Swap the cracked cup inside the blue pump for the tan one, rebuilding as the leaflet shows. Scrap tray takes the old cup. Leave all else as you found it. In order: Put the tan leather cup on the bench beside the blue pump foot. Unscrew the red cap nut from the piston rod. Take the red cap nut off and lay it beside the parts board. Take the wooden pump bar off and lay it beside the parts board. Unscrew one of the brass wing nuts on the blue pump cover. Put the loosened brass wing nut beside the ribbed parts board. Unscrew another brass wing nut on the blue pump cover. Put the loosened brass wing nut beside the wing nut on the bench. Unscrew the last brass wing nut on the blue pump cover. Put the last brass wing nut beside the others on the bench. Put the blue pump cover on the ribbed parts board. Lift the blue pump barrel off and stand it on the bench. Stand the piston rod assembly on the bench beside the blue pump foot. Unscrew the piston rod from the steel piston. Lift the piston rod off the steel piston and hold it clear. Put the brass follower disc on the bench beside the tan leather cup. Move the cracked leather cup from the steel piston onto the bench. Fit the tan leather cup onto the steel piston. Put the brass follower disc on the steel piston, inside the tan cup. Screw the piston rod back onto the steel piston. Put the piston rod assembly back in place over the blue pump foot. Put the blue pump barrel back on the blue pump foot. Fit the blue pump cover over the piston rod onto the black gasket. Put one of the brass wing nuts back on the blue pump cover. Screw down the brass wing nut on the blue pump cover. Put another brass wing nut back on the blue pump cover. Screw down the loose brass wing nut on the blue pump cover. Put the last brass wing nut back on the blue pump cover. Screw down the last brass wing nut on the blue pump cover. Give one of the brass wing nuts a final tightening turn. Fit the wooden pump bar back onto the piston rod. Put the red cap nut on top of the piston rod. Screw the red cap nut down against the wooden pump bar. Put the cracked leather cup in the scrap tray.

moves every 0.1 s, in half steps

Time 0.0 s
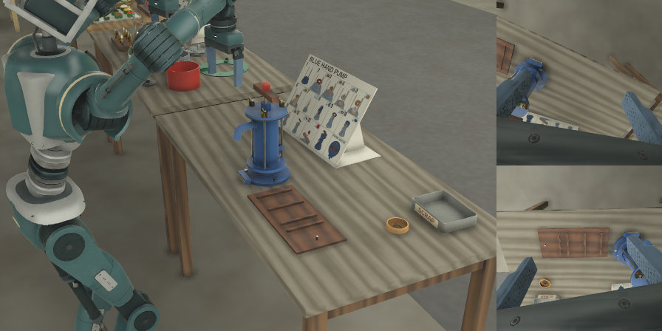C528 R481639634501600501442500581110e450597566 L433638718500600500442500581110e377616756

hold
hold
L504502501500502498500
L513502502501502494500
L521502502502504487500
L529504502503508483500
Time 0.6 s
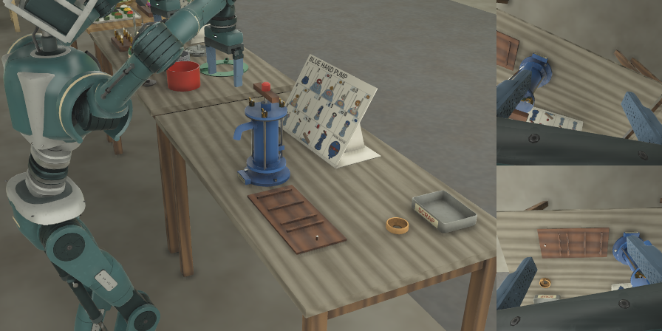C528 R481639634501600501442500581110e450597566 L436638718506600501444502583110e377617756

L536504505504510479500e493502505
L544502508505512473500e491498506
L553498510508516468500e489498506
L559494511509520466500e491502506
L565486512515524460500e491502506
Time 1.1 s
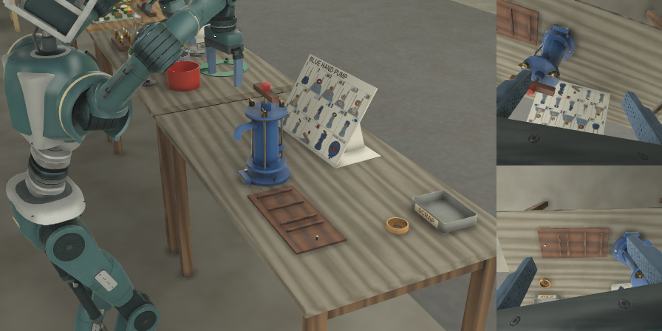C528 R481639634501600501442500581110e450597566 L448638720530595504456509589110e375617757

L570480515518526456500e489504508
L572470514523530453500e488506511
L574460512529534449500e488506511
L571450508536538446500e486506511
L566440501544540444500e484506511
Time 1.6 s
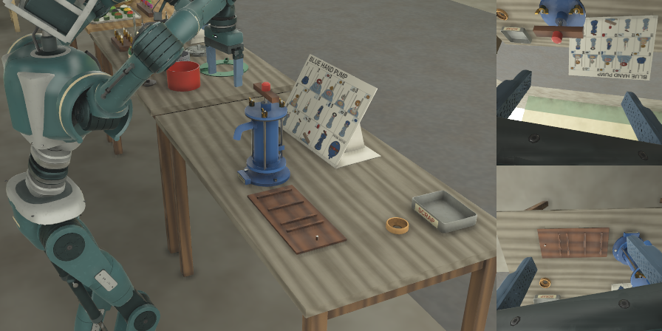C528 R481639634501600501442500581110e450597566 L469628724573568510491495599110e372618760

L558428493550544443500e486508511
L550418484558546442500e484506511
L535414473566546440500e482506512
L520414455572548439500e482506512
L502418440577548438500e480508512
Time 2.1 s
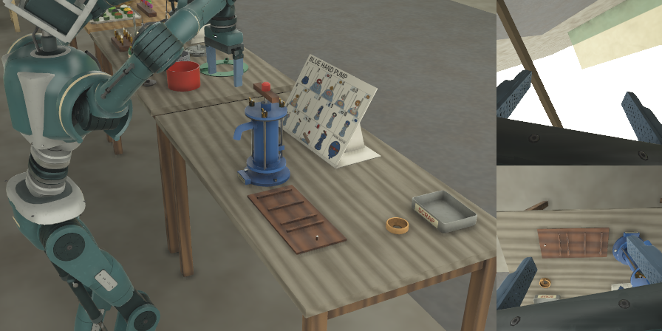C528 R481638634501600501442500581110e450597566 L479606717598517497514437576110e368619762

L484426428581548437500e482510512
L465438415587548436500e480510512
L447454407591546435500e480508512
L434464411596542430500
L423478419600538427500
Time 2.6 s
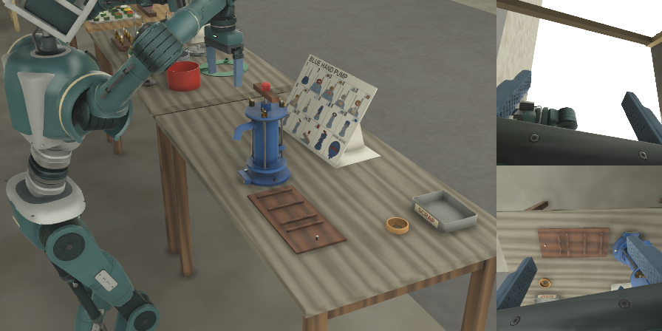C528 R481638634501600501442500581110e450596566 L469593696589482457485402509110e363621765

L414496425600536427500
L407520431598536428500
L404546439596538430500
L405568454597540432500e469500508
L409586471595540434500e469496506
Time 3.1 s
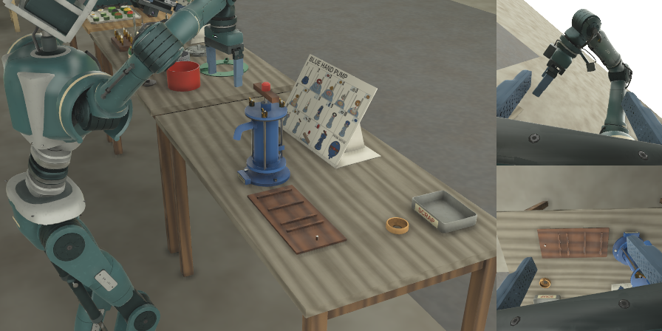C528 R481639634501600501442500581110e450597566 L442603678553499415420465451110e355621768

L414600488592542439500e471498506
L422610507587544446500e473500505
L428614527586546450500e472498503
L436612545583546457500
L441606561579546464500
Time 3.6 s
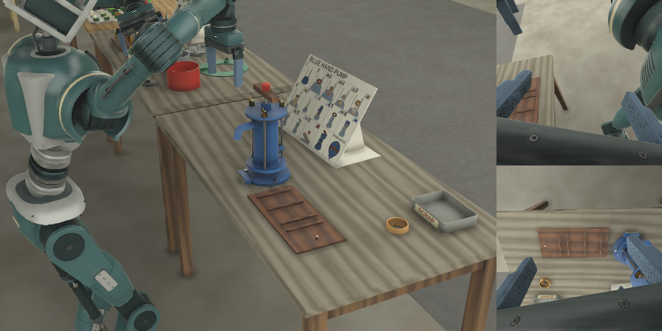C528 R481639634501600501442500581110e450597566 L424629682530546416406532484110e346621769

L447598572574544471500
L453586583571544478500
L456576588566542485500
L459564590561538490500
L463550589556534495500
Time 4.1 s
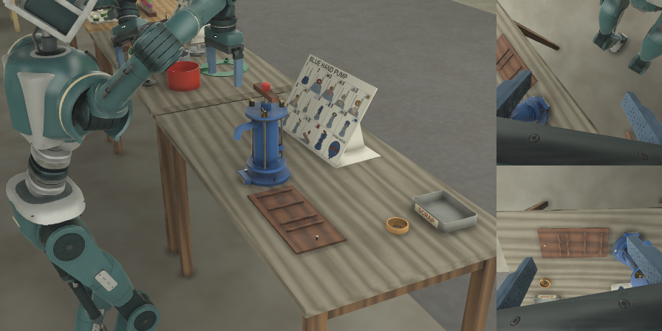C528 R481639634501600501442500581110e450597566 L411652704515585450420540545110e340622770

L466538584551532498500
L467530580545528501500
L470522573540524504500
L474514564534520506500
L478508553528516507500
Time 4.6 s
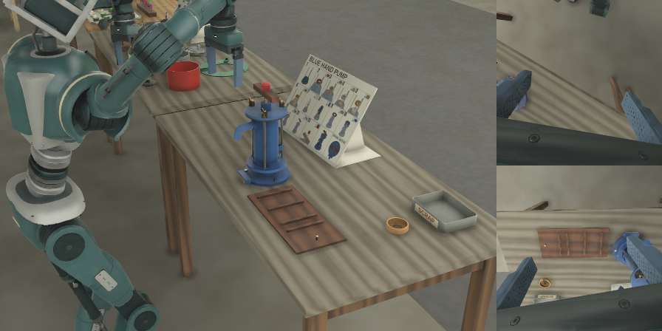C528 R481638634501600501442500581110e450597566 L401660726504599487436512576110e336623770

L480504545524514506500
L485502536517510505500
L489502525513506504500
L495502515509504502500
L497500507
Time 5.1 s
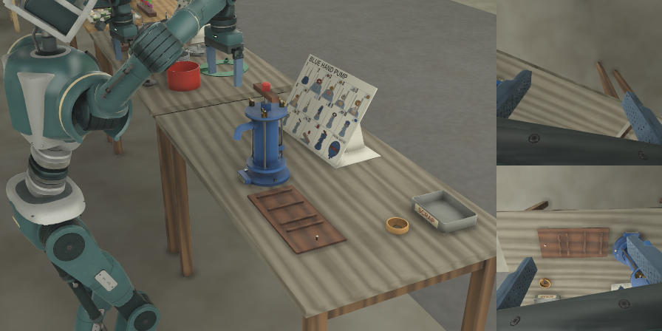C528 R481639634501600501442500581110e450597566 L398661733500600500442500581110e335623770

hold
hold
hold
B501499497
B504498491
B508496482
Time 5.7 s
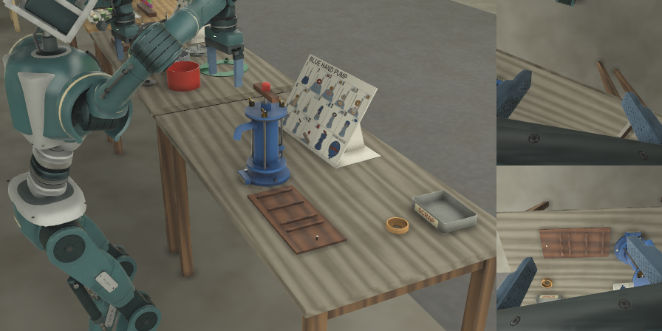C528 R482638632501600501443500582110e450597565 L401661733500600500443500582110e337623771

B512493473
B516490464
B519488456
B522487449
B524485442
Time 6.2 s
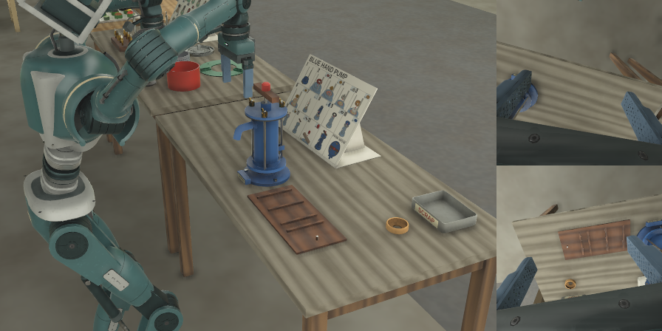C528 R490638614501600500457500590110e449597554 L426661726500600500457500590110e365623773

B527483436
B529481431
B531480426
B533479422
B534478419
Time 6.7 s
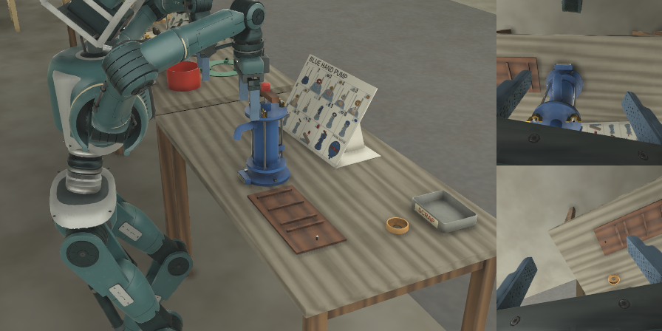C528 R497638580501600500483500599110e441597534 L465661705500600500483500599110e418623767

B535477418
B535477417
B535477417
B534478417
B533478420
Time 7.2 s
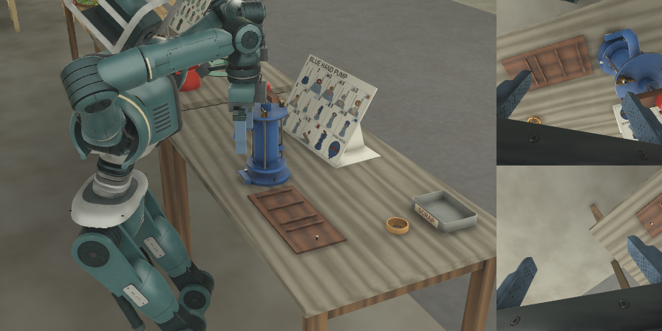C528 R495639544501600500511500599110e427597514 L499661673500600500511500599110e476623743

B532479423
B531480426
B529481431
B527483437
B524485443
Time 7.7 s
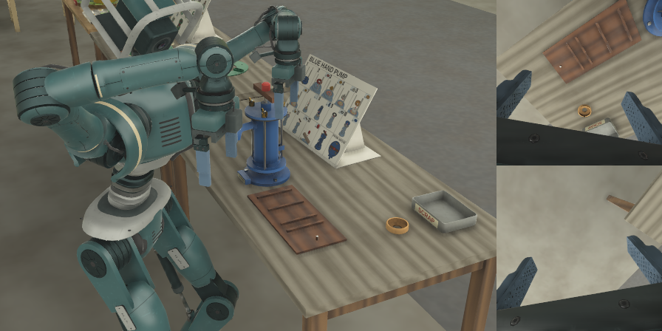C528 R483639511501600500537500593110e409597500 L521661635500600500537500593110e518623708

B521487449
B518489457
B515491465
B512493473
B508496482
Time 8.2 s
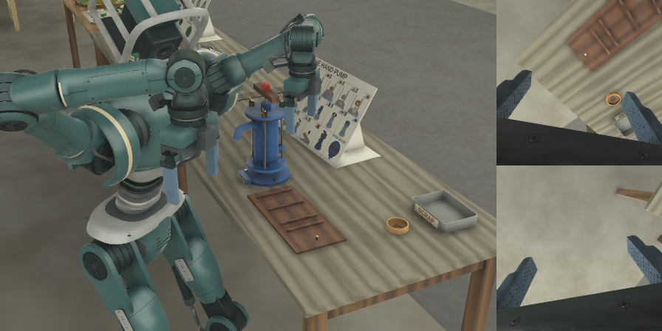C528 R472639494501600500551500586110e398597495 L529661610500600500551500586110e537623684

B504498491
hold
hold
hold
hold
L502502500
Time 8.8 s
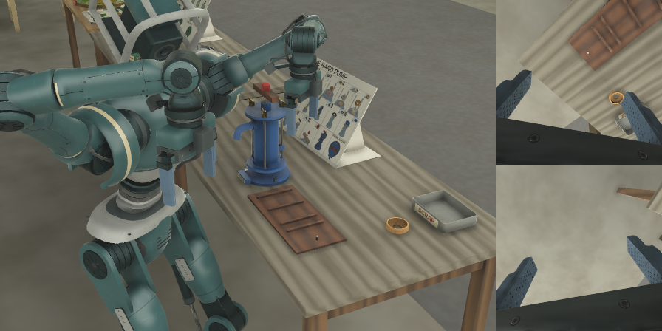C528 R471639494501600500552500586110e397597495 L529661609500600500552500586110e539623682

L511512504500498500500
L524526508500494500496
L545548513500490500500
L565568518500486500492
L578580521500484500500
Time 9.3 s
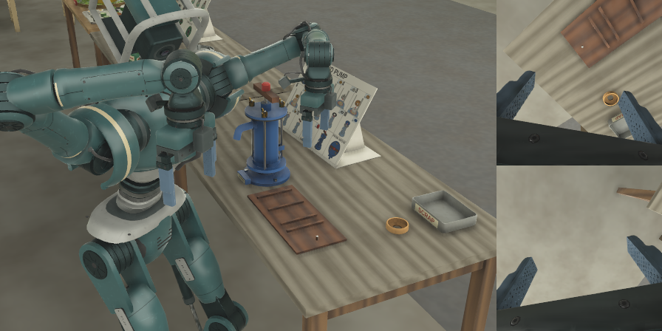C528 R471639494501600500552500586110e397597495 L539670611500600500546500589102e539630686

L582586523500482500496
L582588523500482500500e496532519
L582588523500482498497
L584586522500482498500
L584586524500482500496
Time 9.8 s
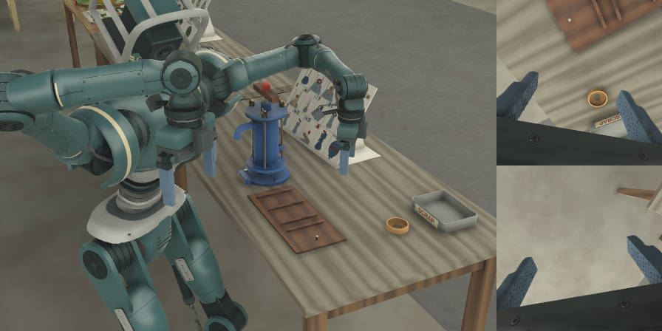C528 R471638494501600500552500586110e397597495 L561694618499600500530500595095e538639689

L584588524500482500500
L584588522500482498497
L584588520500482498500
L584588520500482498496e516520468
L584588522500482498500
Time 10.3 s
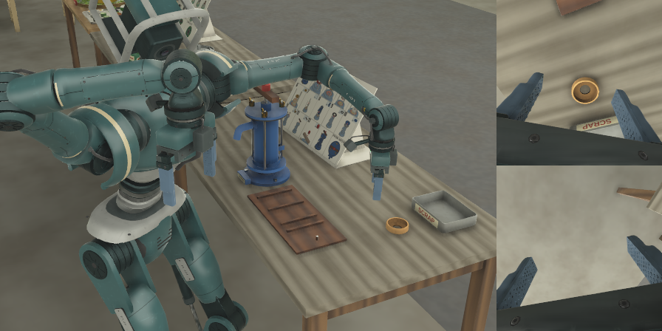C528 R471638494501600499552500586110e397597495 L586720625499600500512500599084e541646684

L584586520500482498497
L579584519500482500500
L573576518500484500500
L556556513500488498500
L536536505500492498500
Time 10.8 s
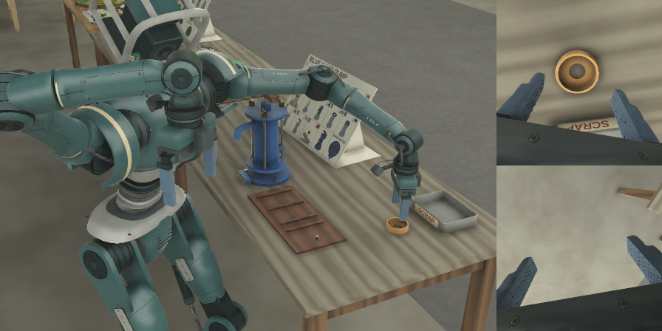C528 R471639494501600499552500586110e397597495 L604739630499600501498499600081e546656671

L518516500
L506506499500498498503
hold
L500500500500500500496
hold
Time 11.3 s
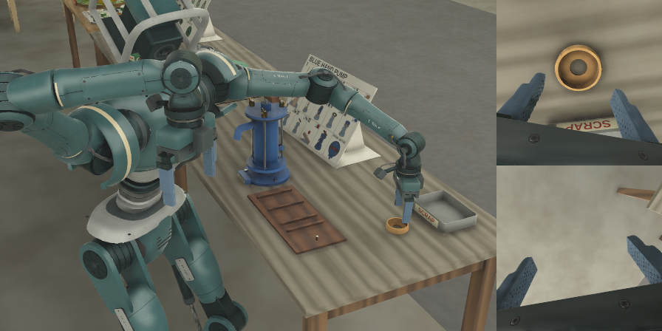C528 R471638494501600500552500586110e397597495 L605740630500600500497500600080e546658669

hold
hold
L491516496
L482534493
L485542495
L493538497
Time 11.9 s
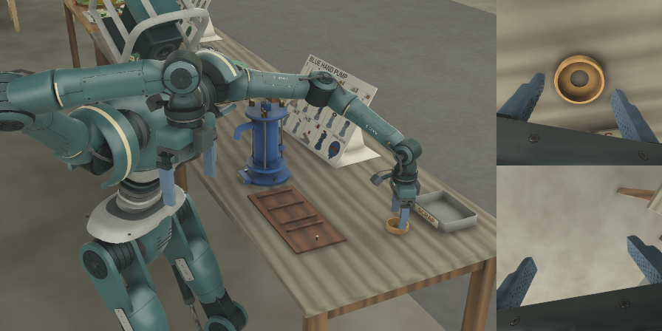C528 R471639494501600500552500586110e397597495 L603746629500600500497500600080e546660668

L500532500
L500526500
L500516500
hold
L500500500
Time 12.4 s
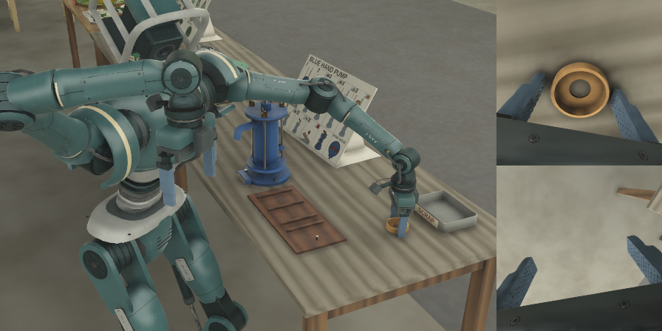C528 R471638494501600499552500586110e397597495 L603751629500600500497500600080e546664666

L500500500500500500479
hold
hold
hold
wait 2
L498500500500500500494
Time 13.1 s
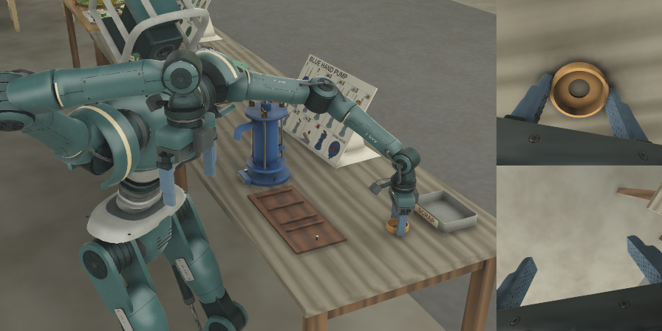C528 R471638494501600500552500586110e397597495 L603751629500600500497500600063e546664666

hold
L500500500
hold
hold
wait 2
L500488500
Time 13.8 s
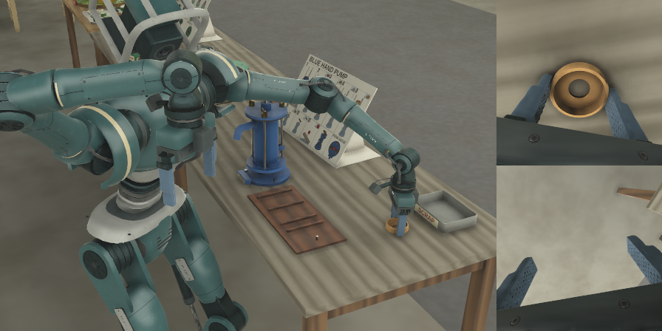C528 R471639494501600500552500585110e397597495 L603751629500600500497500600063e546663666

L500472500
L491448498500502498500
L478430494500506500500
L459416490500510500500
L440412483498514500500
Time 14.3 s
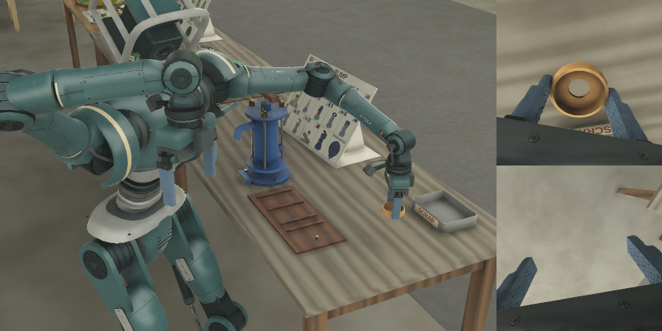C528 R471639494501600500552500585110e397597495 L596734628501600500503500600063e545655675

L425410480500516500500e482452554
L420410479500518502500e483456546
L418410479500518502500e481464538
L418410479500518502500e482472534
L418410477500518502500e485472525
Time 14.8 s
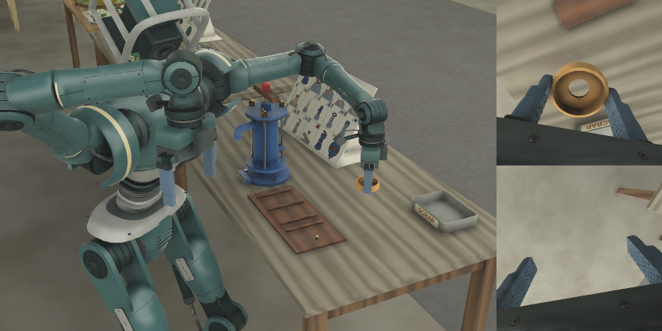C528 R471639494501600500552500585110e397596495 L577713623501600500517500598063e540644687

L418410477500518502500
L418410479500518502500
L418408477500518502500
L418410477500520502500
L418410477500520502500
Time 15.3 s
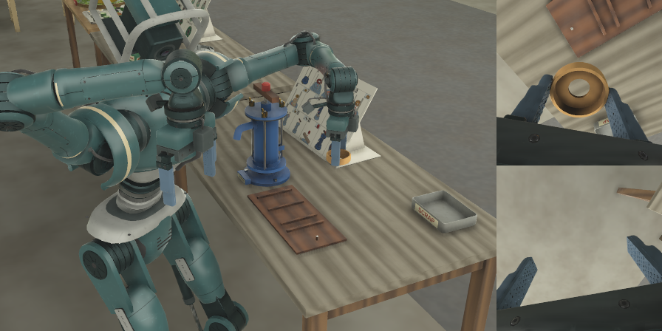C528 R471638494501600499552500586110e397597495 L555689617501600500534500594063e537638690

L418410479500518502500e501460485
L418412479500518502500
L422414479500518502500
L429422479500516502500
L446440484500512502500
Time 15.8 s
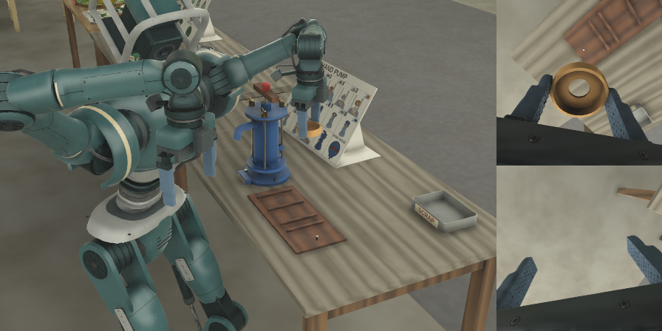C528 R471639494501600500552500585110e397597495 L532664611501600500550500587063e538627685

L465462489500508502500
L482482493
hold
hold
hold
B499501502
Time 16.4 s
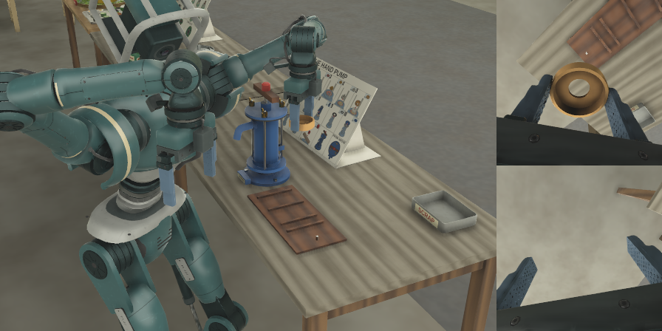C528 R471638494501600499552500586110e397597495 L529661610500600500552500586063e538624683

B499502506
B499503509
B499503509
B499502506
hold
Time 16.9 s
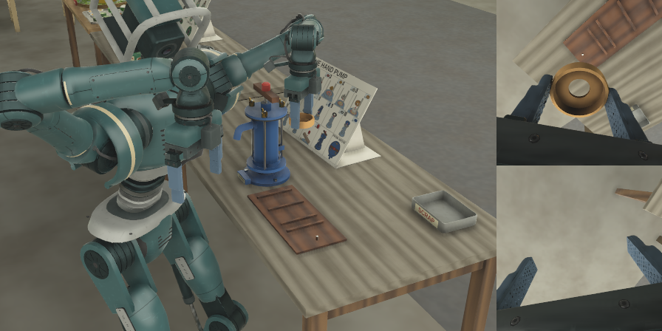C528 R474638496501600500550500587110e400597495 L529661614500600500550500587063e537624687

hold
hold
hold
hold
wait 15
B499501502
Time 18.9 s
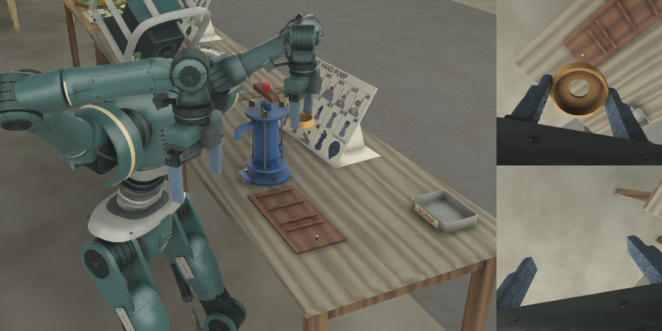C528 R474639496501600500550500587110e400597495 L529661614500600500549500587063e537624687

B495503511
B488506525
B481509539
B475512552
B471514562
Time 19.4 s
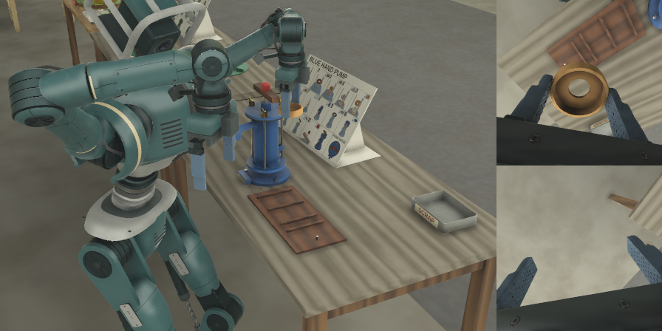C528 R481639508501600500540500592110e407597499 L523661631500600500540500592063e523624704

B467515569
B465515573
B464515574
B466515571
B469515565
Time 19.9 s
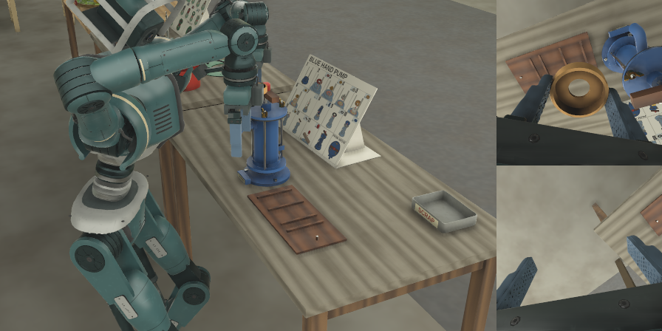C528 R494638543501600500512500599110e424597512 L499661673500600500512500599063e481624740

B473513557
B478510546
B484507533
B492504519
B498502510
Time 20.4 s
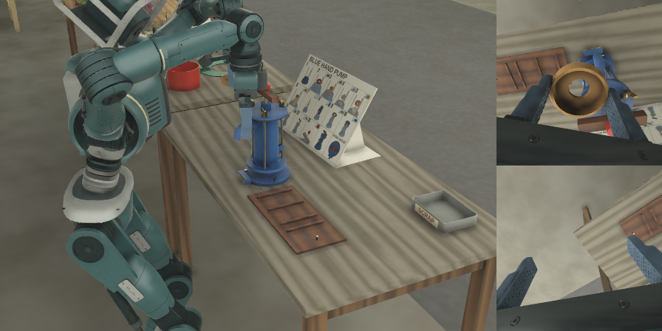C528 R496638560501600500499500600110e432596522 L483661689500600500498500600063e453624756

B503503514
B507507529
B510511546
B512515558
B513517566
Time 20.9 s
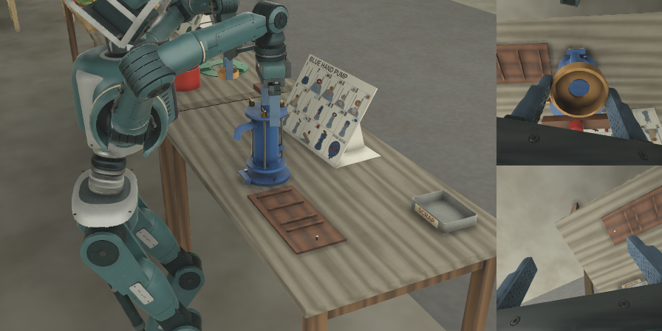C528 R509639576501600500486500599110e450597530 L480661703500600500486500599063e442624765

B514517569
B514516568
B512515562
B510513552
B508509538
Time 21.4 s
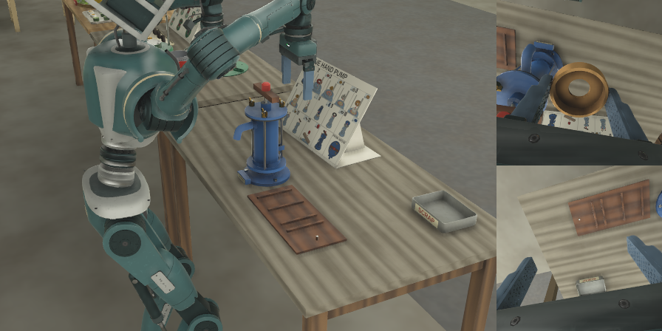C528 R526638614501600500462500593110e479597553 L467661730500600500462500592063e416624780

B505505521
hold
hold
hold
hold
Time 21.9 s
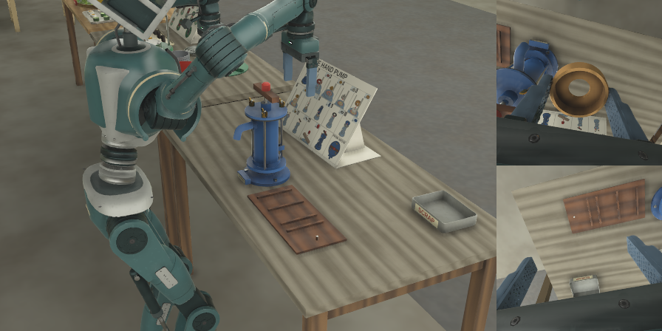C528 R527638617501600500460500592110e483597557 L466661732500600500460500592063e412624781

hold
hold
hold
R497504517500516500497 L500518498
R494510540500536500488 L499542496
R487518570500562500500e510470549 L497576495
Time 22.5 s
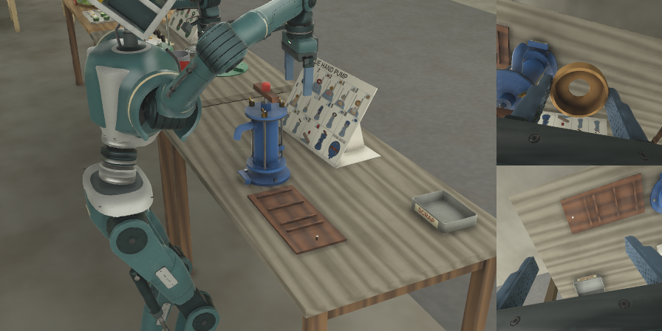C528 R527639621501600500472500596101e484594560 L466665731500600500460500592063e412626782

R484524595498586500488e529476562 L496604493
R483530609498600500500e537478574 L498618488
R481530612500602500490e542486577 L498620488
R482528605502596498500e547502570 L496612489
R483526597502590498500e569534560 L496604489
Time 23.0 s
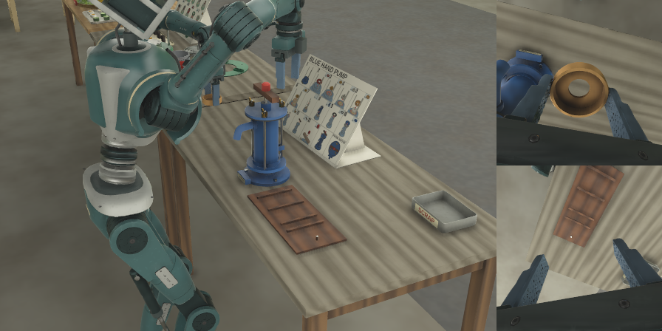C528 R522647649501600499554501584080e493590580 L465695729499600500460499591063e414637784

R486522582502578500491e585564548 L498588490
R491516559502554500500e578572535 L498562492
R494510540500536500500e567576530 L499542494
R491508528500528500500e569596531 L499534496500502498500
R497506517502520500500e555586522 L500534498
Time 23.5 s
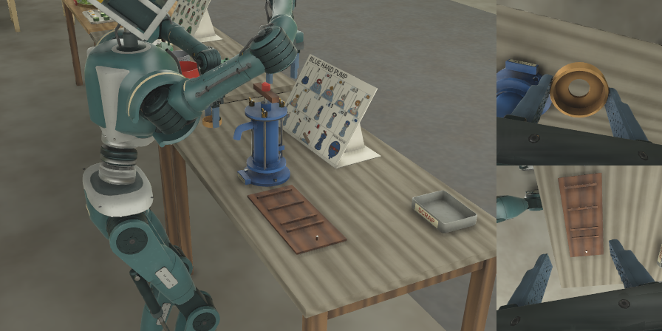C528 R519650663500600499586500551071e513609591 L465711727500600500460500592063e417644784

R503504505e526544509 L499534496
L499534494
L499532496
L500520500
L500508500
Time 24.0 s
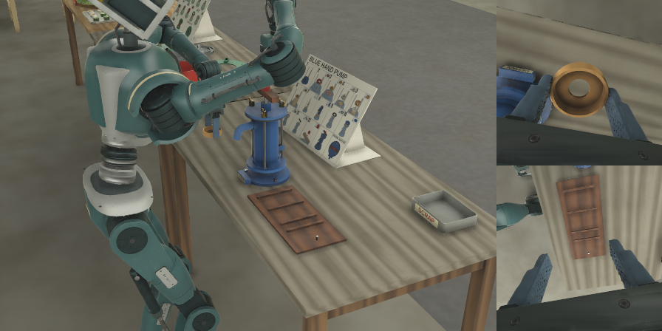C528 R519651664500600500589500546071e516615592 L465720727500600500460500592063e419647784

hold
hold
hold
hold
R504498497500502500500
R507496493500504498500
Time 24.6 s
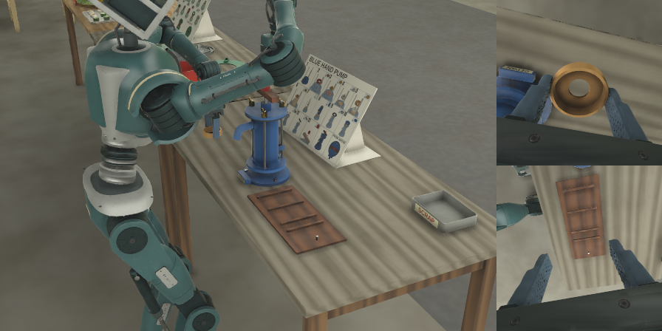C528 R519651664500600500589500545071e516615592 L465720727500600500460500592063e419647784

R509494486497504496500
R512492479497506495500e489484486
R515490475496508493500e484478481
R518488470496510493500e484480479
R520486466495512493500e483480477
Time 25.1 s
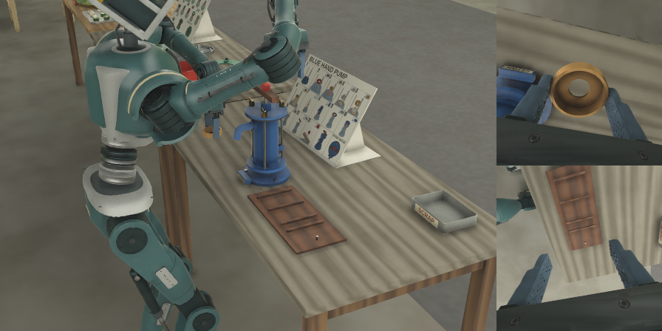C528 R523648658506600497592496538071e513611587 L465720727500600500460500592063e419648784

R522482459494516491500e480478473
R523480453496516489500e475476468
R524478448496518489500e472476463
R525476442496520491500e468476461
R524476436496522491500e465476458
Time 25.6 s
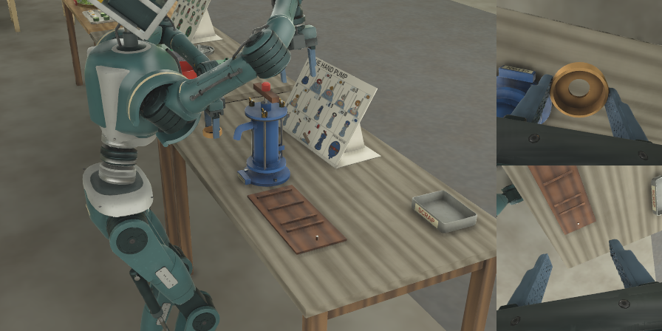C528 R530643644514599491597488522071e507605578 L465721727500600500460500592063e419647784

R523474430498522490500e462480454
R520472425498524490500e460482451
R517474419498526490500e455486450
R512476418500526492500e453490448
R510478415503526493500e453496446
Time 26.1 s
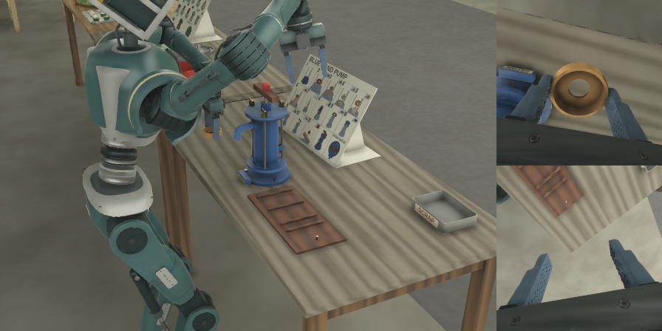C528 R534636625519597487598481502071e495601565 L465721727500600500460500592063e419648784

R505482411505528495500e450502445
R501488412505528497500e450508445
R495492415508526498500e451514447
R492498418510526498500e453520448
R488506421512524500500e455528448
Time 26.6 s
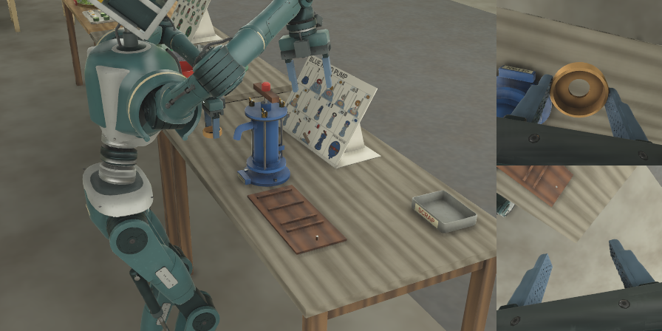C528 R534634602519598490595479476071e482604550 L465720727500600500460500592063e419647784

R488514427513522504500e457536449
R485520436515520505500e462542454
R485526444515518505500e467546458
R485532454518514507500e474550462
R485536464518510509500e481556467
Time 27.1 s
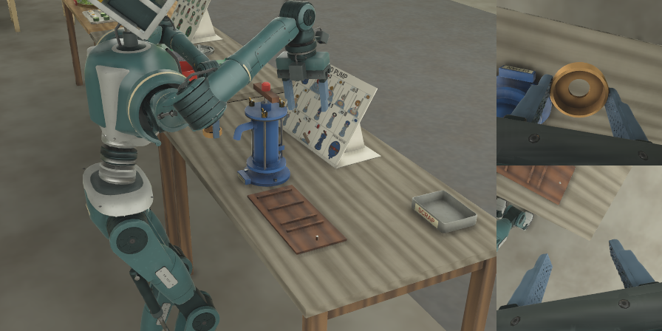C528 R530641584513599504589490456071e473616537 L465720727500600500460500592063e419647784

R487540476518508509500e486558472
R490542490518504509500e493558477
R490542502518500509500e503558483
R492540512516498509500e510556490
R494538520516494509500e515554495
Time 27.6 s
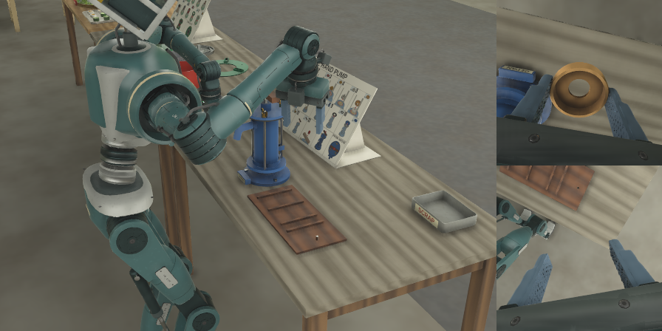C528 R528650583506598519589503454071e473632532 L465720727500600500460500592063e419647784

R494534530514492509500e522550500
R495530538512488508500e529546504
R496526544511486506500e534540508
R495520548509484506500e538536515
R494514552507482505500e542530518
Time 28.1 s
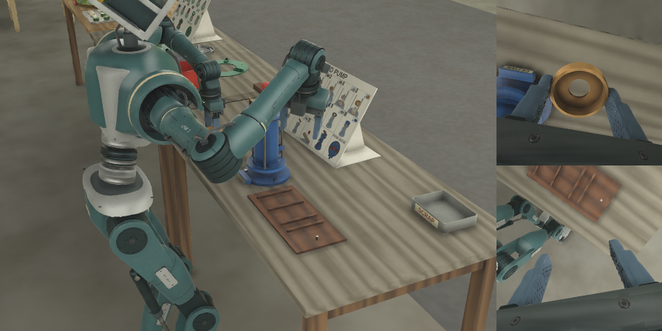C528 R527658595496595531593515467071e480644534 L465720727500600500460500592063e419648784

R494512554503482504500
R494508552500482502500
R494504550498482500500
R491500549498482498500e540500527
R491498547496482499500
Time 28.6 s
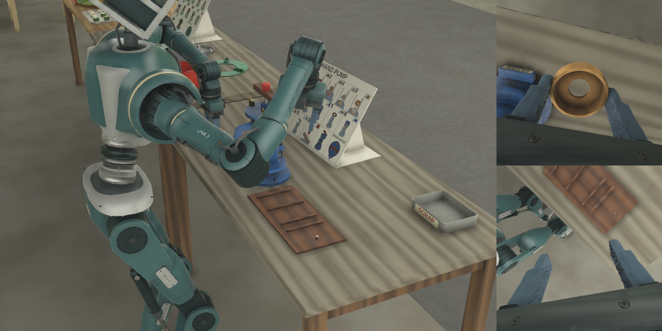C528 R525660608490595528597515483071e494652542 L465721727500600500460500592063e419647784

R490494543493482497500
R490494541491484496500
R491494534491486496500
R490492531491486496500
R489492527491488494500e488408492 Le500500502
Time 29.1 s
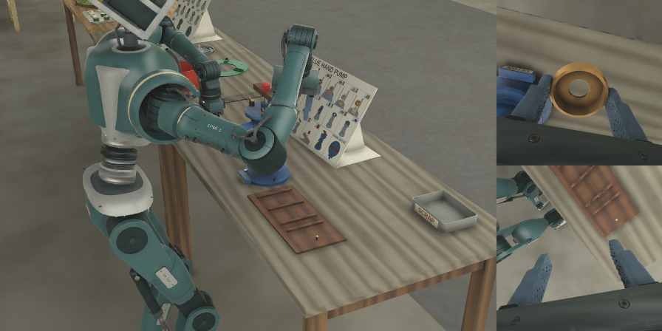C528 R522658618490598519599511497071e504650551 L465720727500600501460500592063e419647784

R490492522489490494500e486408491
R491492518489490494500e492426500
R493492516489492494500e504458511
R494492513491494494500e507470515
R494494509491494494500e507476515
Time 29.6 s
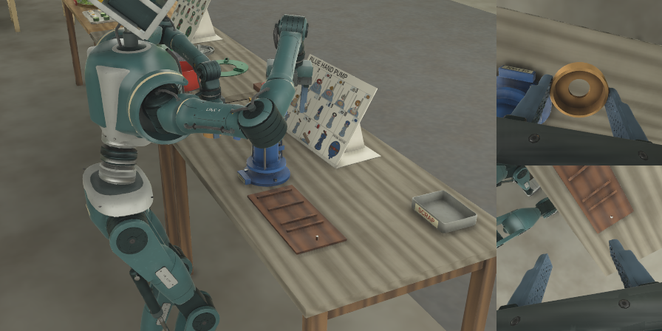C528 R520656623495599509600505503071e504634553 L465720727500600500460500592063e419648784

R493494507491494494500e507480513
R495494507493496495500e504480511
R499494504493498495500
R498496502493498497500e502482510
R498498502495498497500
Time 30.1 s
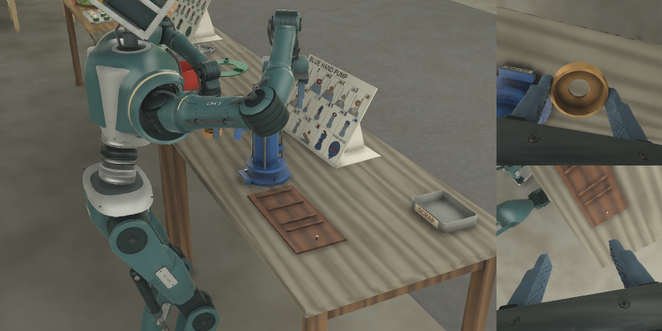C528 R519655624499600501600501506071e505629556 L465720727500600500460500592063e419648784

R498496502
hold
hold
hold
R500502518498506500503 L500516498
R496504542498514500494 L499538496498500500500
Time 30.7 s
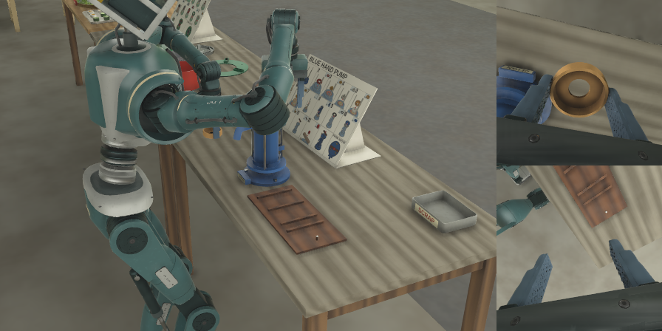C528 R518654625500600500600500505071e506628557 L465722726500600501460500592063e419648784

R494508575498526498500e529470555 L499568494e517526495
R492512602500538498492e536462579 L496592493
R489514618500544500500e538462599 L496598493500500500500
R488516625500546500495e534466610 L499592494
R489514629500546498500e527470615 L499570496
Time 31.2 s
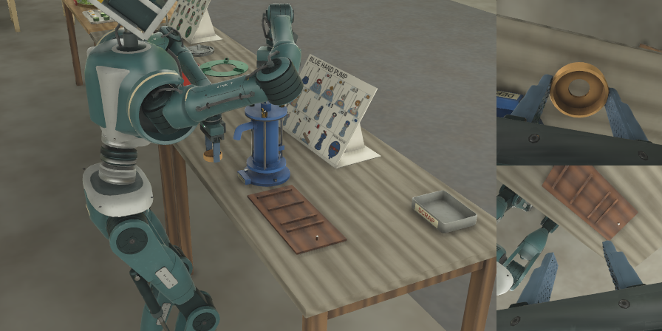C528 R516657652500600499596500472055e515619579 L464744725499600500460500592063e425658781

R489514629502546498496e517472619 L500548498
R489514629502548500500 L498528500
R491514628502548500495 L500514500
R491514628502546498500 L500504500
R489514629502546498496
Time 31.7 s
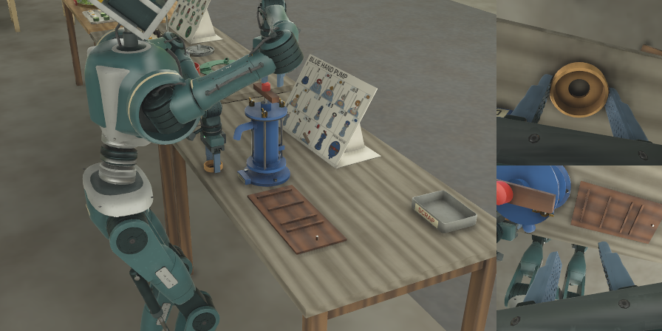C528 R513661686500600499575499434046e516613612 L464752725500600500460500592063e426662780

R488514625502546498500
R490514614502542500500
R494510585502532500500
R497506556502520498500
R499502527502510498500
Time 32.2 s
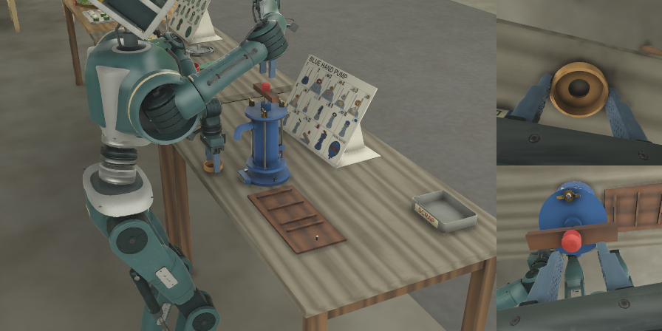C528 R510664712500600499550499413042e508615638 L464752725500600500460500592063e426662780

R500500508500504500503
hold
R502500500500500500496
hold
hold
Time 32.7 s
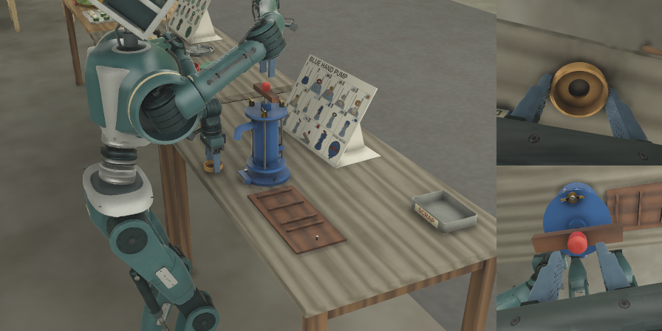C528 R510664713500600499548499412041e508615639 L464751725500600500460500592063e426662780

hold
L500500500500500500517
hold
hold
hold
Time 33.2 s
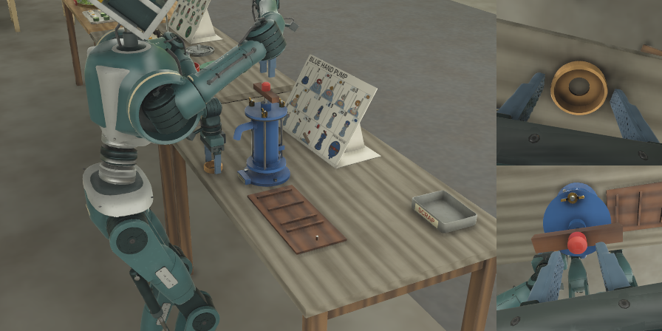C528 R510664713500600499548499412041e508615639 L464751725500600500460500592080e426662780

R498506500
R496518501
R496532501
R496542503
R496542501
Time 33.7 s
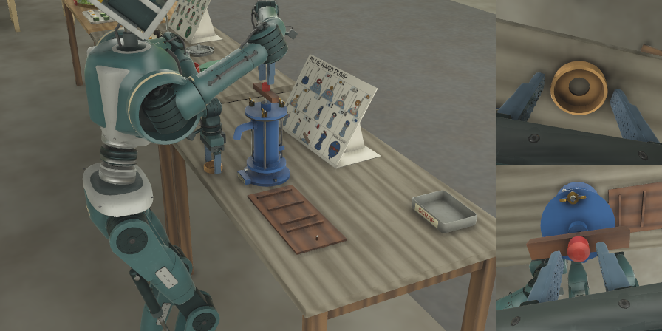C528 R509671714500600499548499412041e509618639 L464751725500600500460500592080e426662780

R496534501
R500520500
hold
hold
R500500500500500500478
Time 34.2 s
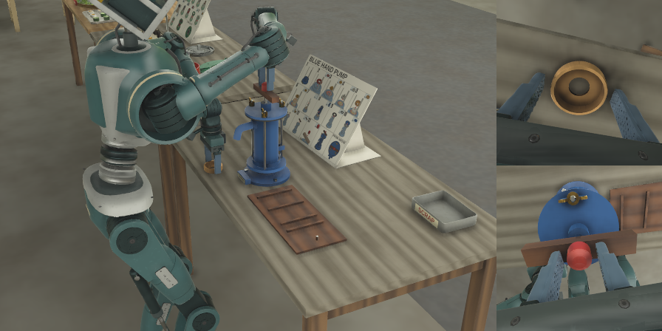C528 R509675714500600499548499412040e510620639 L464751725500600500460500592080e426662780

hold
hold
hold
hold
hold
R500512500 L500488500
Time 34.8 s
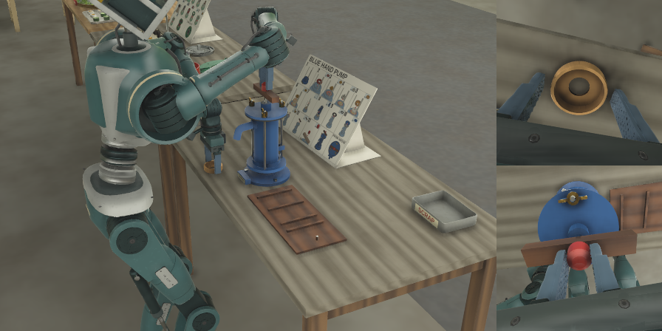C528 R509675714500600499548499412027e510620639 L464751725500600500460500592080e426662780

R500520500500492500500 L500472500498498502504
R500522500500454502500 L501454504496488509500
R500522500500414502500 L500444510493476516500
R502522500498394502500e506518499 L497440517483454528500
R500520500498388502500 L494442522473436538506
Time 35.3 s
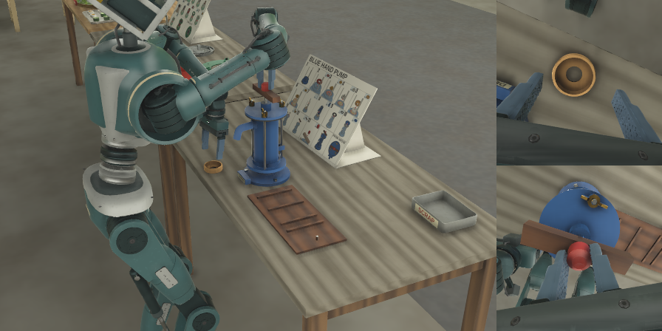C528 R509675714500600500590500456027e511622639 L463738727486598488438501579089e422656782

R500512500498388500500 L496446523461424540500
R502504500498388500500 L502446520454418538505
R502502500498390502500 L505444517447416533500
R502502498498390502500 L509442516443416523504
R500502498500390502500 L514440520441414512500
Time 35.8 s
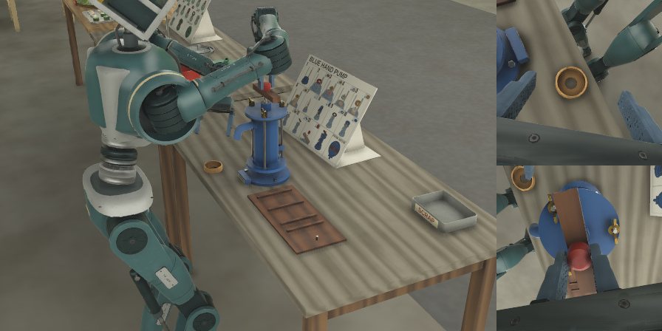C528 R509675714500600500589500545027e512625639 L465724732487578439402501521099e404655785

R500502498500388502500 L517438523440414504505
R500502500500390502500 L522438526440416494500
R500502500498390502500 L524438530442418485504
R500502500498394502500 L522440530449422478500
R500502498498398502500 L521444533456428474500
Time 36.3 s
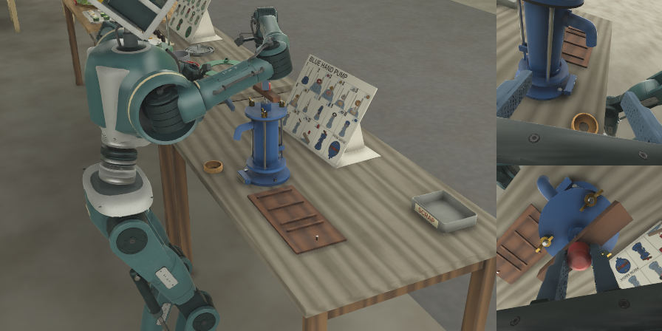C528 R509675714500600500500500600027e513629639 L471706740556531423419500441108e377651782

R500502498498398502500 L516458529469444476500
R500502500498394502500 L511472522480460482500
R500502500498392502500 L506484511488478490500
R500502500500390502500e500502502 L503494504
R500500500500390500500
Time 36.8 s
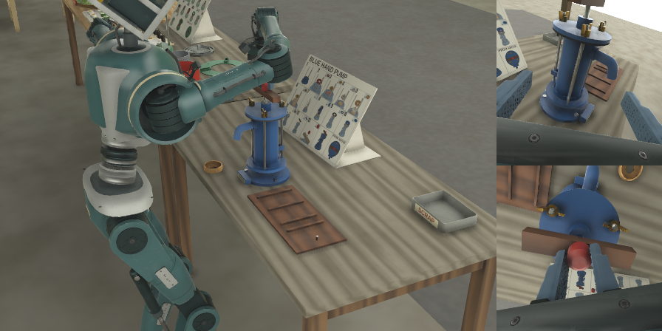C528 R509675714500600500417500555027e513631639 L472700745576514437436499423108e369648779

R500498500500394500500
R500498500500426500500
hold
R500498500500494500500
hold
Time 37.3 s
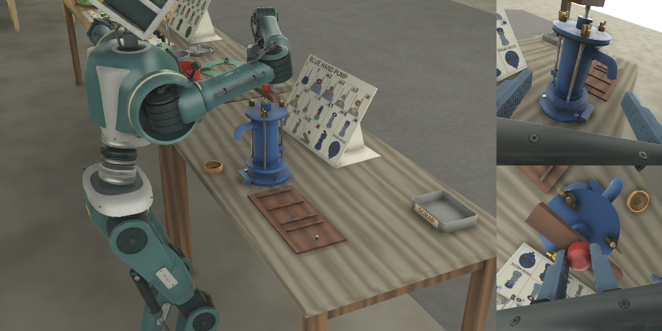C528 R509675714500600500401500515027e513632640 L472700745576514437436499423108e369648779

hold
R500498500500550500514
R500498500500600500509
R500498500500618498500
R500500500500620498500
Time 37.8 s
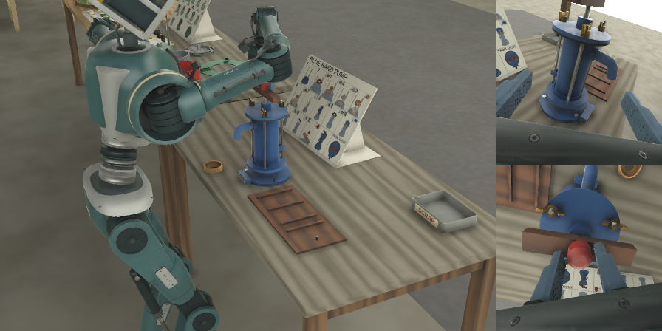C528 R509674714501600500433501574036e513630640 L472700745576514437436499423108e370648779

R498500500500620500500
R500500500500620500500
R502500500500620498500
R500500500500620498500
R498500500500620498500
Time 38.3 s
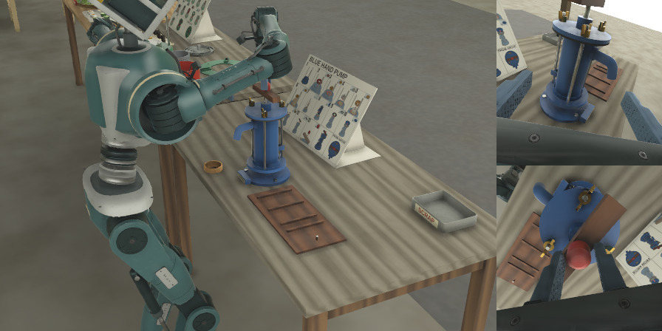C528 R509674714500600499537500593036e512628639 L472700745576514437436499423108e370648779

R500500500500620498500e495482497
R500500500500620500500
R500500500500620500500
R500502500500620498500
R500500500500620498500
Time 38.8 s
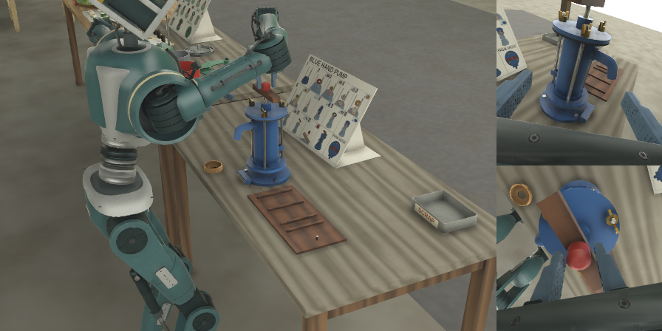C528 R509675714500600499600500509036e511624639 L472700745576514437436499423108e370648779

R500500500500620498500
R500500500500622498500
R500500500500622498500
R500498500500620498500
R500500500500620498500e490476500
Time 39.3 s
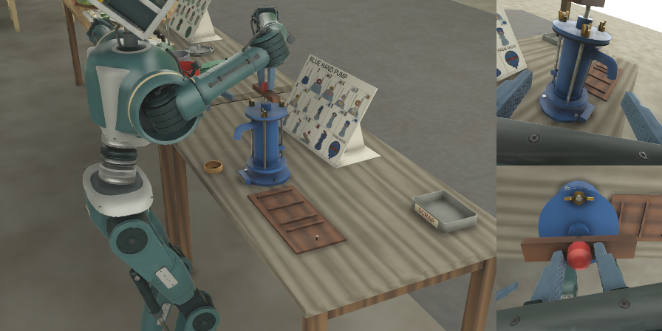C528 R509675714500600499560500420036e510620639 L472700745576514437436499423108e370648779

R500500500500620498500
R500500500500620498500
R500500500500620498500
R500500500500620498500
R500500500500620500500
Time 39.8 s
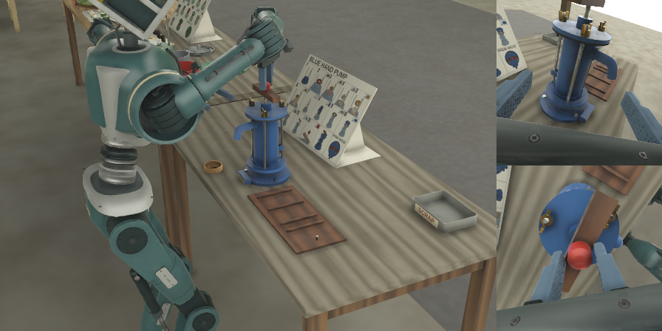C528 R509675714500600499446500416036e507614639 L472700745576514437436499423108e370648779

R500500500500620500500
R502498500500604498482
R500500500500520498500
R500500500500432500500
R500504500500388502500 L500500500
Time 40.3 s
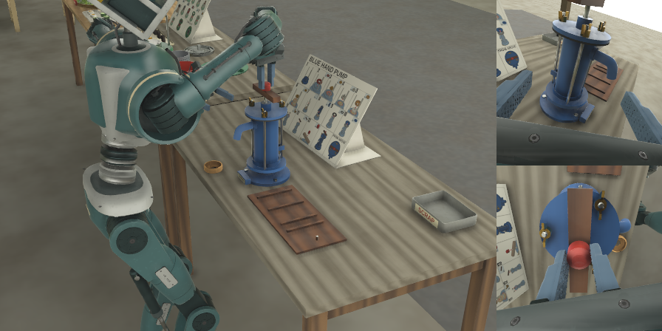C528 R509674714501600500423500436027e506612639 L472700745576514437436499423108e370648779

R500504498500378502500
R500506498498376502500
R500506500498378502500e508520500
R500506500498378502500
R500506498498378502500
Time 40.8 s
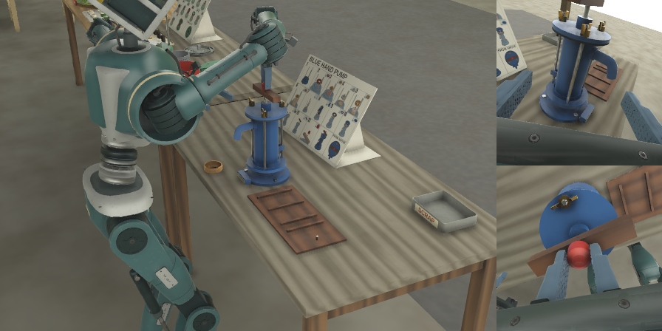C528 R509674714501600500535500406027e509618639 L472700745576514437436499423108e369648779

R500506498498378502500
R500506498498378502500
R500506500498378502500
R500506500498378502500
R500506500498378502500
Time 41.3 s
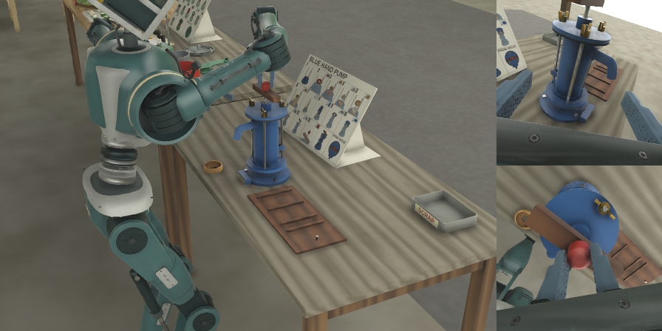C528 R509674714500600500600500491027e511623639 L472700745576514437436499423108e369648779

R500506498498378502500
R500506498500376502500
R500506500498376502500
R500506500498378502500e503510504
R500506500498378502500
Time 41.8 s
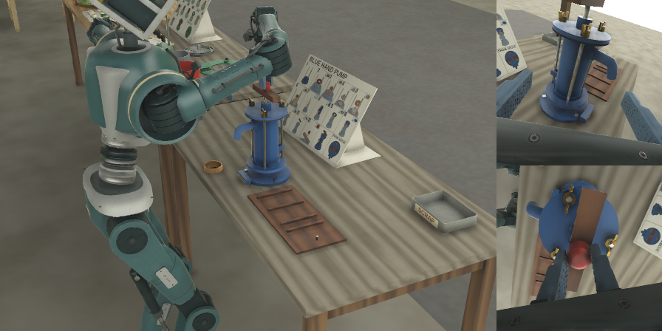C528 R509674714501600500551499586027e512626639 L472700745576514437436499423108e369648779

R500506498498378502500
R500504498498378502500
R500504498498378502500
R500504498496378503500
R500504500496378503500
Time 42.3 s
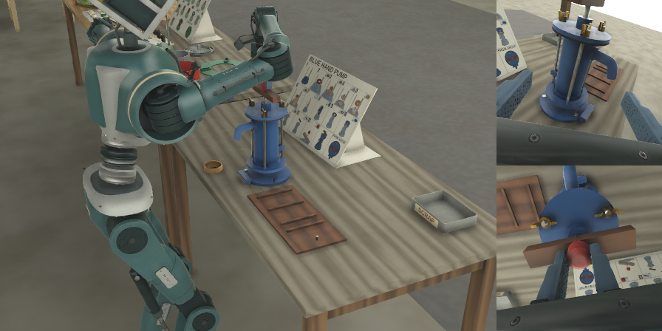C528 R509674714500600500445500583027e513630639 L472700745576514437436499423108e370648779

R500504500498378502500
R500502498498378502500
R500502498498386500500
R500502500500428500500
R500502500500474500500
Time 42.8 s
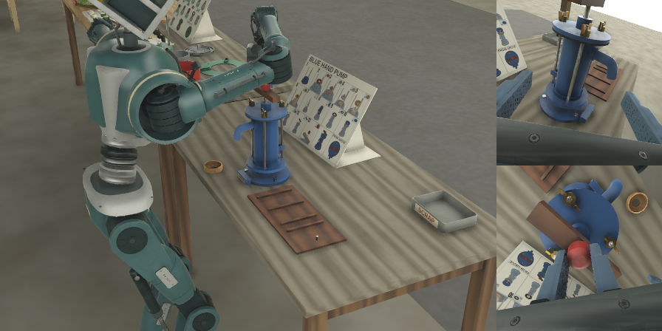C528 R509674714500600500401500511027e513632640 L472700745576514437436499423108e370648779

hold
hold
R500502500500550500515
R502502500500600500509
R502500500500620498500
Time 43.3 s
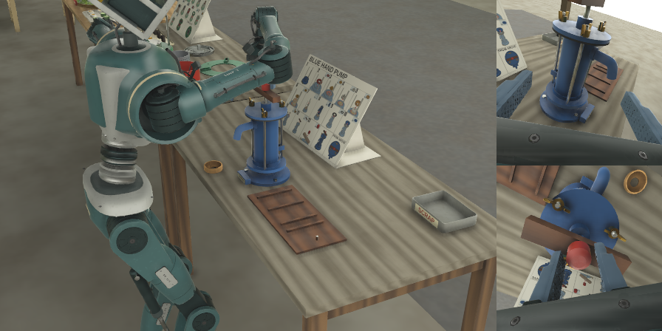C528 R509674714500600500416500554036e513632640 L472700745576514437436499423108e370648779

R500498500500622498500
R500500500500622500500e497484496
R500500500500620500500
R502500500500620498500
R500500500500622498500
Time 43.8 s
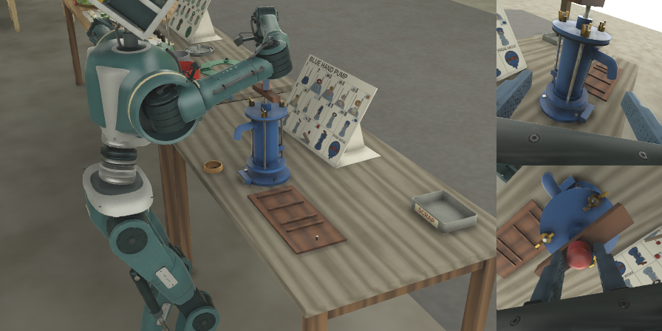C528 R509674714500600499512501599036e513628639 L472700745576514437436499423108e369648779

R500500500500622498500
R500500500500622500500
R500500500500620500500
R500500500500620498500
R500498500500622498500
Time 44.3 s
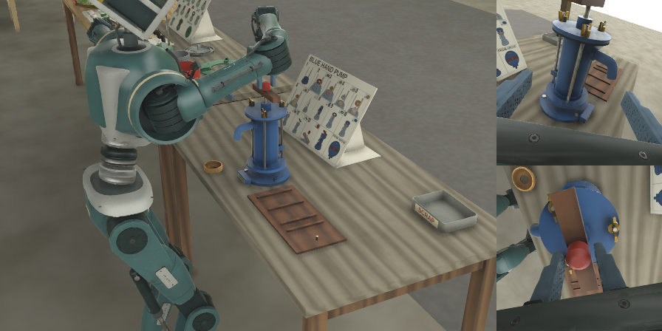C528 R509674714500600499590500543036e512625639 L472700745576514437436499423108e369648779

R500500500500622498500
R500500500500622498500e492476500
R500500500500620498500
R500500500500620498500
R498500500500622498500
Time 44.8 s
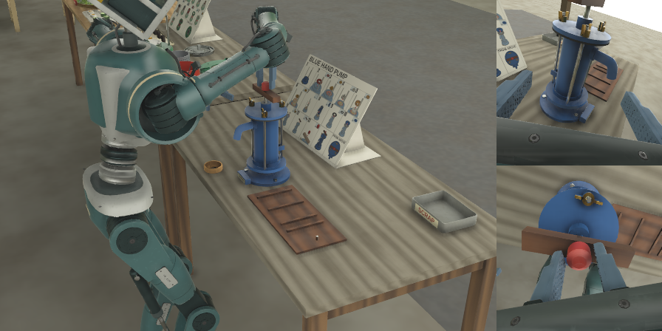C528 R509674714500600499570500429036e510620639 L472700745576514437436499423108e370648779

R500500500500622498500
R500500500500620498500
R500500500500620500500
R500500500500622498500
R500500500500622498500
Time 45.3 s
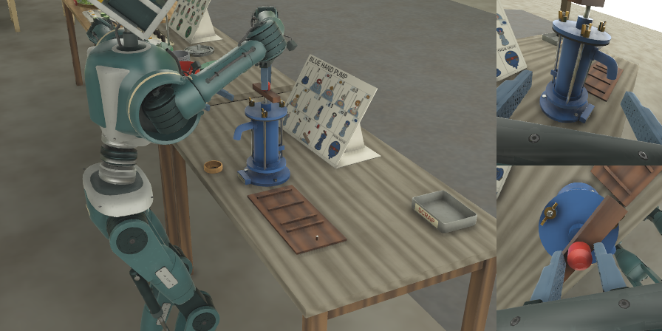C528 R509674714500600499477499403036e508616639 L472700745576514437436499423108e370648779

R500498500500620498500
R500500500500620500500
R500500500500606500482
R500500500500522500500
R500500500500432500500
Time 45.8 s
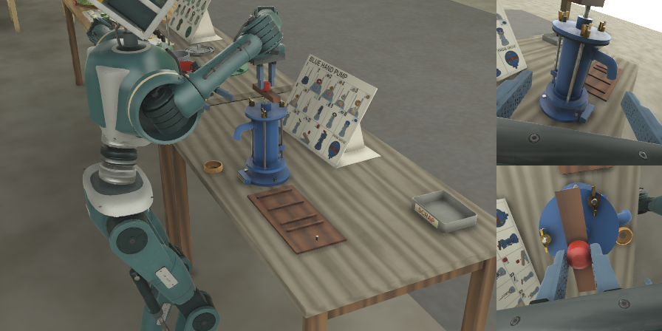C528 R509674714500600500417500444028e505612639 L472700745576514437436499423108e370648779

R502502500500388500500
R502504500500378502500
R500504500500378502500
R500504500500378502500
R500504500500378502500
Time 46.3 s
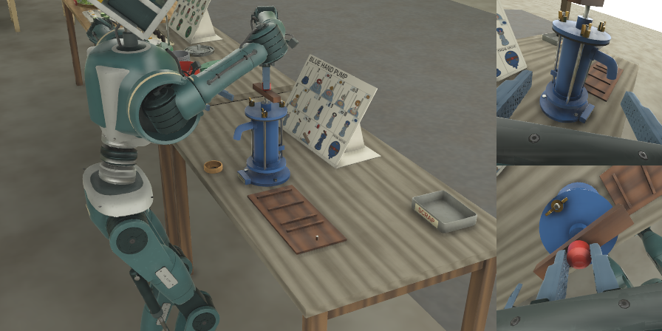C528 R509674714500600500503500400027e509617639 L472700745576514437436499423108e370648779

R500504500500378502500e508516500
R500504500500378502500
R500504500498378502500
R500504500498378502500
R500504500500378502500
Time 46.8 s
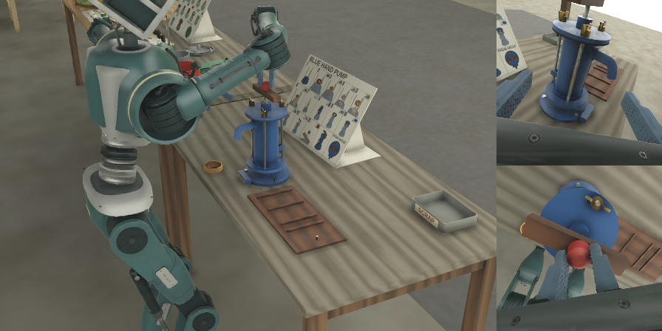C528 R509674714500600500595499469027e511622639 L472700745576514437436499423108e370648779

R498504500500378502500
R498504500500378502500
R500504500498378502500
R500504500499378504500
R500504498499378504500
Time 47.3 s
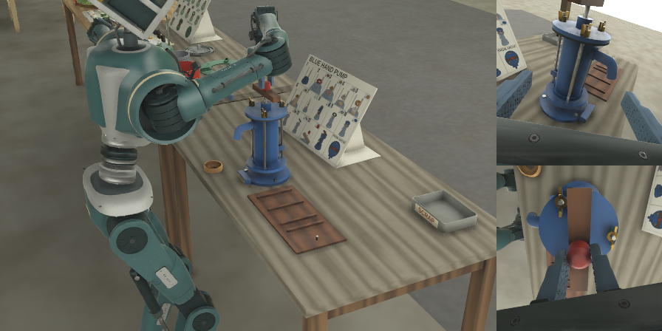C528 R509674714501600500569499573027e512626639 L472700745576514437436499423108e370648779

R500504498498378502500
R498504498498378502500
R500504500498378502500
R500504500498378502500
R500504498498380502500
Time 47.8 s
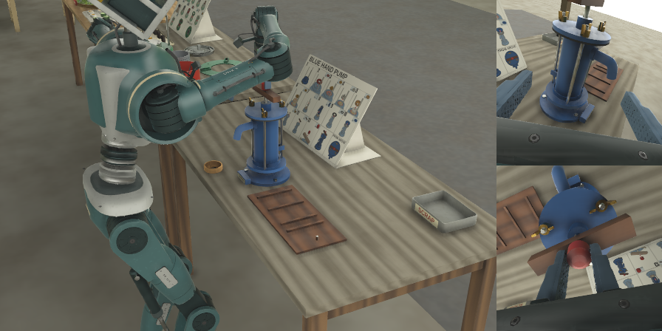C528 R509674714500600501475500597027e513630639 L472700745576514437436499423108e370648779

R500504498498380502500e500504500
R500504500498378500500
R500502500498378500500
R500500500498386500500
R500500500498428500500
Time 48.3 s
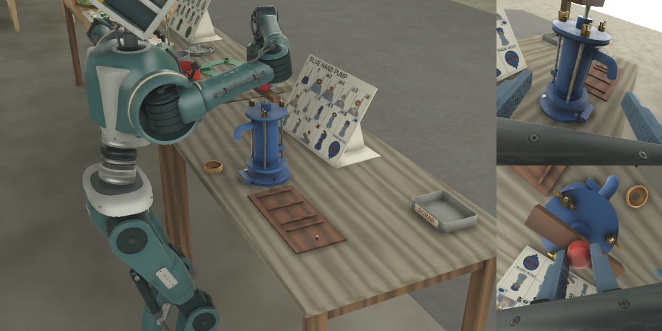C528 R509674714500600500402500522027e513631640 L472700745576514437436499423108e369648779

R500500500500474500500
R500500498500496500500
hold
hold
hold
R500500500500550500515
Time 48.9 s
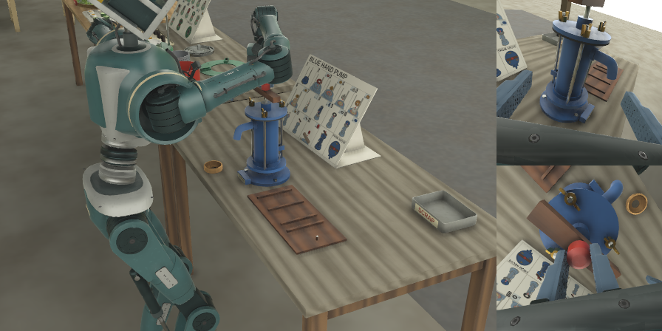C528 R509674714500600500401500511027e513632640 L472700745576514437436499423108e369648779

R500500500500600498509
R502500500498620498500
R500500500500620500500
R500500500500620500500
R500500500500622498500
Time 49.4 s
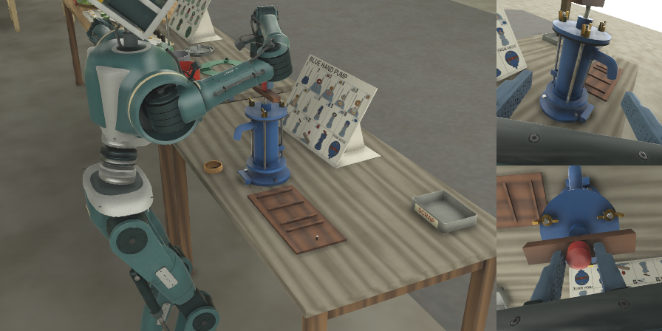C528 R509674713500600500457500590036e513630639 L472700745576514437436499423108e369648779

R500500502500622498500
R500500500500620498500
R500500500500620498500
R500500500500622498500e495482497
R500500500500622500500
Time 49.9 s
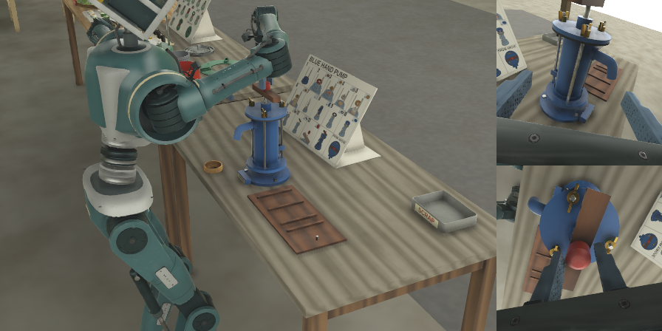C528 R509674714500600499563500578036e512626639 L472700745576514437436499423108e369648779

R500500500500622498500
R500500500500620498500
R500500500500620498500
R500500500500622498500
R500500500500622498500
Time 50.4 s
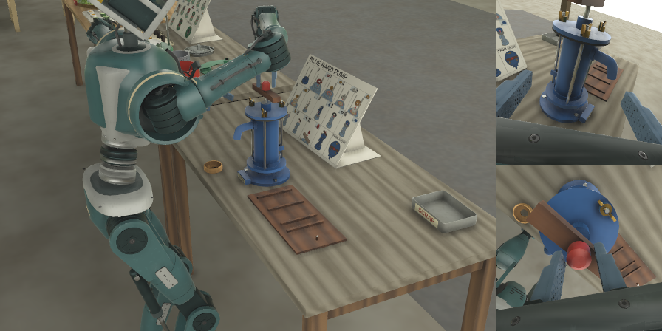C528 R509674714500600499599500488036e511623639 L472700745576514437436499423108e369648779

R500500500502620498500
R500500500500620498500
R500500500500622500500e490476500
R500500500500622498500
R500500500500622498500
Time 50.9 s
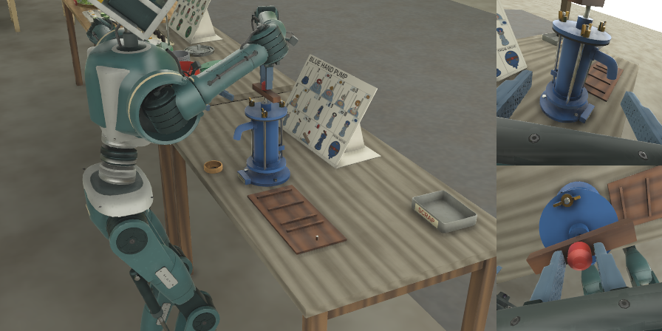C528 R509674714500600500522500402036e509617639 L472700745576514437436499423108e369648779

R500500500500620498500
R502500500500620498500
R500500500500622498500
R500498500500622500500
R500498500500604500482
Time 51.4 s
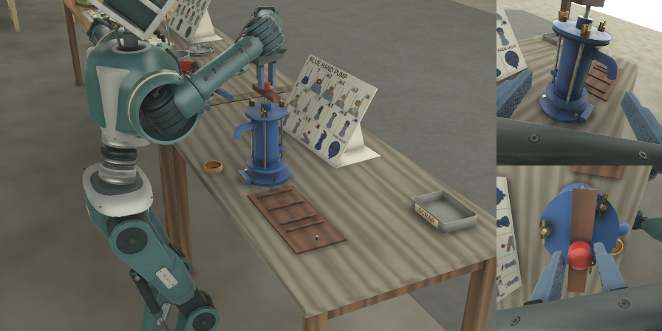C528 R509674714500600500421500438036e506612639 L472700745576514437436499423108e369648779

R500500500500522500500
R500502500500432500500
R500504498500388502500
R500504498500378502500
R500506500500376502500
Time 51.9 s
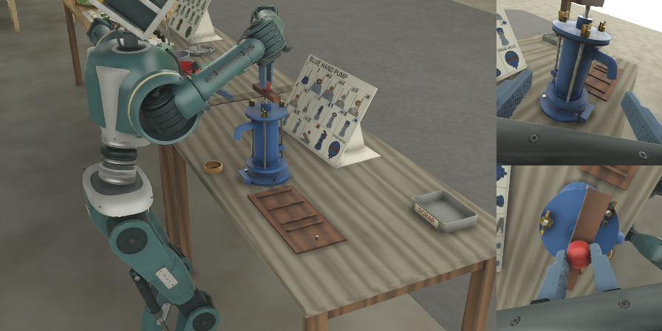C528 R509674714500600500448500414027e507615639 L472700745576514437436499423108e369648779

R500506500498376502500
R500506500498378502500
R500506500500378502500
R500506498500378502500
R500506500500376500500
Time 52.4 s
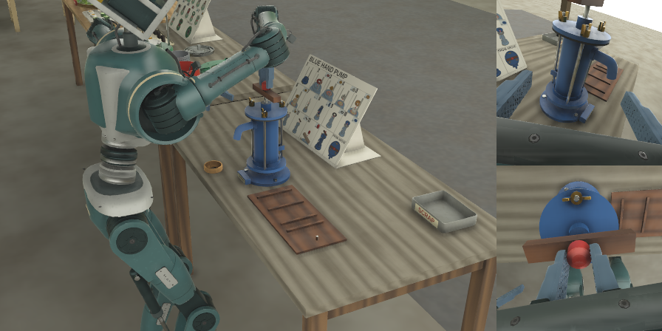C528 R509674714500600500564500423027e510621639 L472700745576514437436499423108e369648779

R500506500500376500500e506514501
R500506500498378502500
R500506500498378502500
R500506500500376502500
R500506500500376502500
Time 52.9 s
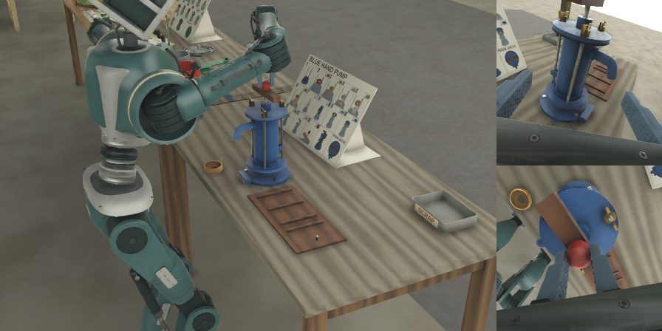C528 R509674714501600500599499513027e512624639 L472700745576514437436499423108e370648779

R500506500498378502500
R500506500498378502500
R500506500498378502500
R500506498498378502500
R500504498498376502500
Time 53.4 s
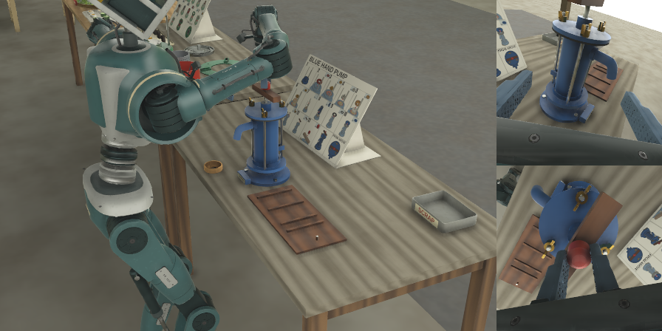C528 R509674714501600500531499595027e513628639 L472700745576514437436499423108e370648779

R500504498496376503500
R500504500496378503500
R502504500498378502500
R502504498498378502500
R500502498500378500500
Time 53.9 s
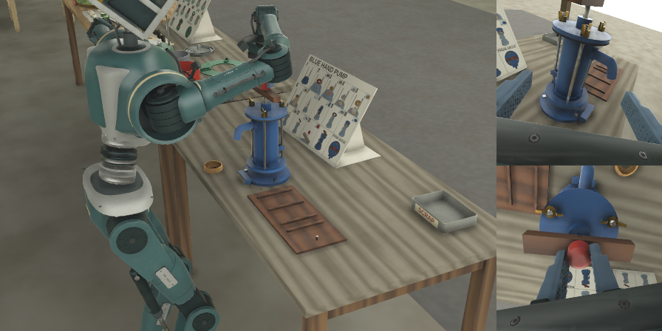C528 R509673714500600500421500561027e513631640 L472700745576514437436499423108e370648779

R500502500500386500500
R500500500498426500500
hold
R500502500500496500500
hold
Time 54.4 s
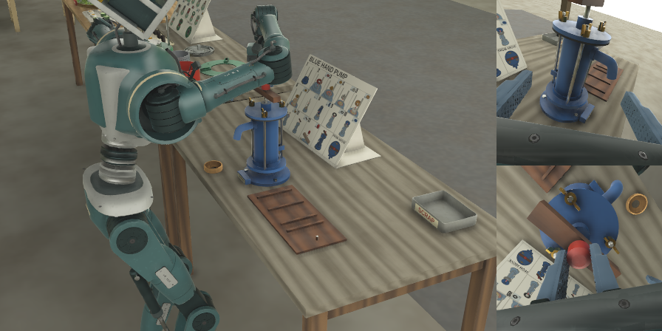C528 R509673714500600500401500511027e513632640 L472700745576514437436499423108e370648779

R500502500500508500515
R500502500500548500509e498488500
R500500500500590500500
R500498500500610498500
R502498500500614498500
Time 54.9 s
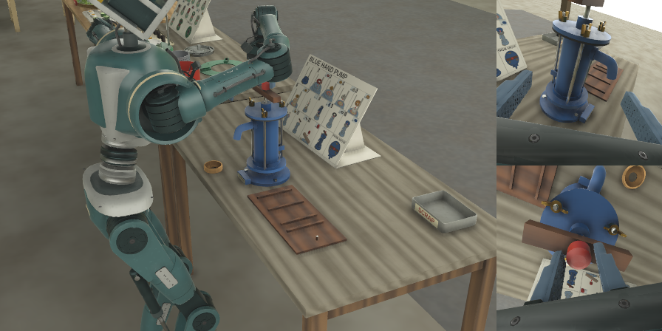C528 R509674714500600499421501561036e513630640 L472700745576514437436499423108e369648779

R500500500500614500500
R500500500500614500500
R500500500500616498500
R500500500500616498500
R500500500500614498500
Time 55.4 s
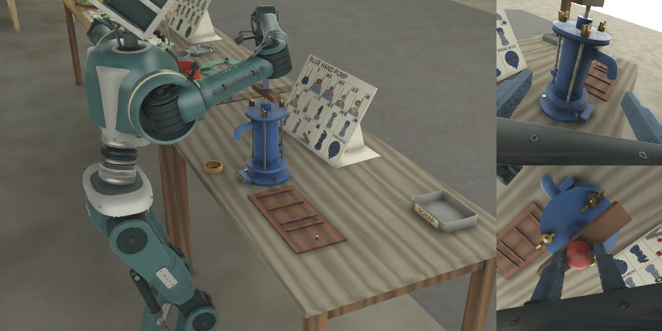C528 R509674714500600499504501600036e512628640 L472700745576514437436499423108e369648779

R500500500500614498500
R500500500500614498500
R500500500500614498500
R500500500502616498500
R500500500502616500500
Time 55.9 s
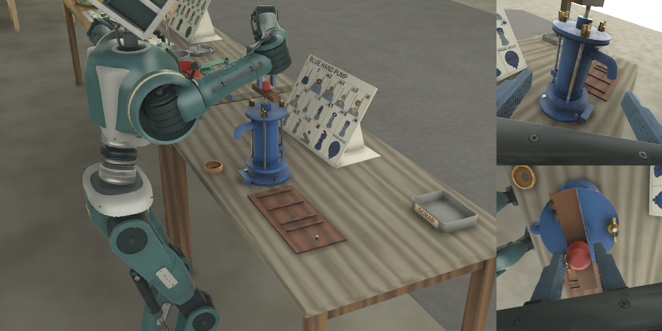C528 R509674714500600499593500536036e512625639 L472700745576514437436499423108e369648779

R500500500500614500500
R500500500500614498500e493480497
R500500500500614498500
R500500500500614498500
R500500500500616498500
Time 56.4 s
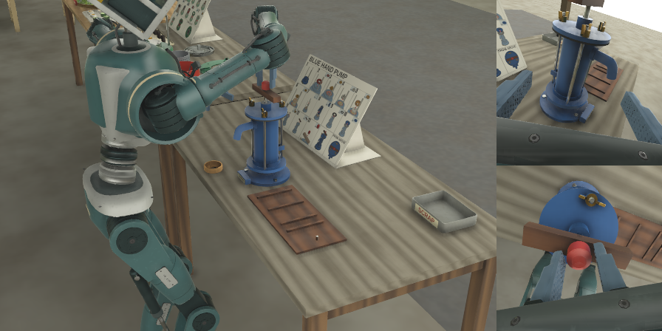C528 R509674714500600500583500445036e510621639 L472700745576514437436499423108e370648779

R500500500500616500500
R500500500500614500500
R500500500500614498500
R500500500500614498500
R500500500500600498482
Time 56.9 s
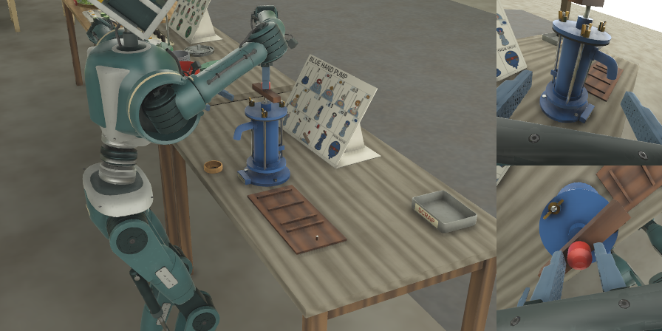C528 R509674714500600500482500402036e508616639 L472700745576514437436499423108e370648779

R500500500500520500500
R500498500500436502500e502504502
R500500500500394502500
R500502500500386502500
R500502500500384502500
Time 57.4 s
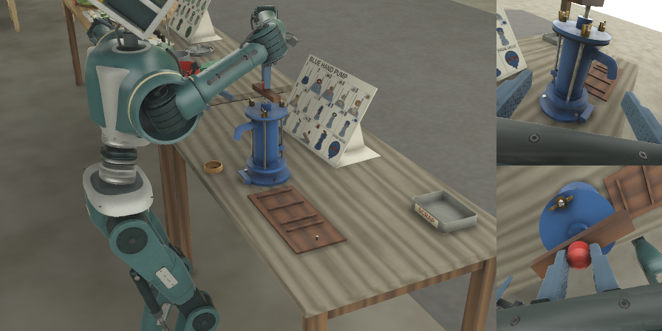C528 R509674714500600500526500404027e509618639 L472700745576514437436499423108e370648779

R500502500500384502500
R500502500500384502500
R498502500500386502500
R500502500500386502500
R498502500500384502500
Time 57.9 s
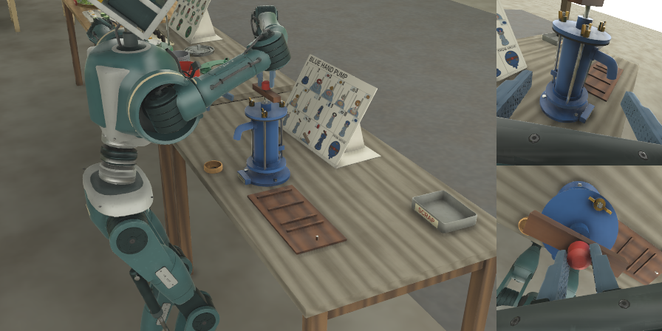C528 R509674714500600500597500476027e511623639 L472700745576514437436499423108e370648779

R500502500500384502500
R500502500498386502500
R500502500498386502500
R498502498498386502500
R498502498498386502500
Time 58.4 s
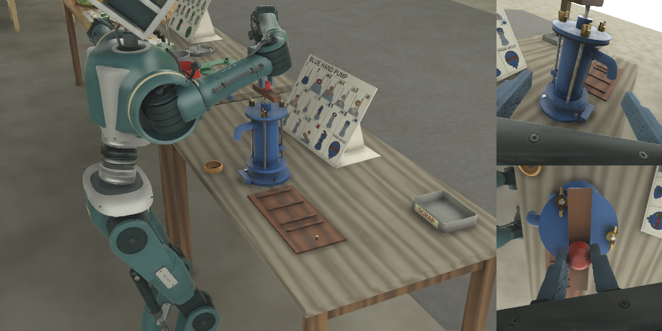C528 R509674714501600500568499573027e512627639 L472700745576514437436499423108e370648779

R500502498499384504500
R500502500499384504500
R500502500498386502500
R498502500498386500500e499504504
R500502498498386500500
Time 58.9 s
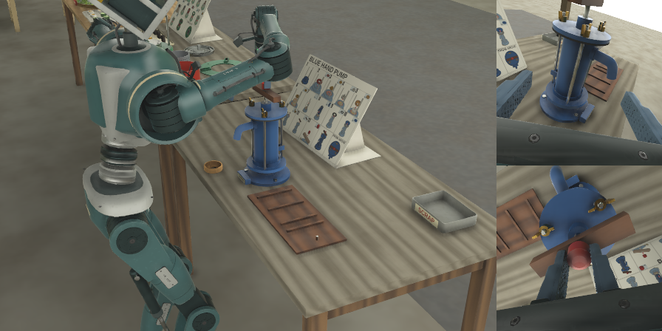C528 R509674714500600500469500595027e513630639 L472700745576514437436499423108e370648779

R500502498498384502500
R502502500498384502500
R500500500498386500500
R500498500500394500500
R500498500500432500500
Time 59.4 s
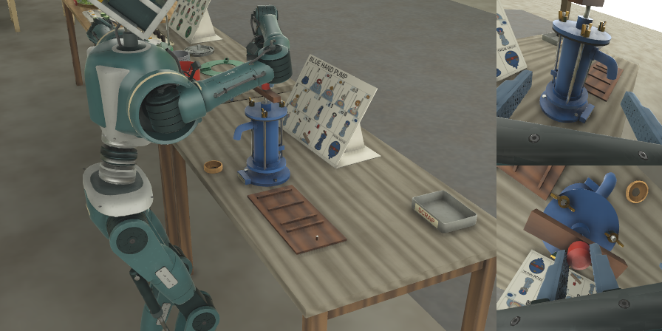C528 R509673714500600500402500522027e513632640 L472700745576514437436499423108e370648779

R500498500500474500500
hold
hold
R500484500
R500470500
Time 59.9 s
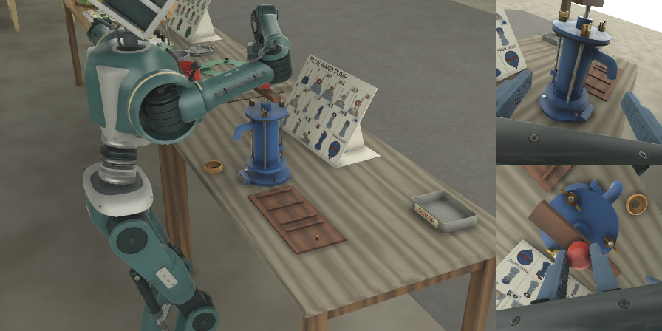C528 R509673713500600499401500510027e513631640 L472700745576514437436499423108e370648779

R500462500
R500464502
R500478502
hold
hold
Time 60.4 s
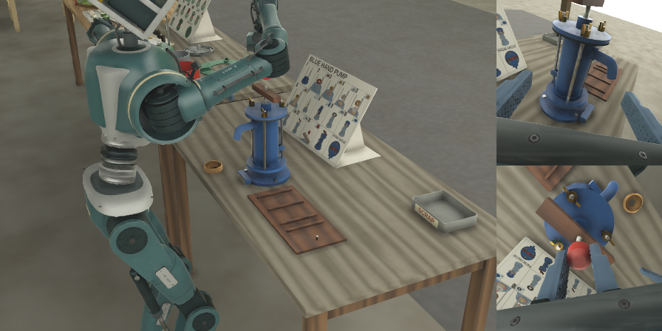C528 R509665714500600499401500510027e512628641 L472700745576514437436499423108e370648779

R500502482500508500500
R502504459500516500500
R502512426500526500500
R503520402500536500500
R503536389498542502500
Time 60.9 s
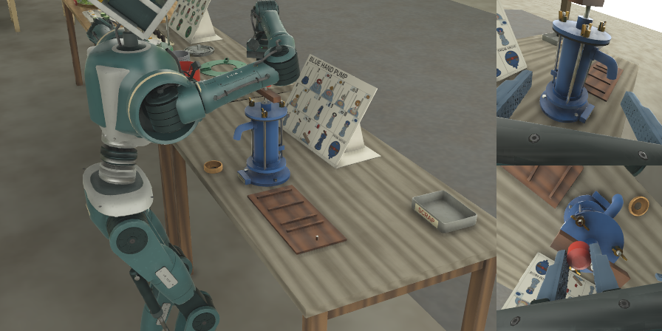C528 R510668700501600500404501528027e518629627 L472700745576514437436499423108e370648779

R502552387498542502500e529522388
R503568393498540500500
R502578398498538500500
R501582400498538500500
R501582402500538500500
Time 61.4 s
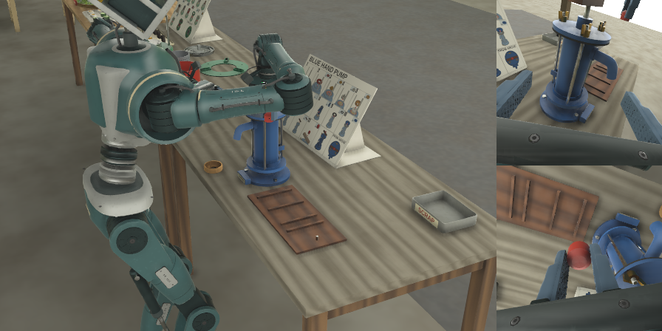C528 R511686671501600500421501561027e523638598 L472700745576514437436499423108e370648779

R501582402500538500500
R501582402498536502500
R501582404498536502500
R503582404500536500500
R503582402500536498500
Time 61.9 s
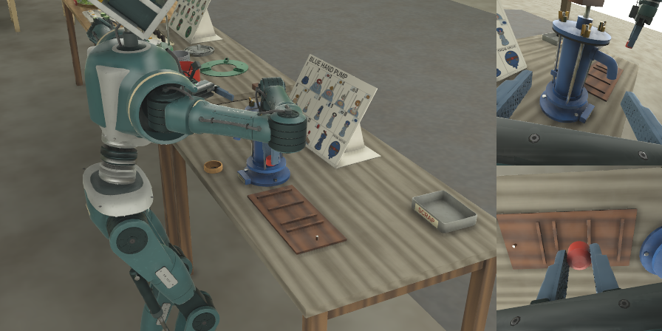C528 R512708645500600500447500585027e517650571 L472700745576514437436499423108e370648779

R501582402500536500500
R501582404500536500500
R501582404500538500500
R502582406498536500500
R503580410498534498500
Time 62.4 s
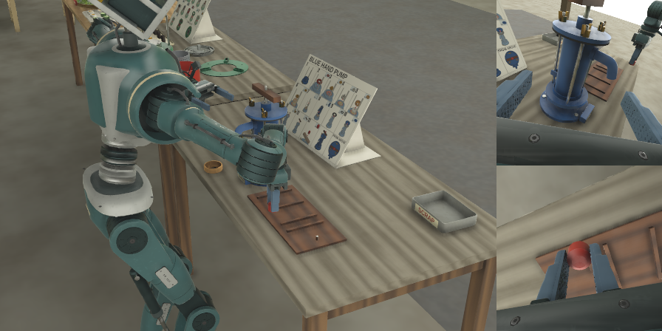C528 R512731619499600500478500598027e501655548 L472700745576514437436499423108e370648779

R502580426500528498500
R500576447500520500500
R500564471500510500500
R500548490e510508510
R500530500
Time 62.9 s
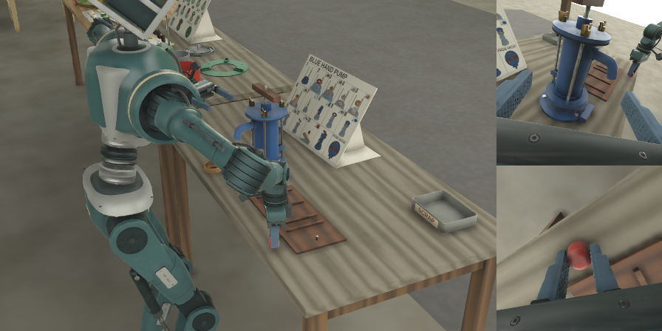C528 R513749607500600500494500600027e496657544 L472700745576514437436499423108e370648779

R502514502
R500506500
hold
hold
hold
R500500500500502500515
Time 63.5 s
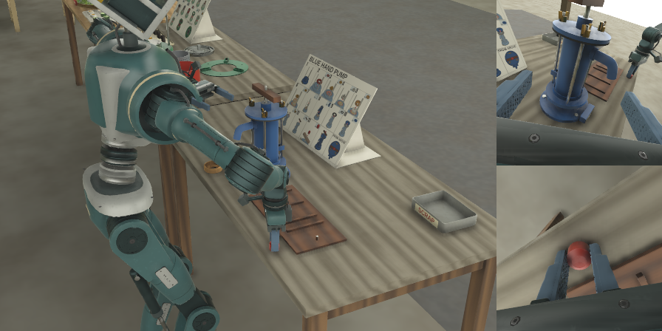C528 R513751607500600500493500600027e496658545 L472700745576514437436499423108e369648779

R500500500500502500514
R500500500500500500500
hold
hold
hold
R499486504
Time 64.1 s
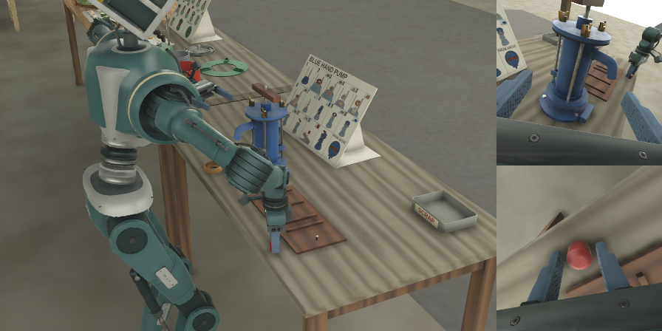C528 R513751607500600500494500600041e496658545 L472700745576514437436499423108e369648779

R500470510500504500500
R500448531500510500500
R500432551500516500500
R498420574500522500500
R499416586498526500500
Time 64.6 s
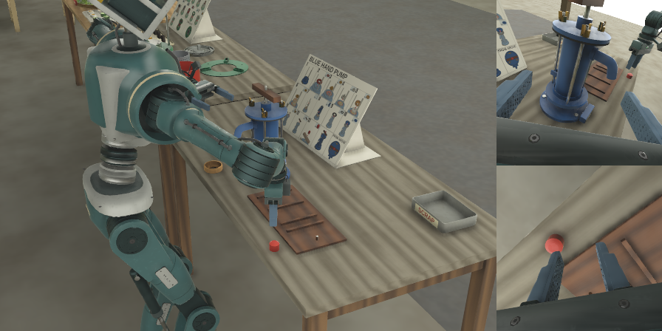C528 R512734620500600500508500600041e500656548 L472700745576514437436499423108e370648779

R498414592498528500500
R498414594500528500500
R498414594500528500500e559480580
R500414592500528500500e554470589
R500414592500530500500
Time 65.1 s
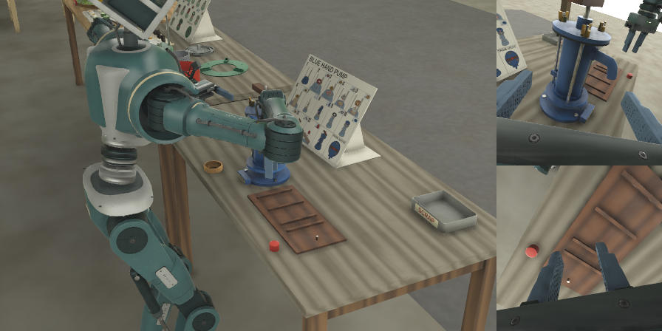C528 R512710645500600499534501594041e515652568 L472700745576514437436499423108e370648779

R498416594500530500500
R498416594500528500500
R498414594500528498500
R498414592500528498500
R498414592500528500500
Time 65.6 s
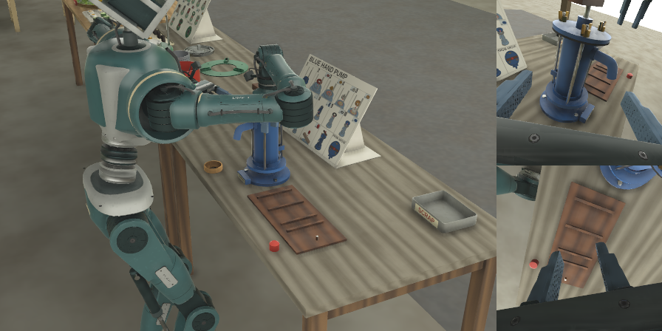C528 R511687670500600499558501582041e524642594 L472700745576514437436499423108e370648779

R498416594502530500500e499448596
R499422598502530500500e489444600
R498436604500532498500
R497452611500534498504
R498474613502534500500
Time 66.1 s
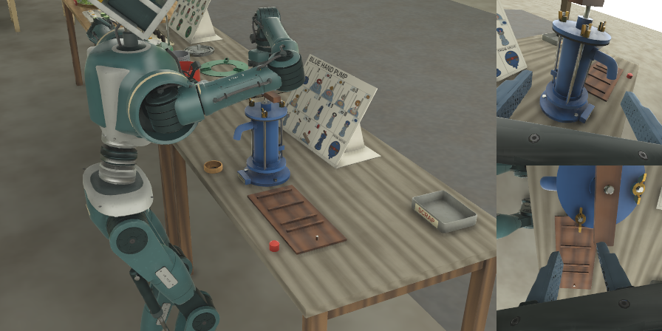C528 R510670698500600499579501561045e520630622 L472700745576514437436499423108e370648779

R499492606502532500500
R500504582502526498500
R500508553502516498500
R501508524502508498500
R502504508
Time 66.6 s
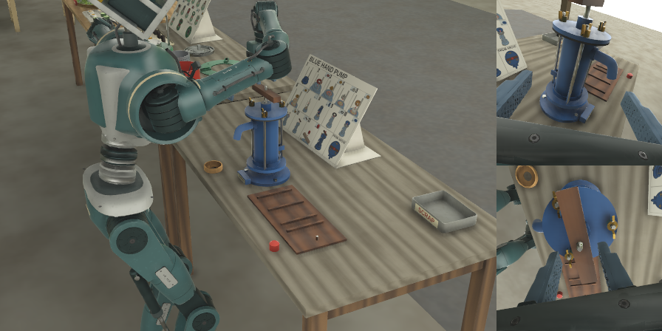C528 R509670713500600499589500547045e512629640 L472700745576514437436499423108e370648779

R502502502502500500503
hold
R500500500500500500496
hold
hold
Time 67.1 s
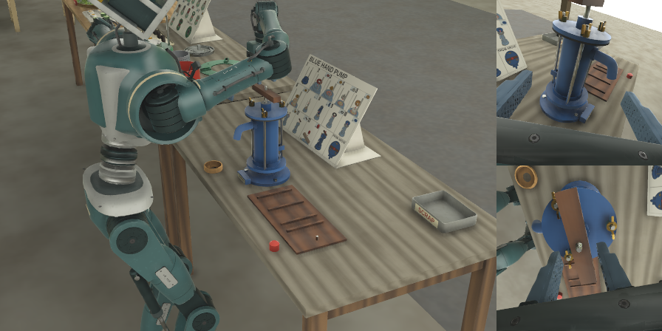C528 R509670714500600500589500547042e512629640 L472700745576514437436499423108e370648779

hold
R500512498
R500524498
R500534498
R500540500
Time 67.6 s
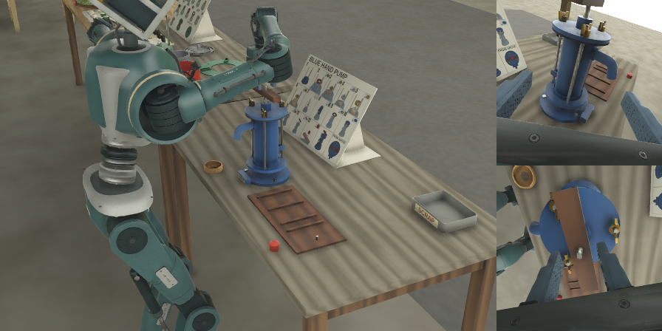C528 R509676713500600499588500547042e513631639 L472700745576514437436499423108e370648779

R500536500
R500526500
R500512500
hold
hold
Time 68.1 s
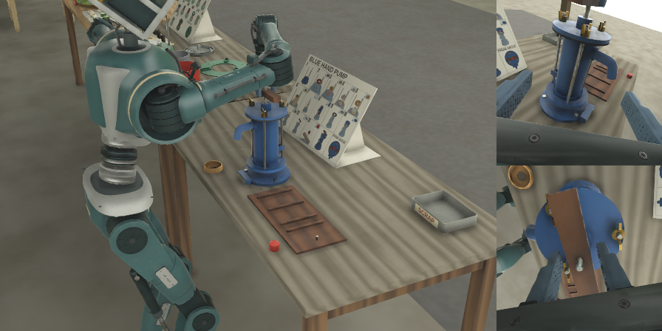C528 R509680713500600500588500547042e514634639 L472700745576514437436499423108e370648779

R500500500500500500474
hold
hold
hold
hold
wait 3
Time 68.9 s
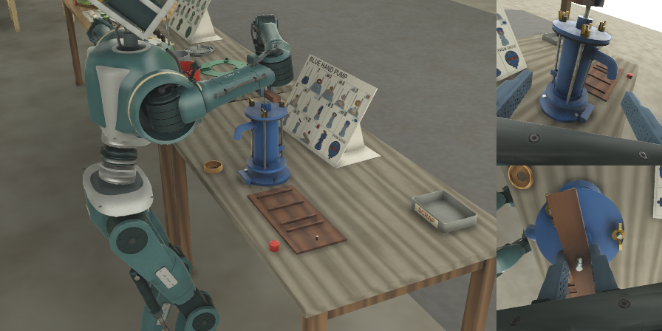C528 R509680713500600500588500547026e514634639 L472700745576514437436499423108e370648779

R500492500
R500480500
R500464500
R500452498
R498446488
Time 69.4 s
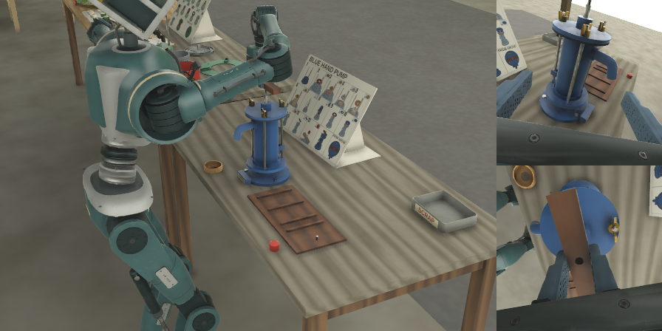C528 R509674713500600500588500547026e513630639 L472700745576514437436499423108e370648779

R495450474
R493472444500502500500
R489496414
R487524394498504502500
R484546389498504502500
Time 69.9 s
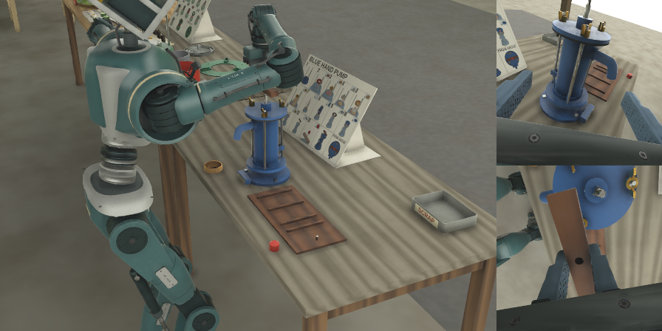C528 R506670693500600500589500545026e519628624 L472700745576514437436499423108e370648779

R485564391
R486576397498502500500
R486588407
R487596415498502502500
R488602421
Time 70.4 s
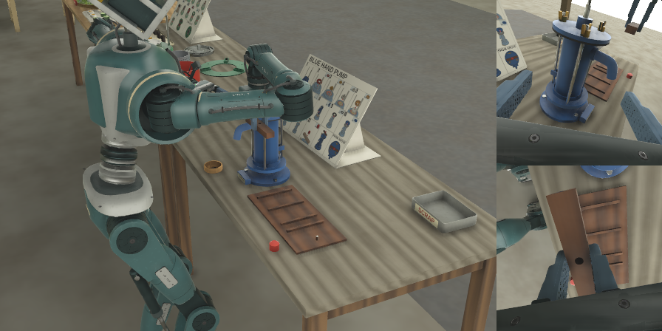C528 R503693668500600500590500543026e524640598 L472700745576514437436499423108e370648779

R489604425500502500500e493548424
R488604427500504500500e488546427 Le502500500
R488602427e482548428
R490604427e476550431
R490602427500502500500e472542430
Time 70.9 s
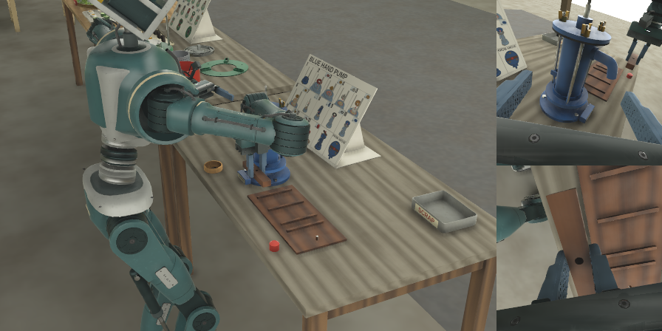C528 R501718650500600499591500541026e520654579 L472700745576514437436499423108e369648779

R488602429
R489602433
R491598445500502500500
R494588460
R498570478
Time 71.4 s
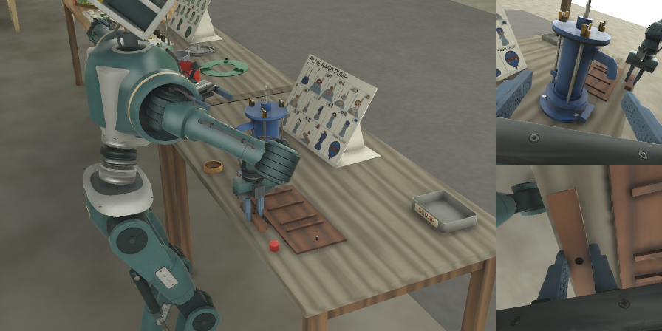C528 R499747634500600499592500540026e512664566 L472700745576514437436499423108e370648779

R498550492
R500530500
R500516500
hold
hold
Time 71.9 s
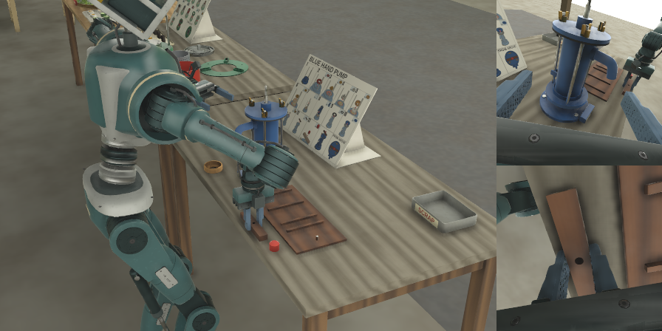C528 R499752633500600499592500540026e512668566 L472700745576514437436499423108e370648779

R500502500500500500517
hold
hold
hold
hold
hold
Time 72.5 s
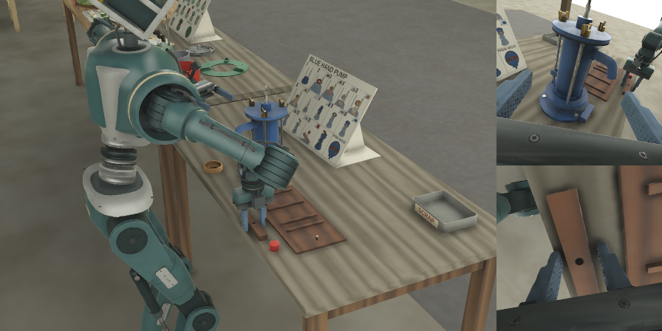C528 R499753633500600499592500540043e512668566 L472700745576514437436499423108e370648779

R501486504500498500500
R500470510500496500496
R501446526500488500500
R503426544500478502494e525468536
R504412562500470502500e535458554
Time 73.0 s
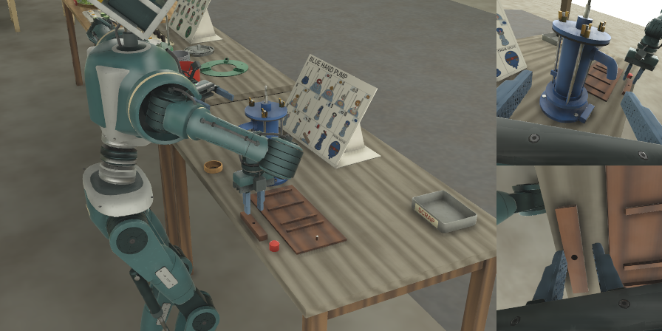C528 R499739641500600500586500550033e515663569 L472700745576514437436499423108e370648779

R505406575500464500494
R504404581500462500500
R506404582500462500494
R506406582500462500500
R506406582500462500494
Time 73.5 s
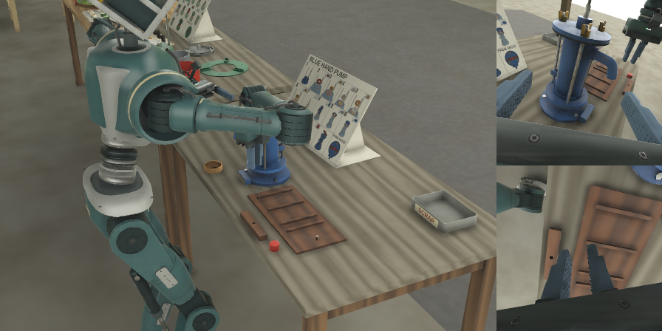C528 R500714662500600500564500577016e523652589 L472700745576514437436499423108e370648779

R504404581500462500500
R504404581500462500495
R504406583500460500500
R506410582500460502500
R506428584500460502500
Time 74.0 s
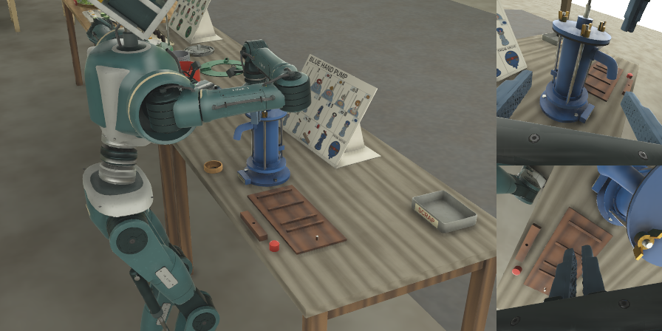C528 R501690682500600499535501594009e523639611 L472700745576514437436499423108e370648779

R504452581500462500492
R503478565500470500500
R503498544502480500500
R503504524502490500500
hold
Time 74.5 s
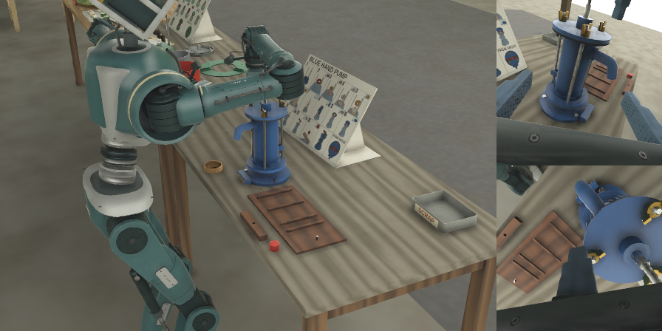C528 R501684697500600499511501599000e520637625 L472700745576514437436499423108e370648779

hold
hold
R502516500
R502530500
R500538498
R504534497
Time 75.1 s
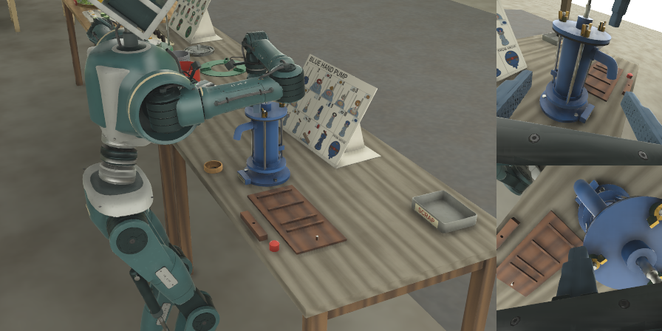C528 R501690697500600500512500599000e521640625 L472700745576514437436499423108e370648779

R520522488
R539506480
R551500488
R550500506
R541500531
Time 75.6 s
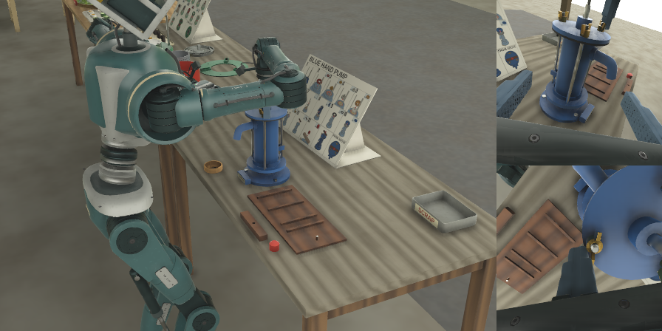C528 R511692695500600500512500599000e522641621 L472700745576514437436499423108e369648779

R518502549
R490500551
R467500539
R451500520e491488524
R445500501e497488505
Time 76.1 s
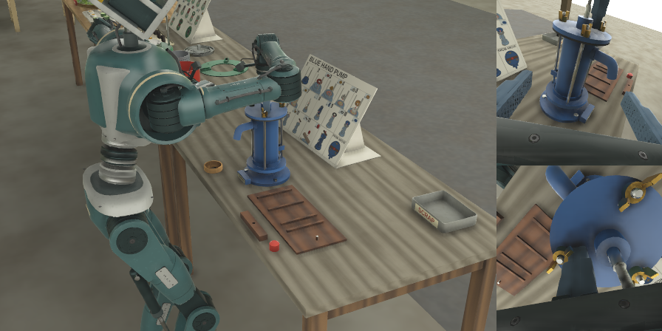C528 R508692705500600499512501599000e519640631 L473700745576514437436499423108e370648779

R454498474e506494480
R479498453e514502458
R506500448
R526500454
R544500475
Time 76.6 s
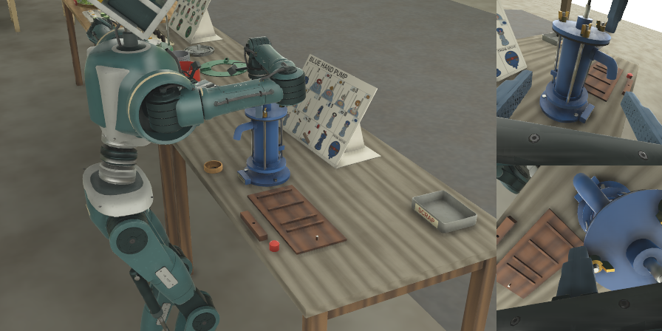C528 R504692695500600500512500599000e522640622 L472700745576514437436499423108e370648779

R554500495
R545500522
R525500544
R498500553
R479500551
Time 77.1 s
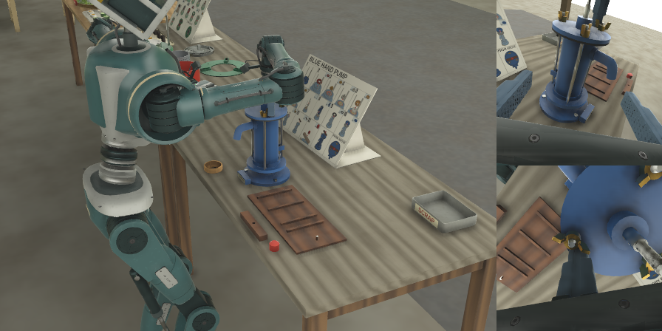C528 R512692701499600499512501599000e520641627 L472700745576514437436499423108e370648779

R460500532
R445500511
R452500483
R471500459
R495500446
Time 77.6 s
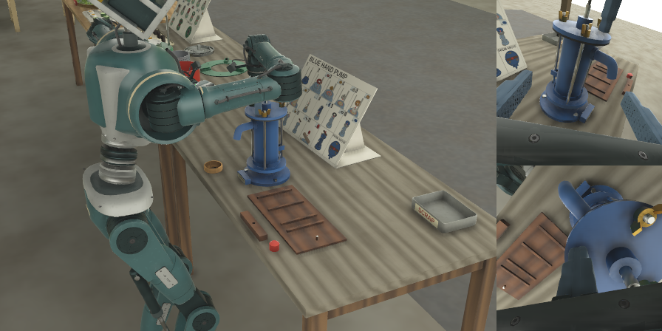C528 R503692701500600500512500599000e520640628 L472701745576514437436499423108e370648779

R514500446
R536500464
R551500488
R550500515
R536500538
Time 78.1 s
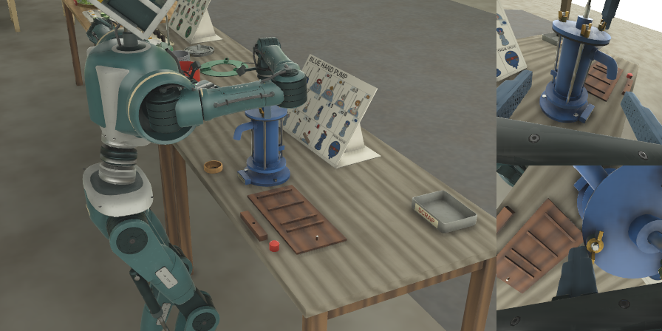C528 R511692695500600500512500599000e522641621 L472700745576514437436499423108e370648779

R512500553
R492500555
R467502539
R450500516
R449500488
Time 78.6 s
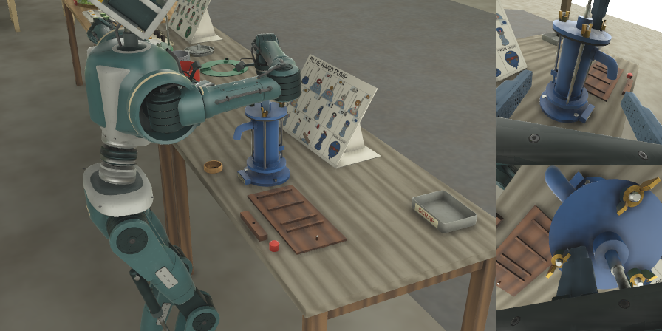C528 R507692705500600499512501599000e519641631 L473700745576514437436499423108e370648779

R461498467
R482498451500500500500
R500500447
R526500458
R547500480
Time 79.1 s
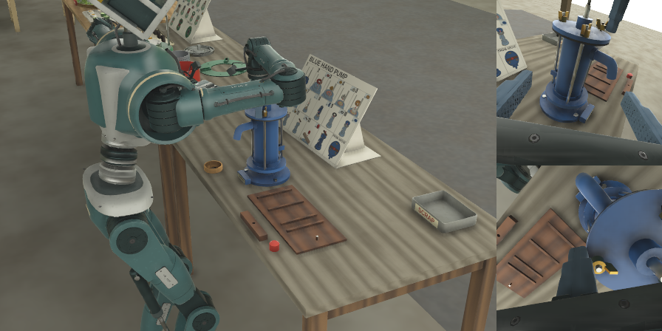C528 R504692695500600500511500599000e522641622 L472700745576514437436499423108e370648779

R552500506
R546502528
R525502546
R505502556
R476500543
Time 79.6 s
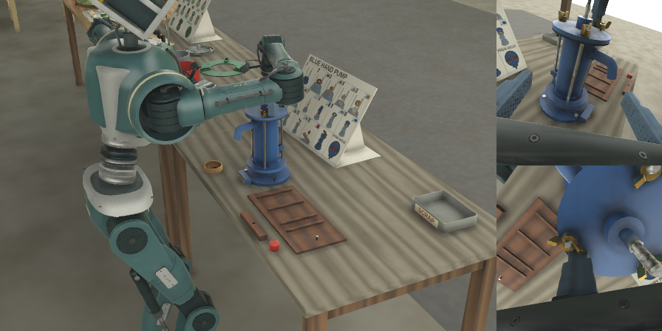C528 R513692702500600499512501599000e520641628 L473700745576514437436499423108e370648779

R456500523
R449500498
R451500479
R469498459
R489498445
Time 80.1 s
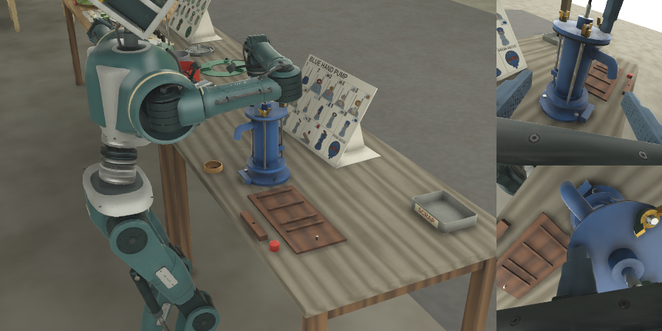C528 R502692701500600500511500599000e520641628 L472701745576514437436499423108e370648779

R519500453
R542500473
R553502498
R553502512
R531500512
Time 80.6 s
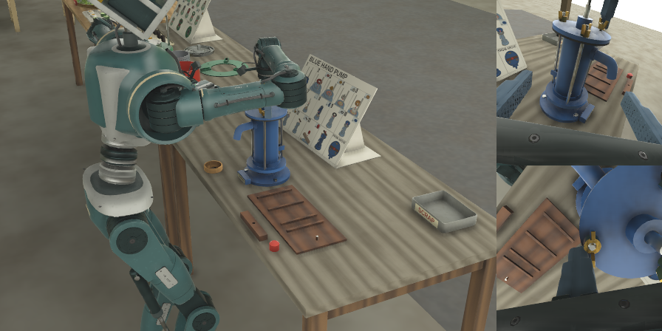C528 R510692695500600500512500599000e522641622 L472700745576514437436499423108e370648779

hold
R500500500
hold
R502496500
R500472498
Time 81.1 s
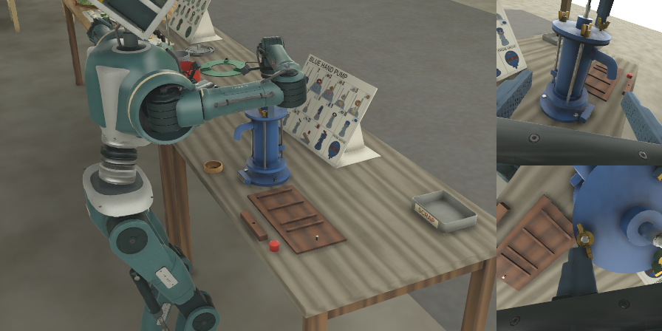C528 R513692696500600499512501599000e522641622 L472700745576514437436499423108e370648779

R497452496500500500515
R489460504
R480482514500500500529
R477494519e492488524
R477498519
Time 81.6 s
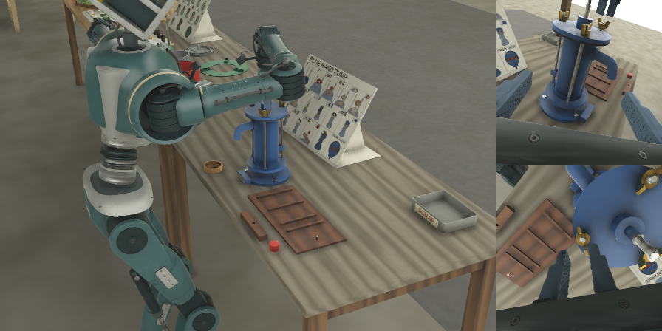C528 R509684698500600499511501599029e520637625 L472700745576514437436499423108e370648779

R486500511
hold
hold
R500508500500492500500
R498518500500486500500
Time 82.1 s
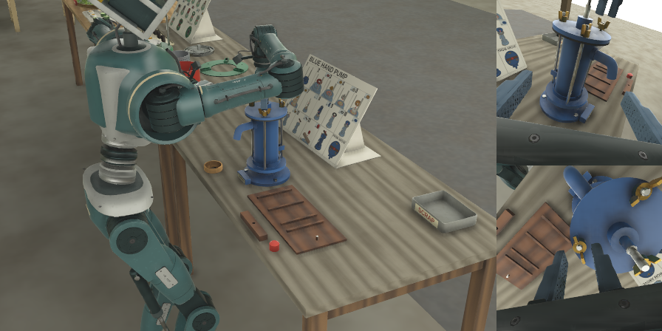C528 R508685700500600500509500600031e520637626 L472700745576514437436499423108e370648779

R498528500500488500500
R498532502500490500500
R500526500
R500516500
hold
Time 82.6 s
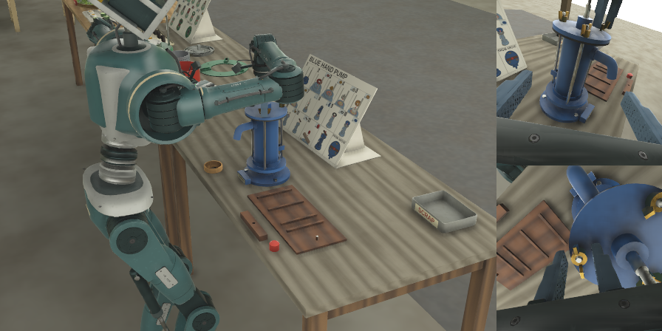C528 R507691700500600499502501600031e520640626 L472700745576514437436499423108e370648779

hold
R500500500500500500479
hold
hold
hold
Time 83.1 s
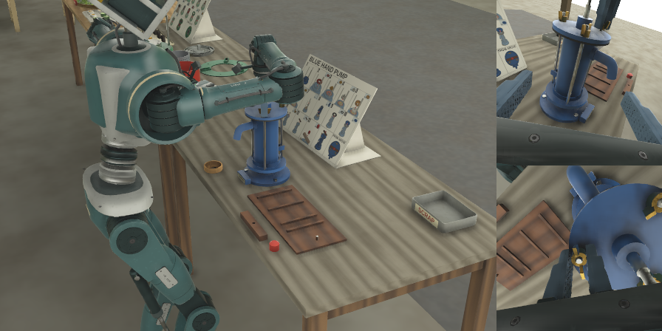C528 R507692700500600499502501600017e520640626 L472700745576514437436499423108e370648779

hold
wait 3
R500492500
R500480500
R502466500
R509458496500498500500
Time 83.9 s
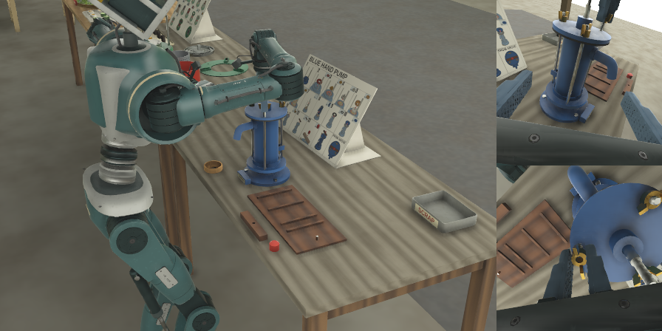C528 R508687700500600499502501600017e520638626 L472700745576514437436499423108e370648779

R530464486500496500500
R552484473500494500500
R570520462500492502500
R579554458500490500500
R574582461500490500500
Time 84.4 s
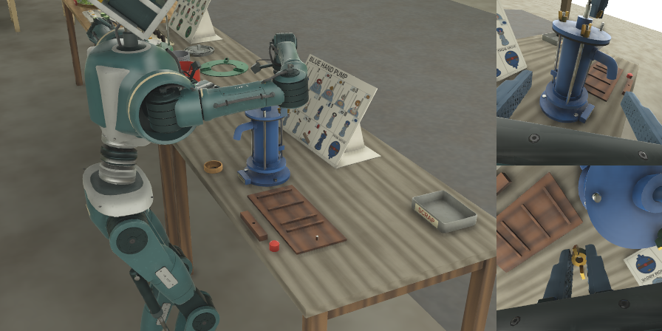C528 R524691691500600500495500600017e522640618 L472700745576514437436499423108e370648779

R564596465500492500500
R555604469500494500500
R549610472500494498500
R544614475500494498500
R540614478500494500500
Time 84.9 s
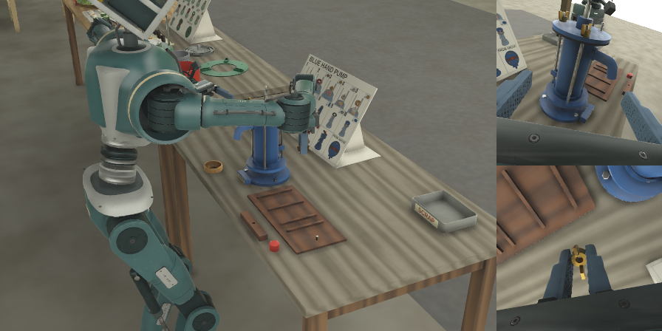C528 R538720684500600499489501599017e523654611 L472700745576514437436499423108e370648779

R537614480
R533614483502496500500
R526606485502496498500
R518592490
R509570496500498498500
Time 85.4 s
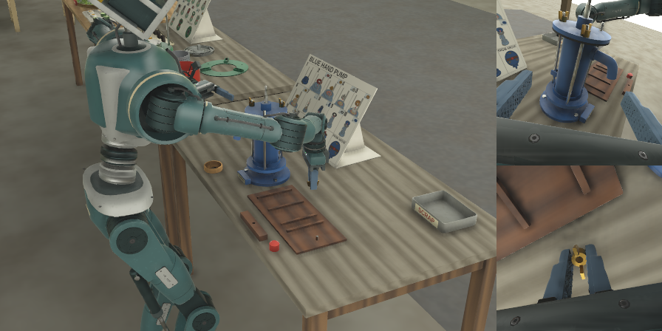C528 R545748680500600499486501599017e521668613 L472700745576514437436499423108e370648779

R502550500
R500528500
R500514500
hold
hold
hold
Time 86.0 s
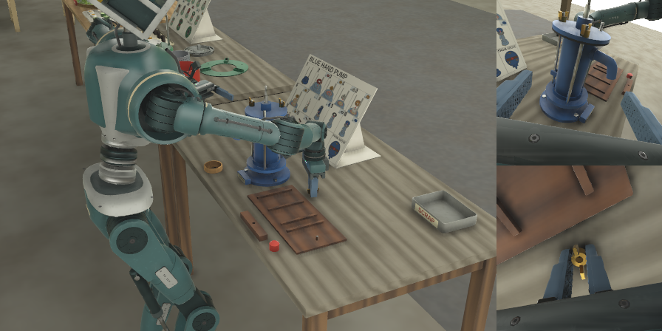C528 R545753680500600499485501599017e519672615 L472700745576514437436499423108e370648779

R500506500500500500514
R500506500500500500513
hold
hold
hold
hold
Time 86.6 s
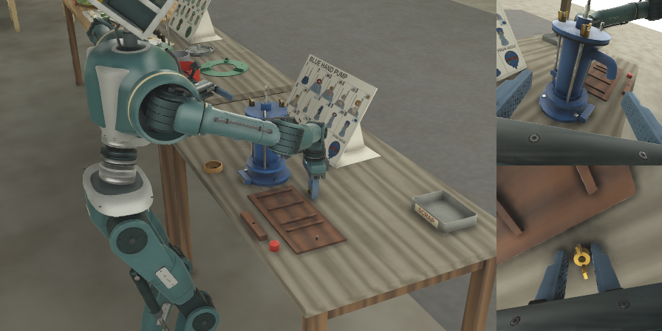C528 R546753679500600499485501599029e519672614 L472700744576514437436499423108e370648779

R499490506
R497470507
R493434507500498500500
R486406511500494502503
R481386516500492502500
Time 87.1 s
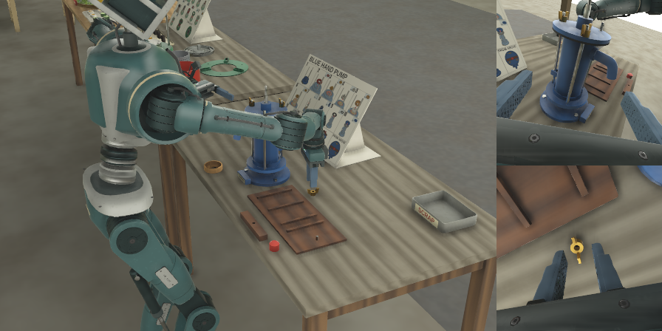C528 R544743681500600500484500599032e521665613 L472700745576514437436499423108e369648779

R473378520500490500492
R470374522500488500500
R468376525498486500490
R463380530498484502500e502436520
R456384535500480502497
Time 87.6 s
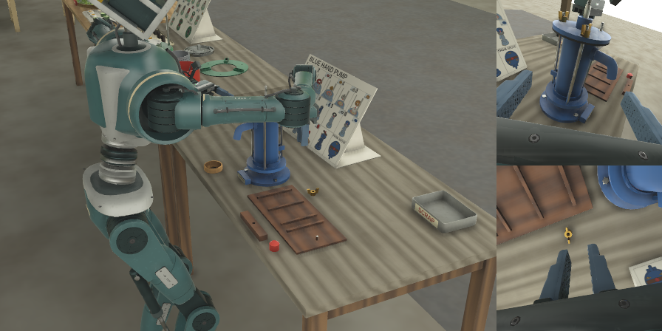C528 R536707687500600500471500596022e523649614 L472700745576514437436499423108e370648779

R449388539500478500500
R443392542500476500496
R440398547498474500500
R435404552498472500495
R427416555500468502500
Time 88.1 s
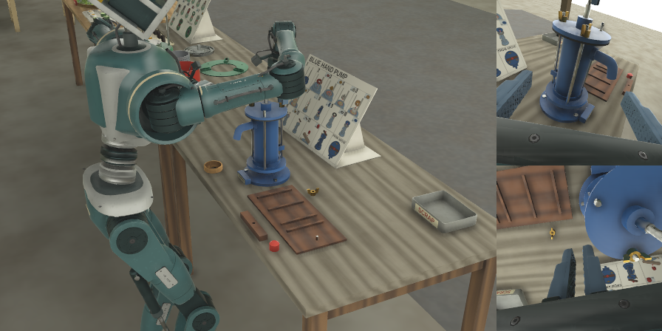C528 R520679699500600499450501587010e520635625 L472700745576514437436499423108e370648779

R422432558500466502497
R416468561500466500500
R417506563500466500495
R425546556500468500500
R440570545500474500500
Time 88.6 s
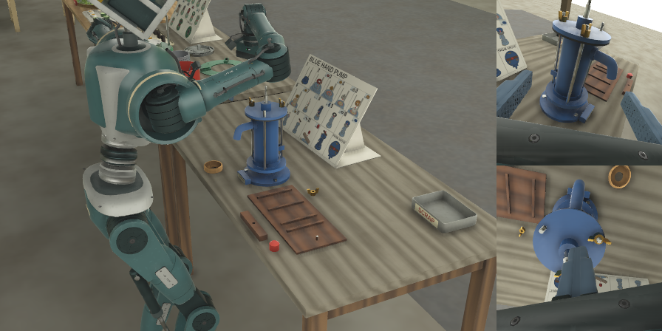C528 R498674715500600499426501567000e512632642 L472700745576514437436499423108e370648779

R459566531502482502500
R475546519502490502500
R489524506
R496508503500498500500
R500500500
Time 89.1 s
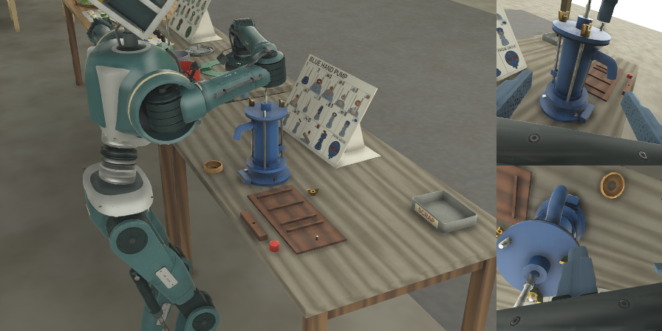C528 R492685719500600500420500560000e510637647 L472700745576514437436499423108e370648779

hold
hold
hold
R500514498
R498530498
R500536498
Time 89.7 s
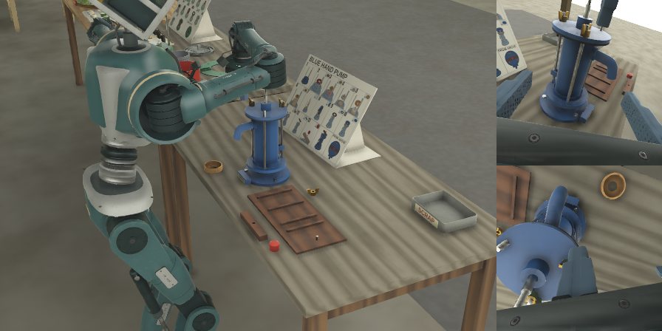C528 R492688719500600499420500559000e510639647 L472700745576514437436499423108e370648779

R504534497
R519522484
R538508474
R549500490
R548500515
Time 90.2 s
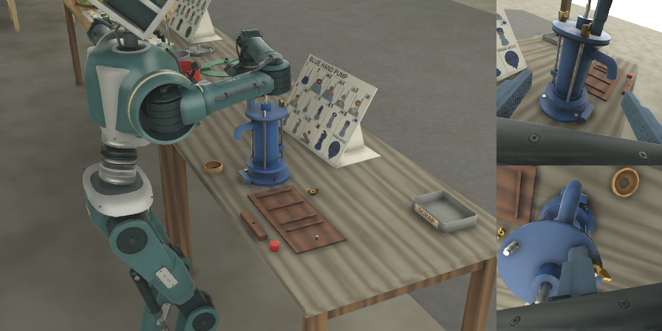C528 R498692716500600500419500559000e513641643 L472700744576514437436499423108e370648779

R538500537
R522500549
R496500550
R467500539
R451500518
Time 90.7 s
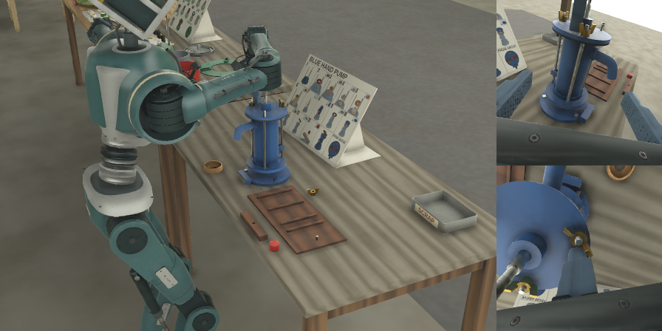C528 R501692726500600499420501560000e507641652 L473700745576514437436499423108e370648779

R446500494
R457498468
R470498451
R502498451
R531500459
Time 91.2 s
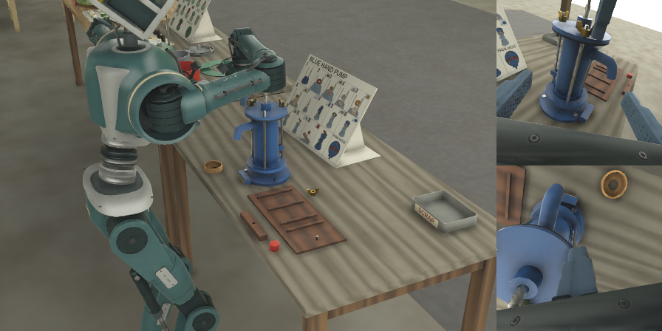C528 R492692720500600500419500559000e511641646 L472700745576514437436499423108e370648779

R547502479
R553502498
R546500526
R531500543
R503500548
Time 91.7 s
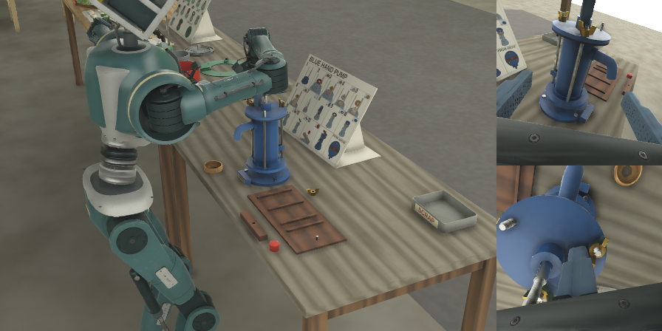C528 R503692721500600499420500559000e511641647 L472700745576514437436499423108e370648779

R474500544
R454500527
R447500510
R449500481
R457500458
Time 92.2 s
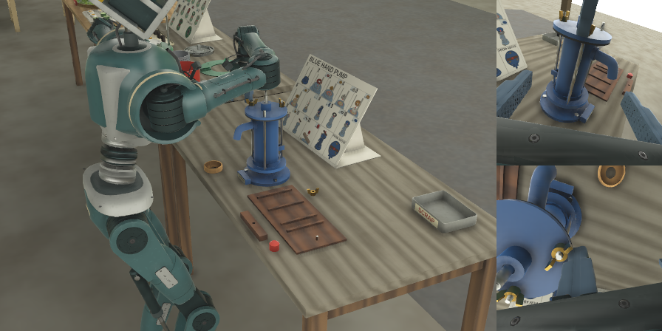C528 R494692726500600499419501559000e507641652 L472701745576514437436499423108e370648779

R492498449
R521500453
R543502469
R552502486
R549500513
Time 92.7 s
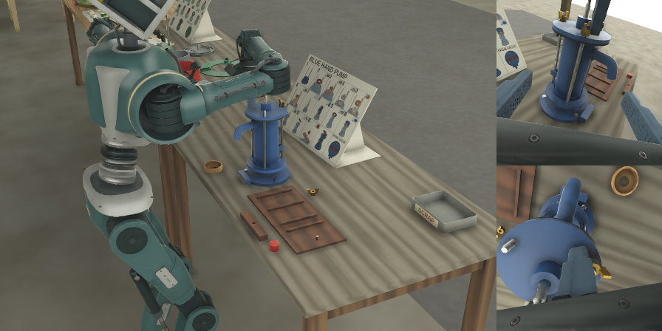C528 R499692716500600500420500559000e513641643 L472700745576514437436499423108e370648779

R538500535
R510500549
R483500550
R460500536
R449500522
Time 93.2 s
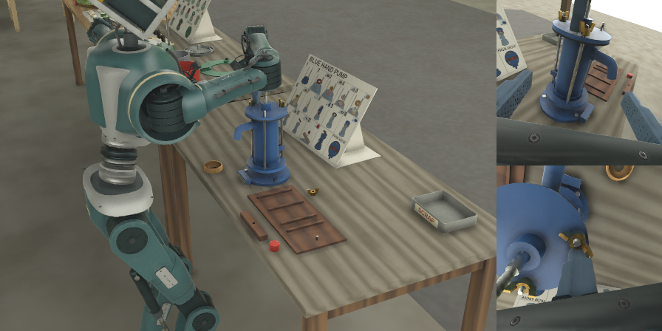C528 R500692726500600499420501560000e507641652 L473700745576514437436499423108e370648779

R448500494
R457500466
R482498451
R508500449
R533500459
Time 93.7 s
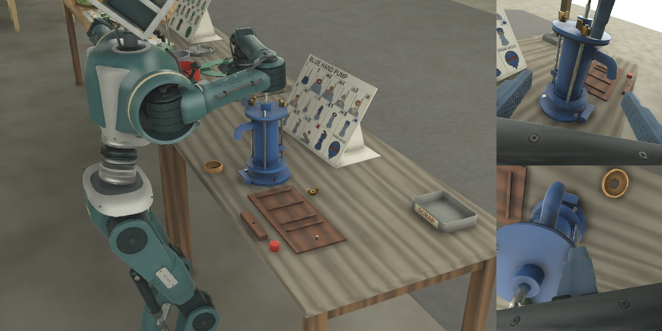C528 R492692720500600500419500559000e511641646 L472700745576514437436499423108e370648779

R548500472
R551500502
R541502531
R520502547
R498500551
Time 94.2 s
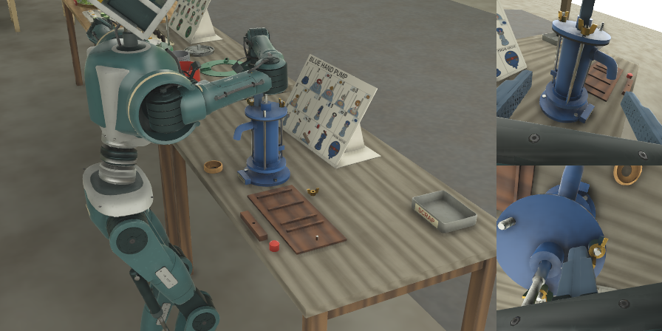C528 R503692721500600499420500559000e510641647 L472700745576514437436499423108e370648779

R472500544
R453500532
R449500502
R456500472
R475498454
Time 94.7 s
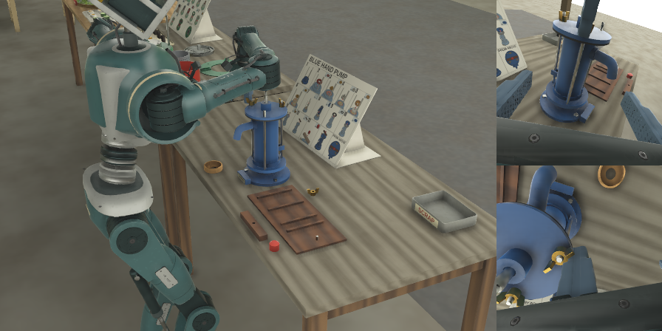C528 R494692725500600500420501559000e507641651 L472701745576514437436499423108e370648779

R494498448
R522500455
R542500467
R549502492
R545500522
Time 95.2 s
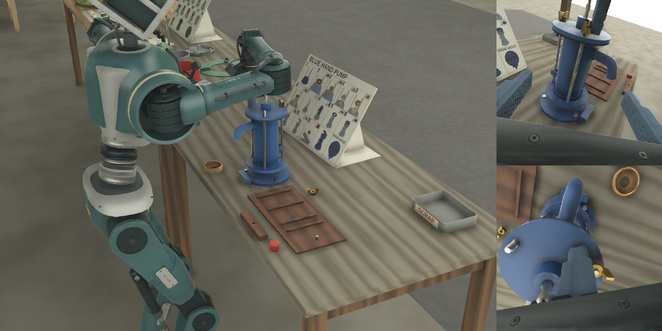C528 R498692716500600500420500559000e513641643 L472700745576514437436499423108e370648779

R529500543
R514500548
R504500532
R500500512
hold
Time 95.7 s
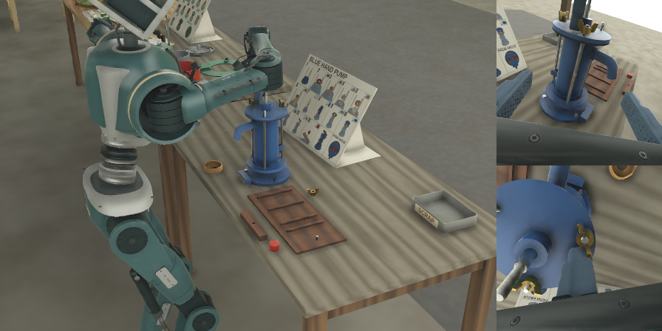C528 R503692725500600499420500559000e508641650 L472700745576514437436499423108e370648779

hold
R502474500
R504450497500500500515
R493458493
R480482490500500500530
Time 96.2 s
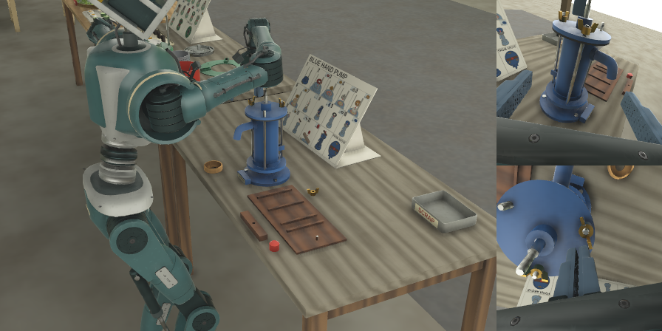C528 R503685724500600499420500559007e508638650 L472700745576514437436499423108e370648779

R471496487
R471498489
R482500493
hold
hold
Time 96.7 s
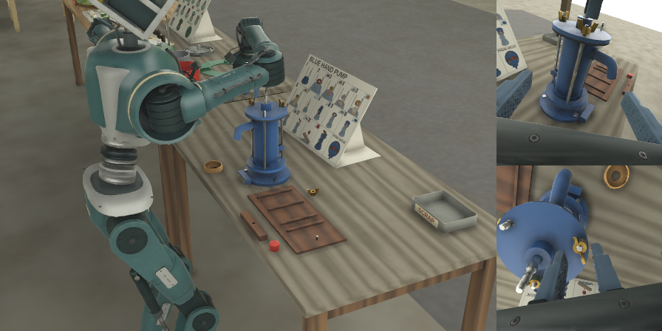C528 R498684722500600500420500559030e509637648 L472700745576514437436499423108e370648779

R500508500500494500500
R498518498500488500500
R498528498500488500500
R498530500500490500500
R498524500
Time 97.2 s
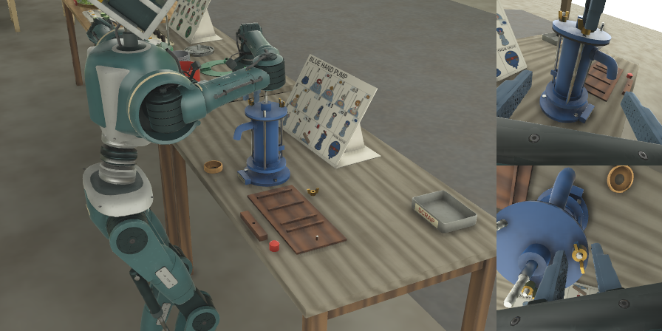C528 R497689721500600499416501554030e510640648 L472700745576514437436499423108e370648779

R500516500
hold
hold
R500500500500500500479
hold
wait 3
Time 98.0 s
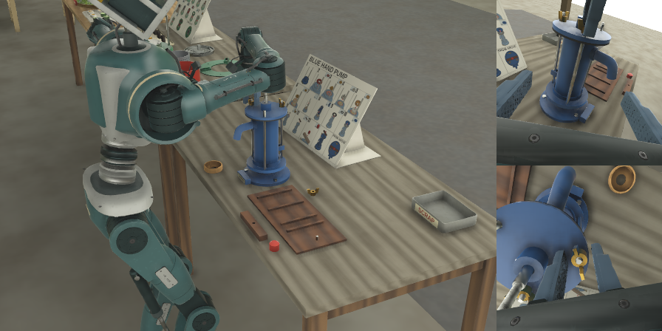C528 R497692721500600500415500552030e510641648 L472700745576514437436499423108e370648779

hold
hold
hold
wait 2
R498492500
R498480500
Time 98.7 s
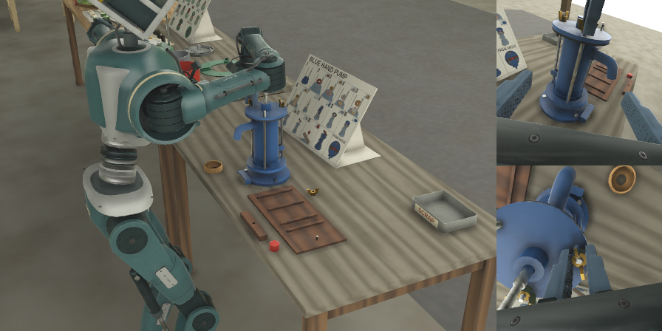C528 R497691721500600499415501552017e510641648 L472700745576514437436499423108e370648779

R500460500
R504440497500502500500
R513424485500506500500
R527416472500512500500
R547428450500520500500
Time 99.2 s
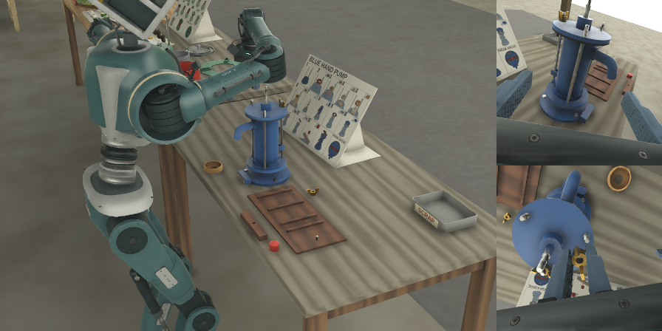C528 R500675718500600500417500556017e510632645 L472700745576514437436499423108e370648779

R564452432500528500500
R572490422498532500500
R572526422498534500500
R564562430500530500500
R557586438500526500500
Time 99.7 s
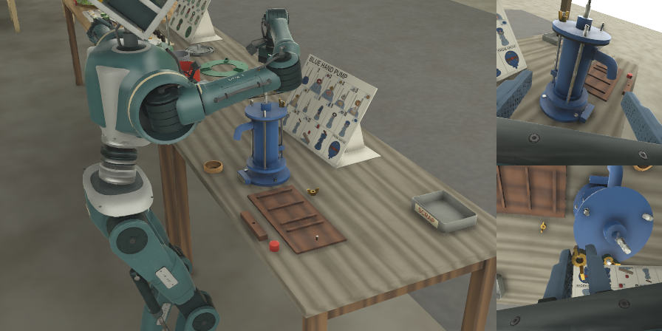C528 R518675700500600500436500577017e520634626 L472700745576514437436499423108e370648779

R553598440498524500500
R552602443500524500500
R550602443500524500500
R550602443500524500500
R550602443500524500500
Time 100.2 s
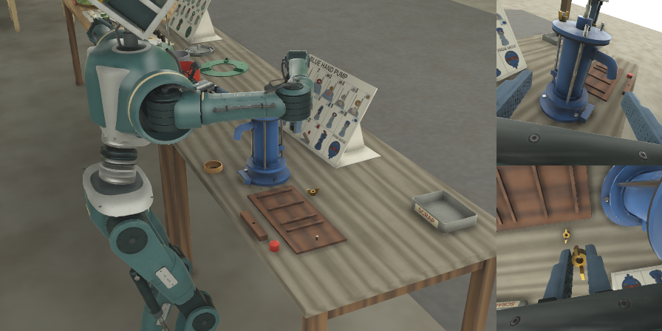C528 R532702684500600499455500589017e524648610 L472700745576514437436499423108e370648779

R552602443500522500500
R552602445500522498500e496542460
R550602445500524498500e495538466 Le500500498
R550602445500524498500
R549600448500522500500
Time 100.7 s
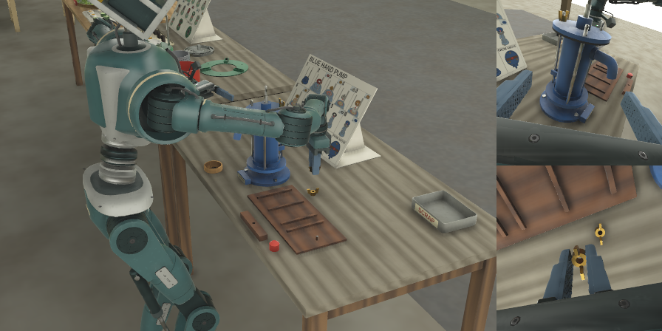C528 R546730669500600499475501597017e523660600 L472701745576514437436499423108e370648779

R539594458500518500500
R526588468500512498500
R513570483502506498500
R505550495
R502530500
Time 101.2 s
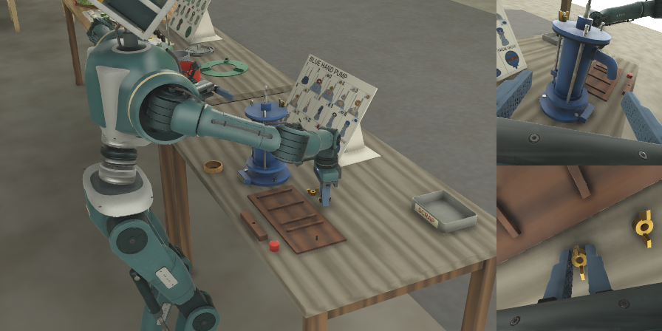C528 R553751662500600500485500599017e521669600 L472700745576514437436499423108e369648779

R500516500
hold
hold
hold
R500504500500500500515
R500504500500500500513
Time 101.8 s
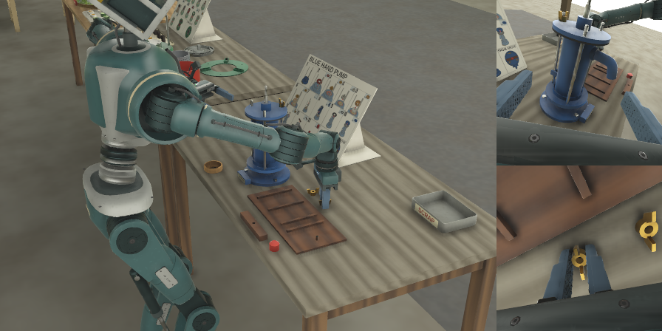C528 R553752662500600500485500599018e521670600 L472700745576514437436499423108e370648779

hold
hold
hold
hold
R499488504
R496470509
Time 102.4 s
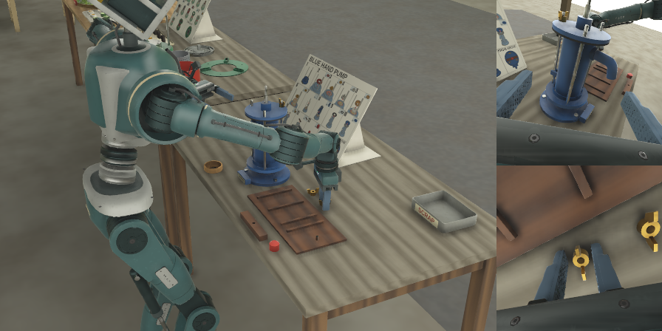C528 R553753662500600500485500599030e521670600 L472700745576514437436499423108e369648779

R492440522500498500503
R485418536498496500494
R478404555498492500500
R473400569500490500488
R470400573500490500500
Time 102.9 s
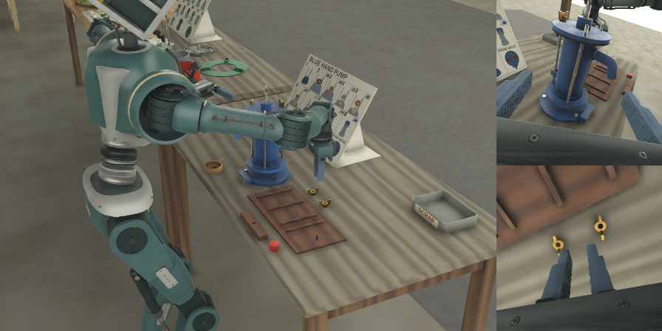C528 R548731674501600500480501598019e523661604 L472700745576514437436499423108e369648779

R468400576500492502496
R468400576500492502500
R468400576500490500496
R468400576500490500500
R468400578500490500497
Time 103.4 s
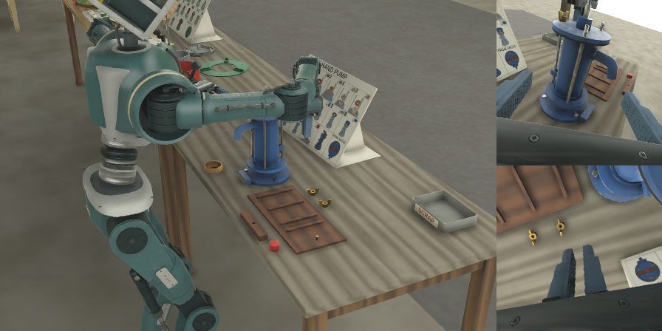C528 R539703694500600500472500596011e522648621 L472700745576514437436499423108e370648779

R468404578500490500500
R467410578500490500494
R465436582500490500500
R465462582500490500500
R472490567500492500500
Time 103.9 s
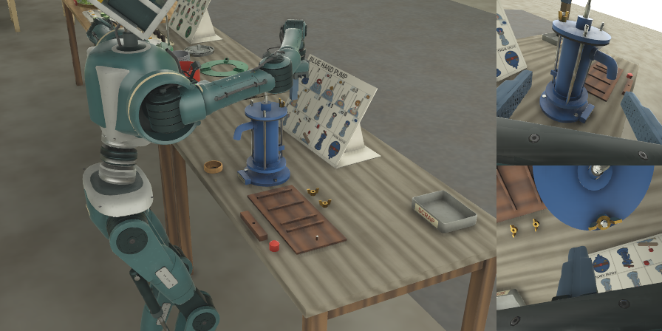C528 R530684715500600499463500593000e513638643 L472700745576514437436499423108e370648779

R481504547500494500500
R490508522
R497504507
hold
hold
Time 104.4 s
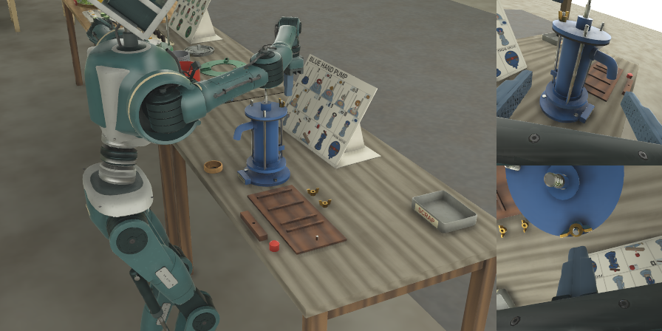C528 R527685721500600499460501592000e508638649 L472700745576514437436499423108e370648779

R502516502
R502532502
R500538500
R496534503
R483522516
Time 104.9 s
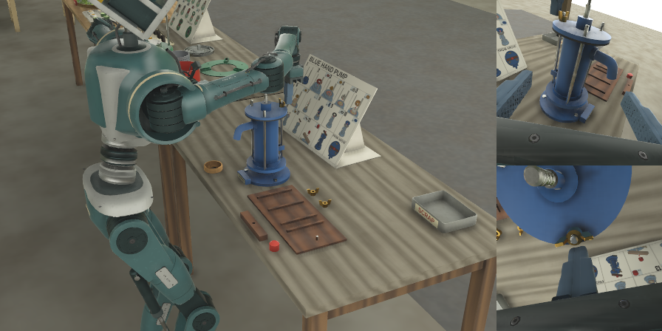C528 R527691721500600499460501592000e509642649 L472700745576514437436499423108e370648779

R465508527
R452500514
R449500490
R464500464
R486500448
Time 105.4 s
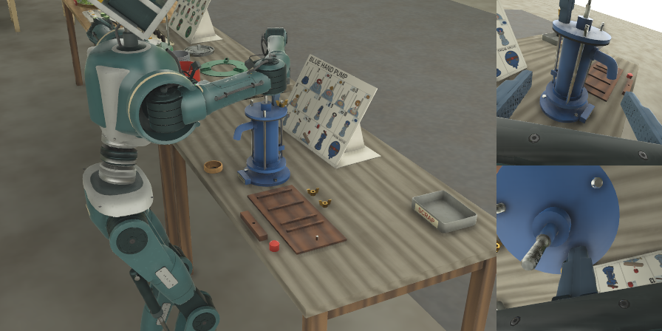C528 R517693721500600500460501592000e511642647 L472700745576514437436499423108e370648779

R512498447
R532500455
R549500480
R553500510
R538500537
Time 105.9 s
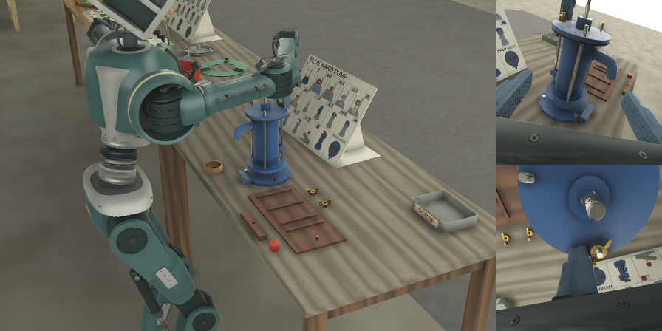C528 R526693715499600499460500592000e514643641 L472700745576514437436499423108e369648779

R518500549
R490500553
R470500547502500498500
R451500522
R447500492
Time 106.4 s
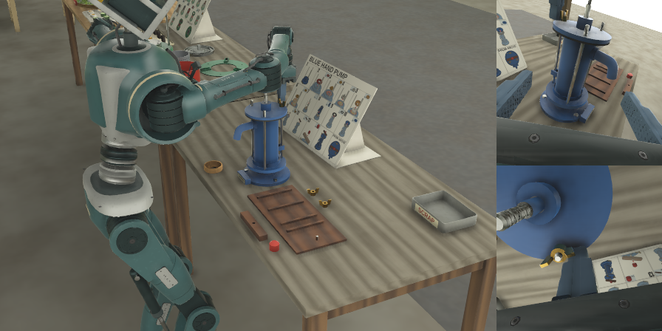C528 R521693724500600499460501592000e507642651 L472701745576514437436499423108e370648779

R461500467
R478500451
R506500446
R529500451
R546500475
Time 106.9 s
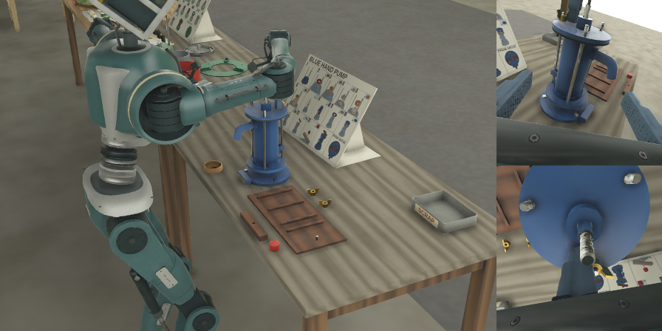C528 R520693713500600500460500592000e515643639 L472700745576514437436499423108e369648779

R552500506
R541500533
R525500546
R496500552
R473500548
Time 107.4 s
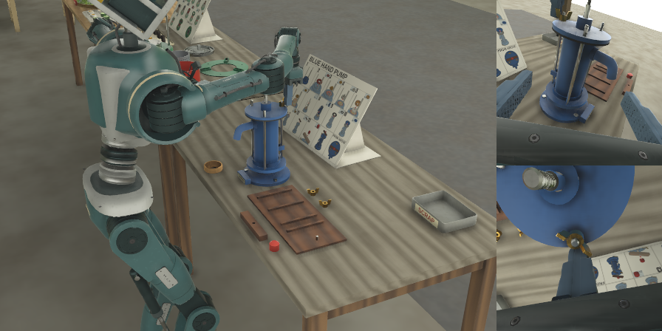C528 R526693722500600499461501592000e509642649 L473700744576514437436499423108e370648779

R454500527
R449500498
R459500469
R473500454
R500500447
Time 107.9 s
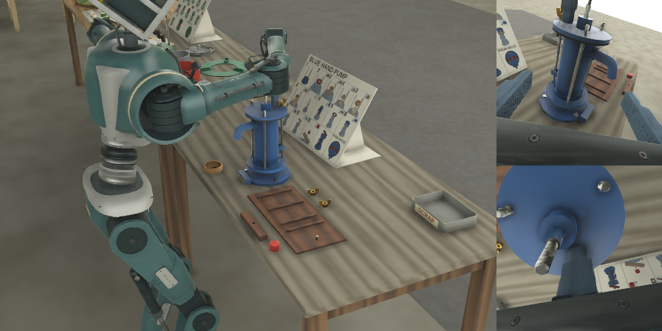C528 R516693718501600500460500592000e512642645 L472700745576514437436499423108e369648779

R524500448
R543500471
R551500502
R545500530
R531500545
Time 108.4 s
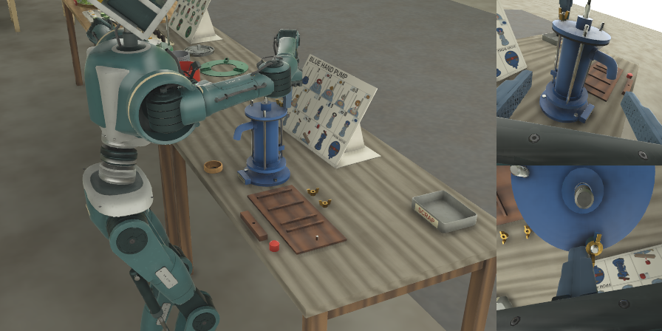C528 R527693717500600499460501592000e513643642 L472700745576514437436499423108e369648779

R504500552
R477500549
R457500529
R447500502
R454500474
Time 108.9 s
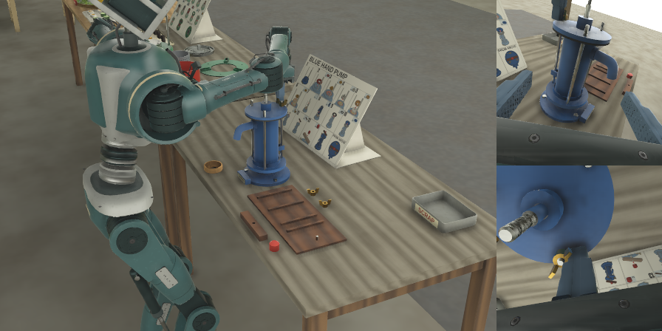C528 R519693723500600500460501592000e508642650 L473700745576514437436499423108e370648779

R465500458
R494500448
R520500447
R541500469
R553500498
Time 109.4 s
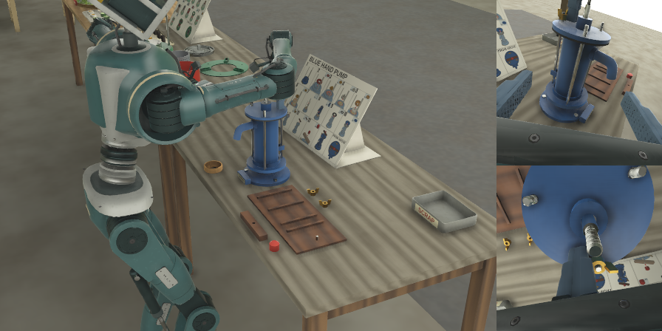C528 R522692714500600500460500592000e515642639 L472700744576514437436499423108e369648779

R548500525
R536502540
R510500549
R483500550
R460500534
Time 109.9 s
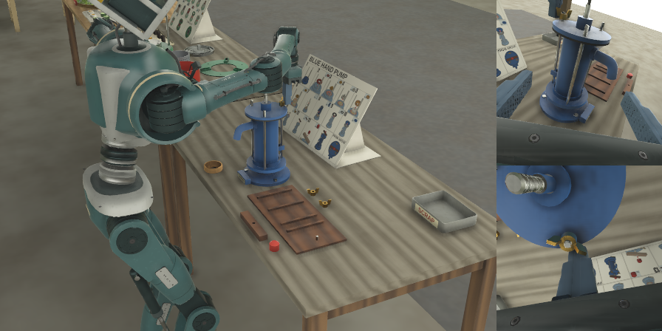C528 R525693724500600499461501592000e508642651 L472700745576514437436499423108e370648779

R447500509
R451500479
R462500465
R480500471
hold
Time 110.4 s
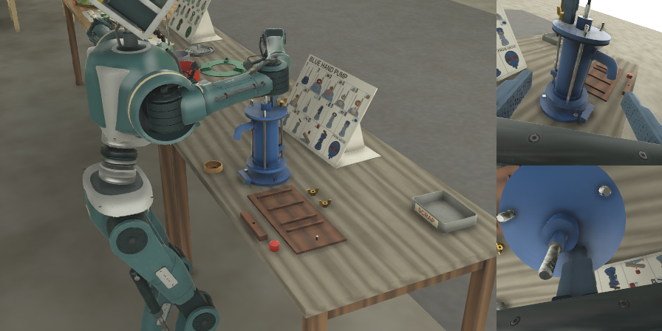C528 R516692719500600500460500592000e512642645 L472700745576514437436499423108e369648779

hold
hold
R498474502
R501450506500500500515
R511456504
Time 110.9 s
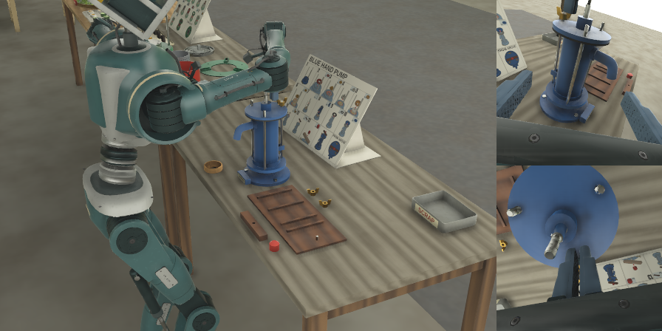C528 R516686720500600500460500592009e511640645 L472700745576514437436499423108e370648779

R522482498500498500526
R532496496
R532498496500500500500
R518500498
R506500499
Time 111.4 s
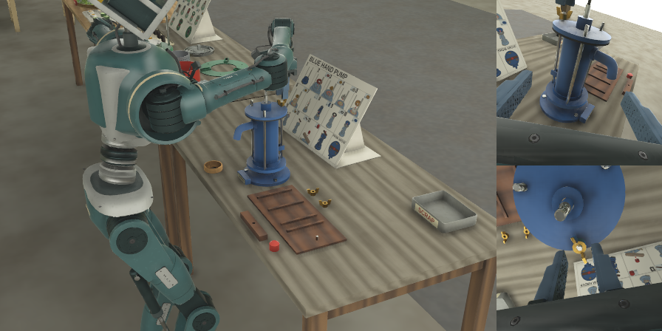C528 R522685719500600500460500592030e511638645 L472700745576514437436499423108e370648779

hold
hold
R500504500500486500500
R500512500500472500500
R498524500500470500500
R498532500500474500500
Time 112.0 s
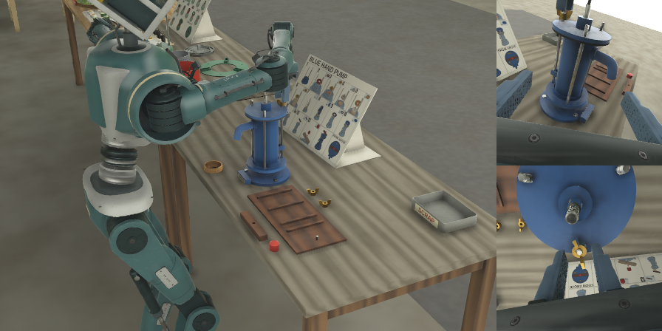C528 R522688719500600500444500583030e511640645 L472700745576514437436499423108e370648779

R500528500500484500500
R502518500
R500508500
hold
hold
R500500500500500500479
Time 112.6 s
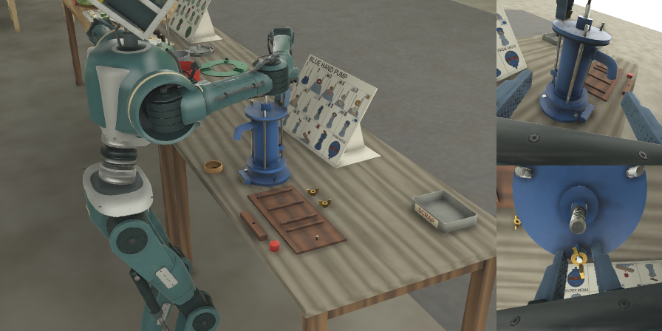C528 R522692719500600500441501580030e512642645 L472700745576514437436499423108e369648779

hold
hold
hold
hold
hold
R500492500
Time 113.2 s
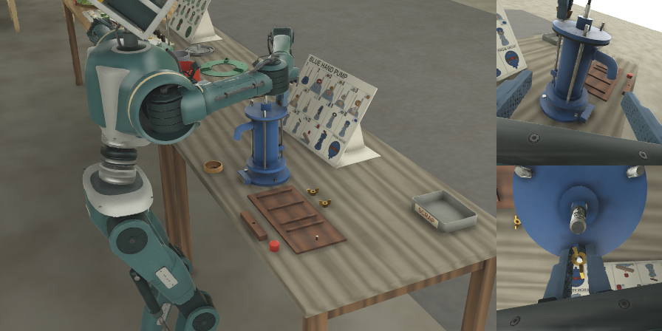C528 R522692719500600500441501580017e512642645 L472700745576514437436499423108e370648779

R500480498
R501464496
R508456490500502500500
R522468469500508500500
R536492446500512502500
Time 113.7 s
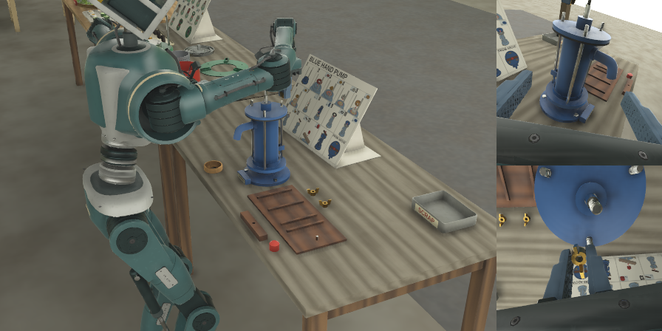C528 R525684715501600500444500583017e513638642 L472700745576514437436499423108e369648779

R550524425498516502500
R559554415498520500500
R558574413500520500500
R555582418500518500500
R552586420500516500500
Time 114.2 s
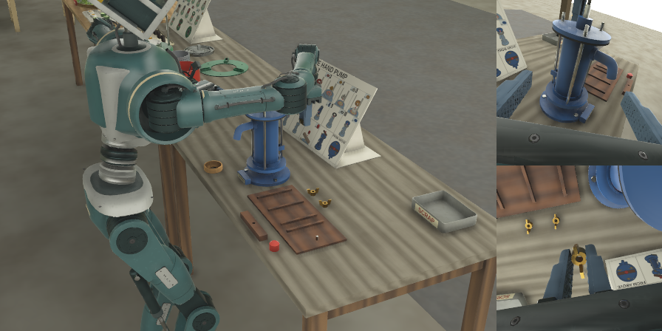C528 R540700693500600500458500591017e522646622 L472700745576514437436499423108e370648779

R552590422500516500500
R552590422500518500500
R552590420500518500500
R552588422500516500500
R552588422500516498500
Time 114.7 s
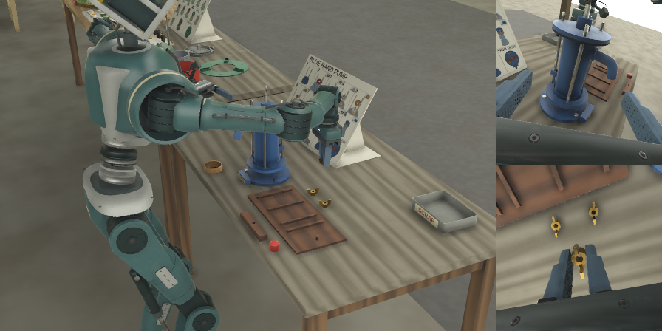C528 R553722674499600500471500596017e523657606 L472700745576514437436499423108e369648779

R552588424500518498500
R549588427500516500500
R541586439500512500500
R528582456500510498500
R516568476
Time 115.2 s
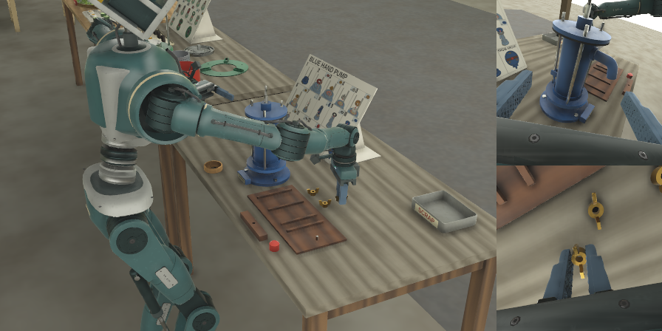C528 R565747656500600499485500599017e521668600 L472700745576514437436499423108e369648779

R505550493
R500530500
R500514500
R500506500
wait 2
R500506500500500500515
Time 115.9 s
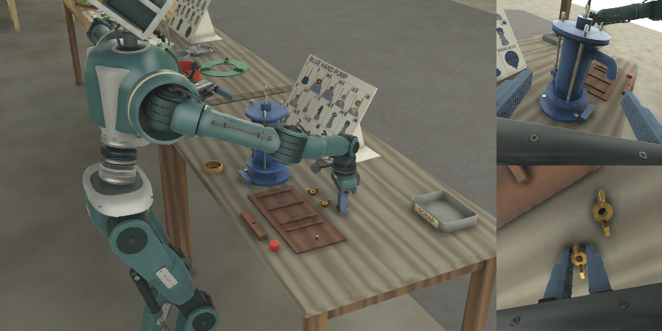C528 R565752656500600500485500599017e520671602 L472700745576514437436499423108e370648779

R500506500500500500513
hold
hold
hold
hold
R497490505
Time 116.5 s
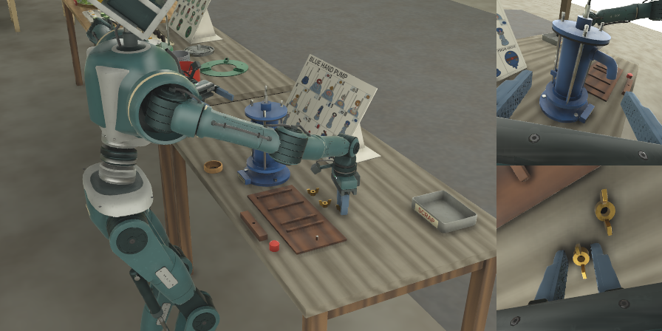C528 R566753655500600500485501599030e520671602 L472700745576514437436499423108e370648779

R495472507
R487440517500500500504
R473416530500502500500
R458406545
R448404555
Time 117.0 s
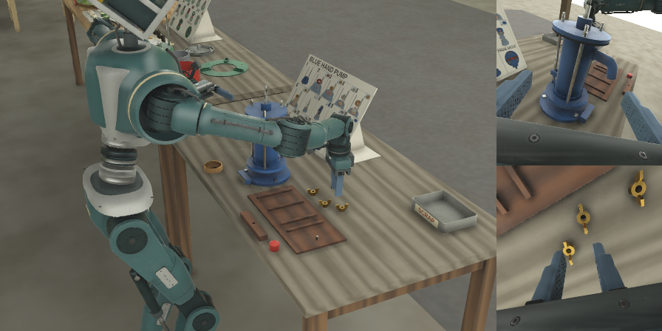C528 R561739660501600500486500599034e522664599 L472700745576514437436499423108e369648779

R441402561
R439402561500502502504
R441402563
R441404563498502500503e504450542
R441404563498502500500
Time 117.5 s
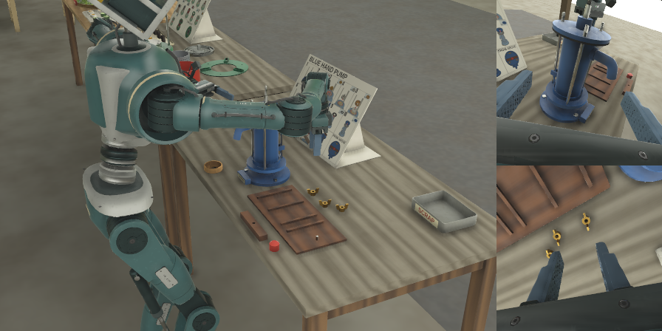C528 R544710678501600500487500599041e524652606 L472700745576514437436499423108e370648779

R441404563
R441402563500502502500
R441402563500502500504
R441402563500502500500
R439406565500502500503
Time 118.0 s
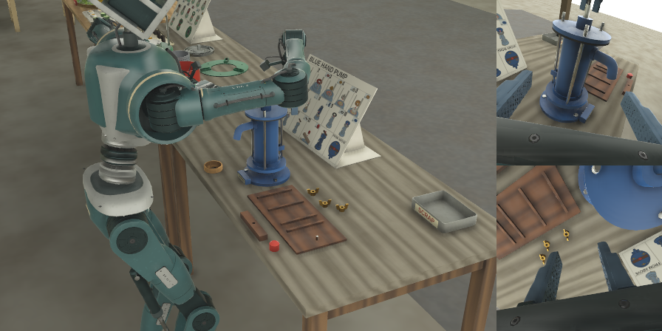C528 R529686693501600499489501599045e522638621 L472700745576514437436499423108e370648779

R438420567
R436444568
R439484563500502500500
R447518553
R468534535
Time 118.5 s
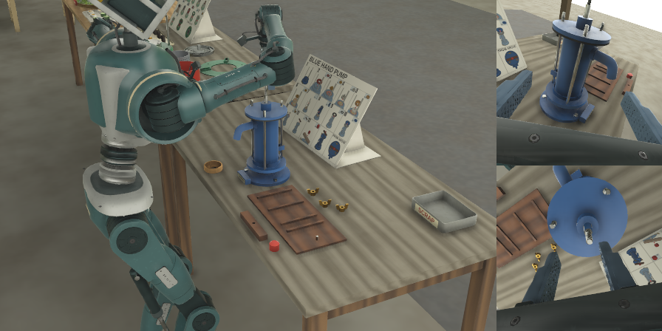C528 R511673711500600499490501600048e514632638 L472700745576514437436499423108e370648779

R487530517502500502505
R497518505
R498506500500500500500
R500500500500500500497
R500500500
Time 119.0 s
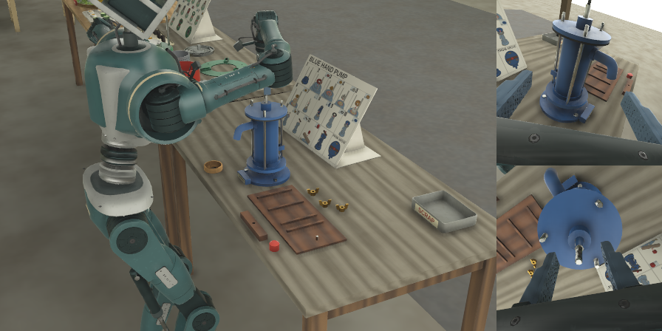C528 R509677714500600500490500600050e514634640 L472700745576514437436499423108e370648779

hold
hold
hold
R500510500
R500520500
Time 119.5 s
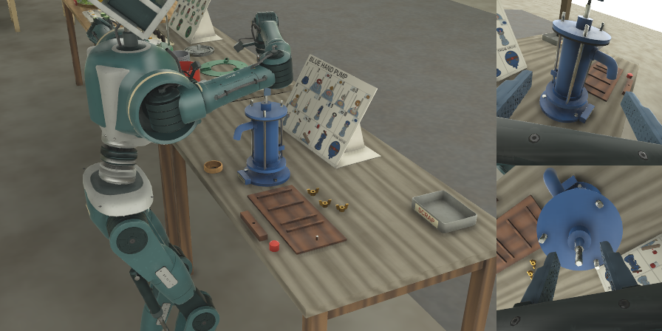C528 R509679713500600500490500600050e514635640 L472700745576514437436499423108e370648779

R500534500
R500544500
R500548498
R500544498
R498534500
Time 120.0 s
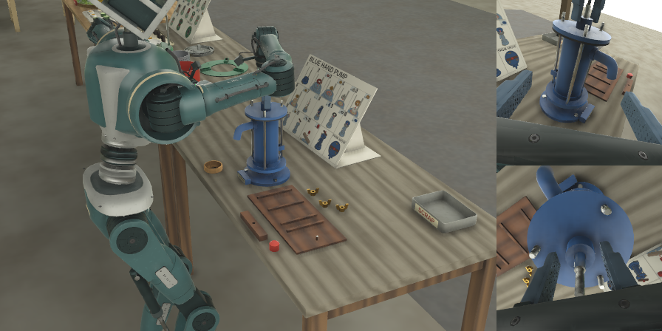C528 R509690713500600500490500600050e515640639 L472700745576514437436499423108e370648779

R498522500
R498512500
R500504500
hold
R500498500500498500473
R500500500
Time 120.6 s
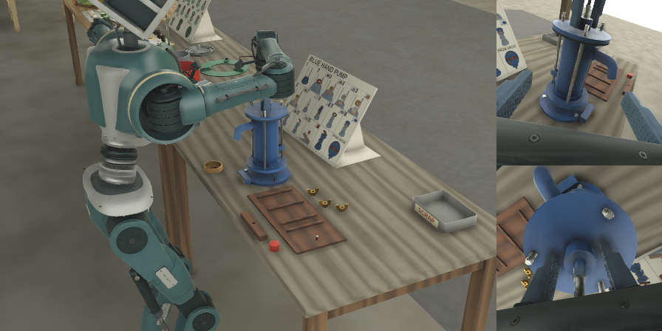C528 R509692713500600500490500599050e515642639 L472700745576514437436499423108e370648779

hold
hold
hold
hold
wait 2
R502488500
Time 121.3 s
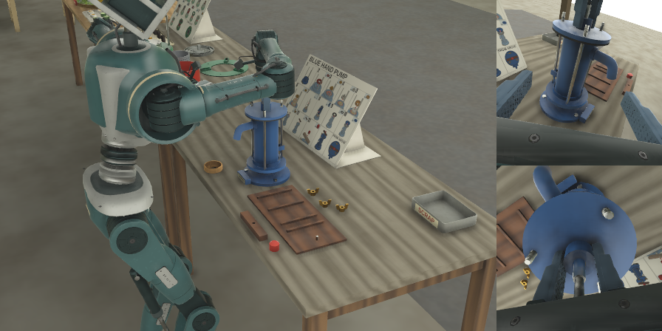C528 R509692713500600500490500599032e515642639 L472700745576514437436499423108e370648779

R502474500
R500450500
R500430500
R500420500
R500416500
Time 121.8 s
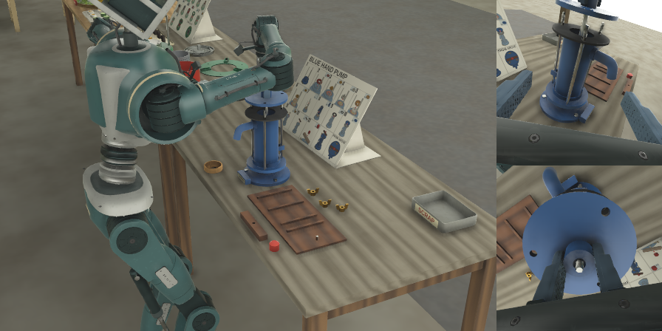C528 R509681713500600500490500599032e514635639 L472700745576514437436499423108e370648779

R503420493
R506430478
R516454446500502500500e513458444
R524480414e528468413
R528512397e535500397
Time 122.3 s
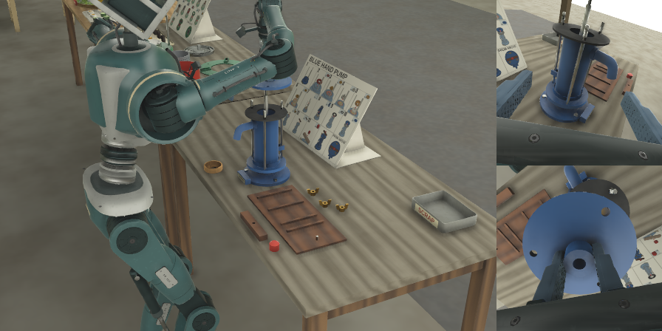C528 R511664706500600500490500600032e516625629 L472701745576514437436499423108e370648779

R528540397e534526393
R526572407e528542405
R521594418e521552412
R518606425e514554426
R517608431e508556427
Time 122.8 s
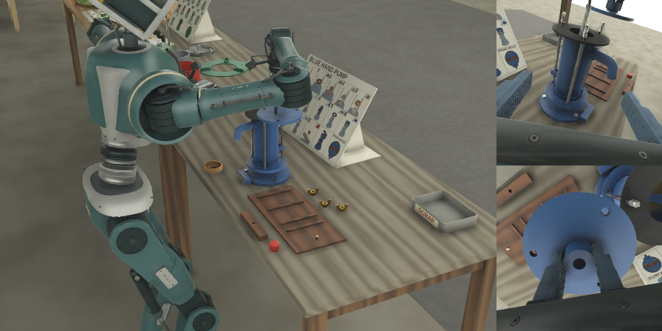C528 R519684679500600500490500600032e523636604 L472700745576514437436499423108e369648779

R517610433e502558430
R517612433e497564433 Le500502498
R517610433
R515610434
R515608434
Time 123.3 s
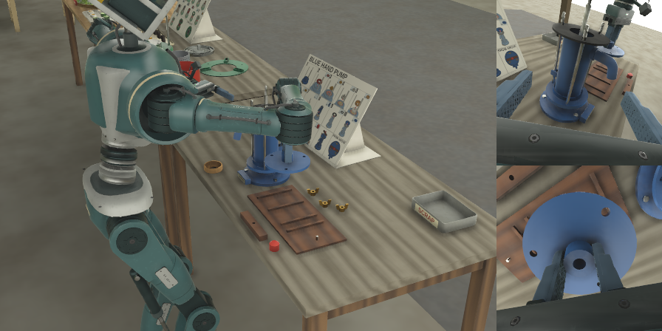C528 R524715661500600500490500600032e522652587 L472700745576514437436499423108e369648779

R514608436
R512602449
R509594464
R506574478
R502552489
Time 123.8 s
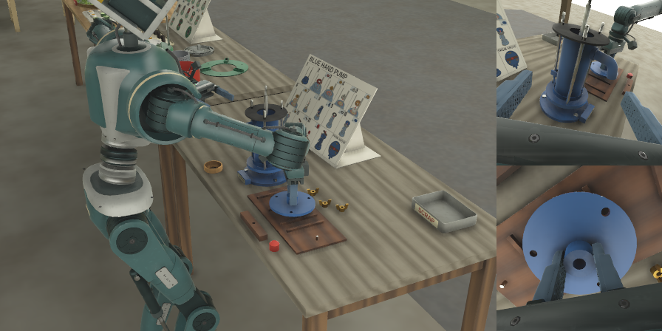C528 R527742649500600500490500600032e518663579 L472700745576514437436499423108e369648779

R500530498
R498514502
R500502502
R500500500
hold
hold
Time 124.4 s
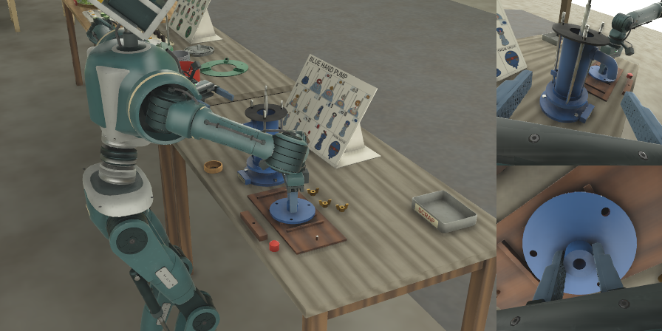C528 R527746649500600500490500600032e518665579 L472700745576514437436499423108e369648779

R500502500500500500518
hold
hold
hold
hold
hold
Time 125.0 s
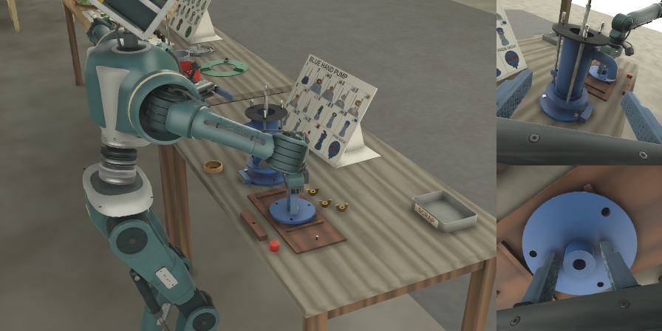C528 R527746649500600500490500600050e518665579 L472700745576514437436499423108e369648779

R500486500 L535506471
R500468500500504500500 L570512441
R502442502498518500503 L586516428500500498500
R499418506498536500495e505462495 L577514434e581536519
R498400513500564500500e505458497 L547508458
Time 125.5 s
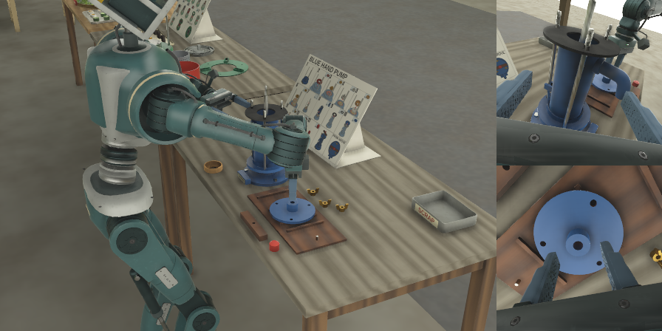C528 R527732650500600500510500600046e519660578 L490704730576513436436499423108e385656784

R497392515500590500491e506458499 L518502486
R497390517500604498500
R498390519498608498497
R498388519498610500500
R498388519500612500496
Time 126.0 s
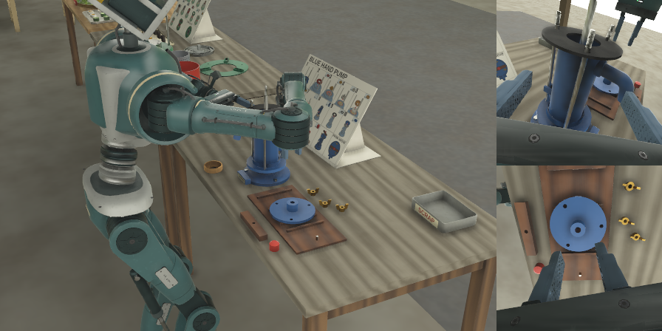C528 R526702654500600500588500548035e520649579 L491704730576514437436499423108e387657784

R498390519500612498500
R498390519498612498497e505444524
R497394517498608500500e502442522
R497400517500600500500e499442525
R498426513500576500500e498456519
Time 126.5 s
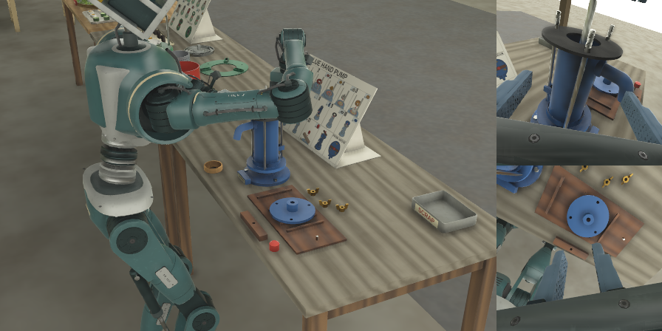C528 R525674659500600500589500455032e521635585 L491704730576514437436499423108e387657784

R500452508500550500500e499476515
R501476504500526500500e500488508
R500492500500508500503
hold
R500502500500498500496
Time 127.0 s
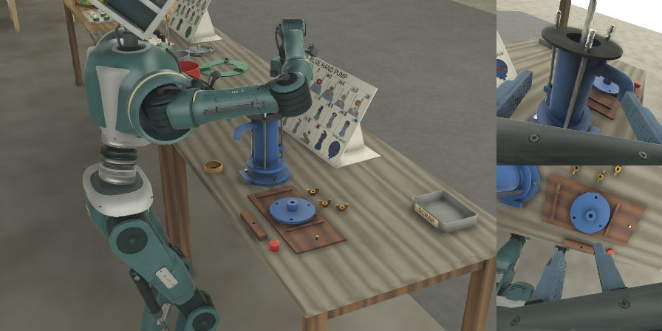C528 R525669660500600500581500441035e521632587 L491704730576514437436499423108e387657784

hold
hold
R500500500
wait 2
L507506495500498500500
L514516489
L526528478500498500500
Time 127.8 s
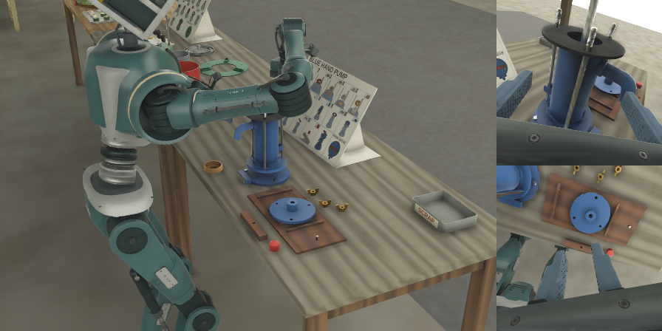C528 R525669660500600500581500442030e521632587 L492705728577514437437499423108e389658784

L539534470500498500500
L548534462500498500500
L551530459
L553522459500498500500e542558484
L551512459e535558481
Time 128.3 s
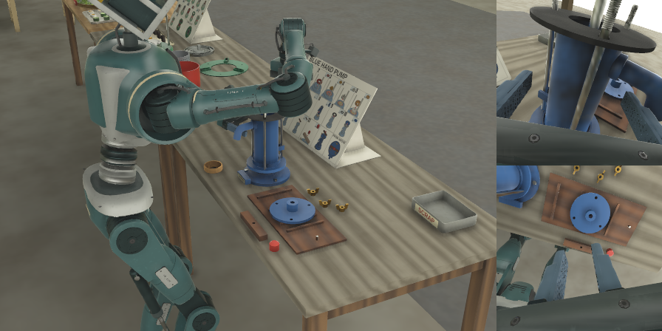C528 R525669660500600500581500442030e521632587 L505713719577514438437499422108e402671782

L542508467e529546482
L532506475e524532485
L520504486e512520489
L511502494
hold
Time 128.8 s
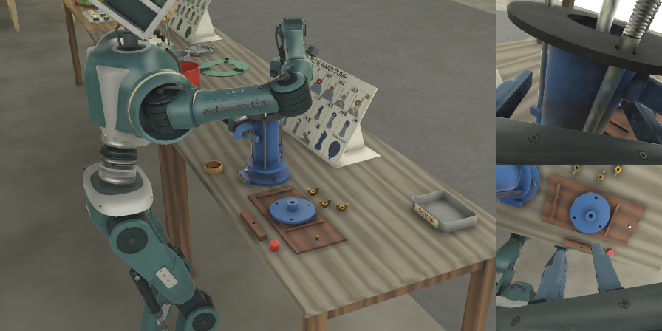C528 R525669660500600500581500442030e521632587 L512715713577514438438499422108e407679779

L500500498
L500500498500500500460
L500500500
hold
hold
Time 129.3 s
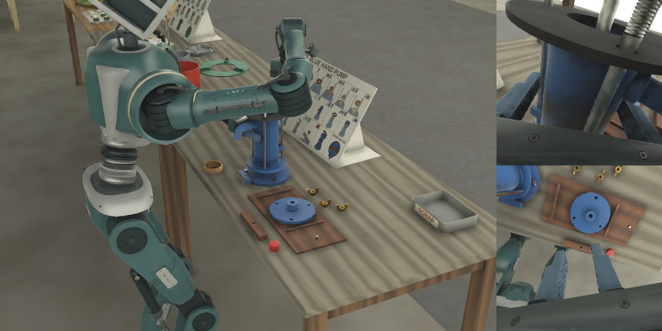C528 R525669660500600500581500442030e521632587 L512715713578514438438499422085e407679779

hold
hold
hold
hold
L501496504
L500492502
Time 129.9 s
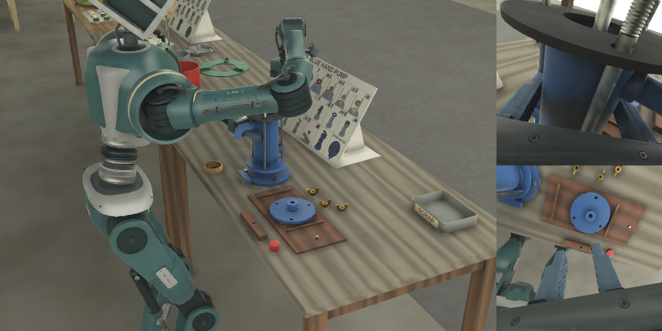C528 R525669660500600500581500442030e521632587 L512715712577514438438499422079e407679779

L500482502
L500468502
L502450500
L500438500499500496500
L500420500
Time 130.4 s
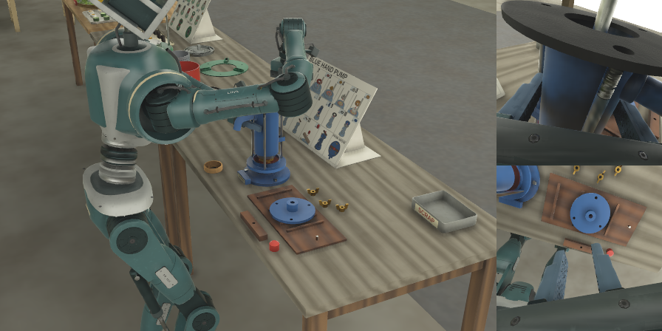C528 R525669660500600500581500442030e521632587 L512707712577514438438499422079e407675780

L500406500
L500390498
L500382498
L500380500
L500382500
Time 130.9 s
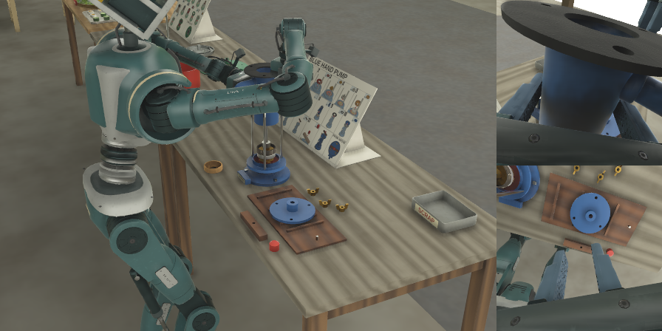C528 R525669660500600500581500442030e521632587 L512676712578514439438499421079e406657785

L502382500
L502384500500502500500
L499390506
L495396515
L483420538e457440488
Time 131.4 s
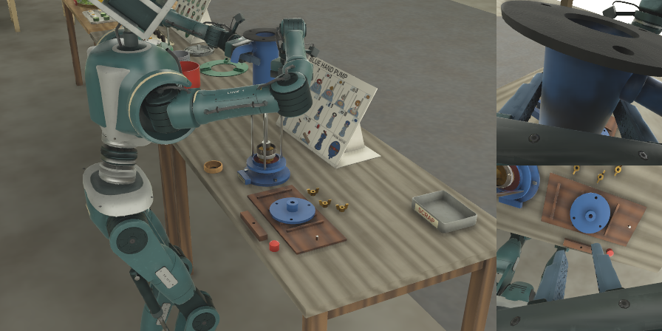C528 R525669660500600500581500442030e521632587 L511649714577514438437499422079e404631784

L472450563e435470492
L464480585e424502497
L458502596e423536501
L458524598e425564503
L460538596e437576500
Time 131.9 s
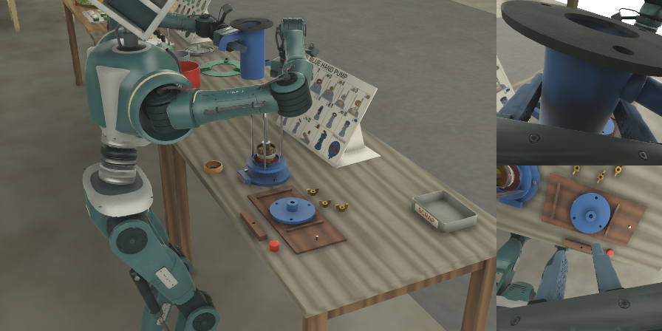C528 R525669660500600500581500442030e521632587 L500650737577514438437499422079e385634783

L461552591e449574498
L461560589e453556491
L460564585
L462562585
L464564585500498500500
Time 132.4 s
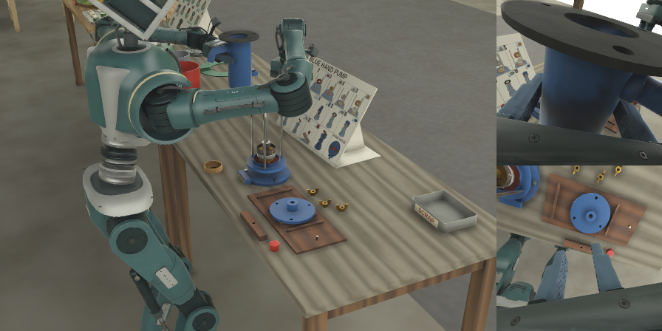C528 R525669660500600500581500442030e521632587 L490667760577513438437499422079e374648781

L463566583
L466570576
L468576567
L476586554e531494510
Re502502500 L481596540e541506512
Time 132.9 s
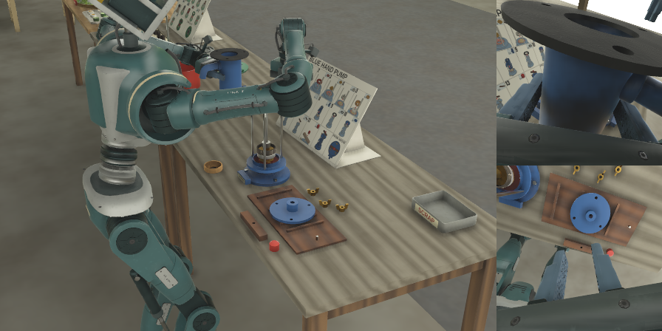C528 R525669660500600500581500442030e521632587 L481689778577514438438499422079e376648782

L487604529e551516512
L489616525e564526512
L489620516498500500500e565542510
L495604507e564548506
L496594501
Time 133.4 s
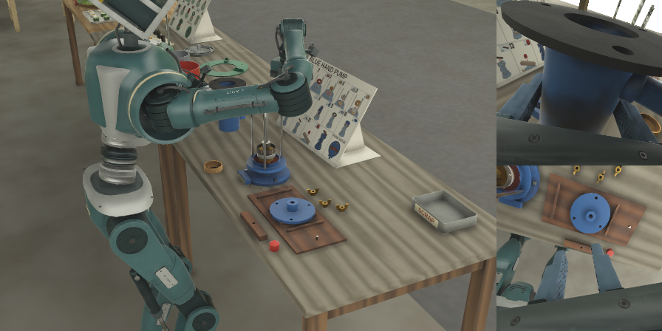C528 R525669660500600500581500442030e521632587 L479718782577513438437500422079e392656785

L500574500500498500500
L500552498
L500530498
L500514500
L498512500
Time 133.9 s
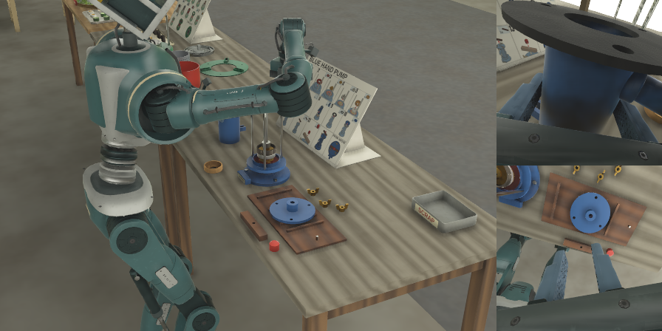C528 R525669659500600500581500442030e521632587 L479728782578513438438501422079e399664784

hold
L498512502
hold
hold
L498516500498500502525
hold
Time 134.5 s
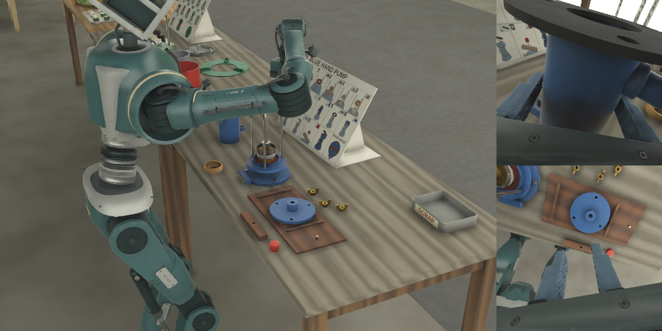C528 R525669660500600500581500442030e521632587 L479729782578513439438501422084e400665784

L500508500
hold
hold
hold
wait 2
R495500515500506500500 L487500509
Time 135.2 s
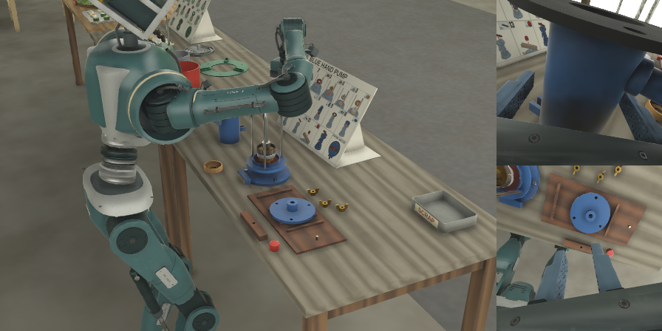C528 R525669660500600500581500442030e521632587 L479730782578513438438500422104e400665784

R489500535500512498500 L474498522
R480498565498520498500 L453498540
R475496589500530500500 L437498551
R470496606500534500500 L428494557
R467498613500536500503 L431486554e492500500
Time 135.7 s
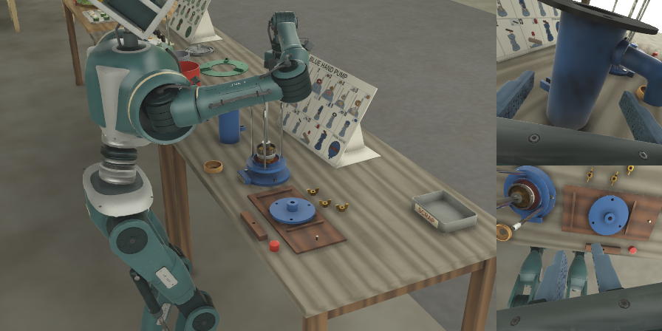C528 R521669675500600499569500428030e522629605 L468729791578513438438500422104e397666783

R466498617500538498500 L447468541500502502500
R468500614502538498495 L468444523503506504496
R468506608502536498500 L481420498507516507500
R472510595502532500500 L491402475513528512491
R479512571502522500500 L493400454522542518500
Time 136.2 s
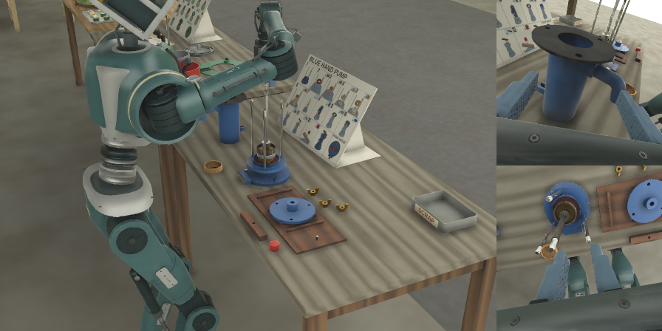C528 R511669707500600499539499408028e515626634 L457712796569520431429500429091e386655784

R489512545502514500500 L491412443531556522489
R496508521 L484438432543570524500
L481464426551580522486
R500500500 L481484426558586515500
R500500500500500500500 L484496428562588506485
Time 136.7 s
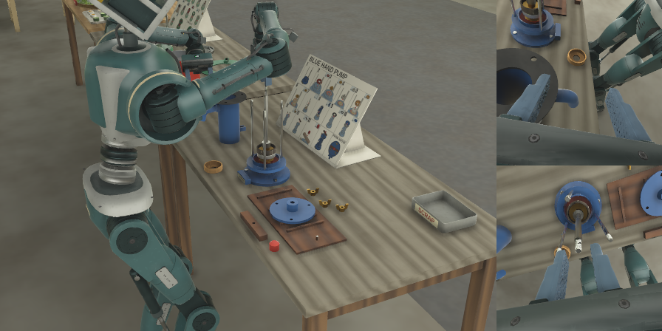C528 R509671714500600500533500406028e512627639 L453698780519556420403500477068e383647784

L486502431562588496500
L491502434560588486485
L498504437557588477500
L502502436551586468486
L506502436543584461500
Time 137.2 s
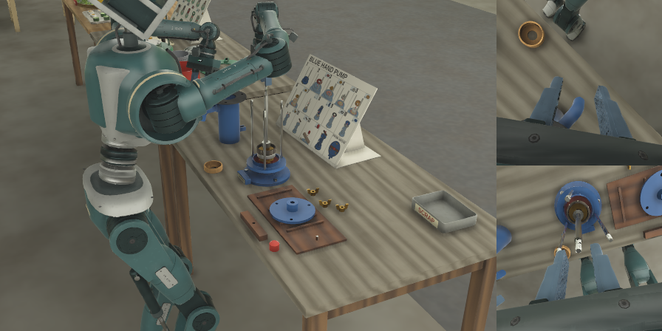C528 R509671714500600499533500406028e512627640 L451699759480594474422500563036e388644785

L508500439535578458494
L509500451522558467500
L506500468512538477500
R500500500 L503500485504518489500
L501500494501506496500
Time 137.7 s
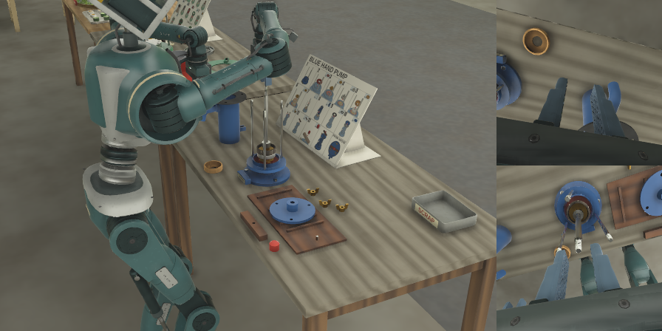C528 R509671714500600499533500406028e512627640 L453699748499600500459500591030e387644785

hold
hold
R500512500
R500528502
R502548502
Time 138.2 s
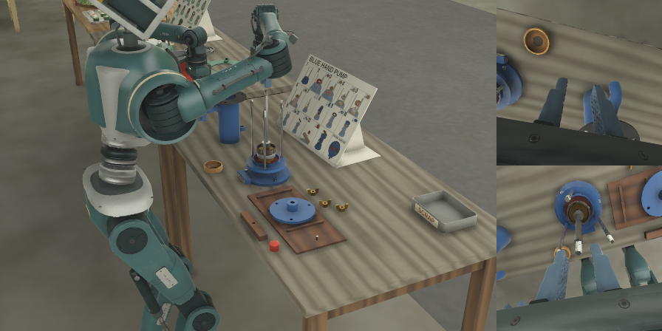C528 R509674714500600500533500406028e513628639 L453699748500600500460500591030e387644785

R502560500
R500564500
R500560500
R500550500
R500534500
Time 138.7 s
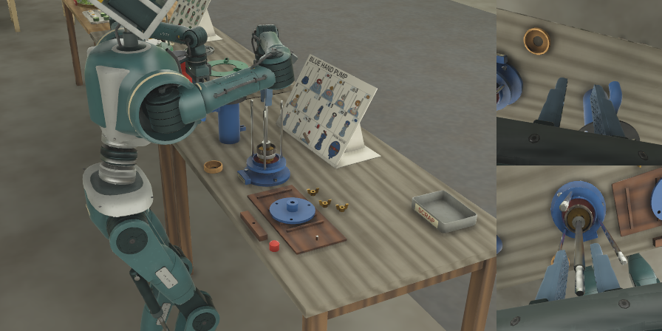C528 R509689714500600499533500406028e514636639 L453699748500600500460500591030e387644785

R500518500
hold
hold
R498500500500500500472
hold
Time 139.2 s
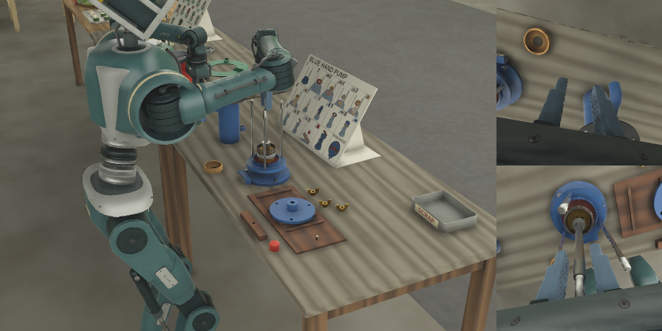C528 R509692714500600500533500406023e515637639 L453699748500600500460500591030e387644785

hold
hold
hold
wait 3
R500492500
R500484498
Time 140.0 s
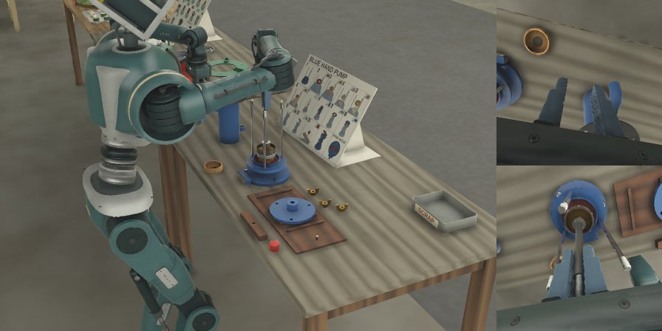C528 R509692714500600499533500406012e515637639 L453699748500600500460500591030e387644785

R491472496
R478466490
R458468484 L498500500
R442480475
R431488471
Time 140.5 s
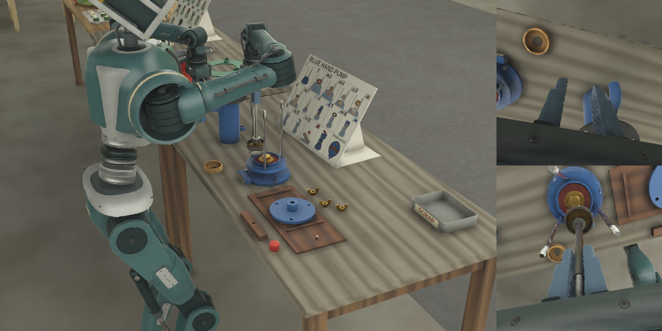C528 R501686710500600500533500406012e515633637 L453699748500600500460500591030e387644785

R428494467
R426500468
R429506469
R435520472
R446534476
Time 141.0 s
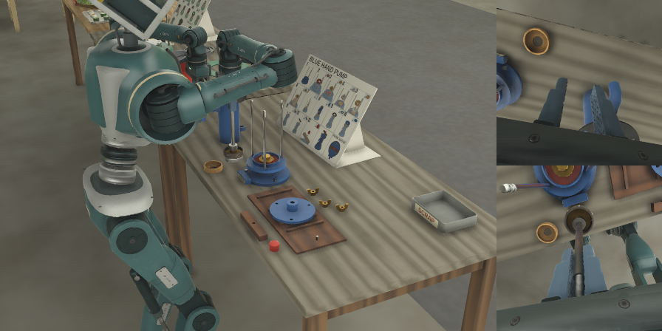C528 R481689701500600500533500406012e516633635 L453699748500600500460500591030e387644785

R460550481
R473558487e498518511
R484562493
R493558497
R498548500
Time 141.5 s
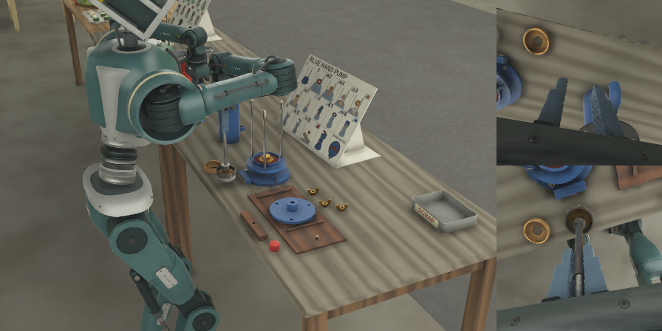C528 R476706699500600500533500406012e516639637 L453699748500600500460500591030e387644785

R500536500
R500520500
R500508498
R500500500
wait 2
R500510500
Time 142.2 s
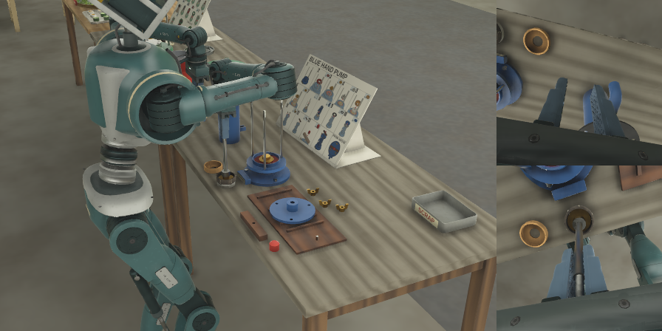C528 R476710699500600500533500406012e516642637 L453699748500600500460500591030e387644785

R500516500500492500500
R500518500500452500500
R500518500500408500500
R499518496498386502500
R499516496498380500500
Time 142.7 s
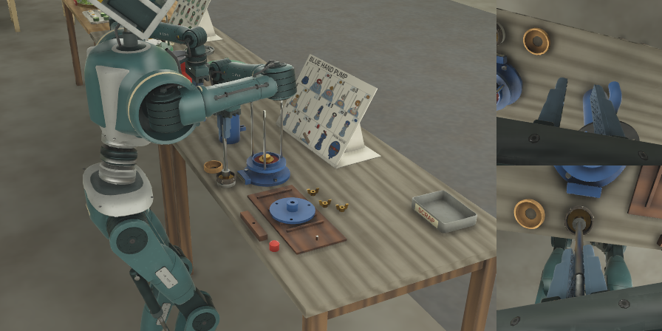C528 R476710700500600501577500437012e516643637 L453699748500600500460500591030e387644785

R499510496498380500500
R499504496498380502500
R499502496498380502500
R499502496498380502500
R500502498498382502500
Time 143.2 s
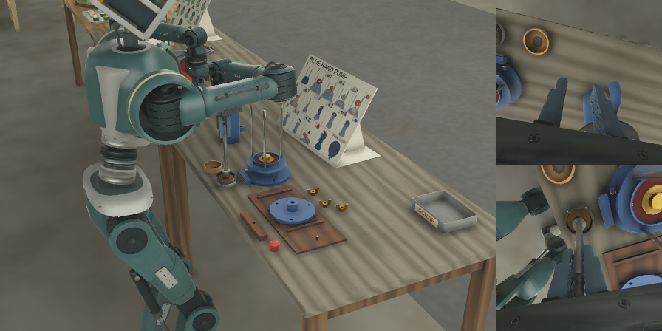C528 R476710699500600501592499540012e516643637 L453699748500600500460500591030e387644785

R500502498498382502500
R500502498498382502500
R500502498498382502500e498498502
R500502498498382502500 Le500492498
R500502498498382502500
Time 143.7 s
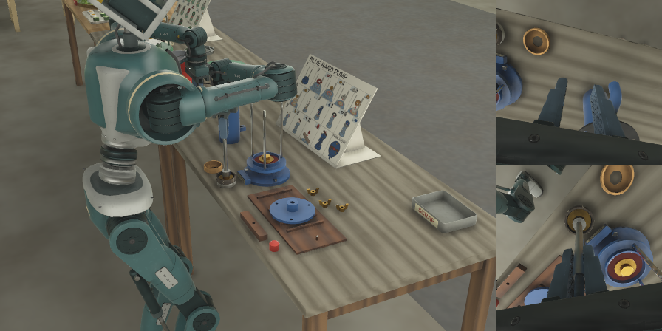C528 R476710699501600501507499600012e516643637 L453699748500600500459500591030e387644784

R500502498498382502500
R500502498496382503500
R498502500496382503500
R498502500498382502500
R500502498498382502500
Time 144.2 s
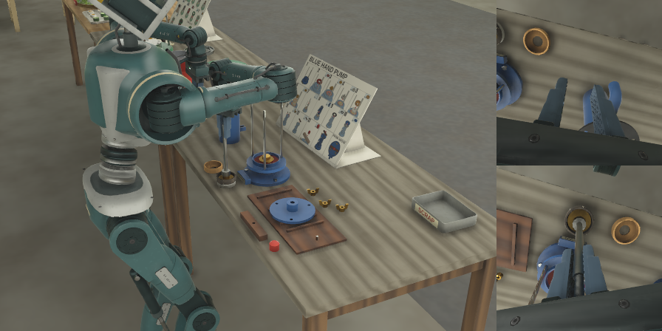C528 R476710699500600500415500552012e516644637 L453699748500600500459500591030e387643784

R500502498498382502500
R500498500498382502500
R498494500498390500500
R498494500498432500500
R498494500498474500500
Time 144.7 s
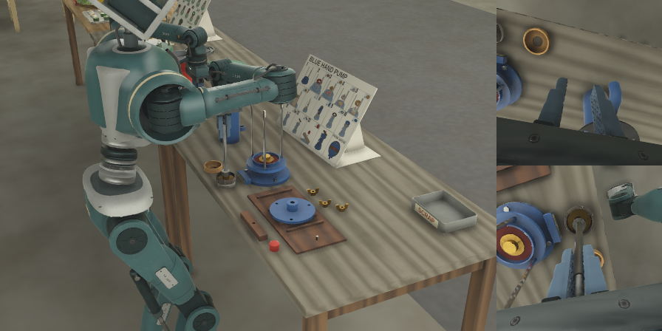C528 R476710699500600499408500462012e516645637 L453699748500600500459500591030e387643784

R500494500500496500500
hold
R502500500502508500514e498492502
R500500500500550500509 Le500500500
R500500500500596500500
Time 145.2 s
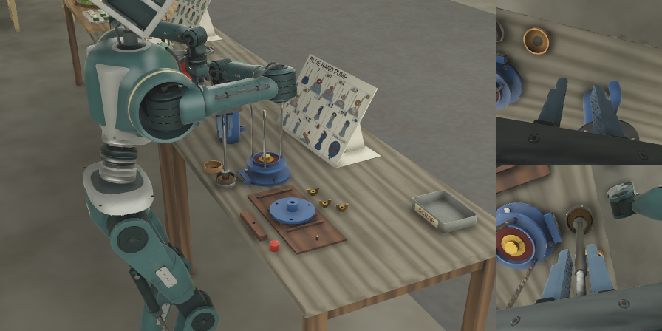C528 R476709699500600500403500474024e516644637 L453699748500600500459500591030e387642784

R500502500500616498500
R500500500500620498500
R500500500500622498500e498492502
R500500500500622500500
R500500500500622500500
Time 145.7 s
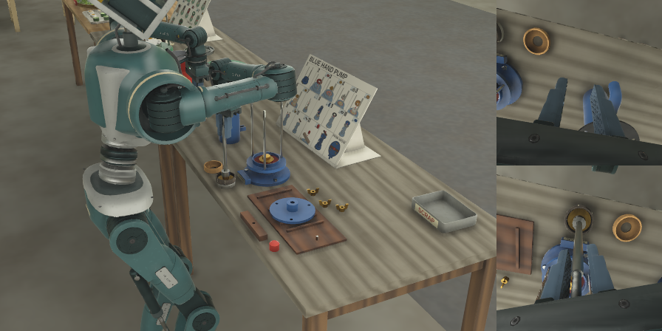C528 R476709699500600500433500574021e516643637 L453699748500600500459500591030e387643784

R500500500500622500500
R500500500500620498500
R500500500500620498500
R500500500500622498500
R500500500500622498500
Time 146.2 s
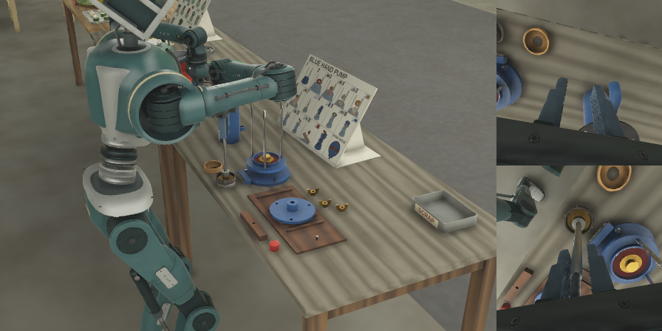C528 R476709699500600500527500596021e516643637 L453699748500600500459500591030e387643784

R500500500500620498500e498490502
R500500500500620500500
R500500500500622500500
R500502498500622498500
R500500500500622498500
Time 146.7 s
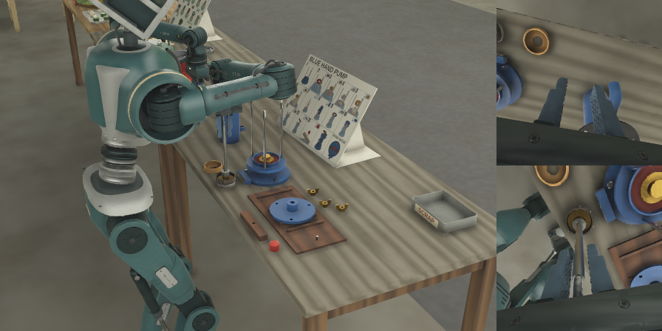C528 R476710699500600499600500506021e516642637 L453699748500600500459500591030e387643784

R500500500500620498500
R500500500500620498500
R500500500500622498500
R500500500500622498500
R500500500500622498500e498486500
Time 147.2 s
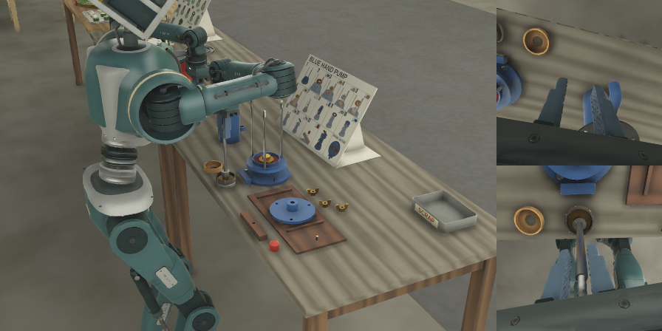C528 R476710699500600500558500419021e516641637 L453699748500600500459500591030e387643784

R500500500500622498500
R500500500500620498500
R500498500500620498500
R500500500500606500480
R500500500500522500500
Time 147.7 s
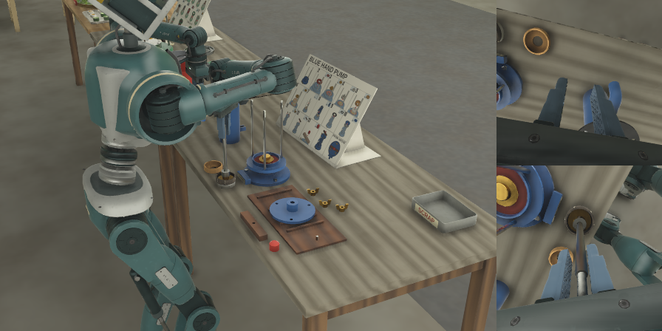C528 R476709699500600500446500416016e515638638 L453699748500600500459500591030e387643784

R502500500500432500500
R500504500500388502500
R500506500500378502500
R498508500500378502500
R498508502498378502500
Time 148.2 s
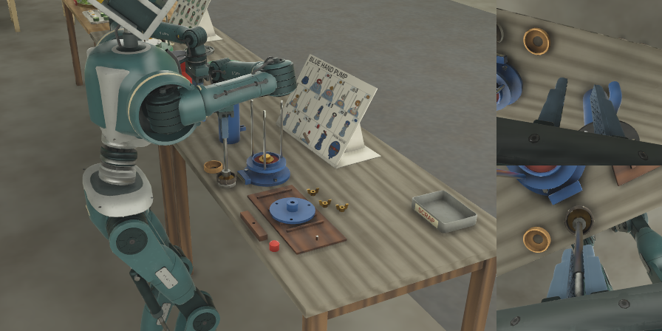C528 R476709699501600500531500405012e516640637 L453699748500600500460500591030e387643784

R500508502498378502500
R500508500501378504500
R500508500501378504500
R498508500500378502500
R498508500500380502500e500500500
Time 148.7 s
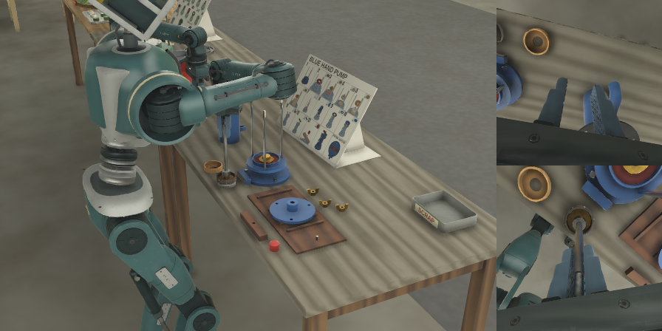C528 R476709699500600500597499476012e516642637 L453699748500600500460500591030e387643784

R498508500500380502500
R498508500500378502500
R498508502498378502500
R500508502499378504500
R500508500501378504500
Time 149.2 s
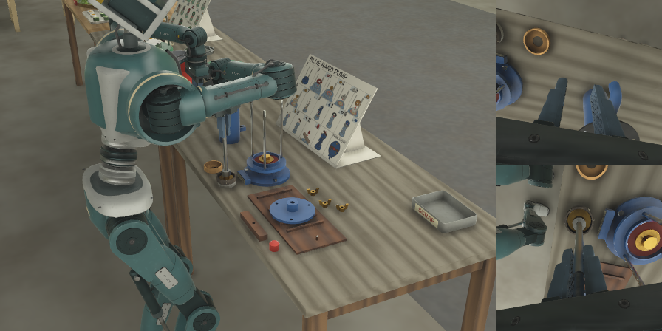C528 R476709699501600499555500583012e516642637 L453699748500600500459500591030e387644784

R498508500501378504500
R498508500500378502500
R498508500500378502500
R498508500500378502500
R498508500498378502500
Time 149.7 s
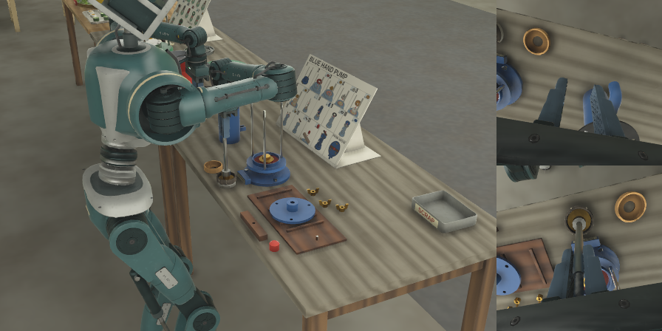C528 R476709699501600500458500591012e516643637 L453699748500600500459500591030e387644784

R498508500498378502500e498498502
R498508500498380502500
R498506500500380502500
R498504500500378502500
R498500500498386502500
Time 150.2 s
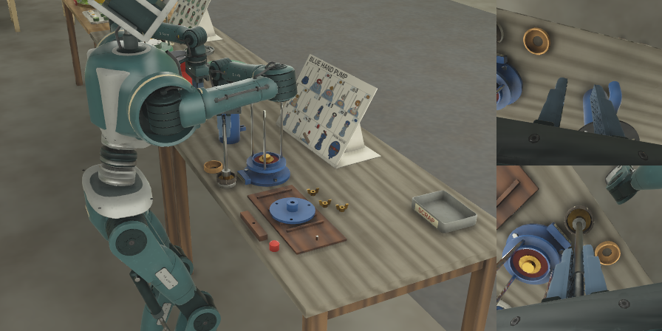C528 R476709699501600500400501503012e516643637 L453699748500600500460500591030e387644784

R498500500498428502500
R498500500500472502500
hold
hold
R498500502498550500515
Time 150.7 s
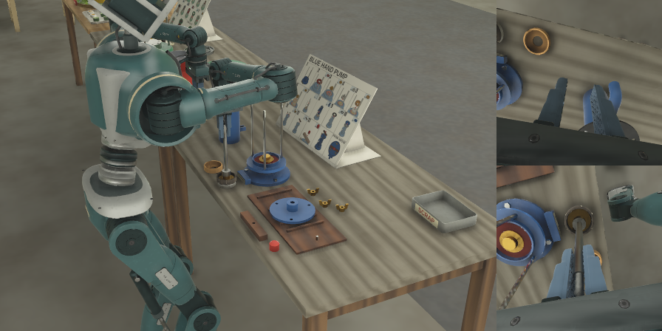C528 R476709699500600500408500460012e516644637 L453699748500600500460500591030e387644784

R498500500500600500509
R500500500500620500500 L500500500
R502500500500622500500
R500500500500622498500
R500500500500622498500
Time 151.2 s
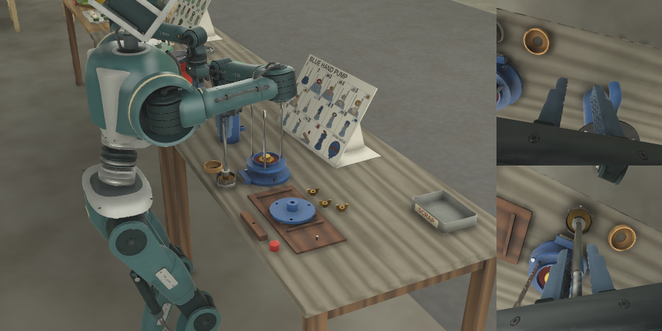C528 R476709699500600500412500548021e516643637 L453699748500600500460500591030e387644784

R500500500500620498500
R502500500500620498500
R500500500500622498500e498490502
R500500500500622500500
R500500500500622498500
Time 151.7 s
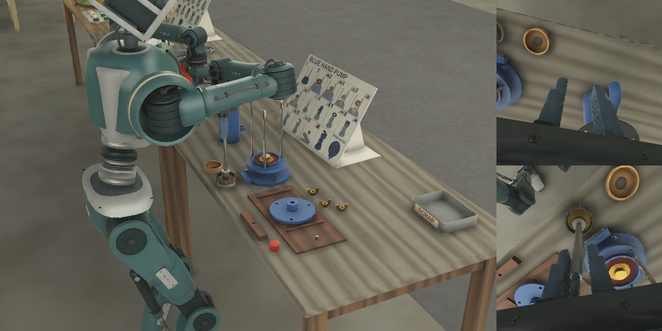C528 R476709699500600499516501599021e516642637 L453699748500600500459500591030e387644784

R500500500500622498500
R500500500500620498500
R500500500500620498500e500488498
R500500500500622498500
R500500500500622498500
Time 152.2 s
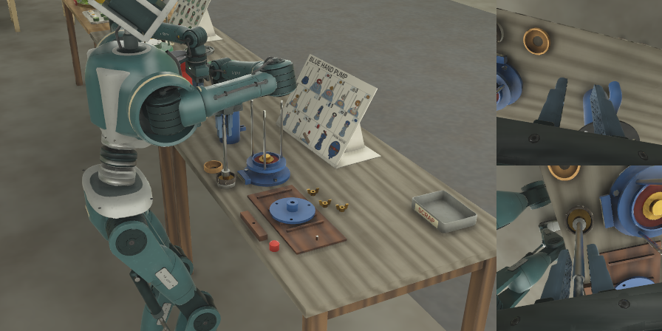C528 R476709699500600499596500528021e516640638 L453699748500600500460500591030e387644784

R500500500500622498500
R500500500500620498500
R500500500500620498500
R500500500500622498500
R500500500500622498500
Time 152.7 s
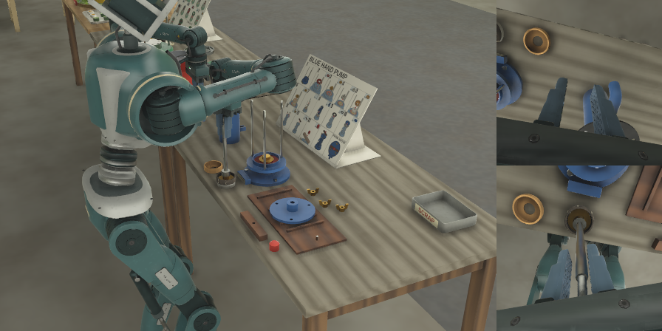C528 R476709699500600499567500426021e515638638 L453699748500600500459500591030e387644784

R500500500500620498500
R500500500500620498500e496480501
R500500500500622498500
R500500500500622498500
R500500500500604498480
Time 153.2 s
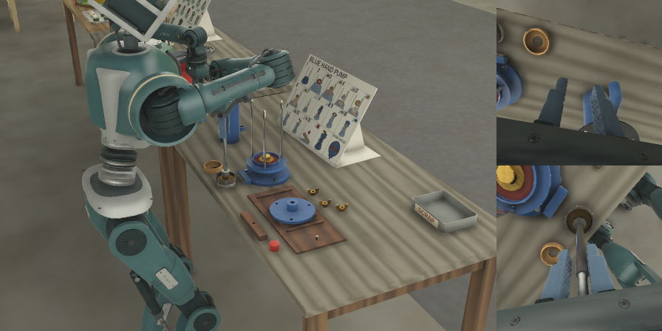C528 R476709699500600499473499404021e514634638 L453699748500600500459500591030e387644784

R500500500500522500500
R500500500500432502500
R500504500500388502500
R500508500500380502500
R500508500500378502500
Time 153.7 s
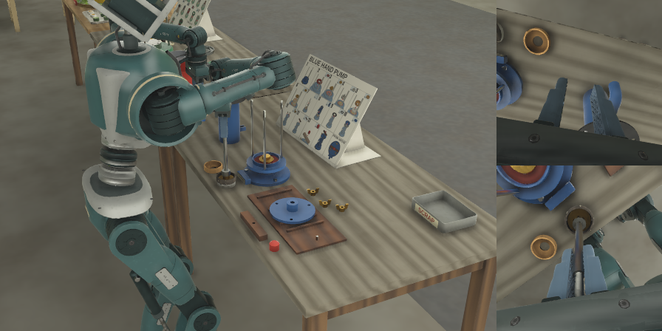C528 R476709699500600500509500400012e515636638 L453699748500600500460500591030e387644784

R500508500500378502500
R500508500500378502500
R500508500500378502500
R500508502500378502500
R500508502500378502500
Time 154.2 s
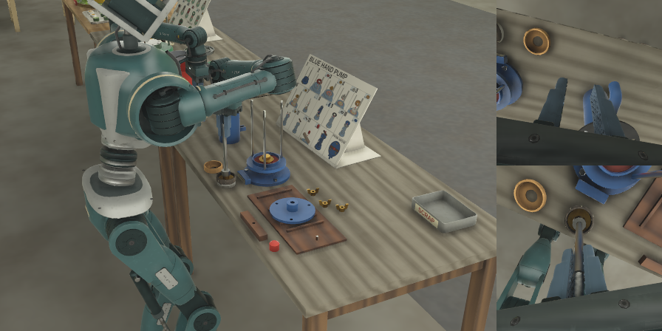C528 R476709699501600500589499455012e515639638 L453699748500600500460500591030e387644784

R500508502500378502500
R500508500500378502500
R500508500500380502500e502504498
R500508502500380502500
R500508502498378502500
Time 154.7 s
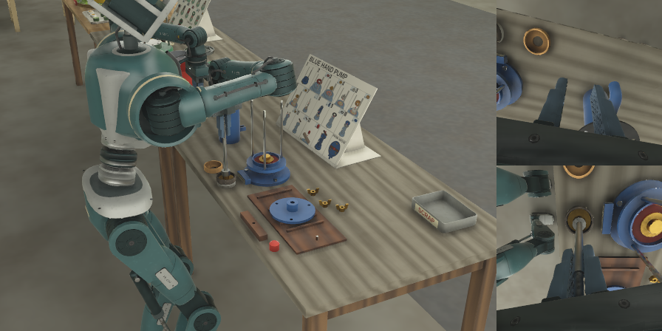C528 R476709699501600500572500569012e516640637 L453699748500600500460500591030e387644784

R500508502498378502500
R500508500500378502500
R500508500500378502500
R500508500500378502500
R500508500498378502500
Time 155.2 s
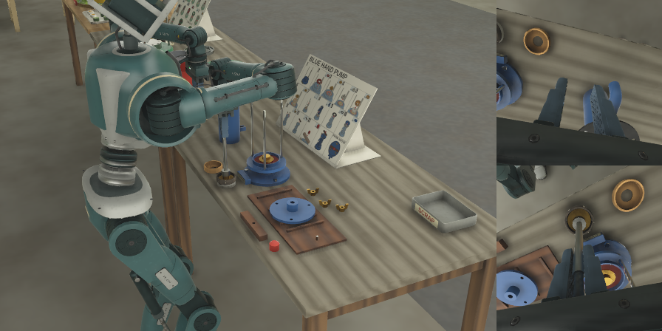C528 R476709699500600500469500595012e516642637 L453699748500600500460500591030e387644784

R500508500500378502500
R498508500500378502500
R498508500498378502500e499502504
R498506502498378502500
R500504500498380502500
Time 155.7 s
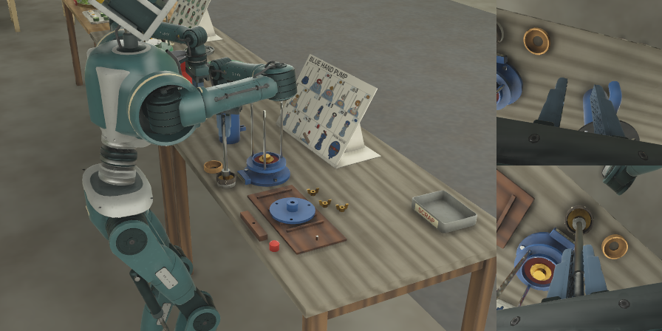C528 R476709699500600500401500513012e516643637 L453699748500600500459500591030e387644784

R500500500500388502500
R500500500500428502500
R498500500500472500500
hold
hold
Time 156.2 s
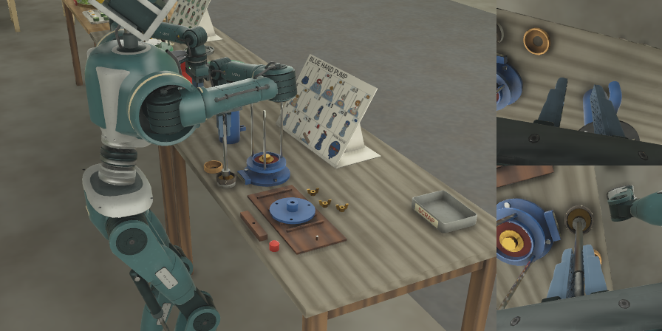C528 R476709699501600500408501460012e516644637 L453699748500600500460500591030e387644784

R500500500500550500515
R500500500500600500509
R500500500500620500500
R500500500500622500500
R500500500500622498500e498492502
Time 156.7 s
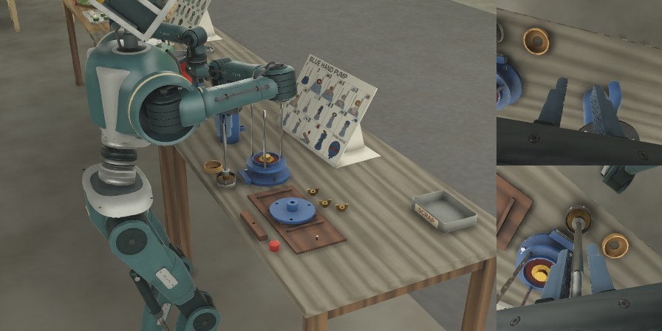C528 R476709699500600500408500538021e516643637 L453699748500600500459500591030e387644784

R500500500500622498500
R500500502500620500500
R502500500500620500500
R502500500500622498500e498488500
R500500500500622498500
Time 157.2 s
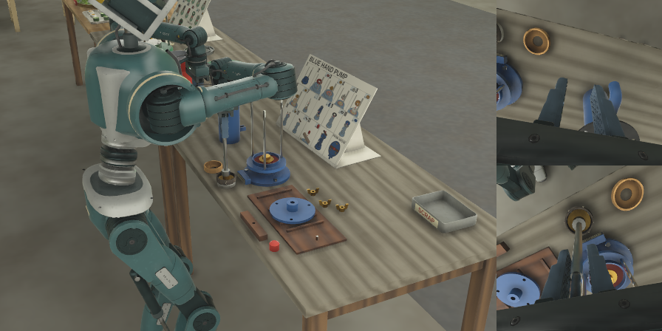C528 R476709699500600500494500600021e516641637 L453699748500600500460500591030e387644784

R498500500500622498500
R500500500500620498500
R500500500500620498500
R500500500500622498500
R500500500500622498500
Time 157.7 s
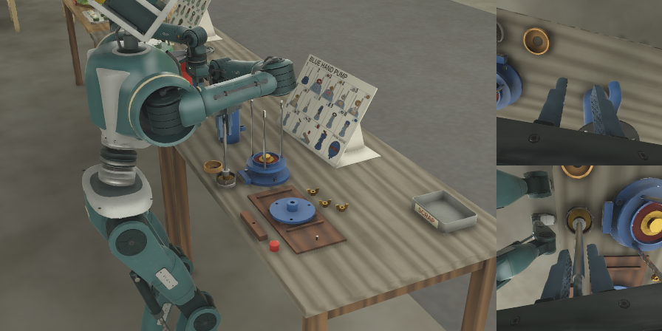C528 R476709699500600499587500549021e516639638 L453699748500600500459500591030e387644784

R500500500500622500500
R500500500500622498500e498486500
R502500500500620498500
R500500500500620498500
R500500500500622498500
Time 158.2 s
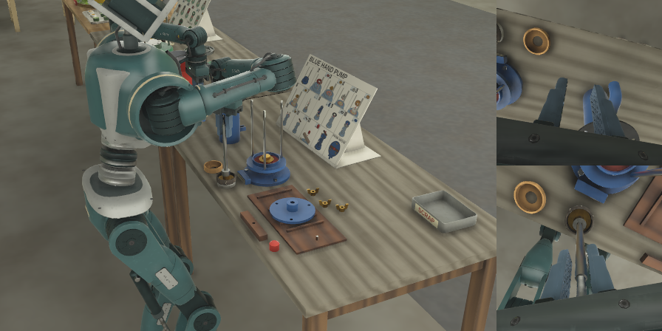C528 R476709699500600499582500443021e515637638 L453699748500600500460500591030e387644784

R500500500500622498500
R500500500500620498500
R500500498500620498500
R500500500500622498500
R500500500500622498500e495482503
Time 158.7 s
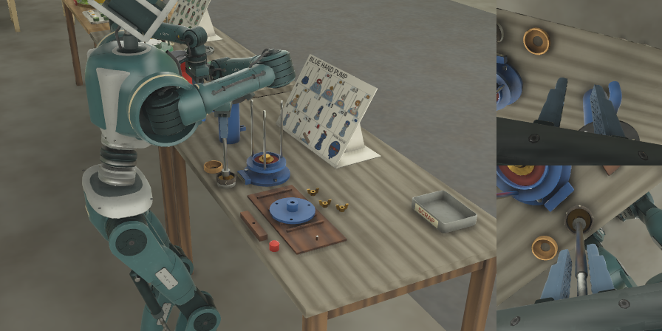C528 R476709699500600500484500401021e514634638 L453699748500600500460500591030e387644784

R500500500500604498480
R500500500500522500500
R500500500500432502500
R500504500500388502500
R498508500500378502500
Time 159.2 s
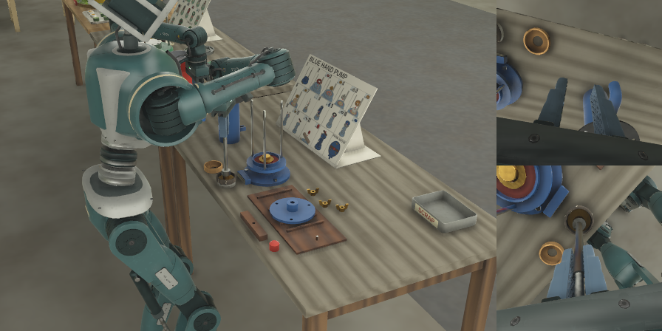C528 R476709699500600500476500403012e514633638 L453699748500600500460500591030e387644784

R500508500500378502500
R500508500500378502500
R500508500498378502500
R500508500498378502500e502510500
R500508500498380502500e502510500
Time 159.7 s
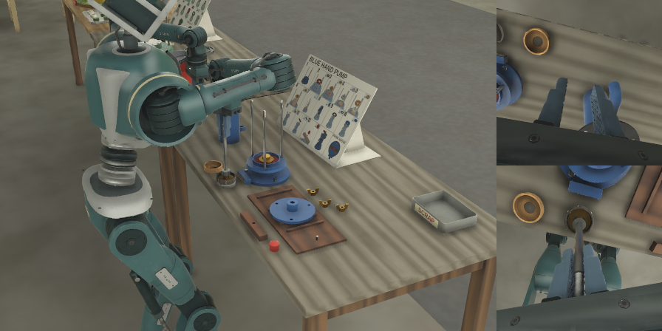C528 R476709699501600500584499446012e515637638 L453699748500600500460500591030e387644784

R500508500498380502500e502510500
R500508500498378502500
R500508500498378502500
R500508500498378502500
R500508500500378502500
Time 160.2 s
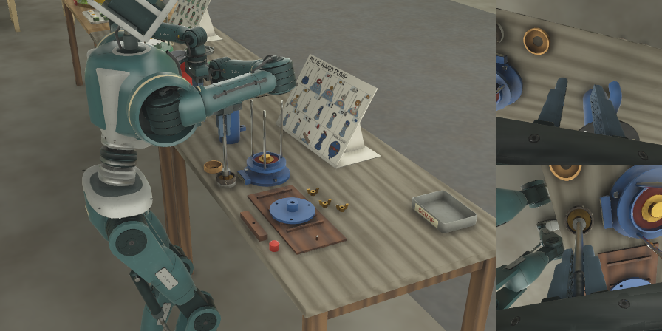C528 R476709699501600500586500552012e515639638 L453699748500600500460500591030e387644784

R500508500500380502500
R500508500498380502500
R500508500498378502500
R500508500500378502500
R500508500500378502500
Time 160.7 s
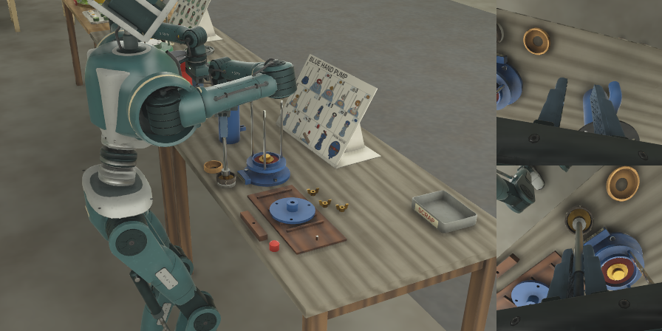C528 R476709699500600500491500600012e516641637 L453699748500600500460500591030e387644784

R500508500500378502500e500502500
R500508500498378502500
R498508500500378502500
R498508500500378502500
R500506500500378502500
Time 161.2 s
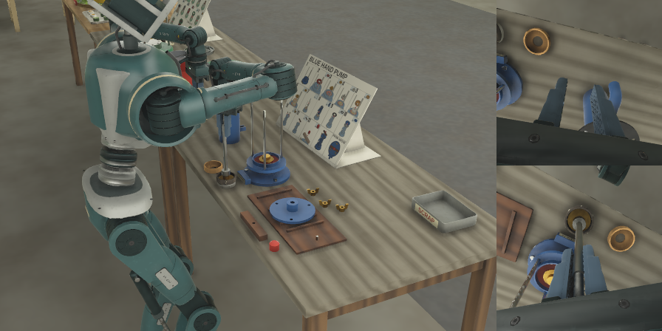C528 R476709699500600500406500535012e516642637 L453699748500600500460500591030e387644784

R498504502500380502500
R498500502500388502500
R498500502500428502500
R500500500500472502500
hold
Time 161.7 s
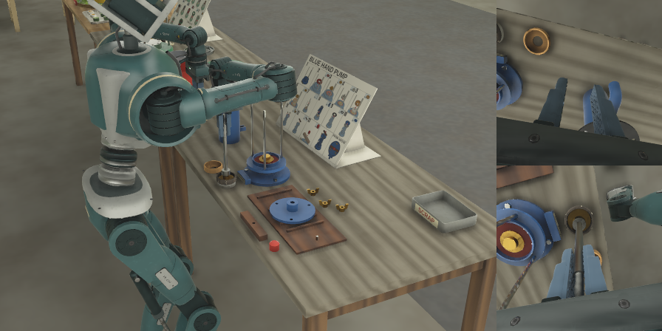C528 R476709699500600499408500460012e516643637 L453699748500600500460500591030e387644784

hold
R498500500500548500514
R498500500500596500509
R500500500500614498500
R502500500500614498500e498490502
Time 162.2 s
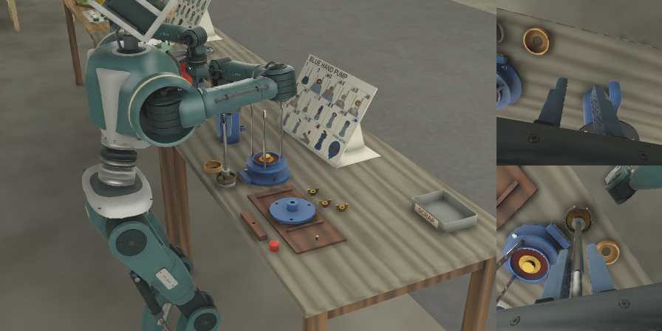C528 R476709699500600500401500514021e516643637 L453699748500600500460500591030e387644784

R500500500500614500500
R500500500500616500500
R500500500500616500500
R500500500500616498500
R500500500500616498500e498486500
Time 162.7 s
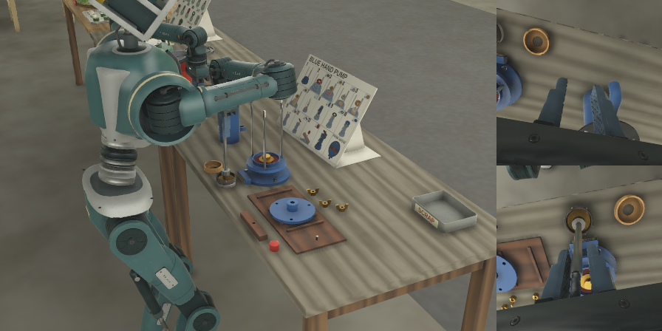C528 R476708699500600500464500593021e516642637 L453699748500600500460500591030e387644784

R500500500500614498500
R500500500500614498500
R500500500500616500500
R500500500500616500500
R500500500500616498500
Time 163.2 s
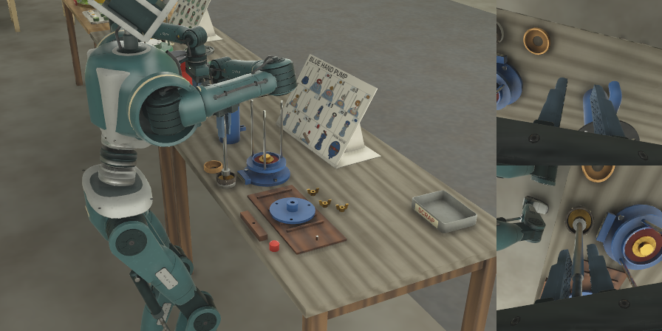C528 R476708699500600499564501576021e516639637 L453699748500600500460500591030e387644784

R500500500500614498500
R500500500500614498500
R502500500500616498500
R500500500500616498500
R500500500500614498500e496486503
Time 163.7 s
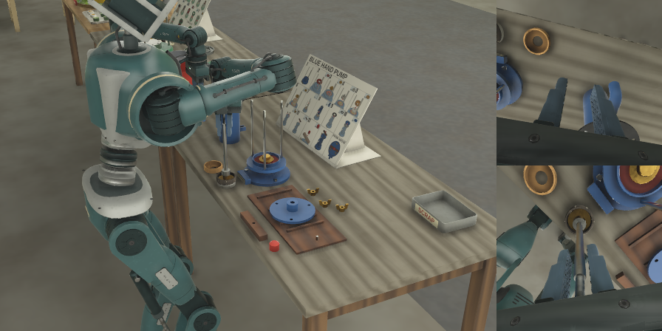C528 R476708699500600499600500491021e515637638 L453699748500600500459500591030e387644784

R500500500500614498500
R500500500500616498500
R500500500500616498500
R500500500500616498500
R500500500500614498500e495482503
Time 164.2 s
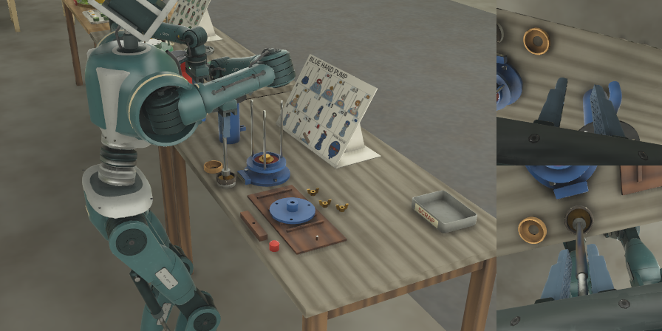C528 R476709699500600499530499405021e514634638 L453699748500600500460500591030e387644784

R500500500500614498500
R500500500500600498480
R500500500500522500500
R500500500500436502500
R500504500500392502500
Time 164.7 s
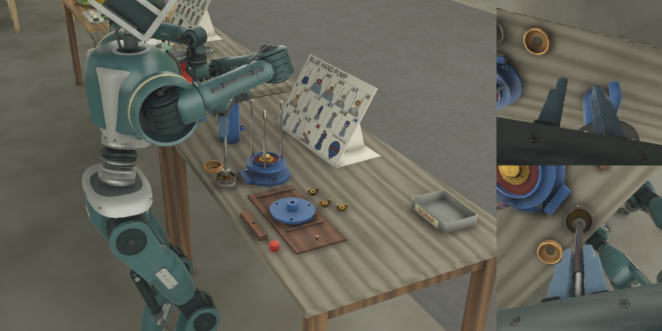C528 R476708699500600499491499400012e514632638 L453699748500600500460500591030e387644784

R498508500500384502500
R500508500500384502500
R500508500500384502500
R500508500498384502500
R500508500498384502500
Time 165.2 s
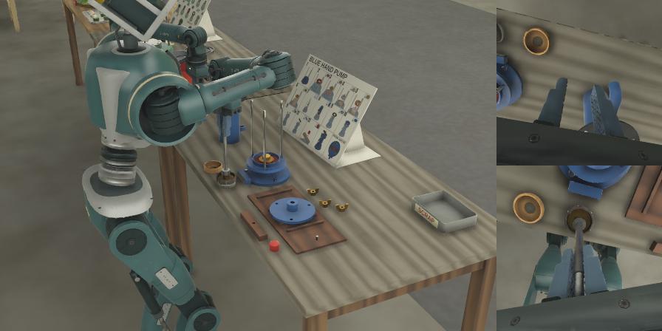C528 R476708699501600500577500436012e515636638 L453699748500600500460500591030e387644784

R500508500498384502500
R500508500498386502500e502510500
R500508500498386502500e502510500
R500508500498384502500e502510500
R500508500498384502500
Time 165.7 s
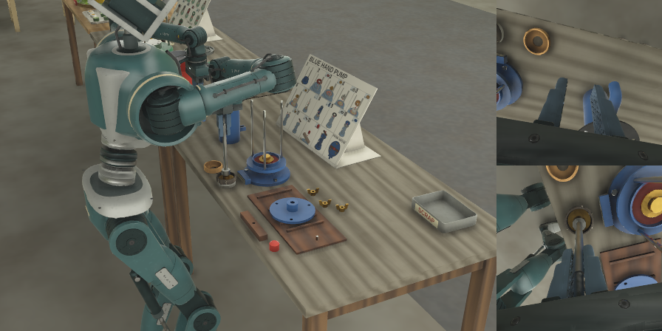C528 R476708699501600500593500536012e515638638 L453699748500600500459500591030e387644784

R500508500500384502500
R500508500500384502500
R500508500498384502500
R500508500498384502500
R500508500500386502500
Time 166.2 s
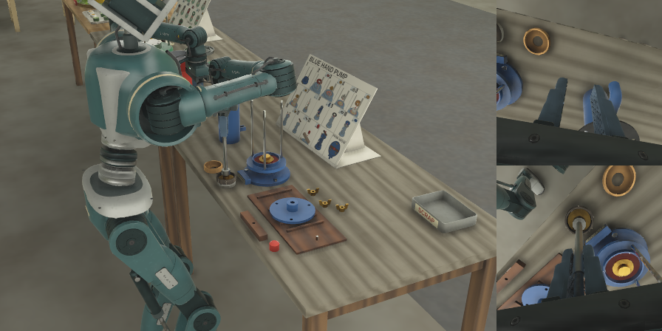C528 R476708699500600500503500600012e516640637 L453699748500600500459500591030e387644784

R500508500500386502500
R500508500500384502500
R498508500498384502500
R498508500500384502500
R498508500500384502500e500500500
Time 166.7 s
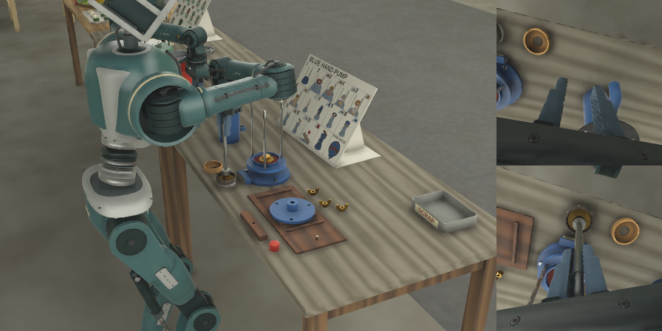C528 R476708699500600500414501551012e516642637 L453699748500600500459500591030e387644784

R500506500500384502500e500502500
R500504500498384502500
R498500500500392502500
R498500500500432502500
hold
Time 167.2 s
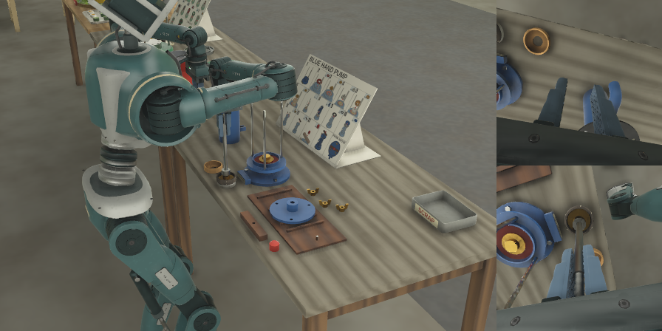C528 R476708699500600500408500462012e516643637 L453699748500600500460500591030e387644784

R500498500500496500500
hold
R500496500
R500482502
R500466502
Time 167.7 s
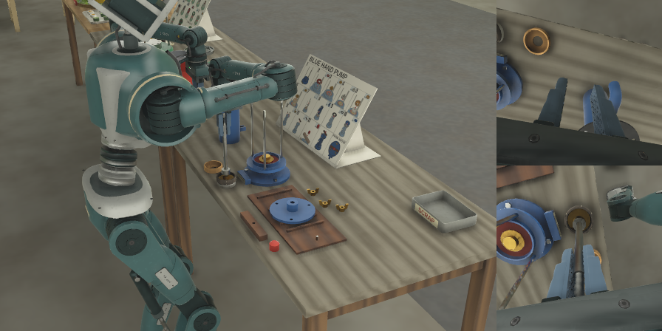C528 R476707699500600500408500460012e516642637 L453699748500600500460500591030e387644784

R500460500
R500460500
R500474500
hold
hold
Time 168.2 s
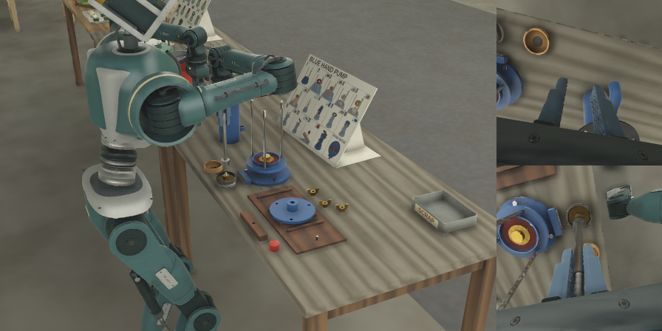C528 R476699699500600500408500460012e516638636 L453699748500600500460500591030e387644784

R507498484500512500500 L507512484
R517494464500526500500 L516524466
R535492432500546500500 L531542439
R547490409500564500500 L541558417
R554488393498574500500e523482381 L546568401498500500500
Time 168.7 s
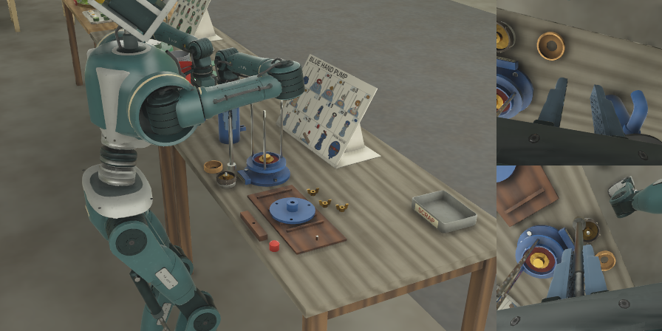C528 R483698686500600500400500491012e521637622 L459708737499600500459499591030e403643786

R555486387498578500500e514482367 L547570397498500498500
R557486385498580500500e503486359 L549570397e643522461
R557486385498582500500 L549570399e641532450
R557486385498582498500 L548570401498500498500e623540439
R557486387498580498500 L543566408
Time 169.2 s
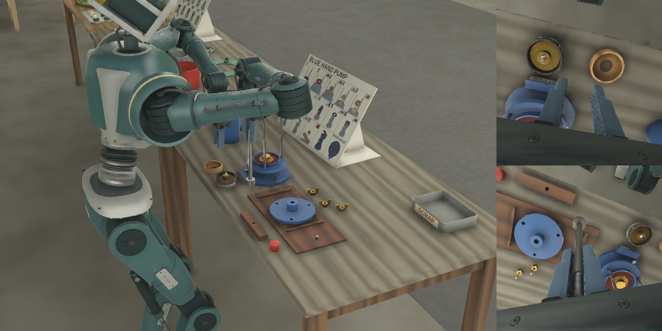C528 R498695656500600500421500561012e520634585 L472727710499600500460499591030e440650775

R556486391500578498500 L533548428
R549488399500572500500 L523532453
R538490423498554500500 L514514477
R525494452498536498500
R514496479498518498500
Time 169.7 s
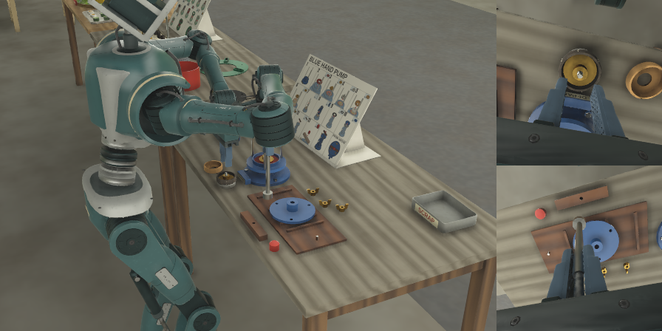C528 R509692634500600500463500593012e509638558 L477734699500600500460500591030e452657766

R505498493
R502498500500500500500
hold
L500504500
L498516500
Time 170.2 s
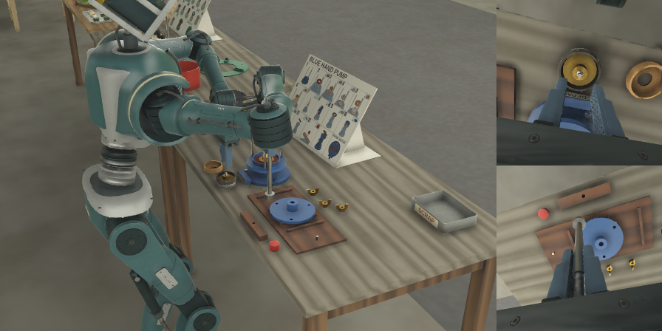C528 R510692632500600499468501595012e508638558 L477735699500600500460500591030e452657766

L496532499
L496548499
L498556498
L500542498
L498524498
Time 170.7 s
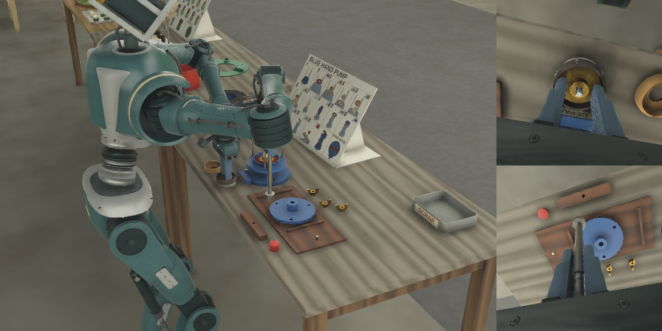C528 R510692632500600499467501595012e508638558 L477746699500600500460500592030e452663764

L498512500
L500504500
hold
L500498500500500500482
hold
hold
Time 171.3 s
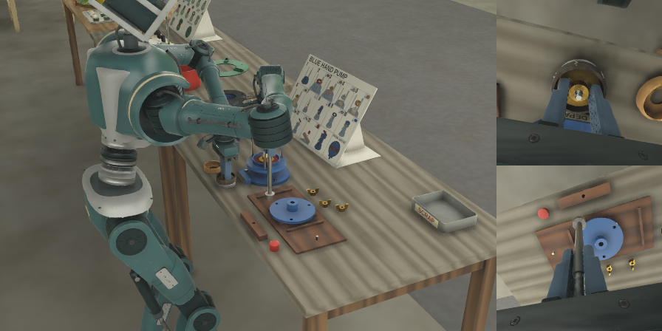C528 R510692632500600499467501595012e508638558 L476747699500600500460500592021e452664764

hold
hold
hold
L500492500
L500480500
L502462500
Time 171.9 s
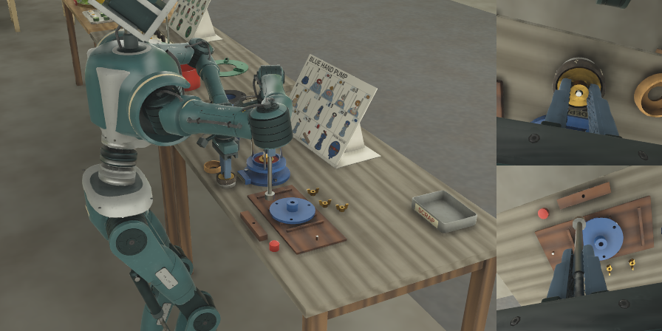C528 R510692632500600499467501595012e508638558 L476744699500600500460500591021e452663764

L501448504
L501432516
L501424535
L502418561
L502416583
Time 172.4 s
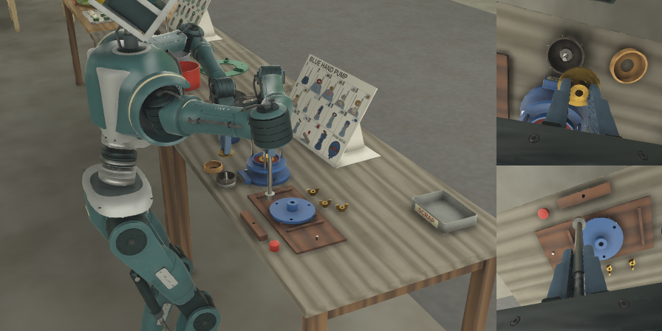C528 R510692632500600500467500595012e508638558 L477725708500600499460501591021e445652772

L503416595
L501422598502500502500
L502446593
L503478585e435486523
L501534565e460508514
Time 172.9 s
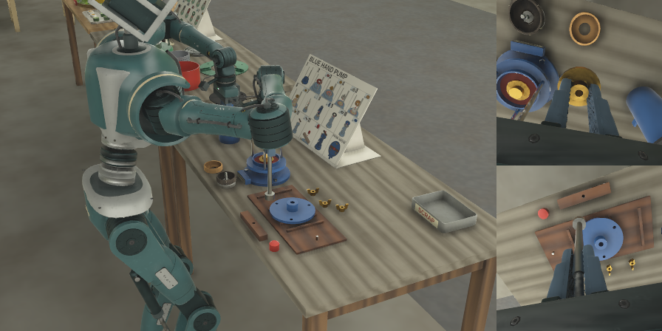C528 R510692632500600500467500595012e508638558 L477711732500600499459501591021e424643782

L501582545500502500500
R500500500 L500614529
L500622520
L498618513
L499606506
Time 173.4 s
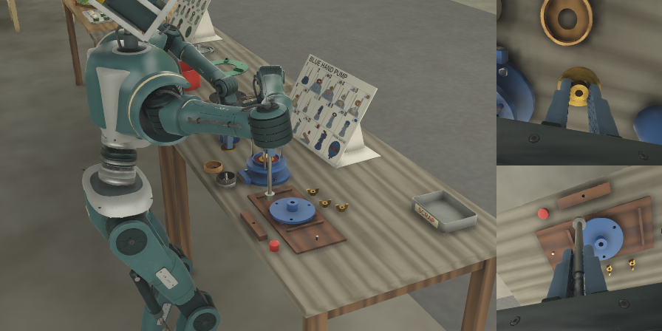C528 R510692632500600499467501595012e508638558 L477741739499600499460500592021e423654782

L498582502e518534490
L500556500e518522490
L500532500
L500516500
L500508500
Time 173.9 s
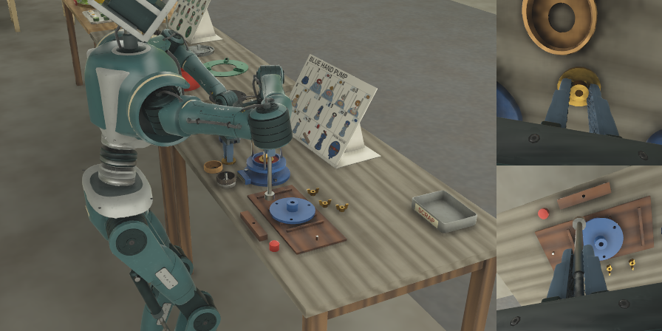C528 R510692632500600500467500595012e508638558 L477751739500600500460500592021e426660781

hold
hold
L500508500500500500515
L500508500500500500509
R500498500
L498506500
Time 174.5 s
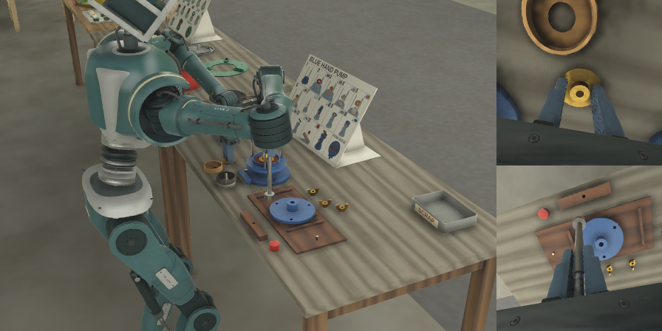C528 R510692632500600500467500595012e508638558 L477752739500600500460500592030e426660781

hold
hold
L498494500
L498476500498500500504
L502444498
L501418494500500500500
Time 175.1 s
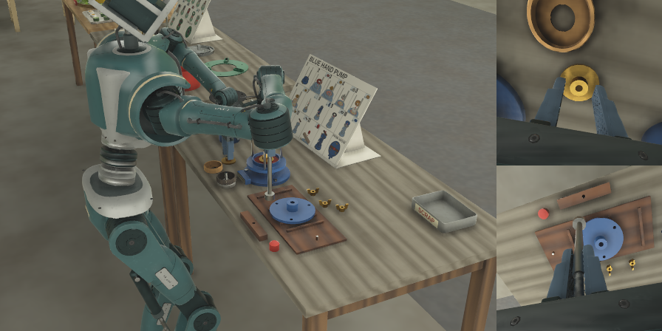C528 R510692632500600499467501595012e508638557 L477746739500600499460501592034e424658782

L500398490
L502386487
Re500500498 L501382485e493446504
L500388480500500502509
L499412465
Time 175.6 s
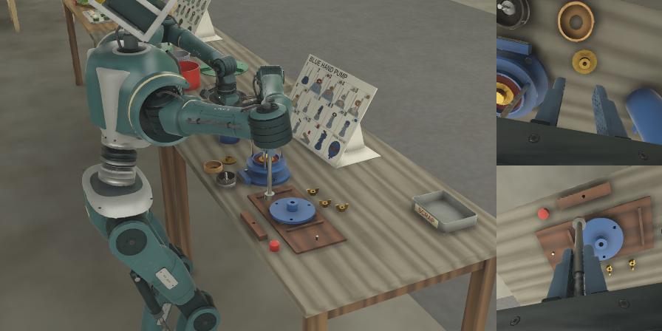C528 R510692632500600500467500595012e508638557 L477717735500600499460500592034e421645783

L500448449500500500521
L499500431
L498544419500498500515
L497572413
L497582411498500500512
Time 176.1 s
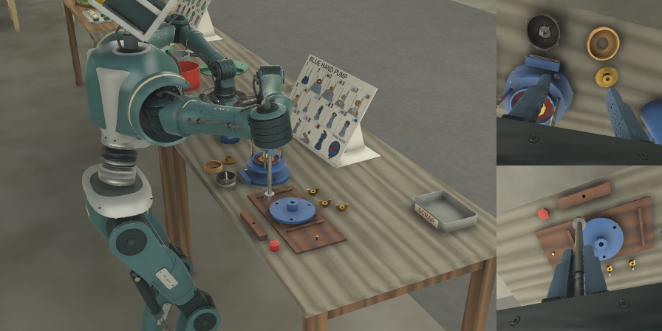C528 R510692632500600499467501595012e508638558 L477719717500600500459500591066e436647777

L497580415e578548450
L499572423498500498505e567546448
L499554443e547536458
L497536464
L498518482500500500500
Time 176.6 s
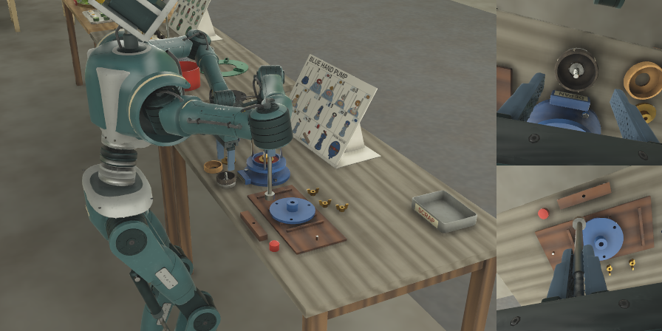C528 R510692632500600499467501595012e508638558 L476736699500600500460500591080e451657766

hold
hold
hold
L500514500
L500532500
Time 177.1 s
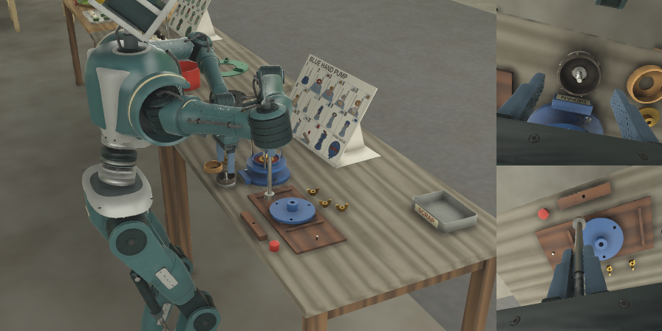C528 R510692632500600499467501595012e508638557 L477738699500600500459500591080e452658765

L500548500
L500554500
L498544500
L500526500
hold
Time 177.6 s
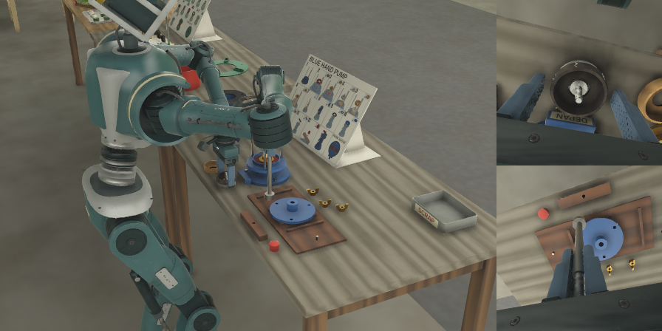C528 R510692632500600499467501595012e508638557 L476749699499600500460500591080e452665764

L500502500
L500500500500500500479
hold
hold
hold
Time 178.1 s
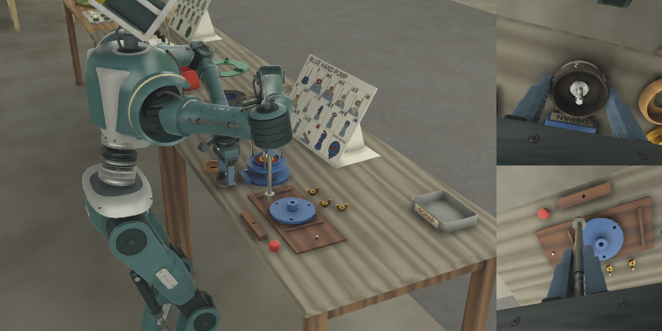C528 R510692632500600499467501595012e508638557 L477749699499600500460500591063e452665764

hold
hold
L500500500500500500494
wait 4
L500492500
L500480500
L500462500
L502448491
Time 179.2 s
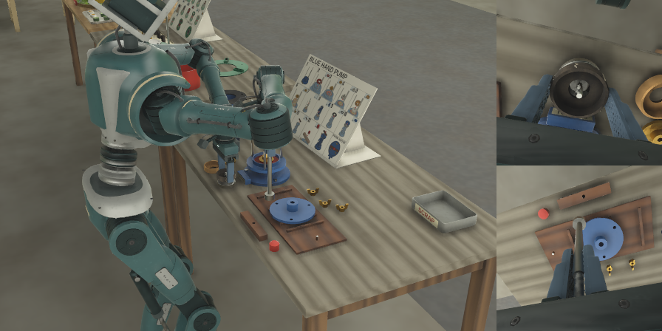C528 R510692632500600499467501595012e508638557 L477745699500600500460500591063e452663764

L510446469
L519454441
L526484417
L530516404
L524548418
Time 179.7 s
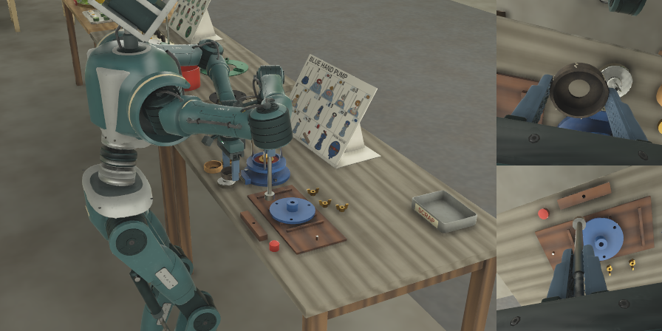C528 R510692632500600499467501595012e508638558 L482738682499600500460499591063e464662752

L515566444498502498500
L507566472
L502554489
L500534498
L500516500
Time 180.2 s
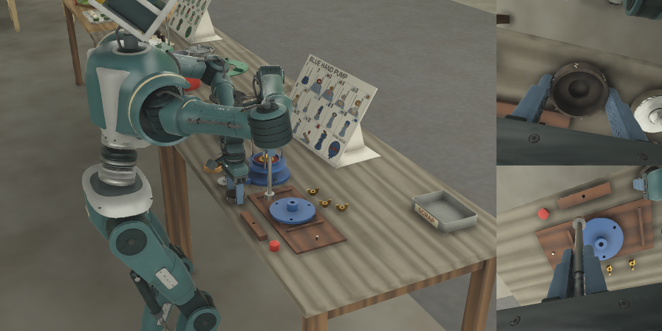C528 R510692632500600499467501595012e508638557 L484752674500600500461500592063e466672743

L500506500
hold
hold
L500502500500500500517
hold
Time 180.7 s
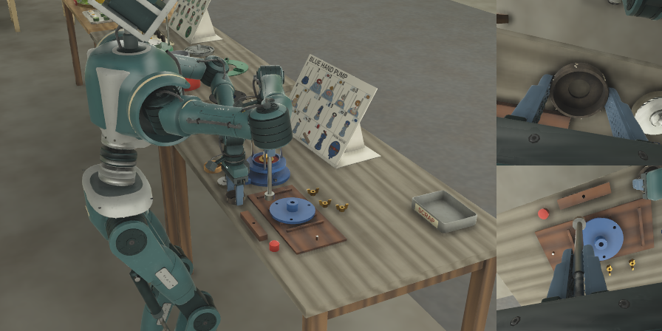C528 R510692632500600499467501595012e508638557 L484753674500600500460500592067e466672742

hold
hold
hold
hold
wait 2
L500488502
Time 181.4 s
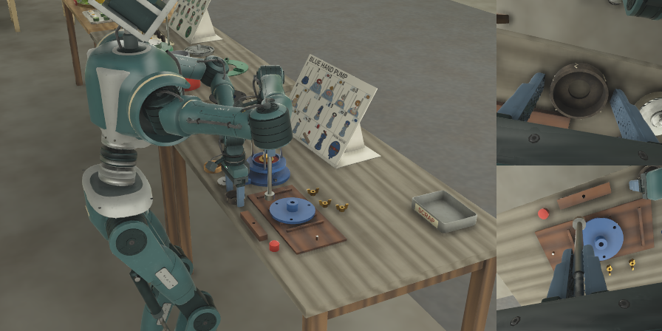C528 R510692632500600499467501595012e508638557 L484753674500600500460500592080e466672742

L499472504
L496448513
L489432529
L480432555
L471448579
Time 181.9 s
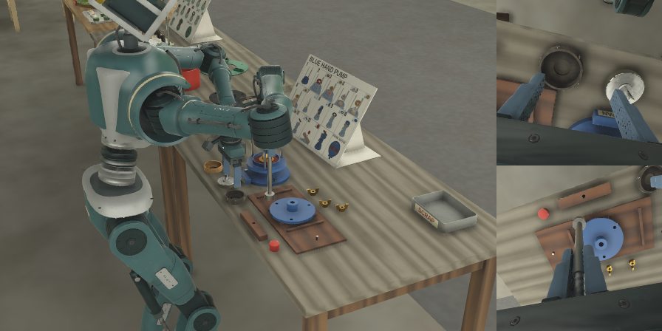C528 R510692632500600500467500595012e508638557 L481738683500600500460500592080e464663751

L463470599
L456490609500498500500e421468593
L453500613
L453504613
L458512606
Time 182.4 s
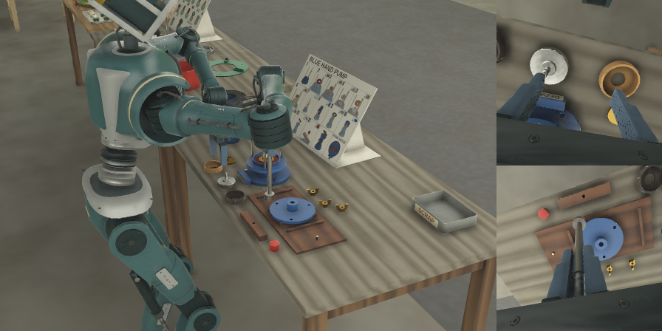C528 R510692632500600500467500595012e508638557 L469736712500600499460501591080e441656774

L462522595
L473524571
L482520542
L492512520
hold
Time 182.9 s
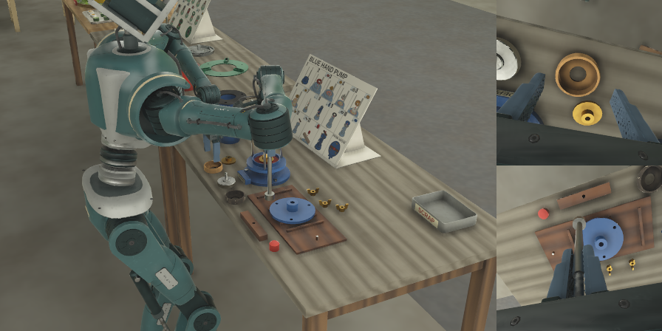C528 R510692632500600499467501595012e508638557 L464741725500600499460501592080e424655782

hold
hold
L502516500
L502532498
L502546498
L502550498e518520490
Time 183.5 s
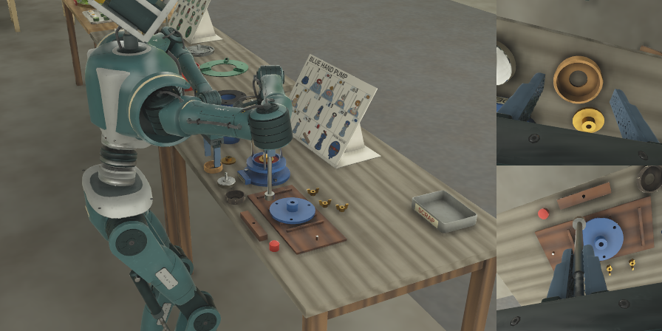C528 R510692632500600499467501595012e508638557 L464747725500600499459500591080e426659781

L500540498
L500524500
L500510500
hold
hold
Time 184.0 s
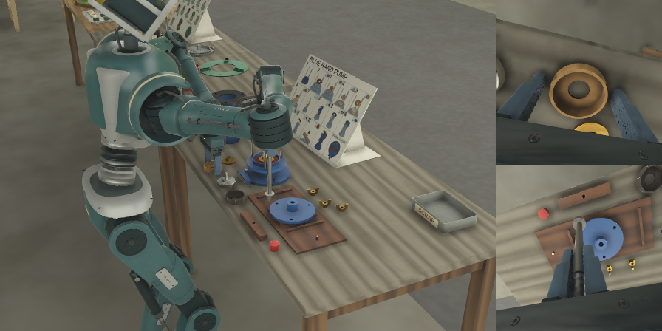C528 R510692632500600499467501595012e508638557 L464753725500600499460500591080e428661780

L500500500500500500479
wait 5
L500500500500500500494
hold
hold
hold
hold
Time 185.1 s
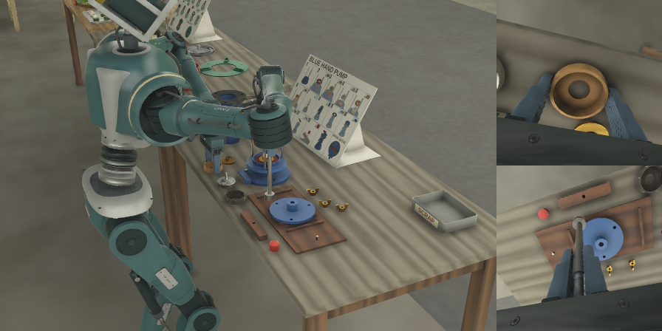C528 R510692632500600499467501595012e508638557 L464753725500600499460500591063e428661780

L500486498
L503468495
L511444482
L517428464
L528436444
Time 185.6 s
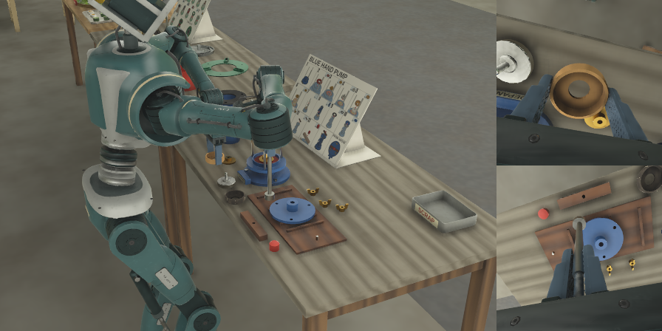C528 R510692632500600499467501595012e508638557 L467740719500600499459501591063e430657780

L532458433
L529484439
L522500455
L511506473
L506504489
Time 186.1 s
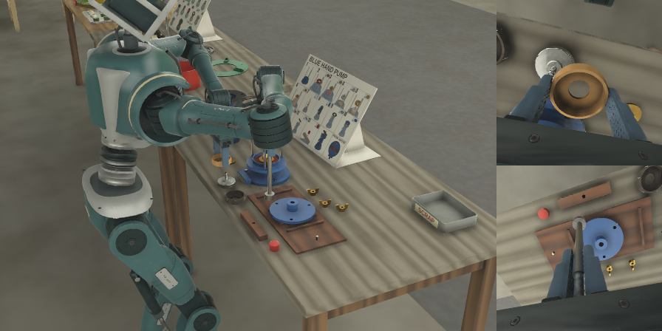C528 R510692632500600499467501595012e508638558 L473737707499600500460500591063e444657772

L503502495
hold
hold
hold
L504502489
L509504476
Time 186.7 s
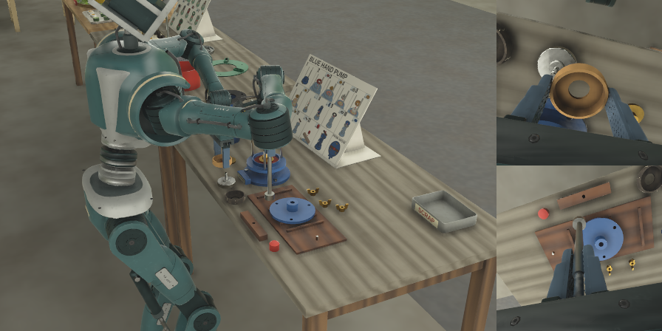C528 R510692632500600499467501595012e508638557 L473738706500600499460500591063e445658771

L515510464
L517518462e537512468
L511530473
L504538489
L500540498
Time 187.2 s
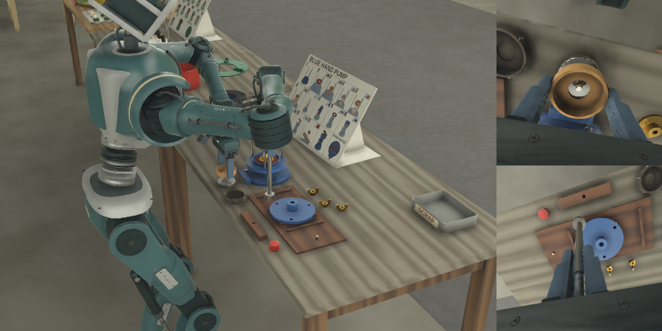C528 R510692632500600499467501595012e508638557 L477743699499600500460500591063e452662765

L500536498
L500524498
L500514500
hold
hold
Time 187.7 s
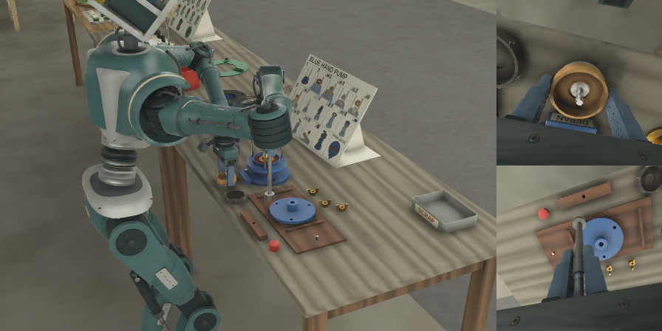C528 R510692632500600500467501595012e508638557 L477749698500600500460500592063e452666764

hold
L500504502500500500517
hold
L500502500
hold
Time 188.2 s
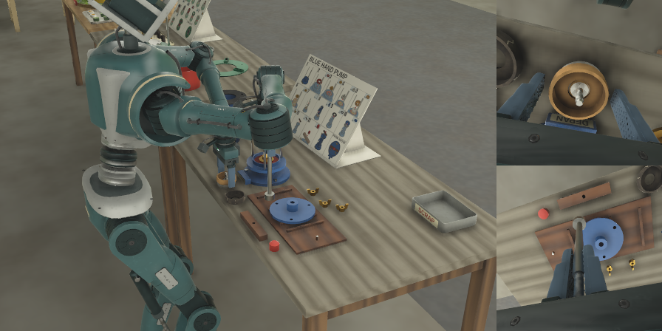C528 R510692632500600499467501595012e508638557 L477750699500600500460500591080e452666764

hold
hold
L500488500
L500472502500500500496
L501450514
L501432526500500500487
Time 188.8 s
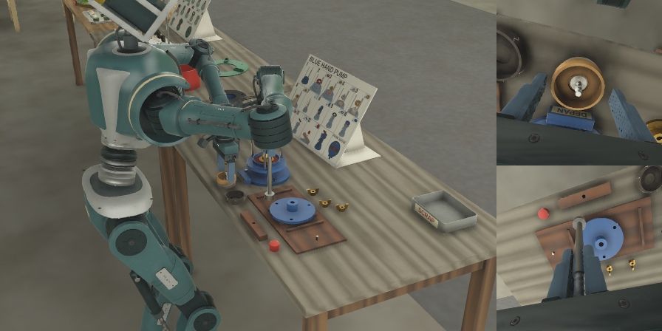C528 R510692632500600500467500595012e508638557 L477744700500600500460500591076e451662765

L501420547
L503414565500500500489
L501410577
L502412581500500502487
L502416583502500502500
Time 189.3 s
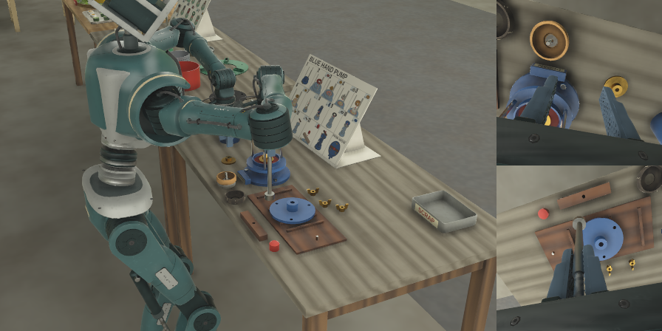C528 R510692632500600500467500595012e508638557 L477721717500600499459501591048e436647777

L502426583502500502489e430458528
L501460575e439476522
L501504565500500500496
L501556549
L500592533
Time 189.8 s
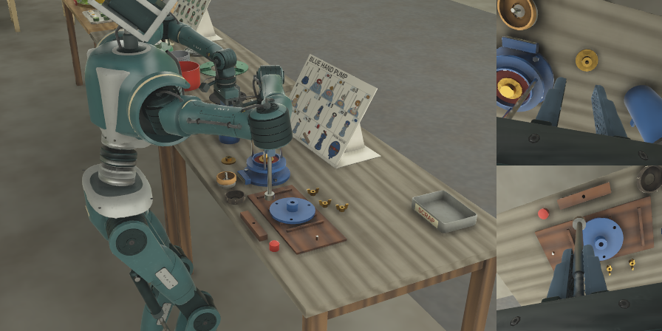C528 R510692632500600500467500595012e508638557 L477716735500600499460501591033e421644783

L500606522
L499600516
L498578511
L499550506500500500503e509516496
L501522504
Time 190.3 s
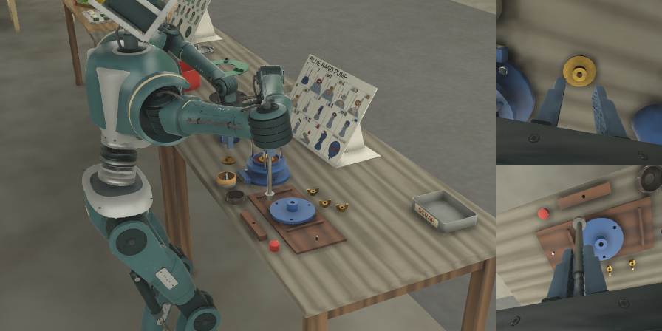C528 R510692632500600499467501595012e508638557 L477739739499600499460500591036e423654782

L500506502500500500494
hold
hold
hold
hold
L500514498
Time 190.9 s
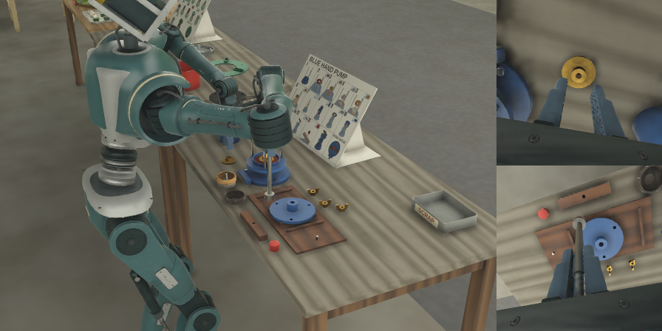C528 R510692632500600499467501595012e508638557 L477740739499600499460500591030e423654782

L500530498
L500546498
L500552500
L498542500
L500524500
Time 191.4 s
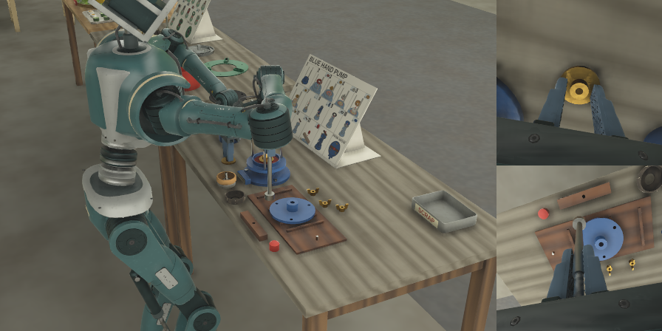C528 R510692632500600499467501595012e508638557 L477750739499600499460500591030e426659781

L500510500
hold
hold
L500500500500500500482
hold
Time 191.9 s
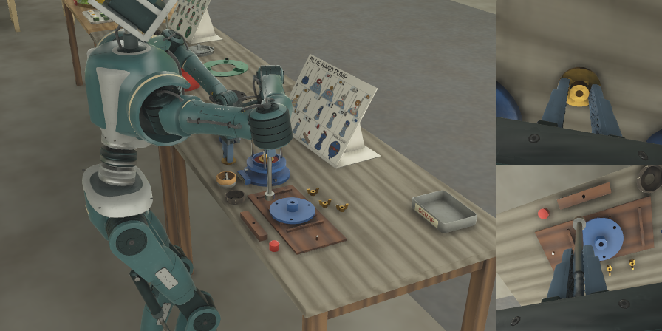C528 R510692632500600499467501595012e508638557 L477751739499600500460500591025e426660781

hold
hold
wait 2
L500486500
L500466498
L501436496
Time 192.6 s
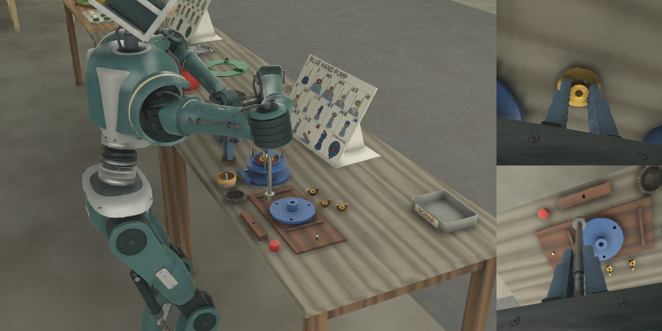C528 R510692632500600499467501595012e508638557 L477748739499600499460500591021e425658781

L500408492
L500388488e485446509
Re500502500 L498380482500500500500e489444506
L498382478e492450502
Re498494500 L497396472e502456500
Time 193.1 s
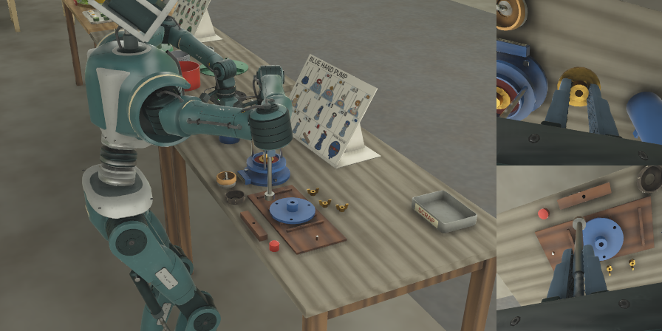C528 R510692632500600499467501595012e508639557 L477720735500600499460501591021e421646783

L496440458
L495490442
L492546428
L491580422
L489590425
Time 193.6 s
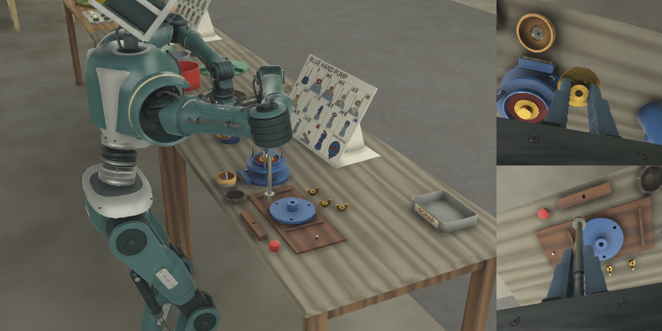C528 R510692632500600499467501595012e508637558 L475721719499600500460500591021e433647779

L490582431
L491562447
L493542465
L497522482
L498510492
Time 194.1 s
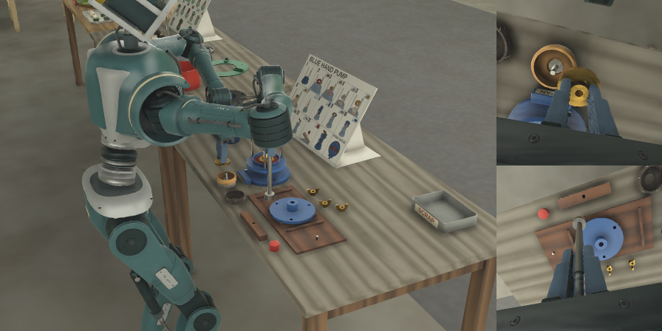C528 R510692632500600499467501595012e508637558 L473736707499600500460500591021e444657772

hold
L500500500
L500500500
hold
L502500498
L504500489
L508502478e523498483
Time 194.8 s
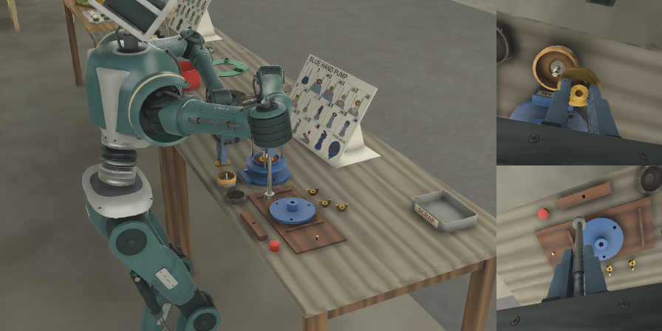C528 R510692632500600499467501595012e508637558 L474737706499600500460500591021e445658771

L513506465
L517510460
L511516471
L504520489
L500522498
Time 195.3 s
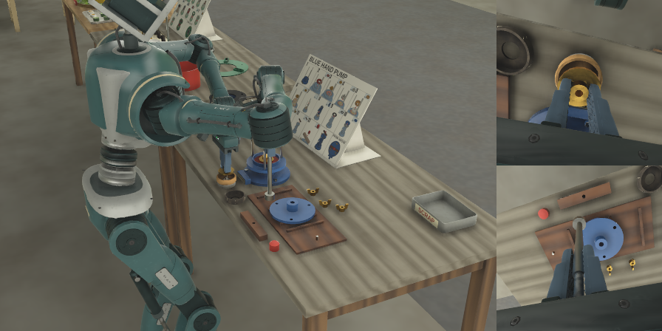C528 R510692632500600499467501595012e508637557 L476740698499600500460500591021e452660765

L500522498
L500526498
L500528500
L500522500
L500512500
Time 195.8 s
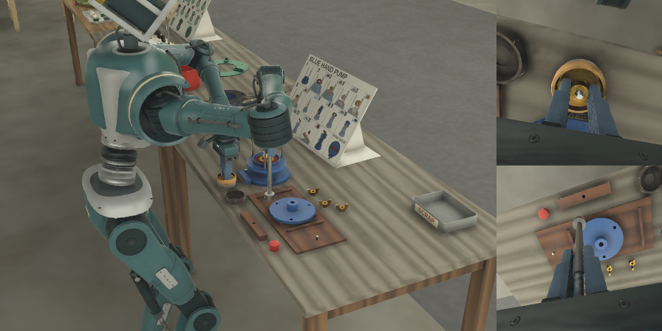C528 R510692632500600499467501595012e508637558 L476747698499600500460500592021e453664764

L500504500
hold
hold
L500504500500498498514
L500504500500498498509
L500504500498500500500
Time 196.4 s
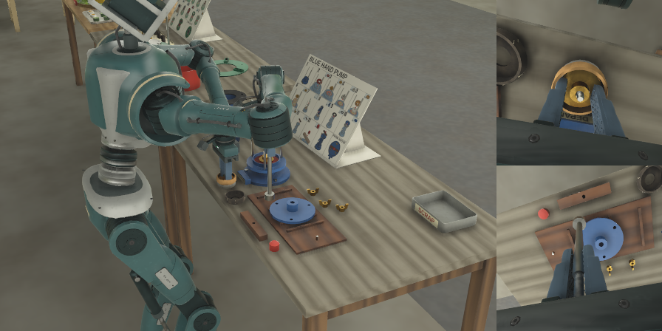C528 R510692632500600499467501595012e508637557 L477748698500600500459500591030e452665764

hold
L500500500500500500500
hold
hold
L500488502
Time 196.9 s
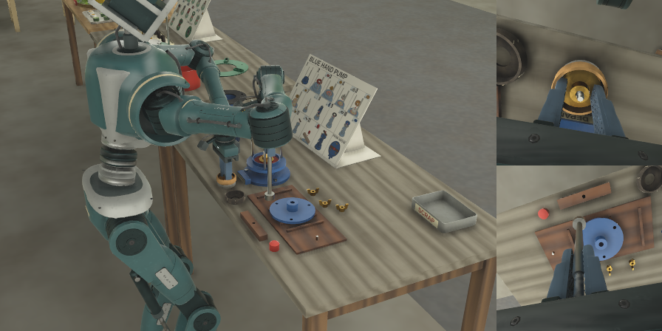C528 R510692632500600499467501595012e508637557 L477748698500600500459500591030e452665764

L498470502500500500504
L497442507498496502500
L497420517497492507500
R498498502 L492404532496484511500
R496500509500496500500 L487394545493476516507
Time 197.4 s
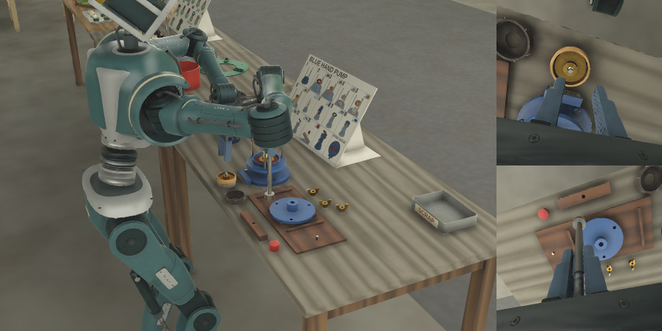C528 R510692633500600500467500594012e508637558 L475728703494600497451500587038e448655769

R487502527500486500500 L482388554489468518500
R475504548500476500500 L481390561488466521506
R462508575500466500500 L481398567484462524500e416458541
R452512595500456500500e550484610 L480410573480458524509e408470541
R446512607500450502500e548484627 L476438586472448526500e389494536
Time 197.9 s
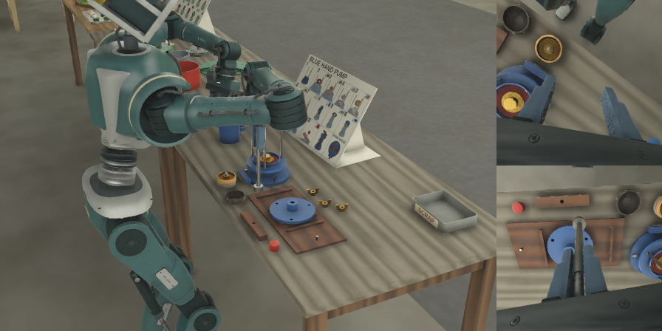C528 R502694648500600499445501583012e517635575 L471703718481596479427500568056e426643781

R444512609502448502500e535492636 L471466600467440527511
R444514609502448500500e524500634 L470488608460434524500
R446514609502448500500e511502637 L475498611455430521512
R444514607500450502500 L478502614452430516500
R446512607500450502500 L480500616453432507511
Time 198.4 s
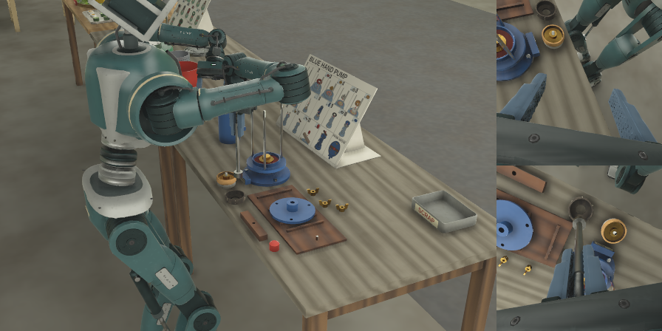C528 R487698677500600499412500548012e522635612 L464698746491575435401500514077e394648786

R450512600502454500500 L483500618453432501500
R456510588502460500500 L487500619452430495511
R468506563502474500500 L489502620453430489500
R480504541500486500500 L489506620456432484510
R492502522 L490524612464438481500
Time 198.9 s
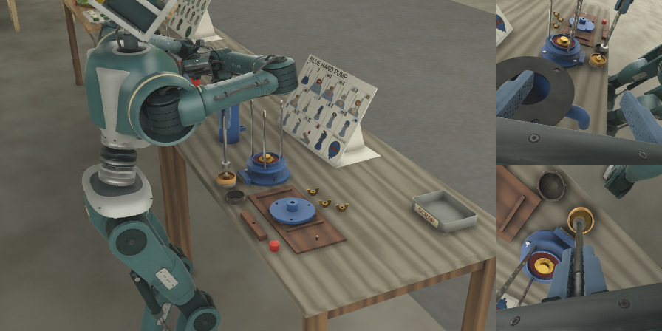C528 R476701697500600499402501520012e517638635 L460698779544539419413499451105e377651782

R496500511 L491546600469446478504
L493572579478458480500
L497588556485468485500
L498576533490480492500
L500554518493490495500
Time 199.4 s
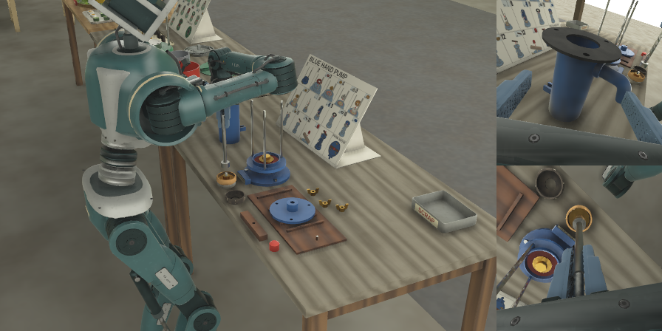C528 R476701698500600499402500519012e516638636 L457717800576515437436500423109e386660784

L501526506497496496500
hold
hold
L502500498
hold
hold
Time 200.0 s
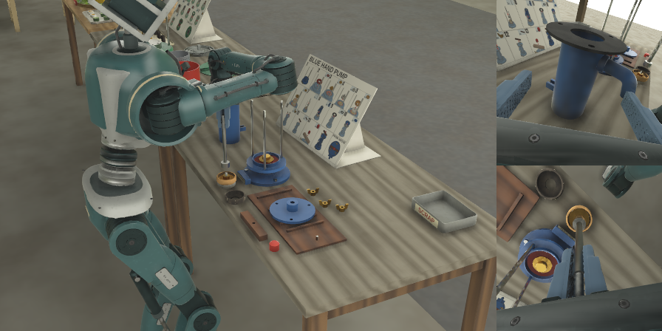C528 R476701698500600499402500519012e516638636 L457719800577514437437500422109e388663784

L502500498
hold
L502500500
hold
hold
R500502500500488500500
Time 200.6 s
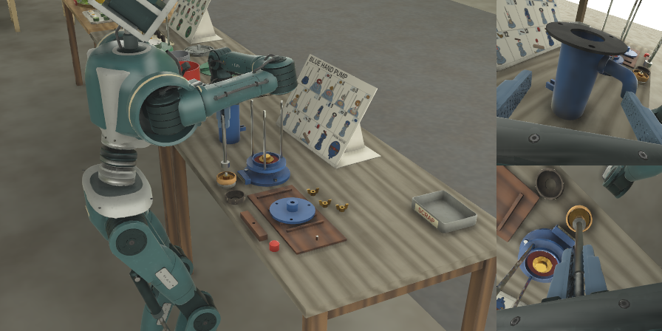C528 R476701698500600499402500519012e516638636 L458719800577514437437500423109e388663784

R500504502500474502500
R502508502500458502500
R502510502500446500500
R502512502500442500500e498502502
R501512504500444500500 Le507496503
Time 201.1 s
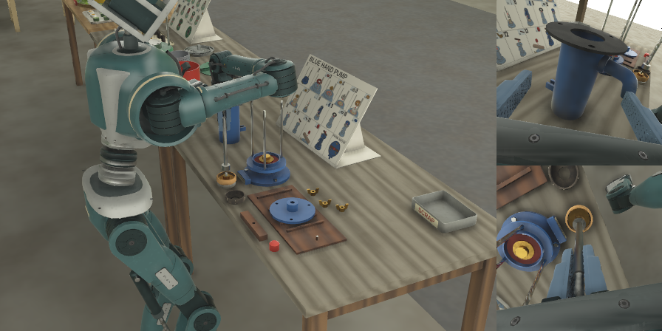C528 R476704699500600499403500475012e516640636 L458719800577514437437500423109e388663784

R500512502500460500500
R500514500500476500500
R500514500
R500514500500496500500
R500512500
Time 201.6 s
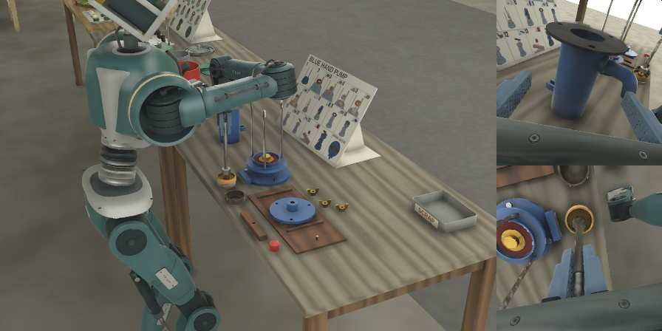C528 R476708699500600499409500459012e516642637 L458719800577514437437500423109e389662784

R500508500
R500502500
hold
hold
R500502500500548500500
R500504500500594500500
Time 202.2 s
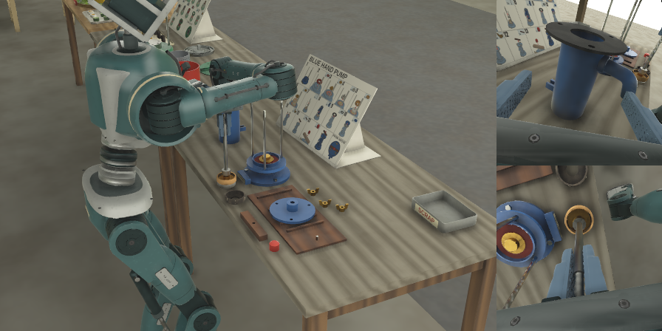C528 R476708699500600500404500471012e516642637 L458719800577514437437500423109e389662784

R500504500500612498500
R500504500500612498500
R502504500500614498500
R502504500500614498500
R502504500500614498500
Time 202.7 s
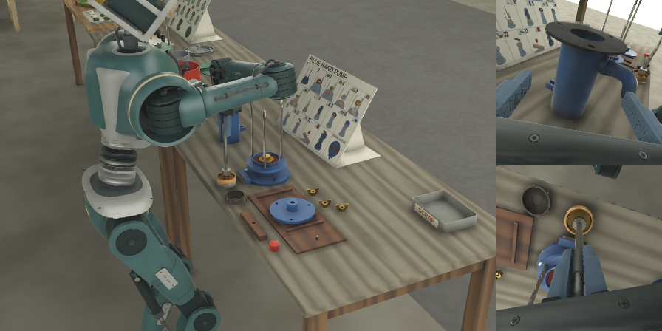C528 R476708699500600500426500567012e516641637 L458719800577514437437500423109e389662784

R500504500500614498500
R500504500500614498500
R500504500500614498500
R502504500498614498500e497492505
R502504500498614498500
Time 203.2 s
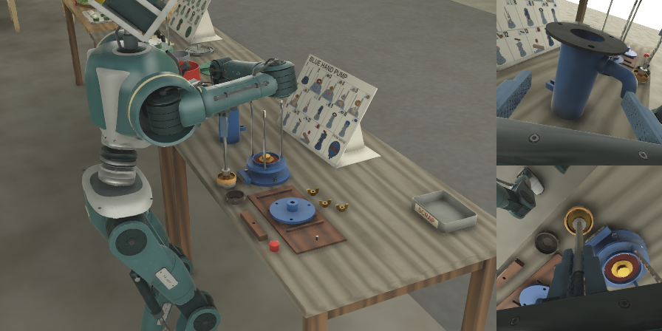C528 R476708699500600500521500598012e516640637 L458719800577514437437500423109e389662784

R500504500498614498500
R500504500498614498500
R500504500498614498500
R500504500498614498500e496486503
R500504498500614498500
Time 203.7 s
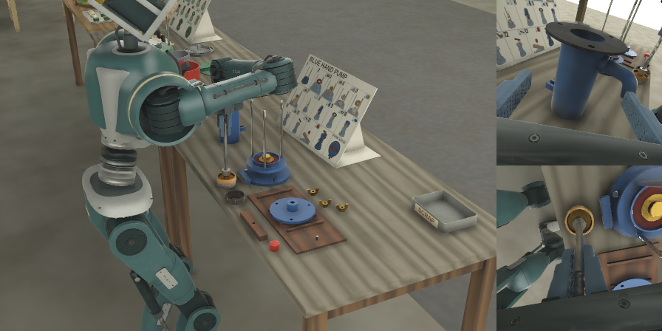C528 R476708699500600500591500541012e516638637 L458719800577514437437500423109e389662784

R500504498498614498500
R500504500498614498500
R500504500498614498500
R502504500498614498500
R502504500498614498500
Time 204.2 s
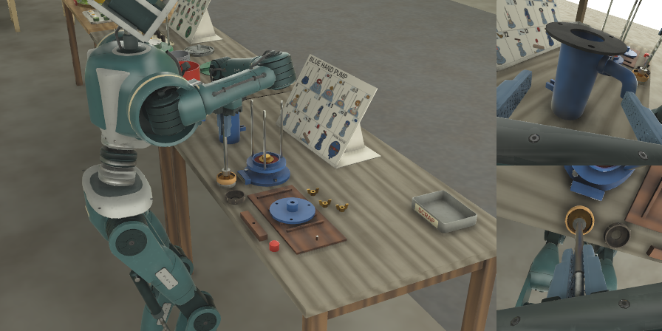C528 R476708699500600500575500433012e515635637 L457719800577514437437500423109e389662784

R502504500498614498500
R500504498500614498500
R500504498500614498500
R500504500498614498500
R502502500498614500500
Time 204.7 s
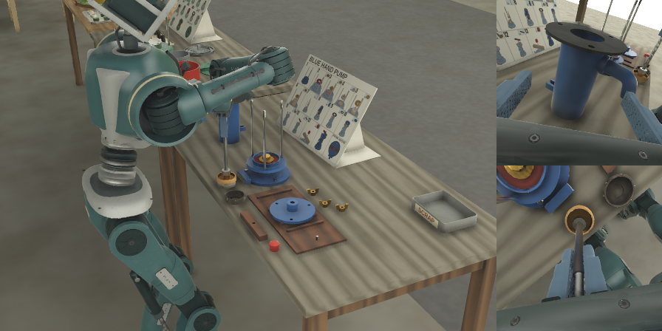C528 R476709699500600500480500402012e514632638 L458719800577514437437500423109e389662784

R502500500500606498500e493478504
R500498500500568498500
hold
R502498500498504500500
R502498500
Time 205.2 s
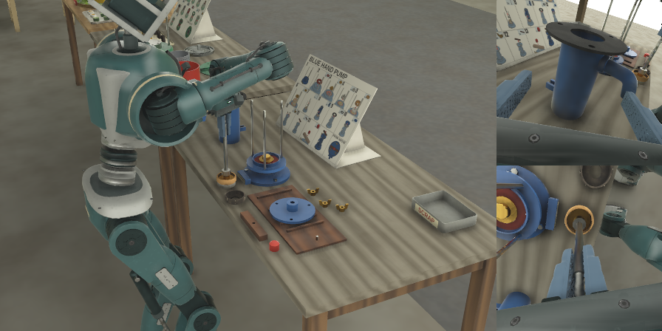C528 R476709699500600500435500424012e513629638 L458719800577514437437500423109e389662784

hold
R500500500500492500515
R500500500500450500509
R500500500500404500500
R500500500500384502500
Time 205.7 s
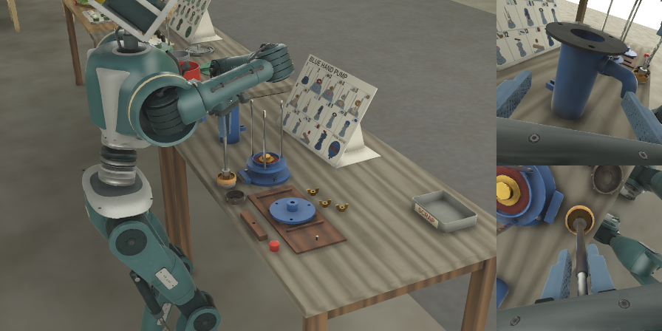C528 R476708699500600500455500411021e513631638 L458719800577514437437500423109e389662784

R500500498500380502500
R500500500500378500500
R500502500500378500500
R498502500500378502500
R500500500500378502500
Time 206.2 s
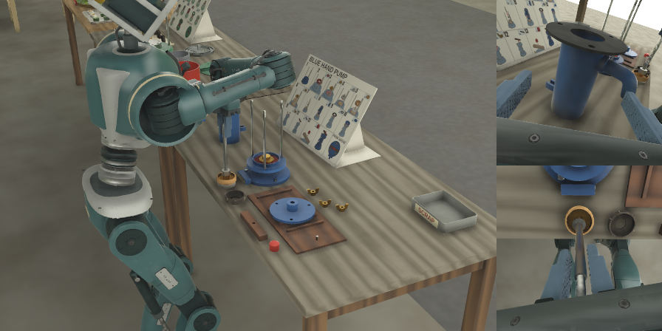C528 R476709699500600500569500428021e515635637 L458719800577514437437500423109e389662784

R500500500500380502500
R500500500500380502500e502508500
R500500500500378502500
R500500500500378500500
R500500500500380502500
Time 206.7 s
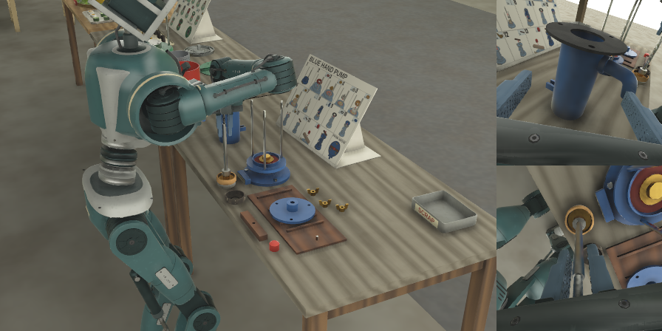C528 R476709699500600499598500520021e516638637 L458719800577514437437500423109e389662784

R500500500500378502500
R500500500500378502500
R500500500500378502500
R500500500500380502500
R500500500500380502500
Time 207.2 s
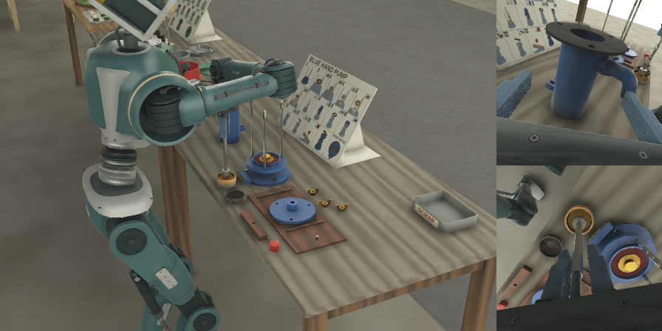C528 R476708699500600500514501599021e516641637 L458719800577514437437500423109e389662784

R500500500500378502500e498500502
R500500500500378502500
R500500500500378502500
R500500500500380502500
R500500500500380500500
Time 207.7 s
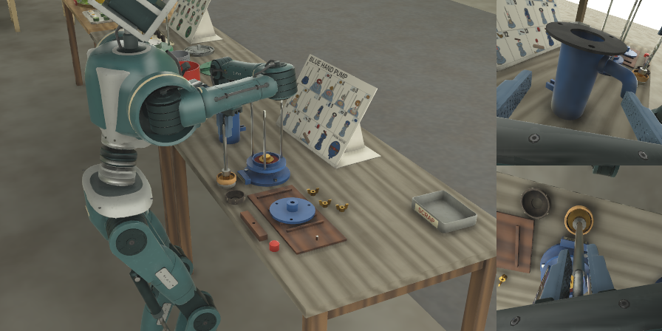C528 R476709699500600499417500555021e516642637 L458719800577514437437500423109e389662784

R500500500500378500500
R498500500500378502500
R500500500500396502480
R500500500500478500500
R500502500500568498500
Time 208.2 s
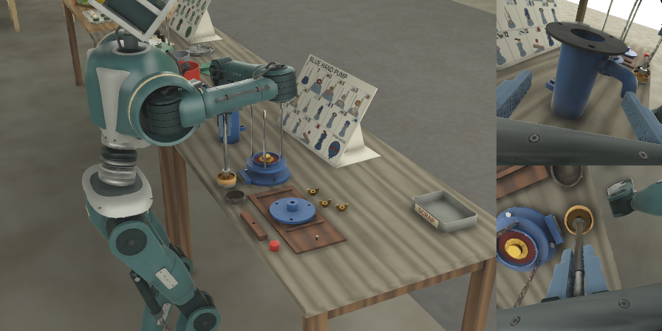C528 R476708699500600500403500476012e516644637 L458719800577514437437500423109e389662784

R500504500500612498500e498494502
R502506500500620498500
R502506500500622498500
R502506500500622498500
R500506500500622498500e498494502
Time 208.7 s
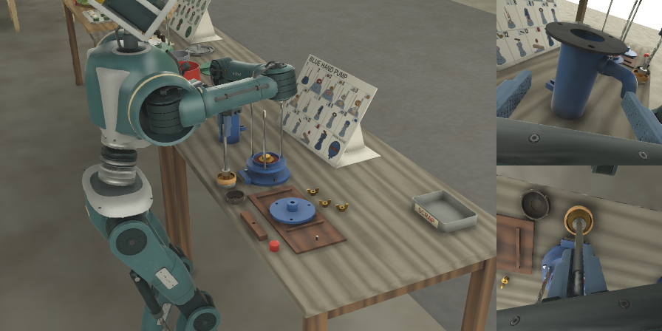C528 R476709699500600500425500567012e516643636 L458719800577514437437500423109e389662784

R500508500500622498500
R500508500500622498500
R502508500500622498500
R502508500498622498500e497492505
R500508500498622498500e495490507
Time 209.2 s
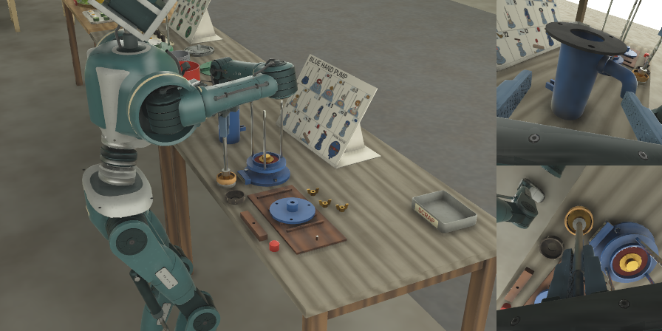C528 R476709699499600500538500592012e516641636 L458719800577514437437500423109e390662784

R500508500497622496500
R500508500497622496500
R502508500498622498500
R502508498498622498500
R502508498498622498500
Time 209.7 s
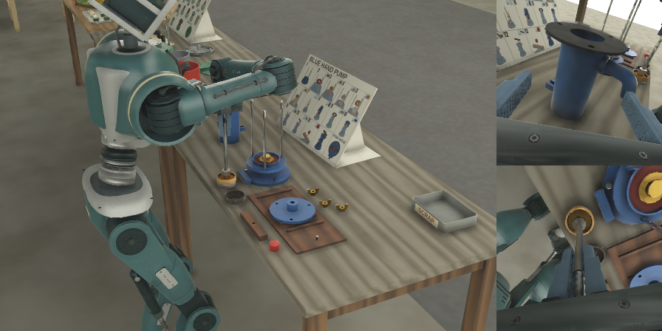C528 R476709699500600500600500506012e516639637 L458719800577514437437500423109e389662784

R500508498498622498500
R500508500498622498500e495486505
R500508500498622498500
R502508500498622500500
R502508500498622500500
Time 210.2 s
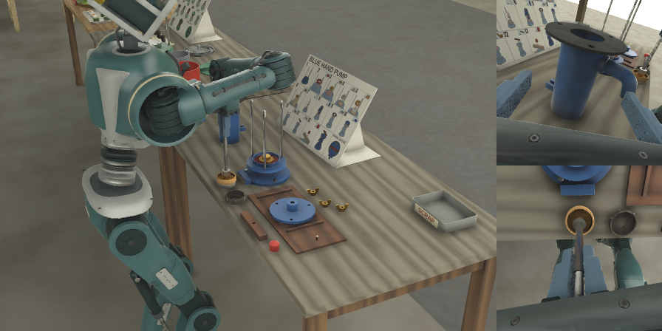C528 R476709699500600500558500419012e515635637 L457719800577514437437500423109e389662784

R502508500498622500500
R500508500498622498500
R500506500498622498500
R502502498500614500500
R502502498500572500500
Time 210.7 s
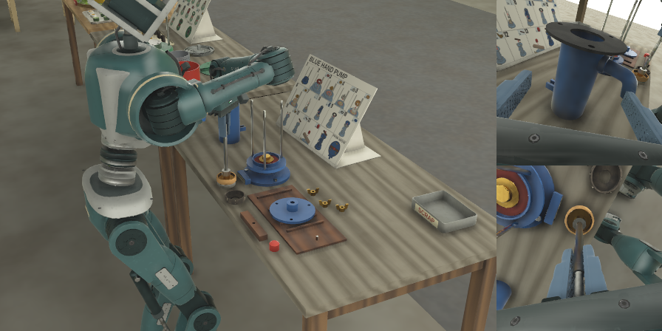C528 R476709699500600500444500417012e514632638 L457719800577514437437500423109e389662784

hold
hold
hold
R500502500500450500515
R500502500500400502509
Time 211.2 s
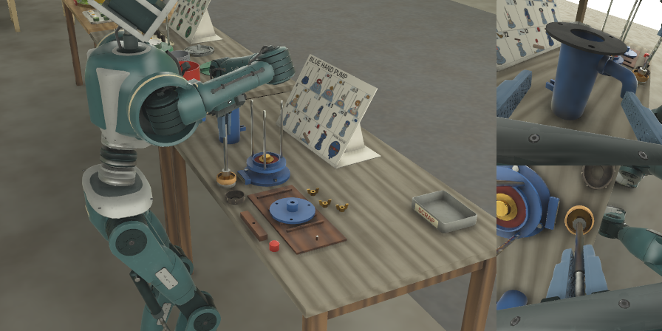C528 R476709699500600500446500416017e514632638 L458719800577514437437500423109e389662784

R500500500498380502500
R500500500498380502500
R500500502500380502500
R500500500502378502500e502504498
R500500500502378500500
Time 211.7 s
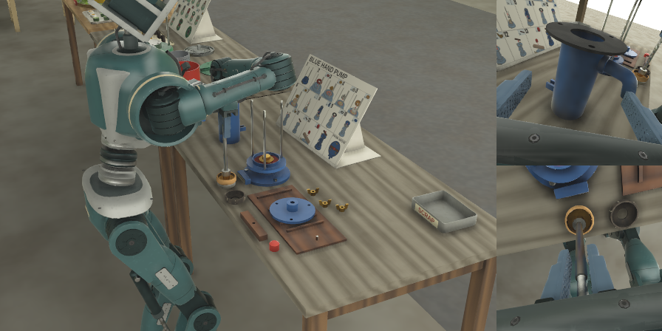C528 R476709699500600500551500414021e515636637 L458719800577514437437500423109e389662784

R500500500500378500500
R500500500500378502500
R500500500500380502500
R500500500500380502500
R500500500500378502500
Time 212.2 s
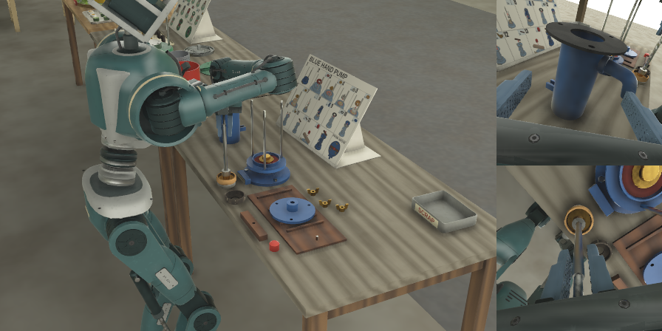C528 R476709699500600500600500509021e516639637 L458719800577514437437500423109e389662784

R500500500500378502500
R500500500500378502500
R500500500500380502500
R500500500500380500500e500500500
R500502500500378500500
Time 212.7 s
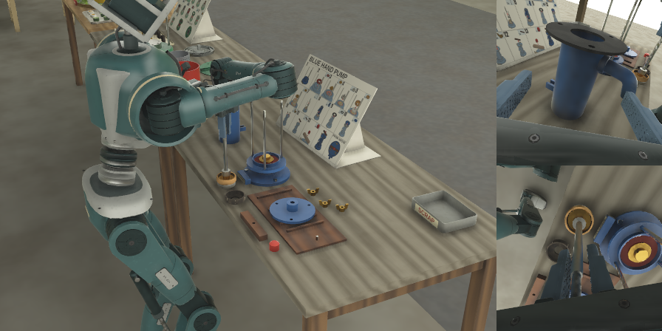C528 R476709699500600500536500593021e516641637 L458719800577514437437500423109e389662784

R498502500500378502500
R500500500500378502500
R500500500500380502500
R500500500500380502500
R500500500500378502500
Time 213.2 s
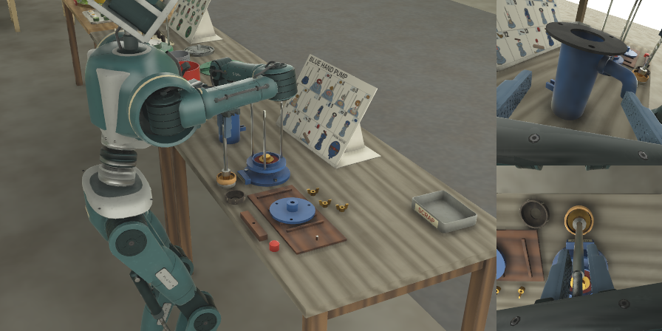C528 R476709699500600500431500573021e516643636 L458719800577514437437500423109e389662784

R500500500500378502500
R500500500500378500500e498496502
R500500500500380500500
R500500500500396500480
R500500500500478500500
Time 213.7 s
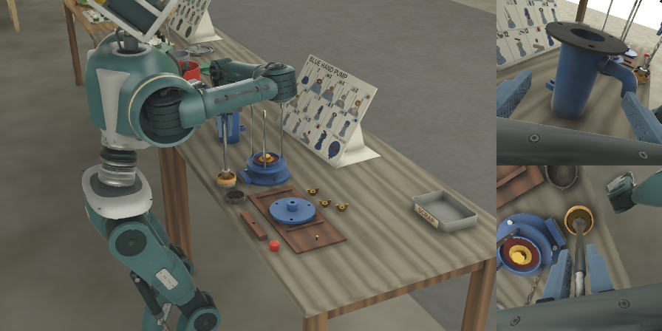C528 R476709699500600500403500474015e516643637 L458719800577514437437500423109e389662784

R500500500500568500500
R500504500500612500500
R500506500500620498500
R500506500500622498500
R502506500500622498500
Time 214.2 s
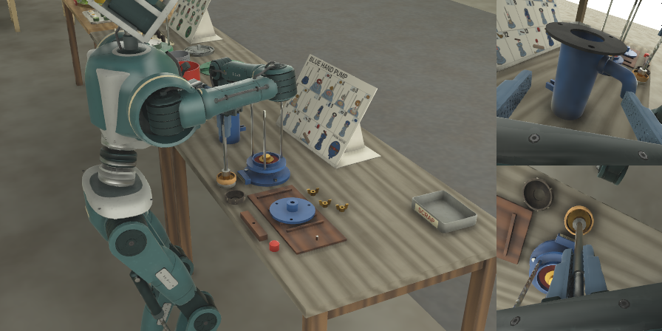C528 R476709699500600500418500558012e516643637 L457719800577514437437500423109e389662784

R502506500500622498500
R502506500500622498500
R500506500500622498500e497488505
R500506500498622498500
R500506500497620496500
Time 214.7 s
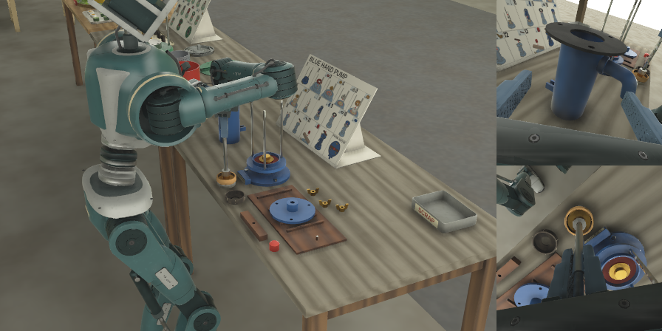C528 R476709699499600500517500599012e516641637 L458719800577514437437500423109e389662784

R500506500497620496500
R502506498498622498500
R502508498498622498500
R502508498498622498500
R500506498498622498500
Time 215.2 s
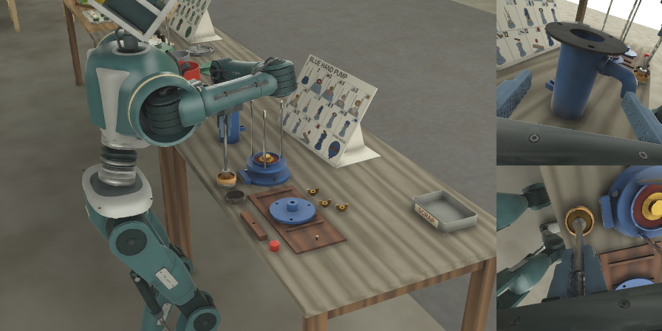C528 R476709699500600501596500528012e516640637 L458719800577514437437500423109e389662784

R500506500498622498500
R500506500498620498500
R502508500498620498500
R502508498498622498500
R502508498498622498500e496486503
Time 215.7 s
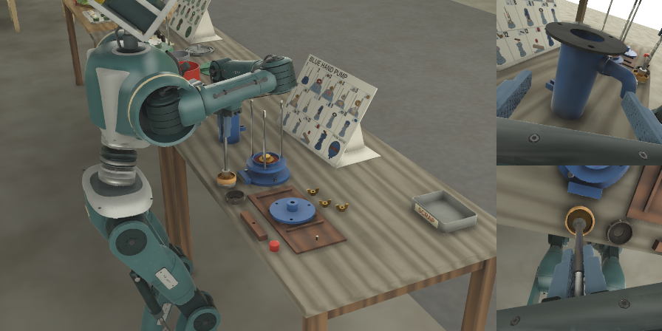C528 R476709699500600500567500426012e516638637 L457719800577514437437500423109e389662784

R500508498498622500500
R500508500498622500500
R500506500498622500500
R502504500498622500500
R502502500498614500500
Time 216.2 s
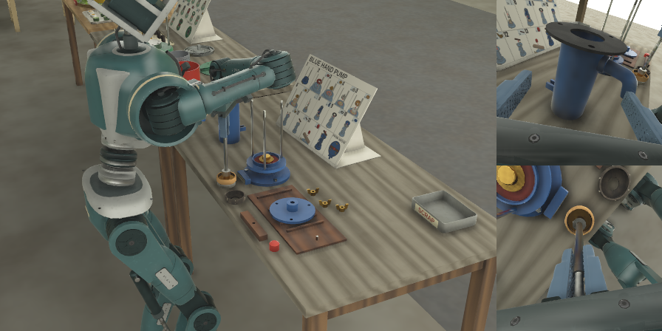C528 R476709699500600500462500408012e515634638 L457719800577514437437500423109e389662784

R500502500500572500500
R500500498500526500500
hold
hold
R500500500498450500515
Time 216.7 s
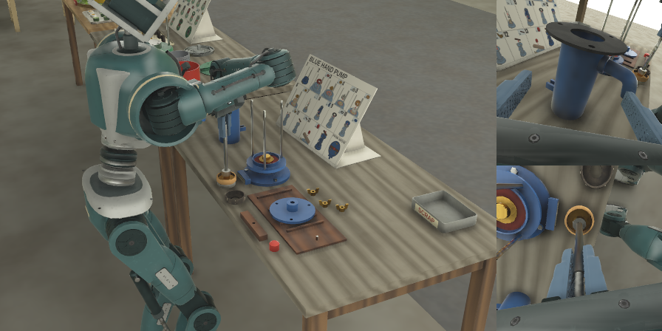C528 R476709699500600500435500424012e514633638 L458719800577514437437500423109e389662784

R500500500498400500509
R500500500500380502500
R500500500500380502500
R500502500500380502500
R500502500500378502500
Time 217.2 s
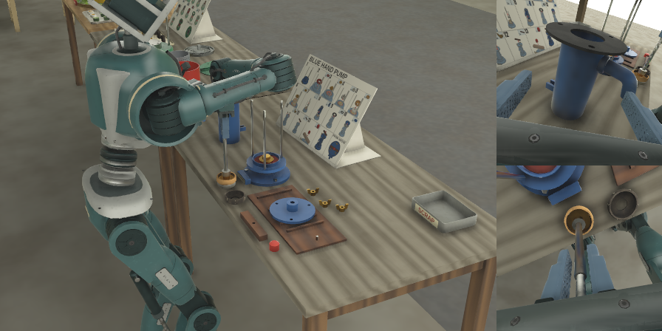C528 R476709699500600499531500405021e515637637 L458719800577514437437500423109e389662784

R500500500500378502500
R500500500500378500500
R500500500500380500500e500500500
R498500500500380502500
R500500500500378502500
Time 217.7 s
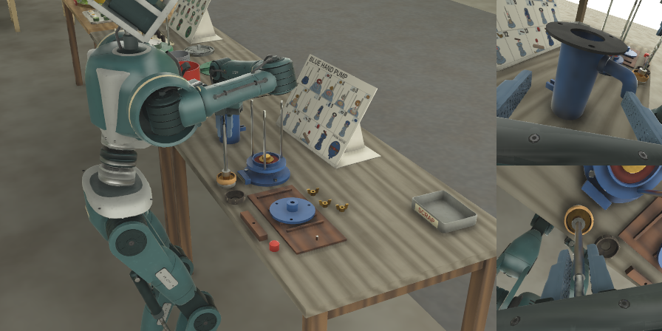C528 R476709699500600499597499475021e516639637 L458719800577514437437500423109e389662784

R500500500500378502500
R500500500500378502500
R500500500500378502500
R500500500500380502500
R500500500500380502500
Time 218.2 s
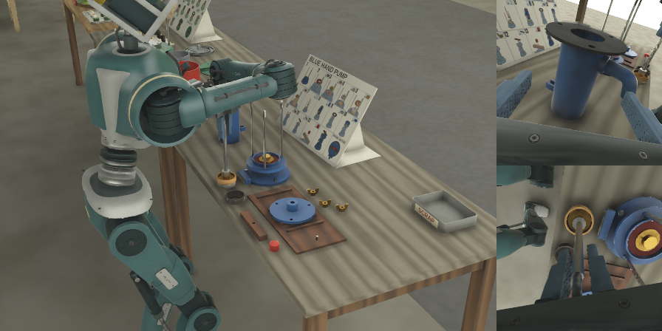C528 R476709699500600500555500583021e516642637 L458719800577514437437500423109e389662784

R500500500500378502500
R500500500500378502500e500498500
R500500500500378502500
R500500500500380500500
R500502500500380500500
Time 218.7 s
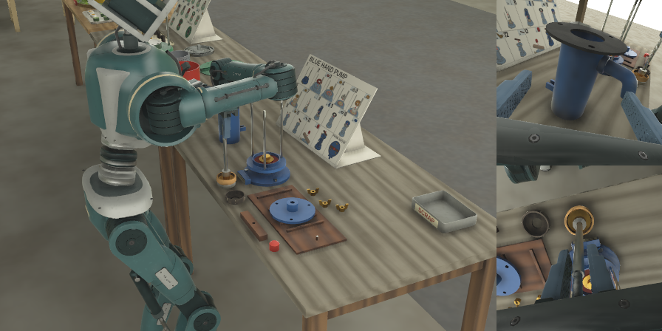C528 R476709699500600500449500586021e516643637 L458719800577514437437500423109e389662784

R500500500500378502500
R500500502500378502500
R500500502500380502500
R500500500500378502500
R500500500500394500480
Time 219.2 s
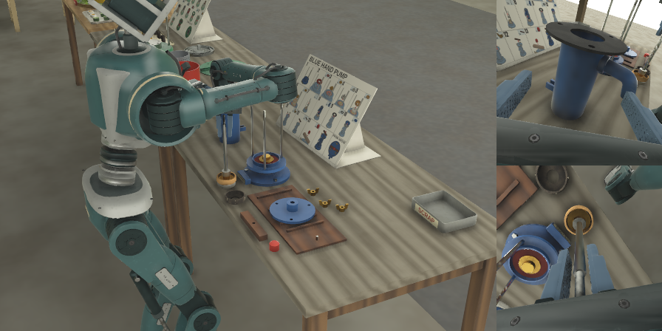C528 R476709699500600500400500503021e517644636 L458719800577514437437500423109e389662784

R500500500500478500500
R500502500500568498500
R500504500500614498500
R500506498500622498500e498492502
R502506500500622500500
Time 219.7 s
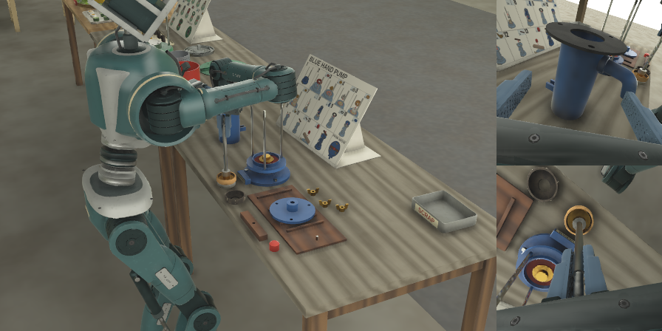C528 R476709699500600500408500538012e516644637 L458719800577514437437500423109e389662784

R502506500500622498500
R500506500500622498500
R500506500500620498500
R500506500498620498500
R500506500498622498500
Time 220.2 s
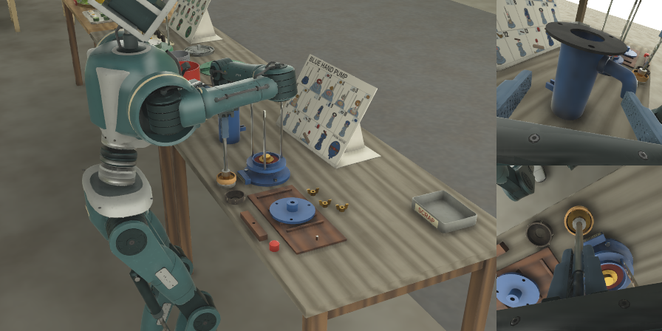C528 R476709699500600500494500600012e516643637 L458719800577514437437500423109e389662784

R500506498500622498500
R500506498500622498500e498492502
R502506500498622498500
R500506500498622498500
R500506500498622498500
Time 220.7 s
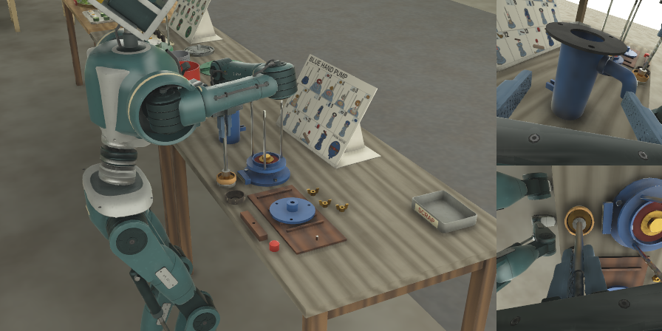C528 R476709699500600500588500548012e516641637 L458719800577514437437500423109e390662784

R500508500498620498500
R502508500498622498500e497494505
R502508500498622498500e496488503
R502508500498622498500
R500508498498622498500
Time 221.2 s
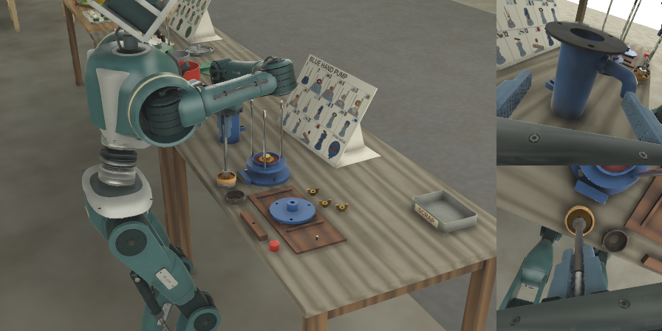C528 R476709699500600500588500452012e516639637 L457719800577514437437500423109e389662784

R500508498498622498500
R502508500498620498500
R502508500498622500500
R502506500498622500500
R502504498498622498500
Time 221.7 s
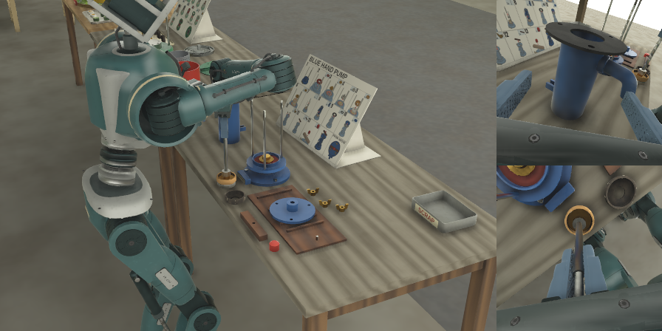C528 R476709699500600500484500401012e515637637 L457719800577514437437500423109e389662784

R502502500498614498500
R502502500498572500500
R502500498500526500500
hold
hold
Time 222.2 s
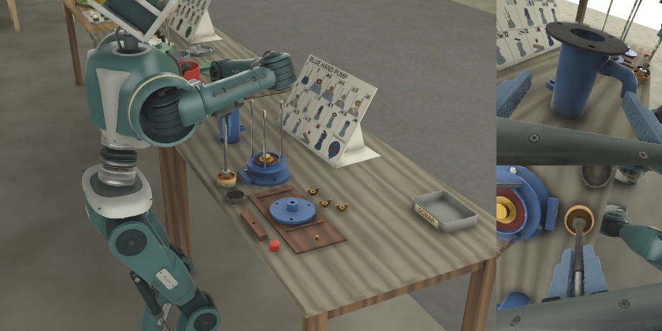C528 R476709699500600500435500424012e515636637 L458719800577514437437500423109e389662784

R500500500498452500515
R500500500498404500509
R500500500500386500500
R500502500500384500500
R500502500500382502500
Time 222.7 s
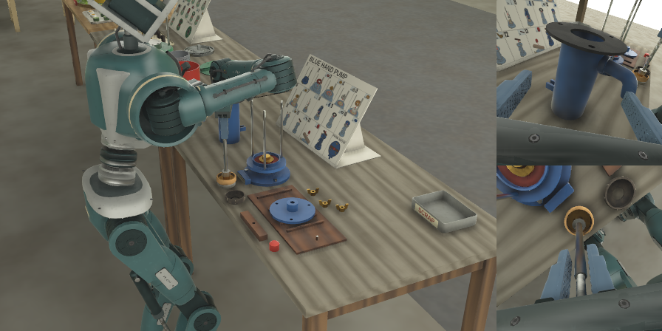C528 R476710699500600500506500400021e515638637 L458719800577514437437500423109e389662784

R500500502500382502500
R500498502500384502500
R500500500500384502500
R500502500500382502500e500500500
R500500500500382502500
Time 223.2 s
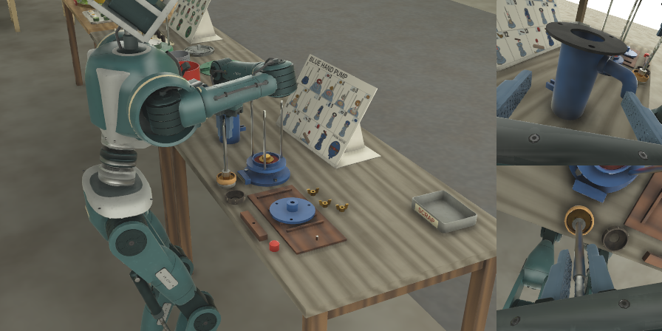C528 R476710699500600499591500459021e516640637 L458719800577514437437500423109e389662784

R498500500500384500500
R498500498500384502500
R500500500500382502500
R502500500502382502500
R500500500500384502500
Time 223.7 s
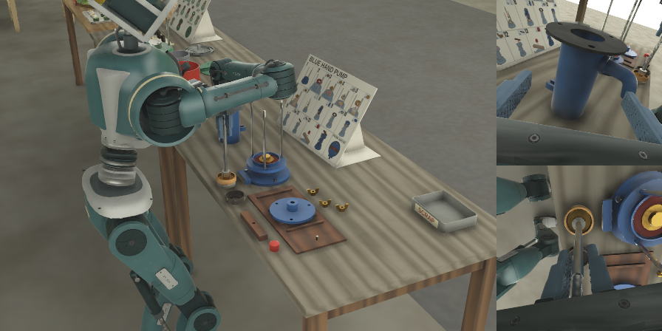C528 R476710699500600499585500552021e516642637 L458719800577514437437500423109e389662784

R500500500500384502500
R500500500500384502500
R500500500500382502500
R500500500500382500500
R500500500500384500500
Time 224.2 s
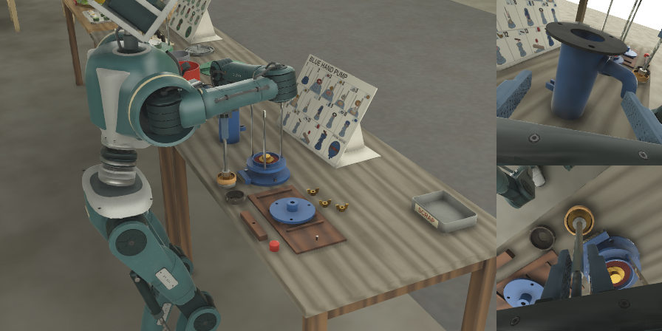C528 R476709699500600500483500599021e516644637 L458719800577514437437500423109e389662784

R498500500500384502500e500498500
R500500500500382502500
R500500500500382502500
R500500500500400502480
R500500502500480500500
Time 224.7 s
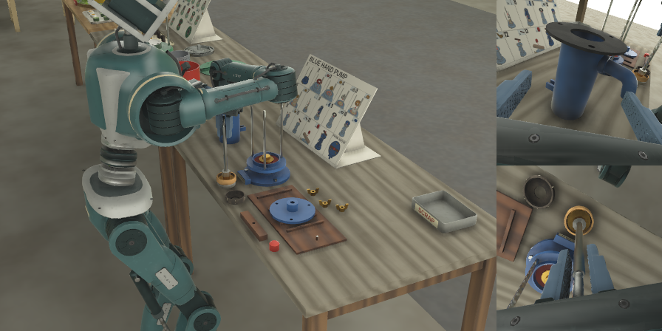C528 R476709699500600500410500543021e517644636 L458719800577514437437500423109e389662784

R500502500500566498500
R500504500500608498500
R502506500500616498500
R502508500500618498500
R500508500500618498500
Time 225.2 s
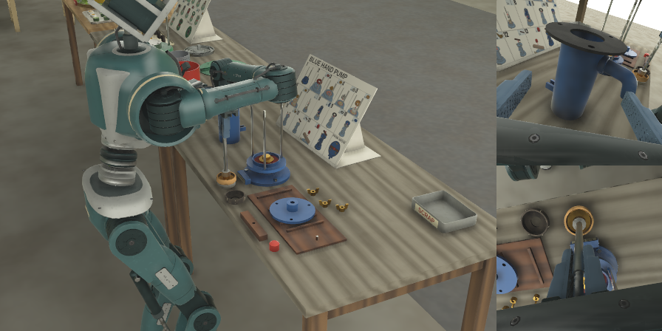C528 R476709699500600500455500589012e517644636 L458719800577514437437500423109e389662784

R500516500498618498500e498494502
R500522500498618498500e497502507
R500524500498618498500e499506504
R500524498500618498500
R500524498498618498500
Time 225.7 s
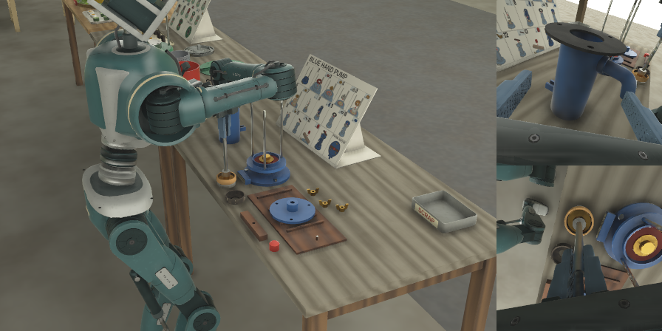C528 R476709699500600500567500574012e516642637 L457719800577514437437500423109e390662784

R502524500498618498500
R502524500498618498500
R502524500498618498500
R504522497496618499500
R501522496498618500500
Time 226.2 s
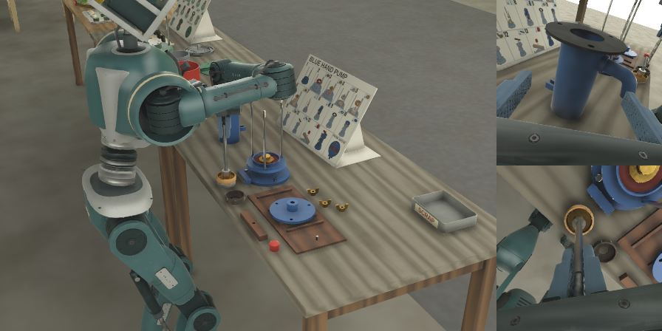C528 R476710699500600500597500477011e516642637 L457719800577514437437500423109e389662784

R501520496498618498500
R504518497498620498500
R502518498498620498500
R504516497498618498500e498496502
R501516496498618498500
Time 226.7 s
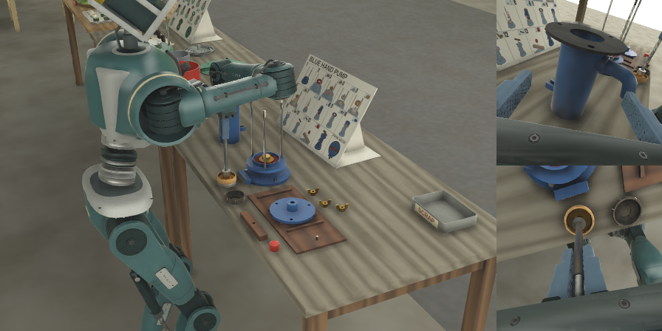C528 R476711699500600501525501403012e516641637 L457719800577514437437500423109e389662784

R501516496498618498500
R501516496498618498500
R501516496498610500500
R502516498498572500500
hold
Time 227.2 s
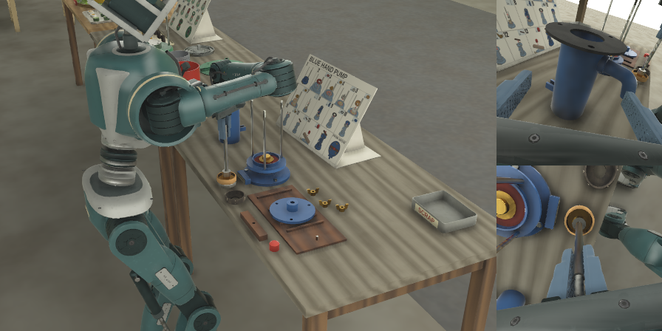C528 R476711699500600501437501423012e516640637 L457719800577514437437500423109e389662784

hold
hold
R502508498
R500500498498498500500
R500480498498484500500
R500460498498464500500
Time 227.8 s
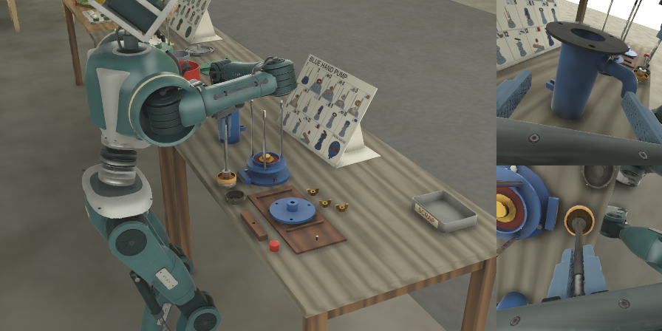C528 R476710699500600500439500421012e516639637 L458719800577514437437500423109e389662784

R500442502500440500500
R500434502500420502500
R505436505500408502500
R512440508502402502500
R525448511502402502500
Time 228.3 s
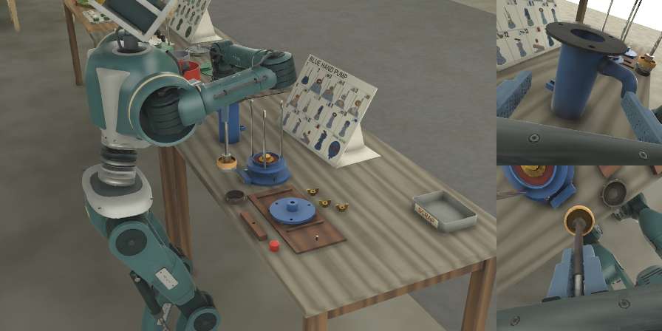C528 R477696699500600499498499400012e516634636 L458719800577514437437500423109e389662784

R538454517502402502500
R551466522502400500500
R558478527502400500500
R565490528500402502500
R567496530500402502500
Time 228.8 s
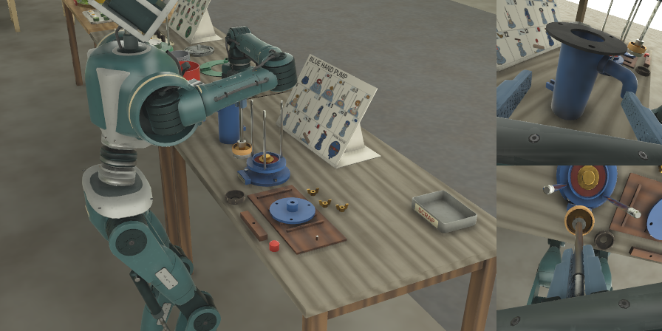C528 R491687706500600499583500445012e516636635 L458719800577514437437500423109e389662784

R569500529502402500500
R565502528502406500500
R553504522500418502500
R542504518500432502500
R529504513502452500500
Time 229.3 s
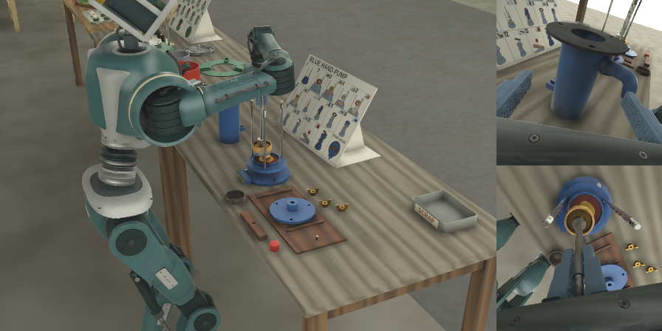C528 R507689712499600499598501520012e515639638 L458719800577514437437500423109e389662784

R518502509502470500500
R507500503500486500500
hold
hold
hold
hold
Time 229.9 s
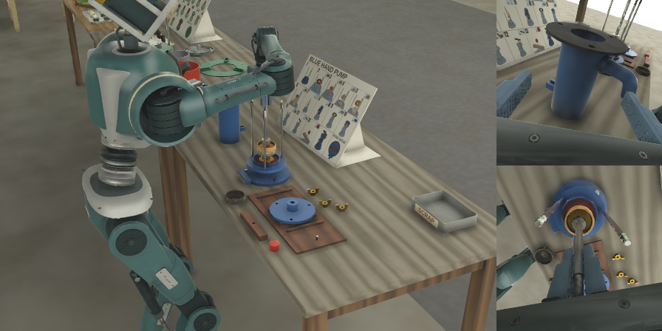C528 R509690714500600500594500533012e515640639 L458719800577514437437500423109e389662784

R498498500
R498502500
R500510500
R500512500
R500510498
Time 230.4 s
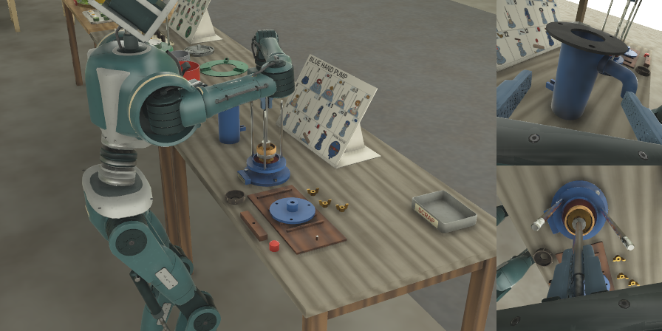C528 R509692714500600500594500533012e515641639 L458719800577514437437500423109e389662784

R500506498
hold
hold
hold
R500510500498500500517
hold
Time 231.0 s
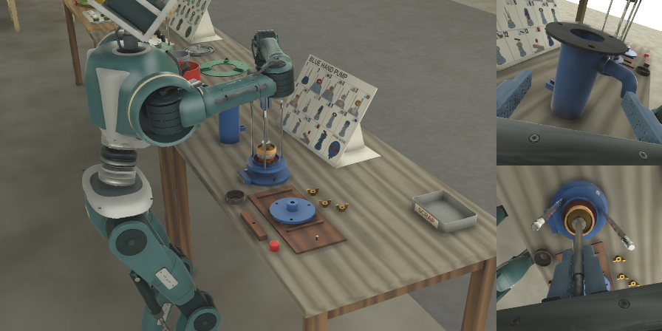C528 R509693713500600500594500533016e515642639 L457719800577514437437500423109e389662784

hold
hold
hold
hold
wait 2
R500486500 L507506495
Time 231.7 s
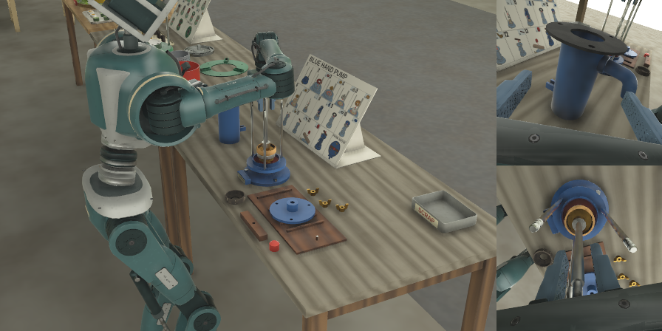C528 R509694714500600499594500533029e515642639 L458719800577514437437500423109e389662784

R500470500 L516512487498498500500
R500448500 L528522474
R500432498 L538528464500498500500
R502422491500494500500 L546528456
R506426480500486500503 L552524453500498500500
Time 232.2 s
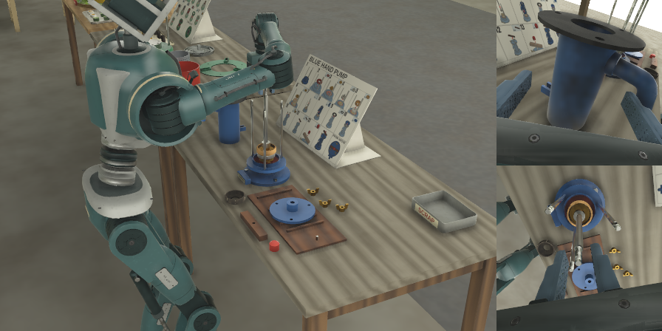C528 R509679713500600499594500535029e514635639 L466725793577514438438499422109e391664784

R514450456500474500500 L554518455
R518486435500462500504 L551512459
R523530422500456502500 L542508467
R524566418500452502500 L532504475
R522586416498452502500 L520502486
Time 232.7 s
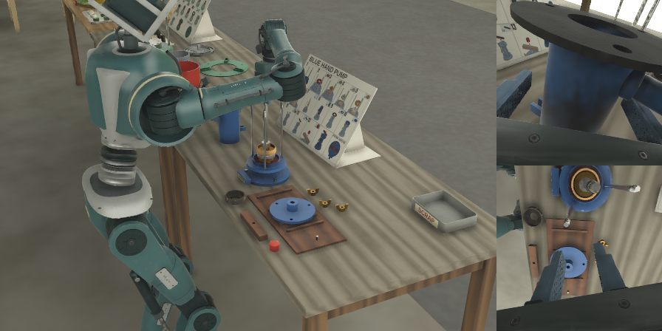C528 R515682694500600500573500568035e521637622 L479728783578514439438499421109e395666784

R521590418498452500506 L511502492
R521592420500452500500
R521592418500452502500
R523592418500454502500
R523592420500454500505
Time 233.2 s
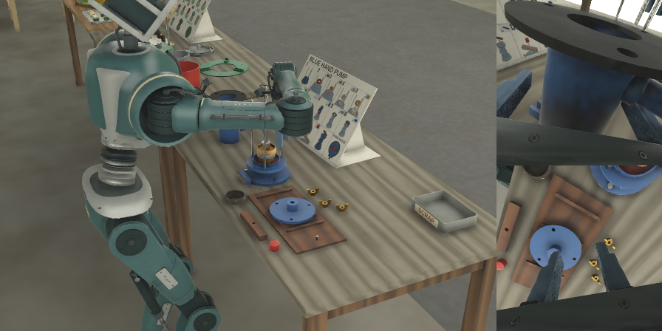C528 R521707672500600500538500593045e524651599 L479728782578514439438499421109e395666784

R521592420500452500500e489532423
R521590420498452500503
R521586422500454500500
R519580429500458500500
R514560446500470500500
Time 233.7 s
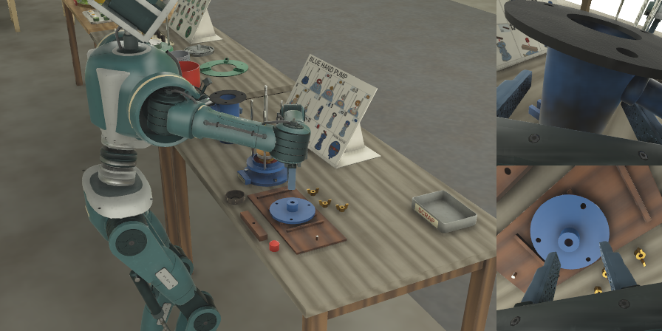C528 R527730652500600500497500600049e520659580 L479728782578514439438499421109e395666784

R509538466500480500500 L500500500500500500460
R505518485 L500500500500500500460
R501506496500498500504 L500500500500500500460
hold
hold
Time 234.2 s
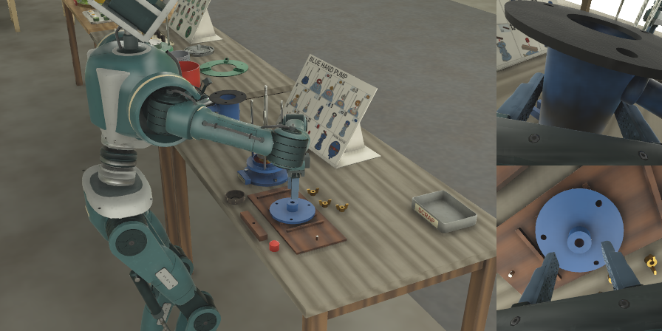C528 R528733649500600500491500600053e518661577 L479728782578514439438499421079e395666784

R500500500500500500497
hold
hold
hold
hold
R500514500 L502488500e500486500
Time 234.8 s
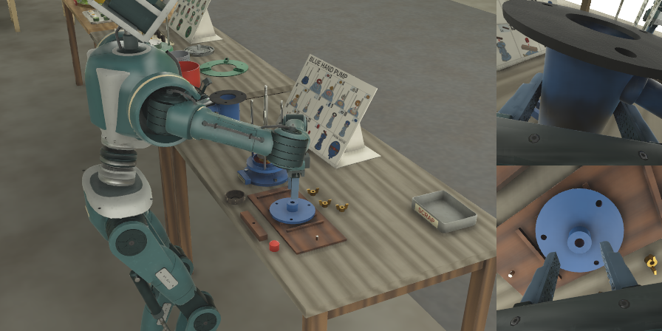C528 R528733649500600500491500600050e518661577 L479728782578514439438499421079e395666784

R498532500 L502472498
R498548500 L508444488
R498554498 L511422475500500498500
R500542498500500500500 L519402460
R500524498 L522398447
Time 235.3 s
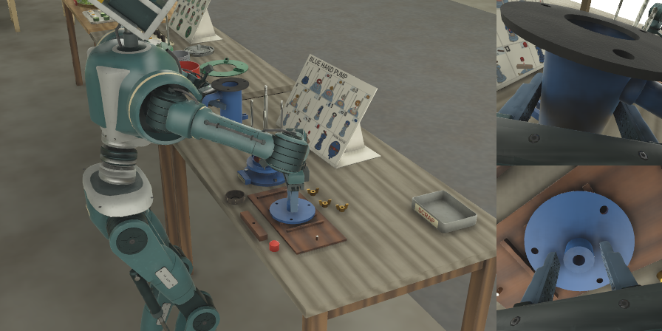C528 R528745649500600499491501600050e518665579 L482711775578515440439499421079e387657784

R500510500 L524398438
L524400436
L526400436500502498500
L526400436
L526402436
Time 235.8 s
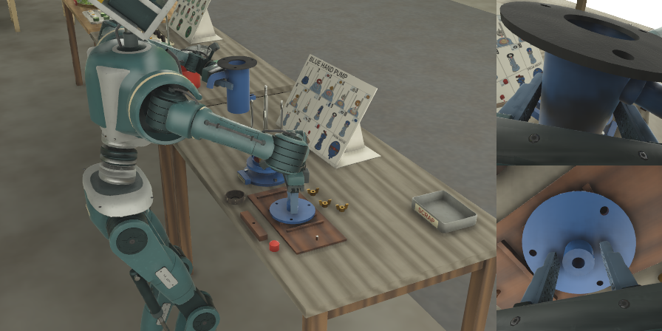C528 R528746649500600500491500600050e518666579 L490686758578514439438500421079e377651782

L524402438
L525402440
L523400440
L521398443498502500500
L522398445
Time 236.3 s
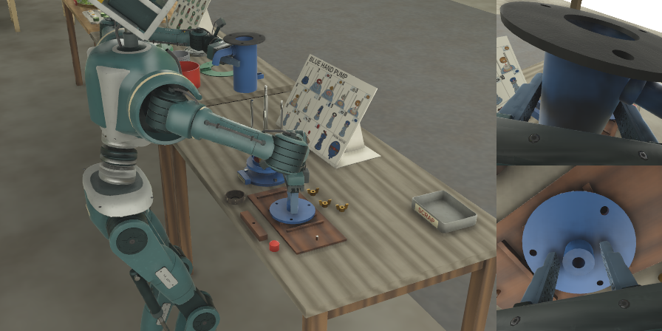C528 R528746649500600500491500600050e518666579 L496660742577514438438499422079e378648782

L525408440498502500500e536484509
Re500498502 L527422431498504500500e547478511
L533442418e559476511
L535462409e569474509
L534480412496500499500e568466505
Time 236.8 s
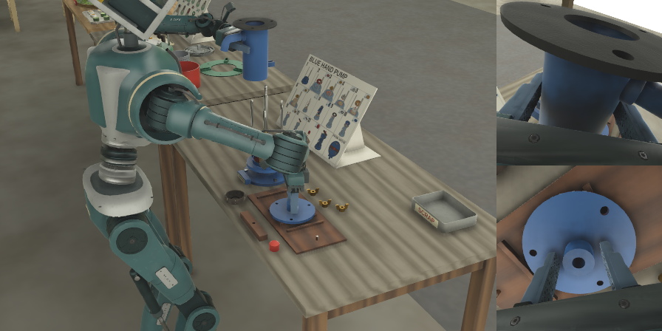C528 R528745649500600500491500600050e518665579 L505644721576514437436499423079e392643785

L528496425e563464500
L520518447
L513536465
L505554485
L501564496
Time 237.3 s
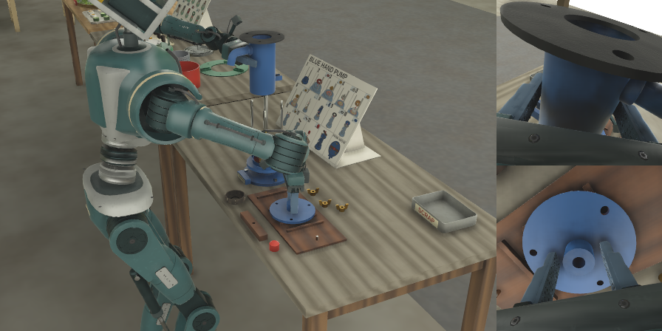C528 R528746649500600500491500600050e518665579 L509652710576514437436498423079e404639785

L498554502
R500500500500500500473 L498536502
R500500498 L498516500
hold
hold
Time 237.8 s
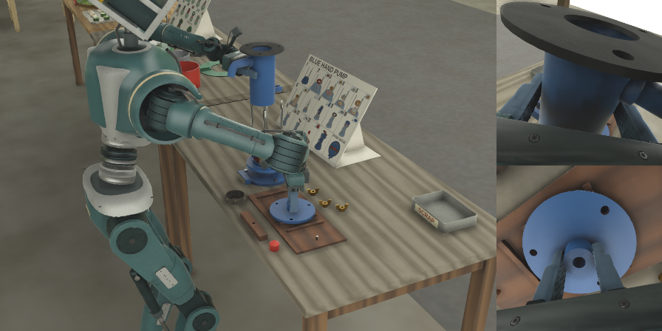C528 R528746649500600500491500600032e518665579 L509661711576514437436498423079e404647786

hold
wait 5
L498494498
L496494499
hold
hold
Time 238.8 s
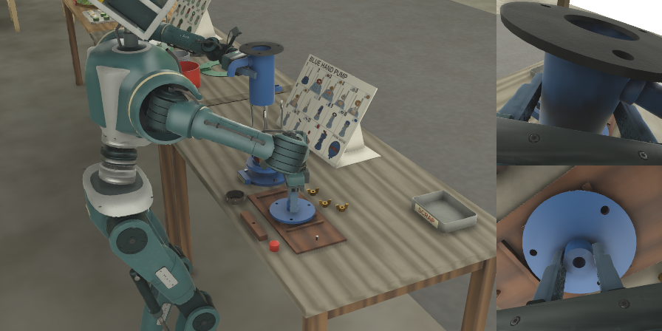C528 R528746649500600500491500600032e518665579 L509661711576514437436498423079e404646786

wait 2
L498502498500498500500
L497516496502498500500
L497534496
L498556498
L498572500500498498500
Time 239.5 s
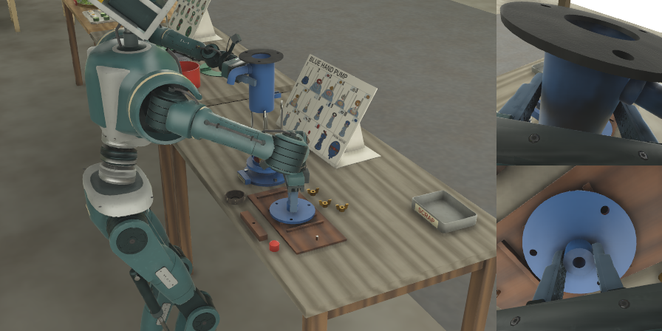C528 R528746649500600500491500600032e518665579 L509667710577515438437499422079e404651786

L498582498
L498582498500500500500
L498578500
L498570500
L498552500
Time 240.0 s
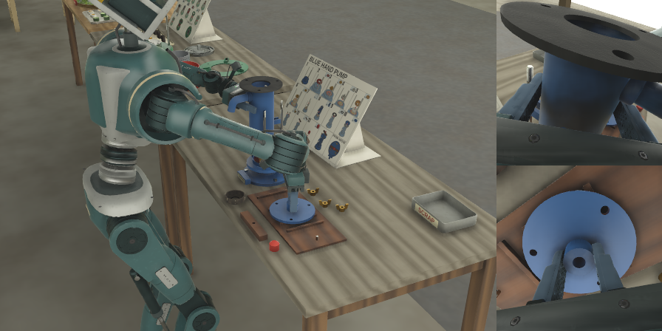C528 R528746649500600500491500600032e518665579 L508692710577515438437500422079e401673782

L500530500
L500510500
L500500498
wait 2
L500496500
L502498502498500500500
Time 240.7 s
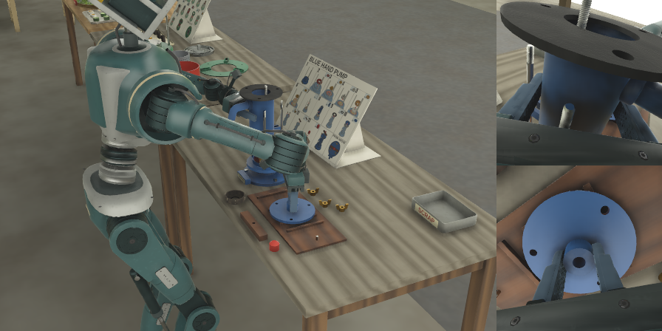C528 R528746649500600500491500600032e518665579 L509696710577515438437500422079e400678780

L507500503
L511504504
L513508506
L511512506
L509516504
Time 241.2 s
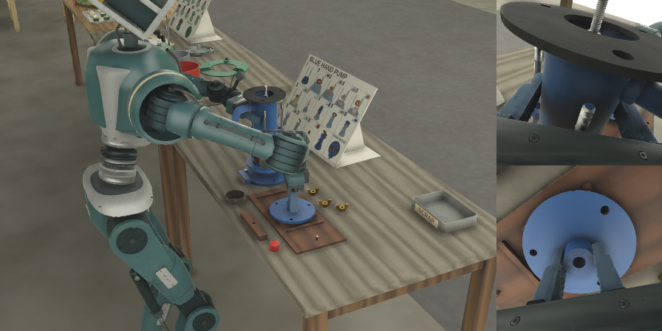C528 R528746649500600500491500600032e518665579 L512699711577515438437499422079e401681778

L507522503
L502526502
L500528500
L498528498
L498528500
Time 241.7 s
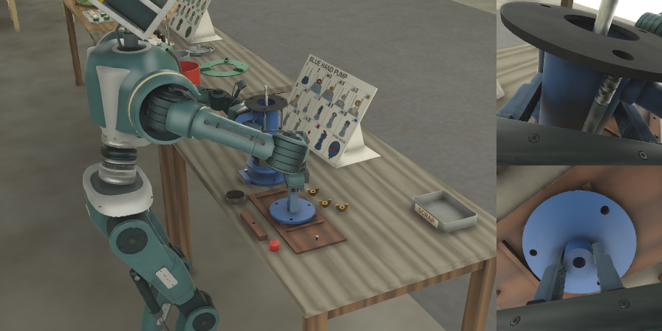C528 R528746649500600500491500600032e518665579 L512707712577515438437499422079e401688774

L498528500
L500524500
L500520498
L498514498
L498508498
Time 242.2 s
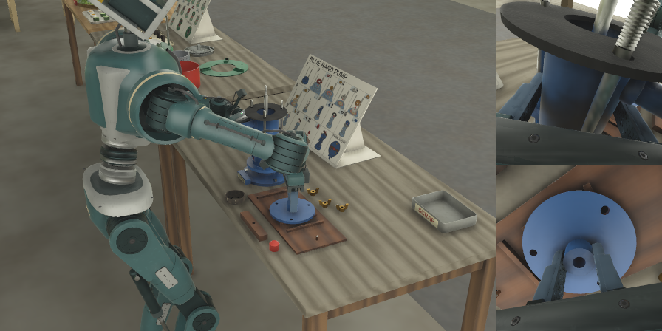C528 R528746649500600500491500600032e518665579 L512714712577515438437499422079e399693771

L498502500
hold
hold
L500504498502500500525
hold
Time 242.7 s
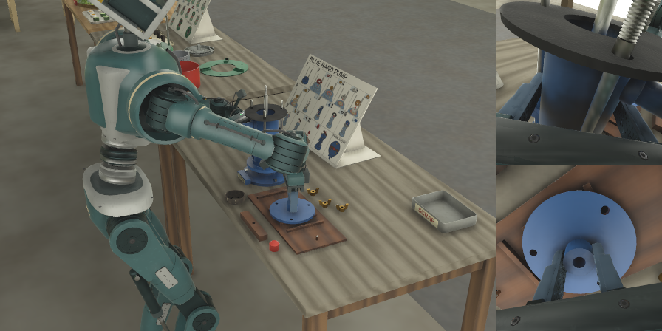C528 R528746649500600500491500600032e518665579 L512714712577514438437499422079e399694770

hold
hold
hold
hold
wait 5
L500502502
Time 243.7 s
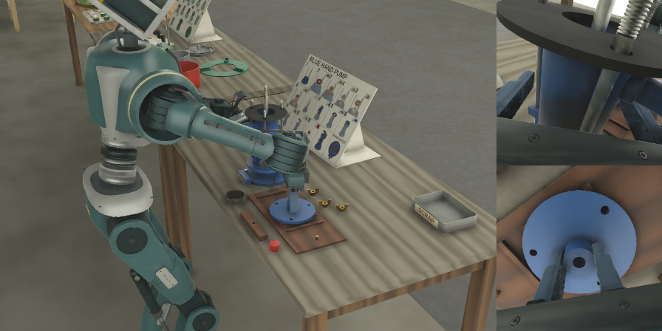C528 R528746649500600500491500600032e518666579 L512715711577515438437500422104e399694770

hold
L500500500
hold
R500498500 L498498500
R498486502 L488498511
R498466509 L474498522
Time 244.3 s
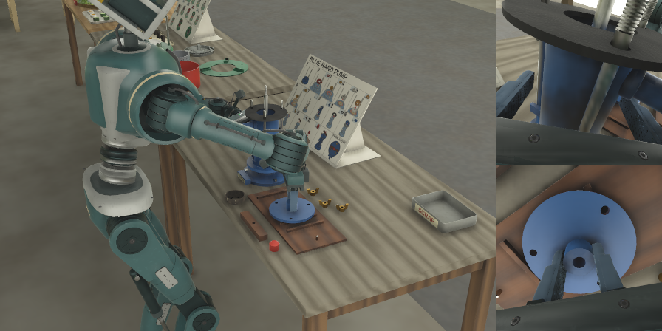C528 R527745649500600500491500600032e518665579 L511715712577515438437500422104e398694770

R496432523 L452498538
R491406536 L435496552
R487390549 L428492559
R485384558 L431484554500502500503
R486382562 L445468541502506502500
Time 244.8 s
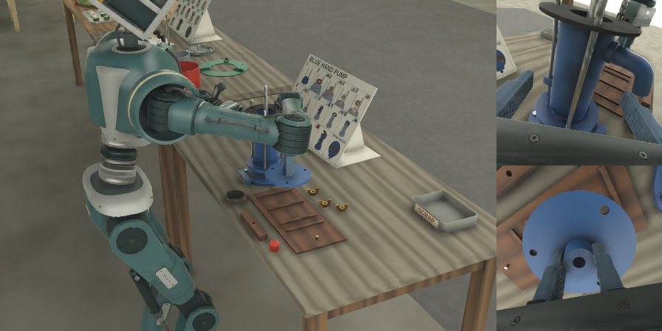C528 R525721659500600500491500600032e521656585 L495713725577515438437500422105e380687772

R484382562 L459454529505514505488
R484382562e512442561 L460456522515534515500e498460519
R484384562e508440564 L450468524527554525475e526422540
R486386562e503442565 L436488535542570528500
R486390562e497444568 L425494552554582528482
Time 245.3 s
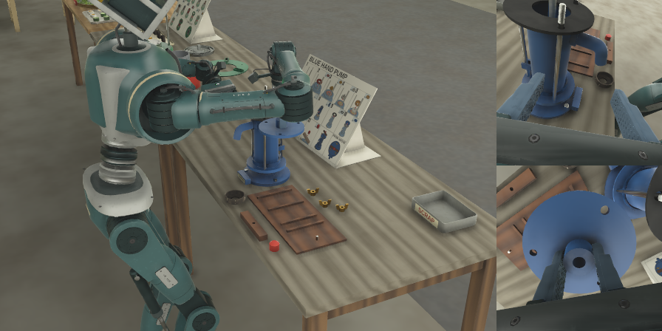C528 R520690676500600499491501600032e524642601 L482704732547538420413502450081e382670780

R483392567e492444571 L420500559560586523500
R480396573e485444578 L422498560562588512485
R478416586500498498500e477446588 L427496563563590500500
R474442595e466444596 L432494567564590492484
R471476602e462464595 L436492568561592480500
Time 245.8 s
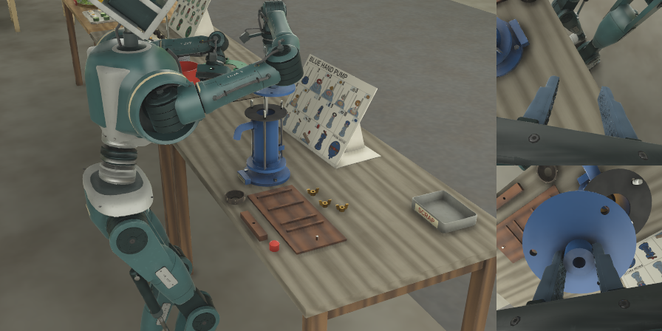C528 R514666697500600499490501600032e518627624 L461703748485582445404501529048e395667783

R473502599e461488593 L442490567557592470486
R480524573e472508567 L449488563550588464500
R488534543e487516535 L456486556539582460494
R497540517e500522510 L467488539526566466500
R501538504e504518501 L478490525516544476500
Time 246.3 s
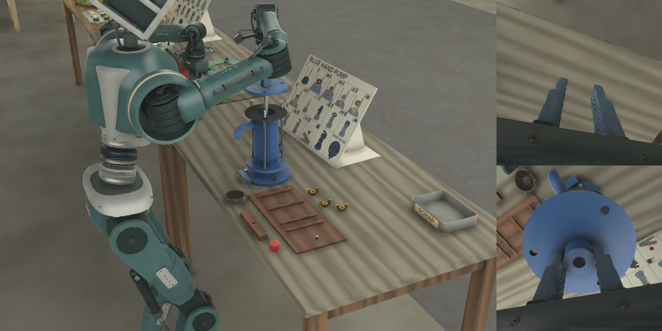C528 R509672713500600499490501600032e512628640 L448700763494600496451501587030e378652782

R502530500 L490496512508522488500
R500518498 L497498505
hold
hold
R500498500
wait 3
R498498500500500502500
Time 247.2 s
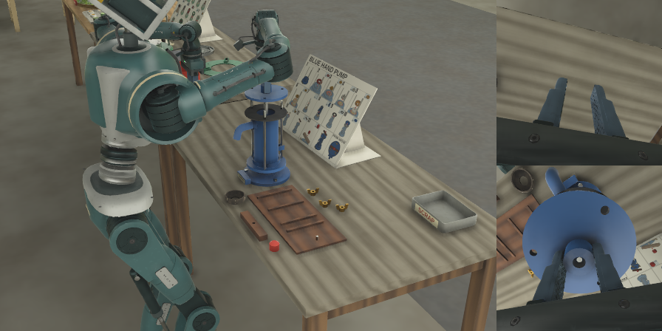C528 R509677713500600499490501600032e513630639 L447699765499600500459500591030e374647781

R498500500
R498504502
R500508500
R500512500500502502500
R500510500
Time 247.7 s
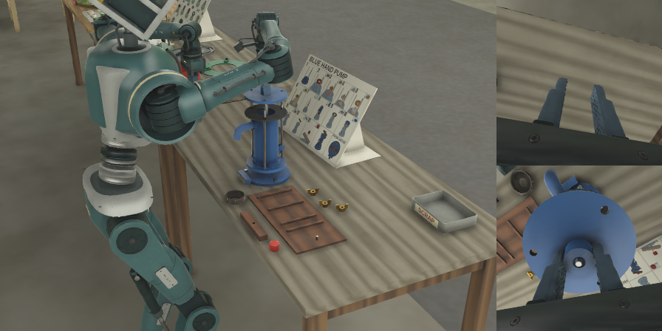C528 R509679714499600500491500600032e514632639 L447699765499600500459500591030e374647781

R500508500500500500500
hold
hold
L500500500
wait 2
R500502500
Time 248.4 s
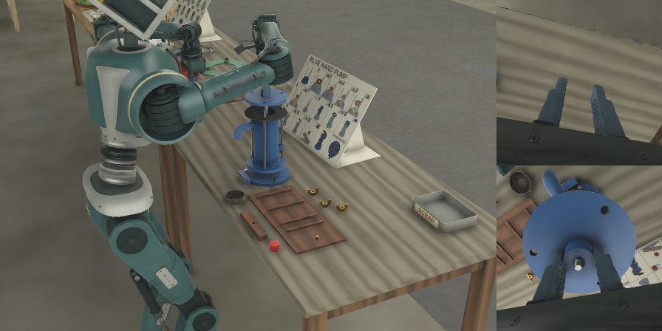C528 R509680714499600500491500600032e514632639 L447699765499600500459500591030e374647781

R500506500
R500514498
R502518498
R502520500
R500518500
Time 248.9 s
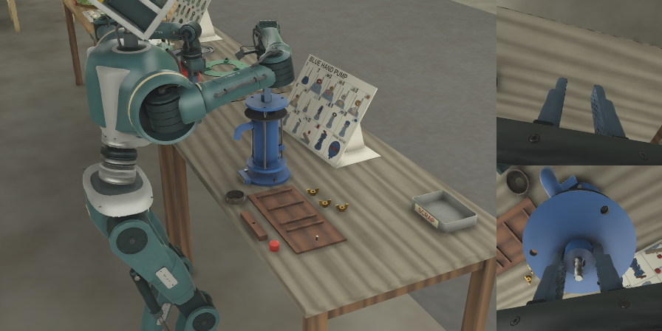C528 R509685713499600500491500600032e514634639 L447699765499600500459500591030e374647781

R500514500
R500510500
R500504500
hold
hold
R500500500
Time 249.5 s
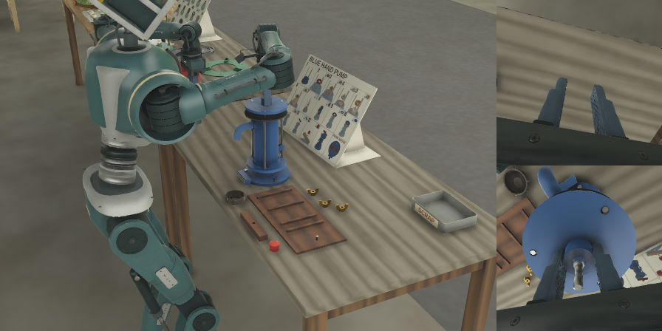C528 R509687714499600500491500600032e515636639 L447699765499600500459500591030e374647781

R500504500
R498510500
R498514500
R498516500
R500516500
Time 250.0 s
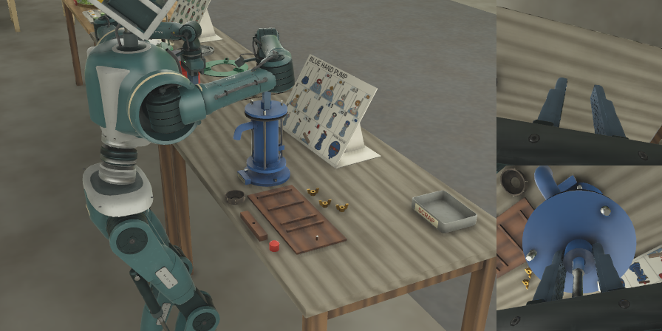C528 R509691714499600500491500600032e515637639 L447699765499600500459500591030e374647781

R500512500
R500508500
hold
hold
R500508498498500502516
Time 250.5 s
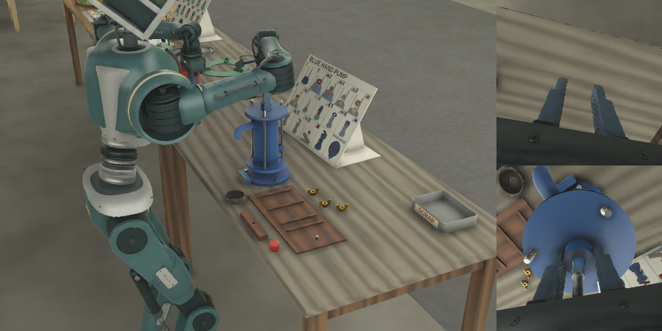C528 R509692714499600500491500600032e515638639 L447699765499600500459500591030e374647781

hold
hold
hold
hold
hold
R500486502
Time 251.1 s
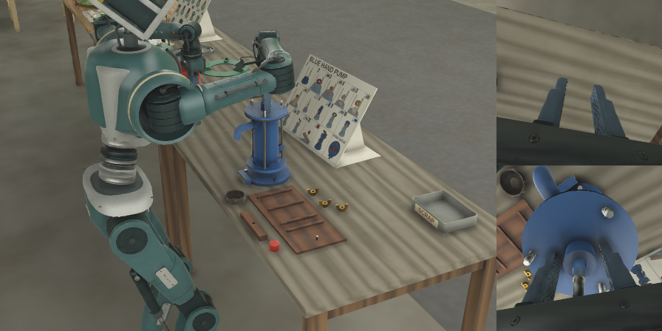C528 R509693713498600500491500600048e515639639 L447699765499600500459500591030e374647781

R502468500
R505438495
R514418487500500500503
R529414472
R542430457500498500495
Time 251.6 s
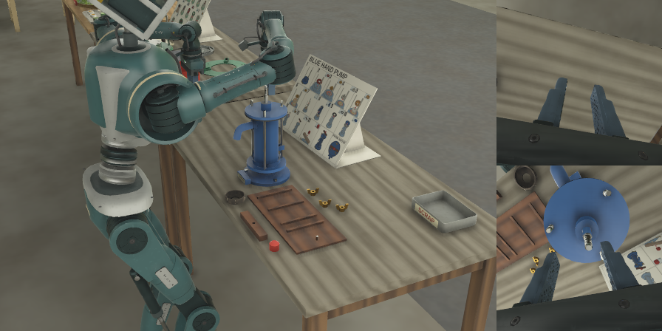C528 R514675709499600500490500600051e515631636 L447699765499600500459500591030e374647781

R556476442
R562526435500498500491
R564566432
R564586432
R562596433498498498500
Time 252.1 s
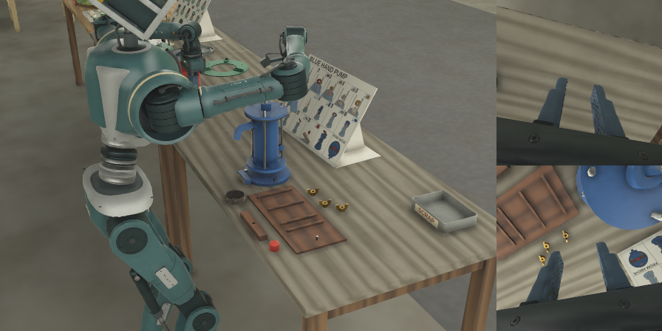C528 R530687692499600500489500599042e522636619 L447699765499600500459500591030e374647781

R561596435500498498496
R561594435500498500500
R562594433500498500500
R562594435
R561594435500498500495
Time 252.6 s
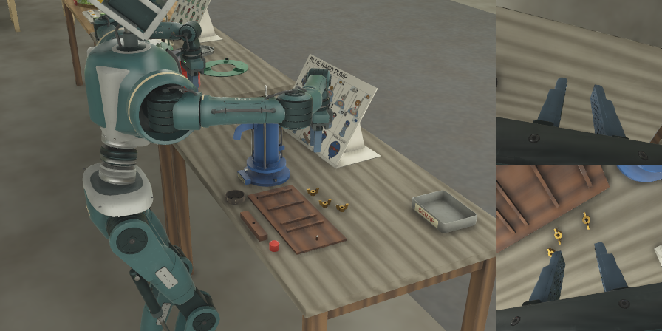C528 R547712675499600500487500599034e524649605 L447699765499600500459500591030e374647781

R561594435
R561594435500498498500
R559590437
R554582442
R542562455
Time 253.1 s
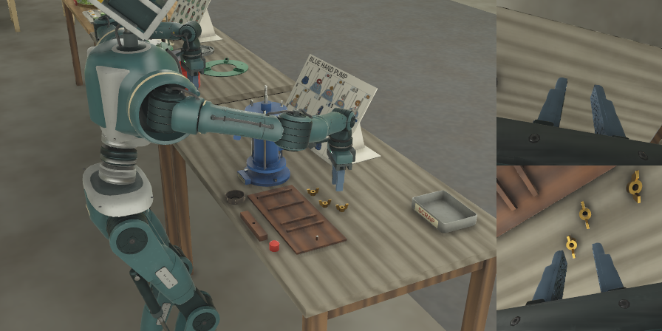C528 R562734660499600499486501599033e523660599 L447699765499600500459500591030e374647781

R527540472500498498503
R514518487
hold
R500500500500500500495
hold
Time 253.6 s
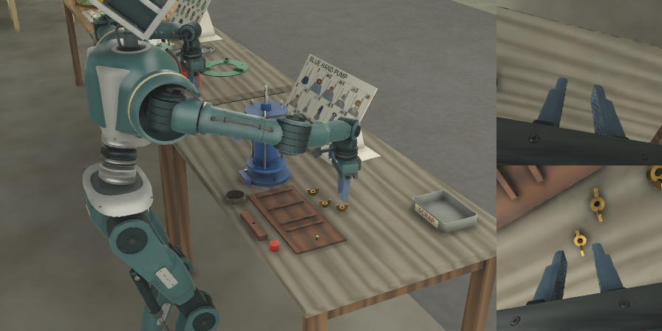C528 R566740656500600499485501599031e522663598 L447699765499600500459500591030e374647781

hold
hold
hold
R500516500
R500532500
R500550500
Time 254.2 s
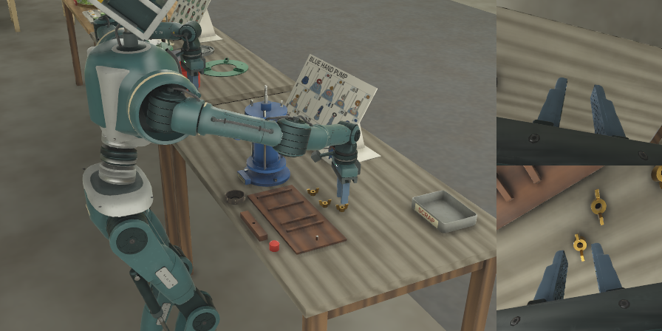C528 R565744656500600499485501599031e522665599 L447699765499600500459500591030e374647781

R500554502
R500544500
R502524500
R500510500
hold
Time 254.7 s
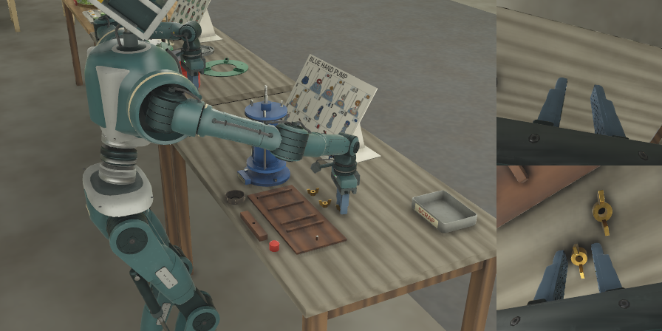C528 R565752656500600499485501599031e521670603 L447699765499600500459500591030e374647781

R500500500
R502500500500500500479
hold
hold
hold
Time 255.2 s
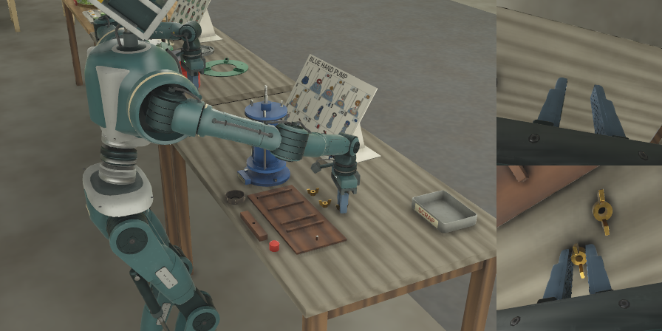C528 R566752656500600499485501599017e521670603 L447699765499600500459500591030e374647781

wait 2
R498488502
R495472507e505478493
R486450521500498500500
R475432538500496500500
R464418554500494500500
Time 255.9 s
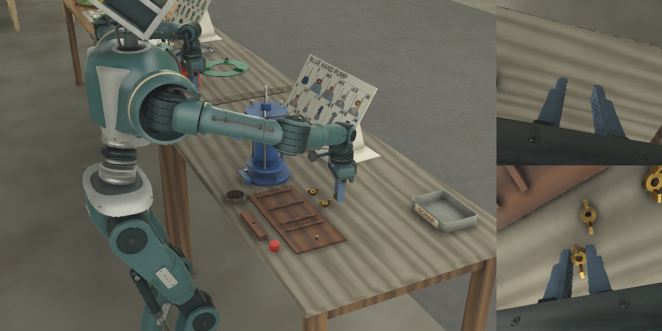C528 R562743660500600499484501599017e522664602 L447699765499600500459500591030e374647781

R456414564500492502500
R453412571500492502500
R453412571500492500500
R453412571500492500500
R451414571500490502500
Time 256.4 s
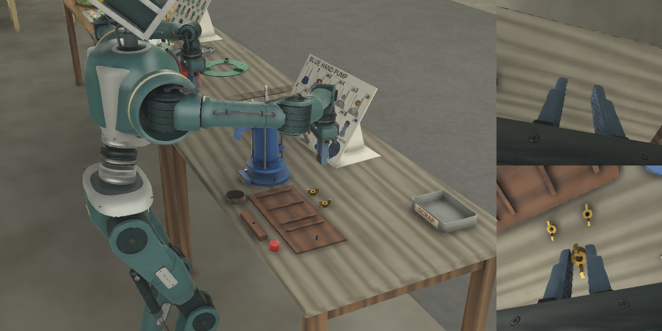C528 R550719678500600500477500597017e524653609 L447699765499600500459500591030e374647781

R453414572500490502500
R453412572500492500500
R453412572500492500500
R451414573500492500500
R452420575500492500500
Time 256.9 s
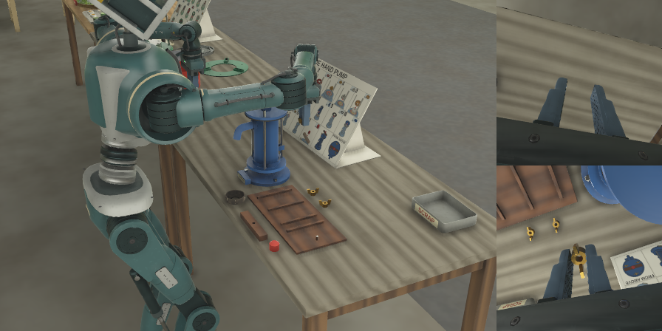C528 R537696698500600500469500595017e521642624 L447699765499600500459500591030e374647781

R448430578500490500500
R448446578500490500500
R451462573500490500500
R462480556
R475492538500496500500
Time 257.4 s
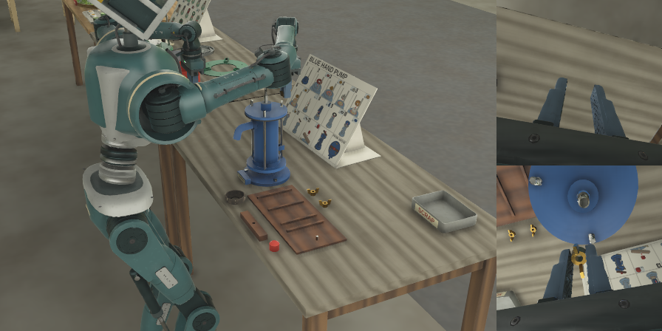C528 R524683716500600499461501592017e512636643 L447699765499600500459500591030e374647781

R488496521
R494498509
R498500502502500500500
hold
hold
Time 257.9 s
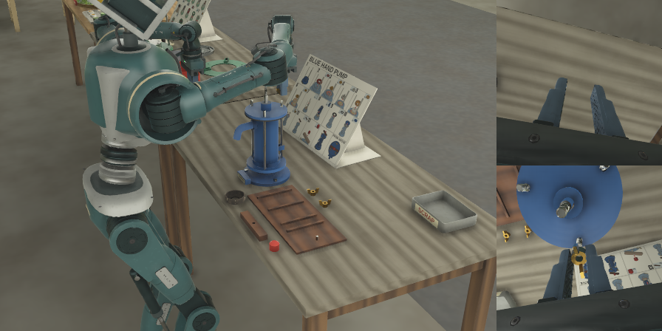C528 R522682719500600500460500592017e511635645 L447699765499600500459500591030e374647781

hold
R500504500
R500510500
R500518500
R500524500
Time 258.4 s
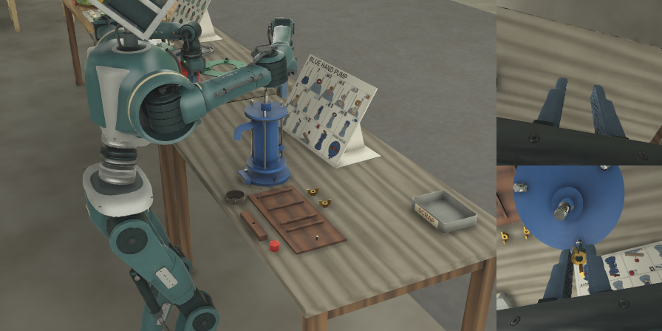C528 R522685719500600500460500592017e511637645 L447699765499600500459500591030e374647781

R500526500
R500524500
R500520500
R500518500
R500514500
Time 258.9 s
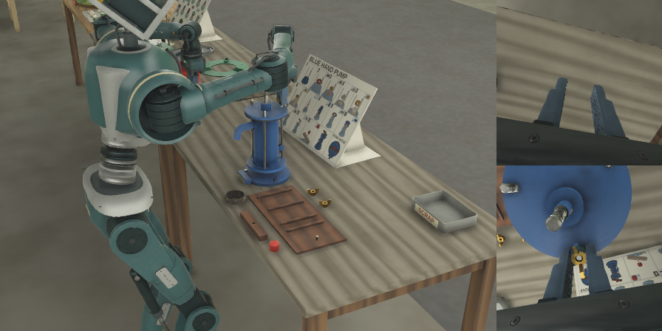C528 R522690719500600500460500592017e511640645 L447699765499600500459500591030e374647781

R500510500
hold
hold
R500500500500500500514
R500500500500500500509
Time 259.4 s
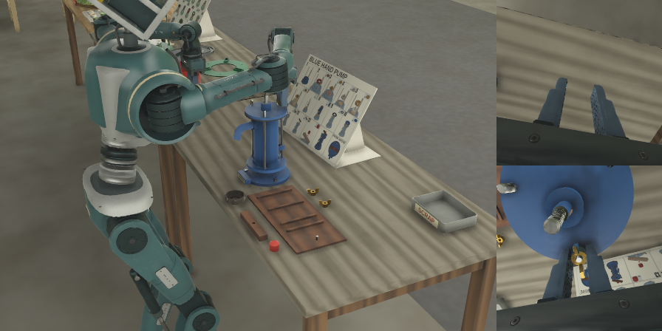C528 R522692719500600500460500592022e512640645 L447699765499600500459500591030e374647781

hold
hold
R500498500
R500486500
R500474502500500500492
R497468507
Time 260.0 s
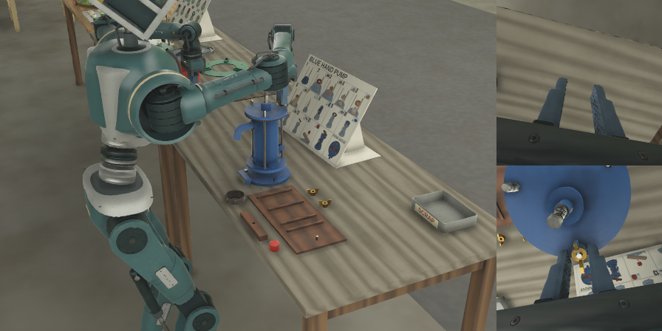C528 R522689719500600500460500592018e511639645 L447699765499600500459500591030e374647781

R493472514500500500489
R490484520
R490500522500500500491
R493518518
R496532511
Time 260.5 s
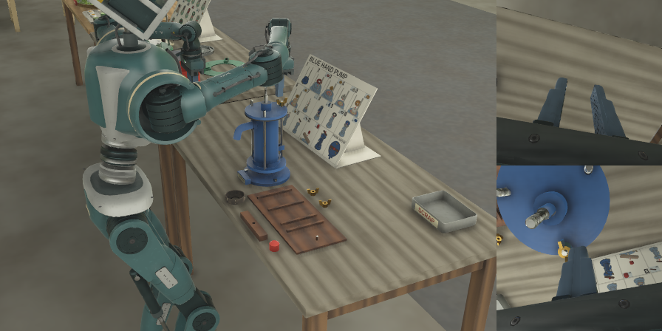C528 R520687724500600500460500592000e508638650 L447699765499600500459500591030e374647781

R497534505
R498526500
R500516500
hold
R500500500
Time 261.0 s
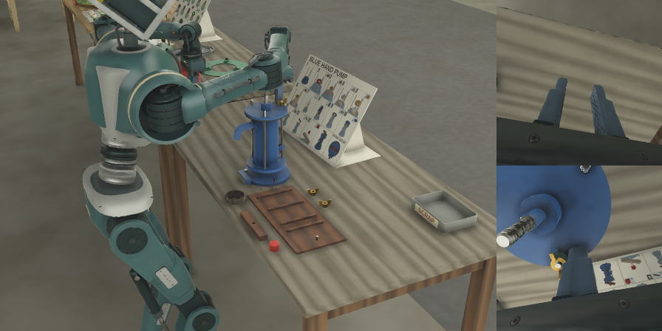C528 R519693724500600500460500592000e508641651 L447699765499600500459500591030e374647781

hold
R504498499
R525500501
R542500498
R541500480
R526500458
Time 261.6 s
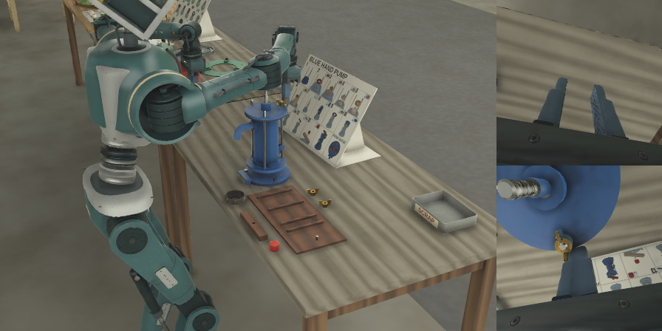C528 R526692723499600500460500592000e508641650 L447699765499600500459500591030e374647781

R506500448
R482500451
R459500467
R446498486
R452498514
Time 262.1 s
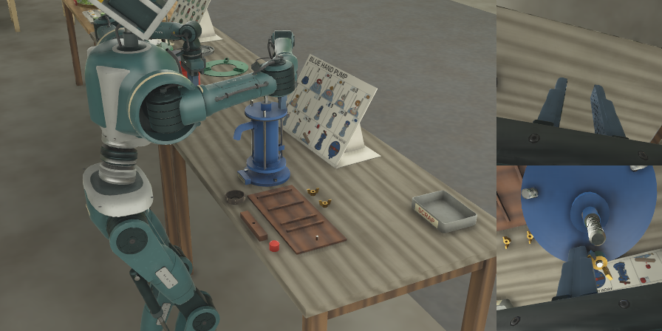C528 R520692713500600500460500592000e515640639 L447699765499600500459500591030e374647781

R467500539
R490500553
R510500553
R536500538
R551500519
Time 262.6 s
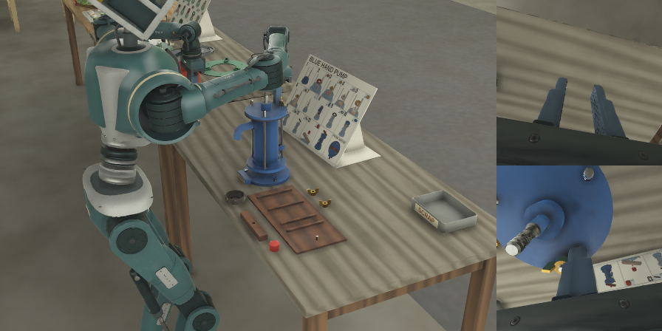C528 R519692724499600499460500592000e508641651 L447699765499600500459500591030e374647781

R549500490
R536502464
R518500447
R499500445
R471500457
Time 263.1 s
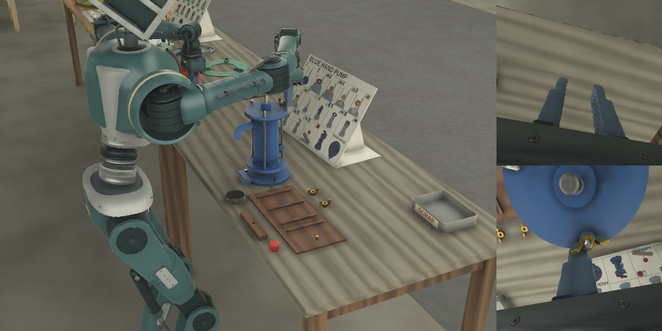C528 R527692716500600500461500592000e513641642 L447699765499600500459500591030e374647781

R450500475
R450500504
R460500532
R477500549
R495500556
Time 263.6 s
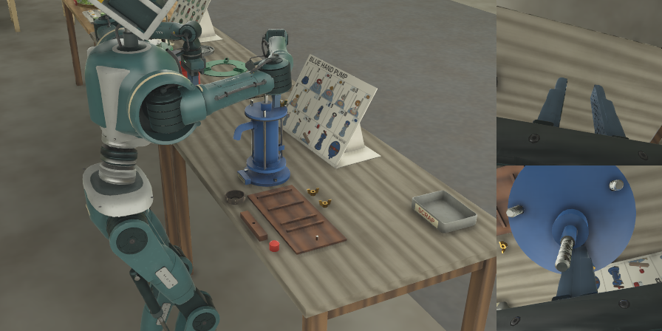C528 R517692719500600499461500592000e512640644 L447699765499600500459500591030e374647781

R521500547
R544500528
R551500498
R546500473
R532500455
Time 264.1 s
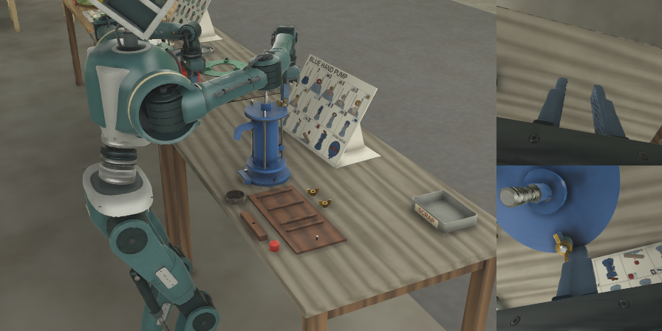C528 R525692723499600500460500592000e508641650 L447699765499600500459500591030e374647781

R514500446
R484500452
R459500467e521488461
R448500494
R451500518
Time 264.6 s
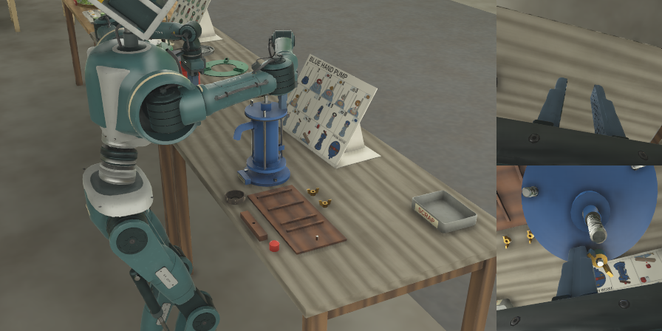C528 R521692714500600500461500592000e515639639 L447699765499600500459500591030e374647781

R463500540
R482500553
R510500549
R537500533
R553500508
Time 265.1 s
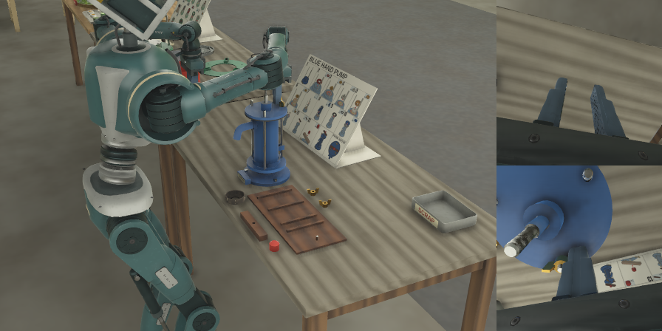C528 R519692724499600499460501592000e508640651 L447699765499600500459500591030e374647781

R553500488
R540500466
R526500448
R494500450
R466500462
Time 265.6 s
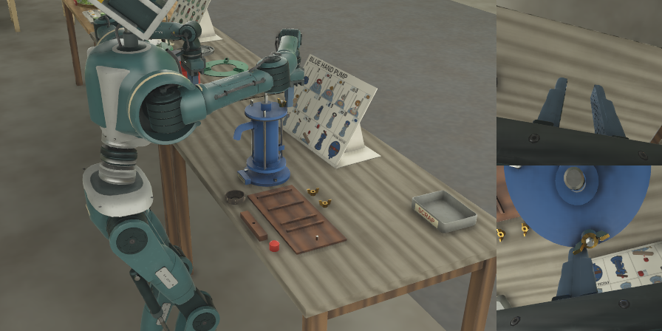C528 R527692716500600500460500592000e513640642 L447699765499600500459500591030e374647781

R450500483
R445500503
R456500527
R473500548
R500500553
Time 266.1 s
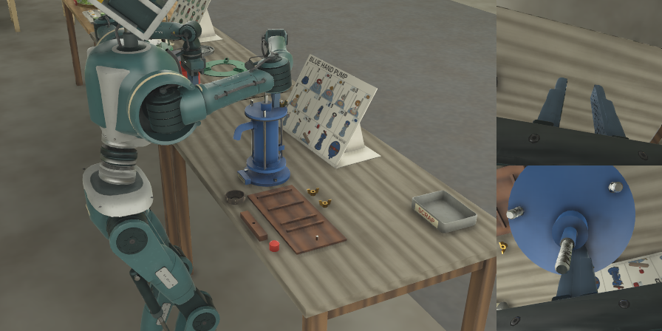C528 R516692719500600500460500592000e512640644 L447699765499600500459500591030e374647781

R523500542
R516500519
R498500502
hold
hold
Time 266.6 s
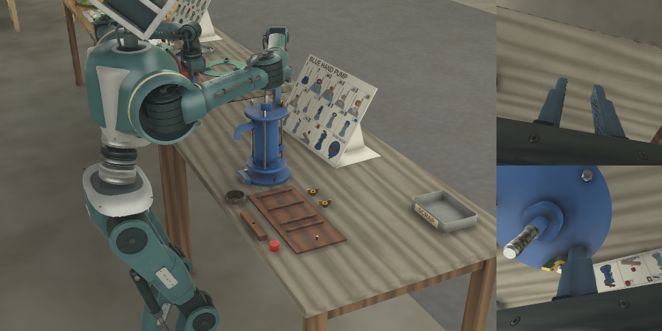C528 R518692724500600500460500592000e508640649 L447699765499600500459500591030e374647781

R500500500
hold
R498498498
R500488500
R502476498
R507462486500502500500
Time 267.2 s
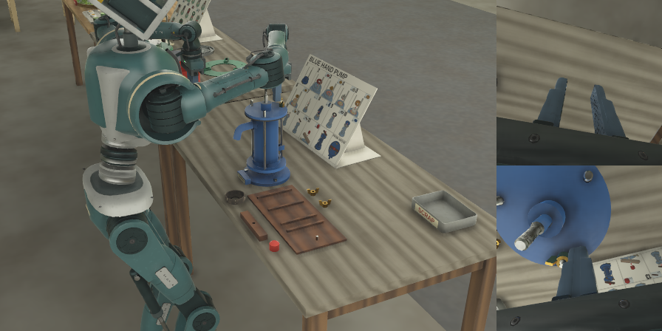C528 R518690724500600500460500592000e508639649 L447699765499600500459500591030e374647781

R518456468500504500514
R533466440500506500508
R546488422500510500509
R550520413500512500500
R548548413498510500507
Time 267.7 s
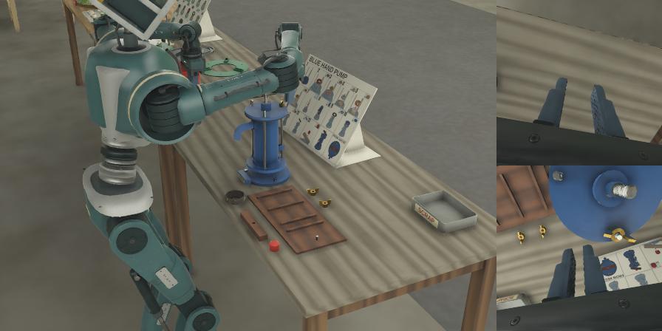C528 R528686705501600500468500595015e517636633 L447699765499600500459500591030e374647781

R545570420498510500500
R540582425500510502504
R539588429500508500500
R539590431500508500503
R537592431498508500500
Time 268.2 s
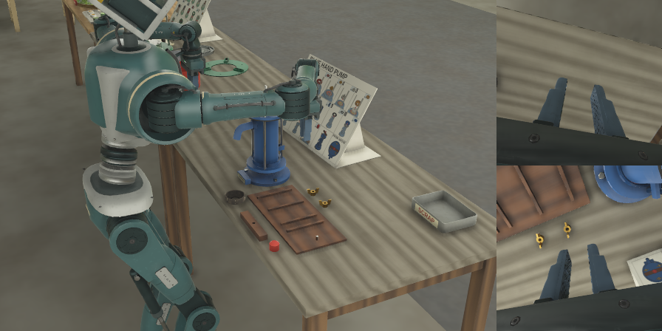C528 R540709686500600500476500597022e523647614 L447699765499600500459500591030e374647781

R537592431498508500504
R537590431500508500500
R537590431502508500503
R536586434500508500500
R533578440500508500500
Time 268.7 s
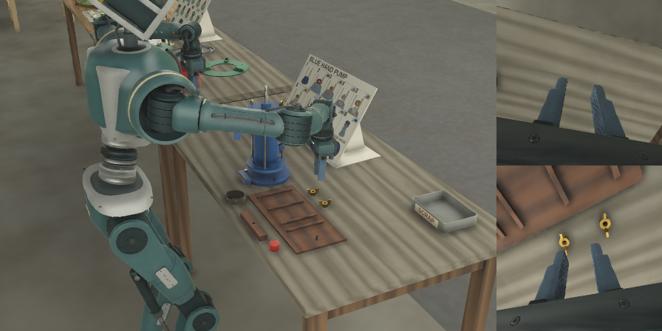C528 R549731669500600500482500598029e523658601 L447699765499600500459500591030e374647781

R524558457
R517538470500502498500
R507516486500502498500
R501504496500502500504
R500500502
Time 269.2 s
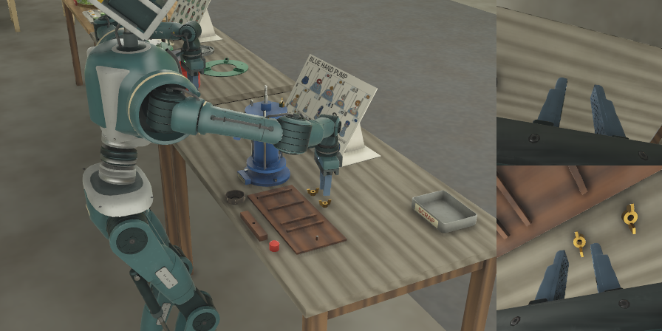C528 R553740662500600500485500599033e523662598 L447699765499600500459500591030e374647781

hold
R500500502500500500497
hold
hold
R500514500
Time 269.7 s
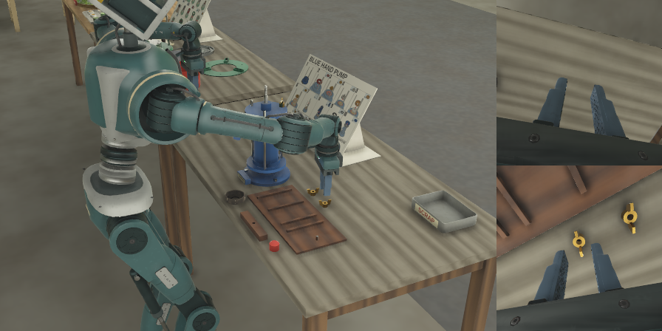C528 R553740663500600500485500599030e522662598 L447699765499600500459500591030e374647781

R500530500
R500548498
R502554498
R502542498
R500524500
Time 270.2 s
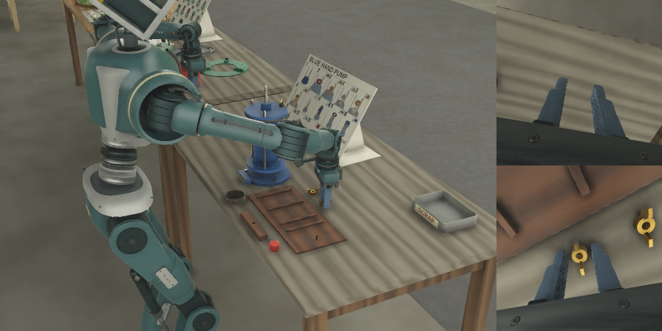C528 R553751662500600500485500599030e521668601 L447699765499600500459500591030e374647781

R500510500
hold
R500500500
R500500500500500500479
hold
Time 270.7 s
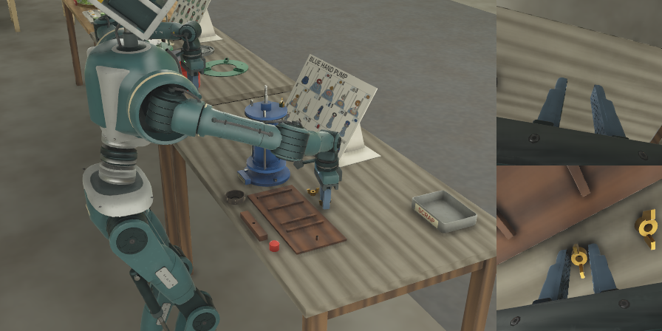C528 R553752662500600500485500599019e521668601 L447699765499600500459500591030e374647781

hold
hold
hold
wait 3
R498488502500498500500
R495470505
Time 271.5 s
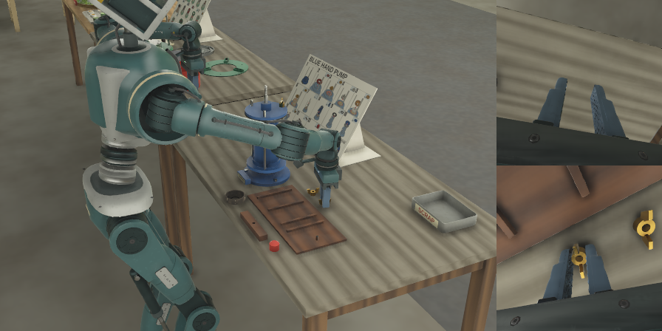C528 R553750663500600500484500599017e521668601 L447699765499600500459500591030e374647781

R487444515500494500500
R475424527500490500500
R465408540500486500500e509452506
R458402547498482500500e510446518
R453400552498480502500
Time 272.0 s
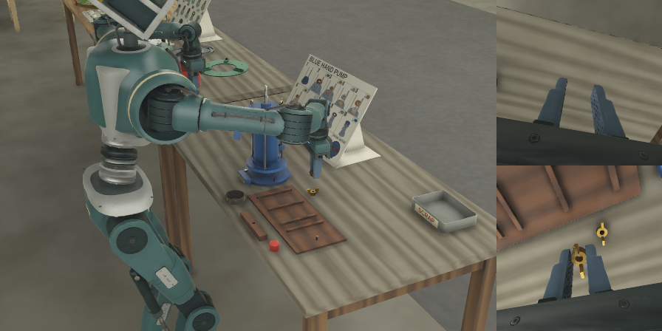C528 R544728672501600499473501596017e523657601 L447699765499600500459500591030e374647781

R451400552500480502500
R453398552500482500500
R453398552500482500500
R453398552500480502500
R456398554500480502500
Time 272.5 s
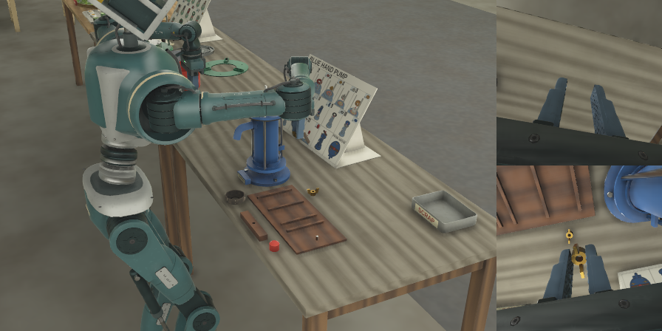C528 R533703684500600500457500591017e524645610 L447699765499600500459500591030e374647781

R454400554500480500500
R452402554500480500500
R448406557500480500500
R447408560500478500500
R441420565500476500500
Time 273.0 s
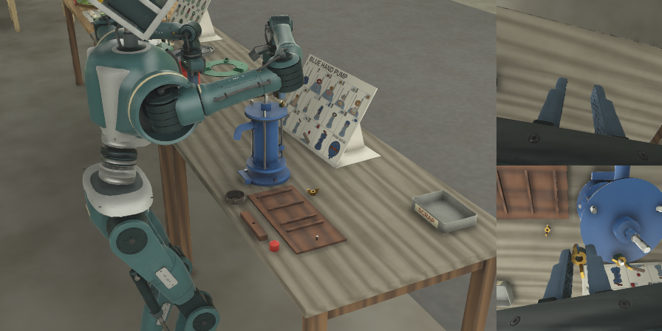C528 R518675701500600500439500579017e519632625 L447699765499600500459500591030e374647781

R438438569500474500500
R433472574500472500500
R431504575500472500500
R443536562500476500500
R458556547502482502500
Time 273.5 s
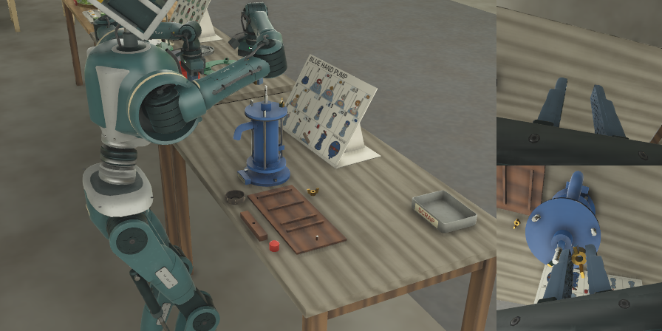C528 R501674719500600499422501563017e510629644 L447699765499600500459500591030e374647781

R475554529502490502500
R485540515500494500500
R493524507
R496512503
R500504500
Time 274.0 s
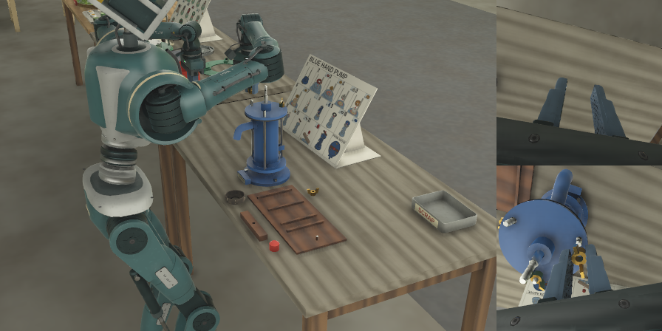C528 R498682722500600499420501559017e508634648 L447699765499600500459500591030e374647781

hold
R500500500
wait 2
R500504500
R500510500
R500518498
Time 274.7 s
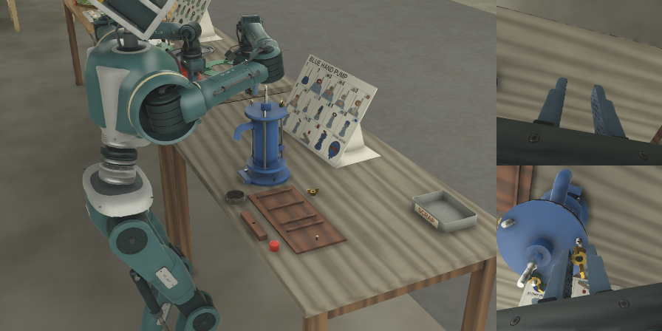C528 R498683722500600499420501559017e508635648 L447699765499600500459500591030e374647781

R500524498
R500526498
R500524500
R500520500
R500518500e502502498
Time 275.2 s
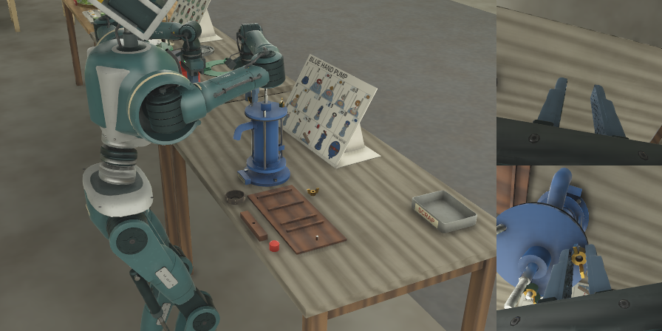C528 R498690722500600499420501559017e509638648 L447699765499600500459500591030e374647781

R500514500
R500508500
R500504500
hold
hold
R500500500500500500515
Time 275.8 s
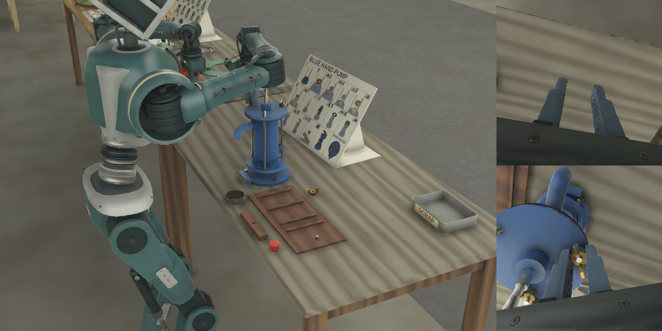C528 R498691722500600499420501559017e509638648 L447699765499600500459500591030e374646781

R500500500502500500509
hold
hold
R500492500
R500480500
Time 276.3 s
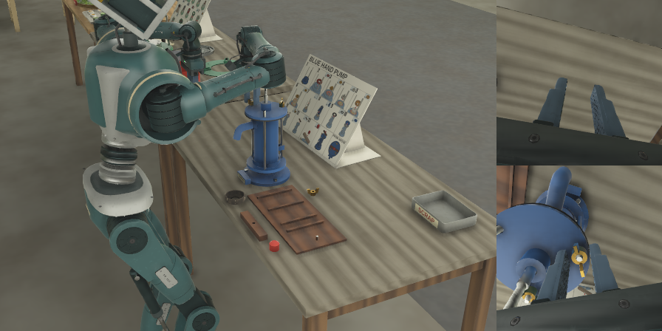C528 R498690722500600500420500559026e510638648 L447699765499600500459500591030e374646781

R496470503500500500492
R491470506
R486478511498500500489
R481492516
R480510514500500500491
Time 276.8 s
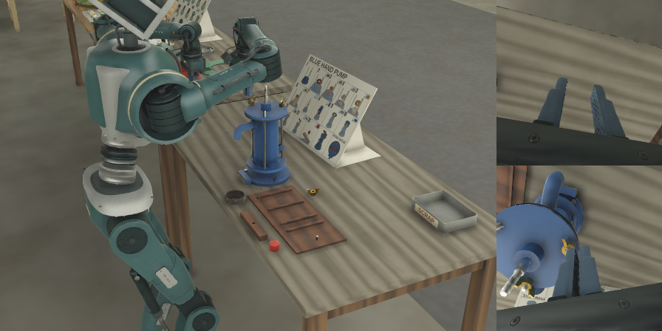C528 R494685724500600499420500559000e507635650 L447699765499600500459500591030e374646781

R485526509
R493534504
R498532500
R500522500
R500510500
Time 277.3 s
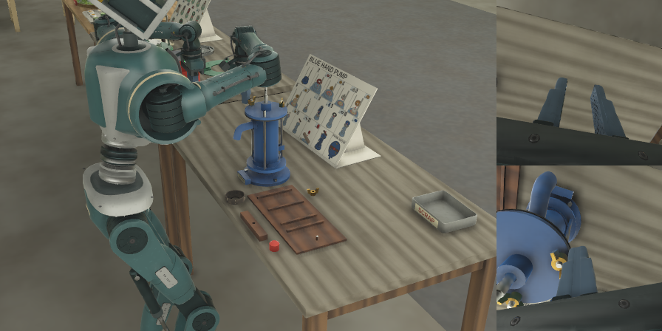C528 R493692725500600499420501560000e507638652 L447699765499600500459500591030e374646781

hold
hold
R521500512
R541500520
R548500505
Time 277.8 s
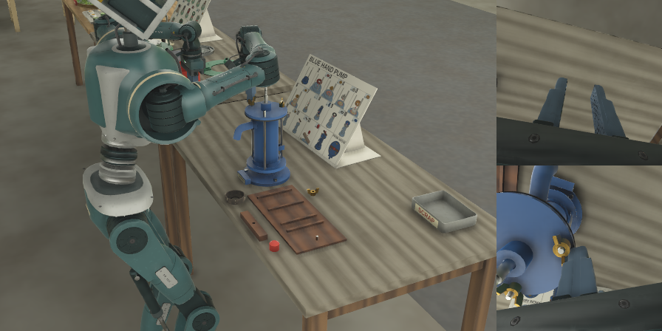C528 R497692727500600499420500560000e506639653 L447699765499600500459500591030e374646781

R545500479
R530500455
R508500445
R480498449
R460498463
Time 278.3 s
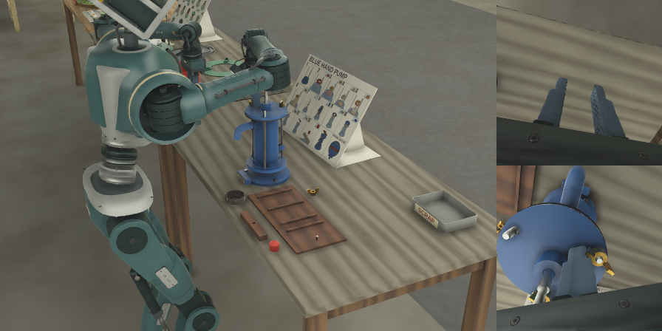C528 R500692717500600500420500560000e512639644 L447699765499600500459500591030e374646781

R451498491
R453500520
R467500539
R485500550
R514500550
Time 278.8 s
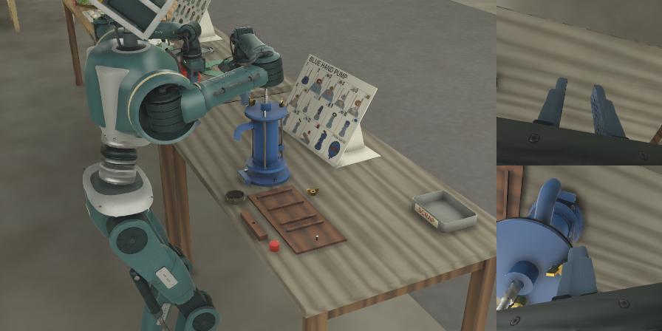C528 R492692724500600499420501560000e508638649 L447699765499600500459500591030e374646781

R535500542
R546500515
R548500486
R539500462
R525500450
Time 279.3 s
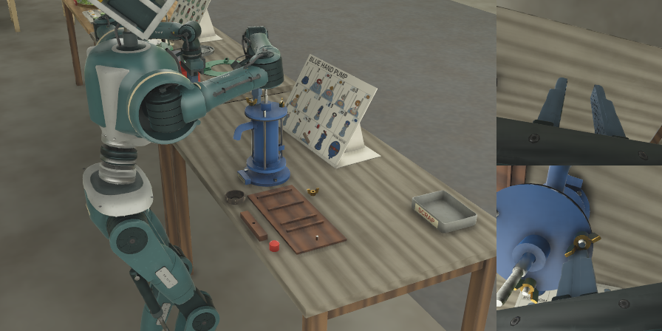C528 R503692723500600500420500560000e508639650 L447699765499600500459500591030e374646781

R495500446
R468500453
R453500481
R451500510
R458500533
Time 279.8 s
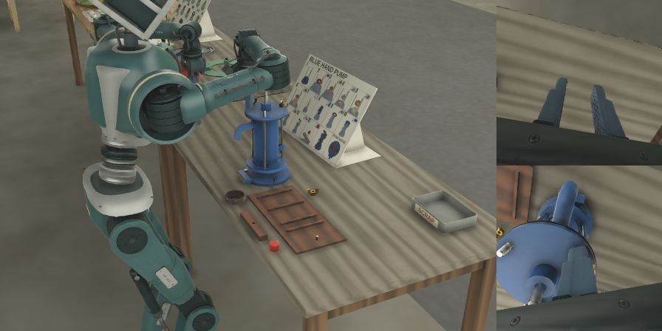C528 R494692718501600500420501560000e512638644 L447699765499600500459500591030e374646781

R470498547
R498498551
R525500546
R545502524
R552502496
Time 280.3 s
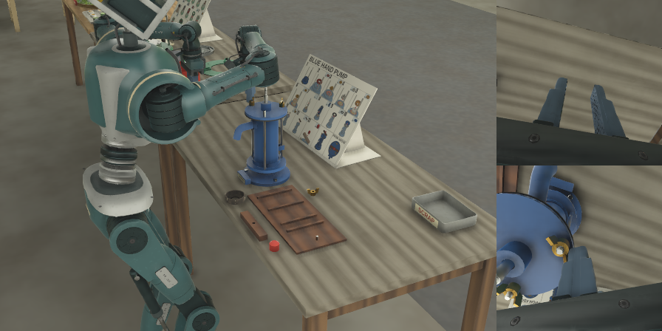C528 R498692727500600499420500559000e505639653 L447699765499600500459500591030e374646781

R547500470
R536500456
R508500449
R478500451
R458498472
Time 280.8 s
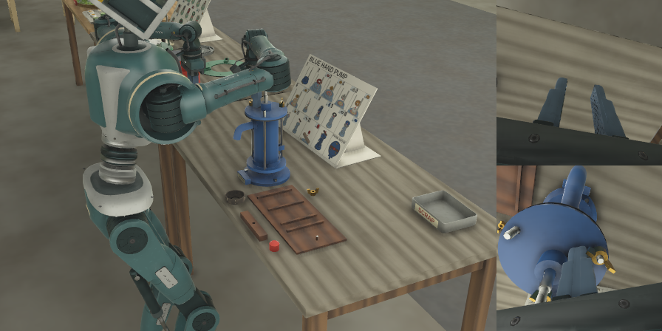C528 R502692718500600500420500560000e513639643 L447699765499600500459500591030e374646781

R448500496
R449500522
R459500539
R487500547
R518500547
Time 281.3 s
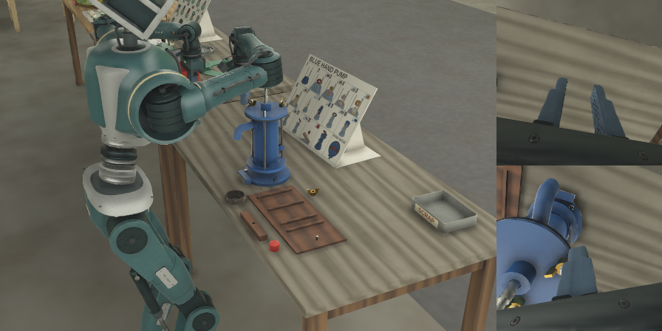C528 R492692724500600499420501560000e508639650 L447699765499600500459500591030e374646781

R541500531
R551500510
R552500486
R548500464
R517500452
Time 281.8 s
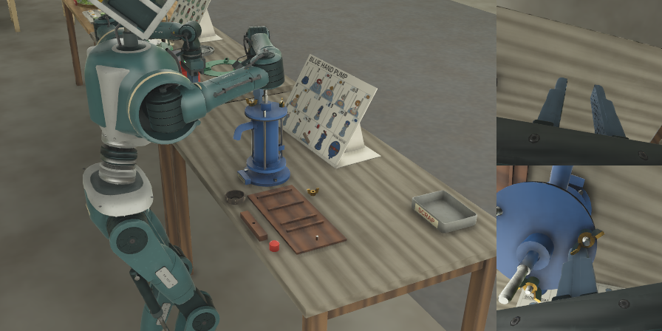C528 R504692723500600500420500560000e509639649 L447699765499600500459500591030e374646781

R486500450
R462500465
R451500481
R449500508
R455500529
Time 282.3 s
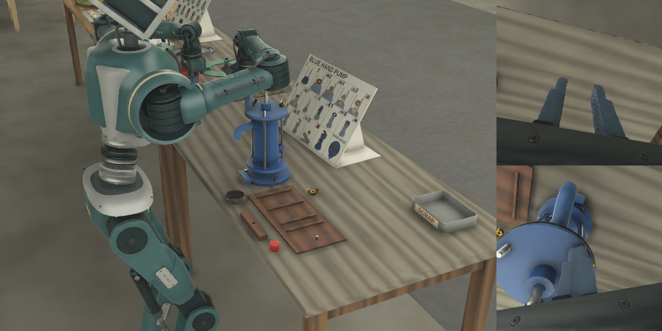C528 R494692718500600500420501560000e512639644 L447699765499600500459500591030e374646781

R476500545
R506500550
R521500543
R524500530
R527500515
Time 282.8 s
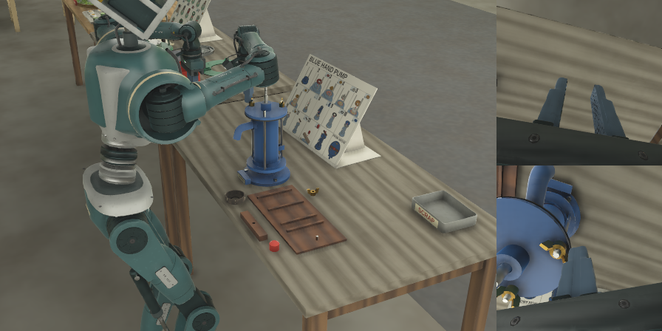C528 R496692728500600499420500560000e505639653 L447699765499600500459500591030e374646781

R527500503
R520500498
hold
hold
hold
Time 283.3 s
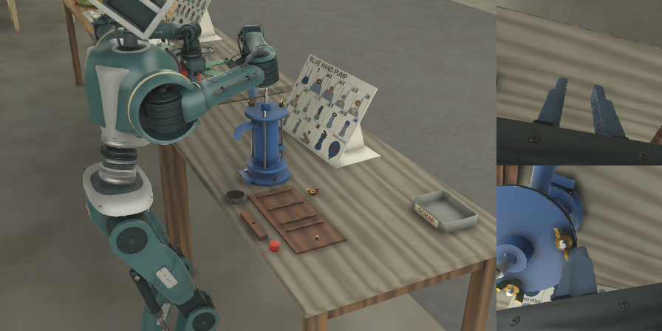C528 R498692728500600499420500560000e505639653 L447699765499600500459500591030e374646781

R509500496
R515500491
hold
hold
R507500496
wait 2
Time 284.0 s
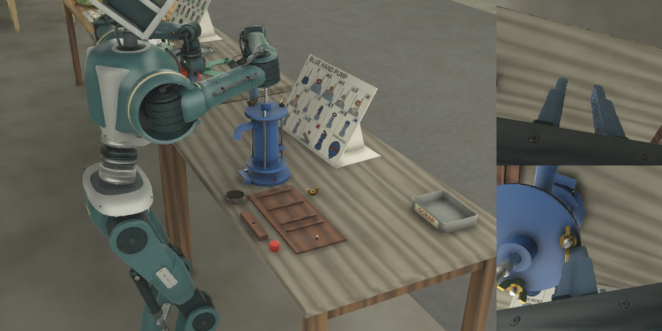C528 R499692727499600500420500559000e506639652 L447699765499600500459500591030e374646781

R511500494
R513500493
hold
hold
R500500502
R491500508
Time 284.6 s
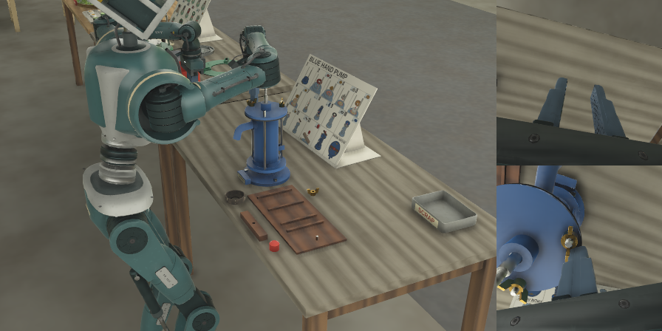C528 R500692727499600500420499559000e506640652 L447699765499600500459500591030e374646781

R489500508
hold
hold
hold
R500488500
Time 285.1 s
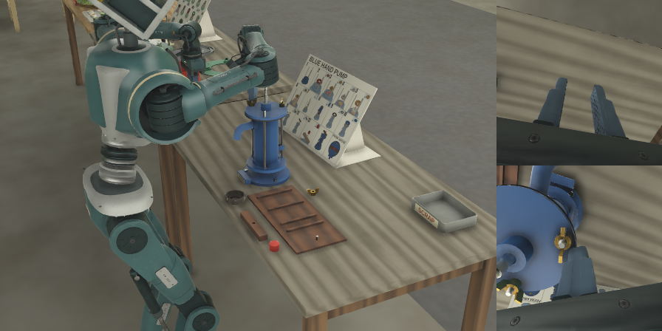C528 R498692728500600499420500560000e505639654 L447699765499600500459500591030e374646781

R502470500
R509442492500504500500
R517420482500508500514
R532412467500516500507
R546420452500522500508
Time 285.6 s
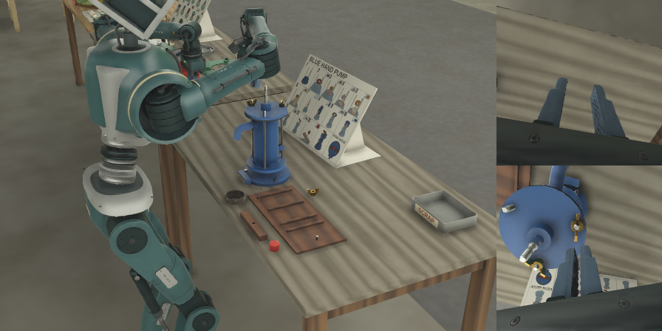C528 R502676724500600500424500565004e506631650 L447699765499600500459500591030e374646781

R562448435500530500500
R572482422500536500508
R576522422498536500500
R571554427498534500504
R562578433498530500500e533534432
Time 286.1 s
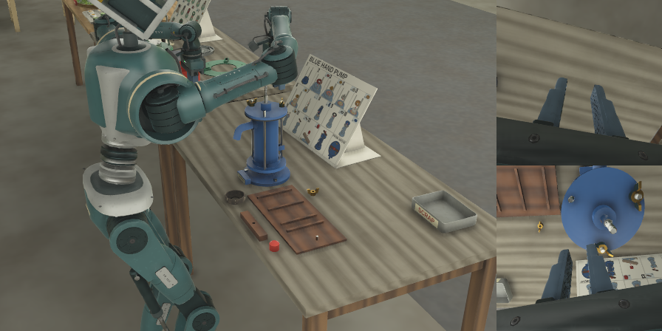C528 R521675706500600500447500585020e517631632 L447699765499600500459500591030e374646781

R555594438500528500503e528538437
R552604443500526500500
R549606448500524500503
R546610452500522500500
R540612455500520500500
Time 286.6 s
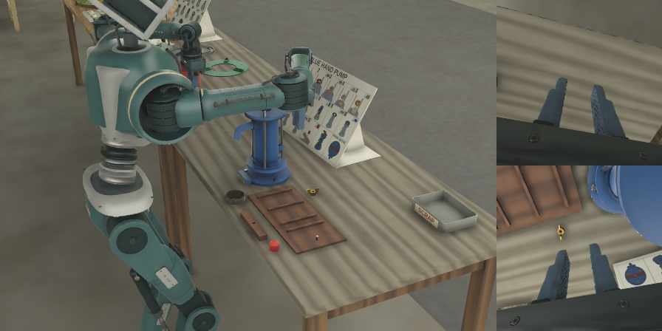C528 R535702691500600500468500595026e523644617 L447699765499600500459500591030e374647781

R537616460500518500500
R534618465500516498504
R530614468500514498500
R525606471500512500500
R518582478500508500500
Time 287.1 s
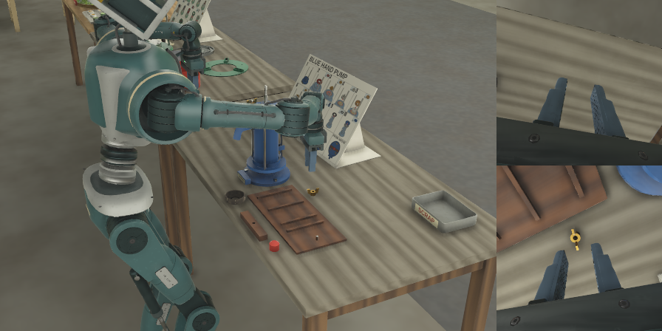C528 R543730682500600499481501598030e523659612 L447699765499600500459500591030e374647781

R512552487502506500500
R505524495
hold
hold
hold
hold
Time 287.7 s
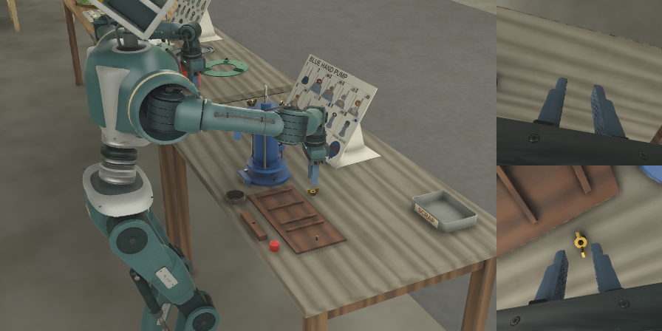C528 R545740680500600500485500599030e522663612 L447699765499600500459500591030e374647781

R502514502
R502530502500498500500
R502548502498496500500
R500554502
R500542502
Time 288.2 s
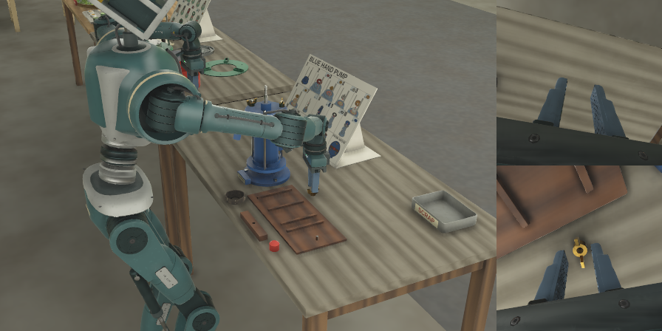C528 R546747680499600499483501599030e521667615 L447699765499600500459500591030e374647781

R500524500
R500510500
hold
hold
R500500500502500500480
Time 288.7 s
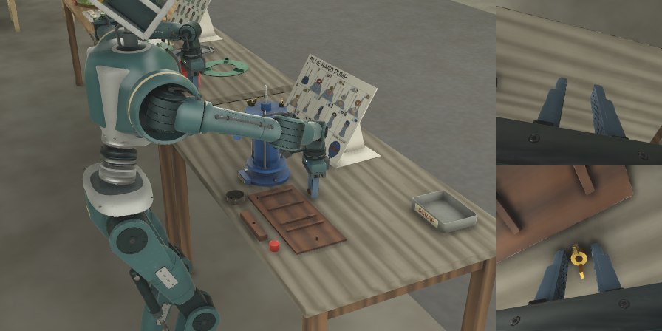C528 R545752680500600499483501599030e520669616 L447699765499600500459500591030e374647781

hold
hold
hold
hold
hold
R500484500
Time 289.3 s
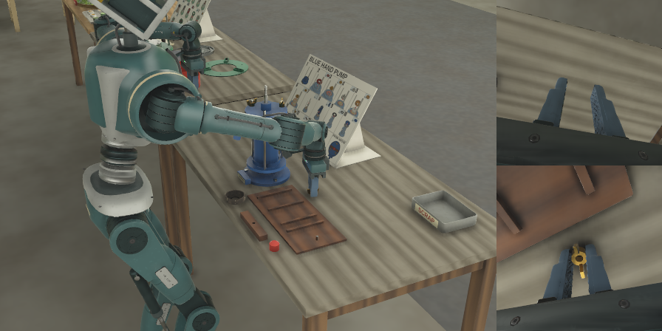C528 R546752680500600500483500599017e520669615 L447699765499600500459500591030e374647781

R496464503
R489434506500502500500
R480408512498504500500
R474388515498506500500
R467380517500508500500
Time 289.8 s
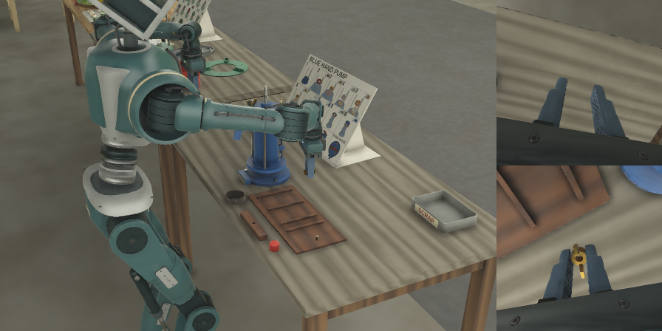C528 R543736682500600500485500599017e523659612 L447699765499600500459500591030e374647781

R463376520500508500500
R461378520498508500500
R456380525498510502500e501436514 Le498500500
R449384529500512502500e496434521
R441392532500512500500e493442526
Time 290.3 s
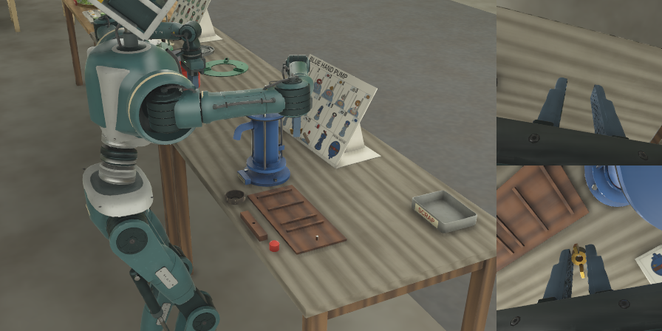C528 R532703687500600500494500600017e523642613 L447699765499600500459500591030e374647781

R434402536500514500500
R426424539500518500500
R420448540498518500500
R434472536500514500500
R454488525500510500500
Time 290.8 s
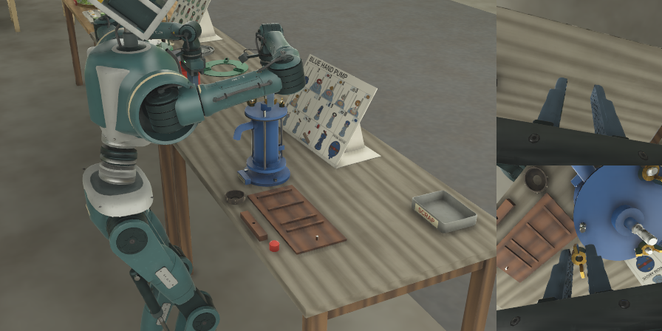C528 R511682698501600499509501600017e520632624 L447699765499600500459500591030e374647781

R474498513
R487498507
hold
R498500500
hold
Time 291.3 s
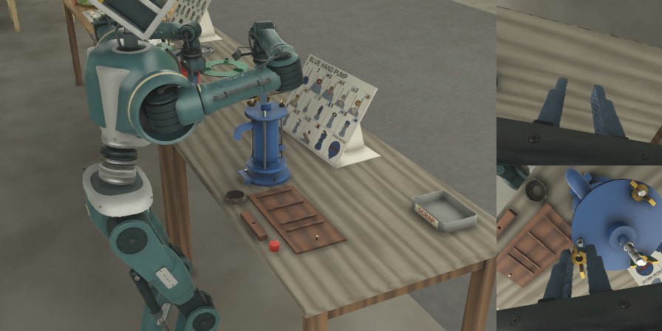C528 R507682700500600499511501599017e519632626 L447699765499600500459500591030e374647781

hold
R502506500
R502512500
R502518500
R502524500
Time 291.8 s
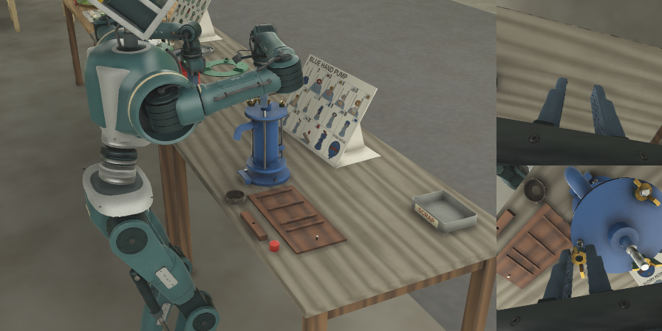C528 R507685700500600499511501599017e519633626 L447699765499600500459500591030e374647781

R502526500
R502524500
R500522500
R500520500
R500514500
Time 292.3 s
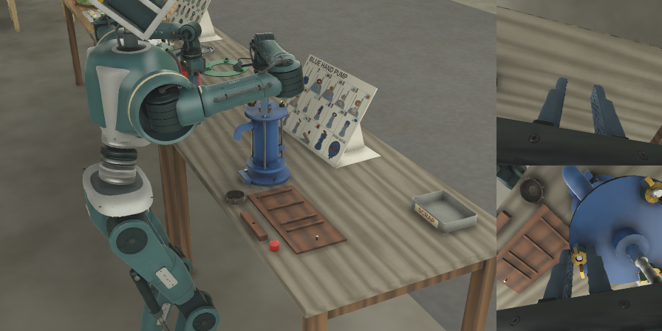C528 R508691700500600499511501599017e520636626 L447699765499600500459500591030e374647781

R500508500
R500504500
hold
hold
R500502500500500500515
R500502500500500500509
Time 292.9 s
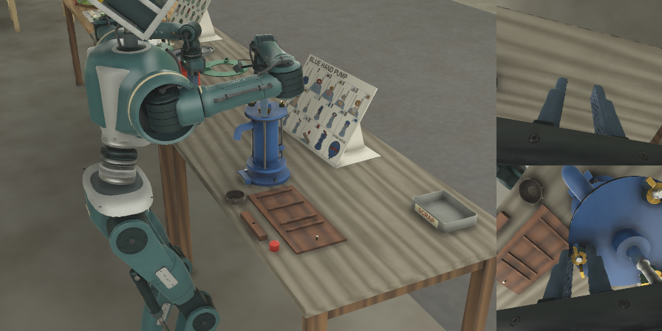C528 R508691700500600499511500599017e520637626 L447699765499600500459500591030e374647781

hold
hold
R500492500
R500478500
R499470496500500500492
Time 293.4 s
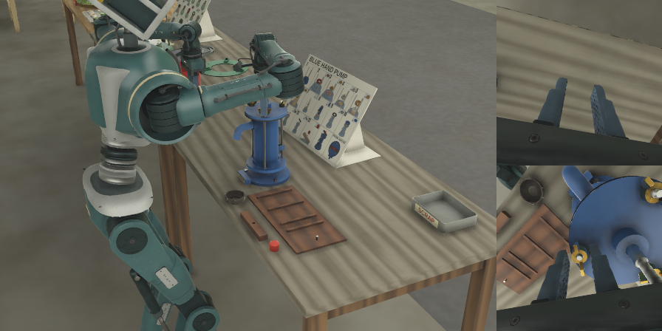C528 R508691700500600499511501599026e520636626 L447699765499600500459500591030e374647781

R498468490
R498476482500500500489
R497490476
R498508478500500500491
R497526484
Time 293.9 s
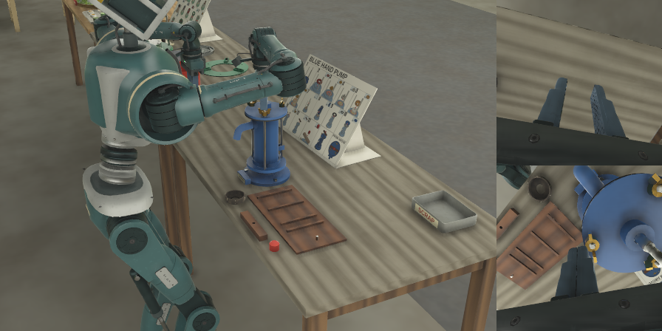C528 R507686695500600500511500599000e521634621 L447699765499600500459500591030e374647781

R498534492
R499532496
R498522500
R500510500
hold
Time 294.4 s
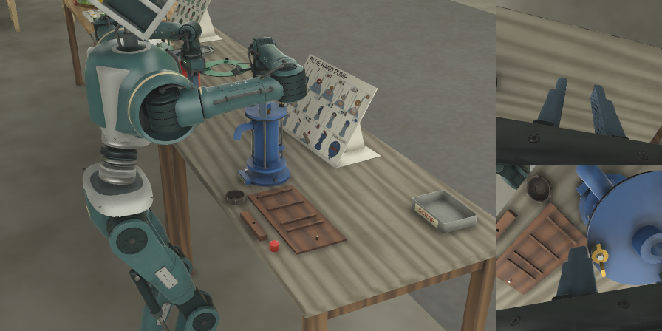C528 R507692694500600500511500599000e521637621 L447699765499600500459500591030e374647781

hold
hold
R480500510
R462500524
R472500542
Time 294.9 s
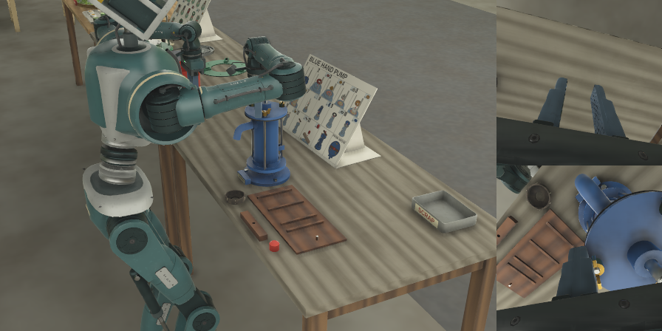C528 R502692697500600499511501599000e521637624 L447699765499600500459500591030e374647781

R498500551
R523500544
R540500529
R552500506
R552500486
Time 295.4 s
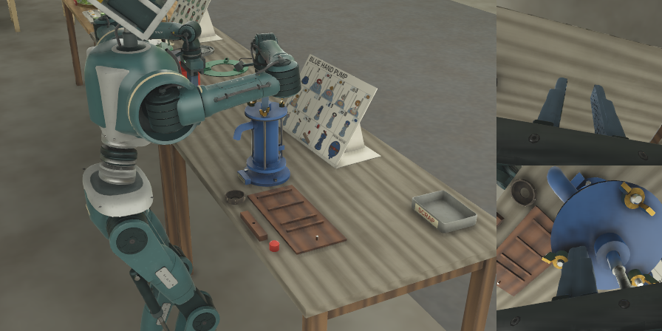C528 R510692704500600499511501599000e518638631 L447699765499600500459500591030e374647781

R536500464
R508500449e515494450
R482500451e511492455
R464500462e506492470
R448500486
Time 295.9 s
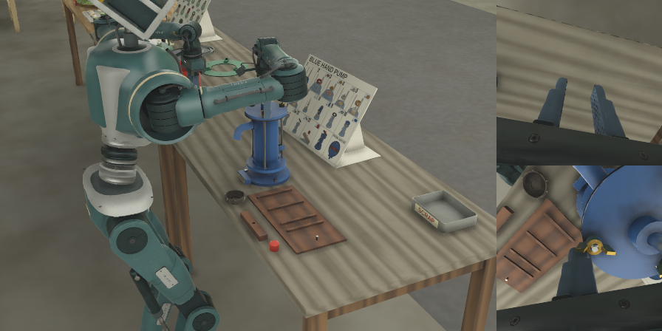C528 R508692694500600500512500599000e521637621 L447699765499600500459500591030e374647781

R445500509
R460500534
R487500549
R514500550
R532500540
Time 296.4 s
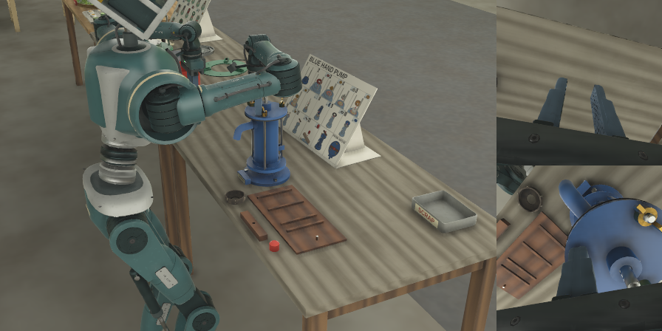C528 R504692704500600499511501599000e519637630 L447699765499600500459500591030e374647781

R547500519
R555500497
R541500469
R519500451
R491500447
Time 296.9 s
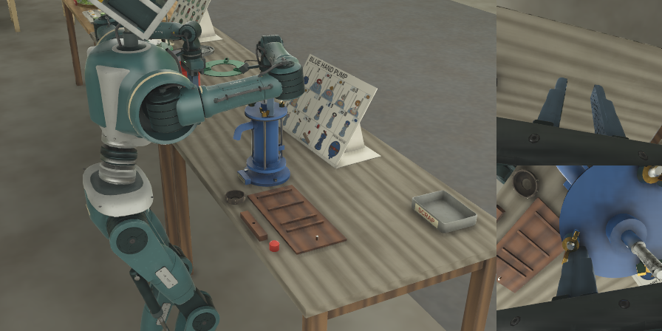C528 R513692699500600500511500599000e520638626 L447699765499600500459500591030e374647781

R476500452
R456500474
R445500501
R454500527
R474500546
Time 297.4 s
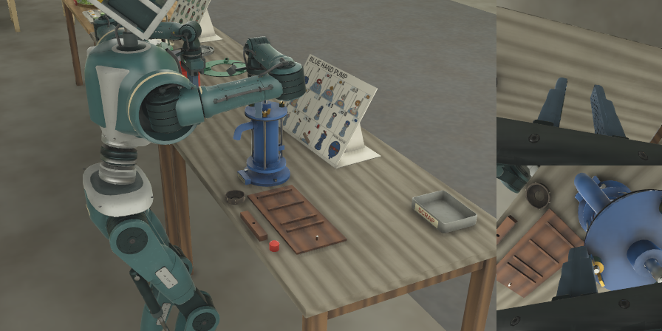C528 R503692697501600499511500599000e521637624 L447699765499600500459500591030e374647781

R500500553
R520500549
R541500531
R552500504
R546500477
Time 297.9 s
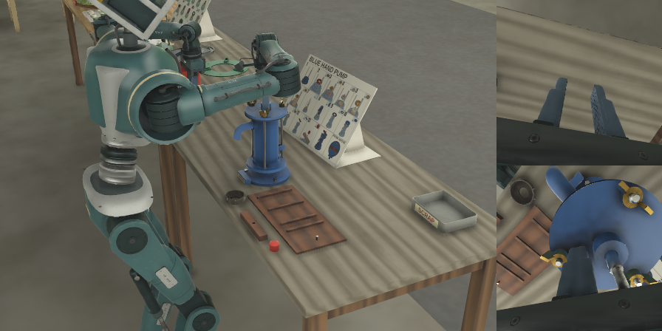C528 R510692705500600499511501599000e518638631 L447699765499600500459500591030e374647781

R532500457
R506500448
R485500446
R464500464
R449500492e498488500
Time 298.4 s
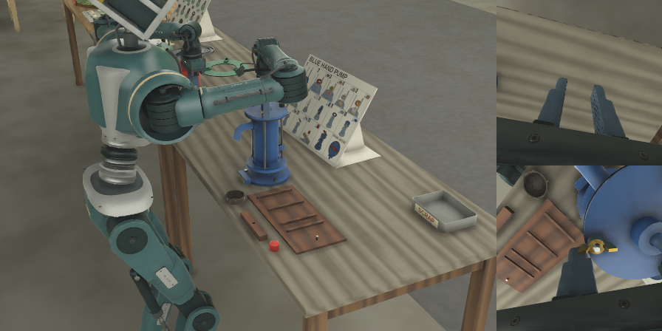C528 R509692694501600500511500599000e522638620 L447699765499600500459500591030e374647781

R451498520
R463498538
R487498549
R507500554
R532500539
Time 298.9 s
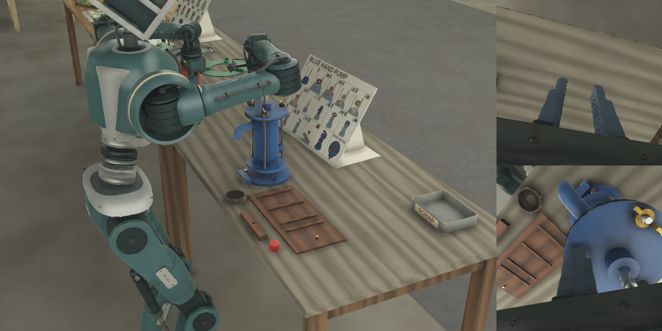C528 R503692704500600499511501599000e518637630 L447699765499600500459500591030e374647781

R549500513
R552500484
R542500467
R521502453
R497500442
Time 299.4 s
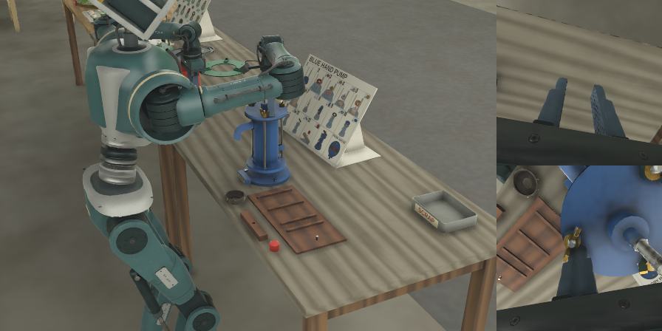C528 R513692698500600500511500599000e520637625 L447699765499600500459500591030e374647781

R471498459
R454500483
R453500499
R460500506
R473500516
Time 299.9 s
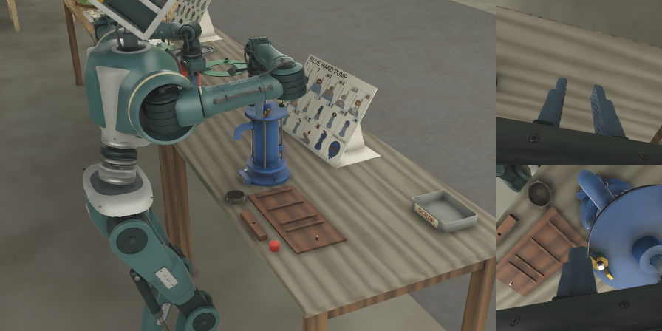C528 R504692695500600500511500599000e521637622 L447699765499600500459500591030e374647781

R484500524
R491500518
R496500509
R495500505
hold
hold
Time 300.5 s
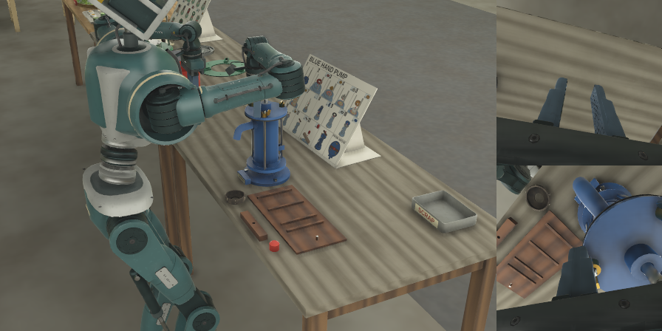C528 R502692697500600499512501599000e520637625 L447699765499600500459500591030e374647781

R496500509
R496500513
hold
hold
hold
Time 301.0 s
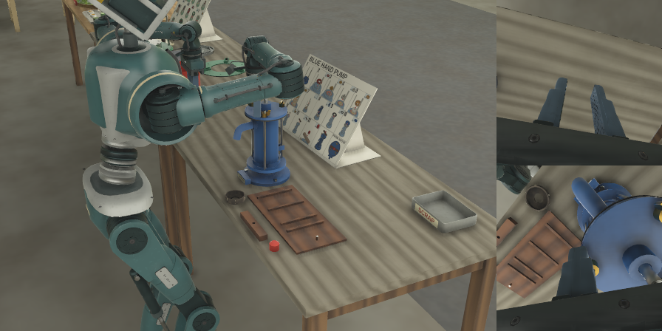C528 R502692698500600499512501599000e520637626 L447699765499600500459500591030e374647781

R497500496
R497500486
R500500488
R503500493
hold
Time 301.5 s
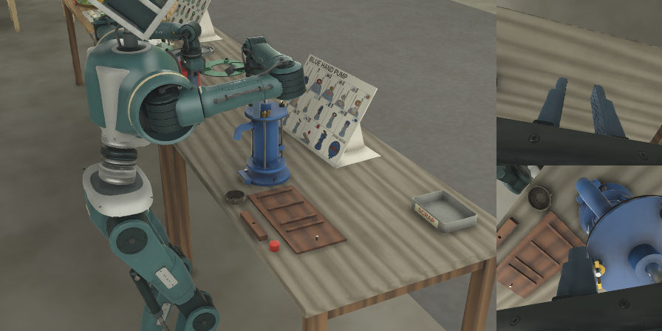C528 R502692696500600500511500599000e521637624 L447699765499600500459500591030e374647781

R500500500
R500498500
R500482500
R503462504
R515440513500492500500
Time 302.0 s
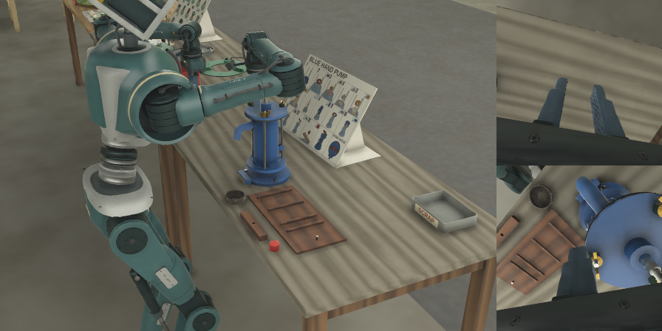C528 R502688696500600500511500599000e520635624 L447699765499600500459500591030e374647781

R532424526500482500500
R551418539500472500500
R563426551500464500500
R569466558500460500500
R570514557500460500500
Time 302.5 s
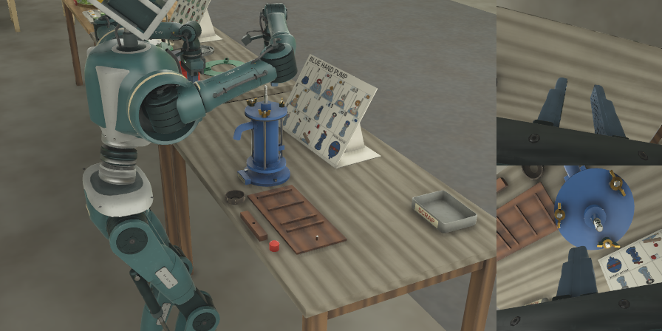C528 R517671709500600499481500598000e516628633 L447699765499600500459500591030e374647781

R565558552500464500500
R558580546500468500500
R539582531502476498500
R522570518502488498500
R509550506
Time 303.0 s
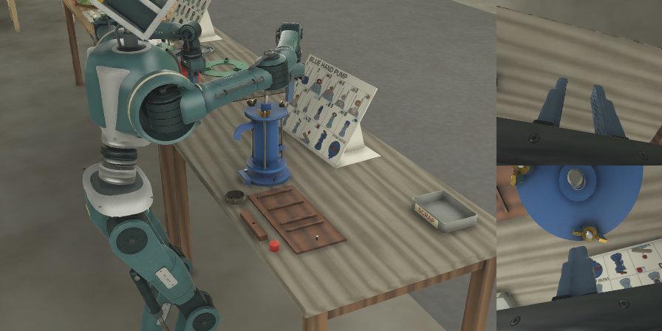C528 R528689717499600499461500592000e512639644 L447699765499600500459500591030e374647781

R504532501500498498500
R500516500
hold
R500502500
hold
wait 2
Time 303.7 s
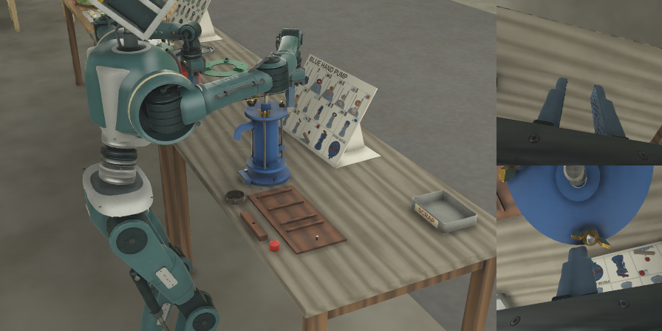C528 R528692717500600499460501592000e512641645 L447699765499600500459500591030e374647781

R492500491
R484500483
R480498482
R477498486
R473500489
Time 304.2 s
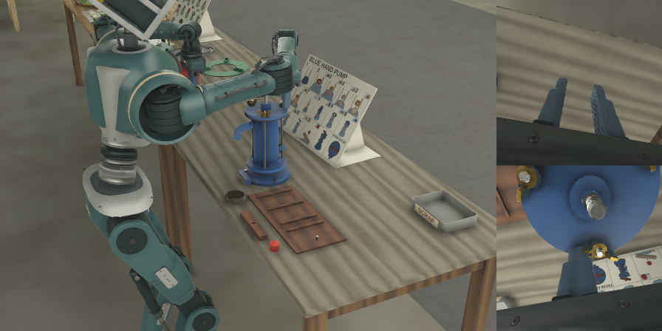C528 R525692714501600500460501592000e515640640 L447699765499600500459500591030e374647781

R471500489500500502500
R471500498
R474500505
R483502507
hold
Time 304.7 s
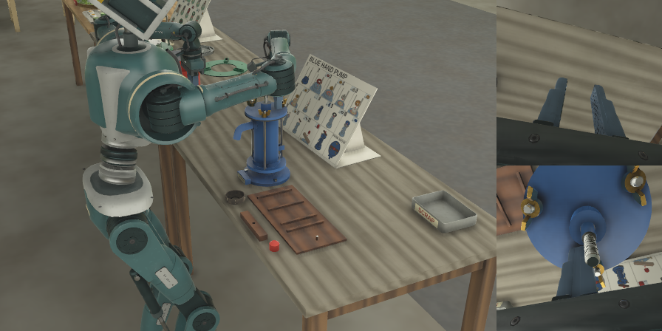C528 R519692714500600500460500592000e515640639 L447699765499600500459500591030e374647781

hold
hold
R493500507
R490500512
R492500512
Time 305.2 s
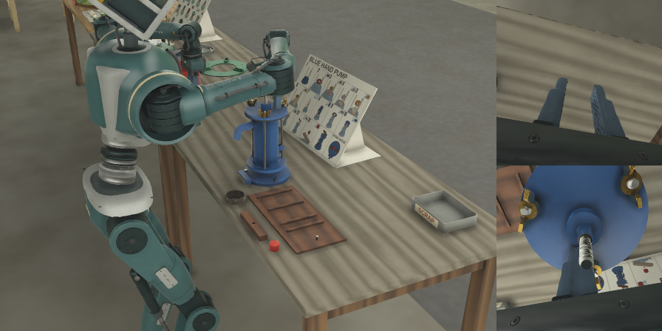C528 R518692714500600499460501592000e515640640 L447699765499600500459500591030e374647781

hold
hold
R494500509
R492500512
hold
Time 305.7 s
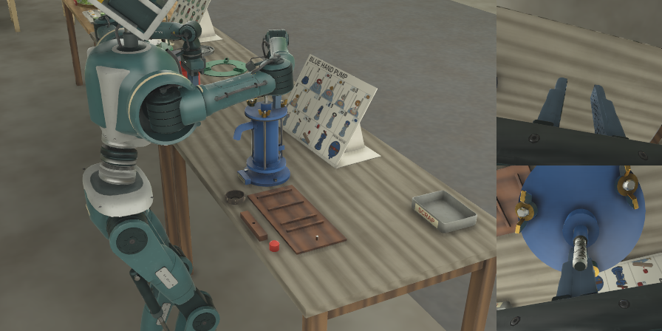C528 R518692715500600499461501592000e514640641 L447699765499600500459500591030e374647781

hold
R494500509
hold
hold
R500500500
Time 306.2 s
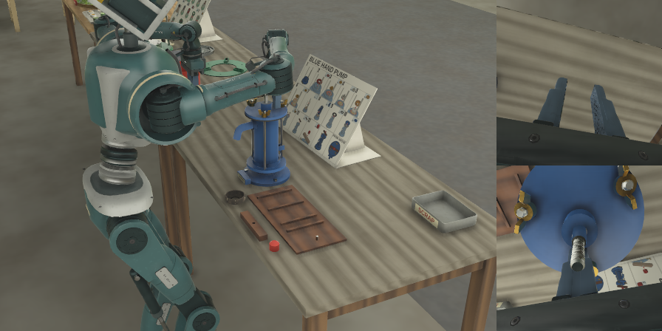C528 R518692715500600499461501592000e514640641 L447699765499600500459500591030e374647781

R506500491
R508500488
hold
R502500498
hold
hold
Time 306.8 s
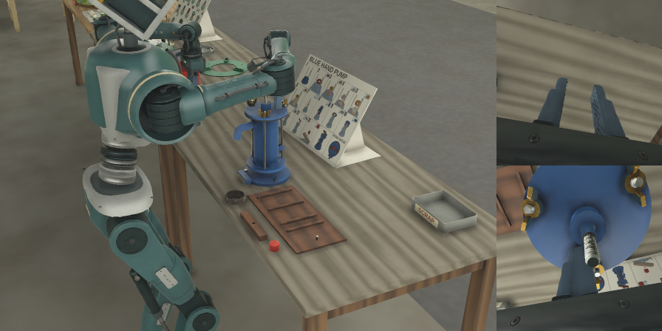C528 R519692713500600500460500592000e515640638 L447699765499600500459500591030e374647781

R500490500
R500478498
R498454490500506500500
R496434478500514500514
R489436453500526500508e512456459
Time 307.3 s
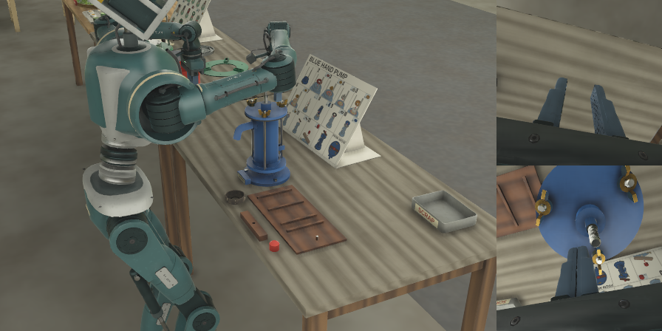C528 R518683711500600500465500594004e516636636 L447699765499600500459500591030e374647781

R482454428498540500509e520464435
R478486409498552500500
R474520397500558500510
R474548397500558500500
R474566401498556500505
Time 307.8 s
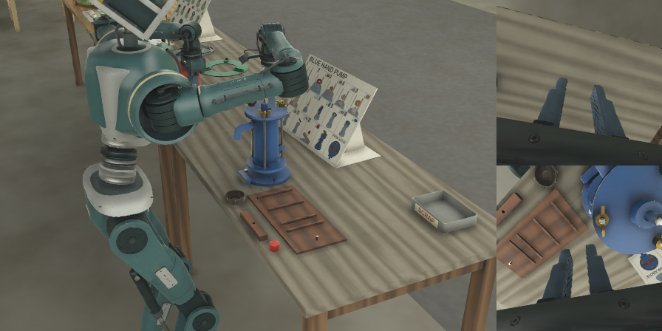C528 R512682688501600500510500600018e522633613 L447699765499600500459500591030e374647781

R476580409498552500500
R477588413498548500504
R477590415500546500500
R477590417500546500505
R478590419500546502500
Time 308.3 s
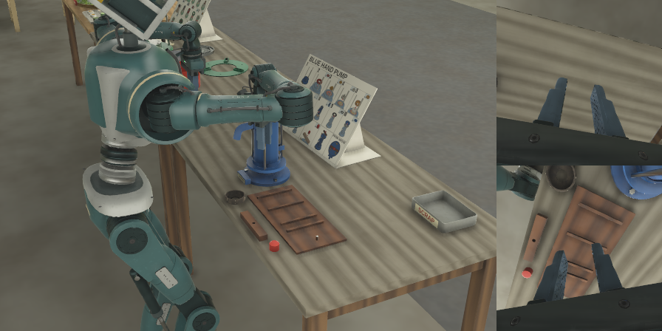C528 R507703667501600500549500587031e523643592 L447699765499600500459500591030e374647781

R478590419498546502505
R477590417498546500500
R478590419500546498504e474540432
R478586421500546500500e470532432
R479580427500542500500e467534437
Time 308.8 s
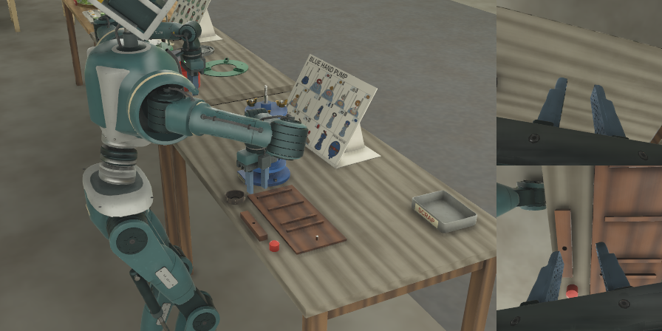C528 R501729642500600500583500555041e517654572 L447699765499600500459500591030e374647781

R484562442500532500500
R490542461500522500500
R496520480
R499506494500504500504
hold
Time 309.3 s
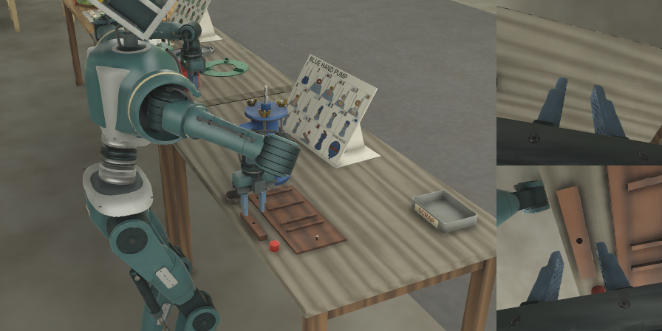C528 R499739633500600500592500540041e512659564 L447699765499600500459500591030e374647781

R500500500
R500500500498500500497
hold
hold
hold
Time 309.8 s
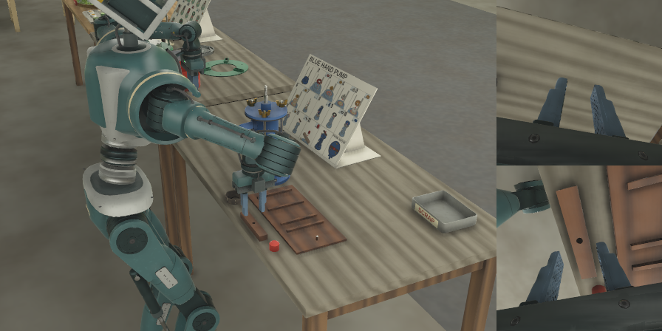C528 R499739633500600499592501539042e513659564 L447699765499600500459500591030e374647781

R500516502
R500532502
R500548502500498500500
R500552502
R500542500
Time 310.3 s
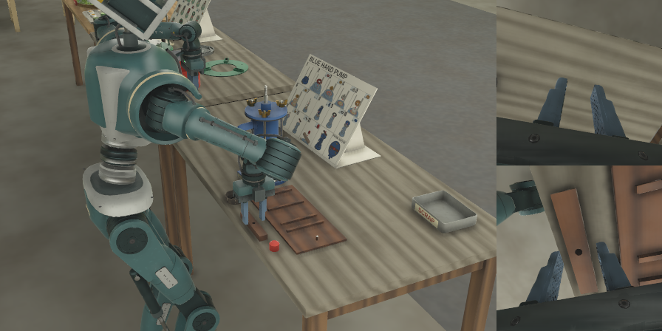C528 R499748634500600499592501540042e513663567 L447699765499600500459500591030e374647781

R500524500
R500510500
hold
hold
R500500500500500500474
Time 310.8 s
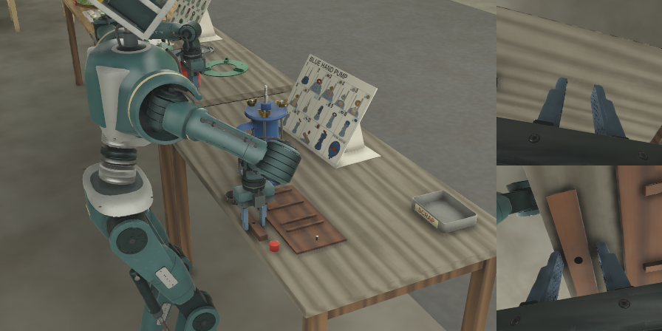C528 R499752634500600499592501540042e513665568 L447699765499600500459500591030e374647781

hold
hold
hold
hold
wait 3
R501486504
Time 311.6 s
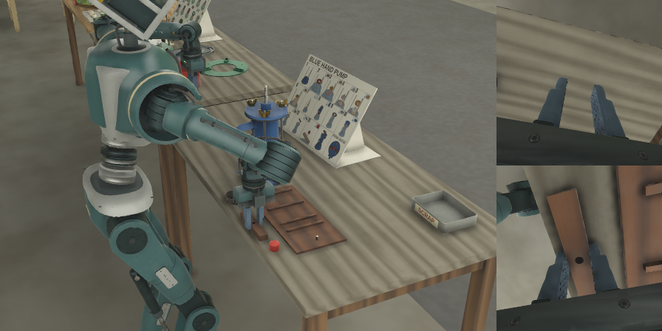C528 R499752634500600499592501540026e513665568 L447699765499600500459500591030e374647781

R502470510500498500500
R505444524500494500500
R508422541500488500500e522464526
R512408559500484500500e530456547
R514402571500480500500
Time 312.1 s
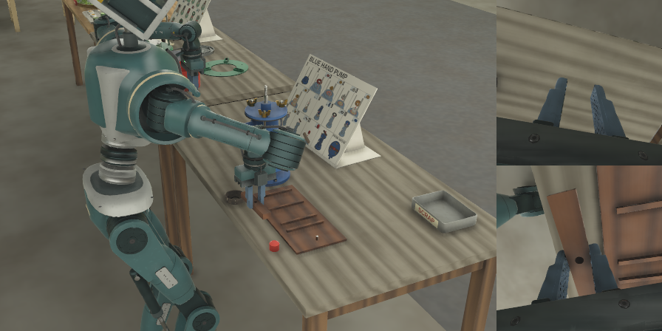C528 R500738640500600500589500545026e517658573 L447699765499600500459500591030e374647781

R515400575500478500500
R515400577500478500500
R513400577500480500500
R513400577500480500500
R515400577500480500500e510444569
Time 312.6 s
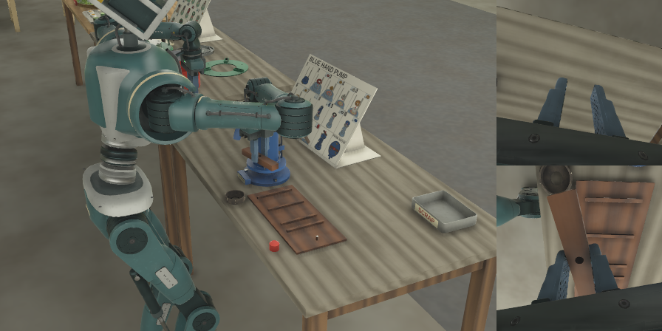C528 R503711661500600499579500562026e523646591 L447699765499600500459500591030e374647781

R515402577500478500500
R516402578500478500500
R516404580500478500500
R517412586500476500500
R516422593502472500500
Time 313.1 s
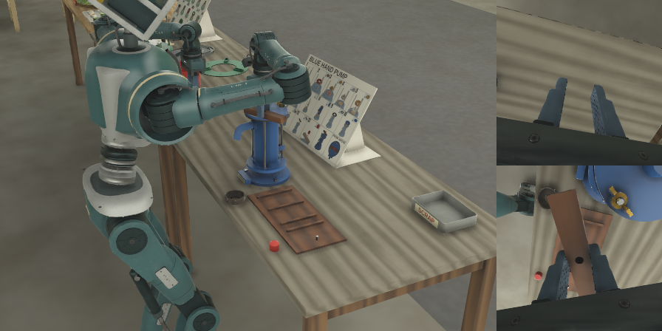C528 R508682684500600499562501578026e522633611 L447699765499600500459500591030e374647781

R517436595502472500500
R518450590502474500500
R514466571500480500500
R509478547502488498500
R507488523502496498500
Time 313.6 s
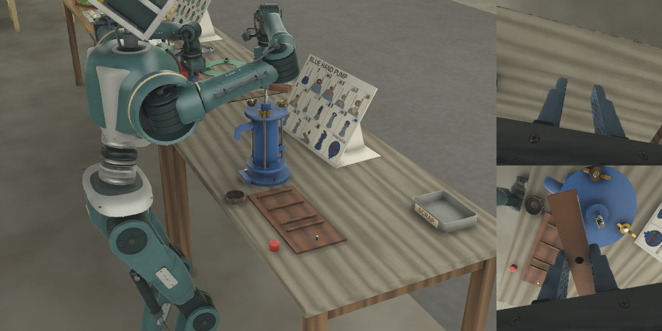C528 R511670705500600499545501589026e516628631 L447699765499600500459500591030e374647781

R504494511
hold
hold
hold
hold
hold
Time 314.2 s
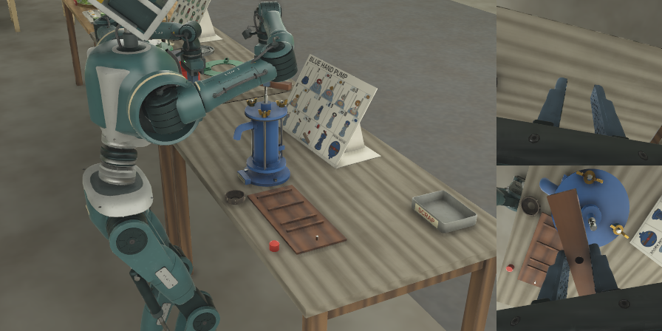C528 R511669706500600500545500589026e516627632 L447699765499600500459500591030e374647781

R498500509
R493500518
R489500529
R488502533
R491506526
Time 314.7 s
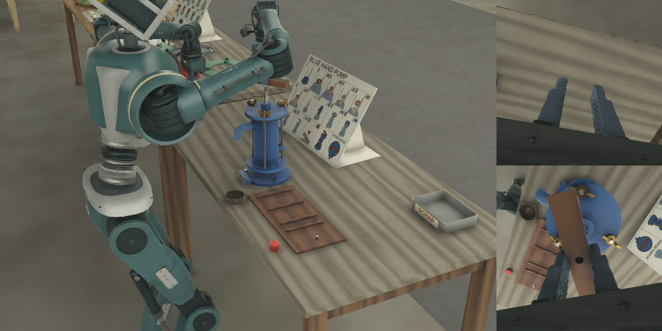C528 R509669712500600499545501589026e513627638 L447699765499600500459500591030e374647781

R495508517
R498512509
R498514502
R500514500
R500510500
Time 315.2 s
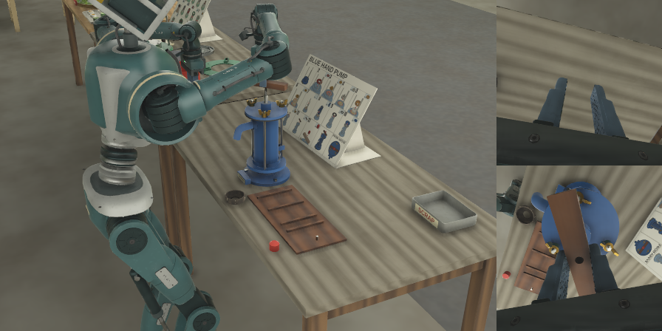C528 R509673714500600499545501589026e512629640 L447699765499600500459500591030e374647781

hold
hold
R500500500
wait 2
R500508500
R500516500
R500524500
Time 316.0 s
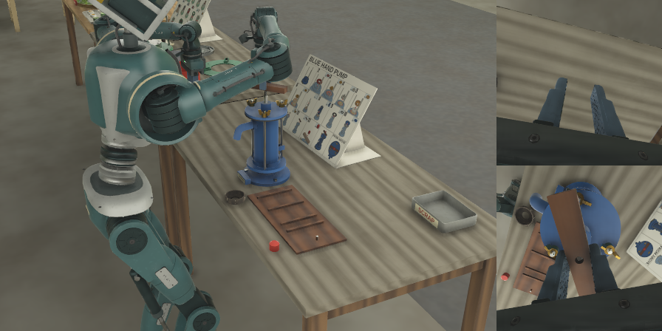C528 R509675714500600500545500589026e513630640 L447699765499600500459500591030e374647781

R500528500
R500524500
R500514500
hold
hold
hold
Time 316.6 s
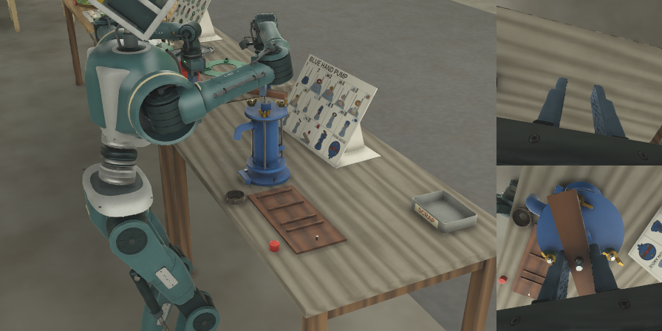C528 R509680714500600500545500589026e513632639 L447699765499600500459500591030e374647781

R500500498500500500515
hold
R500500500
hold
hold
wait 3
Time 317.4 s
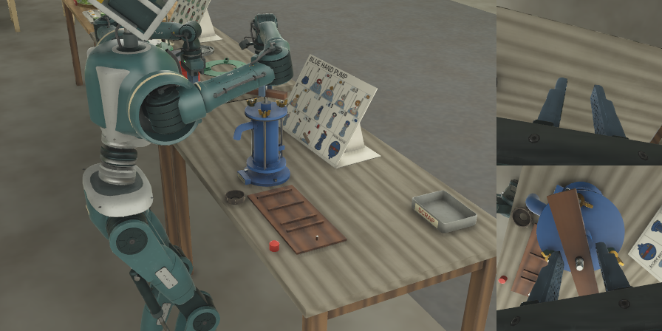C528 R509680714500600500545500589041e514632639 L447699765499600500459500591030e374647781

R500488500
R502472498
R501456484500496500500
R501450463500494500500
R503470432500490500500
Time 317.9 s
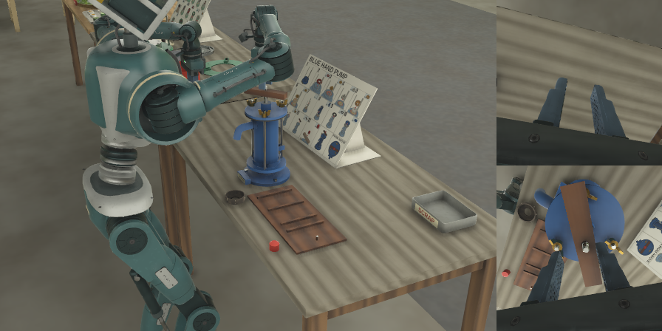C528 R509672710500600500543500590041e514629636 L447699765499600500459500591030e374647781

R504498407500488500500
R504532395500486502500e535514399
R503558393498484502500
R503572393498484500500
R502578396498486500500
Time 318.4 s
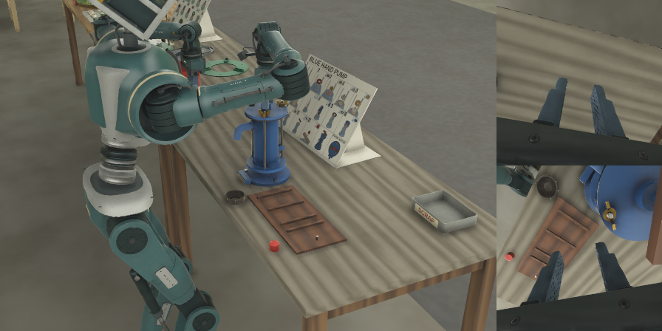C528 R510681683501600500530500595041e523633610 L447699765499600500459500591030e374647781

R502578398498486502500
R502576398500486502500
R502576398500484500500
R502576398498484500500
R502576398498486502500
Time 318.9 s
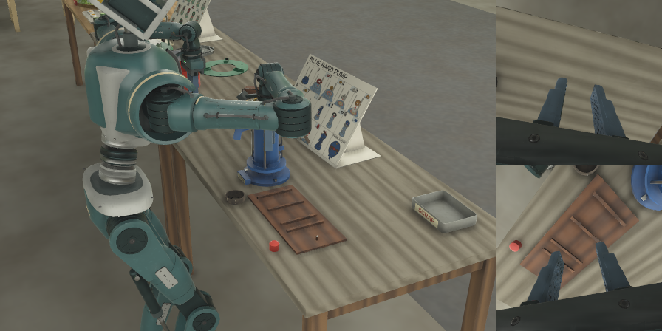C528 R511702656500600500517500599041e521645582 L447699765499600500459500591030e374647781

R502576398500486502500e459526394
R502576398500486500500
R502574398500486500500
R502574398500486500500
R503576400500486500500
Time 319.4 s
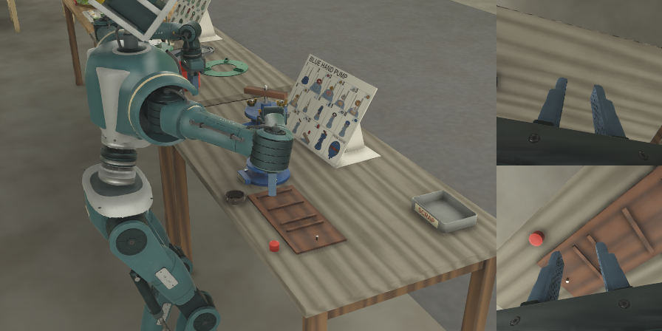C528 R512720631500600500505500600041e507652555 L447699765499600500459500591030e374648781

R503574404500486500500
R503566410498486500500
R502550430498490500500
R502532457500494500500
R500516480e490490492
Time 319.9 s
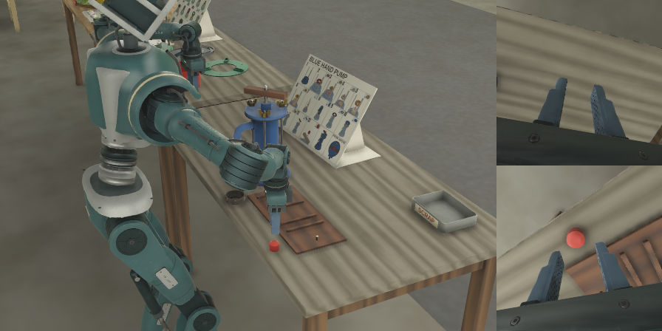C528 R513738608500600500493500600041e493654541 L447699765499600500459500591030e374648781

Re500492500
hold
R500500500
R500502500
R500516500
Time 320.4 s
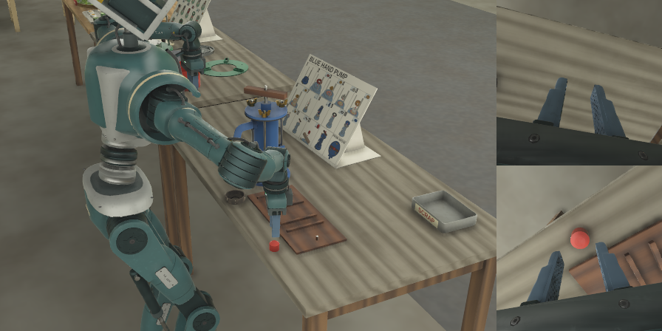C528 R513738607500600500493500600041e493653541 L447699765499600500459500591030e374647781

R500534500
R500550500
R500556500
R500544500
R500526500
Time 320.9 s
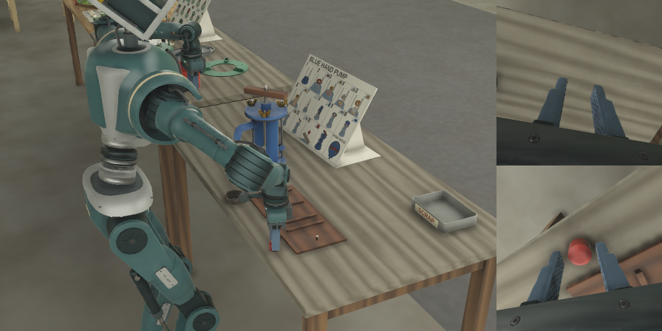C528 R513750607500600499493501600041e497657545 L447699765499600500459500591030e374647781

R500512500
hold
hold
R500498500500500500478
hold
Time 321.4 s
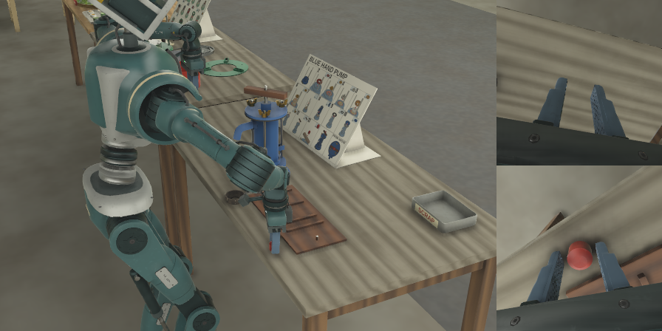C528 R513752607500600500493500600041e497657545 L447699765499600500459500591030e374647781

hold
hold
hold
hold
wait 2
R501488504500498500500
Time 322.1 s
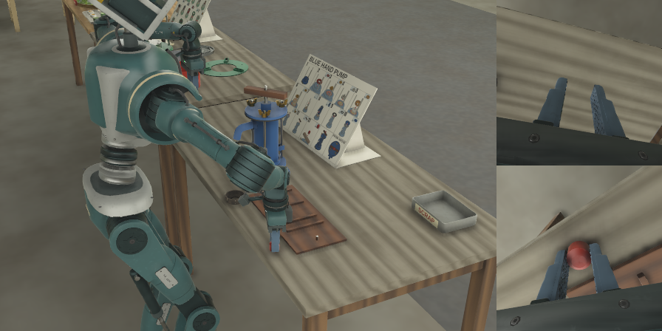C528 R513751607500600500493500600027e497657545 L447699765499600500459500591030e374647781

R500472512500496500500
R498450533500490500500
R499434555500484500500
R499422578500476500500
R497420590500470500500
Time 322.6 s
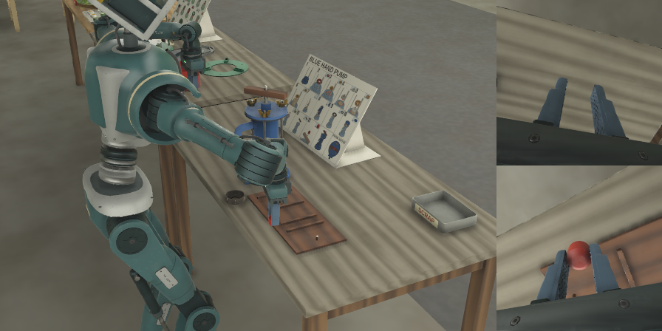C528 R513735621500600500478500598027e501655549 L447699765499600500459500591030e374647781

R497420596500468500500
R497418598500470500500e563476579
R499418598500470500500
R499420598500468500500
R497420598500468502500
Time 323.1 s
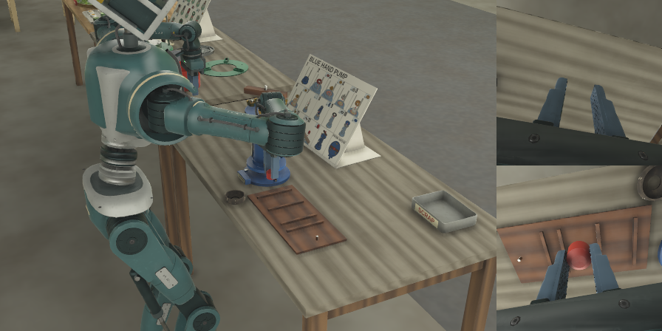C528 R512713647500600499451501587027e517649570 L447699765499600500459500591030e374647781

R497418598500470502500
R497418598500470500500
R499418598500468500500
R499420598502468500500
R497420598502470500500
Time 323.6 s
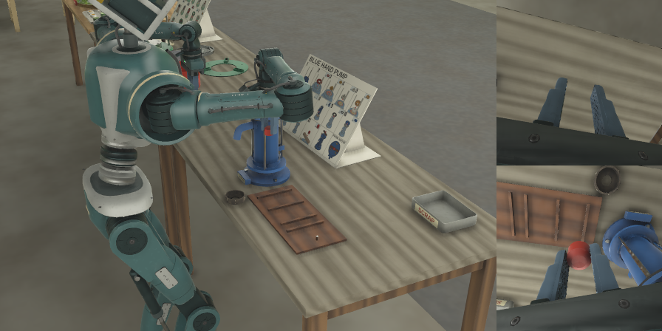C528 R511691673500600499428500569027e523640597 L447699765499600500459500591030e374647781

R497420598500470500500e495454599
R497418598500470500500
R499420600502468500500
R499422598502468500500
R496430595502468500500
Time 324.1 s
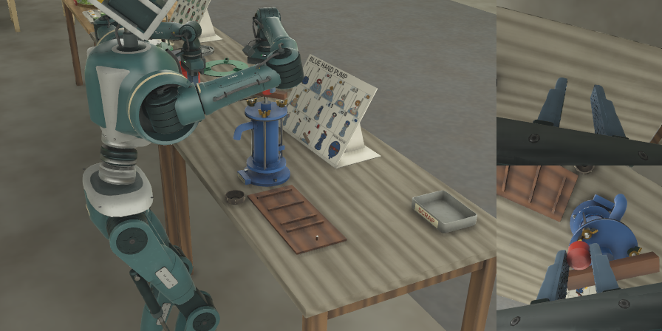C528 R509669700499600499411500546027e519629624 L447699765499600500459500591030e374647781

R497440588502470498500
R499458569502478498500
R501474547502486500500
R501488524
R500494512
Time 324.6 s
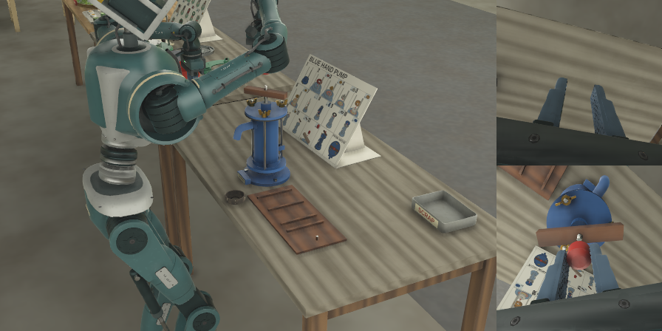C528 R509661713500600500405500532027e511624640 L447699765499600500459500591030e374647781

hold
hold
hold
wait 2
R502508500500494500500
R502518500500488500500
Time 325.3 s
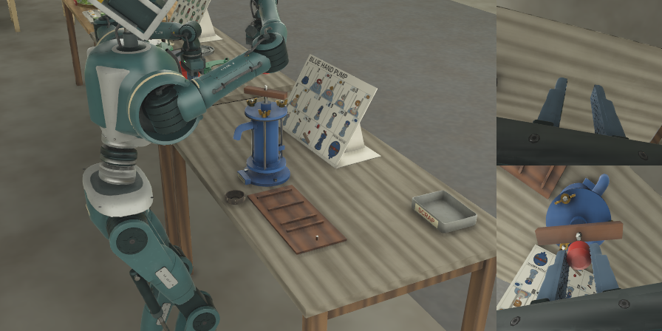C528 R509661714500600500405500530027e510624641 L447699765499600500459500591030e374647781

R502530500500482500500
R500538498498476500500
R500538498500480500500
R500532500500488500500
R500526500500494500500
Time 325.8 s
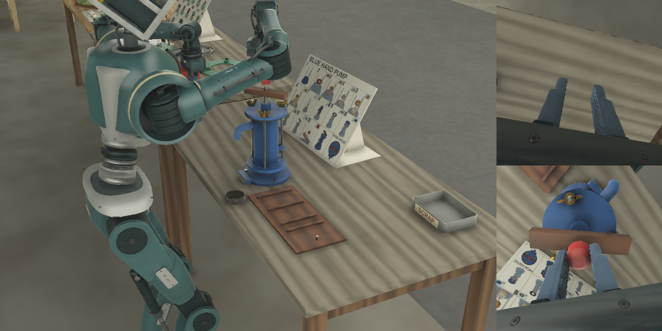C528 R509670713500600500401500515027e512629640 L447699765499600500459500591030e374647781

R500520500
R500514500
R500508500
R500504500
hold
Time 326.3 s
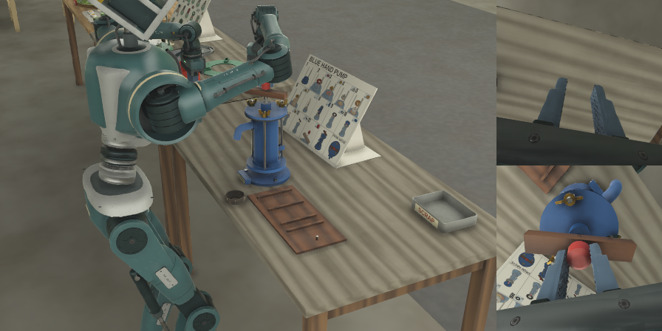C528 R509674713500600500401500514027e513631640 L447699765499600500459500591030e374647781

hold
R500504500500550500500
R500506500500600498500
R500508500500620498500
R502508500500620498500e499488496
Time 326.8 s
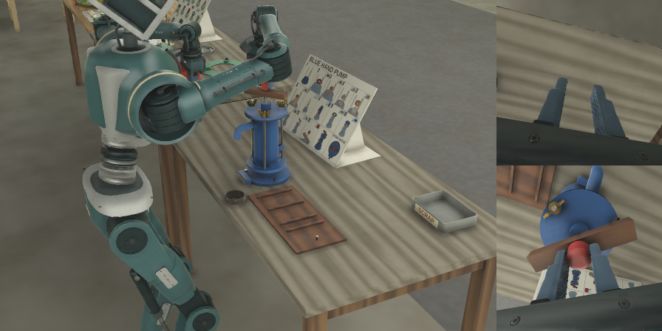C528 R509674714500600500424500565027e513630640 L447699765499600500459500591030e374647781

R502508498500620498500e499486496
R502508498500622498500e499490496
R502508500498622500500e497490496
R500508500498622500500e496490501
R500508500498622498500
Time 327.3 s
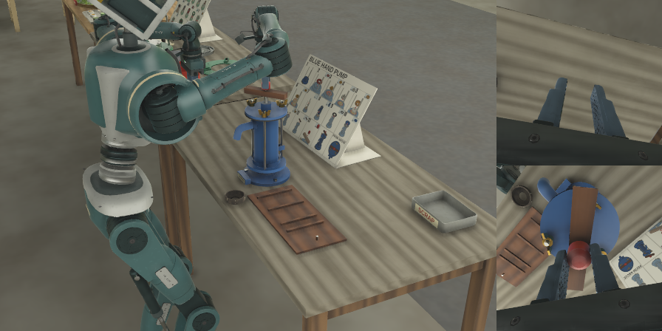C528 R509674714500600500525500597027e512626639 L447699765499600500459500591030e374647781

R500508498498622498500
R502508498498622498500
R502508498498622498500
R500508500500622498500
R500508500500620498500
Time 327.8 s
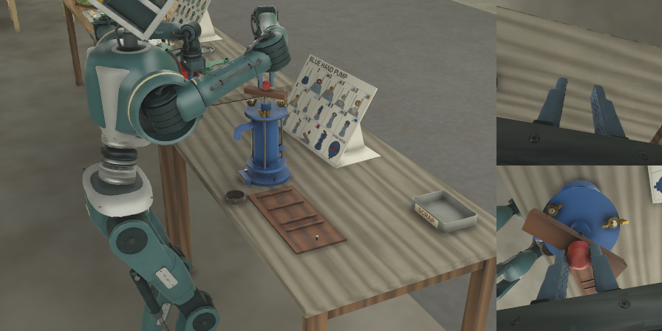C528 R509674713500600500598500520027e511623639 L447699765499600500459500591030e374647781

R502508500500620498500
R502508500500622498500
R502508500498622498500e490478502
R502508500498622498500
R502508500498622498500
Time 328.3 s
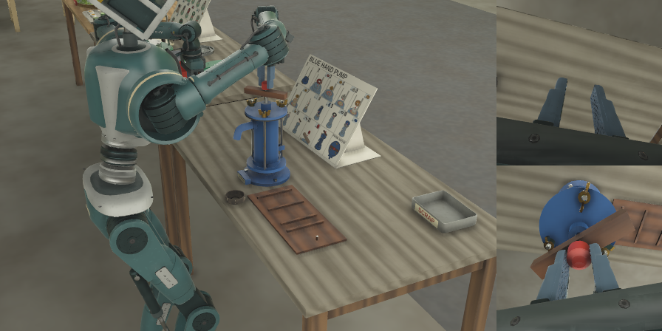C528 R509674714499600500561501421027e509618638 L447699765499600500459500591030e374647781

R502508500498622498500
R502508498498622498500
R502508498498622498500
R502508498496622499500
R500508500496622499500
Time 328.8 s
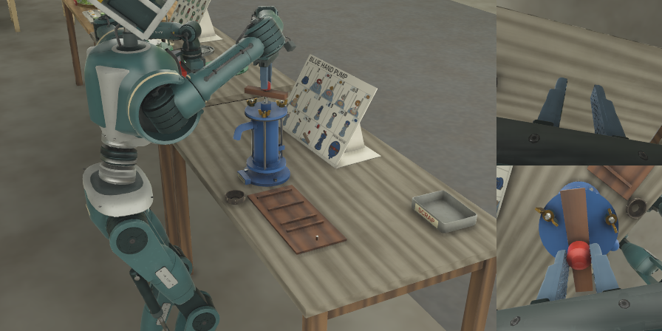C528 R509674713500600501456500410027e506613639 L447699765499600500459500591030e374647781

R500506500498620498500
R500504498498612498500
R502504498498572500500
R502504500500528500500
hold
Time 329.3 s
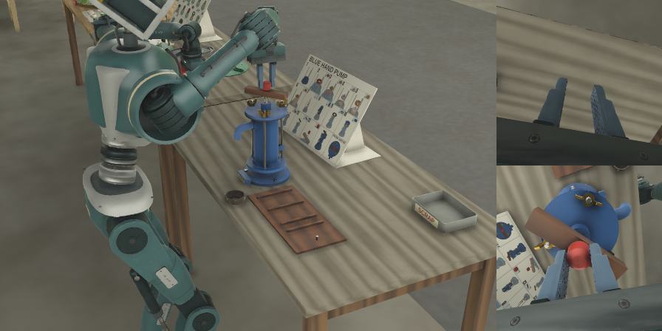C528 R509674713500600500406500465027e503609639 L447699765499600500459500591030e374647781

R500504500
R500504500500492500514
R500504500500450500509
R500502500500406500500
R500500500500384502500e512518498
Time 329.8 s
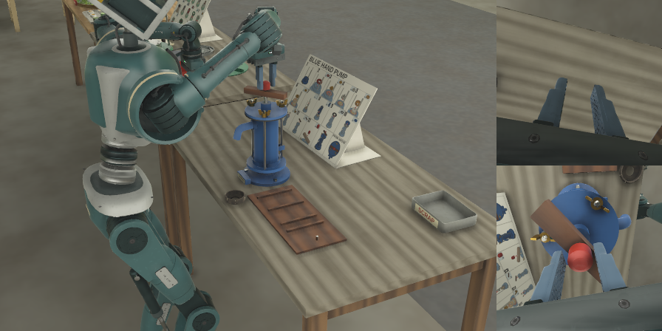C528 R509674713500600500417500444036e505611639 L447699765499600500459500591030e374647781

R500500500500378502500
R500500500500378502500
R500500500500380500500
R500500500500380500500
R500500500500378502500
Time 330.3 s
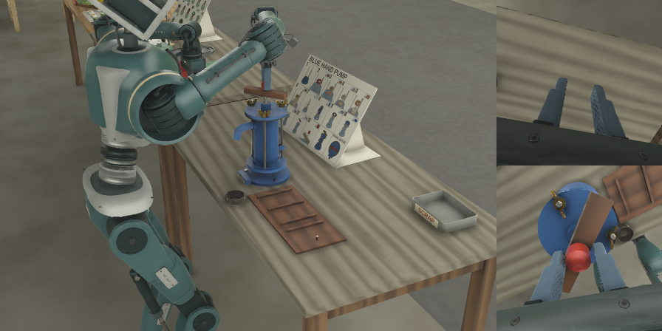C528 R509674713500600499525499403036e508616639 L447699765499600500459500591030e374647781

R500500500500378502500
R500502500500378502500
R498500500500378502500
R500500502500380502500
R500500500500380502500e504510501
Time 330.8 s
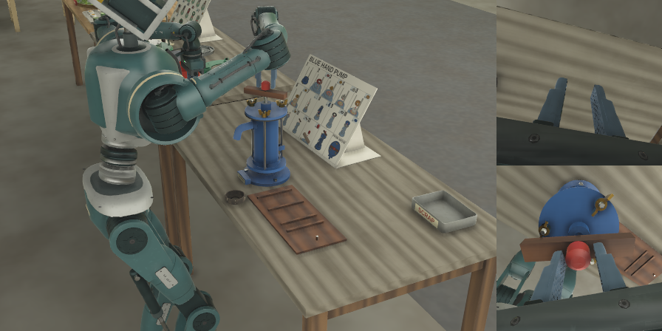C528 R509674713500600499595500470036e511622639 L447699765499600500459500591030e374647781

R500502500500378502500
R500500500500378500500
R500500500500380502500
R500500500500380502500
R500500500500378502500
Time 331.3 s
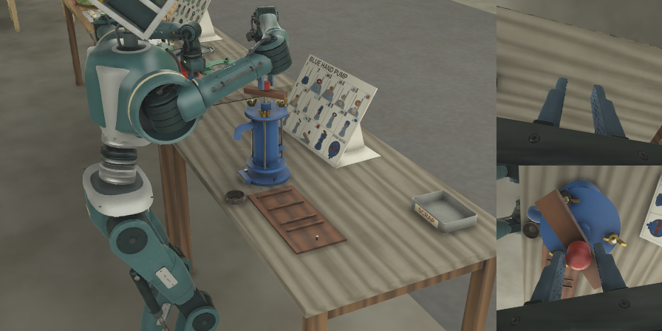C528 R509674713500600499569501572036e512626639 L447699765499600500459500591030e374647781

R500500500500378502500
R500500500500380502500
R500502500500380502500
R500500500500378502500
R500500500500378502500
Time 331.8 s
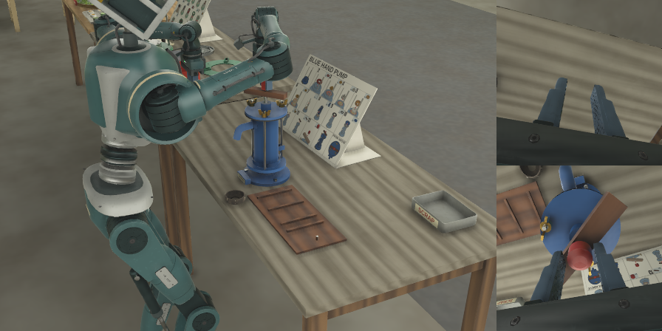C528 R509674713500600499454500589036e513630639 L447699765499600500459500591030e374647781

R500500500500378502500
R500500500500380500500
R498500500500396500483
R498500500500478500500
R500502500500568500500e498488498
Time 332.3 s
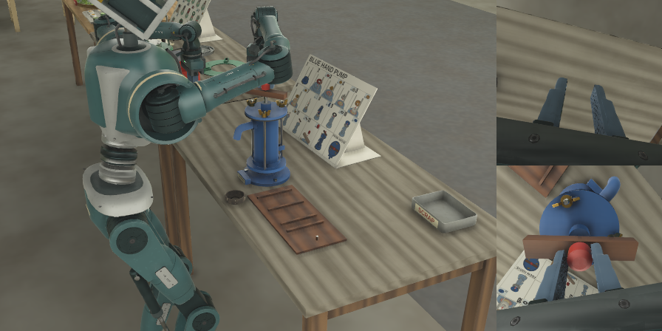C528 R509674713500600499404500527028e513632640 L447699765499600500459500591030e374647781

R502502500500612498500
R502504500500620498500
R502504500500622498500
R502504500500622498500
R502504500500622498500
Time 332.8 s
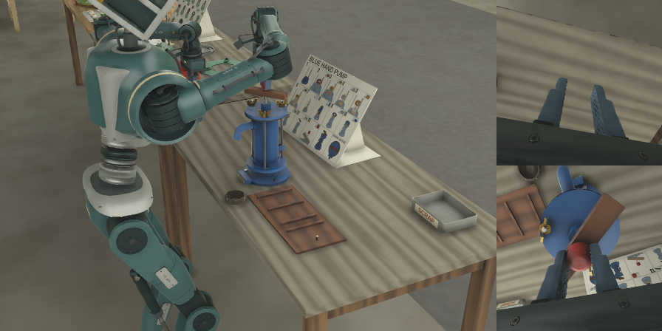C528 R509674713500600500468500595027e513628639 L447699765499600500459500591030e374647781

R502504500498622498500
R502504500498622498500
R500504498498620498500
R500504498498620498500
R500504498500622498500
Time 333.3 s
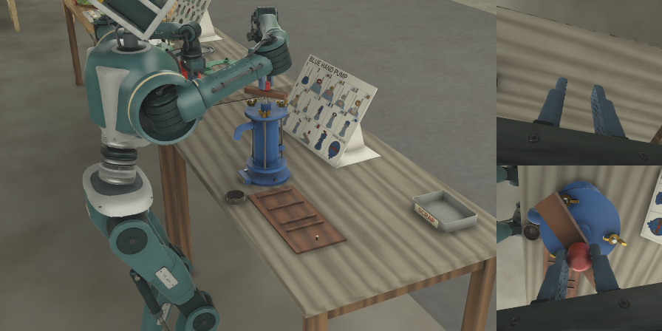C528 R509674713500600500578500562027e512626639 L447699765499600500459500591030e374647781

R502504500500622498500e494480499
R502504500498622498500
R502504500498622498500
R500504498500620498500
R502504498499620496500
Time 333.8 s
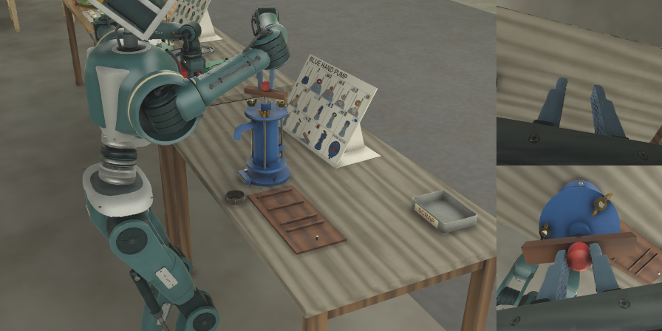C528 R509675714499600500590501456027e510621638 L447699765499600500459500591030e374647781

R502504498497622496500
R502504498498622498500
R502504498498620498500
R500504500498620498500
R500504500498622498500e483472507
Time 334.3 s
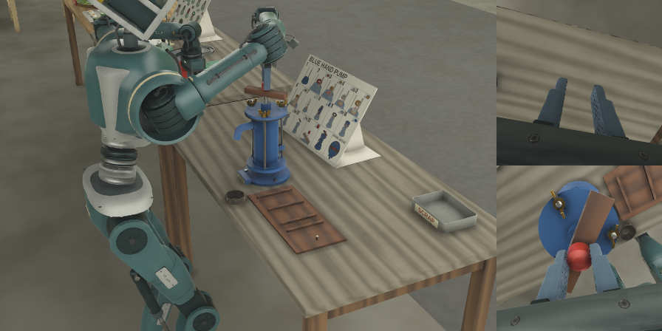C528 R509675713499600501511501401027e508616638 L447699765499600500459500591030e374647781

R500504498498622498500
R500504498498622498500
R500502498498620498500
R500500500498612498500
R500500500498572500500
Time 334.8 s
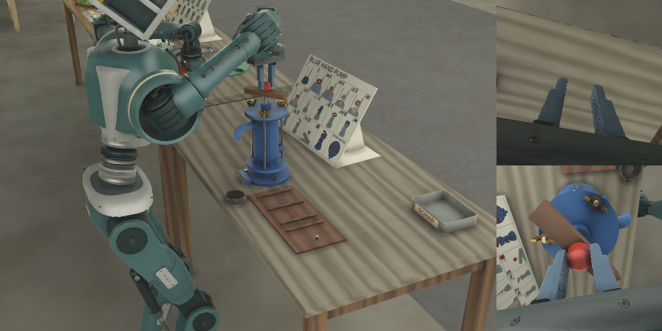C528 R509675713500600500416500447027e504609639 L447699765499600500459500591030e374647781

hold
R502500500500504500500
hold
R500500500500492500515
R500500500500450500509
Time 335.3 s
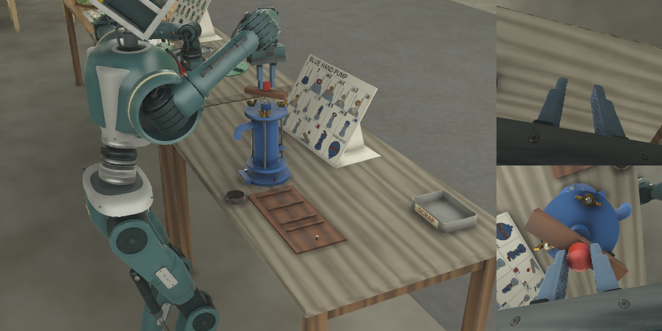C528 R509675713500600500407500464032e504609640 L447699765499600500459500591030e374647781

R500500500500404500500
R500500500500384502500
R498500500500380502500
R500502500500378502500
R500502500500378502500
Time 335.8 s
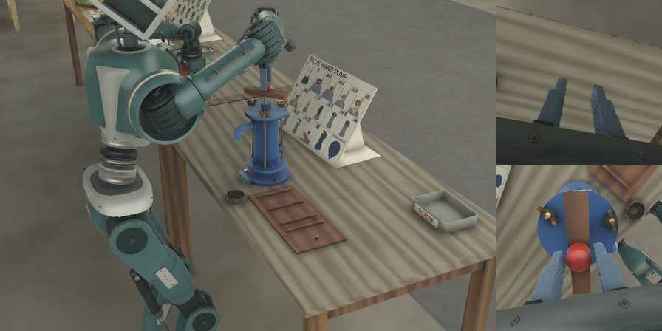C528 R509675713500600500481500402036e508615639 L447699765499600500459500591030e374647781

R500500500500380502500
R498500500500380500500
R500500500500378500500
R500500500500378502500
R500500500500380502500e506514499
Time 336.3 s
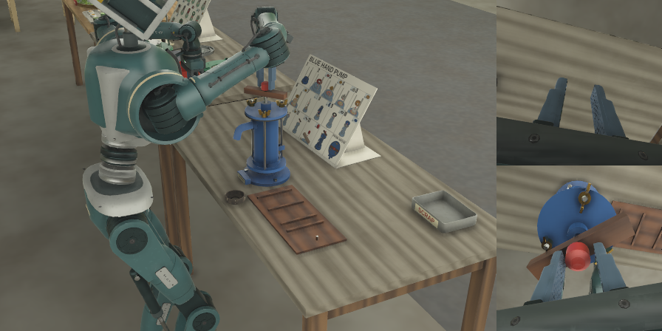C528 R509675713500600499580500440036e510621639 L447699765499600500459500591030e374647781

R500500500500380502500
R500500500500378502500
R500500502500378502500
R500500500500378502500
R500502500500378502500
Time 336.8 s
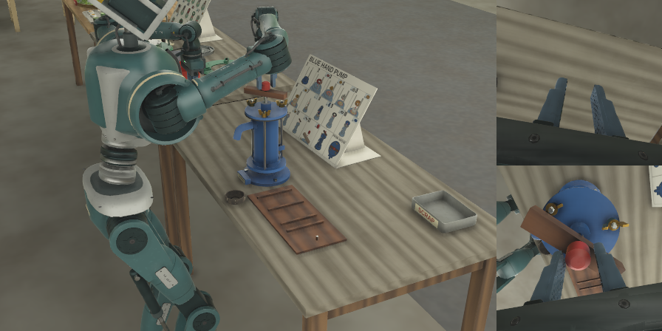C528 R509675713500600499589500546036e512625639 L447699765499600500459500591030e374647781

R500500500500380502500
R500500500500380502500
R500500500500378502500e502506500
R500500500500378502500
R500500500500380502500
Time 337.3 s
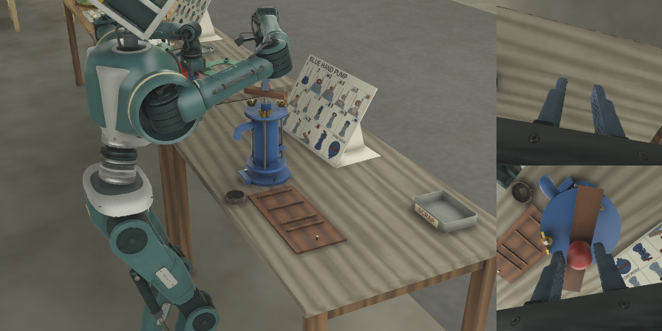C528 R509675713500600499497501600036e513628639 L447699765499600500459500591030e374647781

R500502500500380502500
R500500500500378500500
R498500500500378500500
R498500500500378502500
R500500500500396502483
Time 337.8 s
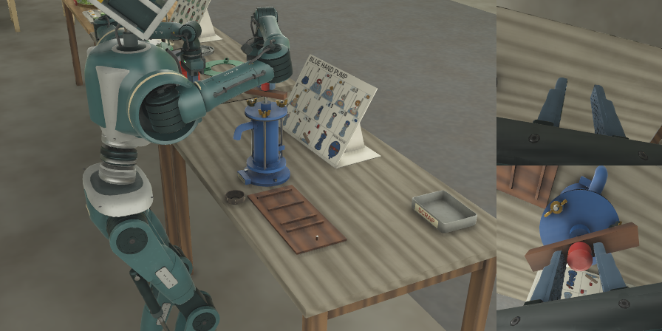C528 R509675713500600499409500541036e513631640 L447699765499600500459500591030e374647781

R502500500500478500500
R500502500500568498500
R500502500500612498500
R502504500500622498500
R502504500500622498500e498486498
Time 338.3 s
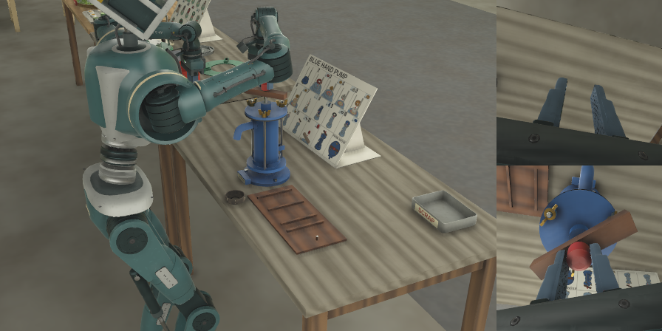C528 R509675713500600500438500579027e513631639 L447699765499600500459500591030e374647781

R502504500500622498500
R502504500498622498500
R502504500498622498500
R502506498498620498500
R500506498498620498500
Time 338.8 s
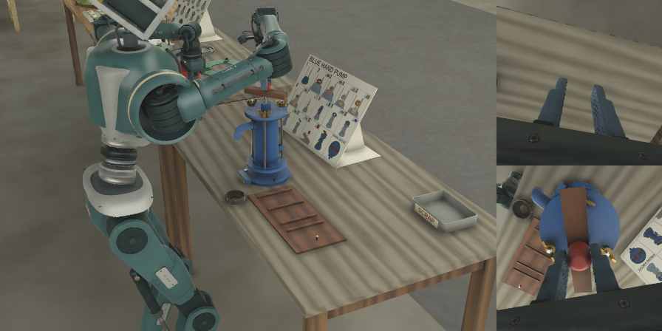C528 R509675714500600500534500594027e513627639 L447699765499600500459500591030e374647781

R500506498498622498500
R502506498498622498500
R502506498498622498500e494480499
R502506500498622498500
R500506500498620498500
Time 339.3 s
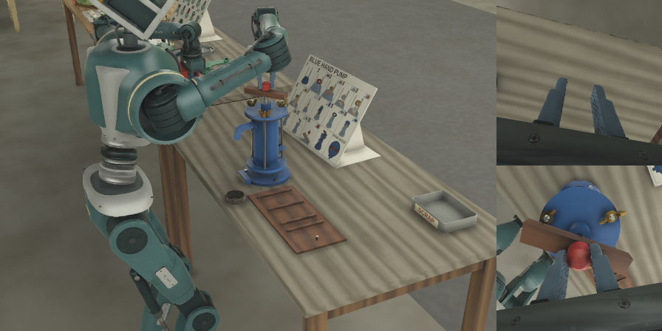C528 R509675713500600500599500510027e511623639 L447699765499600500459500591030e374647781

R500506500498620498500
R502506500498622498500
R502506498497622496500
R502506498497622496500
R502504498497622496500
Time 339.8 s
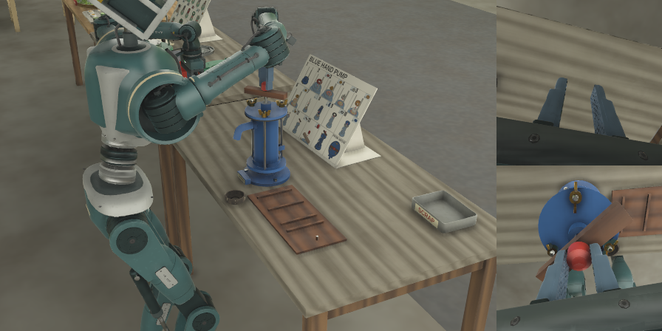C528 R509675714499600500553500415027e510619638 L447699765499600500459500591030e374647781

R502504500498620498500
R502504500498620498500e485474505
R500504498498622498500
R500504498498622498500
R500502498498620498500
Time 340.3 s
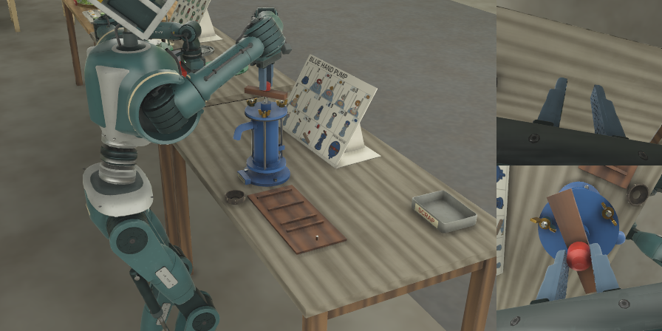C528 R509675713500600501437500422027e506613639 L447699765499600500459500591030e374647781

R502502500498612498500
R500500500498572498500
hold
R500500500500504500500
hold
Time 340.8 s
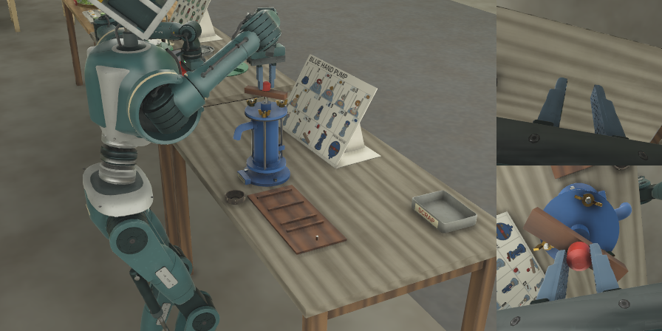C528 R509675713500600500406500466027e504610639 L447699765499600500459500591030e374647781

R502500500500492500515
R500500500500450500509
R500500500500406500500
R500502500500384502500
R500502500500380502500
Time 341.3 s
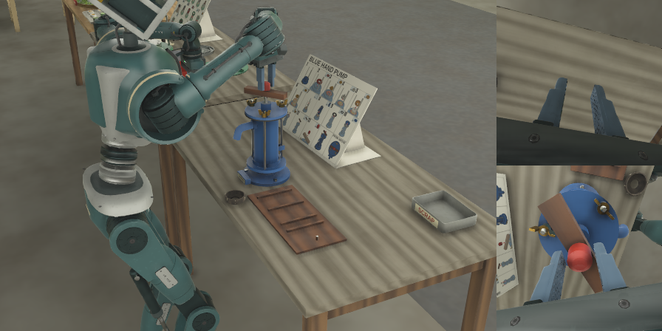C528 R509675713500600500431500427036e507613639 L447699765499600500459500591030e374647781

R500500500500378500500
R500500500500378500500
R500500500500378502500
R500500500500378502500
R500500500500380502500
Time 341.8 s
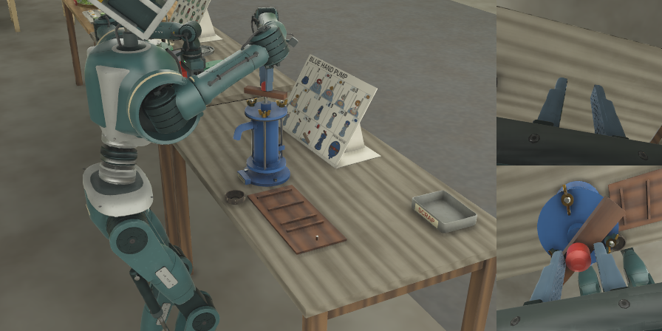C528 R509675713500600500546500411036e510619638 L447699765499600500459500591030e374647781

R500500500500380500500
R500500500500378500500
R500500500500378502500e504512499
R500500500500380502500
R500500500500380502500
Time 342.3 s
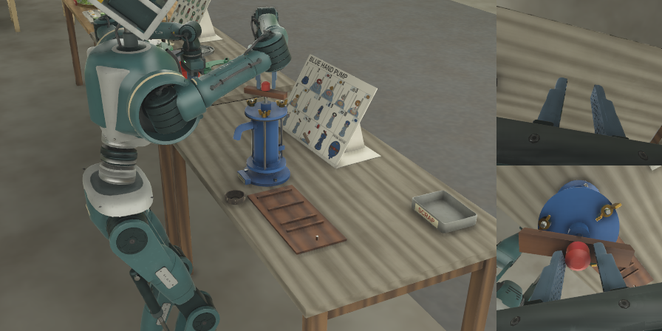C528 R509675713500600499600500492036e511623639 L447699765499600500459500591030e374647781

R500502500500378502500
R500500500500378502500
R500500500500380502500
R500500500500380502500
R500500500500378502500
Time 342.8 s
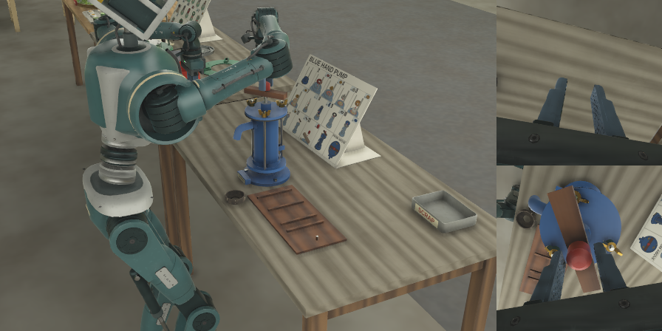C528 R509675713500600500551500586036e513628639 L447699765499600500459500591030e374647781

R500500500500378502500
R500500502500378500500
R500500500500380500500
R498500500500380502500
R500502500500378502500e502504498
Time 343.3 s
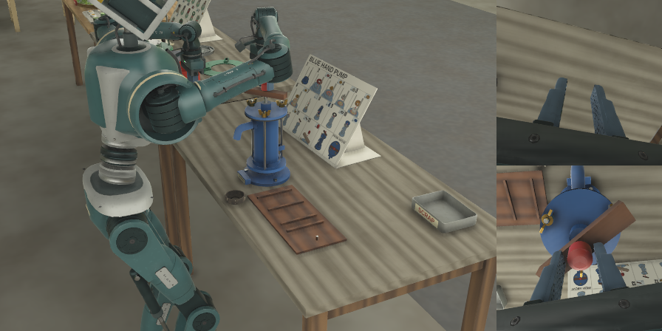C528 R509675713500600500445501584036e513631639 L447699765499600500459500591030e374647781

R500500500500378502500
R500500500500396500482
R500500500500478500500
R500500500500568500500
R500502500500612498500
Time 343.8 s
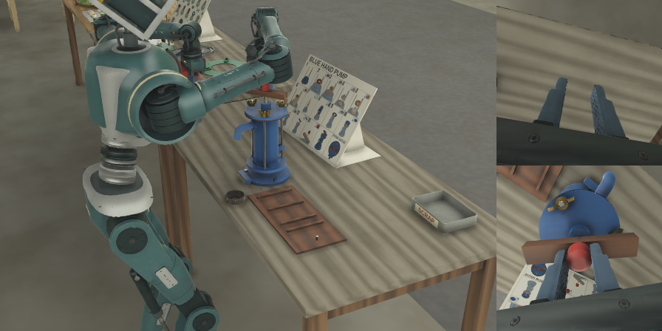C528 R509675713500600500410500544027e513631639 L447699765499600500459500591030e374647781

R500504500500622498500
R502504500500622498500
R502504500500622498500
R502504500498622498500
R502504500498620498500
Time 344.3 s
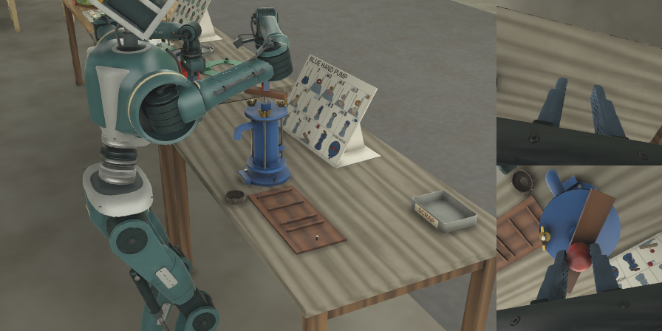C528 R509675714500600500501500600027e513629639 L447699765499600500459500591030e374647781

R502504498498620498500
R502504498498622498500e496482499
R502504498498622498500
R500504498498622498500
R500504498498622498500
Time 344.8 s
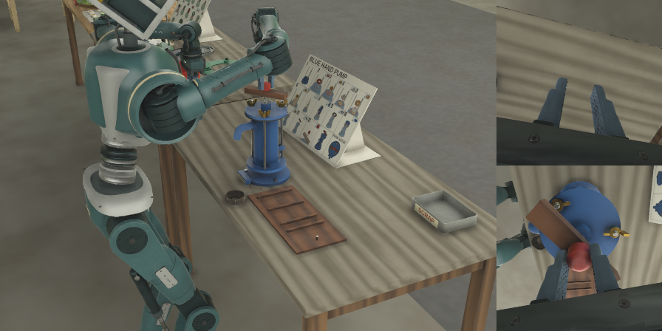C528 R509675713500600500590500543027e512625639 L447699765499600500459500591030e374647781

R500504500498620498500
R502504500498620498500
R502504498498622498500
R502504498497622496500
R502504498497622496500
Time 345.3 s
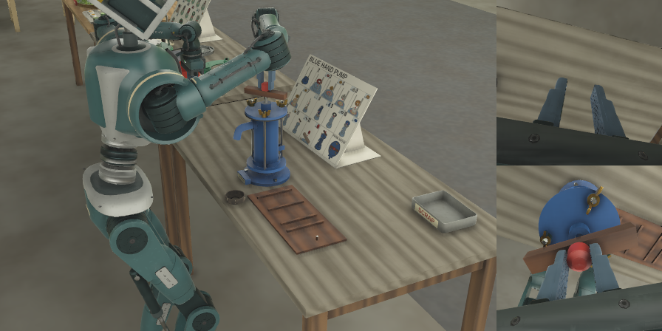C528 R509675714499600500578501437027e511622638 L447699765499600500459500591030e374647781

R502504498497622496500e488476502
R502504498498622498500
R502504500498620498500
R500506500498620498500
R500514498498622498500
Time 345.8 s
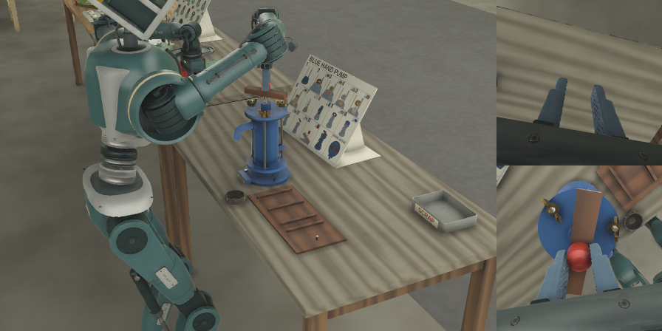C528 R509675714499600501477500403027e508616638 L447699765499600500459500591030e374647781

R500520498498622498500
R500512500496620499500
R502502500496612499500
R502500500498572498500
hold
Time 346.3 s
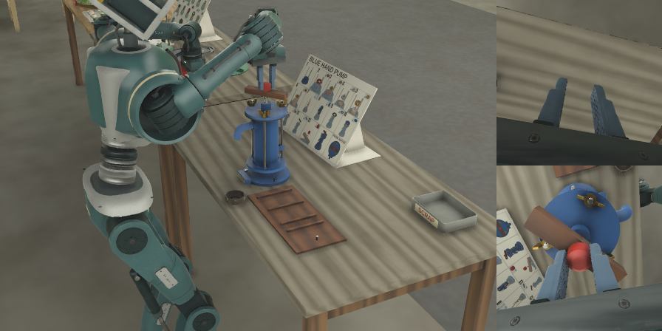C528 R509675714500600500408500461027e505611639 L447699765499600500459500591030e374647781

R500500498500504500500
R500500500
R500500500500494500514
R500500500500458500509
R500500500500416500500
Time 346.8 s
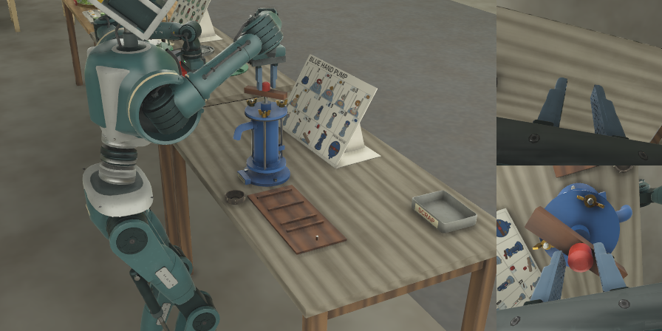C528 R509675713500600500411500455037e506612639 L447699765499600500459500591030e374647781

R500500500500394500500
R500500500500388500500
R500500500500388502500
R500500500500388502500e508514500
R500500500500388502500
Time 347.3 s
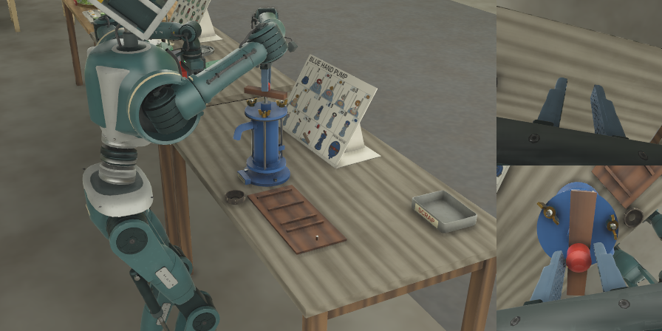C528 R509675713500600500491500400036e509617639 L447699765499600500459500591030e374647781

R498500500500388500500
R500502500500388500500
R500500500500388502500
R500500500500388502500
R500500502500388502500
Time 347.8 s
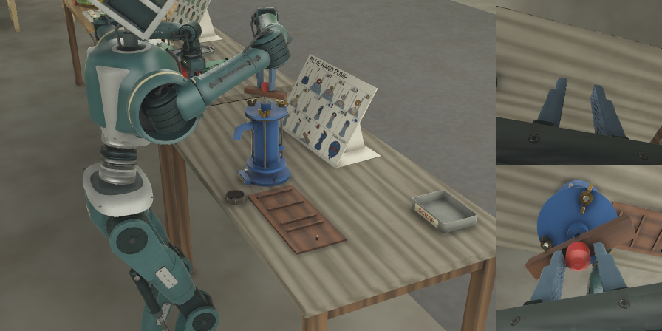C528 R509675713500600499575500434036e511622639 L447699765499600500459500591030e374647781

R500500500500388502500
R500500500500388502500
R500502500500388502500
R500500500500388502500
R500500500500388502500
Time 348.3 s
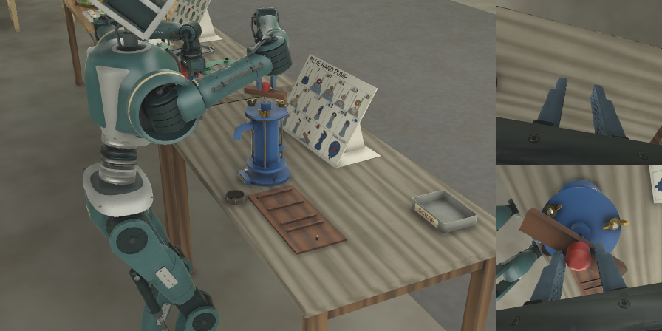C528 R509675713500600499591501540036e512626639 L447699765499600500459500591030e374647781

R500500500500390502500
R500500500502390502500
R500500500500388500500e500504502
R500500500500388500500
R498500500500388502500
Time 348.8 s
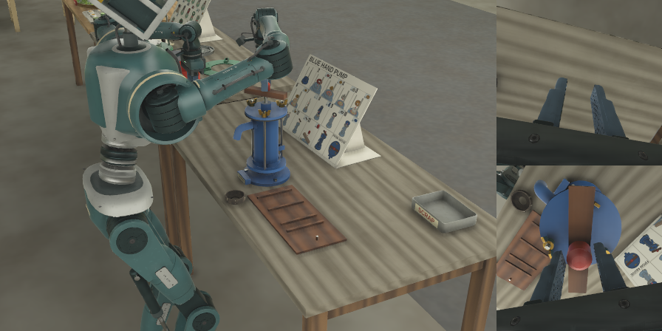C528 R509675713500600499523501597036e513629639 L447699765499600500459500591030e374647781

R500500500500388502500
R500500500500398502482
R500500500500474500500
R500502500500560498500
R500512500500608498500
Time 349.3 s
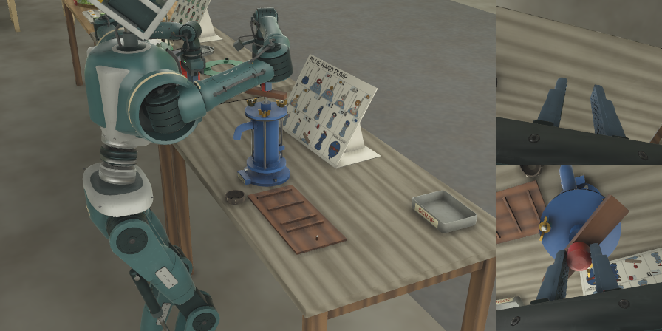C528 R509675713500600500472500596027e513630639 L447699765499600500459500591030e374647781

R502522500500618498500
R502524500500618500500
R502524500498618500500e499494496
R502524500498618500500
R502524500498618500500
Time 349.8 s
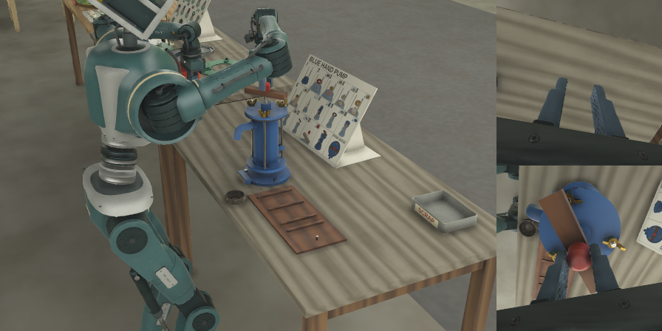C528 R509675714500600501572499569027e513627639 L447699765499600500459500591030e374647781

R502524498498618500500
R502524498498618500500
R500524500496618499500
R500524500496618499500
R502524500498618500500
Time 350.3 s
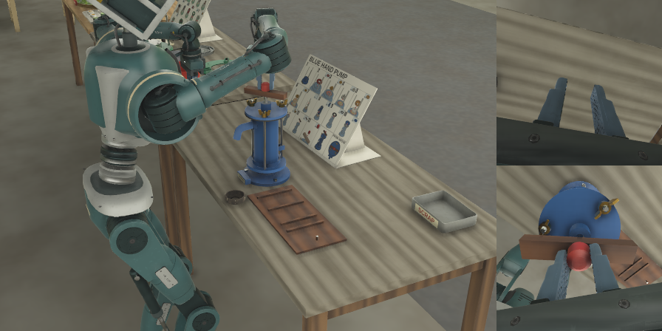C528 R509676714500600500598500479027e512624639 L447699765499600500459500591030e374647781

R502524498498614500500
R502524498498576500500
R500524500498530500500
R502524500
hold
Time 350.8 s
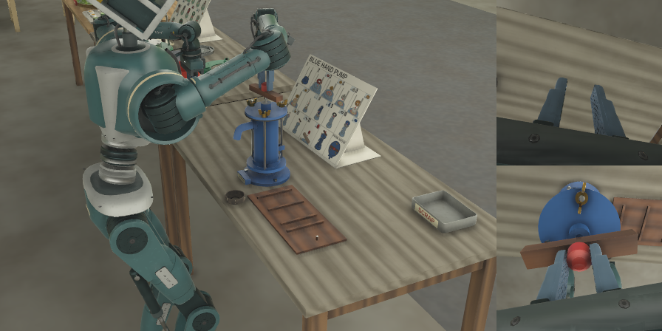C528 R509676714500600501564500423027e511622638 L447699765499600500459500591030e374647781

R502524498498504500500
R502524498496526501500
R502524498496550501500
R500522500498544500500e496496503
hold
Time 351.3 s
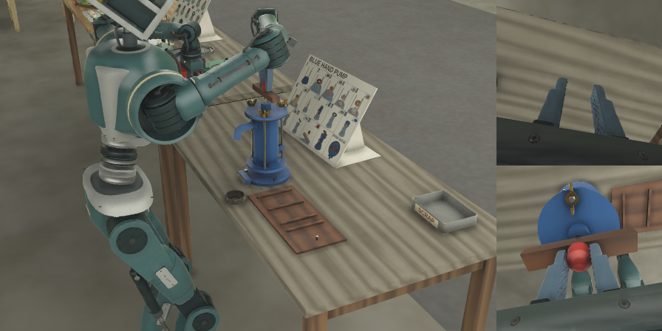C528 R509676713500600501545500411027e510621638 L447699765499600500459500591030e374647781

hold
R502522498
hold
R502512498
R500502498496500501514
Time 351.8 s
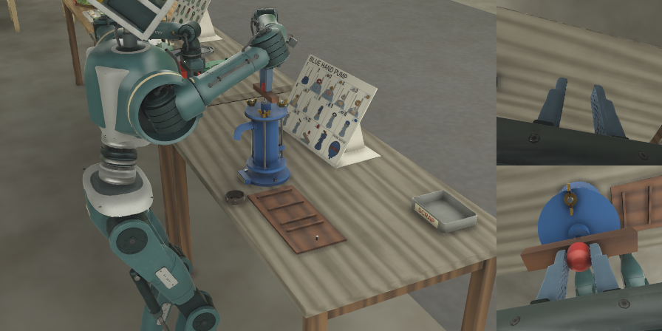C528 R509676714500600501541501409027e510620638 L447699765499600500459500591030e374647781

R500498498
hold
hold
hold
hold
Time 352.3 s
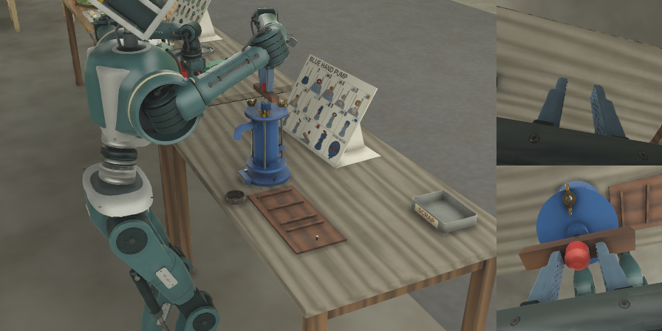C528 R509675713500600499541499409041e510620639 L447699765499600500459500591030e374647781

R500488500500498500500
R500474498500494500500
R492464491500476502505
R486464480497452505506
R477476466495426507500
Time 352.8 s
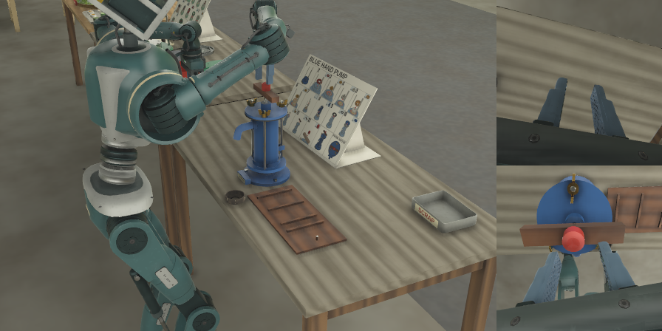C528 R507668710498600498563499422047e510618637 L447699765499600500459500591030e374647781

R473492456493406507504
R470508451491394508500
R470516451489392506505
R472522451487392505500
R472526452488392502504
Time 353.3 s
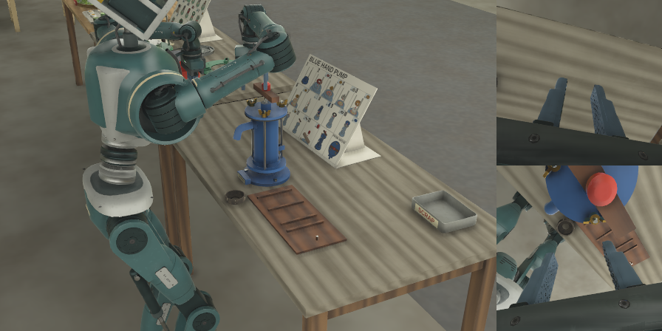C528 R499671697502599487600500509060e514621632 L447699765499600500459500591030e374647781

R474536452488392500500
R475544454489392496505e513514481
R477556454491392494500e512514479
R475568456493394493504
R475586458493396493500
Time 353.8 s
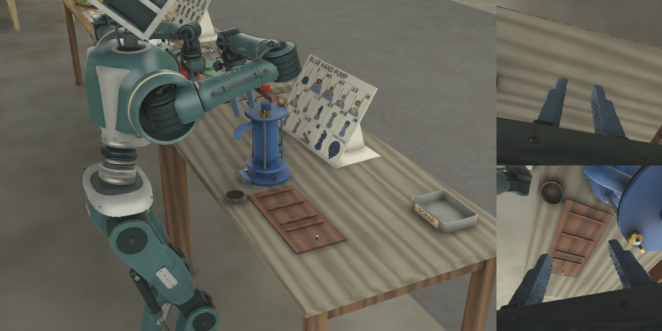C528 R493686685521597490546499589069e517626626 L447699765499600500459500591030e374647781

R476602462495398493504
R477614464498402492500
R475618466500406492503
R475620468500410492500
R474620471503414493503
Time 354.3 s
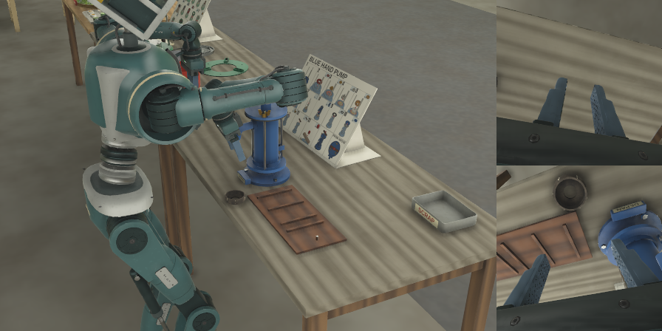C528 R486717676530595512460501592079e522640621 L447699765499600500459500591030e374647781

R474616471505420495500e506552480
R474606472505426495500
R480580480505442497500
R487552488504462497500
R495526495502482500500
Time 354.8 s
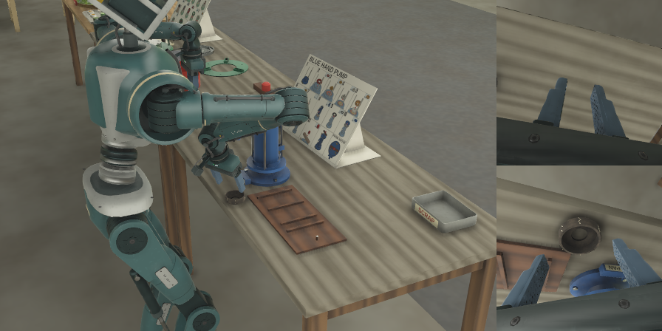C528 R481739671523593529420500560079e523652617 L447699765499600500459500591030e374647781

R500508498500496500504
R500500500500500500500
hold
R500500502500500500497
hold
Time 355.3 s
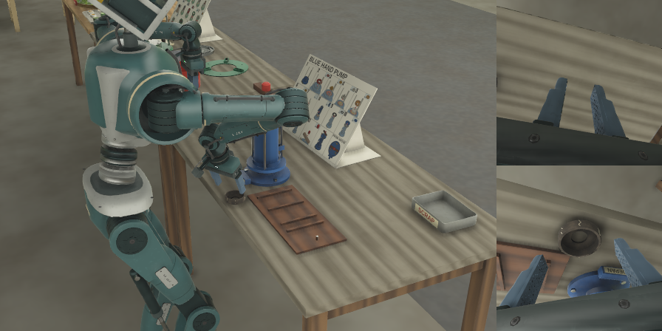C528 R481740670522593530419500558080e523652617 L447699765499600500459500591030e374647781

hold
hold
R508512509
R513526516
R514542518
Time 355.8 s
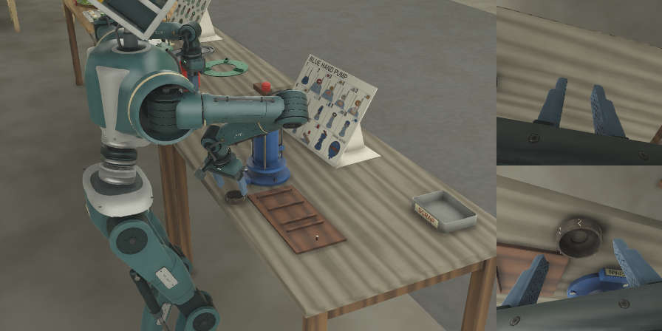C528 R483742672522593530419500559080e523654617 L447699765499600500459500591030e374647781

R511550514
R508542509
R503526504e498526492
R500512500
hold
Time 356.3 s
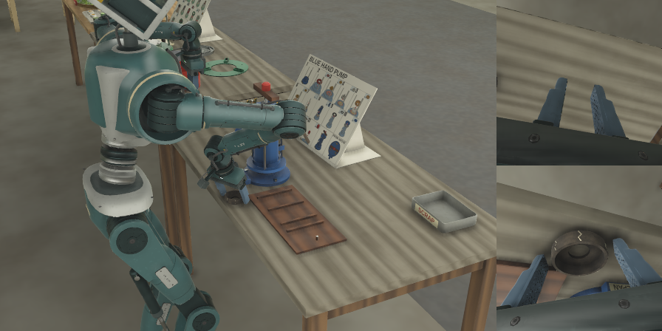C528 R484751674522593530419500559080e522661618 L447699765499600500459500591030e374647781

hold
R500500500500500500479
hold
hold
hold
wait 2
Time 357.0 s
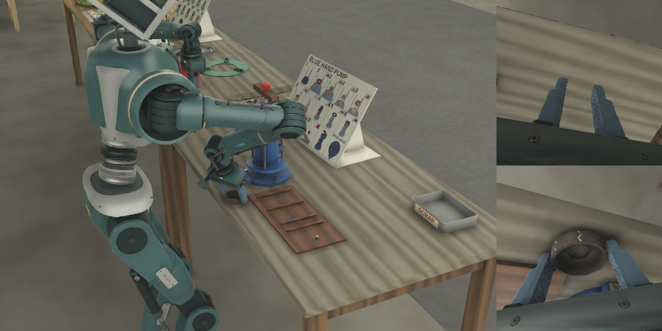C528 R484751674522593530419500559064e522661618 L447699765499600500459500591030e374647781

hold
hold
R500500500500500500495
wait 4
R500488500
R502472498500502500500
R507456486500506500500
R514448469498514502500
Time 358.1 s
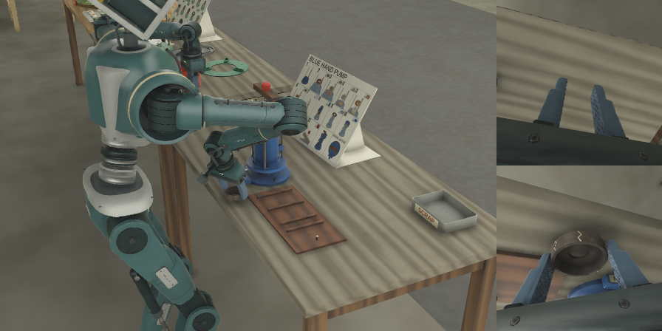C528 R485746673522593529420500560063e522657616 L447699765499600500459500591030e374647781

R525452440495526505500
R536462413493538505500
R543468396491544508500e497484372
R547472389492548510500e480500345
R547474385492550510500e462502338
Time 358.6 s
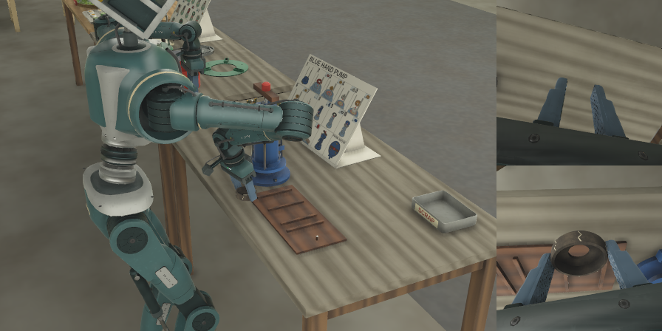C528 R495735650524596516445500584063e522651587 L447699765499600500459500591030e374646781

R545474385494550509500e440502341
R547472387494550511500e423490350
R547472387496550511500
R545474387496550511500
R545474389496548511500
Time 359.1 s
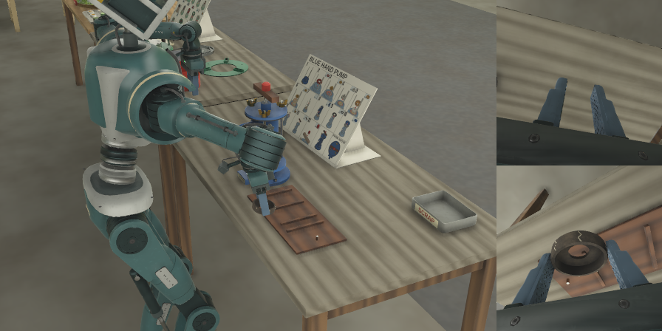C528 R506729623519598503484500599063e501648548 L447699765499600500459500591030e374647781

R547474389498548513500
R545472389500550512500
R545472389500550512500
R546474391502550510500
R545476397502548510500
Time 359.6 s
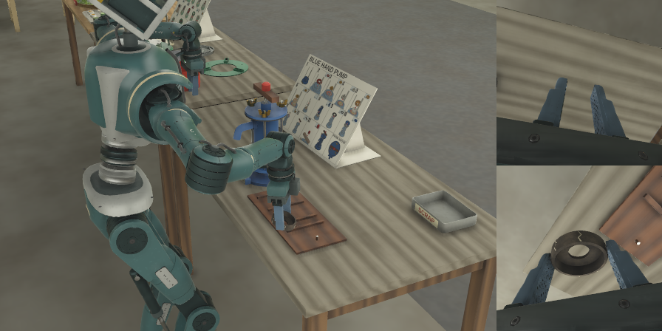C528 R518721593507600498529500596063e474650531 L447699765499600500459500591030e374647781

R541476406502542510500e455518487
R529482429504532507500e470516492
R520488455503520504500
R510496478498510502500
R503498493
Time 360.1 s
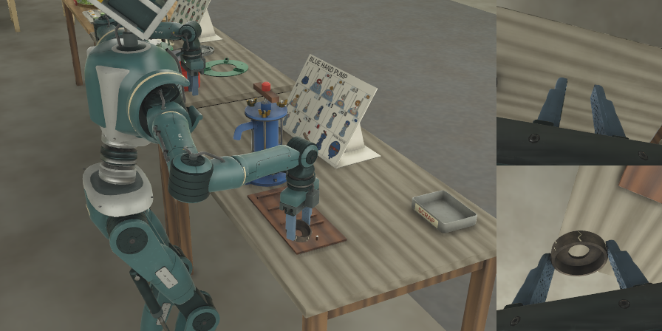C528 R527716573500600500557500582063e467653529 L447699765499600500459500591030e374647781

hold
hold
hold
B499498505
B497495514
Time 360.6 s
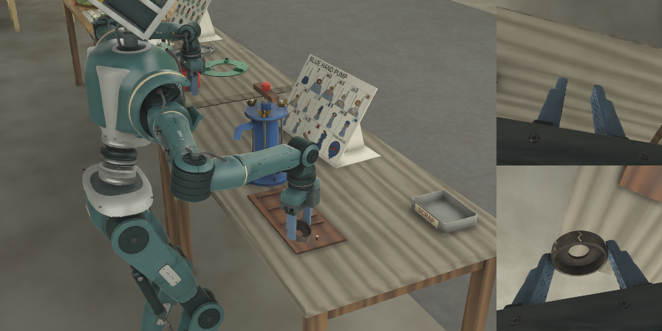C528 R527716574500600499556501583063e468653529 L446699765499600500459500591030e373647781

B496492525
B494489534
B493485543
B491482552
B490480560
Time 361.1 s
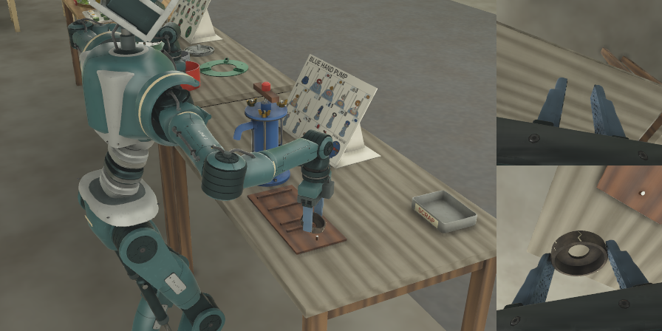C528 R538716584500600499542501591063e484653530 L428699760499600500445500583030e356647767

B490478567
B489476572
B488474576
B488473579
B488473581
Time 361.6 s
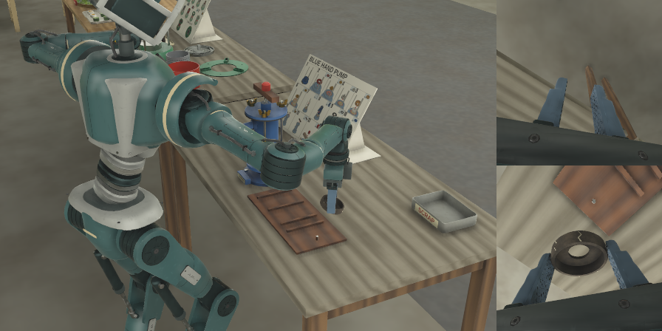C528 R552716607500600499516501599063e514653539 L397699745499600500424500565030e327646733

B488473581
R500500502502500500500 B487473580
B488473578
B488475575
B489477570
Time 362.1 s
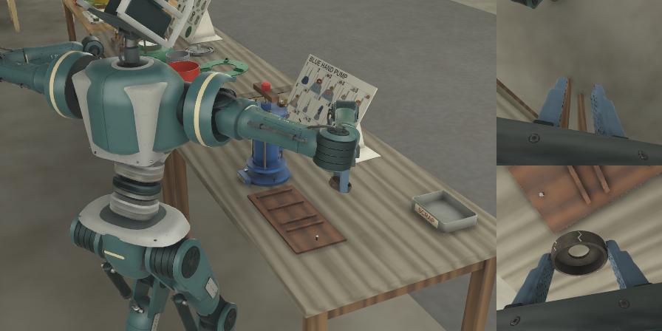C528 R559716631500600500489500599063e543653558 L374699724500600499409500542030e308646689

B490479564
B491481557
B492483549
B493486540
R500500500 B495490531
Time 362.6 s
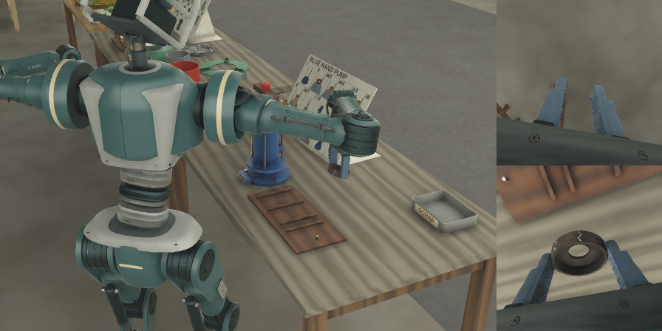C528 R560716651500600500468500595063e559653576 L359699703500600499402500522030e302646656

B497494521
B498497511
hold
hold
hold
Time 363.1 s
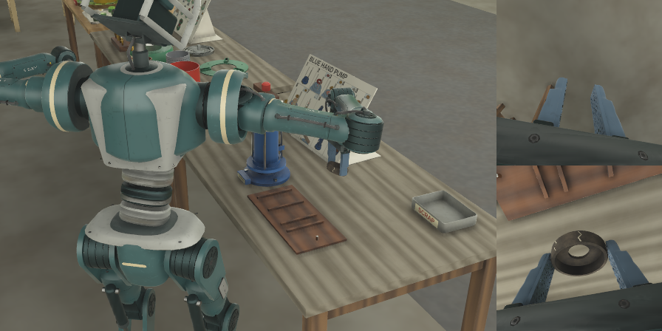C528 R560716654500600500466500594063e562653579 L357699700500600499402500519030e302647649

hold
hold
R518502497502500498500
R541504490503500493500
R574508483504500487500
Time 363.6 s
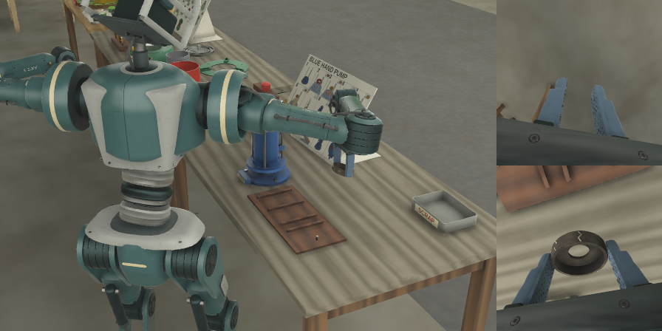C528 R566717653503600501465500594063e561653578 L357699700500600499402500519030e302647650

R602510478507500482500
R619512472508500480500e486510472
R627512471508500478500e490510480
R629512470508500476500e494508489
R629512470508500476500e497504495
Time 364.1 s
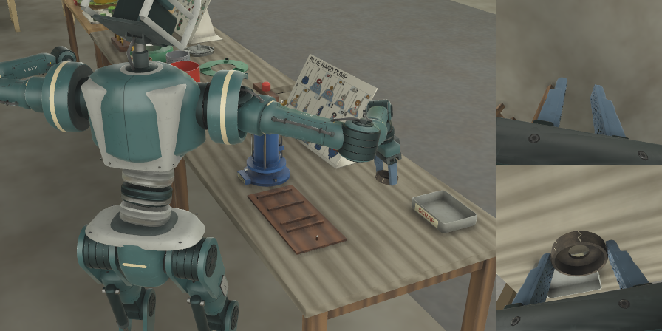C528 R598720645521597508466500594063e559655573 L357699700500600499402500519030e302647649

R623512472508500478500e500500500
R613510474508500480500e504504507
R586506481505500483500
R557504489504500487500
R528502497
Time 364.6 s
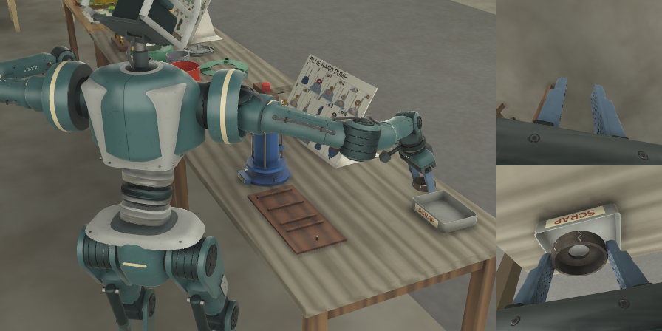C528 R621722640535593513466500594063e559655574 L357699700500600499402500519030e302646649

hold
hold
hold
R509508502
R522520506
R540536515
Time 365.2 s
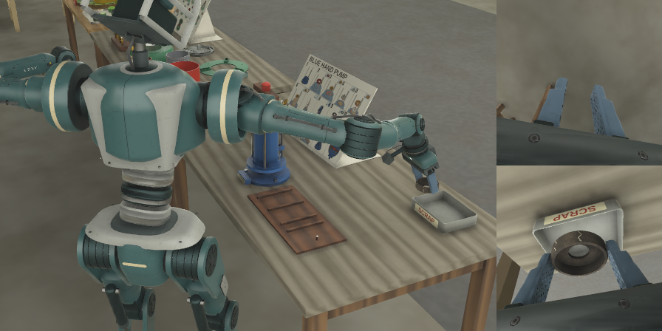C528 R624724641535593513466500594063e561654576 L357699700500600499402500519030e302646649

R553550518
R554558518
R550562515
R533566510e515498585
R517566505e506518562 Le500506500
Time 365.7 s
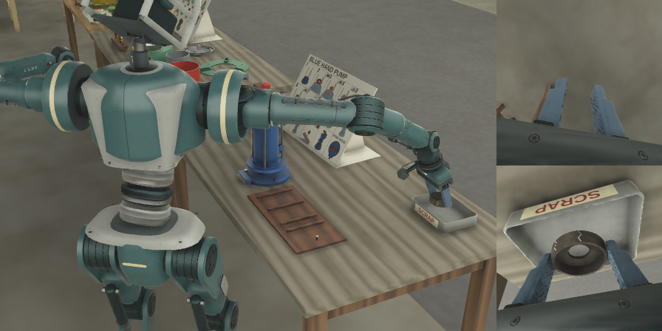C528 R636740645535593513466500594063e566650598 L357699700500600499402500519030e302647649

R506558501e500526543
R500550498e498524531
R498532500
R500514498
R500504500
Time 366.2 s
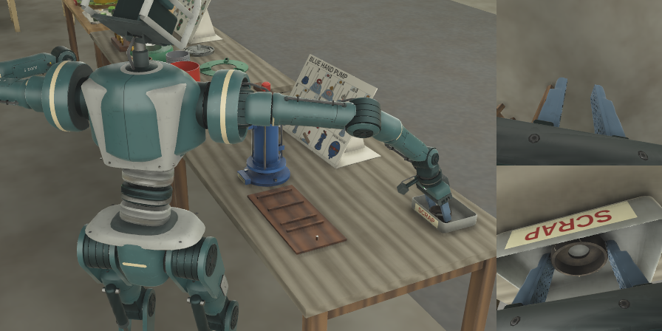C528 R637750645535593513466500594063e566655605 L357699700500600499402500519030e302646649

hold
hold
R500502500500500500514
R500502500500500500513
hold
hold
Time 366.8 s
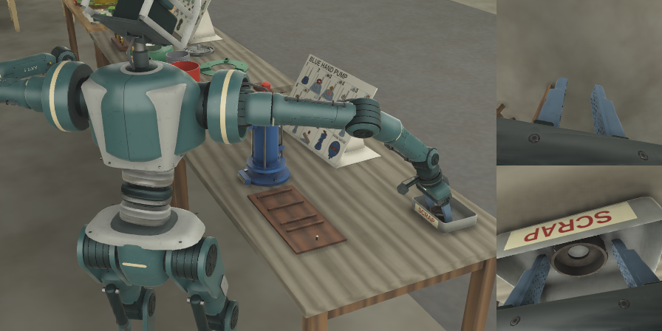C528 R637751646535593513466500594076e566655606 L357699700500600499402500519030e302646649

R500494500
R500482500
R500460500
R498436500
R491422498
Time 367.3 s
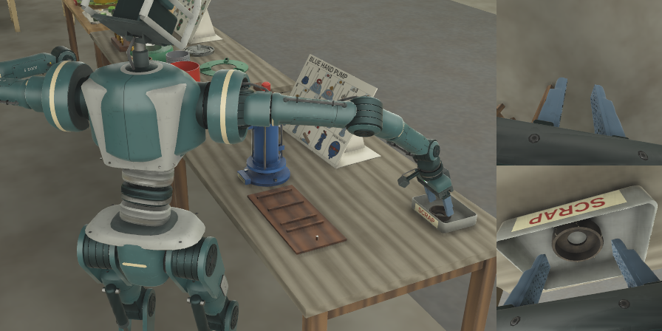C528 R637742646535593513466500594076e566652600 L357699700500600499402500519030e302646649

R480418494
R463420487
R441422481
R428422476
R423424472e465498415
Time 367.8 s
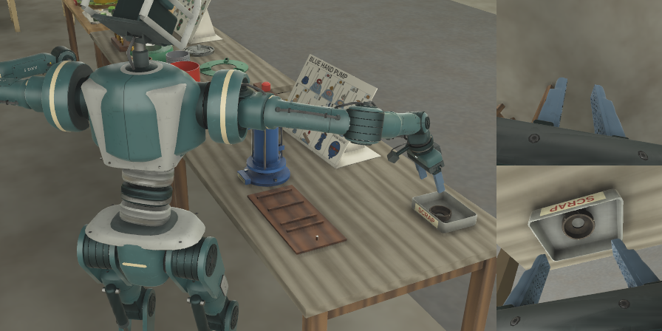C528 R625721641536592513466500594076e561648577 L357699700500600499402500519030e302646650

R421428473e462502422
R424432474
R437442478
R454460485
R472480491
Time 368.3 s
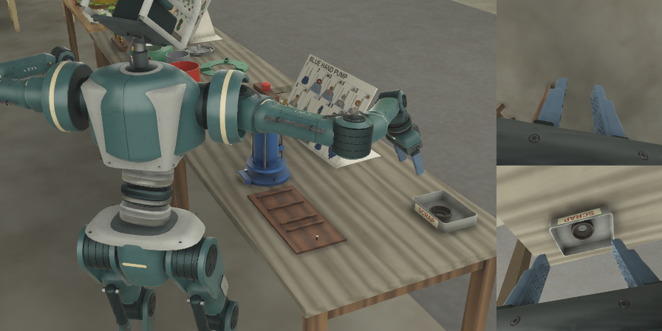C528 R609705635536592513466500594076e553647561 L357699700500600499402500519030e302647650

R487494496
hold
hold
hold
hold
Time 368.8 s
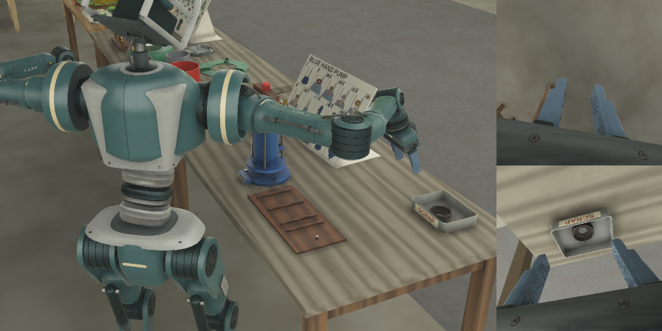C528 R606703634535593513466500594076e552647561 L357699700500600499402500519030e302647649

hold
hold
hold
hold
hold
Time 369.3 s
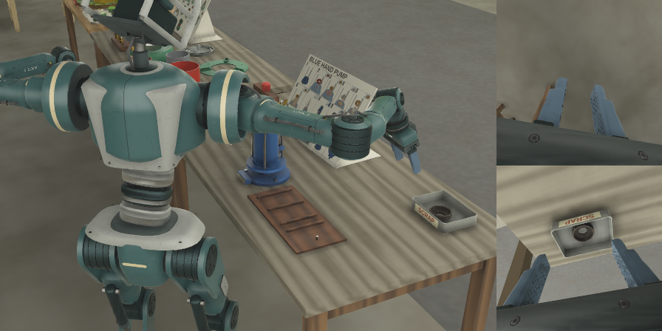C528 R606703634535593513466500594076e552647561 L357699700500600499402500519030e302647649

done
